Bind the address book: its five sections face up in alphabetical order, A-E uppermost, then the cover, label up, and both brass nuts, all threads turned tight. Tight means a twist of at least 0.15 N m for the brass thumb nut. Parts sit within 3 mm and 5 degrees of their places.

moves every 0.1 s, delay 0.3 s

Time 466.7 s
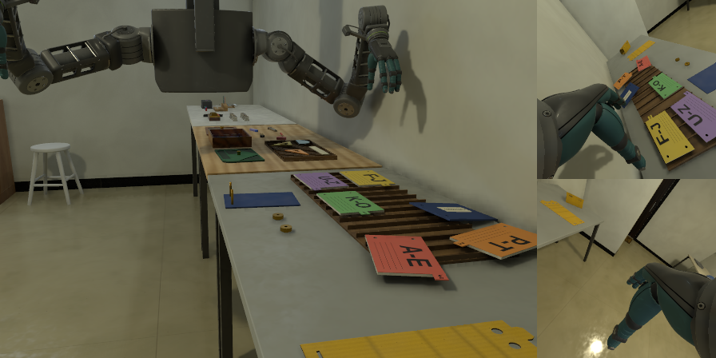C514 R367504485500600500519500402096t515488623i521606624m504606625r487607622e336505579 L583515583500600500480500598096t515512623i521394624m504394625r487393622e577531669

hold
Lt500501499i500498499
Lt500508497i500491496m500495498r500498499
Lt499515492i500485492m500486492r500491495
Lt501520487i500479486m500483489r500485490
Lt502518486i500481485m500484488r500483488
Lt500511490m500491492
Lt499506494m500492493r500492494
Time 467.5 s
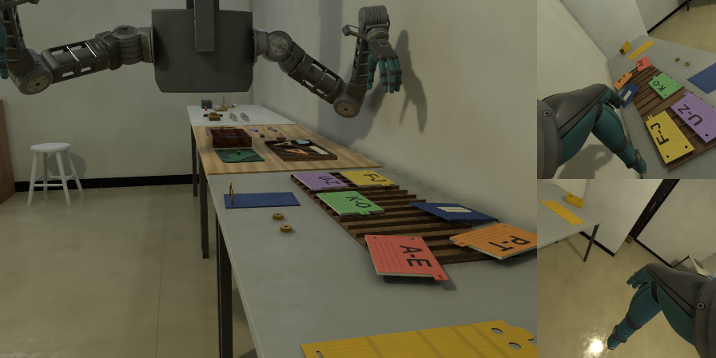C514 R367504485500600500519500402096t515488623i521606624m504606625r487607622e336505579 L583515583500600500480500598096t515519620i521389622m504389623r487391620e577531669

Lr500494495
hold
Le497506494
Le491514483
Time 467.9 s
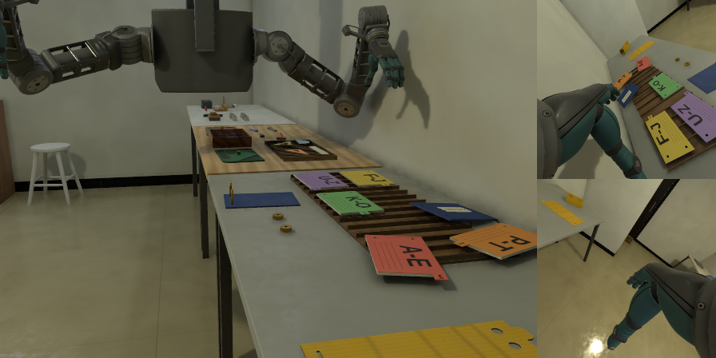C514 R367504485500600500519500402096t515488623i521606624m504606625r487607622e336505579 L583515583500600500480500598096t515536607i521371608m504373611r487374608e577531669

Le486519475
Le484519473
Le484517472
Le486514475
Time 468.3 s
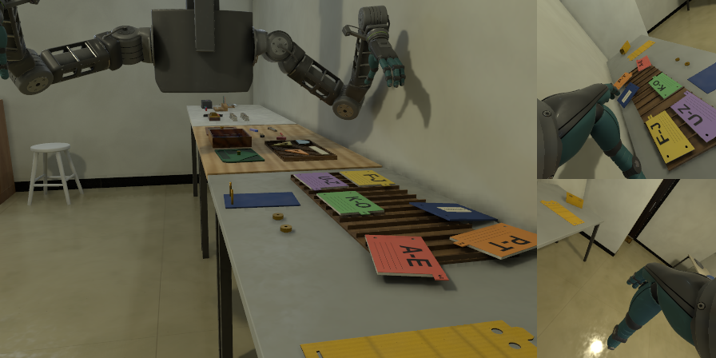C514 R367504485500600500519500402096t515488623i521606624m504606625r487607622e336505579 L583515583500600500480500598096t515536607i521370607m504369608r487369605e575533666

hold
hold
hold
hold
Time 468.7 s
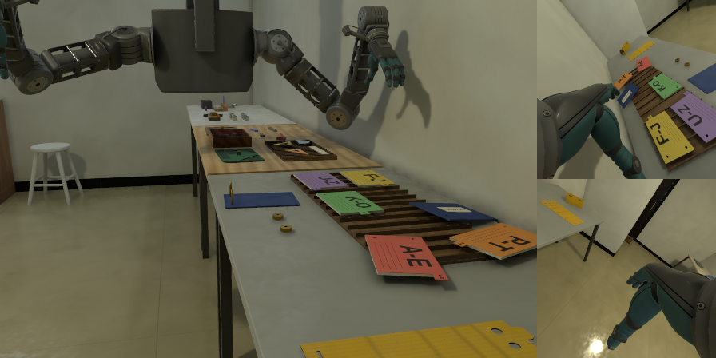C514 R367504485500600500519500402096t515488623i521606624m504606625r487607622e336505579 L583515583500600500480500598096t515536607i521370607m504369608r487369605e569541655

hold
R505501504500497500500 L494502497500503500500t500495505i500509507m500509507r500509507e502498505
R512502509500493500500 L487504495500508500500t500488510i500513510m500512510r500512510e505495512
R522505517500486500500 L475509491500515500500i500513510m500512510r500512510e510491521
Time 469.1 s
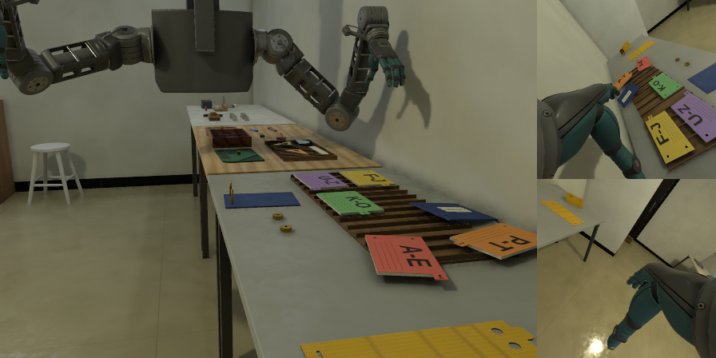C514 R367504485500600500519500402096t515488623i521606624m504606625r487607622e336505579 L583515583500600500480500598096t515536607i521370607m504369608r487369605e569541654

R532507525500479500500 L463515488500521500500t500490506i500505504r500505504e513487526
R542509532500473500500 L452520484500527500500t500494503i500505503m500506503r500505503e514484523
R548510536500469500500 L445523482500531500500t500496502i500503502m500504502e508490508
R550511538501467500500 L442523480499533501500t500499501i500505503m500503501r500503502
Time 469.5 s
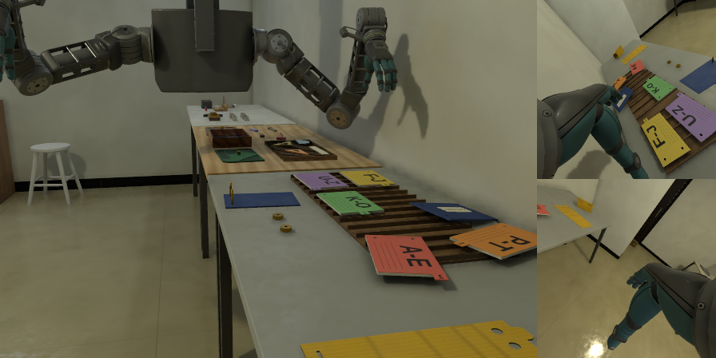C514 R371505488500600500529500404096t515488623i521606624m504606625r487607622e335506581 L577516580500600500491500600096t515527615i521381616m504380617r487380614e571539658

R550510539501467500500 L441523479499534501500t500506496i500501501m500501501
R550510539501467500500 L441523479499533501500t500501499
R551510539501467500500 L442523480499533501500t500492503i500505502m500503501e492506468
R552510539501467499500 L442523479500533501500t500479507i500512504m500507501e486509461
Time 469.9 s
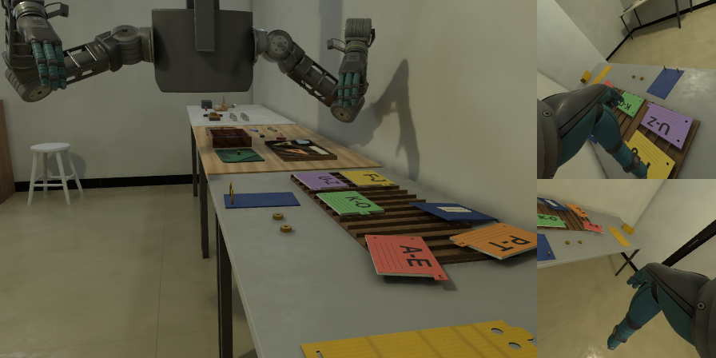C514 R390509503500600499566500425096t515488623i521606624m504606625r487607622e335511583 L556526573501600501533499594096t515521618i521386619m504386620r487385617e575534662

R551510538501467499500 L441522479500534501500t500499501i500499500m500499500e482510457
R550510538501467500500 L441522479499533501500t501500500i500499500m500499500e477510456
R550510538500467500500 L443522480499532500500t500510497i500492497m500495499
R545509534500471500500 L449520482499529500500
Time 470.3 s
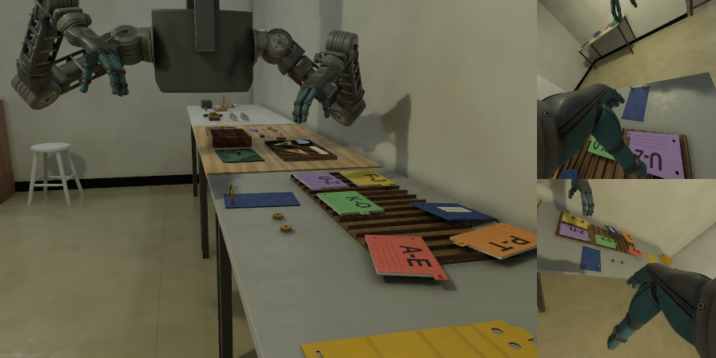C514 R412513519500600500593500464096t515488623i521606624m504606625r487607622e340516580 L532536564501600501573499569096t515515620i521391622m504389621r487385617e572536649

R538508529501476500500 L457517485499525500500
R527505520501483500500 L469513490500518501500
R516503513500489499500 L481508494500511501500
R507502506500495499500 L492503497
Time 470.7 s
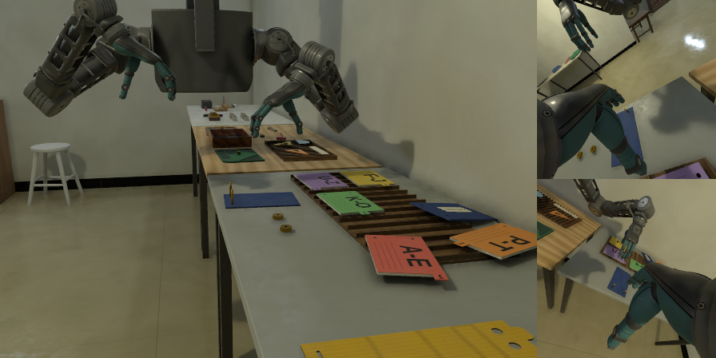C514 R432517535499600499600501509096t515488623i521606624m504606625r487607622e352520575 L508545556501600500596499529096t515519619i521387620m504386621r487385617e562540631

L497501499
L500500500500500500500
hold
R500499500
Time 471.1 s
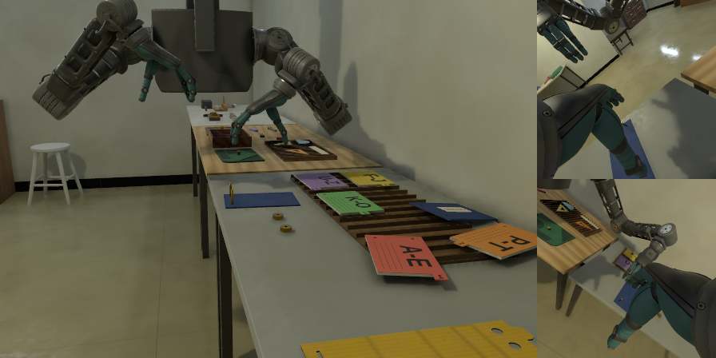C514 R440519541500600500596500527096t515488623i521606624m504606625r487607622e358522572 L499549553500600500599500510096t515520619i521386620m504385620r487385617e556540624

R500496500e501496500 L500496500e499497501
R500489500e501489500 L500490500e499491501
R500482499e500482500 L500482500e500483500
R500476499e501478498 L500476500e500479499
R500473500e502476498 L501472500e500477498
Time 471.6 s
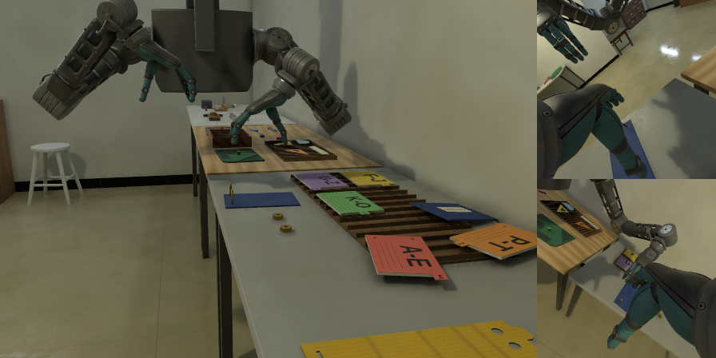C514 R440518541500600500596500527096t515488623i521606624m504606625r487607622e358521572 L499548553500600500599500510096t515520619i521386620m504385620r487385617e556540623

R500476500e501477499 L500475500e500477499
R500477500e500477499 L500478500e500477500
R500479500e500478500 L500480500e500478500
R500478500e500478500 L500478500e500478500
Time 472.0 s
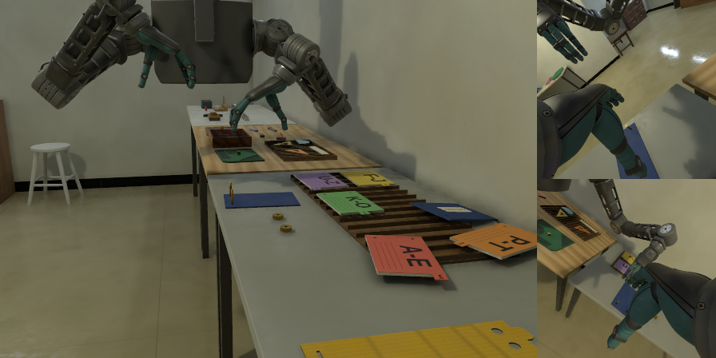C514 R440509541500600500596500527096t515488623i521606624m504606625r487607622e358513572 L499539553500600500599500510096t515520619i521386620m504385620r487385617e556531623

R500479500e500478500 L500478500e500478500
R500478500e500478500 L500478500e500478500
R500479500e500478500 L500479500e500479500
R500481500e500480501 L500481500e500480501
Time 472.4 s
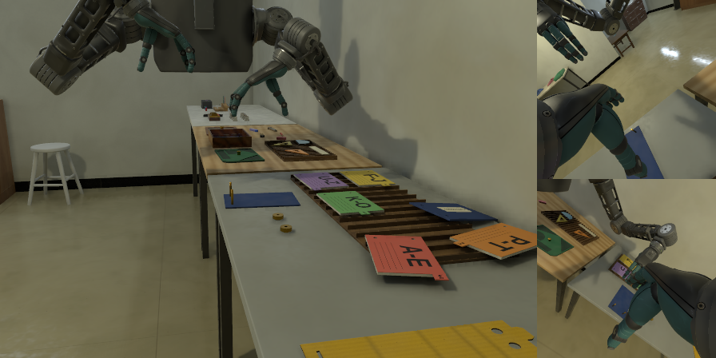C514 R440500541500600500596500527096t515488623i521606624m504606625r487607622e358503572 L499529553500600500599500510096t515520619i521386620m504385620r487385617e556522623

R500486500e499482502 L500486500e500481503
hold
hold
hold
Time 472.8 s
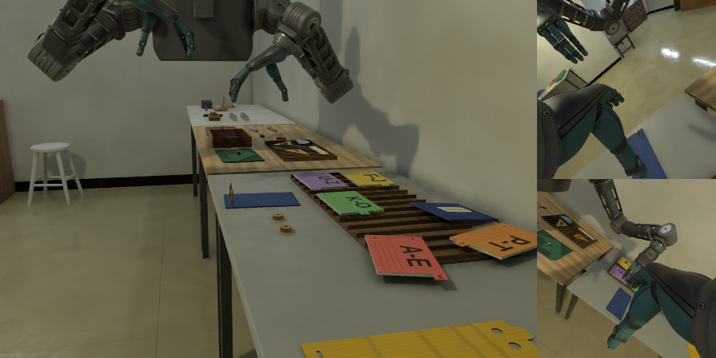C514 R440491541500600500596500527096t515488623i521606624m504606625r487607622e358494572 L499520553500600500599500510096t515520619i521386620m504385620r487385617e556513623

hold
R500499500
B500500501
B500500509
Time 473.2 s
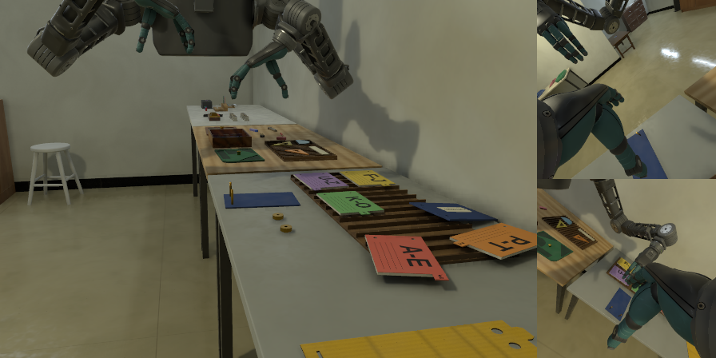C514 R440489541500600500596500527096t515488623i521606624m504606625r487607622e358492572 L499519553500600500599500510096t515520619i521386620m504385620r487385617e556510624

B500500526
B500500544
B500500556
B500500557
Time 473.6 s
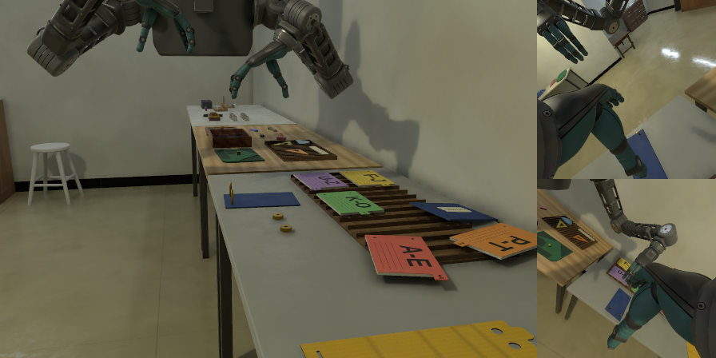C514 R441489541500600500596500528096t515488623i521606624m504606625r487607622e359492572 L500519553500600500599500511096t515520619i521386620m504385620r487385617e556510624

B500500550
B500500534
hold
hold
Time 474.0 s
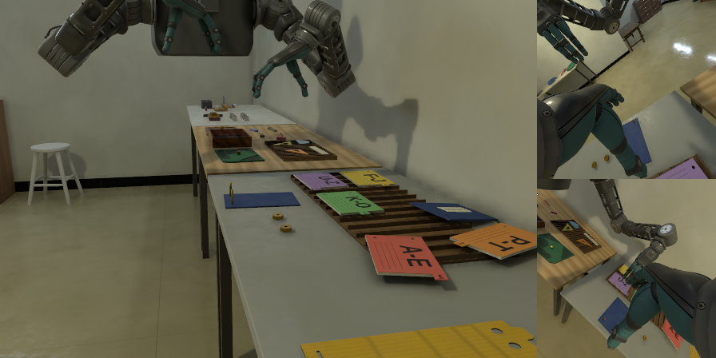C514 R458489541500600500591500541096t515488623i521606624m504606625r487607622e372492560 L515519562500600500597500525096t515520619i521386620m504385620r487385617e560510641

hold
hold
hold
L503506499
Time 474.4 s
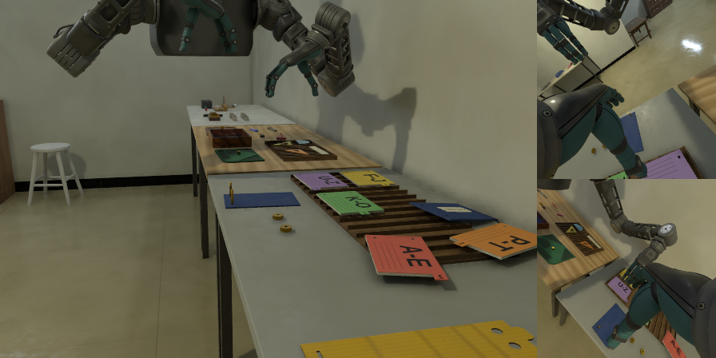C514 R465489542500600500588500547096t515488623i521606624m504606625r487607622e379492555 L521519566500600500595500531096t515520619i521386620m504385620r487385617e561510647

L507513498
L514525497500501500500
L520535496500502500500
L525546494500503500500
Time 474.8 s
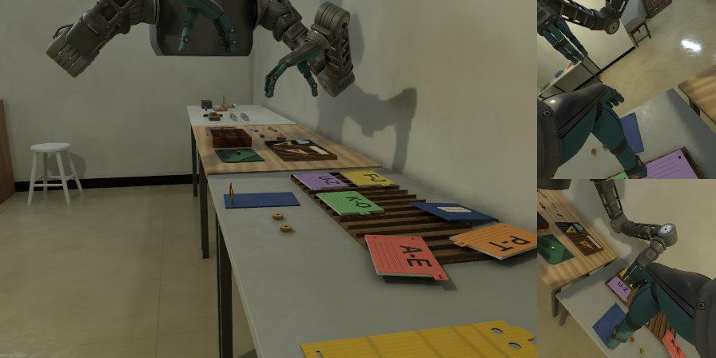C514 R465489542500600500588500547096t515488623i521606624m504606625r487607622e378492555 L521520566500600500595500531096t515520619i521386620m504385620r487385617e561510647

L529553493
L531556493500502500500
L529556494500502499500
L522551495499502499500
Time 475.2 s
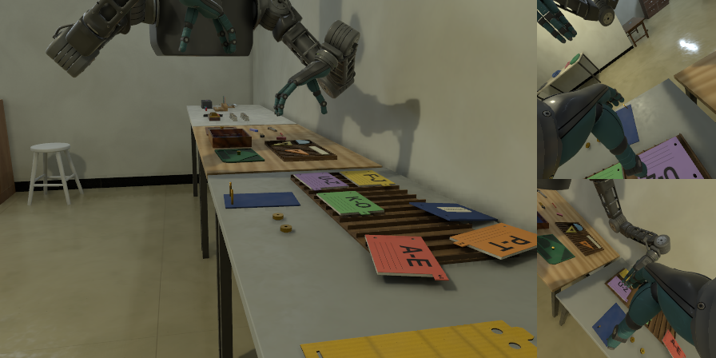C514 R465489542500600500588500547096t515488623i521606624m504606625r487607622e378492555 L528534564500600500596500529096t515520619i521386620m504385620r487385617e561512651

L515545496499502500500
L508533498
L503521499
L500509500
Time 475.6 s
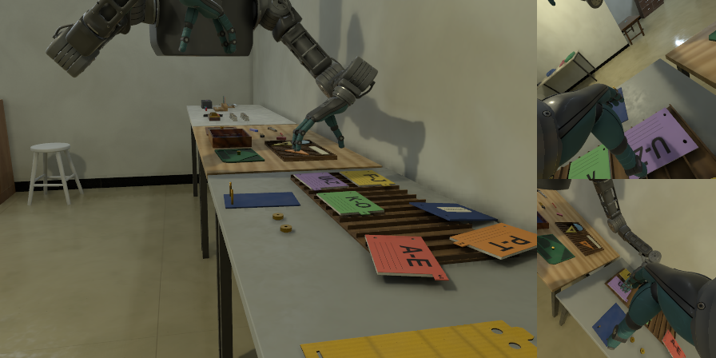C514 R465489542500600500588500547096t515488623i521606624m504606625r487607622e378492555 L540557562500600500597500526096t515520619i521386620m504385620r487385617e560514652

L499503500
hold
hold
L500507500
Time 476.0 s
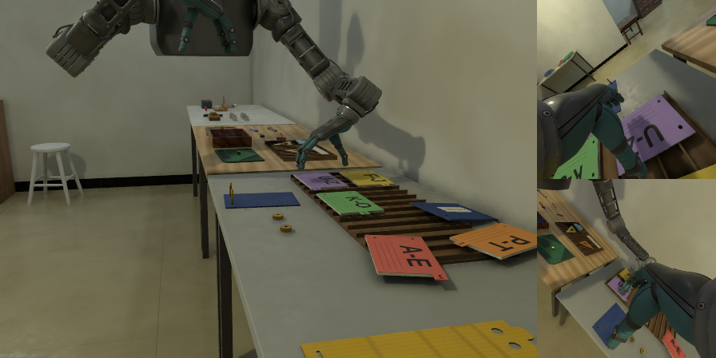C514 R465489542500600500588500547096t515488623i521606624m504606625r487607622e378492555 L542567561500600500597500525096t515520619i521386620m504385620r487385617e558515651

L500514500500499500500
L499518501500499501500
L499518501
L500515500
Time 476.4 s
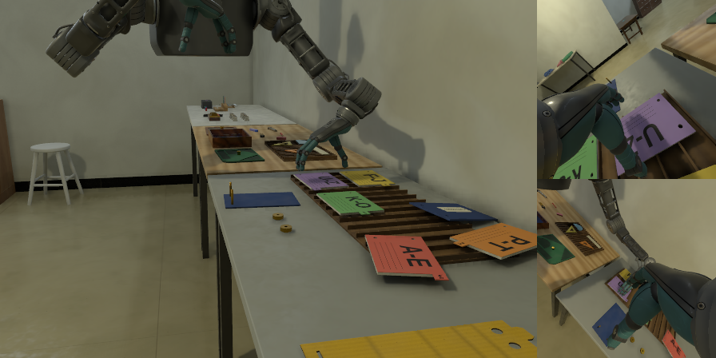C514 R465489542500600500588500547096t515488623i521606624m504606625r487607622e378492555 L542569561500600500597500525096t515520619i521386620m504385620r487385617e557515651

L500511499
L500508499
L500507500
L500505500
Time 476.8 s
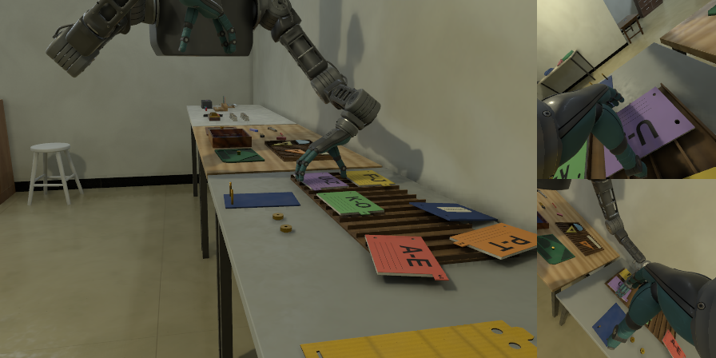C514 R465489542500600500588500547096t515488623i521606624m504606625r487607622e378492555 L542576562499600500597501525096t515520619i521386620m504385620r487385617e556517651

L500503500
hold
hold
Lt500495503i500506504m500506504r500506504
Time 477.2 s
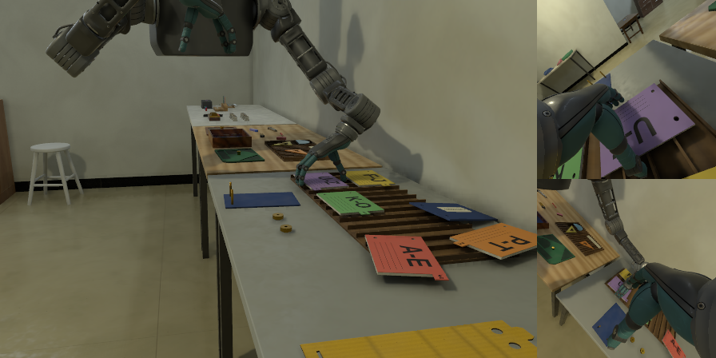C514 R465489542500600500588500547096t515488623i521606624m504606625r487607622e378492555 L542578562499600500597501525096t515520619i521386620m504385620r487385617e555517650

Lt500488506i500512506m500512505r500512505
Lt500487505i500514505m500512504r500513504
Lt500492503i500507503m500505502r500501500
Lt500499500i500499500
Lt500495502i500501501m500502501r500503501
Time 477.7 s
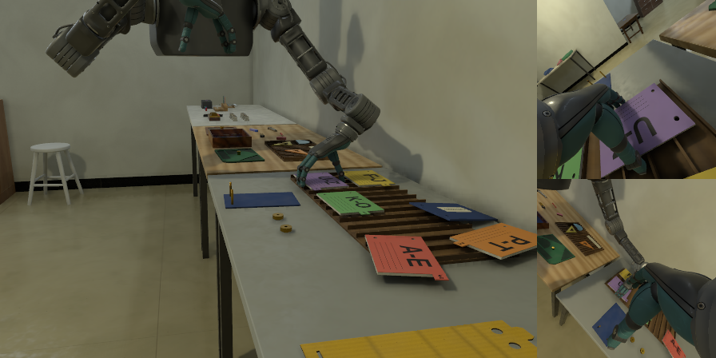C514 R465489542500600500588500547096t515488623i521606624m504606625r487607622e378492555 L542578561499600500597501525096t515514622i521393624m504393624r487390620e555517650

Lt500491503i500506502m500504501r500499500
Lt500488503i500508502m500505500r500501500
hold
Lt501486504i500507502m500505500
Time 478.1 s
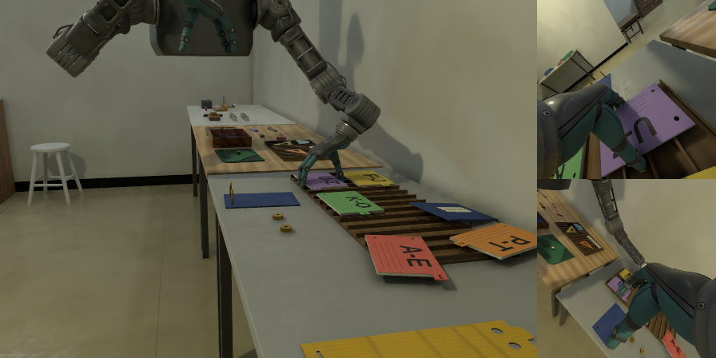C514 R465489542500600500588500547096t515488623i521606624m504606625r487607622e378492555 L542578561499600500597501525096t515513623i521393624m504395625r487392620e555517650

hold
Lr500499500
hold
Lm500501500r500506502
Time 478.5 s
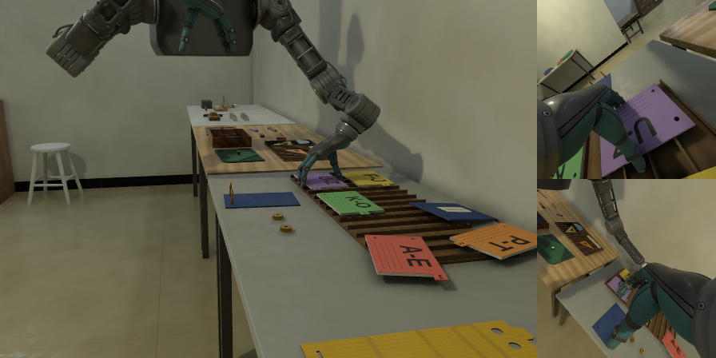C514 R465489542500600500588500547096t515488623i521606624m504606625r487607622e378492555 L542578561499600500597501525096t515513622i521395624m504395625r487391620e555517650

Li500505502r499506502
hold
Lt500488503i499506502r499501500
Lt500489503i499508503
Lr500499500
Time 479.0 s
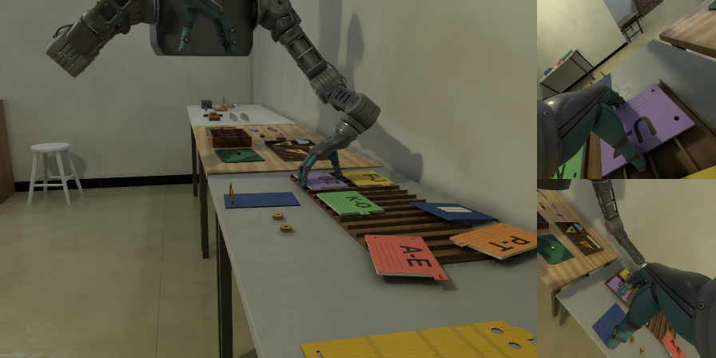C514 R465489542500600500588500547096t515488623i521606624m504606625r487607622e378492555 L542578561499600500597501525096t515512623i521393624m504394625r487393621e555517650

Li500505502
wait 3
L499498501
L499492501
L500482500
L500472499500499500500
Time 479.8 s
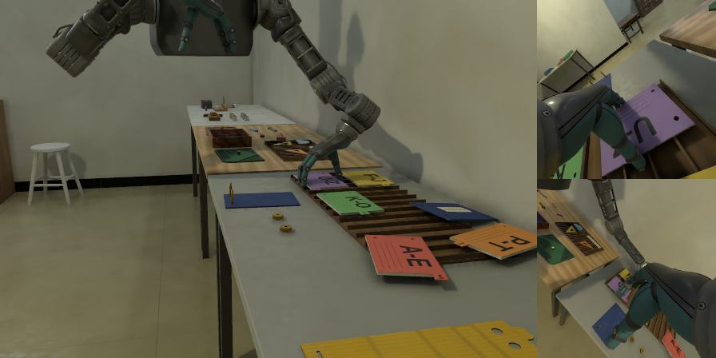C514 R465489542500600500588500547096t515488623i521606624m504606625r487607622e378492555 L542578561499600500597501525096t515512623i521393624m504394625r487392621e555517650

L496464495500494500500
L490464492500487500500
L483475486500480500500
L479488482500474501500
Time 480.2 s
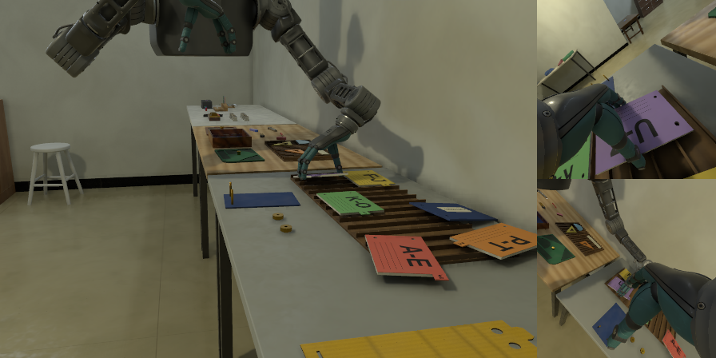C514 R465489542500600500588500547096t515488623i521606624m504606625r487607622e378492555 L542571561499600500597501526096t515511623i521394624m504393625r487392621e556516652

L476496480500472501500m500502501
L476499479500471500500
L476500479500471500500
L477500479500471500500
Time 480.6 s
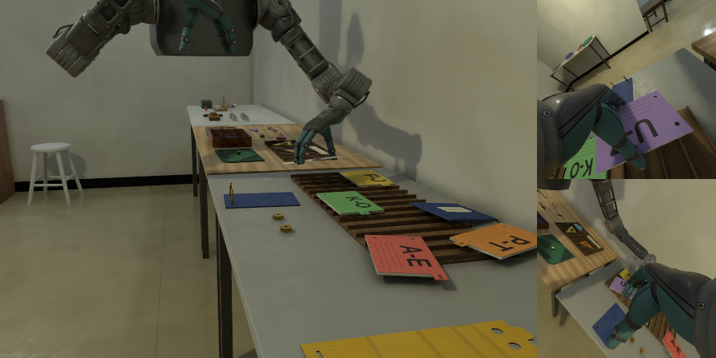C514 R465489542500600500588500547096t515488623i521606624m504606625r487607622e378492555 L536561556499600500586501551096t515511623i521394624m504393625r487392621e556517654

L477500480499471500500
L477499480499471500500e470514494
L476499480500471501500
L476499479500471501500
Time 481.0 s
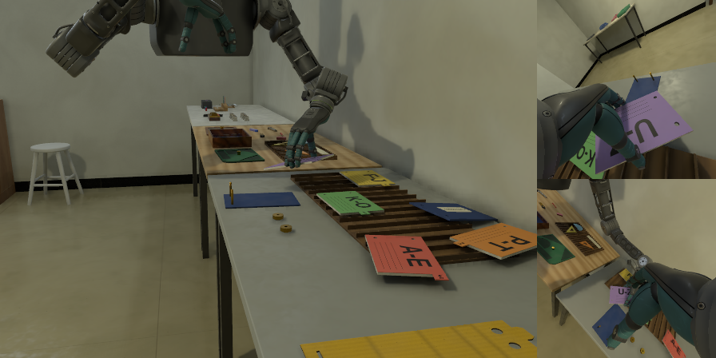C514 R465489542500600500588500547096t515488623i521606624m504606625r487607622e378492555 L526561547500600500558500581096t515510624i521394624m504393625r487392621e549522653

L478501480499472500500t500492502e475504486
L479505482499474500500t499494502r500502501e485499484
L484511485500479500500e493497485
L488516489500485500500e496497488
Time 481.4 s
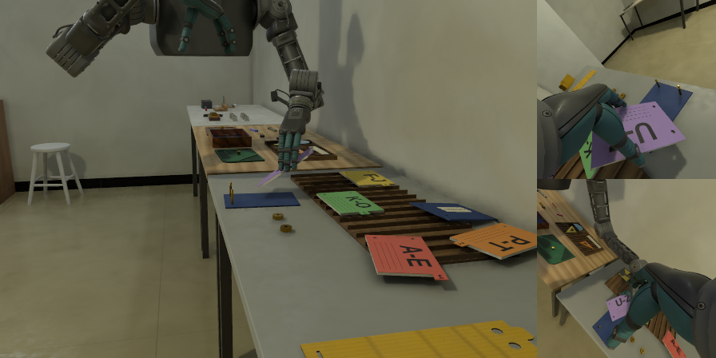C514 R465489542500600500588500547096t515488623i521606624m504606625r487607622e378492555 L517560538499600499520501598096t515508624i521398626m503391625r487391620e536527650

L494516494500492500500m500503501e501497494
L499513499t500496501m500499500e504497498
Lm500498500e504499500
hold
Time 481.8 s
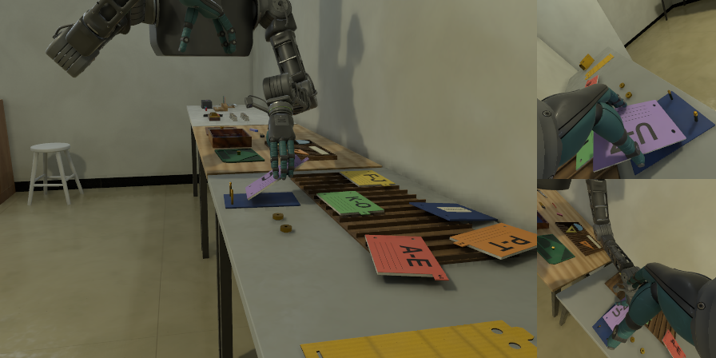C514 R465489542500600500588500547096t515488623i521606624m504606625r487607622e378492555 L509565532500600499489501599094t515505625i521399626m504393625r487392621e531526644

L499500500
hold
L501500500t500515496i500490496m500496497r501495497
L504500501t500520492i500488494m500493495r501492496e506498500
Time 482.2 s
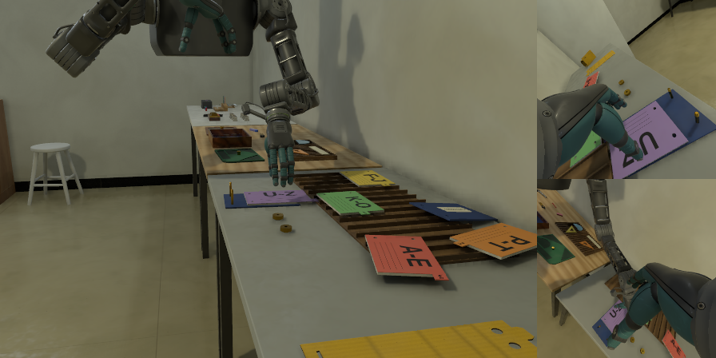C514 R465489542500600500588500547096t515488623i521606624m504606625r487607622e378492555 L509568532500600499486501599090t515501626i521399626m504393625r487393621e532526643

L509501501i500489494e511497501
L516502502i500493496r500496498e512497504
L522503504500499500500t500503498i500495496e512498507
L527504506
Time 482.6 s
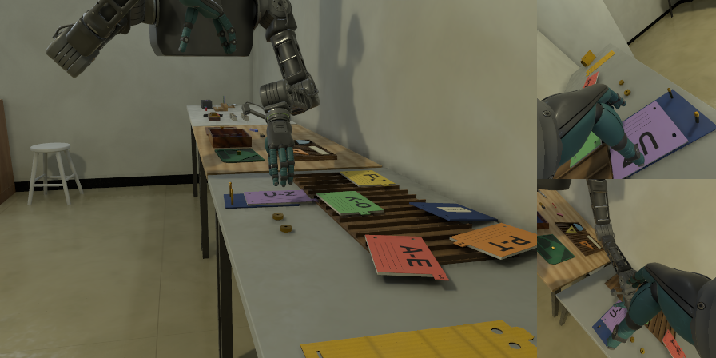C514 R465489542500600500588500547096t515488623i521606624m504606625r487607622e378492555 L510568532500600499487501599096t515512623i521394624m504390623r487389619e533526643

L529506505499499500500
L526508504i500498499
L519510503
L509510502
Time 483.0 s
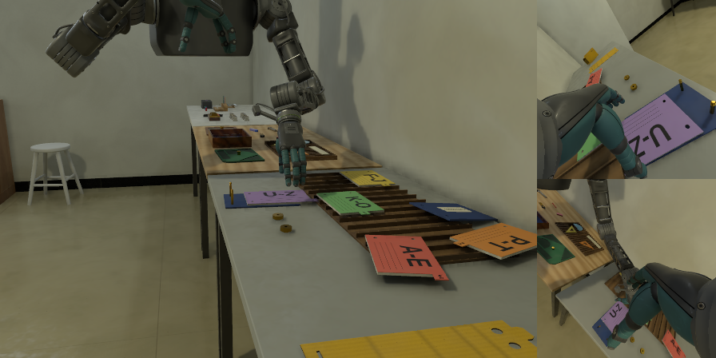C514 R465489542500600500588500547096t515488623i521606624m504606625r487607622e378492555 L518569533500600499486501599096t515521618i521388621m504386621r488385617e538525646

L502508501
hold
L500502500
hold
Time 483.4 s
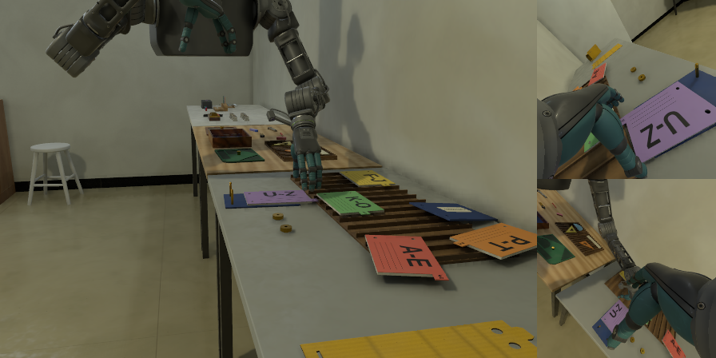C514 R465489542500600500588500547096t515488623i521606624m504606625r487607622e378492555 L526573535500600498485502599096t515521618i521386620m504386621r488385617e542524649

L500500500
Lr498496498
Lr497495498
Lr497495498
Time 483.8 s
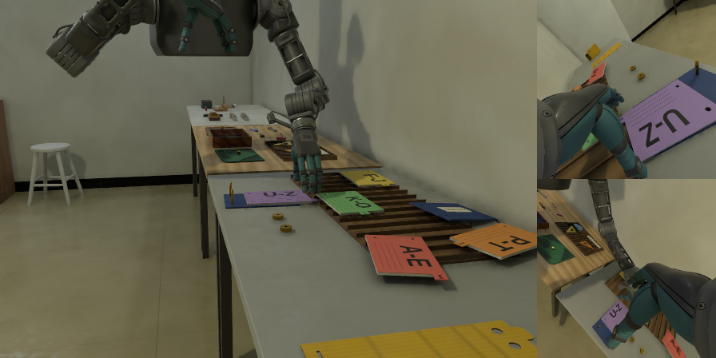C514 R465489542500600500588500547096t515488623i521606624m504606625r487607622e378492555 L526574535500600498485502599096t515521618i521386620m504386621r488385617e541524649

Lr498495497
Lr499495497
Lr500495497
Lr500495497
Lr500495497
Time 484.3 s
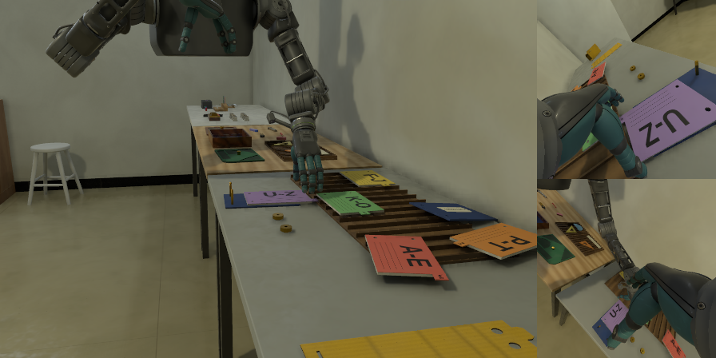C514 R465489542500600500588500547096t515488623i521606624m504606625r487607622e378492555 L526574535500600498485502599096t515521618i521386620m504386621r484379615e541524649

Lr500495497
Lr499495497
Lr499495497
Lr499495497
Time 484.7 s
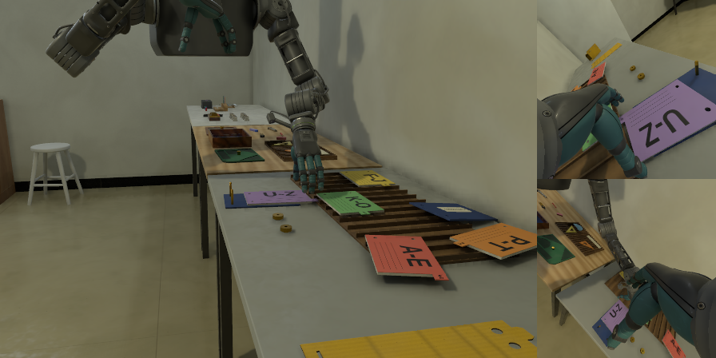C514 R465489542500600500588500547096t515488623i521606624m504606625r487607622e378492555 L526574535500600498485502599096t515521618i521386620m504386621r484373611e541524649

Lr500495496
L500502500r500495496
L501506499500500499500r500496496
L501510499r500497497
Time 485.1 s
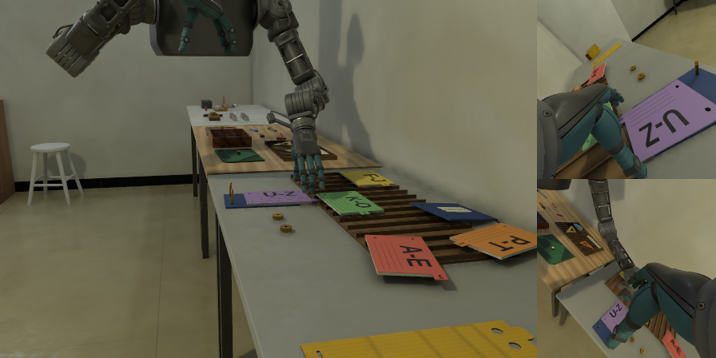C514 R465489542500600500588500547096t515488623i521606624m504606625r487607622e378492555 L526574535500600498485502599096t515521618i521386620m504386621r483367607e541524649

L500511500r500498498
L500511501
L500509500
L500507499
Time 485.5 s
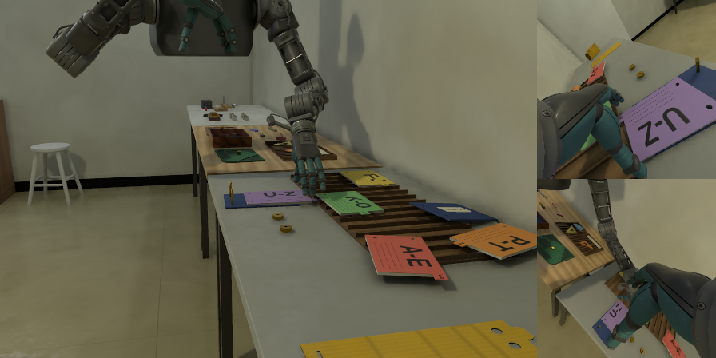C514 R465489542500600500588500547096t515488623i521606624m504606625r487607622e378492555 L527576534501600498485502599096t515521618i521386620m504386621r483361602e541525649

L500505499
L500504500
hold
hold
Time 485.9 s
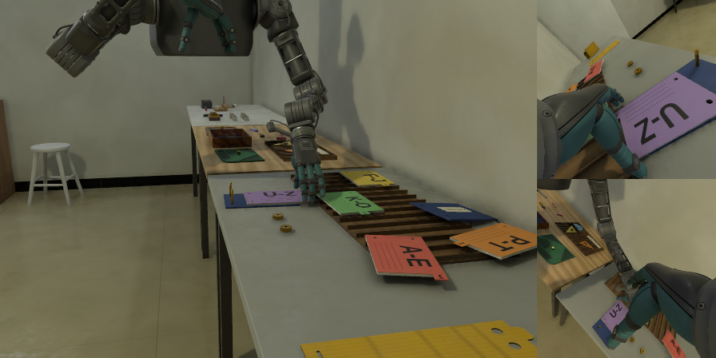C514 R465489542500600500588500547096t515488623i521606624m504606625r487607622e378492555 L526580535501600498485502599096t515521618i521386620m504386621r483360601e540525649

hold
Lt511503499i501502501m500503501
Lt511497502i501505502m500505501
Lt510496503i501505502m500505501
Lt503496502i500505502m500506501
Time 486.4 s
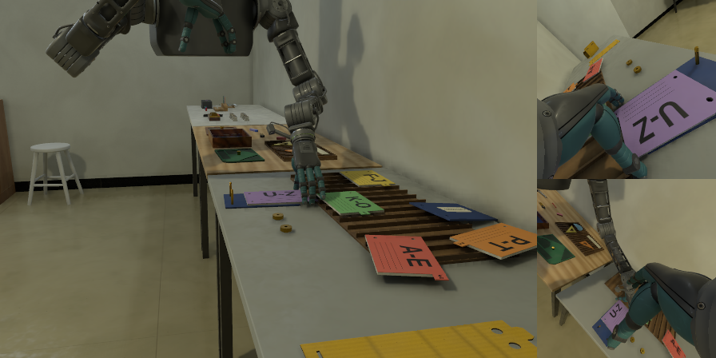C514 R465489542500600500588500547096t515488623i521606624m504606625r487607622e378492555 L526581535501600498485502599096t515521618i521386620m504386621r483360601e540525649

Lt498497502i500505502m500505501
Lt495497501i500505502m500505501
Lt495498501i500505502m500504501
Lt495498500i500505501m500504501
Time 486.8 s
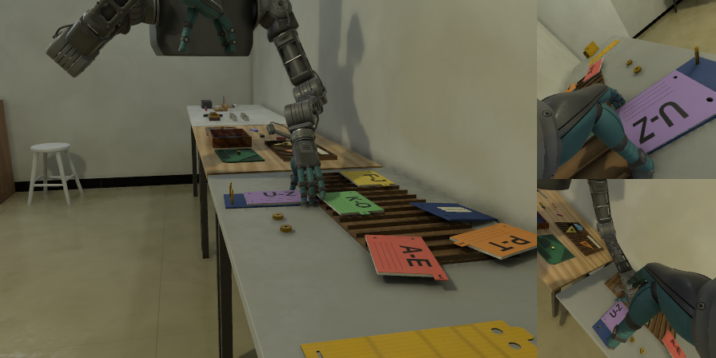C514 R465489542500600500588500547096t515488623i521606624m504606625r487607622e378492555 L526581535501600498485502599096t526518620i522391622m504391622r483360601e540525649

Lt497500500i500506501m500504501
Lt496503499i500506501m500504501
Lt496503499i499506501m500504501
Li499506501m500504501
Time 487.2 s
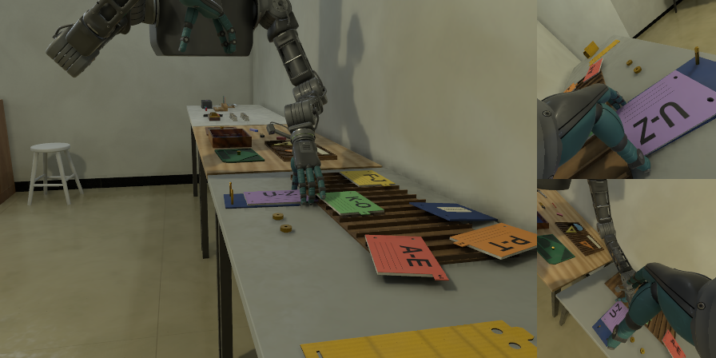C514 R465489542500600500588500547096t515488623i521606624m504606625r487607622e378492555 L526581535501600498485502599096t521516621i522397624m504397623r483360601e540525649

Li499506501m500504501
L500499500500500499500t498500500m500504501
L500498501501500498500t498499500i500506501
L499496501501500497500
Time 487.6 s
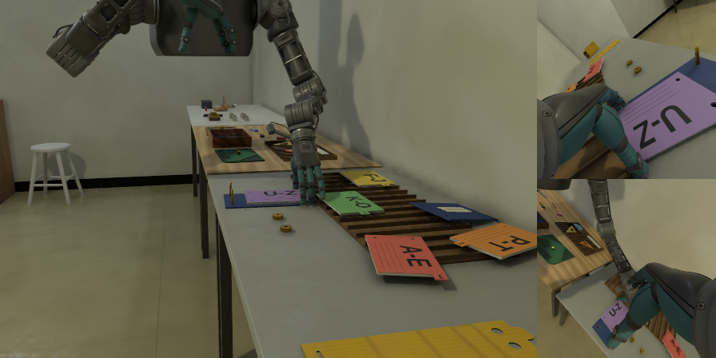C514 R465489542500600500588500547096t515488623i521606624m504606625r487607622e378492555 L526581535501600498485502599096t517520620i521402625m504401624r483360601e540525649

L498494500501500496500
L496493501500500495500t499500500m500505500
L495493502500500494500i500505501m501506500
L496495503501499494500t499500500
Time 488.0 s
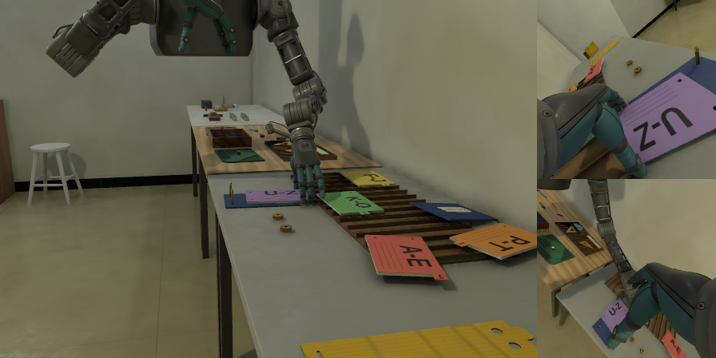C514 R465489542500600500588500547096t515488623i521606624m504606625r487607622e378492555 L526580534503600498485502599096t514520619i521404625m504403625r483360601e539525648

L498496502t499500500i500500499m500501500
Li500498499m500499500
hold
L500500500t501497501i500499500r502507506
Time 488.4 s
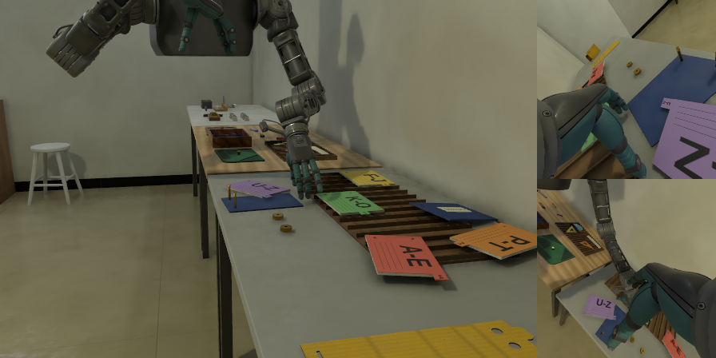C514 R465489542500600500588500547096t515488623i521606624m504606625r487607622e378492555 L525577535511599499485503599096t514520619i521409626m504408625r483360601e538525647

L500497500499500500500t502486505r504529518
L500493500498500500500r504529518
L496489504498504501500r503525513
L491486507500510501500t501495501r501516505
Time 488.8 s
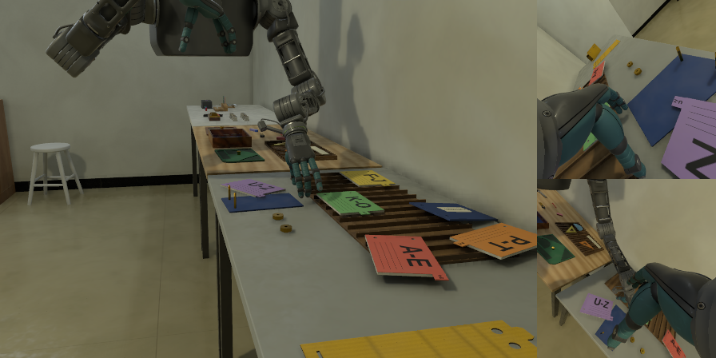C514 R465489542500600500588500547096t515488623i521606624m504606625r487607622e378492555 L525577535512599499485502599096t513519620i521407625m504408625r483361602e538525647

L485488511502515501500t500497500r500514502
L481493513503519502500t500497500r500513500
L478498516503522502500t500494500r500505500
L479500516503523502500t500496500i500502500m500501500r500505500
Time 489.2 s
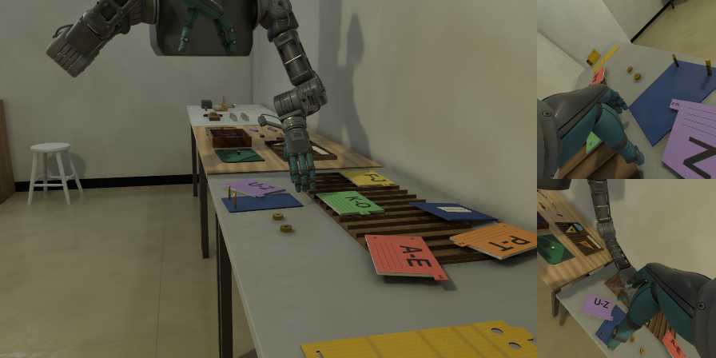C514 R465489542500600500588500547096t515488623i521606624m504606625r487607622e378492555 L523573536511599497491504600083t515506624i521408625m504408625r488393621e540525650

L479500516502523502500t500498500i500500501m499500500r500502500
L478500515502523503500t500499500i500500501r500503500
L478500516502523503500t500499500i500499500
L479500516502523503500
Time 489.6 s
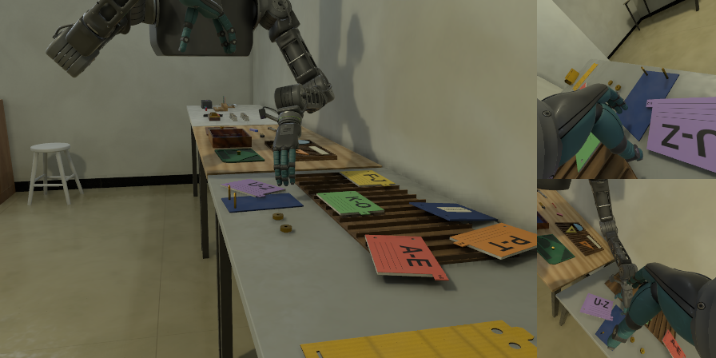C514 R465489542500600500588500547096t515488623i521606624m504606625r487607622e378492555 L514571542508600498521500598078t515500624i521408625m504408625r487404622e546523652

L479501516502522502500
L478502515502522502500
L481507513501520502500
L486514511501515502500
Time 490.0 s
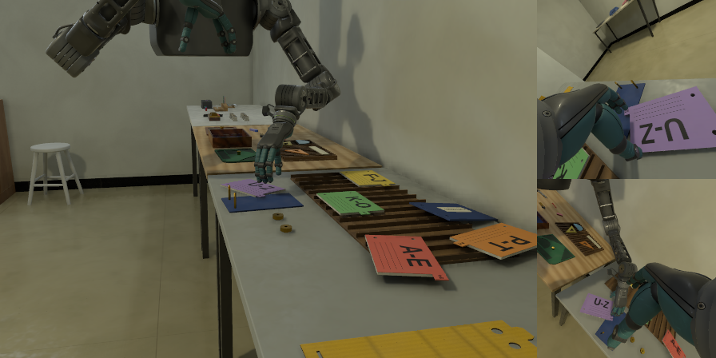C514 R465489542500600500588500547096t515488623i521606624m504606625r487607622e378492555 L505571549504600499552499585077t515499624i521408626m504408625r488407622e551520652

L492516507501509502500
L496513503
L499508500
hold
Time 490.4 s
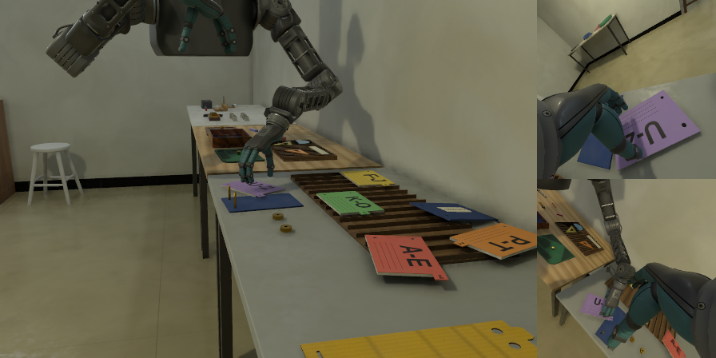C514 R465489542500600500588500547096t515488623i521606624m504606625r487607622e378492555 L497574554501600500574500568076t515499624i521408625m503408625r488407622e552519651

hold
hold
L500501499
L499503498
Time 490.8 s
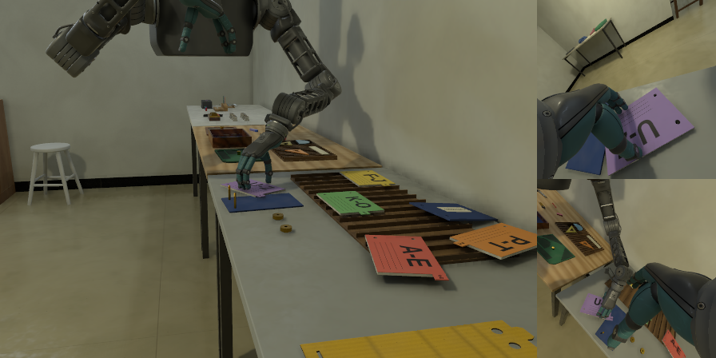C514 R465489542500600500588500547096t515488623i521606624m504606625r487607622e378492555 L496578555500600500576500565076t515499624i521408625m503408625r488407622e551520650

L498505498
L499504499
L500504500500500499500m501498501
hold
L500503501500499499500
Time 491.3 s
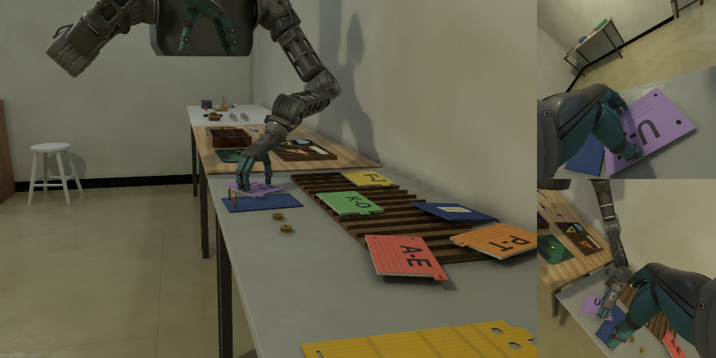C514 R465489542500600500588500547096t515488623i521606624m504606625r487607622e378492555 L496578555500600500576500565076t515499624i521408625m504409625r488407622e550520650

L499502502501498500500t499499500m500496501
L497502503501496500500
L493503504501492500500
L490503506501488500500m500496501
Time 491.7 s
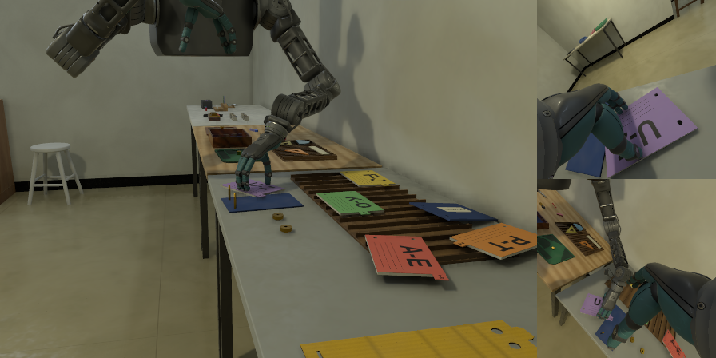C514 R465489542500600500588500547096t515488623i521606624m504606625r487607622e378492555 L496579554500600499576500565076t516500624i521408625m505410625r488407622e550520650

L487502508501486500500m500496501
L486503508501484500500m500496501
L485503508501483500500
L485503507501483500500
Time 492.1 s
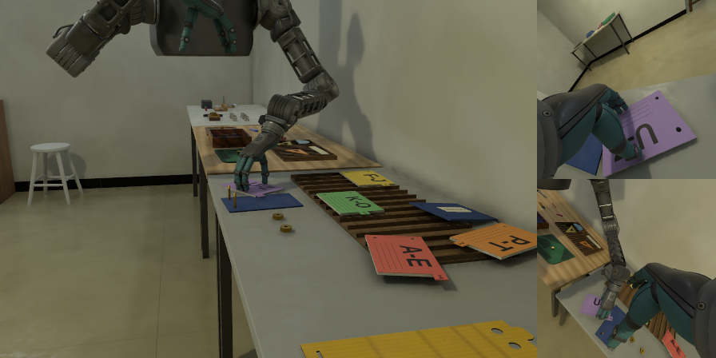C514 R465489542500600500588500547096t515488623i521606624m504606625r487607622e378492555 L494578555500600499568501573076t515499624i521408625m504408625r488407622e549522653

L485501506500483500500m501501500
L486501505500483499500m500499499
L485502505500484500500m500503499
L485502504500484500500t501500500
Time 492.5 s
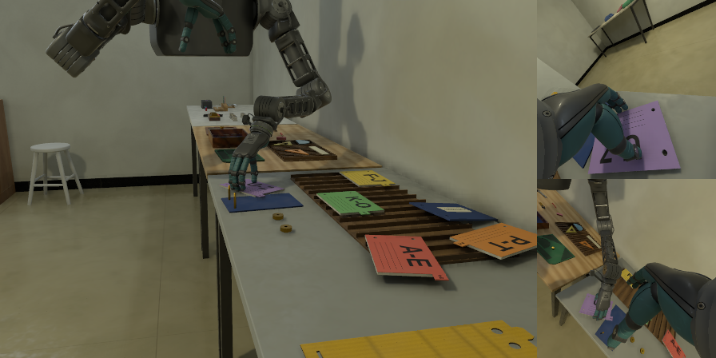C514 R465489542500600500588500547096t515488623i521606624m504606625r487607622e378492555 L488579558500600500549500587078t514499624i521408625m504404626r488407622e543527658

L485501503500483500500t502499500
L485501503500483500500
L486502503499485500500t503499501
L490502502499488500500t503499501
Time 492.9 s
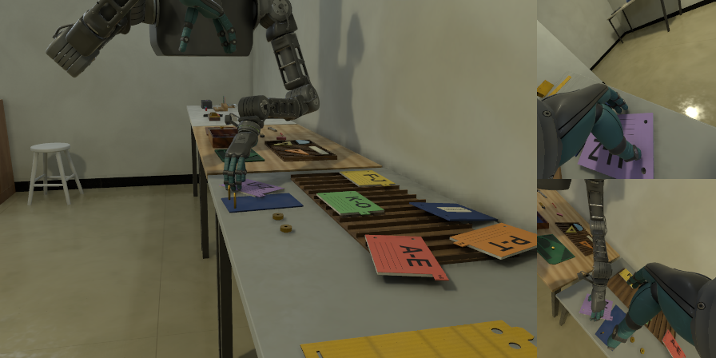C514 R465489542500600500588500547096t515488623i521606624m504606625r487607622e378492555 L482579560500600500527500596078t513500624i521408625m504406625r488407622e533531662

L493502502500492500500
L495502502500495500500
L497502501t505498500
hold
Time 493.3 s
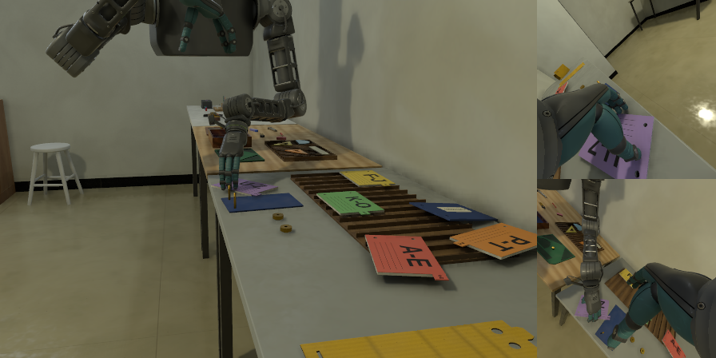C514 R465489542500600500588500547096t515488623i521606624m504606625r487607622e378492555 L477579561500600500506500600078t513500624i521408625m504407625r488407622e522534665

L499502501m500501500
hold
Lt504498501
L500500500t504507501i500492500m500492501r500492500
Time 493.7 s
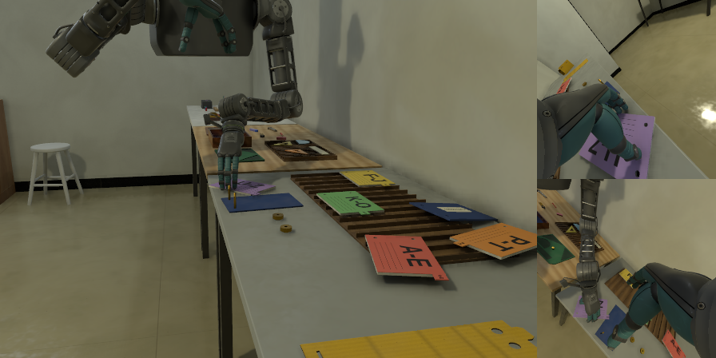C514 R465489542500600500588500547096t515488623i521606624m504606625r487607622e378492555 L476579561500600500502500600077t514499624i521408625m504407625r488407622e520535665

L499498501t505519496i500481495m500478496r500482497e505499498
L500496501500501500500t504523493i500480494m500476495r500482496e510498497
L504492499499505500500t499518492m500486495r500486496
L508492498499510500500t496507496
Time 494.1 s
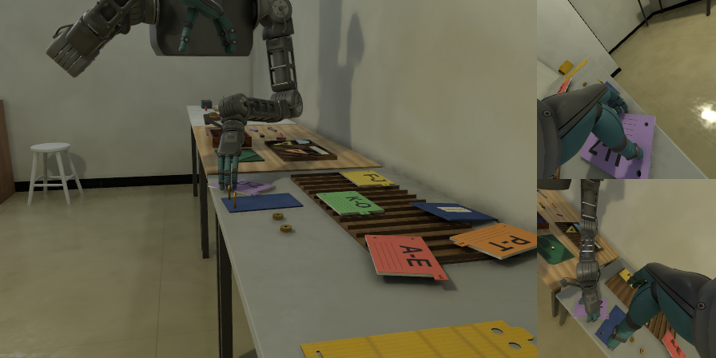C514 R465489542500600500588500547096t515488623i521606624m504606625r487607622e378492555 L475579561500600500502500600085t517503625i521403626m504403626r487403622e520535665

L511495497500514500500t498500499i500499499m500501500
L513498497500516500500r500499499
L513500496499517501500
L513501497499517501500t499500500
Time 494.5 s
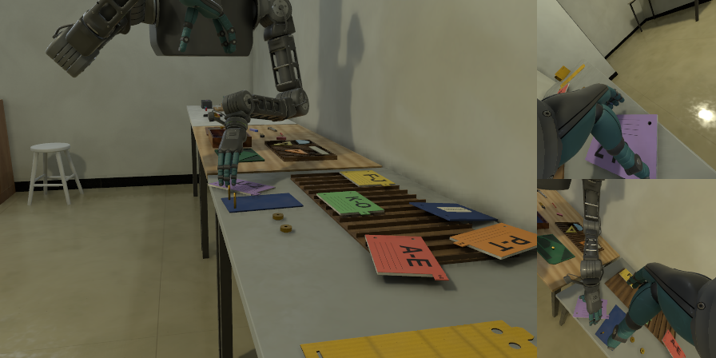C514 R465489542500600500588500547096t515488623i521606624m504606625r487607622e378492555 L477577561500600499511501599096t517522618i521386620m504385620r487386618e525534664

L513501497500516500500t498500500
L513501497500516500500t498500500
L513501496499517501500
L513501497499516501500
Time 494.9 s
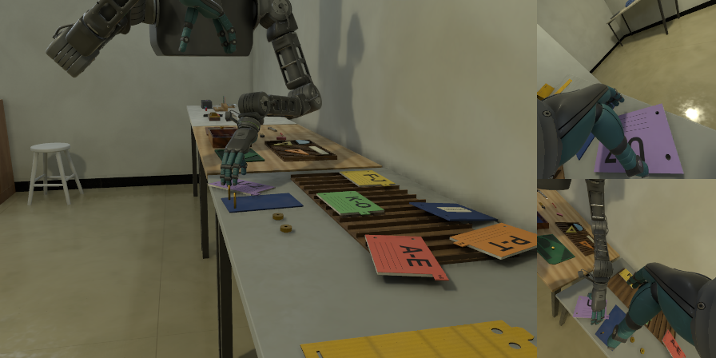C514 R465489542500600500588500547096t515488623i521606624m504606625r487607622e378492555 L483577559500600499535502594096t517520618i521386619m504385621r487385617e536530661

L511501497500514500500
L508503497500511500500
L505505498500507500500
L503505500500503500500
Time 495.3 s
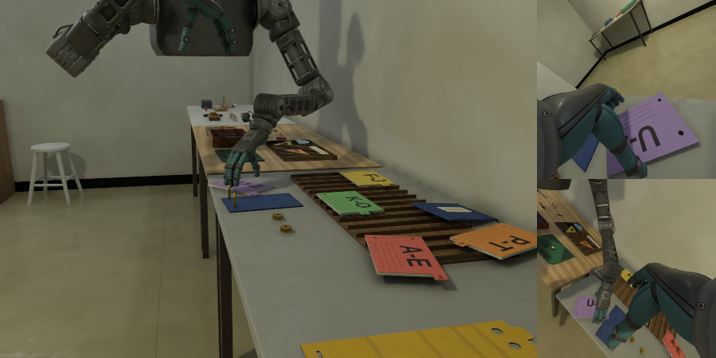C514 R465489542500600500588500547096t515488623i521606624m504606625r487607622e378492555 L488577558499600498556503583096t515520618i521386619m504385621r487385617e545525657

hold
hold
L499501500
hold
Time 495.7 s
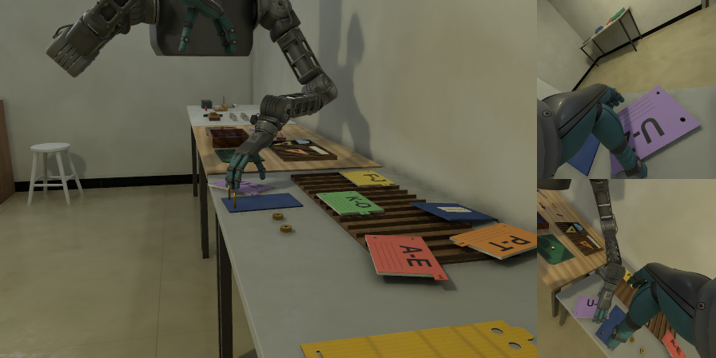C514 R465489542500600500588500547096t515488623i521606624m504606625r487607622e378492555 L490578557499600498563502578096t515520618i521386619m504385621r487385617e548523655

L500501500
L500503500
L501505499
L500506499
L500504500
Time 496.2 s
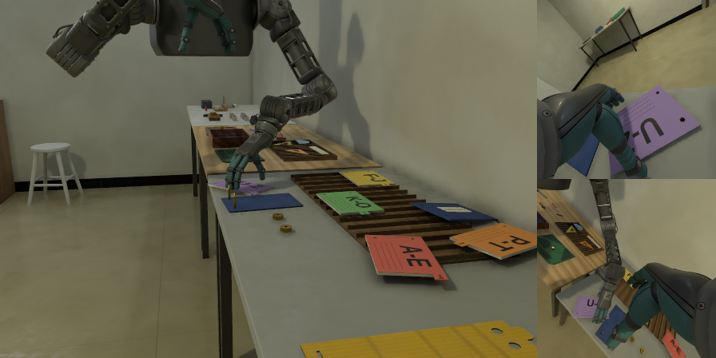C514 R465489542500600500588500547096t515488623i521606624m504606625r487607622e378492555 L490579557499600498563502578096t515520618i521386619m504385621r487385617e548523655

L500503500
hold
hold
hold
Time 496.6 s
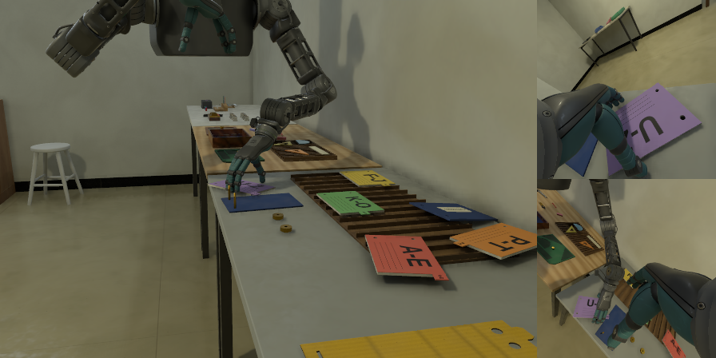C514 R465489542500600500588500547096t515488623i521606624m504606625r487607622e378492555 L490581557499600498563502578096t515520618i521386619m504385621r487385617e548523655

L500500500t500494503i500506504m500509504r500507504
Lt500490505i500510505m500511504r500511505
Lt500492504i500505503m500501500r500505503
Li500501500m500499500r500504502
Lt500496501i500499499m500499500r500502501
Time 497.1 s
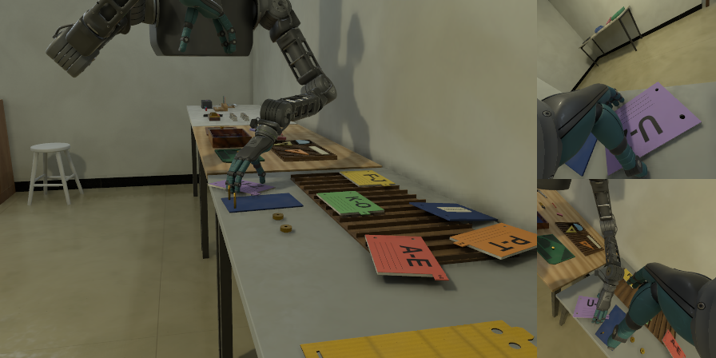C514 R465489542500600500588500547096t515488623i521606624m504606625r487607622e378492555 L490581557499600498563502578096t515519619i521387620m504387622r487386617e548523655

hold
Lt500496501i500501501m500503501r500502500
hold
hold
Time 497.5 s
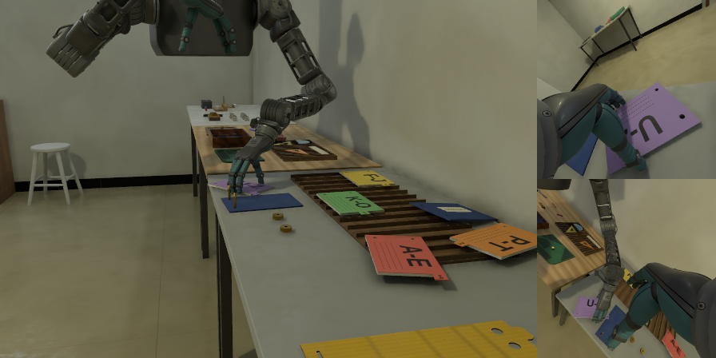C514 R465489542500600500588500547096t515488623i521606624m504606625r487607622e378492555 L490581557499600498563502578096t515513622i521393623m504391624r487394622e548523655

Lt500491503i500506502m500506501
Lt500492503
Li500505502
L500502500t500493502r500501500
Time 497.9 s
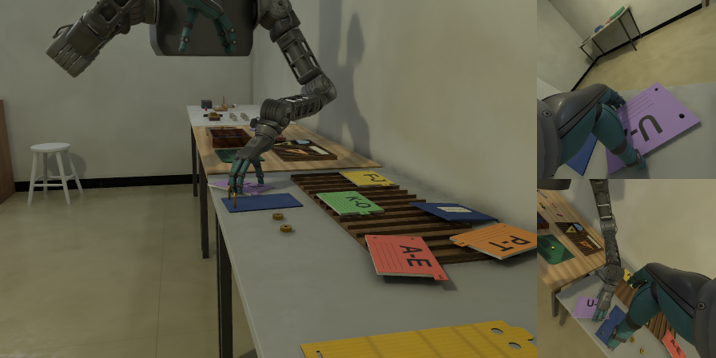C514 R465489542500600500588500547096t515488623i521606624m504606625r487607622e378492555 L490581557499600498563502578096t515512622i521393624m504393624r487395621e548523655

Lt500491502
Li500504501r500501500
Lr500502500
hold
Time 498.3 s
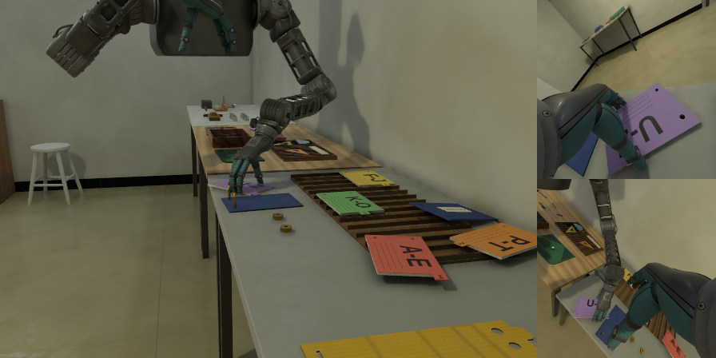C514 R465489542500600500588500547096t515488623i521606624m504606625r487607622e378492555 L490581557499600498563502578096t515512623i521395625m504396625r487396621e548523655

Lt500493502i500503501
Li500502501
L500501501500499501500t500494502m500502500
L499501502500498501500i500502501
L498502503500496500500t500495502
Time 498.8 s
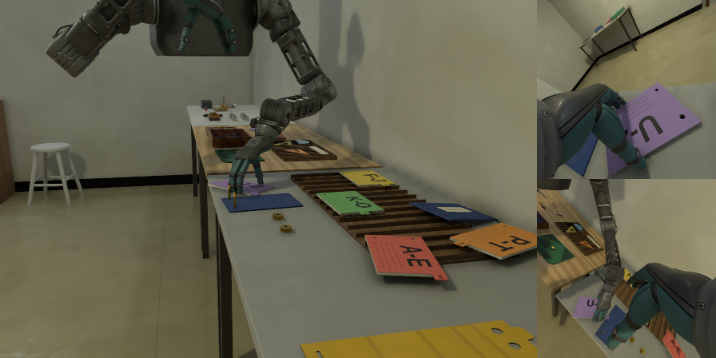C514 R465489542500600500588500547096t515488623i521606624m504606625r487607622e378492555 L490581557499600498563502578096t515513623i521396625m504396625r487397621e548523655

L495502504501493500500t501492503i500503501r500502501
L493501506500490500500t501490503m500503501
L490501508500487500500t503490503
L489501508500486500500r500501500
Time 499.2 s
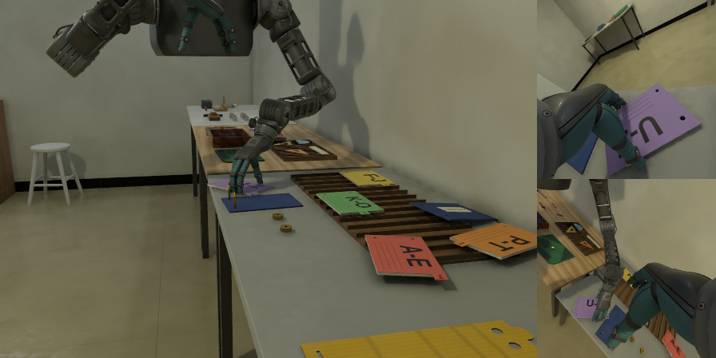C514 R465489542500600500588500547096t515488623i521606624m504606625r487607622e378492555 L490581557499600498559502580096t514513623i521396625m504396625r487397621e547524656

L488502506500485501500
L489502505500485500500
L488501505500485500500
L487501505500485500500
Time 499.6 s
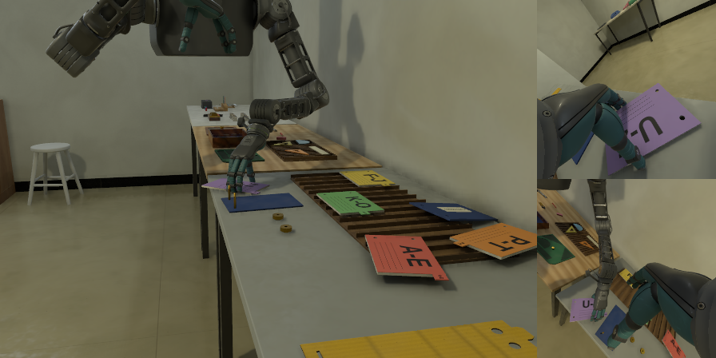C514 R465489542500600500588500547096t515488623i521606624m504606625r487607622e378492555 L486581560499600498544502590096t515512623i521396625m504396625r487397622e542527660

L487501504500485500500
L488501503500485500500
L490501502500487500500
L491501502500490500500
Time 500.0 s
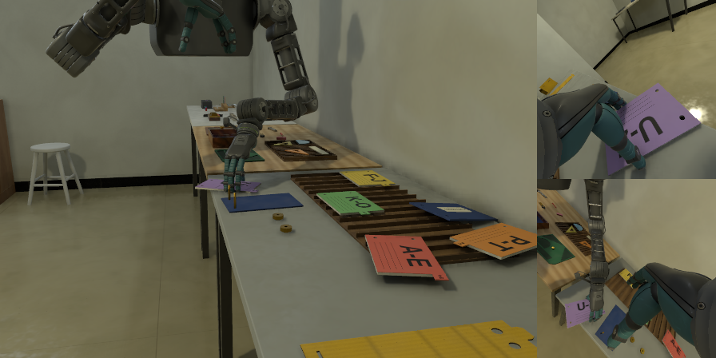C514 R465489542500600500588500547096t515488623i521606624m504606625r487607622e378492555 L481581562499600498524502597096t515512623i521396625m504396625r487397621e533532664

L494502502500493500500
L496502501500495500500
hold
hold
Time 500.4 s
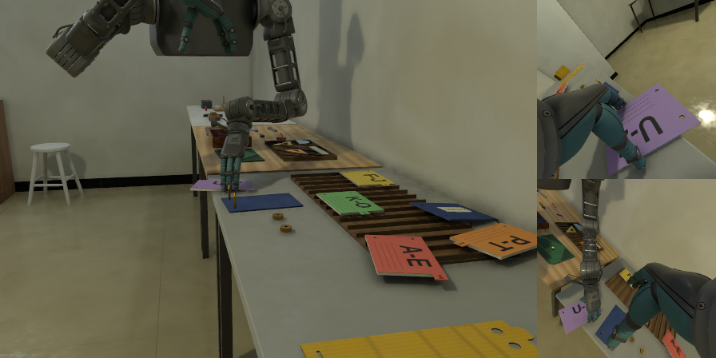C514 R465489542500600500588500547096t515488623i521606624m504606625r487607622e378492555 L477581562500600498508502600096t515512623i521396625m504396625r487397621e524534667

hold
L498501501
L497501500500500501500
L494501499
L492501499
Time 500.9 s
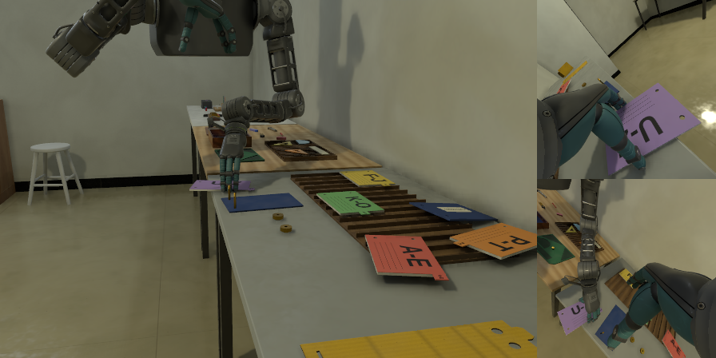C514 R465489542500600500588500547096t515488623i521606624m504606625r487607622e378492555 L477581562500600498505502600096t515512623i521396625m504396625r487397621e522535667

L491501499
L493501499
hold
L498501500
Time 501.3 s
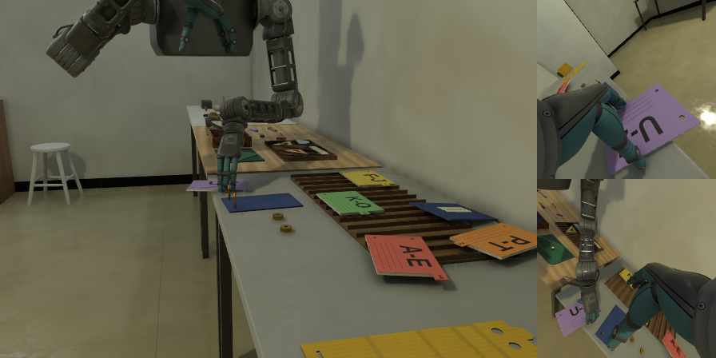C514 R465489542500600500588500547096t515488623i521606624m504606625r487607622e378492555 L474581562499600498504502600096t515512623i521396625m504396625r487397621e520535667

L499501500
hold
L500500500t501492502i499502501r500502501
Lt500496501i500501500m500501500r500501500
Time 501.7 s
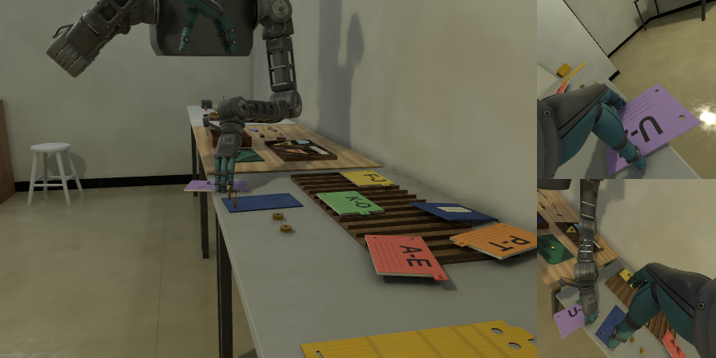C514 R465489542500600500588500547096t515488623i521606624m504606625r487607622e378492555 L473581562499600498504502600096t515512623i521396625m504396625r487397621e519535666

Lt500501500i500499500m500499500r500499500
Lt500503498i500498499m500497499r500497500
Lt500505497i500496498m500495498r500496500
Lt500509494i500491495m500491495r500489495
L500499500t500507496
Lt500504498r500493496
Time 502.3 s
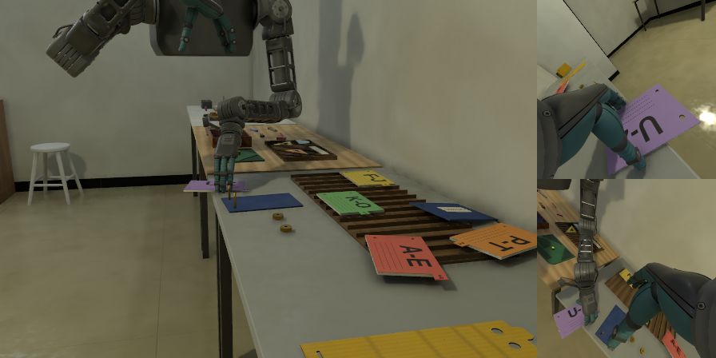C514 R465489542500600500588500547096t515488623i521606624m504606625r487607622e378492555 L473581562499600498505502600096t515513623i521395624m504395625r487396621e519535666

L500499500t502501500
L498499500
L496499500t501500500
L491500500t498500500
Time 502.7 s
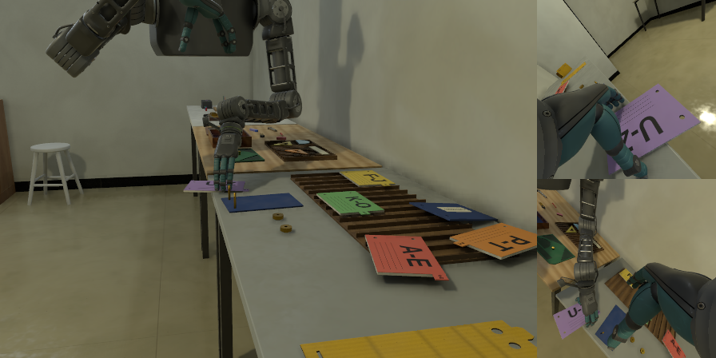C514 R465489542500600500588500547096t515488623i521606624m504606625r487607622e378492555 L473581562499600498504502600096t516521618i521386620m504386620r487386617e519535666

L486500501
L482500501
L479500501500499500500
L480500501
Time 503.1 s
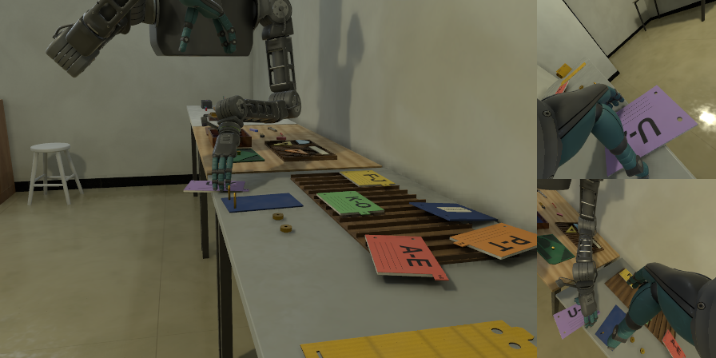C514 R465489542500600500588500547096t515488623i521606624m504606625r487607622e378492555 L471580562499600498505502600096t517521618i521386619m504386620r487385617e518535666

L481499501
L486500501500500499500
L490500500
L495500500
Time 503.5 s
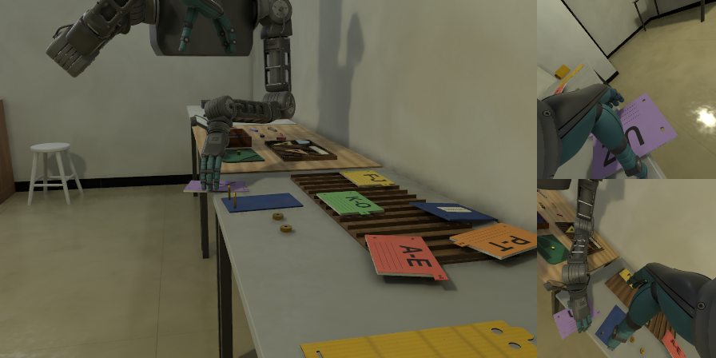C514 R465489542500600500588500547096t515488623i521606624m504606625r487607622e378492555 L463580562499600498504502600096t515521618i521386619m504386620r487385617e512535665

hold
hold
L500500500501500500500
L500501500
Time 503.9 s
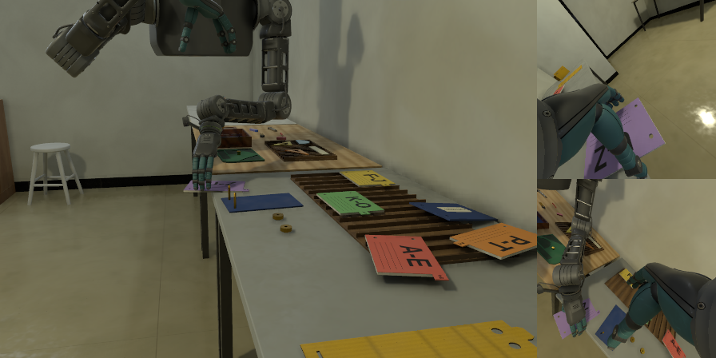C514 R465489542500600500588500547096t515488623i521606624m504606625r487607622e378492555 L459580562500600498504502600096t515521618i521386619m504386620r487385617e509535664

L500502499
L501504499500499501500
L500505500
L500506500500500500500
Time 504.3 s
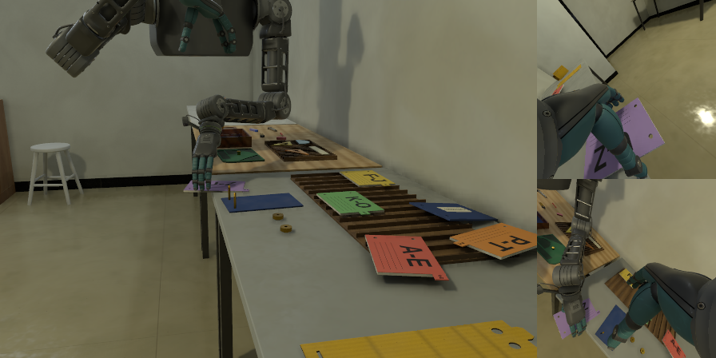C514 R465489542500600500588500547096t515488623i521606624m504606625r487607622e378492555 L458581562500600499504501600096t515521618i521386619m504386620r487385617e509535664

L500505500
L500503500
L500502500
hold
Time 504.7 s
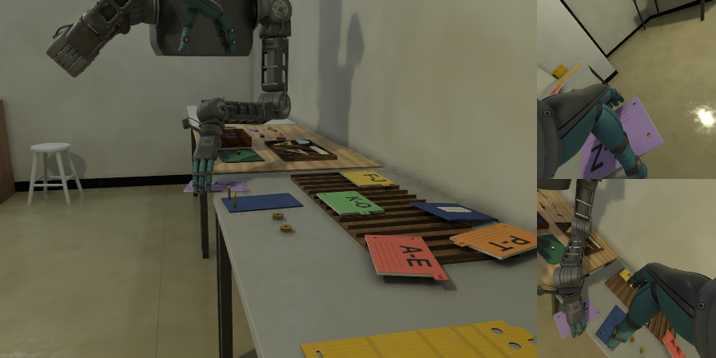C514 R465489542500600500588500547096t515488623i521606624m504606625r487607622e378492555 L459583562500600499503501600096t515521618i521386619m504386620r487385617e509535664

hold
hold
Lt500488506i500512506m500511505r500511505
hold
Lt500487505i500512505m500511504r500510504
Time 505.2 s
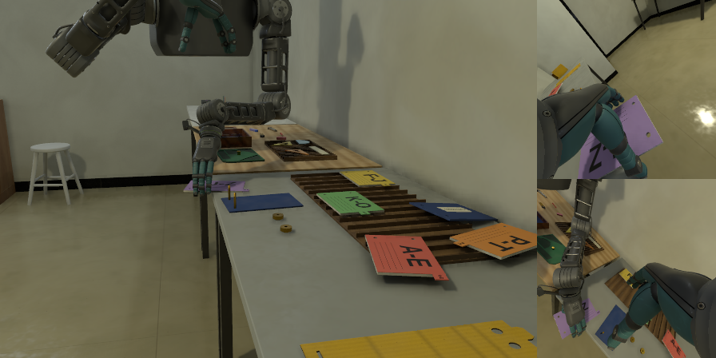C514 R465489542500600500588500547096t515488623i521606624m504606625r487607622e378492555 L459584562500600499503501600096t515521618i521386619m504386620r487385617e509535664

Lt500499500i500499500m500498500r500503501
Lt500495501i500501500
Lt500490503i500503501m500497499r500502500
Lt500488503i500507502m500501500
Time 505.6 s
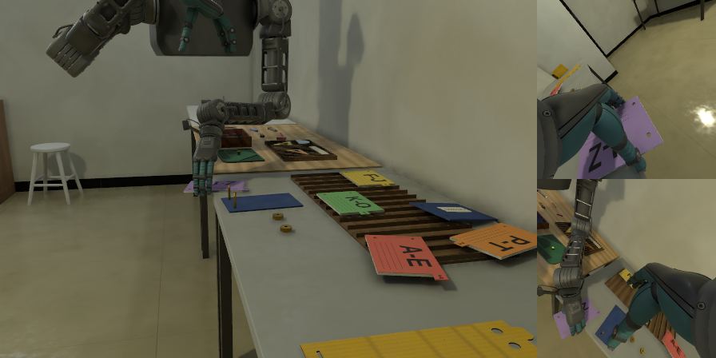C514 R465489542500600500588500547096t515488623i521606624m504606625r487607622e378492555 L459583562500600499503501600096t515514622i521394624m504395625r487395621e509535664

Lr500503501
Lt499486504i500510504m500506502r501504501
L500500500
hold
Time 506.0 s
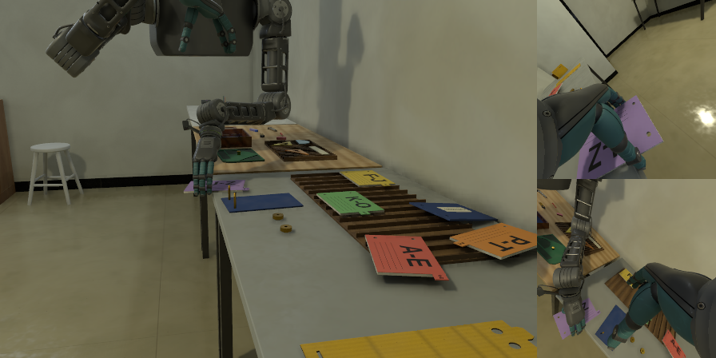C514 R465489542500600500588500547096t515488623i521606624m504606625r487607622e378492555 L459583562500600499503501600096t515512623i521393624m504393624r487395621e509535664

Lm500503501r500503501
Lt500485504
Lt500487504i500505502m500506501r499506501
hold
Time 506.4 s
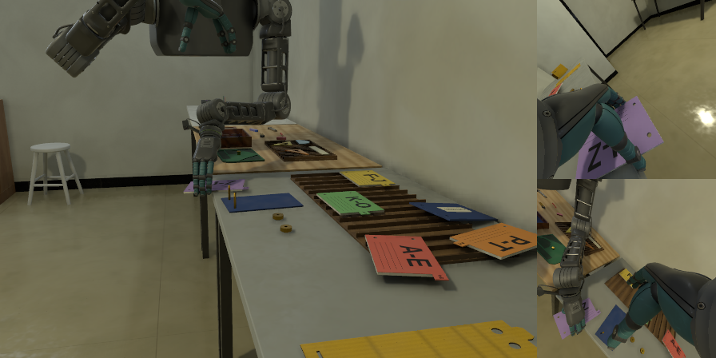C514 R465489542500600500588500547096t515488623i521606624m504606625r487607622e378492555 L459583562500600499503501600096t515513623i521394624m504395625r488395621e509535664

hold
Lt499487503m500505500r501504501
hold
hold
hold
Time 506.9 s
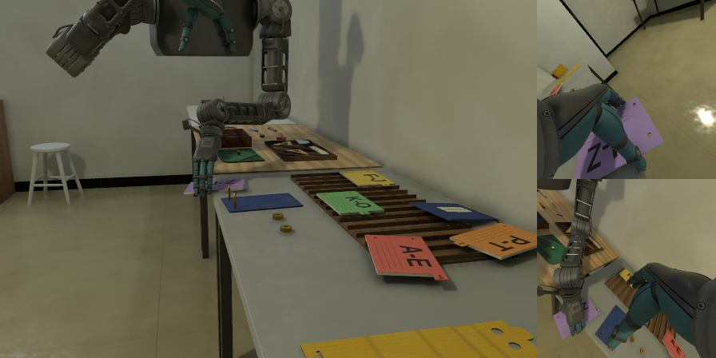C514 R465489542500600500588500547096t515488623i521606624m504606625r487607622e378492555 L459583562500600499503501600096t516513623i521394624m504396626r487396621e509535664

hold
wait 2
L501497500
L502493500
L505488500500499501500
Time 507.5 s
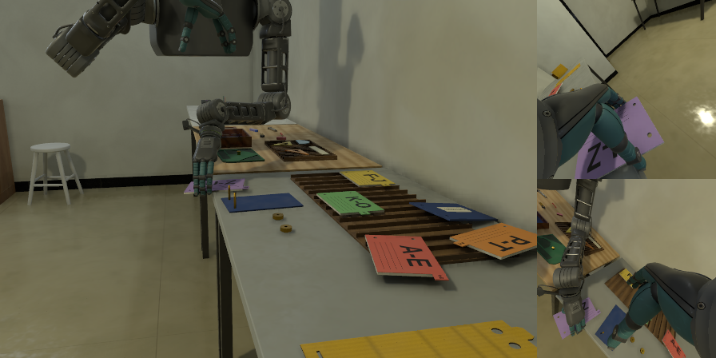C514 R465489542500600500588500547096t515488623i521606624m504606625r487607622e378492555 L459583562500600499503501600096t515513623i521394624m504396625r487396621e509535664

L510483499499497501500
L517479498499495501500
L522476497499494501500e517499497
L526474496499493501500e526497492
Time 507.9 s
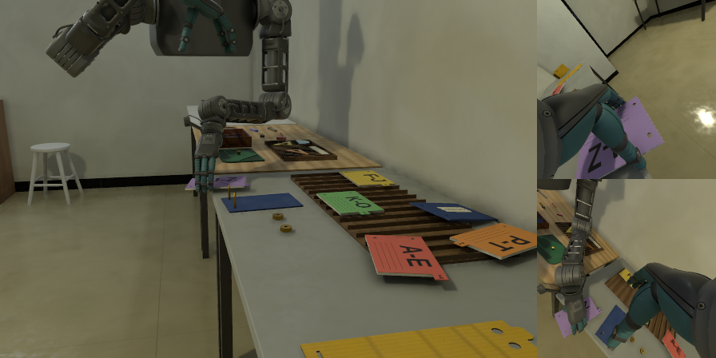C514 R465489542500600500588500547096t515488623i521606624m504606625r487607622e378492555 L460580562499600499502501600096t515512623i521395624m504396625r487397622e509535664

L529474492499493502500e529496489
L528479486499493502500e525494485
L527486478499494501500e518494481
L524492472500495501500e518491475
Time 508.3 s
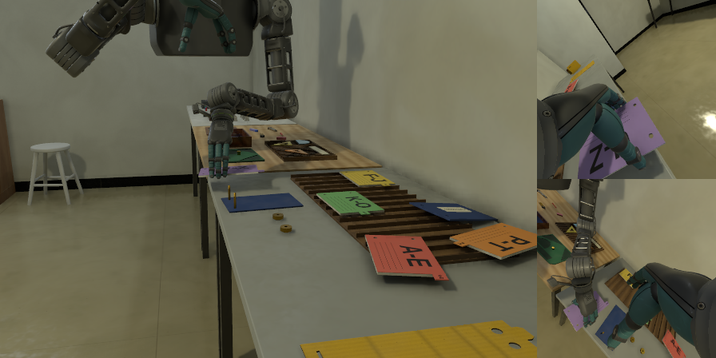C514 R465489542500600500588500547096t515488623i521606624m504606625r487607622e378492555 L470570561498600497493503600096t515512623i521395624m503396625r487397622e516535664

L522497469500495501500e516490474
L522498467499496501500e509490476
L522499467499496501500e503492479
L521498467499496501500
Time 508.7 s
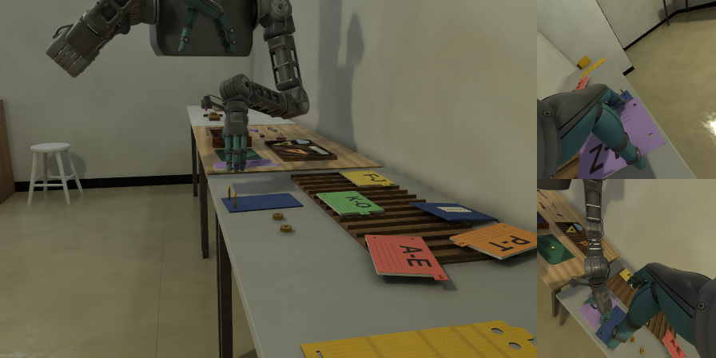C514 R465489542500600500588500547096t515488623i521606624m504606625r487607622e378492555 L480564551495600496484504599096t515512623i521395624m503396625r487397622e525532656

L521498467499496501500
L521499468499496501500
L520501471500496501500
L516504477
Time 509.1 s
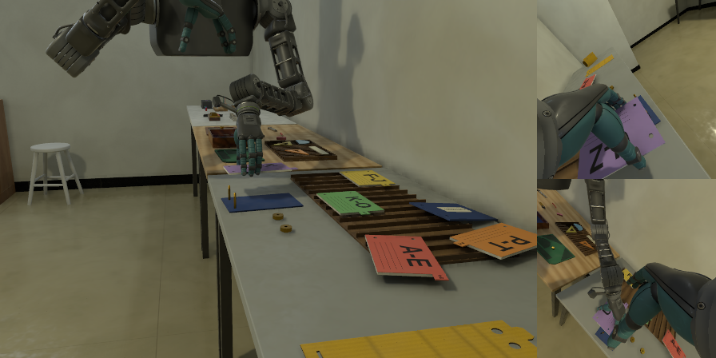C514 R465489542500600500588500547096t515488623i521606624m504606625r487607622e378492555 L490564537494600494478504598096t515512623i521395624m503396625r487397622e527529646

L511507483499498500500
L505509491
L501508497
hold
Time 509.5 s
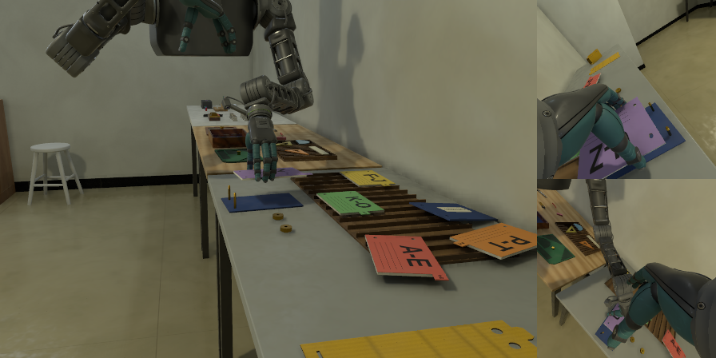C514 R465489542500600500588500547096t515488623i521606624m504606625r487607622e378492555 L498565526493600494474504596096t515512623i521395624m503396625r487397622e527525638

hold
hold
hold
L495501498501501501500
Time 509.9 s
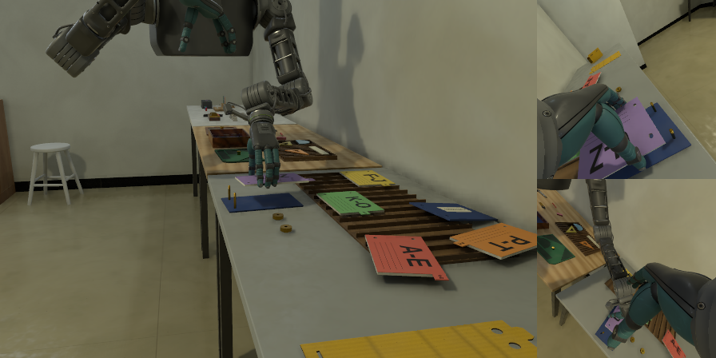C514 R465489542500600500588500547096t515488623i521606624m504606625r487607622e378492555 L498568525493600493473505596096t515512623i521395624m503396625r487397622e526525637

L489503496502501501500
L485505494502501501500
L484507494501501501500
L488506495
L491503497500501500500
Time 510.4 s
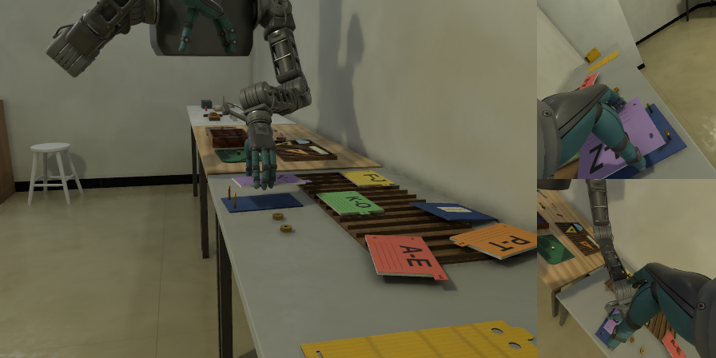C514 R465489542500600500588500547096t515488623i521606624m504606625r487607622e378492555 L495569524492600495474503596096t515512623i521395624m503396625r487397622e525524636

L496502498
L499502499
L500503500
L500503500
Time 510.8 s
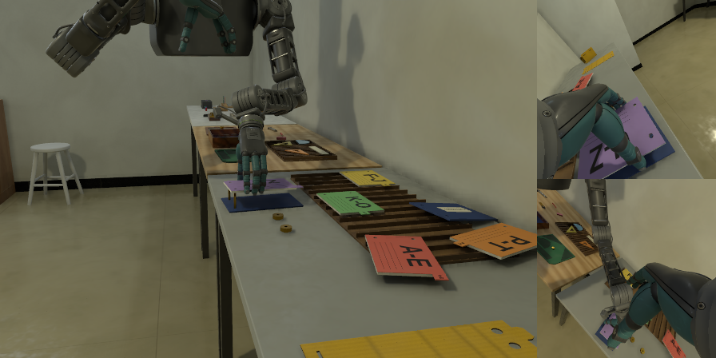C514 R465489542500600500588500547096t515488623i521606624m504606625r487607622e378492555 L491571522491600496475502597096t515512623i521395624m503396625r487397622e521523633

L500503500
L500504500
L500505501
L499505500
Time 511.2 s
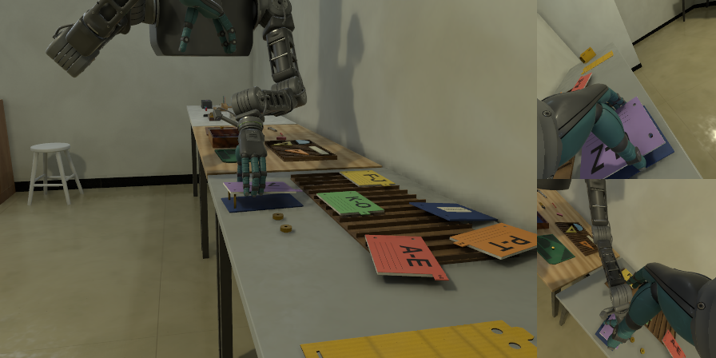C514 R465489542500600500588500547096t515488623i521606624m504606625r487607622e378492555 L491572522491600496475502597096t515512623i521395624m503396625r487397622e521523633

L500504500r500503501
L500505500
L500507500r500503501
L500509500
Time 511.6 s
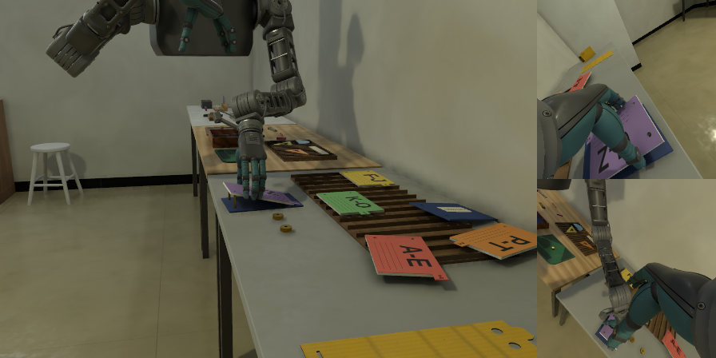C514 R465489542500600500588500547096t515488623i521606624m504606625r487607622e378492555 L490574522491600496475502597096t515512623i521395624m504396625r488399622e520524633

L500510500t500488503r500503500
L500513501
L500515502
L500513502
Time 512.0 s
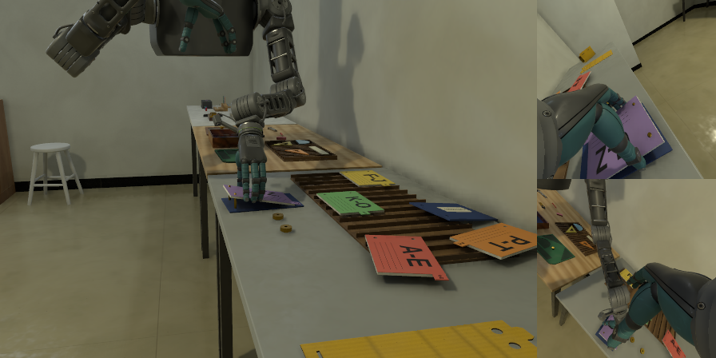C514 R465489542500600500588500547096t515488623i521606624m504606625r487607622e378492555 L490575521491600495475503597096t515513623i521395625m504397625r487399622e520524633

hold
hold
L500501500m500501500
Lr500504501
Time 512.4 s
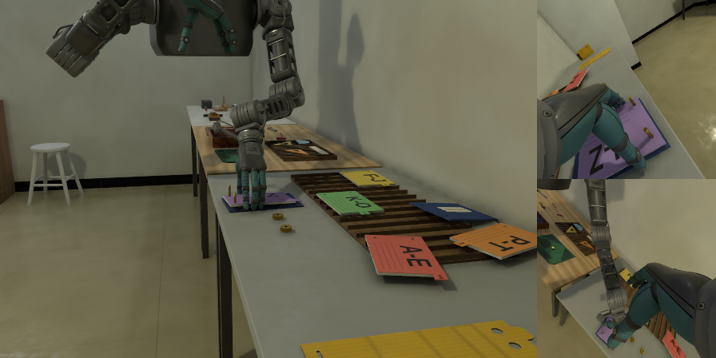C514 R465489542500600500588500547096t515488623i521606624m504606625r487607622e378492555 L490580522492600496475502597096t516513623i522395624m503398625r487398622e519524633

Lr500503500
Rt500497499i500504498m500502499
Rt499489495i500513494m500508496r500505498
Rt498482489i500519488m500515490r500509495
Rt503480486i500520486m500516489r500518488
Rt502485488i500514488m500516488r500519486
Ri500508492m500511491r500514489
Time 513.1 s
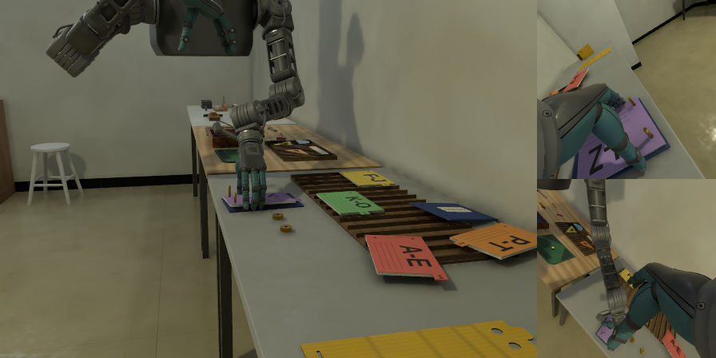C514 R465489542500600500588500547096t515485622i521608623m504609624r487608621e378492555 L490580522492600496475502597096t516513623i522395624m503398625r487398621e519524633

Rt497497496r500508493
hold
Rt499500499 Lt500490502i500503501r500502500
L500501500501500501500t500497501i500501500m500501500r500501500
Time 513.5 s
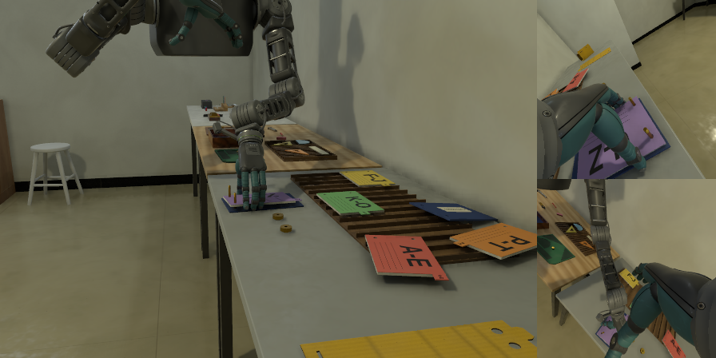C514 R465489542500600500588500547096t516464608i521629609m504628611r487628607e378492555 L490580522492600496475502597096t516513623i522395624m503398625r487398621e519524633

L500500500502500501500t500501500i500499500m500499500r500499500
Rt501500500 L500495500t500503498i500497498m500497500r500497500
L500489500t500505497i500491496m500494499r500494500e505498497
L500476500t500508495i500488494m500488495r500488496
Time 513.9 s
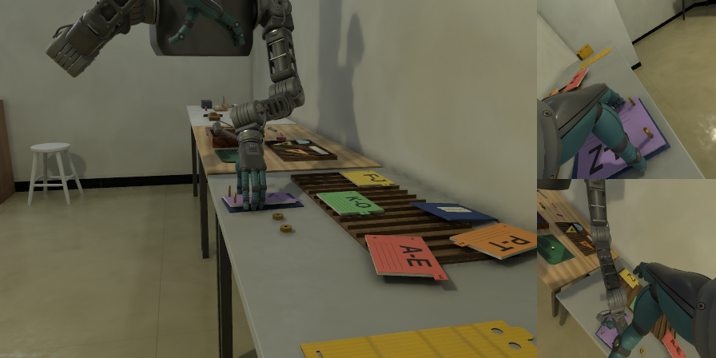C514 R465489542500600500588500547096t514464606i521630607m504630608r487631604e378492555 L490580522491600496475502597096t516513622i522395624m503398625r487398621e519524633

L502464501t499505497
L505454506500504500500t499502499m501494497
L510451515500508499500i500495497e530495505
L519455526500513498500e547493511
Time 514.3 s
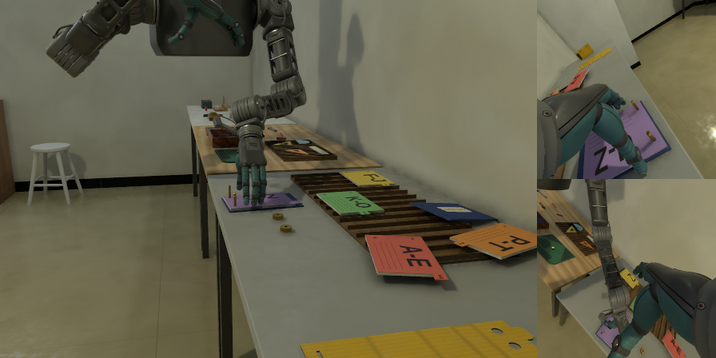C514 R465489542500600500588500547096t515464606i521630607m504630608r487631604e378492555 L490575522491600497475500597096t516519619i521391623m503392624r487391620e521523632

L525461535500518497500t500500499e552493520
L527465540500521497500e549493526
L526466541500521498500e545490527
L527466540500521498500
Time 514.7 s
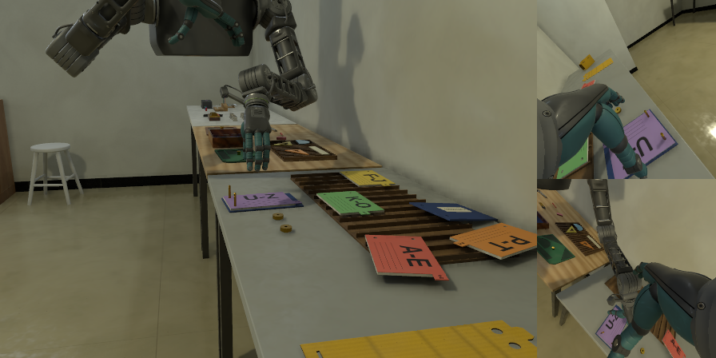C514 R465489542500600500588500547096t515464606i521630607m504630608r487631604e378492555 L495556527492600497485502599096t515521619i521387621m504386621r487385617e532522635

L528465540500521498500
L528465539501521498500
L527466538501520498500
L524470534501518498500
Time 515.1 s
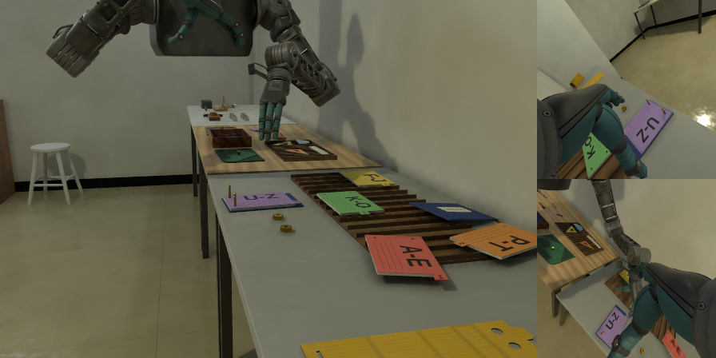C514 R465489542500600500588500547096t515464606i521630607m504630608r487631604e378492555 L506541544495600498515503599096t515521618i521387621m504386621r487385617e552518646

L520475528501515498500
L514483519501511499500
L509489512500507500500
L504495505500503500500
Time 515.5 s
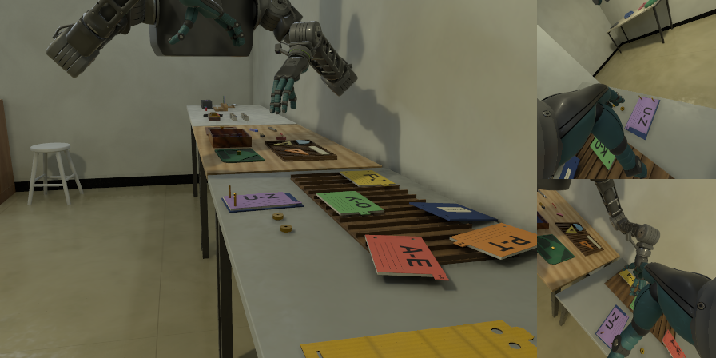C514 R465489542500600500588500547096t515464606i521630607m504630608r487631604e378492555 L516527560498600499542501591096t515521618i521387621m504386621r487385617e566509657

hold
L500500500
hold
hold
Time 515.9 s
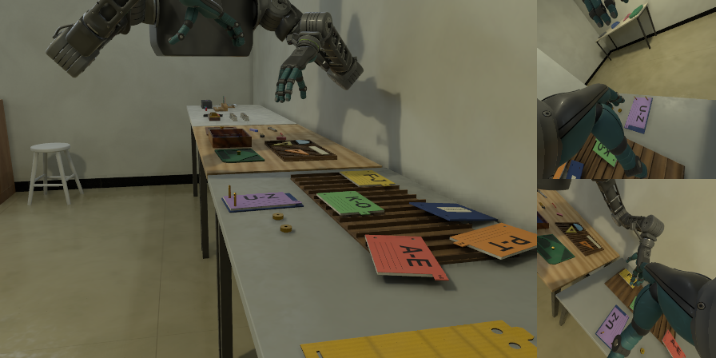C514 R465489542500600500588500547096t515464606i521630607m504630608r487631604e378492555 L521521566500600499552501585096t515521618i521387621m504386621r487385617e571505661

B502499505
B506499513
B512498523
B516496532
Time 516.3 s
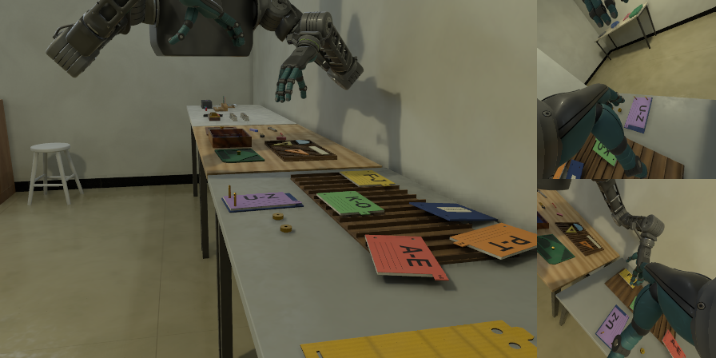C514 R465489542500600500588500547096t515464606i521630607m504630608r487631604e378492555 L521521566500600500552500585096t515521618i521387621m504386621r487385617e571505661

B521494542
B525493550
B529491558
B533489564
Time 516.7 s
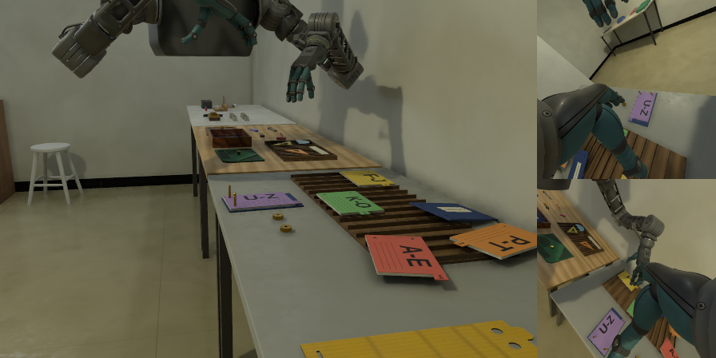C514 R475489539500600500585500553096t515464606i521630607m504630608r487631604e386492547 L528521566500600500546501589096t515521618i521387621m504386621r487385617e571505664

B536486570
B538482575
B540479580
B540477583
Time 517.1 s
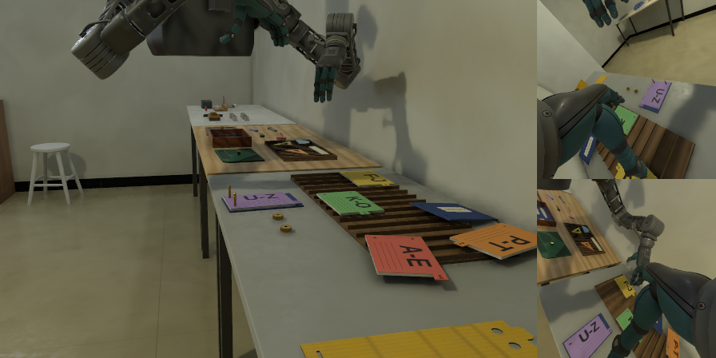C514 R497489532500600500574500567096t515464606i521630607m504630608r487631604e407492526 L545521569500600500530501595096t515521618i521387621m504386621r487385617e571505672

B540473584
B538470584
B536468584
B533467582
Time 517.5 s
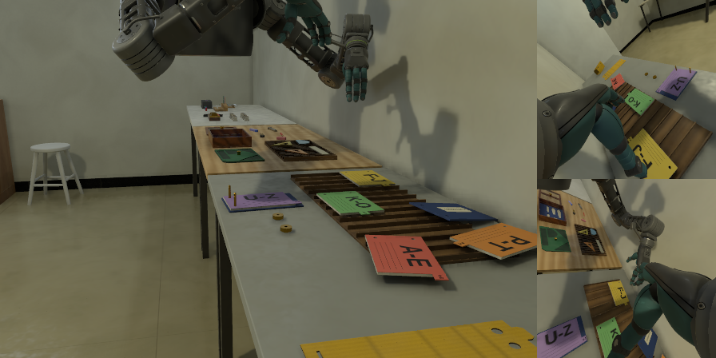C514 R526489527500600500556500583096t515464606i521630607m504630608r487631604e438492501 L564521574500600499507501600096t515521618i521387621m504386621r487385617e565505681

B530467579
B526468575
B522469570
B518470564
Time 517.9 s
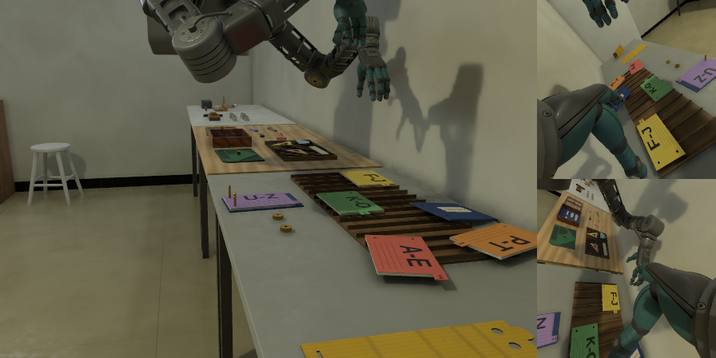C514 R551489527500600500535500594096t515464606i521630607m504630608r487631604e473492481 L576521582500600499482501598096t515521618i521387621m504386621r487385617e552505686

B514473557
B511477550
B509481542
B506485533
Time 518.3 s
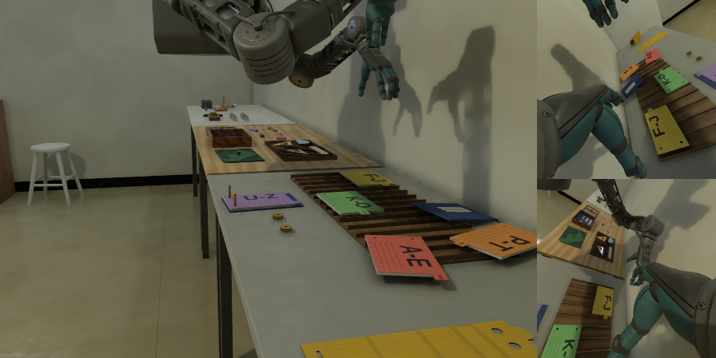C514 R567489532500600500515500599096t515464606i521630607m504630608r487631604e502492471 L581521590500600499463501593096t515521618i521387621m504386621r487385617e537505688

B504489523
B502494513
hold
hold
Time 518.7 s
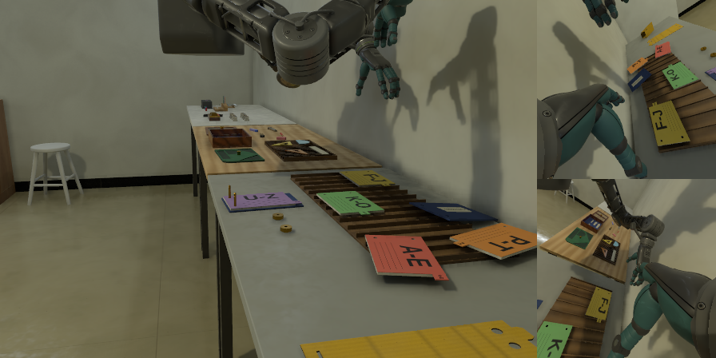C514 R574489536500600500504500600096t515464606i521630607m504630608r487631604e518492468 L582521596500600499453501588096t515521618i521387621m504386621r487385617e525505687

hold
hold
R502503496500503500500t500503503i500496503m500496503r500496503
R505507492500507500500t500510509i500488510m500488510r500488510
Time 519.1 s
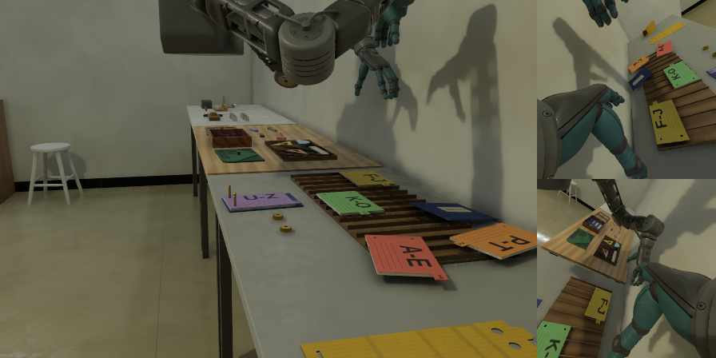C514 R575489537500600500503500600096t515464606i521630607m504630608r487631604e521492467 L581521597500600500451500587096t515521618i521387621m504386621r487385617e523505687

R509514484500515500500t500512510i500488510r500488510
R513520477500521500500t500510508i500488509m500488509r500488509
R516527471500527500500t500507504m500495503r500494504
R519531467500531500500m500496503r500496502
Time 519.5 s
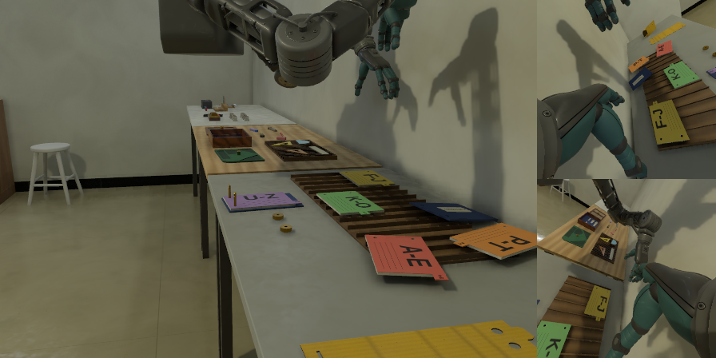C514 R577491534500600500510500600096t515469611i521623613m504624614r487624610e520493466 L581521597500600499451500587096t515521618i521387621m504386621r487385617e523505687

R520532465500533499500t500501501i500498501m500499500
R521532464500533499500t500505502i500491504m500495502
R521532464500534500500t500497498i500499500m500499500
R521532465500534500500t500503501i500499500
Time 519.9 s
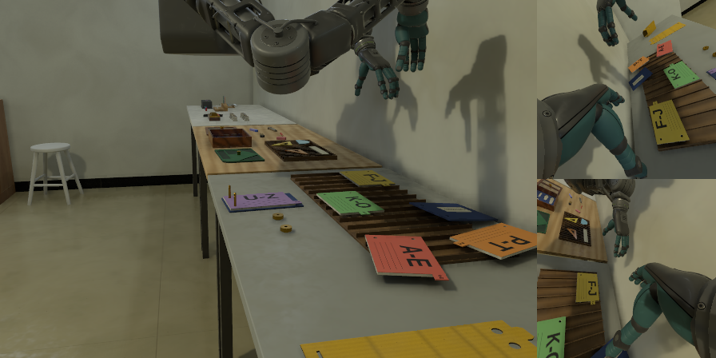C514 R584503522500600500549500587096t515478618i521614619m504616620r487616616e509496459 L581521597500600499451500587096t515521618i521387621m504386621r487385617e523505687

R521533465500533499500t500513504i500496501m500497501
R521533465500533499500t500501500i500503499m500501500
R520532464499533500500t500502501i500500501m500499501
R521532464499533500500t500493497i500505498m500503499
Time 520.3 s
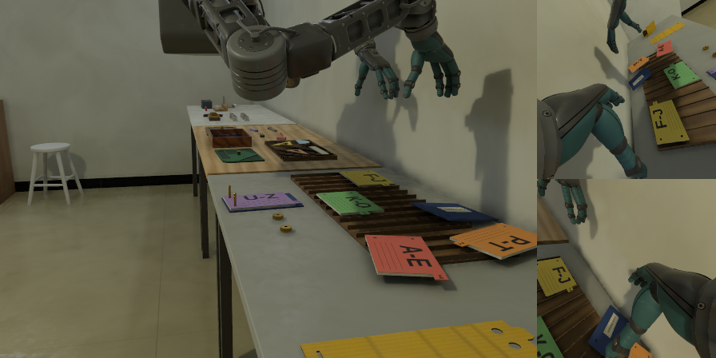C514 R593516507500600500584500554096t515480618i521611620m504614620r487615616e499498455 L581521597500600499451500587096t515521618i521387621m504386621r487385617e523505687

R521532465500534500500m500501500
R521532466500534499500
R521532465499534499500
R522532465499533500500
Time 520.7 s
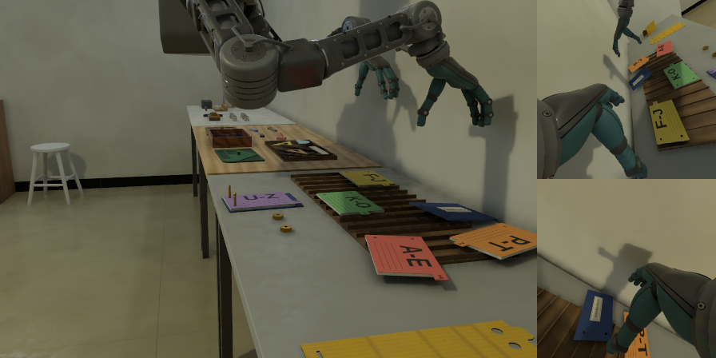C514 R601530491500600500600500509096t515482619i521612620m504614621r487615616e495502456 L581521597500600500451500587096t515521618i521387621m504386621r487385617e523505687

R522532465500533500500t500499500
R522532465500534500500
R522534465499534500500
R522534466499532500500
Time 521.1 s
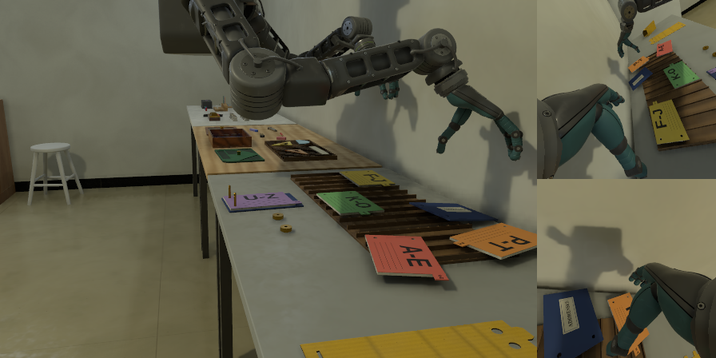C514 R610543476500600501592500462096t515480618i521614619m504614621r487615616e499508462 L581521597500600500451500587096t515521618i521387621m504386621r487385617e523505687

R518536472499527500500
R513536480499521500500
R507530490499512500500
R503520498
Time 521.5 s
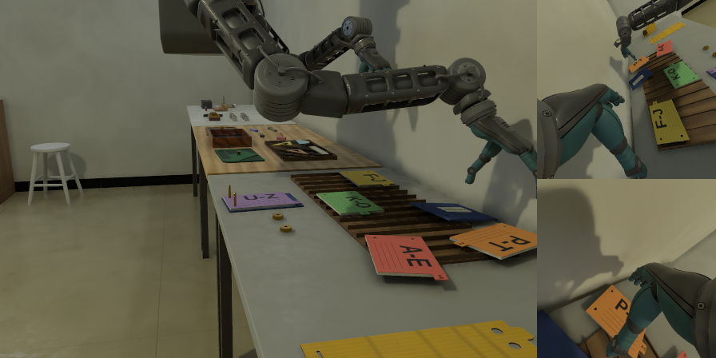C514 R618558462500600501565501424096t515480618i521614619m504614621r487615616e509510473 L581521597500600500451500587096t515521618i521387621m504386621r487385617e523505687

R501510500
hold
hold
hold
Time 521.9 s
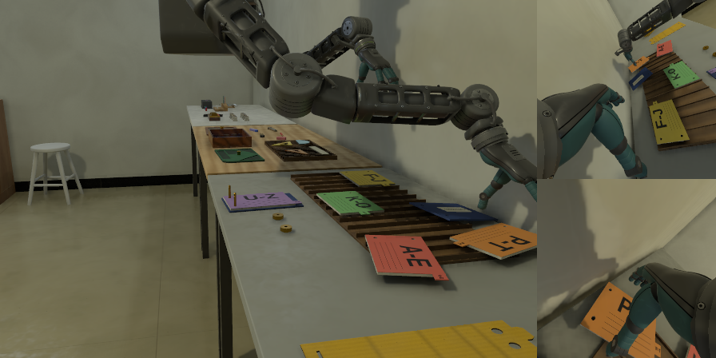C514 R621569458500600500553500415096t515480618i521614619m504614621r487615616e516509480 L581521597500600500451500587096t515521618i521387621m504386621r487385617e523505687

R500500501
hold
R500500501
R500500501
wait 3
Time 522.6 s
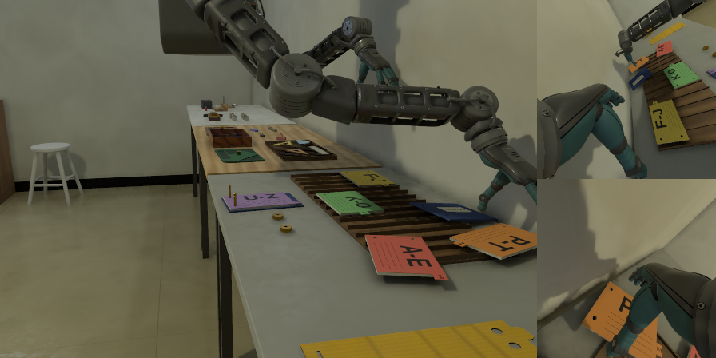C514 R621569458500600500553500415096t515480618i521614619m504614621r487615616e517509481 L581521597500600499451500587096t515521618i521387621m504386621r487385617e523505687

R498506498500501499500
R496512497500502499500
R495515497499503499500
R497514498
R498512499
R499510500
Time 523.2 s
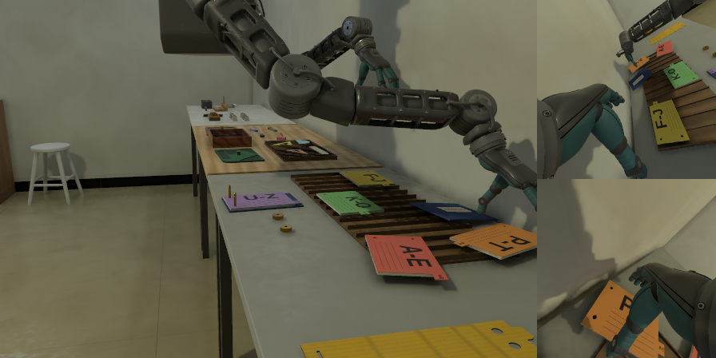C514 R620571457500600500552500415096t515480618i521614619m504614621r487615616e516510481 L581521597500600499451500587096t515521618i521387621m504386621r487385617e523505687

R500509500
R500508500
R501505500
hold
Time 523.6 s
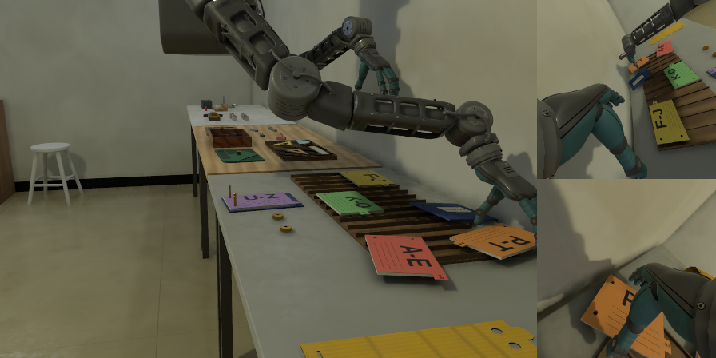C514 R619577457501600499550499414096t515480618i521614619m504614621r487615616e516511482 L581521597500600499451500587096t515521618i521387621m504386621r487385617e523505687

R500501500
hold
hold
hold
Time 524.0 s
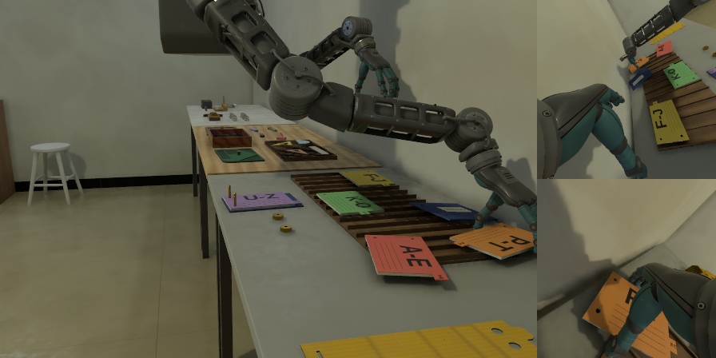C514 R619579457501600499550499414096t515480618i521614619m504614621r487615616e517511483 L581521597500600499451500587096t515521618i521387621m504386621r487385617e523505687

hold
hold
R500500499
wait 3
Rt500509505i500490505m500488504r500489505
Rt500511506i500490506
Rt500512505i500490505m500489503r500490504
Rt500501500i500502499m500504499r500498501
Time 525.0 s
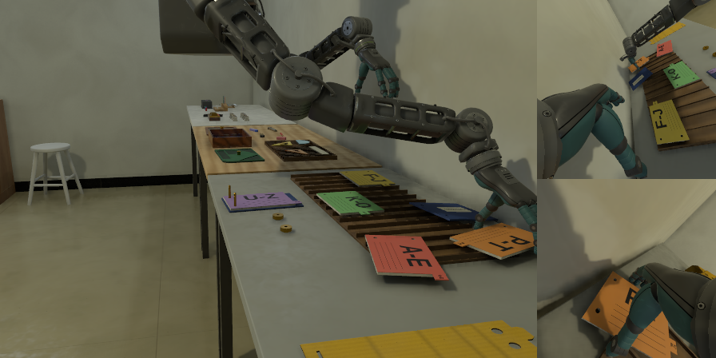C514 R619579457501600499550499414096t515480618i521613619m504614621r487615617e517511483 L581521597500600499451500587096t515521618i521387621m504386621r487385617e523505687

Rt500504500i500500499m500505499
Rt500508502i500498500m500502500
Rt500510502i500496501
Rr500499501
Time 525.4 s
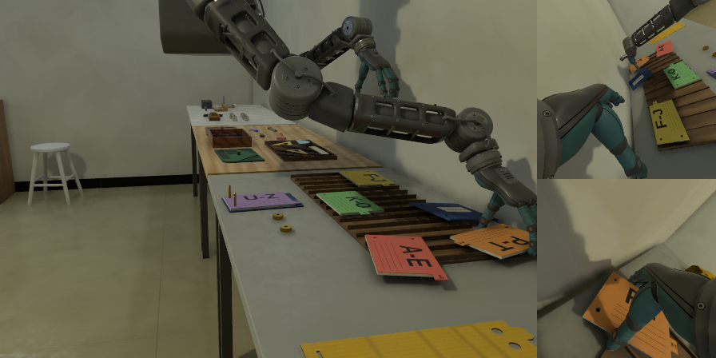C514 R619579456501600499550499414096t515486622i521607623m504606624r487605621e517511483 L581521597500600499451500587096t515521618i521387621m504386621r487385617e523505687

Ri500495502r500496501
Rm500499500
Ri500494502
Rm500494501r500494501
hold
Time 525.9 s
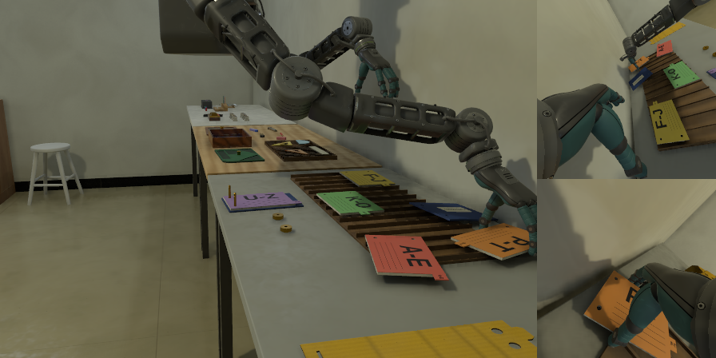C514 R619579457501600499550499414096t515490623i521608623m504607624r487606621e517511483 L581521597500600499451500587096t515521618i521387621m504386621r487385617e523505687

Rm500494501
Ri500496501m500494501r500496501
Rt499508502
Ri500497501r500497501
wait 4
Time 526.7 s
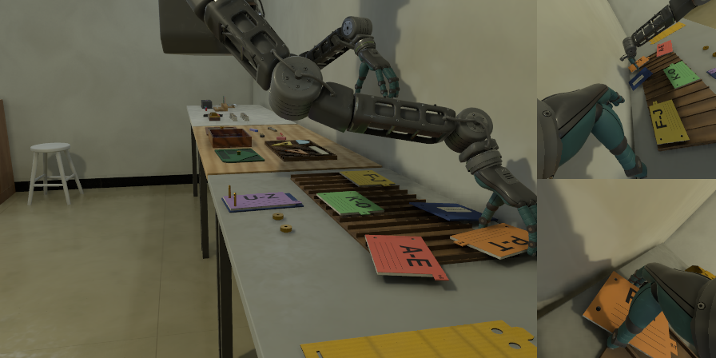C514 R619579456501600499551499414096t515488622i521606623m504603625r487604622e517511483 L581521597500600499451500587096t515521618i521387621m504386621r487385617e523505687

R500496500
R500492500500500501500
R500484499
R500477499
R500469500
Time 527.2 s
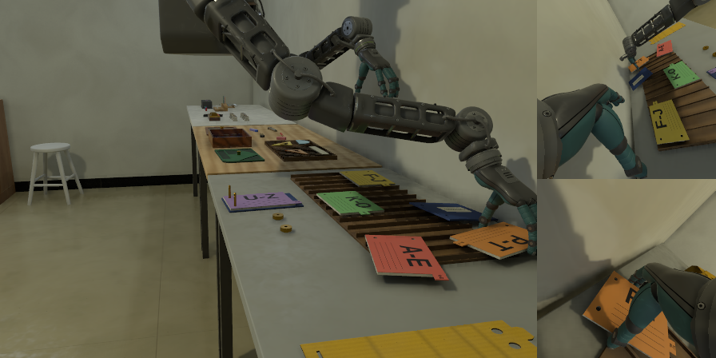C514 R619578457501600499551499414096t515488622i521606623m504603625r487604622e517511483 L581521597500600500451500587096t515521618i521387621m504386621r487385617e523505687

R500465501e497495488
R500467500500500501500
R500472500
R500481500
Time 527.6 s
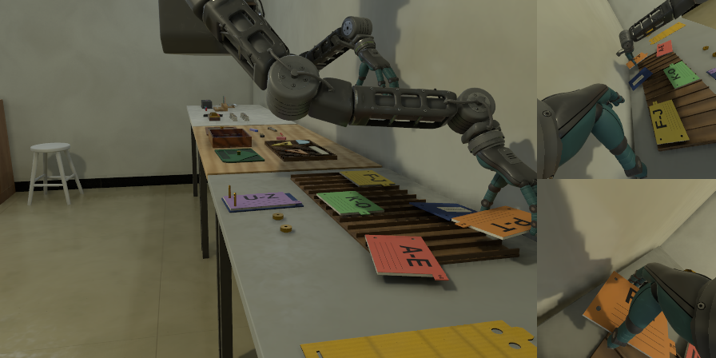C514 R619568457500600499551499414096t515488622i521606623m504604625r487604622e515510480 L581521597500600499451500587096t515521618i521387621m504386621r487385617e523505687

R500488500
R500495500
hold
hold
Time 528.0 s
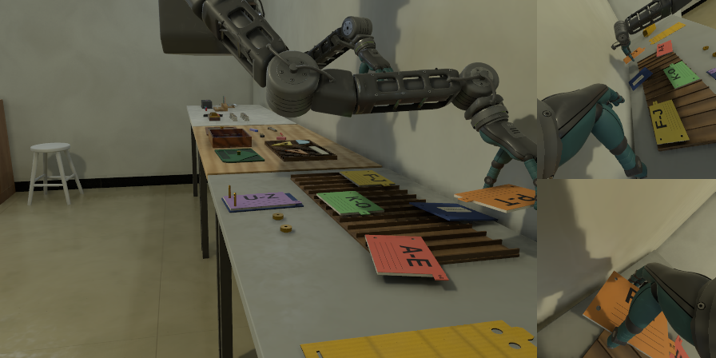C514 R619557456500600499550499414096t516488623i521606623m504604625r487604622e515508477 L581521597500600499451500587096t515521618i521387621m504386621r487385617e523505687

B500500499
B500500491
B500500477
B500500460
R500499498 B500500446
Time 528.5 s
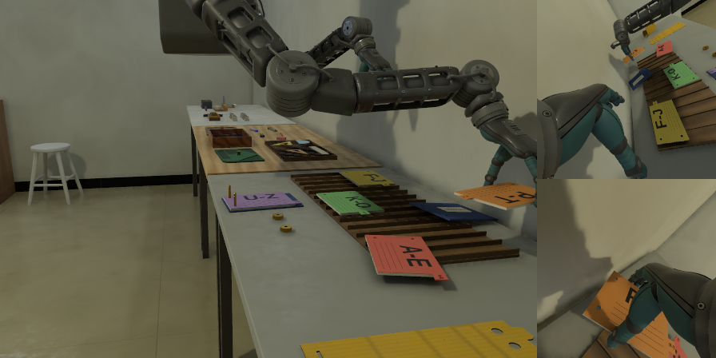C514 R619557456500600499550499414096t516488623i521607623m504604625r487604622e515508476 L581521596500600500452500588096t515521618i521387621m504386621r487385617e523505687

B500500436
B500500430
B500500428
B500500431
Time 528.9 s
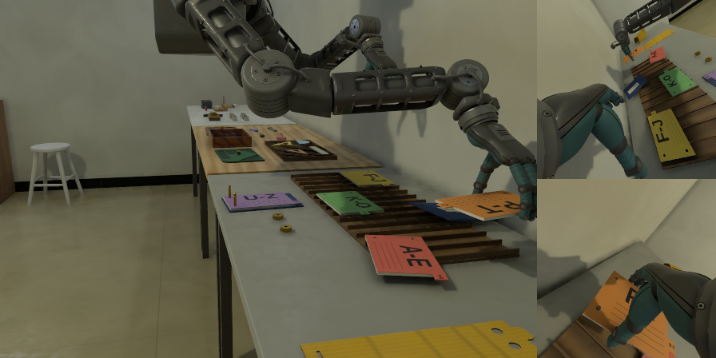C514 R602557438499600499539499408096t516488623i521607623m504604625r487604622e504508472 L583521581500600500463500593096t515521618i521387621m504386621r487385617e534505680

B500500439
B500500450
B500500464
B500500481
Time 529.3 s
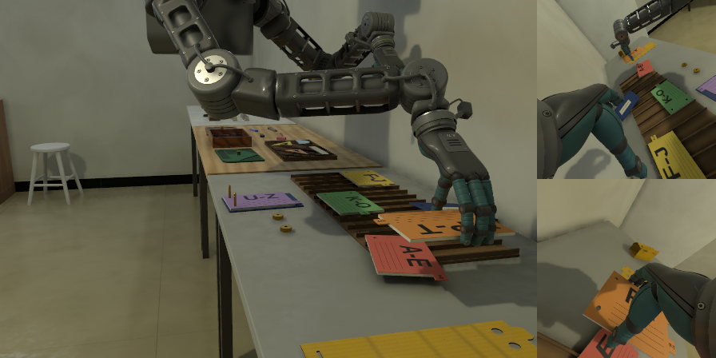C514 R571556412499600499520499402096t516488623i521607623m504604625r487604622e481508466 L581521557500600500483500598096t515521618i521387621m504386621r487385617e553505664

hold
hold
hold
hold
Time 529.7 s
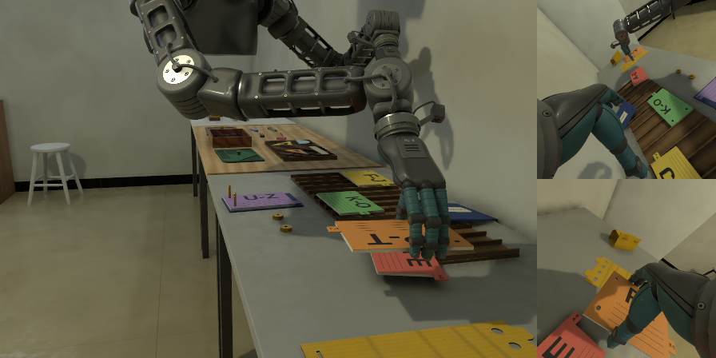C514 R555556403499600499511499401096t516488623i521607623m504604625r487604622e468508465 L578521546500600500492500600096t515521618i521387621m504386621r487385617e562505653

hold
R499500503500498500500
R497500507501495500500
R493501513501490501500
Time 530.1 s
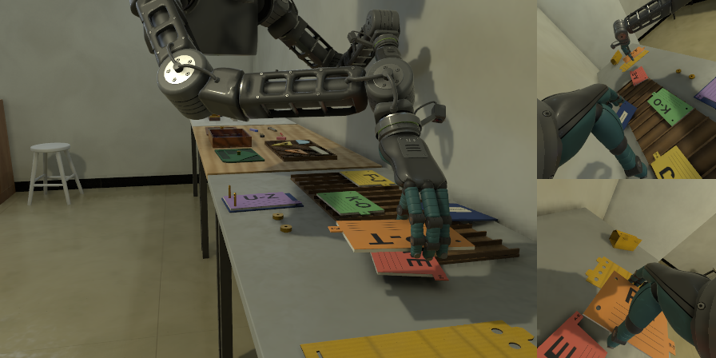C514 R556557404499600499511499401096t516488623i521607623m504604625r487604622e469508465 L579521547500600500491500600096t515521618i521387621m504386621r487385617e562505653

R490501519501485501500
R487502528501478500500
R485502533501474500500
R483502537501472500500
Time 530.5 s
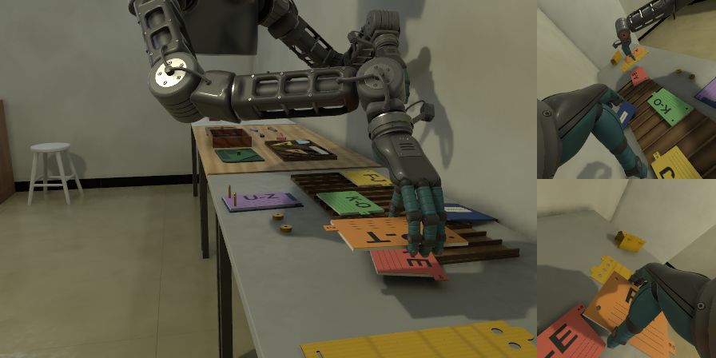C514 R554557407499600500521500402096t516488623i521607623m504604625r487604622e465510464 L579521547500600500491500600096t515521618i521387621m504386621r487385617e562505653

R483501539501470500500
R482501539501469500500
R482501538501470500500e460487491
R482502538501470500500e464484490
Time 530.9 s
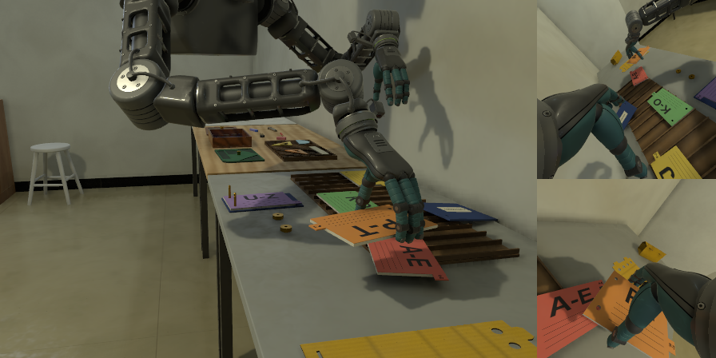C514 R548557421499600500556501417096t516488623i521607623m504604625r487604622e448513463 L579521547500600500491500600096t515521618i521387621m504386621r487385617e562505653

R483502538501470500500e468482490
R483502539502470500500
R482501538502470500500
R482501538501470500500
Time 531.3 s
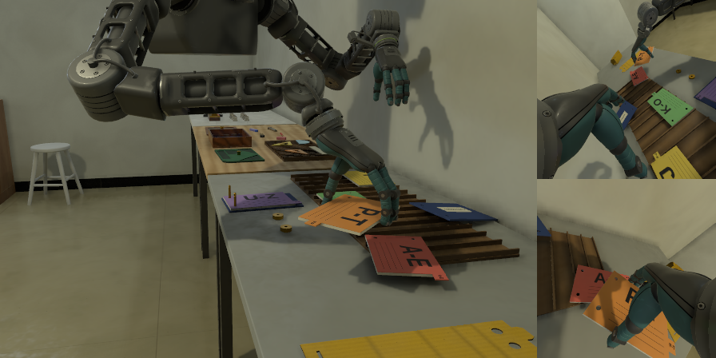C514 R540558438499600499586501449096t516488623i521607623m504604625r487604622e431508459 L579521547500600499491500600096t515521618i521387621m504386621r487385617e562505653

R482501538501470500500
R483501538501469500500
R483501538501469500500
R483501537501470499500
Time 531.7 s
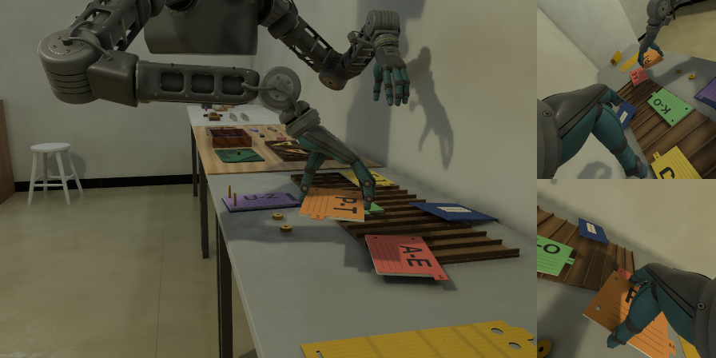C514 R533558454499600500599501490096t516488623i521607623m504604625r487604622e420500455 L578521547500600499491500600096t515521618i521387621m504386621r487385617e562505653

R483501537501470499500
R483502538501470500500
R483501537501470500500
R483501538501470500500
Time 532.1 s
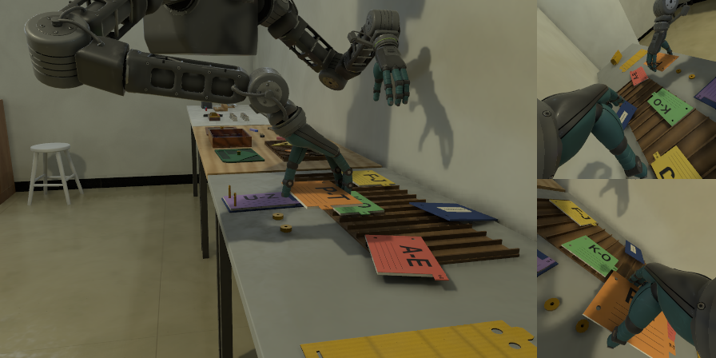C514 R526559470500600500594500534096t516488623i521607623m504604625r487604622e416493453 L579521547500600500491500600096t515521618i521387621m504386621r487385617e562505653

R483501538501470500500
R483501538501470500500
R483500537501470500500
R483501538500470500500
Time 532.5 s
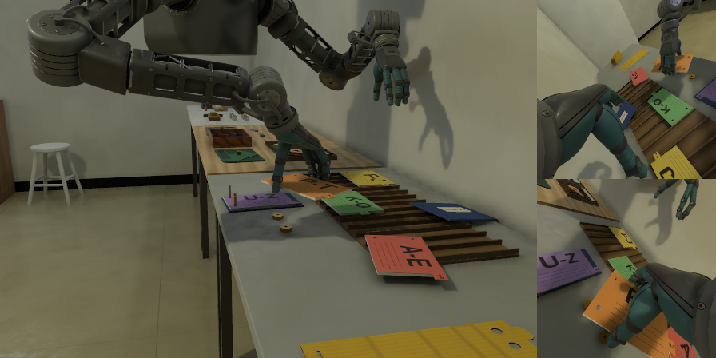C514 R518559486500600501571500570096t516488623i521607623m504604625r487604622e417493452 L579521547500600500491500600096t515521618i521387621m504386621r487385617e562505653

R483501538500470500500
R483501538501470500500
R483501537501470500500
R484501537500471499500
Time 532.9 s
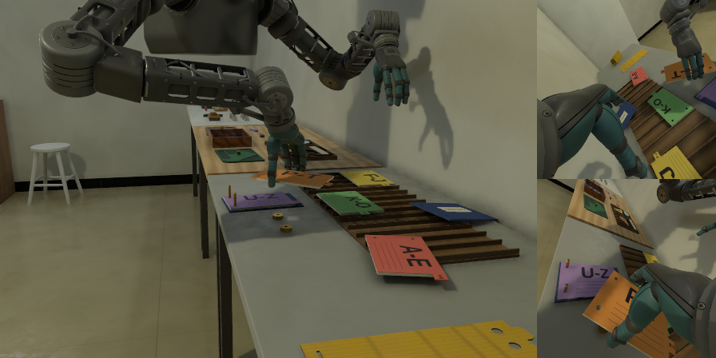C514 R511560502500600501534500594096t516488623i521607623m504604625r487604622e421497453 L579521547500600500491500600096t515521618i521387621m504386621r487385617e562505653

R485504535500473499500
R488511527500478500500
R491517519500484500500
R495517510500492500500
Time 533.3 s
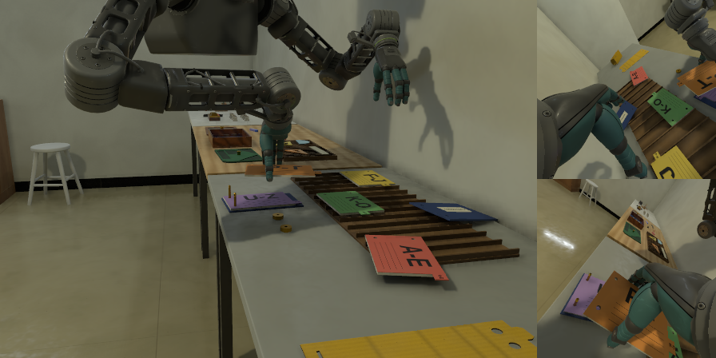C514 R504560518500600501492499600096t516488623i521607623m504604625r487604622e428504456 L579521547500600500491500600096t515521618i521387621m504386621r487385617e562505653

R498513503
R500507500
hold
hold
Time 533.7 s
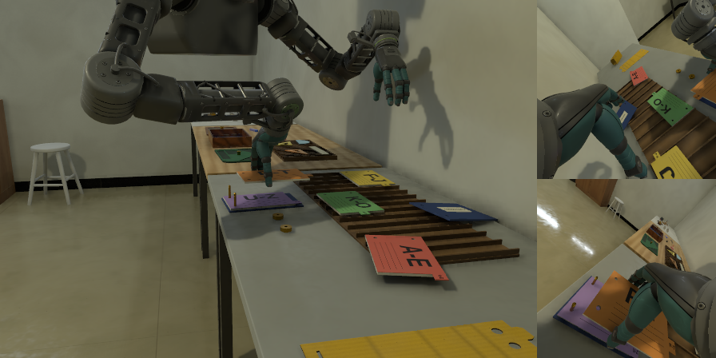C514 R501567525500600501472499596096t516488623i521607623m504604625r487604622e433510460 L579521547500600500491500600096t515521618i521387621m504386621r487385617e562505653

hold
R493500498501500500500
R487502496501499500500
R483505494
R484506495501499500500
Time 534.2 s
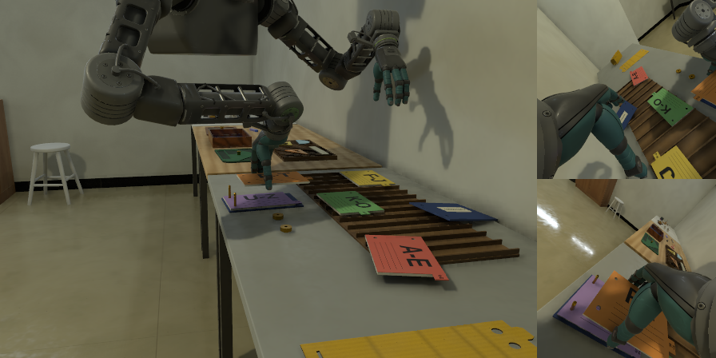C514 R501568525500600501473499596096t516488623i521607623m504604625r487604622e434510460 L579521547500600500491500600096t515521618i521387621m504386621r487385617e562505653

R487505496501499500500
R491503497
R495502499
R498502500
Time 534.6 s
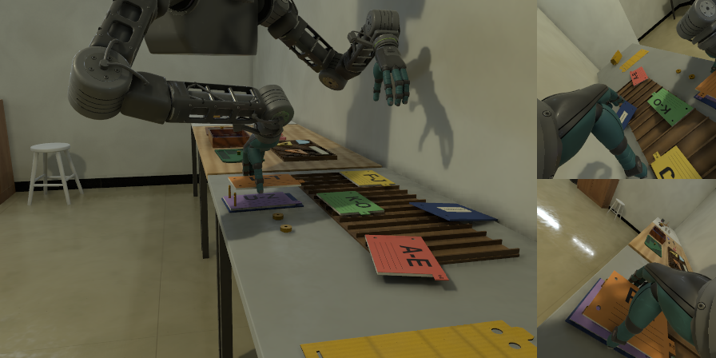C514 R495570523500600502471498596096t516488623i521607623m504604625r487604622e428507459 L578521547500600500491500600096t515521618i521387621m504386621r487385617e562505653

R500503500
R500503500
R500503500
R500504500
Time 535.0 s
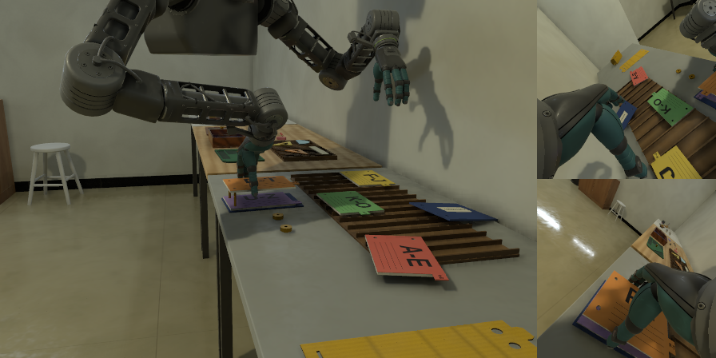C514 R492571522500600503471498596096t516488623i521607623m504604625r487604622e426506458 L579521547500600500491500600096t515521618i521387621m504386621r487385617e562505653

R500505500
R500505500
R500504500
R501504500
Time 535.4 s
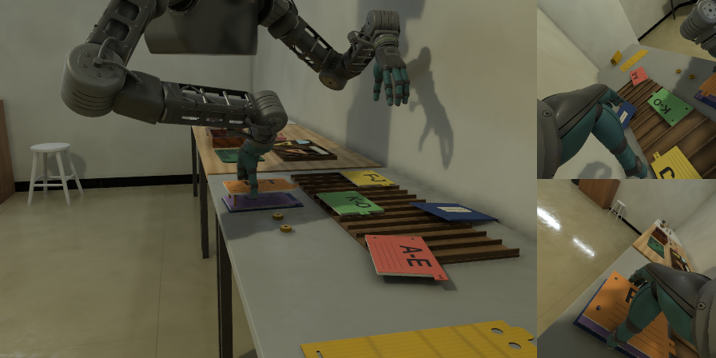C514 R492572522500600502471498596096t516488623i521607623m504604625r487604622e426506459 L579521547500600500491500600096t515521618i521387621m504386621r487385617e562505653

R501506500
R500507500
R500507500
R500508500
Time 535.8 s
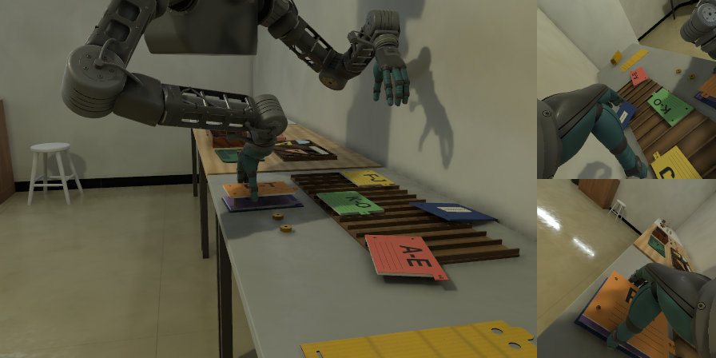C514 R492574522500600502471498596096t516488623i521607623m504604625r487604622e426507459 L579521547500600500491500600096t515521618i521387621m504386621r487385617e562505653

R500508500
R500507500
R500504500
hold
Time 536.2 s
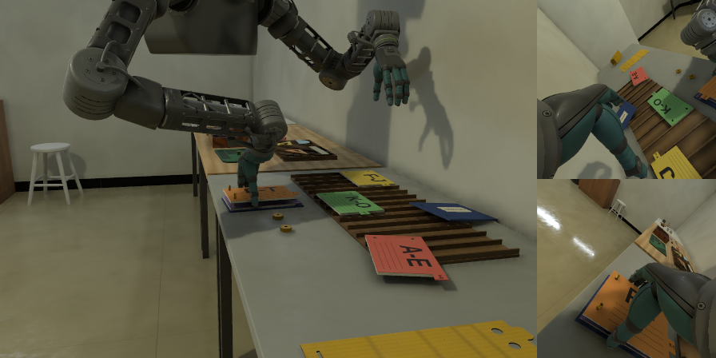C514 R492578522500600503471498596096t516488623i521607623m504604625r487604622e427508460 L579521547500600500491500600096t515521618i521387621m504386621r487385617e562505653

hold
R500501500500500499500t499504501i500498501m500497501r500498500
R500500500499500498500t500499500i500499500m500499500r500499500
R500494500499500498500t500498500i500502499m500502500r500502500
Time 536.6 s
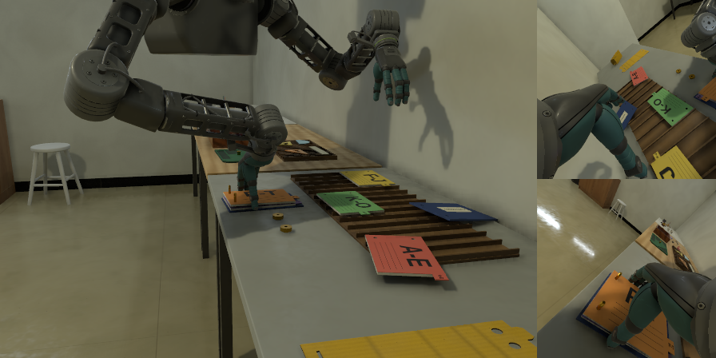C514 R492579522500600503471497596096t516488623i521607623m504604625r487604622e427509460 L579521547500600500491500600096t515521618i521387621m504386621r487385617e562505653

R499486500t500497499i500504497m500504499r500505499
R500471500t500493497i500512492m500511495r500511495
R503461499500503500500t499490495i500509495r500509496
R516462498500513500500t499493496i500504499m500506497
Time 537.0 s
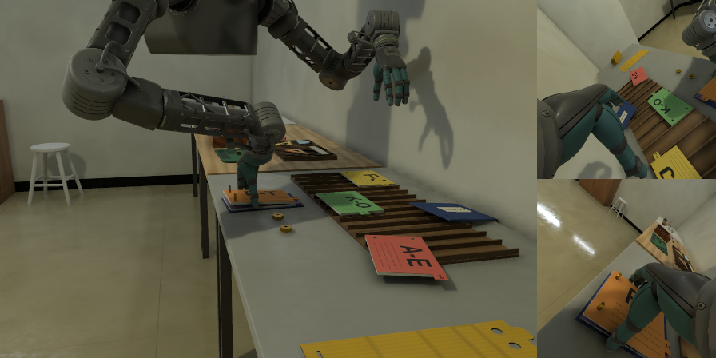C514 R492578522502600502471499596096t516486622i521608623m504605625r487605621e426508460 L579521547500600500491500600096t515521618i521387621m504386621r487385617e562505653

R530471497500523501500t499498498i500497502m500501499
R540484496501530501500
R544494495501533501500t501502500i500498501r501500500 L500499500
R544499495500533501500t500501500
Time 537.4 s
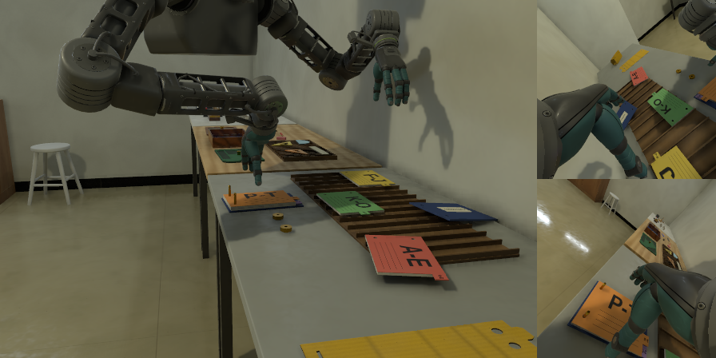C514 R496563522502600501483499598096t515477618i521617618m504615621r487615617e425504457 L578521547500600499491500600096t515521618i521387621m504386621r487385617e562505653

R544500495500533501500t500501500
R544500495500534500500
R544500495499534500500
R544501496499534500500 L500499500
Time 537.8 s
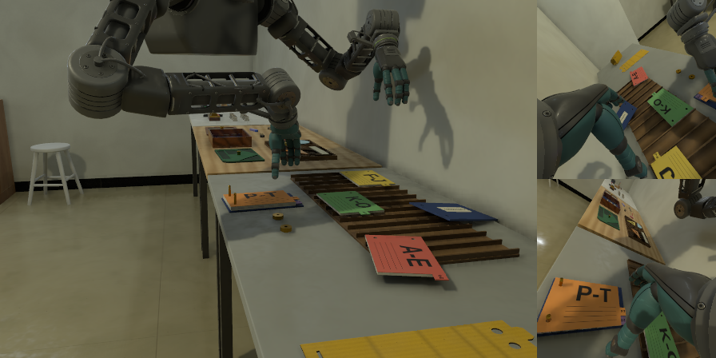C514 R514560520501600501529499596096t515479618i521614619m504614620r488615617e428507458 L578521547500600500491500600096t515521618i521387621m504386621r487385617e562505653

R545500496499534500500
R545500495500534500500
R543502495499533499500
R537510496499528499500
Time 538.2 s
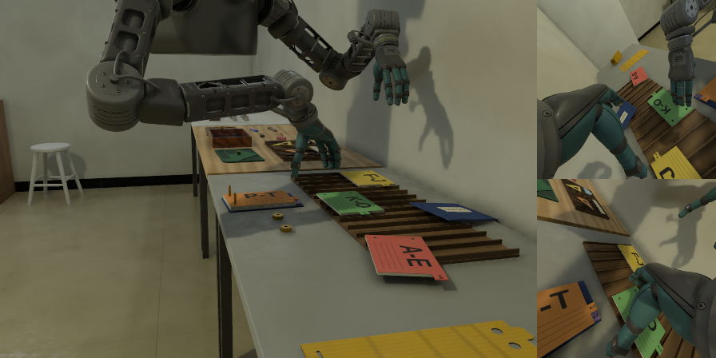C514 R533561518500600501571500571096t515480618i521614619m504614620r488615617e434514464 L578521547500600500491500600096t515521618i521387621m504386621r487385617e562505653

R529519497499522500500
R516521498499513500500
R505518500
R500511500 L499500499
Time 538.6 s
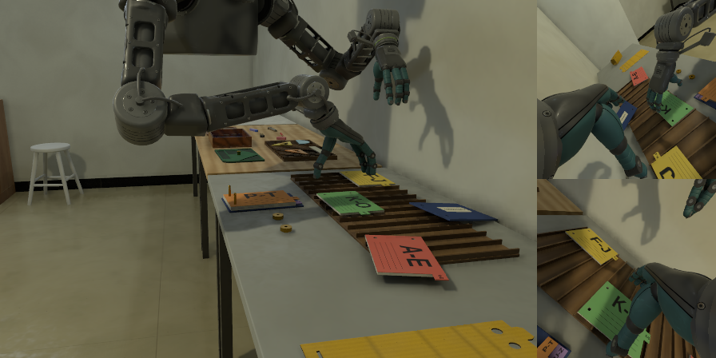C514 R549563516500600501594500534096t515480618i521614619m504614620r488615617e442522474 L579521547500600500491500600096t515521618i521387621m504386621r487385617e562505653

hold
hold
hold
R498505499
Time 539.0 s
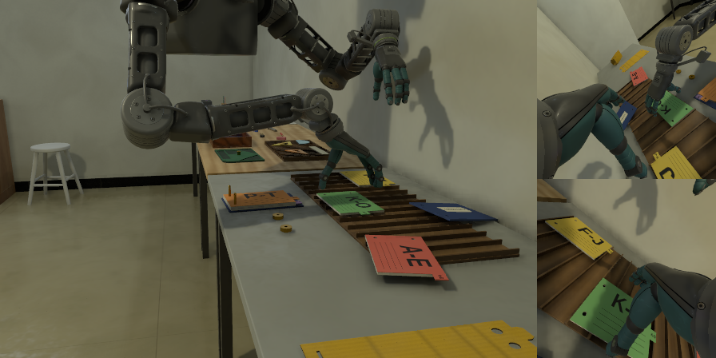C514 R552569515500600500596500527096t515480618i521614619m504614620r488615617e444525479 L578521547500600500491500600096t515521618i521387621m504386621r487385617e562505653

R497511497
R497514497501501499500
R499513498
R499512499
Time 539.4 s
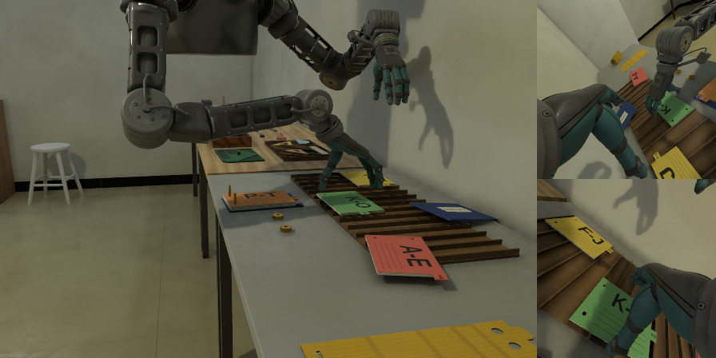C514 R552570515500600500596500527096t515480618i521614619m504614620r488615617e444525479 L578521547500600500491500600096t515521618i521387621m504386621r487385617e562505653

R500510499
R501508500
R501507500
R500505500
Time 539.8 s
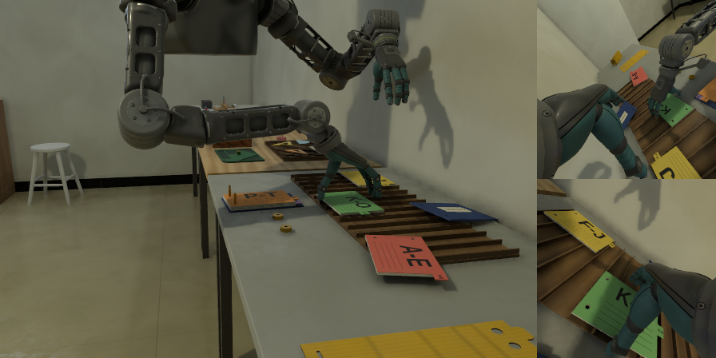C514 R551576514501600501597499526096t515480618i521614619m504614620r488615617e442526480 L578521547500600500491500600096t515521618i521387621m504386621r487385617e562505653

R500503500
hold
hold
R500500500
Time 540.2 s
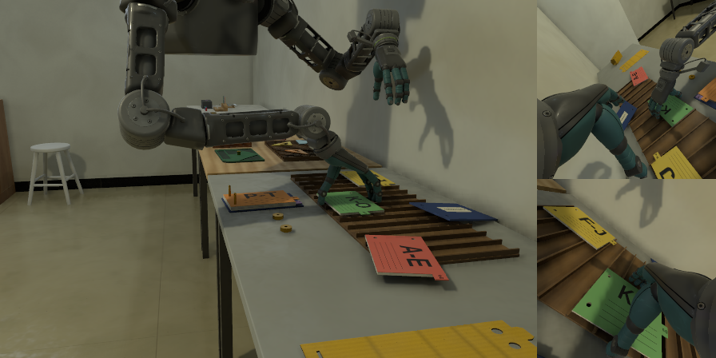C514 R551578514501600501597499526096t515480618i521614619m504614620r488615617e442526481 L578521547500600500491500600096t515521618i521387621m504386621r487385617e562505653

hold
Rt500504503i500494504m500495504r500492504
Rt500510506i500489506m500489505r500486504
Rt500511505i500487505m500488504r500486503
Rt500511504i500493503m500494502r500494502
Rt500501500i500501499m500495500r500494501
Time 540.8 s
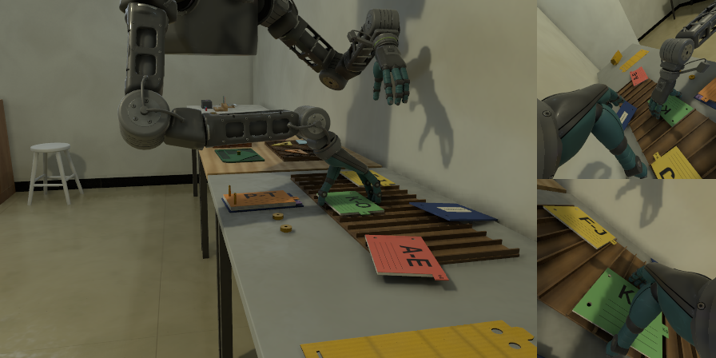C514 R552578514501600501597499526096t515481620i521612621m504612622r488613619e442526481 L578521547500600500491500600096t515521618i521387621m504386621r487385617e562505653

Rt500505502i500499501m500499501
Rt500508503i500495502m500496501r500497501
Rt500514504i500493503r500497501
hold
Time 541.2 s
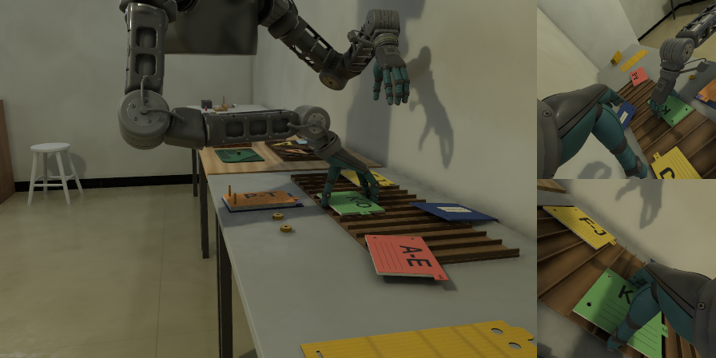C514 R552578514502600501597498526096t515486622i521606624m504604625r488604621e442526481 L578521547500600500491500600096t515521618i521387621m504386621r487385617e562505653

Rt500514504m500496500r500498500
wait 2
Ri500495502m500494501r499494501
hold
Rr500495501
hold
Rt500511503m500496500
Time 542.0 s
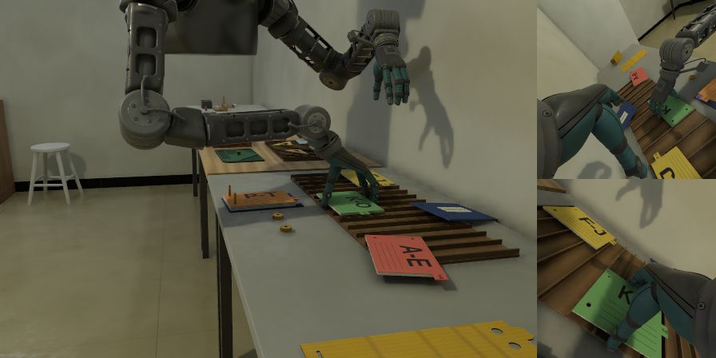C514 R552578514501600501597499526096t515486622i521605624m504603625r487603621e442526481 L578521547500600500491500600096t515521618i521387621m504386621r487385617e562505653

Ri500497501
hold
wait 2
R499497500499500500500
R499491500
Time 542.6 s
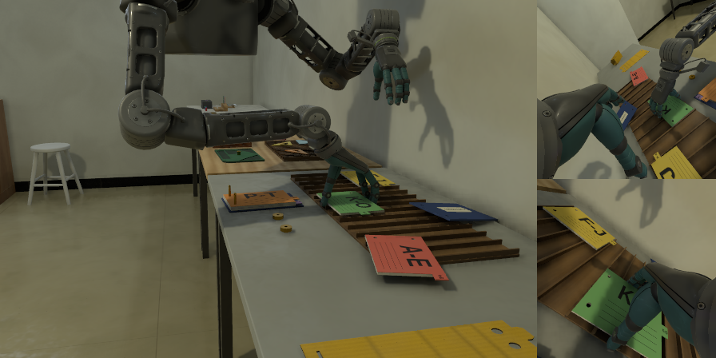C514 R552578514501600501597498526096t515486622i521605624m503603625r487602621e442526481 L578521547500600500491500600096t515521618i521387621m504386621r487385617e562505653

R499479500
R499468500500499500500
R492464502499492500500
R482466504499483501500
R473478506500475501500e491484476
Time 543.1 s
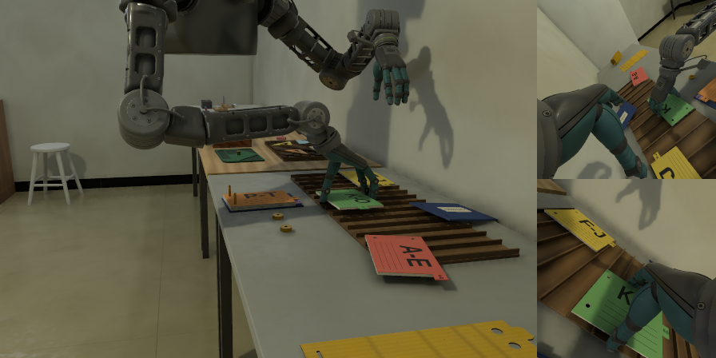C514 R551574514501600500597499526096t515486622i521605625m503603625r487602621e442526480 L578521547500600500491500600096t515521618i521387621m504386621r487385617e562505653

R470490507500471501500
R468499508500469501500
R468500508501469501500
R468500507501469501500
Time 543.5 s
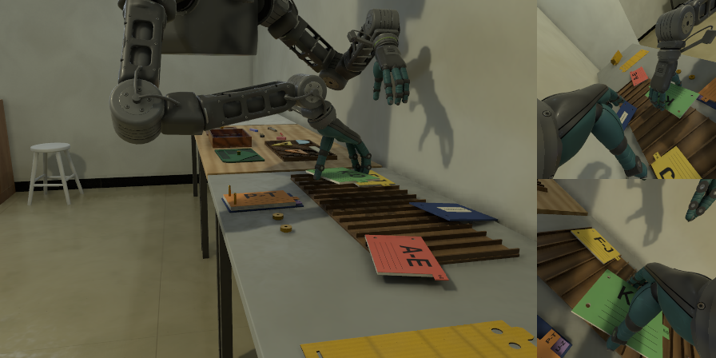C514 R545561516501600499589499546096t515486622i521605625m503603625r487602621e440521472 L578521547500600499491501600096t515521618i521387621m504386621r487385617e562505653

R468500507501469501500
R467501508501469501500
R468501508501469501500
R468500508500469500500
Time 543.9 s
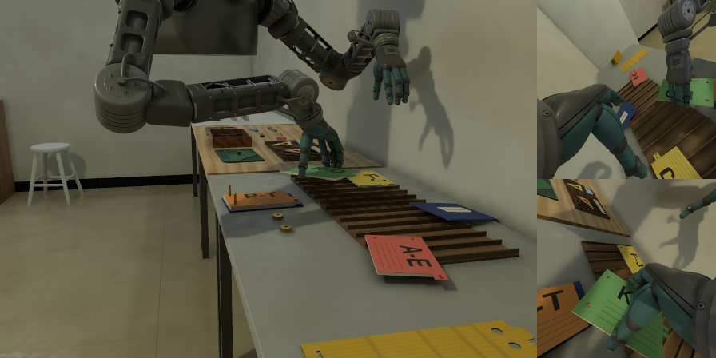C514 R532560519501600500560500580096t515486622i521605625m503603625r487602621e437514464 L578521547500600499491501600096t515521618i521387621m504386621r487385617e562505653

R468500507500469500500
R469501507501470501500
R471504507501471501500
R476510506500476501500
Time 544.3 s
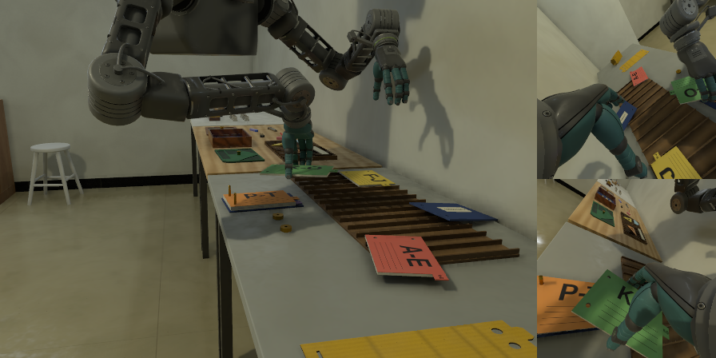C514 R518560522500600500519500598096t515486622i521605625m503603625r487602621e436510460 L578521547500600500491500600096t515521618i521387621m504386621r487385617e562505653

R482515504500483500500
R490516502500491500500
R496513501
R500507500
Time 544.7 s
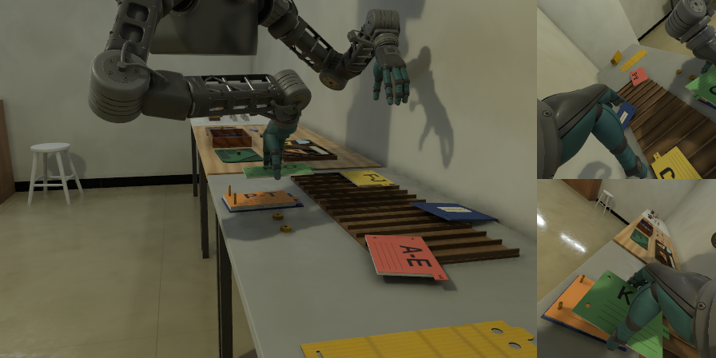C514 R506562525500600501479499598096t515486622i521605625m503603625r487602621e437509459 L578521547500600500491500600096t515521618i521387621m504386621r487385617e562505653

hold
hold
R500500500
R499500500
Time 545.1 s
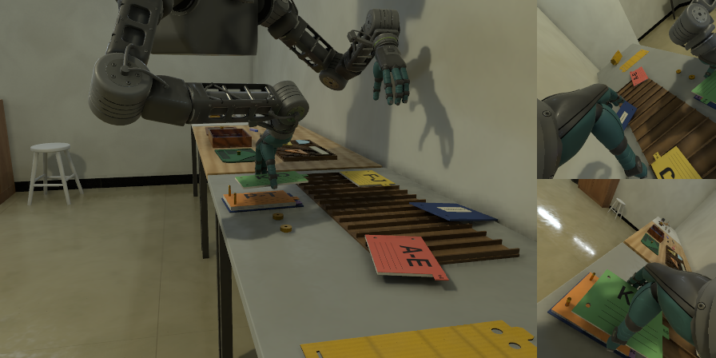C514 R503568526500600501471499596096t515486622i521605625m503603625r487602621e437510460 L578521547500600500491500600096t515521618i521387621m504386621r487385617e562505653

R495500499500500501500
R489501497500500502500
R486503496501500502500
R486504496501499502500
R489504497500499502500
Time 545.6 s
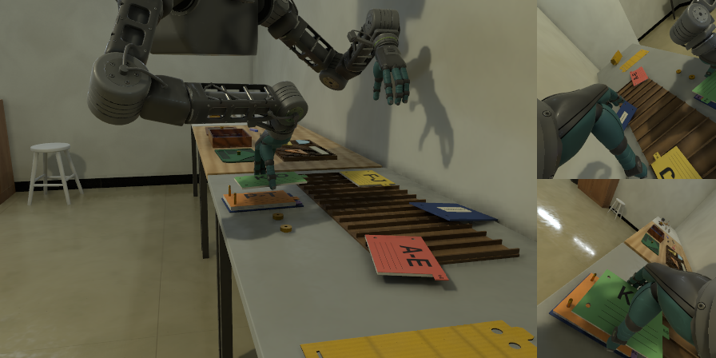C514 R502568525499600501471499596096t515486622i521605625m503603625r487602621e437510460 L578521547500600500491500600096t515521618i521387621m504386621r487385617e562505653

R492503499500500502500
R496502499
R498502499
R500503500
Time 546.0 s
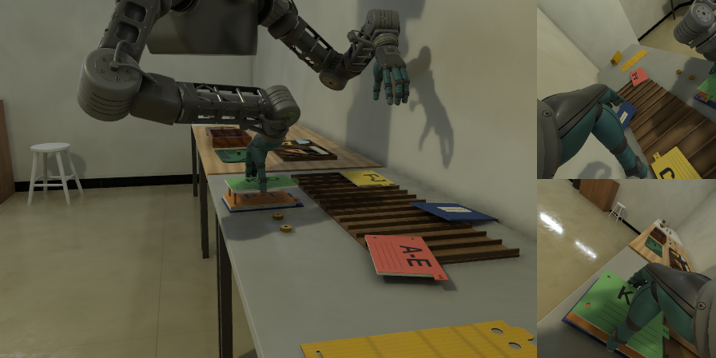C514 R497569524496600501470498595096t515486622i521605625m503603625r487602621e433508459 L578521547500600500491500600096t515521618i521387621m504386621r487385617e562505653

R500503500
R500503500
R500504500
R500504500
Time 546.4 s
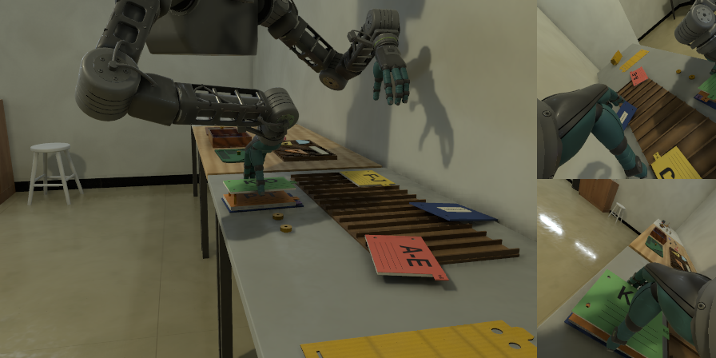C514 R496571524495600502471497596096t515486622i521605625m503603625r487602621e432508459 L578521547500600500491500600096t515521618i521387621m504386621r487385617e562505653

R500504500
R500505500
R500505500
R501505500
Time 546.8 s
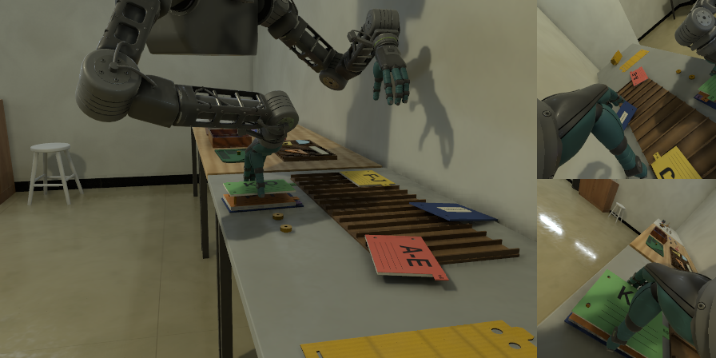C514 R496572524495600502471497596096t515486622i521605625m503603625r487602621e432508459 L578521547500600500491500600096t515521618i521387621m504386621r487385617e562505653

R501506500
R500507500
R500507500
R500506500
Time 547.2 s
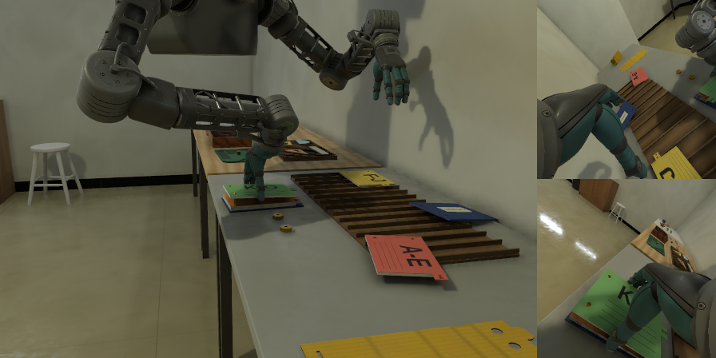C514 R496574524495600501471497596096t516486622i521605625m503603625r487602621e433509460 L578521547500600500491500600096t515521618i521387621m504386621r487385617e562505653

R500506500
R500504500
hold
hold
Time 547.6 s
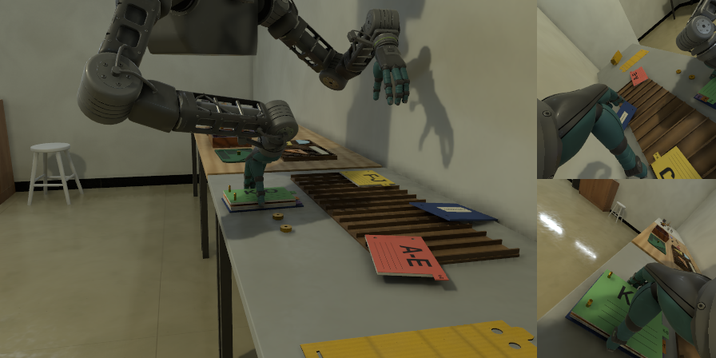C514 R496577524495600501471497596096t516486622i521605625m503603625r487602621e433510460 L578521547500600500491500600096t515521618i521387621m504386621r487385617e562505653

R500500500502500499500t499508502m500497500r500497500
R499499500503500497500t500503501i500499500m500499500r500499500
R499494499t500499500i500501500m500501500r500501500
R500488500501500499500t500497498i500504498m500504500r500503500
R501476500t500495497i500507497m500506499r500506500
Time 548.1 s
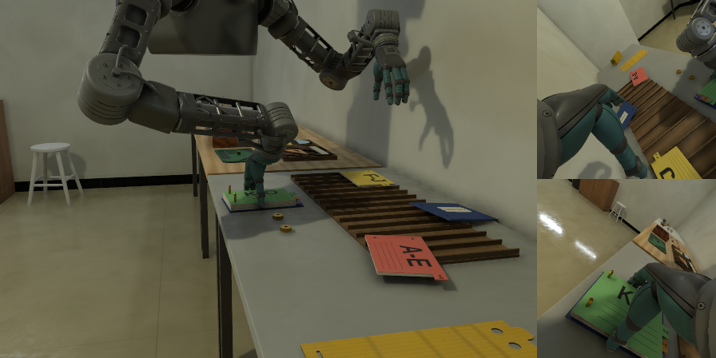C514 R496578524496600502470496595096t515486622i521604625m503602625r487601621e432510461 L578521547500600500491500600096t515521618i521387621m504386621r487385617e562505653

R500466500t500494496i500513493m500511495r500513496
R499461499t500497498
R500462499i501510495m501506497r500507496
R500471500
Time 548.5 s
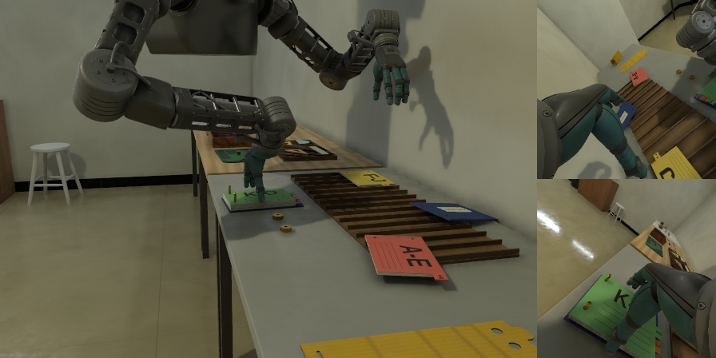C514 R496573524498600504470495595096t515482620i521604625m503606625r487604621e431508459 L578521547500600500491500600096t515521618i521387621m504386621r487385617e562505653

R500482500
R500492500t500500499
hold
hold
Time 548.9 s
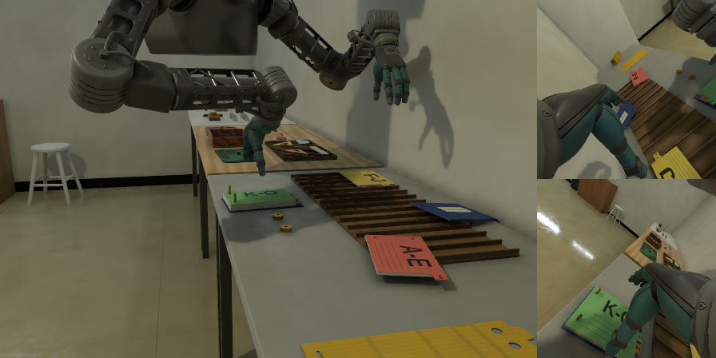C514 R496558524498600504470495595096t515479619i521613621m504614621r487615617e431504455 L578521547500600499491500600096t515521618i521387621m504386621r487385617e562505653

hold
hold
R499496500i500504497e499496501 L500495500e500495500
R500488500e499488501 L500488500e500487500
R500480500e500480500 L500480500e501480499
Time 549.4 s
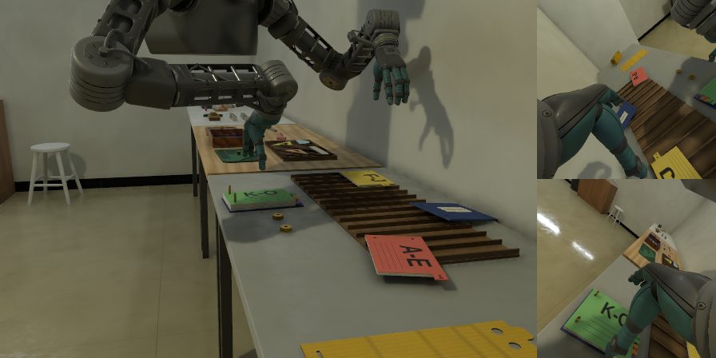C514 R496556524498600504470495595096t516480618i521613621m504615621r487615617e431503455 L578521547500600500491500600096t515521618i521387621m504386621r487385617e562505653

R501475500e501478499 L501475500e502477498
R500474500e500478499 L500474500e502477498
R500476500e500479500 L500476500e501478499
R500479500e500479500 L500479500e500479499
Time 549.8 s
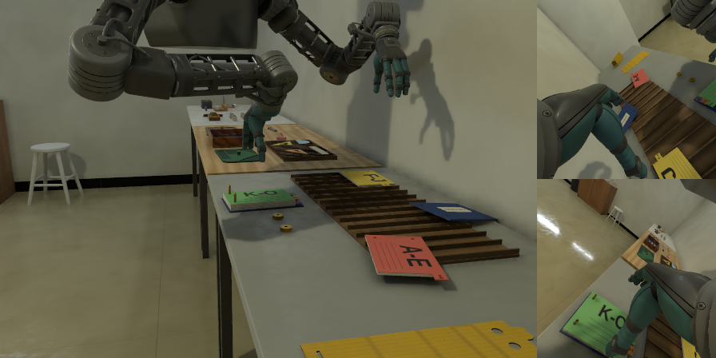C514 R496549524498600505470495595096t516480618i521613621m504615621r487615617e431499455 L578515547500600500491500600096t515521618i521387621m504386621r487385617e563501653

R500481500e500479500 L500480500e500479499
R500481500e500479500 L500481500e500479500
R500485500e499481501 L500485500e498481501
R500492500e499488502 Le498488501
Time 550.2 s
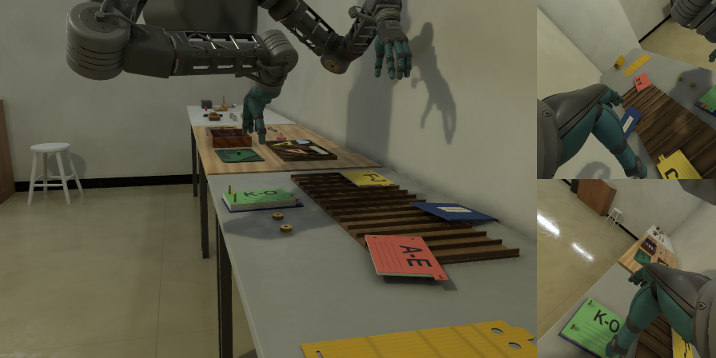C514 R496539524498600505470495595096t516480618i521613621m504615621r487615617e431490455 L578505547500600500491500600096t515521618i521387621m504386621r487385617e563491652

hold
hold
hold
hold
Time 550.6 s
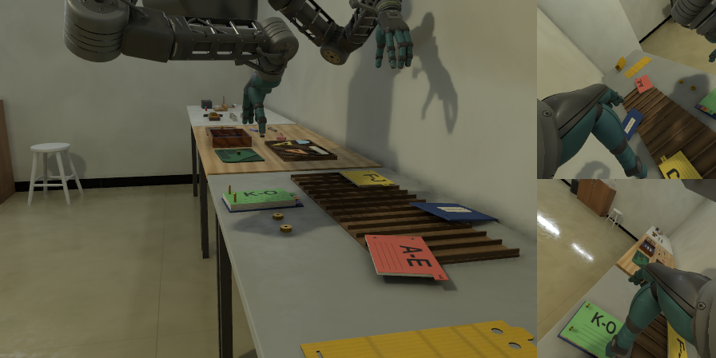C514 R496535524498600505470495595096t516480618i521613621m504615621r487615617e431482455 L578500547500600500491500600096t515521618i521387621m504386621r487385617e563484653

R504501503500503498500
R511504506500507496500
R521507512500513497500
R532510518500519500500
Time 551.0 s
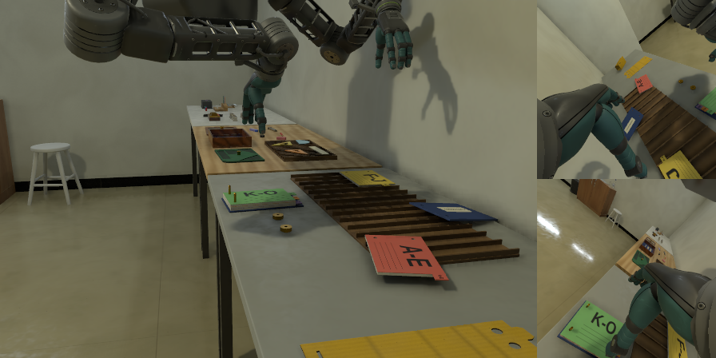C514 R496535524498600505471495596096t516480618i521613621m504615621r487615617e431482455 L578500547500600500491500600096t515521618i521387621m504386621r487385617e562484653

R542513524500525501500
R549515527499529501500
R552516528499531501500
R553516529500532501500
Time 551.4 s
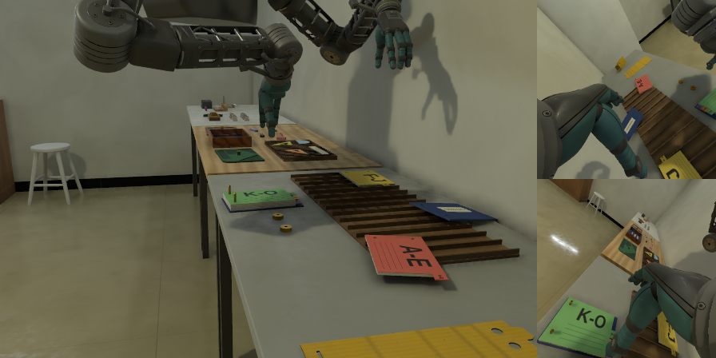C514 R506538530501600504492496600096t516480618i521613621m504615621r487615617e433487458 L578500547500600500491500600096t515521618i521387621m504386621r487385617e562484653

R552516529500532500500
R552516529499532500500
R553516529499532500500
R553516530499532500500
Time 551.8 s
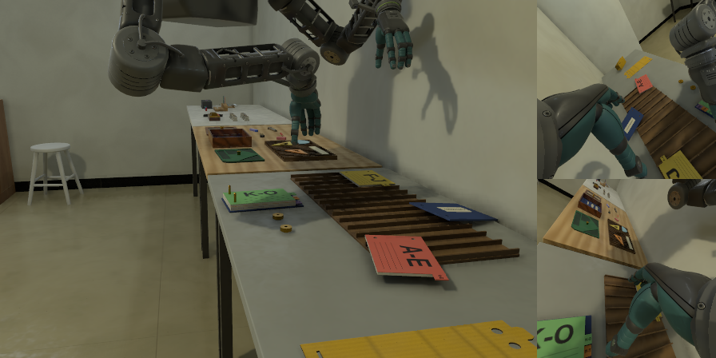C514 R528545541500600503536497593096t515480618i521613621m504615621r487615617e443498470 L578500547500600500491500600096t515521618i521387621m504386621r487385617e562484653

R553516529499532500500
R553516529499532500500
R553516528499532499500
R550518527499530499500e531500556
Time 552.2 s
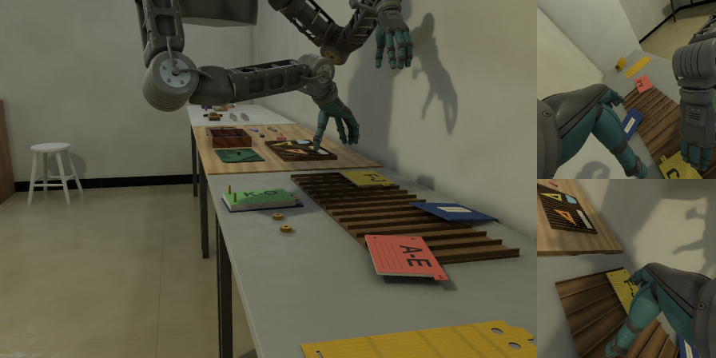C514 R550552554500600502574499567096t515480618i521613621m504615621r487615617e454508488 L578500547500600500491500600096t515521618i521387621m504386621r487385617e562484653

R540524522499524500500e533493537
R529527515499517500500e530490518
R515524506499509499500e520493505 L500500499500501500500
R505517501e509496499
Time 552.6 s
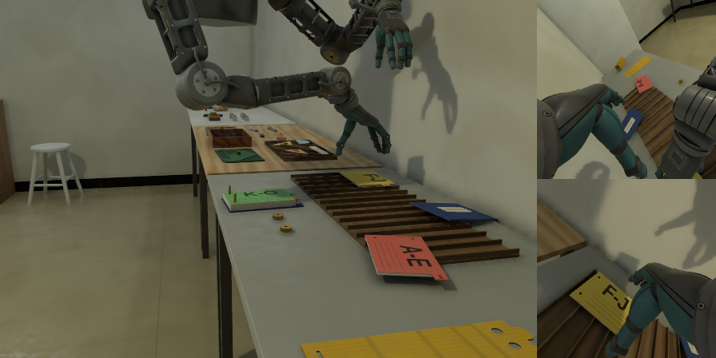C514 R570559565500600501596500530096t515480618i521613621m504615621r487615617e466511512 L578500547500600500491500600096t515521618i521387621m504386621r487385617e562484653

R500510499e503499497
Re501500498
hold
hold
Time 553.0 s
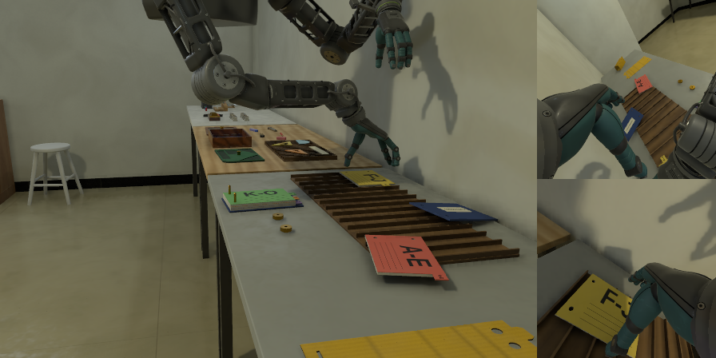C514 R576568568500600500598500519096t515480618i521613621m504615621r487615617e475508517 L578500547500600500492500600096t515521618i521387621m504386621r487385617e563484653

R499506500500501500500e502499496
R498512500499501499500e505497492
R498516499e506496490
R498515499500500499500e507496491
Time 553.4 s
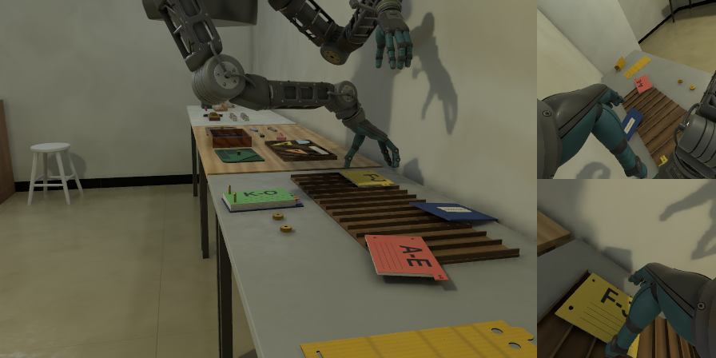C514 R576569568500600500598500519096t515480618i521613621m504615621r487615617e475508516 L578500547500600500492500600096t515521618i521387621m504386621r487385617e563484653

R499513500e506496494
R500510500e506496497
R500509500e506497498 L500500501
R500507500e505497497
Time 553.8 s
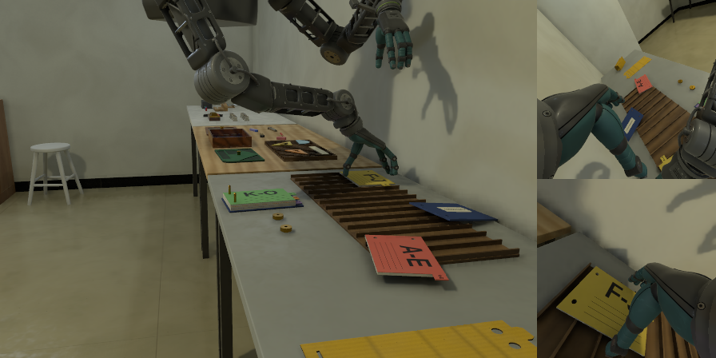C514 R575575568502600500598499518096t515480618i521613621m504615621r487615617e478506513 L578500547500600500492500600096t515521618i521387621m504386621r487385617e563484653

R500505500e505497497
R500503500e505497497
Re503498498
hold
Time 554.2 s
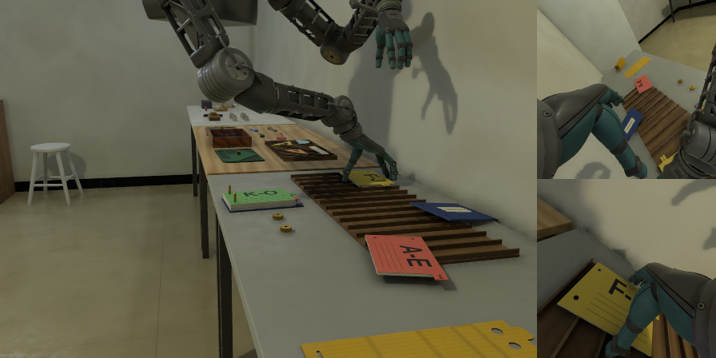C514 R575578568502600500598498518096t515480618i521613621m504615621r487615617e480505512 L578500547500600500492500600096t515521618i521387621m504386621r487385617e563484653

hold
Rt500512506i500489504m500487504r500489505
hold
Rt500512505i500491503m500488503r500489504
Rt500503500i501500500m500505499r501501500
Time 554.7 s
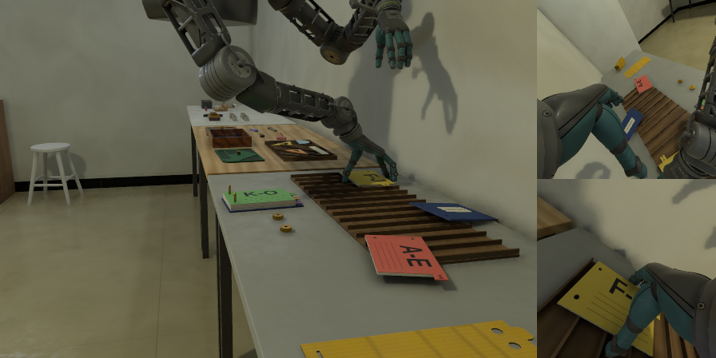C514 R575579568502600500598498518096t515480618i521613621m504615621r487615617e481504511 L578500547500600500492500600096t515521618i521387621m504386621r487385617e562484653

Rt500508502i500499501m500507499
Rm500506499
Rt500508502i499496501m500499500r500499500
Rt501507502i499493502r500497501
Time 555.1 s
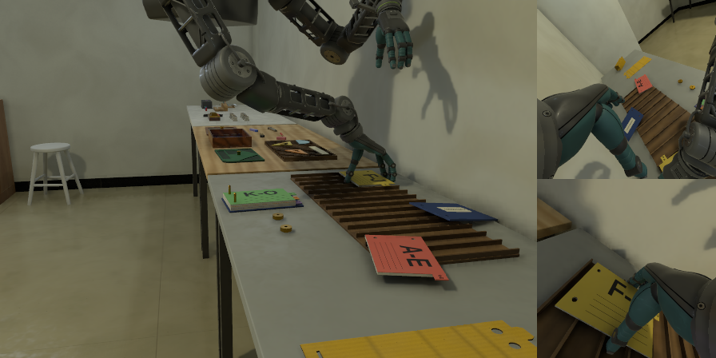C514 R576578568502600500598498518096t515484621i521604625m504603625r487608620e481504511 L579500547500600500492500600096t515521618i521387621m504386621r487385617e562484653

Rt501507502
Rt501508502i500491503
Rt501509502m500499500
Rm500494501r499494502
Ri499492502
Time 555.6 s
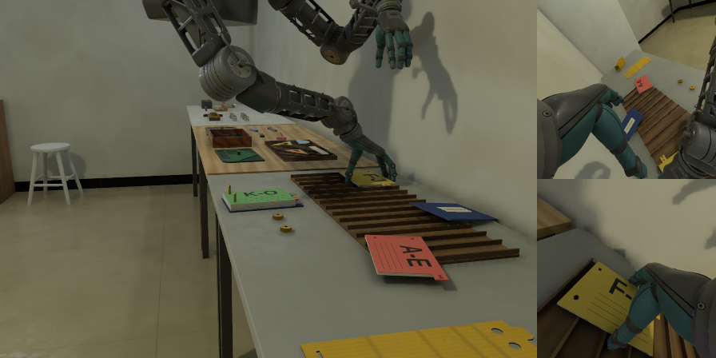C514 R575579568502600500598498518096t515487622i521606624m504607624r488611619e481504511 L579500547500600500492500600096t515521618i521387621m504386621r487385617e562484653

Rt500507502m500494501r499495501
Rm499494501r500497501
Rt499507501i500493502
Rt499508502i500495502m500497500r501499501
Ri500497501
hold
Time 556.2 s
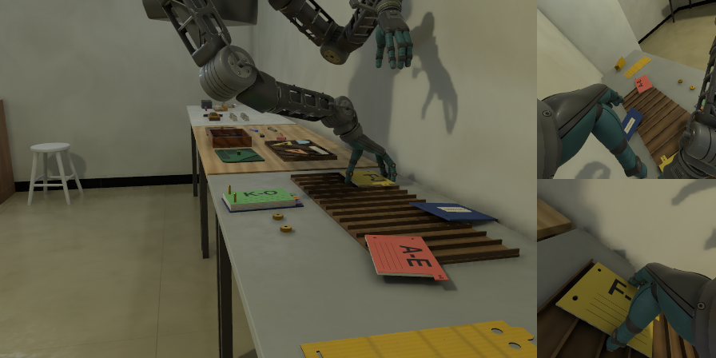C514 R576578568502600500598498518096t516486622i521605624m504603625r487609620e481504511 L579500547500600500492500600096t515521618i521387621m504386621r487385617e562484653

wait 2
R499497500
R499492500499500501500e506496493
R500481500i500495501e509493486
R500471499e506494482
R493464496500495501500r500499500
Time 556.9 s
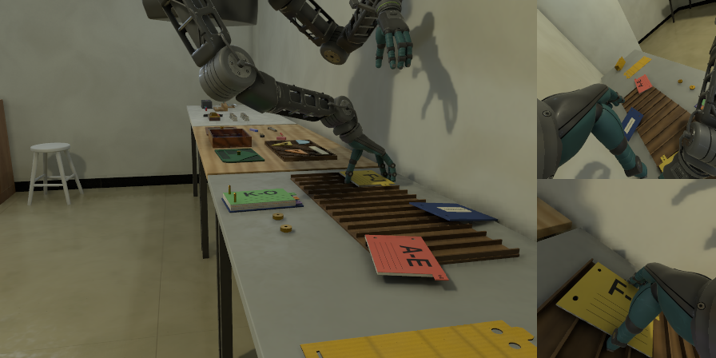C514 R575578568502600500598498518096t515486622i521605624m504603624r487610620e481504510 L579500547500600500492500600096t515521618i521387621m504386621r487385617e562484653

R483464491500489502500i500498500m500496500
R473474483500481501500
R464489477500474501500t500505501i499505498
R458498474500471501500e479487450
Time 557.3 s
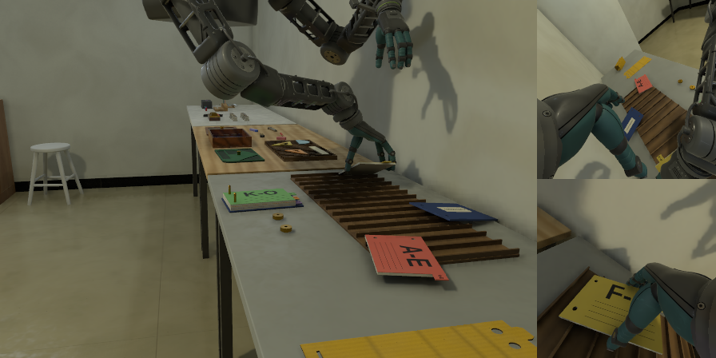C514 R574568567501600499598499520096t515486622i521602625m504603624r488608621e483502503 L579500547500600500492500600096t515521618i521387621m504386621r487385617e563484653

R458500475501470501500
R459500476501470501500i500501500 L500500500
R459500474501470501500t499504501r500498501
R459500474501471501500i500499500r500497501
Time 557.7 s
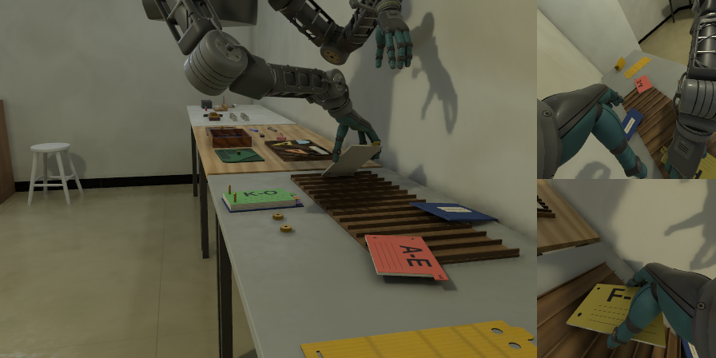C514 R561561559501600499586500551096t516489623i520599626m503605624r488607621e476498483 L578500547500600500492500600096t515521618i521387621m504386621r487385617e563484653

R459500474501471501500t499505501i499501500
R459500475501470501500r500497501
R459500475501470501500m501495501
R459500475501470501500
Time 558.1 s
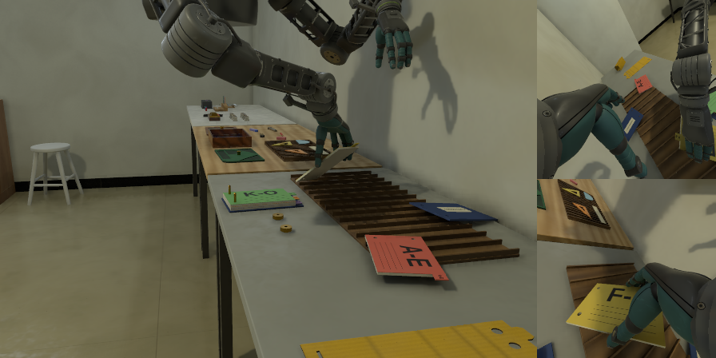C514 R543560548501600500557500582096t516489623i520600626m503605624r488607621e471487466 L578500547500600500492500600096t515521618i521387621m504386621r487385617e563484653

R459500475501471501500
R461501475501472501500
R463504477501473501500
R472511482501479500500
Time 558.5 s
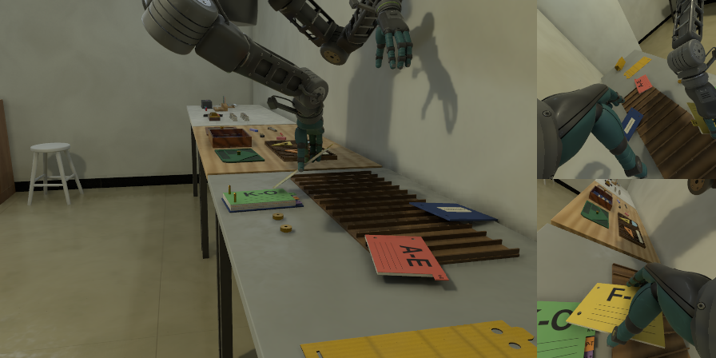C514 R526560538500600500518500598096t517489623i520601626m503606624r487606621e465478456 L578500547500600500492500600096t515521618i521387621m504386621r487385617e563484653

R481517488501486500500
R490517494500493501500
R496513498m501495501
R500507500t499505501
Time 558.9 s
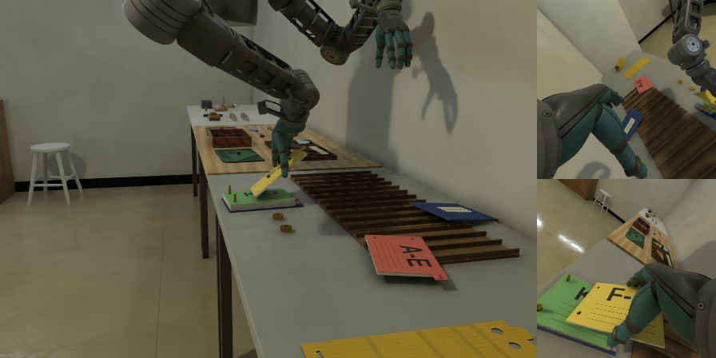C514 R511562529500600502481498598096t517489623i520601626m503606624r487606621e460475452 L578500547500600500492500600096t515521618i521387621m504386621r487385617e563484653

R500503500
hold
Rt500506501i500499500
R500499499500499501500
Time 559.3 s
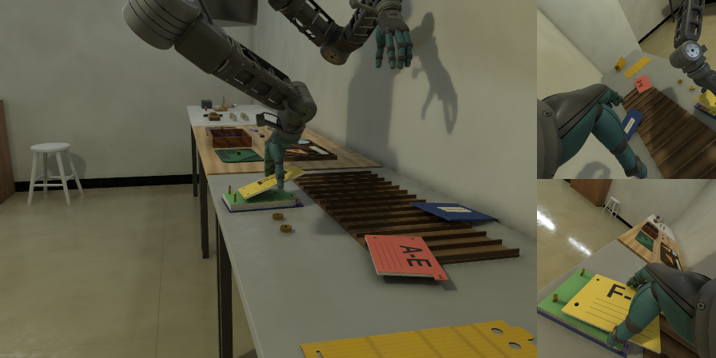C514 R509567527498600502475498597096t517490623i520602625m504606624r487606622e459477453 L578500547500600500492500600096t515521618i521387621m504386621r487385617e563484653

R496493497500499507500
R492489495501499513500
R491497495501498517500
R490508495501498519500r501496501
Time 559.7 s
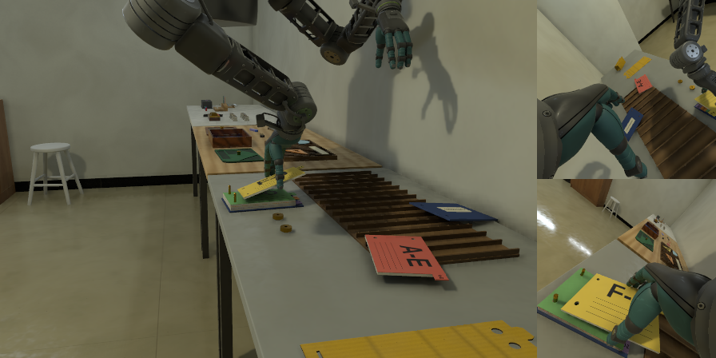C514 R508568527498600502475498597096t518491623i520602625m504606624r487606622e460477453 L578500547500600500492500600096t515521618i521387621m504386621r487385617e563484653

R492512496501498516500t498503500m500499500
R493511497501499512500t499502500
R496507498m500501500r502495501
R498504499499500502500
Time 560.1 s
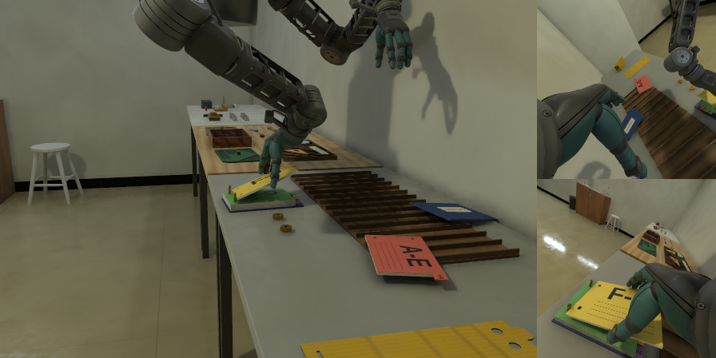C514 R504567525476597503474491596095t518492624i520601625m504603625r486607621e464478456 L578500547500600500492500600096t515521618i521387621m504386621r487385617e563484653

R499503499
R500503499
R500503500e503499501
R500504500e503499501
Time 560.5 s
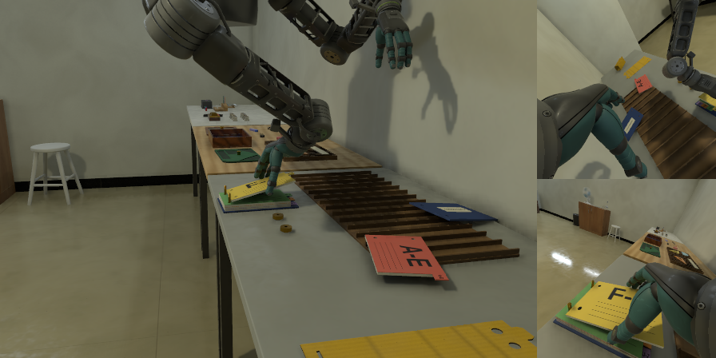C514 R502570524465594503474487596095t517492623i520601625m505603625r487607621e467481458 L578500547500600500492500600096t515521618i521387621m504386621r487385617e563484653

R500505500
R499505500
R500504500
R501505500
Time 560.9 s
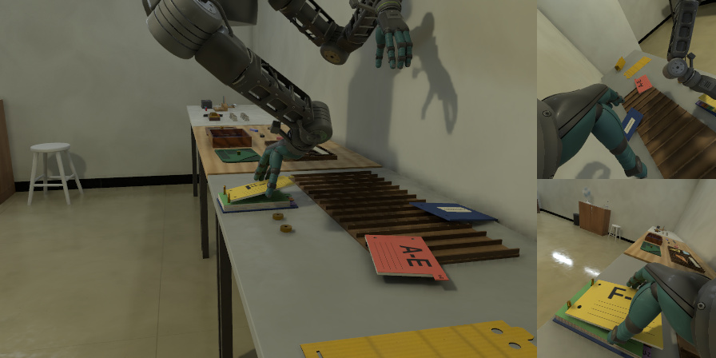C514 R502571524465594503474488596095t517492623i520601625m505604625r487607621e468481459 L579500547500600500492500600096t515521618i521387621m504386621r487385617e563484653

R501505500
hold
hold
R498499498513503492500t499499501i501500500m500497501r499499499
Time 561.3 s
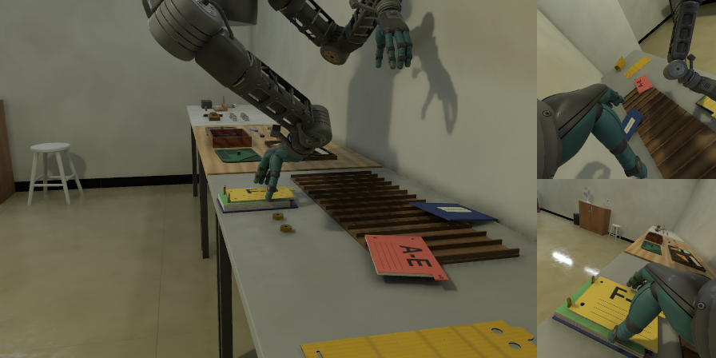C514 R502573524465594502474488596093t517494624i520601625m504604625r488603622e468482460 L578500547500600500492500600096t515521618i521387621m504386621r487385617e563484653

R497499497524505485500t498489497i502512495m500509497r499511496
R494499496517505486500t498485494i501513494m500511496r499513495
R495502500504503492500t497483492
R496502503496501494500t499483492r500504498
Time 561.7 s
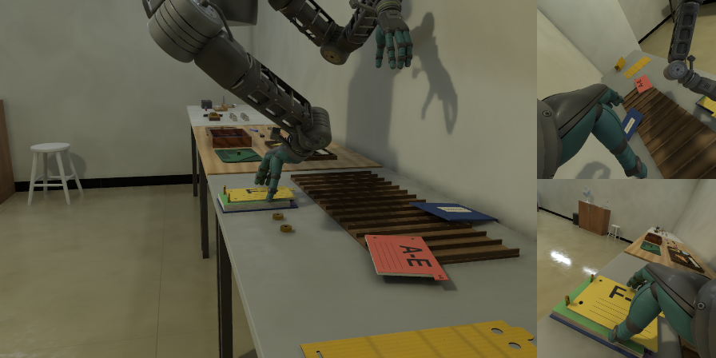C514 R502574525469595509475483595094t517494624i520601625m504604625r488602622e465483459 L579500547500600500492500600096t515521618i521387621m504386621r487385617e563484653

R496500502493501495500t497486492
R496498502492502494500t500496498
R496498504492502494500t498503502
R496499504492502494500t497505503e497492494
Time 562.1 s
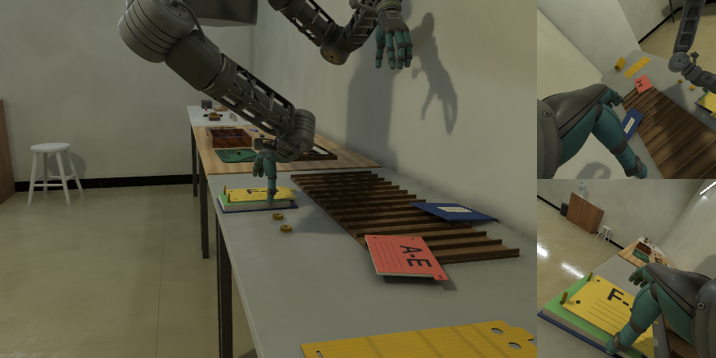C514 R501573525484597520475476594096t515479618i521613620m504614621r487615617e456482456 L579500547500600500492500600096t515521618i521387621m504386621r487385617e563484653

R496500503492502494500t500504502
R497501502492501495500t503502501
R497501503494501496500
R499500502496501497500
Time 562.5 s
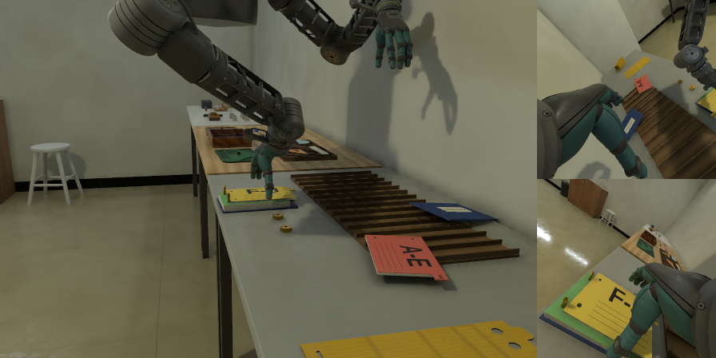C514 R500572526493599509476490597096t512477617i521614619m504614621r487615617e453479453 L578500547500600500492500600096t515521618i521387621m504386621r487385617e563484653

R498500501497500498500
hold
R500500500
hold
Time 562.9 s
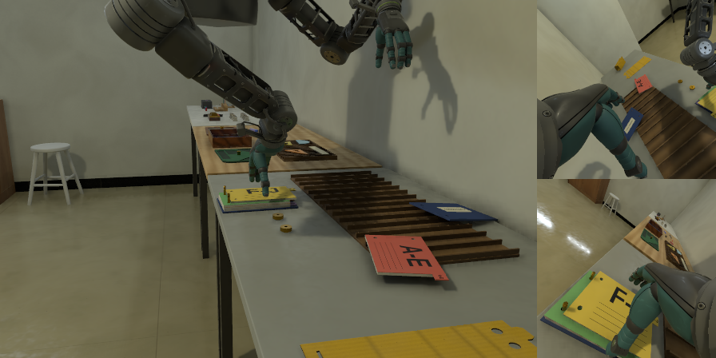C514 R499573526499600500478500597096t515479618i521614619m504614621r487615617e453478452 L578500547500600500492500600096t515521618i521387621m504386621r487385617e563484653

hold
R501504499500501500500
R501507497501502500500
R501507498
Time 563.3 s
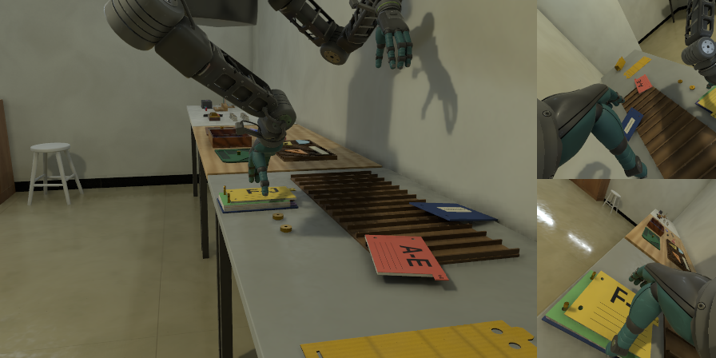C514 R499573526500600498477502597096t515479618i521614619m504614621r487615617e453477452 L578500547500600500492500600096t515521618i521387621m504386621r487385617e563484653

R501506499
R500505501
R500503501
hold
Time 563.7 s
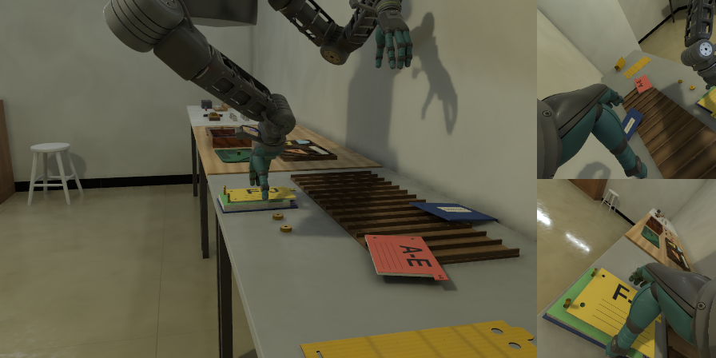C514 R499575525500600499479501598096t515479618i521614619m504614621r487615617e452478453 L578500547500600500492500600096t515521618i521387621m504386621r487385617e563484653

hold
R500500500t500504503i500495504m500494504r500494504
Rt500511506i500489506m500489505r500489504
Rt500509505i500493504m500496502r500494503
Rt500507502i500496501m500498500r500494502
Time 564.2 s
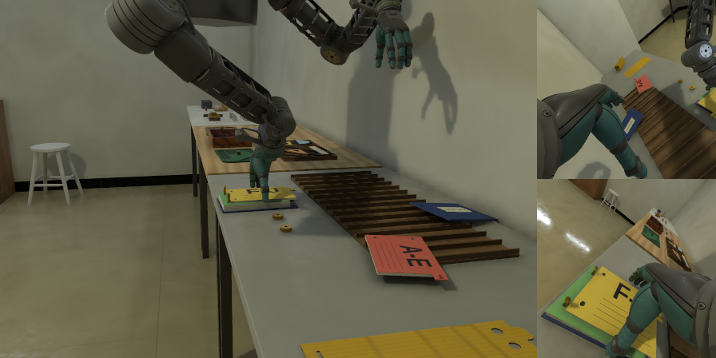C514 R499576526500600499479501598096t515479618i521614619m504614621r487615617e453479453 L578500547500600500492500600096t515521618i521387621m504386621r487385617e563484653

Rt500508502i500497501m500498500
Rt500507502
R500501500500500500500r500496500
Rr500499500
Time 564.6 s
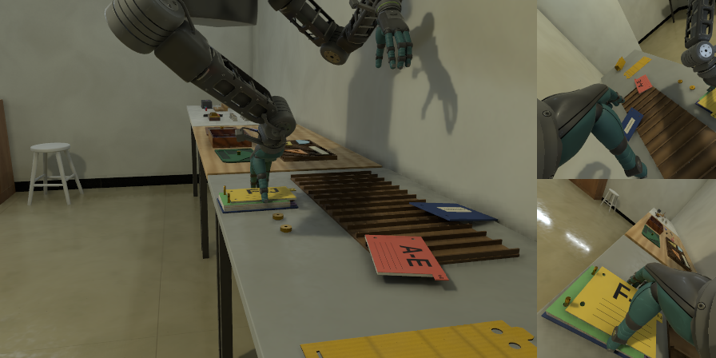C514 R499576525500600499479501598096t515486622i521606624m504608624r487607621e453479453 L578500547500600500492500600096t515521618i521387621m504386621r487385617e563484653

hold
Rt500506502m500499501r500499500
hold
Ri500497501
R501501501
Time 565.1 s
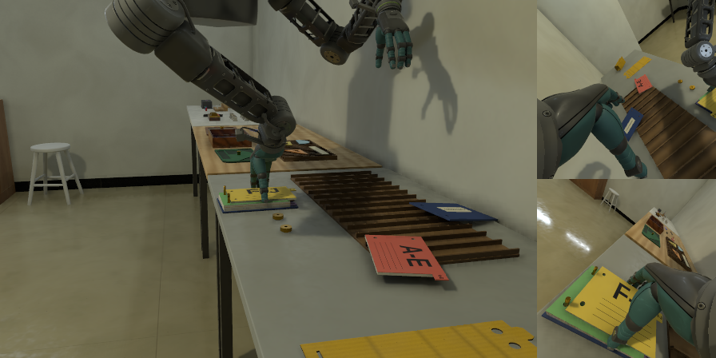C514 R499576525500600499479501598096t515488623i521605624m504605625r487605621e453479453 L578500547500600500492500600096t515521618i521387621m504386621r487385617e563484653

R503501501501500501500r500498501
R507501501i500498501
R510501502t499506502
R512501503500500500500t497506502r500499500
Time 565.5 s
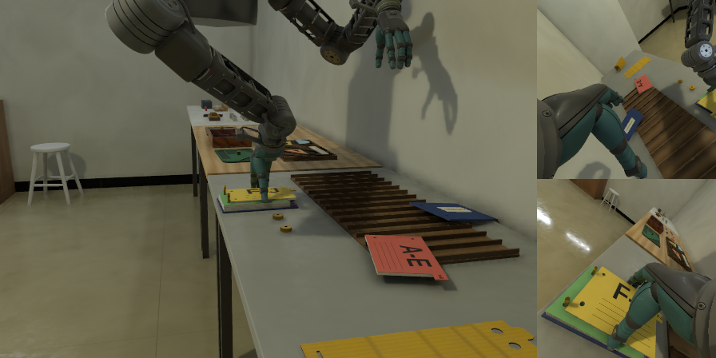C514 R499576526500600499479501598096t515487623i521605625m504605626r487604621e453479453 L578500547500600500492500600096t515521618i521387621m504386621r487385617e563484653

R512501503t496507502i500497501m500498500
R511501502
R509501501
Rt498507502i500498501m500499500
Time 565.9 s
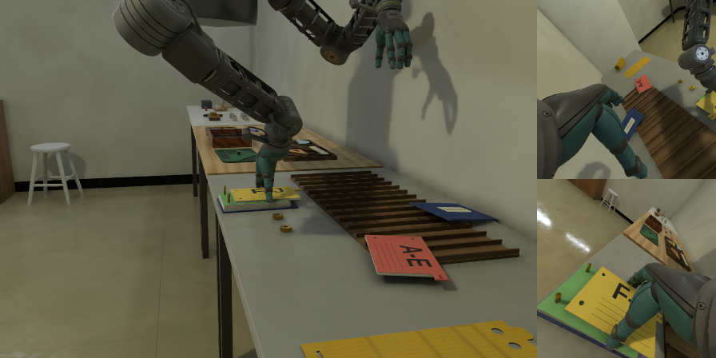C514 R503576526499600499479501598096t516487623i521604625m504605626r487604622e455480454 L578500547500600500492500600096t515521618i521387621m504386621r487385617e563484653

R503501500
hold
hold
R503501501501500500500
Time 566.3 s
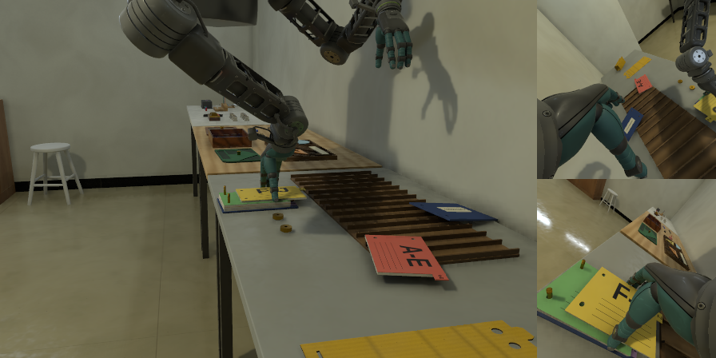C514 R506576527499600499479501598096t515487623i521604625m504604626r487604621e457480455 L578500547500600500492500600096t515521618i521387621m504386621r487385617e563484653

R506501501502500500500
R511501502
R514501503
R516501503
R517501503
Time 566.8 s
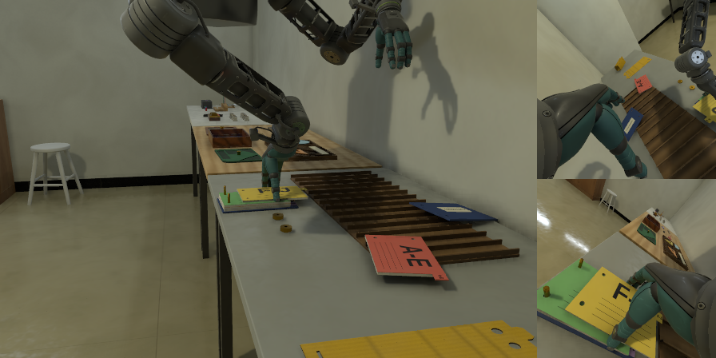C514 R507576527499600500480500598096t516487623i521605625m504604626r487604621e458481455 L578500547500600500492500600096t515521618i521387621m504386621r487385617e563484653

R517501504
R517501504e515501506
R516500504
R515500503
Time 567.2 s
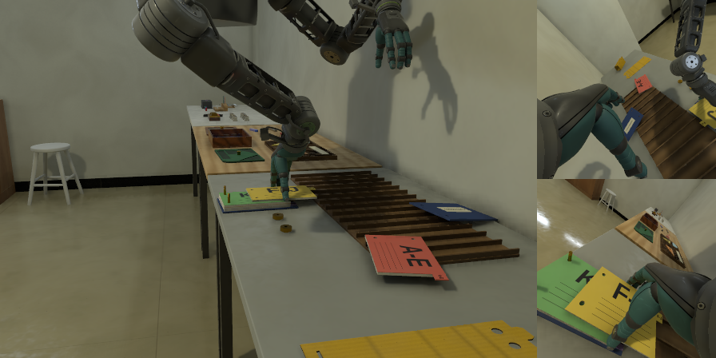C514 R513576529499600500480500598096t516487623i521605625m504604626r487604621e462482458 L578500547500600500492500600096t515521618i521387621m504386621r487385617e563484653

R511500502
R507501501
R504501501
hold
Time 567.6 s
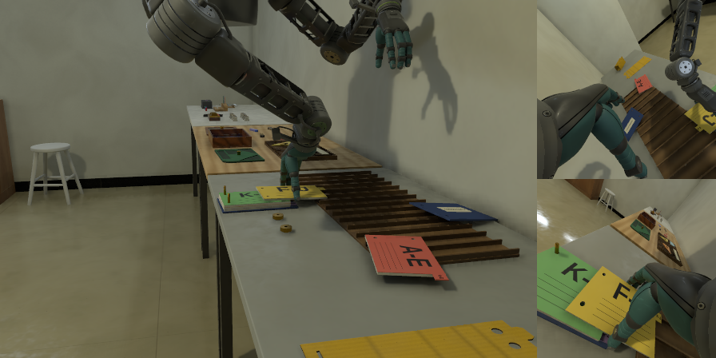C514 R519576530499600500480500598096t514488623i521605625m504605625r487604621e467482460 L578500547500600500492500600096t515521618i521387621m504386621r487385617e563484653

hold
R500500500
Rt499504501i500498500
Rt500501500i500499500m500499500r500499500
Rt500499500i500501500m500501500r500501500
Rt500497499i500504498m500504499r500503500
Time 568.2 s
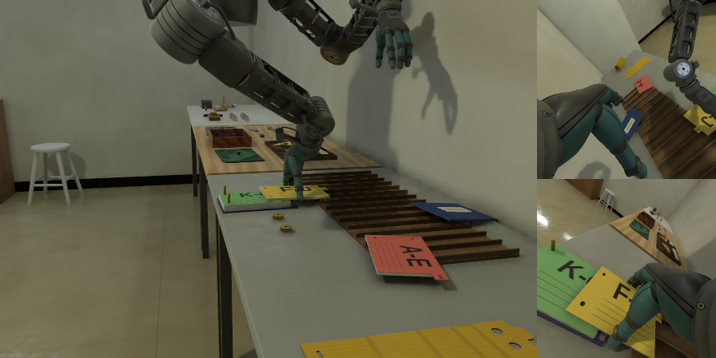C514 R521576530499600500480499598096t514488623i521605625m504605625r487604621e468483461 L578500547500600500492500600096t515521618i521387621m504386621r487385617e563484653

Rt500495498i500506497m500506498r500506499
R500501500t500492496i500507496m500509496r500510495
R500503500501500501500t501495496i500506497r500508496
R500503500t501498498m500504497
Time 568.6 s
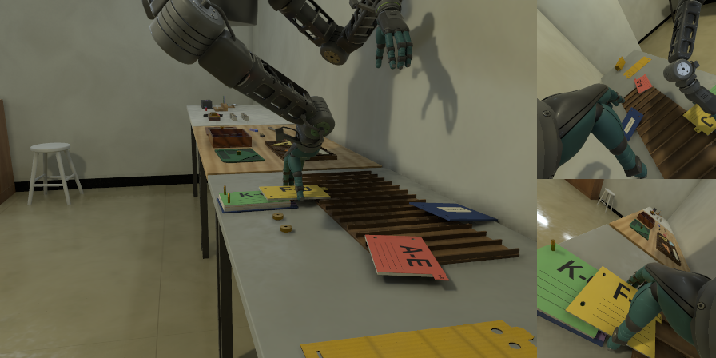C514 R521576530499600500479499598096t514486622i521606624m504606625r487605621e468483461 L578500547500600500492500600096t515521618i521387621m504386621r487385617e563484653

R500503500500500502500
R500503500
R500502500500499501500
hold
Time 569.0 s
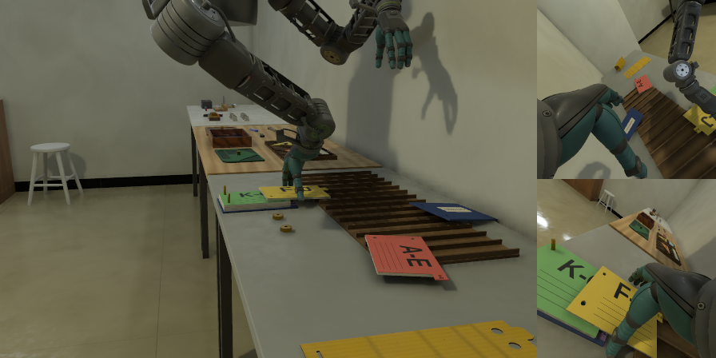C514 R521577530498600501480498598096t515479619i521613620m504614621r487615617e469483461 L578500547500600500492500600096t515521618i521387621m504386621r487385617e563484653

hold
R500501500
hold
Rt500505503i500494504m500494504r500493504
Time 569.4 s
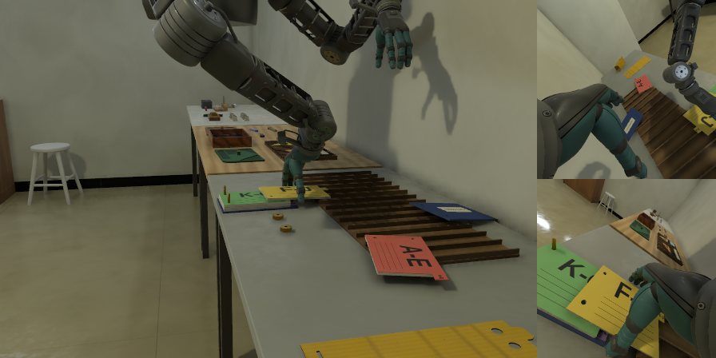C514 R520578530497600501479498598096t515480619i521613620m504614621r487615617e469484462 L578500547500600500492500600096t515521618i521387621m504386621r487385617e563484653

Rt500512506i500488506m500488505r500487504
Rt500512505i500487505m500488504r500487504
Rt500510503i500494502m500495501r500496501
Rt500501500i500501499r500499500
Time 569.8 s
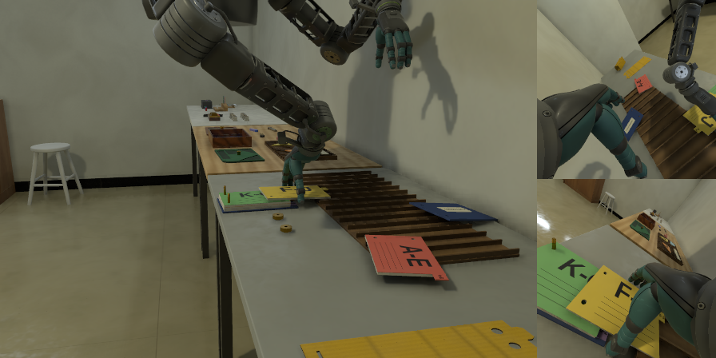C514 R521578530497600501479498598096t515481620i521611622m504612622r487612619e469484462 L578500547500600500492500600096t515521618i521387621m504386621r487385617e563484653

Rt500506502i500500501m500499501r500499500
Rt500509503i500495502m500496501r500497501
Rt500513504i500493503m500495501r500497501
Rm500496500
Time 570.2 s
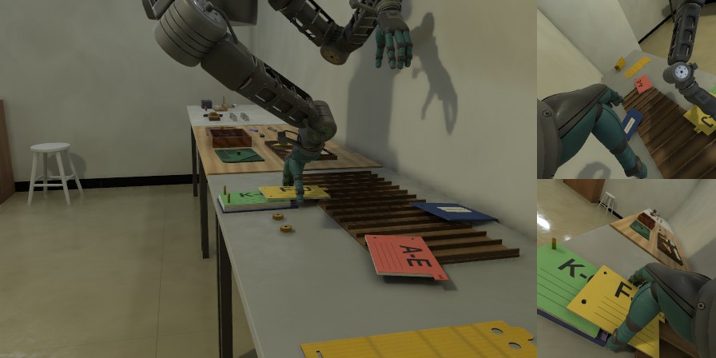C514 R521578530497600501479498598096t515486622i521606624m504605625r487605621e469484462 L578500547500600500492500600096t515521618i521387621m504386621r487385617e563484653

hold
Rt499513503
hold
hold
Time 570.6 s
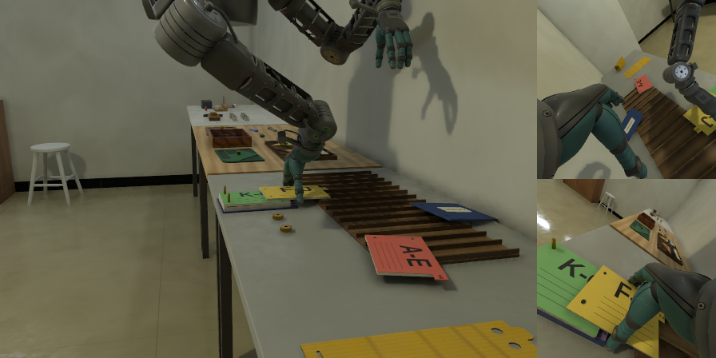C514 R521578530496600501479498598096t515486622i521606624m504604625r487604621e469484462 L578500547500600500492500600096t515521618i521387621m504386621r487385617e563484653

Rm500494501r500496501
R500500500t500512503i500496501r500494501
hold
Rm499496500r500496501
Rt499511503
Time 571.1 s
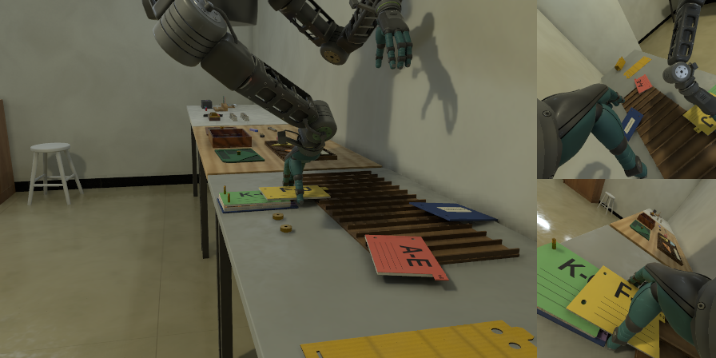C514 R521578530496600501479498598096t515487622i521606624m504604625r487604621e469484462 L578500547500600500492500600096t515521618i521387621m504386621r487385617e563484653

hold
Ri500498501
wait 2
R500498500501500499500
R499494500502501498500
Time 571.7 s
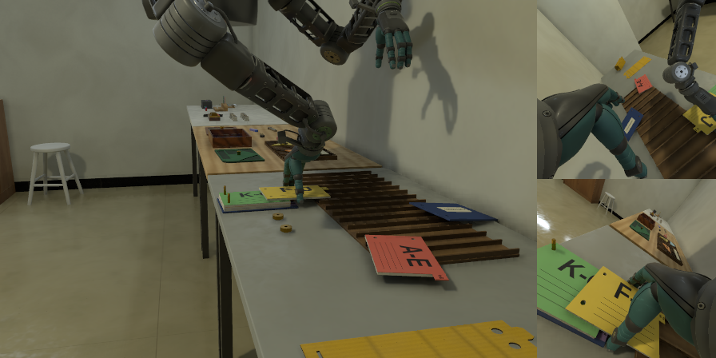C514 R520578531496600501479498598096t515485622i521605624m503602626r487602622e469484462 L578500547500600500492500600096t515521618i521387621m504386621r487385617e563484653

R498488499502501498500
R496483499
R489481496501499500500
R481483494
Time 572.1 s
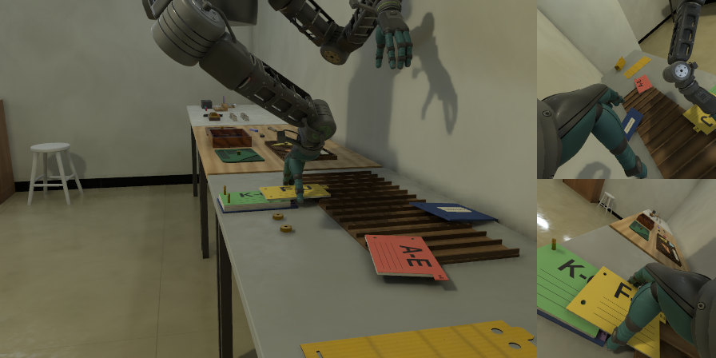C514 R520577530498600502479497598096t515486622i521606624m503603625r487603622e468484461 L578500547500600500492500600096t515521618i521387621m504386621r487385617e563484653

R473489490500499501500
R471494490
R474497492500499501500
R479498494
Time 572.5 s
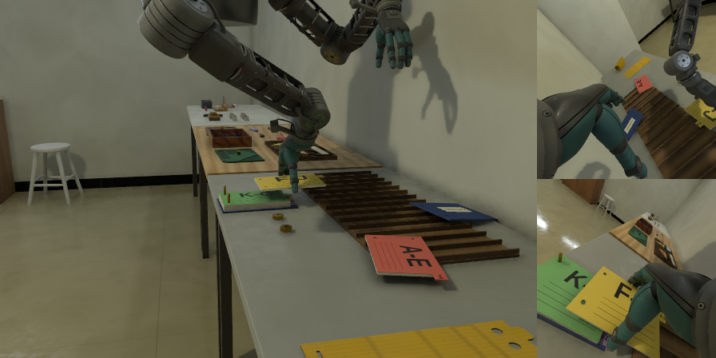C514 R516569529499600504479496598096t515486622i521606624m503603625r487603622e463480457 L579500547500600500492500600096t515521618i521387621m504386621r487385617e563484653

R487499496
R492499497
hold
R499500499
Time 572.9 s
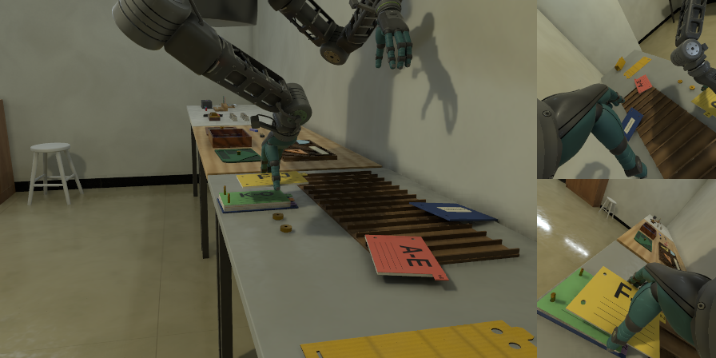C514 R505568525498600503478496597096t515486622i521606624m503603625r487603622e455477452 L578500547500600500492500600096t515521618i521387621m504386621r487385617e563484653

hold
hold
R494501499500499500500
R487503498500499499500e493496496
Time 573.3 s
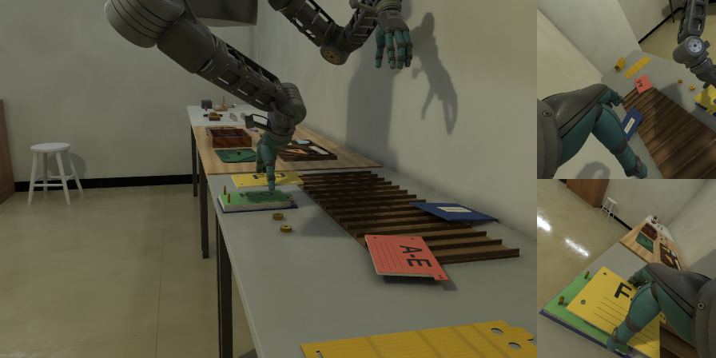C514 R503567524498600503478496597096t515486622i521606624m503603625r487603622e453476451 L578500547500600500492500600096t515521618i521387621m504386621r487385617e563484653

R483505497500499500500
R485506496499500502500
R489506497499500502500
R492504498
R495503499500499501500
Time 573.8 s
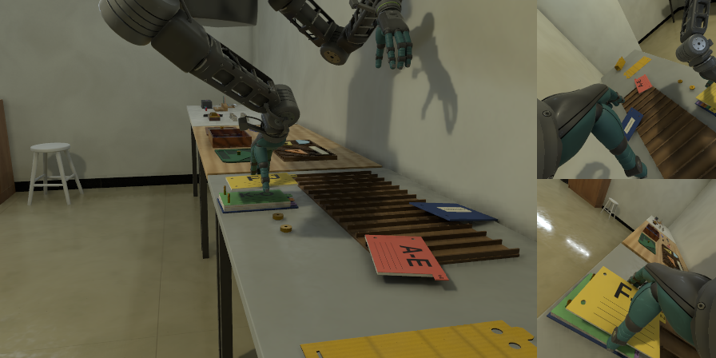C514 R499569524498600503476496597096t515486622i521606624m503603625r487603622e451475450 L578500547500600500492500600096t515521618i521387621m504386621r487385617e563484653

R498502499
R500502500
R500503500
R500504500
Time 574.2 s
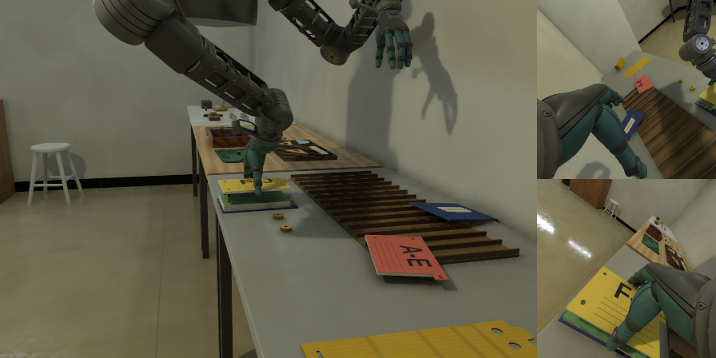C514 R495571522496600503476497597096t515486622i521606624m503603625r487603622e449475450 L578500547500600500492500600096t515521618i521387621m504386621r487385617e563484653

R501504500
R501503501
R500504500
R500505500
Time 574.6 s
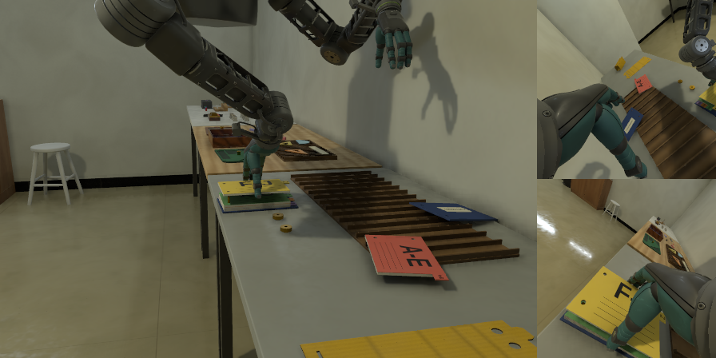C514 R495572522495600503476496597096t515486622i521606624m503603625r487603622e450476451 L578500547500600500492500600096t515521618i521387621m504386621r487385617e563484653

R500505500
R500505500
R499506500
R500507500
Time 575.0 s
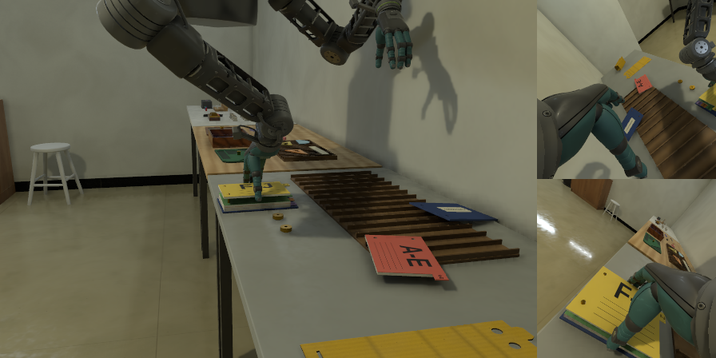C514 R495574522495600502476496597096t515486622i521606624m503603625r487603622e450477451 L578500547500600500492500600096t515521618i521387621m504386621r487385617e563484653

R500507500
hold
hold
R500501500
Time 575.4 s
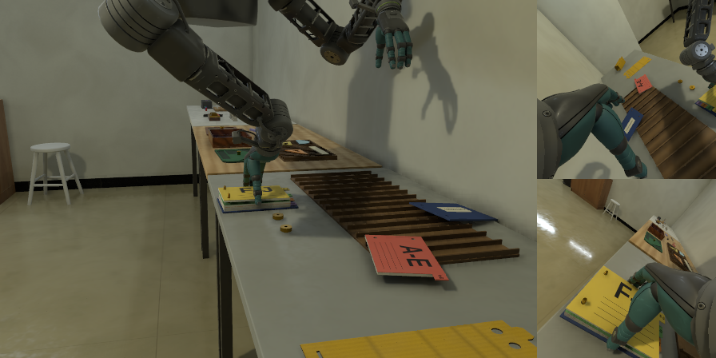C514 R495576522495600502476496597096t515486622i521606624m503603625r487603622e450478452 L578500547500600500492500600096t515521618i521387621m504386621r487385617e563484653

hold
Rt499508502m500497500r500497501
R500500500502501498500t500503501i500499500m500499500r500499500
R500499500503501496500t500499499i500501499m500501500r500501500
R499494500t500497498i500505498m500503500r500503500
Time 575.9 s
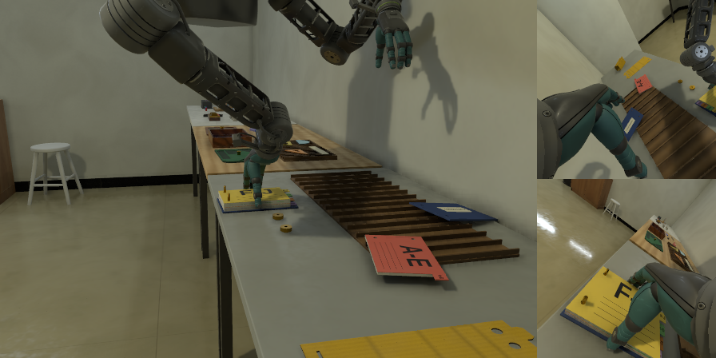C514 R495578522495600502476497597096t515486622i521606624m503603625r487603622e451479453 L578500547500600500492500600096t515521618i521387621m504386621r487385617e563484653

R500486500t500496497i500507496m500506498r500506499
R501472499t500494496i500513493m500511495r500511495
R504461495500503500500t500497498i500509495r501509495e492479488
R515462481500512501500m501506497e488476487
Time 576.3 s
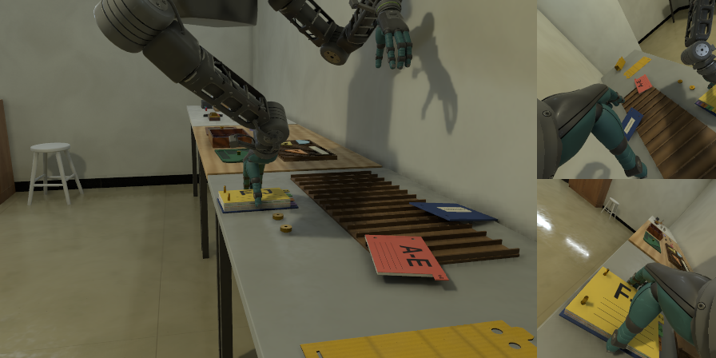C514 R495577523499600505477495597096t515484621i521605624m503604625r486604622e448478452 L578500547500600500492500600096t515521618i521387621m504386621r487385617e563484653

R528471466499521501500i501504497e485478489
R536482456499528501500e485482491
R539489452499531501500
R541492451499532502500
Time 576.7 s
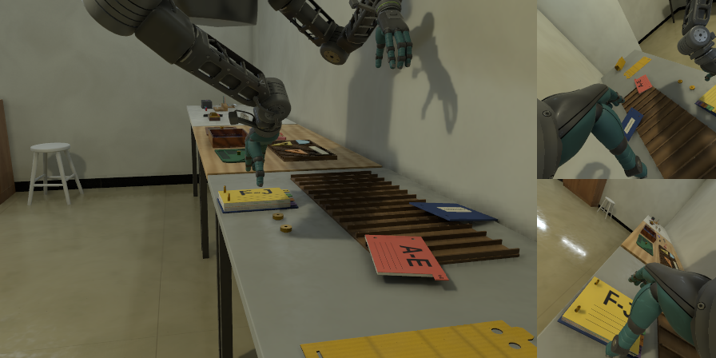C514 R498563519499600505484495599096t515479618i520613621m503614621r487614617e445471447 L578500547500600500492500600096t515521618i521387621m504386621r487385617e563484653

R541491451499532501500
R541492451499532501500
R541492450498531501500e503493497
R541492451498531500500e507493497
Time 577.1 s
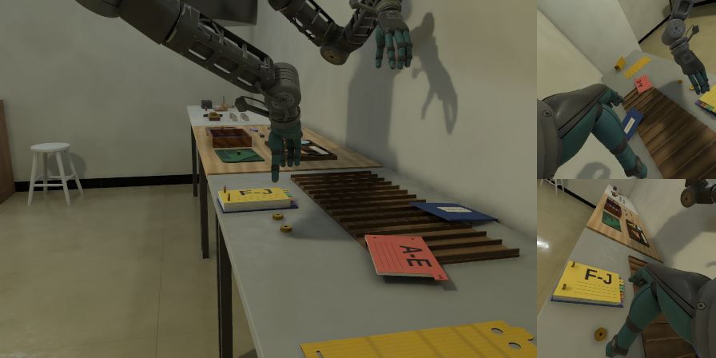C514 R514557500499600504526497596096t515480618i521613621m504615621r487615617e440465445 L578500547500600500492500600096t515521618i521387621m504386621r487385617e563484653

R541492451498532500500e509494498
R540492451498532500500e512494498
R541492451499531500500
R541492451499531500500
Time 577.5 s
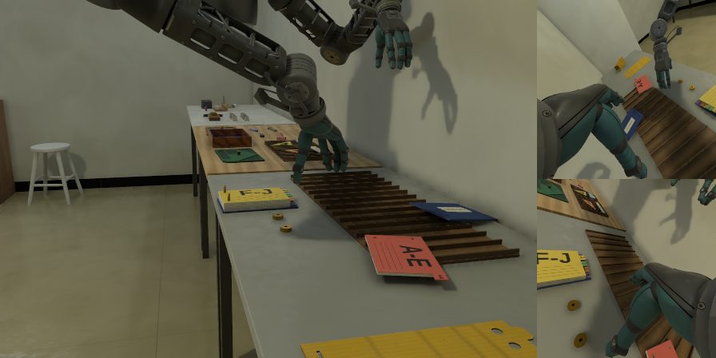C514 R531553479499600503567499575096t515480618i521613621m504615621r487615617e441462443 L578500547500600500492500600096t515521618i521387621m504386621r487385617e563484653

R540492452498531500500
R537493457498529500500
R531494463498524500500
R522496474498517500500
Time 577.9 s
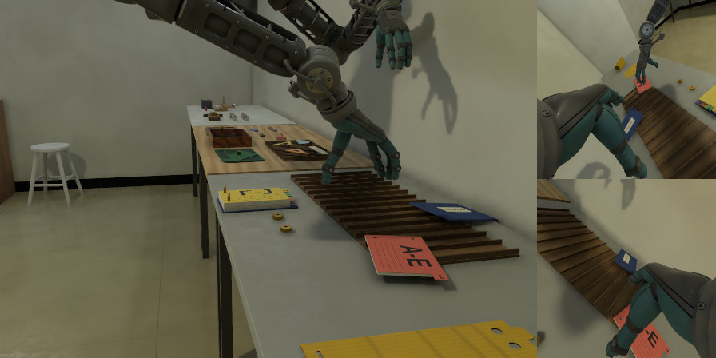C514 R548550458499600502593500537096t515480618i521613621m504615621r487615617e447461443 L578500547500600500492500600096t515521618i521387621m504386621r487385617e563484653

R514497484499511499500
R506499493
hold
hold
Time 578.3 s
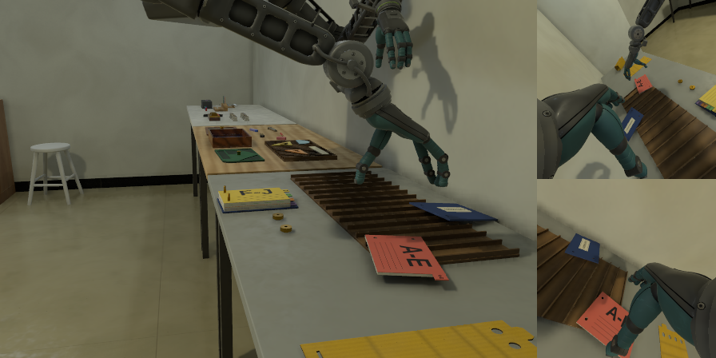C514 R561547443500600500600500503096t515480618i521613621m504615621r487615617e456461444 L578500547500600500492500600096t515521618i521387621m504386621r487385617e563484653

hold
hold
R500501500
R500505500e502501499 L500505500e500504500
R500512500e502509499 L500512500e500512500
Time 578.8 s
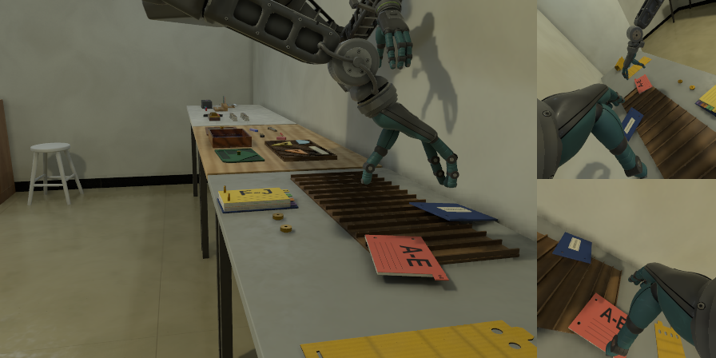C514 R563546441501600500600499498096t515480618i521613621m504615621r487615617e457461445 L578500547500600500492500600096t515521618i521387621m504386621r487385617e563484653

R500520500e501518500 L500520500e500520500
R499526500e501524501 L500525500e499523501
R500526500e501524501 L500527500e498523501
R500523500e501522501 L500525500e499522501
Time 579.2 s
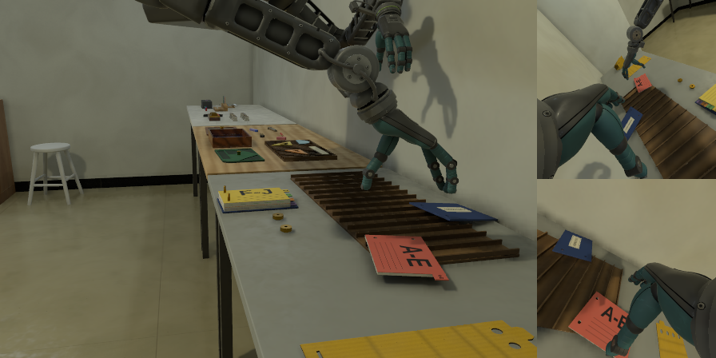C514 R563550441501600500600499499096t515480618i521613621m504615621r487615617e457462445 L579503547500600500492500600096t515521618i521387621m504386621r487385617e562486653

R500522500e500521500 L500522500e500521500
R500520500e500521500 L500519500e501521500
R500520500e500521500 L500520500e500521500
R500518500e499519499 L500518500e501520500
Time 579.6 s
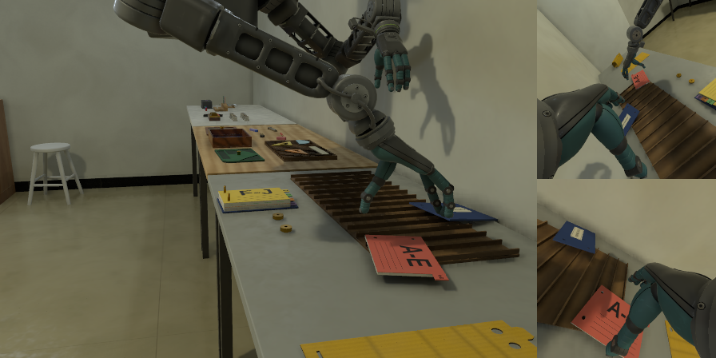C514 R563561441500600500600500499096t515480618i521613621m504615621r487615617e458472445 L578514547500600500492500600096t515521618i521387621m504386621r487385617e562496653

R500512500e498516499 L500512500e502517499
hold
hold
hold
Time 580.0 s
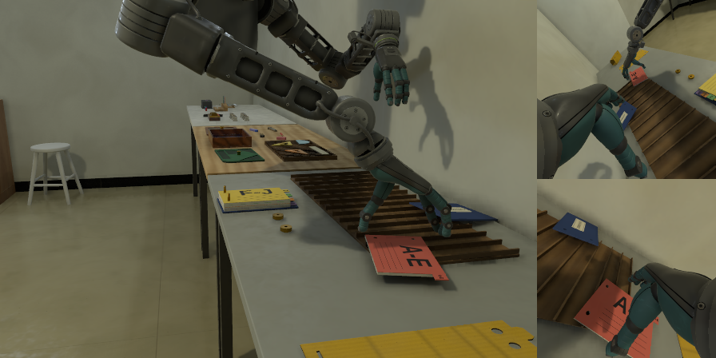C514 R563569441500600500600500499096t515480618i521613621m504615621r487615617e457481445 L578522547500600500492500600096t515521618i521387621m504386621r487385617e562504653

hold
hold
R499504492499503500500
R498507485499506500500
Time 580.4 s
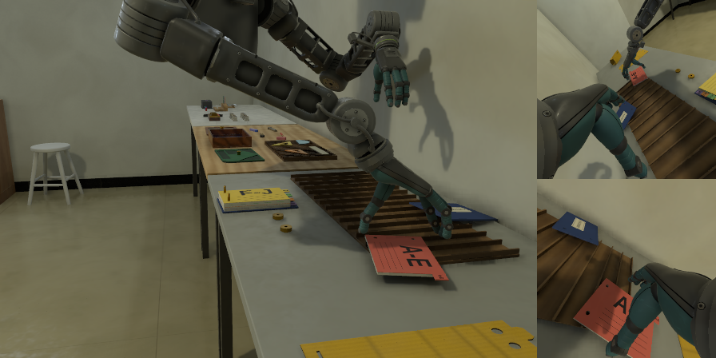C514 R563569441500600500600500499096t515480618i521613621m504615621r487615617e457483445 L579522547500600500492500600096t515521618i521387621m504386621r487385617e563506653

R497508481500506500500
R497508482500506500500
R498509486500505499500
R499509492
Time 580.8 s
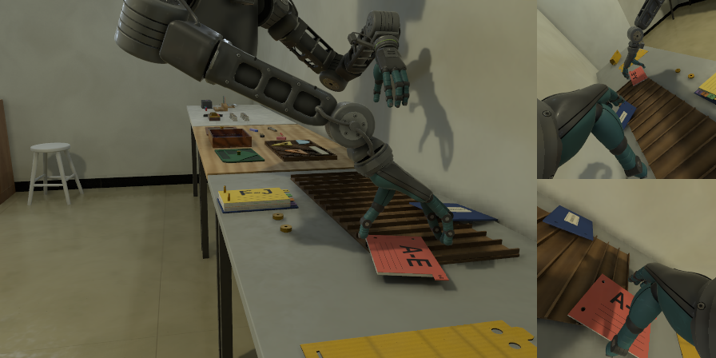C514 R562571437500600500600500493096t515480618i521613621m504615621r487615617e457483445 L578522547500600500492500600096t515521618i521387621m504386621r487385617e563506653

R500509496500501500500
R501508499
R501508500
R500508500
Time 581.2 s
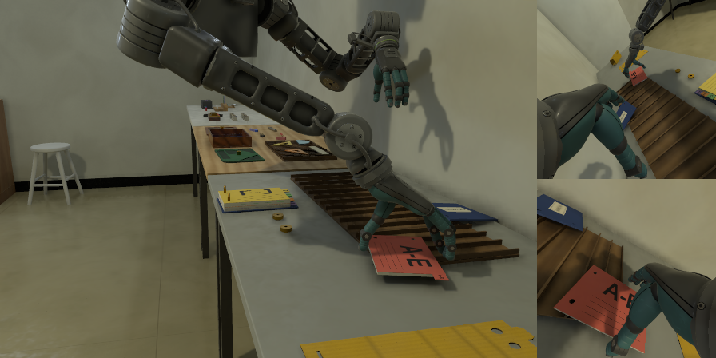C514 R562574432501600500599499488096t515480618i521613621m504615621r487615617e457485445 L578522547500600500492500600096t515521618i521387621m504386621r487385617e563506653

R499506500
R500503500
R500501500
hold
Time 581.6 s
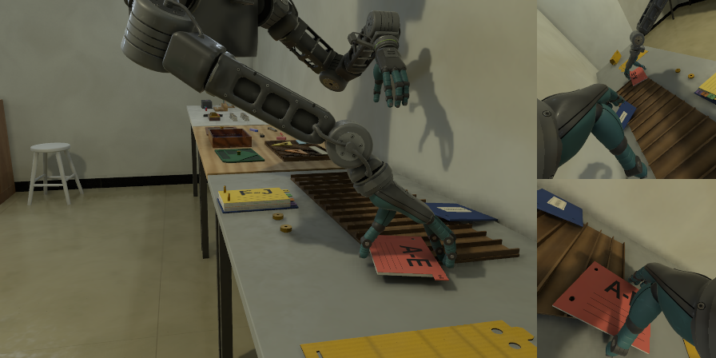C514 R562578432501600500599499488096t515480618i521613621m504615621r487615617e459487447 L578522547500600500492500600096t515521618i521387621m504386621r487385617e563506653

hold
Rt500509505i500489504m500488505r500489505
Rt500511506
Rt500512505m500488504r500489504
Rt500503500i500500501m500504499
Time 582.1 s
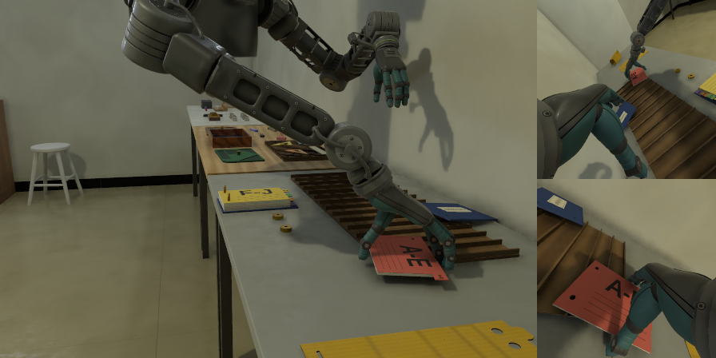C514 R562578432501600500599499488096t515480618i521613621m504615621r487615617e459487447 L578522547500600500492500600096t515521618i521387621m504386621r487385617e563506653

Rt500507501i500498500m500505498r500498500
Rt500511502i500495501m500504498
Ri500494502r500498501
Rt500510503i500492503m500498501r500496501
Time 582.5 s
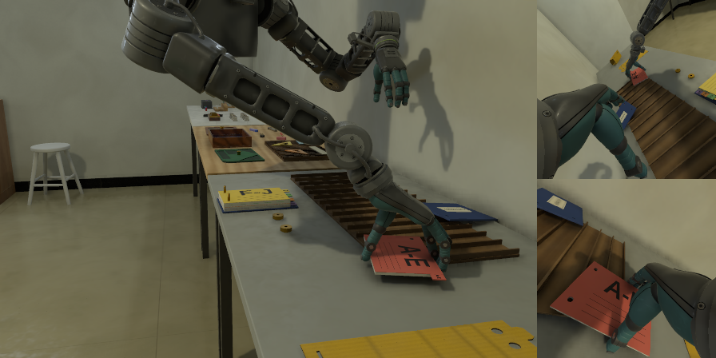C514 R562578432501600500599499488096t515484621i521604625m504603625r487603622e459487447 L579522547500600500492500600096t515521618i521387621m504386621r487385617e563506653

Rt499508502m500498501
Rr500496501
hold
hold
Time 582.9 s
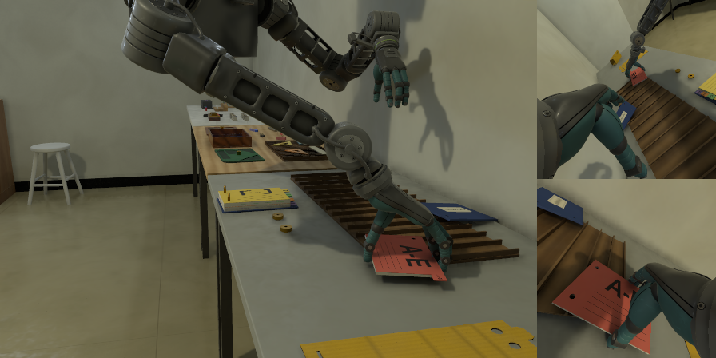C514 R562578432501600500599499488096t516487622i521606624m504607623r487604622e459487447 L578522547500600500492500600096t515521618i521387621m504386621r487385617e563506653

hold
R499502500
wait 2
Ri499492502m500495500
Rt499508502i499495502m500494501r500495501
hold
Ri500495502m499494501
Rr500496501
hold
Ri500497501
hold
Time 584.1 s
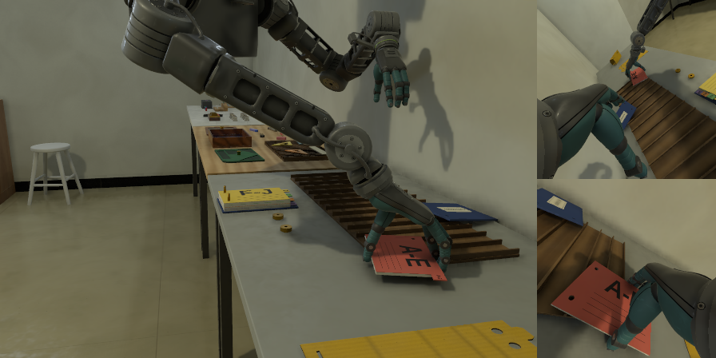C514 R562578432501600500599499488096t515486622i521605625m504602625r487603622e459487447 L579522547500600500492500600096t515521618i521387621m504386621r487385617e563506653

hold
R499497500
R499491500
R500480500
R500470501500499500500 L500500500
R496463509500495500500m500495500e486480490
R489462519500489501500
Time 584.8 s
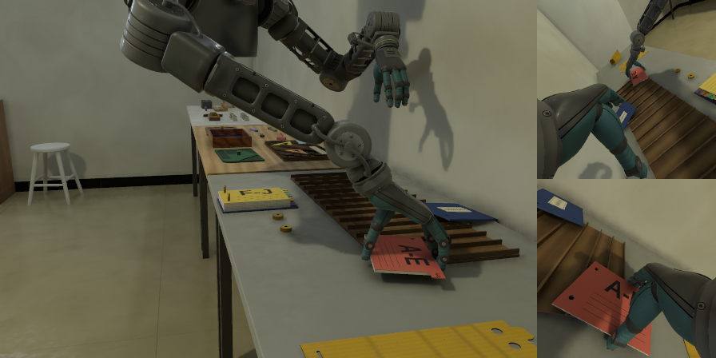C514 R561577432501600500599499488096t516486622i521605624m503602625r487603622e458487446 L578522547500600500492500600096t515521618i521387621m504386621r487385617e563506653

R480474533500481501500
R474489545500474500500
R471499552501471500500
R471500553501470501500
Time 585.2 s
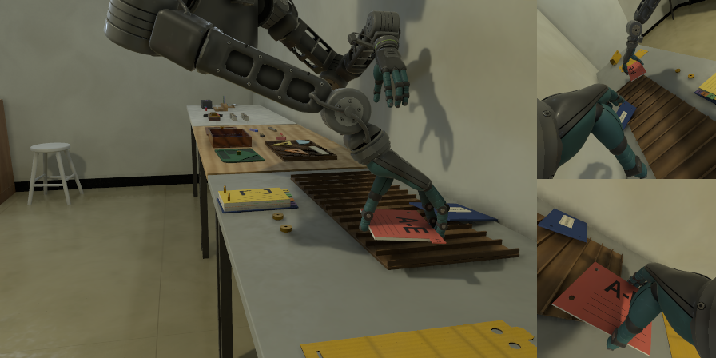C514 R559563436501600499600499495096t516486622i521605624m503603625r487603622e452479443 L579522547500600500492500600096t515521618i521387621m504386621r487385617e563506653

R471500552501470501500
R470500551501470500500e490499500
R470500552501470500500e493499500
R470501552501469500500e496500500
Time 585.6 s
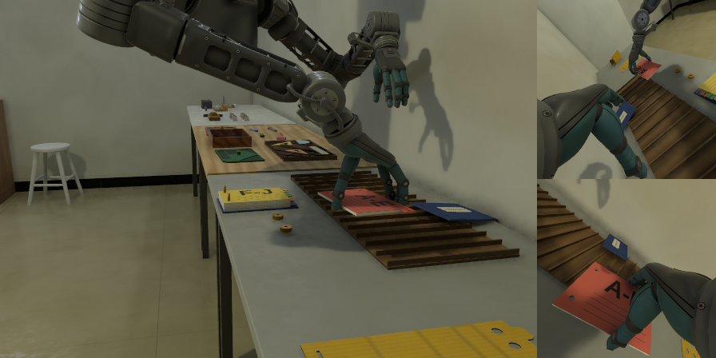C514 R548560456500600499594500534096t516486622i521605624m503603625r487603622e443477441 L578522547500600500492500600096t515521618i521387621m504386621r487385617e563506653

R471501552501469501500
R471500551501470501500
R471500551501470500500
R471500551501470500500
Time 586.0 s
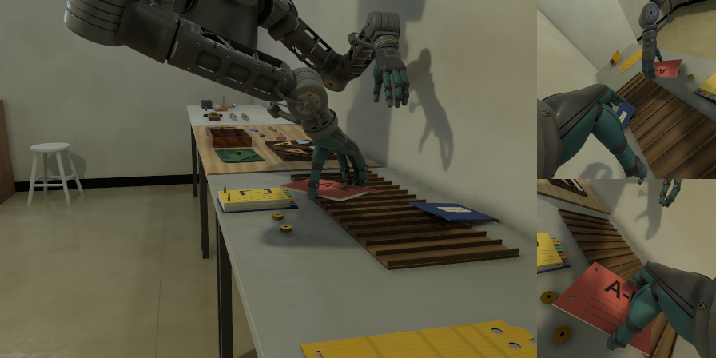C514 R536560477501600499571500571096t516486622i521605624m503603625r487603622e439477441 L578522547500600500492500600096t515521618i521387621m504386621r487385617e563506653

R471500551501470500500
R471500551501471500500e517508503
R471500549501472501500e521509504
R474502545500473500500e524510505
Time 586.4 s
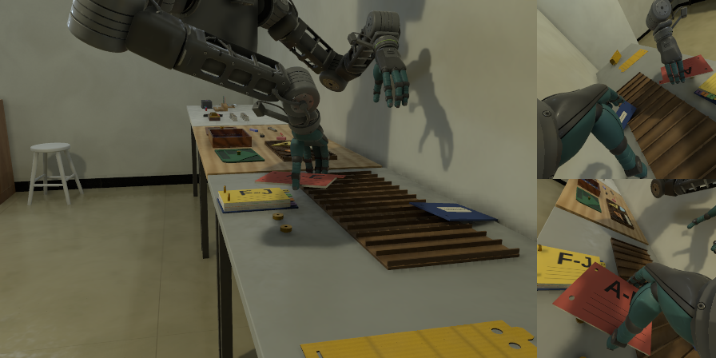C514 R523560498501600500534500594096t516486622i521605624m503603625r487603622e441479442 L578522547500600500492500600096t515521618i521387621m504386621r487385617e563506653

R480509536500479500500
R486515524501486500500
R493516512501493501500
R497513504
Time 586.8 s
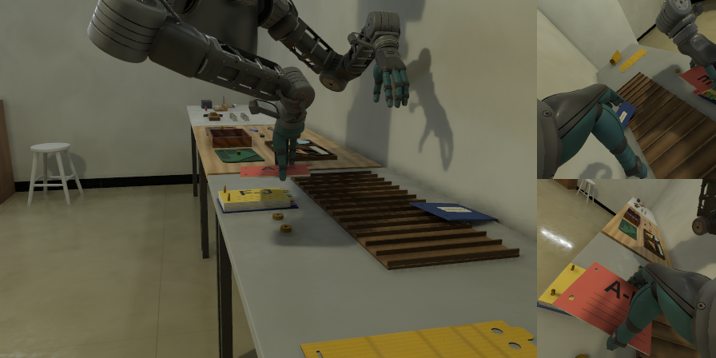C514 R511560519501600501493499600096t516486622i521605624m503603625r487603622e449483443 L578522547500600500492500600096t515521618i521387621m504386621r487385617e563506653

R500507500
hold
hold
hold
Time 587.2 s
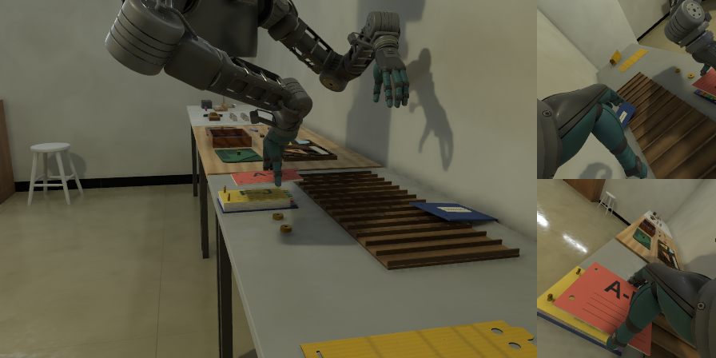C514 R507566526500600501480499598096t516486622i521605624m503603625r487603622e454488446 L578522547500600500492500600096t515521618i521387621m504386621r487385617e563506653

hold
hold
R501499499
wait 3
R494501499499500500500
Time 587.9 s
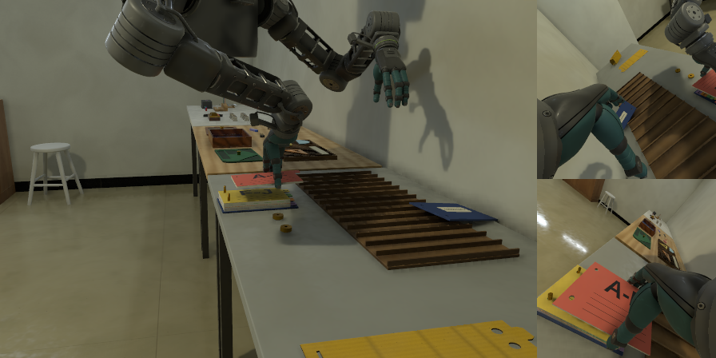C514 R507567526500600501480499598096t516486622i521605624m503603625r487603622e454488446 L578522547500600500492500600096t515521618i521387621m504386621r487385617e563506653

R488503498499500501500
R484506497499499502500
R485508497500499502500
R489507498500499502500
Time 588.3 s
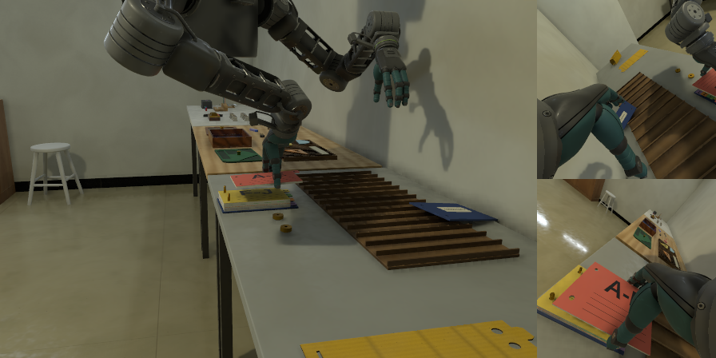C514 R506567525500600501480499598096t516486622i521605624m503603625r487603622e453488446 L579522547500600500492500600096t515521618i521387621m504386621r487385617e563506653

R492504498
R496503498500500501500
R498502499
R500502500
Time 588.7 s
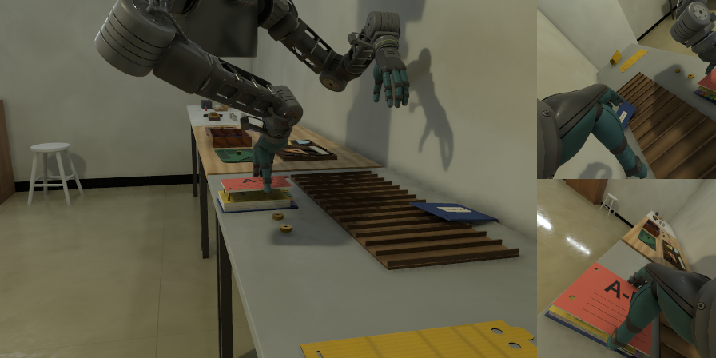C514 R501570524497600500479499598096t516486622i521605624m503603625r487603622e450488445 L578522547500600500492500600096t515521618i521387621m504386621r487385617e563506653

R500503501
R500504500
R500504500
R500504500
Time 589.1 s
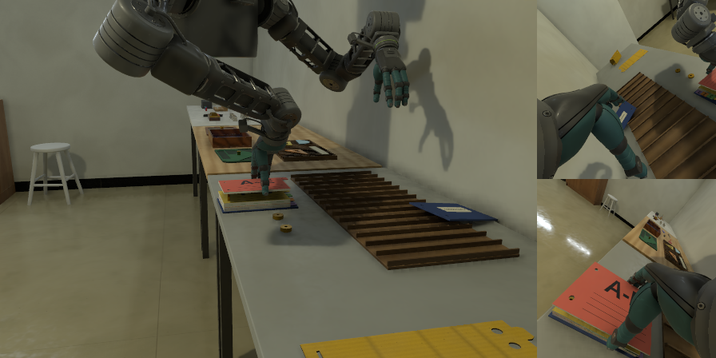C514 R500571524497600500479499598096t516486622i521605624m503603625r487603622e449488445 L578522547500600500492500600096t515521618i521387621m504386621r487385617e563506653

R500504500
R500504500
R500505500
R500506500
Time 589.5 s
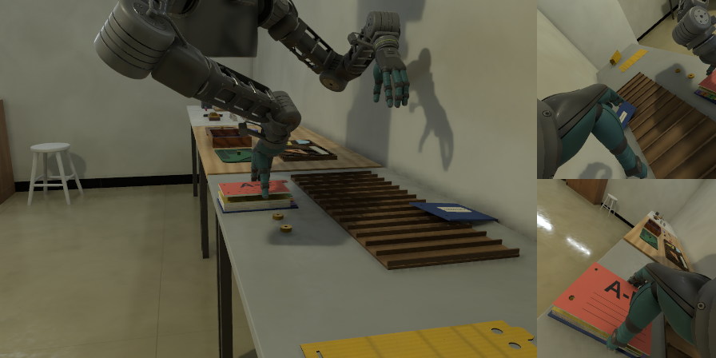C514 R500573524497600500479499598096t516486622i521605624m503603625r487603622e450489446 L578522547500600500492500600096t515521618i521387621m504386621r487385617e563506653

R500507500
R500505500
hold
hold
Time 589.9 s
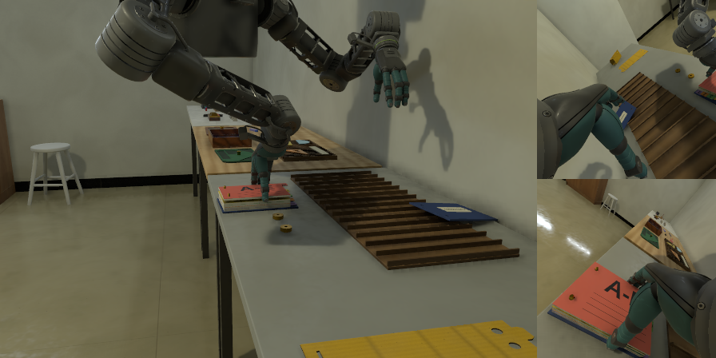C514 R500575524497600500479499598096t516486622i521605624m503603625r487603622e450490446 L578522547500600500492500600096t515521618i521387621m504386621r487385617e563506653

R500500500501500499500t499506501i500497501m500496500r500497501 Lt500501499i500495496m500496498r501497497
R500499500502500499500t500502500i500499500m500499500r500499500 L500500499t497503498i500493495
R500494500502501499500t500499499i500501499m500501500r500501500 L502503496i500493495
R500487499t500496498i500503498m500503500r500503500 L506507491500498500500t500502499i500494496
R501473498t500495497i500506497m500505500r500505499e496486494 L513514481500496500500t502501499i500495496
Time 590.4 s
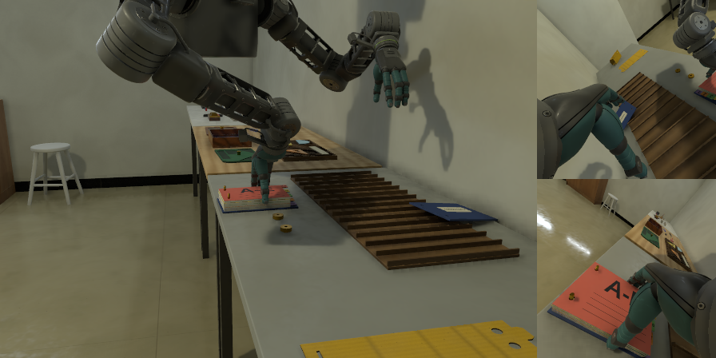C514 R500576524497600501479499598096t516486622i521605624m503603624r487603622e450490446 L579522547500600500492500600096t515521618i521387621m504385620r487384617e563506653

R504463494500502500500t498492496i500508496m500512495r500510495e495481492 L518521472500494500500i500496497
R513465478499507500500t499497498m501509496r501509495 L523527463500493500500i500496497
R522473462499513500500 L526531458500492500500i500497497
R529482451499516500500 L528533456500491499500i501496497
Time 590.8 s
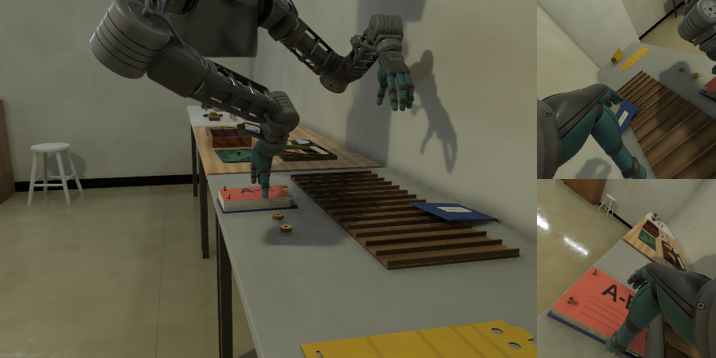C514 R500570524498600503480497598096t516483620i521608623m503606624r487606622e448488445 L581525543500600500489500599096t514523617i521384619m504382619r488382614e563508649

R532488448499518500500 L529534455500490499500i501496497
R533491447499518500500 L529534456499490499500i501496497
R533491447499518500500e496488497 L529533456499491499500i500496497
R533491447499518500500 L529534456499491499500i500497497
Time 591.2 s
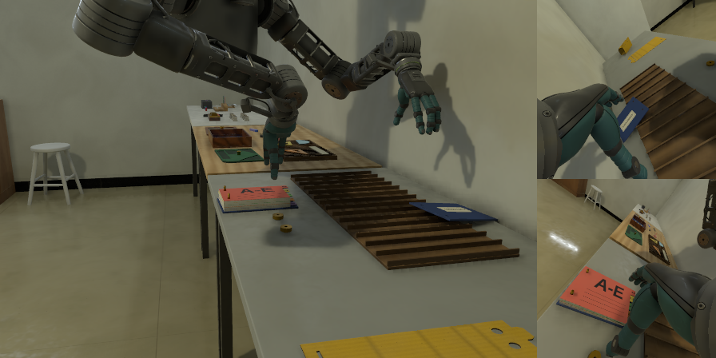C514 R508558510499600502495498600096t515480618i521614620m504615620r487615617e442480442 L592538527499600500478499598096t515524616i521384619m504382619r488382614e563512633

R532491448499518499500 L528534457500491499500i500497497
R528493453499516499500 L522536467500493499500i500497497
R523494460499514499500 L514535478499495499500i500496496
R517496473499510500500 L507529490
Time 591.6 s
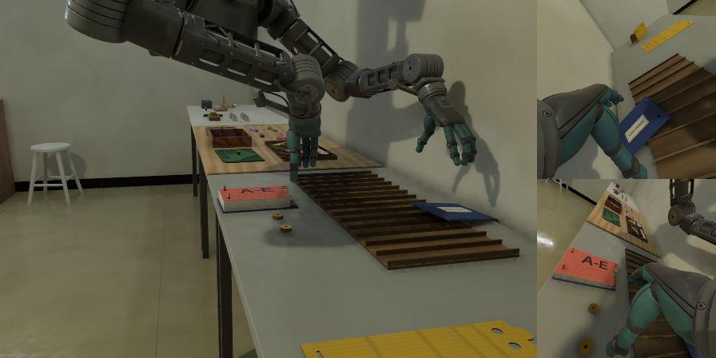C514 R522554488499600501522499598096t515480618i521614620m504615620r487615617e440475441 L604552508499600500465500594096t515524616i521383619m504382619r488382614e562511613

R511497484499506500500 L503519497i500498497
R505499493 L501509500i500501499
L500504501i500502501
hold
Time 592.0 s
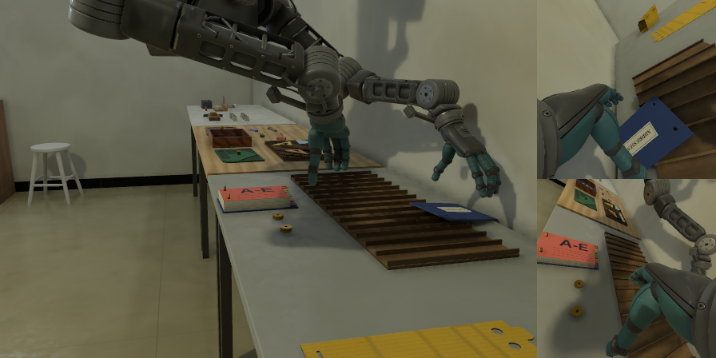C514 R532551471500600500541500591096t515480618i521614620m504615620r487615617e441475441 L611566498500600500459500591096t515524616i521381617m504382619r488382614e559509599

hold
hold
hold
L502507502500501505500
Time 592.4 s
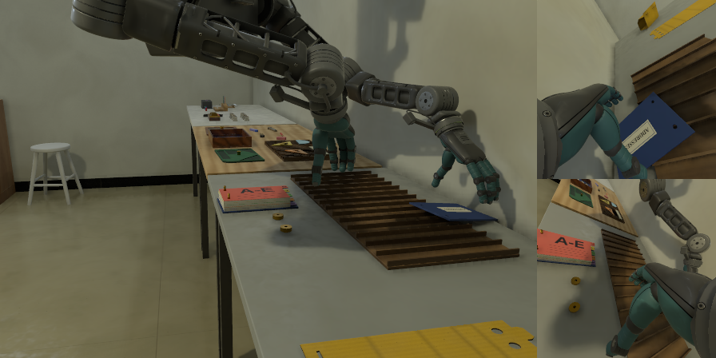C514 R533551469500600500543500590096t515480618i521614620m504615620r487615617e442475441 L611569498500600500458500591096t515524616i521382617m504382619r488382614e558509599

L504515503500502509500
L505518503500502508500
L503516502499502506500
L500514501
L500511501500500501500
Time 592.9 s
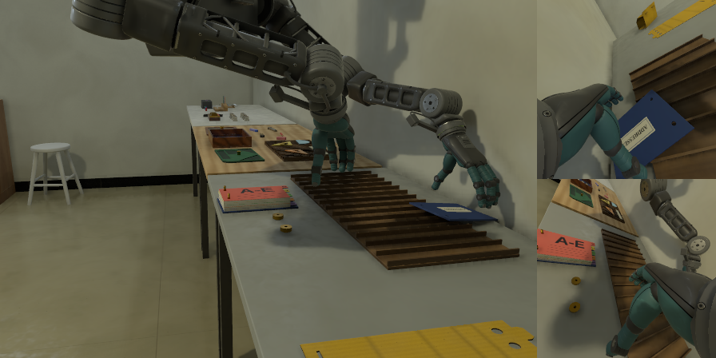C514 R533551469500600500543500590096t515480618i521614620m504615620r487615617e442475441 L611572499494600500460498592096t515524616i521382617m504382619r488382614e559508596

L500509500
L500507500
L500505500
hold
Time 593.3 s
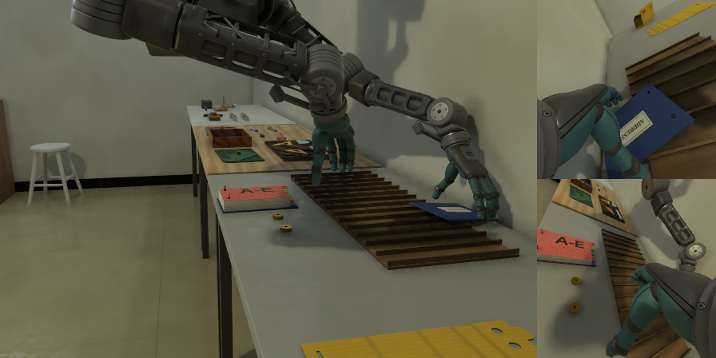C514 R533551469500600500543500590096t515480618i521614620m504615620r487615617e442475441 L612578500488599499462496592096t515524616i521382617m504382619r488382614e558506592

L500501500
hold
hold
Lt500492505i500511507m500513506r500510507
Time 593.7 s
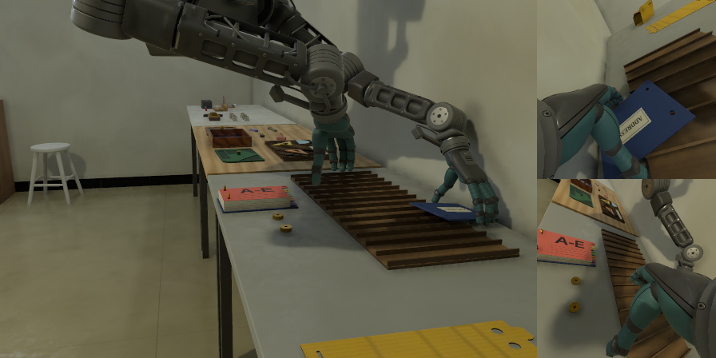C514 R533551469500600500543500590096t515480618i521614620m504615620r487615617e442475441 L612580500488599499461496592096t515524616i521382617m504382619r488382614e557506591

Lt500489507i500512507m500513507
Li500514507m500513506r500511506
Lt500498501i500503501m500504502
L499502501t501501499i500503501m499500500r500507501
Lt500488504i500505502m499500500
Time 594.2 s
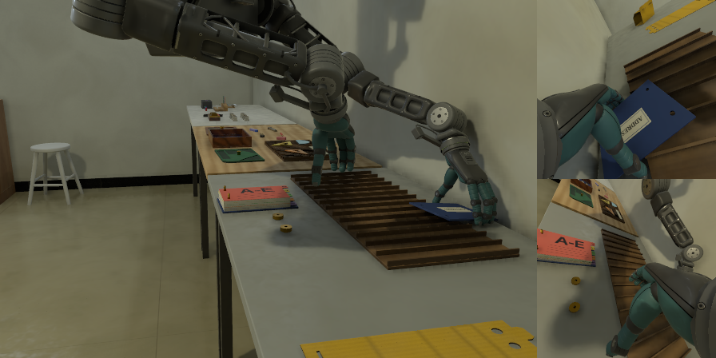C514 R533551469500600500543500590096t515480618i521614620m504615620r487615617e442475441 L612580500488599499461496592096t515519620i521389622m504390623r488388619e557506591

Lt500483506i500507503m500502501
Lt500480507i500508503m500503501
hold
Lt500482505
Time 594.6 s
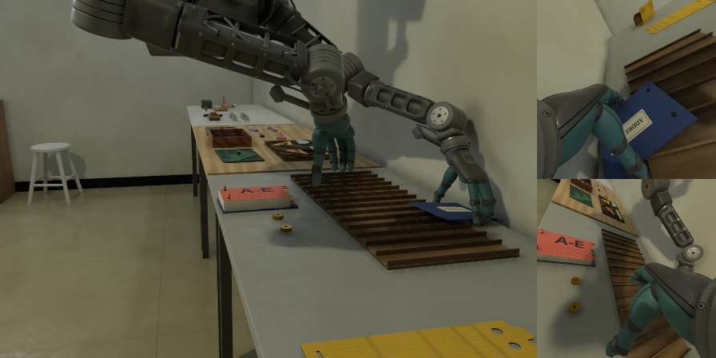C514 R533551469500600500543500590096t515480618i521614620m504615620r487615617e442475441 L612580500489599499461497592096t515520620i521391623m504393625r488396621e557506591

Lr500503501
Lt499482505
hold
Lt499487504i500505502m500506501r499506501
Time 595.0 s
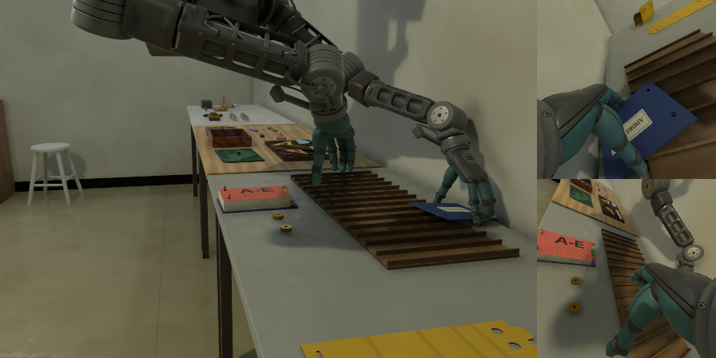C514 R533551469500600500543500590096t515480618i521614620m504615620r487615617e442475441 L612580500488599499461496592096t515518621i521391623m504393625r488395621e557506591

hold
Lt500487504r499505501
Lm500505501
hold
Li500504501r500504501
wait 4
L498503500505500499500t500493502m500502500r500502500
L498503500509501497500t500499500i500499500m500499500r500499500
L498505501505501498500t500502499i500497499m500498499r500498500
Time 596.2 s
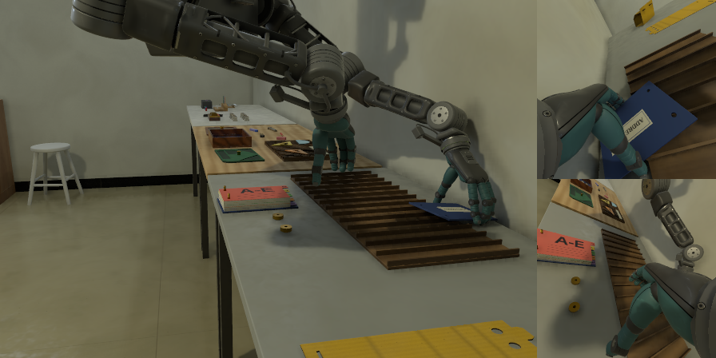C514 R533551469500600500543500590096t515480618i521614620m504615620r487615617e442475441 L612580499489599499461497592096t515519620i521391623m504395626r487397622e557506591

L498507504498500500500t500505497i500494497m500495498r500496500
L497508505494499502500t500507495i500491494m500489494r500488495
L497507505493499502500t500504496i500490493m500487493
Lt500500499i501491494m500488494r500491495
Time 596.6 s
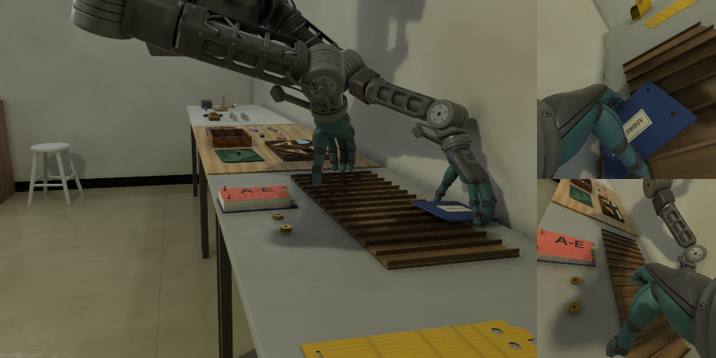C514 R533551469500600500543500590096t515480618i521614620m504615620r487615617e442475441 L612579499492600505462492592096t515521620i521390623m504395625r487395621e557504589

L499501501499500501500t500497501i501496495m500496498
Li501498495m500501501
Li500501499
L500500500t500495503i500509506m500506504r501507504
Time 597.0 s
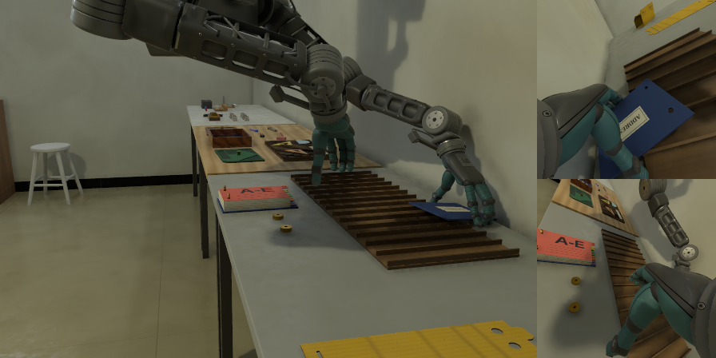C514 R533551469500600500543500590096t515480618i521614620m504615620r487615617e442475441 L611582500490599496461500592096t515526615i521383619m504382618r487384617e556509594

Lt500488507i500509507m500512507r501513506
Lt500489506i500514507m500512506r500513505
Lt500494503i500506503m500508503r500506503
Lt500500498i500507502m500499498
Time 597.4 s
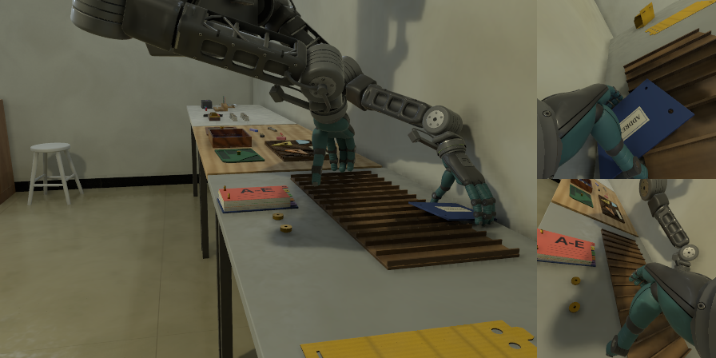C514 R533551469500600500543500590096t515480618i521614620m504615620r487615617e442475441 L611582500490599496461500592096t515523617i521382617m504383619r487384616e557508594

Lt500495500i500508502
Lt500491502i499509503m500499499
Li499505502m500502500
Li499508503m500504501r500503501
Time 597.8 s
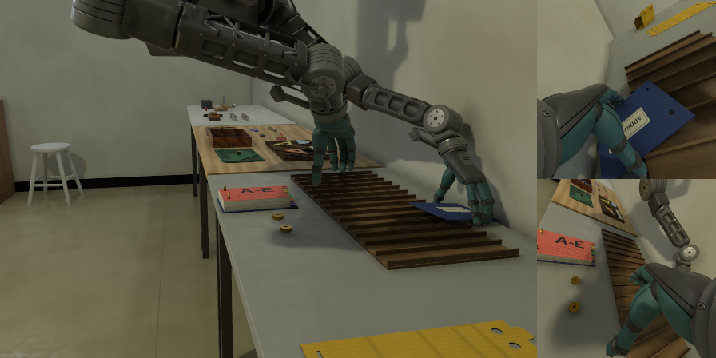C514 R533551469500600500543500590096t515480618i521614620m504615620r487615617e442475441 L611581500490599495461500592096t515520620i521389622m504390623r487393622e557508594

Li500511504
Lr500504501
Lm500503501r500502500
Lt500496501i500507503m500505501r499504501
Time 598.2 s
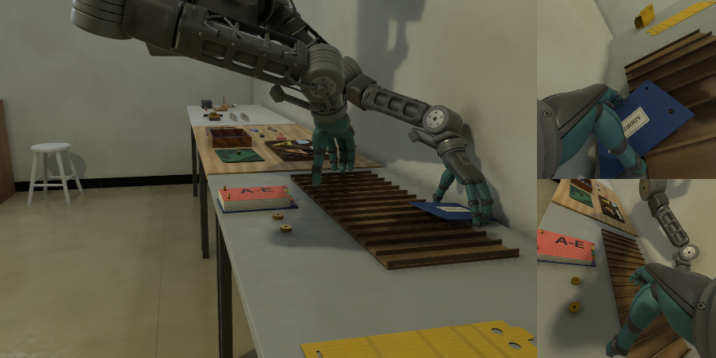C514 R533551469500600500543500590096t515480618i521614620m504615620r487615617e442475441 L611581500490599495461500592096t515516621i521388621m504390622r488393622e557508594

hold
Lt499496501
Li499508503r500504501
hold
Li500505502
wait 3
L499499500504500500500
L498495500507500500500
L497487499504500500500
L496479499499500500500
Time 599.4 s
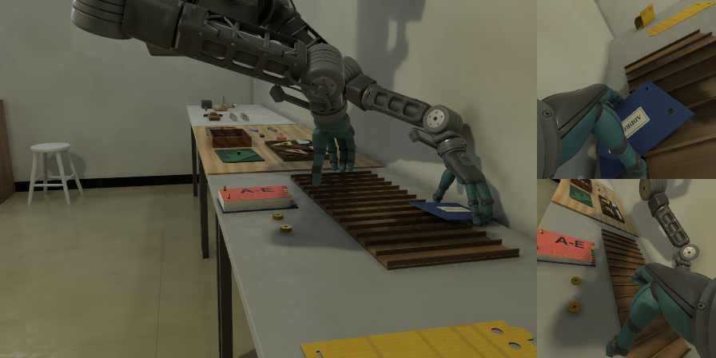C514 R533551469500600500543500590096t515480618i521614620m504615620r487615617e442475441 L611581500490599496461500592096t516516620i521387621m504391622r487394622e557508594

L491472500501500501500
L486468498504500501500
L480467494504501500500
L477471494503501500500e504500508
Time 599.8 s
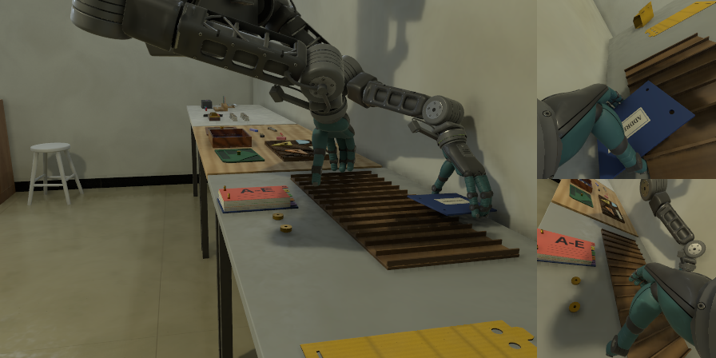C514 R533551469500600500543500590096t515480618i521614620m504615620r487615617e442475441 L610575500490600500461497592096t516516620i521388621m504391623r487394622e558508595

L477477496
L481482497
L487488498
L492492498
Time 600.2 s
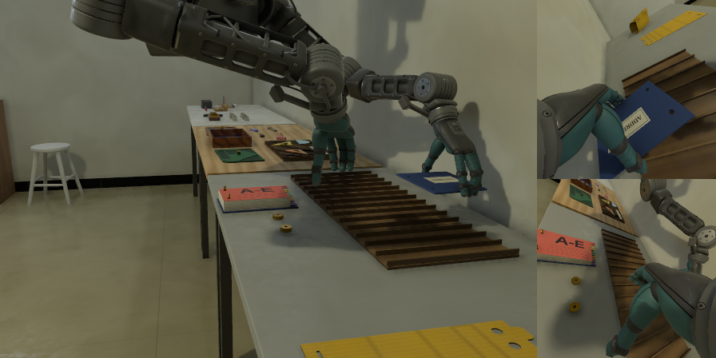C514 R533551469500600500543500590096t515480618i521614620m504615620r487615617e442475441 L601562498490599505462492592096t516516620i521388621m504391623r487394622e559509599

hold
L499499500
hold
hold
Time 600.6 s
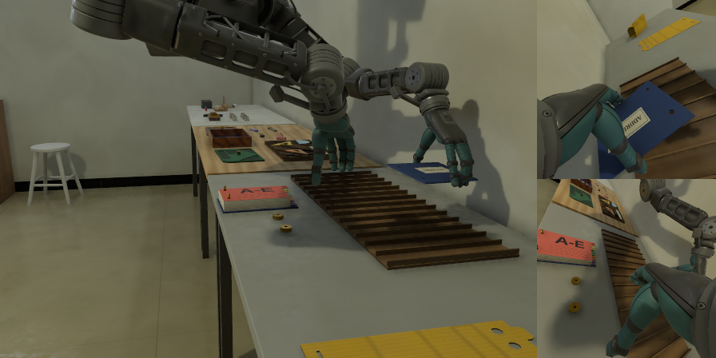C514 R533551469500600500543500590096t515480618i521614620m504615620r487615617e442475441 L596557497490599505462491592096t516516620i521388621m504391623r487394622e559510601

B500501499
B496504491
B490511477
B483520461
B475527447
B469530436
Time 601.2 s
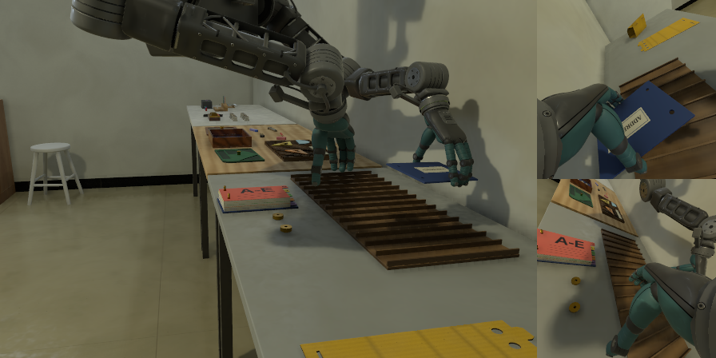C514 R533551469500600500543500590096t515480618i521614620m504615620r487615617e440475441 L596557497490599505463492592096t516516620i521388621m504391623r487394622e559510601

B465532429
B463531428
B462528432
B465523439
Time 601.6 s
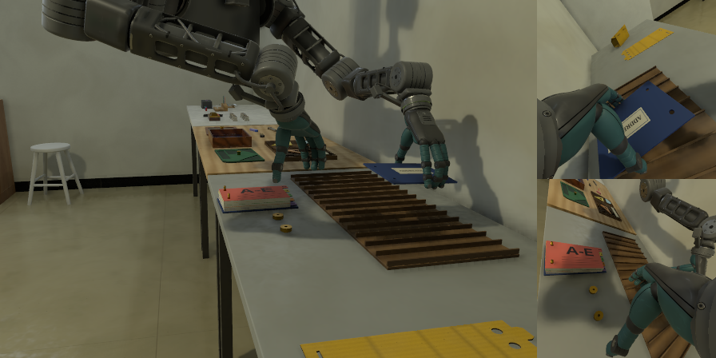C514 R513551474500600500556500583096t515480618i521614620m504615620r487615617e418475460 L580557492490599507476491597096t516516620i521388621m504391623r487394622e559510600

B471517450
B480511465
B490505482
hold
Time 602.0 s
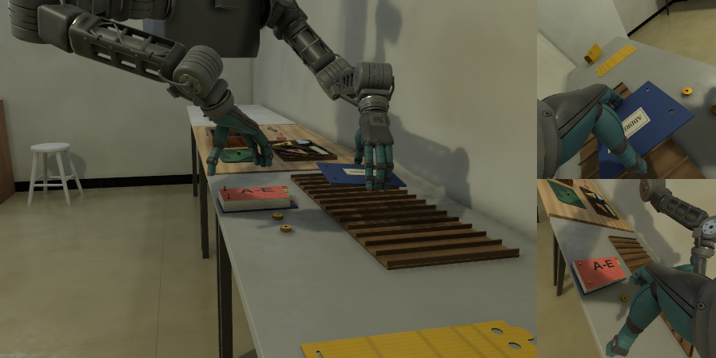C514 R484551486500600500571500570096t515480618i521614620m504615620r487615617e389475490 L553557490492599509496491600096t516516620i521388621m504391623r487394622e554510600

hold
hold
hold
hold
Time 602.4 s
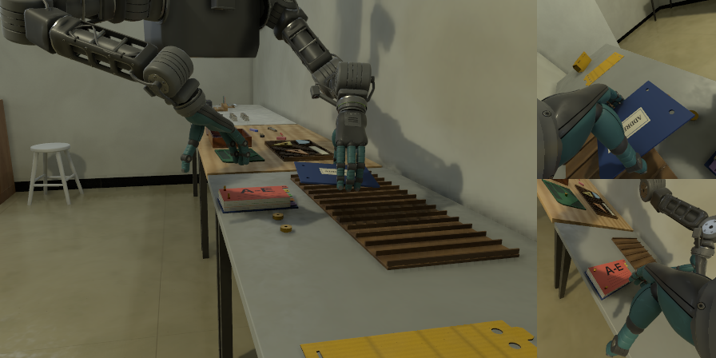C514 R474551490500600500576500565096t515480618i521614620m504615620r487615617e379475501 L544557490493599509503491600096t516516620i521388621m504391623r487394622e552510600

hold
L499500500
L496500503501500497500
L491501508501500495500
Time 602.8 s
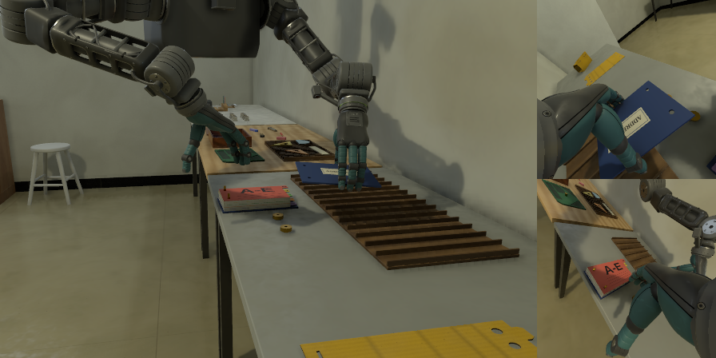C514 R475551490500600500576500565096t515480618i521614620m504615620r487615617e380475501 L544557490493599509503491600096t516516620i521388621m504391623r487394622e552510599

L483501515500499496500
L476502523498498498500
L468503532496497498500
L461504538495496498500
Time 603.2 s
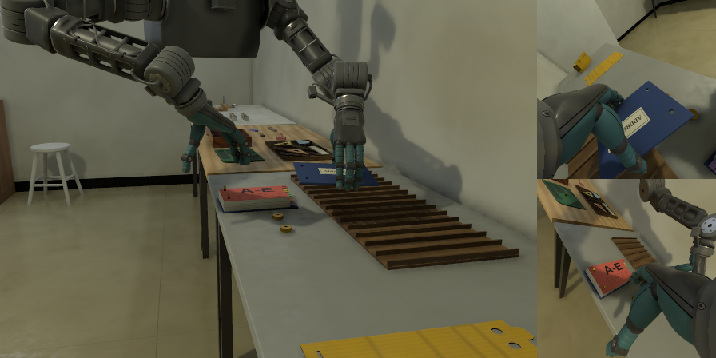C514 R475551490500600500576500565096t515480618i521614620m504615620r487615617e380475501 L542557491496599510502490600096t516516620i521388621m504391623r487394622e552510600

L456504541495495498500
L455504542495495498500
L456504541495495499500
L459506539495495499500
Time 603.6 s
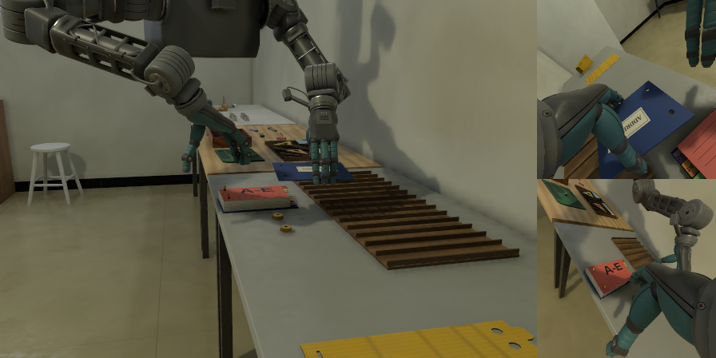C514 R475551490500600500576500565096t515480618i521614620m504615620r487615617e380475501 L530558503499600504498496600096t516516620i521388621m504391623r487394622e551519612

L469513530496497499500
L480520519498498499500e492508518
L491520508
L497515502
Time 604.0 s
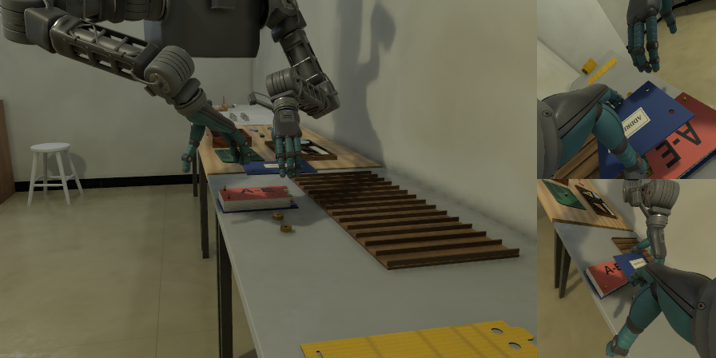C514 R475551490500600500576500565096t515480618i521614620m504615620r487615617e380475501 L511560520502600496490504599096t516516620i521388621m504391623r487394622e546528627

L500507500
hold
hold
hold
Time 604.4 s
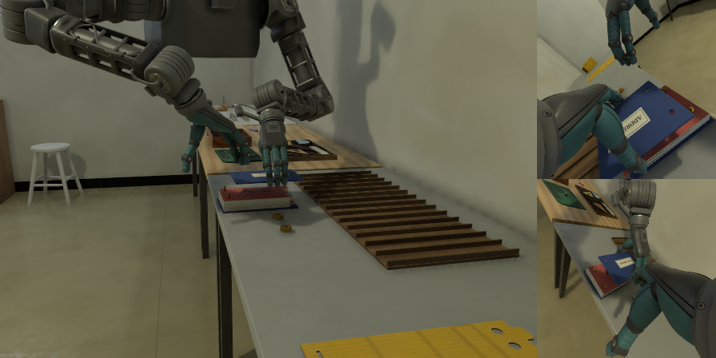C514 R475551490500600500576500565096t515480618i521614620m504615620r487615617e380475501 L506568525503600495489506599096t516516620i521388621m504391623r487394622e543530632

hold
hold
L501500499
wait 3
L494501499499500501500
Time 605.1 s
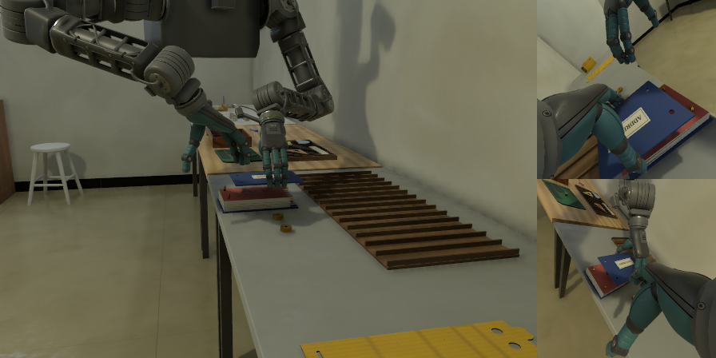C514 R475551490500600500576500565096t515480618i521614620m504615620r487615617e380475501 L506568525503600495489505599096t516516620i521388621m504391623r487394622e543530632

L487503498498500502500
L483507497
L484509497
L488508497500499499500
L491504498
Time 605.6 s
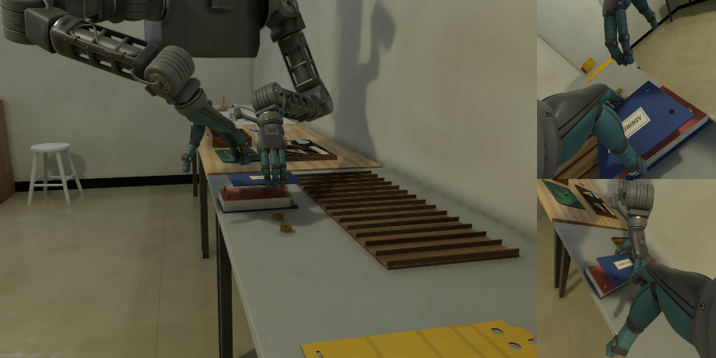C514 R475551490500600500576500565096t515480618i521614620m504615620r487615617e380475501 L504569524502600493489507599096t516516620i521388621m504391623r487394622e542531632

L496502499
L499502500
L500502500
L500503500
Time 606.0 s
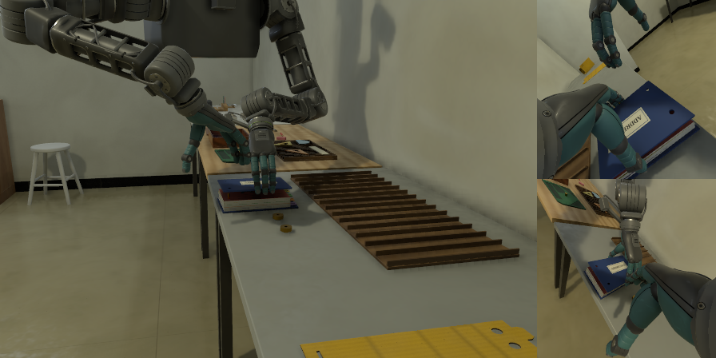C514 R475551490500600500576500565096t515480618i521614620m504615620r487615617e380475501 L498572523502600493488507599096t516516620i521388621m504391623r487394622e537532631

L500503500
L500504500
L500504500
L500505500
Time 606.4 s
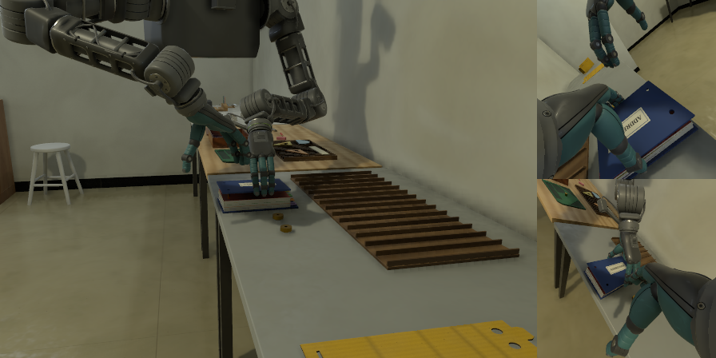C514 R475551490500600500576500565096t515480618i521614620m504615620r487615617e380475501 L498573523502600493488507599096t516516620i521388621m504391623r487394622e537532631

L500505500
L500505500
L500504500
hold
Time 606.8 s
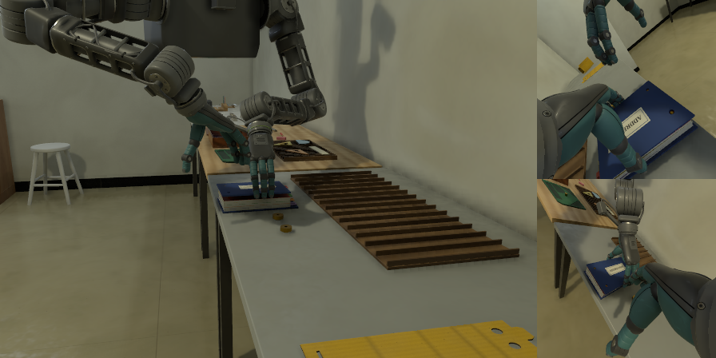C514 R475551490500600500576500565096t515480618i521614620m504615620r487615617e380475501 L498575523502600493488507599096t516516620i521388621m504391623r487394622e537532631

L500501500
hold
hold
L500500501499500502500
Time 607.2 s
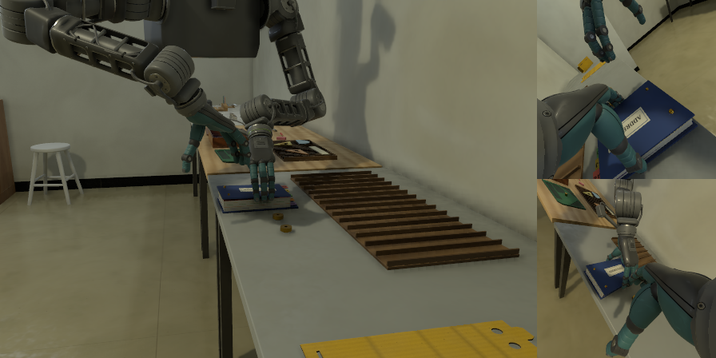C514 R475551490500600500576500565096t515480618i521614620m504615620r487615617e380475501 L498576523502600493488507599096t516516620i521388621m504392623r487394622e536533631

L500500501499501503500
hold
L500500500
hold
L500501500
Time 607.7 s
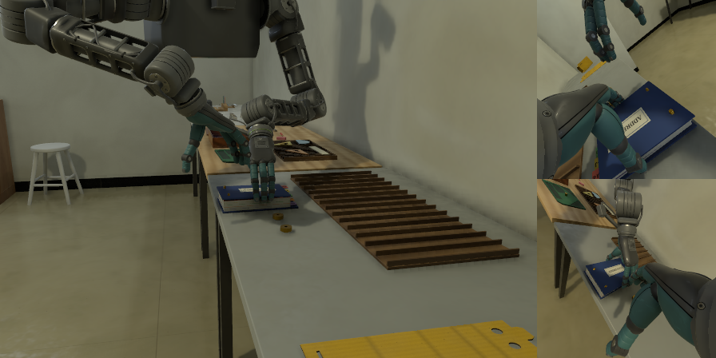C514 R475551490500600500576500565096t515480618i521614620m504615620r487615617e380475501 L498577523500600493488507599096t516516620i521388621m504392623r487394622e537533632

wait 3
Rm500498500
Rt500501502i498498502m500483502r500491502
Rt500504503i496495503m500453492r500461501
Rt500508505i495492504m501438470r501433479
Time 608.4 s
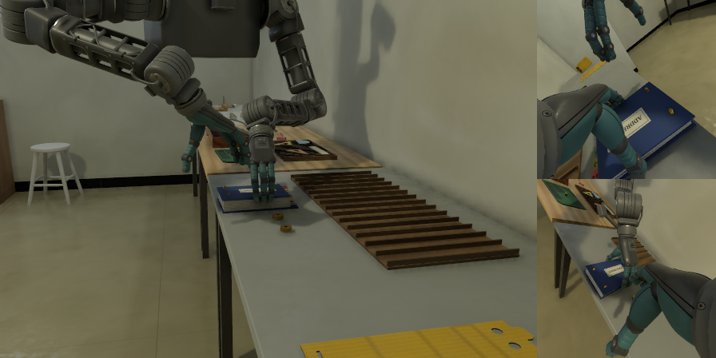C514 R475551490500600500576500565096t515480618i521614620m504615620r487615617e380475501 L498577523500600493489507599096t516516620i521388621m504392623r487394622e537533632

Rm502449458r502437454
Rr505464453
Rm501492483
Rm501498493r500498491
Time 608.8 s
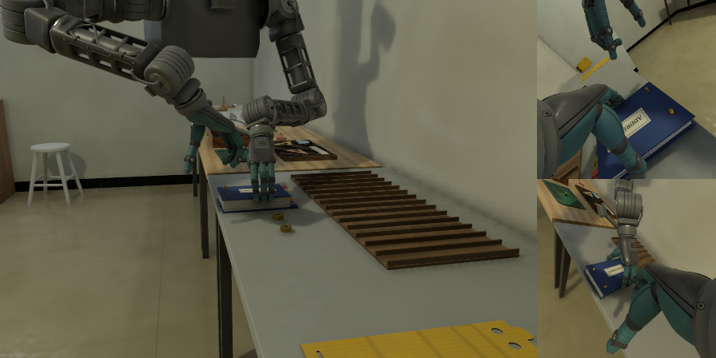C514 R475551490500600500576500565084t515485622i517608623m505559604r485561610e380475501 L498577523500600493489507599096t516516620i521388621m504392623r487394622e537533632

Rm500499494r500500494
hold
hold
hold
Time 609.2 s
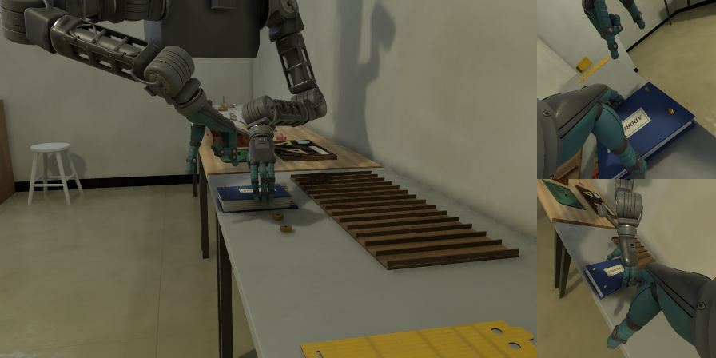C514 R475551490500600500576500565071t515488623i516605624m506544578r490540570e380475501 L498577523500600493489507599096t516516620i521388621m504392623r487394622e537533632

hold
Rt500508501i499495501 L500500500500500502500t499497501i500504502r500503501
R501500500t500516501i499488501 L501499500501501504500t500499500i500501500m500501500r500501500
R504501501500499500500t500515501i500488501 L501494500t500501499i500499499m500499499r500499500
R508502502500497500500t500512500i500492499 L501486500t500503498i500497498m500497498r500497498
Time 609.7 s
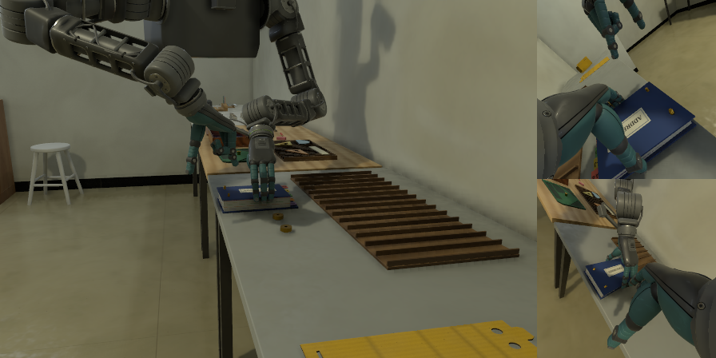C514 R475551490500600500576500565071t515488623i516605624m506544574r490540566e380475501 L498577523499600493489507599096t516516620i521388621m504392623r487394622e537533632

R516505503500493500500t500513500i500491499 L502472501t499504498i500492496m500495497r500495497e507496496
R525507504500488500500t500514500i500489500 L508461503500499500500t499507496i500487492m500492496r500489493e511495496
R535509506500484500500t500512500i500487500 L527463509501496499500t497504497i500490493r501490494e518494504
R542511507500481500500t500503500i500489500 L544472516502494499500t497502499i500499498m500496499
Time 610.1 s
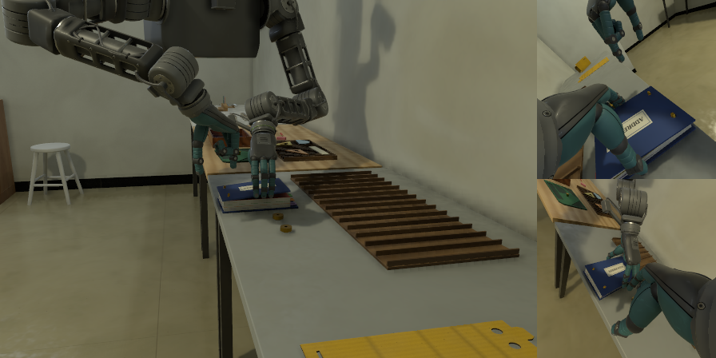C514 R477551490500600500574500568047t515505624i515591625m506544574r490540566e381476500 L498573523496600494489506599096t516519619i521389622m504390621r487392621e538532632

R546513509500479500500t500502500i500495500 L556482521503492499500t500500499i500502499
R548514509500478500500t500501500i500496500 L560487523503492500500t501500500
R544517507500479500500t500503500i500498500 L560489523503491499500
R538521506500482500500t500505499i500493499r500500499e560510510 L559490522503491499500
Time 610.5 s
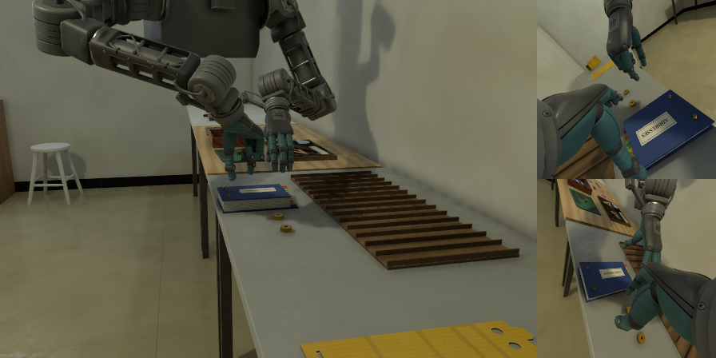C514 R492556493500600500555500583028t515517624i515576625m506544574r490540566e398481497 L511559528497600495483505598096t513524617i521383619m504382618r487381614e545530634

R524525505499488500500t500501500i500499500r499500500e543509510 L553491519502492499500
R512525502r499500500e525509509 L545492516502494499500
R503521500500499500500r500500501 L531494512502496499500
R500513499 L519497507501497499500
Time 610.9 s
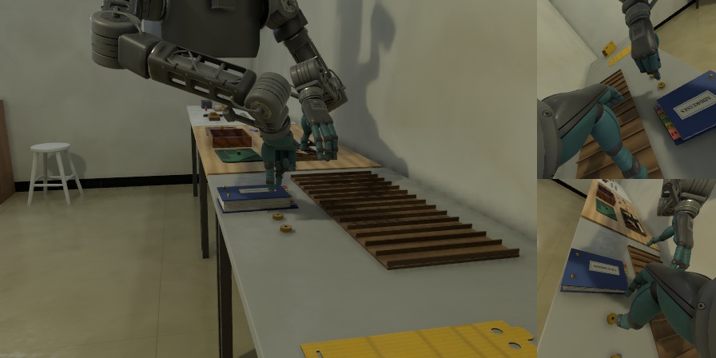C514 R509564496500600501530499596023t515521624i515572625m506544574r490540566e425487499 L536554538498600498470501596096t515524616i521382617m504382619r488381614e556525646

R499506499 L509499503
hold
hold
R500500500
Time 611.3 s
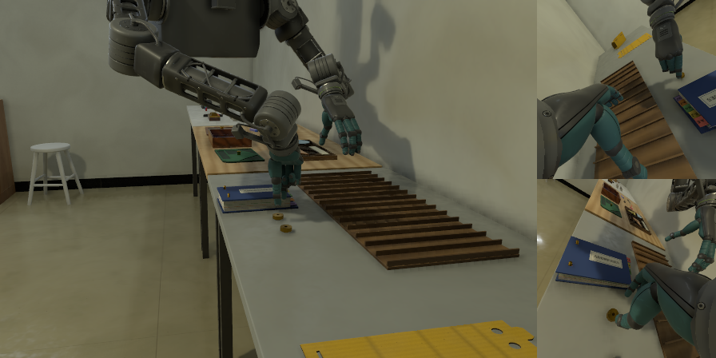C514 R511571497500600501527499596024t515519624i515574625m506544574r490540566e432490502 L548552543500600500465500594096t515524616i521382617m504382619r488381614e562520652

R500501500t500501500i500499500
R499505497t500508499i500493499m500500499r500500499
R498509495499501499500t500504500i500497500m501500500
R497511495t501511498i501490498m500500499r500500498
R497511496t500499500i500501500m500500501r500500501
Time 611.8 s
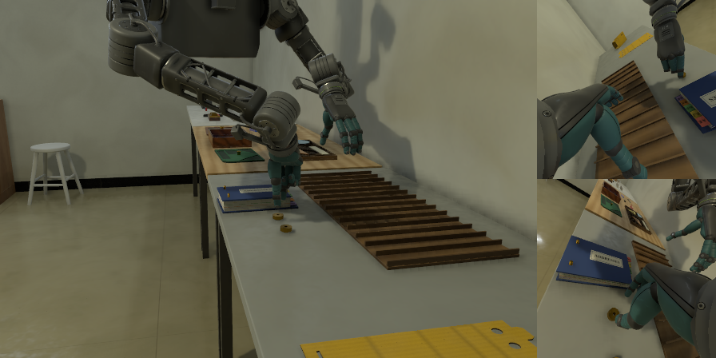C514 R511571496500600500527500596024t515519624i515574625m506544574r490540567e432490503 L548552543500600500465500594096t515524616i521382617m504382619r488381614e562520652

R499510497r500500501
R501509499i499504501r500500501
R500508500
R500508501
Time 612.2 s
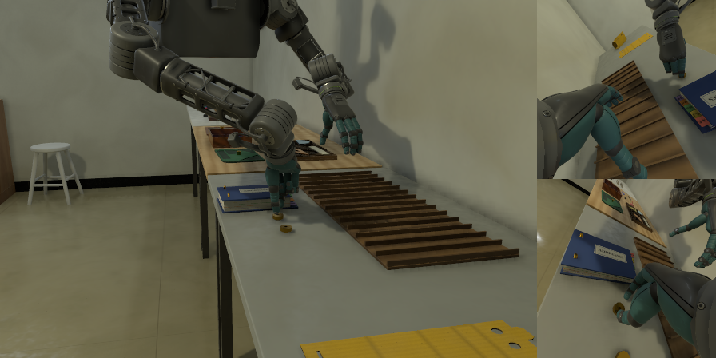C514 R510576494501600500528500596012t516528623i516566624m506543573r490540565e433492504 L548552543500600500465500594096t515524616i521382617m504382619r488381614e562520652

R500506500
hold
R500502499
hold
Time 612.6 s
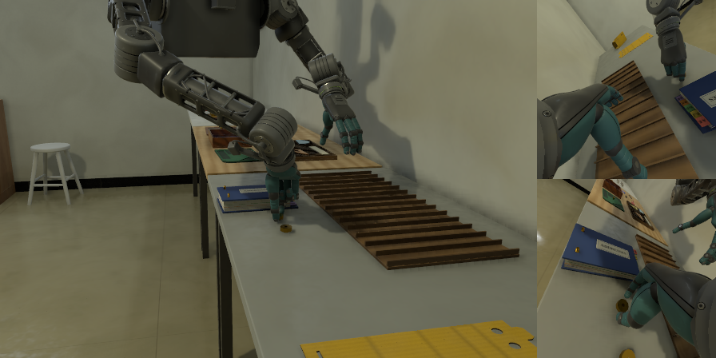C514 R510579494501600500528500596019t515523624i515570625m506543574r490540566e434494505 L548552543500600500465500594096t515524616i521382617m504382619r488381614e562520652

hold
Rt500504500i500496500
hold
Rt500504500
Rt500504500i500496500
Ri500495500
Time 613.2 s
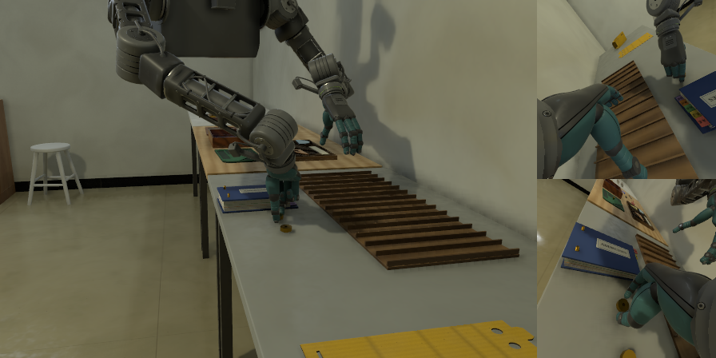C514 R510579494501600500528500596017t515525624i515570625m506543574r490540566e435494505 L548552543500600500465500594096t515524616i521382617m504382619r488381614e562520652

Rt500503500
Rt500503500i500494500
Rt500501500i500496499
Rt500505499i500492498m500500498r500500498
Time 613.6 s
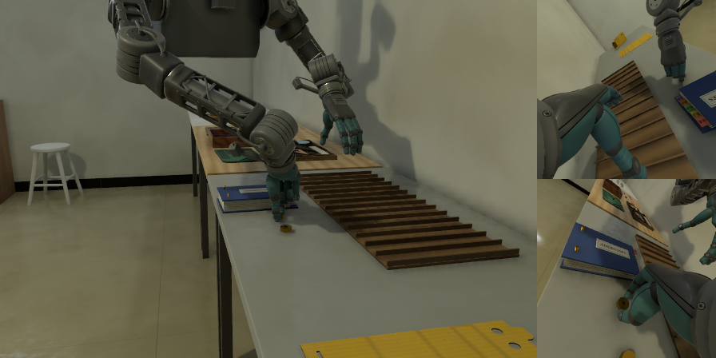C514 R510579495501600500528499596012t515529624i515568626m506543574r490540566e435494505 L548552543500600500465500594096t515524616i521382617m504382619r488381614e562520652

Rt501509497i502488496m500500497r500500497
Rt501510497m500500497 L500500500
Rt501511497i502489497m500500497r500500497
Rm500500497r500500497
Rm500500497
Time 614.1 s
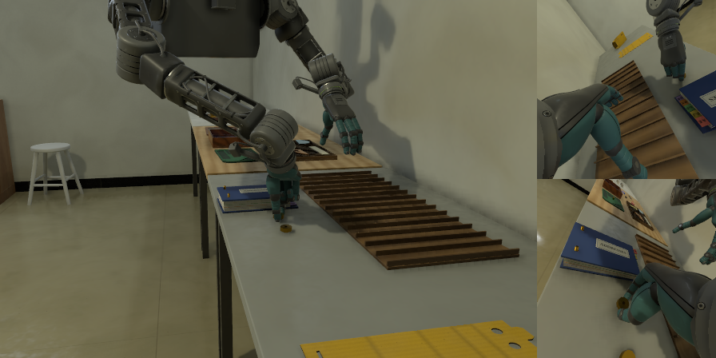C514 R510579494501600500528500596009t515530624i515566625m506544573r490540565e435494505 L548552543500600500465500594096t515524616i521382617m504382619r488381614e562520652

Rm500500497r500500497
R498500500 Lt500492505i500510507m500512507r500512507
R498496500499501501500m500500497r500501497 Lt500489507i500511507
R499487500t501509498i501491498m500500497r500501497 Li500513507m500512505r500512506
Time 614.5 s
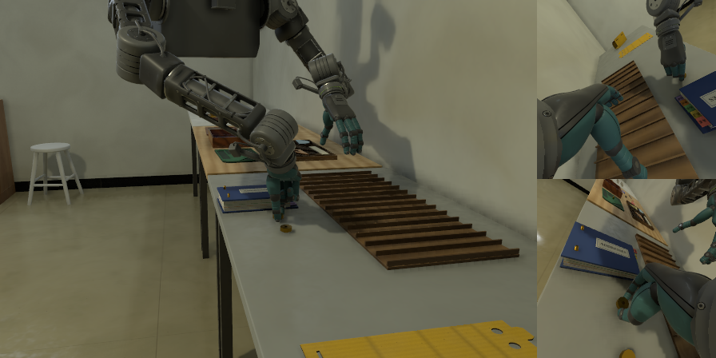C514 R510580494501600500528500596009t515531624i516565625m506544569r490540561e435494505 L548552542500600500465500594096t515524616i521382617m504382619r488381614e562520652

R500477500t500505499i500495499m500500497 Lt500492504i500515504m500512502r500511502
R498469503500499500500t500504499i500496499m500501499r500501499e484484488 L498501499500501500500t500488502i500512502m500511500r500510501
R491464510500498500500m500501501r500501501e476481485 L494502497500502500500t500489502i500511501m500512500r500513500
R482469522500496500500e468484487 L487503494500504500500t501486501i500510500m500511500r500512500
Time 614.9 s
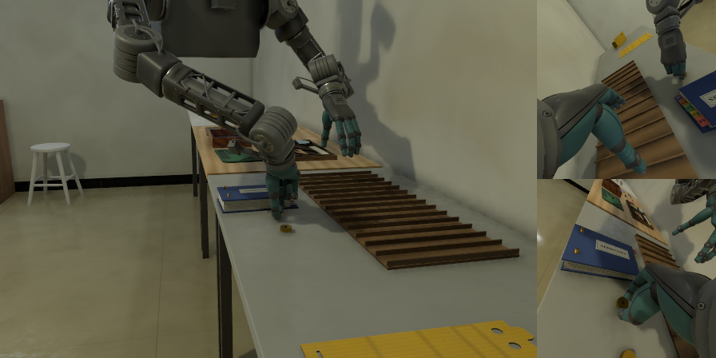C514 R510577494500600499529501596009t515531624i516565625m506544566r490541558e433493504 L548552543500600500465500594096t515514622i521392623m504394625r488392621e562520652

R472483534501495501500t501505499m500500502r500500502e463492492 L479505491500507500500i500504500m500505500r500505500
R467496542501493501500t501506499i501494499m500500501r500500501e463497496 L470509488500510500500t500495499i500503500m500504500r500505500
R465501545501493500500t501505499i501495499e465499498 L461511484500512500500t500497498i500502500m500502500
R466501544501493500500i500495499e469498499 L454512481500514500500t500496501i500507500m500505500
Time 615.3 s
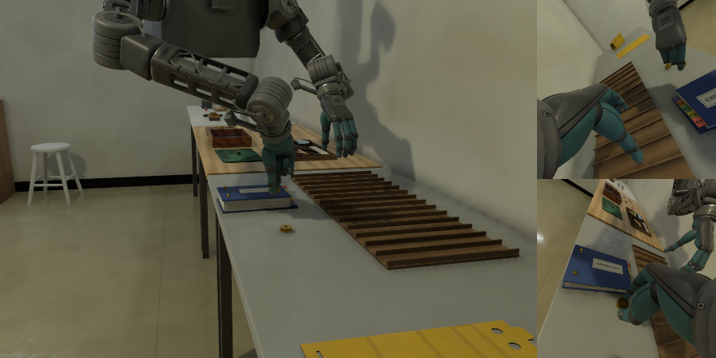C514 R507564499500600498526502596010t515530624i515566625m506544565r490542558e423487499 L545552541500600500468500595079t515502625i521408626m504408625r488407621e562521651

R467501541501493501500i500494499 L450513479500515500500t500498500i500502500m500501500
R472500536501494501500 L451514479500515500500t500491500i500504500m500503500
R477501530501495500500t500504499i501495499 L453515480500514500500t500501499i500498500m500499500e485505473
R483501521501496500500r500500501 L462518484500512500500t500497500i500502500m500501500
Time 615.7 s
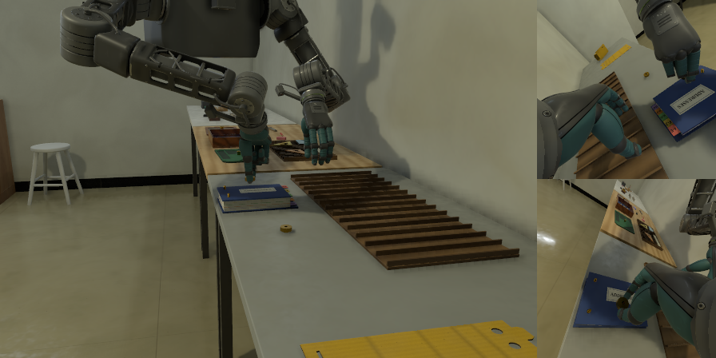C514 R492563516500600499517501599010t515531624i515566625m506544566r490542559e409485497 L530557535500600500484500599067t515495625i521412626m504412625r488412621e557524643

R489500514m500500501 L476523490500508501500t500505500i500497500m500498500
R494500507500499500500 L489523496
R498500504 L497517499
R500500501 L499510500499500500500
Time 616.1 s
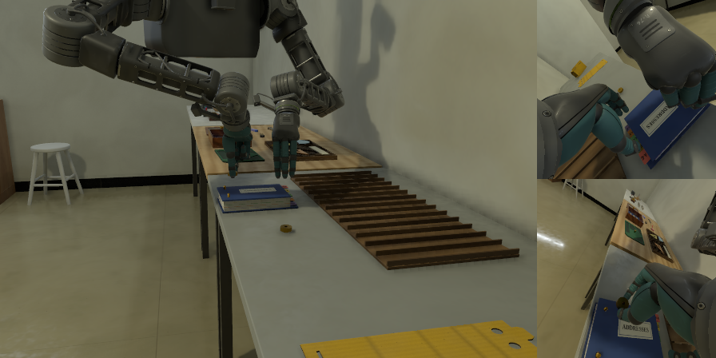C514 R482563529500600499509501600010t515530624i515566625m506544566r490542559e401485498 L511563526500600501504499600063t515491625i521414626m504414625r488412621e551526632

hold
hold
hold
hold
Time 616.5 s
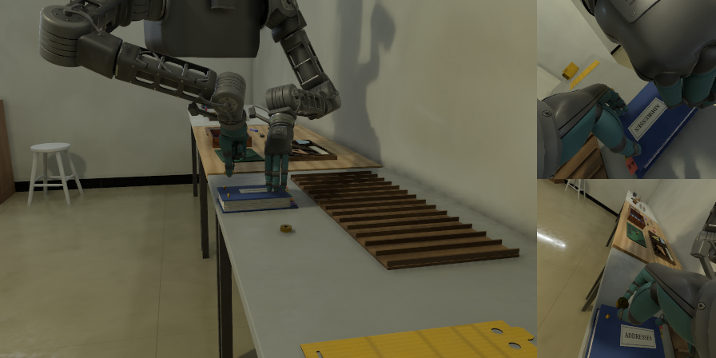C514 R480563531500600499508501600010t515530624i515566625m506544567r490542559e399485498 L508571525499600500507500600067t515494625i521412626m504412625r488412621e548528631

L500503500
L500506500
L500507500
L500507500
Lt500497500m500501500
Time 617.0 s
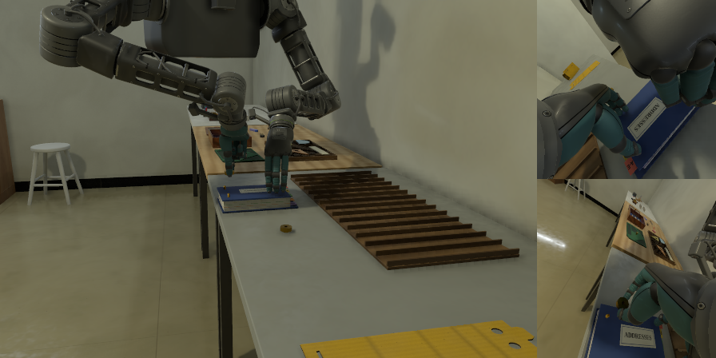C514 R481563531500600499508501600010t515530624i515566625m506544567r490542559e399485498 L508571525500600500507500600067t515494625i521412626m504412625r488412621e548528632

Lt500492500i500503500m500501500
Lt500488500i500505500m500502500
hold
R499500499 L500507502t500490500i500504500
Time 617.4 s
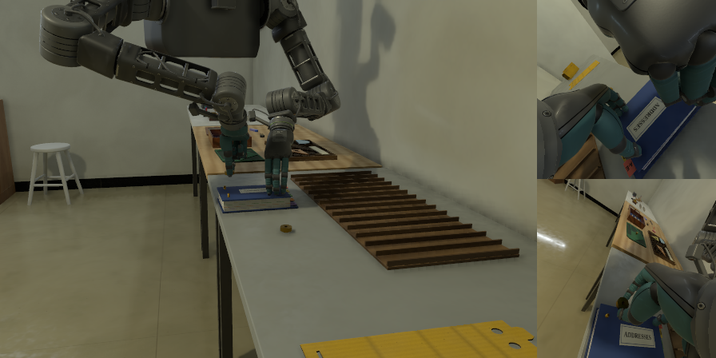C514 R481563531500600499508501600010t515530624i515566625m506544567r490542559e399485498 L508572525499600500507500600068t515496624i521412626m504414625r488412621e548528632

R497503495501500502500 L500509502t501494500m500500501
R494506490501500503500 L501511502t501497500i500501500m500499500
R493509489501500503500 L501513502t501499500i500499500m500498500
R493509491 L500514503t501500500
R496508496 L500515504
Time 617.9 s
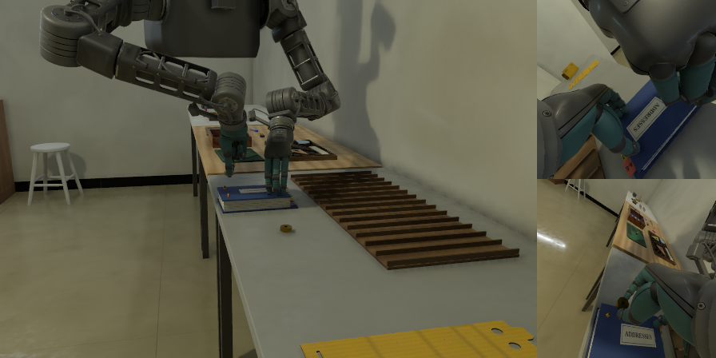C514 R480564530499600500508500600010t515530624i515566625m506544567r490542559e400485498 L508572525499600500508500600060t514491624i521415626m504416625r488412621e548528631

R499506499 Lt500500501i500497500m500498500
R500504501 Li500496500
R499503501
R499503501 L500516505
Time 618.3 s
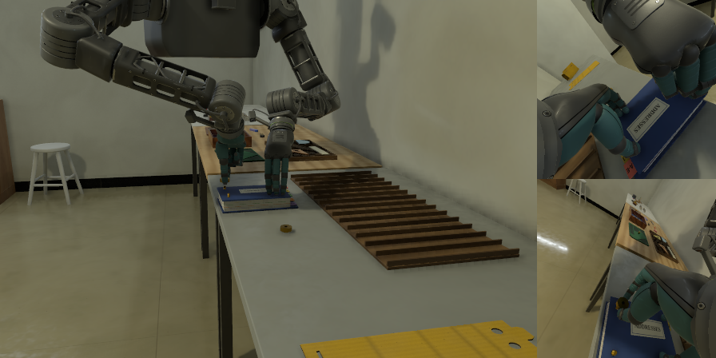C514 R478567526496600501508500600010t515530624i515566625m506544567r490542559e399486499 L508572524499600500508500600062t515493624i521417625m504415625r488412621e548528631

R499504501
R499503501
R498503501
R499502501 L501516506m500499501
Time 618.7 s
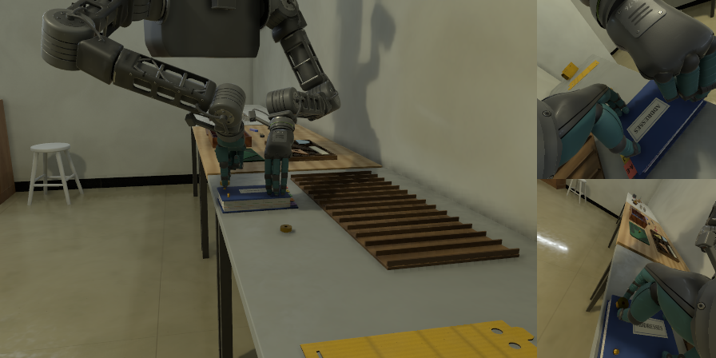C514 R478569526496600501508500600010t515530624i515566625m506544567r490542559e400487499 L508572524499600500508500600063t515493625i521418625m504414625r488412621e548528631

R499502501
R499501501
Lt500501500
hold
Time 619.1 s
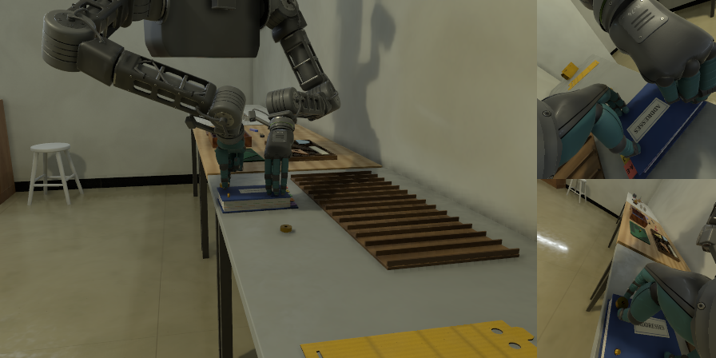C514 R478570526496600501508500600010t515530624i515566625m506544567r490542559e400488499 L508572524499600500508500600063t515493625i521417625m504414625r488412621e548528631

hold
hold
hold
R498501502
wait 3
Rt500502499i500498499m500500501r500500501 L501517506
Rt500496500i500504500m500500502r500500502
Rt499495500i502505500m500500503r500500503
R499501502t493497500i507503500m500500503
Rt487502500i512498500m500500503r500500502
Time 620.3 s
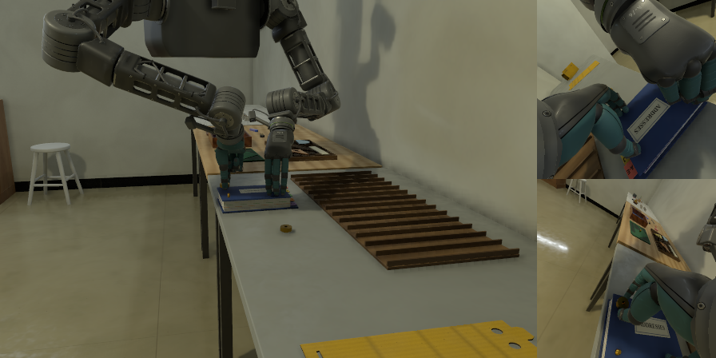C514 R478570526496600501508500600010t515530624i515566625m507544567r490542560e400488499 L508572524499600500508500600064t515494624i521415625m504414625r488412621e548528631

Rt485507500i514493500r500499502
R499500502t490508500i510492500m500500502
Rt497508500i503492500r500500502
Rt504509500i497492499
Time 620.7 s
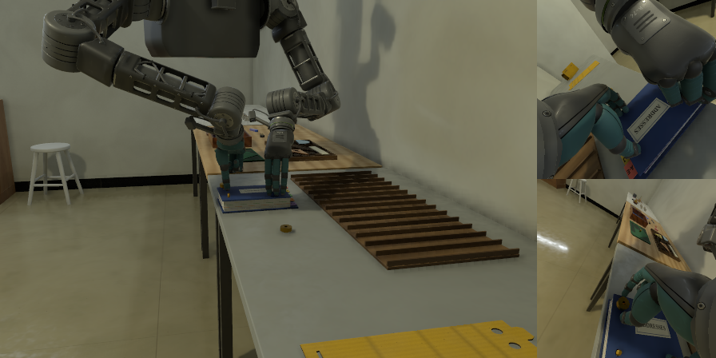C514 R478571526496600501508500600014t505528624i525569625m507544571r490542563e400488499 L508572524499600500508500600064t515494624i521415625m504414625r488412621e548528631

Rt507509499i495492498m500500501
Rt507505500i495494499
Rt506502500i496496499
Rt506501500i495496499r500500501
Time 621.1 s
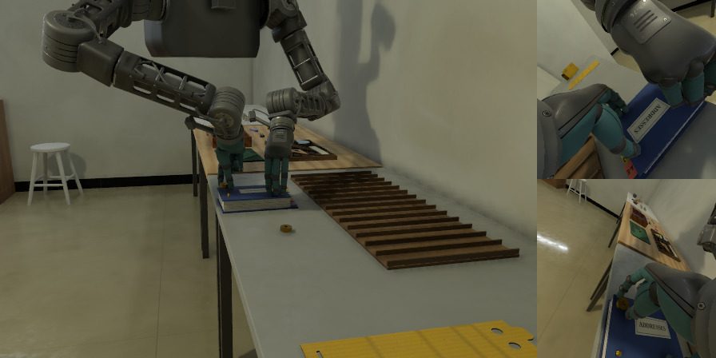C514 R478570526496600501508500600000t501538624i530560626m506544572r490542565e400488499 L508572524499600500508500600064t515494624i521415625m504414625r488412621e548528631

Rt507501499i494496498m500501501
Rt509501499i493497498
Rt510502499i493496498
Rt510503498i493495498
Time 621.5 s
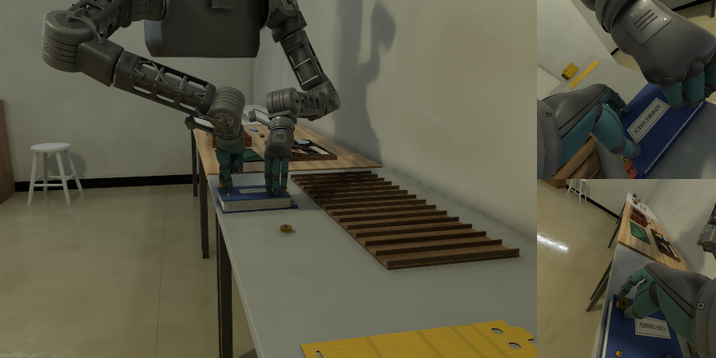C514 R478570526496600501508500600002t503537624i527562626m506544573r490542566e400488499 L508572524499600500508500600064t515494624i521415625m504414625r488412621e548528631

Rt510505498i494495498
Rt509506498
Rt505499500i498502500
Rt504496500i499505500
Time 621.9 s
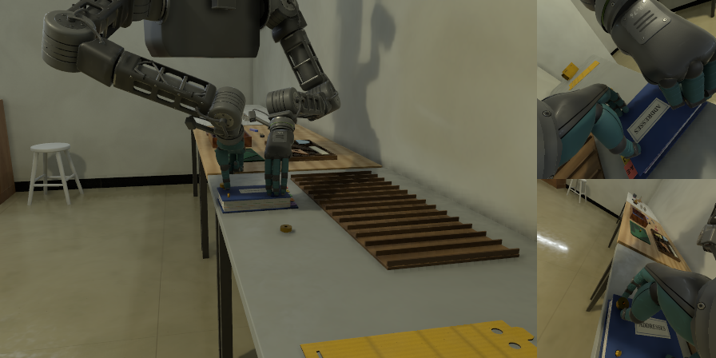C514 R478571526496600501508500600008t510532624i518565626m506545574r490542566e400488499 L508572524499600500508500600064t515494624i521415625m504414625r488412621e548528631

Rt502495500i499505500
Rt497497500i504504500
Rt489500500i511500500
Rt484505500i515495500
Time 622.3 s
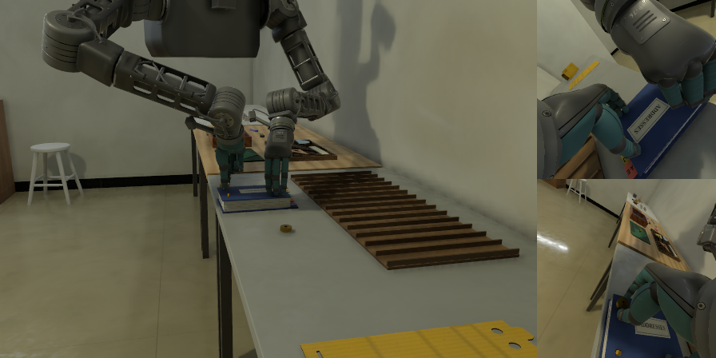C514 R478570526496600501508500600013t516529624i515568625m507545574r490542566e400488499 L508572524499600500508500600064t515494624i521415625m504414625r488412621e548528631

Rt485508500i513492500
Rt493509500i506492500
Rt501509499i499492499
Rt506509499i495492498
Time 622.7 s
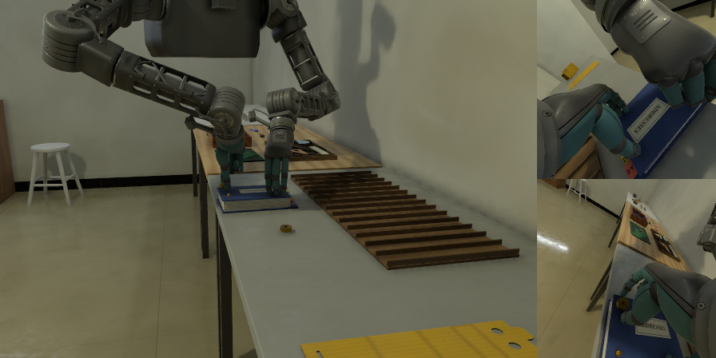C514 R478570526496600501508500600013t503529625i527567626m506545574r490542566e400488499 L508572524499600500508500600064t515494624i521415625m504414625r488412621e548528631

Rt507505500i495494499
Rt506502500
Rt506502500i496496499
Rt507501499i495496498
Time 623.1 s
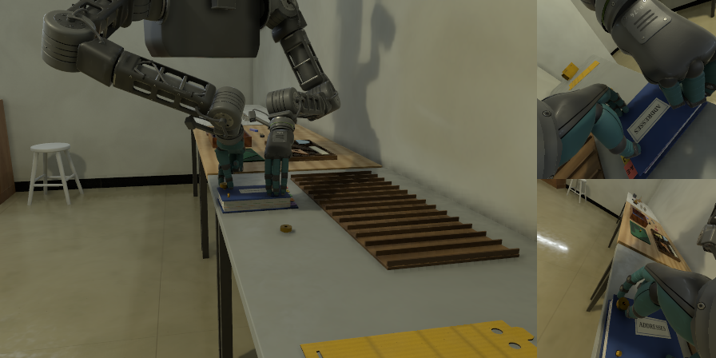C514 R478570526496600501508500600000t501538624i529561625m506545574r490542566e400488499 L508572524499600500508500600064t515494624i521415625m504414625r488412621e548528631

Rt508501499i494497498
Rt510502499i494496498
Rt510503499i493496498
Rt510504498i493495498
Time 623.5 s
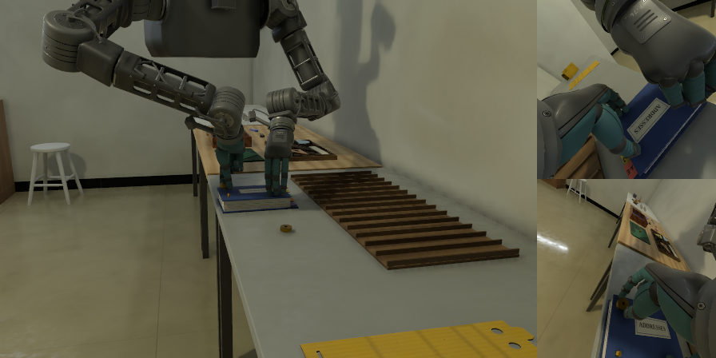C514 R478570526496600501508500600003t504536624i525563626m506545574r490542566e400488499 L508572524499600500508500600064t515494624i521415625m504414625r488412621e548528631

Rt509505498
Rt506499500i497501500
Rt504497500i499504500
Rt503495500i499506500
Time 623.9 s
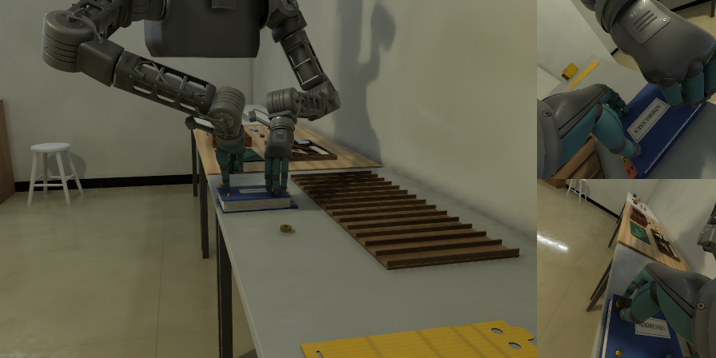C514 R478570526496600501508500600009t512531624i516565625m506545574r490542566e400488499 L508572524499600500508500600064t515494624i521415625m504414625r488412621e548528631

Rt499496500i502504500
Rt492499500i508501500
Rt485504500i513496500
Rt484508500i515493500
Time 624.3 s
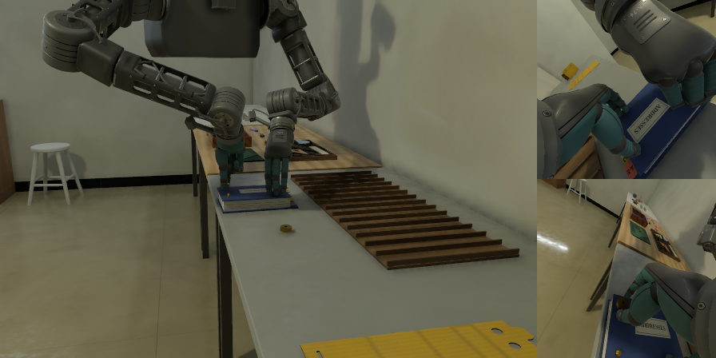C514 R478570526496600501508500600015t516527624i515569625m507545574r490542566e400488499 L508572524499600500508500600064t515494624i521415625m504414625r488412621e548528631

Rt490509500i509492500
Rt498509499i502492499
Rt505509499i496492499
Rt507508499i495492498
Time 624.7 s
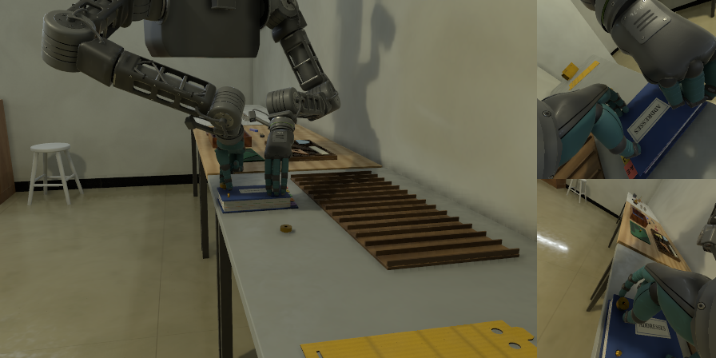C514 R478570526496600501508500600010t500531625i530565626m506545574r490542566e400488499 L508572524499600500508500600064t515494624i521415625m504414625r488412621e548528631

Rt506503500i496495499
Rt506502500i496496499
Rt507501500i495496499
Rt508501499i494497498
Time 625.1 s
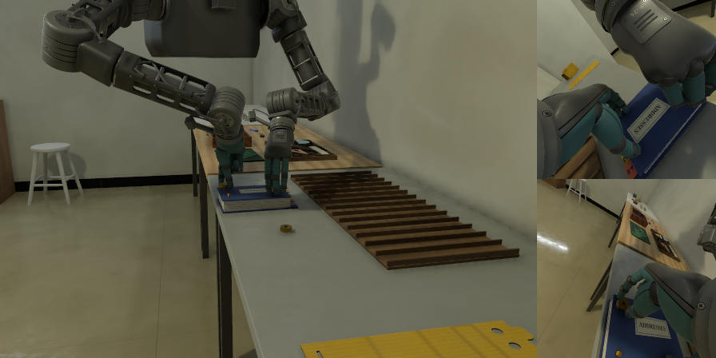C514 R478570526496600501508500600000t502539624i529560625m506545574r490542566e400488499 L508572524499600500508500600064t515494624i521415625m504414625r488412621e548528631

R499501501t509501499i493497498
Rt510502499i493496498
Rt510503498i493495498
Rt510505498
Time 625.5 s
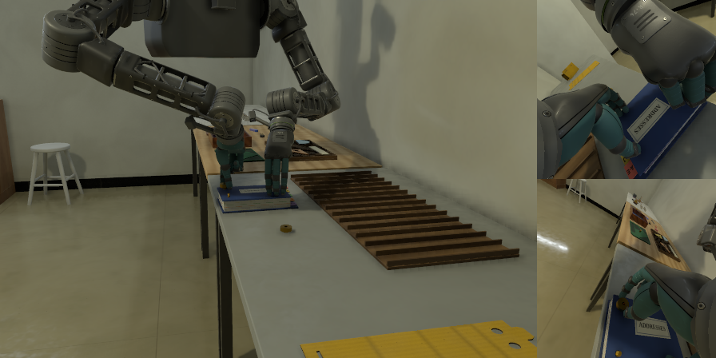C514 R478570526496600501508500600004t505535624i525563626m506545574r490542566e400488499 L508572524499600500508500600064t515494624i521415625m504414625r488412621e548528631

hold
Rt505498500i498503500
Rt503495500i498505500
Rt502495500i499505500
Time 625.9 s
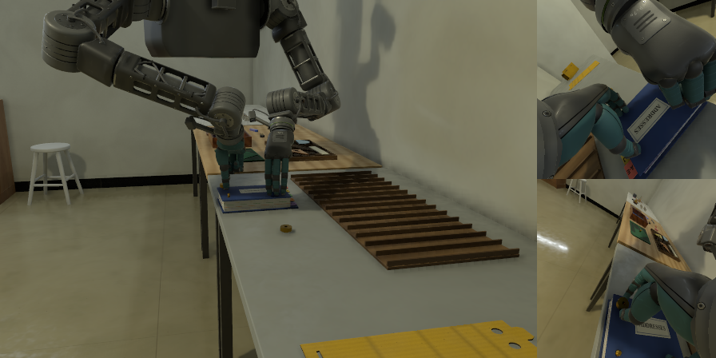C514 R478571526496600501508500600009t513531624i516565625m506545574r490542566e400488499 L508572524499600500508500600064t515494624i521415625m504414625r488412621e548528631

Rt495497500i505503500
Rt488502500i512499500
Rt483506500i515494500
Rt487509500i512492500
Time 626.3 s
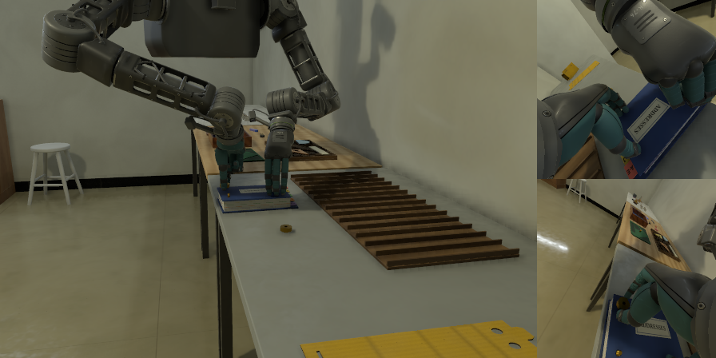C514 R478571526496600501508500600016t516527624i515569625m507545574r490542566e400488499 L508572524499600500508500600064t515494624i521415625m504414625r488412621e548528631

Rt495509500i505492500
Rt503509500i498492499
Rt507508499i495492498
Rt507505500i495494499
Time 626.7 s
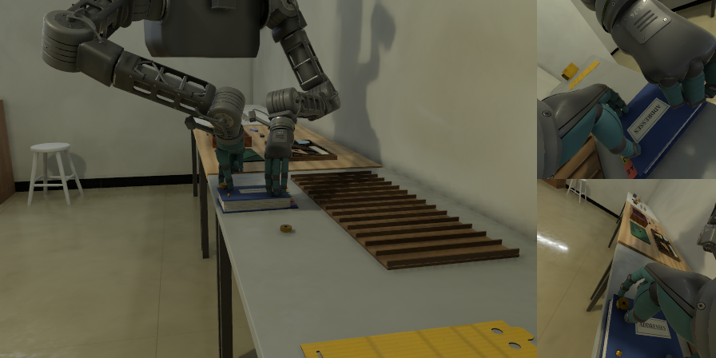C514 R478571526496600501508500600007t499532624i531564625m506545574r490542566e400488499 L508572524499600500508500600064t515494624i521415625m504414625r488412621e548528631

Rt506502500i496496499
Rt507502500i496496499
Rt508501499i495497498
Rt509502499i494497498
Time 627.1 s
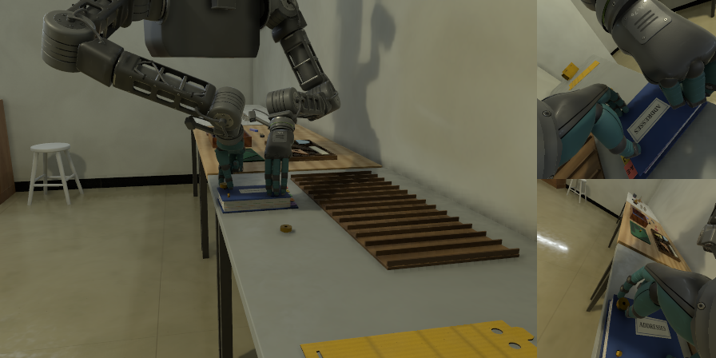C514 R478571526496600501508500600000t502538624i528561626m506545574r490542566e400488499 L508572524499600500508500600064t515494624i521415625m504414625r488412621e548528631

Rt510502499i493496498
Rt510503498i493496498
Rt510505498i494495498
Rt509506498i496494499
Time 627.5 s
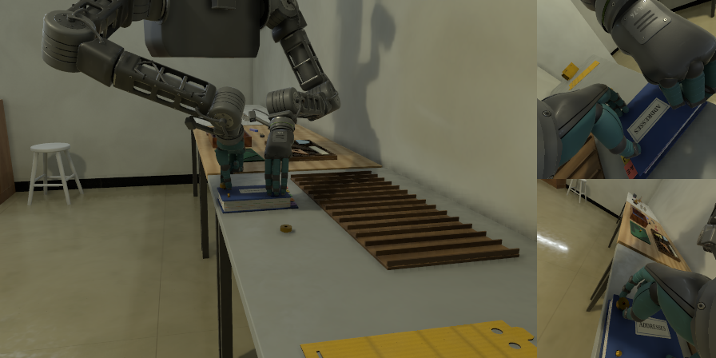C514 R478571526496600501508500600006t506534624i524564626m506545574r490542566e400488499 L508572524499600500508500600064t515494624i521415625m504414625r488412621e548528631

Rt505499500i497501500
Rt503496500i498504500
Rt502495500i499505500
Rt498497500i503504500
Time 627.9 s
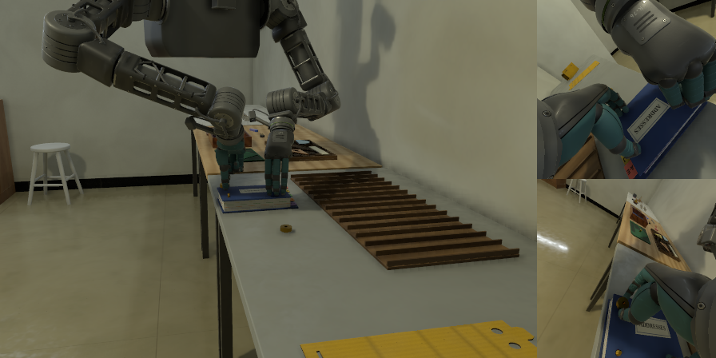C514 R478571526496600501508500600009t514531624i516565626m506545574r490542566e400488499 L508572524499600500508500600064t515494624i521415625m504414625r488412621e548528631

Rt490500500i509501500
Rt484505500i514496500
Rt485508500i514493500
Rt492508500i508492500
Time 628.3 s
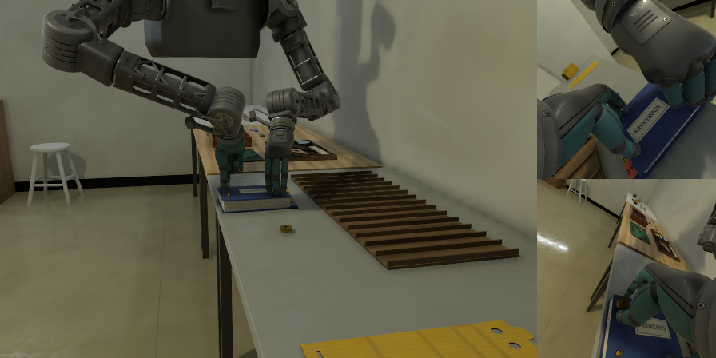C514 R478571526496600501508500600016t515526624i516570626m507545574r490542566e400488499 L508572524499600500508500600064t515494624i521415625m504414625r488412621e548528631

Rt500509499i501492499
Rt506509499i496492498
Rt507508499i495492498
Rt506503500i496495499
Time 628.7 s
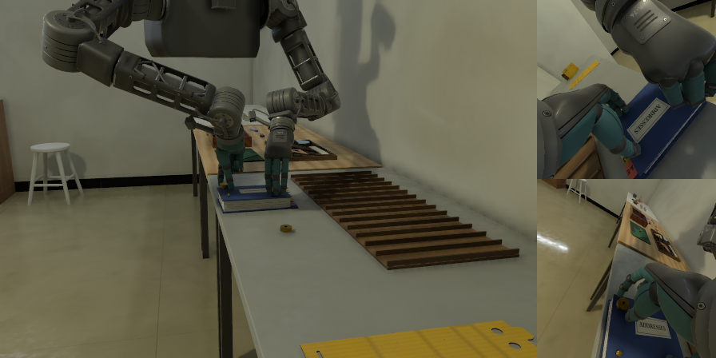C514 R478571526496600501508500600006t499534625i531563626m506545574r490542566e400488499 L508572524499600500508500600064t515494624i521415625m504414625r488412621e548528631

Rt506502500i495496499
Rt507501500i494497499
Rt509501499i494497498
Rt510502499i494497498
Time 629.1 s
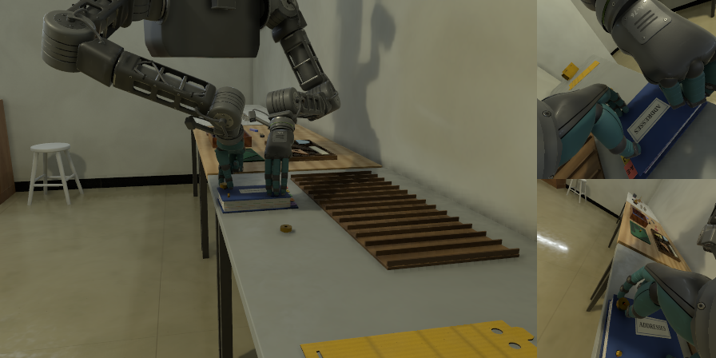C514 R478571526496600501508500600000t502538624i529561626m506545574r490542566e400488499 L508572524499600500508500600064t515494624i521415625m504414625r488412621e548528631

Rt510503498i493496498
Rt510504498i493495498
Rt509505498
hold
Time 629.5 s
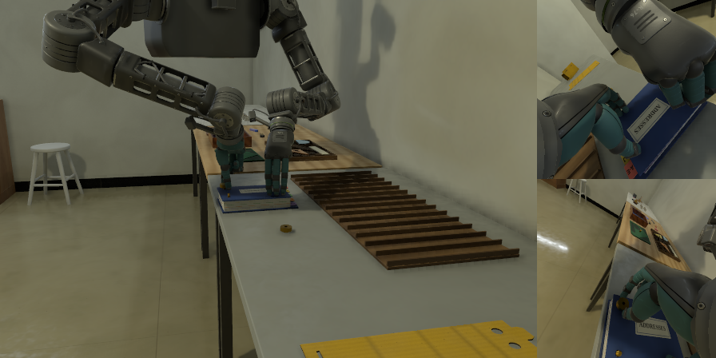C514 R478571526496600501508500600006t507533624i522564626m506545574r490542566e400488499 L508572524499600500508500600064t515494624i521415625m504414625r488412621e548528631

Rt504498500i498503500
Rt503495500i499506500
Rt501495500i500506500 L500517507
Rt493498500i506503500
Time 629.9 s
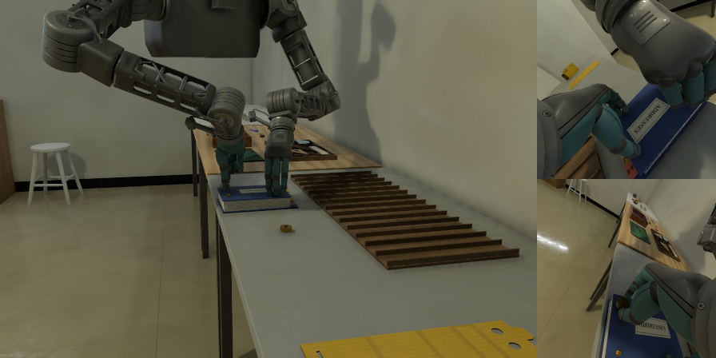C514 R478571526496600501508500600009t514531624i516565625m506545574r490542566e400488499 L508572524499600500508500600064t515494624i521415625m504414625r488412621e548528631

Rt486503500i512498500
Rt484507500i515493500
Rt489509500i511492500
Rt497508500i504492500
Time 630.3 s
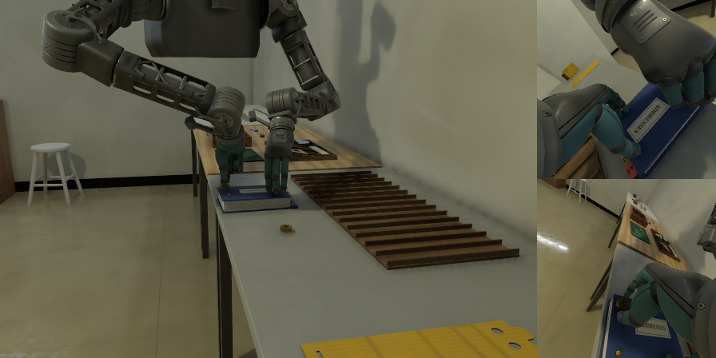C514 R478571526496600501508500600017t512526624i518570625m507545574r490542566e400488499 L508572524499600500508500600064t515494624i521415625m504414625r488412621e548528631

Rt503509499i497492499
Rt507508499i495492498
Rt506504500i495494499
Rt506502500i496495499
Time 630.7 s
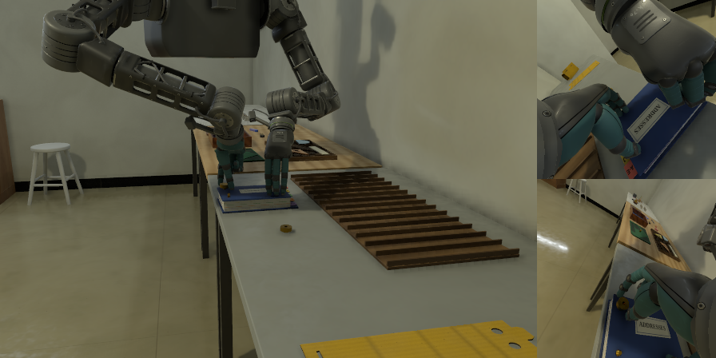C514 R478571526496600501508500600003t499535624i531562625m506545574r490542566e400488499 L508572524499600500508500600064t515494624i521415625m504414625r488412621e548528631

Rt507502500i496496499
Rt508501499i495497498
Rt509502499i493497498
Rt510502499i493496498
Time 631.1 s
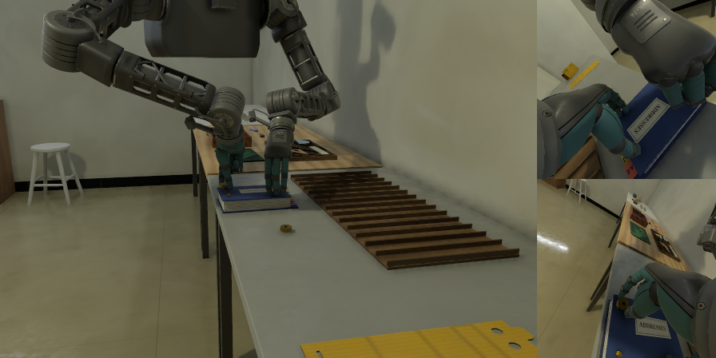C514 R478570526496600501508500600001t502537624i528561626m506545574r490542566e400488499 L508572524499600500508500600064t515494624i521415625m504414625r488412621e548528631

Rt510503498i493495498
Rt509505498i494495498
Rt508506498
Rt505499500i498502500
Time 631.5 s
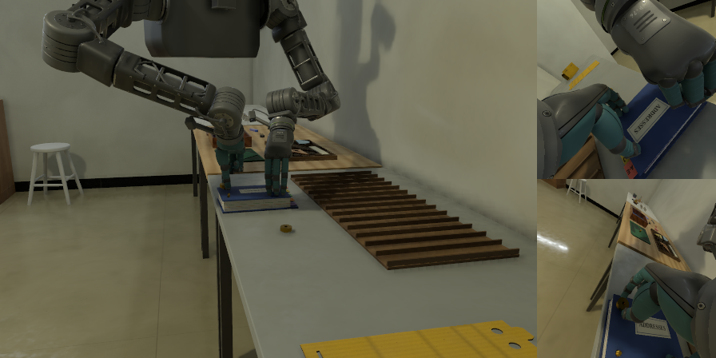C514 R478571526496600501508500600007t509533624i521565626m506545574r490542566e400488499 L508572524499600500508500600064t515494624i521415625m504414625r488412621e548528631

Rt503496500i499505500
Rt502495500i499505500
Rt496497500i503504500
R499501502t489500500i510500500
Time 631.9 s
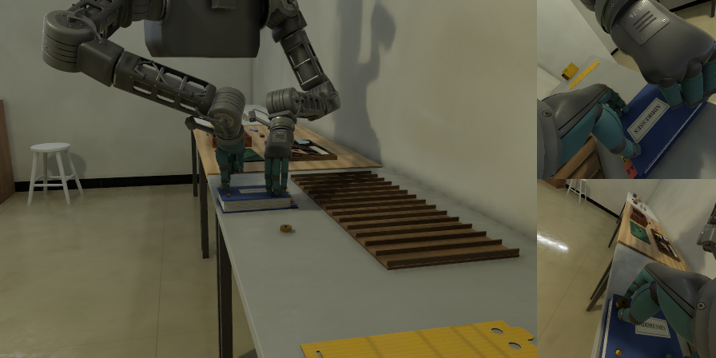C514 R478571526496600501508500600011t515530624i515566625m507545574r490542566e400488499 L508572524499600500508500600064t515494624i521415625m504414625r488412621e547528631

Rt484505500i515495500
Rt486508500i514492500
Rt493509500i507492500
Rt501509499i499492499
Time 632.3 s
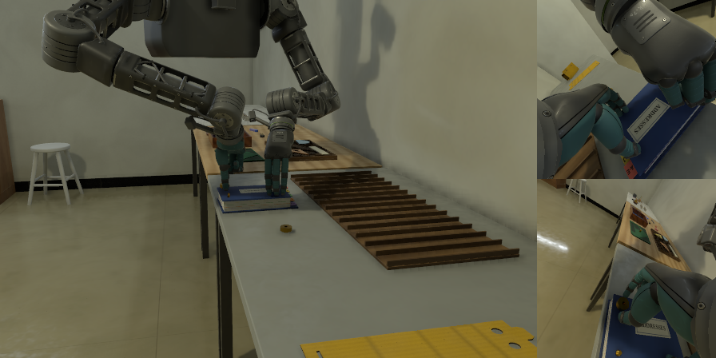C514 R478571526496600501508500600016t509527624i521570625m506545574r490542566e400488499 L508572524499600500508500600064t515494624i521415625m504414625r488412621e548528631

Rt506509499i495492498
Rt507505500i495494499
Rt506502500
Rt507502500i496496499
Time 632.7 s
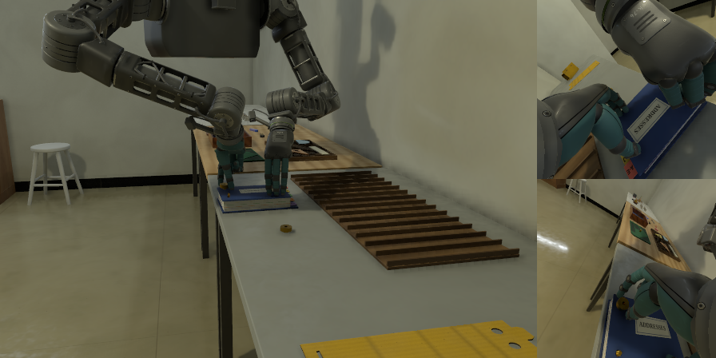C514 R478571526496600501508500600001t500537624i530561625m506545574r490542566e400488499 L508572524499600500508500600064t515494624i521415625m504414625r488412621e548528631

Rt508501499i495496498
Rt509501499i494497498
Rt510502499i493497498
Rt510503498i493496498
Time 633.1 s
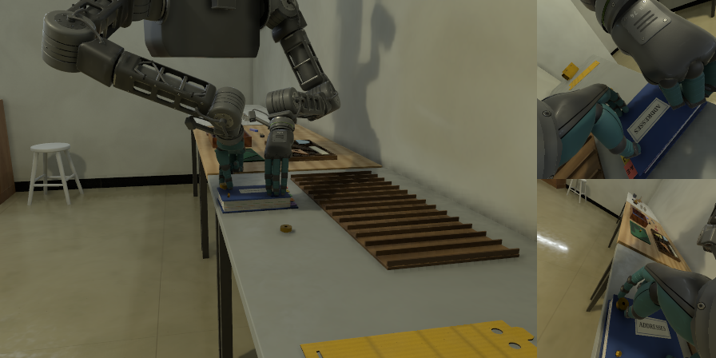C514 R478571527496600501508500600002t503537624i527561626m506545574r490542566e400488499 L508572524499600500508500600064t515494624i521415625m504414625r488412621e548528631

Rt509504498i493495498
Rt508506499
Rt505499500i497501500
Rt504497500i499504500
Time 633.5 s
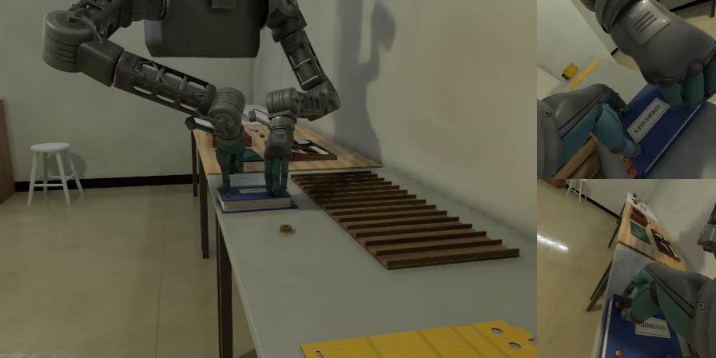C514 R478571526496600501508500600008t510532624i519565625m506545574r490542566e400488499 L508572524499600500508500600064t515494624i521415625m504414625r488412621e548528631

Rt503495500i499506501
Rt499497500i501505500
Rt492499500i508502500
Rt485504500i513497500
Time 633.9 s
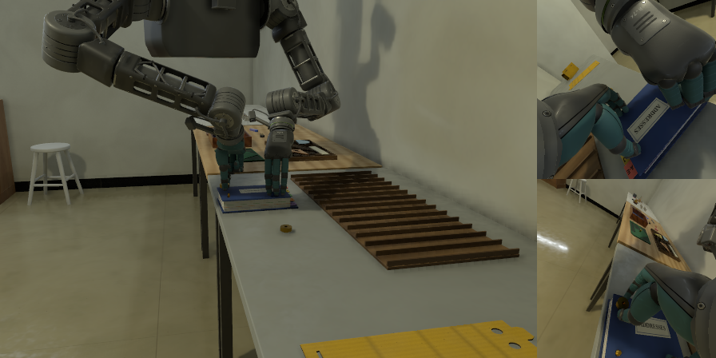C514 R478571526496600501508500600013t515529624i515567625m507545574r490542566e400488499 L508572524499600500508500600064t515494624i521415625m504414625r488412621e547528631

Rt484507500i515493500
Rt490509500i509492500
Rt498509499i502492499
Rt505509499i496491499
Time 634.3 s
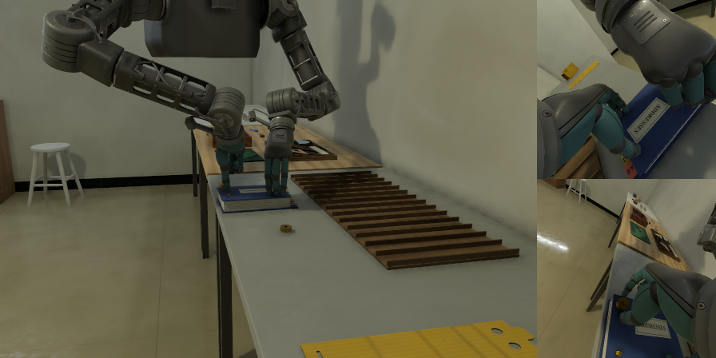C514 R478571526496600501508500600014t505528625i525569626m506545574r490542566e400488499 L508572524499600500508500600064t515494624i521415625m504414625r488412621e548528631

Rt507508499i495492498
Rt506503500i496495499
Rt506502500i496496499
Rt507501500i495496499
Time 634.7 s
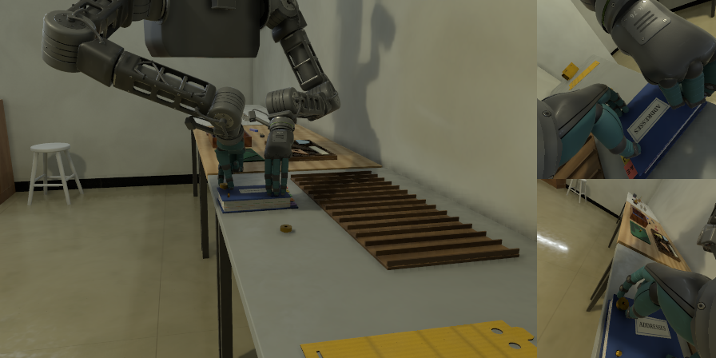C514 R478571526496600501508500600000t501538624i529560625m506545574r490542566e400488499 L508572524499600500508500600064t515494624i521415625m504414625r488412621e548528631

Rt508501499i494497498
Rt509501499i493497498
Rt510502499i493496498
Rt511503498i494495498
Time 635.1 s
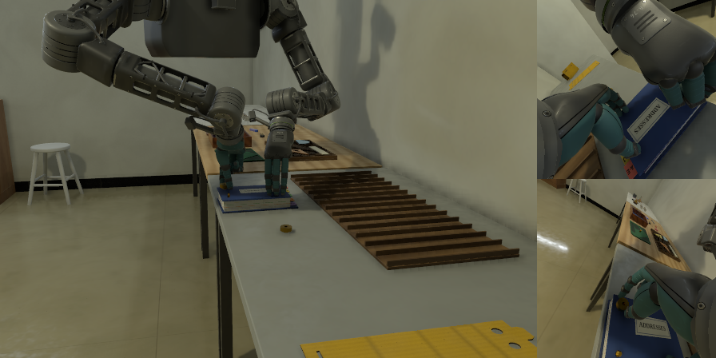C514 R478571527496600501508500600002t503536624i526562626m506545574r490542566e400488499 L508572524499600500508500600064t515494624i521415625m504414625r488412621e548528631

Rt510505498i495495498
hold
Rt504498500i498503500
Rt503495500i499506500
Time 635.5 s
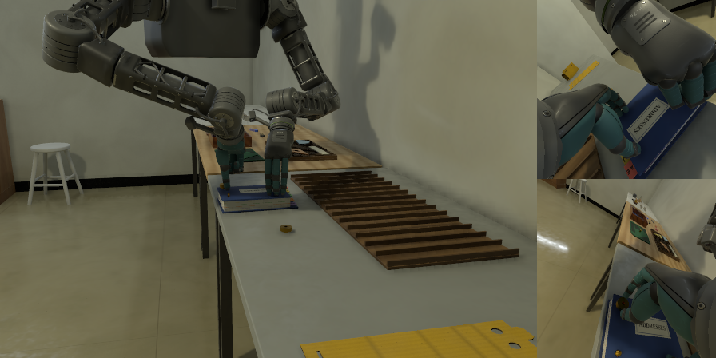C514 R478571526496600501508500600009t511532624i518565625m506545574r490542566e400488499 L508572524499600500508500600064t515494624i521415625m504414625r488412621e548528631

Rt501495500
Rt495497500i505503500
Rt487502500i511499500
Rt484506500i515494500
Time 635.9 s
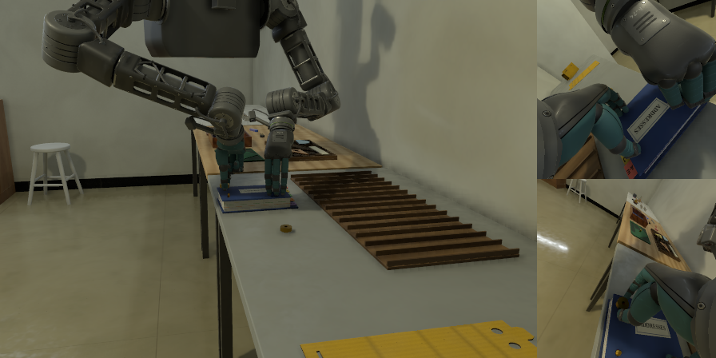C514 R478571526496600501508500600014t516528624i515568625m507545574r490542566e400488499 L508572524499600500508500600064t515494624i521415625m504414625r488412621e547528631

Rt488509500i512492500
Rt495509500i505492500
Rt502509499i498492499
Rt506509499i495492498
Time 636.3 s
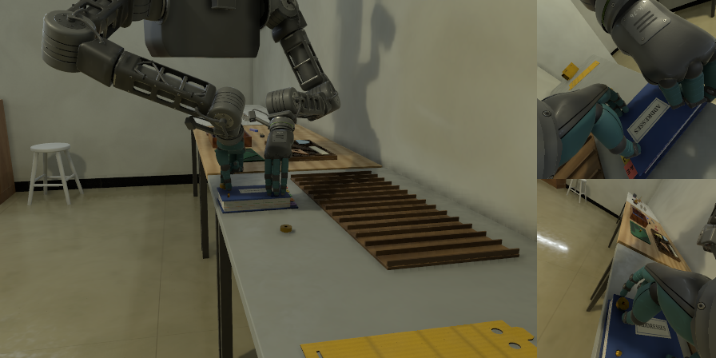C514 R478571526496600501508500600012t502529624i528567625m506545574r490542566e400488499 L508572524499600500508500600064t515494624i521415625m504414625r488412621e548528631

Rt507505500i496494499
Rt506502500i496495499
Rt507501500i496496499
Rt508501499i495496498
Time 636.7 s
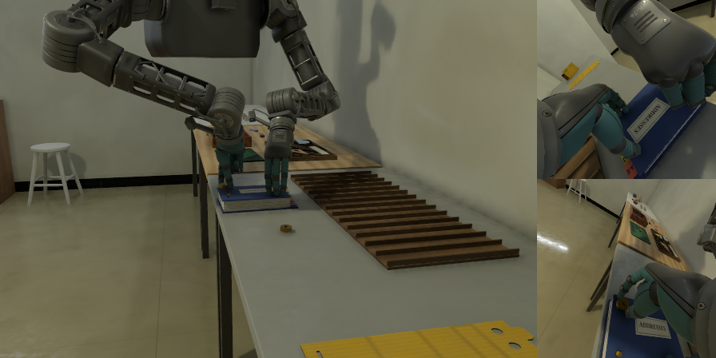C514 R478571526496600501508500600000t501539624i529560625m506545574r490542566e400488499 L508572524499600500508500600064t515494624i521415625m504414625r488412621e548528631

Rt509501499i494497498
Rt510502499i493497498
Rt510503499i492496498
Rt510504499i493495499
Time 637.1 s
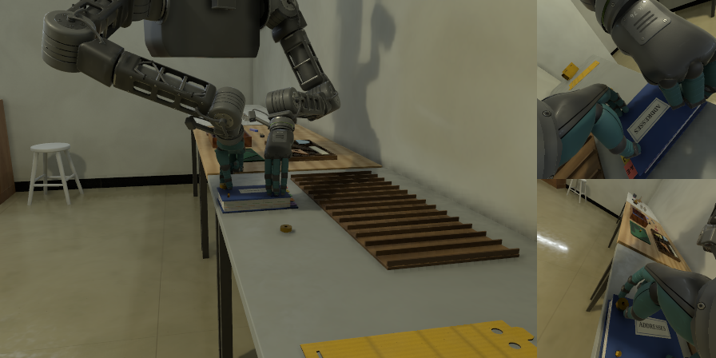C514 R478571526496600501508500600003t504536624i526562626m506545574r490542566e400488499 L508572524499600500508500600064t515494624i521415625m504414625r488412621e548528631

Rt509505498
Rt505499500i498501500
Rt503496500i499504500
Rt502495500i499506500
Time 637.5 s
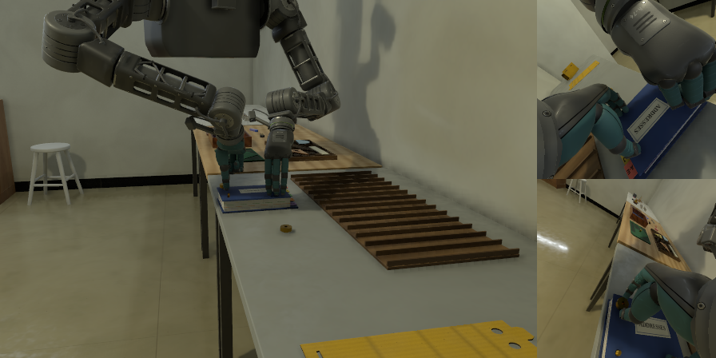C514 R478571526496600501508500600009t512531624i516565626m506545574r490542566e400488499 L508572524499600500508500600064t515494624i521415625m504414625r488412621e548528631

Rt498497500i503504500
Rt490500500i509501500
Rt484505500i514496500
Rt485508500i514493500
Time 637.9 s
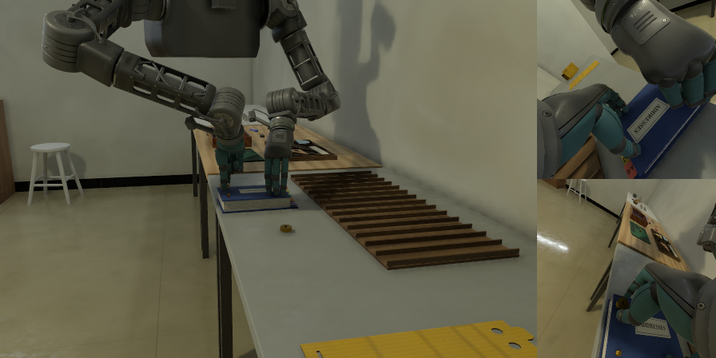C514 R478571526496600501508500600015t516527624i515569626m507545574r490542566e400488499 L508572524499600500508500600064t515494624i521415625m504414625r488412621e547528631

Rt492508499i508492499
Rt500509499i501492499
Rt506509499i496492498
Rt507507500i495492499
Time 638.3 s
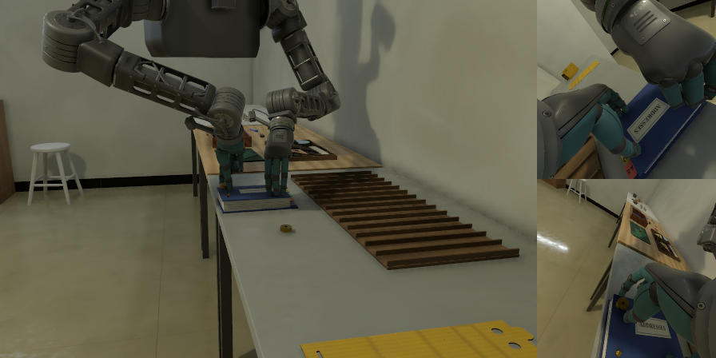C514 R478571526496600501508500600009t500531625i530565626m506545574r490542566e400488499 L508572524499600500508500600064t515494624i521415625m504414625r488412621e548528631

Rt506503500i496495499
Rt506502500i495496499
Rt507501499i494497498
Rt509501499i494497498
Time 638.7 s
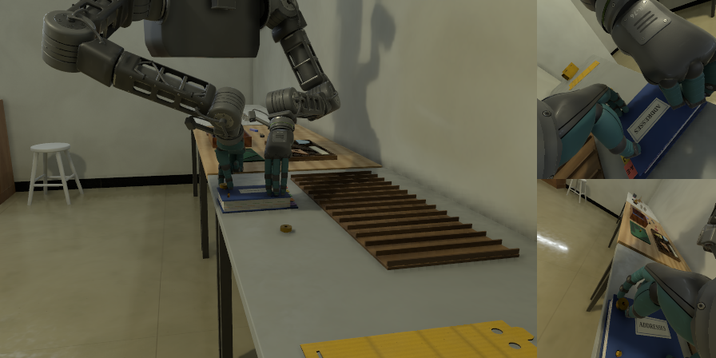C514 R478571526496600501508500600000t502538624i529560625m506545574r490542566e400488499 L508572524499600500508500600064t515494624i521415625m504414625r488412621e548528631

Rt509502499i493497498
Rt510503499i493496499
Rt510504499i494495499
Rt509505498i495495498
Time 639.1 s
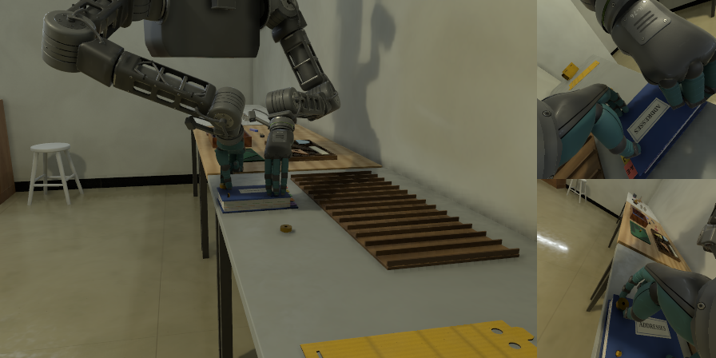C514 R478571526496600501508500600005t506535624i524563625m506545574r490542566e400488499 L508572524499600500508500600064t515494624i521415625m504414625r488412621e548528631

Ri498494498
Rt504497500i498503500
Rt503495500i499506501
Rt500496500i500506500
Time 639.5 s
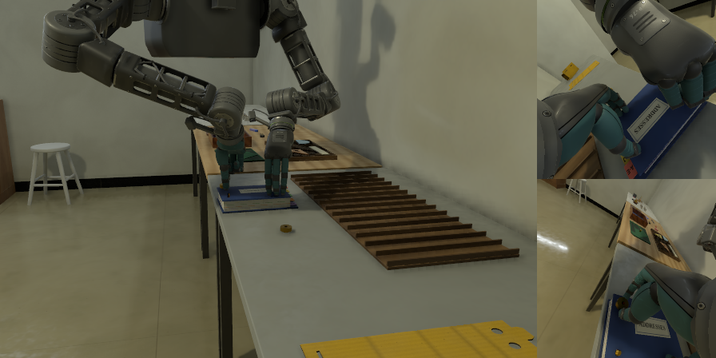C514 R478571526496600501508500600009t513531624i516565625m506545574r490542566e400488499 L508572524499600500508500600064t515494624i521415625m504414625r488412621e548528631

Rt493498500i506503500
Rt486503500i512498500
Rt484507500i515494500
Rt489509500i511492500
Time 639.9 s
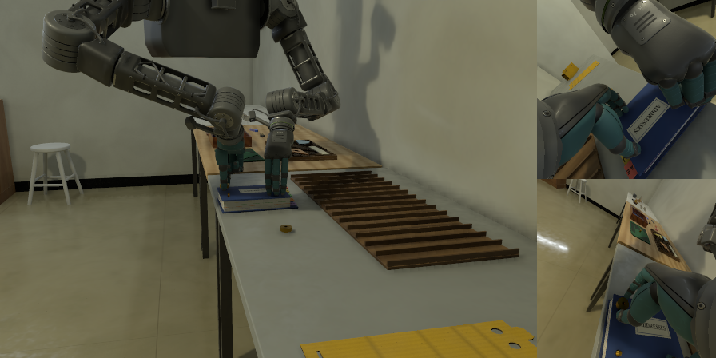C514 R478571526496600501508500600016t515527624i515570626m507545574r490542566e400488499 L508572524499600500508500600064t515494624i521415625m504414625r488412621e548528631

Rt497508499i504492499
Rt504509499i497492499
Rt507508499i495492498
Rt506504500
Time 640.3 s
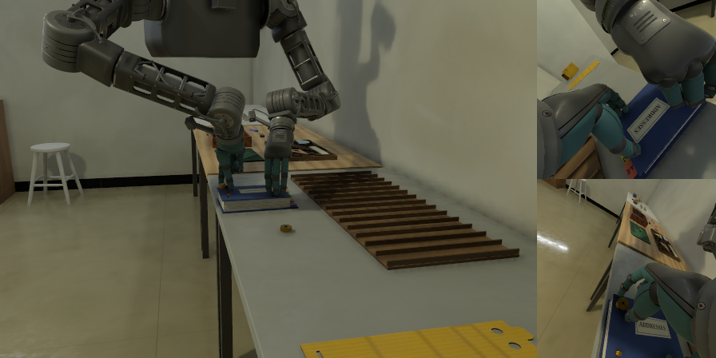C514 R478571526496600501508500600007t498533625i531564626m506545574r490542566e400488499 L508572524499600500508500600064t515494624i521415625m504414625r488412621e548528631

Rt506502500i496495499
Rt507501500i496496499
Rt508501499i494497498
R499501501t509501499i493497498
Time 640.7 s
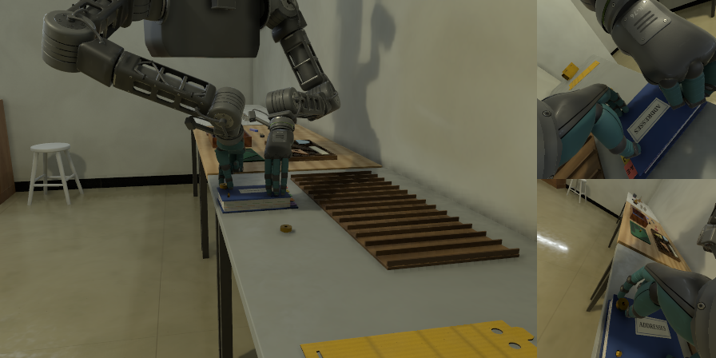C514 R478571526496600501508500600000t502538624i529561625m506545574r490542566e400488499 L508572524499600500508500600064t515494624i521415625m504414625r488412621e548528631

Rt510502499i493497498
Rt510503499i493496499
Rt510505498i495495498
Ri496494499
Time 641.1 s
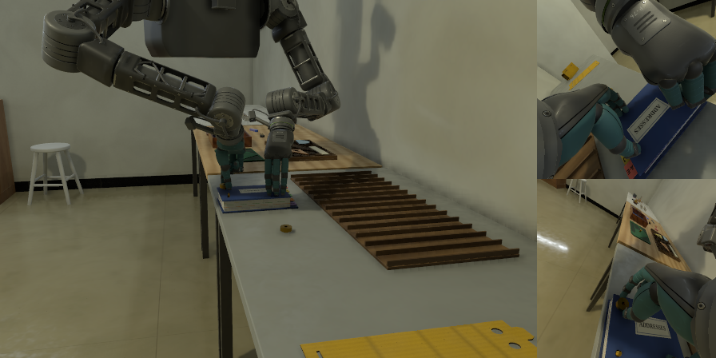C514 R478571526496600501508500600006t506534624i523564626m506545574r490542566e400488499 L508572524499600500508500600064t515494624i521415625m504414625r488412621e548528631

Rt505498500i498502500
Rt503495500i498505500
Rt502495500i499506500
Rt496497500i503504500
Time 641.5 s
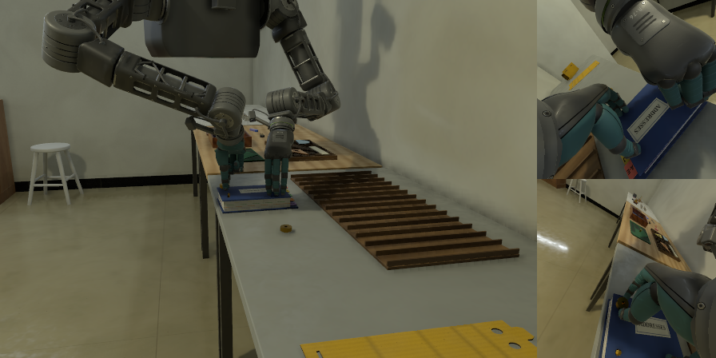C514 R478571526496600501508500600009t514531624i515565626m507545574r490542566e400488499 L508572524499600500508500600064t515494624i521415625m504414625r488412621e548528631

Rt489501500i511500500
Rt484506500i515495500
Rt486508500i514492500
Rt493508500i506492500
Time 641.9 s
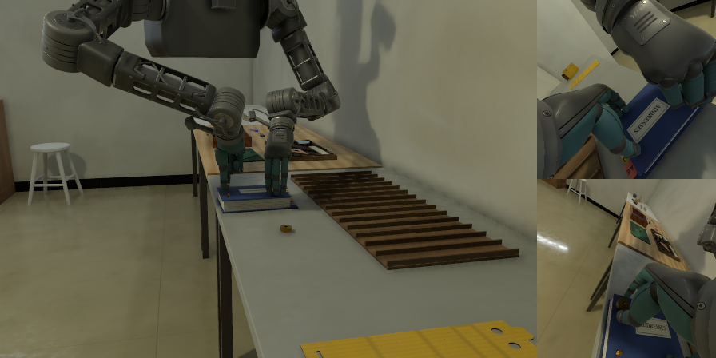C514 R478571526496600501508500600017t514526624i516570626m507545574r490542566e400488499 L508572524499600500508500600064t515494624i521415625m504414625r488412621e548528631

Rt501509499i499492499
Rt506509499i495491498
Rt507506500i495494499
Rt506502500
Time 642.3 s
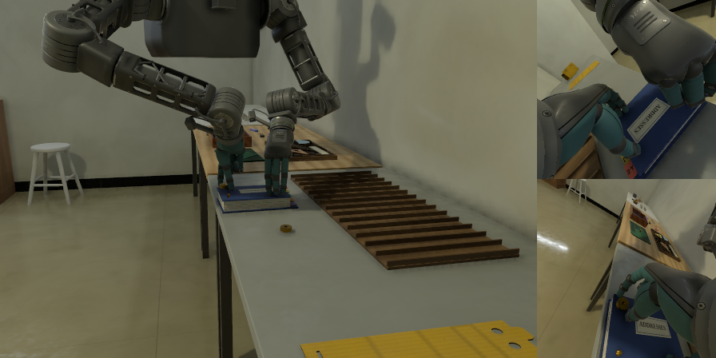C514 R478571526496600501508500600005t498534625i531562626m506545574r490542566e400488499 L508572524499600500508500600064t515494624i521415625m504414625r488412621e548528631

Rt507501500i496496499
Rt508501499i495496498
Rt509501499i494497498
Rt509502499i493497498
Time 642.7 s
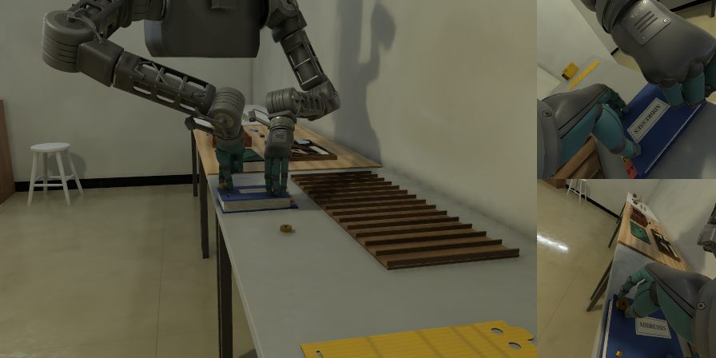C514 R478571526496600501508500600000t502538624i528561626m506545574r490542566e400488499 L508572524499600500508500600064t515494624i521415625m504414625r488412621e547528631

Rt510503499i493496498
Rt510504498i494495498
Rt509505498i496495498
Rt505499500i497501500
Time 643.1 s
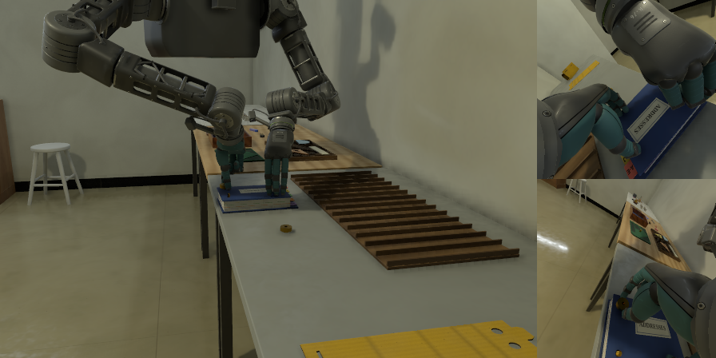C514 R478571526496600501508500600007t508533624i521564626m506545574r490542566e400488499 L508572524499600500508500600064t515494624i521415625m504414625r488412621e548528631

Rt504497500i498504500
Rt503495500i499506500
Rt499496500i501505500
Rt492499500i508502500
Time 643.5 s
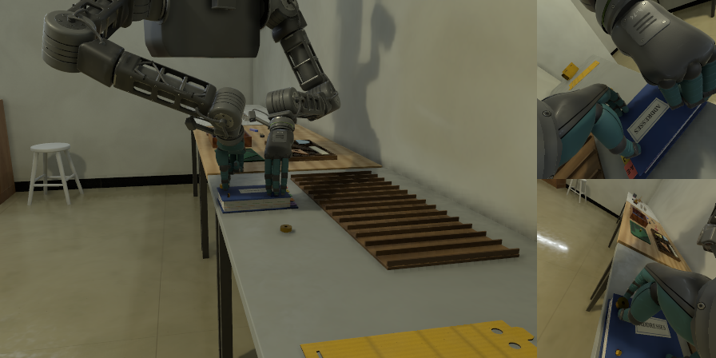C514 R478571526496600501508500600011t514530624i515566625m507545574r490542566e400488499 L508572524499600500508500600064t515494624i521415625m504414625r488412621e547528631

Rt485504500i513496500
Rt484508500i515492500
Rt490509500i509492500
Rt498509499i502492499
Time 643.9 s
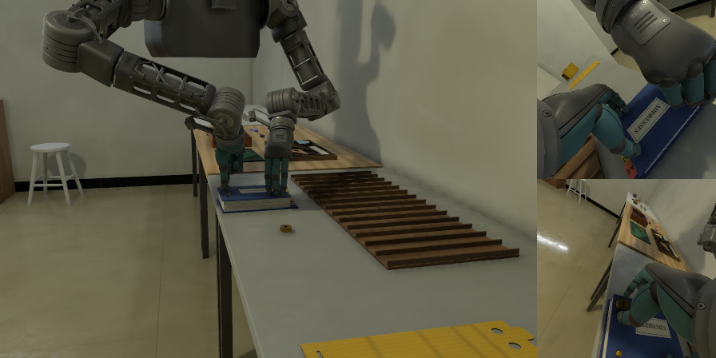C514 R478571526496600501508500600017t511526624i519570625m507545574r490542566e400488499 L508572524499600500508500600064t515494624i521415625m504414625r488412621e548528631

Rt505509499i496492499
Rt507508499i495492498
Rt506503500i496495499
Rt506502500
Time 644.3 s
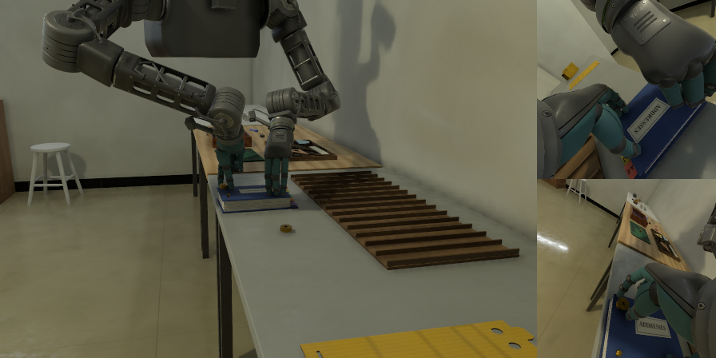C514 R478571526496600501508500600002t499536624i530561625m506545574r490542566e400488499 L508572524499600500508500600064t515494624i521415625m504414625r488412621e548528631

Ri496496499
Rt507502500i495496499
Rt508502499i495496498
Rt509502499i495496498
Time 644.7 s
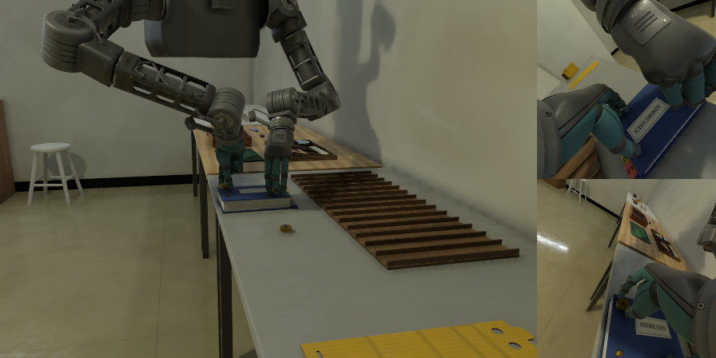C514 R478571526496600501508500600001t502537624i528561626m506545574r490542566e400488499 L508572524499600500508500600064t515494624i521415625m504414625r488412621e548528631

Ri495496498
Rt508503499i495496498
hold
Rt502497500i499502500
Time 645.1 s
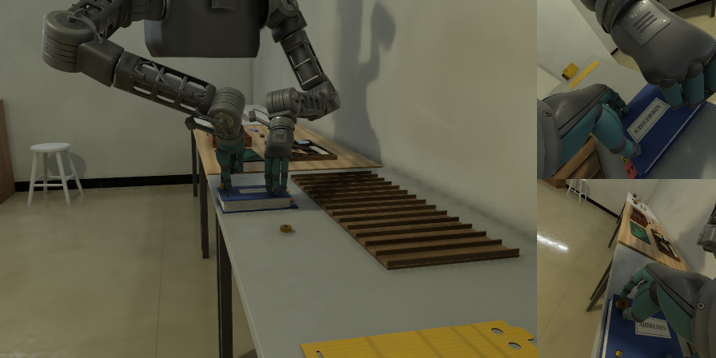C514 R478571526496600501508500600006t506534624i523564626m506545574r490542566e400488499 L508572524499600500508500600064t515494624i521415625m504414625r488412621e548528631

Rt500495500i501505500
Rt499495500i502505500
Rt496498500i505502500
Rt492502500i508498500
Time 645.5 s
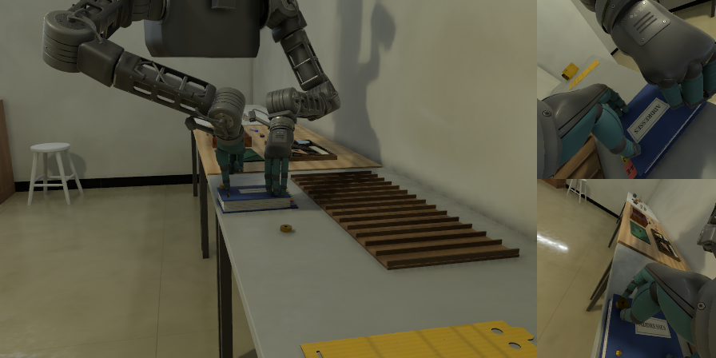C514 R478571526496600501508500600010t510531624i519566625m506545574r490542566e400488499 L508572524499600500508500600064t515494624i521415625m504414625r488412621e547528631

Rt490506500i510494500
Rt492507500i507493500
Rt497507500i502493500
Rt503508499i497493499
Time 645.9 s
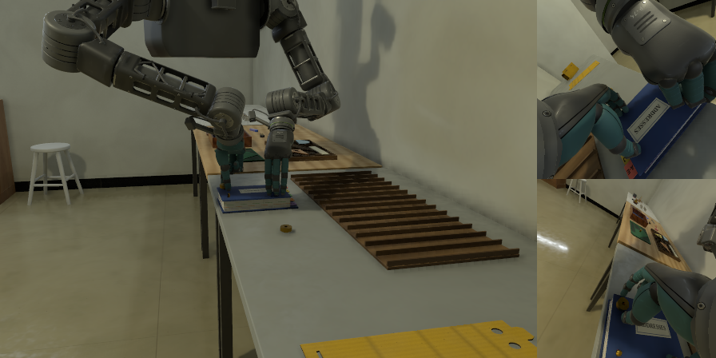C514 R478571526496600501508500600013t504529624i526568625m506545574r490542566e400488499 L508572524499600500508500600064t515494624i521415625m504414625r488412621e548528631

Rt507508499i495492498
Rt507505500i495494499
hold
Rt505502500i497495499
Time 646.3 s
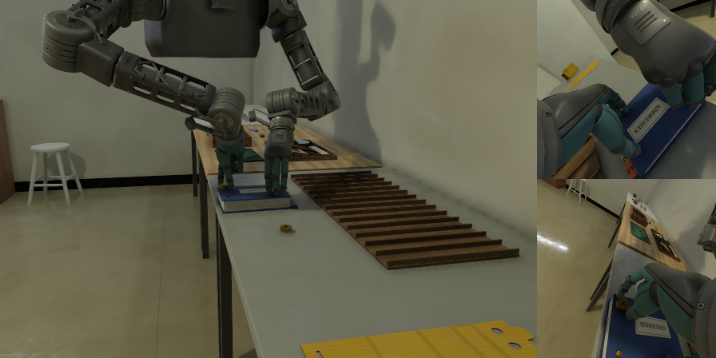C514 R478571526496600501508500600000t500538624i530561625m506545574r490542566e400488499 L508572524499600500508500600064t515494624i521415625m504414625r488412621e548528631

hold
Rt505502500i497495498
Rt505502500i497496498
hold
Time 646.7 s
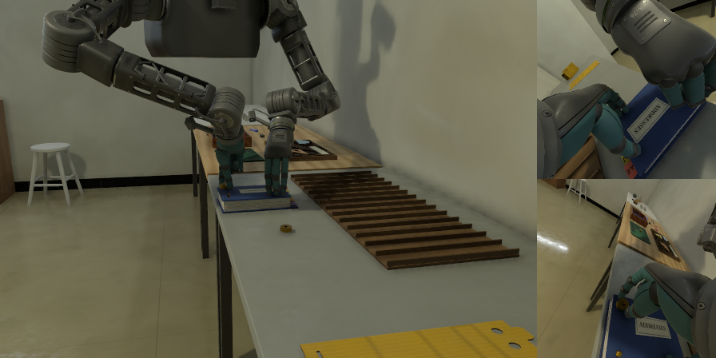C514 R478571526496600501508500600000t502538624i528561626m506545574r490542566e400488499 L508572524499600500508500600064t515494624i521415625m504414625r488412621e547528631

Rt505503499
hold
Rt500498500i500500499
Rt498496501i502502500
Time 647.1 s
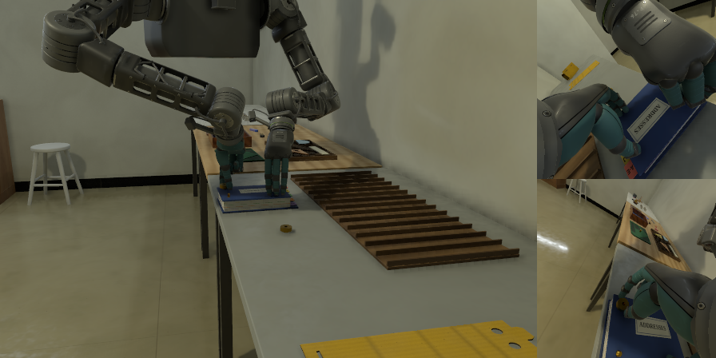C514 R478571526496600501508500600002t503537624i526562626m506545574r490542566e400488499 L508572524499600500508500600064t515494624i521415625m504414625r488412621e548528631

Rt497495501i503503500
Rt497497500
Rt497500500i503500500
Rt497502500i503498500
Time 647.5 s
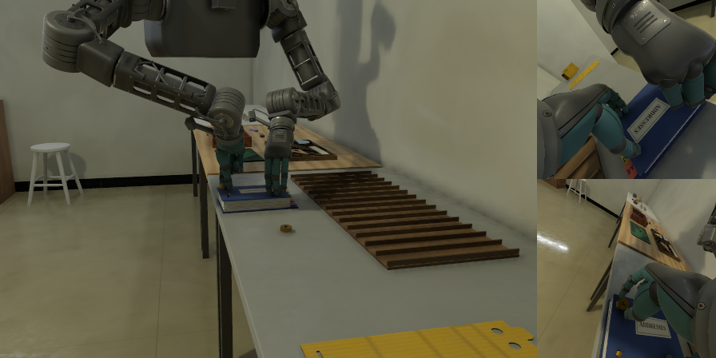C514 R478571526496600501508500600006t502534624i528564625m506545574r490542566e400488499 L508572524499600500508500600064t515494624i521415625m504414625r488412621e548528631

Rt497502500
Rt500504500i500497500
Rt503505499i497495499
Rt507507499i495493498
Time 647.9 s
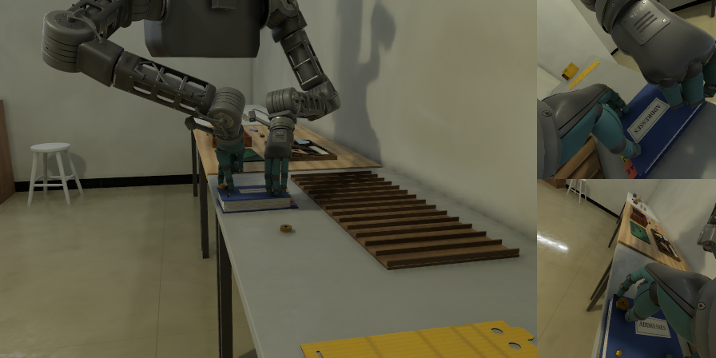C514 R478571526496600501508500600007t498533625i531564626m506545574r490542566e400488499 L508572524499600500508500600064t515494624i521415625m504414625r488412621e547528631

Rt507507499i495492498
Rt506503500i496495499
hold
hold
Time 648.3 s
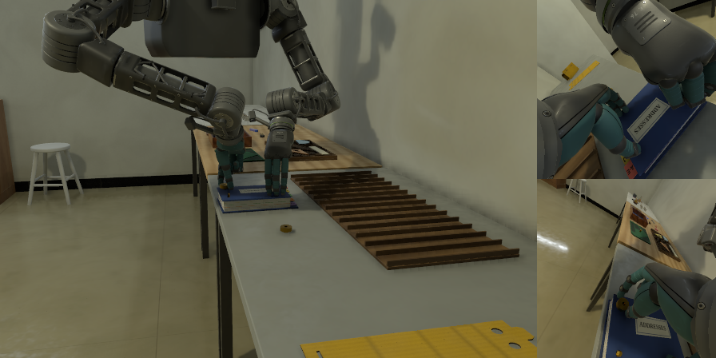C514 R478571526496600501508500600000t501538624i529560625m506545574r490542566e400488499 L508572524499600500508500600064t515494624i521415625m504414625r488412621e547528631

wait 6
Rt502502500i499496499
Rt498498500i502500499
Rt495496500i503502500
Rt498494500i501504500
Rt504492500i496506500
Rt511492500i490507500
Rt514493500i487506500
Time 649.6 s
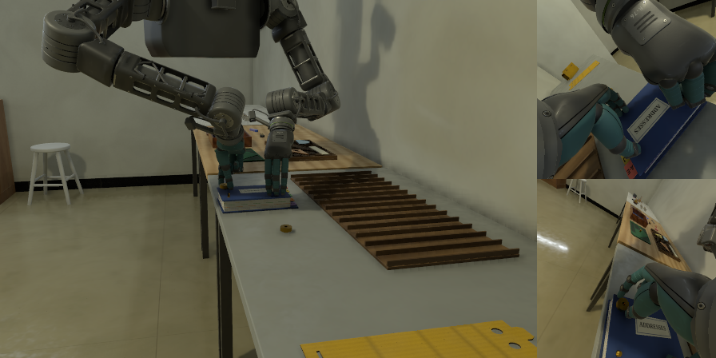C514 R478571526496600501508500600002t500537624i530562625m506545574r490542566e400488499 L508572524499600500508500600064t515494624i521415625m504414625r488412621e547528631

R499501502t499501500i501499500
Rt502498500i497499500m500499500r500499500
Rt504497500i496499500
Rt508496500i493501500
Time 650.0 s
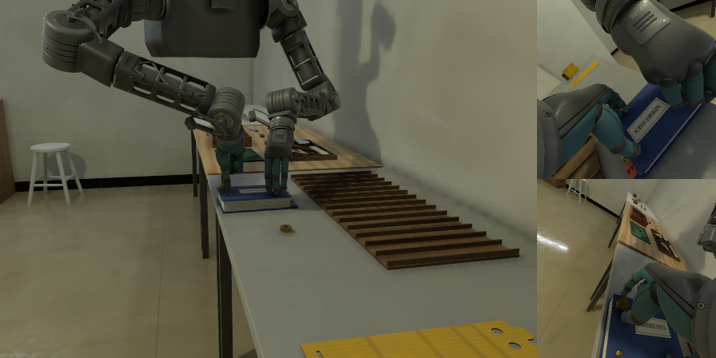C514 R478571526496600501508500600015t509528624i521569626m506545574r490542566e400488499 L508572524499600500508500600064t515494624i521415625m504414625r488412621e547528631

Rt505506500i495497500r500499500
Rt502506500i498495500
Ri499494500
Rt500499500i500494500
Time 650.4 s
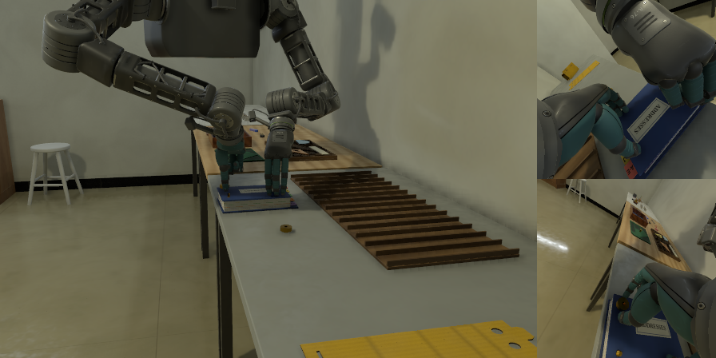C514 R478571526496600501508500600017t513525624i517569626m507544574r490541566e400488499 L508572524499600500508500600064t515494624i521415625m504414625r488412621e547528631

Rt500503499i500496499
Rt501508498i501493498m500499498r500500498
Ri501494498m500500497r500500497
Rt501509498
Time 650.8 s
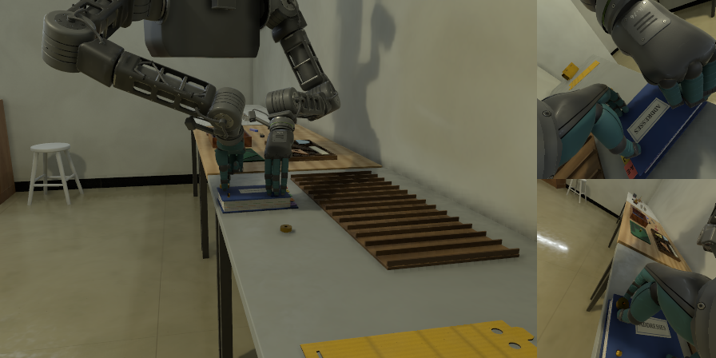C514 R478571526496600501508500600011t515528625i515565626m507544574r490540566e400488499 L508572524499600500508500600064t515494624i521415625m504414625r488412621e547528631

Rt501507498i501494498m500500497r500500497
Rm500500497r500500497
Ri501493498m500500497
hold
Rt501507499m500500497r500501498
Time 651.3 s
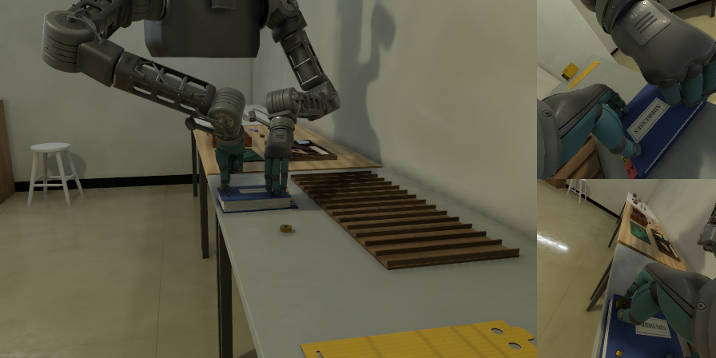C514 R478571526496600501508500600010t515530624i515564626m507544571r490540562e400488499 L508572524499600500508500600064t515494624i521415625m504414625r488412621e547528631

hold
hold
hold
hold
hold
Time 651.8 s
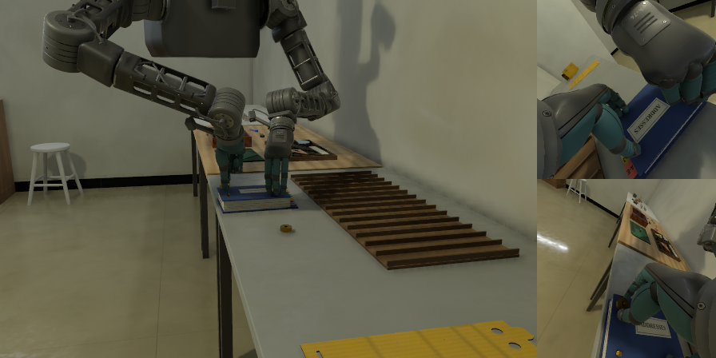C514 R478571526496600501508500600010t515530625i515564625m507544566r490541559e400488499 L508572524499600500508500600064t515494624i521415625m504414625r488412621e548528631

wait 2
Rt500502499i500498499m500500501r500500501
Rt500496500i500504500m500500502r500500502
Rt498495500i502505500m500500503r500500503
Rt493497500i507503500m500500503
Rt488502500i512498500m500500503r500499503
Rt486507500i514493500
Rt490508500i509492500m500500502
Rt497508500i502492500r500500501
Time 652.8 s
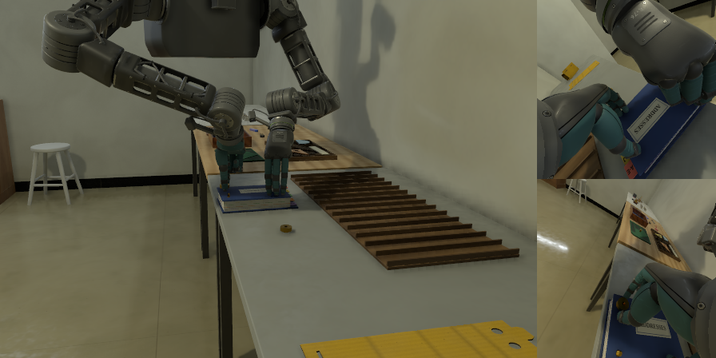C514 R478571526496600501508500600016t512526625i518569625m507544569r490541562e400488499 L508572524499600500508500600064t515494624i521415625m504414625r488412621e548528631

Rt504509500i497492499
Rt507509499i495491498m500500501r500500501
Rt506505500i495494498
Rt506502500r500500501
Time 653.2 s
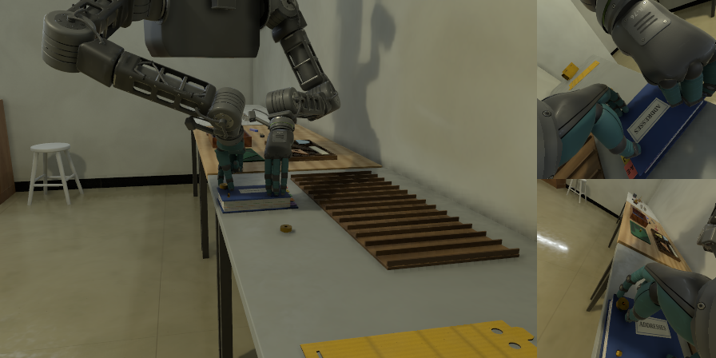C514 R478571526496600501508500600005t499533625i531561626m507544571r490540564e400488499 L508572524499600500508500600064t515494624i521415625m504414625r488412621e548528631

Rt507501500i495495498m500500501
Rt508501499i494495498
Rt509501499i493496498
Rt510502499i493495498
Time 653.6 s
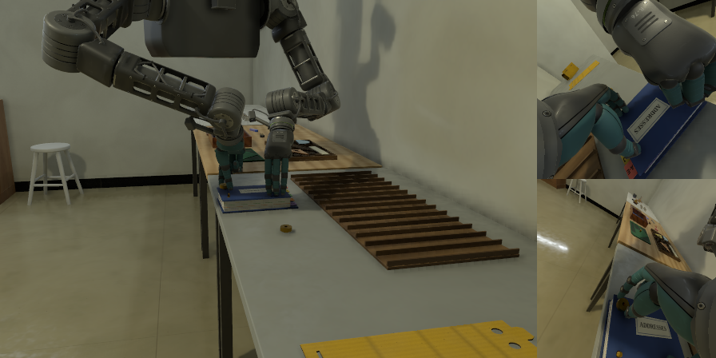C514 R478571527496600501508500600000t502537625i528560626m507544572r490540565e400488499 L508572524499600500508500600064t515494624i521415625m504414625r488412621e548528631

Rt510504499i493494498
Rt509505498
Rt508506498i497493498
Rt504499500i498501500r500500501
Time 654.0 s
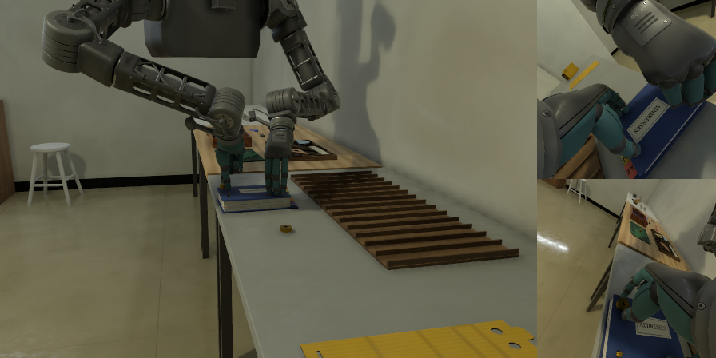C514 R478571526496600501508500600007t508532625i521564626m507544573r490540565e400488499 L508572524499600500508500600064t515494624i521415625m504414625r488412621e548528631

Rt503496500i499504500
Rt501495500i499505500
Rt496497500i503503500
Rt489500500i510500500
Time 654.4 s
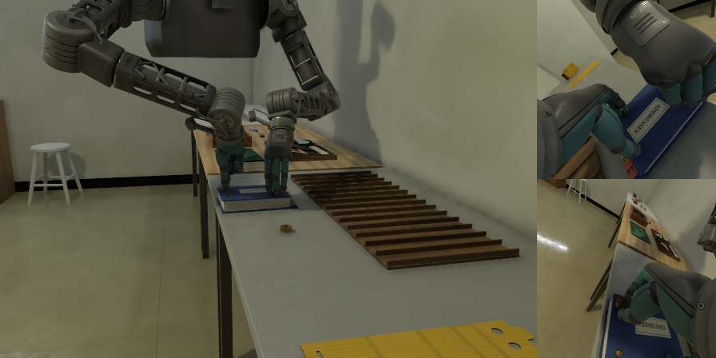C514 R478571526496600501508500600010t515529625i515564626m507544573r490540565e400488499 L508572524499600500508500600064t515494624i521415625m504414625r488412621e547528631

Rt484505500i514495500
Rt486508500i514493500
Rt493509499i506492499
Rt501509499i499492498
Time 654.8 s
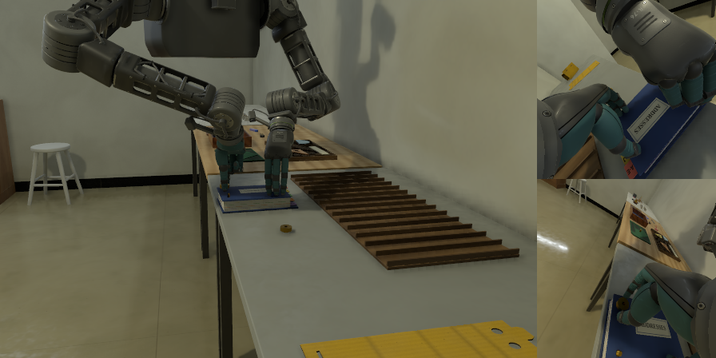C514 R478571526496600501508500600016t511525625i518568626m507544573r490540566e400488499 L508572524499600500508500600064t515494624i521415625m504414625r488412621e548528631

Rt506509499i495491498
Rt507505500
Rt506503500i496494499
Rt506502500i495495498
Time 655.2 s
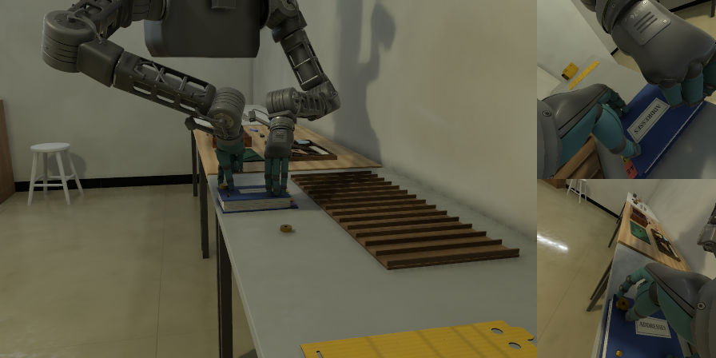C514 R478571526496600501508500600003t499535624i530561625m507544573r490540566e400488499 L508572524499600500508500600064t515494624i521415625m504414625r488412621e547528631

Rt507501500i494496498
Rt508501499i493496498
Rt510502499i493495498
Rt510503499i493495498
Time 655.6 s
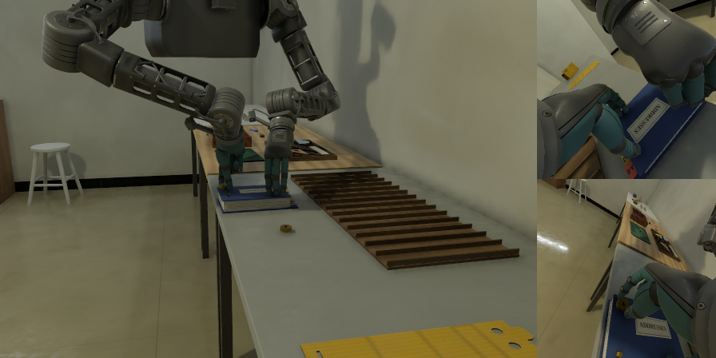C514 R478571527496600501508500600001t503536624i528560626m507544573r490540566e400488499 L508572524499600500508500600064t515494624i521415625m504414625r488412621e548528631

Rt510505499i494494498
Rt508506498
Rt505499500i498500500
Rt503497500i499503500
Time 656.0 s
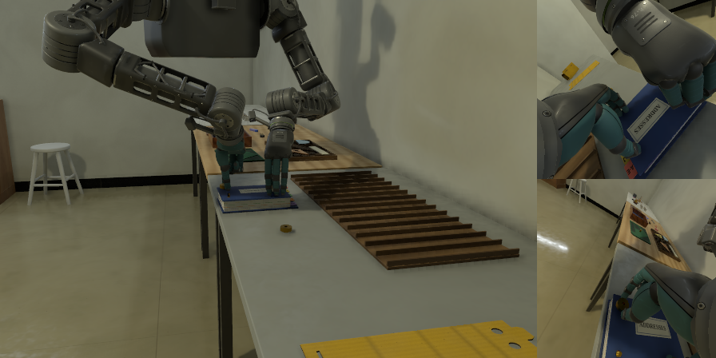C514 R478571526496600501508500600008t509531625i520564626m507544573r490540566e400488499 L508572524499600500508500600064t515494624i521415625m504414625r488412621e547528631

Rt502495500i499505500
Rt499496500i501504500
Rt492499500i507501500
Rt486504500i513496500
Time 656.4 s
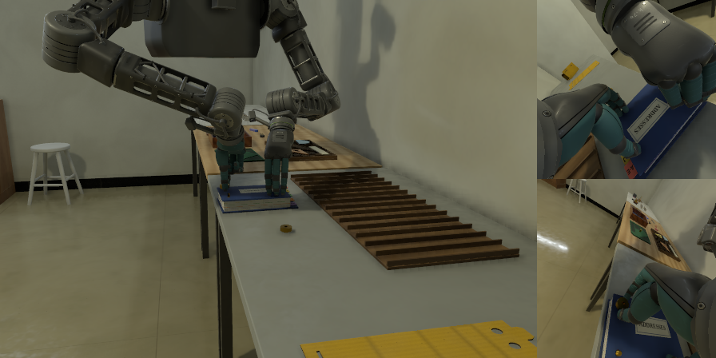C514 R478571526496600501508500600011t515529625i515565626m507544573r490540566e400488499 L508572524499600500508500600064t515494624i521415625m504414625r488412621e547528631

Rt484508499i514493499
Rt490508499i509492499
Rt498508499i502492499
Rt505508500i497492499
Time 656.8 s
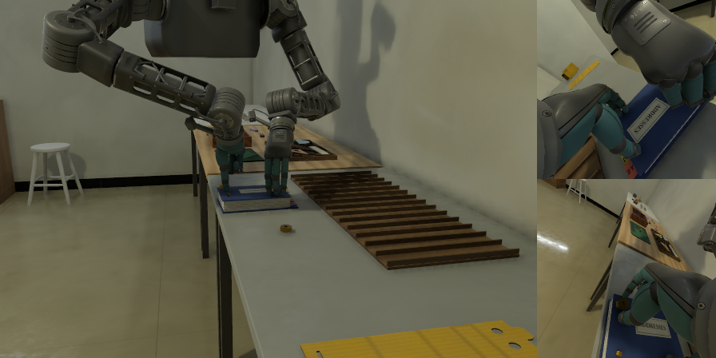C514 R478571526496600501508500600015t508526625i522568626m507544573r490540566e400488499 L508572524499600500508500600065t515494624i521415625m504414625r488412621e547528631

Rt507508500i495492499
Rt506504501i495494499
Rt506502500
Rt507502500i495495498
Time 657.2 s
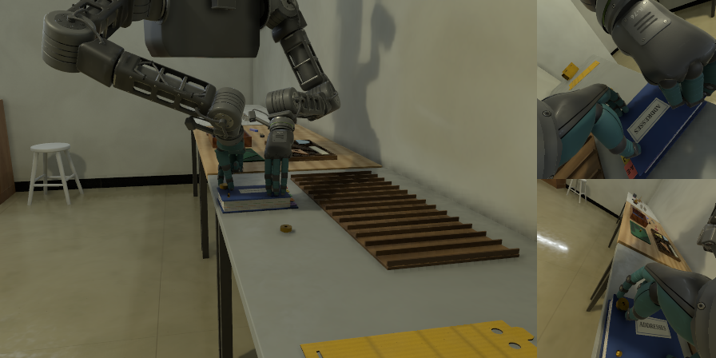C514 R478571526496600501508500600001t501536624i530560625m507544573r490540566e400488499 L508572524499600500508500600064t515494624i521415625m504414625r488412621e548528631

Rt508502499i494496498
Rt509502498i493496497
Rt510503498i493495497
Rt510504498i493494498
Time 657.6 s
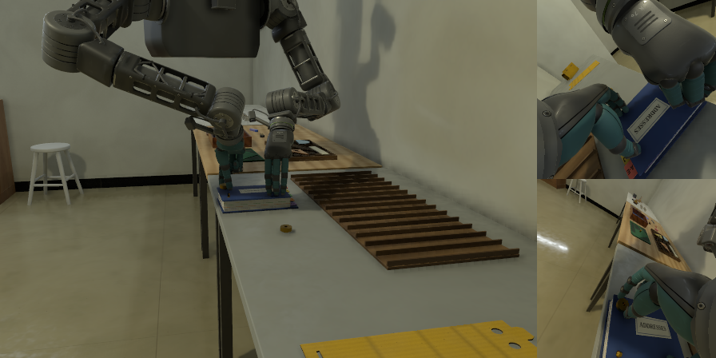C514 R478571527496600501508500600002t503535625i527561626m507544573r490540566e400488499 L508572524499600500508500600064t515494624i521415625m504414625r488412621e548528631

Rt509505498
hold
Rt504498500i499502500
Rt503495500i499505500
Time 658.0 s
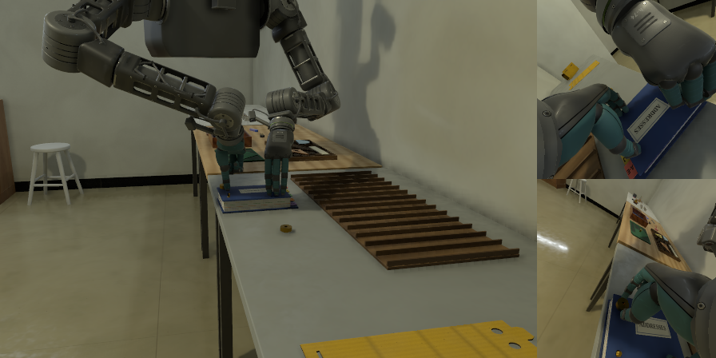C514 R478571526496600501508500600008t510531625i519564625m507544573r490540566e400488499 L508572524499600500508500600065t515494624i521415625m504414625r488412621e547528631

Rt501495500
Rt495497500i504503500
Rt488502500i511498500
Rt484507500i515494500
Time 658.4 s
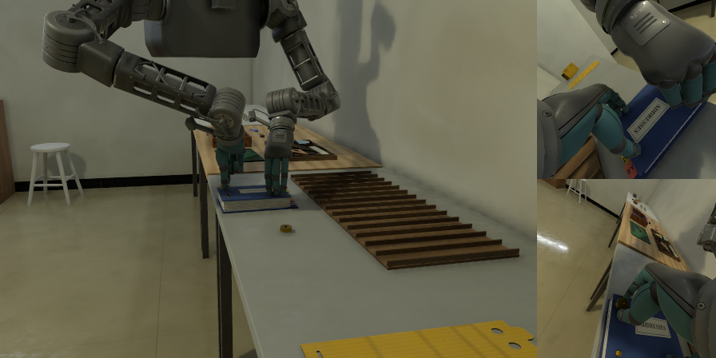C514 R478571526496600501508500600012t515528625i515566626m507544573r490540566e400488499 L508572524499600500508500600065t515494624i521415625m504414625r488412621e547528631

Rt487509500i511492499
Rt495508500i505492499
Rt502509500i498492499
Rt507509500i495492499
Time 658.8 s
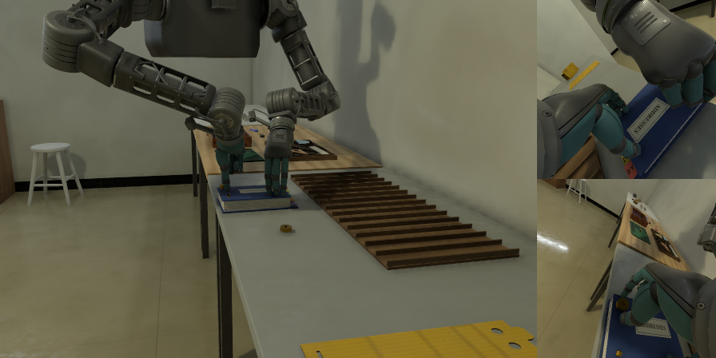C514 R478571526496600501508500600013t505527625i525566626m507544573r490540566e400488499 L508572524499600500508500600065t515494624i521415625m504414625r488412621e547528631

Rt507505500
hold
Rt506502499i495495498
Rt507501499i494496498
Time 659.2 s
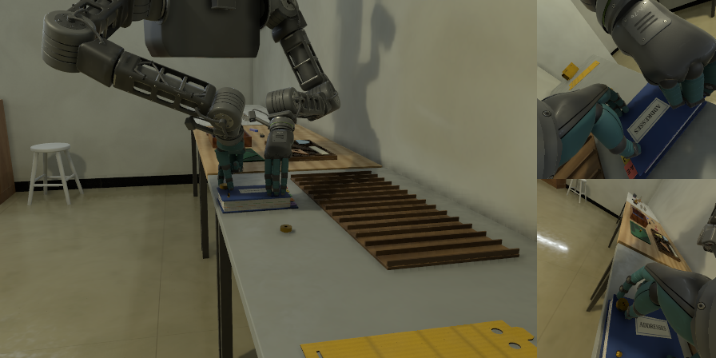C514 R478571527496600501508500600000t501537625i529559626m507544573r490540566e400488499 L508572524499600500508500600065t515494624i521415625m504414625r488412621e548528631

Rt509501499i493496498
Rt510502499i493496498
Rt510504499i493495498
Rt509505498i494494498
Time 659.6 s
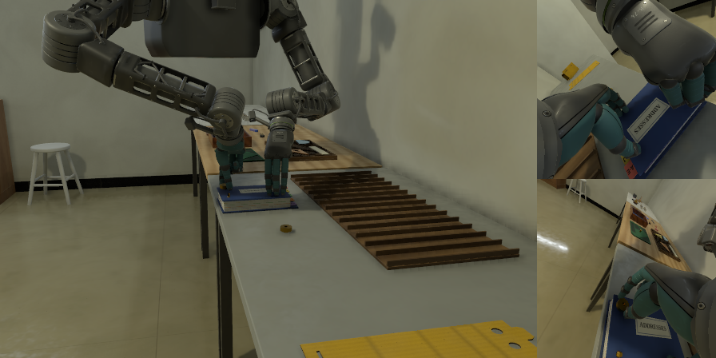C514 R478571526496600501508500600003t503535625i526561626m507544573r490540566e400488499 L508572524499600500508500600065t515494624i521415625m504414625r488412621e547528631

Rt508506498
Rt504499500i498501500
Rt503496500i499504500
Rt502495500i499505500
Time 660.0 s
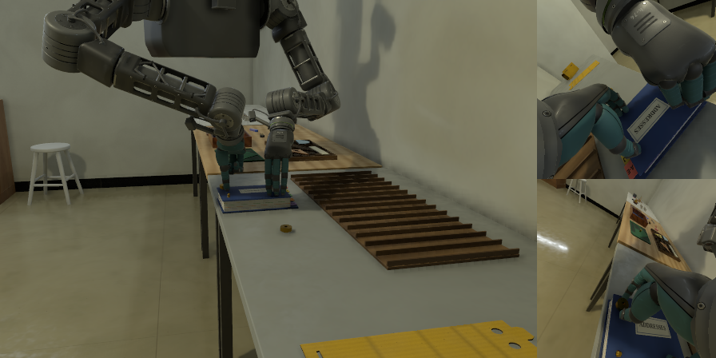C514 R478571526496600501508500600009t511530625i517564626m507544573r490540566e400488499 L508572524499600500508500600065t515494624i521415625m504414625r488412621e547528631

Rt498497500i502504500
Rt491500500i509501500
Rt485505500i514496500
Rt485508500i514492500
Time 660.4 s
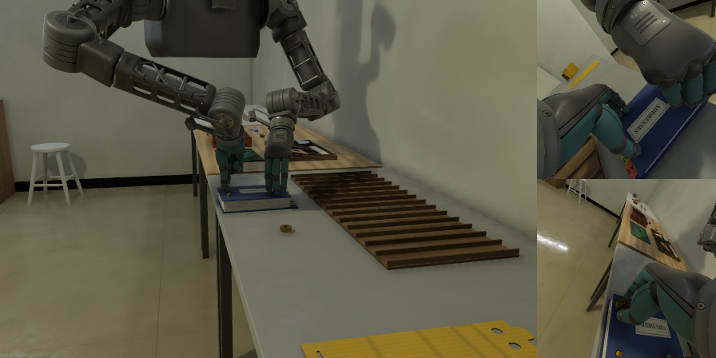C514 R478571526496600501508500600014t516527625i515567626m507544573r490540566e400488499 L508572524499600500508500600065t515494624i521415625m504414625r488412621e547528631

Rt492508499i508492499
Rt500509500i501492499
Rt506509499i496492498
Rt506508499i494492498
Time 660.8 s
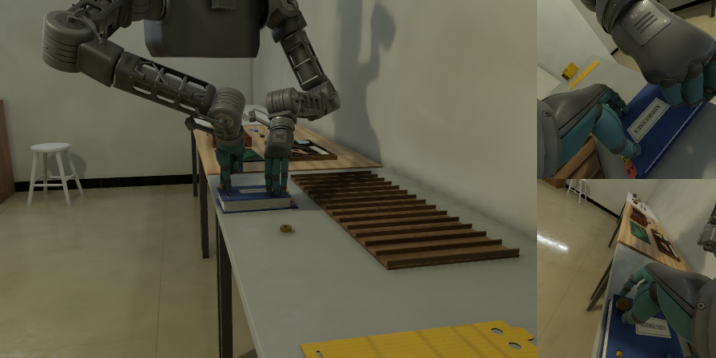C514 R478571526496600501508500600011t502529625i528565626m507544573r490540566e400488499 L508572524499600500508500600065t515494624i521415625m504414625r488412621e547528631

Rt506503500i495494499
Rt506502500i495495499
Rt507501500i495496498
Rt508502499i494496498
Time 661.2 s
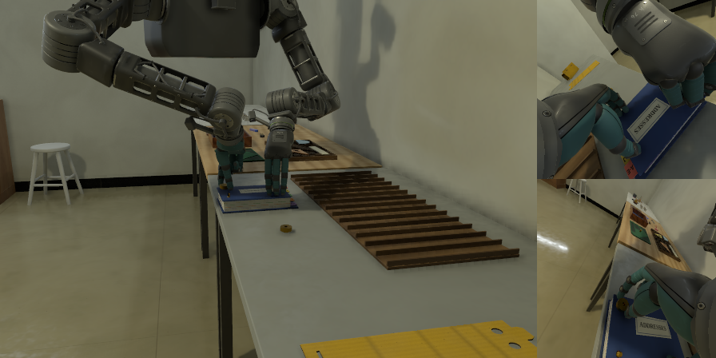C514 R478571526496600501508500600000t502537625i529559625m507544573r490540566e400488499 L508572524499600500508500600065t515494624i521415625m504414625r488412621e548528631

Rt509502499i493496498
Rt510503499i493495498
Rt510504498i494494498
R499501501t509506498i496494498
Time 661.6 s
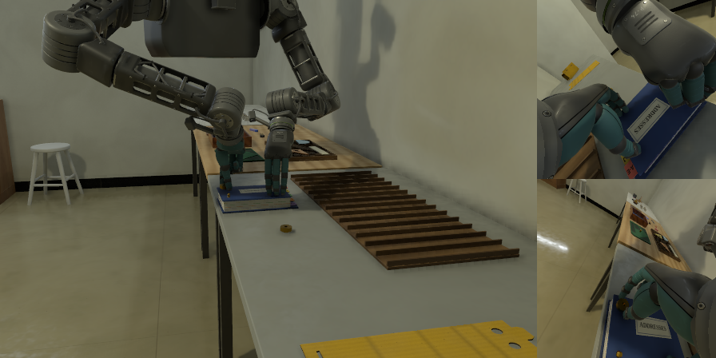C514 R478571526496600501508500600005t504534625i525562626m507544573r490540566e400488499 L508572524499600500508500600065t515494624i521415625m504414625r488412621e547528631

hold
Rt503498500i498503500
Rt502495500i499505500
Rt500495500i500505500
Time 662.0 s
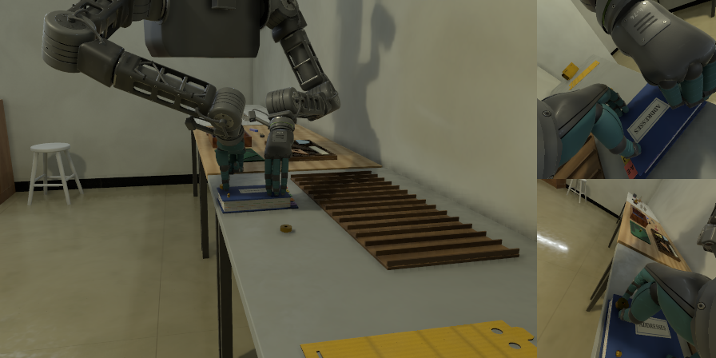C514 R478571526496600501508500600009t513530625i516564626m507544573r490540566e400488499 L508572524499600500508500600065t515494624i521415625m504414625r488412621e547528631

Rt494498500i506502500
Rt487502500i512498500
Rt484507500i515493500
Rt488508500i510492500
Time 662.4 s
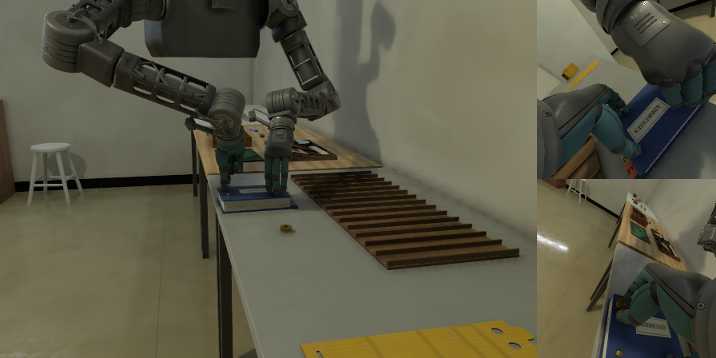C514 R478571526496600501508500600015t515526625i515568626m507544573r490540566e400488499 L508572524499600500508500600065t515494624i521415625m504414625r488412621e547528631

Rt496509499i503492499
Rt504509499i497492498
Rt507509499i495492498
Rt506504500i495494499
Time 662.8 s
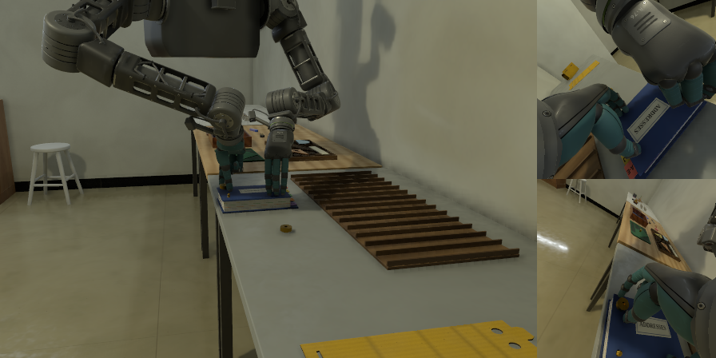C514 R478571526496600500508500600009t500530625i530563626m507544573r490540566e400488499 L508572524499600500508500600065t515494624i521415625m504414625r488412621e547528631

Rt506502500
Rt506501500i495495498
Rt508501500i495495498
Rt509502499i494496498
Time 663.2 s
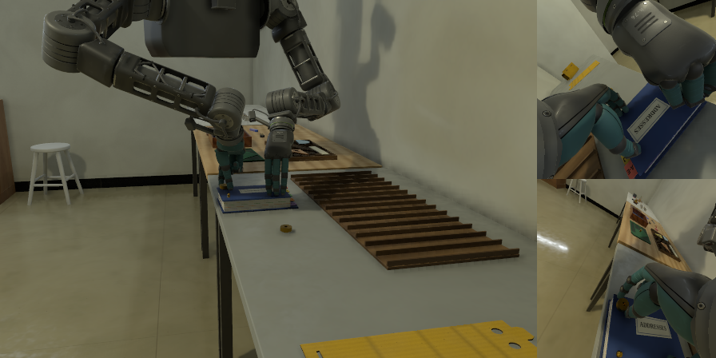C514 R478571526496600501508500600000t502537624i528560626m507544573r490540566e400488499 L508572524499600500508500600065t515494624i521415625m504414625r488412621e547528631

Rt510503499i493495498
Rt510503499i493495498
Rt509505499i494494498
Rt508506498
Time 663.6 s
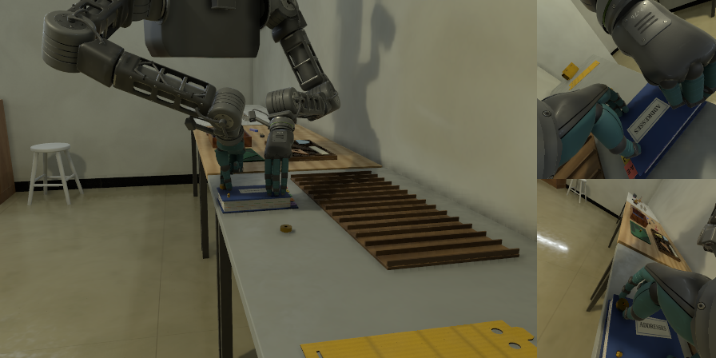C514 R478571526496600501508500600005t505534625i524562626m507544573r490540566e400488499 L508572524499600500508500600065t515494624i521415625m504414625r488412621e547528631

Rt505498500i498501500
Rt503495500i499504500
Ri500505500
Rt496497500i503503500
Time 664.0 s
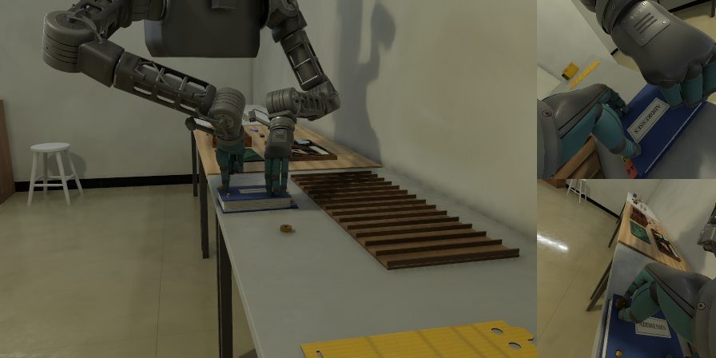C514 R478571526496600501508500600009t513530625i515564626m507544573r490540566e400488499 L508572524499600500508500600065t515494624i521415625m504414625r488412621e547528631

Rt489501500i510500500
Rt484505500i514495500
Rt485508499i513493499
Rt493508499i506492499
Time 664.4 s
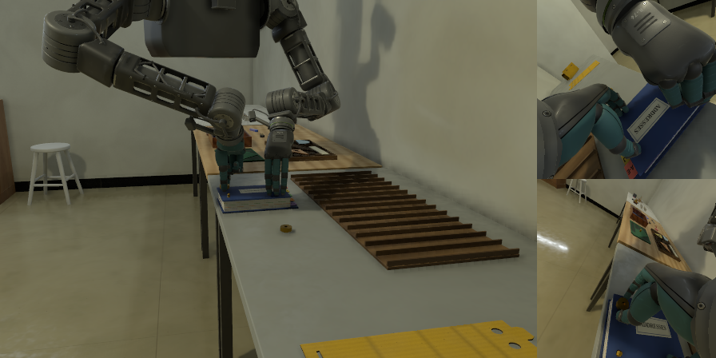C514 R478571526496600501508500600016t515526625i516568626m507544573r490540566e400488499 L508572524499600500508500600065t515494624i521415625m504414625r488412621e547528631

Rt501509499i499492499
Rt506509500i495492499
Rt507506500
Rt506503500
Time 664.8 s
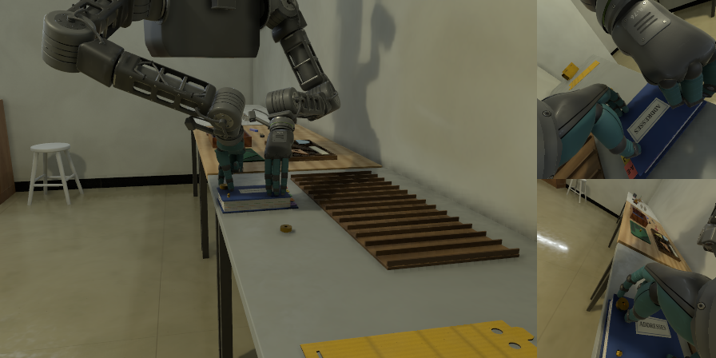C514 R478571526496600500508500600006t498532625i531562625m507544573r490540566e400488499 L508572524499600500508500600065t515494624i521415625m504414625r488412621e547528631

Rt507502499i496495498
Rt508501499i495496498
Rt508501499i493496498
Rt510502499i493496498
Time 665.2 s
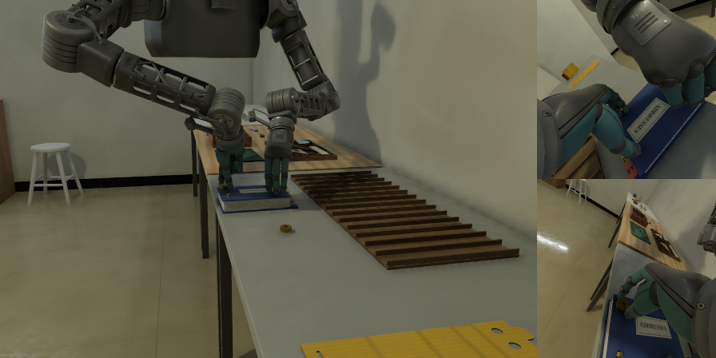C514 R478571526496600501508500600000t502537625i528560626m507544573r490540566e400488499 L508572524499600500508500600065t515494624i521415625m504414625r488412621e547528631

Rt510503499i493495498
Rt510504499i494494498
Rt509506498
Rt505499500i497501500
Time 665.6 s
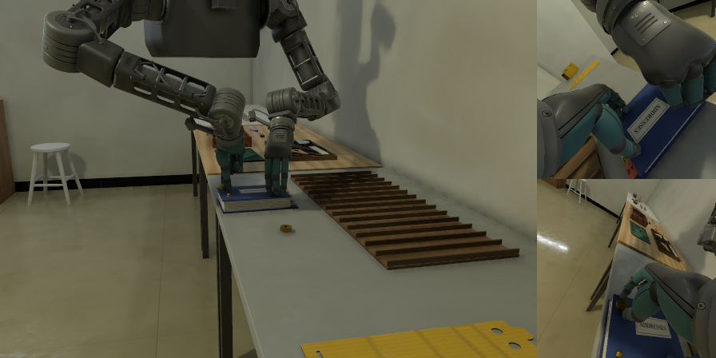C514 R478571526496600501508500600006t507533624i522563626m507544573r490540566e400488499 L508572524499600500507500600065t515494624i521415625m504414625r488412621e547528631

Rt503497500i499503500
Rt502495500i499505500
Rt499496500i501504500
Rt492499500i507501500
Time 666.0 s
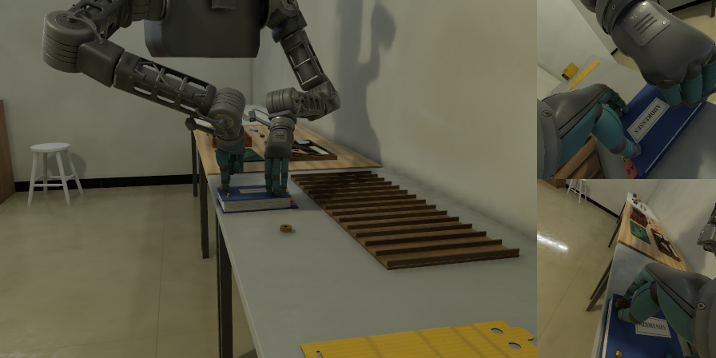C514 R478571526496600501508500600010t514530625i515564626m507544573r490540566e400488499 L508572524499600500508500600065t515494624i521415625m504414625r488412621e547528631

Rt486504500i513497500
Rt484508500i514493500
Rt490508500i509492500
Rt498509499i502492499
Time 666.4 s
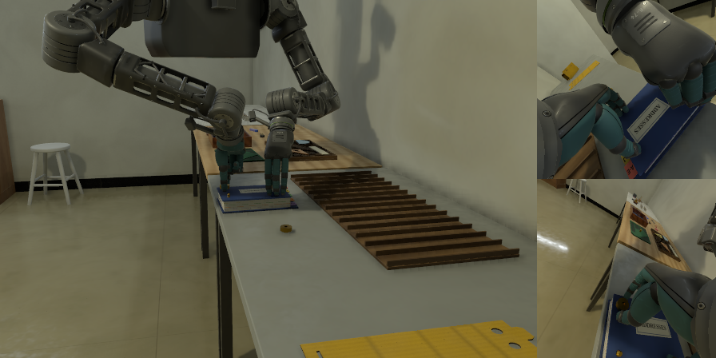C514 R478571526496600501508500600016t513525625i517569626m507544573r490540566e400488499 L508572524499600500508500600065t515494624i521415625m504414625r488412621e547528631

Rt505509499i497492498
Rt507508499i495492498
Rt506503500i495494498
Rt506502500
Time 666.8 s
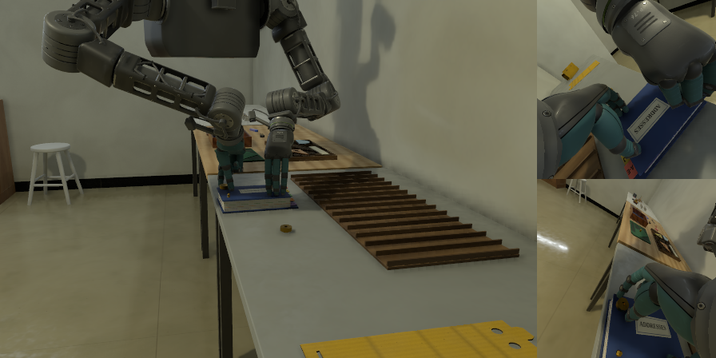C514 R478571526496600500508500600004t499533625i531561626m507544573r490540566e400488499 L508572524499600500508500600065t515494624i521415625m504414625r488412621e547528631

Rt507501500i495495498
Rt508501499i494496498
Rt509502499i493496498
Rt510503499i493495498
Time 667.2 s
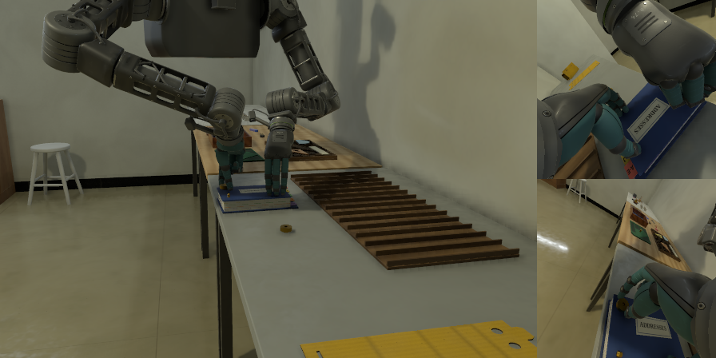C514 R478571526496600501508500600001t502536625i528560626m507544573r490540566e400488499 L508572524499600500508500600065t515494624i521415625m504414625r488412621e547528631

Rt510504499i493495498
Rt509505498
Rt508506498
Rt504498500i498502500
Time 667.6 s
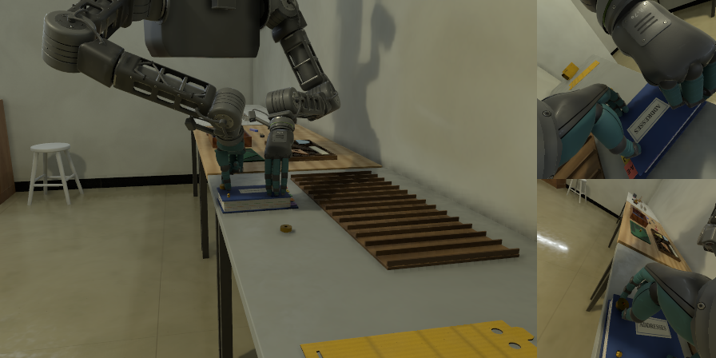C514 R478571526496600501508500600007t508532625i521563626m507544573r490540566e400488499 L508572524499600500507500600065t515494624i521415625m504414625r488412621e547528631

Rt503495500i499505500
Rt501495500
Rt495497500i505503500
Rt488502500i511499500
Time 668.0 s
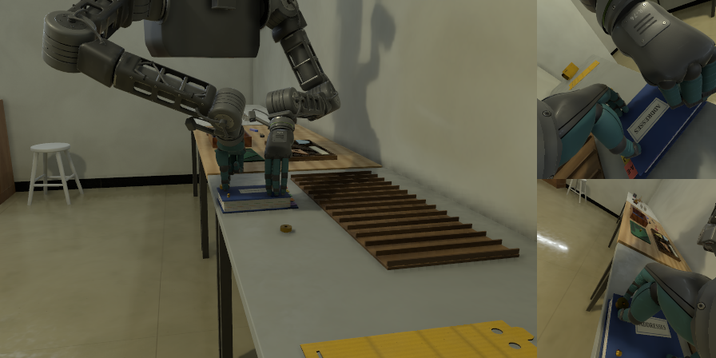C514 R478571526496600500508500600010t514530625i515564625m507544573r490540566e400488499 L508572524499600500508500600065t515494624i521415625m504414625r488412621e547528631

Rt484506500i515494500
Rt488509500i512492500
Rt495508500i505492500
Rt502509500i498492499
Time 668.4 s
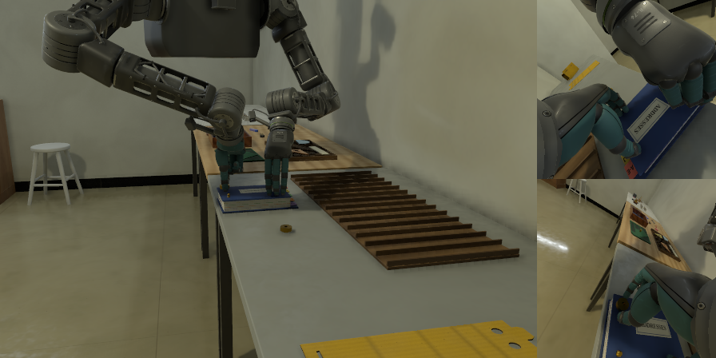C514 R478571526496600501508500600016t510525625i520568626m507544573r490540566e400488499 L508572524499600500508500600065t515494624i521415625m504414625r488412621e547528631

R499501502t506509499i494492498
Rt507505500
Ri496495498
Rt507502499i496495498
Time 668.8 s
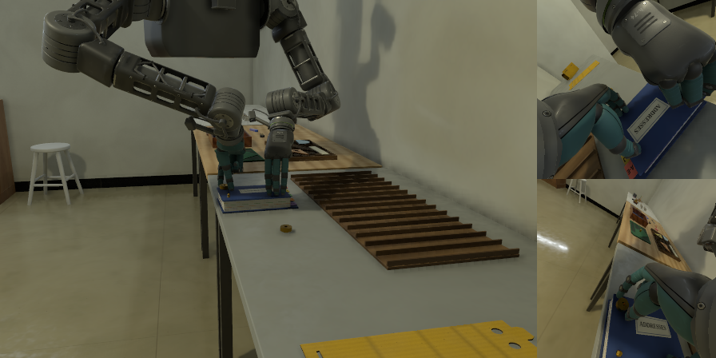C514 R478571526496600501508500600003t500535625i531560626m507544573r490540566e400488499 L508572524499600500508500600065t515494624i521415625m504414625r488412621e548528631

Rt508501499i495496498
Rt509501499i493496498
Rt510502499i493496498
Rt510503499i493495498
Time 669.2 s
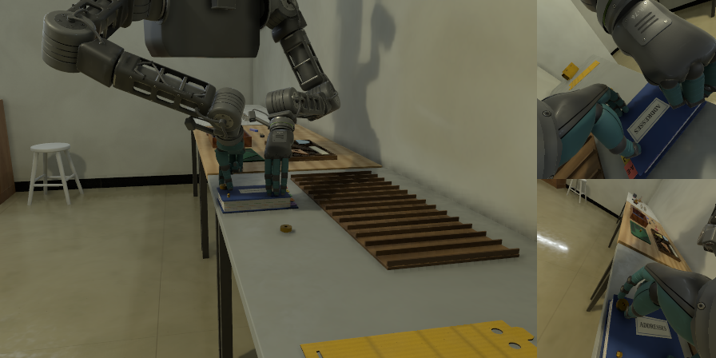C514 R478571526496600501508500600001t502536625i527560626m507544573r490540566e400488499 L508572524499600500508500600065t515494624i521415625m504414625r488412621e547528631

Rt510504499i494494498
Rt509505498
Rt506499500i498501500
Rt504496500i499504500
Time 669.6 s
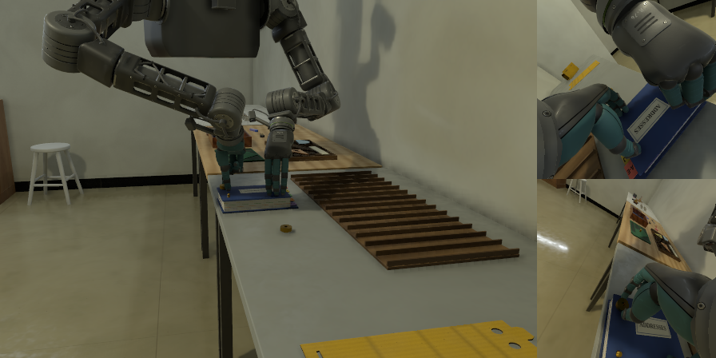C514 R478571526496600501508500600007t508532624i520564626m507544573r490540566e400488499 L508572524499600500508500600065t515494624i521415625m504414625r488412621e547528631

Rt502495500i499505500
Rt497497500i502504500
Rt490500500i508501500
Rt485505500i514496500
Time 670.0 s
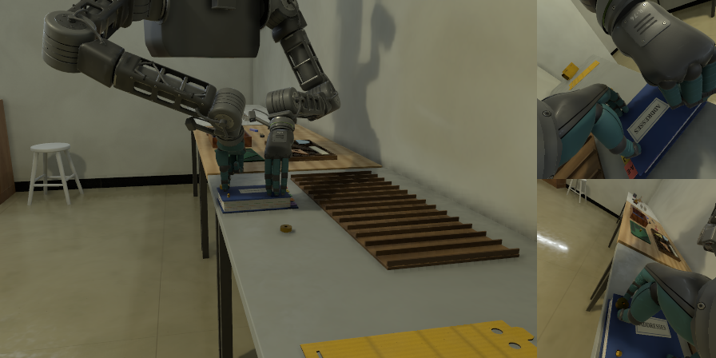C514 R478571526496600500508500600011t515528625i515565626m507544573r490540566e400488499 L508572524499600500508500600065t515494624i521415625m504414625r488412621e547528631

Rt485508500i514493500
Rt491508500i508492500
Rt499509499i500492499
Rt506509499i496491498
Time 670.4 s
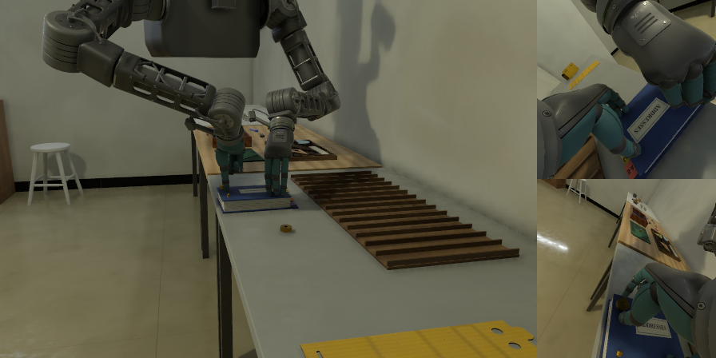C514 R478571526496600501508500600014t507527625i522568626m507544573r490540566e400488499 L508572524499600500508500600065t515494624i521415625m504414625r488412621e548528631

Rt507508499i495492498
Rt506503500i496494499
Rt506502500i495495498
Rt508501500i495496498
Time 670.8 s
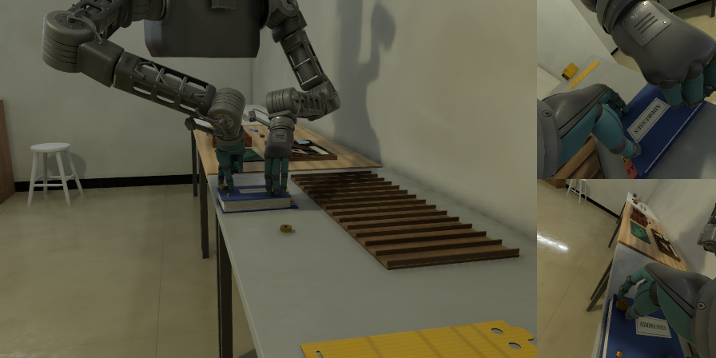C514 R478571526496600501508500600000t501537624i529560625m507544573r490540566e400488499 L508572524499600500508500600065t515494624i521415625m504414625r488412621e548528631

Rt509501500i494496498
Rt510501499i494496498
Rt510502499i493495498
Rt510504498i493494498
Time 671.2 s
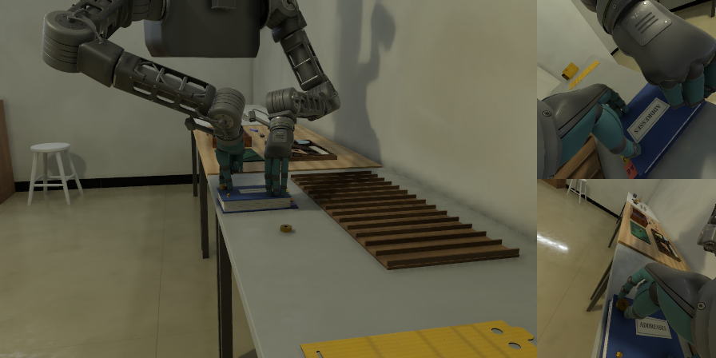C514 R478571527496600501508500600002t503536624i526561626m507544573r490540566e400488499 L508572524499600500508500600065t515494624i521415625m504414625r488412621e547528631

Rt509505498i495494498
Rt508506498
Rt504497500i499503500
Rt503495500i499505500
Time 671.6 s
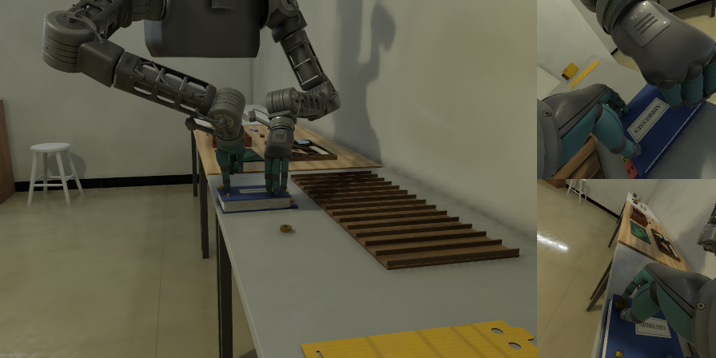C514 R478571526496600501508500600008t510531625i518564626m507544573r490540566e400488499 L508572524499600500508500600065t515494624i521415625m504414625r488412621e547528631

Rt500495500i500505500
Rt494498500i506502500
Rt487503500i512498500
Rt484507500i515494500
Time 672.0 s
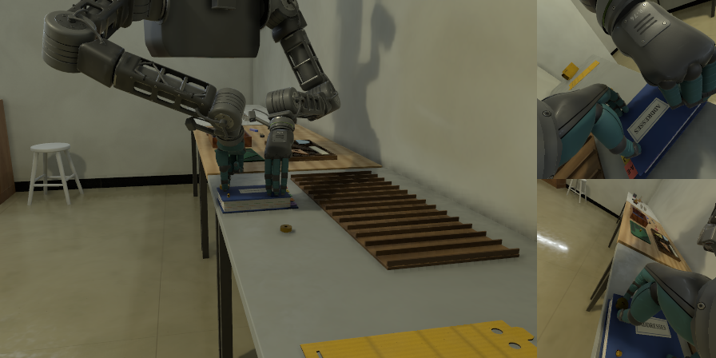C514 R478571526496600501508500600012t515528624i515566625m507544573r490540566e400488499 L508572524499600500508500600065t515494624i521415625m504414625r488412621e547528631

Rt489509500i511492500
Rt496508500i504492500
Rt503509500i497492499
Rt506508499i494492498
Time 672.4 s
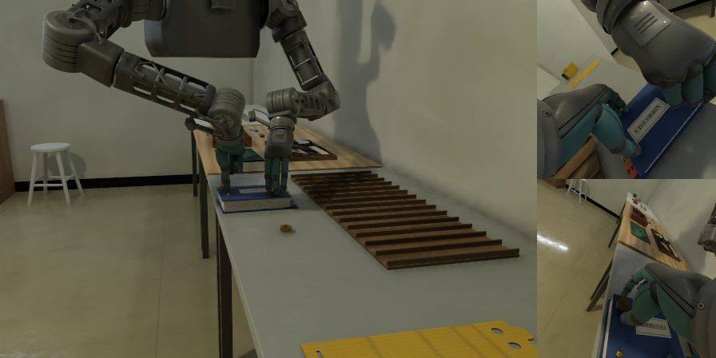C514 R478571526496600501508500600012t504528625i526566626m507544573r490540566e400488499 L508572524499600500508500600065t515494624i521415625m504414625r488412621e548528631

Rt507505500i495494498
hold
Rt507502500i495495498
Rt508501499i494496498
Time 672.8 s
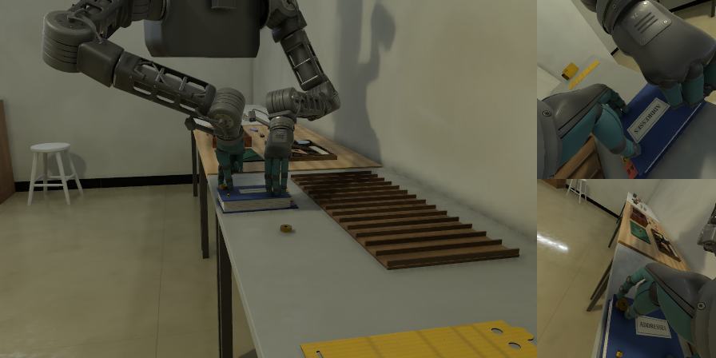C514 R478571526496600501508500600000t501537625i529559626m507544573r490540566e400488499 L508572524499600500508500600065t515494624i521415625m504414625r488412621e548528631

Rt510501499i493496498
Rt511502499i493496498
Rt511503499i494495498
Rt510504499i495494498
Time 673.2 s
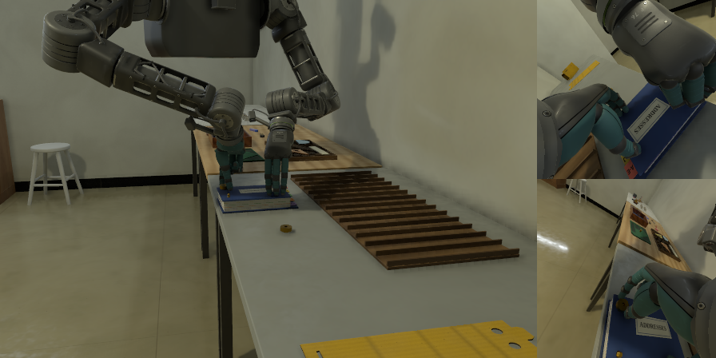C514 R478571526496600501508500600003t503535625i526561626m507544573r490540566e400488499 L508572524499600500508500600065t515494624i521415625m504414625r488412621e547528631

Rt509506498
Rt505498500i497502500
Rt504496500i499505500
Rt502495500i499505500
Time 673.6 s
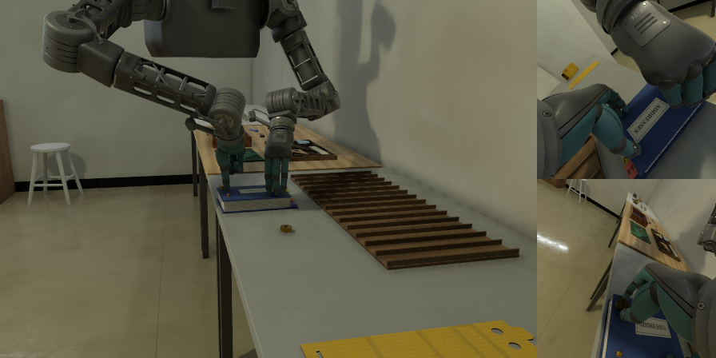C514 R478571526496600500508500600008t511531625i517564626m507544573r490540566e400488499 L508572524499600500508500600065t515494624i521414625m504414625r488412621e547528631

Rt497497500i503503500
Rt489501500i509500500
Rt484505500i514495500
Rt485508500i513493500
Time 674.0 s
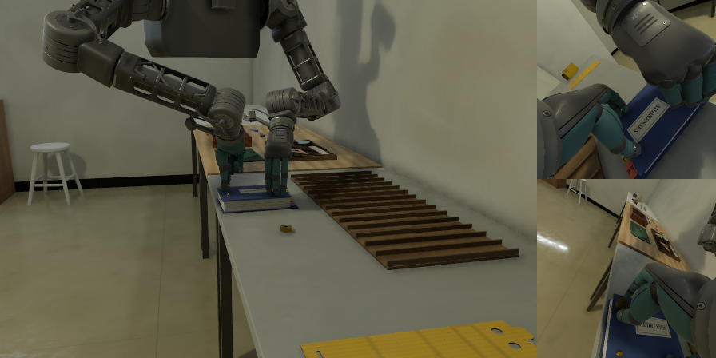C514 R478571526496600501508500600014t516527625i515567626m507544573r490540566e400488499 L508572524499600500508500600065t515494624i521415625m504414625r488412621e547528631

Rt493508499i507492499
Rt501509499i499492499
Rt506509499i495491498
Rt507506500i495493499
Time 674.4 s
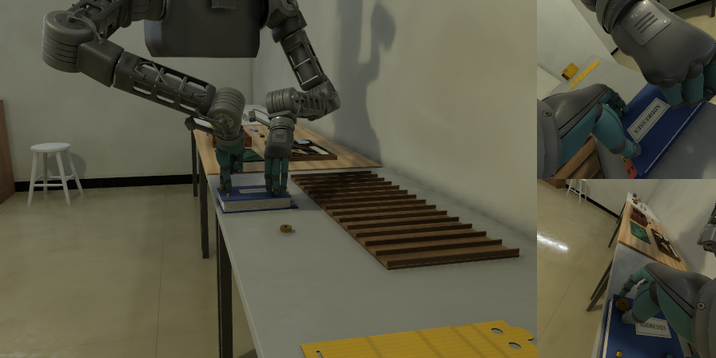C514 R478571526496600500508500600010t501529625i528564626m507544573r490540566e400488499 L508572524499600500508500600065t515494624i521415625m504414625r488412621e547528631

Rt506503500
Rt507502500i496495498
Rt508501500i495496498
Rt508501500i493496498
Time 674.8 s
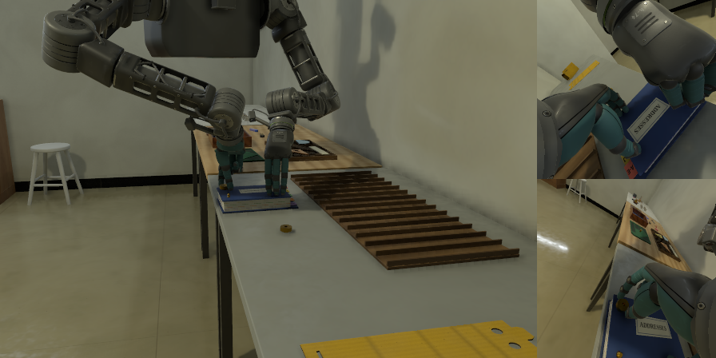C514 R478571526496600501508500600000t502537624i528559626m507544573r490540566e400488499 L508572524499600500507500600065t515494624i521415625m504414625r488412621e548528631

Rt510502499i493496498
Rt511503499i493495498
Rt511504499i494495498
Rt511504499
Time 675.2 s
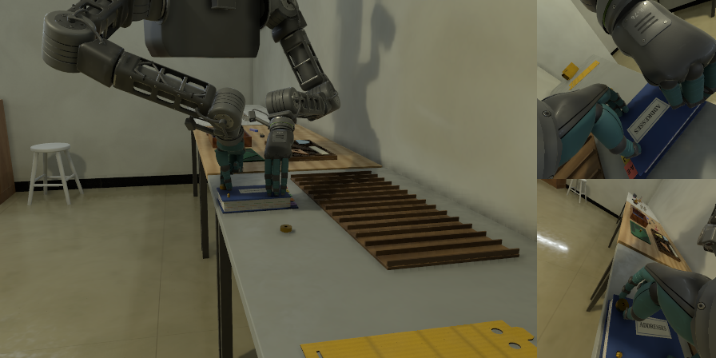C514 R478571526496600501508500600005t505534625i523562626m507544573r490540566e400488499 L508572524499600500507500600065t515494624i521414625m504414625r488412621e547528631

Rt507498500i497501500
Rt506496500i498504500
Rt504495500i499506500
Rt500496500i501504500
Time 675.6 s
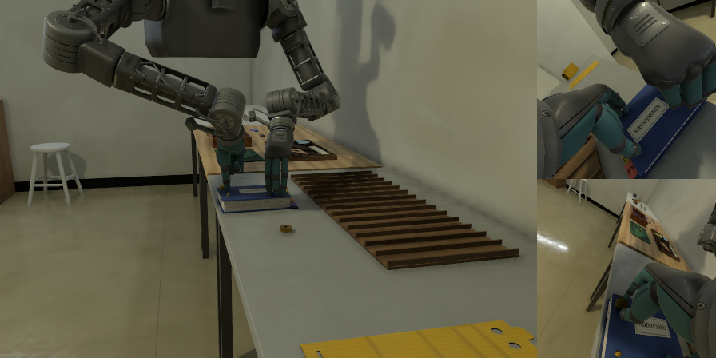C514 R478571526496600500508500600008t511531625i516563625m507544573r490540566e400488499 L508572524499600500508500600065t515494624i521414625m504414625r488412621e547528631

Rt492499500i507501500
R499501502t486503500i513496500
Rt484507500i514493500
Rt489508500i509492500
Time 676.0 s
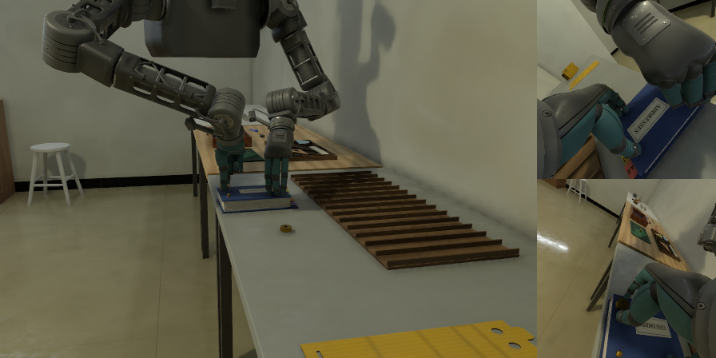C514 R478571526496600501508500600016t515526625i516569626m507544573r490540566e400488499 L508572524499600500508500600065t515494624i521414625m504414625r488412621e547528631

Rt497509499i502492499
Rt505510499i497492498
Rt507509499i495492498
Rt507504500i495494499
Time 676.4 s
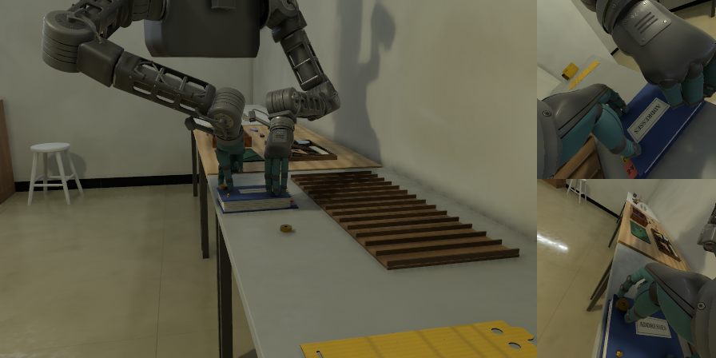C514 R478571526496600500508500600007t498531625i530561626m507544573r490540566e400488499 L508572524499600500508500600065t515494624i521415625m504414625r488412621e547528631

Rt506502500
Rt507501500i495495498
Rt508501499i494496497
Rt510501499i493496497
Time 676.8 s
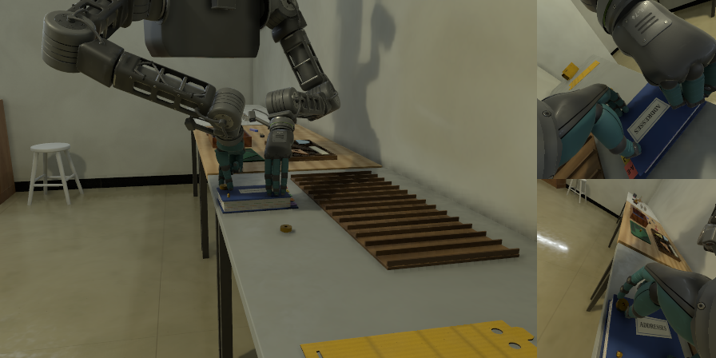C514 R478571526496600501508500600000t502537624i528560626m507544573r490540566e400488499 L508572524499600500507500600065t515494624i521415625m504414625r488412621e548528631

Rt511501499i493496498
Rt512502499i494495498
Rt511503500i495495499
Rt510504499
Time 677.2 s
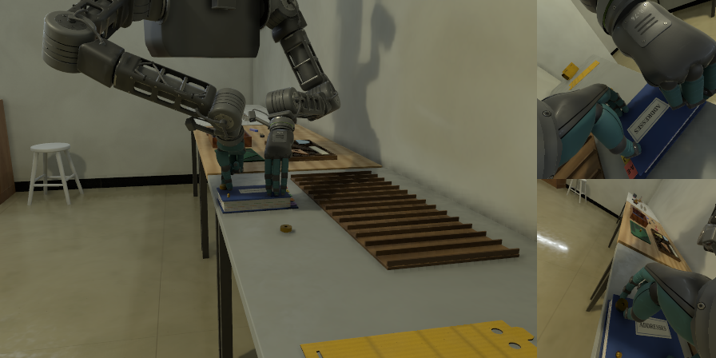C514 R478571527496600501508500600004t505534624i522562625m507544573r490540566e400488499 L508572524499600500508500600065t515494624i521414625m504414625r488412621e547528631

Rt507497500i498503500
Rt506494500i499505500
Rt503494501i499505500
Rt496497500i504503500
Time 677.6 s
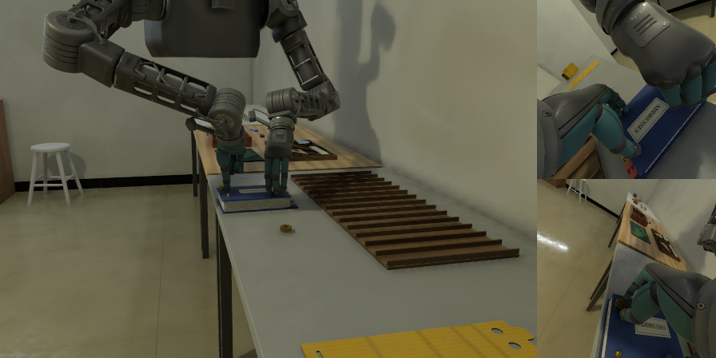C514 R478571526496600500508500600008t511531624i515563626m507544573r490540566e400488499 L508572524499600500508500600065t516494624i521414625m504414625r488412621e547528631

Rt488501500i511499500
Rt484506500i515494500
Rt488509500i512492500
Rt494509500i505492499
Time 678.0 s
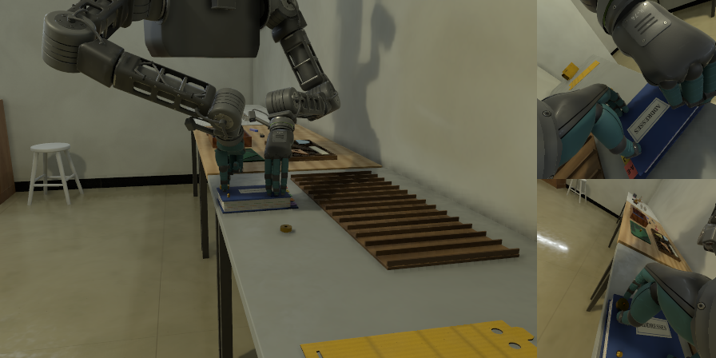C514 R478571526496600501508500600016t513525625i517568626m507544573r490540566e400488499 L508572524499600500508500600065t515494624i521414625m504414625r488412621e547528631

Rt502509500i498492499
Rt506509499i495492498
Rt507506500
Rt506503500i496495499
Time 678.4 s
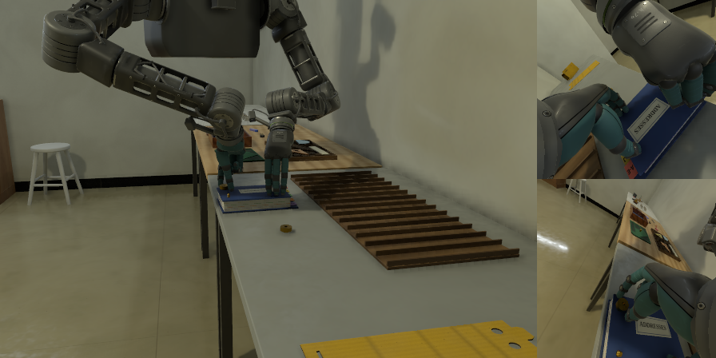C514 R478571526496600500508500600004t499533625i531560625m507544573r490540566e400488499 L508572524499600500508500600065t515494624i521415625m504414625r488412621e547528631

Rt506502499i495495498
Rt508501499i494496498
Rt509501499i493496498
Rt511501499i493496498
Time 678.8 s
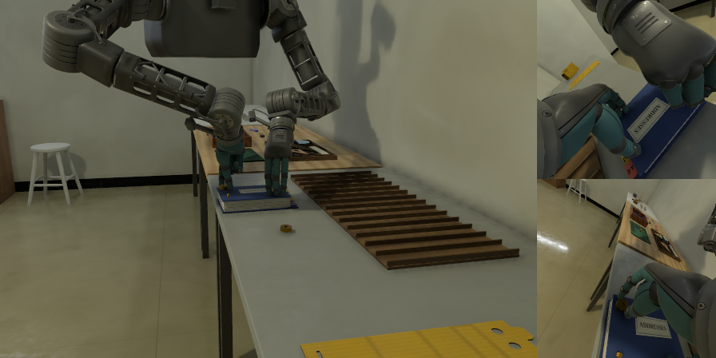C514 R478571526496600500508500600000t502537625i528560626m507544573r490540566e400488499 L508572524499600500508500600065t515494624i521414625m504414625r488412621e547528631

Rt512501499i494496498
Rt512503499i495495498
R498500501500501501500t511504499
Rt508503500
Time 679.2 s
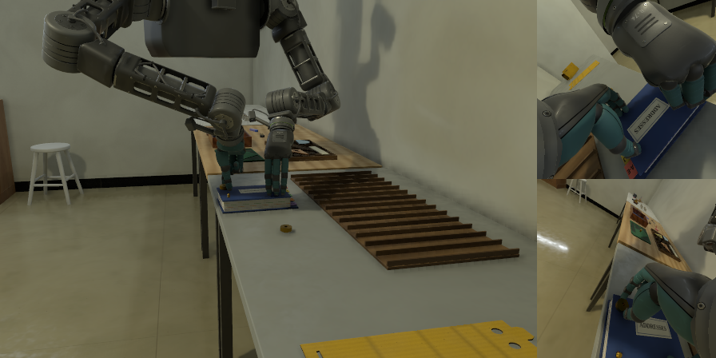C514 R478571527496600501508500600005t505534624i520563626m507544573r490540566e400488499 L508572524499600500508500600065t515494624i521414625m504414625r488412621e547528631

Rt507499501i499500500
Rt507494501i499505500
Rt507493501i499506501
R497501502t504495500i499505500
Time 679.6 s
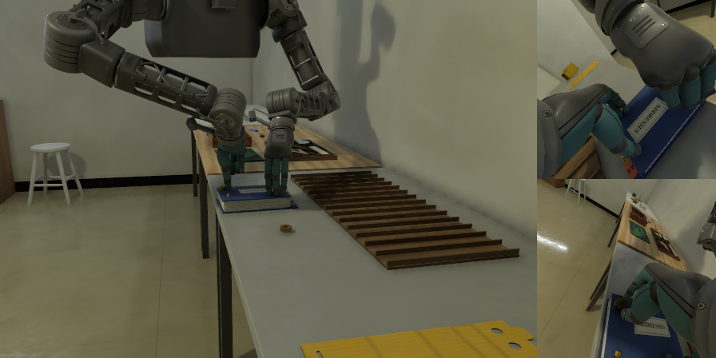C514 R479571526496600500509500600006t509532624i516562625m507544573r490540566e400488499 L508572524499600500508500600065t516494624i521414625m504414625r488412621e547528631

Rt500497500
Ri500501500
hold
hold
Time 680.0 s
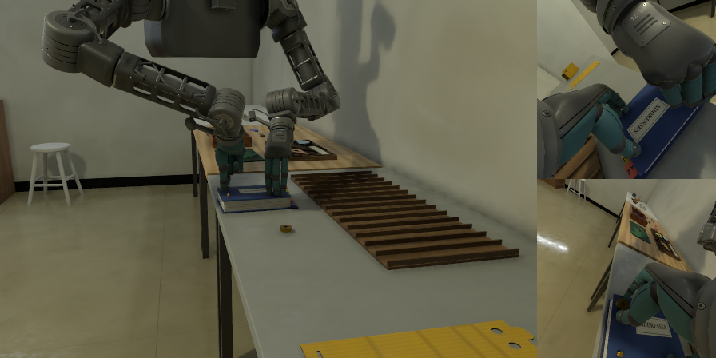C514 R478571526495600500509500600016t516526625i515568626m507544573r490540566e400488499 L508572524499600500508500600065t515494624i521415625m504414625r488412621e547528631

Rm499500501
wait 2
R498500502500504499500
R498500502501508497500e489496500
R497501502500510497500
R497501502499509497500
R498501503499506498500
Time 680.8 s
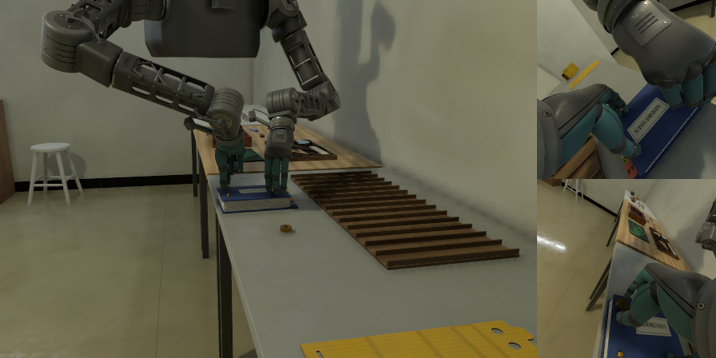C514 R478571526497600501513500599017t515525625i515569626m506544574r490540566e399488500 L508572524499600500508500600065t515494624i521415625m504414625r488412621e547528631

hold
hold
hold
hold
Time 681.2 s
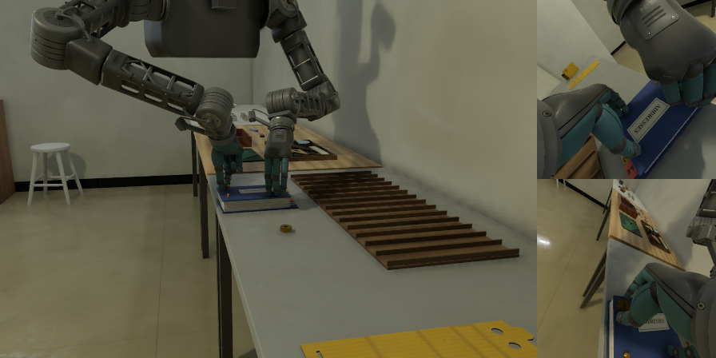C514 R477571526500600500523500597017t515525625i515569626m506544574r490540566e394487500 L508572524499600500508500600065t515494624i521415625m504415625r488412621e548528631

hold
hold
R499501502t501500499
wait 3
Rt499509501i500494500
Rt499510501
Ri500493499
Rt500497499i501491499
Rt501513496i502487496m500500499r500500499
Rt502524491i504477491m500500497r500500497
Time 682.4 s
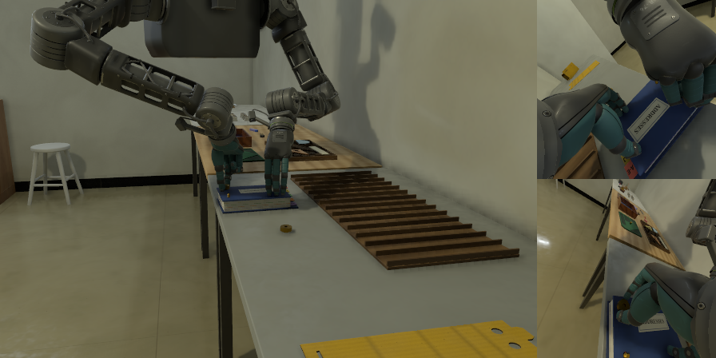C514 R477571527500600500523500597013t515527625i515567626m506544574r490540566e394487500 L508572524499600500508500600065t515494624i521415625m504415625r488412621e548528631

Rt504537485i506470486
Rt505541480i507465481m500500497r500500497
Rt505540481m500500497r500500497
Ri507466482m500500497
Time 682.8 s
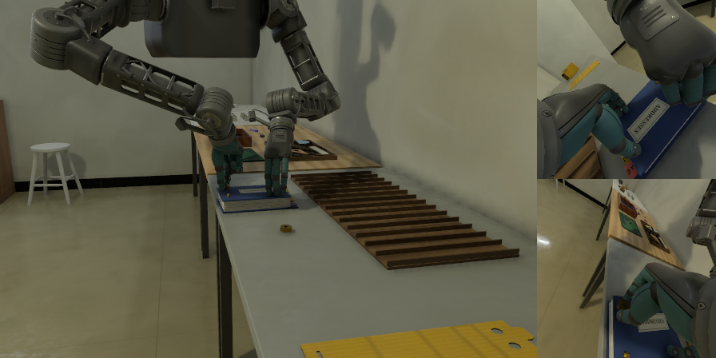C514 R477571527500600500523500597010t515528625i516562625m506544573r490540565e394487500 L508572524499600500508500600065t515494624i521415625m504415625r488412621e548528631

Rt504538482m500500497r500500497
Rt504536484i507468484m500500497r500501497
Rt503533486i505471486m500500497
R499501502501504500500t503529489i505475489m500500497r500501497
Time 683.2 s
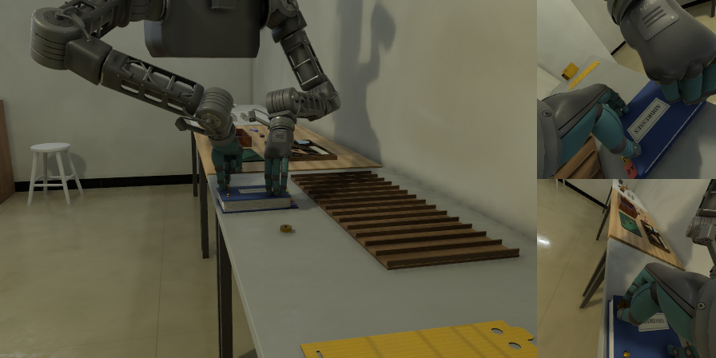C514 R477571526500600500523500597009t515530624i515562625m506544569r490540561e394487500 L508572524499600500508500600065t515494624i521415625m504415625r488412621e548528631

R499501503501511500500t503528489m500500497
R499501503500516500500t503529489m500500497r500501498
R499501503500517500500
R500501503500517500500t506530488i505474488m500501499r500501499
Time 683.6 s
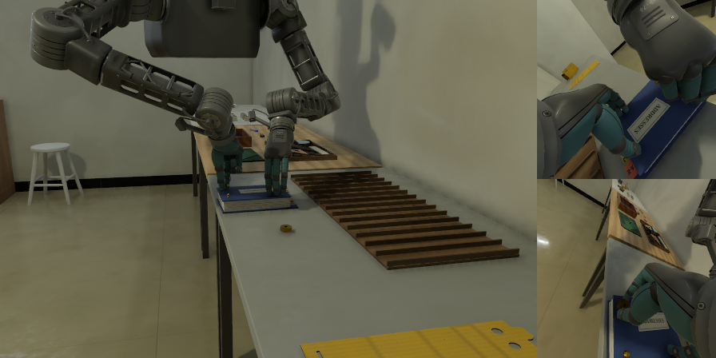C514 R477571526500600500525500597009t515529624i516562625m506544566r490541558e393487500 L508572524499600500508500600065t515494624i521415625m504415625r488412621e548528631

R500501502500517500500
R500500502501516500500
R500500502501511500500t509532487i504473488
R500501502500507500500t510534486i504472487
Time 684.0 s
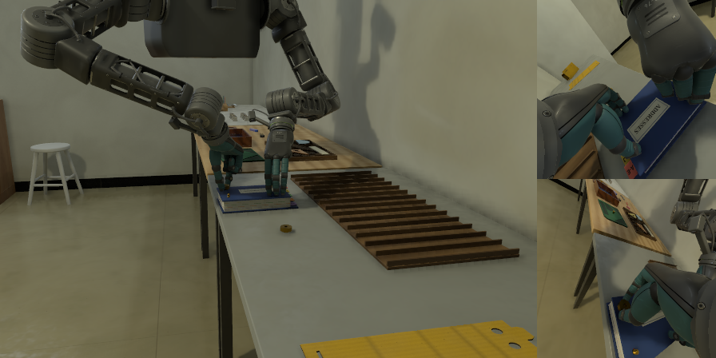C514 R477571527500600500547500588009t511529624i515562625m506545563r490542556e388486501 L508572524499600500508500600065t515494624i521415625m504415625r488412621e548528631

R500500502500506500500
R499500503500506500500
R500501503500506500500
R500501502500506500500t512533486
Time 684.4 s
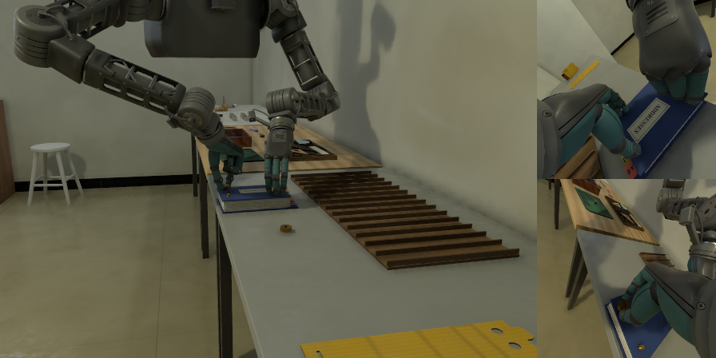C514 R477571526500600500561500579009t511529624i518561625m506545563r490543556e384485502 L508572524499600500508500600065t515494624i521415625m504415625r488412621e548528631

R499500502500506500500
R499500502500506500500
R499501503501506500500
R499501503500506500500
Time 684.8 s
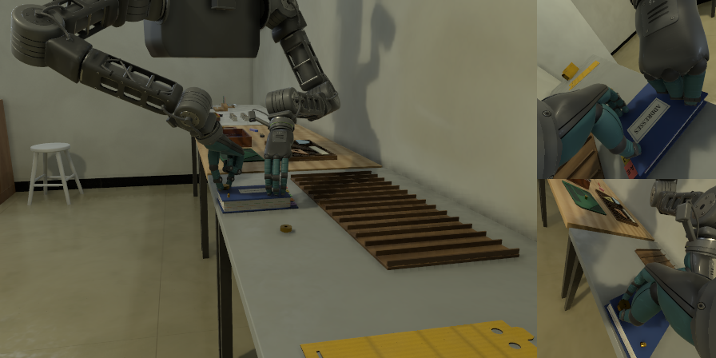C514 R477571526500600500568500574009t511529624i517561625m506545563r490543556e382485503 L508572524499600500508500600065t515494624i521415625m504415625r488412621e548528631

R499500503500506500500t511534486e498496500
R499500503500508500500
R499501502500513500500
R499501502500516500500
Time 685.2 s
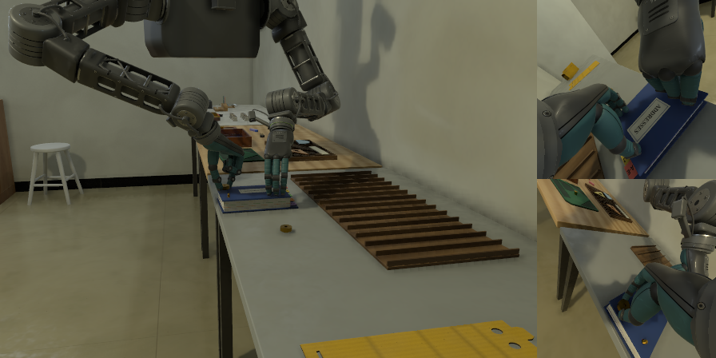C514 R477571526500600500574500568009t513529624i517561625m506545563r490543556e381485504 L508572524499600500508500600065t515494624i521415625m504415625r488412621e548528631

R499501502500517500500t512534486i504473488
R499501503500516500500
R499501503501512500500
R499501503501508500500t509533486i505474489
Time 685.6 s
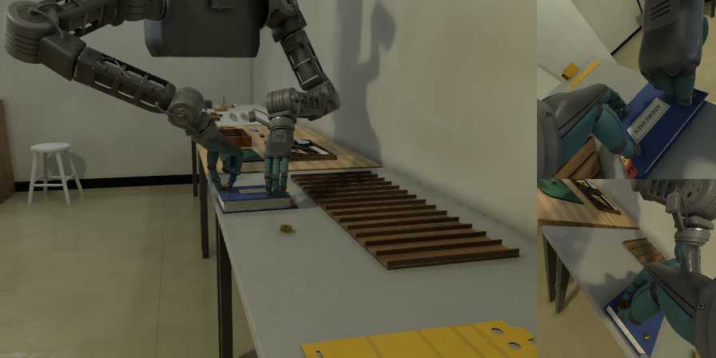C514 R477571526500600500584500555010t513529624i517562625m506545563r490543556e378483504 L508572524499600500508500600065t515494624i521415625m504415625r488412621e547528631

R499501503500506500500
R499501503500505500500t507532487
R499501503500506500500
R499501503500506500500
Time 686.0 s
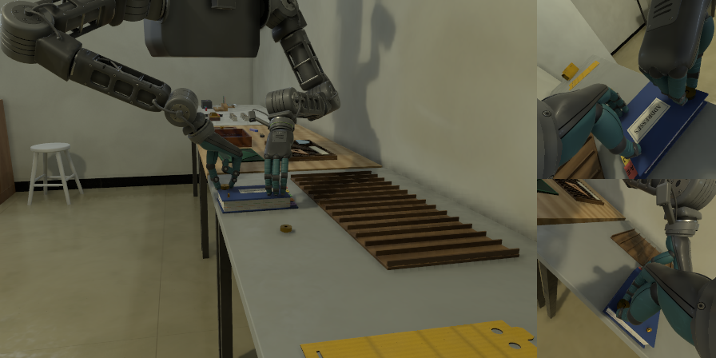C514 R477571526500600500592500539010t517529625i515562625m506545563r490543556e376483506 L508572524499600500508500600065t515494624i521415625m504415625r488412621e547528631

R499501503500506500500
R499501503501506501500
R499501503501506501500
R499501503500506500500
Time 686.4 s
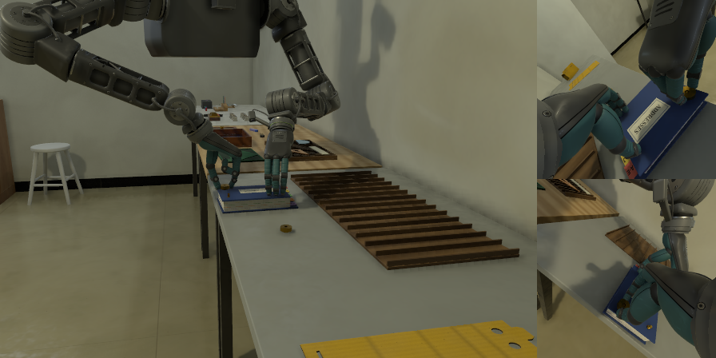C514 R477571526500600500595500532010t517529625i515562625m506545563r490543556e374484506 L508572524499600500508500600065t515494624i521415625m504415625r488412621e547528631

R499501503500506500500
R500501502500505500500
R500501502500503500500
Rt508531488i504475490
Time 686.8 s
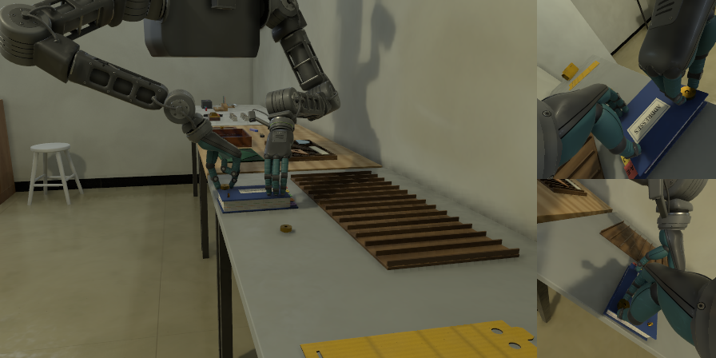C514 R477571526500600500597500524010t515529625i515562625m506545563r490543556e373485507 L508572524499600500508500600065t515494624i521415625m504415625r488412621e547528631

hold
Ri502474488
R500500504500505500500t507529488i493474486
R503499500499517500500t500523490i492485492
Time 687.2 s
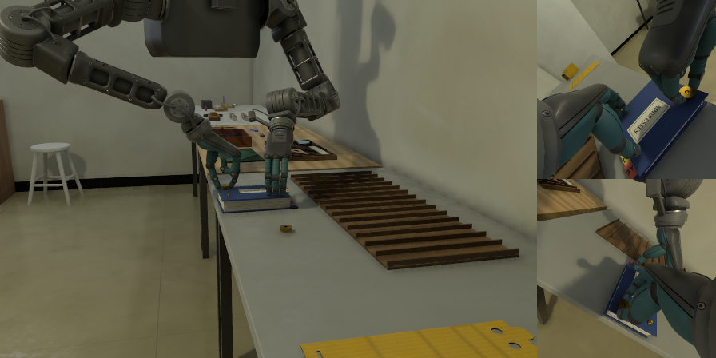C514 R477571526500600500598500519010t517529625i518562626m506545563r490543556e373485508 L508572524499600500508500600065t515494624i521415625m504415625r488412621e547528631

R502499497499521500500t497516493i501486493
R500499497499513500500t498515494i502487495
Rt498495502i499508503m500498511r500497510
Rt498504499i500499500m500498509r500498508
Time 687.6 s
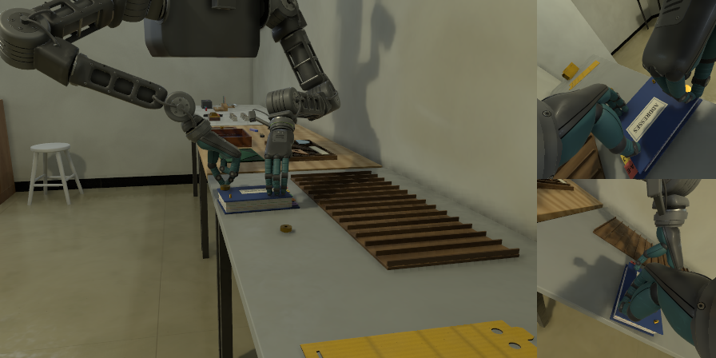C514 R477572528500600501600500509000t520542621i517551622m506545563r490543556e372487510 L508572524499600500507500600064t516492624i521413625m503413625r488412621e547528631

Rt498498502i499507503m500499509r500498509
R500500501500500500500t499506499i500500501m500500501r500500501
Rt500512496i501495498m500500497r500500497
Rt500513495i501490496m500500497r500500497
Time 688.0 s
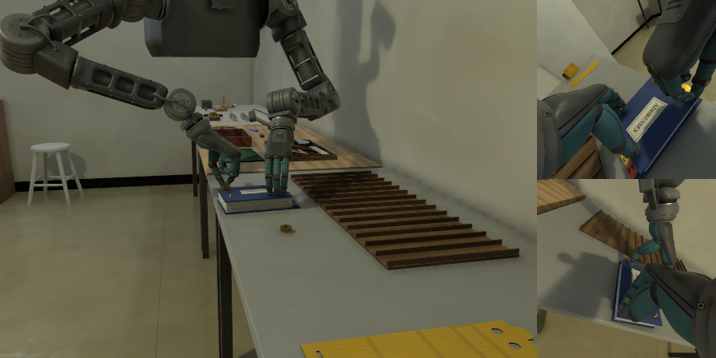C514 R477571528500600501600500498000t517539623i517551622m506543571r490540562e370489511 L508572524499600500507500600064t515492624i521413625m503413625r488412621e547528631

R499501500i502490496m500500497r500500497
Rm500500497r500500497
R499500502m500500497
Rt500508496i501493497m500500497r500501497
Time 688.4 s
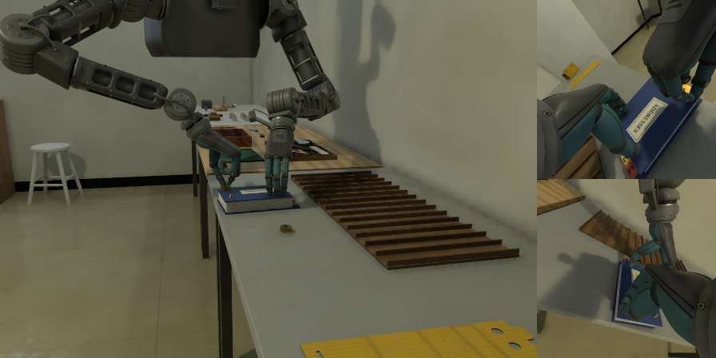C514 R477571528500600501600500498000t517541623i517552623m506544570r490540562e370489511 L508572524499600500507500600064t515493624i521414625m503414625r488412621e547528631

Rt500508496i501494497m500500497
R499501501t500507496m500500497r500501498
Rt500507496i501495497
Rt500502498i500499499m500500501r500500501
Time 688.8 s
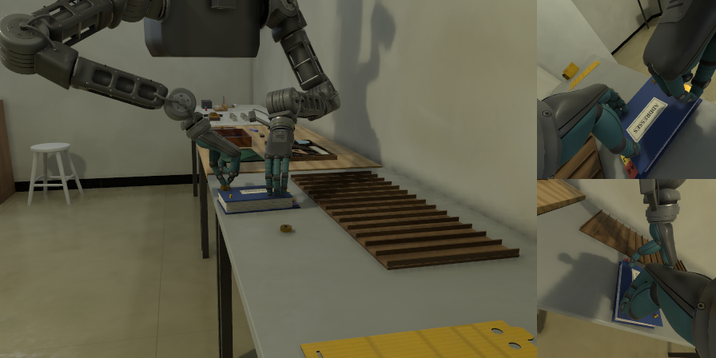C514 R477571528500600501600500498000t516542622i518550623m506544567r490540559e370489511 L508572524499600500507500600064t515493624i521414625m503414625r488412621e547528631

Rt499490501i498510502m500500505r500499505
Rt498481502i498520503m500500509
Rt498479502i498520503m500500508r500499506
Rt499486501i498513501m500499504r500500505
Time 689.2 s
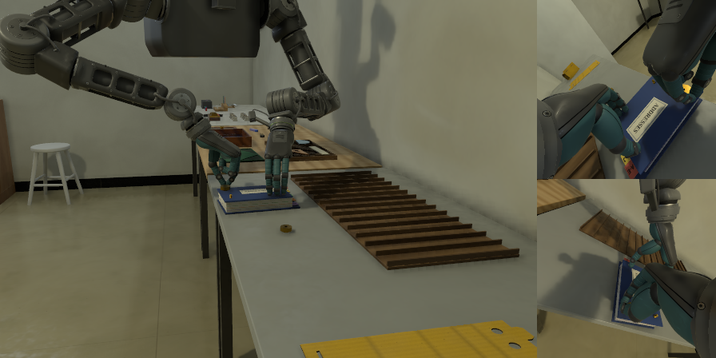C514 R477571528500600501600500498000t516541621i518552623m506544565r490541558e370489511 L508572524499600500507500600064t515493624i521414625m503414625r488412621e547528631

Rt500495501m500500502
Rt500500501i498501500
Ri499499500
Rt500502500
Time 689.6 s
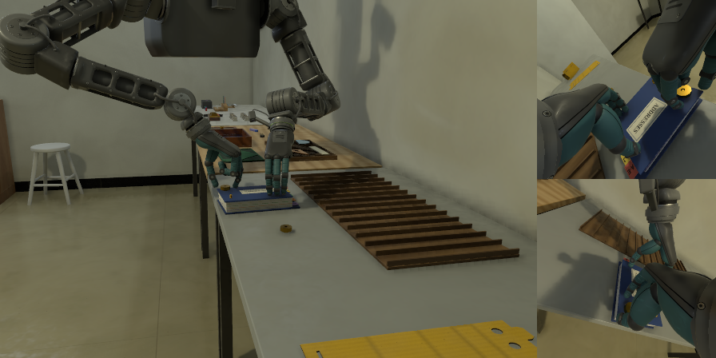C514 R477571528500600501600500498022t514521623i516572626m506543573r490540565e370489511 L508572524499600500507500600064t515493624i521414625m503414625r488412621e547528631

Ri500498500
Ri500498499
Ri500497499
Ri500498499
Rt500501500i500501500
R499500501i500499500
R499498498500501500500i500502500
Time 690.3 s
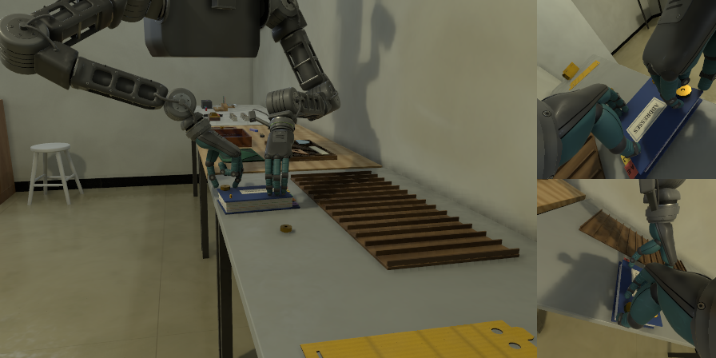C514 R477571528500600501600500498019t515523624i515570625m507543574r490540566e370489511 L508572524499600500507500600064t515493624i521414625m503414625r488412621e547528631

R499496496t500503500i500498500
R499493498t501500500i500502500
R499491500500497500500t500499500
R499493499499490500500
R499496498499487500500t500499500
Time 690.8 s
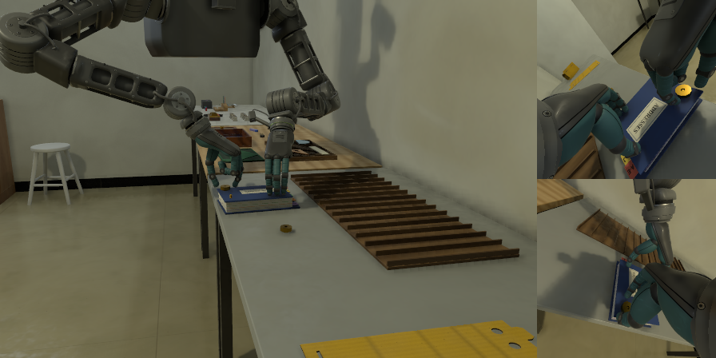C514 R477570527500600501600500497018t515524624i515570625m506543574r490540566e370488511 L508572524499600500507500600064t515493624i521414625m503414625r488412621e547528631

R499499498499489500500
R498500500500493500500
hold
hold
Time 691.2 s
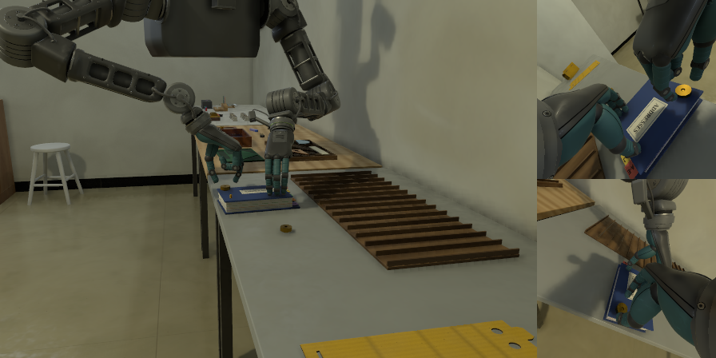C514 R477567525500600499599500510020t515523624i515572625m506543574r490540566e370485509 L508572524499600500507500600064t515493624i521414625m503414625r488412621e547528631

R499501502
hold
R499501501500498500500
R499502501501494500500
R500503500501490501500
R500503500500488500500
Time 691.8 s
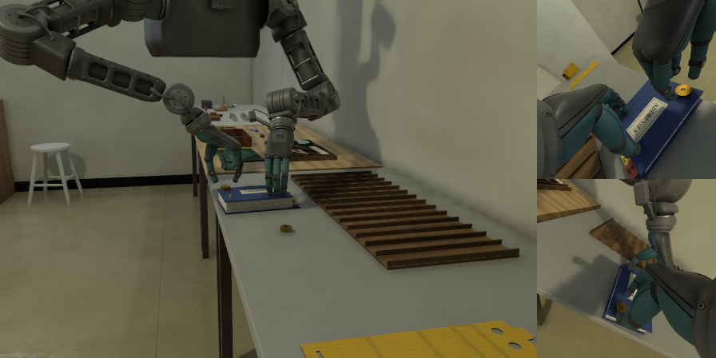C514 R477567525500600499599500514020t515523624i515572625m506543574r490540566e371484509 L508572524499600500507500600064t515493624i521414625m503414625r488412621e547528631

R500504501500489500500
R499505502501494500500
R499506502
R498506502
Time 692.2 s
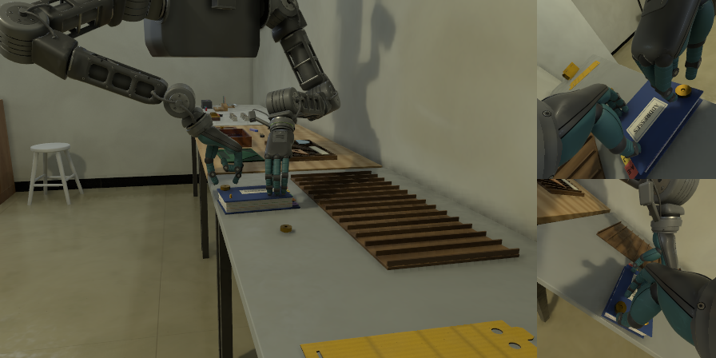C514 R478568524500600500596500526020t515523624i515572625m506543574r490540566e373483507 L508572524499600500507500600064t515493624i521414625m503414625r488412621e547528631

R498507502
R499505502
R499503502
hold
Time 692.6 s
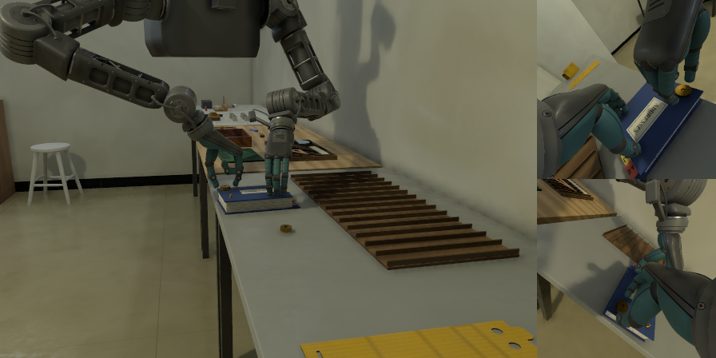C514 R478570524500600500595500531020t515523624i515572625m506543574r490540566e374484507 L508572524499600500507500600064t515493624i521414625m503414625r488412621e547528631

hold
R499501502
hold
Rt500509500i500493500
Rt500511500i500490500
Rt500511500i500490500
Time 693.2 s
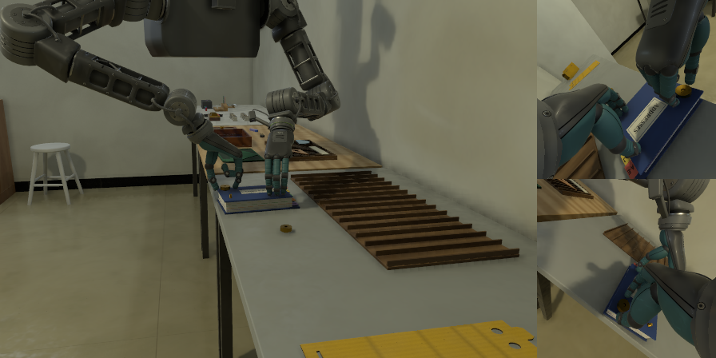C514 R478571524500600500595500531020t515523624i515572625m506543574r490540566e374484507 L508572524499600500507500600064t515493624i521414625m503414625r488412621e547528631

Rt500501499i500500499
Rt501512496i502491497m500500498r500500498
Rt503526489i504477490m500500497r500500497
Rt504535483i506468484
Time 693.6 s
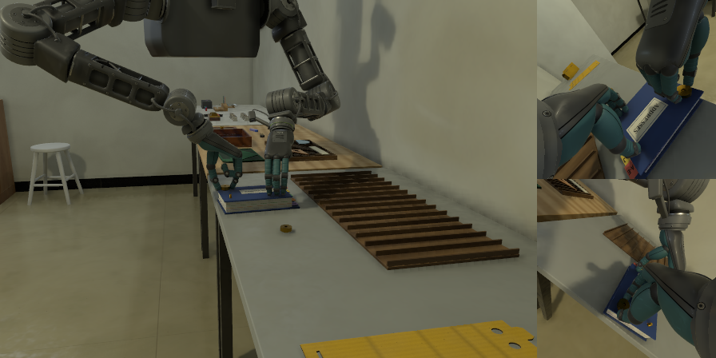C514 R477571524500600500595500531011t515529625i515565626m507543574r490540566e374484507 L508572524499600500507500600064t515493624i521414625m503414625r488412621e547528631

Rt504534484m500500497r500500497
Rt504535484i506467484m500500497r500500497
Rm500500497
Rm500500497r500500497
Rt504536483m500500497
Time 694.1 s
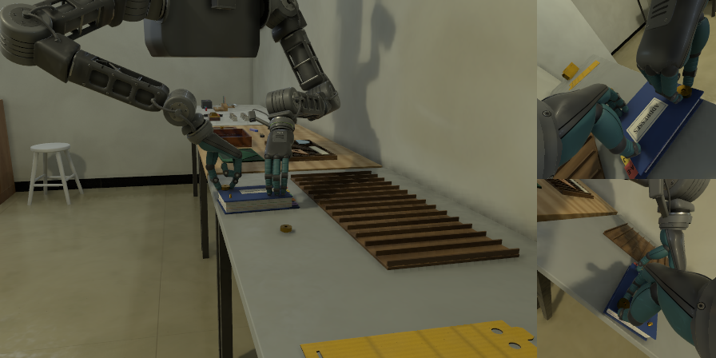C514 R477571524500600500595500531008t515531623i515563624m507543571r490540563e374484507 L508572524499600500507500600064t515493624i521414625m503414625r488412621e547528631

hold
R499500502500502500500m500500497r500501497
R499500502500508500500
R500500502499513500500
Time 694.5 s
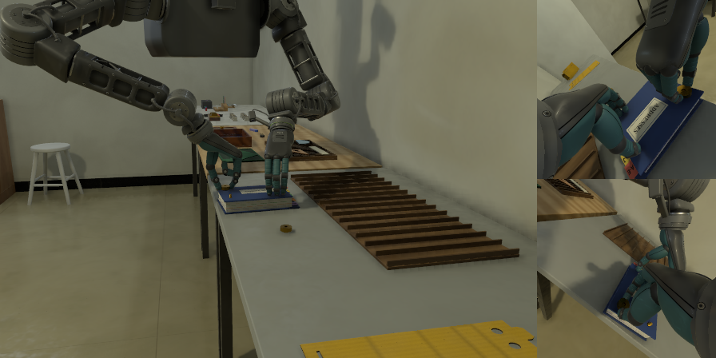C514 R477571524500600500595500531008t515530624i517563624m507544567r490541559e374484507 L508572524499600500507500600064t515493624i521414625m503414625r488412621e547528631

R500499502499516500500t505536483m500501498r500501499
R500499502500514500500
hold
R500499501500502500500t510536483r500501500
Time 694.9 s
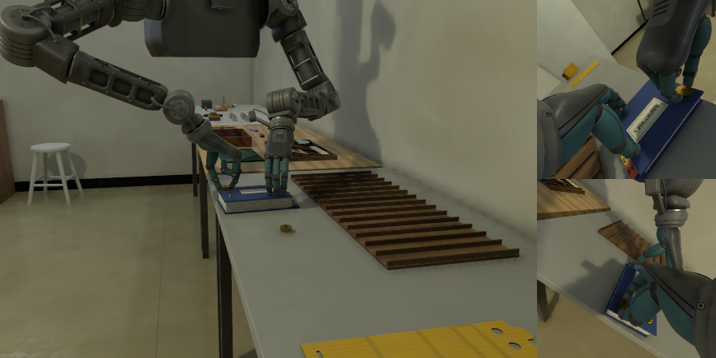C514 R477571524500600500598500521008t514531624i517563624m507544564r490541556e373485508 L508572524499600500507500600064t515493624i521414625m503414625r488412621e547528631

hold
hold
R500499501500512500500
R501499500500522499500
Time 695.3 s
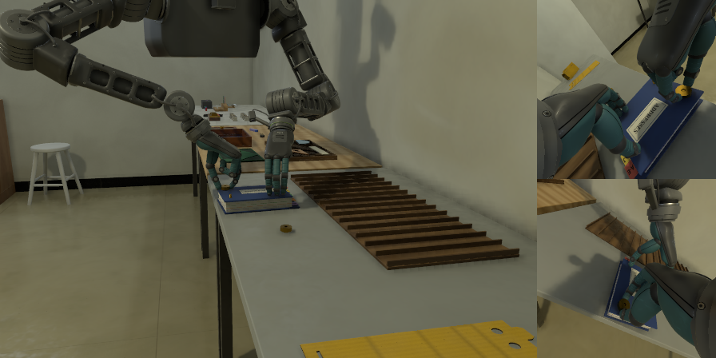C514 R477571524500600500600500509008t511531623i517562624m507545563r490542556e372487510 L508572524499600500507500600064t515493624i521414625m503414625r488412621e547528631

R500499500500518499500t511537482
hold
Rt514537482
hold
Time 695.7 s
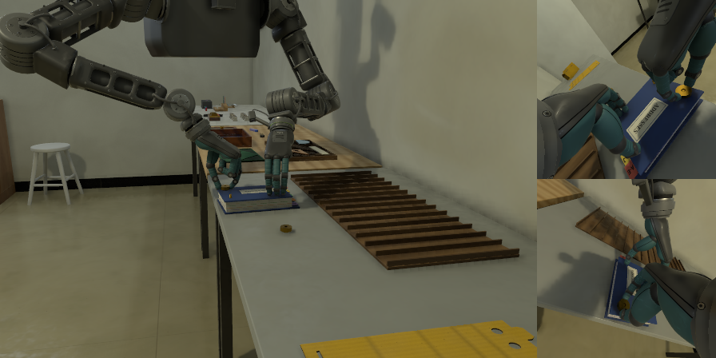C514 R477571524500600500600500494008t510530623i518562624m507545563r490543556e370489512 L508572524499600500507500600064t515493624i521414625m503414625r488412621e547528631

R500499500500502500500
R500499501500511501500t514537482i504469485
R501499501499520501500
R501498500499516500500e501508504
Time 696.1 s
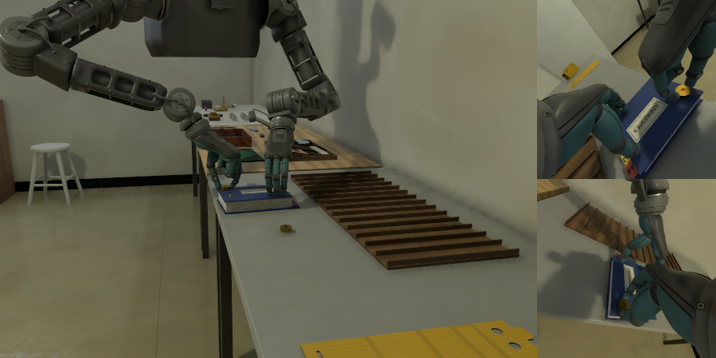C514 R477571524500600500599500488008t511530624i518562624m507545563r490543556e369490513 L508572524499600500507500600064t515493624i521414625m503414625r488412621e547528631

R501498500500507500500
R501499503i506472486
hold
R501499504500501500500
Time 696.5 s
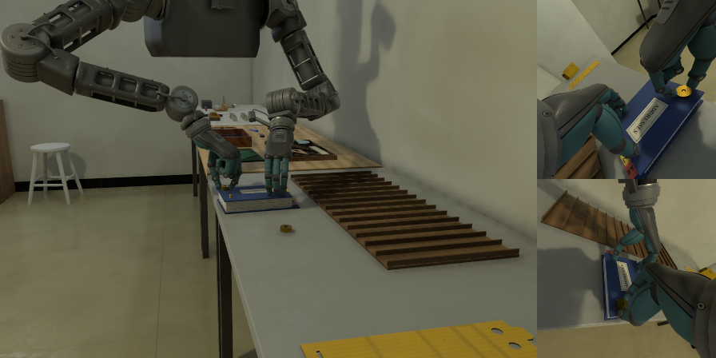C514 R477571524500600499595500469008t515530624i516561624m507545563r490543556e369493515 L508572524499600500507500600064t514494624i521414625m503414625r488412621e547528631

R502499505500509499500
R502499507501516499500
R503499508502513499500
Rt502535483i505477488
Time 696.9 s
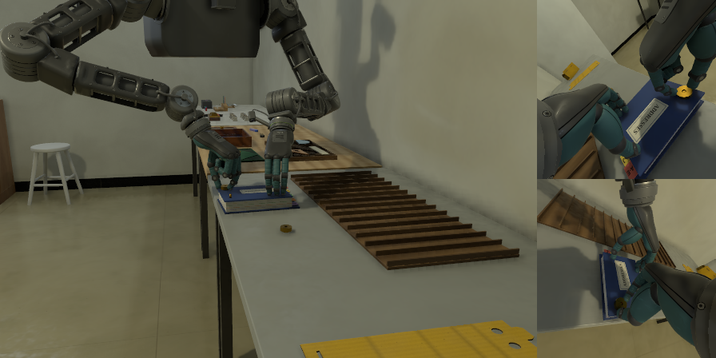C514 R477571523499600499595500467008t516530624i516561624m507544563r490543556e369493515 L508572524499600500507500600064t514494624i521415625m503415625r488412621e548528631

R503502507501501500500t502528486i504481490
Rt502527487i504482491
Rt499498502i498510504m499499512r500497510
R500501502500500500500t500510497i500499500m500499509r500497508
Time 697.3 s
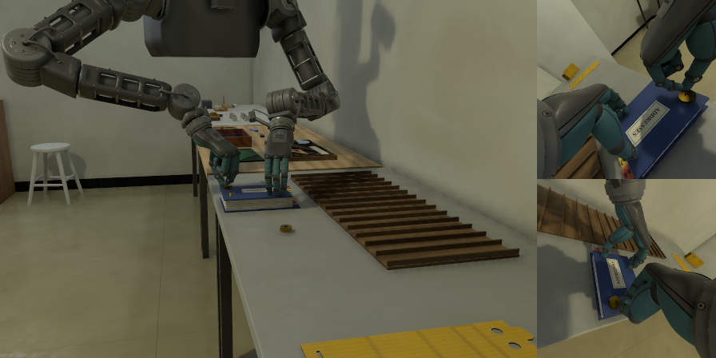C514 R477570523500600500588500453000t518540621i518549620m507544563r490543556e370496516 L508572524499600499508501600065t510497624i521418625m504416625r488412621e548528631

Rt502520491i502488494m500500505r500499504
R498502501t505525488i504481490m500500497r500500497
Rt504523489i504480490r500500497
Rm500500497r500500497
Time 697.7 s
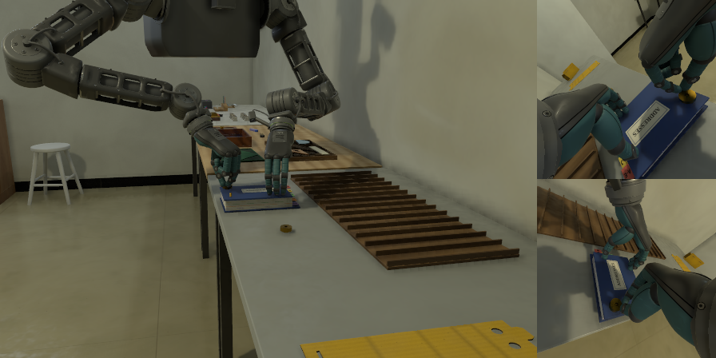C514 R478570524501600500588499452000t514540622i517553623m506543571r490540563e370497516 L508572524499600499508501600065t510496624i521417625m504416625r488412621e548528631

Rt504520491i503482491
Rt503508496i502492496m500500501r500500501
Rt502489502i499509502m500500502r500500505
Rt501478503i498519503m500500506r500499506
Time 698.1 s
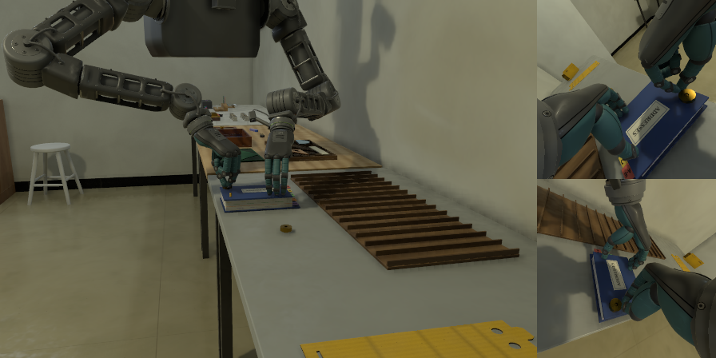C514 R478570524500600499588499452000t514544621i517552623m507544567r490541559e370497516 L508572524499600499508501600065t510496624i521417625m504415625r488412621e548528631

Ri498518503m500500506r500500505
Rt500482502i498512502m500500502
Rt500493500m500500502
Rt500499500
Ri500499499
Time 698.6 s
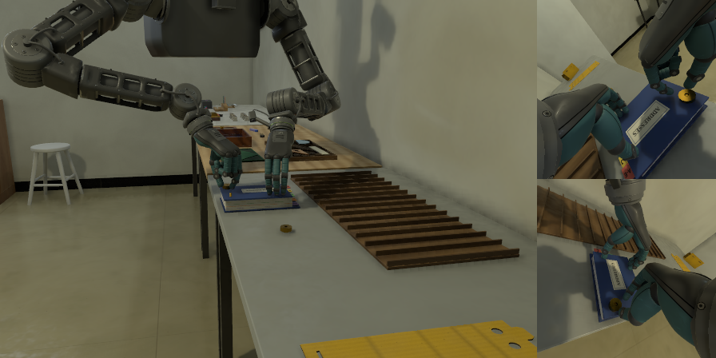C514 R478570524500600499588499452013t515528624i516568625m507543572r490540565e370497516 L508572524499600499508501600065t510496624i521417625m504415625r488412621e548528631

hold
Rt500501500
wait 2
Rt500501500
hold
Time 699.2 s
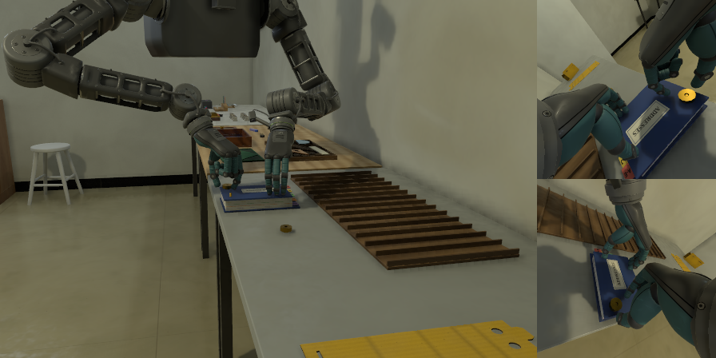C514 R478570524500600499588499452019t515523624i515570625m507543574r490540566e370497516 L508572524499600499508501600065t510496624i521417625m504415625r488412621e548528631

R498500501
R498500501501499500500
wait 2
R500499503500501500500t500499500i499501500
R500497505500500500500t500504500i500497500m500500499r500500499
R500495505500492500500t500499500i499501500m499500500r500499500
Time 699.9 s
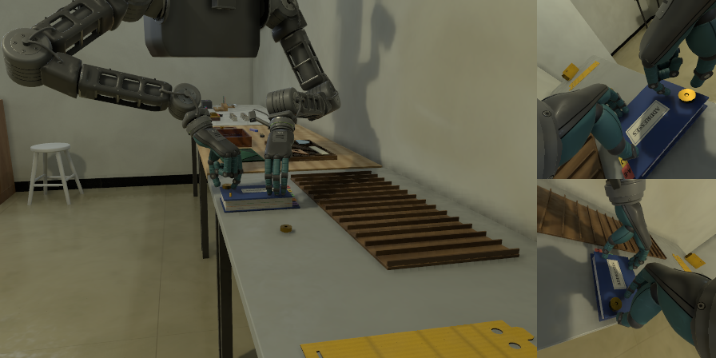C514 R477570524500600500588500453019t515523624i515570625m507543574r490540566e369496516 L508572524499600499508501600065t510496624i521417625m504415625r488412621e548528631

R499495503500483501500t500504500i500496500m500500499r500500499
R499496502500473501500t500498500i500501500m500500501r500500501
R499498502500467500500
R499499501501467500500
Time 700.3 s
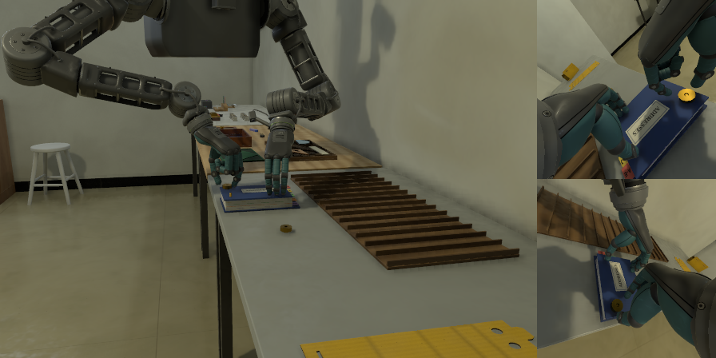C514 R478569525500600500591500459017t515525624i515570625m506543574r490540566e369496516 L508572524499600499508501600065t510496624i521416625m504415625r488412621e548528631

R499500500501471500500
R499500501500479500500
R498501502500487500500
hold
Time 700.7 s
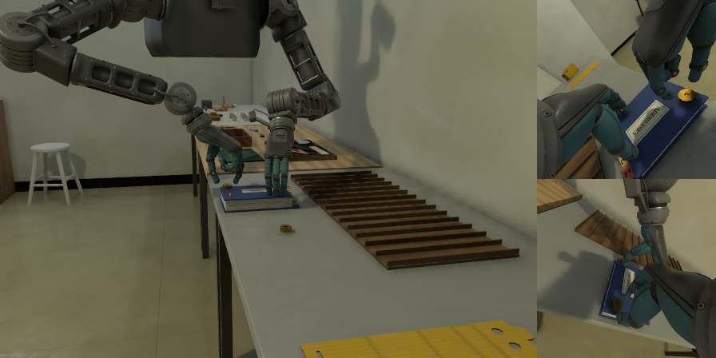C514 R478568525500600500600500502019t515523624i515570625m506543575r490540566e370488511 L508572524500600499508501600065t510496624i521417625m504415625r488412621e548528631

R499500501
hold
hold
R499501504500506500500
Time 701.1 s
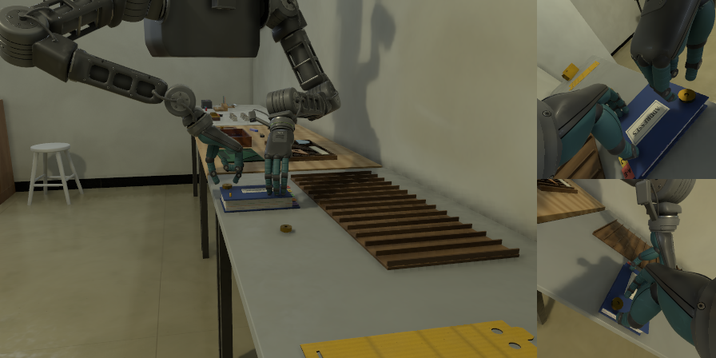C514 R478568525500600500598500519019t515523624i515570625m506543575r490540567e372485509 L508572524500600499508501600065t510496624i521417625m504415625r488412621e548528631

R500502507500512500500
R500502508500515500500
R500502506500515500500
R500503504500510500500
R500505502
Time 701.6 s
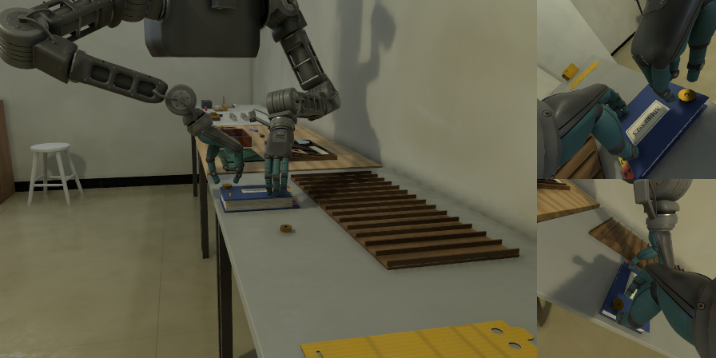C514 R478568526500600500599500510019t515523624i515570625m506543575r490540567e371487510 L508572524499600499508501600065t510496624i521417625m504415625r488412621e548528631

R499506501500500500500
R498507501
R498506501
R499504501
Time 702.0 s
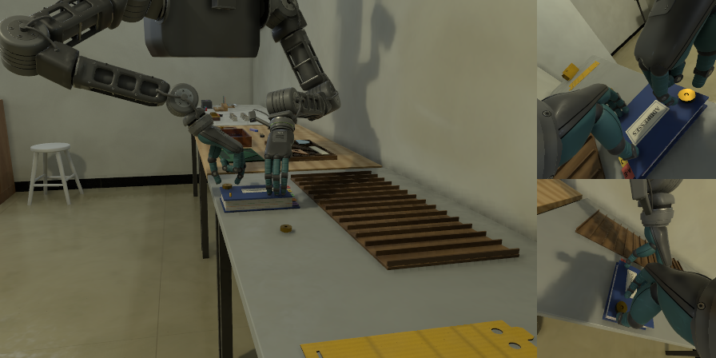C514 R479569528500600500600500496019t515523624i515570625m506543575r490540567e371490512 L508572524499600499508501600065t510496624i521417625m504415625r488412621e548528631

hold
hold
hold
Rt500511500i500489500
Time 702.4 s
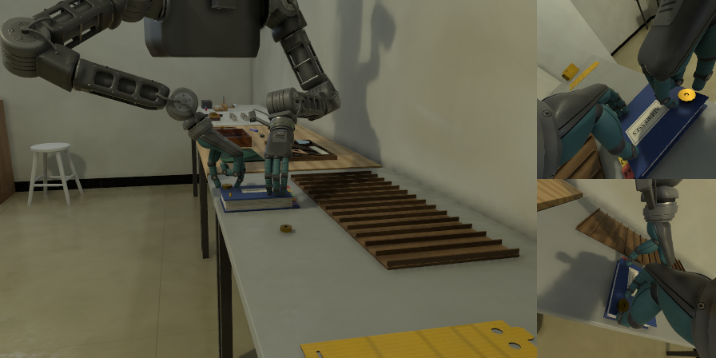C514 R479571527500600500600500496019t515523624i515570625m506543575r490540567e371491512 L508572524499600499508501600065t510496624i521417625m504415625r488412621e548528631

hold
Rt500508500i500492500
Rt501508497i501495497m500500499r500500499
Rt503522492i504481492m500500497r500500497
Rt504534484i506470484
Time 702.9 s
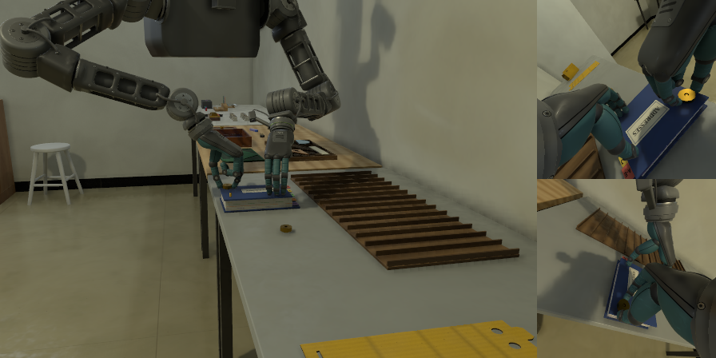C514 R478571528500600500600500496011t515528625i515564626m506543575r490540567e371491512 L508572524500600499508501600065t510496624i521417625m504415625r488412621e548528631

Rt504535484i506468484m500500497r500500497
Rt504536483i506466483m500500497r500500497
Ri506467483m500500497r500500497
Rm500500497r500500497
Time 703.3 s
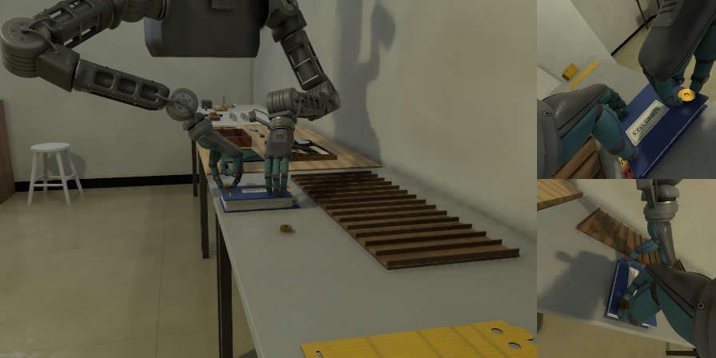C514 R478571527500600500600500496008t515530624i516563624m507543572r490540564e371491512 L508572524500600499508501600065t510496624i521417625m504415625r488412621e548528631

Rm500500497r500500497
R500500502500504500500
R500499502500510500500m500500497r500501497e499503502
R500499501500514499500
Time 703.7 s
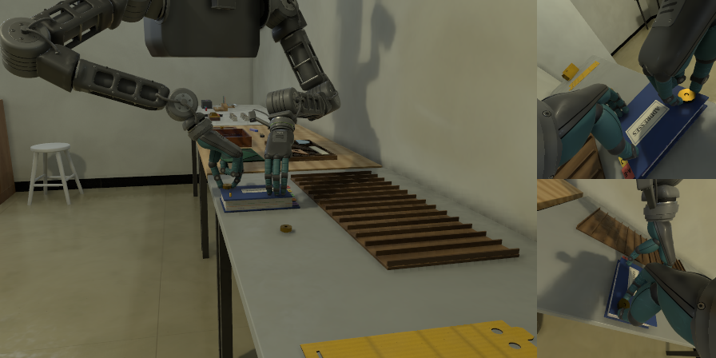C514 R478571527500600500600500496008t515530624i516562624m507544568r490540560e371491512 L508572524500600499508501600065t510496624i521417625m504415625r488412621e548528631

R500499501500516499500t506536483m500500497
R500499501500513500500m500501498r500501499
R501499500500507500500
hold
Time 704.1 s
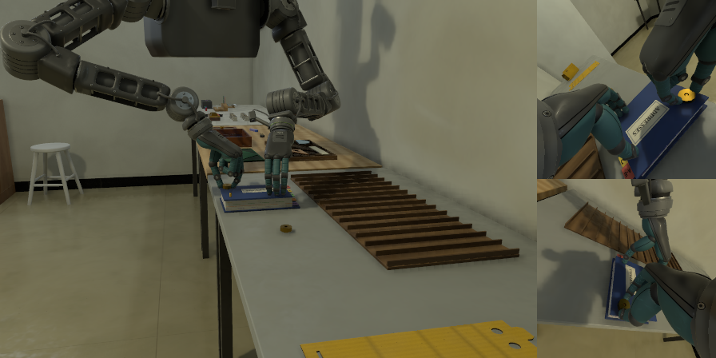C514 R478571528500600500598500482008t512530624i516562624m507544565r490541557e370492513 L508572524500600499508501600065t510496624i521416625m504415625r488412621e548528631

R500499500t511536483i506468484m500501499r500501499
hold
R500499500500506500500
R499499500500518501500
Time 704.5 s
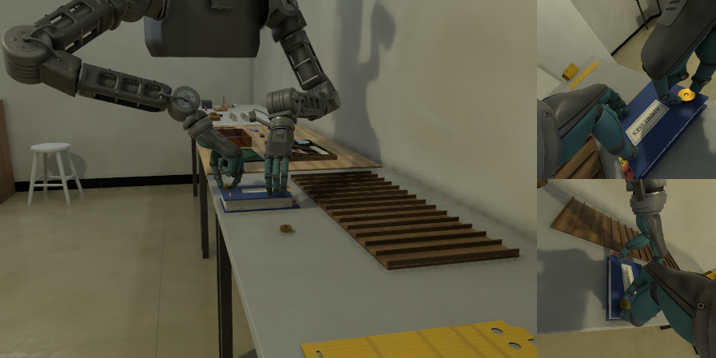C514 R478571528500600500596500473008t510530624i516562624m507544564r490542556e370495515 L508572524500600499508501600065t510495624i521416625m504415625r488412621e548528631

R499498499499520500500t511537483
R499498499499512500500
Rt515537482
hold
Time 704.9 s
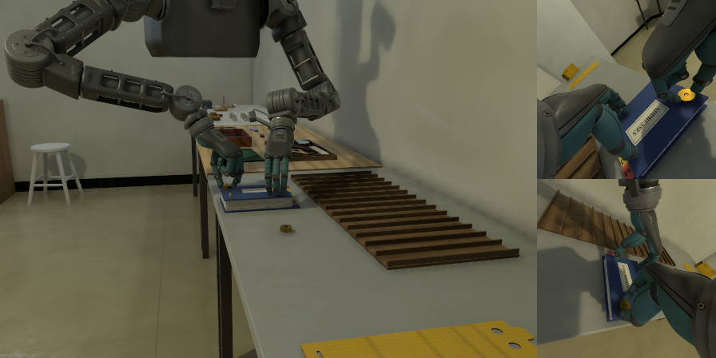C514 R479571528500600500591500459009t509530623i516562624m507545563r490543556e370497516 L508572524500600499508501600065t511495624i521416625m504415625r488412621e548528631

Rt517537482
R500499503501506500500
R501499503501517500500
R501499504501519500500t511537482i506470485
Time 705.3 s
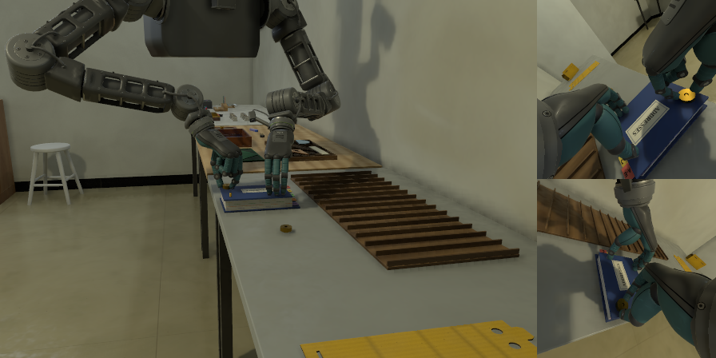C514 R478571527500600499588500453008t512530624i516561624m507545563r490543556e370499517 L508572524500600499508501600065t510496624i521417625m504415625r488412621e548528631

R502498506
Rt509534484i505476488
Rt504525488i504480489
Rt504524489i504481490
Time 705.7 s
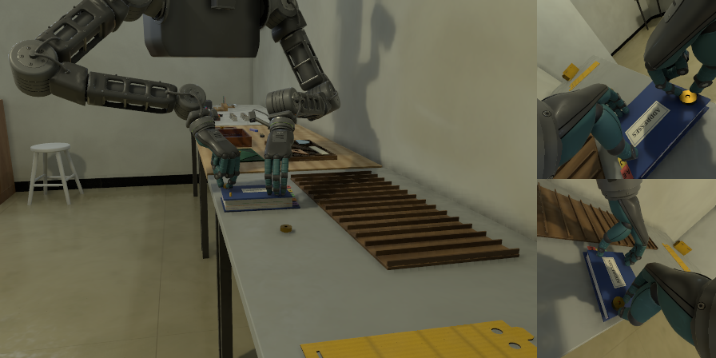C514 R477571526499600499577500437000t515540621i518549620m507545563r490543556e371502520 L508573524500600499508501600065t508497624i521419625m504416625r488412621e548528631

Rt501501502i499505503m499498511r500497510
R500501505501500500500t502498502i499506503
R498501503t502491502i498511503
R497500502t503484502i499514502m500500502r500500503
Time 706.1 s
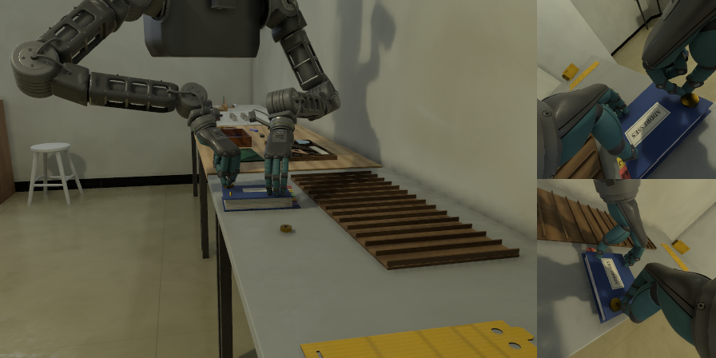C514 R478570526500600500577500436000t514542621i517550621m507545563r490543556e372503520 L508572524500600499508501600065t510497624i521419625m504416625r488412621e548528631

R497498502501498500500t503482502i499514501m500501501
R498497503500492500500t502484502i499510501m500500501
R499496503500483500500t500492501
R500497504500475500500t500498500
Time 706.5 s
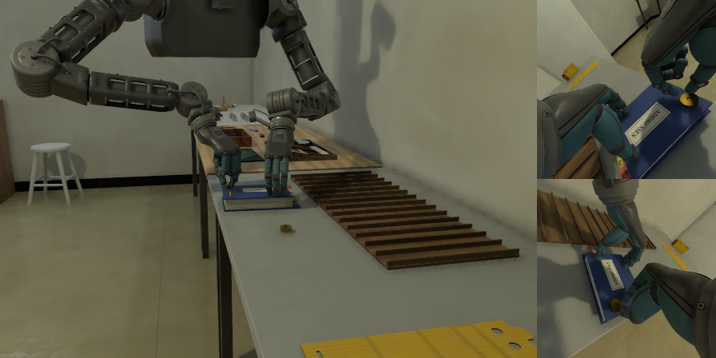C514 R478570526500600500577500436006t514533623i516563625m506543573r490540566e372502520 L508572524499600499508501600065t511497624i521418625m504416625r488412621e548528631

R500499505501471500500
R500501505501470500500
R500501505500470500500e503481486
R500500505500470500500
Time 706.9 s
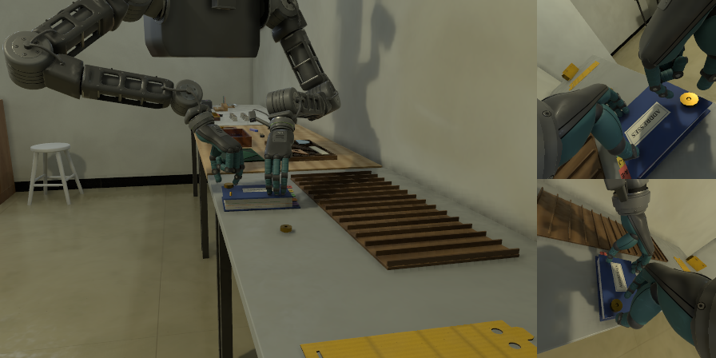C514 R478568527500600500591500459020t515522624i515570626m506543574r490540566e370498517 L508572524499600499508501600065t511496624i521418625m504415625r488412621e548528631

R501500505501470500500
R501500505501471499500
R500500504500472499500
R500500504500477500500
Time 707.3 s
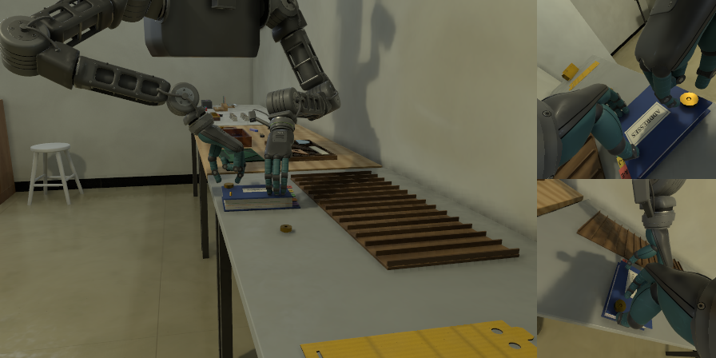C514 R479568529500600500600500502019t515523624i515570626m506543574r490540566e371490512 L508572524499600499508501600065t511496624i521418625m504415625r488412621e548528631

R500500504500484500500
R499501503501491500500
hold
hold
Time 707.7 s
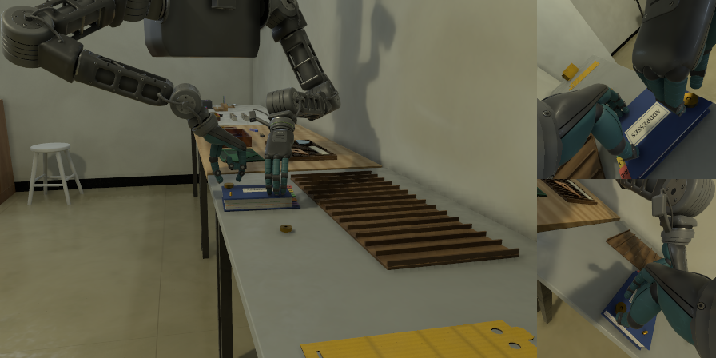C514 R480568530501600500593499537019t515523624i515570626m506543574r490540566e375485507 L508572524499600499508501600065t511496624i521418625m504415625r488412621e548528631

R499500502
hold
R499501501
R498502499499500501500
R497504498
R498507499499501501500
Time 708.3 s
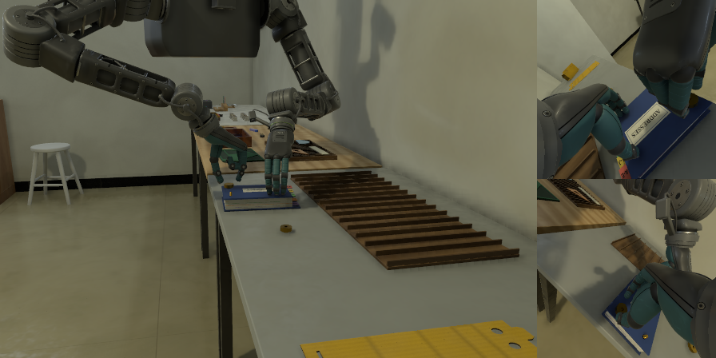C514 R480568531501600501591499542019t515523624i515570626m506543574r490540566e377485506 L508572524499600499508501600065t511496624i521418625m504415625r488412621e548528631

R498508501
R499506502
hold
hold
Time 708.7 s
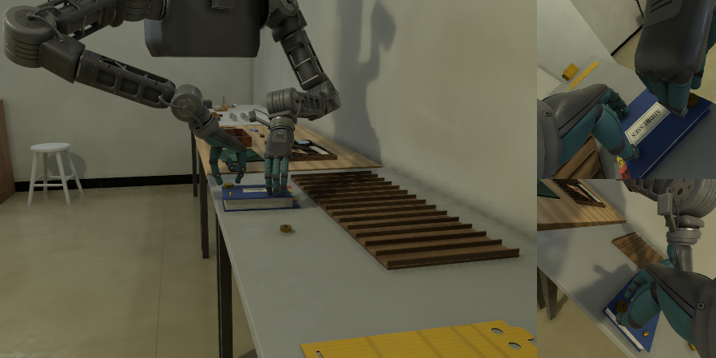C514 R479570530500600500591500541019t515523624i515570626m506543574r490540566e377486506 L508572524499600499508501600065t511496624i521418625m504415625r488412621e548528631

R498501501
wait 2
Rt500511500i501488500
hold
Rt499511500i500493499
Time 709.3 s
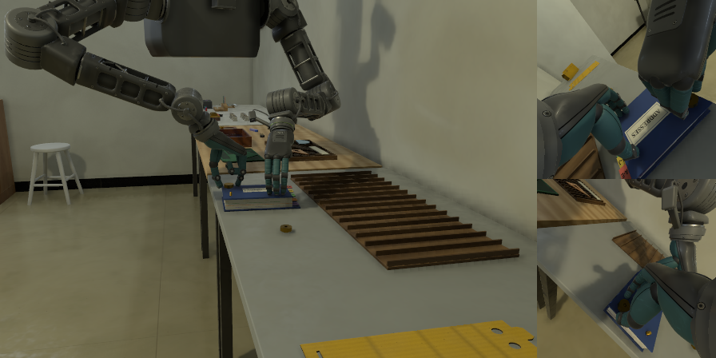C514 R479571530500600499591501541019t515523624i515570626m506543574r490540566e377486506 L508572524499600499508501600065t511496624i521418625m504415625r488412621e548528631

Rt500502499i500495498
Rt501516495i502482494m500500498r500501498
Rt503528489i505470487m500500497r500500497
Rt505536483i508463481m500500497
Rt504536483m500500497r500500497
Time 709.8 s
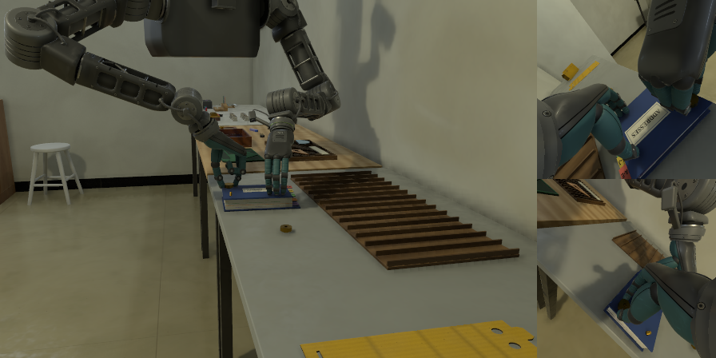C514 R479571530500600499591501541010t515528625i515564626m506543574r490540566e377486506 L508572524499600499508501600065t511496624i521418625m504415625r488412621e548528631

Rt504537483i506463480m500500497r500500497
Rm500500497
Rt504536483m500500497r500500497
Rt504534484i506465482m500500497
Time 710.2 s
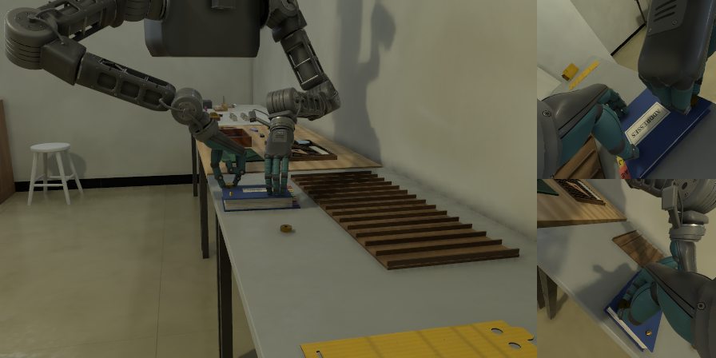C514 R479571530500600499591501541008t515530624i515562625m506544571r490540562e377486506 L508572524499600499508501600065t511496624i521418625m504415625r488412621e548528631

Rt504533485i506466483m500500497r500501497
R499501501500503500500t504531487i506467485m500500497
R499500501500508500500i505468485m500500497r500501498
R499500501500513500500r500501499
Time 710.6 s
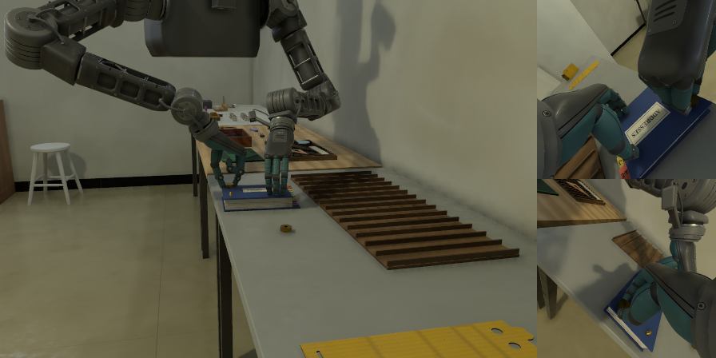C514 R479571530500600499591501541008t515530624i516562625m506544567r490540559e377486506 L508572524499600499508501600065t511496624i521418625m504415625r488412621e548528631

R499501501500514500500t504530488i506469486m500501498
R499500501500511500500t505529488i505470486r500501499
R499500501500506500500t506528489i504471487
hold
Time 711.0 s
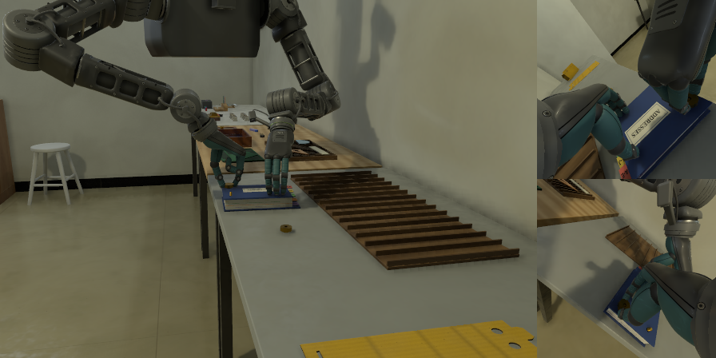C514 R479571530500600500596500529008t514530624i517562626m506544564r490542556e375487507 L508572524499600499508501600065t511496624i521418625m504415625r488412621e548528631

Ri505473488
Rt508527490
R499501500500503500500
R499501500500508500500
R499500500500508501500
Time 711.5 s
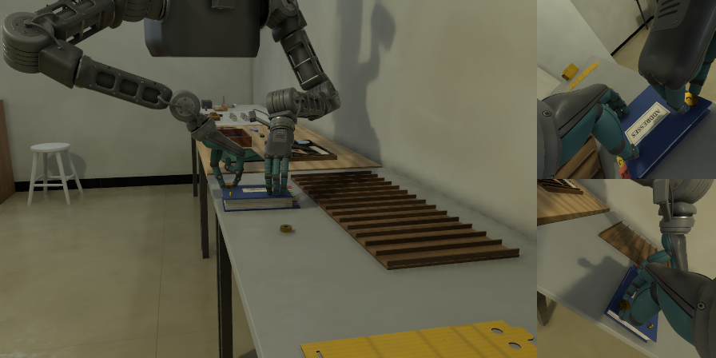C514 R479571530500600500598500521009t512530624i516562626m506545563r490543556e374488509 L508572524499600499508501600065t511496624i521418625m504415625r488412621e548528631

R499500500500505501500t509529489i504472488
hold
hold
hold
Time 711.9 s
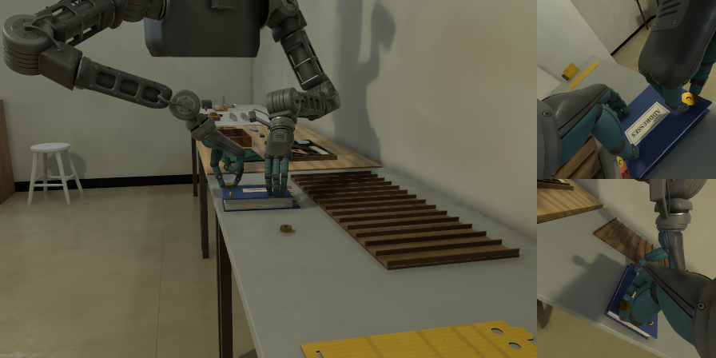C514 R479571530499600500599501513009t512529624i516562625m506545563r490543556e373489510 L508572524499600499508501600065t511496624i521418625m504415625r488412621e548528631

R499501501500504500500t510528489i502473488
R499501501500507500500
R499500501500506500500
Rt511528489i502474488
hold
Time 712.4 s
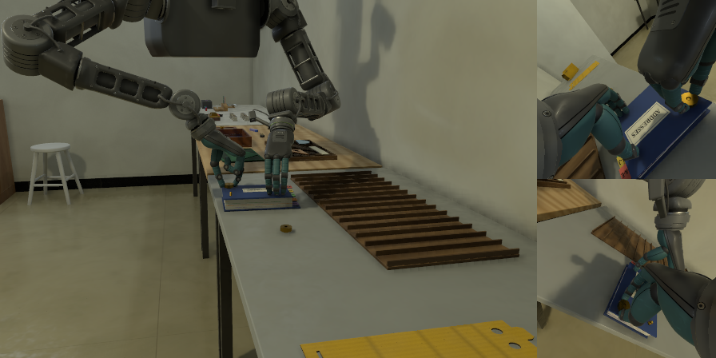C514 R479571530500600500599500511009t512529624i518561626m506545563r490543556e373490510 L508572524499600499508501600065t511496624i521418625m504415625r488412621e548528631

Rt505528489i503474488
Rt504523492i502479492
Rt501508498i500493498
Rt496495501i501503501
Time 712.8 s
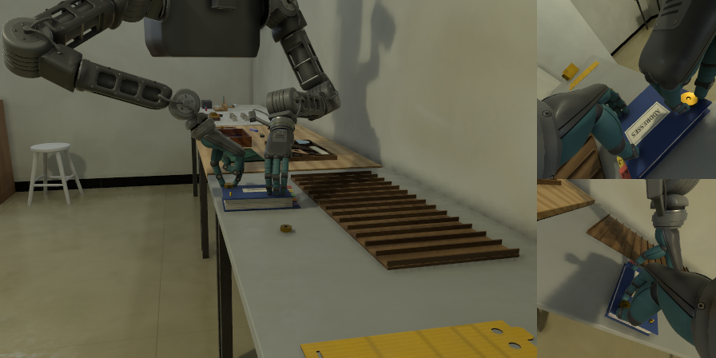C514 R479571530500600500600500506008t518530624i518561625m506545563r490543556e372491511 L508572524499600499508501600065t511496624i521418625m504415625r488412621e548528631

Rt494485503i499509502
Rt495485502i500510501
R498501499t493488501i499509500m500499505r500498504
Rt495494501m500498507r500499505
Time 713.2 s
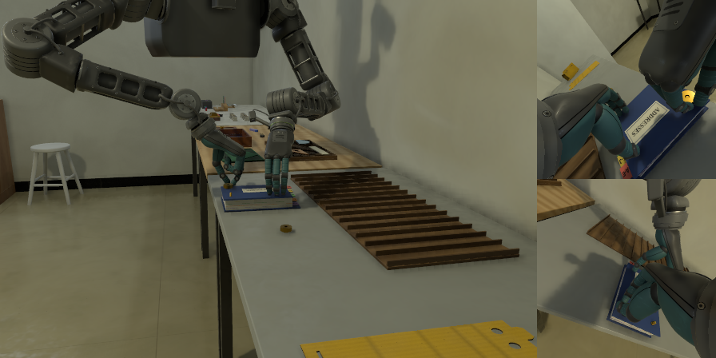C514 R480571531500600500600500506000t523539622i518557624m506545563r490543556e372491511 L508572524499600500508501600065t513495624i521416625m504414625r488412621e548528631

Rt497499501i498503500m500499509r500500507
Rt499502500m500500506r500499506
Rm500501504r500499505
hold
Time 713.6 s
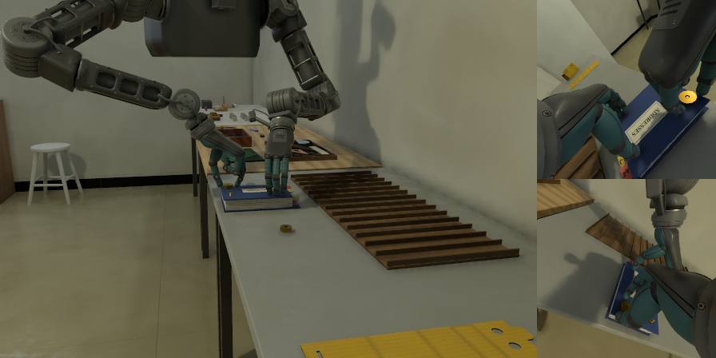C514 R479571530500600500600500505019t516522624i517568625m506543567r490541559e372491511 L508572524499600500508500600065t513495624i521416625m504414625r488412621e548528631

Rm500500502
Rr500500501
hold
hold
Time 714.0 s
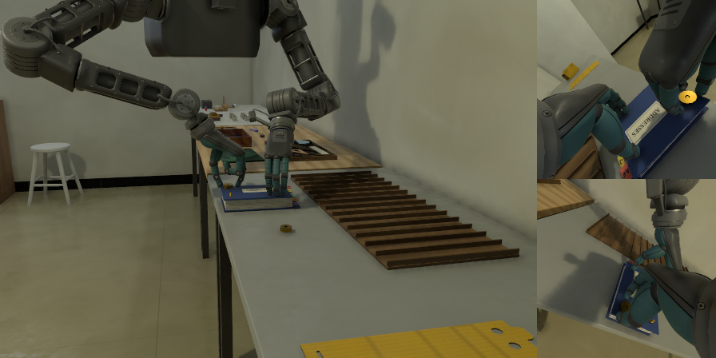C514 R479571530500600500600500506017t515524624i516569625m506543574r490540565e372491511 L508572524499600500508500600065t513495624i521416625m504414625r488412621e548528631

Rt500504500i500495500
hold
Rt500504500i500495500
Rt500499500i500495500
Ri500495500
Ri500494500
Ri501494500
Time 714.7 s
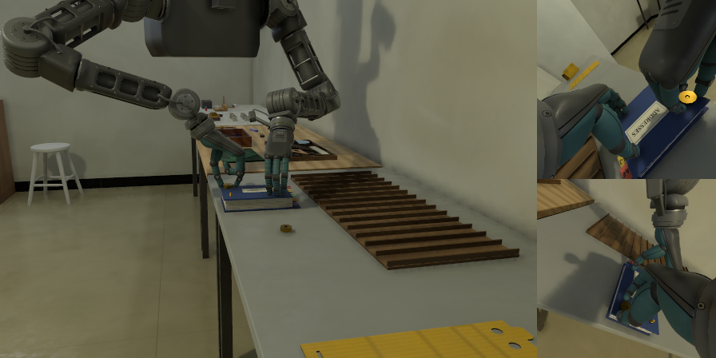C514 R479571530500600500600500506013t515527624i516565626m506543574r490540566e372491511 L508572524499600500508500600065t513495624i521416625m504414625r488412621e548528631

Rt500505499i501495498m500500499
Rt500509498i501492497m500500497r500500497
hold
Rt500509498i501491497m500500497r500500497
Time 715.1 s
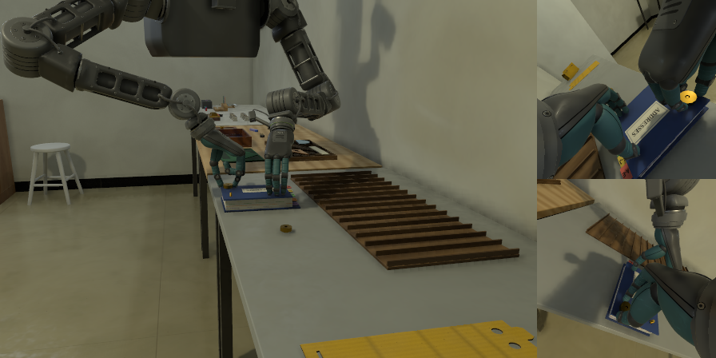C514 R479571530500600500600500506012t515525624i516560626m506543574r490540566e372491511 L508572524499600500508500600065t513495624i521416625m504414625r488412621e548528631

Rm500500497r500500497
Rm500500497r500500497
Rm500500497
Rt500508499m500500497r500500497
hold
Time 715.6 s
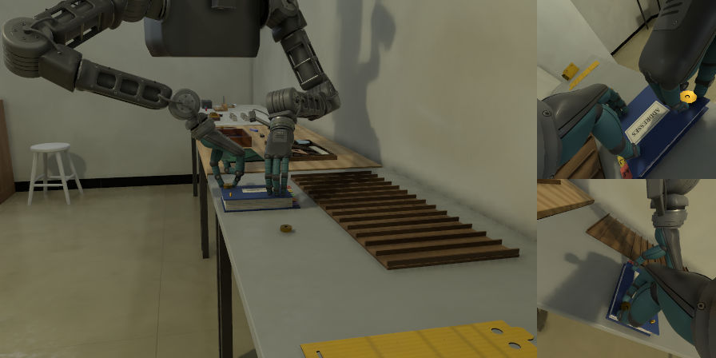C514 R479571530500600500600500506010t515527624i516560625m506544571r490540562e372491511 L508572524499600500508500600065t513495624i521416625m504414625r488412621e548528631

Rm500500497r500501498
hold
hold
Rm500501498r500501499
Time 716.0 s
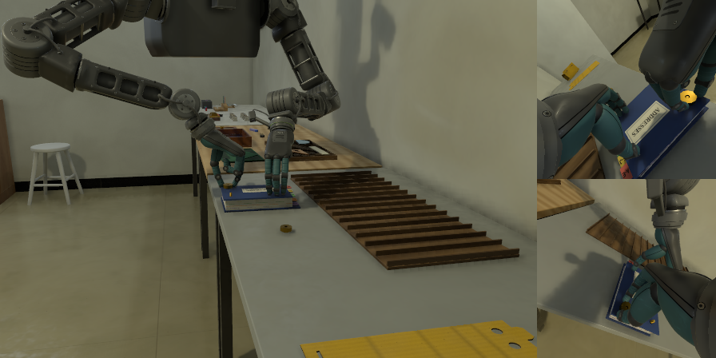C514 R479571530500600500600500506010t515527625i516560625m507544567r490541558e372491511 L508572524499600500508500600065t513495624i521416625m504414625r488412621e548528631

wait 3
Rt501509498m500500501r500500501
Rt500496500i500504500m500500503r500499502
Rt498495500i501505500r500499503
Rt493497500i506503500m500500503r500499503
Rt488501500i511498500m500500502
Rt486506500i513494500m500500502r500500502
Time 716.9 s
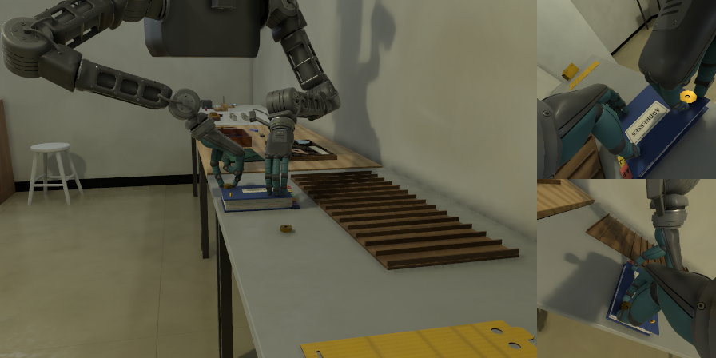C514 R479571530500600500600500506011t516527625i516560625m507545565r490542558e372491511 L508572524499600500508500600065t513495624i521416625m504414625r488412621e548528631

Rt491508500i509493500m500500502
Rt500511500i501490499
Rt510515499i494485496r500500501
Rt514518497i491482493m500500501r500500501
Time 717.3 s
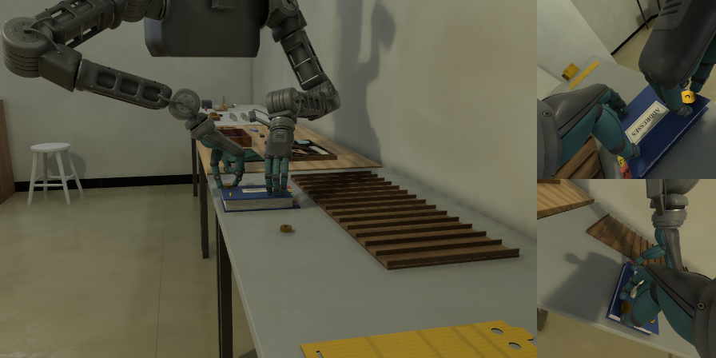C514 R479571530500600500600500506013t504525625i526561626m507545568r490541561e372491511 L508572524499600500508500600065t513495624i521416625m504414625r488412621e548528631

Rt515513498i493489495
Rt514512498r500500501
Ri494491495m500500501
Rt510514496i496492495
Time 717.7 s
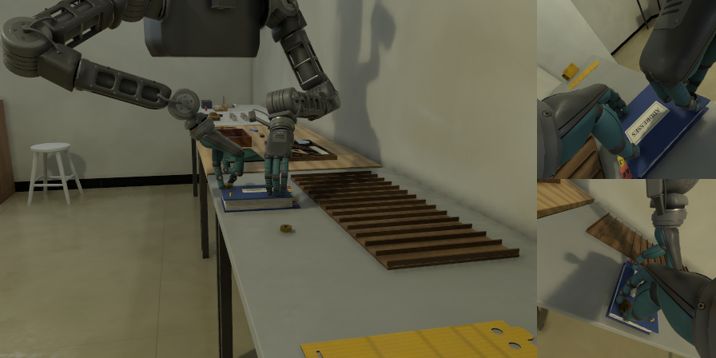C514 R479571529499600500600501505002t504531625i527550624m507545569r490541562e372491511 L508572524499600500508500600065t513495624i521416625m504415625r488412621e548528631

hold
Rt507515495
Rt505514495i497493496
Rt505514495
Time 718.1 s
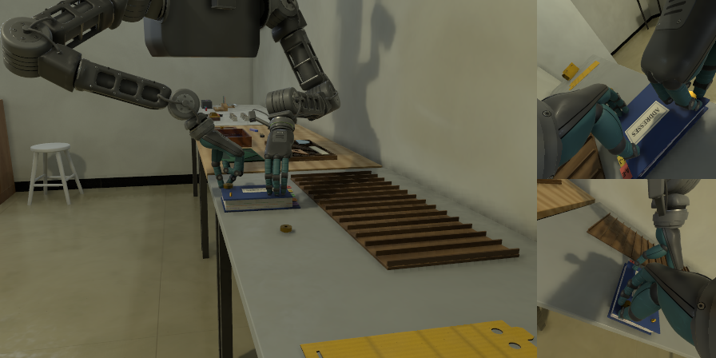C514 R479571530499600500600501506002t513530626i524549623m507545571r490541563e372491511 L508572524499600500508500600065t513495624i521416625m504414625r488412621e548528631

hold
Rt496496500i499511503
Rt495493500i500515504
Rt495492500i501516504
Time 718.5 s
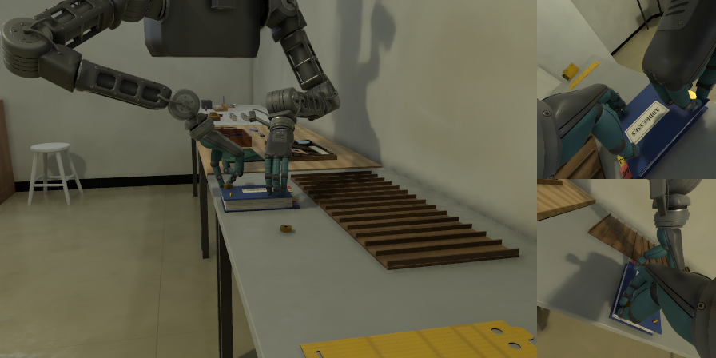C514 R479572531499600500600501506000t515531625i520548622m507545571r490541563e372491511 L508572524500600500508500600065t513494624i521415625m504414625r488412621e548528631

Rt494495500i504514504
Rt492500500i507509503
Rt490505500i509498500
Rt492506500i508495500
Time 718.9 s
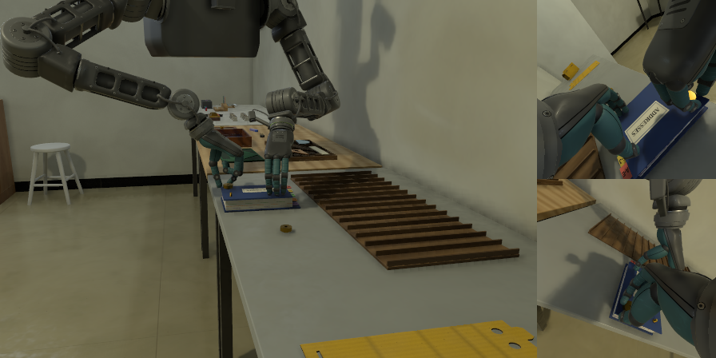C514 R479571531499600500600501506011t510525625i520557624m507545571r490541563e372491511 L508572524500600500508500600065t512495624i521416625m504414625r488412621e548528631

Rt498508500i502493499
Rt507513499i495488497
Rt513518497i490483494
Rt517513498
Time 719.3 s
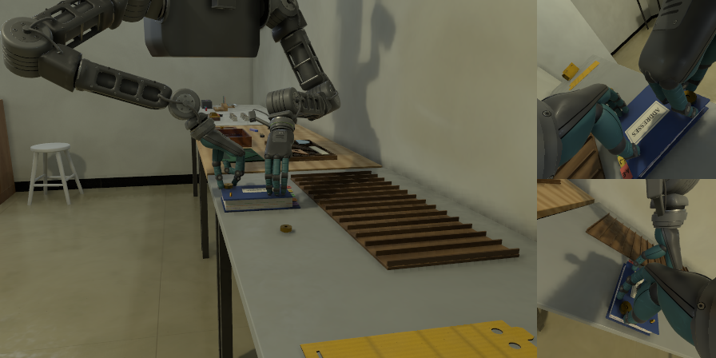C514 R479571530500600500600500506009t500528625i531558626m507545571r490541563e372491511 L508572524499600500508500600065t513495624i521416625m504414625r488412621e548528631

Ri495490496
Ri497491496r500500501
Ri498493497
hold
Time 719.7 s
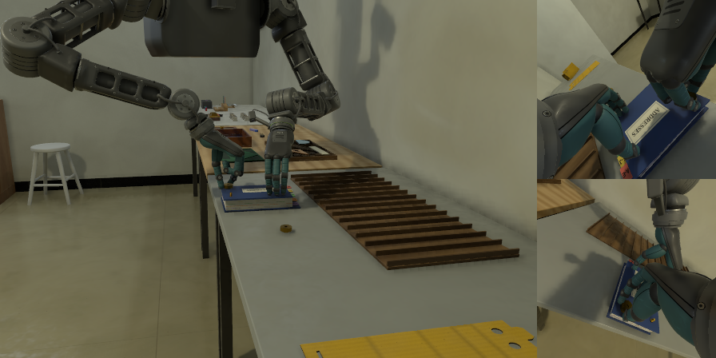C514 R479571530499600500600501505003t505529626i524551624m507545571r490541563e372491511 L508572524499600500508500600065t513495624i521416625m504414625r488412621e548528631

Ri497493497
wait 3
Rt502517496i496491495
Rt497511497i499497498
Rt490502498i504506501
Rt489498499i507510502
Rt492497499i503511502
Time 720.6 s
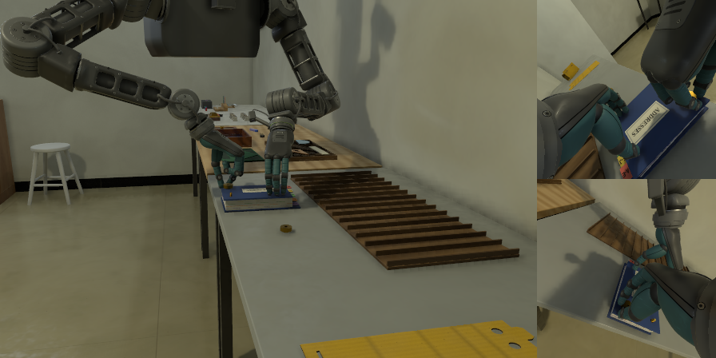C514 R479571530499600500600501506001t512530626i524548623m507545571r490541564e372491511 L508572524500600500508500600065t513495624i521416625m504414625r488412621e548528631

Rt500496499i497509501
Rt509496499i490507500
Rt512496499i488505500
Rt499501500i502500500
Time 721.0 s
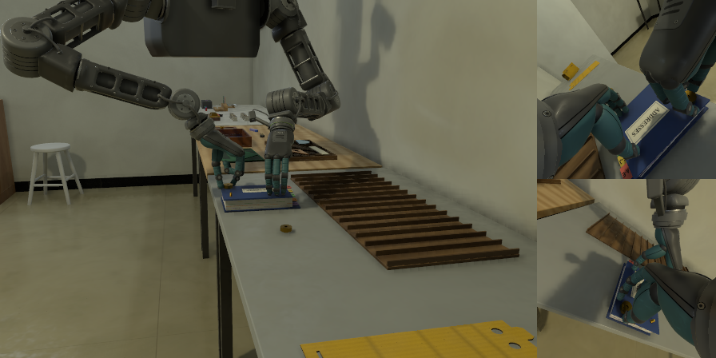C514 R479571530500600500600500505010t502527625i528558625m507545571r490541564e372491511 L508572524499600500508500600065t513495624i521416625m504414625r488412621e548528631

Rt500502500i500502500m500499502r500499501
Rt503502500i497504500m499499504r500499502
Ri492504500
R499501499t506501500m500500502
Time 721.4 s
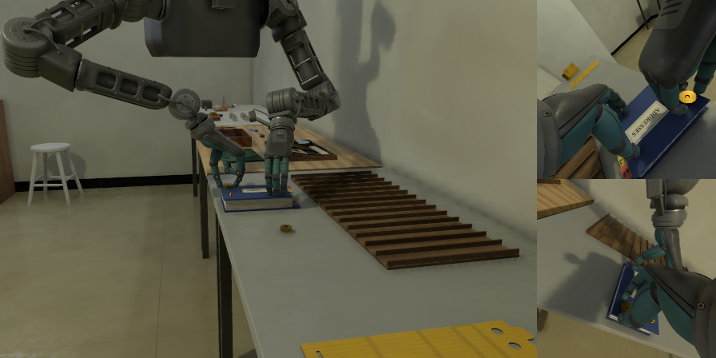C514 R479571530500600500600500506016t510524625i521564625m507545571r490541564e372491511 L508572524499600500508500600065t513495624i521416625m504414625r488412621e548528631

R498501496t502501500i499501500
Ri499500500
R498500499
Ri499500500
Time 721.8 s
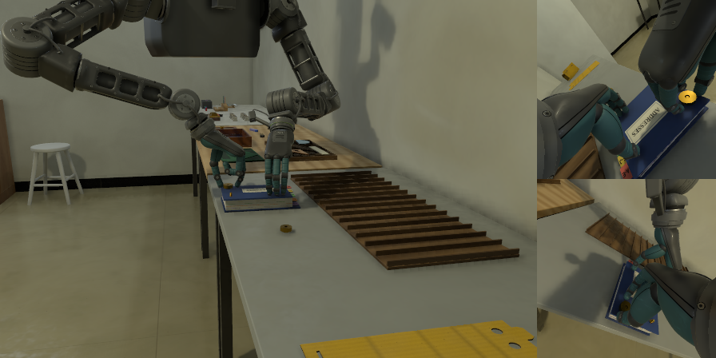C514 R479571529500600500600500506016t515525625i515567625m506544574r490540566e372491511 L508572524499600500508500600065t513495624i521416625m504414625r488412621e548528631

hold
R499501502t499503500i500497500
Rt499506500i500495500
Rt500506500i501494500
Rt500500499i501494500
Rt500504499i500498499
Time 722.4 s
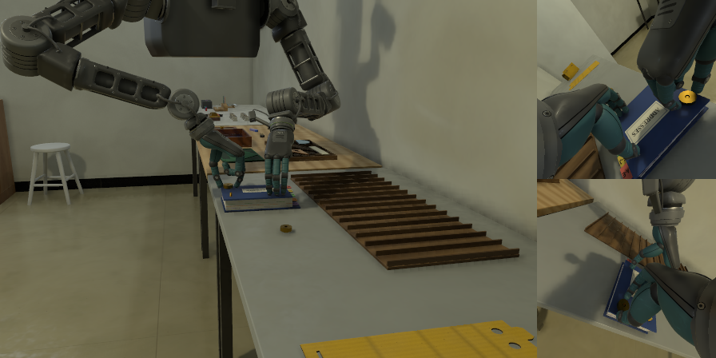C514 R479571528500600500600500506015t515526625i515568625m507544574r490540566e372490511 L508572524499600500508500600065t513495624i521416625m504414625r488412621e548528631

Rt501511497i501492497m500500499r500500499
Rt501518495i502487495m500500497r500500497
Rt502521494i503483494
Rm500500497r500500497
Rm500500497r500500497
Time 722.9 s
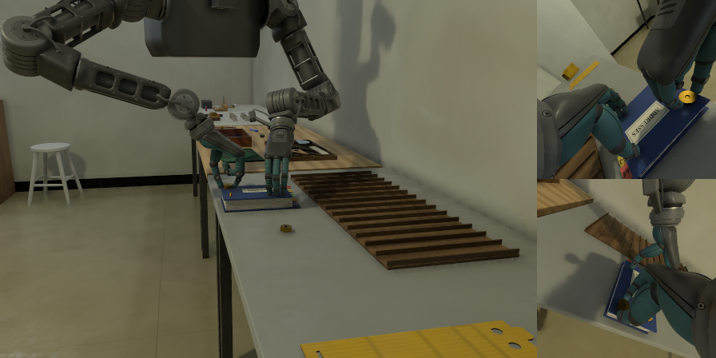C514 R479571528500600500600500505011t515528625i515563625m507544574r490540566e372490511 L508572524499600500508500600065t513495624i521416625m504414625r488412621e548528631

Rm500500497
Rm500500497r500500497
hold
Rt501519494m500500497r500501497
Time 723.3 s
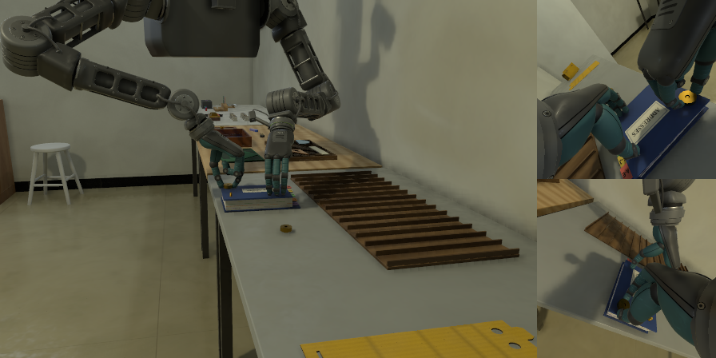C514 R479571528500600500600500505010t516529625i515563625m507544571r490540562e372490511 L508572524499600500508500600065t513495624i521416625m504414625r488412621e548528631

hold
hold
Rm500500497r500501498
hold
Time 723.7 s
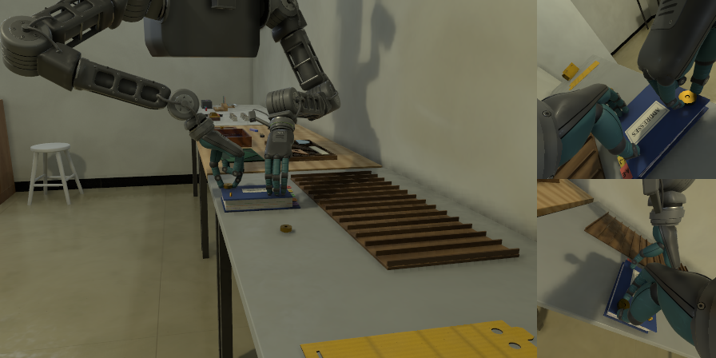C514 R479571528500600500600500505010t515529625i515563625m507544567r490541559e372490511 L508572524499600500508500600065t513495624i521416625m504414625r488412621e548528631

hold
Rm500501498r500501499
hold
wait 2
Rt501514496i502487496m500500501r500500501
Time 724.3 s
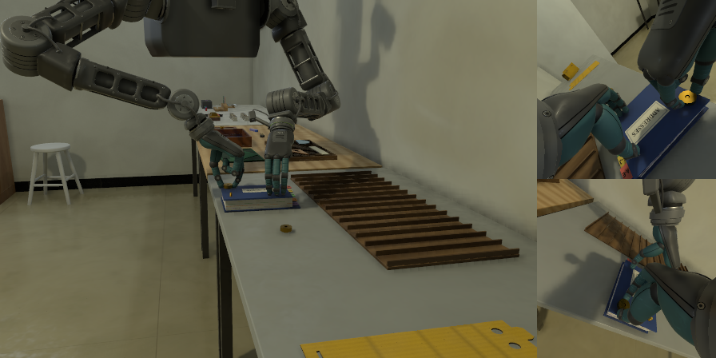C514 R479571528500600500600500505010t515529625i515563625m507545563r490542556e372490511 L508572524499600500508500600065t513495624i521416625m504414625r488412621e548528631

Rt500499500i500501500m500500502r500499502
Rt499495500i500505500m500500503
Rt495496500i505504500r500499502
Rt489500500i510500500m500500503r500500502
Rt486505500i514495500r500500502
Rt488507500i512493500r500500502
Rt497510500i504491499m500499501
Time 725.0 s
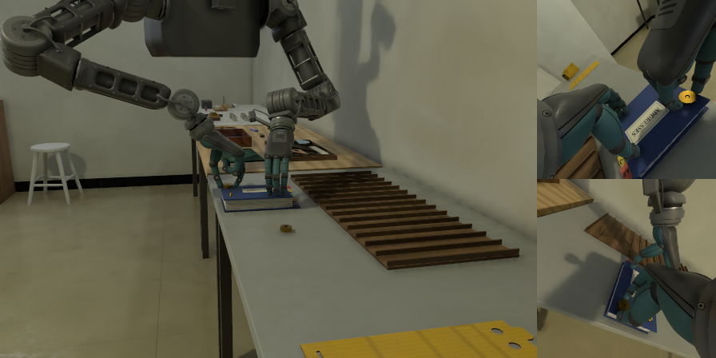C514 R479571528500600500600500506016t514525625i516567625m507545565r490542558e372490511 L508572524499600500508500600065t513495624i521416625m504414625r488412621e548528631

Rt507514499i496487497r500500501
Rt513517497i491483494m500500501r500500501
Rt516512498i493487495m500500501
hold
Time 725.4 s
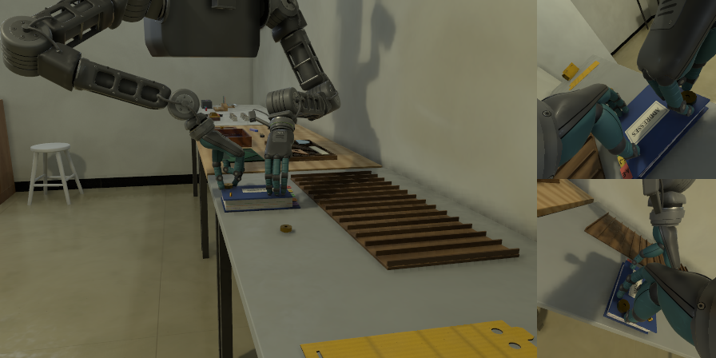C514 R479571528500600500600500506007t500531625i531560625m507545567r490542560e372490511 L508572524499600500508500600065t513495624i521416625m504414625r488412621e548528631

Ri494488495
Rt514512497i493487494m500500501r500500501
Rt515513496
Ri494487494
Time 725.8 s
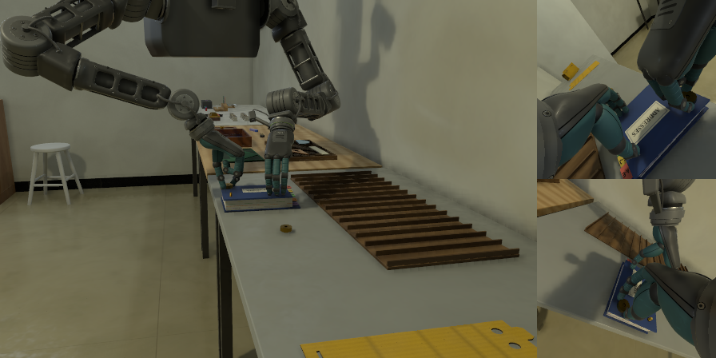C514 R479571528500600500600500506002t504534625i528557625m507544568r490542561e372490511 L508572524499600500508500600065t513495624i521416625m504414625r488412621e548528631

Rt516515496i494487494
hold
Rt517516496
Rt506497501i499502500
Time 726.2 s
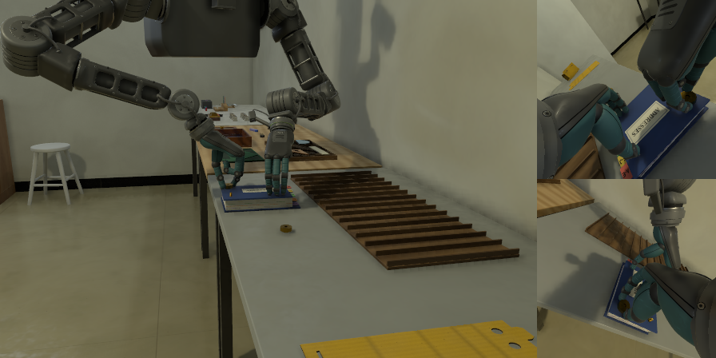C514 R479571528500600500600500506003t503533624i525558625m507544569r490542562e372490511 L508572524499600500508500600065t513495624i521416625m504414625r488412621e548528631

Rt505495500i500505500
Rt504493500i501506500
Rt501496500i503503500
Rt495500500i506500500
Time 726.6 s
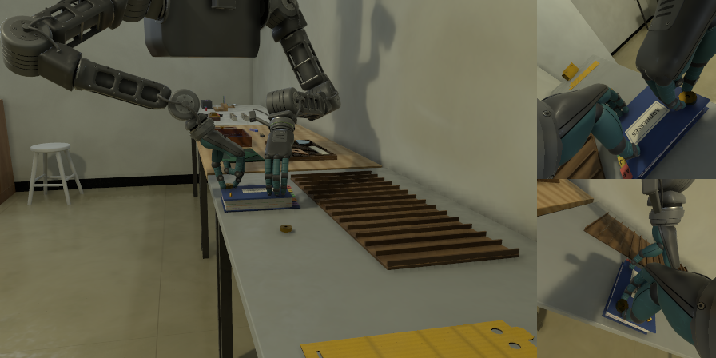C514 R479571528500600500600500506006t506532624i520561625m507544569r490542562e372490511 L508572524499600500508500600065t513495624i521416625m504415625r488412621e548528631

Rt491504500i509496500
Rt491506500i509494500
Rt496507500i505493499
Rt504511500i497489498
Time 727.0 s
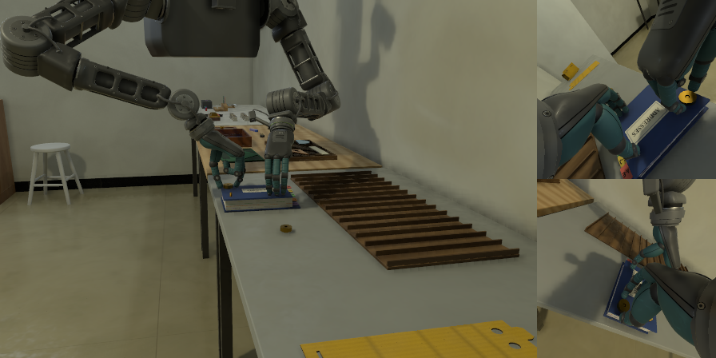C514 R479571528500600500600500506015t508526624i523566625m507544569r490542562e372490511 L508572524499600500508500600065t513495624i521416625m504414625r488412621e548528631

Rt512516498i492484495
Rt513517497i491484494
Rt515511498i494488495
hold
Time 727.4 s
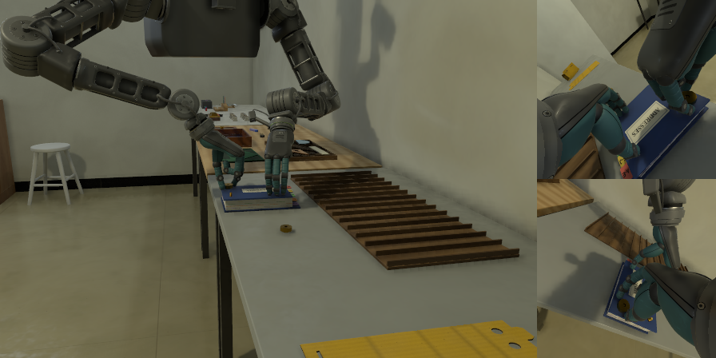C514 R479571528500600500600500506003t501533625i530558625m507544569r490542562e372490511 L508572524499600500508500600065t513495624i521416625m504414625r488412621e548528631

Ri495488495
Rt514512498
Rt514512498
Rt515513497
Ri495487494
hold
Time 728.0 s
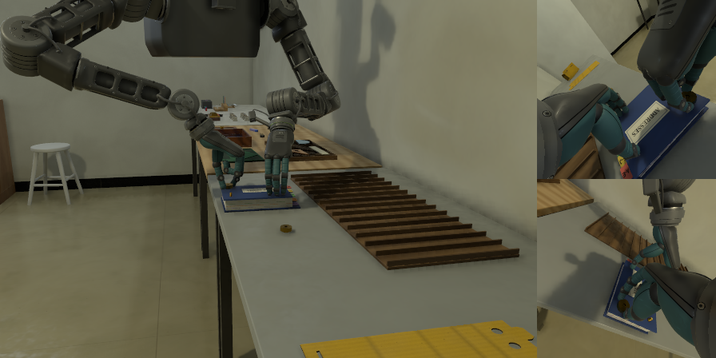C514 R479571528500600500600500506003t503534625i526558625m507544569r490542562e372490511 L508572524499600500508500600065t513495624i521416625m504414625r488412621e548528631

hold
Rt509512497i496490495
Rt504502500i499499499
Rt500495500i501506500
Rt502494501i501506501
Rt505493501i497506501
Rt509494500i493505500
Rt511496500i490503500
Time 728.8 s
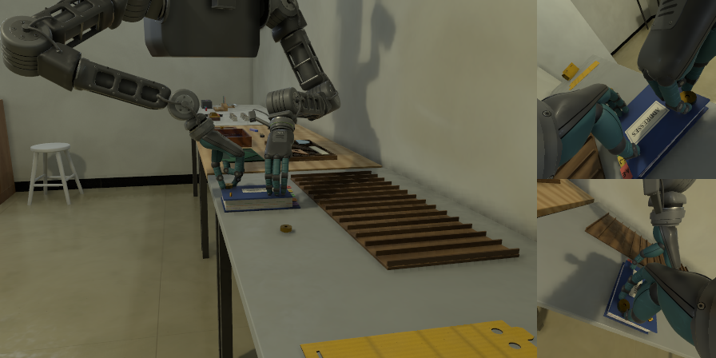C514 R479571528500600500600500506007t502531624i526561625m507544569r490542562e372490511 L508572524499600500508500600065t513495624i521416625m504414625r488412621e548528631

Rt499500500i501500500
Rt499501500i501500500m500500502r500499502
Rt502500500i497501500m499499505r500499504
Rt506499500r500499504
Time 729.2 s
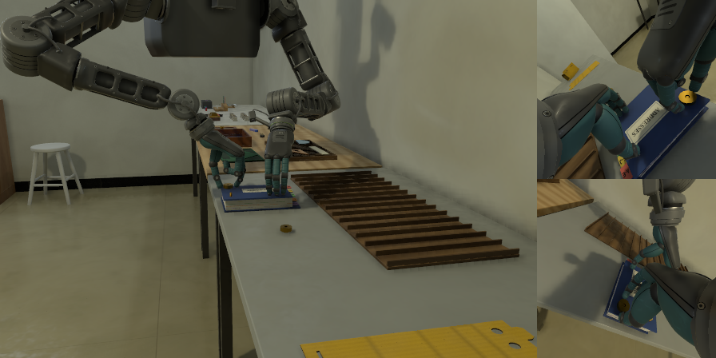C514 R479571528500600500600500506016t512525624i518567625m507544569r490542562e372490511 L508572524499600500508500600065t513495624i521416625m504414625r488412621e548528631

Rt505507500i495494500
Rt502506500i499492500m500500501
Rt501503500i500495500
Rt501503499
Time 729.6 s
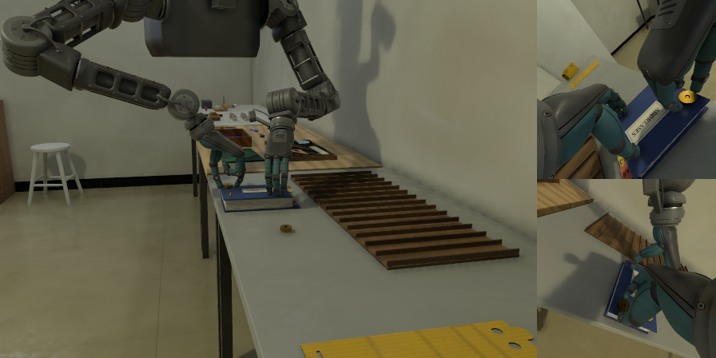C514 R479571528500600500600500506016t514525625i516568625m506543574r490540566e372490511 L508572524499600500508500600065t513495624i521416625m504414625r488412621e548528631

Rt501510498i501492498m500500499r500500499
Rt502517495i502486495m500500497r500500497
Rt502522493i503481493
Rm500500497r500500497
Rm500500497r500500497
Rm500500497
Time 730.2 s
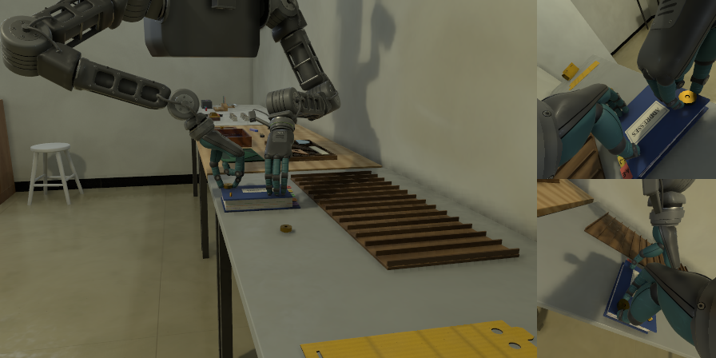C514 R479571528500600500600500505010t515528625i516563626m506543573r490540565e372490511 L508572524499600500508500600065t513495624i521416625m504414625r488412621e548528631

Rm500500497r500500497
hold
Rm500500497r500501497
R499500502500502500500
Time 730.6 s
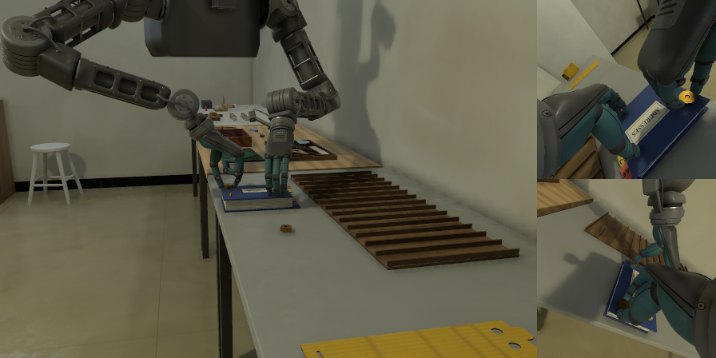C514 R479571528500600500600500505009t515529625i516563625m506544569r490540561e372490511 L508572524499600500508500600065t513495624i521416625m504414625r488412621e548528631

R499500502500508500500
R500500502500512500500t501520494m500500497r500501498
R500500502500514500500e498507505
R499500501500512500500
Rt504520494m500501499r500501499
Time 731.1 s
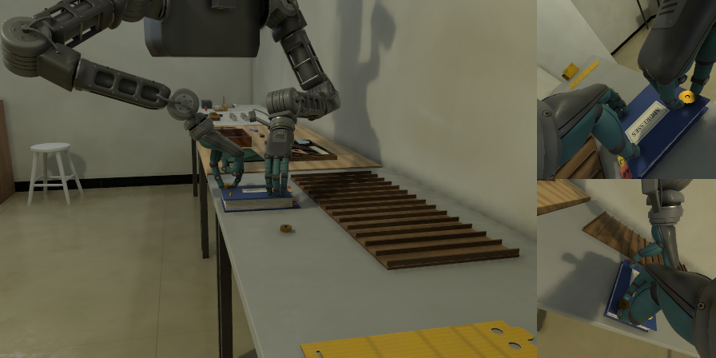C514 R479571528500600500600500500009t515529624i516563625m506544566r490541558e371491512 L508572524499600500508500600065t513495624i521416625m504414625r488412621e548528631

R499500501500502500500
hold
hold
R499500501499504500500t506520494
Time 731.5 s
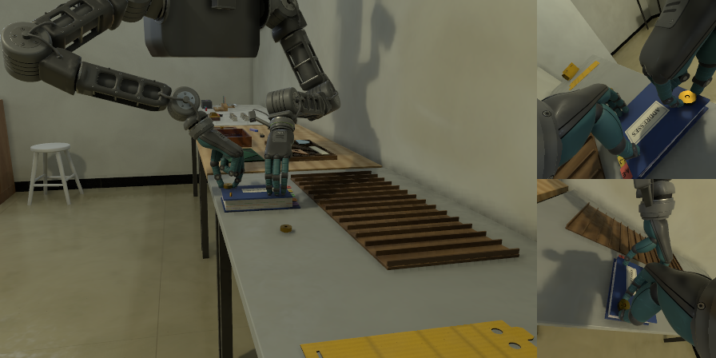C514 R479571528500600500599500485009t512529624i516562625m506544563r490542556e371493514 L508572524499600500508500600065t513495624i521416625m504414625r488412621e548528631

R499500501499507500500
R499500501500506500500
hold
Rt508520494
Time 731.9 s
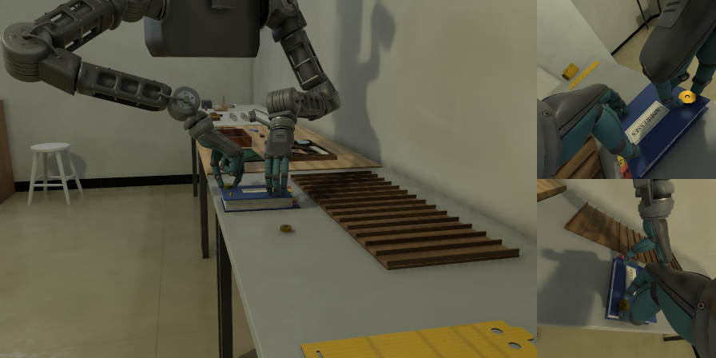C514 R479571528500600500599500483009t512529624i516562625m506545563r490543556e371494514 L508572524499600500508500600065t513495624i521416625m504414625r488412621e548528631

hold
hold
R499500502500504501500
R499500502500507501500
R499500502500506500500
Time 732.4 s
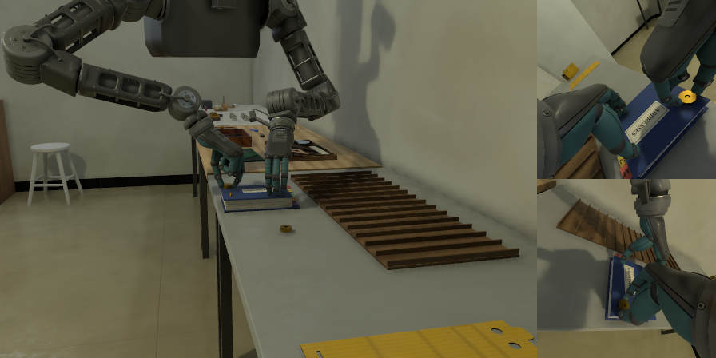C514 R479571528500600500598500478010t513529624i517562625m506545563r490543556e370495515 L508572524499600500508500600065t513495624i521416625m504414625r488412621e548528631

hold
hold
R499501502500504500500
R499501502500507500500t508521493
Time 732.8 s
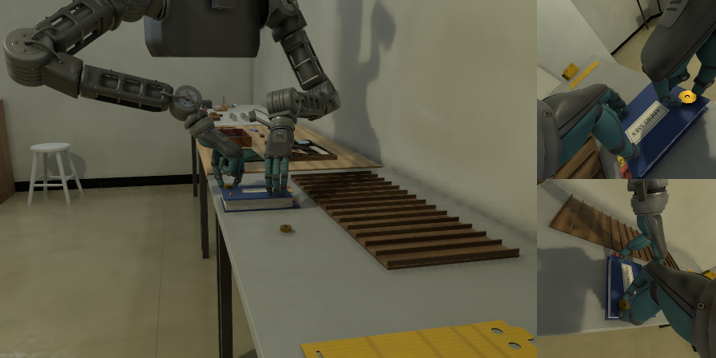C514 R479571528500600499596500471010t513529624i517562625m506545563r490543556e370496515 L508572524499600500508500600065t513495624i521416625m504414625r488412621e548528631

R499500502501506500500
Rt510521493i501483494
hold
hold
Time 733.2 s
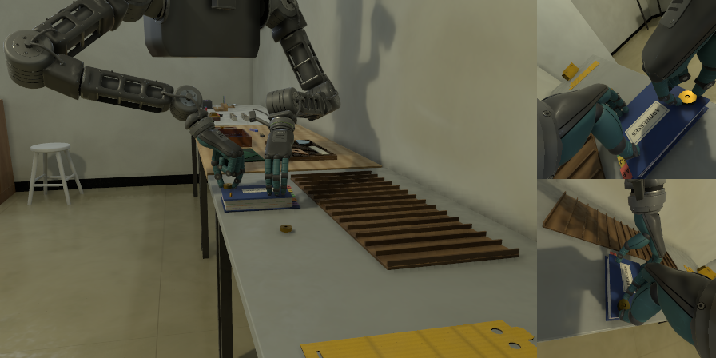C514 R479571528500600499594500466009t512529624i517562625m506545563r490543556e370497516 L508572524499600500508500600065t513495624i521416625m504414625r488412621e548528631

Rt505511498i501491498
Rt500501500i501500500
Rt500498500i501502500
Rt501496500i501504500
Rt501496500i500504500
hold
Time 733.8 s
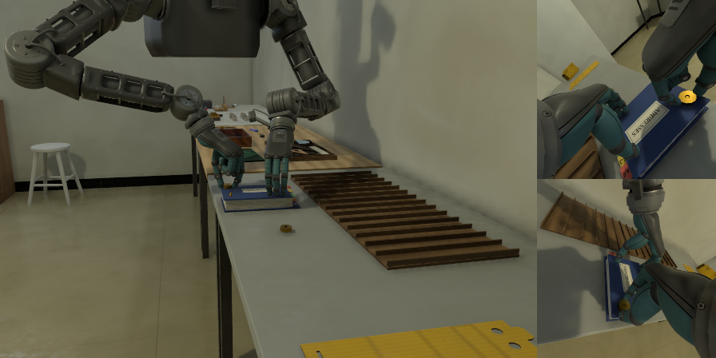C514 R479571528500600500594500465011t511528625i516563626m506545563r490543556e370497516 L508572524499600500508500600065t513495624i521416625m504414625r488412621e548528631

Rt501499500m500499504r500499503
Rt502500500i499501500m500499506r500497506
Rm500500507r500498508
Rt502500500i499501500m500500506r500498506
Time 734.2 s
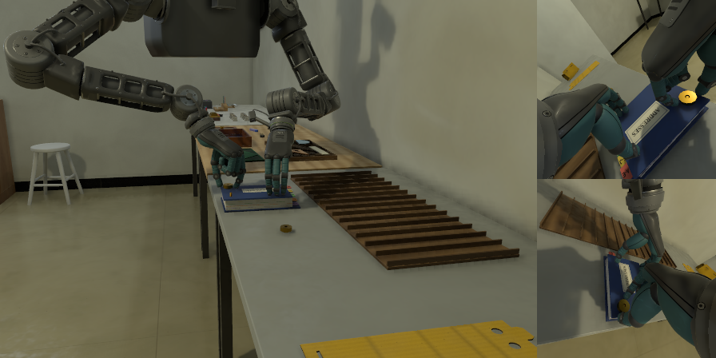C514 R479571528500600500594500465017t512524625i516568625m506545563r490543556e370497516 L508572524499600500508500600065t513495624i521416625m504414625r488412621e548528631

Rm500500505r500500504
Rr500500503
Rm500500502
Rm500500502
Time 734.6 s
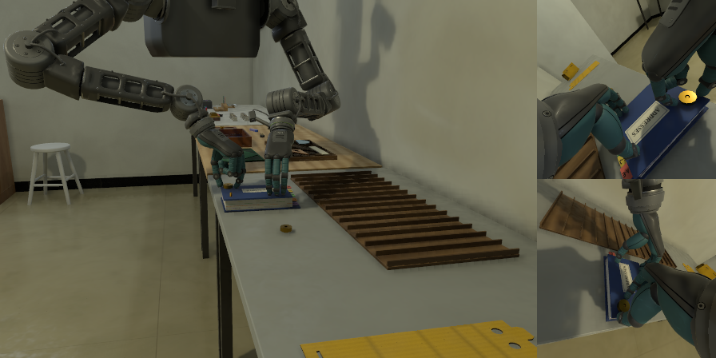C514 R479571528500600500594500465017t514524625i515569625m507544571r490540564e370497516 L508572524499600500508500600065t513495624i521416625m504414625r488412621e548528631

hold
R499498501t501495500i500505500
R499493501500501500500
R501487494500499500500t500496500
R504482483500494500500
R508484468500489500500
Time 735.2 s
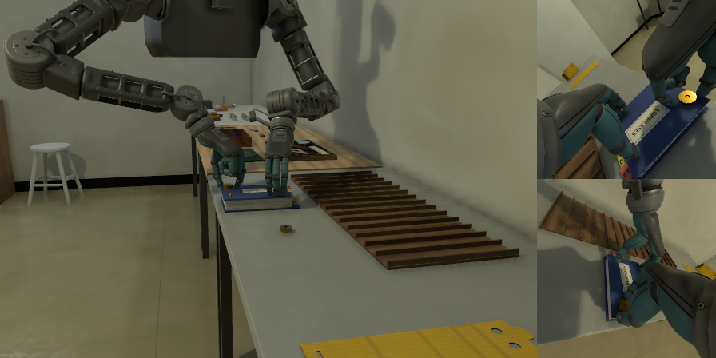C514 R479571528500600500594500465018t515523625i515570626m507543574r490540566e370497516 L508572524499600500508500600065t513495624i521416625m504414625r488412621e548528631

R510490454500485501500
R514494447500483501500
R519496445500482500500
R527499450501483499500e532493480
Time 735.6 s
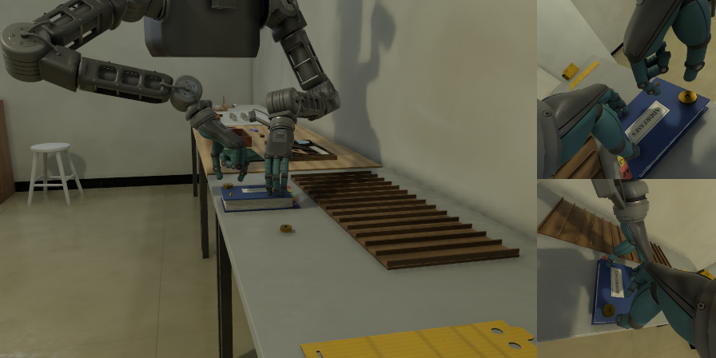C514 R481565521500600500596500472024t515520625i515574626m507543574r490540566e371492513 L508572524499600500508500600065t513495624i521416625m504414625r488412621e548528631

R535502455501483499500
R541504460500484500500
R543507463500484500500
R540509467500486500500
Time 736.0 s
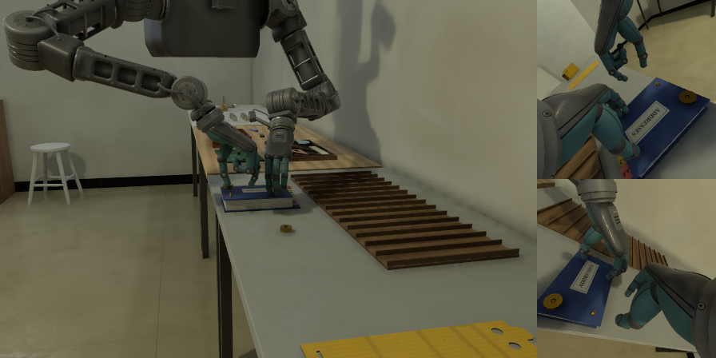C514 R489563498499600500600501496024t515520625i515574626m507543574r490540566e380487505 L508572524500600500508500600065t513495624i521416625m504414625r488412621e548528631

R534511472499488500500
R522513481499492500500
R510515491499496500500
R500513498
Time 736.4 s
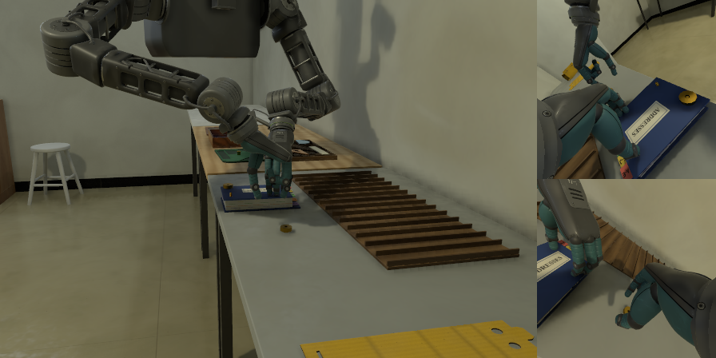C514 R507565482500600500598500518024t515520625i515574626m507543574r490540566e402491501 L508572524500600500508500600065t513495624i521416625m504414625r488412621e548528631

R498507501
R498502501500500500500
hold
hold
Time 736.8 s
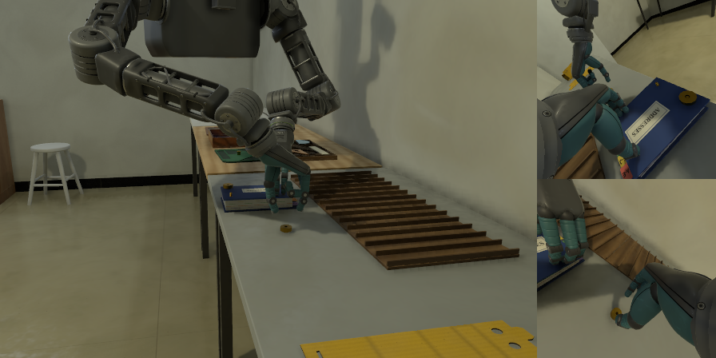C514 R514570477500600500597500526024t515520625i515574626m507543574r490540566e413495502 L508572524499600500508500600065t513495624i521416625m504414625r488412621e548528631

R499505499500498500500t500505499i500497499
R498510497500495500500t501511498i501491498m500500498r500500498
R498513497501493500500t500505499i500496499m499500500r500500499
R499513499501493500500t501510498i501491498m500500498r500500498
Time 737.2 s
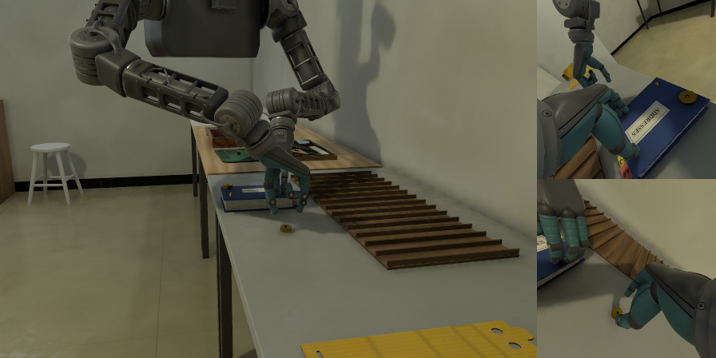C514 R514570476500600500596500526024t515520625i515574625m507543574r490540566e413495502 L508572524499600500508500600065t513495624i521416625m504414625r488412621e548528631

R499512501500495500500t499496501i499504501m500500501r500500501
R499511502t500503500i500497500m500500499r500500501
R498509501t499494502i499505502m500500501
R499508501t500496501
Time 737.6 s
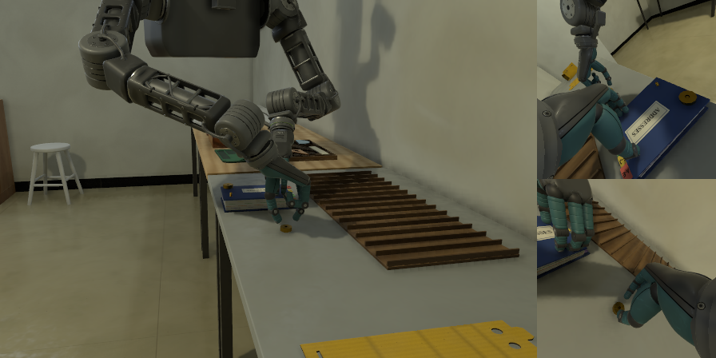C514 R514575475500600500594500535011t516529623i516566624m506543573r490540565e417497503 L508572524499600500508500600065t513495624i521416625m504414625r488412621e548528631

R499506501
R499504501
hold
R499501502
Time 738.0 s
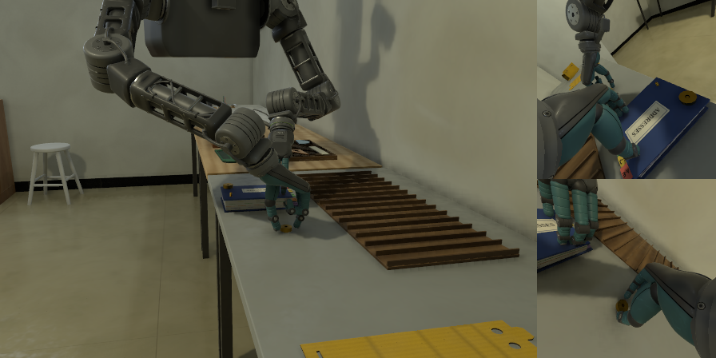C514 R513579475500600500593500536017t515525625i515570626m506543574r490540566e419499505 L508572524499600500508500600065t513495624i521416625m504414625r488412621e548528631

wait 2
Rt500506500i500494500
hold
Rt500506500i500494500
Rt500502499i500497499
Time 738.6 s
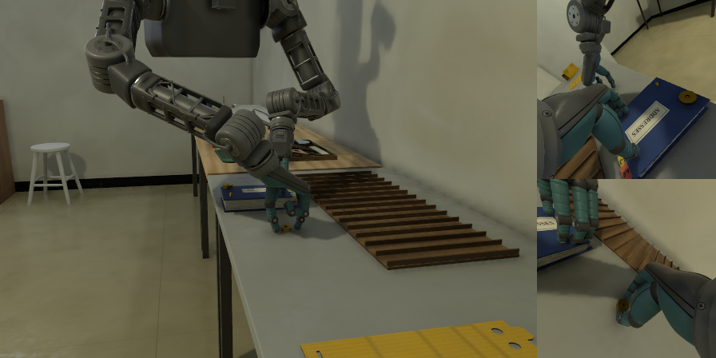C514 R513579475500600500593500536019t515523625i515571626m506543574r490540566e420499505 L508572524499600500508500600065t513495624i521416625m504414625r488412621e548528631

Rt501506498i501493498m500500499r500500499
Rt501510497i502489497m500500497r500500497
Rt501512497i502489497
Ri501489497m500500497r500500497
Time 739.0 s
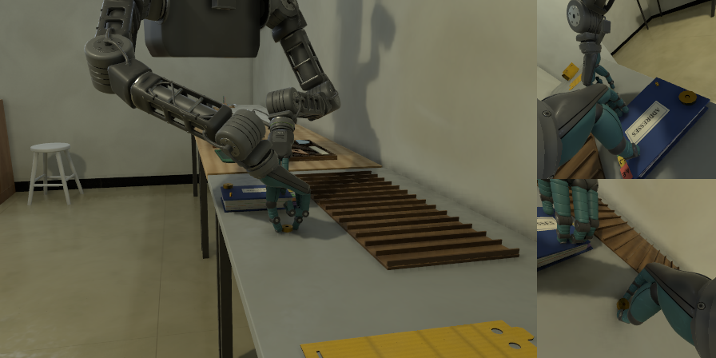C514 R513579475500600500593500536011t515528624i515565626m506543574r490540566e420499505 L508572524499600500508500600065t513495624i521416625m504414625r488412621e548528631

Rm500500497r500500497
Rm500500497
Rm500500497r500500497
hold
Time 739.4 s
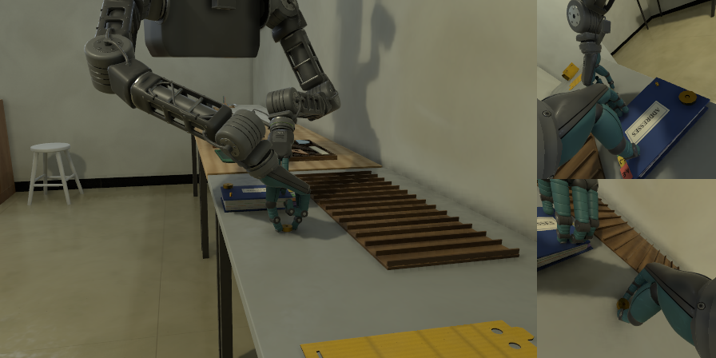C514 R513579475500600500593500536009t515529624i516564625m507543570r490540562e420499505 L508572524499600500508500600065t513495624i521416625m504414625r488412621e548528631

R499497502m500500497r500501497
R498492502500501500500
R498483501e491489493
R496476503501499500500m500501498r500501498
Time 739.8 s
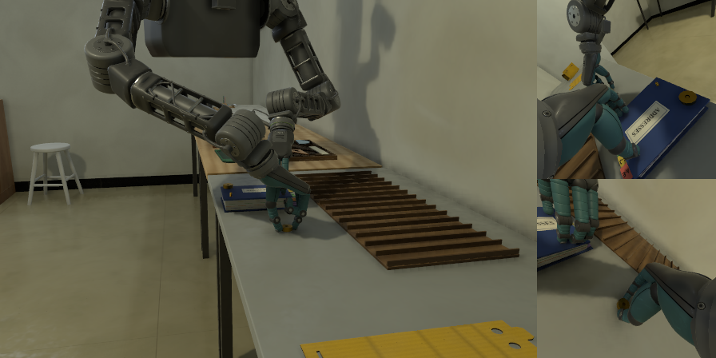C514 R513579475500600500593500536009t515529624i515564625m507543567r490541559e420499505 L508572524499600500508500600065t513495624i521416625m504414625r488412621e548528631

R487471511501492500500
R476473521500485500500
R465481529500479500500
R459490534501475500500
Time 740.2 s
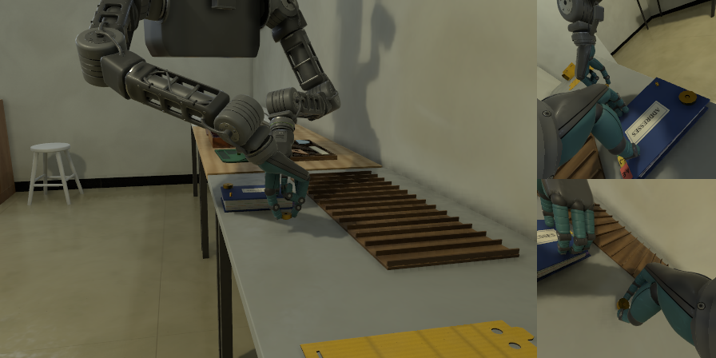C514 R513571476500600500593500537010t515529624i515564625m507544564r490542557e416496502 L508572524499600500508500600065t513495624i521416625m504414625r488412621e548528631

R458496539501474500500e470495501
R462497542501474500500e476493500
R471499545501475501500
R480500546501478501500
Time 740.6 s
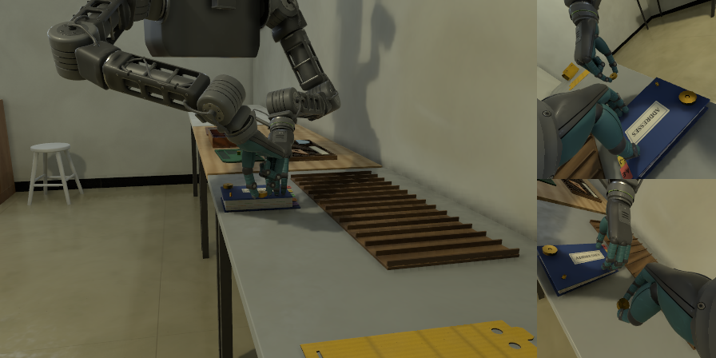C514 R498563487501600500577500564010t515529624i515564625m507544564r490542556e403492501 L508572524499600500508500600065t513495624i521416625m504414625r488412621e548528631

R487501542501483501500
R491501534501487500500
R495501523501491500500
R497501514500494500500
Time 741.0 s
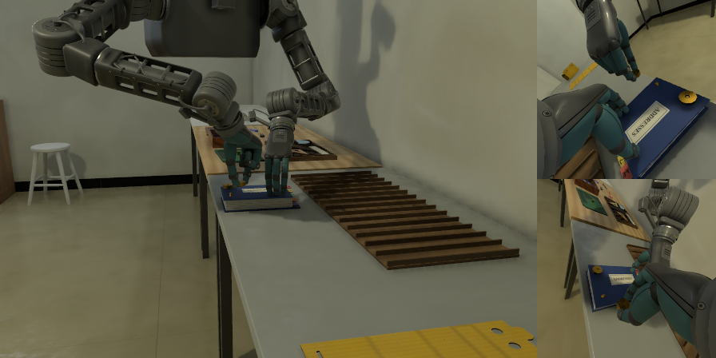C514 R488563505500600500552500585010t515529624i515564625m507544564r490542556e395490502 L508572524499600500508500600065t513495624i521416625m504414625r488412621e548528631

R498501508
hold
hold
hold
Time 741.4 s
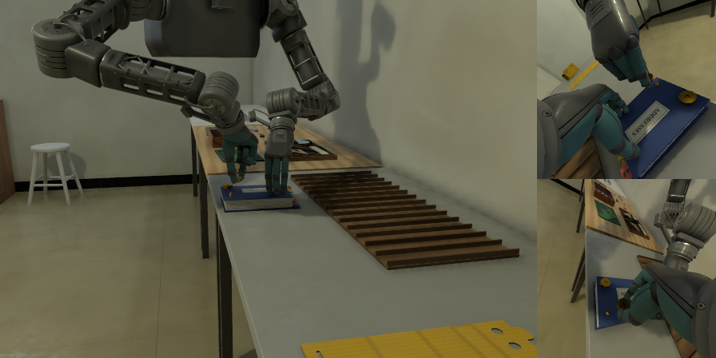C514 R486563513500600500542500591010t515529624i515564625m507544564r490542556e394491502 L508572524499600500508500600065t513495624i521416625m504414625r488412621e548528631

R495504498501501502500
R491507495502501502500
R490510495502500502500
R492511496501500502500
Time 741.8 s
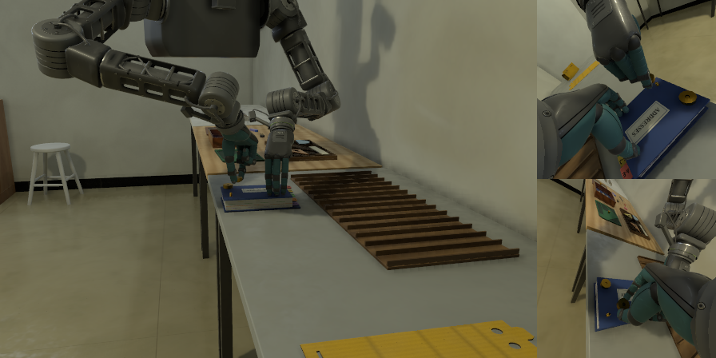C514 R486563513500600500542500591010t515529624i515564625m507544564r490542556e394491502 L508572524499600500508500600065t513495624i521416625m504414625r488412621e548528631

R495509498
R497507501
R499505502
R499504502
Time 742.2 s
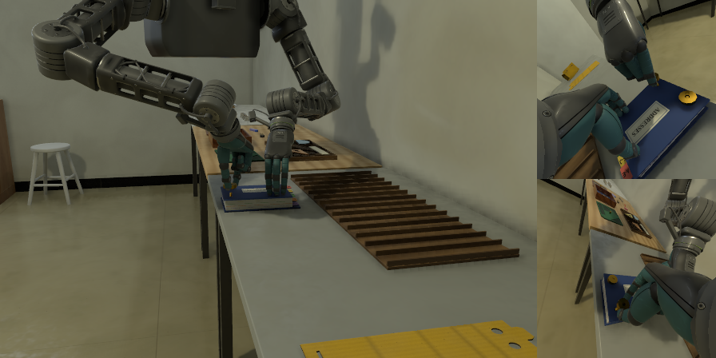C514 R483567511497600502542500591010t515529624i515564625m507544564r490542556e394492503 L508572524499600500508500600065t513495624i521416625m504414625r488412621e548528631

R499504501
R499504501
R499504502
R499503502
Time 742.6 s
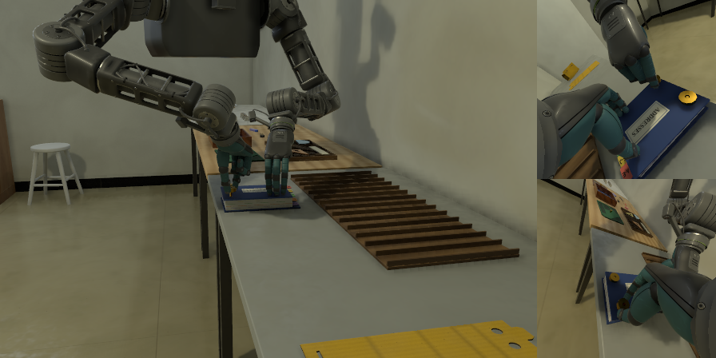C514 R482569511497600502542500591010t515529624i515564625m507544564r490542556e394493503 L508572524499600500508500600065t513495624i521416625m504414625r488412621e548528631

R499503501
R499502501
hold
R499501501
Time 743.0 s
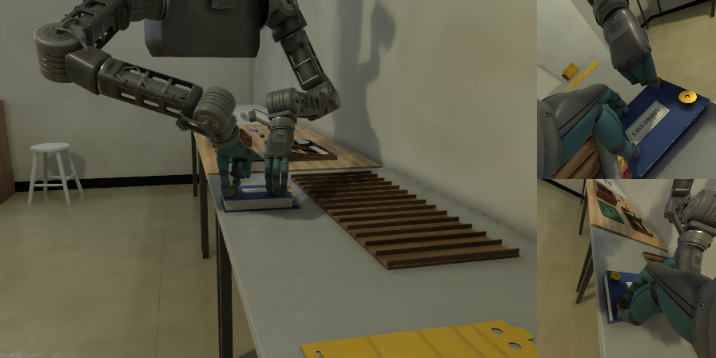C514 R482570511497600502542500591010t515529624i515564625m507544564r490542556e394494503 L508572524499600500508500600065t513495624i521416625m504414625r488412621e548528631

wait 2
Rt500502499i500498499m500500501r500500501
Rt500496500i500504500m500500502r500499502
Rt498495500i501505500m500500503r500499503
Rt493497500i506503500m500500503
Rt488502500i512498500m500500503r500500502
Rt486506500i514494500r500500502
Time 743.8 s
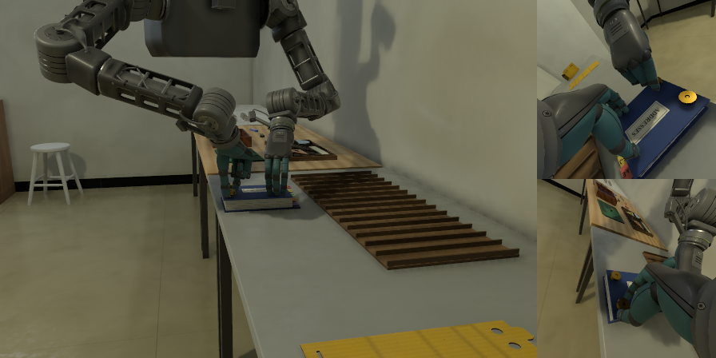C514 R482570511497600502542500591013t516528624i515566625m507544565r490542557e394494503 L508572524499600500508500600065t513495624i521416625m504414625r488412621e548528631

Rt490508500i510492500m500500502
Rt497508500i503492500
Rt503509500i497492499r500500501
Rt506508499i495492498m500500501
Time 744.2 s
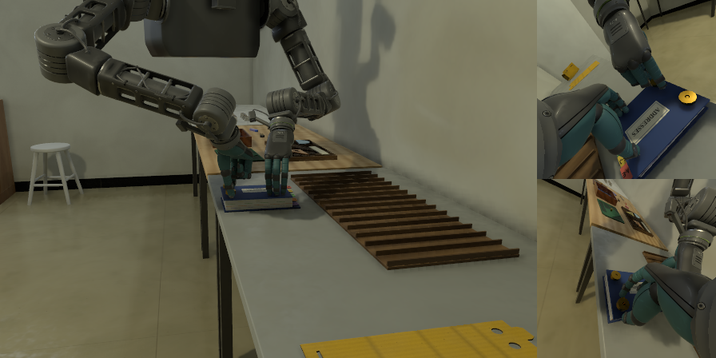C514 R482570511497600502542500591011t502529624i528564625m507544568r490541560e395494503 L508572524499600500508500600065t513495624i521416625m504414625r488412621e548528631

Rt506504500i495494498
Rt506503500
Rt507502500i495495498r500500501
Rt508502499i495495498
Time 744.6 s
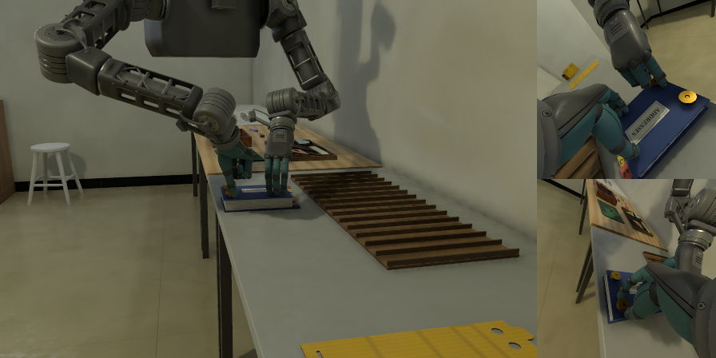C514 R482570511497600502542500591001t502536624i529560626m507544570r490541561e395494503 L508572524499600500508500600065t513495624i521416625m504414625r488412621e548528631

Rt509502499i494495498
Rt510503499i494495498m500500501
Rt510504499i493494498
Rt509505498
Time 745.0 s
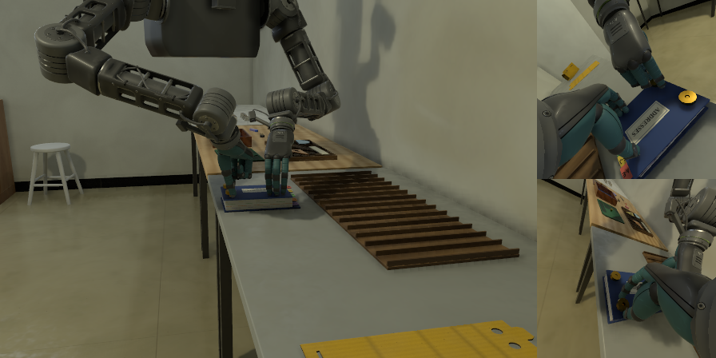C514 R482570511497600502542500591005t505534624i525562626m507544570r490541562e395494503 L508572524499600500508500600065t513495624i521416625m504414625r488412621e548528631

Rt508506498i496493498
Rt504499499i497500499
Rt502496499i498503499
Rt501496500i500504500
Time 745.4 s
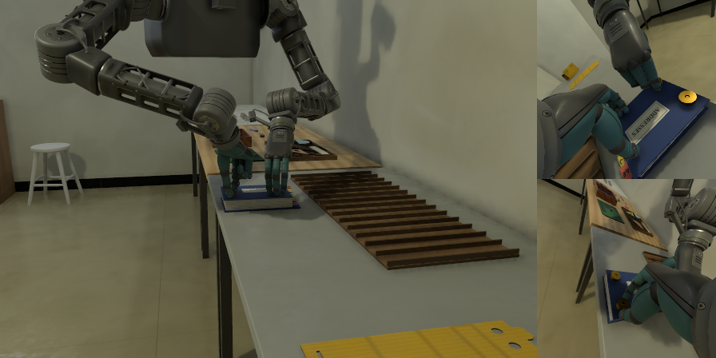C514 R483570511497600502542500591010t512530624i517564626m507544571r490541562e395494503 L508572524499600500508500600065t513495624i521416625m504414625r488412621e548528631

Rt496497500i504503500
Rt490500500i510499500
Rt486505500i514495500
Rt487507500i512493500
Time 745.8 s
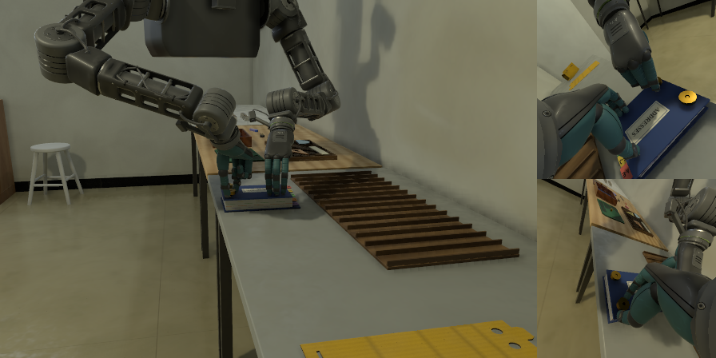C514 R482570511497600502542500591015t515526624i515567625m507544571r490541562e395494503 L508572524499600500508500600065t513495624i521416625m504414625r488412621e548528631

Rt494508500i506493499
Rt501508500i499492499
Rt506509499i495492498
Rt507506500
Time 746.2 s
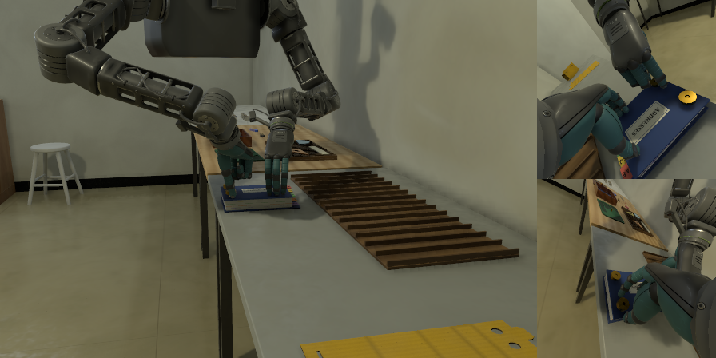C514 R482570511497600502542500591009t500530624i530563625m507544571r490541562e395494503 L508572524499600500508500600065t513495624i521416625m504414625r488412621e548528631

Rt506503500
Rt507502500i496495499
Ri495495498
Rt508502499i493496498
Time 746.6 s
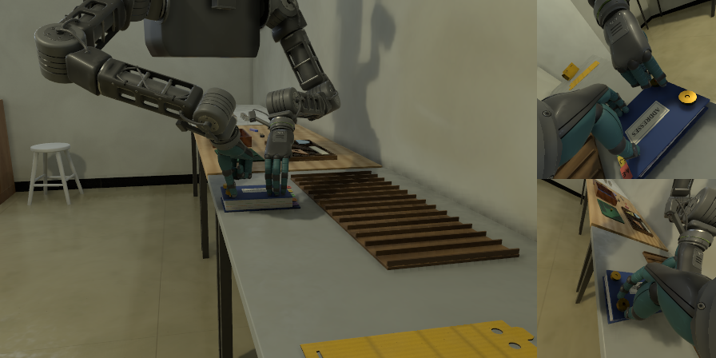C514 R482570511497600502542500591001t502536624i528560625m507544571r490541562e395494503 L508572524499600500508500600065t513495624i521416625m504414625r488412621e548528631

Rt509502499i493495498
Rt510503499i493495498
Rt510505499i495494498
Rt509506498i496493498
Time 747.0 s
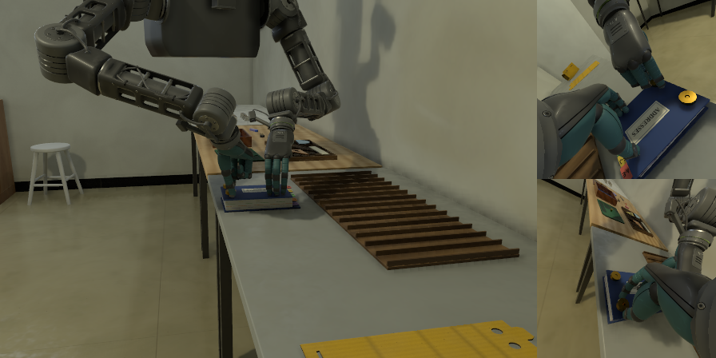C514 R482570511497600502542500591006t506533624i524562626m507544571r490541562e395494503 L508572524499600500508500600065t513495624i521416625m504414625r488412621e548528631

Rt505499499i497500499
Rt503497499i498502499
Rt502495500i499504500
Rt499496500i502503500
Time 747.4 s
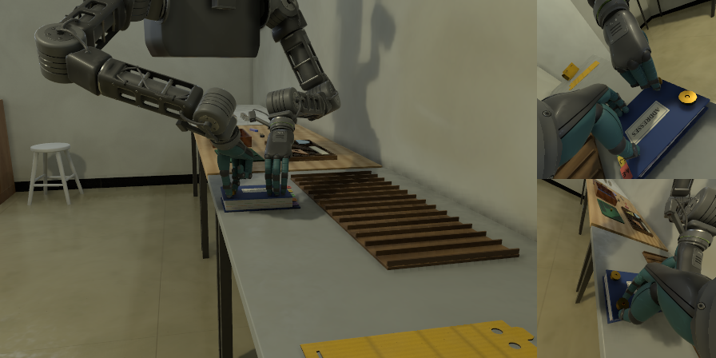C514 R483570511497600502542500591010t513530625i516564626m507544571r490541562e395494503 L508572524499600500508500600065t513495624i521416625m504414625r488412621e548528631

Rt492499500i507501500
Rt487504500i513497500
Rt486507500i514494500
Rt491508500i509493500
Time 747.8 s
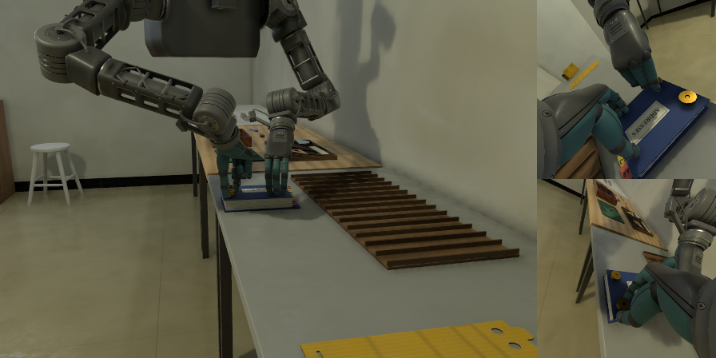C514 R482570511497600502542500591016t515525624i516568625m507544571r490541562e395494503 L508572524499600500508500600065t513495624i521416625m504414625r488412621e548528631

Rt498508500i501492499
Rt504508499i496491498
Rt507508499i495492498
Rt506504500i495494499
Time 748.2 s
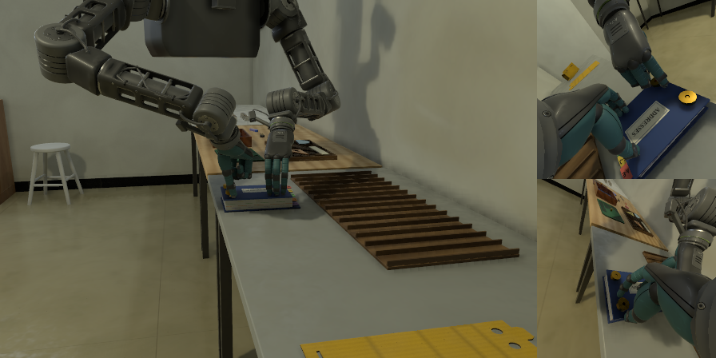C514 R482570511497600502542500591006t500532624i531562625m507544571r490541562e395494503 L508572524499600500508500600065t513495624i521416625m504414625r488412621e548528631

R499501501t506503500
Rt507502499i495495498
Rt508502499i495496498
Rt509503499i494496498
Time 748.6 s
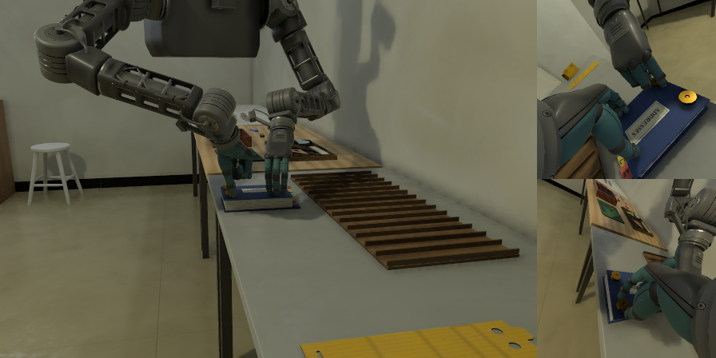C514 R482570511497600502542500591002t503536624i528560626m507544571r490541562e395494503 L508572524499600500508500600065t513495624i521416625m504414625r488412621e548528631

Rt510504499i494495498
Rt510504499i494494498
Rt509505498i494494497
Ri496493498
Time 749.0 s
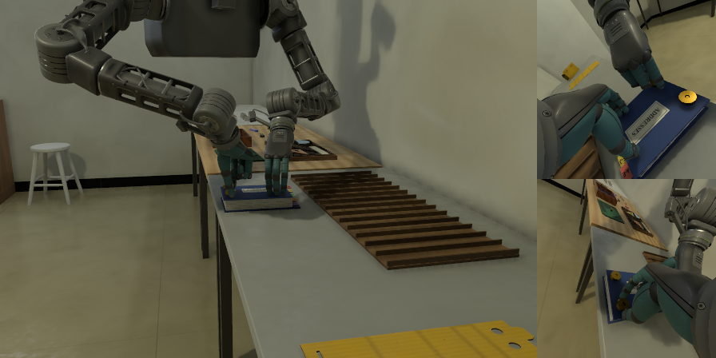C514 R482570511497600502542500591007t507532624i523563626m507544571r490541562e395494503 L508572524499600500508500600065t513495624i521416625m504414625r488412621e548528631

Rt503498500i497501500
Rt502496500i499504500
Rt501496500i501504500
Rt496498500i506503500
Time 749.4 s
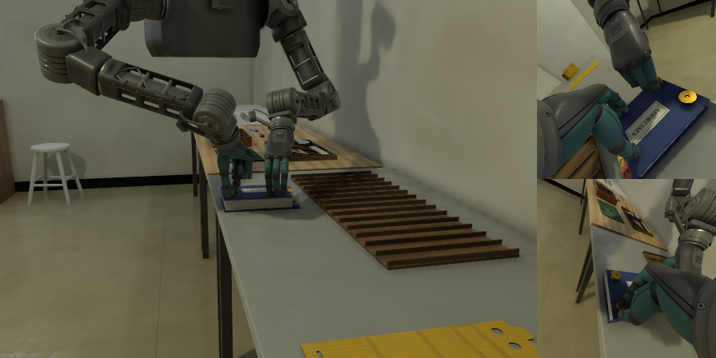C514 R483571511497600502542500591010t514529624i515564625m507544571r490541562e395494503 L508572524499600500508500600065t513495624i521416625m504414625r488412621e548528631

Rt489501500i511499500
Rt485505500i514495500
Rt488508500i510492500
Rt495508499i504492499
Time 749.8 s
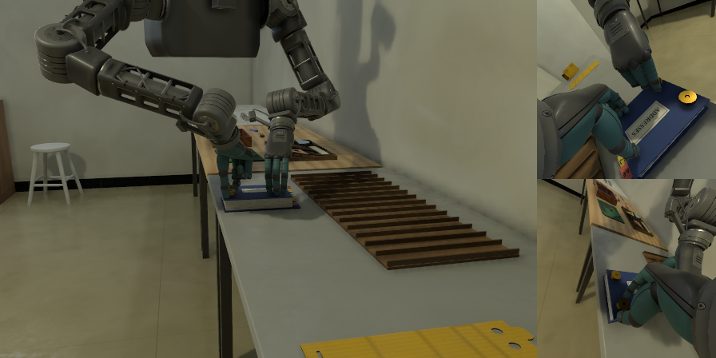C514 R482571511497600502542500591016t513526624i518568625m507544571r490541562e395494503 L508572524499600500508500600065t513495624i521416625m504414625r488412621e548528631

Rt503509499i498492498
Rt506508499i495492498
Rt507505500
Rt506503500i496495499
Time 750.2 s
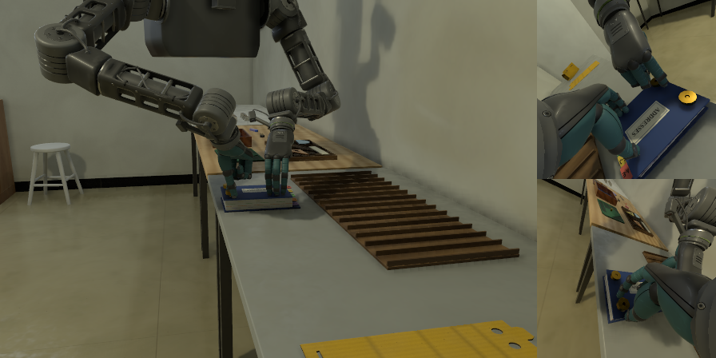C514 R482570511497600502542500591004t500533624i530560625m507544571r490541562e395494503 L508572524499600500508500600065t513495624i521416625m504414625r488412621e548528631

Rt507503500i496495498
Rt508502499i495496498
Rt509502499i494496498
Rt509503499i493495498
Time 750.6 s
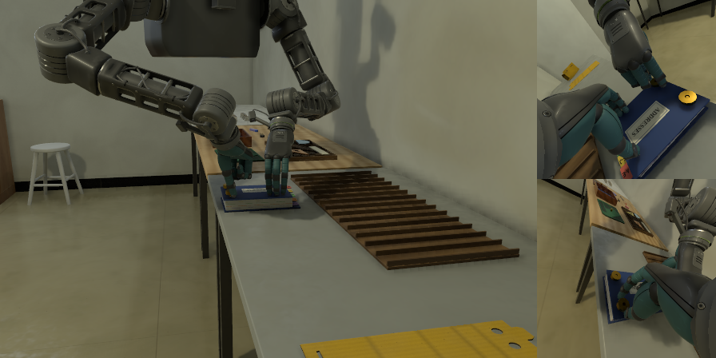C514 R482570511497600502542500591002t503535624i528560626m507544571r490541562e395494503 L508572524499600500508500600065t513495624i521416625m504414625r488412621e548528631

Rt509504499i493495498
Rt509505499i494494498
Rt508506498
Rt504499500i497500500
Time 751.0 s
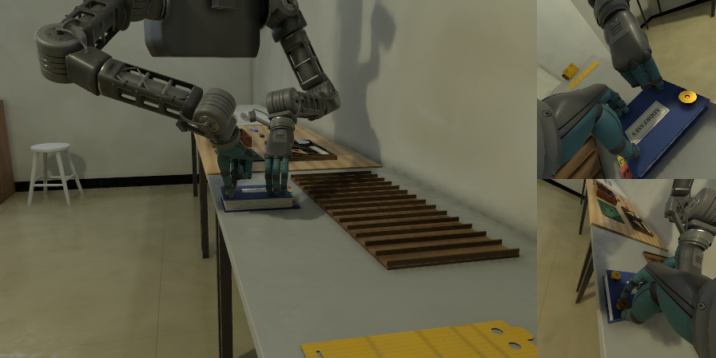C514 R482570511497600502542500591008t508531624i521563626m507544571r490541562e395494503 L508572524499600500508500600065t513495624i521416625m504414625r488412621e548528631

Rt503497500i499503500
Rt502495500i500504500
Rt498497499i503503499
Rt491500500i508500500
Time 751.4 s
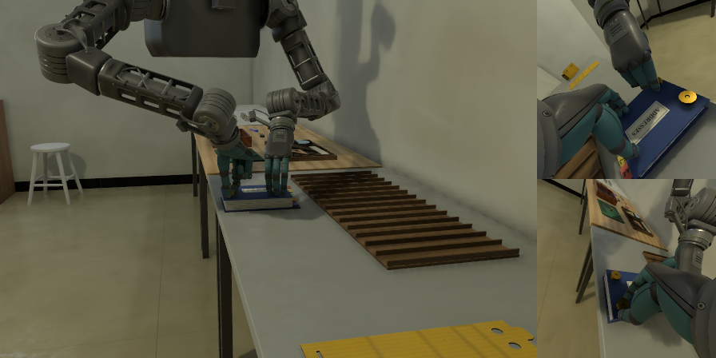C514 R483571511497600502542500591011t514529625i515565626m507544571r490541562e395494503 L508572524499600500508500600065t513495624i521416625m504414625r488412621e548528631

Rt486504500i513496500
Rt486507500i513494500
Rt492508500i507493500
Rt500508499i500493499
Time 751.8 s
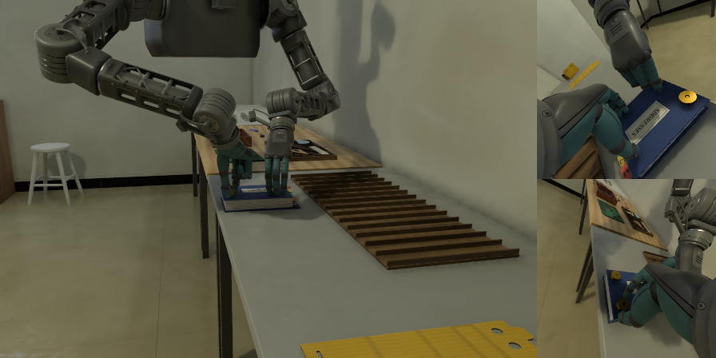C514 R482570511497600502542500591015t510526624i521567625m507544571r490541562e395494503 L508572524499600500508500600065t513495624i521416625m504414625r488412621e548528631

Rt506509499i496492498
Rt507508499i495492498
Rt506503500i496494499
Rt506502500i496495499
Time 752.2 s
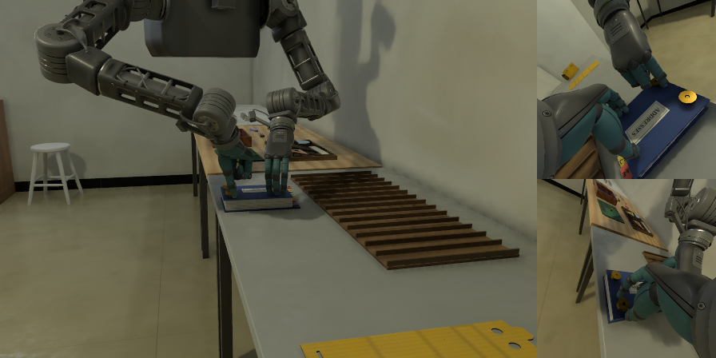C514 R482570511497600502542500591003t501535624i530560625m507544571r490541562e395494503 L508572524499600500508500600065t513495624i521416625m504414625r488412621e548528631

Rt507502500i495495498
Rt508502499i494496498
Rt509503499i493496498
Rt510503499i493495498
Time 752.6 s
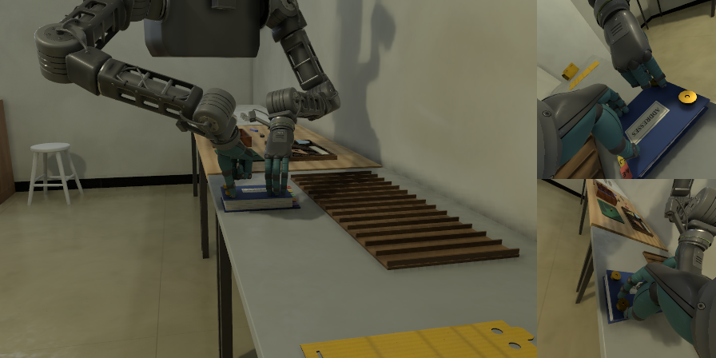C514 R482570511497600502542500591003t503535624i527560626m507544571r490541562e395494503 L508572524499600500508500600065t513495624i521416625m504414625r488412621e548528631

Rt510505498i494494497
Rt509506498i496493498
Ri498493498
Rt503498500i498502500
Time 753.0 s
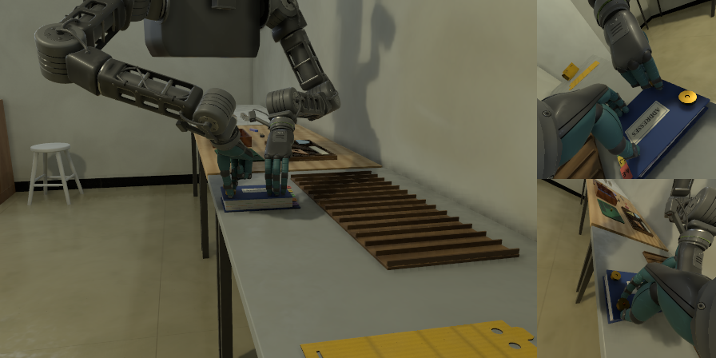C514 R482570511497600502542500591009t510530625i520564626m507544571r490541562e395494503 L508572524499600500508500600065t513495624i521416625m504414625r488412621e548528631

Rt502495500i499504500
Rt500496500i501504500
Rt494498500i506502500
Rt488503500i512498500
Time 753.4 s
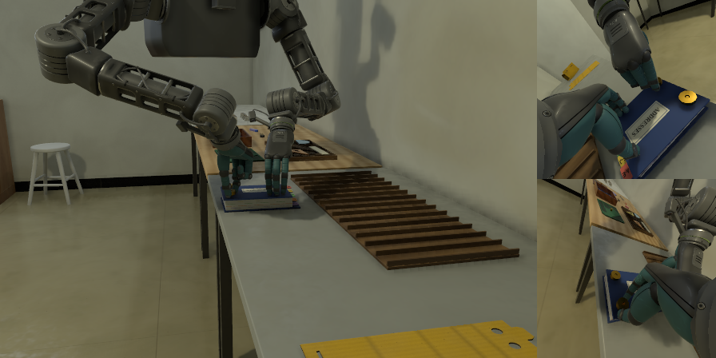C514 R483571511497600502542500591012t515528624i515565625m507544571r490541562e395494503 L508572524499600500508500600065t513495624i521416625m504414625r488412621e548528631

Rt485506500i514494500
Rt490508499i510493499
Rt497508499i503492499
Rt504508499i497492498
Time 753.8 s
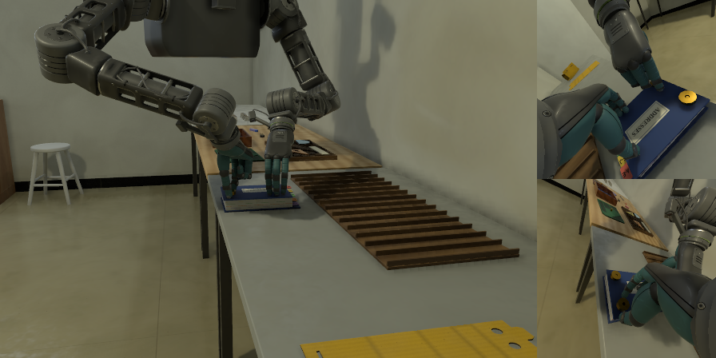C514 R482570511497600502542500591014t507527625i524567626m507544571r490541562e395494503 L508572524499600500508500600065t513495624i521416625m504414625r488412621e548528631

Rt506508500i495492499
Rt506504500i495494499
Rt506503500
Ri495495498
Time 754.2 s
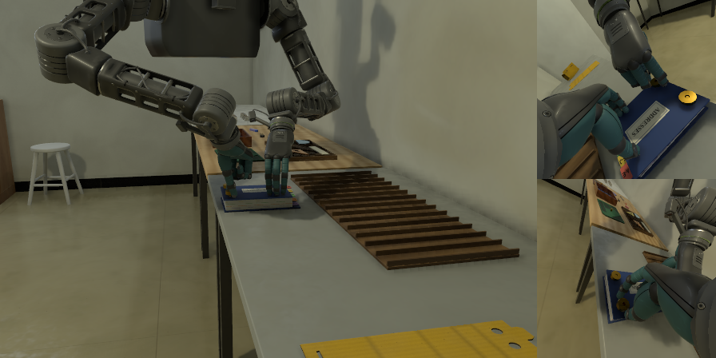C514 R482571511497600502542500591001t502536624i530559625m507544571r490541562e395494503 L508572524499600500508500600065t513495624i521416625m504414625r488412621e548528631

Rt507502499i494496498
Rt509503499i494496498
Rt510503499i494495498
Rt510504499i494495498
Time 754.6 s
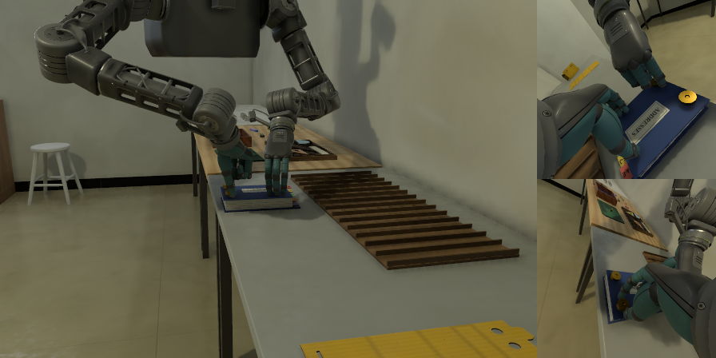C514 R482570511497600502542500591003t504534624i527561626m507544571r490541562e395494503 L508572524499600500508500600065t513495624i521416625m504414625r488412621e548528631

Rt509505498i494494497
Ri496493498
Rt503499499i497501499
Rt502496500i499504500
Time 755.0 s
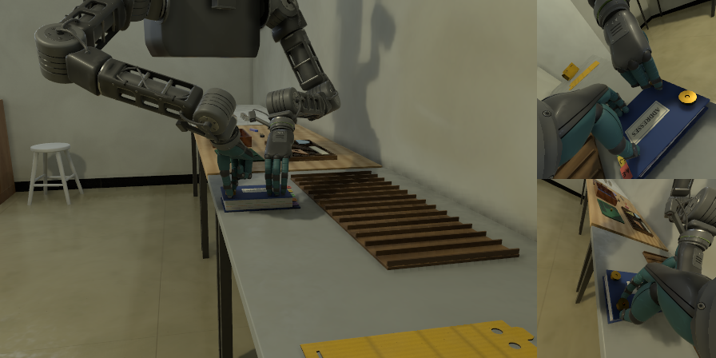C514 R482570511497600502542500591009t511530625i519564626m507544571r490541562e395494503 L508572524499600500508500600065t513495624i521416625m504414625r488412621e548528631

Rt501496500i500504500
Rt496497500i504503500
Rt490501500i510499500
Rt486505500i514495500
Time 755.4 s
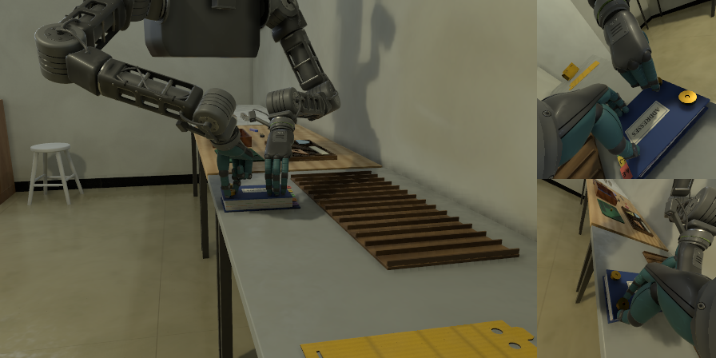C514 R482571511497600502542500591014t515527624i515566625m507544571r490541562e395494503 L508572524499600500508500600065t513495624i521416625m504414625r488412621e548528631

Rt487507500i512493500
Rt494508500i506493500
Rt501508500i499492499
Rt506509499i495491498
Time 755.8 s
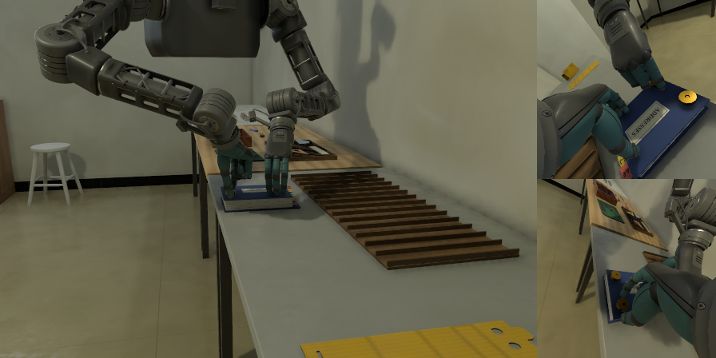C514 R482570511497600502542500591012t504528624i527565625m507544571r490541562e395494503 L508572524499600500508500600065t513495624i521416625m504414625r488412621e548528631

Rt507506500
Rt506503500i496495499
Ri495495498
Rt507502499i494496498
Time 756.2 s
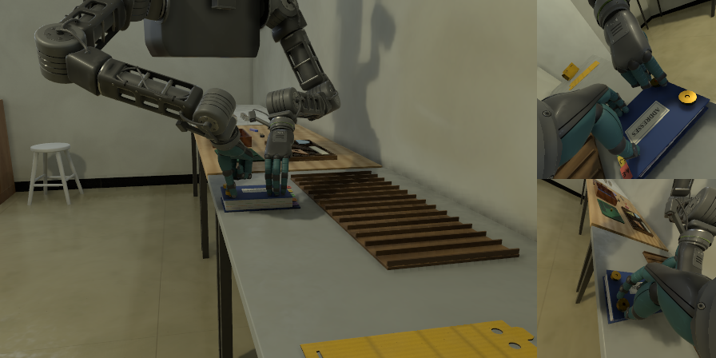C514 R482571511497600502542500591001t502536624i529559625m507544571r490541562e395494503 L508572524499600500508500600065t513495624i521416625m504414625r488412621e548528631

Rt508502499i494496498
Rt509503498i493495498
Rt510504498i494495498
Rt509505498i494494498
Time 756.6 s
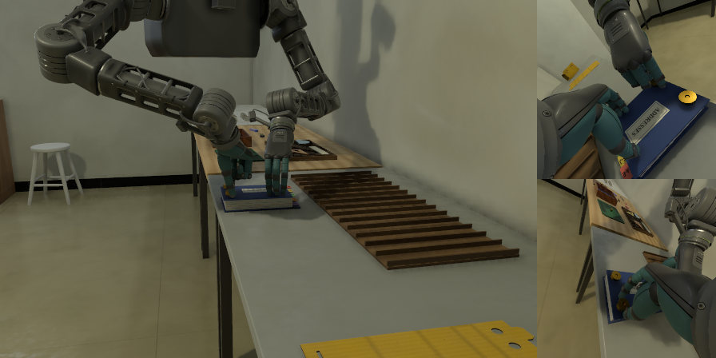C514 R482570511497600502542500591005t505533625i525561626m507544571r490541562e395494503 L508572524499600500508500600065t513495624i521416625m504414625r488412621e548528631

Rt508506498i496493498
Rt504500500i497500500
Rt502498500i498502500
Rt501496500i499504500
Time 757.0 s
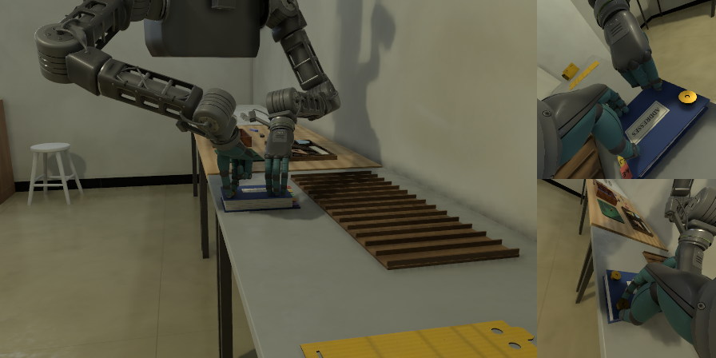C514 R482571511497600502542500591010t513529624i518564626m507544571r490541562e395494503 L508572524499600500508500600065t513495624i521416625m504414625r488412621e548528631

Rt499497499i502503499
Rt493499500i508501500
Rt487503500i513497500
Rt485507500i513494500
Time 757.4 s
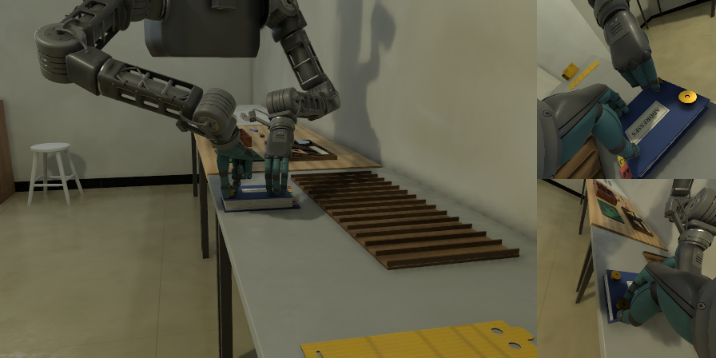C514 R482570511497600502542500591014t515526624i515567626m507544571r490541562e395494503 L508572524499600500508500600065t513495624i521416625m504414625r488412621e548528631

Rt491508500i508493499
Rt498508500i501493499
Rt505508500i497492499
Rt507508499i495492498
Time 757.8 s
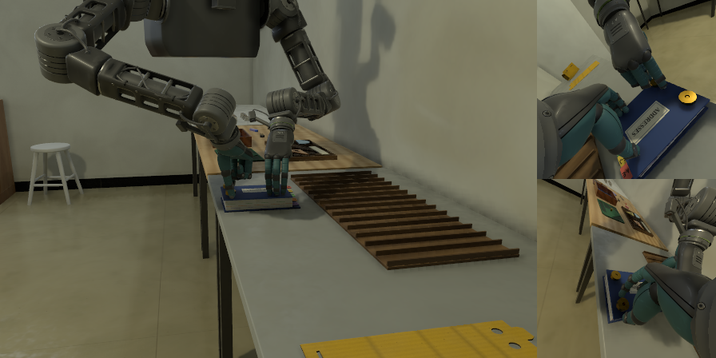C514 R482570511497600502542500591010t501529624i529564625m507544571r490541562e395494503 L508572524499600500508500600065t513495624i521416625m504414625r488412621e548528631

Rt506504500i495494499
Rt506503499
Rt507502499i495495498
Rt508502499i495495498
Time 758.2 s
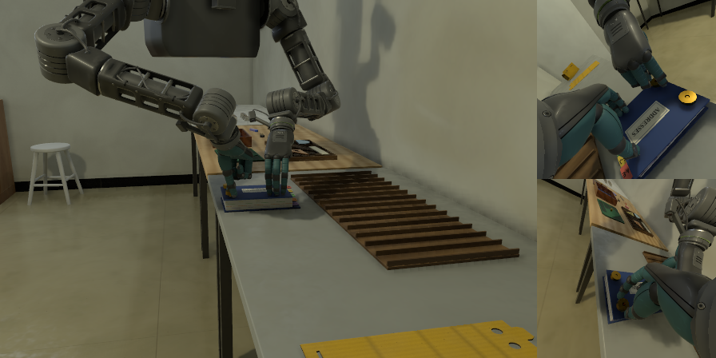C514 R482570511497600502542500591001t502536624i529559625m507544571r490541562e395494503 L508572524499600500508500600065t513495624i521416625m504414625r488412621e548528631

Rt509502499i494495497
Rt510503499i494495498
Rt510504499i494494498
Rt509505499i494494498
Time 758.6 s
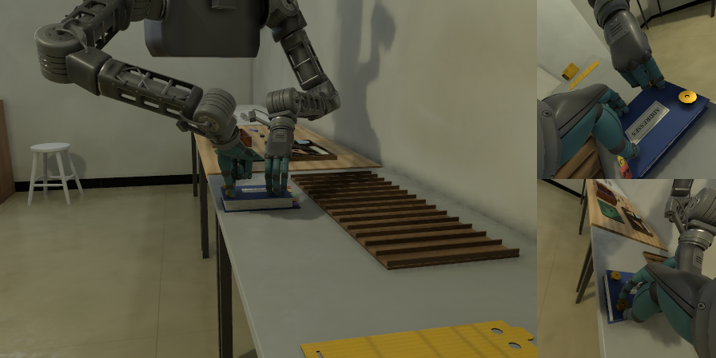C514 R482571511497600502542500591005t505533624i525562626m507544571r490541562e395494503 L508572524499600500508500600065t513495624i521416625m504414625r488412621e548528631

Rt507506498
Rt504499499i498501499
Rt502496500i500504500
Rt500496500i501504500
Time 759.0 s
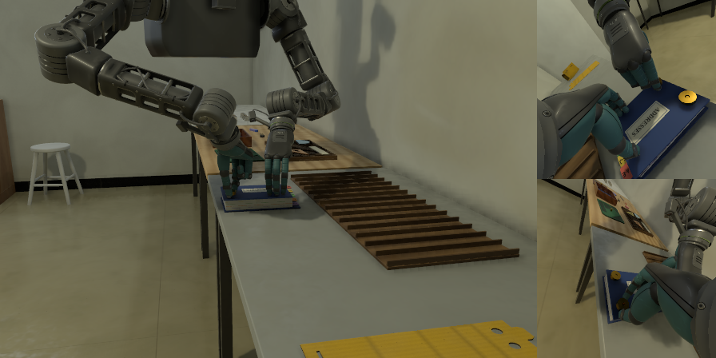C514 R482571511497600502542500591010t513529625i516564626m507544571r490541562e395494503 L508572524499600500508500600065t513495624i521416625m504414625r488412621e548528631

Rt495498500i505502500
Rt488501500i510498500
Rt485505500i513495500
Rt489508500i511493500
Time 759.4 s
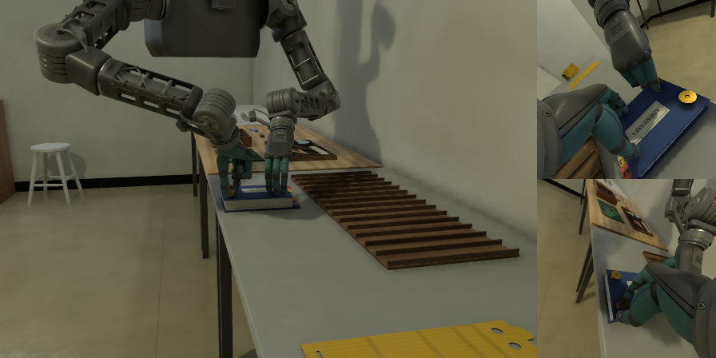C514 R482571511497600502542500591015t515526624i516568625m507544571r490541562e395494503 L508572524499600500508500600065t513495624i521416625m504414625r488412621e548528631

Rt496508499i505493499
Rt503509500i499492499
Rt506508499i495492498
Rt507505500
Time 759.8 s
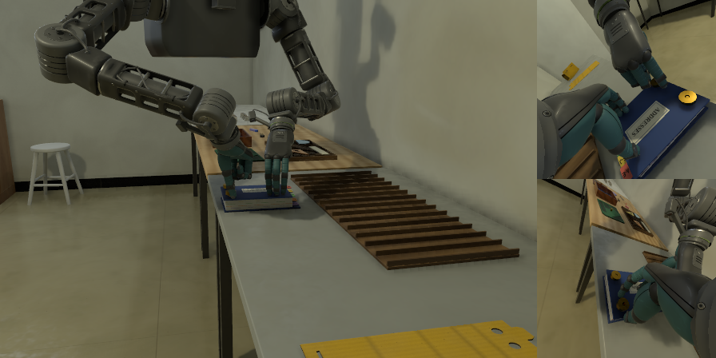C514 R482570511497600502542500591008t500531624i530562625m507544571r490541562e395494503 L508572524499600500508500600065t513495624i521416625m504414625r488412621e548528631

Ri495494499
Rt506502499i495495498
Rt507502499i494495498
Rt509502499i494495498
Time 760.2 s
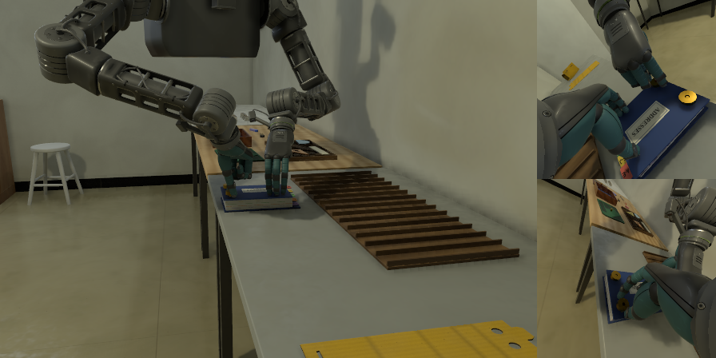C514 R482570511497600502542500591001t503536624i528560625m507544571r490541562e395494503 L508572524499600500508500600065t513495624i521416625m504414625r488412621e548528631

Rt510503499i494495498
Rt510504499i494495498
Rt509505499i494494498
Rt508506498
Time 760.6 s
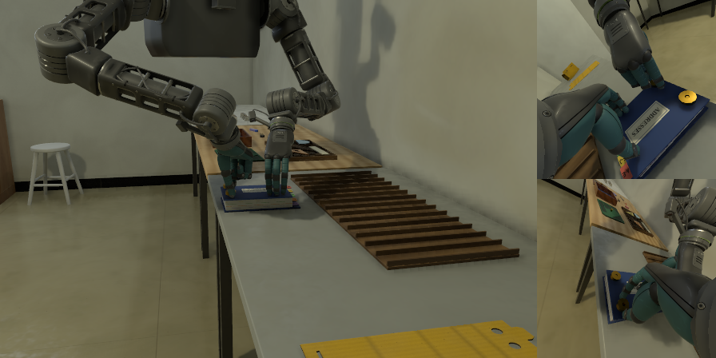C514 R482571511497600502542500591006t506532624i523562626m507544571r490541562e395494503 L508572524499600500508500600065t513495624i521416625m504414625r488412621e548528631

Rt504499500i497500500
Rt503496500i499503500
Rt502495500i500504500
Rt498497499i503503499
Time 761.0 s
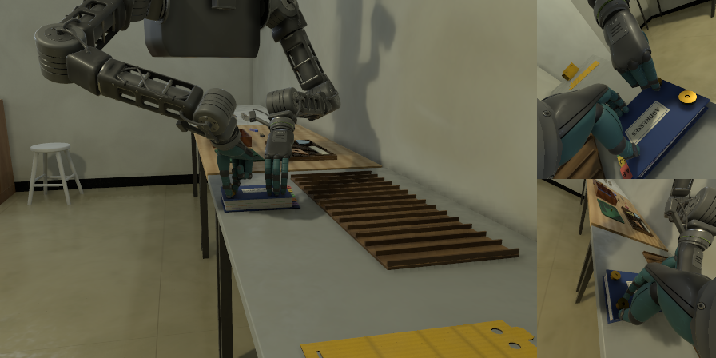C514 R483571511497600502542500591010t513530624i516564626m507544571r490541562e395494503 L508572524499600500508500600065t513495624i521416625m504414625r488412621e548528631

Rt491500499i509500499
Rt486504500i513496500
Rt486507500i513494500
Rt492508500i507493500
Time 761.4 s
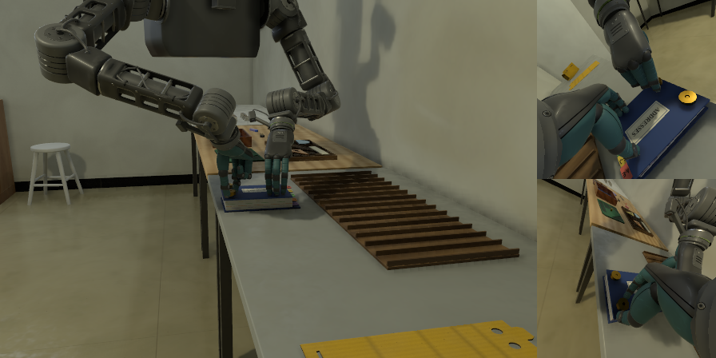C514 R482570511497600502542500591016t514525624i517568625m507544571r490541562e395494503 L508572524499600500508500600065t513495624i521416625m504414625r488412621e548528631

Rt500509500i500492499
Rt506509500i496491499
Rt507508499i495492498
R499501501t506503500i495494499
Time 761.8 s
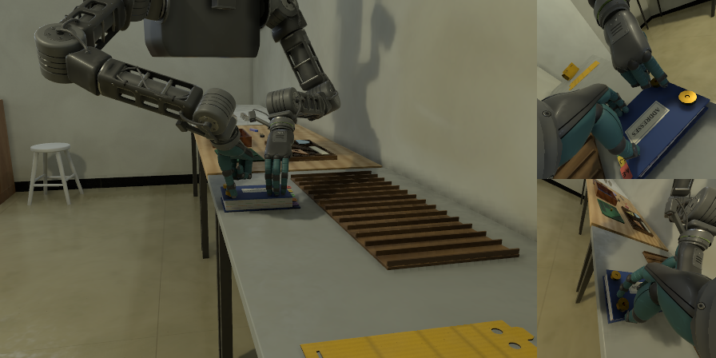C514 R482570511497600502542500591006t499532624i531561625m507544571r490541562e395494503 L508572524499600500508500600065t513495624i521416625m504414625r488412621e548528631

Rt506503500i495495498
Rt507502500i495496498
Rt509502499i495496498
Rt510503499i494496498
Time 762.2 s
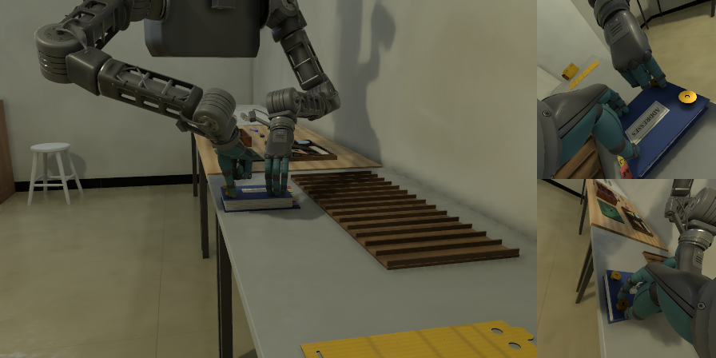C514 R482571511497600502542500591002t502536624i528560626m507544571r490541562e395494503 L508572524499600500508500600065t513495624i521416625m504414625r488412621e548528631

Rt510503498i494495497
Rt510504498i494494497
Ri495493498
Rt507506498
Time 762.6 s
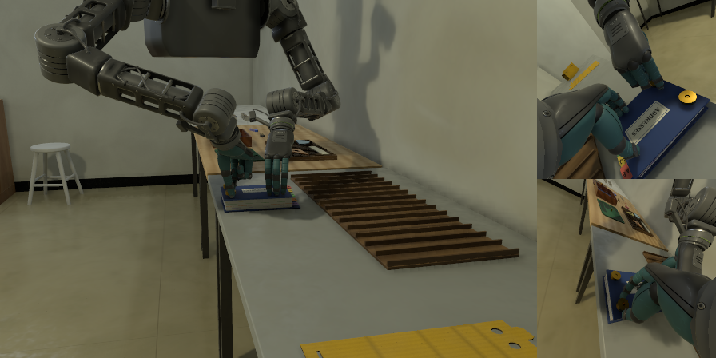C514 R483571511497600502542500591007t508532624i522563626m507544571r490541562e395494503 L508572524499600500508500600065t513495624i521416625m504414625r488412621e548528631

Rt503498500i498502500
Rt502495500i499505500
Rt499496500i501504500
Rt494498500i507502500
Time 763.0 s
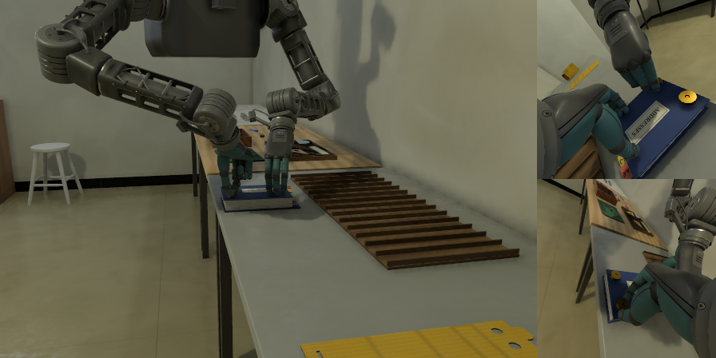C514 R483571511497600502542500591010t514529624i515564625m507544571r490541562e395494503 L508572524499600500508500600065t513495624i521416625m504414625r488412621e548528631

Rt488503500i512497500
Rt486506500i514494500
Rt490508500i509493500
Rt497508500i503493499
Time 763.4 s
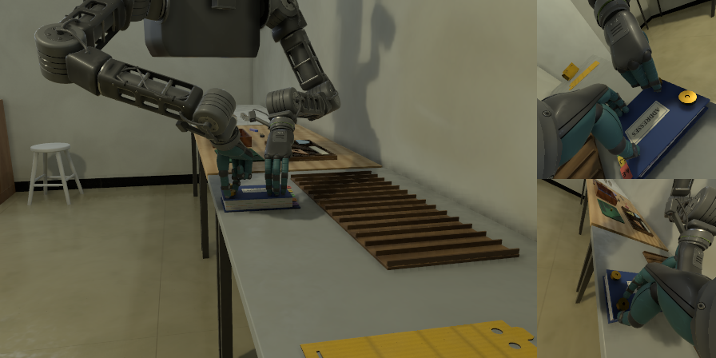C514 R482571511497600502542500591016t512525624i519568625m507544571r490541562e395494503 L508572524499600500508500600065t513495624i521416625m504414625r488412621e548528631

Rt503509500i497492499
Rt506508499i495492498
Rt506504500
Rt506503499i496495498
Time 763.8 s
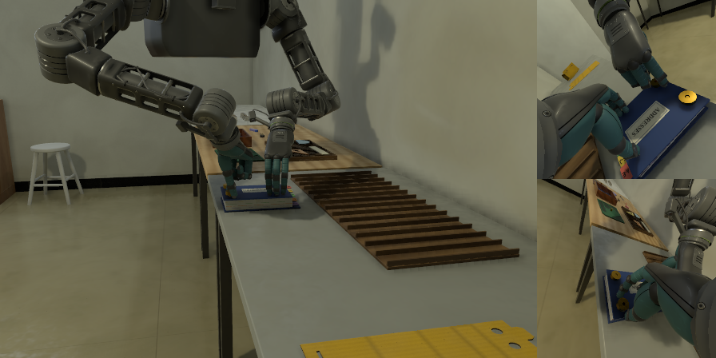C514 R482571511497600502542500591004t500534624i530560625m507544571r490541562e395494503 L508572524499600500508500600065t513495624i521416625m504414625r488412621e548528631

Rt507502499i495495498
Rt508502499i494496498
Rt509502499i494496498
Rt510503499i494495498
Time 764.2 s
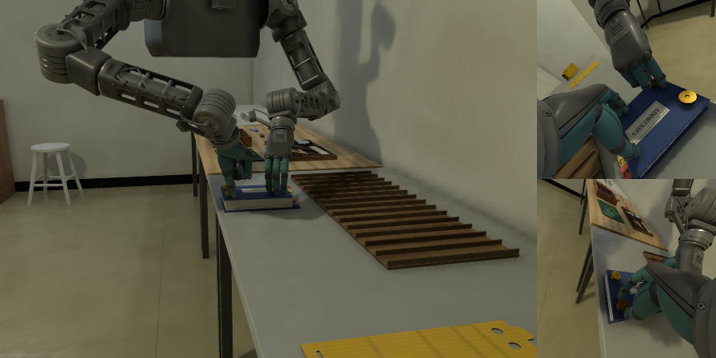C514 R482571511497600502542500591002t503535624i528560625m507544571r490541562e395494503 L508572524499600500508500600065t513495624i521416625m504414625r488412621e548528631

Rt510505499i494495498
Rt509506498i495494498
Ri496494498
Rt503499500i497501500
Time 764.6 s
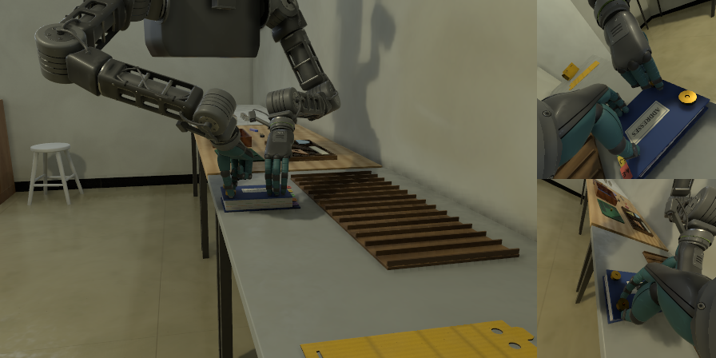C514 R483571511497600502542500591008t509531624i521563626m507544571r490541562e395494503 L508572524499600500508500600065t513495624i521416625m504414625r488412621e548528631

Rt503496500i499504500
Rt501495500i500504500
Rt497497500i504503500
Rt490501500i510499500
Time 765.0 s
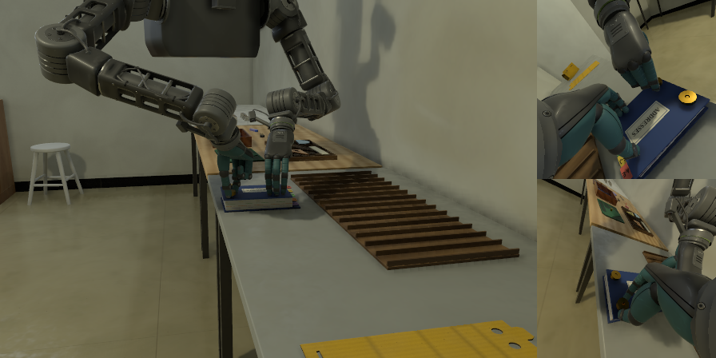C514 R483571511497600502542500591011t514529624i515565625m507544571r490541562e395494503 L508572524499600500508500600065t513495624i521416625m504414625r488412621e548528631

Rt486505500i514495500
Rt487507500i512493500
Rt494508499i505493499
Rt501508500i499492499
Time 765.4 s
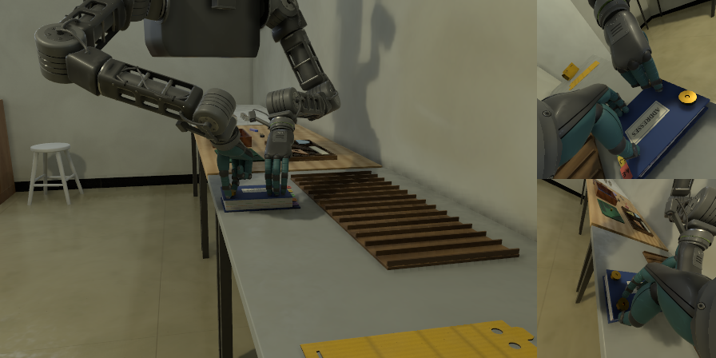C514 R482571511497600502542500591015t509526624i522567626m507544571r490541562e395494503 L508572524499600500508500600065t513495624i521416625m504414625r488412621e548528631

Rt506509499i495492498
Rt507506500
Rt506503500i496495499
Ri496495498
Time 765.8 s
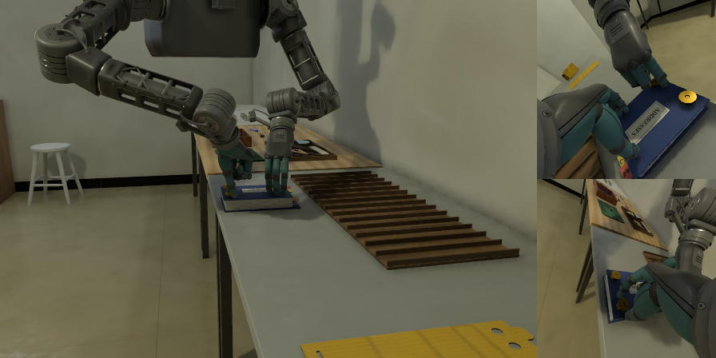C514 R482571511497600502542500591002t501535624i530559625m507544571r490541562e395494503 L508572524499600500508500600065t513495624i521416625m504414625r488412621e548528631

Rt507502499i495495498
Rt508502499i494496498
Rt509503499i493496498
Rt510504499i493495498
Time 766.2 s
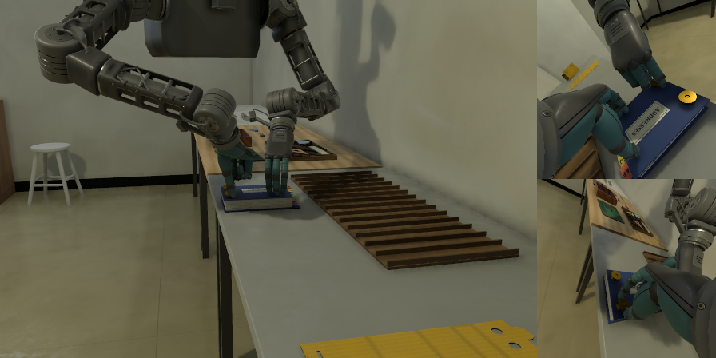C514 R482571511497600502542500591003t503535624i527560626m507544571r490541562e395494503 L508572524499600500508500600065t513495624i521416625m504414625r488412621e548528631

Rt510505498i494494498
Rt509506498i496493498
Rt505500499i497500499
Rt502497500i498503500
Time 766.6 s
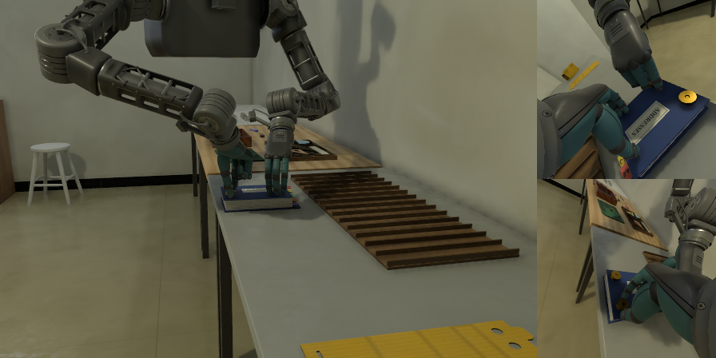C514 R482571511497600502542500591009t510530625i519564626m507544571r490541562e395494503 L508572524499600500508500600065t513495624i521416625m504414625r488412621e548528631

Rt501496500i499504500
Rt499497500i502503500
Rt493499500i508501500
Rt487503500i513497500
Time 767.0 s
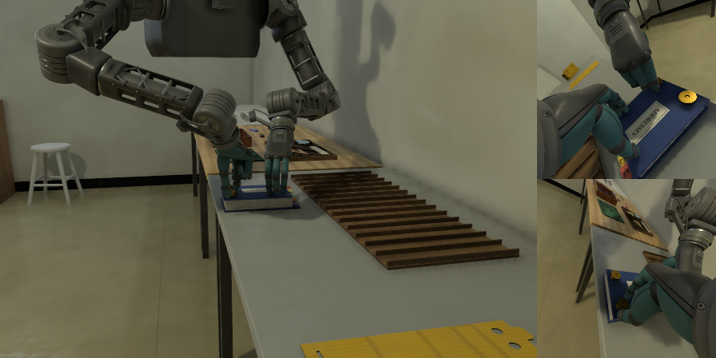C514 R483571511497600502542500591013t515528624i515566625m507544571r490541562e395494503 L508572524499600500508500600065t513495624i521416625m504414625r488412621e548528631

Rt486507500i514494500
Rt491508500i508493500
Rt498508499i501492499
Rt505508499i496492498
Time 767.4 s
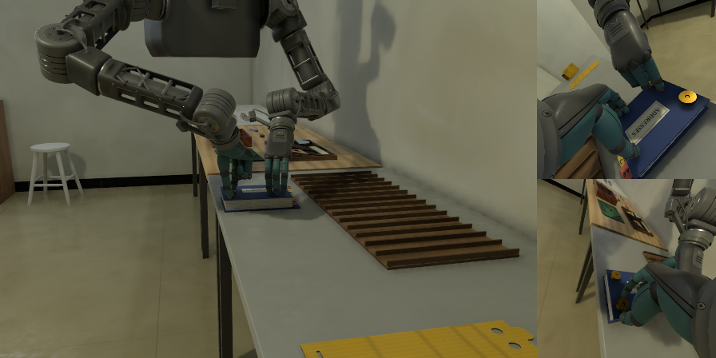C514 R482571511497600502542500591014t506527625i525566625m507544571r490541562e395494503 L508572524499600500508500600065t513495624i521416625m504414625r488412621e548528631

Rt507508499i495492498
Rt506504500i495494499
Rt506503500i496495499
Rt507502500i495495498
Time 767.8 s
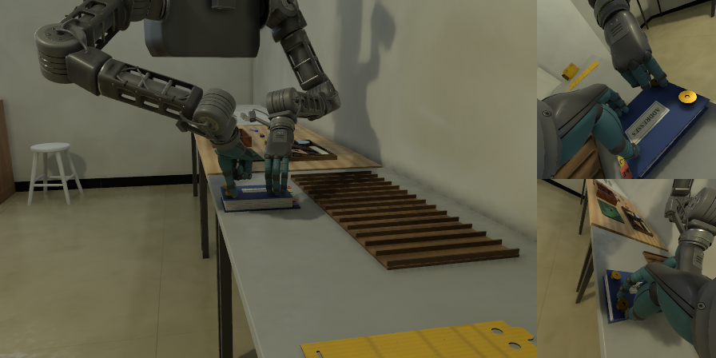C514 R482571511497600502542500591001t502536624i529559625m507544571r490541562e395494503 L508572524499600500508500600065t513495624i521416625m504414625r488412621e548528631

R499501501t508502499i495495498
Rt509502499i494495498
Rt509503498i493495497
Rt510504498i494495497
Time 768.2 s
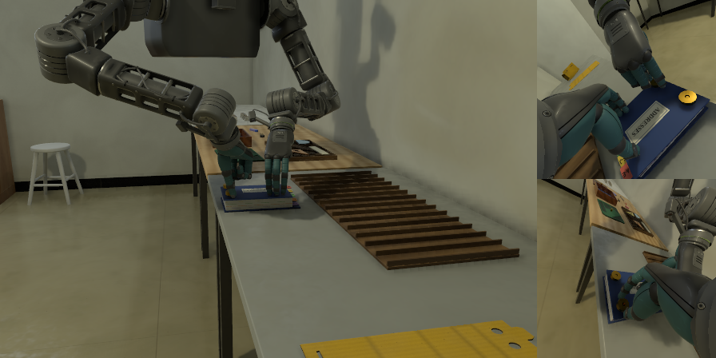C514 R482571511497600502542500591004t504534624i526561626m507544571r490541562e395494503 L508572524499600500508500600065t513495624i521416625m504414625r488412621e548528631

Rt509506498i495494497
Ri497493498
Rt503499500i497501500
Rt502496500i499504500
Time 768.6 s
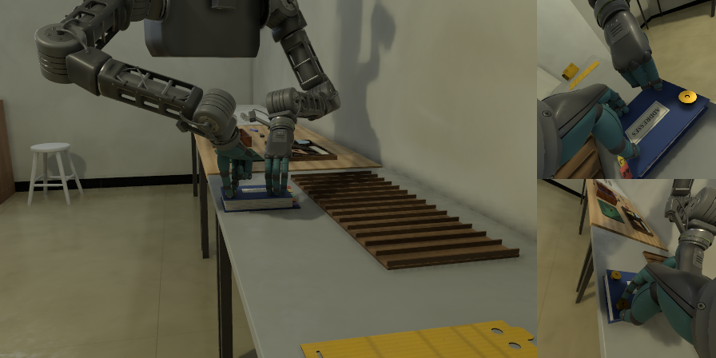C514 R482571511497600502542500591010t511530624i518564625m507544571r490541562e395494503 L508572524499600500508500600065t513495624i521416625m504414625r488412621e548528631

Rt501495500i501504500
Rt495498500i505502500
Rt489501500i511499500
Rt485506500i513495500
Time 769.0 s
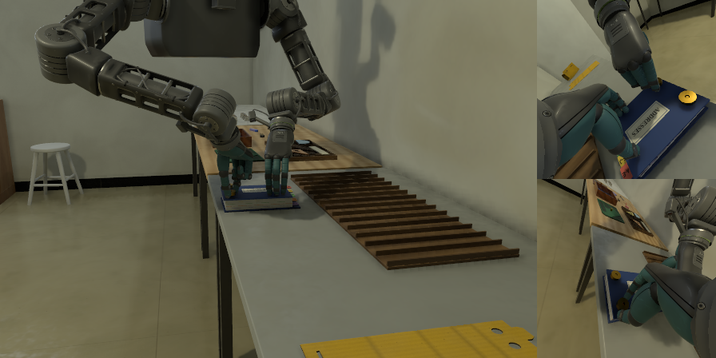C514 R482571511497600502542500591013t515527624i515566625m507544571r490541562e395494503 L508572524499600500508500600065t513495624i521416625m504414625r488412621e548528631

Rt489508500i511493500
Rt495508500i504493500
Rt502508499i498492499
Rt506508499i495491498
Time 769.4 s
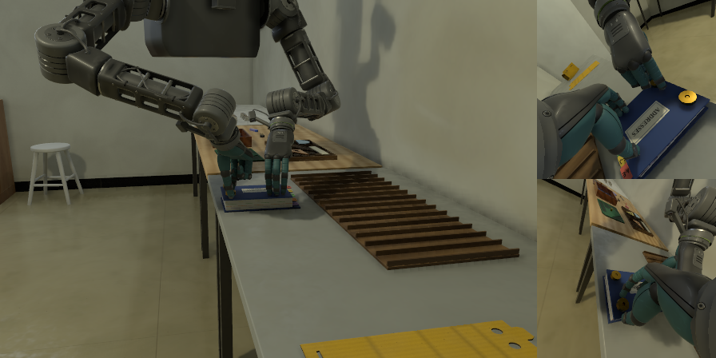C514 R482571511497600502542500591012t503528624i528565625m507544571r490541562e395494503 L508572524499600500508500600065t513495624i521416625m504414625r488412621e548528631

Rt507505500i495493499
hold
Rt506503500i496495498
hold
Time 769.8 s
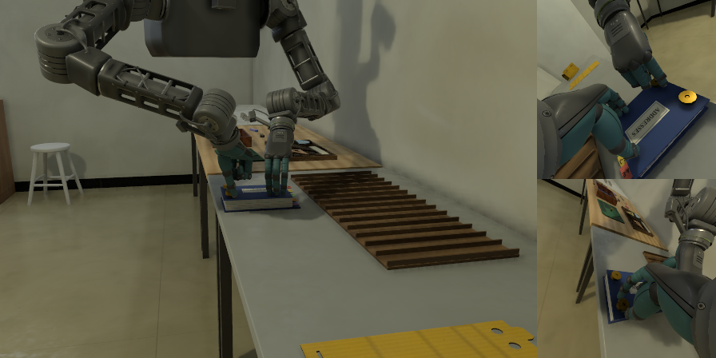C514 R482571511497600502542500591001t502536624i529559625m507544571r490541562e395494503 L508572524499600500508500600065t513495624i521416625m504414625r488412621e548528631

Rt507503499i496495497
Rt507503499i496495498
Rt507503499i495495498
Rt507504499
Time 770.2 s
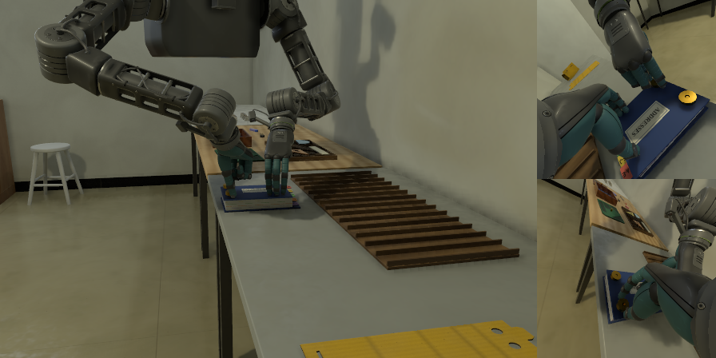C514 R482571511497600502542500591003t504535624i527561626m507544571r490541562e395494503 L508572524499600500508500600065t513495624i521416625m504414625r488412621e548528631

hold
Rt501499500i499500500
Rt500496500i501502500
Rt499495500i502504500
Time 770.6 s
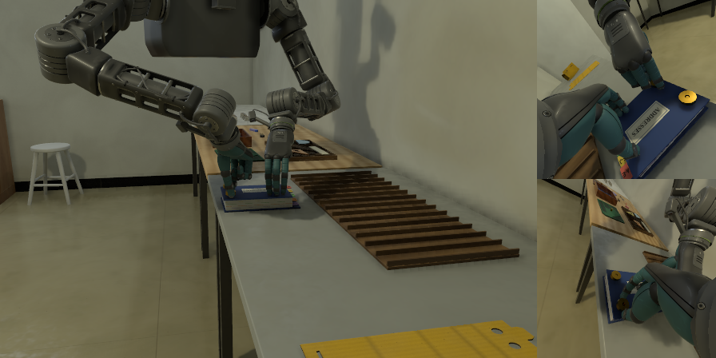C514 R482571511497600502542500591007t507532624i523563626m507544571r490541562e395494503 L508572524499600500508500600065t513495624i521416625m504414625r488412621e548528631

Rt498497500i503502499
Rt495501500i505499500
Rt493504500i506496500
Rt493505500i506495500
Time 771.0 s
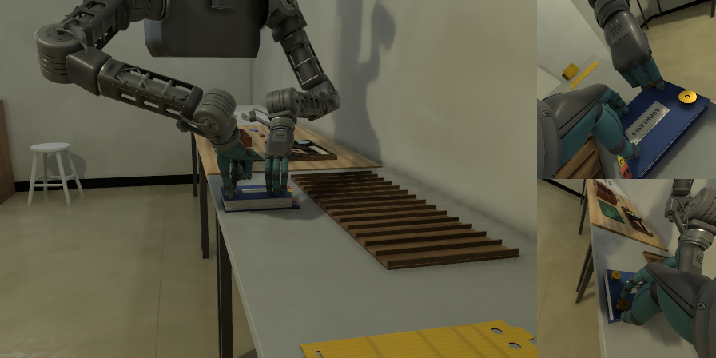C514 R482571511497600502542500591013t507528624i524566626m507544571r490541562e395494503 L508572524499600500508500600065t513495624i521416625m504414625r488412621e548528631

Rt497505499i502495499
Rt502507500i498494499
Rt506508499i495492498
Rt507508499i495492498
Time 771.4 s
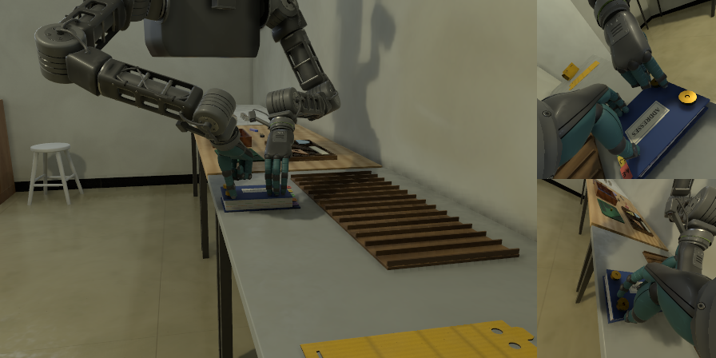C514 R482571511497600502542500591008t500531624i531562625m507544571r490541562e395494503 L508572524499600500508500600065t513495624i521416625m504414625r488412621e548528631

Rt506504500i496494499
hold
Rt505503500
Ri497494498
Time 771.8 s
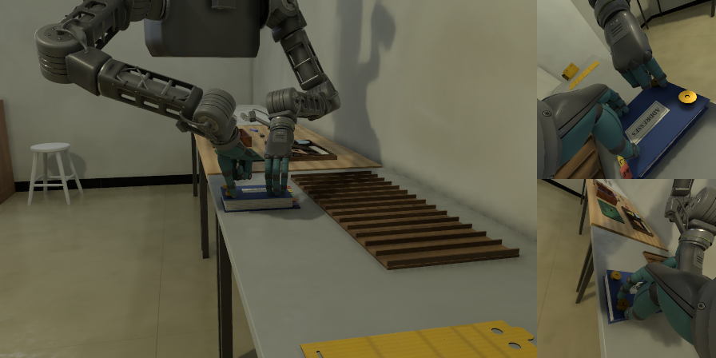C514 R482571511497600502542500591000t502536624i528559625m507544571r490541562e395494503 L508572524499600500508500600065t513495624i521416625m504414625r488412621e548528631

Rt505503500
hold
Ri497494498
hold
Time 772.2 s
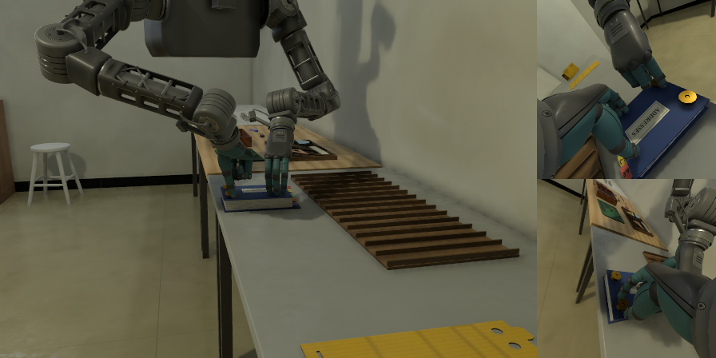C514 R482571511497600502542500591002t503535624i528560626m507544571r490541562e395494503 L508572524499600500508500600065t513495624i521416625m504414625r488412621e548528631

Rt505504499
Rt502503499i499495498
Rt498499500i501500499
Rt496497500i503502499
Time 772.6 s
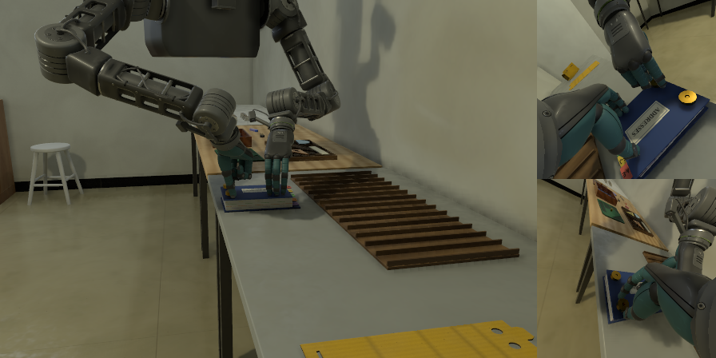C514 R482571511497600502542500591003t504534625i527561626m507544571r490541562e395494503 L508572524499600500508500600065t513495624i521416625m504414625r488412621e548528631

Rt498495500i501503500
Rt504494500i496505500
Rt510493500i490506500
Rt513495500i488505500
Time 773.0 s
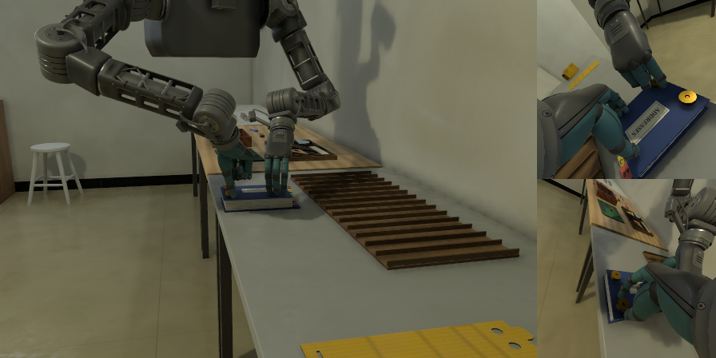C514 R482571511497600502542500591006t501533624i529562625m507544571r490541562e395494503 L508572524499600500508500600065t513495624i521416625m504414625r488412621e548528631

Rt499501500i501499500
Rt500501500i501500500m500500502r500499502
Rt503499500i497501500m499499503r500499504
Ri493502500
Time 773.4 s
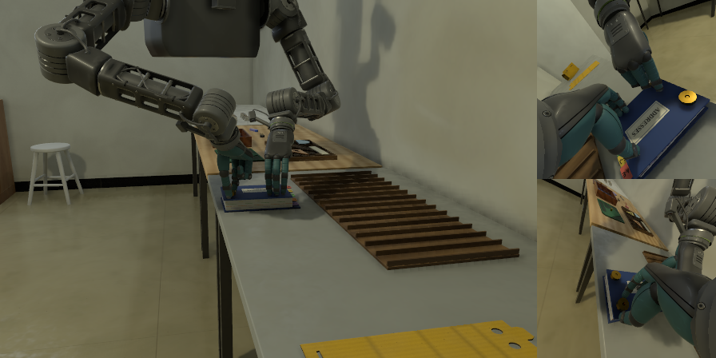C514 R482571511497600502542500591016t512526624i519568625m507544571r490541562e395494503 L508572524499600500508500600065t513495624i521416625m504414625r488412621e548528631

R498501502i494501500
R497501503m500500501
hold
hold
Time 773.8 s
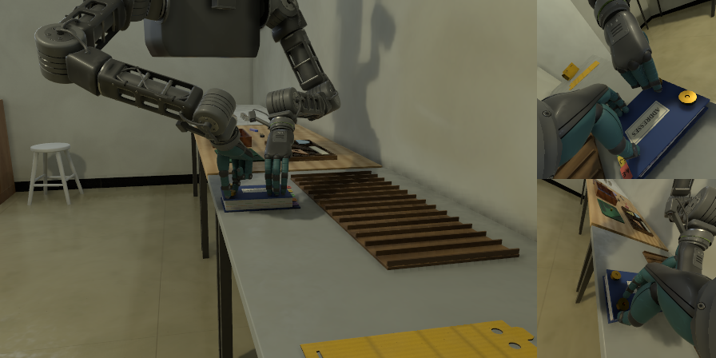C514 R482571511497600502542500591016t514525624i517569625m506543574r490540565e395494503 L508572524499600500508500600065t513495624i521416625m504414625r488412621e548528631

hold
Rt501505500i500495500
hold
Rt500505500i500495500
Rt500499500i500495500
Rt500504499i500496499m500500499
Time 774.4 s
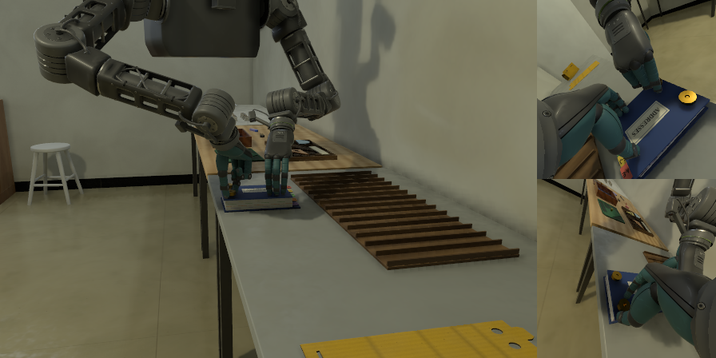C514 R482571511497600502542500591015t515526624i515568625m506543574r490540566e394494503 L508572524499600500508500600065t513495624i521416625m504414625r488412621e548528631

Rt501507498i501494498m500500497r500500497
hold
Rt501508498i501494498m500500497r500500497
Rm500500497r500500497
R499500502m500500497
hold
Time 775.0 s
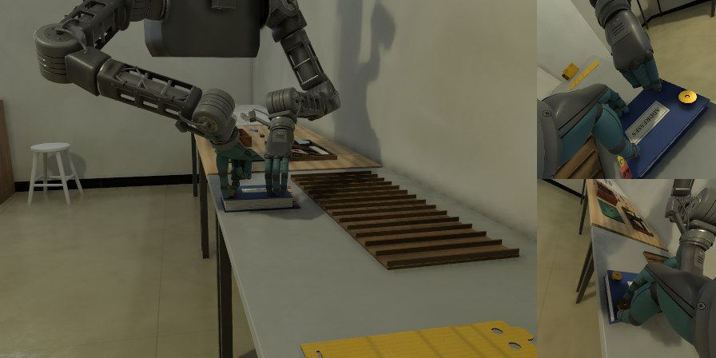C514 R482571511497600502542500591011t515528624i516564625m506544572r490540564e394494503 L508572524499600500508500600065t513495624i521416625m504414625r488412621e548528631

Rm500500497r500501498
hold
hold
hold
hold
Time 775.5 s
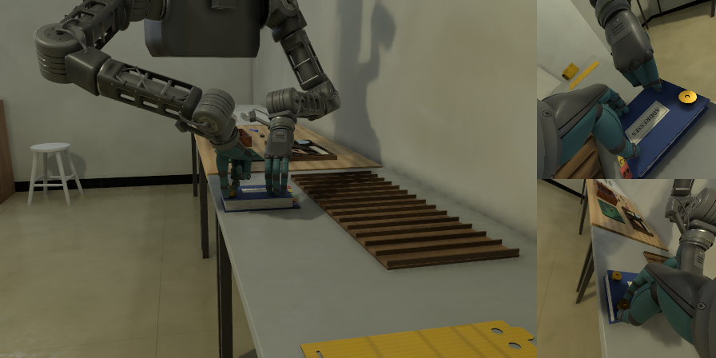C514 R482571511497600502542500591011t515528624i516564625m506544568r490541560e394494503 L508572524499600500508500600065t513495624i521416625m504414625r488412621e548528631

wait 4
Rt500502499i500498499m500500501r500500501
Rt500496500i500504500m500500502r500500502
Rt498496500i502505500m500500503r500500503
Rt493498500i507503500m500500503
Rt487502500i512498500m500500503r500499503
Rt485506500i514493500
Rt490508500i510492500m500500502
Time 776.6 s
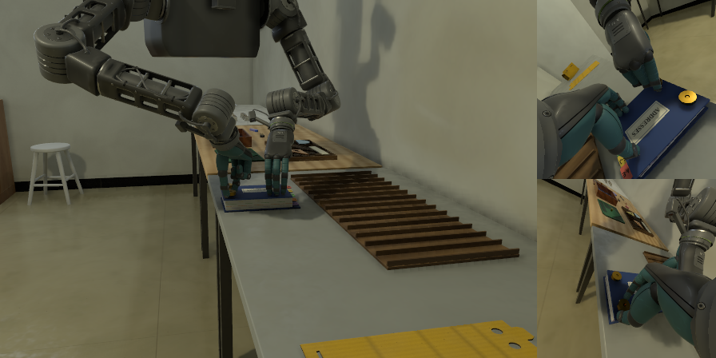C514 R482571511497600502542500591015t515526624i516567625m506544568r490541561e394494503 L508572524499600500508500600065t513495624i521416625m504414625r488412621e548528631

Rt497508500i503492500r500500501
Rt504509500i497492499
Rt506508499i494492498m500500501r500500501
Rt507504500i496495499
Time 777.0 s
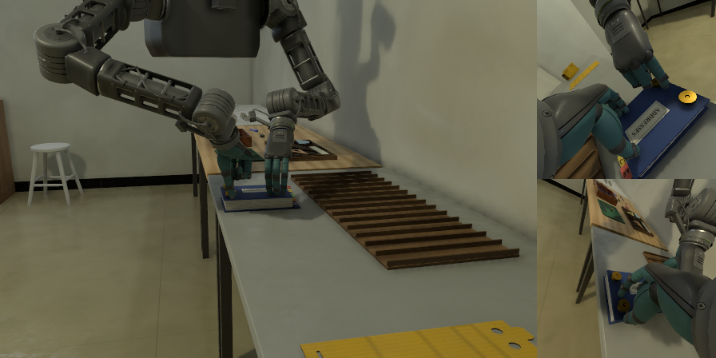C514 R482571511497600502542500591009t499529624i531563625m506544571r490540564e394494503 L508572524499600500508500600065t513495624i521416625m504414625r488412621e548528631

Ri496497499r500500501
Rt507502500i496497499m500500501
Rt508502499i494498498
Rt510502499i494498498
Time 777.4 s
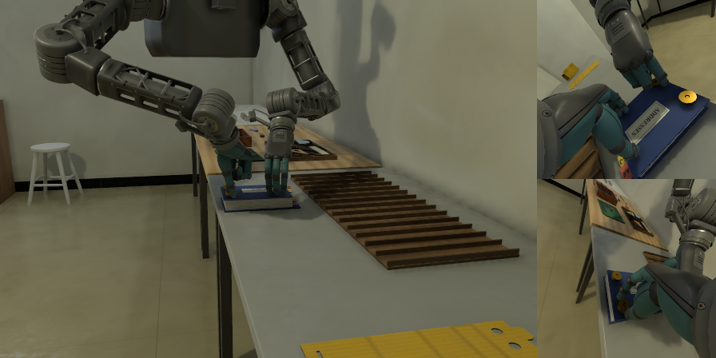C514 R482571511497600502542500591001t501535624i528558625m506543573r490540565e394494503 L508572524499600500508500600065t513495624i521416625m504414625r488412621e548528631

Rt511503499i493497498
Rt511504498i493496498
Rt510506498i494495498
Rt509507498
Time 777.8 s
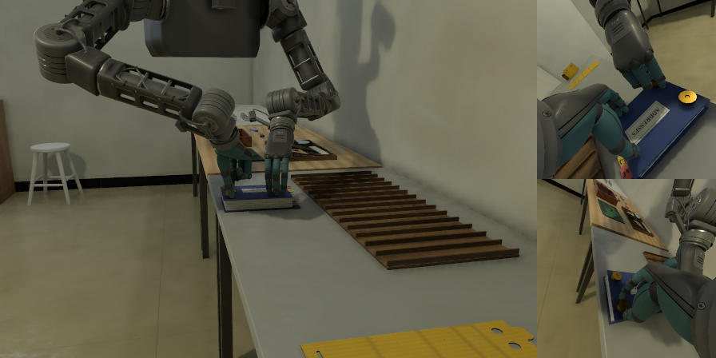C514 R482571511497600502542500591006t505531624i524561625m506543573r490540565e394494503 L508572524499600500508500600065t513495624i521416625m504414625r488412621e548528631

Rt505499500i498502500r500500501
Rt503496500i499505500
Rt502496500
Rt496497500i504503500
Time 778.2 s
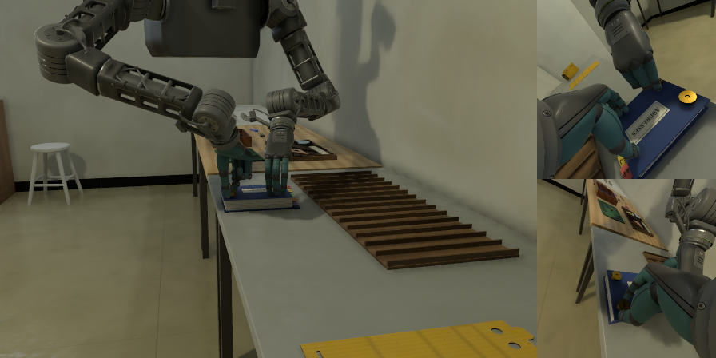C514 R482571511497600502542500591010t513528624i515563625m506543573r490540565e394494503 L508572524499600500508500600065t513495624i521416625m504414625r488412621e548528631

Rt489501500i511500500
Rt484506500i515495500
Rt485508500i513493500
Rt493509500i506492500
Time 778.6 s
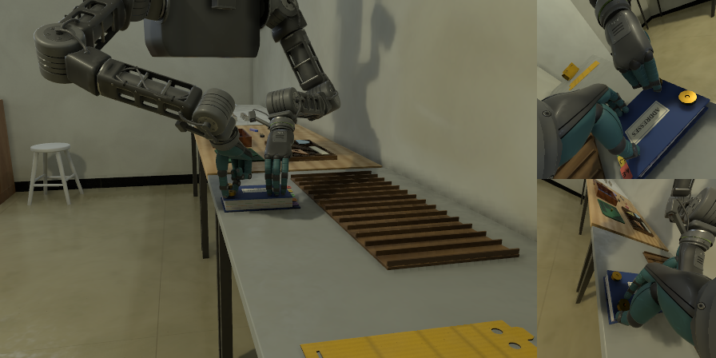C514 R482571511497600502542500591017t516524624i516568625m506544574r490540566e394494503 L508572524499600500508500600065t513495624i521416625m504414625r488412621e548528631

Rt501509499i499492499
Rt506509499i495491498
Rt507505500i495494499
Rt506503500
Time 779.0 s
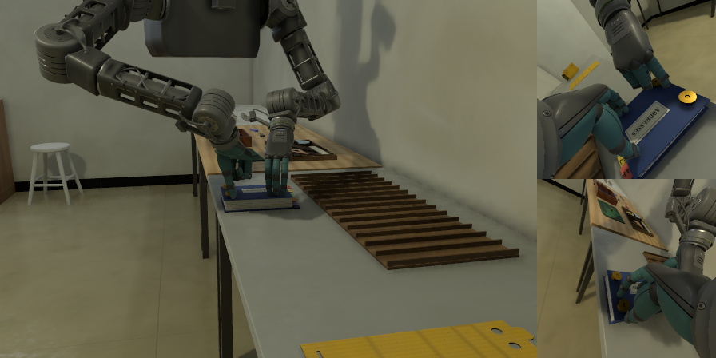C514 R482571511497600502542500591007t498531625i531562625m506544574r490540566e394494503 L508572524499600500508500600065t513495624i521416625m504414625r488412621e548528631

Rt507503500i496497499
Rt508502499i495498498
Rt510502499i494498498
Rt511503499i494498498
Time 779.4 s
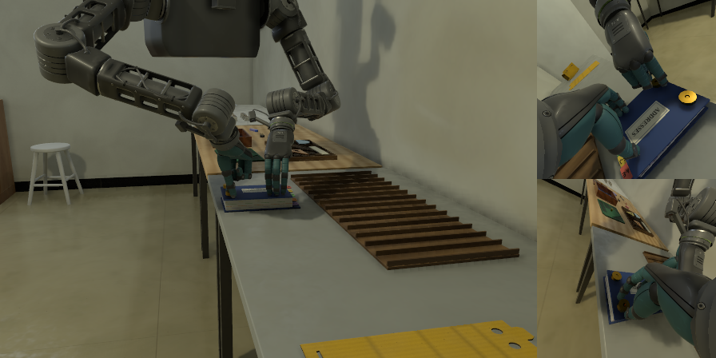C514 R482571511497600502542500591001t502535624i528558625m506544574r490540566e394494503 L508572524499600500508500600065t513495624i521416625m504414625r488412621e548528631

Rt511504499i493497499
Rt511505498i494496498
Ri495495498
Rt506500500i497501500
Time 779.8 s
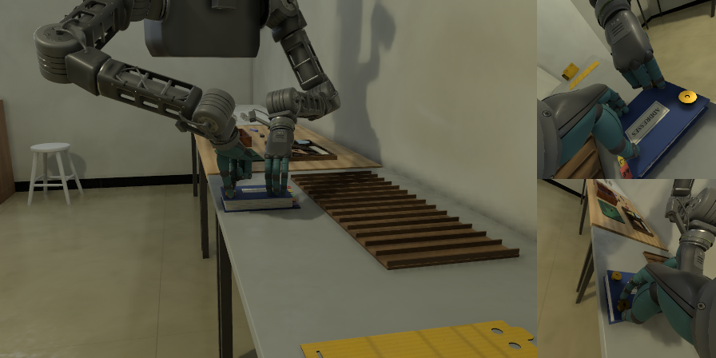C514 R482571511497600502542500591008t507530625i522562625m506544574r490540566e394494503 L508572524499600500508500600065t513495624i521416625m504414625r488412621e548528631

Rt504497500i498503500
Rt503496500i499505500
Rt499497500i501504500
Rt492499500i508502500
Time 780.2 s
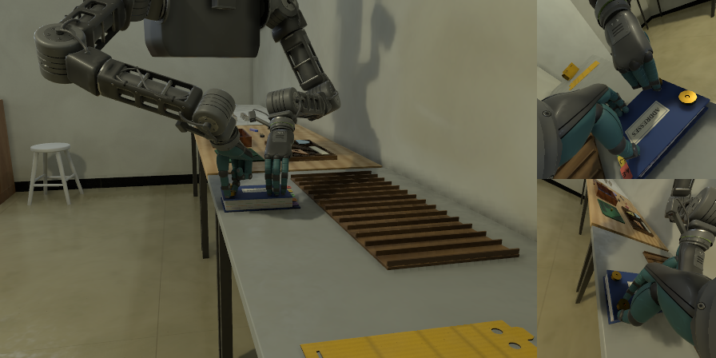C514 R482571511497600502542500591012t514527625i515564625m506544574r490540566e394494503 L508572524499600500508500600065t513495624i521416625m504414625r488412621e548528631

Rt485504500i514497500
Rt484507500i515493500
Rt489508500i509492500
Rt498509499i502492499
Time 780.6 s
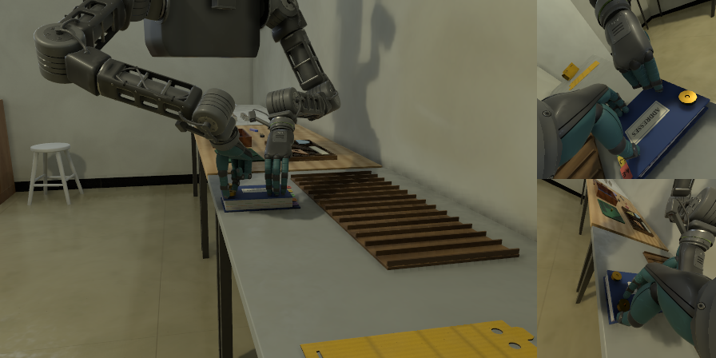C514 R482571511497600502542500591017t512524625i520568625m506544574r490540566e394494503 L508572524499600500508500600065t513495624i521416625m504414625r488412621e548528631

Rt505509499i496491498
Rt507508499i495492498
Rt507504500i496496499
Rt506503500i496497499
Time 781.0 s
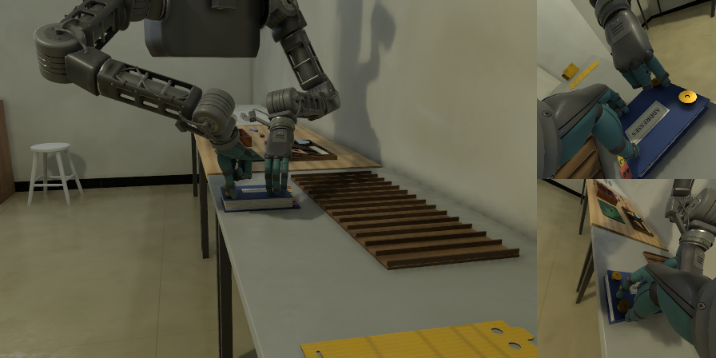C514 R482571511497600502542500591003t499534624i531559625m506544574r490540566e394494503 L508572524499600500508500600065t513495624i521416625m504414625r488412621e548528631

Rt507502500i495497499
Rt509502499i495498498
Rt511502499i494498499
Rt511503498i493497498
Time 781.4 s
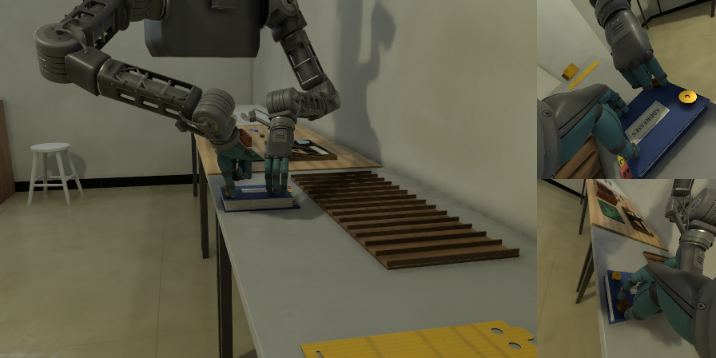C514 R482571511497600502542500591002t502534624i527558625m506544574r490540566e394494503 L508572524499600500508500600065t513495624i521416625m504414625r488412621e548528631

Rt511505499i493496499
Rt510506498i495495498
hold
Rt505499500i498502500
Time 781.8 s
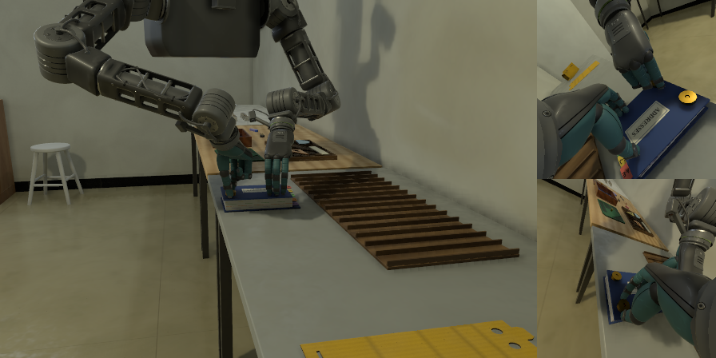C514 R482571511497600502542500591009t509529624i520563625m506544574r490540566e394494503 L508572524499600500508500600065t513495624i521416625m504414625r488412621e548528631

Rt503496500i498505500
Rt501496500i499505500
Rt495498500i505503500
Rt488502500i512499500
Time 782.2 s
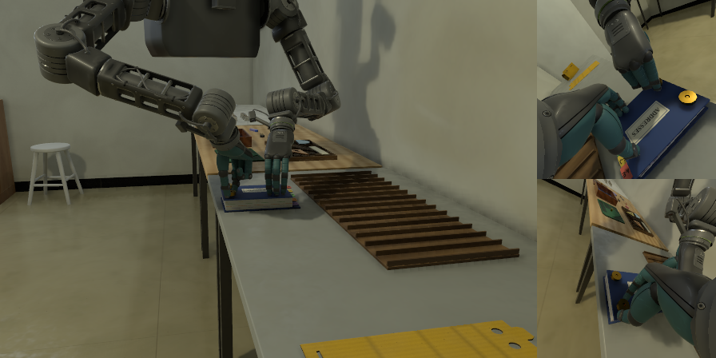C514 R482571511497600502542500591012t515527624i516565625m506544574r490540566e394494503 L508572524499600500508500600065t513495624i521416625m504414625r488412621e548528631

Rt483506500i515494500
Rt487508500i512492500
Rt495508500i505492500
Rt502509500i498492499
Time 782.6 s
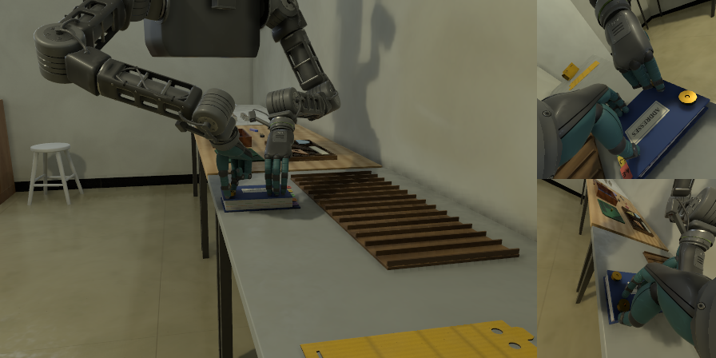C514 R482571511497600502542500591015t508525625i523568625m506544574r490540566e394494503 L508572524499600500508500600065t513495624i521416625m504414625r488412621e548528631

Rt507509499i495492498
Rt507505500
Ri496496499
R499501502t507503500i496497499
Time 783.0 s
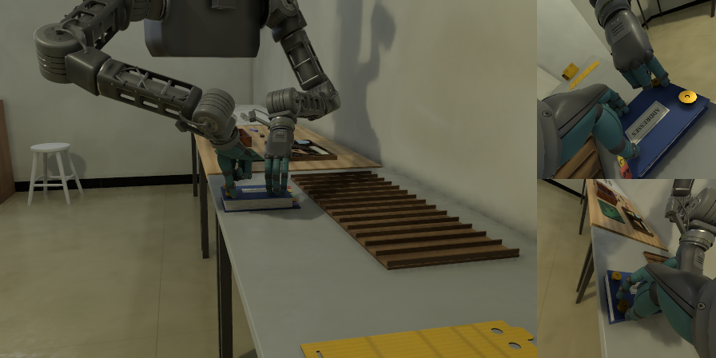C514 R482571511497600502542500591001t500534625i530558625m506544574r490540566e394494503 L508572524499600500508500600065t513495624i521416625m504414625r488412621e548528631

Rt508502499i495498499
Rt510502498i494498498
Rt511503498i493498498
Rt511504498i493497498
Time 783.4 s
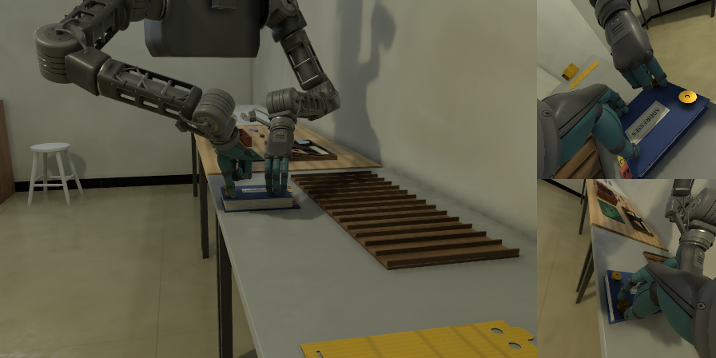C514 R482571511497600502542500591003t503534625i527559625m506544574r490540566e394494503 L508572524499600500508500600065t513495624i521416625m504414625r488412621e548528631

Rt510506498i493496498
Rt509507499
Rt505500500i497501500
Rt504497500i499504500
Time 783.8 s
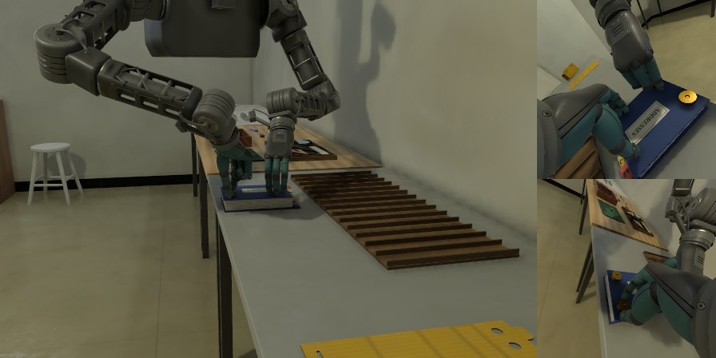C514 R482571511497600502542500591010t510529624i519563625m506544574r490540566e394494503 L508572524499600500508500600065t513495624i521416625m504414625r488412621e548528631

Rt502496499i499505500
Rt498497500i503504500
Rt490500500i509501500
Rt484505500i514496500
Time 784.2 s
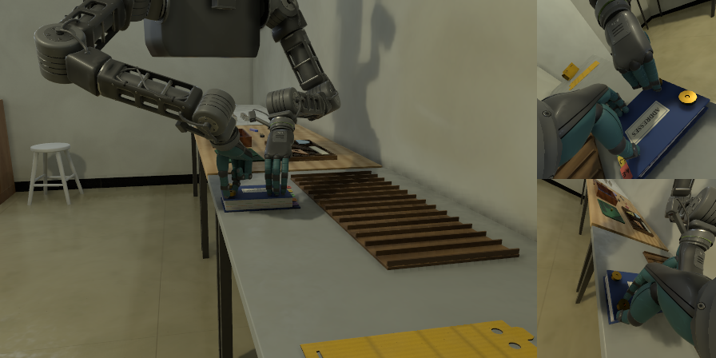C514 R482571511497600502542500591014t516526625i515566625m506544574r490540566e394494503 L508572524499600500508500600065t513495624i521416625m504414625r488412621e548528631

Rt484508500i514493500
Rt491508500i508492500
Rt500508500i501492500
Rt506509500i496491499
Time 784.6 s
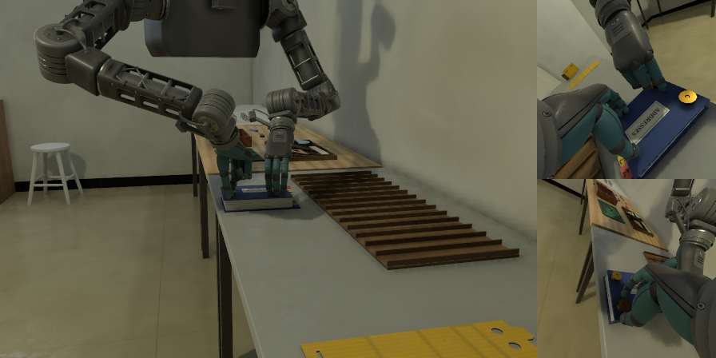C514 R482571511497600502542500591014t504526624i526566625m506544574r490540566e394494503 L508572524499600500508500600065t513495624i521416625m504414625r488412621e548528631

Rt507508499i495492498
Rt506504500i496496499
Rt507503499i496497498
Rt508502499i495498498
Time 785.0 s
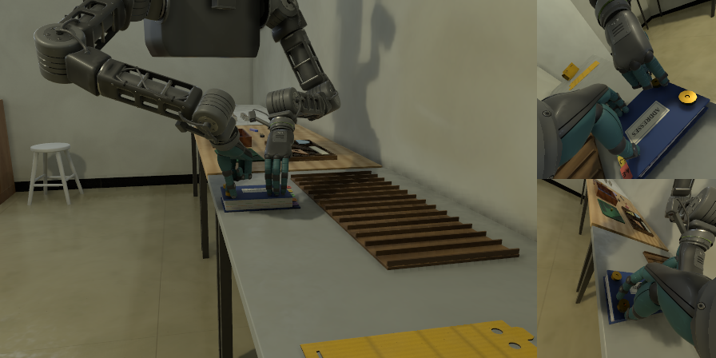C514 R482571511497600502542500591001t501535625i529557625m506544574r490540566e394494503 L508572524499600500508500600065t513495624i521416625m504414625r488412621e548528631

Rt509502499i494498498
Rt510503499i493498499
Rt511504499i493497499
Rt511505498i494496498
Rt510506498i495495498
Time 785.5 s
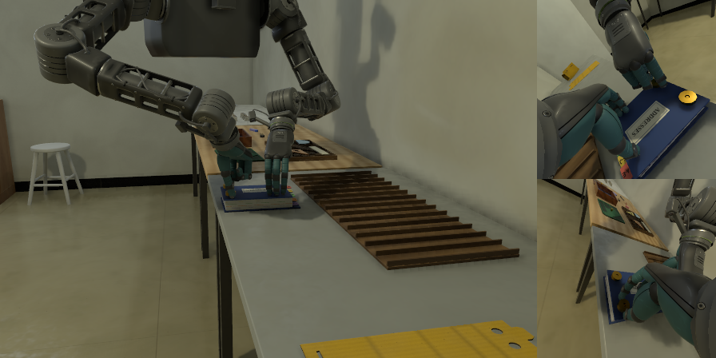C514 R482571511497600502542500591005t504532624i525560625m506544574r490540566e394494503 L508572524499600500508500600065t513495624i521416625m504414625r488412621e548528631

hold
Rt504498500i498503500
Rt502496500i499506500
Rt500496500i501505500
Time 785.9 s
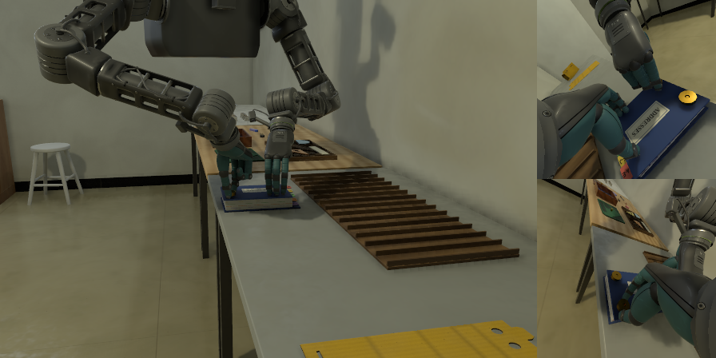C514 R482571511497600502542500591011t513528624i517563625m506544574r490540566e394494503 L508572524499600500508500600065t513495624i521416625m504414625r488412621e548528631

Rt493498500i506503500
Rt486503500i512498500
Rt484507500i515493500
Rt489509500i511492500
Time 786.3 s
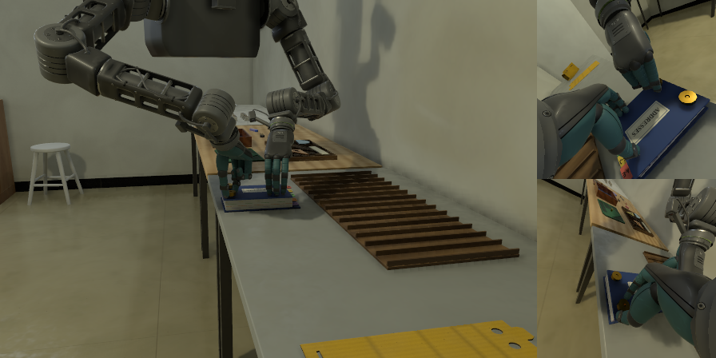C514 R482571511497600502542500591016t516525624i515568625m506544574r490540566e394494503 L508572524499600500508500600065t513495624i521416625m504414625r488412621e548528631

Rt497508500i504492500
Rt503509500i497492499
Rt506508499i494492498
Rt507505500
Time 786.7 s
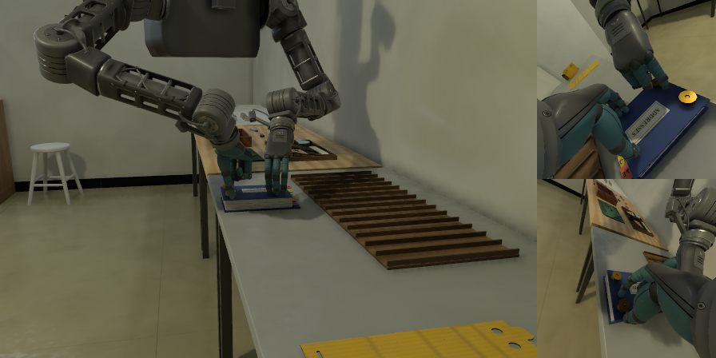C514 R482571511497600502542500591009t500529625i531563625m506544574r490540566e394494503 L508572524499600500508500600065t513495624i521416625m504414625r488412621e548528631

Rt507503500i497496499
Rt507503499i496497498
Rt509502499i495498499
Rt510502498i494498498
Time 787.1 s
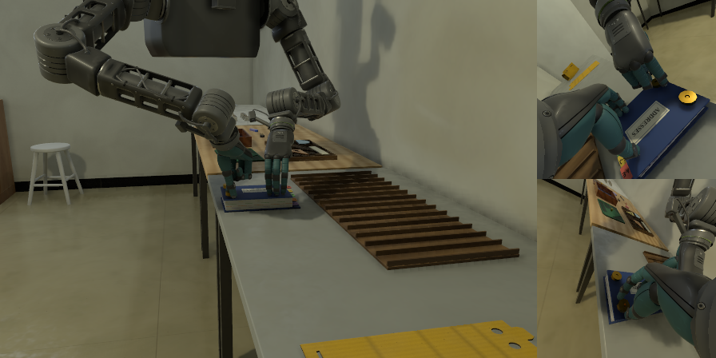C514 R482571511497600502542500591001t501535625i528558625m506544574r490540566e394494503 L508572524499600500508500600065t513495624i521416625m504414625r488412621e548528631

Rt511503499i493497499
Rt511505498i493496498
Rt510506498i494495498
Rt509507498
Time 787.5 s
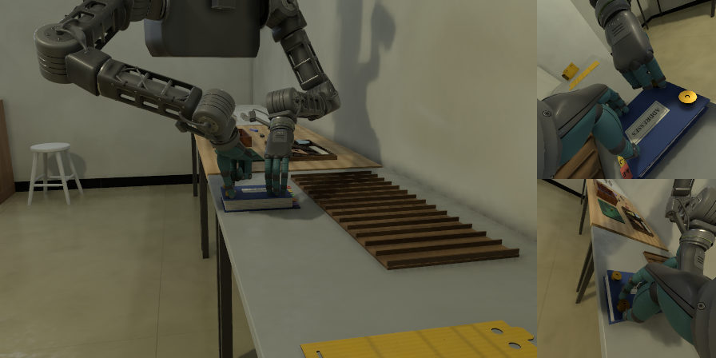C514 R482571511497600502542500591006t505531624i524561625m506544574r490540566e394494503 L508572524499600500508500600065t513495624i521416625m504414625r488412621e548528631

Rt505499500i498502500
Rt503496500i499505500
Ri499505500
Rt496497500i503504500
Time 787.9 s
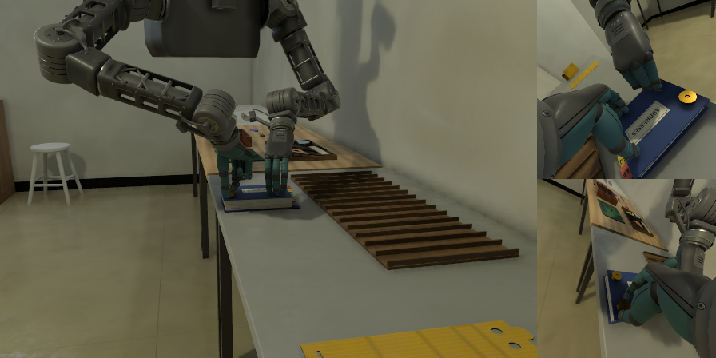C514 R482571511497600502542500591011t514528624i516563625m506544574r490540566e394494503 L508572524499600500508500600065t513495624i521416625m504414625r488412621e548528631

Rt488501500i510500500
Rt484505500i515495500
Rt485508500i514492500
Rt493509500i507492500
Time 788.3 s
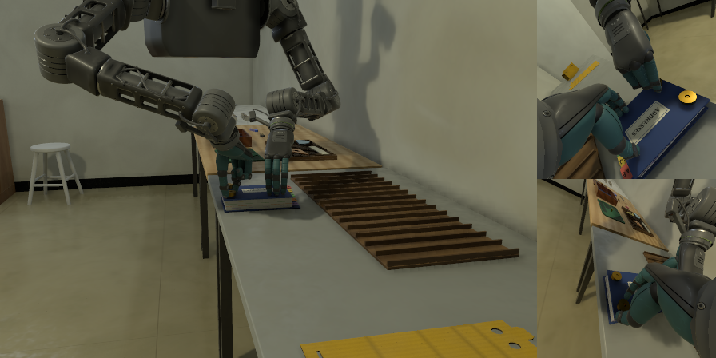C514 R482571511497600502542500591017t516524624i516568625m506544574r490540566e394494503 L508572524499600500508500600065t513495624i521416625m504414625r488412621e548528631

Rt501509500i499492499
Rt507509499i495492498
Rt508505500i495494499
Ri496496499
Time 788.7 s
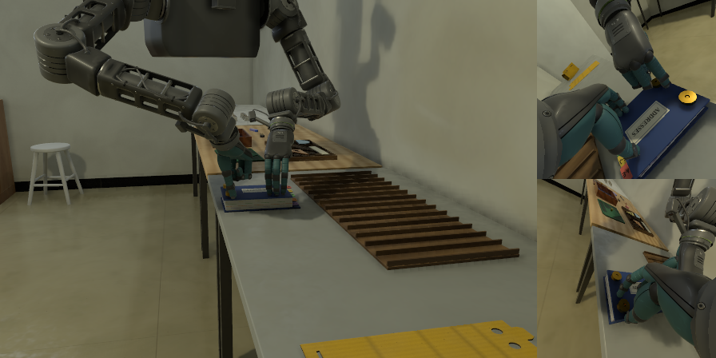C514 R482571511497600502542500591007t498531625i532562625m506544574r490540566e394494503 L508572524499600500508500600065t513495624i521416625m504414625r488412621e548528631

Rt507503500i496497499
Rt508503499i495497498
Rt509502499i494498498
Rt510503498i493497498
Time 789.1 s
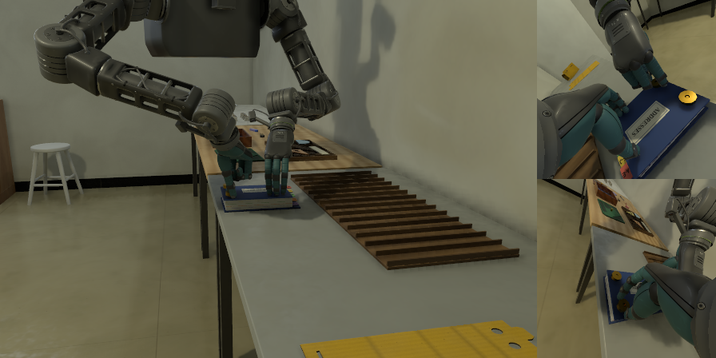C514 R482571511497600502542500591002t502534625i528558625m506544574r490540566e394494503 L508572524499600500508500600065t513495624i521416625m504414625r488412621e548528631

Rt511504498i493497498
Rt511505498i494495498
Rt510506499
Rt506500500i497501500
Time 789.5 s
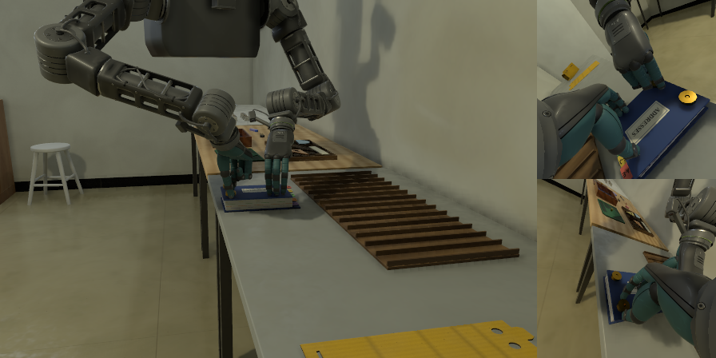C514 R482571511497600502542500591008t507530624i521562625m506544574r490540566e394494503 L508572524499600500508500600065t513495624i521416625m504414625r488412621e548528631

Rt503498500i498504500
Rt503496500i499506501
Rt499497500i501504500
Rt492499500i508501500
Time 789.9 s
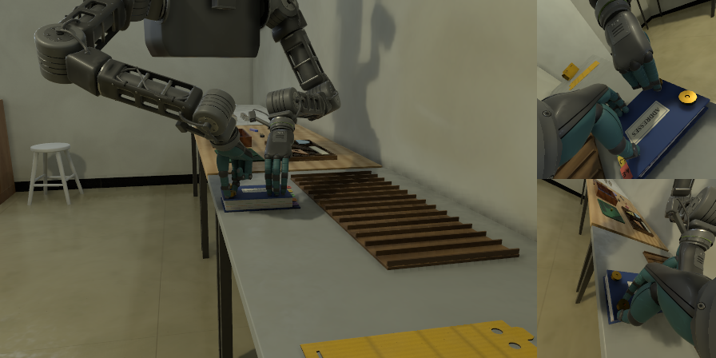C514 R482571511497600502542500591012t515527625i516564625m506544574r490540566e394494503 L508572524499600500508500600065t513495624i521416625m504414625r488412621e548528631

Rt485503500i513496500
Rt484507500i515493500
Rt490508500i510492500
Rt498509499i502492499
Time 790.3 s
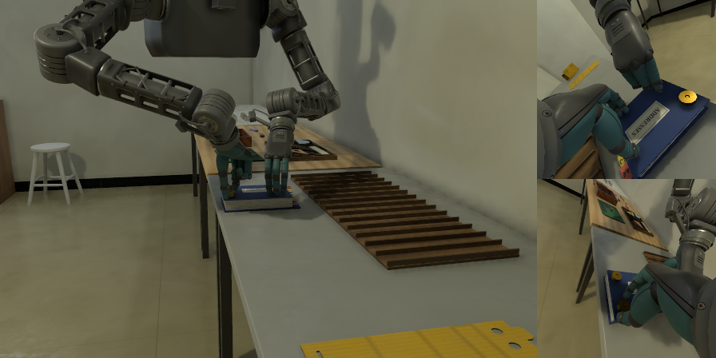C514 R482571511497600502542500591017t512524625i520568625m506544574r490540566e394494503 L508572524499600500508500600065t513495624i521416625m504414625r488412621e548528631

Rt504509499i496492498
Rt506508499i494492498
Rt507504500i496496499
Ri496497499
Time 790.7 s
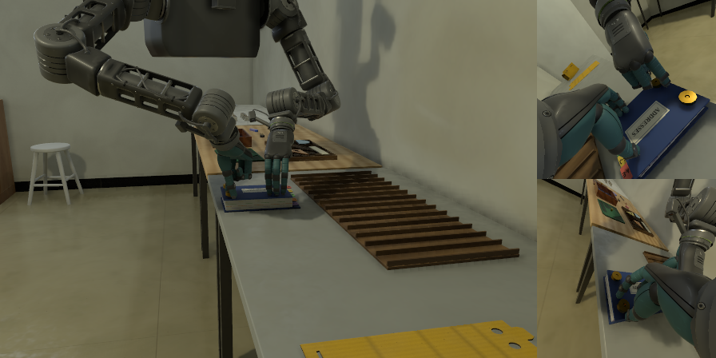C514 R482571511497600502542500591003t500534624i531559625m506544574r490540566e394494503 L508572524499600500508500600065t513495624i521416625m504414625r488412621e548528631

Rt508503500i496497499
Rt509502499i495498498
Rt510502499i493498498
Rt511503498i493497498
Rt511505499i493496499
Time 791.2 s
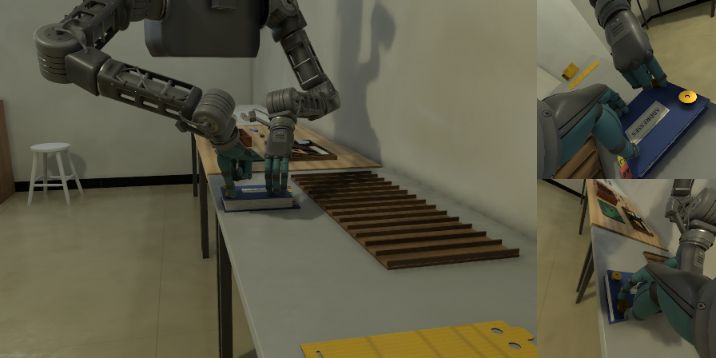C514 R482571511497600502542500591003t502534624i527559625m506544574r490540566e394494503 L508572524499600500508500600065t513495624i521416625m504414625r488412621e548528631

Rt510506499i495495499
hold
Rt504499500i498502500
R498501502t503496500i499505500
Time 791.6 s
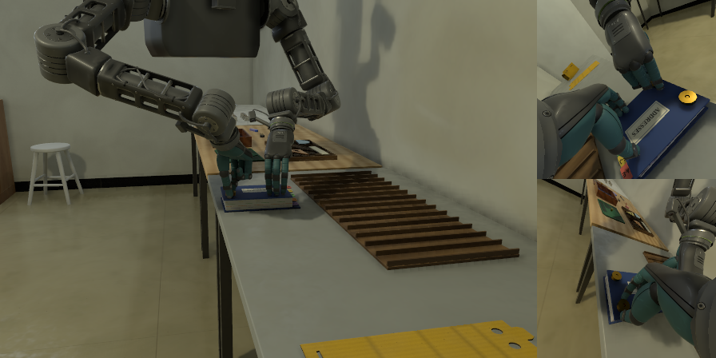C514 R482571511497600502542500591010t510529624i519563625m506544574r490540566e394494503 L508572524499600500508500600065t513495624i521416625m504414625r488412621e548528631

Rt501496500i499505500
Rt495497500i505503500
Rt487501500i511499500
Rt483506500i515494500
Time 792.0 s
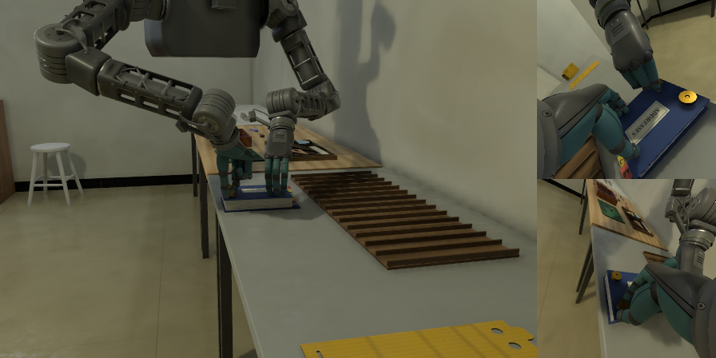C514 R482571511497600502542500591013t516527625i515565625m506544574r490540566e394494503 L508572524499600500508500600065t513495624i521416625m504414625r488412621e548528631

Rt487509499i512492499
Rt495509499i505492499
Rt503509499i499492499
Rt506508500i495492499
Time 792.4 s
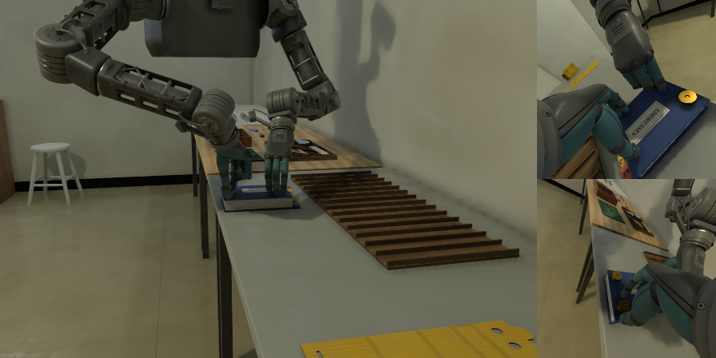C514 R482571511497600502542500591015t505526625i526566626m506544574r490540566e394494503 L508572524499600500508500600065t513495624i521416625m504414625r488412621e548528631

Rt507505500i495495499
hold
Rt507503499i496497498
Rt508503499i495498498
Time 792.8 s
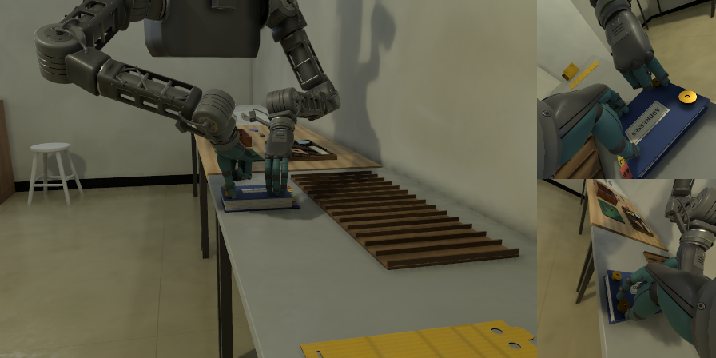C514 R482571511497600502542500591001t501535624i530557625m506544574r490540566e394494503 L508572524499600500508500600065t513495624i521416625m504414625r488412621e548528631

Rt510502499i494498498
Rt511503499i493498499
Rt512504499i493496499
Rt511506498i494495498
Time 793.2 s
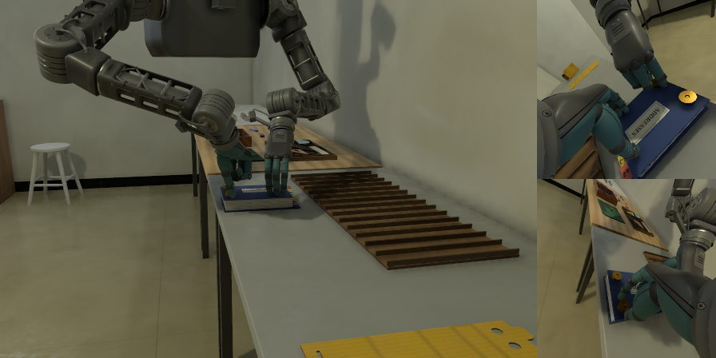C514 R482571511497600502542500591004t503533624i526559625m506544574r490540566e394494503 L508572524499600500508500600065t513495624i521416625m504414625r488412621e548528631

Ri496495498
Rt505500500i498501500
Rt503497500i499504500
Rt502496500i499505500
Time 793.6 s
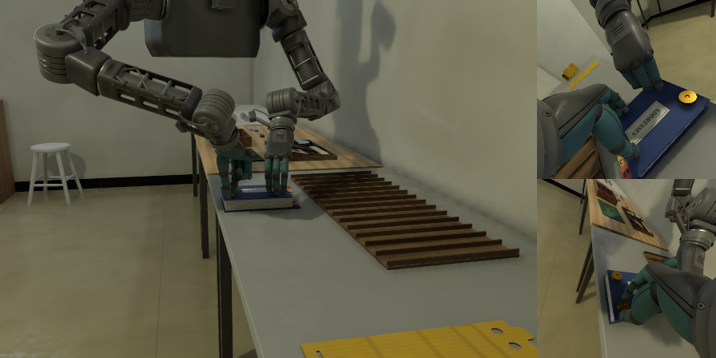C514 R482571511497600502542500591010t512528625i518563625m506544574r490540566e394494503 L508572524499600500508500600065t513495624i521416625m504414625r488412621e548528631

Rt497497500i502504500
Rt490500500i509501500
Rt484504500i514496500
Rt485508500i515493500
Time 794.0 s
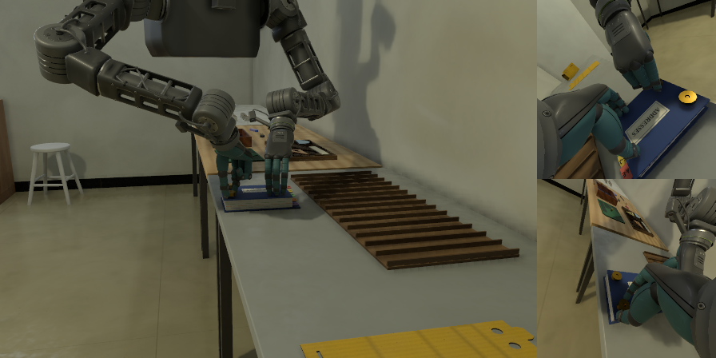C514 R482571511497600502542500591014t516526625i515566625m506544574r490540566e394494503 L508572524499600500508500600065t513495624i521416625m504414625r488412621e548528631

Rt492508500i508492500
Rt500509499i501492499
Rt505509499i495491498
Rt506508499i494492498
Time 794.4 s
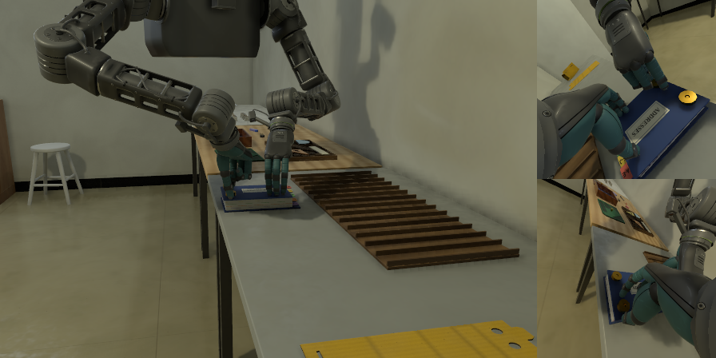C514 R482571511497600502542500591012t502527625i529565625m506544574r490540566e394494503 L508572524499600500508500600065t513495624i521416625m504414625r488412621e548528631

Rt507504500i496496499
Rt507503500i496497499
Rt508502500i495498499
Rt509502499i494498498
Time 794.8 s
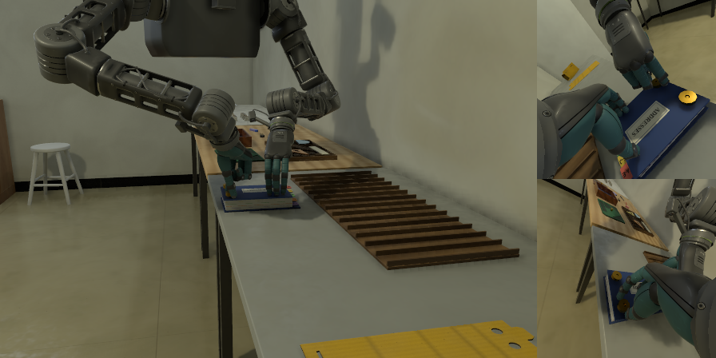C514 R482571511497600502542500591000t500535624i529557625m506544574r490540566e394494503 L508572524499600500508500600065t513495624i521416625m504414625r488412621e548528631

Rt511503499i494498498
Rt511504498i493497498
Rt511505498i494496498
Rt510506498i495495498
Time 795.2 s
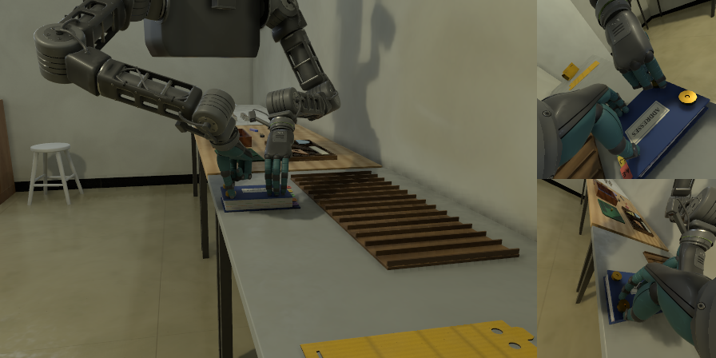C514 R482571511497600502542500591006t504531624i524561625m506544574r490540566e394494503 L508572524499600500508500600065t513495624i521416625m504414625r488412621e548528631

Ri498494499
Rt504498500i498503500
Rt502496500i498506500
Rt500496500i500505500
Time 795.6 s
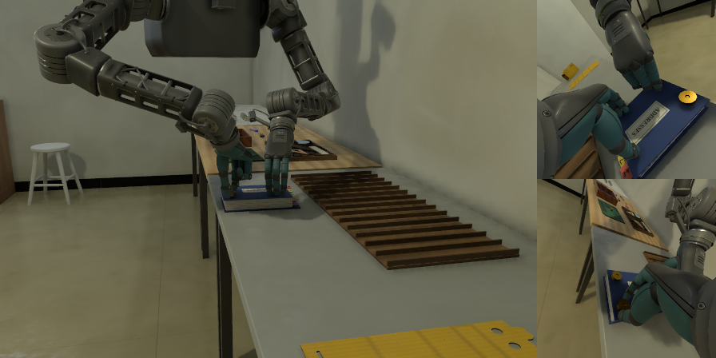C514 R482571511497600502542500591010t514528624i516563625m506544574r490540566e394494503 L508572524499600500508500600065t513495624i521416625m504414625r488412621e548528631

Rt493498500i506503500
R499501501t486502500i513498500
Rt483507500i515494500
Rt489509500i511492500
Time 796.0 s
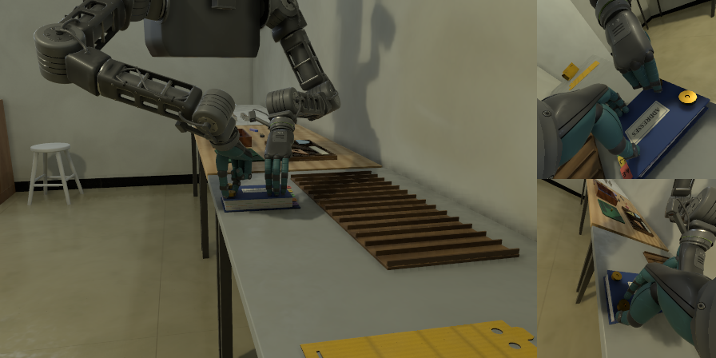C514 R482571511497600502542500591016t516525624i515568625m506544574r490540566e394494503 L508572524499600500508500600065t513495624i521416625m504414625r488412621e548528631

Rt497509500i504492500
Rt504509500i497491499
Rt506508499i494492498
Rt506504500
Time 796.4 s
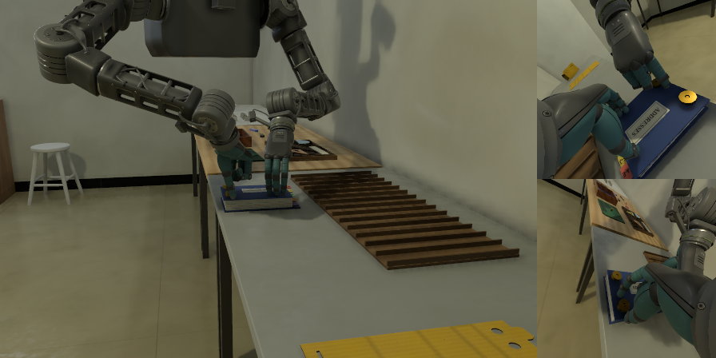C514 R482571511497600502542500591007t499531625i531562625m506544574r490540566e394494503 L508572524499600500508500600065t513495624i521416625m504414625r488412621e548528631

Rt506503500i496496499
Rt508502500i496497499
Rt509502499i495498498
Rt511502499i494498498
Rt511503498i493497498
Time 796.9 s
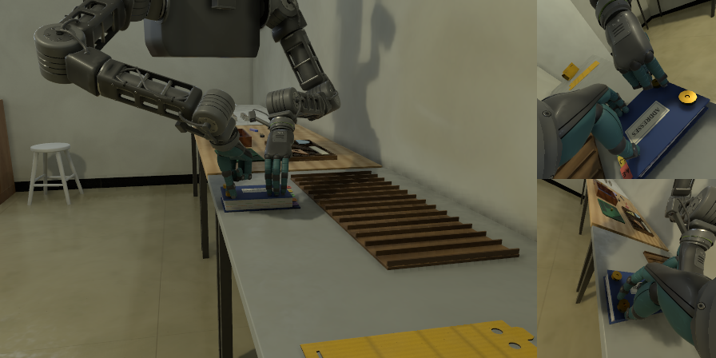C514 R482571511497600502542500591002t501534625i528558625m506544574r490540566e394494503 L508572524499600500508500600065t513495624i521416625m504414625r488412621e548528631

Rt511504498i493496498
Rt510506498i494495498
hold
Rt504499500i498502500
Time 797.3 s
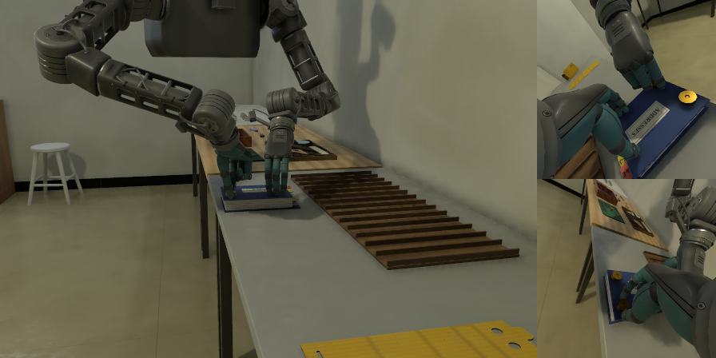C514 R482571511497600502542500591008t508530625i522562625m506544574r490540566e394494503 L508572524499600500508500600065t513495624i521416625m504414625r488412621e548528631

Rt503496500i499505500
Rt501495500i499505500
Rt496497500i503504500
Rt488501500i510500500
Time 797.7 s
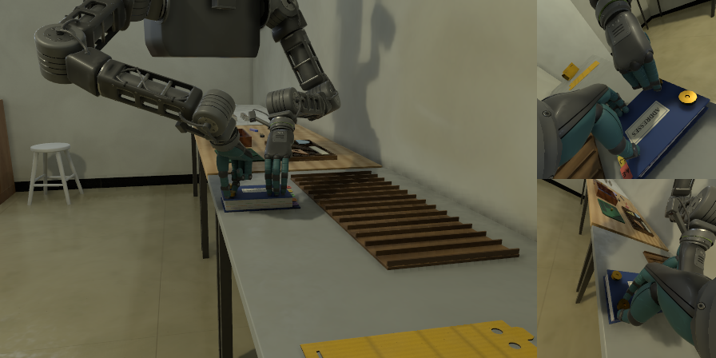C514 R482571511497600502542500591011t515528624i515564625m506544574r490540566e394494503 L508572524499600500508500600065t513495624i521416625m504414625r488412621e548528631

Rt484506500i515495500
Rt485508500i514492500
Rt493508500i506492500
Rt501509499i499492499
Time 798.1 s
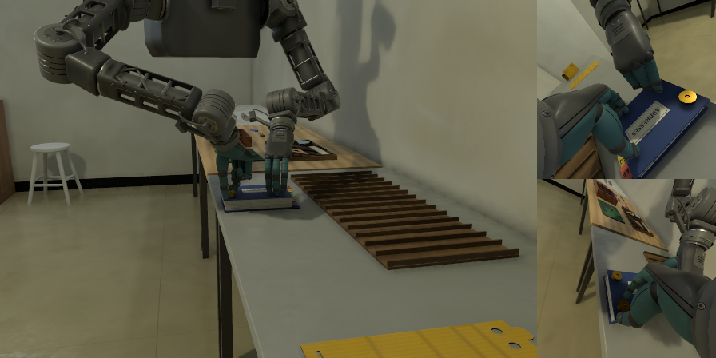C514 R482571511497600502542500591017t512524624i519569625m506544574r490540566e394494503 L508572524499600500508500600065t513495624i521416625m504414625r488412621e548528631

Rt507509499i495491498
Rt508506500
Ri496496499
Rt507502500i496497499
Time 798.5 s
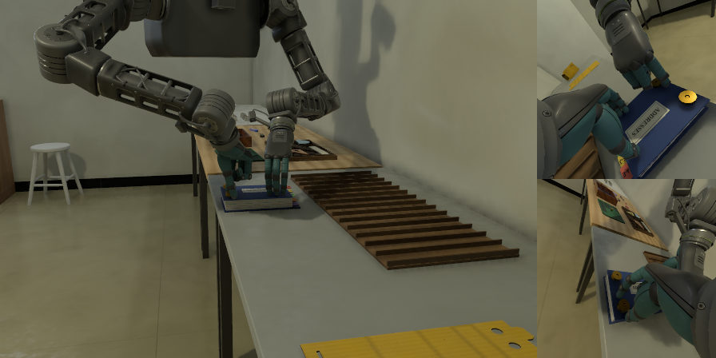C514 R482571511497600502542500591004t499533625i531560625m506544574r490540566e394494503 L508572524499600500508500600065t513495624i521416625m504414625r488412621e548528631

Rt508502500i495497499
Rt510502499i494497498
Rt511502498i493497498
Rt511503498i492497498
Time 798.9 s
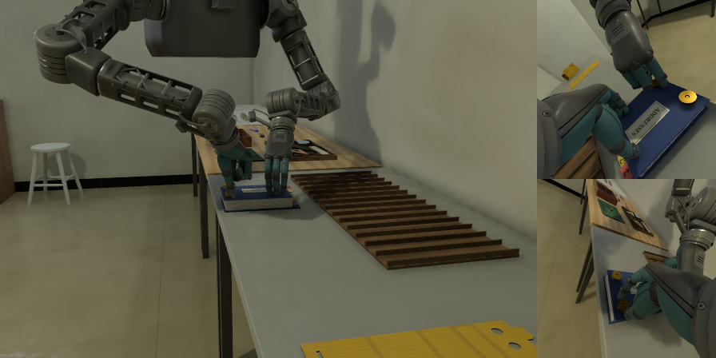C514 R482571511497600502542500591002t502534625i528559625m506544574r490540566e394494503 L508572524499600500508500600065t513495624i521416625m504414625r488412621e548528631

Rt511505498i494496498
Rt509506499i496495499
Rt505500500i497501500
Rt504497500i498503500
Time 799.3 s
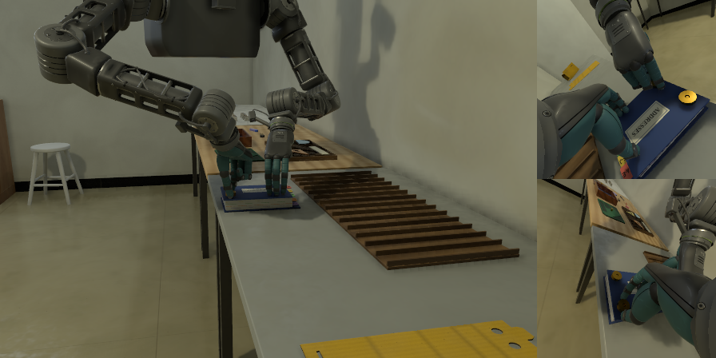C514 R482571511497600502542500591009t509529624i520563625m506544574r490540566e394494503 L508572524499600500508500600065t513495624i521416625m504414625r488412621e548528631

Rt503495500i498505500
Rt499497500i501504500
Rt492499500i508502500
Rt486504500i514497500
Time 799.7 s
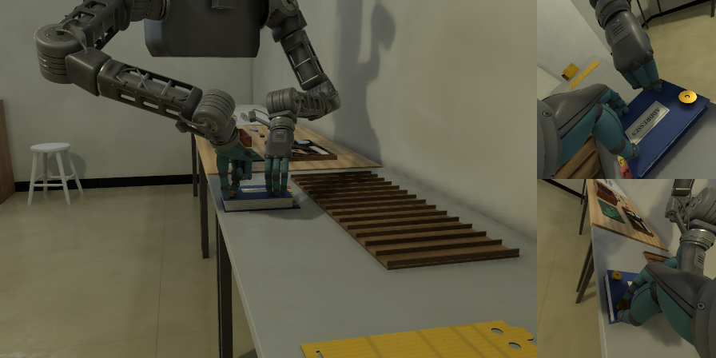C514 R482571511497600502542500591012t515527624i515565625m506544574r490540566e394494503 L508572524499600500508500600065t513495624i521416625m504414625r488412621e548528631

Rt484508500i515493500
Rt490509500i510492500
Rt498509499i502492499
Rt505509499i496492498
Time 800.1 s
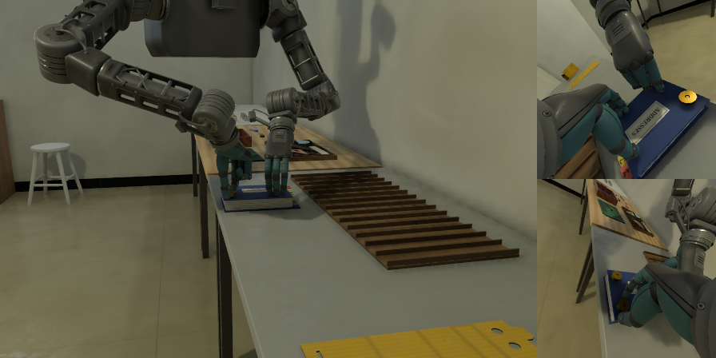C514 R482571511497600502542500591016t509525624i522568625m506544574r490540566e394494503 L508572524499600500508500600065t513495624i521416625m504414625r488412621e548528631

Rt506508499i494492498
Rt507504500i496495499
Rt506503500i496496499
Rt507502500i495497499
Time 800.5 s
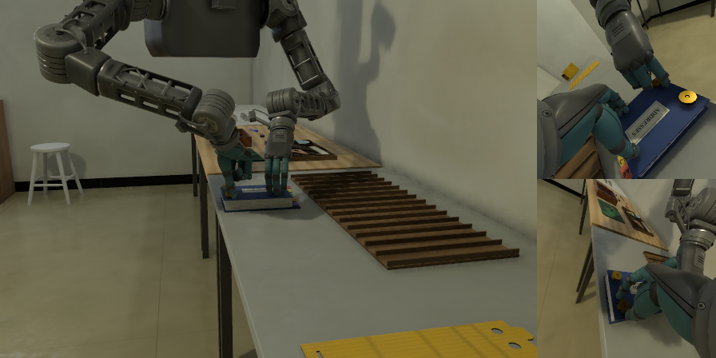C514 R482571511497600502542500591001t500535624i530558625m506544574r490540566e394494503 L508572524499600500508500600065t513495624i521416625m504414625r488412621e548528631

Rt509502499i494498498
Rt511502499i494498498
Rt512502499i493497498
Rt512504499i493496499
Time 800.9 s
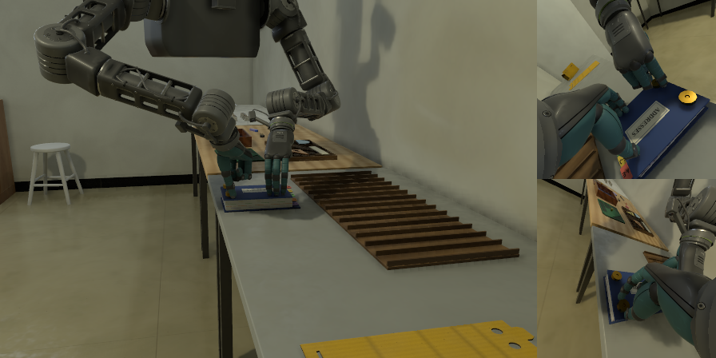C514 R482571511497600502542500591003t502534624i526559625m506544574r490540566e394494503 L508572524499600500508500600065t513495624i521416625m504414625r488412621e548528631

Rt511505499
Rt510506499i497495499
Rt506498500i498502500
Rt505495500i498505500
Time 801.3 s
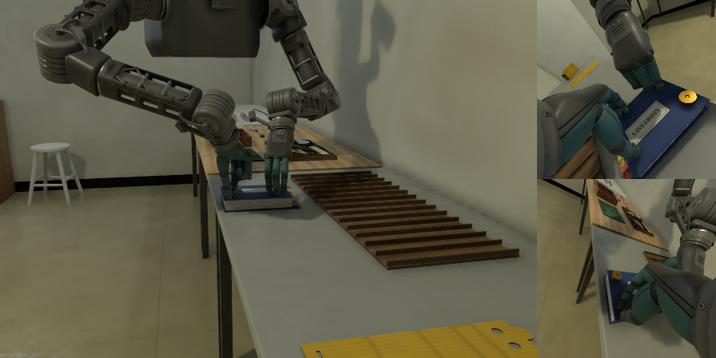C514 R482571511497600502542500591009t510529624i518563625m506544574r490540566e394494503 L508572524499600500508500600065t513495624i521416625m504414625r488412621e548528631

Rt503496500
Rt495498500i505503500
Rt487502500i511499500
Rt483506500i515495500
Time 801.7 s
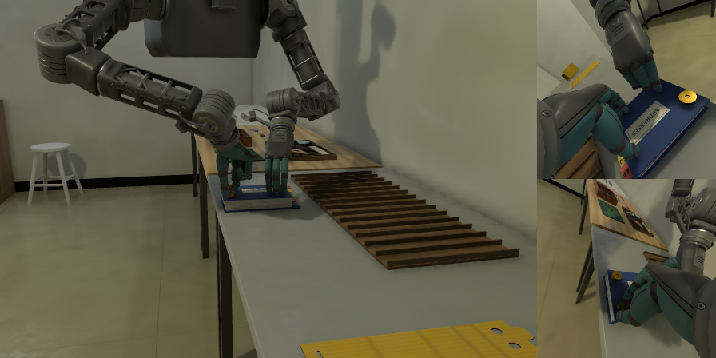C514 R482571511497600502542500591014t516526625i515566626m506544574r490540566e394494503 L508572524499600500508500600065t513495624i521416625m504414625r488412621e548528631

Rt487508499i512492499
Rt495508499i505492499
Rt503509500i499492499
Rt506509500i495492499
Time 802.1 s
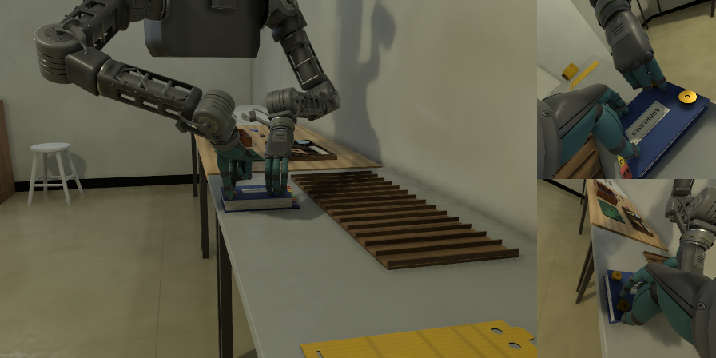C514 R482571511497600502542500591012t502527625i528565626m506544574r490540566e394494503 L508572524499600500508500600065t513495624i521416625m504414625r488412621e548528631

Rt507505500
Ri496496499
Rt507502499i496497498
Rt508502499i495498498
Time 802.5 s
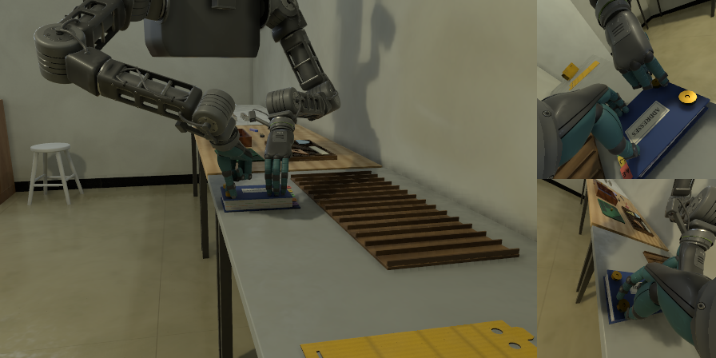C514 R482571511497600502542500591000t501535625i529557625m506544574r490540566e394494503 L508572524499600500508500600065t513495624i521416625m504414625r488412621e548528631

Rt510502499i494498498
Rt511502499i493498498
Rt513503499i493497498
Rt512504499i493496498
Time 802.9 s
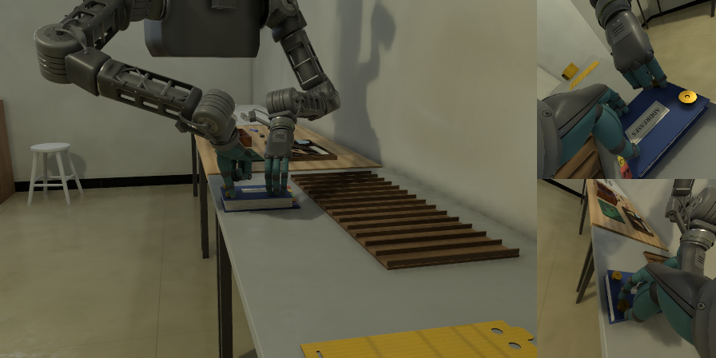C514 R482571511497600502542500591003t503533624i526559625m506544574r490540566e394494503 L508572524499600500508500600065t513495624i521416625m504414625r488412621e548528631

Rt511505499i495495499
Rt508505499i498495499
Rt506501500i499499500
Rt506496500i499504500
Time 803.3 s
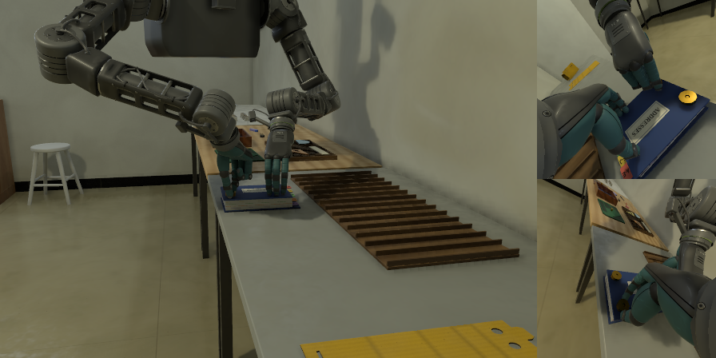C514 R482571511497600502542500591009t510530624i517563625m506544574r490540566e394494503 L508572524499600500508500600065t513495624i521416625m504414625r488412621e548528631

Rt506495500i499506500
Rt503496500
Rt500497500i500503500
Rt499499500
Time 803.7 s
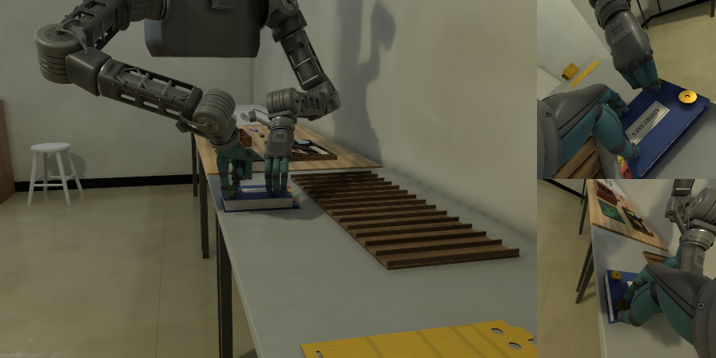C514 R482571511497600502542500591013t515527624i515565625m506544574r490540566e394494503 L508572524499600500508500600065t513495624i521416625m504414625r488412621e548528631

Ri501500500
Ri499500500
Ri500501500m500500501
Rt499500500
Rt499504500i500496500
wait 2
Rt500503500i500495500
Rt500503500
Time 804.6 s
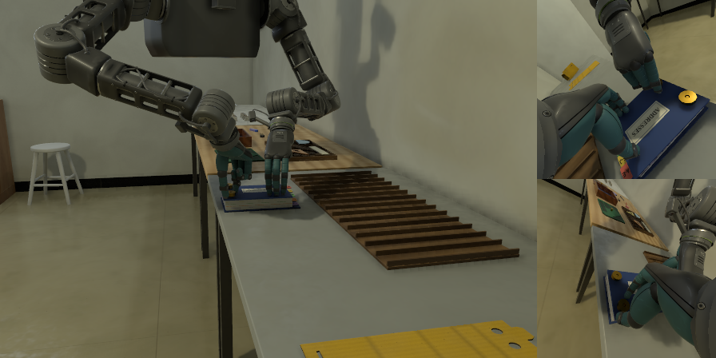C514 R482571511497600502542500591017t515524624i515569625m506544574r490540566e394494503 L508572524499600500508500600065t513495624i521416625m504414625r488412621e548528631

Rt500499500i501495500
Rt500502500i500497499
Rt500507499i501493498m500500498r500500498
Rt501512497i501490496m500500497r500500497
hold
Rt501512497i502489497m500500497r500500497
Rm500500497r500500497
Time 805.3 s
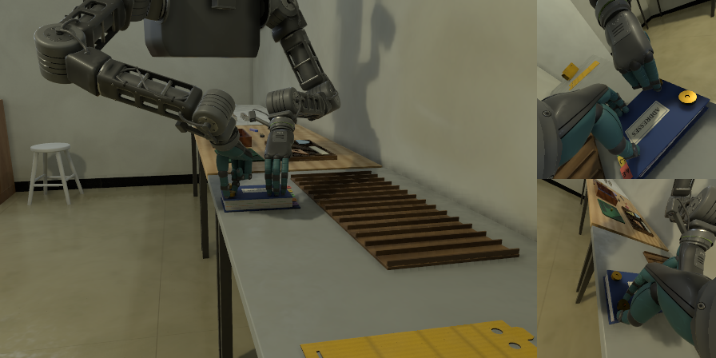C514 R482571511497600502542500591011t515527624i515563625m506544574r490540566e394494503 L508572524499600500508500600065t513495624i521416625m504414625r488412621e548528631

Rm500500497
Rm500500497r500500497
hold
Ri501488497m500500497r500501497
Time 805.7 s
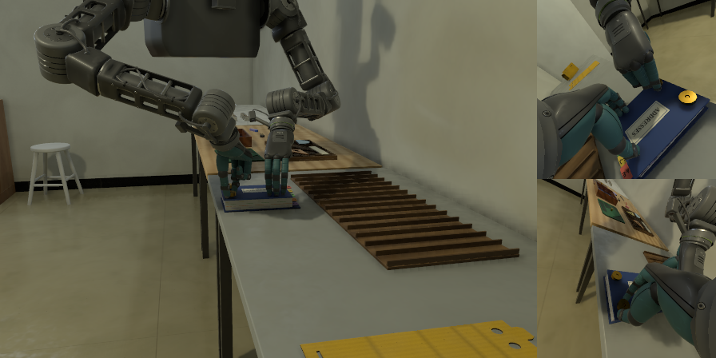C514 R482571511497600502542500591010t515529624i516563625m507544570r490541561e394494503 L508572524499600500508500600065t513495624i521416625m504414625r488412621e548528631

hold
Rm500500497r500501498
hold
Rm500501497r500501498
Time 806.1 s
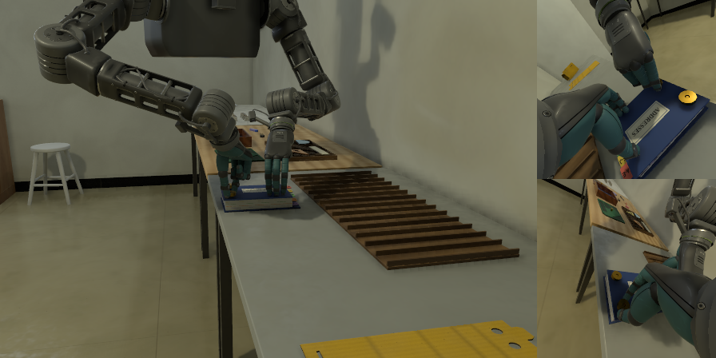C514 R482571511497600502542500591010t515529624i515563625m507544567r490541558e394494503 L508572524499600500508500600065t513495624i521416625m504414625r488412621e548528631

hold
hold
hold
Rt501507498i501493498m500500501r500500501
Rt500496500i500504500m500500502r500499502
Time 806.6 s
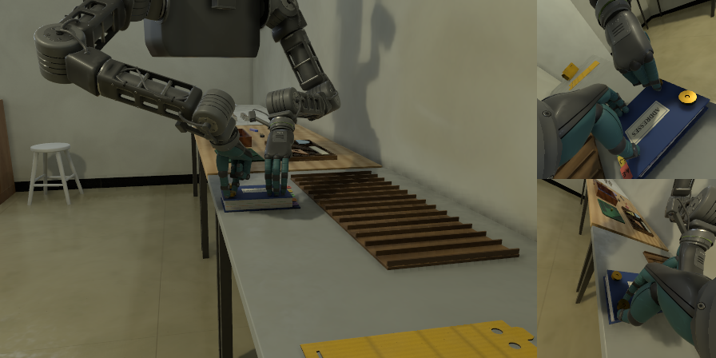C514 R482571511497600502542500591010t515529624i515563626m507545563r490542556e394494503 L508572524499600500508500600065t513495624i521416625m504414625r488412621e548528631

Rt498495500i501505500m500500503r500499503
Rt494497500i506503500m500500503
Rt488501500i511499500m500499503r500500502
Rt486506500i514494500r500500502
Rt489508500i510493500m500500502
Rt498509500i503491499
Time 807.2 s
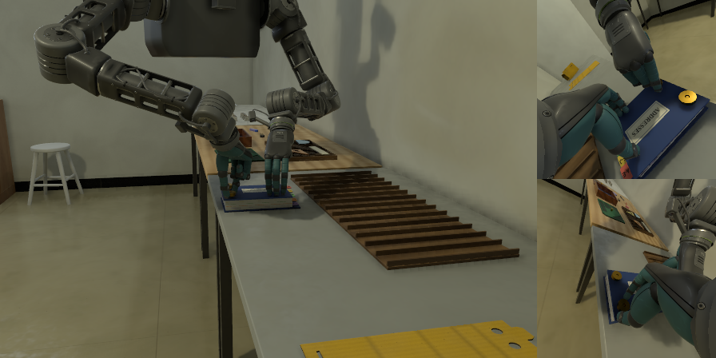C514 R482571511497600502542500591016t513525624i517567626m507545565r490541558e394494503 L508572524499600500508500600065t513495624i521416625m504414625r488412621e548528631

Rt506512499i496489497r500500501
Rt510513498i493487496m500500501
Rt511508499i494491497
Rr500500501
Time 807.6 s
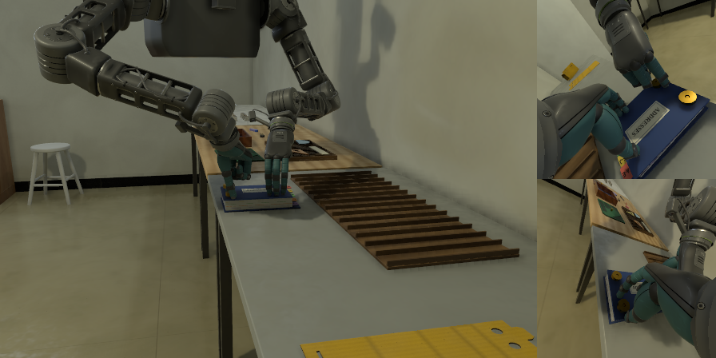C514 R482571511497600502542500591006t499532624i530560626m507544568r490542560e394494503 L508572524499600500508500600065t513495624i521416625m504414625r488412621e548528631

Rt511507499i494491497
Rt512507498m500500501
Rt513508498i494491496
Rt513509498i494490496
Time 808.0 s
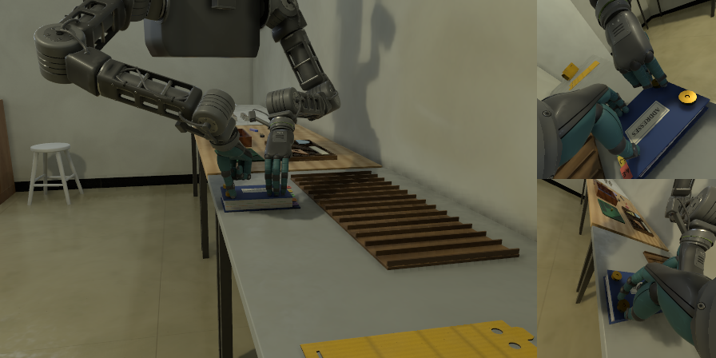C514 R482571511497600502542500591002t502534624i527558626m507544569r490541561e394494503 L508572524499600500508500600065t513495624i521416625m504414625r488412621e548528631

Rt514510497i494490496
Ri495489496
Rt513512497
Rt507498500i497501500
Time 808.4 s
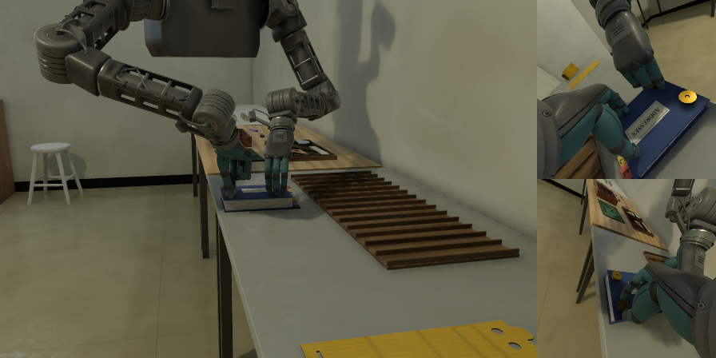C514 R482571511497600502542500591007t506531624i521561626m507544570r490542562e394494503 L508572524499600500508500600065t513495624i521416625m504414625r488412621e548528631

Rt506496500i498504500
Rt504495500i499505500
Rt498497500i503503500
Rt491501500i509500500
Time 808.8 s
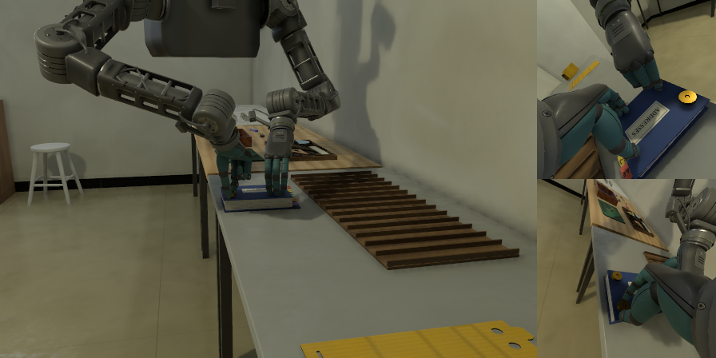C514 R482571511497600502542500591011t512528624i516564626m507544570r490542562e394494503 L508572524499600500508500600065t513495624i521415625m504414625r488412621e548528631

Rt486505500i513495500
Rt487508500i513493500
Rt494508500i506492499
Rt503511499i498490498
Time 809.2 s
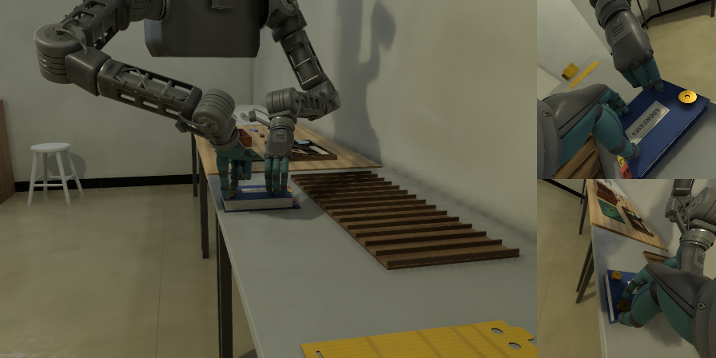C514 R482571511497600502542500591016t509525624i522567626m507544570r490542562e394494503 L508572524499600500508500600065t513495624i521415625m504414625r488412621e548528631

Rt509513498i493487496
Rt511508499
Ri495491497
Rt511507499i495491497
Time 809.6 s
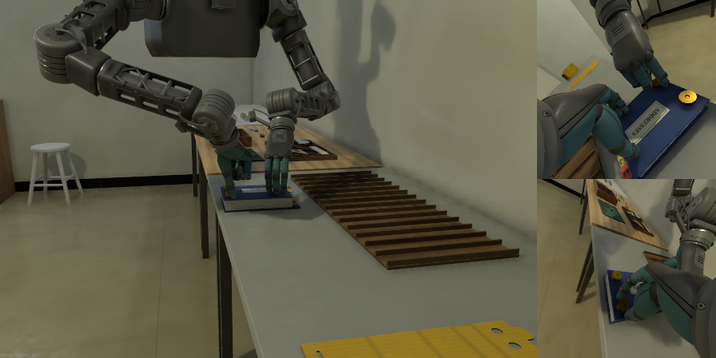C514 R482571511497600502542500591001t501535624i529557625m507544570r490542562e394494503 L508572524499600500508500600065t513495624i521415625m504414625r488412621e548528631

Ri494492497
Rt512508498i493491496
Rt513508498i493491496
Rt514509497i494491496
Rt515510497i495490496
Ri496489496
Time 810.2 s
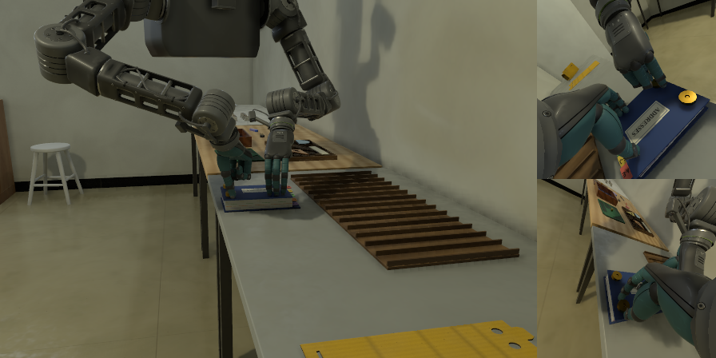C514 R482571511497600502542500591003t503534624i525559626m507544570r490542562e394494503 L508572524499600500508500600065t513495624i521415625m504414625r488412621e548528631

Rt509498501i496501500
Rt507496500i498503500
Rt506494500i499505500
Rt501496500i501504500
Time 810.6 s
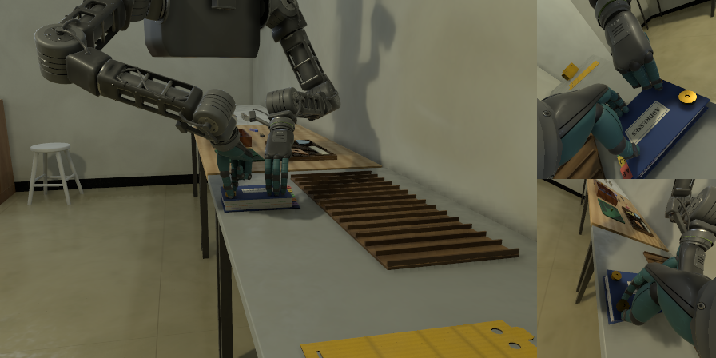C514 R483571511497600502542500591008t508530624i517562626m507544570r490542562e394494503 L508572524499600500508500600065t513495624i521415625m504414625r488412621e547528631

Rt493499500i507501500
Rt487503500i512497500
Rt486507500i514493500
Rt491508500i509492499
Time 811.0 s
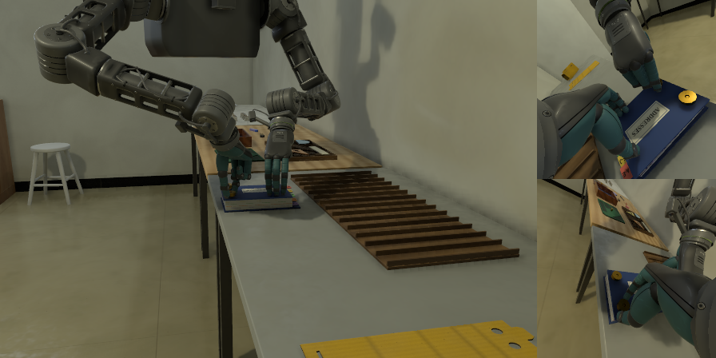C514 R482571511497600502542500591016t515525624i516566626m507544570r490542562e394494503 L508572524499600500508500600065t513495624i521415625m504414625r488412621e548528631

Rt499510500i501491499
Rt507512499i494489497
Rt511513498i493488496
Rt511507499i494491497
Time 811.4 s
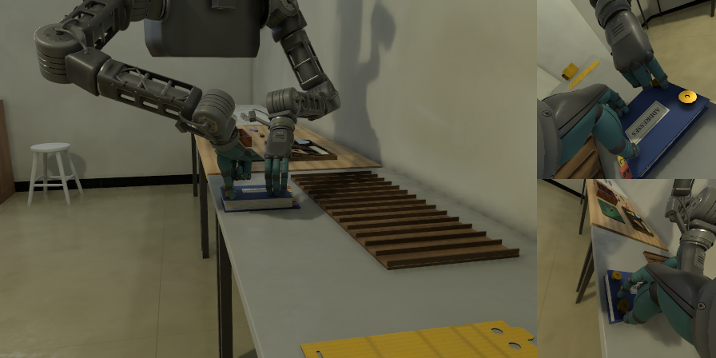C514 R482571511497600502542500591009t500529624i530561626m507544570r490542562e394494503 L508572524499600500508500600065t513495624i521415625m504414625r488412621e548528631

Rt511507499
Rt512507499i495491497
Rt512508498i495491496
Rt513508498i494491496
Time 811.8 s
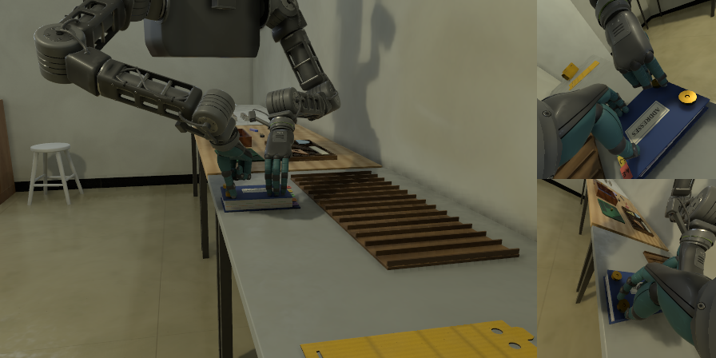C514 R482571511497600502542500591001t502535624i528558626m507544570r490542562e394494503 L508572524499600500508500600065t513495624i521415625m504414625r488412621e548528631

Rt513509497i493490496
Rt513510497i494490496
Rt513511497i495489496
hold
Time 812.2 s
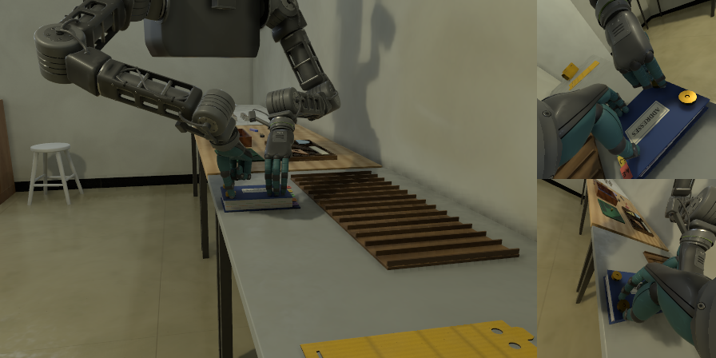C514 R482571511497600502542500591005t505532624i524560626m507544570r490542562e394494503 L508572524499600500508500600065t513495624i521415625m504414625r488412621e548528631

Rt508498500i497502499
Rt506495500i499505500
Rt504495500i500505500
Rt497497500i504503500
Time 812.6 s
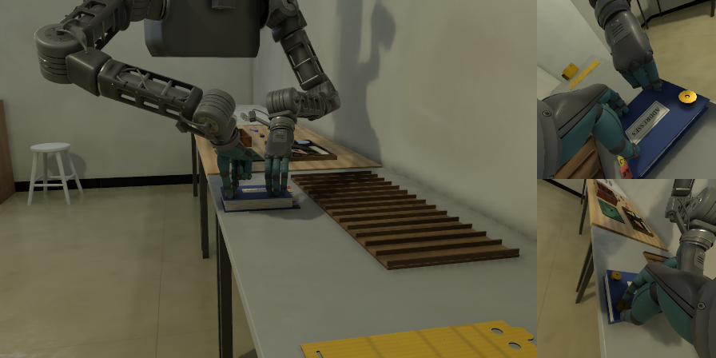C514 R483571511497600502542500591009t510530624i516562626m507544570r490542562e394494503 L508572524499600500508500600065t513495624i521415625m504414625r488412621e547528631

Rt489501500i510499500
Rt486505500i514495500
Rt488507500i512493500
Rt496509500i505492499
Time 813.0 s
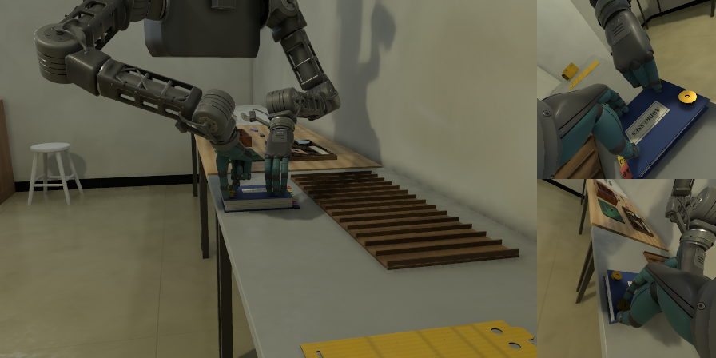C514 R482571511497600502542500591016t514525624i516567626m507544570r490542562e394494503 L508572524499600500508500600065t513495624i521415625m504414625r488412621e548528631

Rt504511499i497489498
Rt510513499i493487497
Rt511508499
Ri495491497
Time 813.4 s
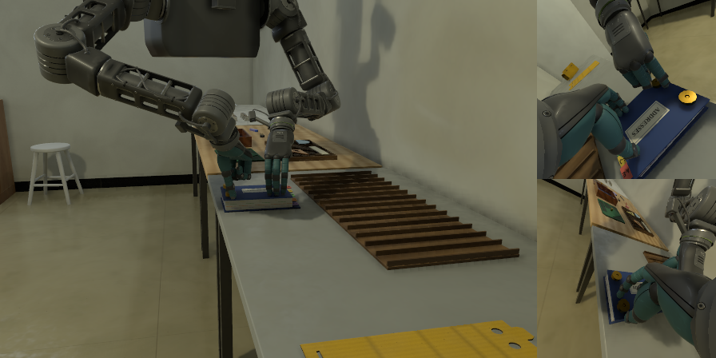C514 R482571511497600502542500591007t499531624i531560626m507544570r490542562e394494503 L508572524499600500508500600065t513495624i521415625m504414625r488412621e548528631

Rt511507499i494492497
Rt512507498i494492496
Rt513508498i493491496
Rt513509497i494491495
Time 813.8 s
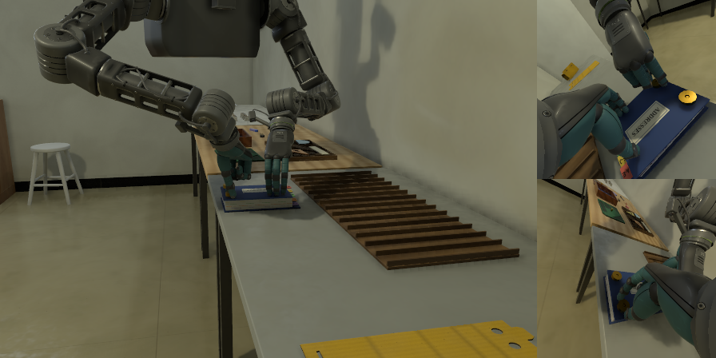C514 R482571511497600502542500591002t502534624i528557626m507544570r490542562e394494503 L508572524499600500508500600065t513495624i521415625m504414625r488412621e548528631

Rt513510497i494490496
Rt513511497i495489496
hold
Rt508499501i496501500
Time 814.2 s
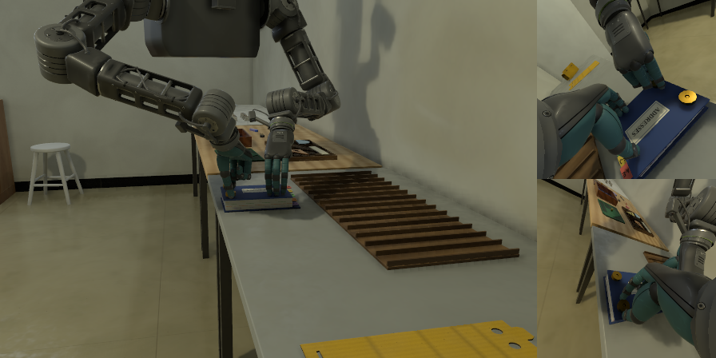C514 R482571511497600502542500591007t506531624i522561626m507544570r490542562e394494503 L508572524499600500508500600065t513495624i521415625m504414625r488412621e548528631

Rt506496500i499504500
Rt505494500i499505500
Rt501496500i503503500
Rt492499500i508500500
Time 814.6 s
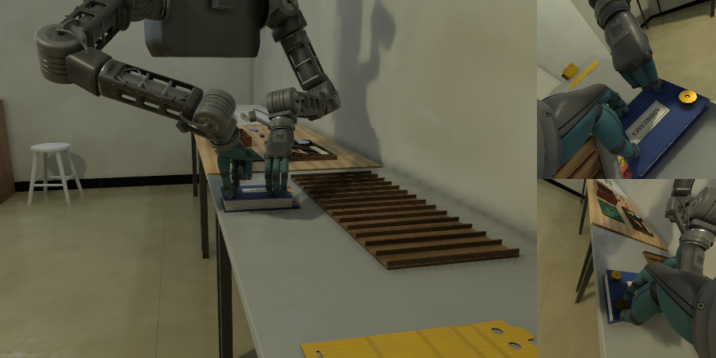C514 R482571511497600502542500591010t510529624i516563626m507544570r490542562e394494503 L508572524499600500508500600065t513495624i521415625m504414625r488412621e547528631

Rt487504500i513496500
Rt486508500i513493500
Rt492509500i507493500
Rt501510499i499491498
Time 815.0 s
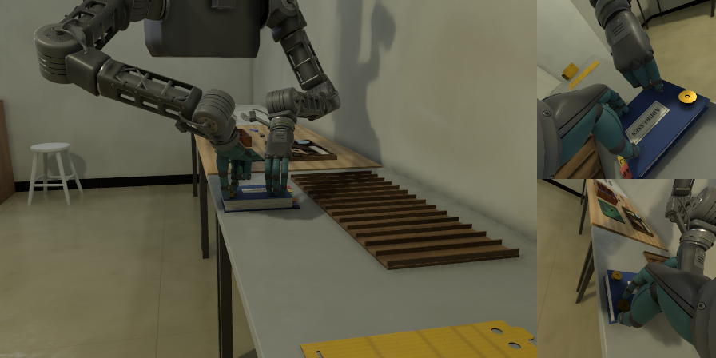C514 R482571511497600502542500591016t510524624i521566626m507544570r490542562e394494503 L508572524499600500508500600065t513495624i521415625m504414625r488412621e548528631

Rt509512499i494488497
Rt510512498i493487496
Rt511507499i495491497
Ri494491496
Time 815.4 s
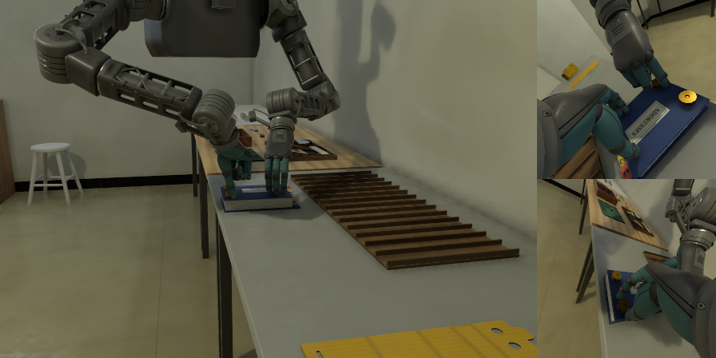C514 R482571511497600502542500591002t501534624i529558626m507544570r490542562e394494503 L508572524499600500508500600065t513495624i521415625m504414625r488412621e548528631

Rt512506499
Rt513507498i494491496
Rt513508498i494491496
Rt514509497i494491496
Rt514510497i495490496
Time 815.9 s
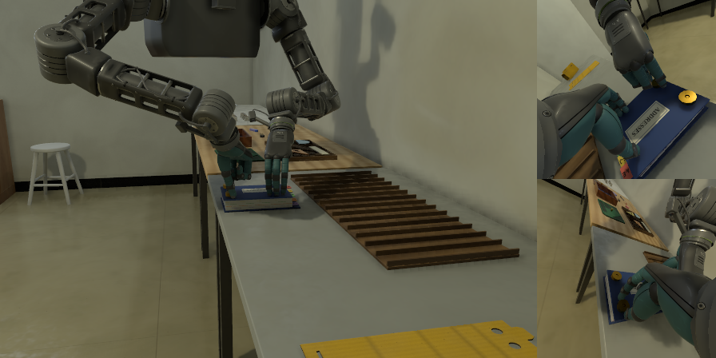C514 R482571511497600502542500591003t502534624i526559626m507544570r490542562e394494503 L508572524499600500508500600065t513495624i521415625m504414625r488412621e548528631

Ri496489496
Rt512512497
Rt507497501i497502500
Rt506494500i499505500
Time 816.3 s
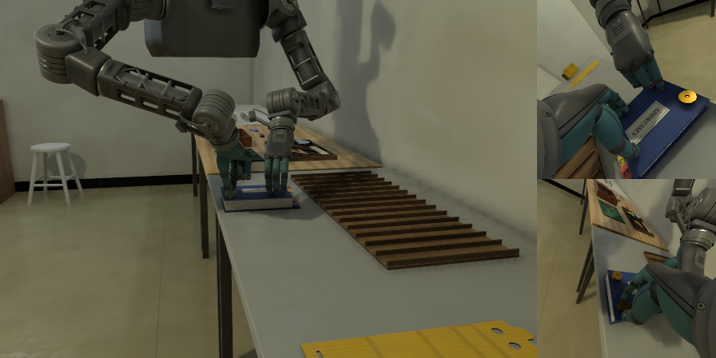C514 R482571511497600502542500591008t507530624i520562626m507544570r490542562e394494503 L508572524499600500508500600065t513495624i521415625m504414625r488412621e548528631

Rt504494500i501505500
Rt496498500i505502500
Rt488502500i511498500
Rt485507500i513494500
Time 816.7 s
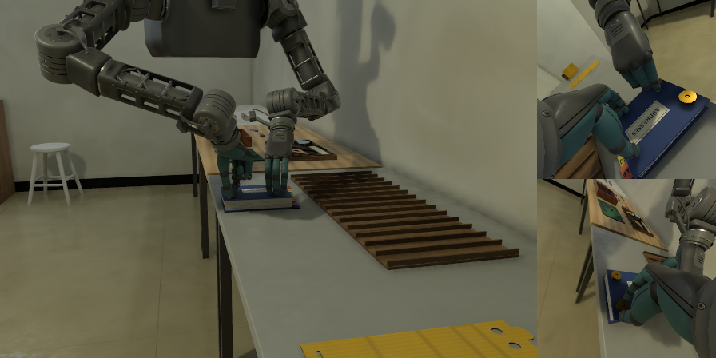C514 R482571511497600502542500591013t513527624i515564626m507544570r490542562e394494503 L508572524499600500508500600065t513495624i521415625m504414625r488412621e548528631

Rt489508500i510493500
Rt498509500i503492499
Rt506511499i496489497
Rt510513498i493487496
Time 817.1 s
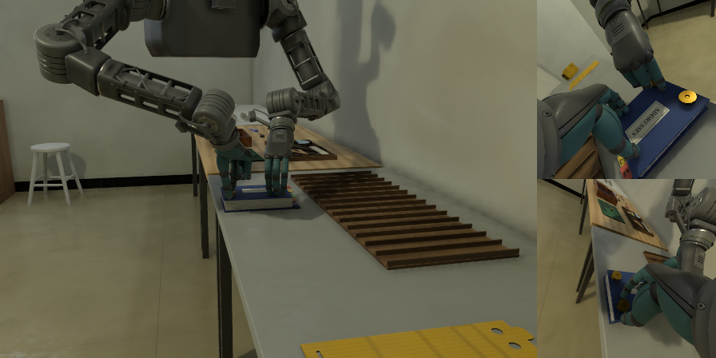C514 R482571511497600502542500591013t504527624i526564626m507544570r490542562e394494503 L508572524499600500508500600065t513495624i521415625m504414625r488412621e548528631

Rt511508499i494490497
Ri495491497
Rt511507499i495491497
Rt512507499
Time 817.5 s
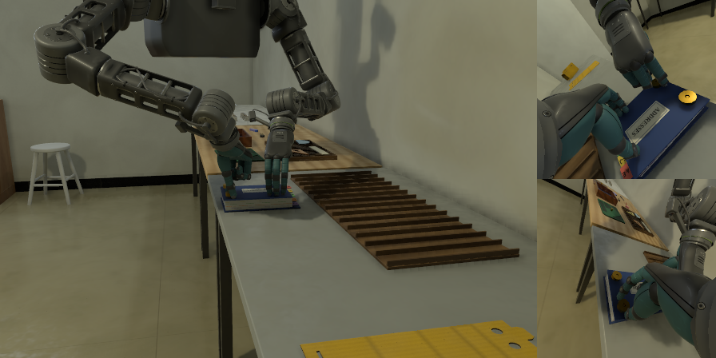C514 R482571511497600502542500591000t501535624i528557625m507544570r490542562e394494503 L508572524499600500508500600065t513495624i521415625m504414625r488412621e548528631

Rt512508498i494491496
Rt513508498i494491496
Ri494490496
Rt513510497i496490496
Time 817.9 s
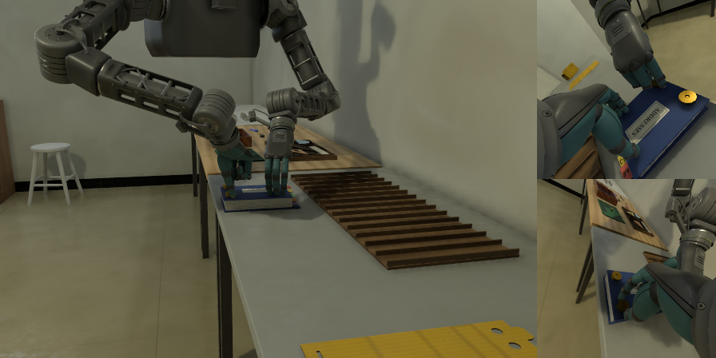C514 R482571511497600502542500591003t503533624i526559626m507544570r490542562e394494503 L508572524499600500508500600065t513495624i521415625m504414625r488412621e548528631

Ri497489496
Rt506498500i498502500
Rt504495501i499505500
Rt503495501i500505500
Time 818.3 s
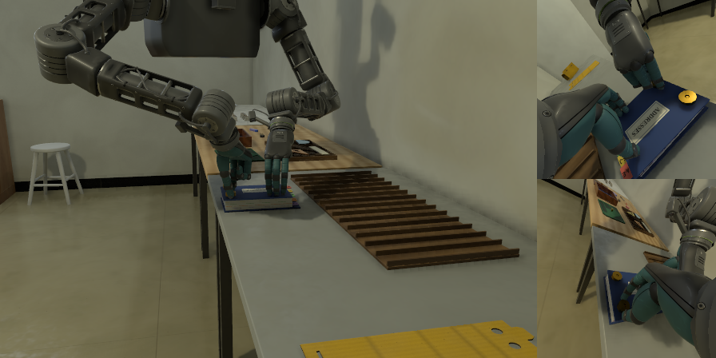C514 R482571511497600502542500591008t506530624i520561626m507544570r490542562e394494503 L508572524499600500508500600065t513495624i521415625m504414625r488412621e548528631

Rt498497500i503502499
Rt493501500i507499500
Rt490505500i510495500
Rt491507500i510494500
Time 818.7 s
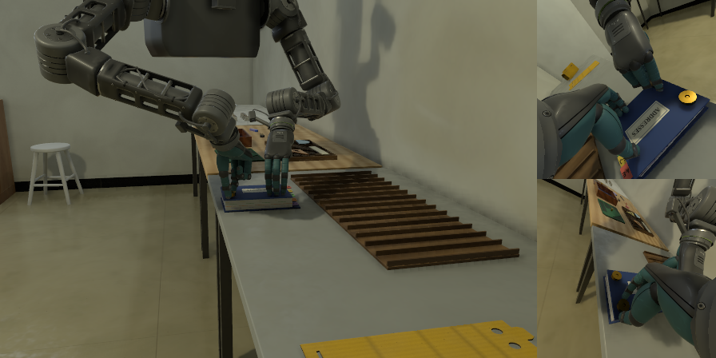C514 R482571511497600502542500591015t510526625i519566626m507544570r490542562e394494503 L508572524499600500508500600065t513495624i521415625m504414625r488412621e548528631

Rt496508499i504493499
Rt504510499i498490498
Rt509512499i493487497
Rt512508500
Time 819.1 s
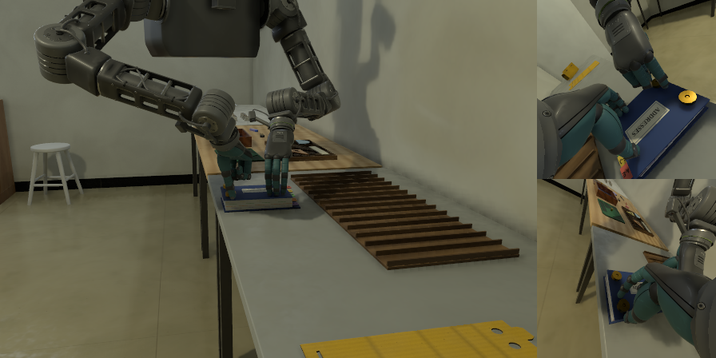C514 R482571511497600502542500591008t500530625i530561626m507544570r490542562e394494503 L508572524499600500508500600065t513495624i521415625m504414625r488412621e548528631

hold
Ri495491497
Rt510507499
Ri495491496
Rt511508498i495491496
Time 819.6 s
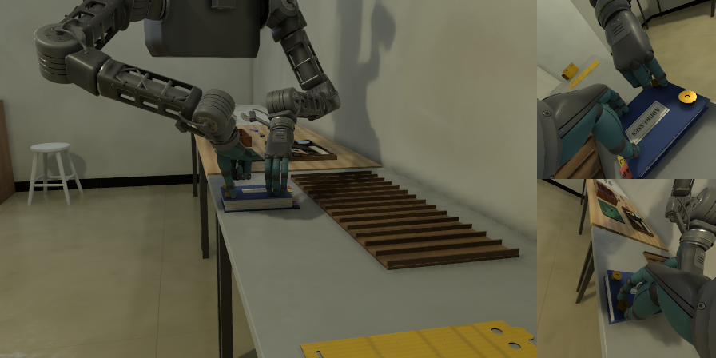C514 R482571511497600502542500591002t502534625i528557626m507544570r490542562e394494503 L508572524499600500508500600065t513495624i521415625m504414625r488412621e548528631

hold
Ri495491496
hold
Rt502499500i499500500
Rt501497500i502502500
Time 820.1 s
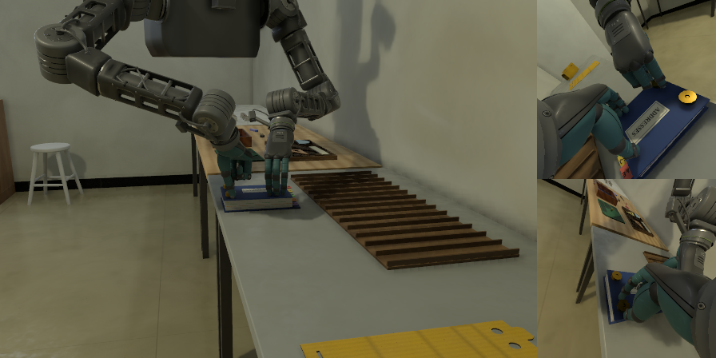C514 R482571511497600502542500591004t503533624i525559626m507544570r490542562e394494503 L508572524499600500508500600065t513495624i521415625m504414625r488412621e548528631

Rt499495500i503504500
Rt498497500i503503499
Rt497499501i503501500
Rt496502500i504498500
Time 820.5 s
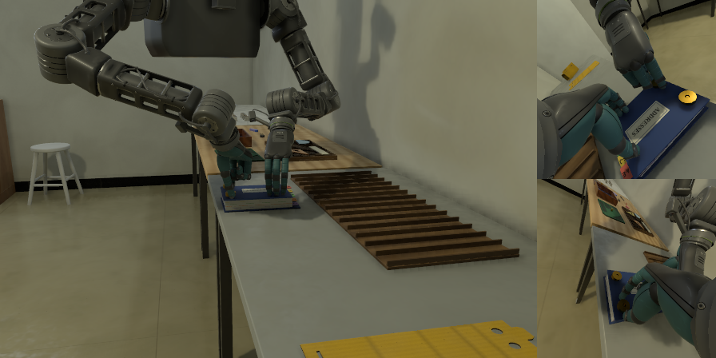C514 R482571511497600502542500591008t504530624i525562626m507544570r490542562e394494503 L508572524499600500508500600065t513495624i521415625m504414625r488412621e548528631

Rt496504500i504496500
Rt498505500i502495500
Rt503507500i498493499
Rt509511499i494489497
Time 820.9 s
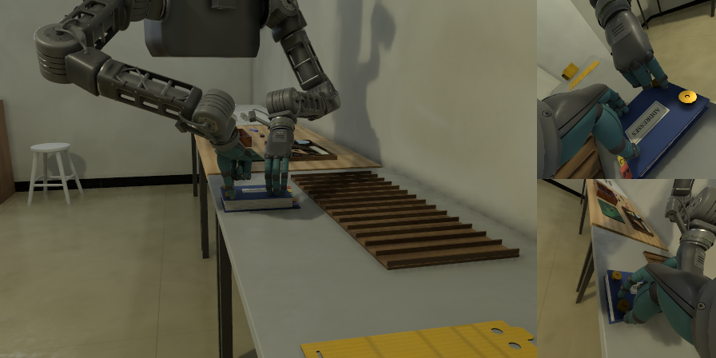C514 R482571511497600502542500591010t500529624i530562626m507544570r490542562e394494503 L508572524499600500508500600065t513495624i521415625m504414625r488412621e548528631

Rt511512498i493488496
Rt511507499i494491497
hold
hold
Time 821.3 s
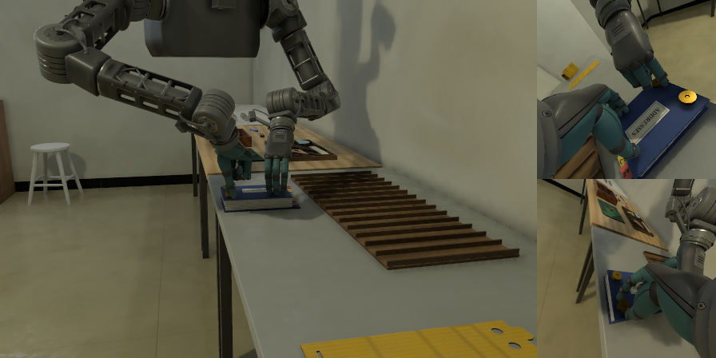C514 R482571511497600502542500591000t501536624i529557625m507544570r490542562e394494503 L508572524499600500508500600065t513495624i521415625m504414625r488412621e548528631

Ri496491497
hold
Ri496491497
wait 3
Rt507508499
Rt502502500i500497498
Rt498497500i503502499
Rt499495501i503504500
Rt503493500i498506500
Rt509492500i492507500
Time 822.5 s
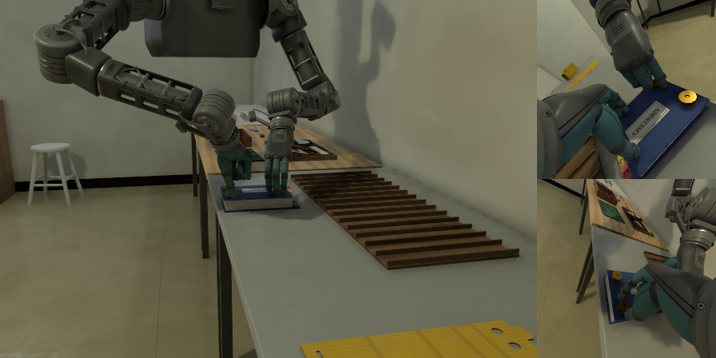C514 R482571511497600502542500591002t501535624i528558626m507544570r490542562e394494503 L508572524499600500508500600065t513495624i521415625m504414625r488412621e548528631

Rt513493500i488506500
Rt499500500i501500500
Rt499501500i501499500m500500501r500500501
Rt504500500i497501500m499499504r500499504
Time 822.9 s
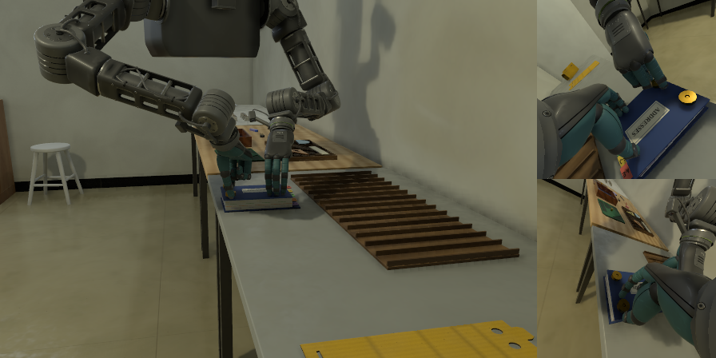C514 R482571511497600502542500591013t506527624i524565625m507544570r490542562e394494503 L508572524499600500508500600065t513495624i521415625m504414625r488412621e548528631

Rt509498500i491503500r500499504
R499501502500499500500t507499500i493502500
R499501502501494500500i496500500m500500501
R499501502501490500500e509498497
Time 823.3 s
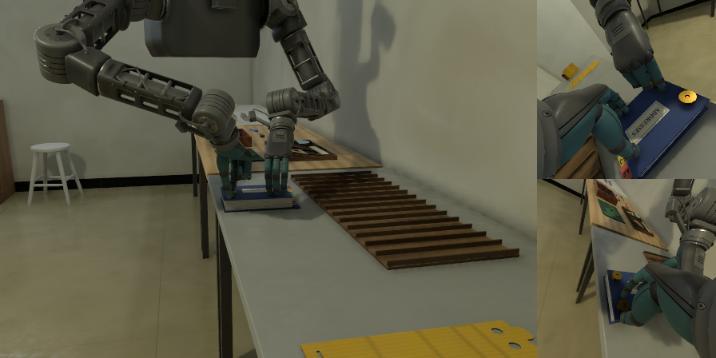C514 R482571511497600502542500591014t510526624i521567626m506544572r490541564e394494503 L508572524499600500508500600065t513495624i521415625m504414625r488412621e548528631

R499501501500488500500i499500500
R499500501500490500500
R499501502501494500500
hold
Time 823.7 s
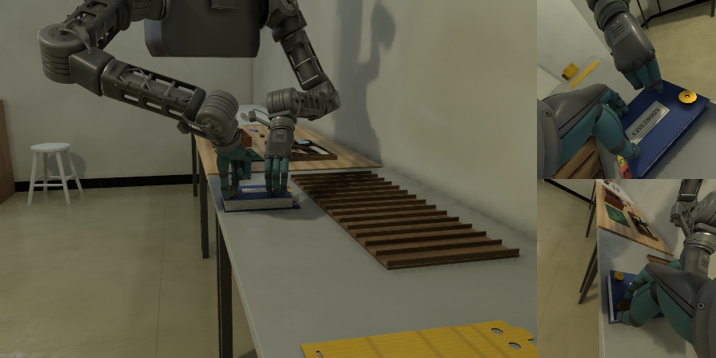C514 R482571511497600502533499594015t515526624i515568626m506543574r490540566e396494503 L508572524499600500508500600065t513495624i521415625m504414625r488412621e548528631

hold
Rt500502500i500496500
Rt500505500i500494500
Ri500494500
Rt500501500i500497500
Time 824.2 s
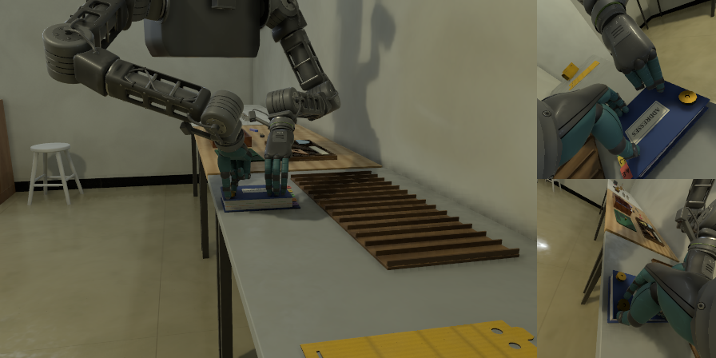C514 R482571511497600502526499597015t515526624i515568626m506543574r490540566e399494502 L508572524499600500508500600065t513495624i521415625m504414625r488412621e548528631

Rt501507498i501492497r500500499
Rt502516495i503484494m500500497r500500497
Rt502522493i504479492
Rm500500497r500500497
Rt501521493m500500497r500500497
Rm500500497
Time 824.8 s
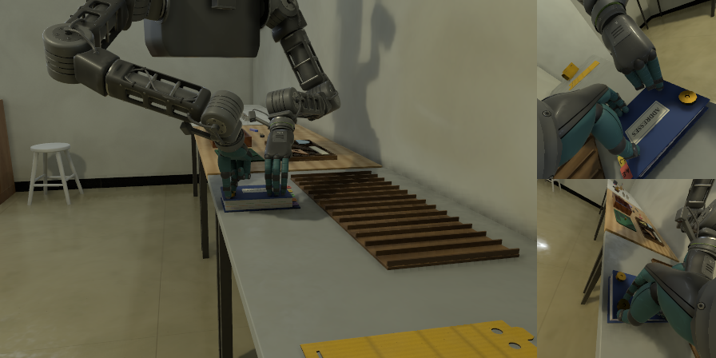C514 R482571511497600502526499596010t515528624i516563625m506544572r490541564e399494502 L508572524499600500508500600066t513495624i521415625m504414625r488412621e548528631

Rm500500497r500500497
R498500502500500500500
R498500502500504500500m500500497r500501497
R498500502500509500500
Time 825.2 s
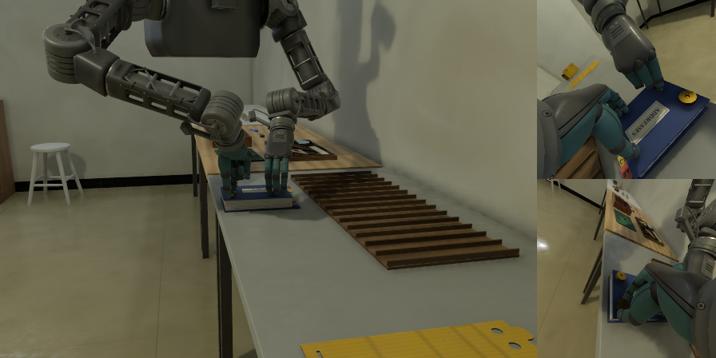C514 R482571511497600502526499596009t516529624i517563625m506544569r490541561e399494503 L508572524499600500508500600066t513495624i521415625m504414625r488412621e548528631

R498500502499513501500
R498501502499514501500t503521493m500500497r500501498
R499501502500514500500
R499500502500514500500
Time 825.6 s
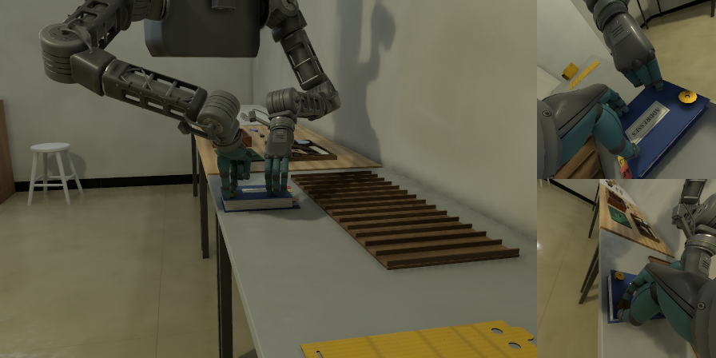C514 R482571511497600502535499594009t514529624i517563625m506544566r490541557e397494503 L508572524499600500508500600066t513495624i521415625m504414625r488412621e548528631

R499500502500511500500t506521493m500501499r500501499
hold
hold
R499500502500505500500t508521493
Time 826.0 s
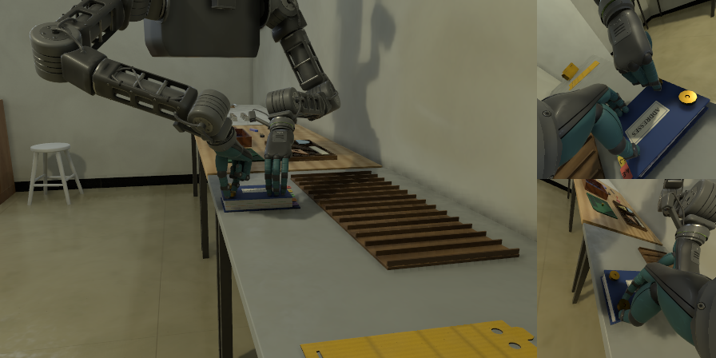C514 R482571511497600502553500585009t512529624i517562625m506544563r490542556e392493504 L508572524499600500508500600066t513495624i521415625m504414625r488412621e548528631

R499500502500509500500
R499500502500507500500
R499500502500503500500t510521493i501481493
hold
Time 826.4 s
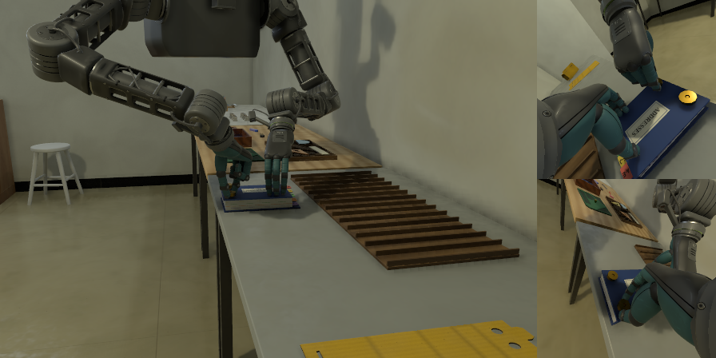C514 R482571511497600502559500581009t512529624i518562625m506545563r490543555e390493504 L508572524499600500508500600066t513495624i521415625m504414625r488412621e548528631

hold
R499501502500505501500
R499501502500508501500t511522493
R499500502500506500500
R499501502500503500500
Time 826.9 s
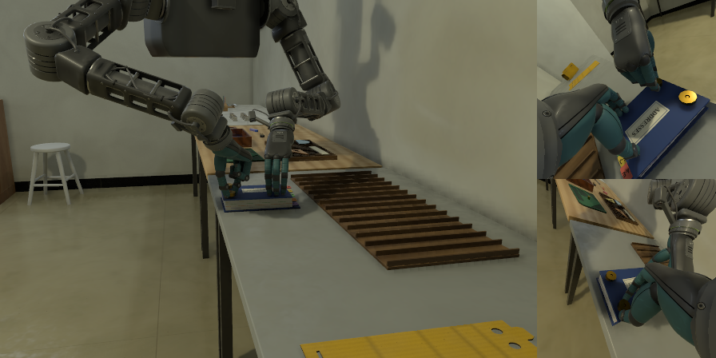C514 R482571511497600502562500579009t512529624i516562625m506545563r490543555e389493505 L508572524499600500508500600066t513495624i521415625m504414625r488412621e548528631

hold
hold
R498500502500506500500t511522493i503482494
R498500502499511500500
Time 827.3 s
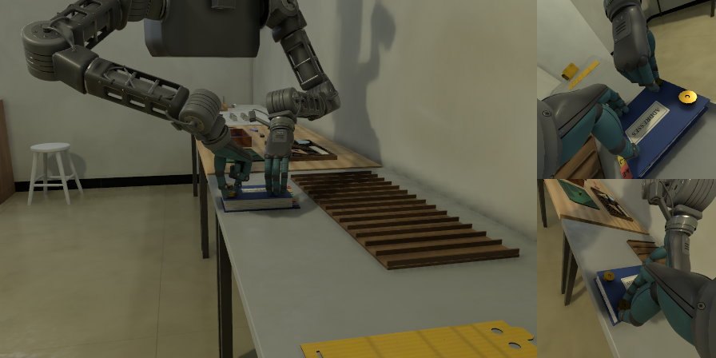C514 R482571511497600502568500574010t513529624i516562625m506545563r490543555e387493505 L508572524499600500508500600066t513495624i521415625m504414625r488412621e548528631

R498501502499513500500
R499501502500512500500e493495500
R500500501500509500500t502520493i501481493
Rt498519494i502480493
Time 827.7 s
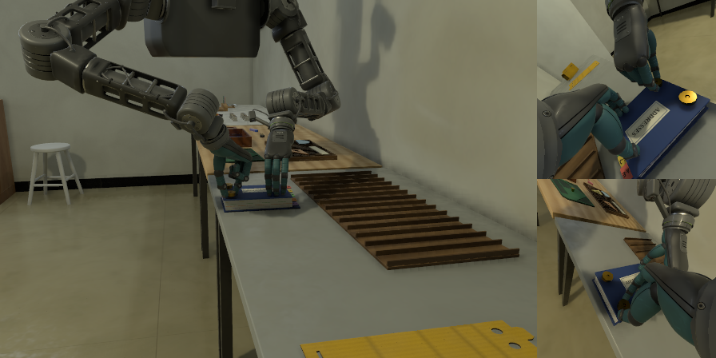C514 R482571511497600502573501568010t514529624i517562625m506545563r490543555e385492505 L508572524499600500508500600066t513495624i521415625m504414625r488412621e548528631

R500500499t495517494
Rt492514495i503481492
Rt494507497i502484493
Rt493497501i501491496m500500502r500499503
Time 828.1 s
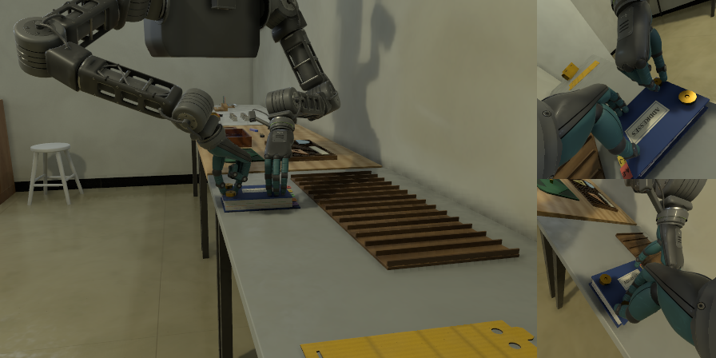C514 R482571513497600503581501559000t526538622i516559625m506545563r490543555e383491505 L508572524499600500508500600066t513494624i521415625m504414625r488412621e548528631

R498500495t491485504i500505500m500499508r500497506
Rt490476506i499514501m500499507r500498506
Rt489474506i499516501m500499509r500499506
Rt488471506m500500505r500500506
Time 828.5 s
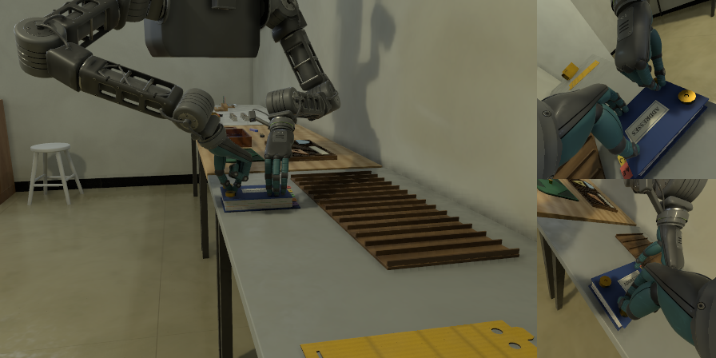C514 R482571513497600503581500559000t525548618i516555624m506545563r490543556e383491506 L508572524499600500508500600066t513494624i521414625m504413625r488412621e547528631

Rt485470505i499504501
Rt484470504m500500502
Rt483471502m500500501
Rt497497500
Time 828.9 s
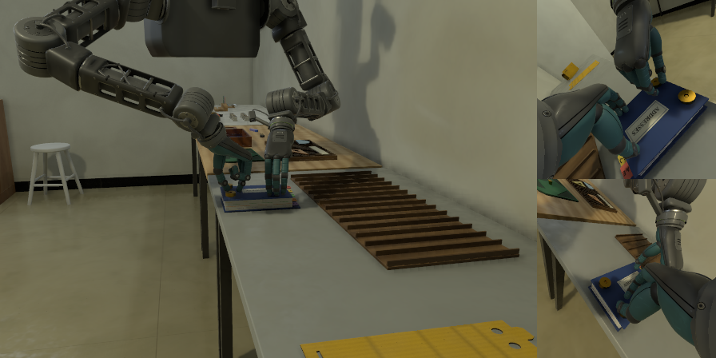C514 R482570513498600503581500559003t524539620i515570625m506543573r490541564e383490505 L508572524499600500508500600066t513494624i521414625m504413625r488412621e547528631

Rt505509500
Rt507513500
Rt505510500
R499500502500499500500t502506500i500498500
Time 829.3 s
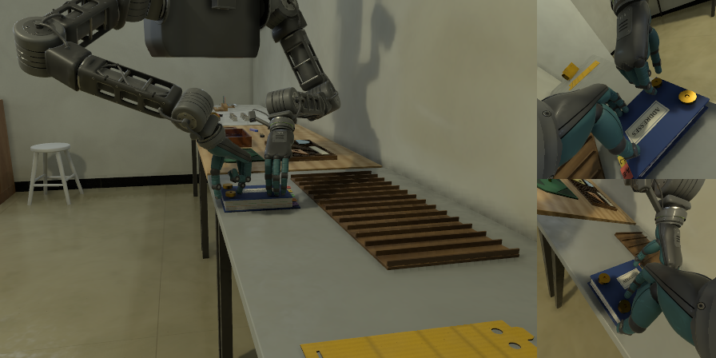C514 R482571511497600502581501559033t508509624i515571626m506543574r490541566e383491505 L508572524499600500508500600066t513495624i521415625m504414625r488412621e548528631

R499500501500496500500t501503499i501494499
R500501499500493500500t501508498i501489497m500500498r500500498
Rt500501500i500500499m500501500r500499500
Ri499504501
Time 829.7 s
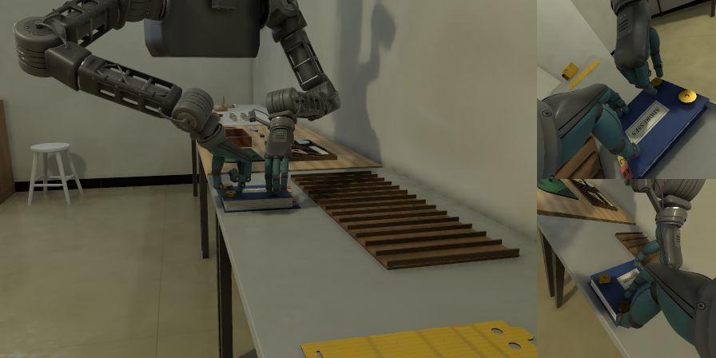C514 R482571511497600502580501559019t514523625i515570626m506543574r490541566e383491505 L508572524499600500508500600066t513495624i521415625m504414625r488412621e548528631

Rm500500501r500500501
R499500502
Rt500505500i500495500
Rt500506500i500494500
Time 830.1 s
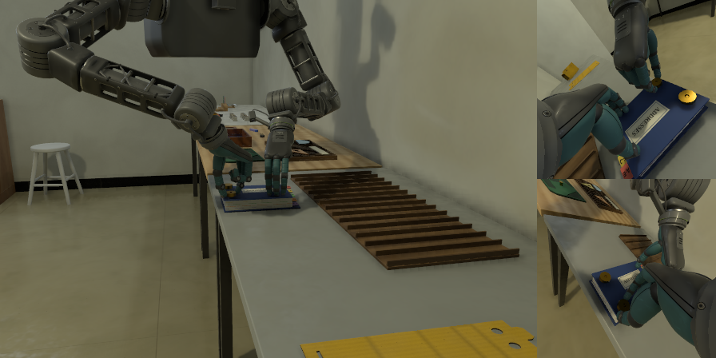C514 R482571511497600502577501564015t515525624i515567625m507544574r490540566e384491505 L508572524499600500508500600066t513495624i521415625m504414625r488412621e548528631

Ri500494500
R499501502501499500500t500499500i501494500
Rt500507498i501493498
Rt502519495i503483494m500500497r500500497
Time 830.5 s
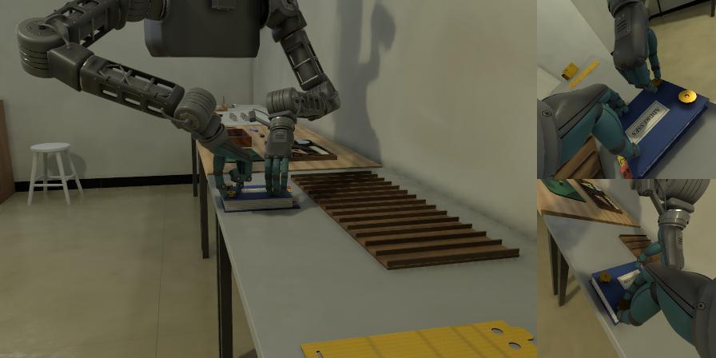C514 R482571511497600502577501564012t515527625i515565626m507543574r490540566e384491505 L508572524499600500508500600066t513495624i521415625m504414625r488412621e548528631

Rt503530489i505474488
Rt503531488i505473488m500500497r500500497
Rt502531488i505472488m500500497r500500497
Rm500500497r500500497
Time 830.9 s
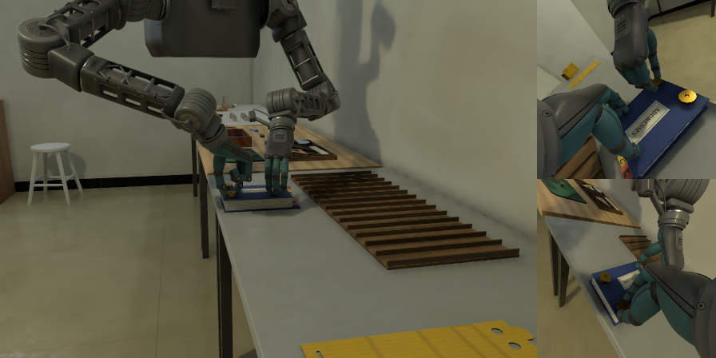C514 R482571511497600502576500565010t515528625i515562625m507543573r490540565e385491505 L508572524499600500508500600066t513495624i521415625m504414625r488412621e547528631

Rm500500497
Rm500500497r500500497
hold
Ri504472487m500500497r500501497
hold
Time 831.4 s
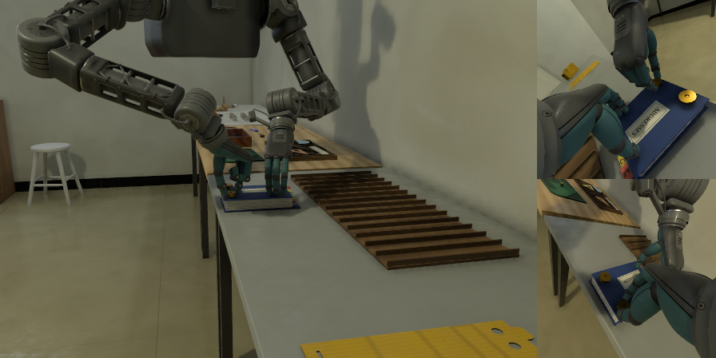C514 R482571511497600502576500565009t516529624i517562625m507544569r490540561e385491505 L508572524499600500508500600066t513495624i521415625m504414625r488412621e548528631

Rt503527490i503475489m500500497r500501498
Rt503529489i505473489m500501498r500501498
R499501503t503530488i504472487
Rt504530488m500501499r500501499
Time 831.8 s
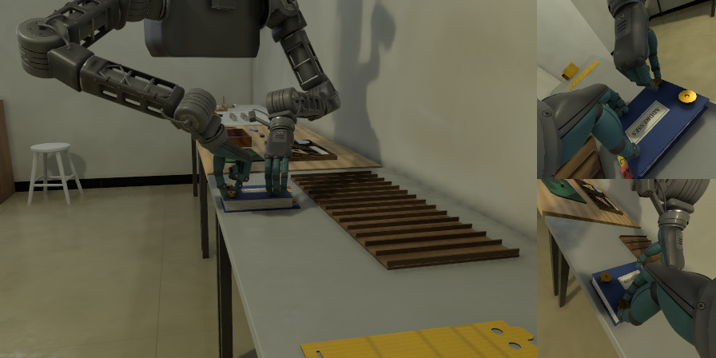C514 R482571511497600502576500565009t515529624i515562625m507544565r490541558e384491505 L508572524499600500508500600066t513495624i521415625m504414625r488412621e548528631

hold
hold
R501500500499507500500
R501500500499513500500t506531488i505474489
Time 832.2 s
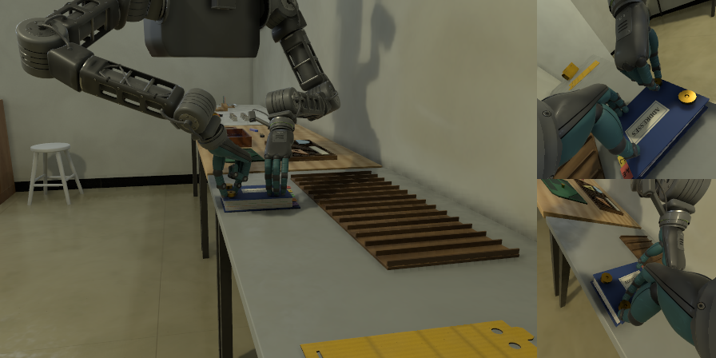C514 R482571512497600503576501565009t514529624i516561625m507545563r490542556e384491505 L508572524499600500508500600066t513495624i521415625m504414625r488412621e548528631

R501500499499516500500
R501500499499516500500
R501500499499516500500
R501500499500515500500t508529489i505476490
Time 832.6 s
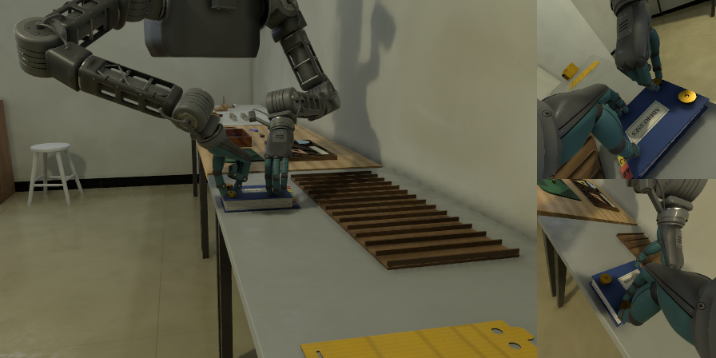C514 R481571512497600502581501558009t513529624i516561625m507545563r490543555e383491506 L508572524499600500508500600066t513495624i521415625m504414625r488412621e548528631

R501500499500510500500
hold
Rt508528490i504478491
hold
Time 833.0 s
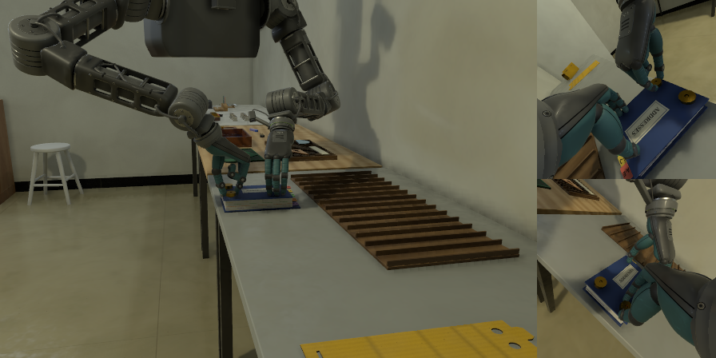C514 R482571512497600503592502540009t513529624i515561625m507545563r490543555e379490507 L508572524499600500508500600066t513495624i521415625m504414625r488412621e548528631

R499500501500500500500
hold
Rt509528489
hold
Rt500523491i504478491
Rt495507497i504480491
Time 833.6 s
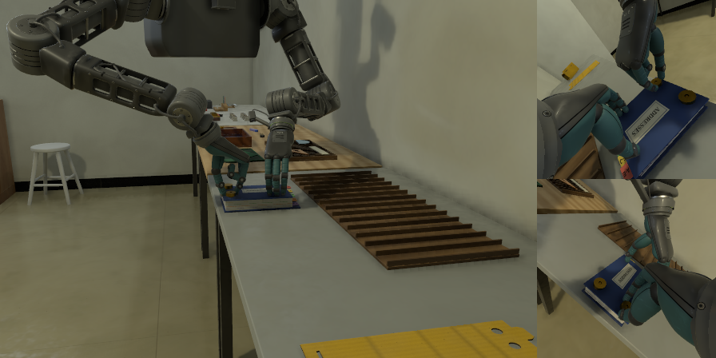C514 R482571512497600503593502538009t513529624i516561625m507545563r490543555e379490507 L508572524499600500508500600066t513495624i521415625m504414625r488412621e548528631

Rt495507498
Rt495507497
R498500495499498500500t495502499i503486494m500500502r500500502
R498500494499494500500t493488503i500500499m500500504r500499505
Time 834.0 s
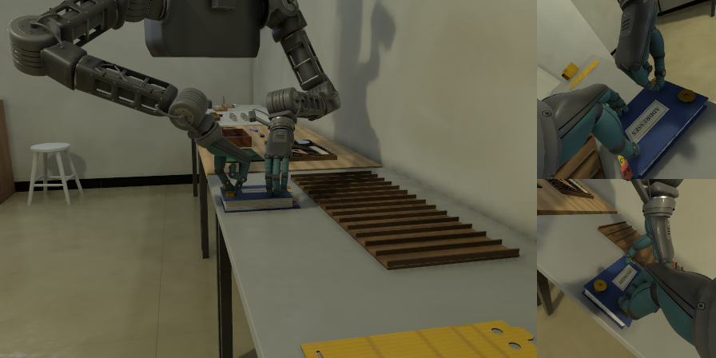C514 R482571513497600503593502538000t523549618i516555624m507545563r490543555e379490507 L508572524499600500508500600066t514494624i521414625m504413625r488412621e547528631

R498500494499495500500t492477505i498513502m499500507r500497507
Rt491474505i497515502m499499509r500498507
R497501495499500500500t489472506i498513502r500499506
Rt487472505m500499504
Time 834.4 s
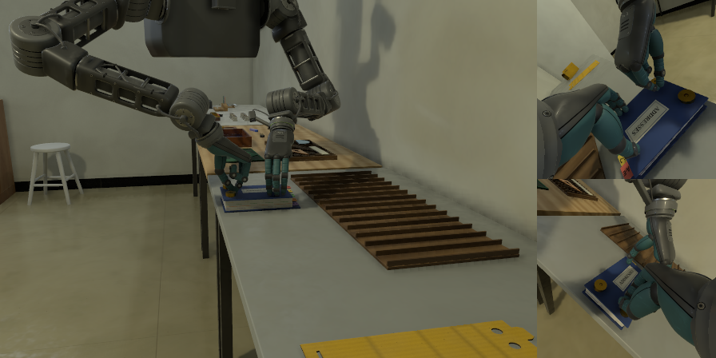C514 R482571513497600503591501542000t524548618i517556624m507545565r490542559e380490507 L508572524499600500508500600066t514494624i521413625m504413625r488412621e547528631

Rt485473504m500500502
Rt487482501
Rt500503500
Rt505510500
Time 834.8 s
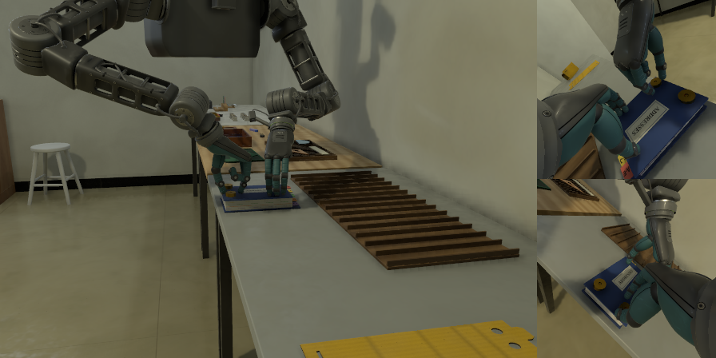C514 R482571511497600502590502543020t516522624i515570626m506544573r490540566e380490506 L508572524499600500508500600066t514494624i521414625m504414625r488412621e547528631

R499501501500498500500t506512500
R499501500500494500500
R499501499500493500500i500499500
hold
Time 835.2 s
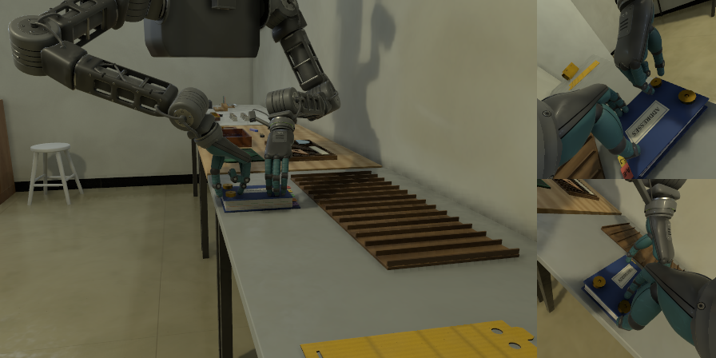C514 R482571511497600502590502543023t513520625i515570626m506544574r490540566e380490506 L508572524499600500508500600066t514495624i521414625m504414625r488412621e547528631

hold
Ri500499499
hold
Rt500509500i500494500
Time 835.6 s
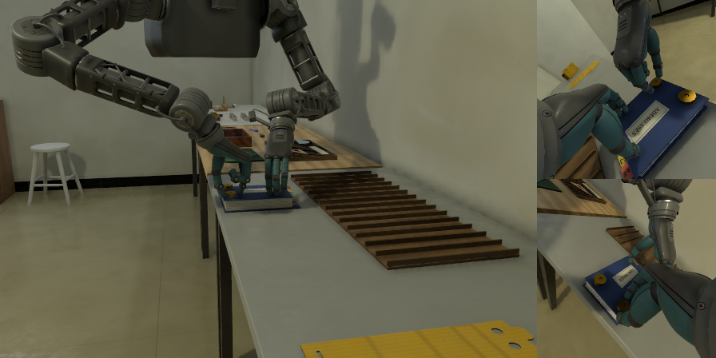C514 R482571510497600502587502549018t515524624i515569625m506544574r490540566e381490506 L508572524499600500508500600066t514495624i521414625m504414625r488412621e547528631

Rt500510500i500491501
R499501502501499500500t501506499i501495500m500500499
Rt502514495i502487495m500500497r500500497
Rt502522491i503481491
Rt502525490i504478490m500500497r500500497
Rt502525491i504477491m500500497r500500497
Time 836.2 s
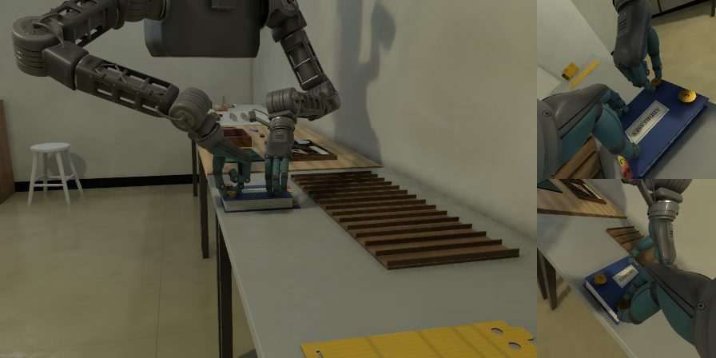C514 R482571510497600502587501549011t515528625i515565626m506544574r490540566e381490506 L508572524499600500508500600066t514495624i521414625m504414625r488412621e548528631

R500500503t502526491i504476491m500500497r500500497
Rt502526490m500500497
Rm500500497r500500497
R499500502500500500500
R499500502500502500500m500500497r500501497
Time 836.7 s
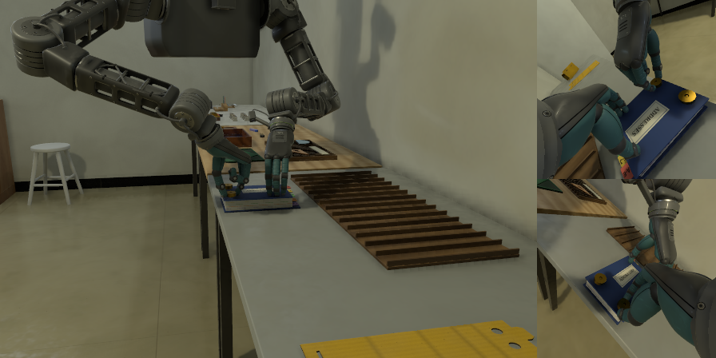C514 R482571510497600502587501549009t516530624i515563624m506544570r490540561e381491506 L508572524499600500508500600066t514495624i521414625m504414625r488412621e548528631

R500500503500508500500
R500500503499513501500m500500497
R500500502499515501500r500501499
R500500502500515500500
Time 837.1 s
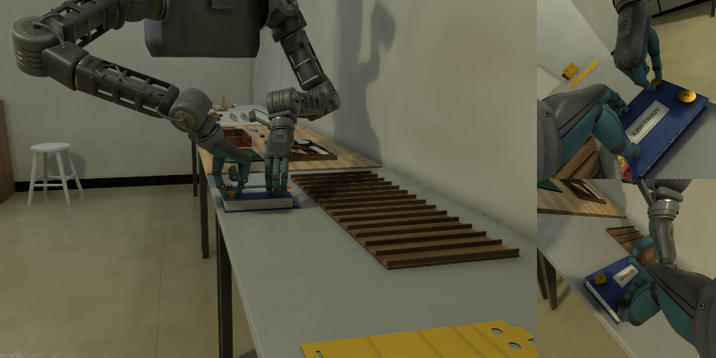C514 R482571510497600502587501549009t516530624i515563625m506544566r490541558e381490506 L508572524499600500508500600066t514495624i521414625m504414625r488412621e548528631

R499500501500516500500
R500500501499514500500
Rt508527490m500501499r500501499
hold
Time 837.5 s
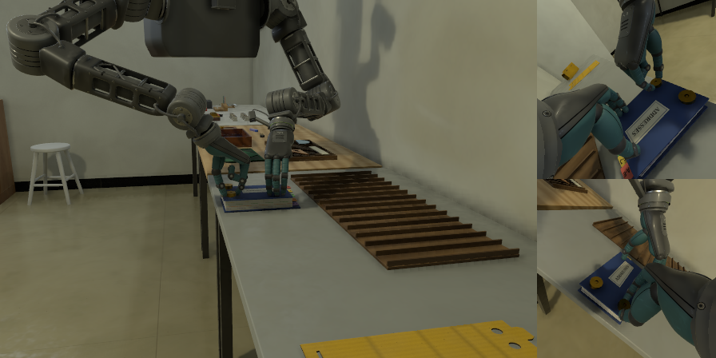C514 R482571511497600502595502531009t512530624i515563625m506544564r490542556e378490507 L508572524499600500508500600066t514495624i521414625m504414625r488412621e548528631

hold
R499500501500504500500
R499500501500508500500t510527490
hold
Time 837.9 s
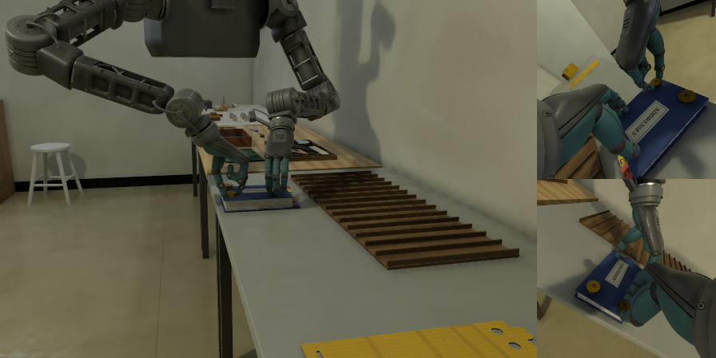C514 R482571511497600502598502519009t510530624i515562625m506545563r490543556e377490508 L508572524499600500508500600066t514495624i521414625m504414625r488412621e548528631

hold
Rt511528490
hold
hold
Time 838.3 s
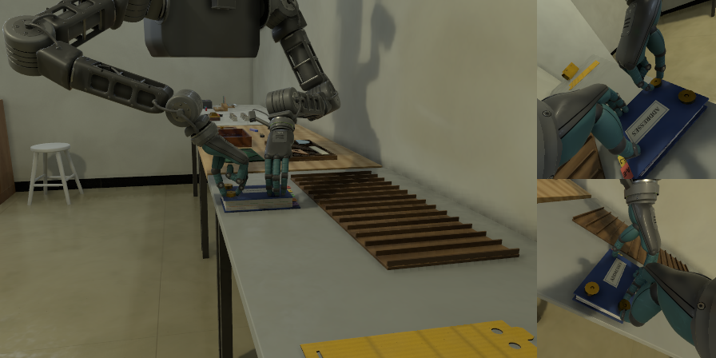C514 R482571511497600502599502512009t510530624i515562625m506545563r490543555e376490509 L508572524499600500508500600066t514495624i521414625m504414625r488412621e548528631

Rt512528489i504478491
R499500500
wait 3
R499500501500505501500t512527489
R499500501500508501500
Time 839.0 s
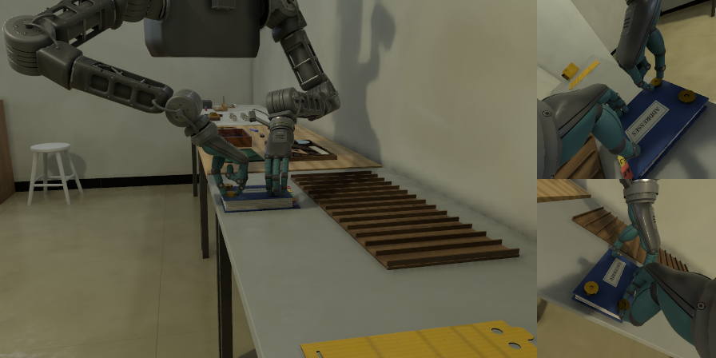C514 R482571510497600502599502512009t512530624i517563625m506545563r490543555e376490508 L508572524499600500508500600066t514495624i521414625m504414625r488412621e548528631

R499500502500506500500
R499500502
R499500502500501500500
hold
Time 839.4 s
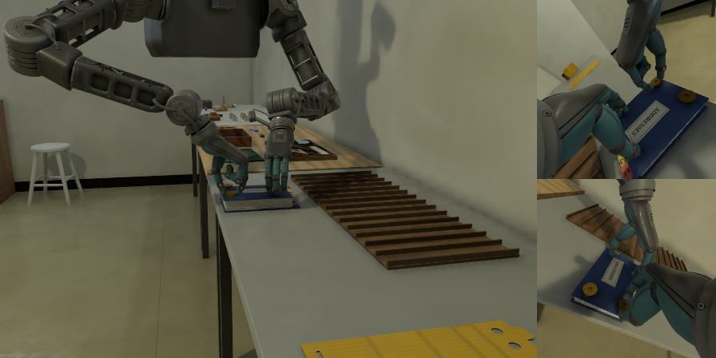C514 R482571510497600502600503506009t513530624i517563625m506545563r490543555e375490509 L508572524499600500508500600066t514495624i521414625m504414625r488412621e548528631

hold
Rt512527489
hold
hold
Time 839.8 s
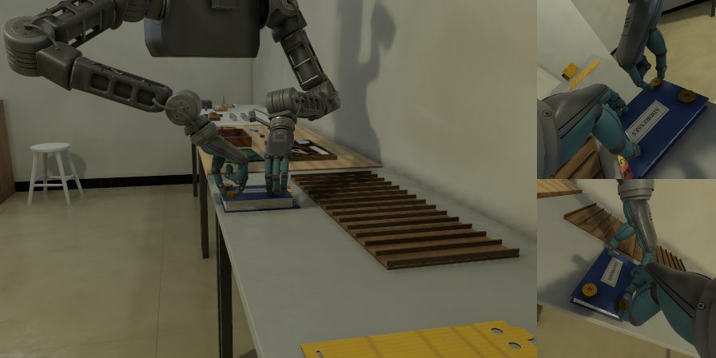C514 R482571510497600502600503505009t514530624i517563625m506545563r490543555e375490509 L508572524499600500508500600066t514495624i521414625m504414625r488412621e548528631

R499500503
hold
hold
hold
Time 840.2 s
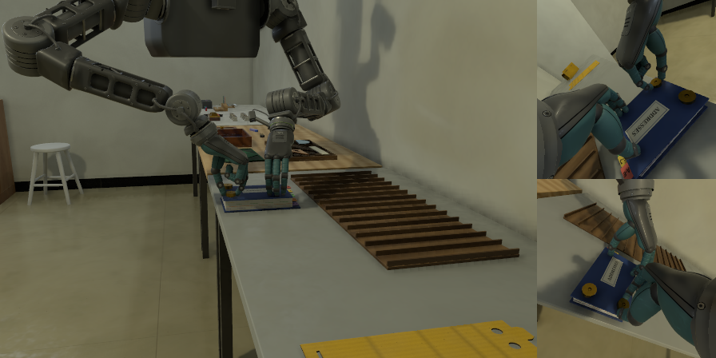C514 R482571510497600502600503505009t517530624i517563625m506545563r490543555e375490509 L508572524499600500508500600066t514495624i521414625m504414625r488412621e548528631

R499500503500504501500
R499500503500508501500
R500500503500507500500
hold
hold
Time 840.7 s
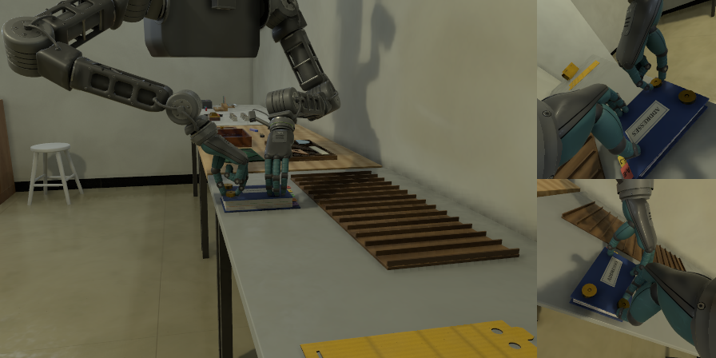C514 R482571510497600502600503502009t517530624i517563625m506545563r490543555e375490509 L508572524499600500508500600066t514495624i521415625m504414625r488412621e547528631

R499500502500504500500
R499500502500507500500
R499500502500506500500
hold
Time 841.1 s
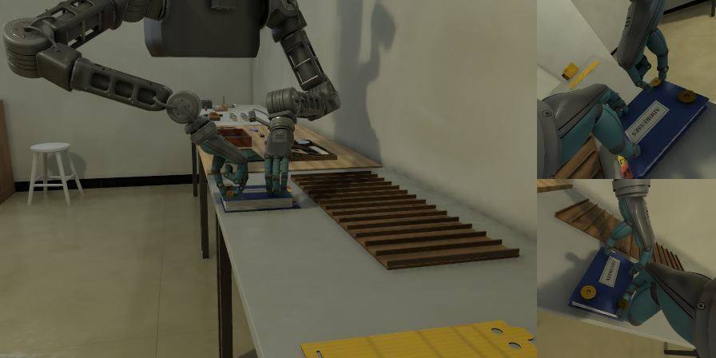C514 R482571510497600502600503497009t517530624i517563625m506545563r490543555e374491510 L508572524499600500508500600066t514495624i521415625m504414625r488412621e548528631

hold
R500500503500505501500
R500500502500508501500e500502501
R499500502500506500500
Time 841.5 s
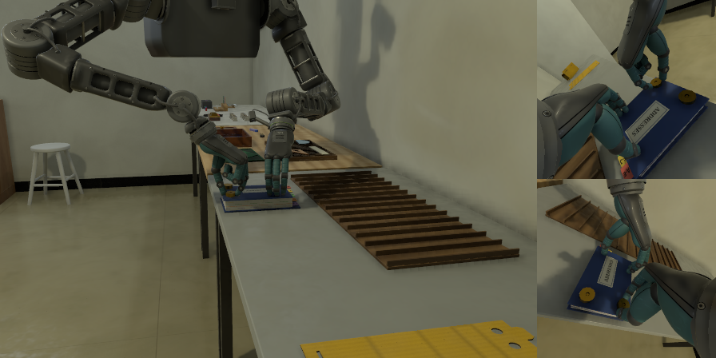C514 R482571510497600502600503491009t517530624i517563625m506545563r490543555e374492511 L508572524499600500508500600066t514495624i521414625m504414625r488412621e548528631

hold
hold
R500500502500505500500
R500500502500508500500
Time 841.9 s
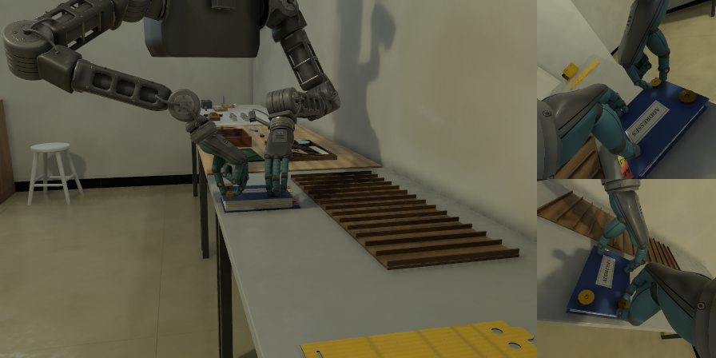C514 R482571510497600502599503484009t517530624i517563625m506545563r490543555e374492511 L508572524499600500508500600066t514495624i521415625m504414625r488412621e548528631

R500500502500506500500
hold
hold
R500500502500497500500t506521493i501483494
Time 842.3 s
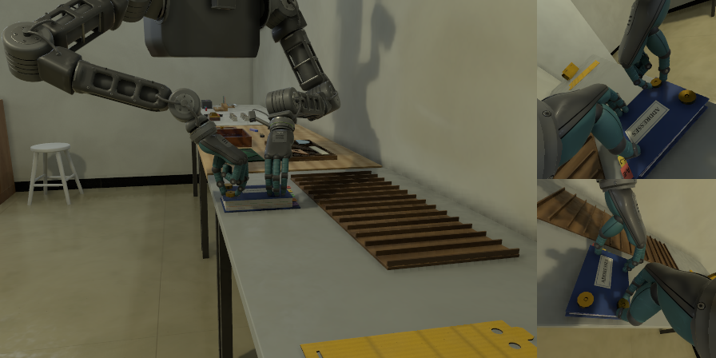C514 R482571510497600502598503478009t517530624i517563625m506545563r490543555e373493512 L508572524499600500508500600066t514495624i521415625m504414625r488412621e548528631

R500500502500494500500t502507498i500494498
R499500502501495500500t500499500i500501500
Rt500497500i501503500
Rt501497500i501503500
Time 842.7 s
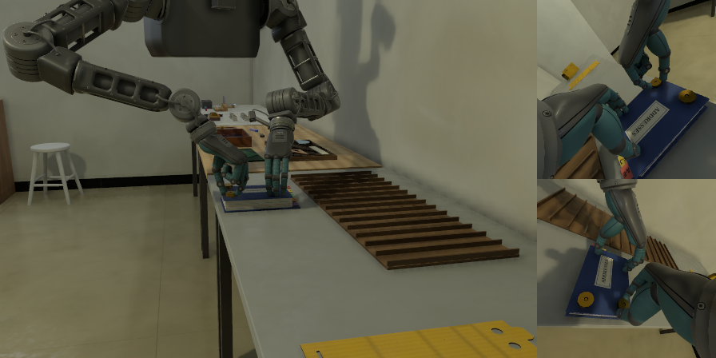C514 R482571510497600502598503481010t517529624i516563625m506545563r490543555e373493512 L508572524499600500508500600066t514495624i521415625m504414625r488412621e548528631

hold
hold
Rt499498500i499501500m500499505r500498504
Rt498499500i498501500m500498507r500499505
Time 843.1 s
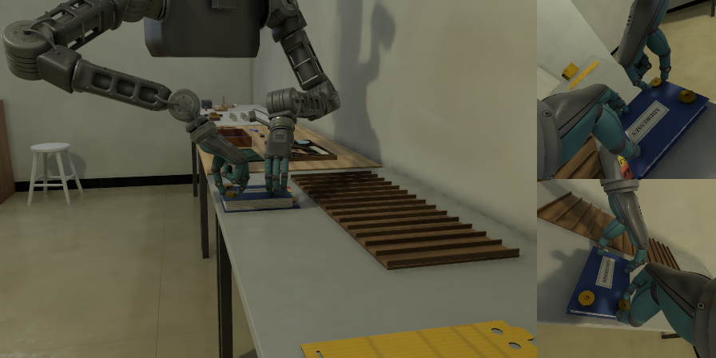C514 R482571510497600502599503484015t517526624i517566625m506545563r490543555e373492511 L508572524499600500508500600066t514495624i521414625m504414625r488412621e548528631

Ri498502500m500499508r500500507
Rm500500506r500499506
R499501501m500500502r500499505
Rm500500502r500498503
R499501502m500500502r500499502
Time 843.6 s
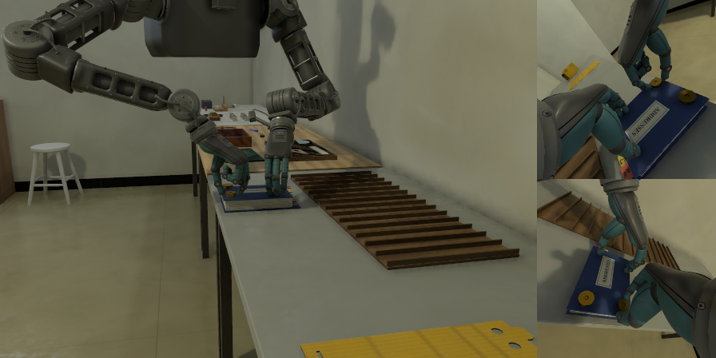C514 R482571510497600502599503484016t516525624i516568625m506543569r490542560e373492511 L508572524499600500508500600066t514495624i521414625m504414625r488412621e547528631

R499501502
Rm500500502
R499501502500498500500
R499500502501495499500
R498500502501488499500
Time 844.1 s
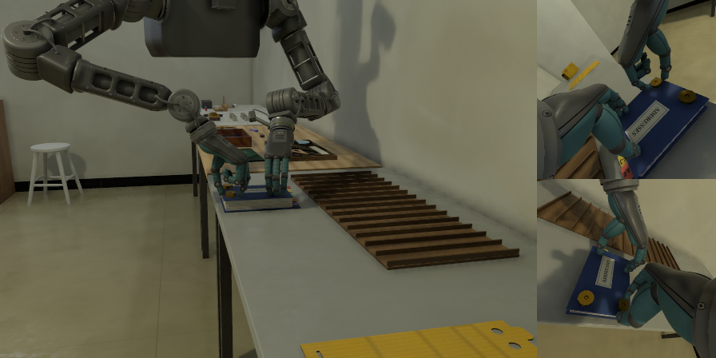C514 R482571510497600502599503484017t515525624i515569625m507543573r490540566e373492511 L508572524499600500508500600066t514495624i521414625m504414625r488412621e547528631

R498500502500479499500
R498501502500473499500
R499500502500470499500
R499500502500468499500
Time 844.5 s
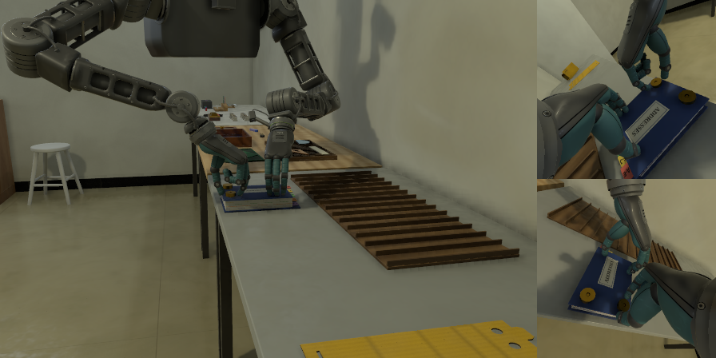C514 R482571510498600503600502496017t515525624i515569625m507543574r490540566e374491510 L508572524499600500508500600066t514495624i521414625m504414625r488412621e547528631

R499500503500468499500
R499501503500468499500
R500500503500468499500
R499500502500468499500
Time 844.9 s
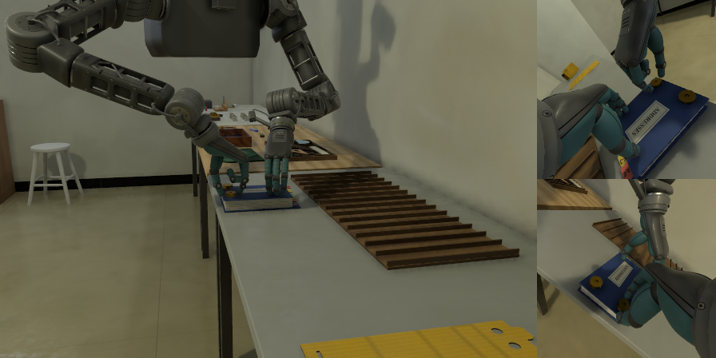C514 R482571510499600501592501539017t515525624i515569625m507543574r490540566e378488507 L508572524499600500508500600066t514495624i521414625m504414625r488412621e547528631

R499501502500470500500
R499501502499475500500e520502494
R499502502499483500500
R499502501500490500500
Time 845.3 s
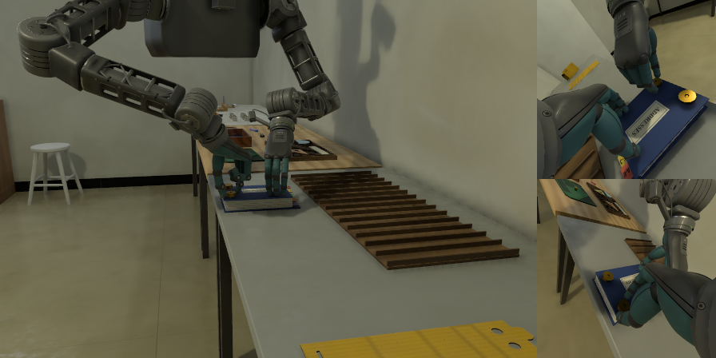C514 R482571511500600501566500575017t515525624i515569625m507543574r490540566e385491505 L508572524499600500508500600066t514495624i521414625m504414625r488412621e547528631

hold
hold
hold
Rt500505500i500496500
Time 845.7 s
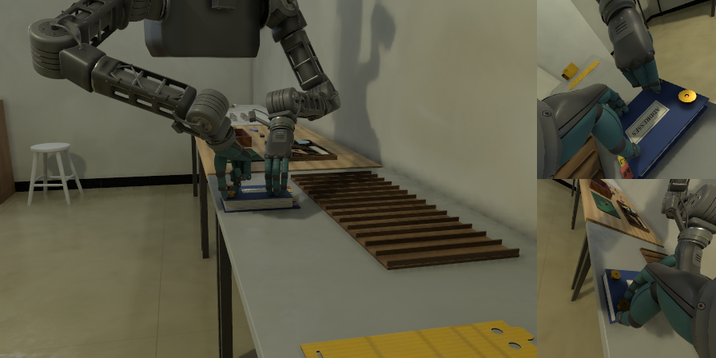C514 R482571511500600500547500588017t515525624i515569625m507543574r490540566e392492503 L508572524499600500508500600066t514495624i521414625m504414625r488412621e547528631

Rt500502500i500497500
Rt500510498i501490498m500500498r500500498
Rt500504500i500496500m500501500r500501500
Rt500499500i500501500
Rt500509498i501492498m499500500r500500499
Rt502520493i503481493m500500497r500500497
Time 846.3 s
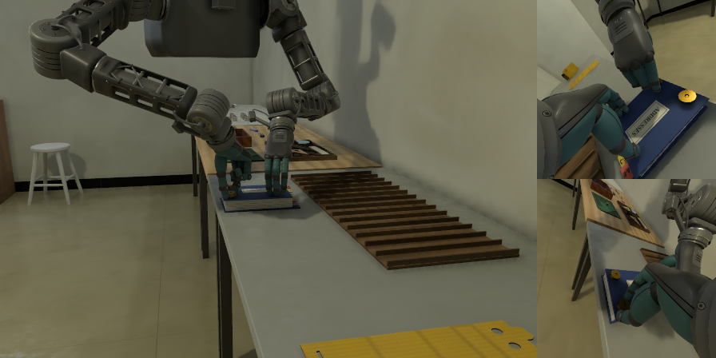C514 R482571511500600500547500588011t515528624i516564625m507543573r490540565e392492503 L508572524499600500508500600066t514495624i521414625m504414625r488412621e548528631

Rt502527490i504475490
Rm500500497r500500497
Ri504475490m500500497r500500497
Rm500500497
Rt502526490m500500497r500500497
Rm500500497
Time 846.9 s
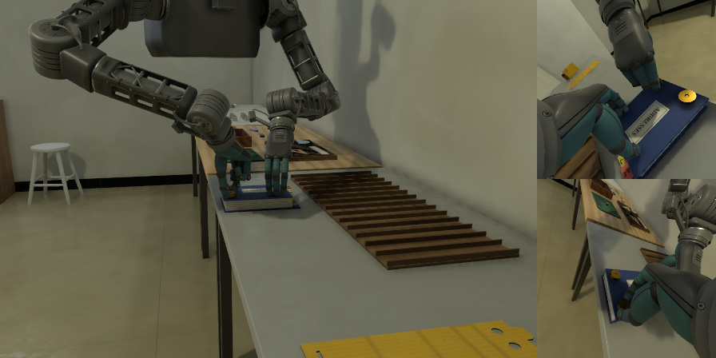C514 R482571511500600500548500588009t516530624i515563624m507544571r490541562e392492503 L508572524499600500508500600066t514495624i521414625m504414625r488412621e548528631

R499500502500501500500m500500497r500501497
R499500502500506500500
R499500502500511500500m500500497
R499500502500514500500m500501498r500501499
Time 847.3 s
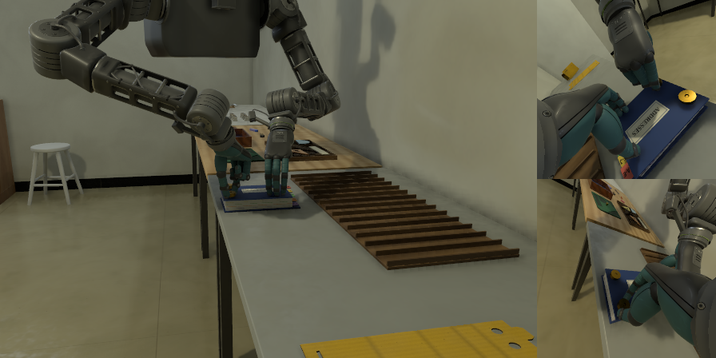C514 R482571511500600500548500588009t516530624i515563624m507544567r490541559e392492503 L508572524499600500508500600066t514495624i521414625m504414625r488412621e548528631

R499500502500515500500
R499500502500516500500
R499500502500515500500
R500500502500509500500t508526490m500500499r499501499
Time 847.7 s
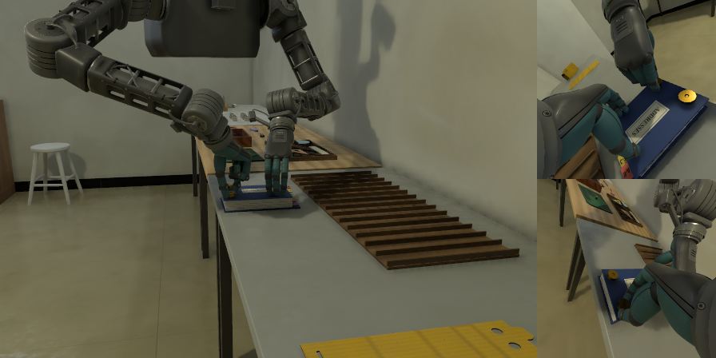C514 R482571511500600500559500581009t514530624i516563624m507544564r490542557e389491504 L508572524499600500508500600066t514495624i521414625m504414625r488412621e548528631

hold
hold
hold
R499500501500504500500t510527490i503477491
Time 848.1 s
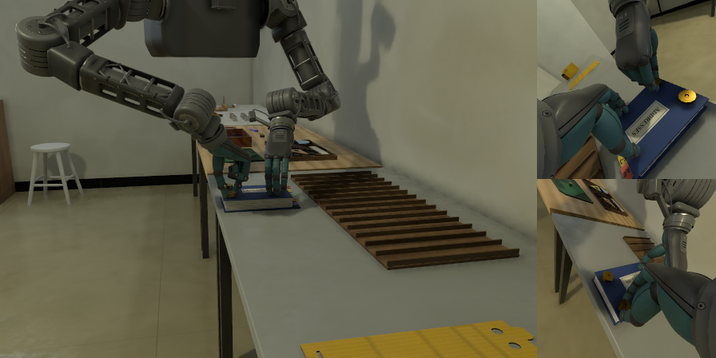C514 R482571511499600500573501568009t510530623i516562624m507545563r490543556e384490505 L508572524499600500508500600066t514495624i521414625m504414625r488412621e548528631

R499500501500508500500
hold
hold
R499500501500501500500t512527490
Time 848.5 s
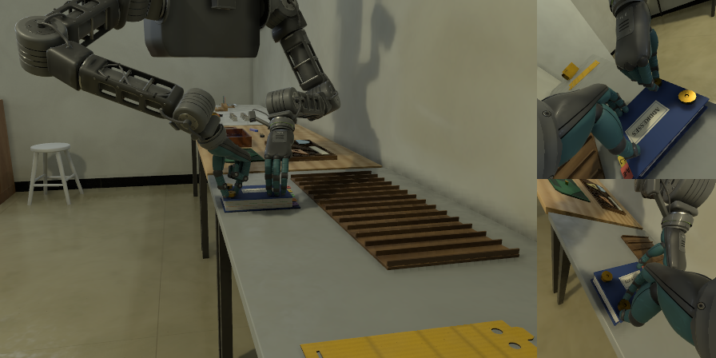C514 R482571511499600500575501566009t511530623i515563625m507545562r489543556e384490505 L508572524499600500508500600066t514495624i521414625m504414625r488412621e548528631

hold
hold
R499501502500504500500
R499501502500506500500
hold
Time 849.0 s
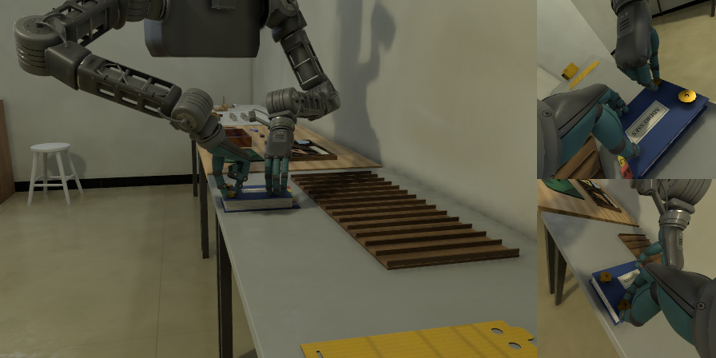C514 R482571511500600500578500563009t511530624i515563625m507545562r489543556e383490505 L508572524499600500508500600066t514495624i521414625m504414625r488412621e548528631

R499501502500502500500t512527490i504477491
hold
hold
R499500502500505500500
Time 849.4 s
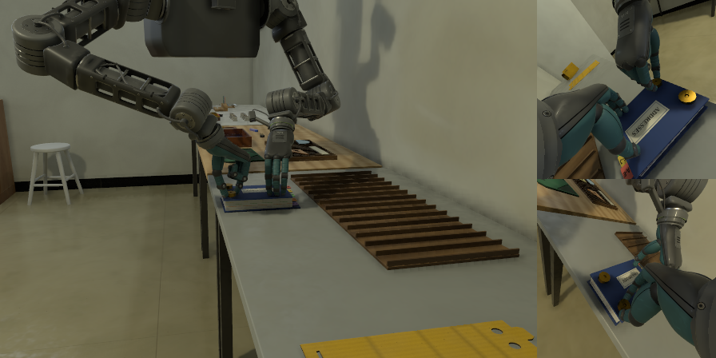C514 R482571511500600500581500559009t512530624i515563625m507545562r489543556e382490505 L508572524499600500508500600066t514495624i521414625m504414625r488412621e548528631

R499500502500508500500
hold
hold
R499500502501501500500
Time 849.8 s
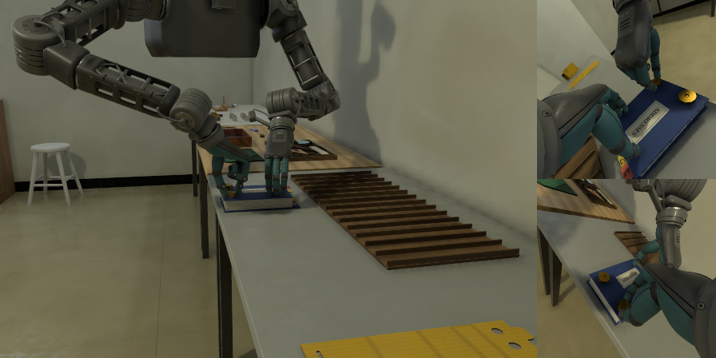C514 R482571511500600499582500557009t513530624i515563625m507545562r489543556e381490506 L508572524499600500508500600066t514495624i521414625m504414625r488412621e548528631

Rt512528489i504478491
R499501502500501500500
hold
hold
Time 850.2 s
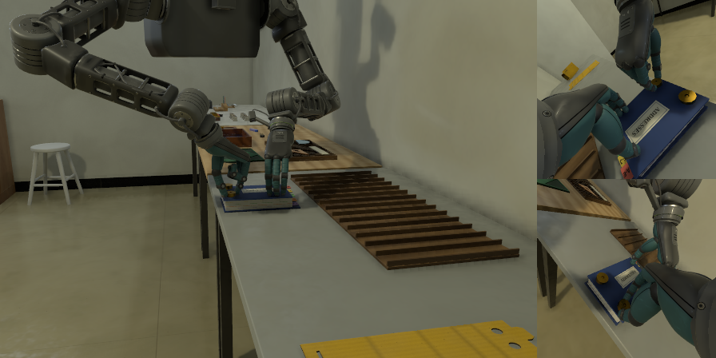C514 R482571511500600500585500553009t513530624i515563625m507545562r489543556e381489506 L508572524499600500508500600066t514495624i521414625m504414625r488412621e548528631

R499501502500505501500e499497499
R499501502500508501500
R498501502500506500500
hold
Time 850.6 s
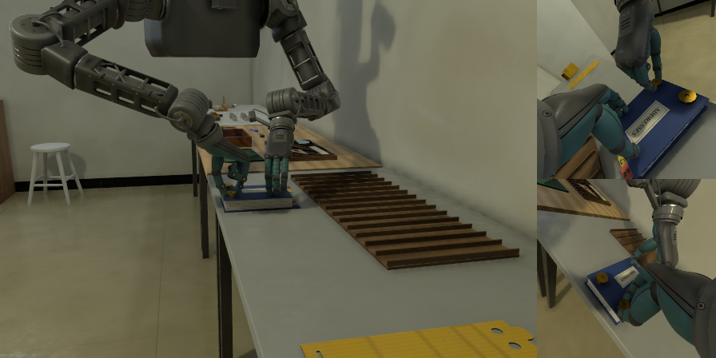C514 R482571511500600500585500553009t515529624i516563625m507545562r489543556e381489506 L508572524499600500508500600066t514495624i521414625m504414625r488412621e548528631

hold
R499501502500505500500
R499501502500508500500
R499501502500506500500
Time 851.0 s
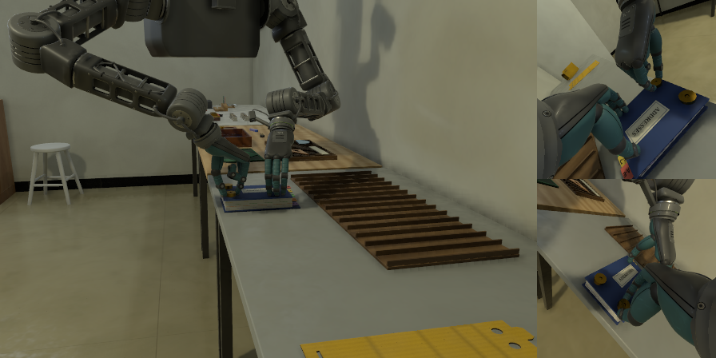C514 R482571511500600499588500547009t515530624i516563625m507545562r489543556e380488506 L508572524499600500508500600066t514495624i521414625m504414625r488412621e548528631

hold
hold
R499500502500504500500
R499500502500506500500
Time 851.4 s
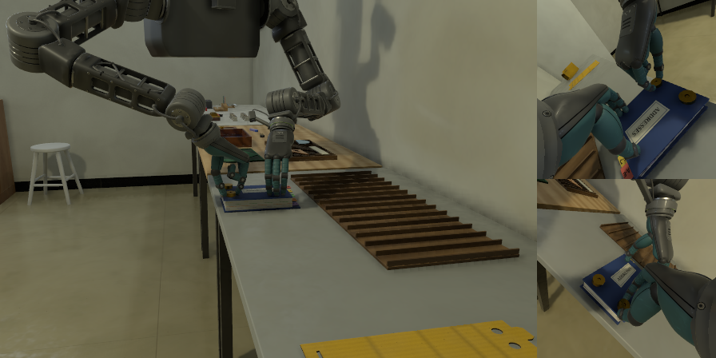C514 R482571511500600499591500541009t515530624i516563625m507545562r489543556e379488506 L508572524499600500508500600066t514495624i521414625m504414625r488412621e548528631

R499501502501505500500
hold
hold
Rt492520492i504476490
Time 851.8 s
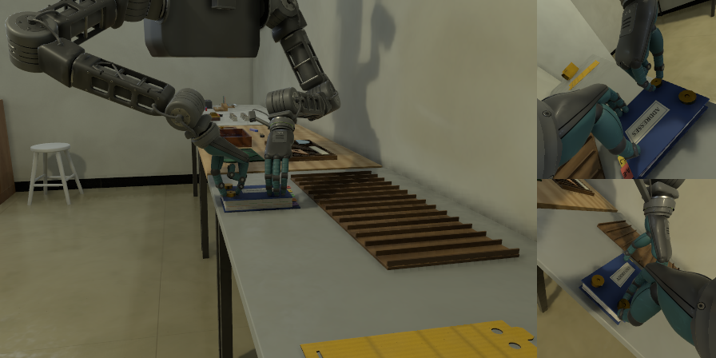C514 R482571511500600499593500537010t515529624i516563625m507545562r489543556e378488506 L508572524499600500508500600066t514495624i521414625m504414625r488412621e548528631

R498500500500500500500t491506498
R496500501t492502500i503480491
Rt493505499i502479491
Rt493506498
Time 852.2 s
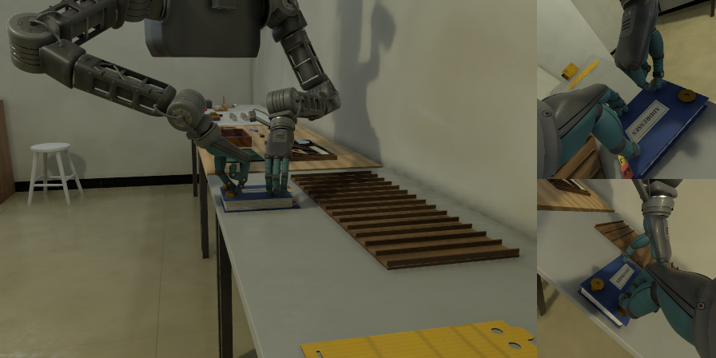C514 R483571512500600501593499536000t526553615i517556623m507545562r489543556e378488506 L508572524499600500508500600066t514494624i521413625m504413625r488412621e547528631

Rt495506498
R495501498499498501500t494500500i503485493m500500502r501499502
R494501496499495501500t491487505i500499499m500500504r501498506
Rt491474507i499512502m500499510
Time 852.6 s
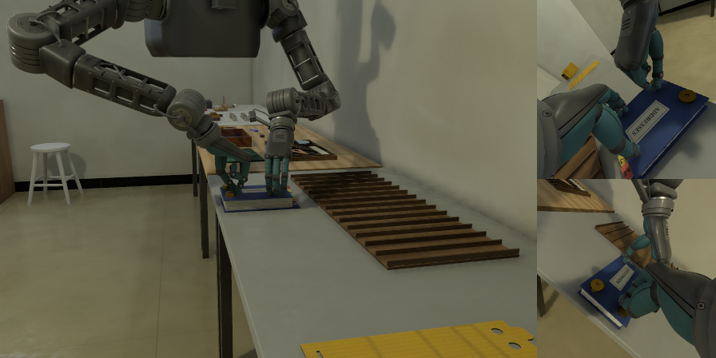C514 R483571512501600501593499536000t525552617i516555624m507545562r489543556e378489507 L508572524499600500508500600066t514494624i521414625m504414625r488412621e547528631

R495501496499498501500t490471507i498514502m500499506r500497507
Rt489466507r500499505
Rt487464507m499500502r500499504
Rt486462506i500501500
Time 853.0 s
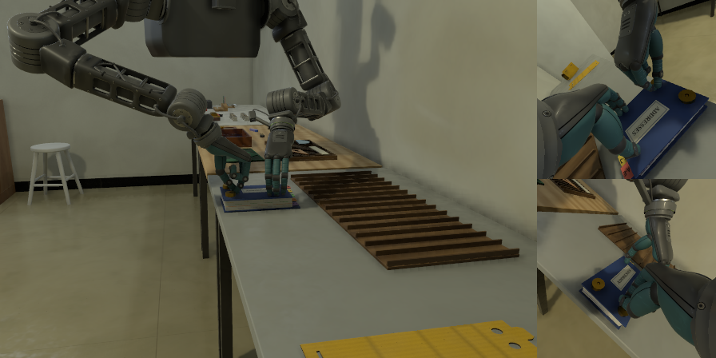C514 R483571512501600501592499540000t524552617i516558624m507544567r490541560e379488506 L508572524499600500508500600066t514494624i521413625m504413625r488412621e547528631

Rt485460505r500500501
Rt487464502i500501500m500500502
R494506500t493479501m500500502
R499496502t504509501m500500502
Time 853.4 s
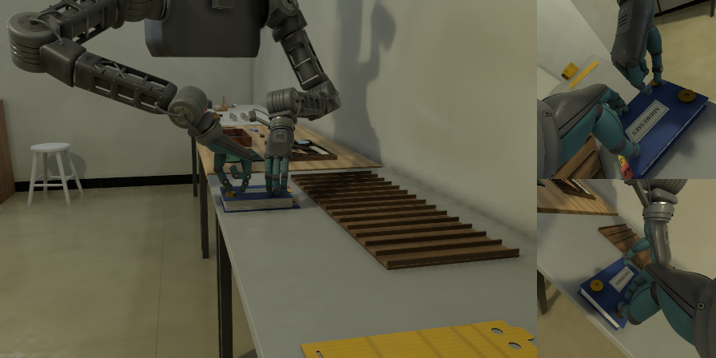C514 R483569512501600500592499540006t519536621i515570626m506543572r490540565e379488506 L508572524499600500508500600066t514494624i521413625m504414625r488412621e547528631

R499491502t508518501
R499488502t507517500
R499489501
R499491502
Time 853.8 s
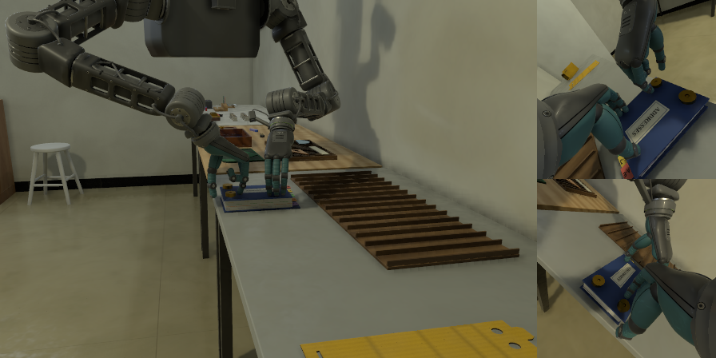C514 R482570511500600500591500540037t508506624i515571626m506543574r490540566e378488506 L508572524499600500508500600066t514495624i521414625m504414625r488412621e548528631

R499495502
Rt500501500
hold
hold
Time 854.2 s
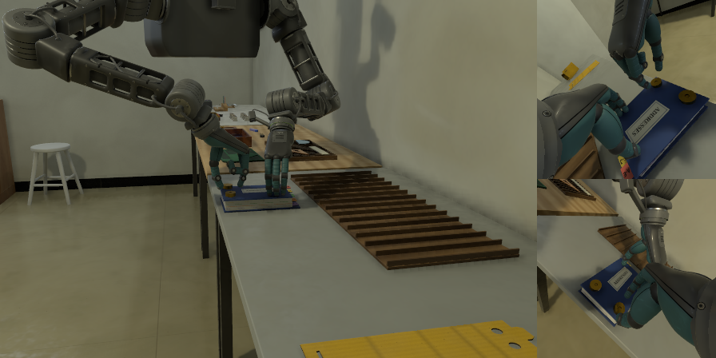C514 R482566511500600499591500541020t515522624i515571626m506543574r490540566e377486506 L508572524499600500508500600066t514495624i521414625m504414625r488412621e547528631

R499501504501497500500t500501500
R498501508501494500500
R497502514500487500500
R496503519500481500500
R496503524501475500500
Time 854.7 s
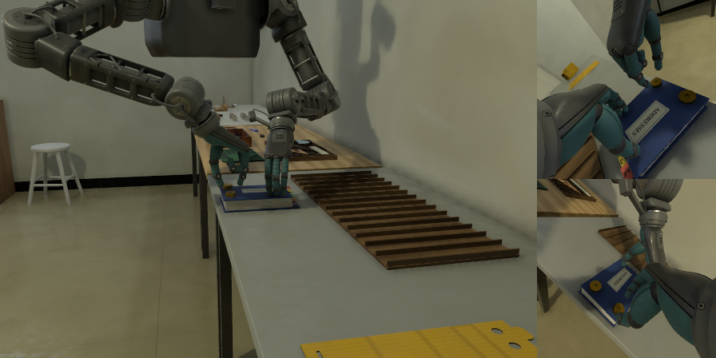C514 R482565511500600500591500542019t515523624i515571626m506543574r490540566e377486506 L508572524499600500508500600066t514495624i521414625m504414625r488412621e547528631

R495503527501472500500
R495503526500472500500
R495503522500476500500
R496502516501484500500
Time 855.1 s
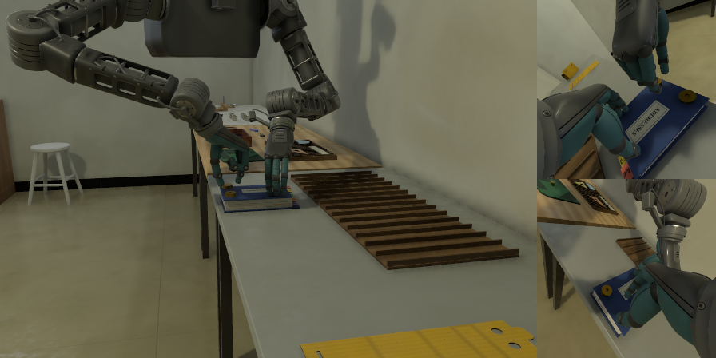C514 R481566518500600500577500563019t515524624i515571626m506543574r490540566e380488505 L508572524499600500508500600066t514495624i521414625m504414625r488412621e547528631

R497502511501490501500e508500497
R498501506
R500500503500499500500
R499501502
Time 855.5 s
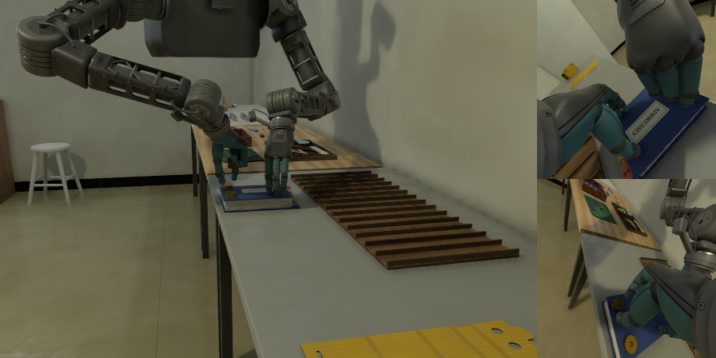C514 R479567526500600500552500585019t515524624i515571626m506543574r490540566e385490505 L508572524499600500508500600066t514495624i521414625m504414625r488412621e547528631

hold
Ri500498500
R499504502t500504499i500493499m500500499r500500499
R498507503t500499500i500498500m500500501r500500501
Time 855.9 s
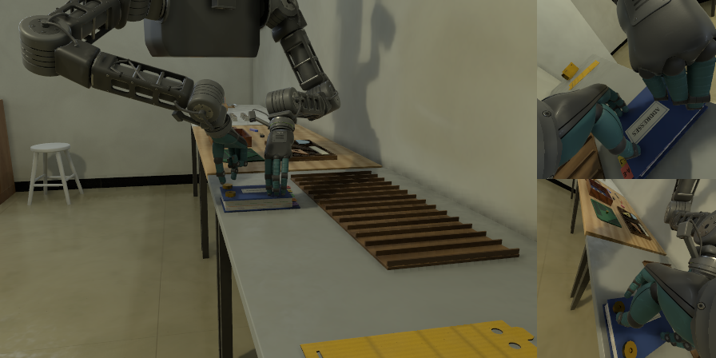C514 R479567528500600500548500588019t515524624i515571626m506543574r490540566e386490504 L508572524499600500508500600066t514495624i521414625m504414625r488412621e547528631

R498510503t500501500
R498510502m500500501r500500501
R499507502i500501500
R499504502
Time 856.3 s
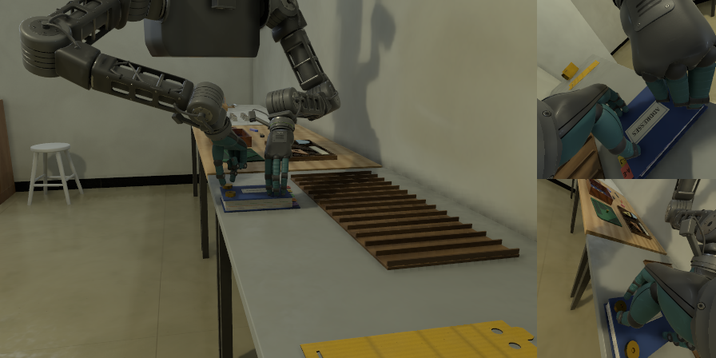C514 R479569528500600500549500587016t515525624i515568626m506543574r490540566e386491504 L508572524499600500508500600066t514495624i521414625m504414625r488412621e547528631

hold
R499501502
hold
hold
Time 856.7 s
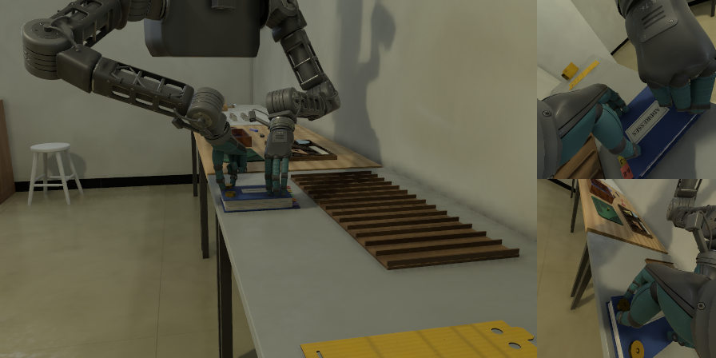C514 R479571528500600500548500587016t515525624i515569626m506543574r490540567e387492505 L508572524499600500508500600066t514495624i521414625m504414625r488412621e547528631

Rt500510500i500494500
hold
Rt500504500i500494500
Rt500498500i500493500
Rt501511497i502488497m500500499r500500498
Rt502523492i503479492m500500497r500500497
Rt503532488i505473488
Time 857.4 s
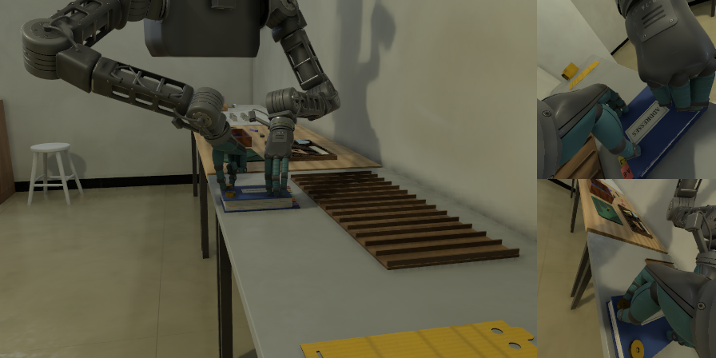C514 R479571528500600500549500587011t515529625i515565626m506543574r490540567e386492505 L508572524499600500508500600066t514495624i521414625m504414625r488412621e547528631

Rt503530488m500500497r500500497
Rt503530488i505473488m500500497r500500497
Rm500500497
Rt502529489m500500497r500500497
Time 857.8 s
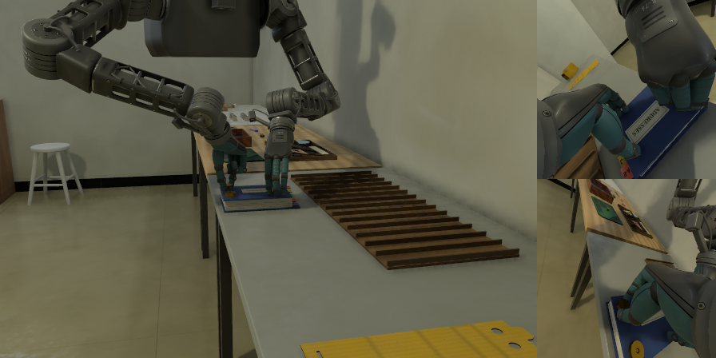C514 R479571528500600500549500587009t515530624i515563626m506543572r490540564e387492505 L508572524499600500508500600066t514495624i521414625m504414625r488412621e547528631

hold
Rm500500497r500501497
R499501502499503500500
R499501502500509500500
R499501502500513500500i504474489m500500497r500501498
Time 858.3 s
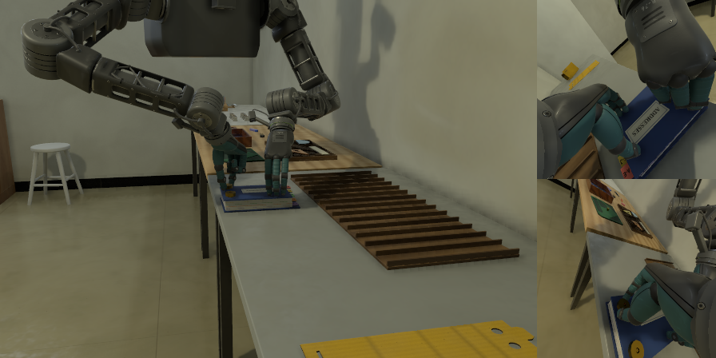C514 R479571528500600500549500587008t516530624i516563626m506543568r490540560e387492505 L508572524499600500508500600066t514495624i521414625m504414625r488412621e547528631

R499501502500515500500
R499501502500515500500
R500501502500515500500t506528489m500501499r500501499
R500501501500512500500
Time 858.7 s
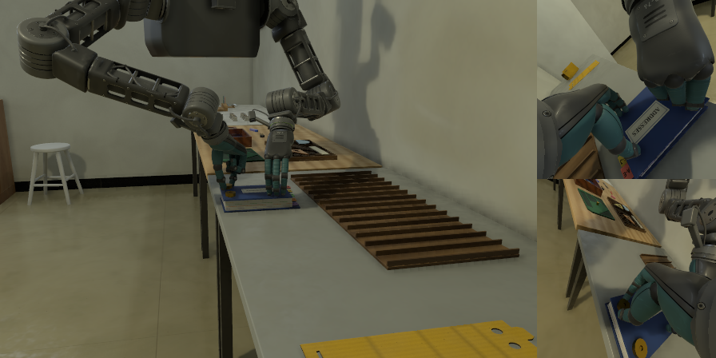C514 R479571528500600500560500580008t513530624i515562625m506543565r490541557e384491505 L508572524499600500508500600066t514495624i521414625m504414625r488412621e547528631

Rt509528490i505475490
R500501501500502500500
hold
Rt509528490i504476490
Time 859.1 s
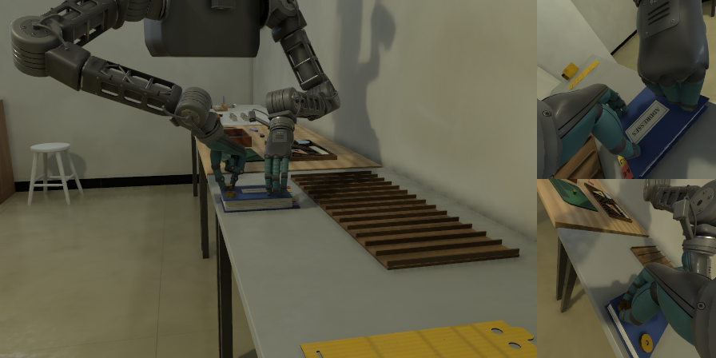C514 R478571528500600500574500568009t511530624i515562625m507544563r490543556e380490507 L508572524499600500508500600066t514495624i521414625m504414625r488412621e547528631

R500501501500502500500
R500501501500506500500t509527490i504477491
R499500502500507500500
hold
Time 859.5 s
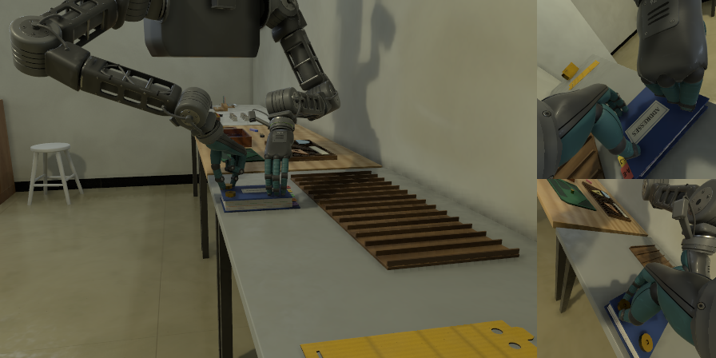C514 R479571528500600500574500567009t512530624i515562625m507544563r490543556e380490507 L508572524499600500508500600066t514495624i521414625m504414625r488412621e547528631

Rt508528490
hold
hold
R499501502500504500500
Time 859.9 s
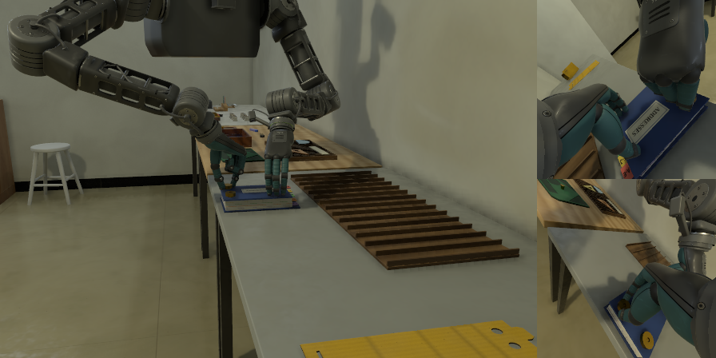C514 R479571528500600500578500562009t513530624i515562625m507544563r490543556e378490507 L508572524499600500508500600066t514495624i521414625m504414625r488412621e547528631

R499501502500508500500
hold
hold
R499501502500501500500t509527490
hold
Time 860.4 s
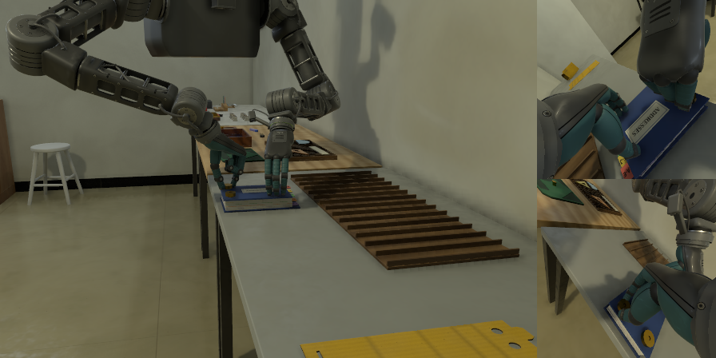C514 R479571528500600500582500557009t513530624i515562625m507544563r490543556e377490508 L508572524499600500508500600066t514495624i521414625m504414625r488412621e547528631

hold
R499501501500504501500
R499501502500507501500
R499501502500506500500t509528490
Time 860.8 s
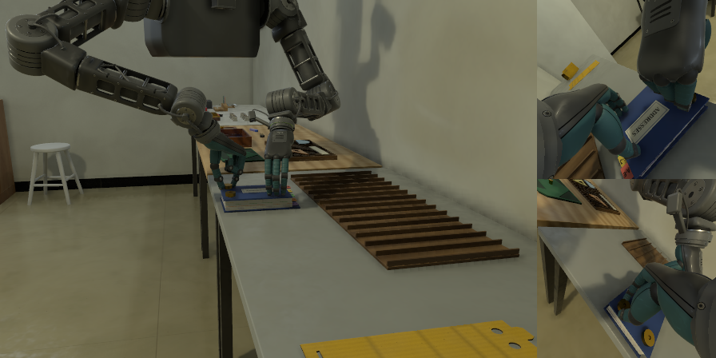C514 R479571528500600500583500556009t513529624i515562625m507544563r490543556e377490508 L508572524499600500508500600066t514495624i521414625m504414625r488412621e547528631

hold
hold
R499501502500505500500
R499501502500508500500
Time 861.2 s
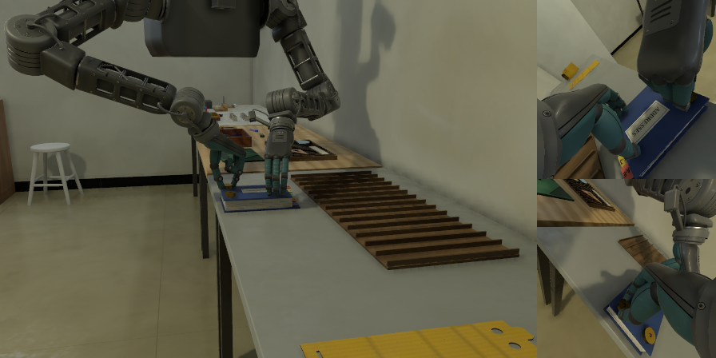C514 R479571528500600500586500551009t514529624i515562625m507544563r490543556e376490508 L508572524499600500508500600066t514495624i521414625m504414625r488412621e547528631

R499501502500506500500
hold
hold
R499501502500504500500
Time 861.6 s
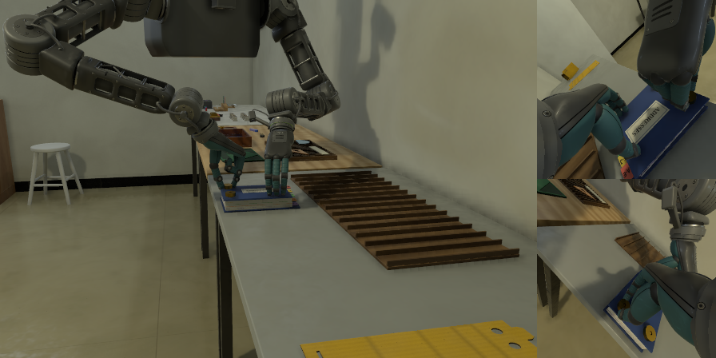C514 R479571528500600500589500545009t514529624i515562625m507544563r490543556e375490509 L508572524499600500508500600066t514495624i521414625m504414625r488412621e547528631

R499501502500508500500e498498500
hold
Rt510528489i504478491
hold
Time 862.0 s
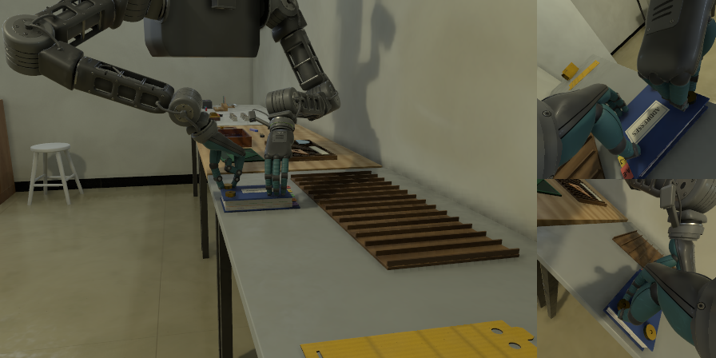C514 R479571528500600500591500541009t514529625i515562625m507544563r490543556e375490509 L508572524499600500508500600066t514495624i521414625m504414625r488412621e547528631

hold
R499501502500505500500t510529489i504477491
R499501502500508500500t509530488i504475490m500501499
R499501503500506500500
R499501503t510530488i502474489
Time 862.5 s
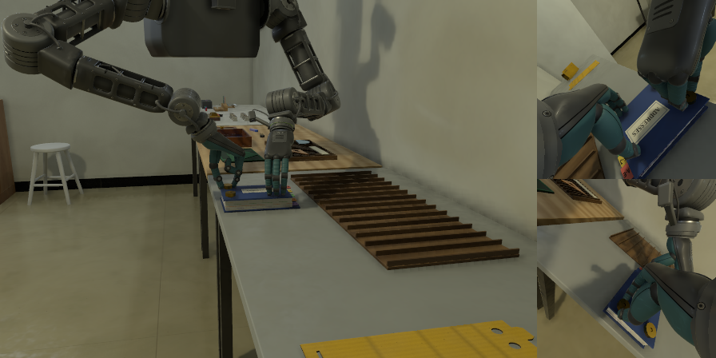C514 R479571528500600500593500538009t515530624i516562625m507544563r490543556e374489509 L508572524499600500508500600066t514495624i521414625m504414625r488412621e548528631

hold
Ri503475489
R499501502500501501500t509529488i505476490
R499501502500504501500
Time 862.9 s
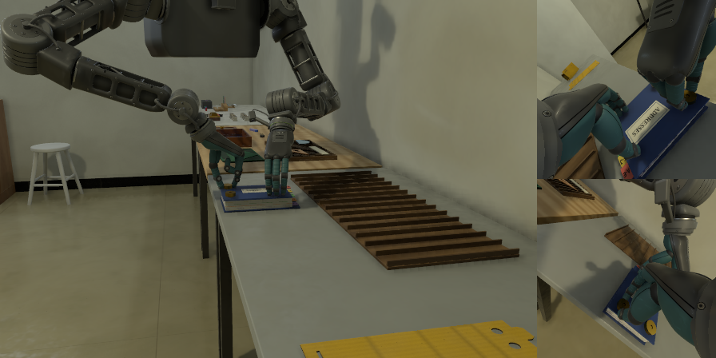C514 R479571528500600500595500531009t516530624i515562625m507545562r490543556e373489510 L508572524499600500508500600066t514495624i521414625m504414625r488412621e547528631

R499501503501507500500t507530488i503475489
R498501506501506500500i496471486
hold
Rt509530488i501474489
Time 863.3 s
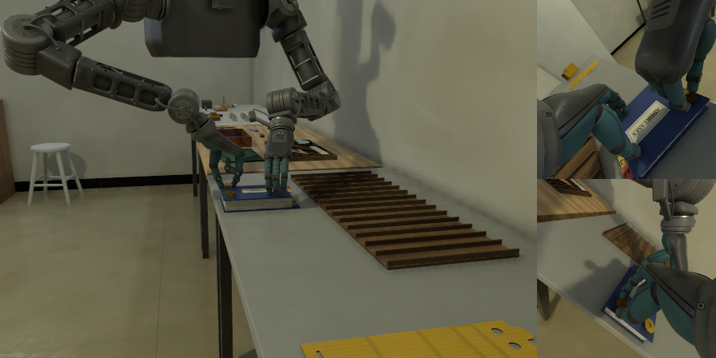C514 R479571527500600499596501528009t519530624i527561626m507545562r490543556e373490510 L508572523499600500508500600066t514496624i521415625m504415625r488412621e547528631

Rt508530488i503475490
R499501499500501500500
R499501500500504500500
R499501500500508500500t502529488i504476490
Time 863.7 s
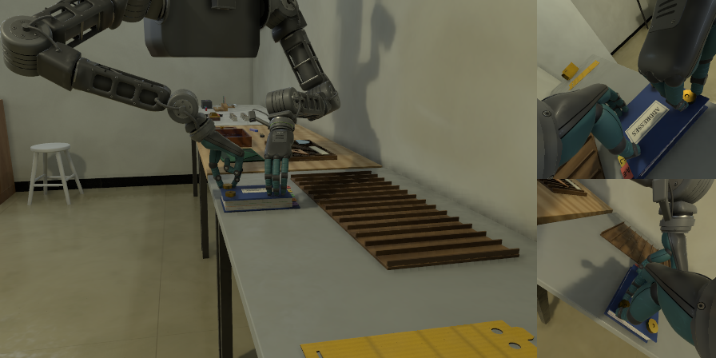C514 R479571528500600500597500525009t520530624i515562625m507545562r490543556e373490510 L508572524499600500508500600066t514495624i521414625m504414625r488412621e547528631

Rt491515494i504477490
Rt492502500i503483492
R495500498499501501500t492499501i503485494
Rt492498502i502487495
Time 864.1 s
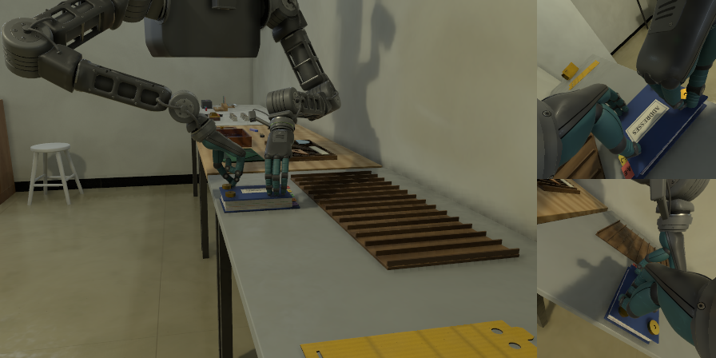C514 R480571529500600501598499518000t526553616i516555624m507545562r490543556e372491511 L508572524499600500508500600066t515494624i521413625m504413625r488412621e547528631

Rt492495503i502490497
Rt492492504i501493498
R498500501500500500500t492493504i502492498
R498501501t492493503
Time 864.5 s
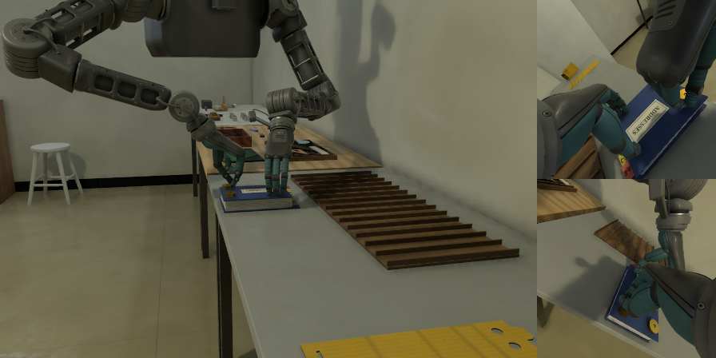C514 R480571529500600500598500517000t524552618i516556624m507545562r490543556e372491511 L508572524499600500508500600066t515494624i521413625m504413625r488412621e547528631

Ri501491497
Rt492496502i501491497
hold
R496501500t492495502i501493497m500500501
R496499500t492489504i500499499m500498503r500499503
R497497500500499501500t491479505i499509500m500498508r500498507
R497495499500493501500t492475505i499514501m500499508r500499507
R496496498499485501500t492474505m500500506r500499506
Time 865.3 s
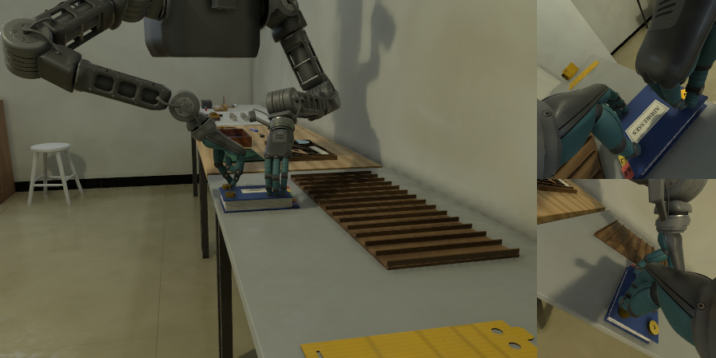C514 R480571529501600500598499517000t524550619i516555625m507545562r490543556e372491511 L508572524499600500508500600066t515494624i521413625m504413625r488412621e547528631

R496498499500476500500t495479502r500499504
R498499501500471500500t498491500m500500502r500499503
R499499500500469500500t500499500m500500502
R498500500501468500500t501504500
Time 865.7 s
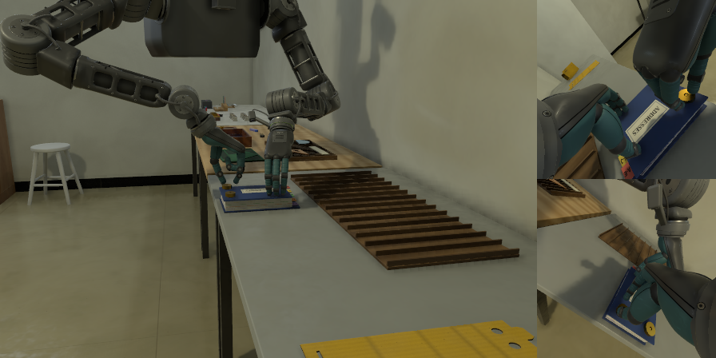C514 R479569528500600500596500527012t516529624i515567625m507544571r490541563e373489510 L508572524499600500508500600066t515495624i521414625m504414625r488412621e547528631

R498500500501468500500m499500502
R498501501500469500500
R498501501500473501500
R498501501500478501500
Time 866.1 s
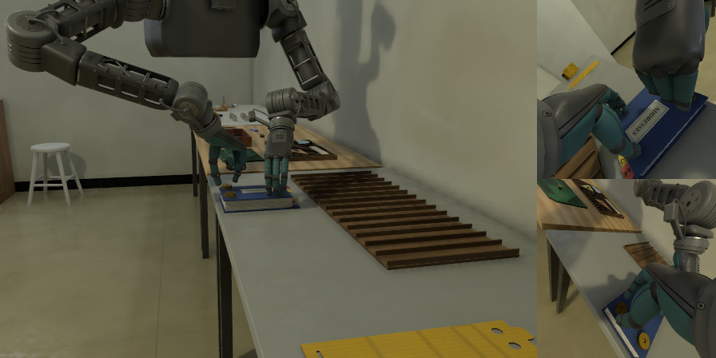C514 R478568528500600500576500565020t514521625i515570626m507543573r490540566e379488506 L508572524499600500508500600066t515495624i521414625m504414625r488412621e547528631

R498500500500485500500
R499500501500491500500
hold
R499501502
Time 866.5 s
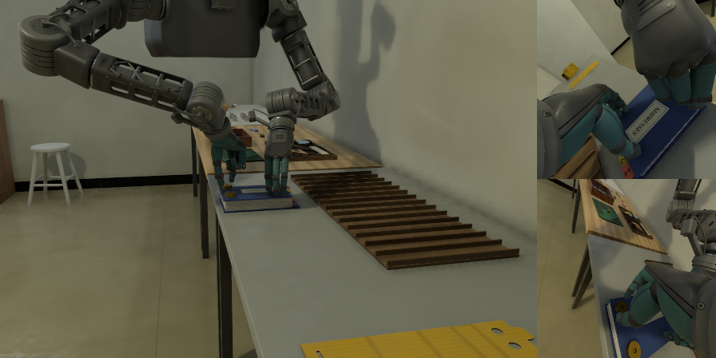C514 R478568527499600500545500589018t515524625i515570626m506543574r490540566e387490504 L508572524499600500508500600066t515495624i521414625m504414625r488412621e547528631

hold
hold
R500502503501499500500t500501500
R501503503
R501506503
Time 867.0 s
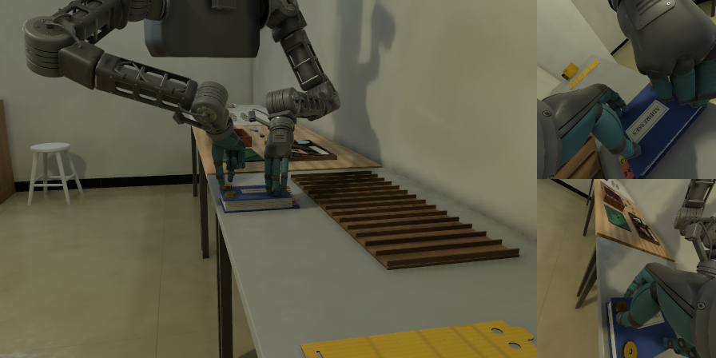C514 R478568527499600500538501593018t515524625i515570626m506543574r490540566e388491503 L508572524499600500508500600066t515495624i521414625m504414625r488412621e547528631

R499508502
R499507502
R499504502i500499500
R499502502
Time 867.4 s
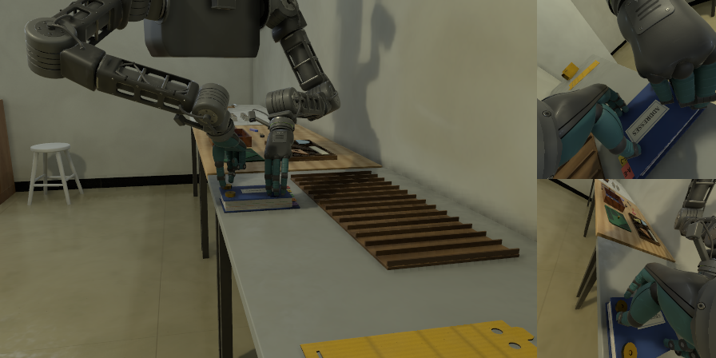C514 R478569527500600500537500593017t515524625i515570626m506543574r490540566e389491503 L508572524499600500508500600066t515495624i521414625m504414625r488412621e547528631

hold
hold
Rt500506500i499494500
hold
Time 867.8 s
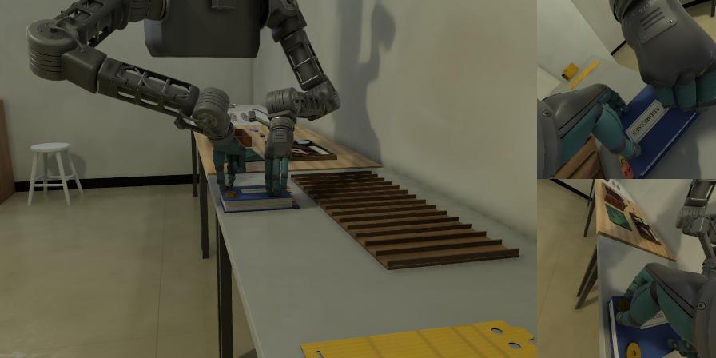C514 R478571527500600500537500593017t515524625i515569626m506543574r490540566e390492504 L508572524499600500508500600066t515495624i521414625m504414625r488412621e547528631

Ri500493500
Rt500500499i501492499
Rt501511497i502488497m500500499r500500499
Rt502522493i503479492m501500497r500500497
Rt503530489i505473488
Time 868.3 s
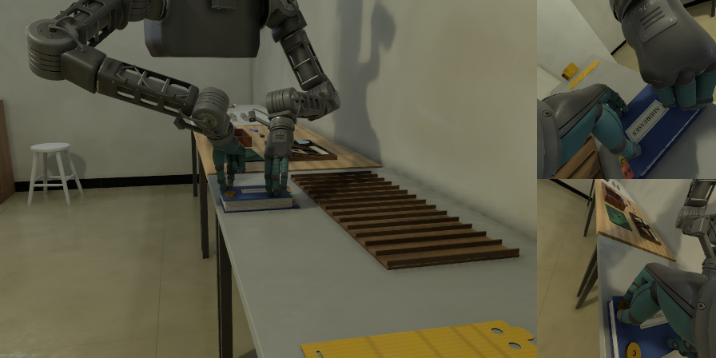C514 R478571527500600500537500593012t515527625i515564626m506543574r490540566e389492504 L508572524499600500508500600066t515495624i521414625m504414625r488412621e547528631

Rm500500497r500500497
Rt503529489i505473488m500500497r500500497
Rm500500497
R499501502m500500497r500500497
hold
Rm500500497r500501497
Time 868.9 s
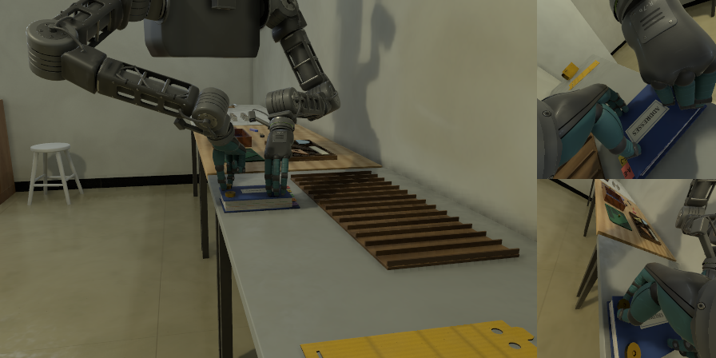C514 R478571527500600500537500593009t515530624i515562625m506544570r490540562e390492504 L508572524499600500508500600066t515494624i521414625m504414625r488412621e547528631

R499501502500503500500
R499501502500508500500
R499501502500513500500m500500497r500501498
R499501502500515500500
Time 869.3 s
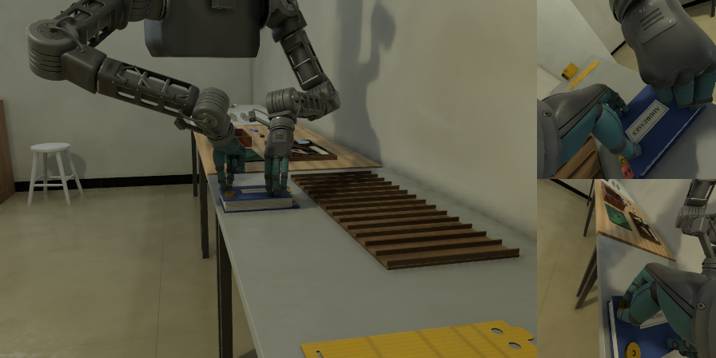C514 R478571527500600500537500593009t516529624i516562625m507544566r490541558e390492504 L508572524499600500508500600066t515495624i521414625m504414625r488412621e547528631

R499501502500515500500e489494501
R499501502500515500500t506529489m500501499r500502499
R500501502500512500500
hold
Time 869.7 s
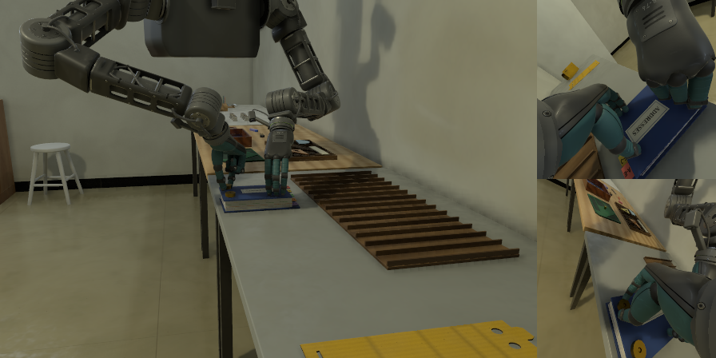C514 R478571527500600500554500584008t513530624i517562625m507544563r490542556e386492505 L508572524499600500508500600066t515494624i521414625m504414625r488412621e547528631

hold
Rt510529489i503474489
hold
R500501501500503500500
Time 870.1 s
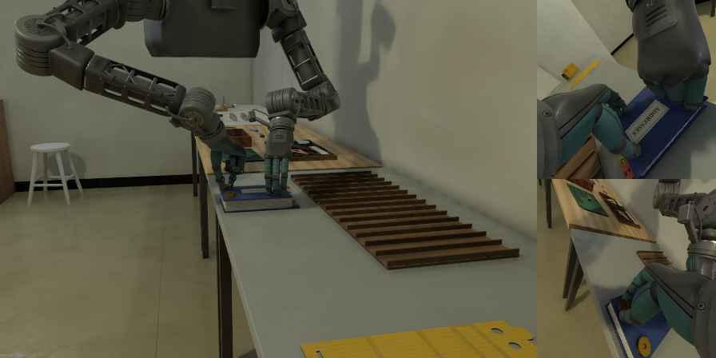C514 R478571528500600500564500577009t511530624i517562625m507545563r490544555e383490505 L508572524499600500508500600066t515495624i521414625m504414625r488412621e547528631

R500501501500507500500
R500500501500507500500t512529489i505475490
hold
Rt512528489i505476490
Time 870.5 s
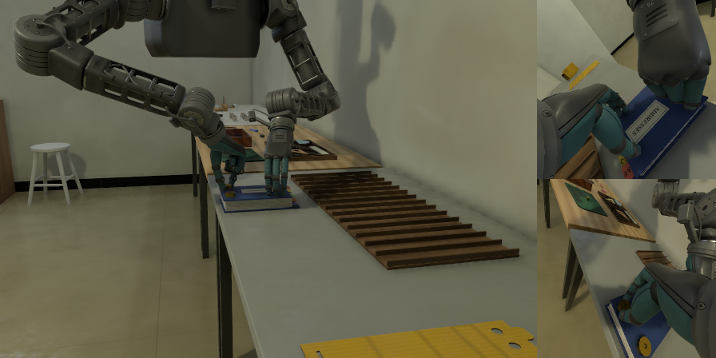C514 R478571528500600501566500575009t511529624i515562625m507545563r490544555e382490505 L508572524499600500508500600066t515495624i521414625m504414625r488412621e547528631

hold
R499501502
R497501505500502500500t507528489i495472487
R499500505500506500500t509528488i492473486
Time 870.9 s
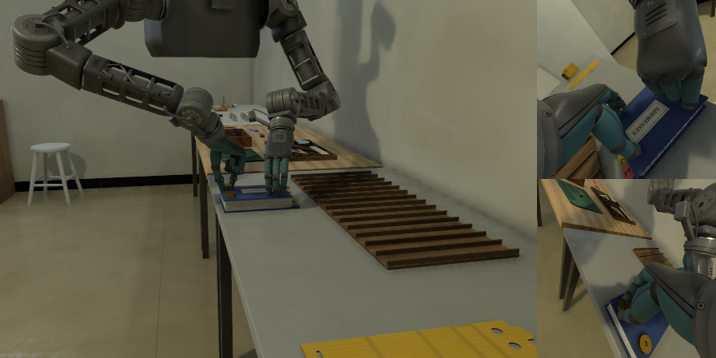C514 R479571527500600500570500572009t515530624i522562626m507545563r490544555e381490506 L508572524499600500508500600066t515495624i521414625m504414625r488412621e547528631

R499500504500507500500
Rt512529488i502475489
Rt496515494i503485493
Rt494512496i503486494
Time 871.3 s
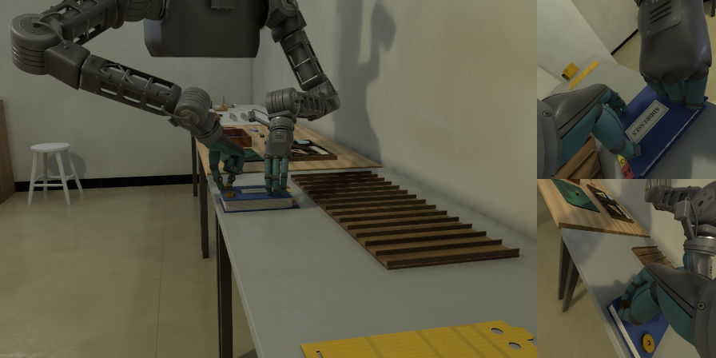C514 R477571529499600501573500568001t520534623i517556624m507545563r490544555e380489506 L508572524499600500507500600065t514494624i521413625m503413625r488412621e548528631

R500500497t491489504i499509503m500499512r500497511
R500499497t492488504i499509503
R500498497500501500500t492484504i499512502
R500496496t492481504i499512501m499500502
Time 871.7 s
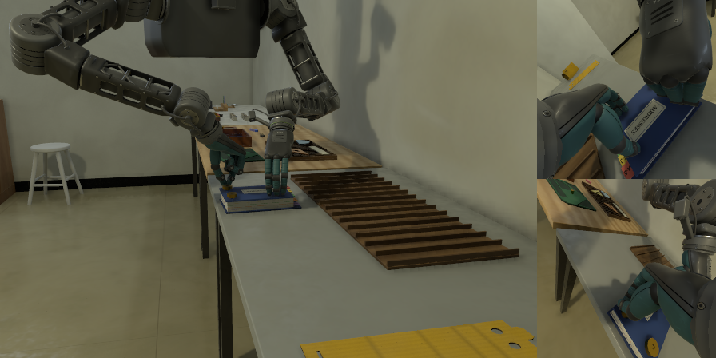C514 R478571529500600501575500567000t523545620i517552623m507544563r490544556e380489506 L508572524499600500507500600064t515492624i521413625m504413625r488412621e547528631

R499493496t492481503i499510500m499500500
R500493496t492485501
R500496496500498500500t495491500
R500498496499497500500t499498500
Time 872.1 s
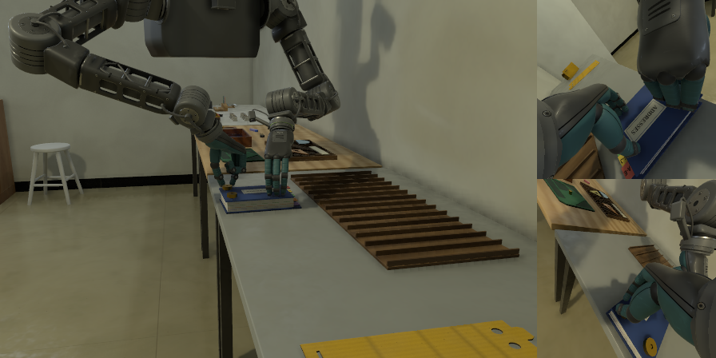C514 R478570528500600501575500566007t521533624i516565625m506543574r490541566e379489506 L508572524499600500507500600065t515493624i521413625m504413625r488412621e547528631

R501499497
R501500500500499500500t501502500
hold
hold
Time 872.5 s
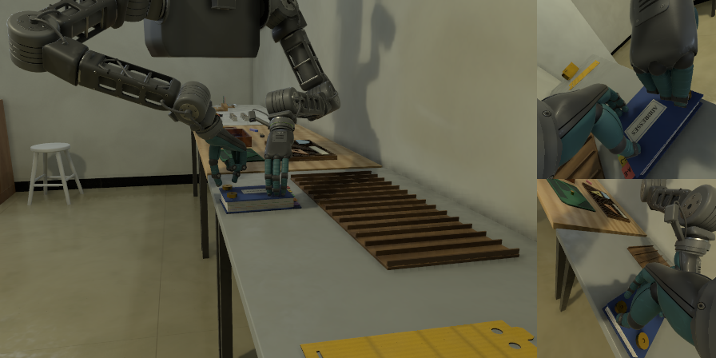C514 R479568525500600499574500568020t514522624i515570625m506543574r490541566e379488506 L508572524499600500507500600065t515493624i521413625m504414625r488412621e547528631

R498501502500495500500
R498502502500490500500t501505499i501495499r500500499
R499502502501488500500t501500500i500501500r500499500
R499503503501489500500t501506499i501494499m500500499r500500499
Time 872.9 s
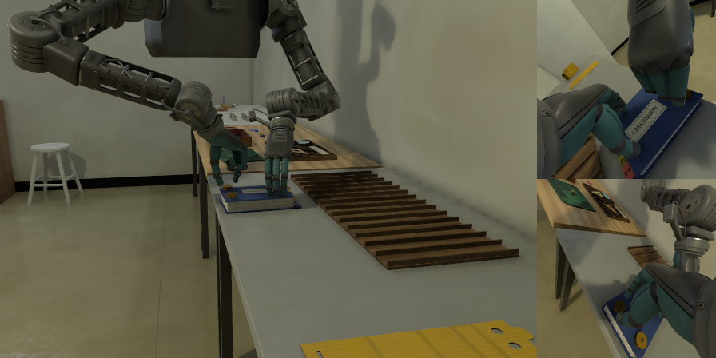C514 R479568525500600500573500568019t515523624i515570625m506543574r490541566e380488505 L508572524499600500507500600065t515493624i521413625m504414625r488412621e547528631

R499506503500493500500t501511498i501489498m500500497r500500497
R498509502t501515496i501485496
R498508502t499496501i499504501m500500502r500500501
R498506502t499491502i498509502m500500502
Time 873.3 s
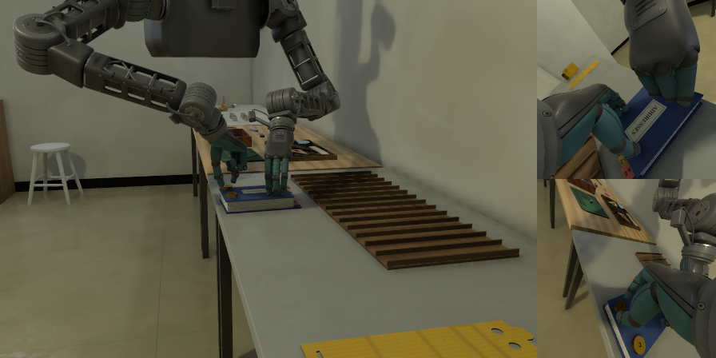C514 R479569525500600500561500579013t516527624i516567625m506543573r490540566e383489505 L508572524499600500507500600065t515493624i521413625m504414625r488412621e547528631

Rt499488503i499511503m500500502
Rt499490502i499508501m500501501
Rt500498500i500501500
Rt500502500
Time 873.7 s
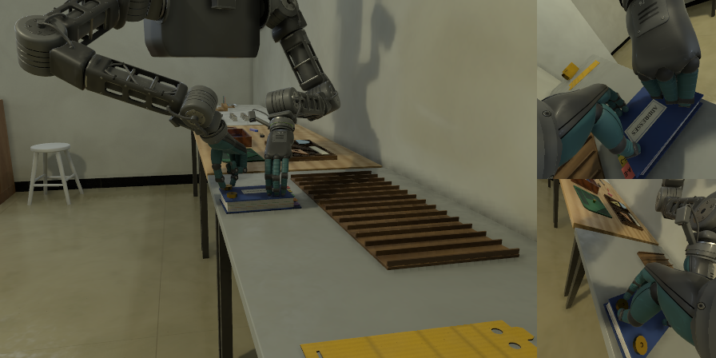C514 R479571525500600500560500580013t515527624i515567625m506543574r490540566e383490505 L508572524499600500507500600065t515493624i521413625m504414625r488412621e547528631

hold
Rt500502500
Ri499498500
R500501503
hold
Ri500498500
hold
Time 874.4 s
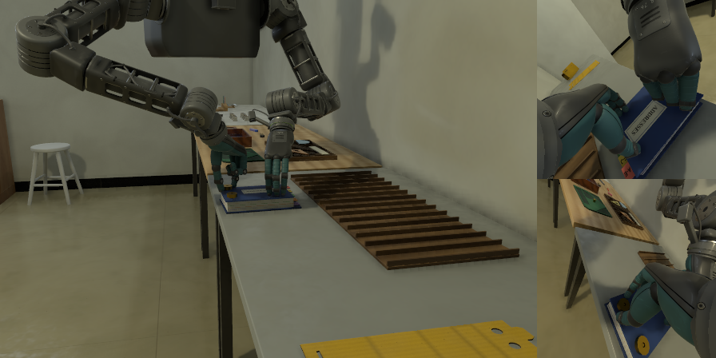C514 R479571525500600500560500580018t515525625i515570626m506544574r490540566e384490505 L508572524499600500507500600065t515493624i521413625m504414625r488412621e547528631

hold
Rt500506500i500493500
hold
Ri501493500
Rt500504499i501495499
Rt501514496i502486495m500500498r500500498
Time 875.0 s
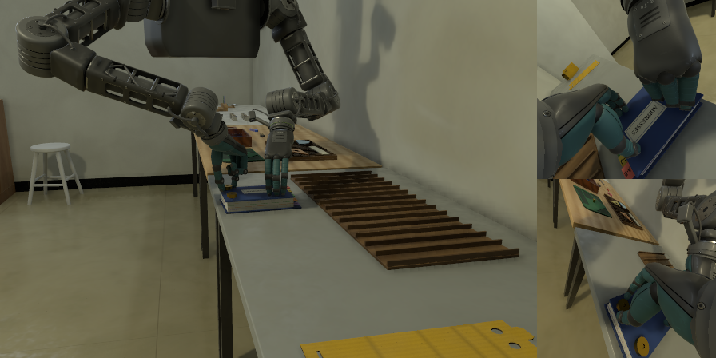C514 R479571526500600500560500580014t515527625i515567626m506544574r490540566e384491505 L508572524499600500507500600065t515493624i521413625m504414625r488412621e547528631

Rt502524492i504477491m500500497r500500497
Rt503527490i505474489m500500497
Rt503528489i505474488m500500497r500500497
Rm500500497r500500497
Rm500500497
Ri505474489m500500497r500500497
hold
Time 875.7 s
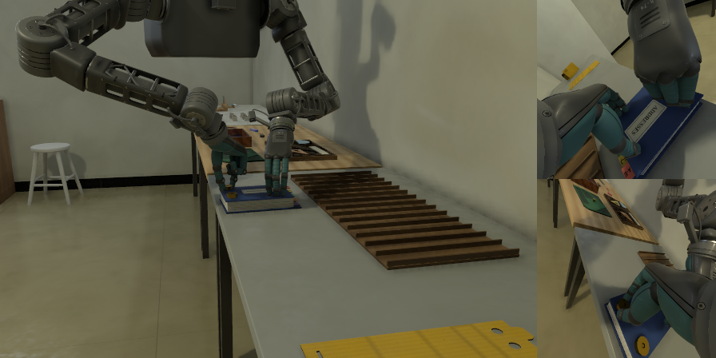C514 R479571525500600500560500580009t515529624i515562625m506544571r490541562e384491505 L508572524499600500507500600065t515493624i521413625m504414625r488412621e547528631

Rm500500497r500501497
R499500503
hold
Rm500500497r500501498
hold
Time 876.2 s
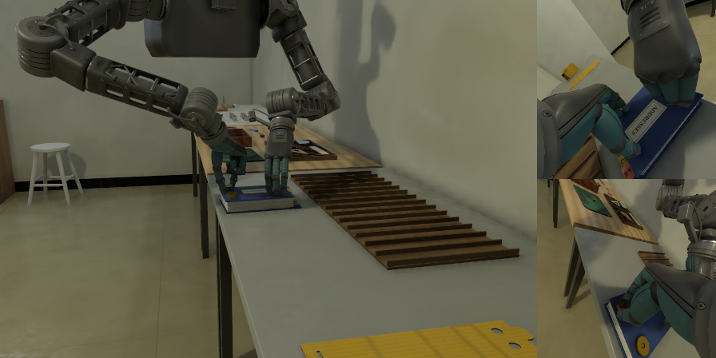C514 R479571525500600500561500580009t515530624i515562625m506544567r490541559e384491505 L508572524499600500507500600065t515493624i521413625m504414625r488412621e547528631

hold
R499500503501506500500
R499500503501513500500
R499500503500517500500
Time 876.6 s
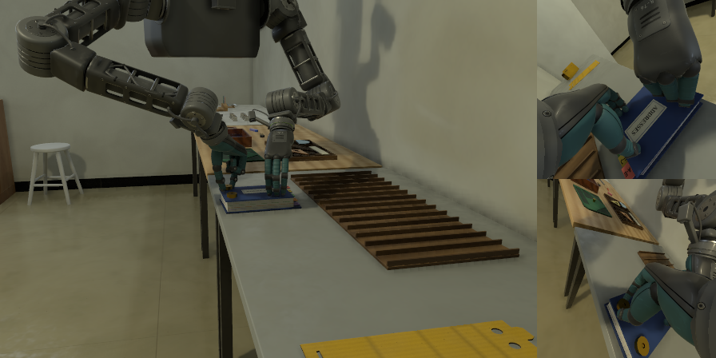C514 R479571526500600500561500580009t515529624i515562625m506545564r490542556e384491505 L508572524499600500507500600065t515493624i521413625m504414625r488412621e547528631

R500500503500516500500
R500500503500510500500
hold
Rt508528489m500501499r500501500
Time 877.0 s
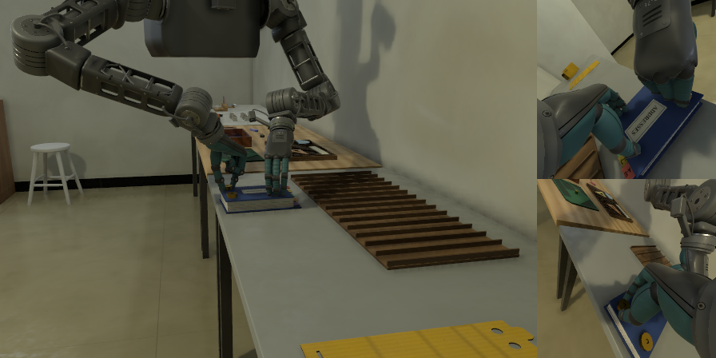C514 R479571526500600500574500567009t512529624i515562625m506544563r490542556e381490506 L508572524499600500507500600065t515493624i521413625m504414625r488412621e547528631

hold
Rt509528490i504476490
R500500502500502500500
R499500502500504500500
Rt508529489i492478489
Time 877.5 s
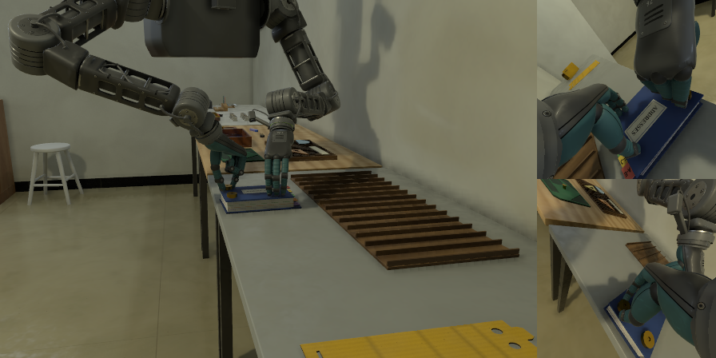C514 R479571526500600500577500563010t511529624i515561625m506545562r490543556e379490507 L508572524499600500507500600065t515493624i521413625m504414625r488412621e547528631

Rt505526490i489483492
hold
Rt504523491i499483492
R504499498t500513495i502490496
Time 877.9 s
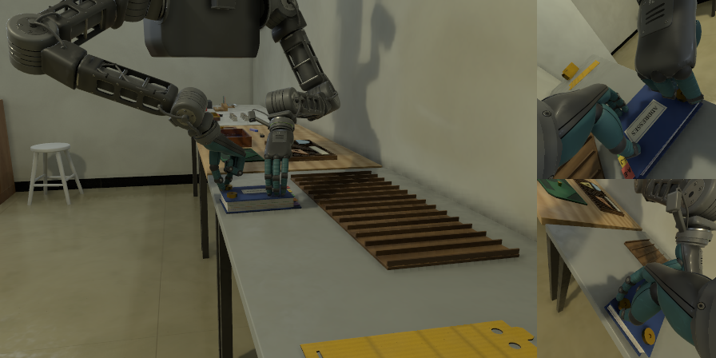C514 R478571526500600500580500560003t511532623i528555624m506545562r490543556e378489507 L508572524499600500507500600065t514494624i521413625m503414625r488412621e547528631

Rt499512496i501492497
R503497498500501499500t498506498i500499499m500499503r500499502
R503494497t497493501i498512503m500497505r500499505e500494497
R504490494500500499500t497484502i498521504m500499507r500497507
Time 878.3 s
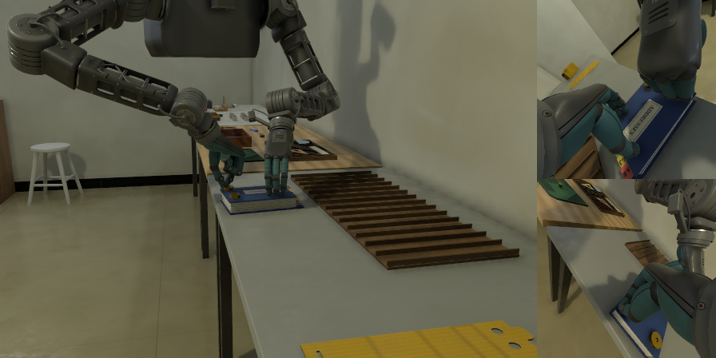C514 R478572527500600500580500561000t518540621i518548621m506545562r490543556e378489507 L508572524500600500507500600065t513493624i521413625m503413625r488412621e547528631

R504488490499498499500t497483503i498522504m500499509r500498508
R505493484499495500500t497486502
R505499479500493500500t499495501i499505501m500500505
R507501475500492500500i499500500
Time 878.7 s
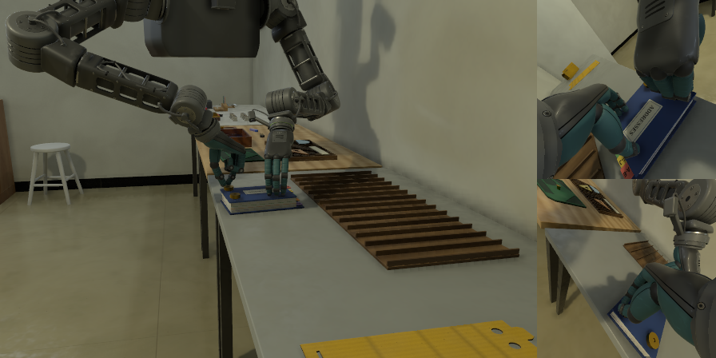C514 R479569526501600501580499560000t518535623i516557623m506543567r490542560e378488506 L508572524500600500507500600065t514493624i521413625m503413625r488412621e547528631

R507501475500491500500t500501500
R507501478500492500500
R506501482500494500500
R503501488500496500500
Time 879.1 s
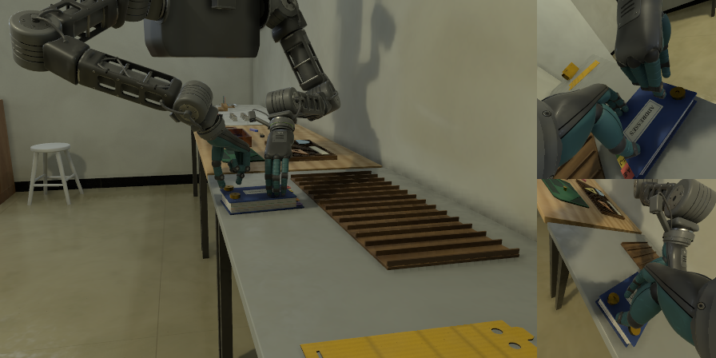C514 R482567517501600500574499567020t515523625i515571626m506543574r490540566e382488504 L508572524499600500508500600065t514493624i521413625m504414625r488412621e547528631

R501501493500497500500
R500501498
hold
hold
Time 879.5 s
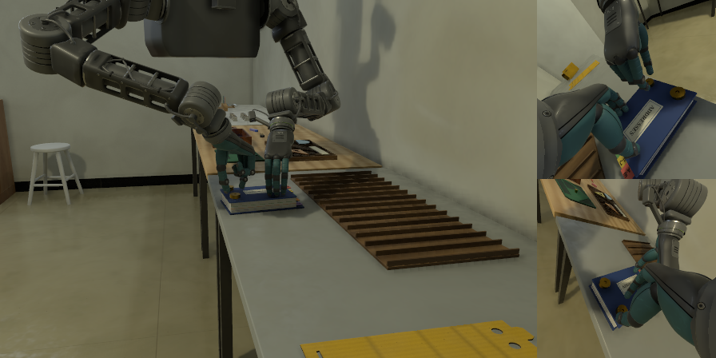C514 R484567508501600500568499574018t515523625i515570625m507543574r490540566e387489503 L508572524499600500508500600065t514493624i521413625m504414625r488412621e547528631

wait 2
R499503501500500501500t500501500i500499500
R499506501500500502500
R500509501
R500509502
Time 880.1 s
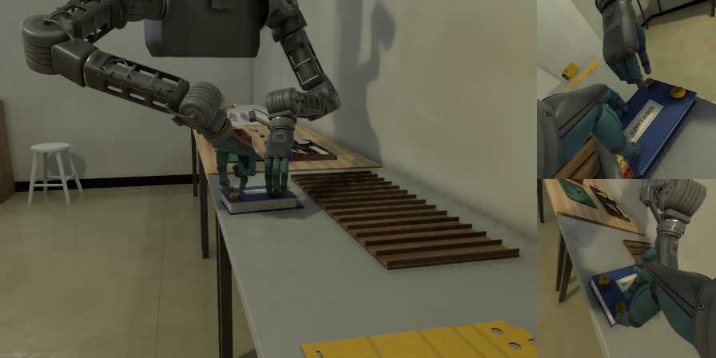C514 R485567507501600500567499574018t515523625i515570625m507543574r490540566e388489503 L508572524499600500508500600065t514493624i521413625m504414625r488412621e547528631

R499507502
R499505502
hold
hold
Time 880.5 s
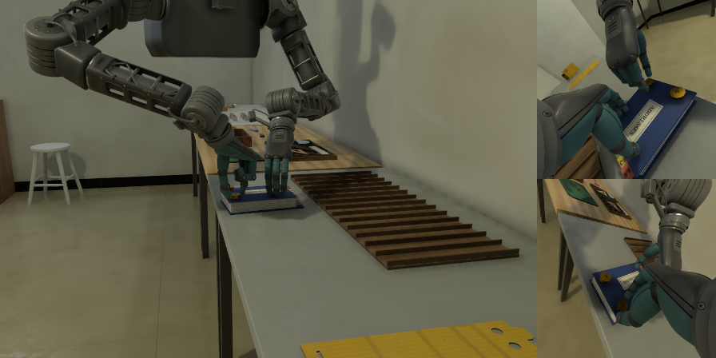C514 R485570507500600500567500574017t515524625i515569625m507543574r490540566e390491503 L508572524499600500508500600065t514493624i521413625m504414625r488412621e547528631

hold
Rt500506500i500495500
hold
Ri500495500
Rt500500499i501494500
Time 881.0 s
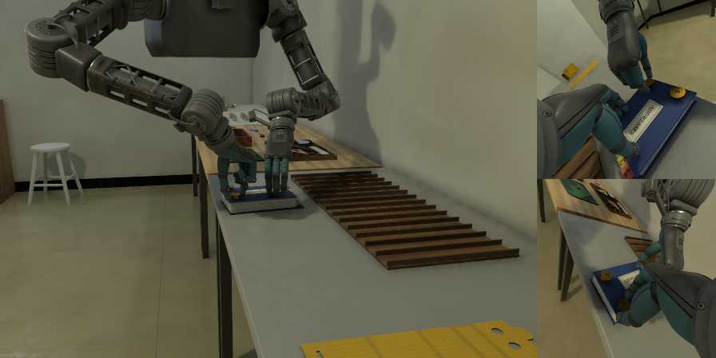C514 R485571507500600500567500574017t515524625i515569625m507543574r490540566e390491503 L508572524499600500508500600065t514493624i521413625m504414625r488412621e547528631

Rt499502499i500498499
Rt501513497i502488497m500500498r500500499
Rt502524492i503480492m500500497r500500497
Rt503529489i505473489
Rm500500497r500500497
Ri505473489m500500497r500500497
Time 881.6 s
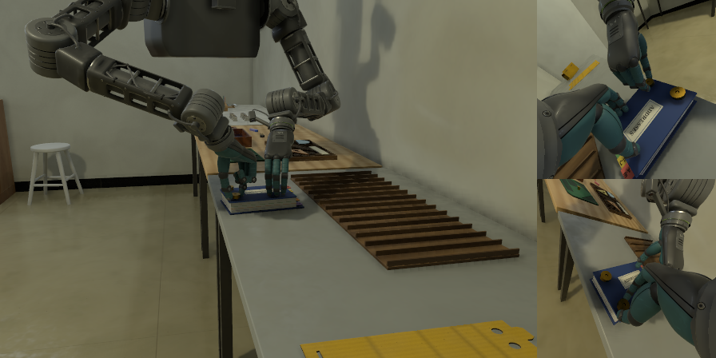C514 R485571507500600500567500574011t515528624i515564625m507543574r490540565e390491503 L508572524499600500508500600065t514493624i521413625m504414625r488412621e547528631

Rm500500497
Rm500500497r500500497
hold
R499501503500503500500m500500497r500501497
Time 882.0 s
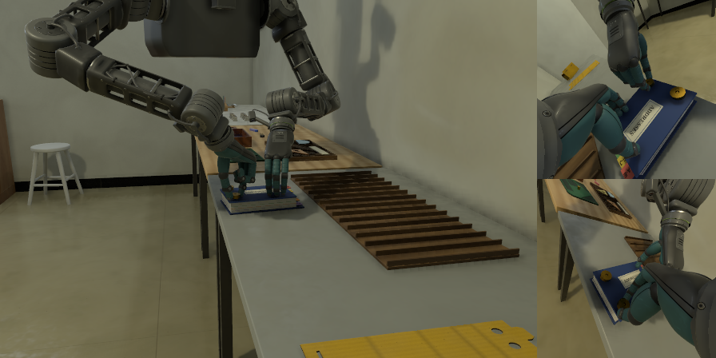C514 R485571507500600500567500574008t516530624i515563625m507544570r490540561e390491503 L508572524499600500508500600065t514493624i521413625m504414625r488412621e547528631

R499501503500509500500
R499501503500513500500m500500497r500501498
R499501502500515500500
R499501502500515500500t504528489m500501498r500501499
R499501502500515500500e491495501
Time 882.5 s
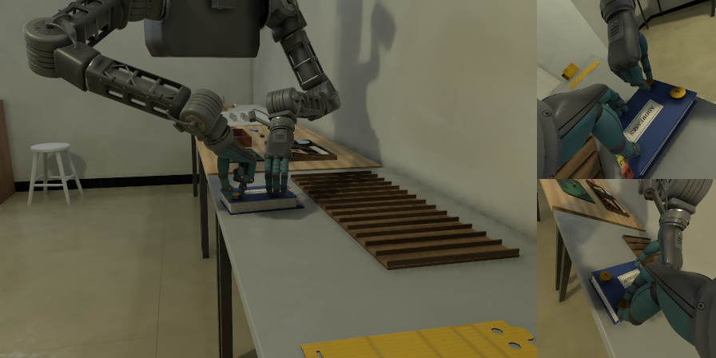C514 R485571507500600500571500570008t515530624i515563625m507544566r490541558e388491504 L508572524499600500508500600065t514494624i521413625m504414625r488412621e547528631

R499500502500512500500t507528489m500501498r500501499
hold
R500501501500502500500t510528490
hold
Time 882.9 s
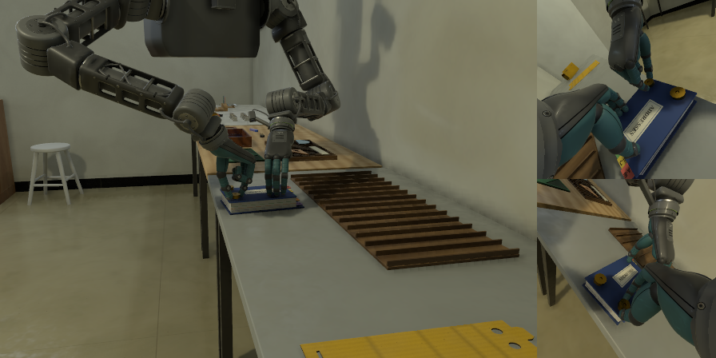C514 R485571507500600500584500554008t511531624i516563625m507544564r490542556e384490504 L508572524499600500508500600065t514494624i521413625m504414625r488412621e547528631

hold
R499501502500503500500
R499501502500506500500t511528489i504475489
Ri503476490
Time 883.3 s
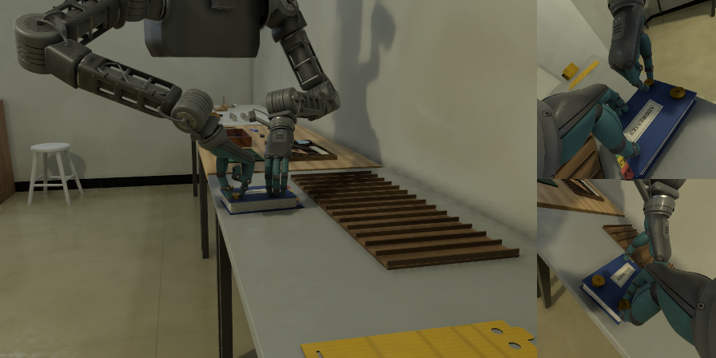C514 R485571507500600500587500549009t511530624i516563625m507545562r490543556e383489504 L508572524499600500508500600065t514493624i521413625m504414625r488412621e547528631

R499500501500502500500
hold
Rt512528489
Rt510521493i503482494
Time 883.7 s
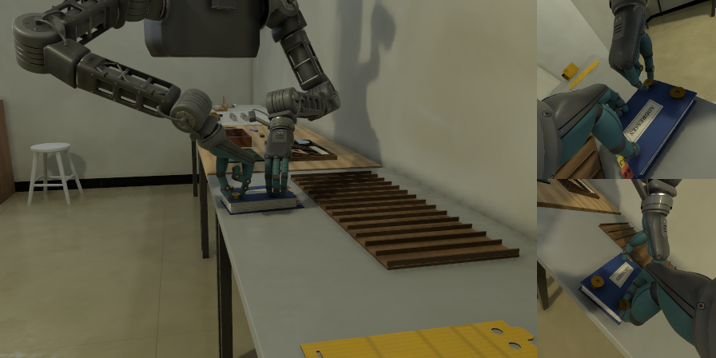C514 R485571507500600500589500545009t511530624i515562625m507545562r490543556e383489505 L508572524499600500508500600065t514493624i521413625m504414625r488412621e547528631

R499501501500497500500t503507498i500494498
R499501501500495500500t499499500i499501500
R499501501500496500500t499497500i499503500
Rt500495500i500505500
Rt502493500i500506500m500499505r500498504
Rt503496500i500506500m500499506r500497506
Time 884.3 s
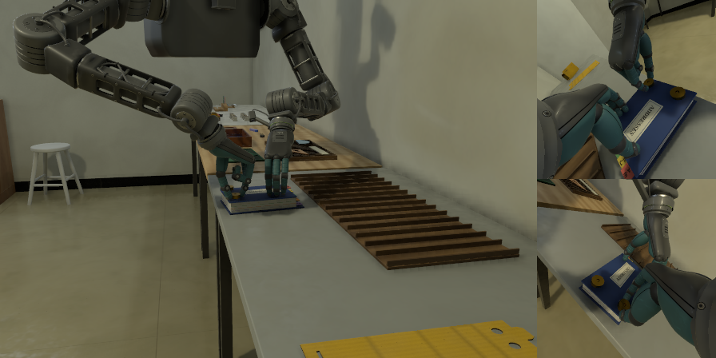C514 R485571507500600500587500549011t511529624i515564625m507545562r490543556e383489505 L508572524499600500508500600065t514493624i521413625m504414625r488412621e547528631

R499499503t503498500i500502500m500500506r500498508
R499496503m499500506
R498492505t502501500m499500506r500500504
R496491509i500499500m500499504
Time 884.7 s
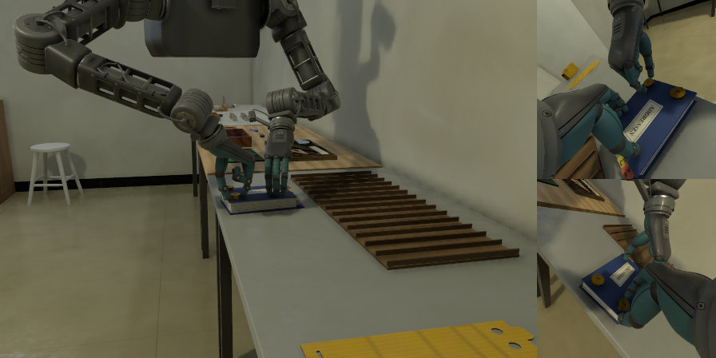C514 R485571507500600500587500550019t512523624i515570625m507544566r490541559e383489504 L508572524499600500508500600065t514494624i521413625m504414625r488412621e547528631

R495494517m500500502r500500502
R494499523500501500500m500500501
R492501527
R492501526m500500501
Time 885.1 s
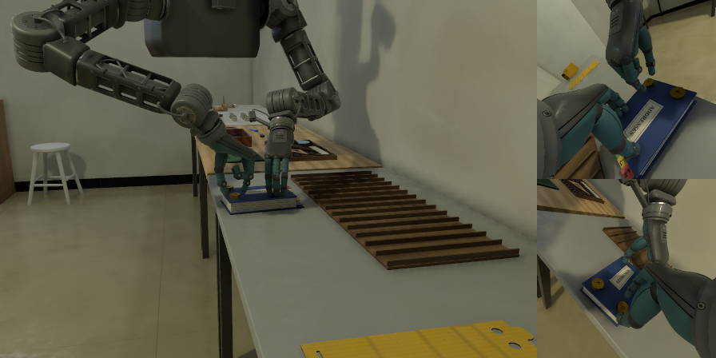C514 R484568508500600500587500550019t515523624i515571625m506543573r490540565e382488504 L508572524499600500508500600065t514494624i521413625m504414625r488412621e547528631

R493501524501501500500
R494501520e496497501
R495501514
R497501509
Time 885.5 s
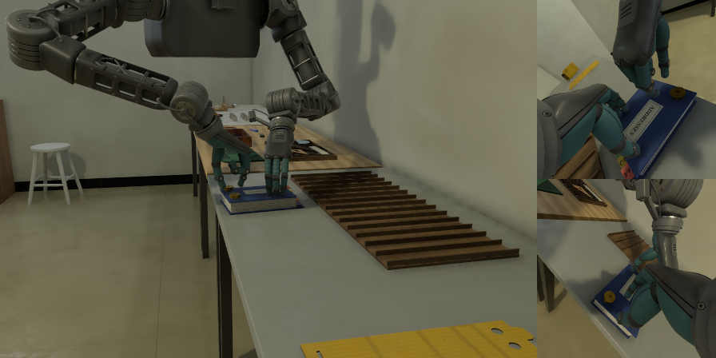C514 R482568517500600499587500549018t515524624i515570625m506543574r490540566e378487506 L508572524499600500508500600065t514494624i521413625m504414625r488412621e547528631

R498501506500501500500
hold
R499500502500500500500
hold
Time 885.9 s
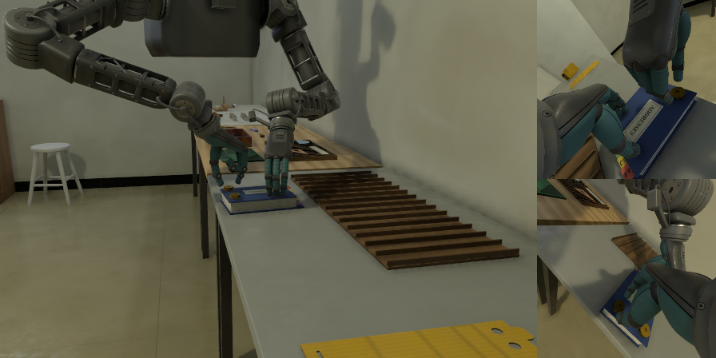C514 R480568523500600500588500548018t515524624i515570625m506543574r490540566e377486506 L508572524499600500508500600065t514494624i521413625m504414625r488412621e547528631

R500501501
R499503501500499500500t500505499i500495499m500500499r500500499
R498505502500498500500t500499500i500499500m500501500r499500500
R498508503t500505499i500495499r500500499
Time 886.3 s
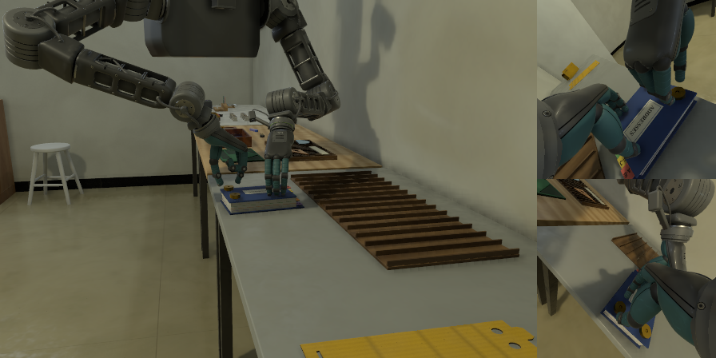C514 R480568524500600500588500547018t515524624i515570625m506543574r490540566e377486506 L508572524499600500508500600065t514494624i521413625m504414625r488412621e547528631

R499509502t500498501i500502501m500500501r500500501
R499507502t500504500i500496500m499500500r501500500
R499504502t500498501i500502501m500500501
Ri500501500
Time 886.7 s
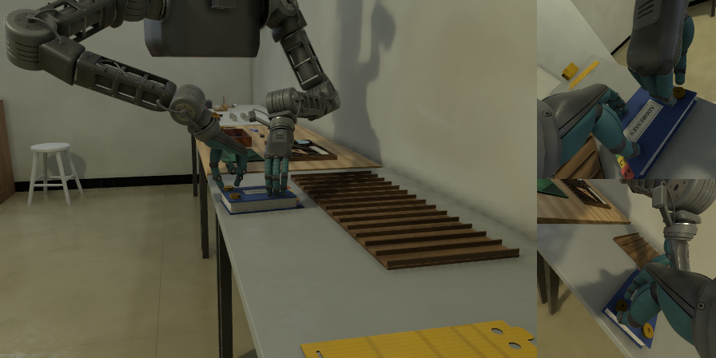C514 R480570523500600500587500549015t515526624i515567625m506544574r490540566e377487506 L508572524499600500508500600065t514494624i521413625m504414625r488412621e547528631

hold
hold
Ri499502500
Rt500506500i499496500
Ri500496500
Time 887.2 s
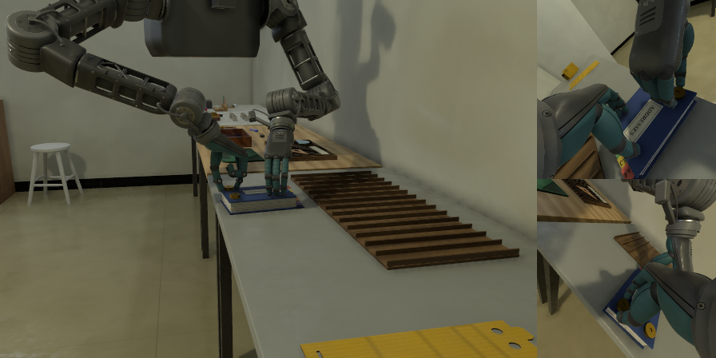C514 R480571523500600500587500549016t515525625i515568625m506544575r491540566e378488507 L508572524499600500508500600065t514494624i521413625m504414625r488412621e547528631

Rt500506500i500495500
Rt500500499i501494500
Ri501495500
Rt501508498i501494498m500500499
Rt501521495i502485495m500500497r499500498
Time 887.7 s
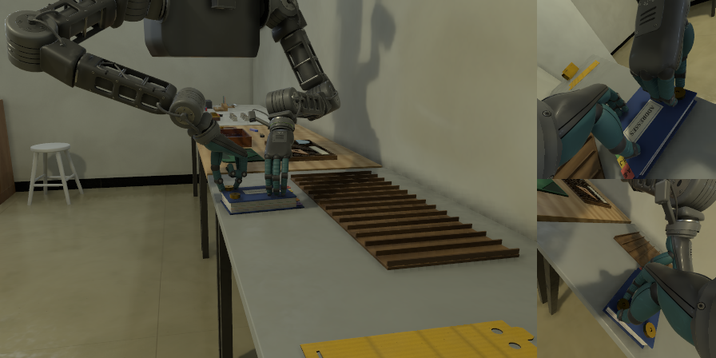C514 R480571523500600500587500549012t515528625i515565626m506544575r491540566e378488507 L508572524499600500508500600065t514494624i521413625m504414625r488412621e547528631

Rt503530490i504476490r499500497
Rt503531489i505474489m500500497
Rm500500497r500500497
Rm500500497r500500497
Rm500500497
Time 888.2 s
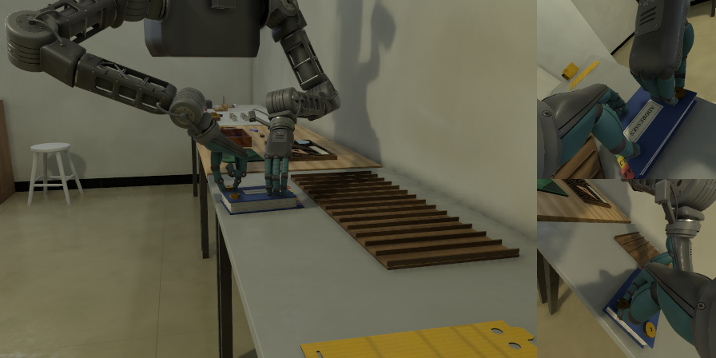C514 R480571523500600500587500549009t515530624i516563625m507544572r490540564e378488507 L508572524499600500508500600065t514494624i521413625m504414625r488412621e547528631

Rm500500497r500501497
R499501503501501500500
R499501503501506500500t503529489m500500497r500501497
R499501502500511500500
R500501502500514500500t503528489i505475489m500500497r500501498
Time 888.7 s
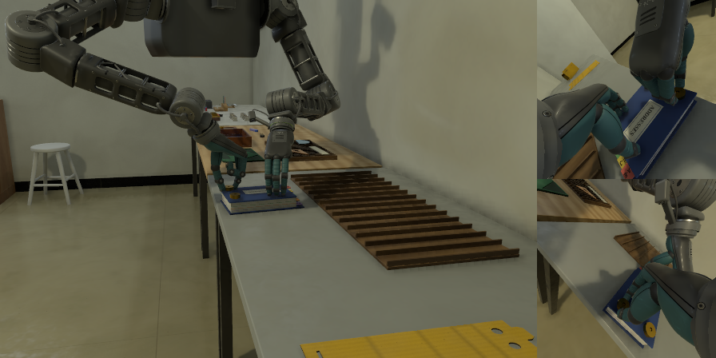C514 R480571523500600500587500549009t515530625i515563625m507544568r490540560e378488507 L508572524499600500508500600065t514494624i521413625m504414625r488412621e547528631

R500501502500515500500
R500501502500516500500
R499501502500515500500t507529489m500501498r500501499
R499501501500509500500
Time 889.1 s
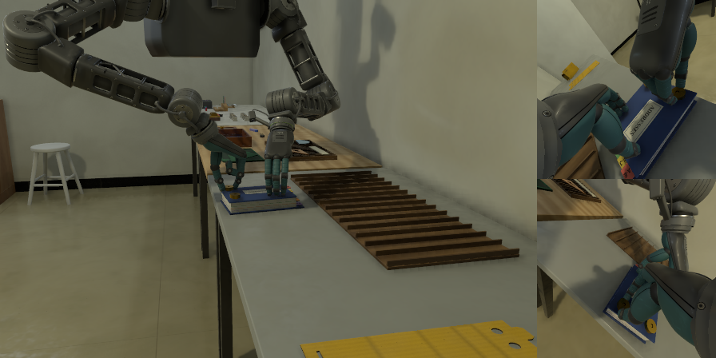C514 R480571523500600500593500537009t514530625i515563625m507544565r490542557e376488508 L508572524499600500508500600065t514494624i521413625m504414625r488412621e547528631

hold
R499501501500501500500t510530488i504475489
hold
hold
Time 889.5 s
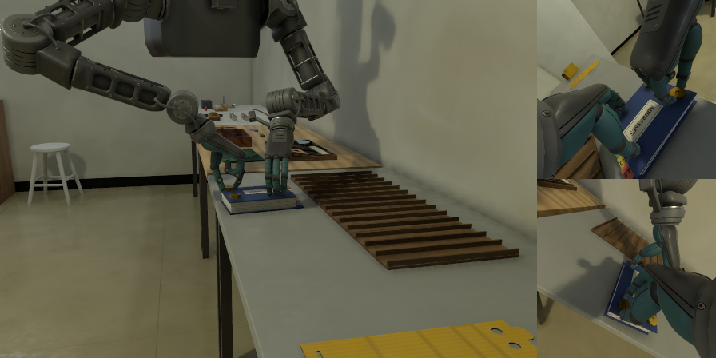C514 R480571524500600500598500519009t511530624i516562625m507545563r490543556e373489510 L508572524499600500508500600065t514494624i521413625m504414625r488412621e547528631

R499501501500503500500
R500501501500506500500t511530488i504475490
hold
R499501502
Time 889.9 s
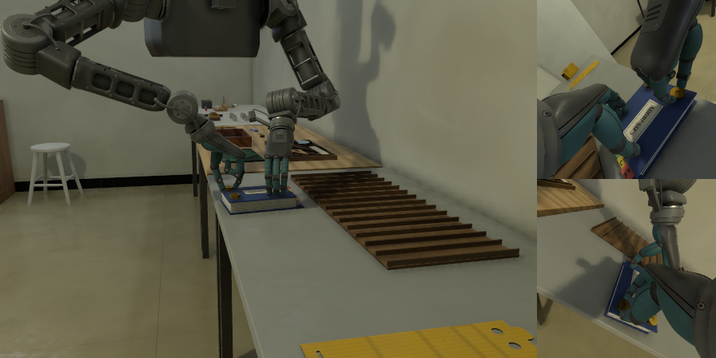C514 R480571524500600500598500518009t511530624i515562625m507545562r490543556e373489510 L508572524499600500508500600065t514494624i521413625m504414625r488412621e547528631

Rt510529488i492473487
Rt513529488i490475487
Rt511522492i491479490
Rt505509498i501488496
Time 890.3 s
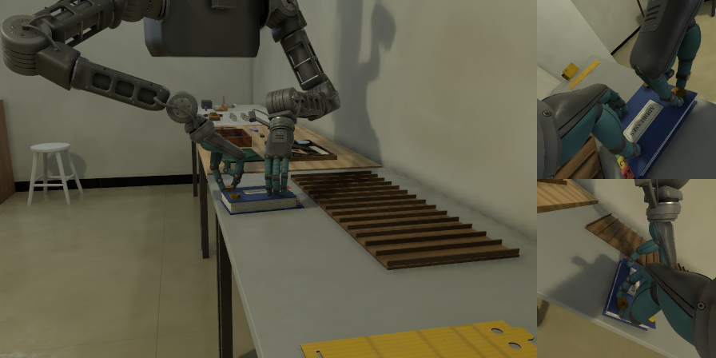C514 R479571523500600500599500513004t512532624i531557624m507545562r490543556e372490510 L508572523499600500508500600065t514494624i521414625m504414625r488412621e547528631

R500500496499501500500t499502499i514497499
Rt498501499i516500500
R500500500500501500500
R500500502
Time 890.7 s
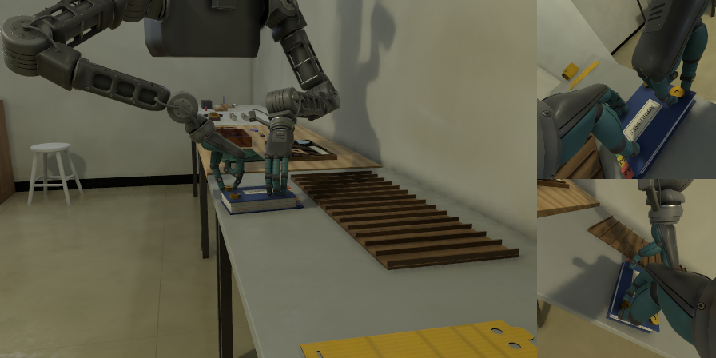C514 R480571525500600501599500514009t514528625i516560625m507545562r490543556e373490511 L508572524499600500508500600065t514493624i521413625m504413625r488412621e547528631

R500500502501499500500t499497500i497503501m500499503r500499503
R500500502500493500500t501496500i491505501m500498507r500499505
R500500503500487500500r500499505
R499500503500485500500i493504500m500500505r500499505
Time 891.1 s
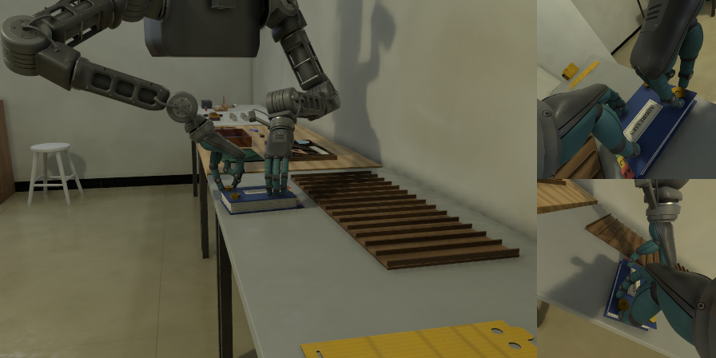C514 R480571523500600500599500512010t513528624i532560625m507545562r490543556e372490511 L508572524499600500508500600065t514494624i521414625m504414625r488412621e547528631

R498500502500484500500t501500500i495503500m499500504r500499504
R498500503501484500500t501501500i495503500m499500504r500499504
R499501503501484500500i494502500
R500501503500484500500i496502500m500500502r500499502
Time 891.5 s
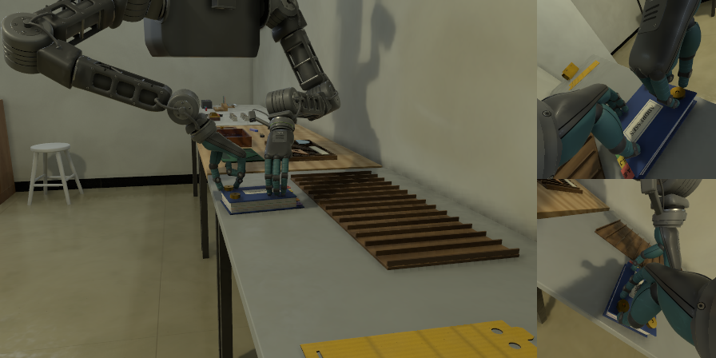C514 R480571524500600500596500526015t513524624i523565626m507543569r490542561e374488509 L508572524499600500508500600065t514494624i521414625m504414625r488412621e547528631

R500501503500485500500t501500500i497501500e510499494
R499501502500491500500m500500501
hold
hold
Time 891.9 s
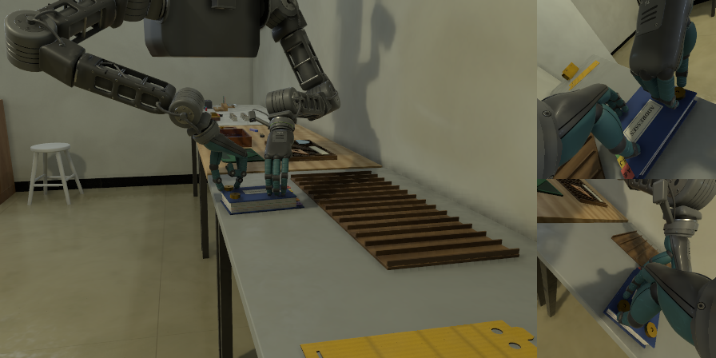C514 R480571524500600500588500548016t514525624i517568626m506543573r490540565e378488507 L508572524499600500508500600065t514494624i521414625m504414625r488412621e547528631

hold
R499501502500495501500
R499501502500491501500
R499501501500490500500
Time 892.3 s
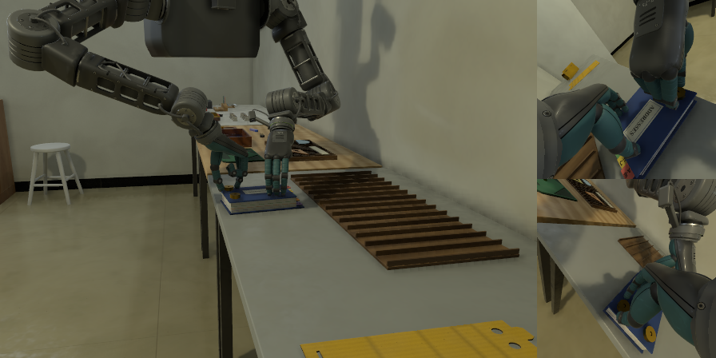C514 R480571524500600500584500555017t515525624i515569626m506543574r490540566e379487505 L508572524499600500508500600065t514494624i521414625m504414625r488412621e547528631

R498501500500490500500
R498501501
hold
R499501502501499500500
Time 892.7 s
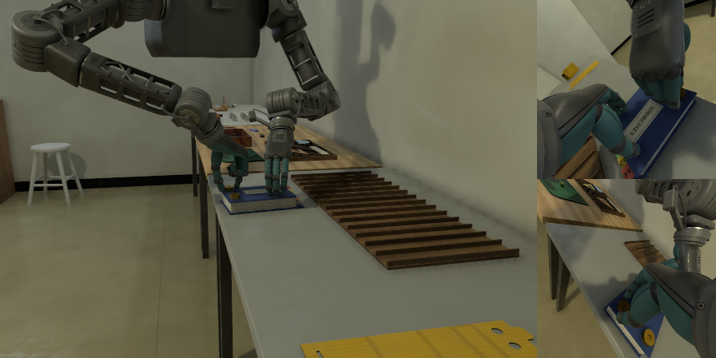C514 R480571524500600500577500564017t515525624i515569626m506543574r490540566e381488505 L508572524499600500508500600065t514494624i521414625m504414625r488412621e547528631

Ri499500499
hold
Rt500505500i500495500
hold
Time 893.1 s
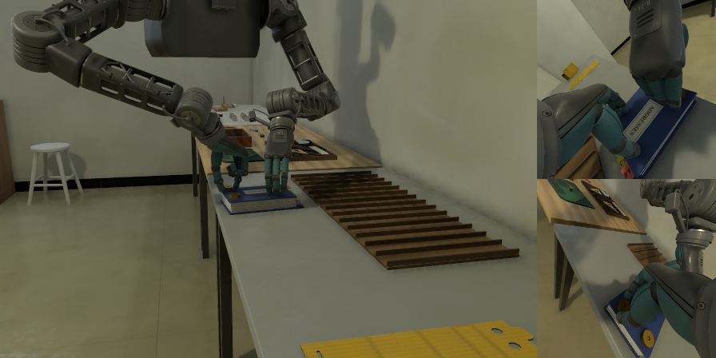C514 R480571524500600500574500568017t515525624i515569626m506543574r490540566e382488505 L508572524499600500508500600065t514494624i521414625m504414625r488412621e547528631

Rt500507499i501494499m500500499r500501499
Rt501515496i502485496m500500497r500500497
Rt502524491i503478491
Rt503525491i504478491m500500497r500500497
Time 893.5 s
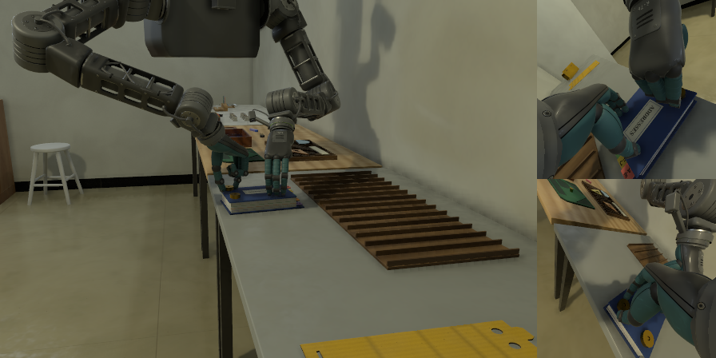C514 R480571524500600500574500568012t515527624i515566626m506543574r490540566e382488505 L508572524499600500508500600065t514494624i521414625m504414625r488412621e547528631

Rt502526491i504477491m500500497r500500497
Rm500500497
Rm500500497r500501497
Rm500500497r500501497
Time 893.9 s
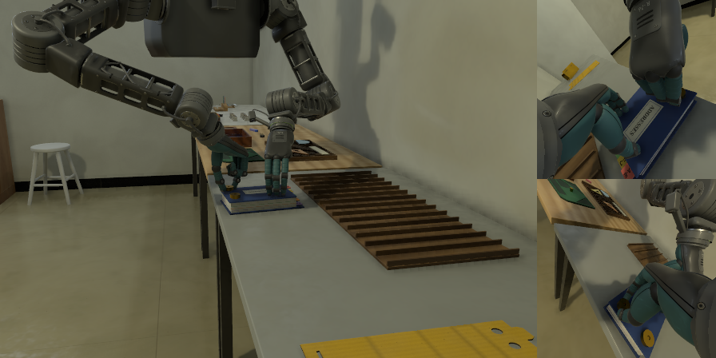C514 R480571524500600500574500568009t516530624i516563625m506543571r490540562e382488505 L508572524499600500508500600065t514494624i521414625m504414625r488412621e547528631

hold
R499501503500501500500m500500497r500501497
R499501503500506500500
R499500502500512500500
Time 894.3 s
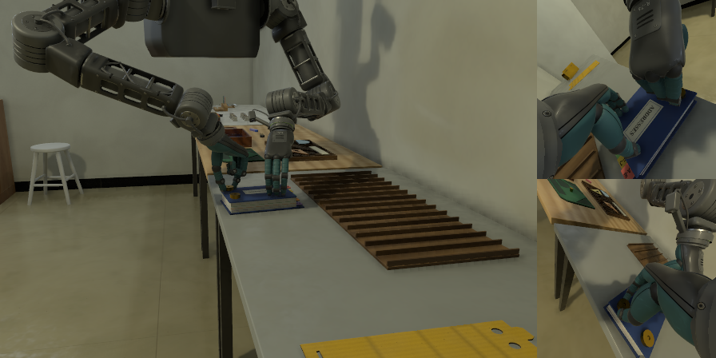C514 R480571524500600500574500568009t515530624i515563625m506543567r490541559e382488505 L508572524499600500508500600065t514494624i521414625m504414625r488412621e547528631

R499500502500515500500m500501498r500501499
R499501502500515500500
R500501502500515500500
R500500502500515500500t506525491m500501499
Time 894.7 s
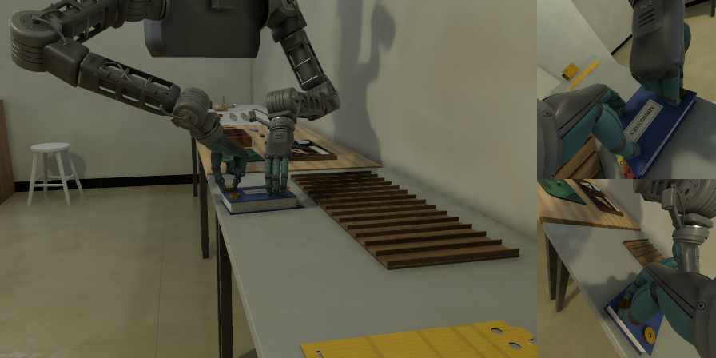C514 R480571524500600500581500559008t514530624i515563625m506543564r490542556e380488505 L508572524499600500508500600065t514494624i521414625m504414625r488412621e548528631

R500500501500510500500
Rt509526490
hold
hold
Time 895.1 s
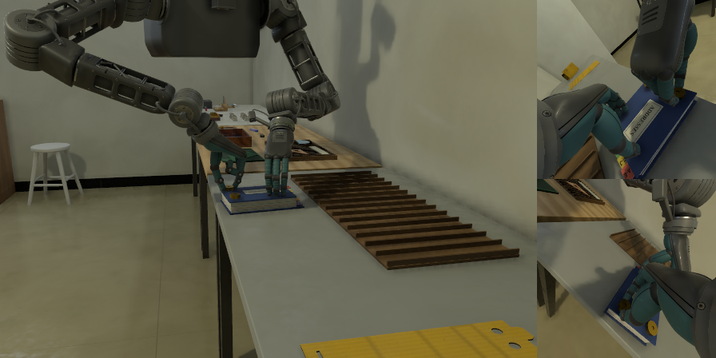C514 R480571524500600500591500541009t510530624i515563624m506545563r490543556e377487507 L508572524499600500508500600065t514494624i521414625m504414625r488412621e548528631

R500500501500503500500
R499500501500505500500t511526491
R499500501500504500500
hold
hold
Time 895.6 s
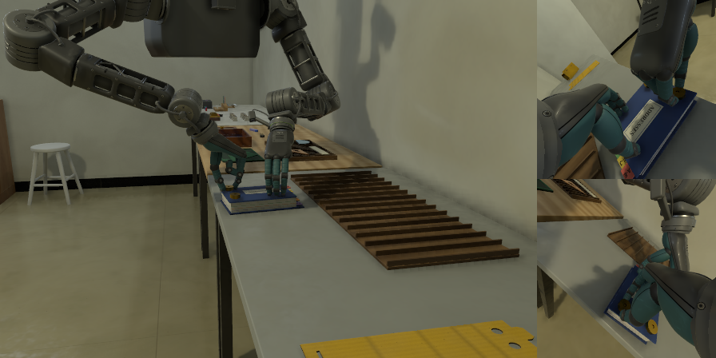C514 R480571524500600500592500538009t510530624i515562624m506545562r490543556e376487507 L508572524499600500508500600065t514494624i521414625m504414625r488412621e547528631

R499501502500504500500
R499501502500506500500t512526490i504479492
R499500502500505500500
hold
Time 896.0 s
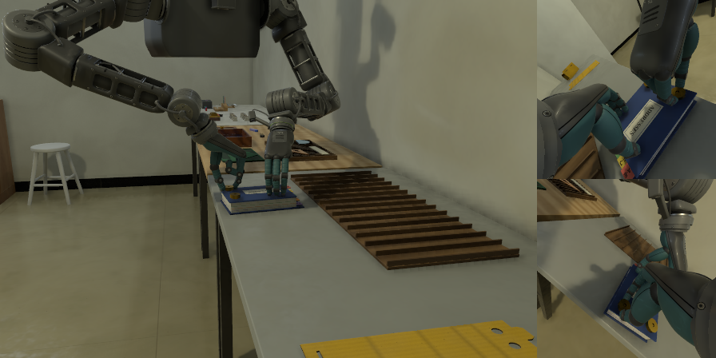C514 R480571524500600500593500536009t511530624i515563624m506545562r490543556e376487507 L508572524499600500508500600065t514494624i521414625m504414625r488412621e547528631

hold
R499501502500497500500t510520493i501483494
R499501502500495500500t504507498i500494498
R499500502500496501500t500499500i500501500
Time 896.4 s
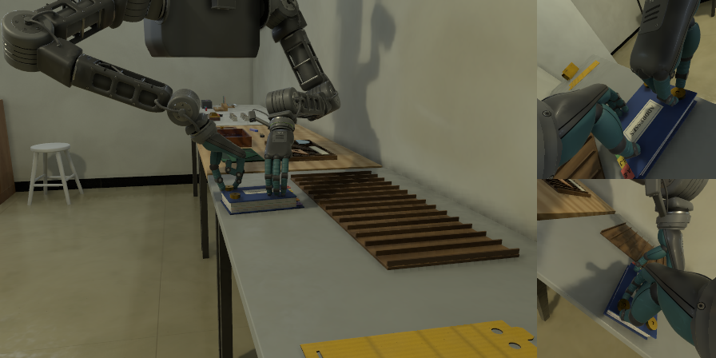C514 R480571524500600500595500530009t511530624i518563625m506545562r490543556e375488508 L508572524499600500508500600065t514494624i521414625m504414625r488412621e547528631

Rt499497500i500503500
Rt500496500i500504500
R499501502
Rt500497500m500500501
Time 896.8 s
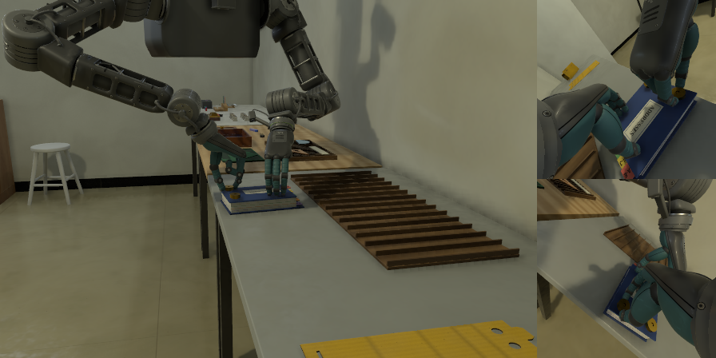C514 R480571524500600500594500535011t511529624i518564625m506545562r490543556e376487507 L508572524499600500508500600065t514494624i521414625m504414625r488412621e547528631

Rt502498500i499501500m500499505r500498505
Rt504505501i497498501m500498512r500497510 L500516507
R499501502501500500500t504504501 L500513507
R499501502501501500500i499497500 L500508507501501500500
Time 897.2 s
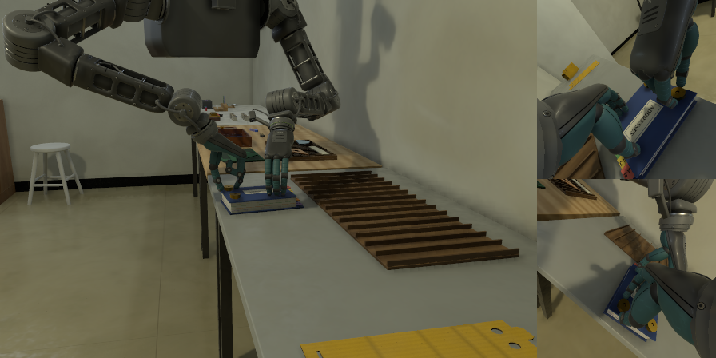C514 R480571524499600500594501535016t511525624i518567625m506545562r490543556e376487507 L508572524499600500508500600065t514494624i521414625m504414625r488412621e547528631

L500498507
Rt502506498i501494498m500501499r500501499 L501486507
Rt502508498i501493498m500500497r500500497 L503472508i500499500
Rt501508498i501493498 L506464510
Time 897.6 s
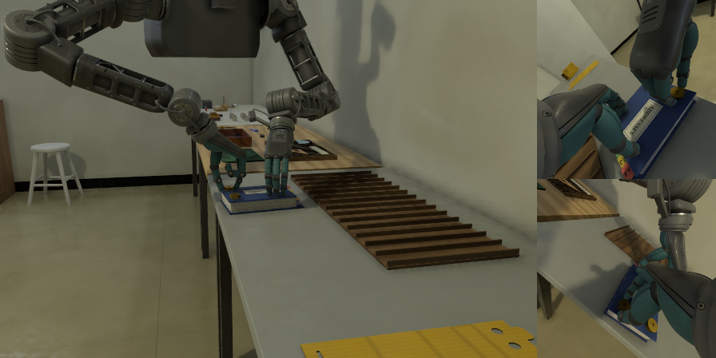C514 R480571524500600501594500535013t514527625i515566626m506543574r490540565e376487507 L508572524500600500508500600065t514492624i521413625m504412625r488412621e548528631

Rt500504499i500496499m500500497r500500497 L510465516
Rm500500497r500501497 L513470521
Rt501504499m500500497 L513476522
Ri500497500m500500498 L511481519
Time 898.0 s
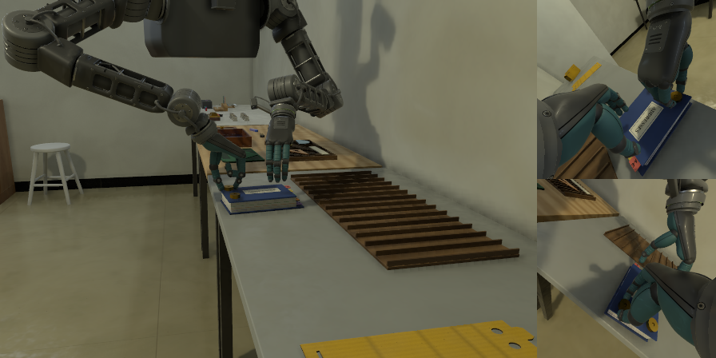C514 R479571524500600501594500534011t515529624i516564625m506543572r490540563e376487507 L509563528499600501508499600066t515494625i521412625m504413626r488412621e551527632

R500501501500501500500 L508488514
R499501503500502500500 L505493509
R499501505500504500500 L502497504
R499501507500505500500e499500501
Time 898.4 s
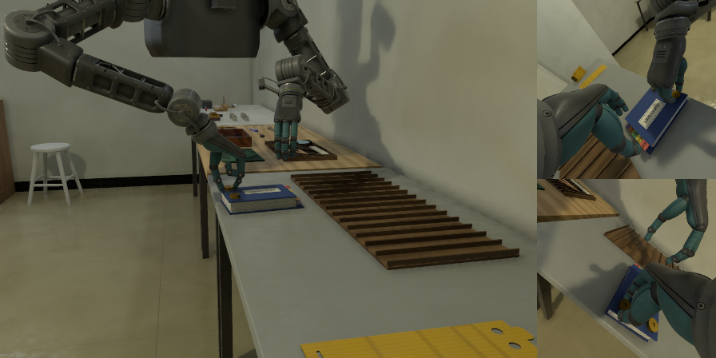C514 R479571524500600501594500534011t514528624i515564625m507543569r490541560e376487507 L514552536499600500508500600067t515494625i521412625m504413626r488412621e557524639

R499501508500506501500t501506499i501496499
R499500508500506500500t501506499i501496499m500501499r500501499
R499500507500506500500t500503500i500498500
R499500506500505500500t500501500i500499500
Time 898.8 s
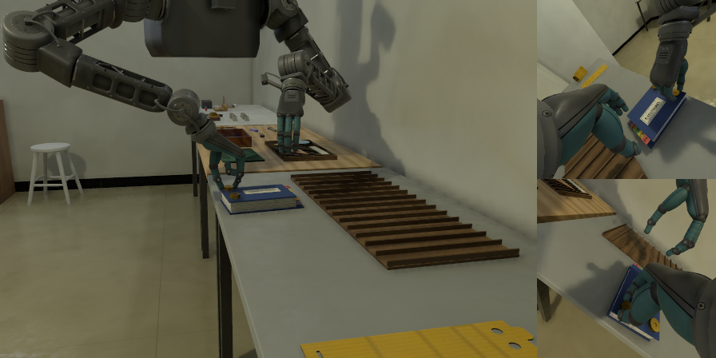C514 R479571526500600501596500530010t515529624i515563625m507543568r490541560e375488508 L515549538499600501508499600067t515494625i521412625m504413626r488412621e558523640

R500500504500503500500t500502500i500498500
R500500502500502500500t500498501i500501501m500499507r500498507
Rt500502500i500497500m500499506r500498505
Rt499498501i499502501m500500503r500499505
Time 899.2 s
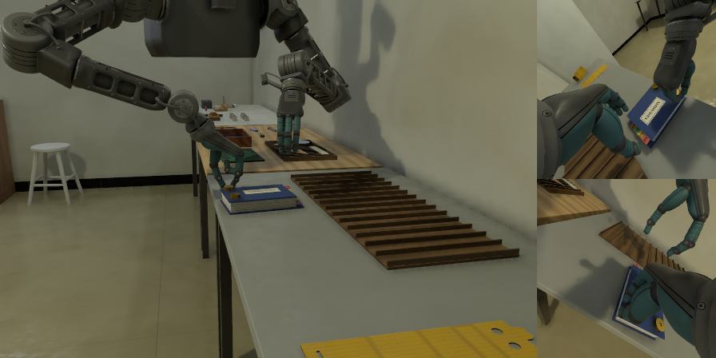C514 R479571529499600501598500522004t515534623i516560625m507544567r490542559e373489509 L515549538499600501508499600067t515494625i521412625m504413626r488412621e558523640

Rt499497500i499504500m499500502r500500502 L500500500
R500498500t500484500i499517500
R500494500500501500500t500478500i499523500
R500487500i500519500m500500501
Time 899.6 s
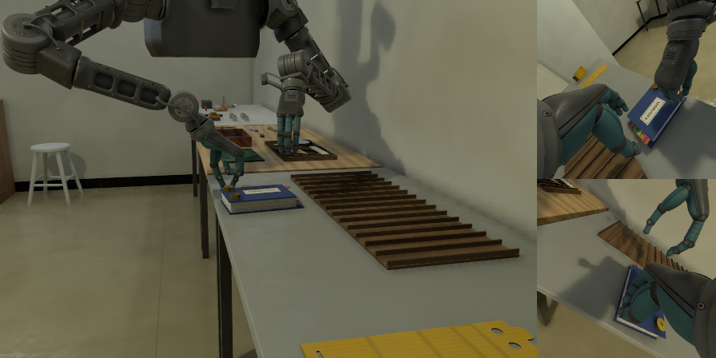C514 R478571530499600501598500520002t515534624i516559625m507543573r490540565e373489509 L515549538499600501508499600067t515494625i521412625m504413626r488412621e558523640

R499480500
R496473500
R491468500
R485467500
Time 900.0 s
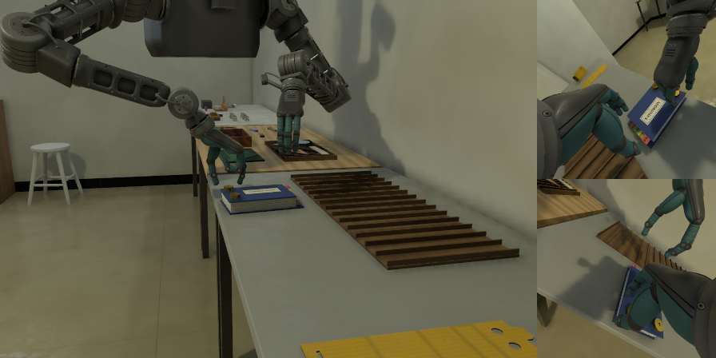C514 R478569530499600501598500519032t515515624i515580626m506543574r490540566e372488509 L515549538499600501508499600067t515494625i521412625m504413626r488412621e558523640

R480468500
R479473501
R481479501
R486486501
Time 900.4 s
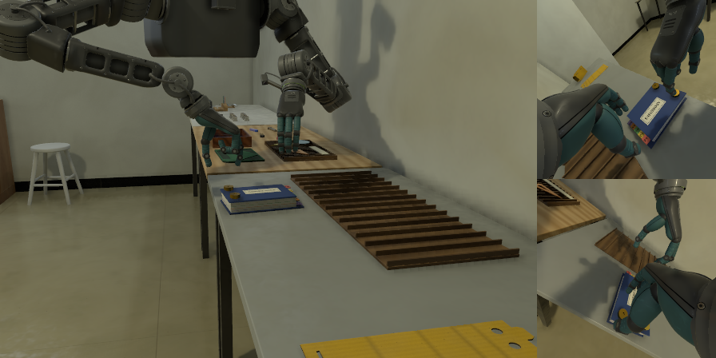C514 R475556530500600501598500519038t515511624i515583625m506543574r490540566e367481510 L515549538499600501508499600067t515494625i521412625m504413626r488412621e558523640

R491491500
R496495500
hold
hold
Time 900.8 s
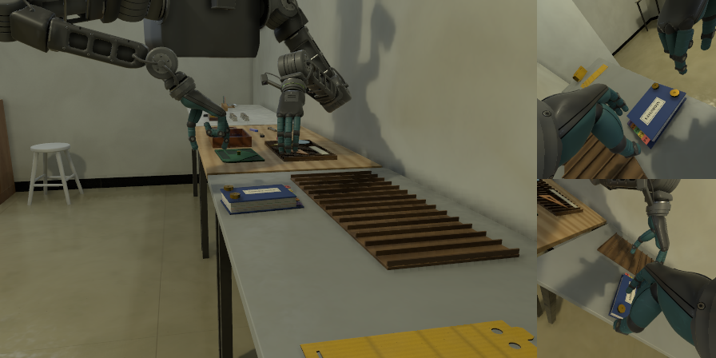C514 R467547530500600501598500519038t515511624i515583625m506543574r490540566e359472513 L515549538499600501508499600067t515494625i521412625m504413626r488412621e558523640

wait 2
R500501499
R500500498
R501500498
hold
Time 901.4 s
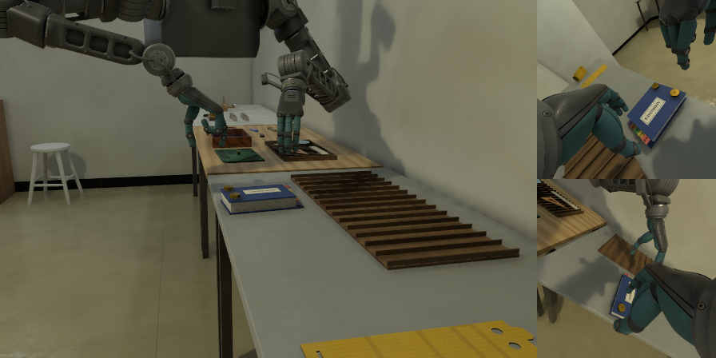C514 R466545530499600501598500519038t515511624i515583625m506543574r490540566e358470514 L515549538499600501508499600067t515494625i521412625m504413626r488412621e558523640

R500500499
hold
hold
hold
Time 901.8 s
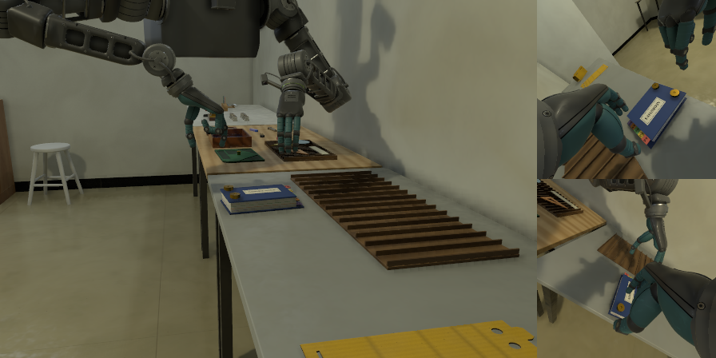C514 R466545529499600501598500519038t515511624i515583625m506543574r490540566e358470514 L515549538499600501508499600067t515494625i521412625m504413626r488412621e558523640

hold
hold
hold
hold
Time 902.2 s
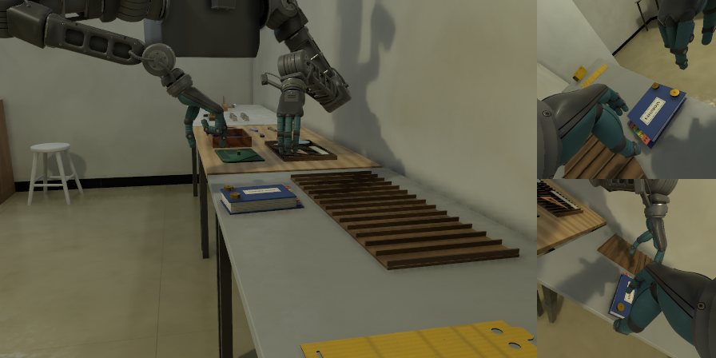C514 R466545529499600501598500519038t515511624i515583625m506543574r490540566e358470514 L515549538499600501508499600067t515494625i521412625m504413626r488412621e558523640

hold
hold
hold
hold
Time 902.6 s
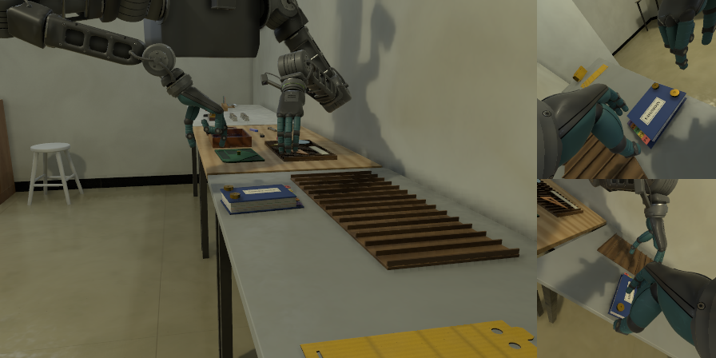C514 R466545529499600501598500519038t515511624i515583625m506543574r490540566e358470514 L515549538499600501508499600067t515494625i521412625m504413626r488412621e558523640

done
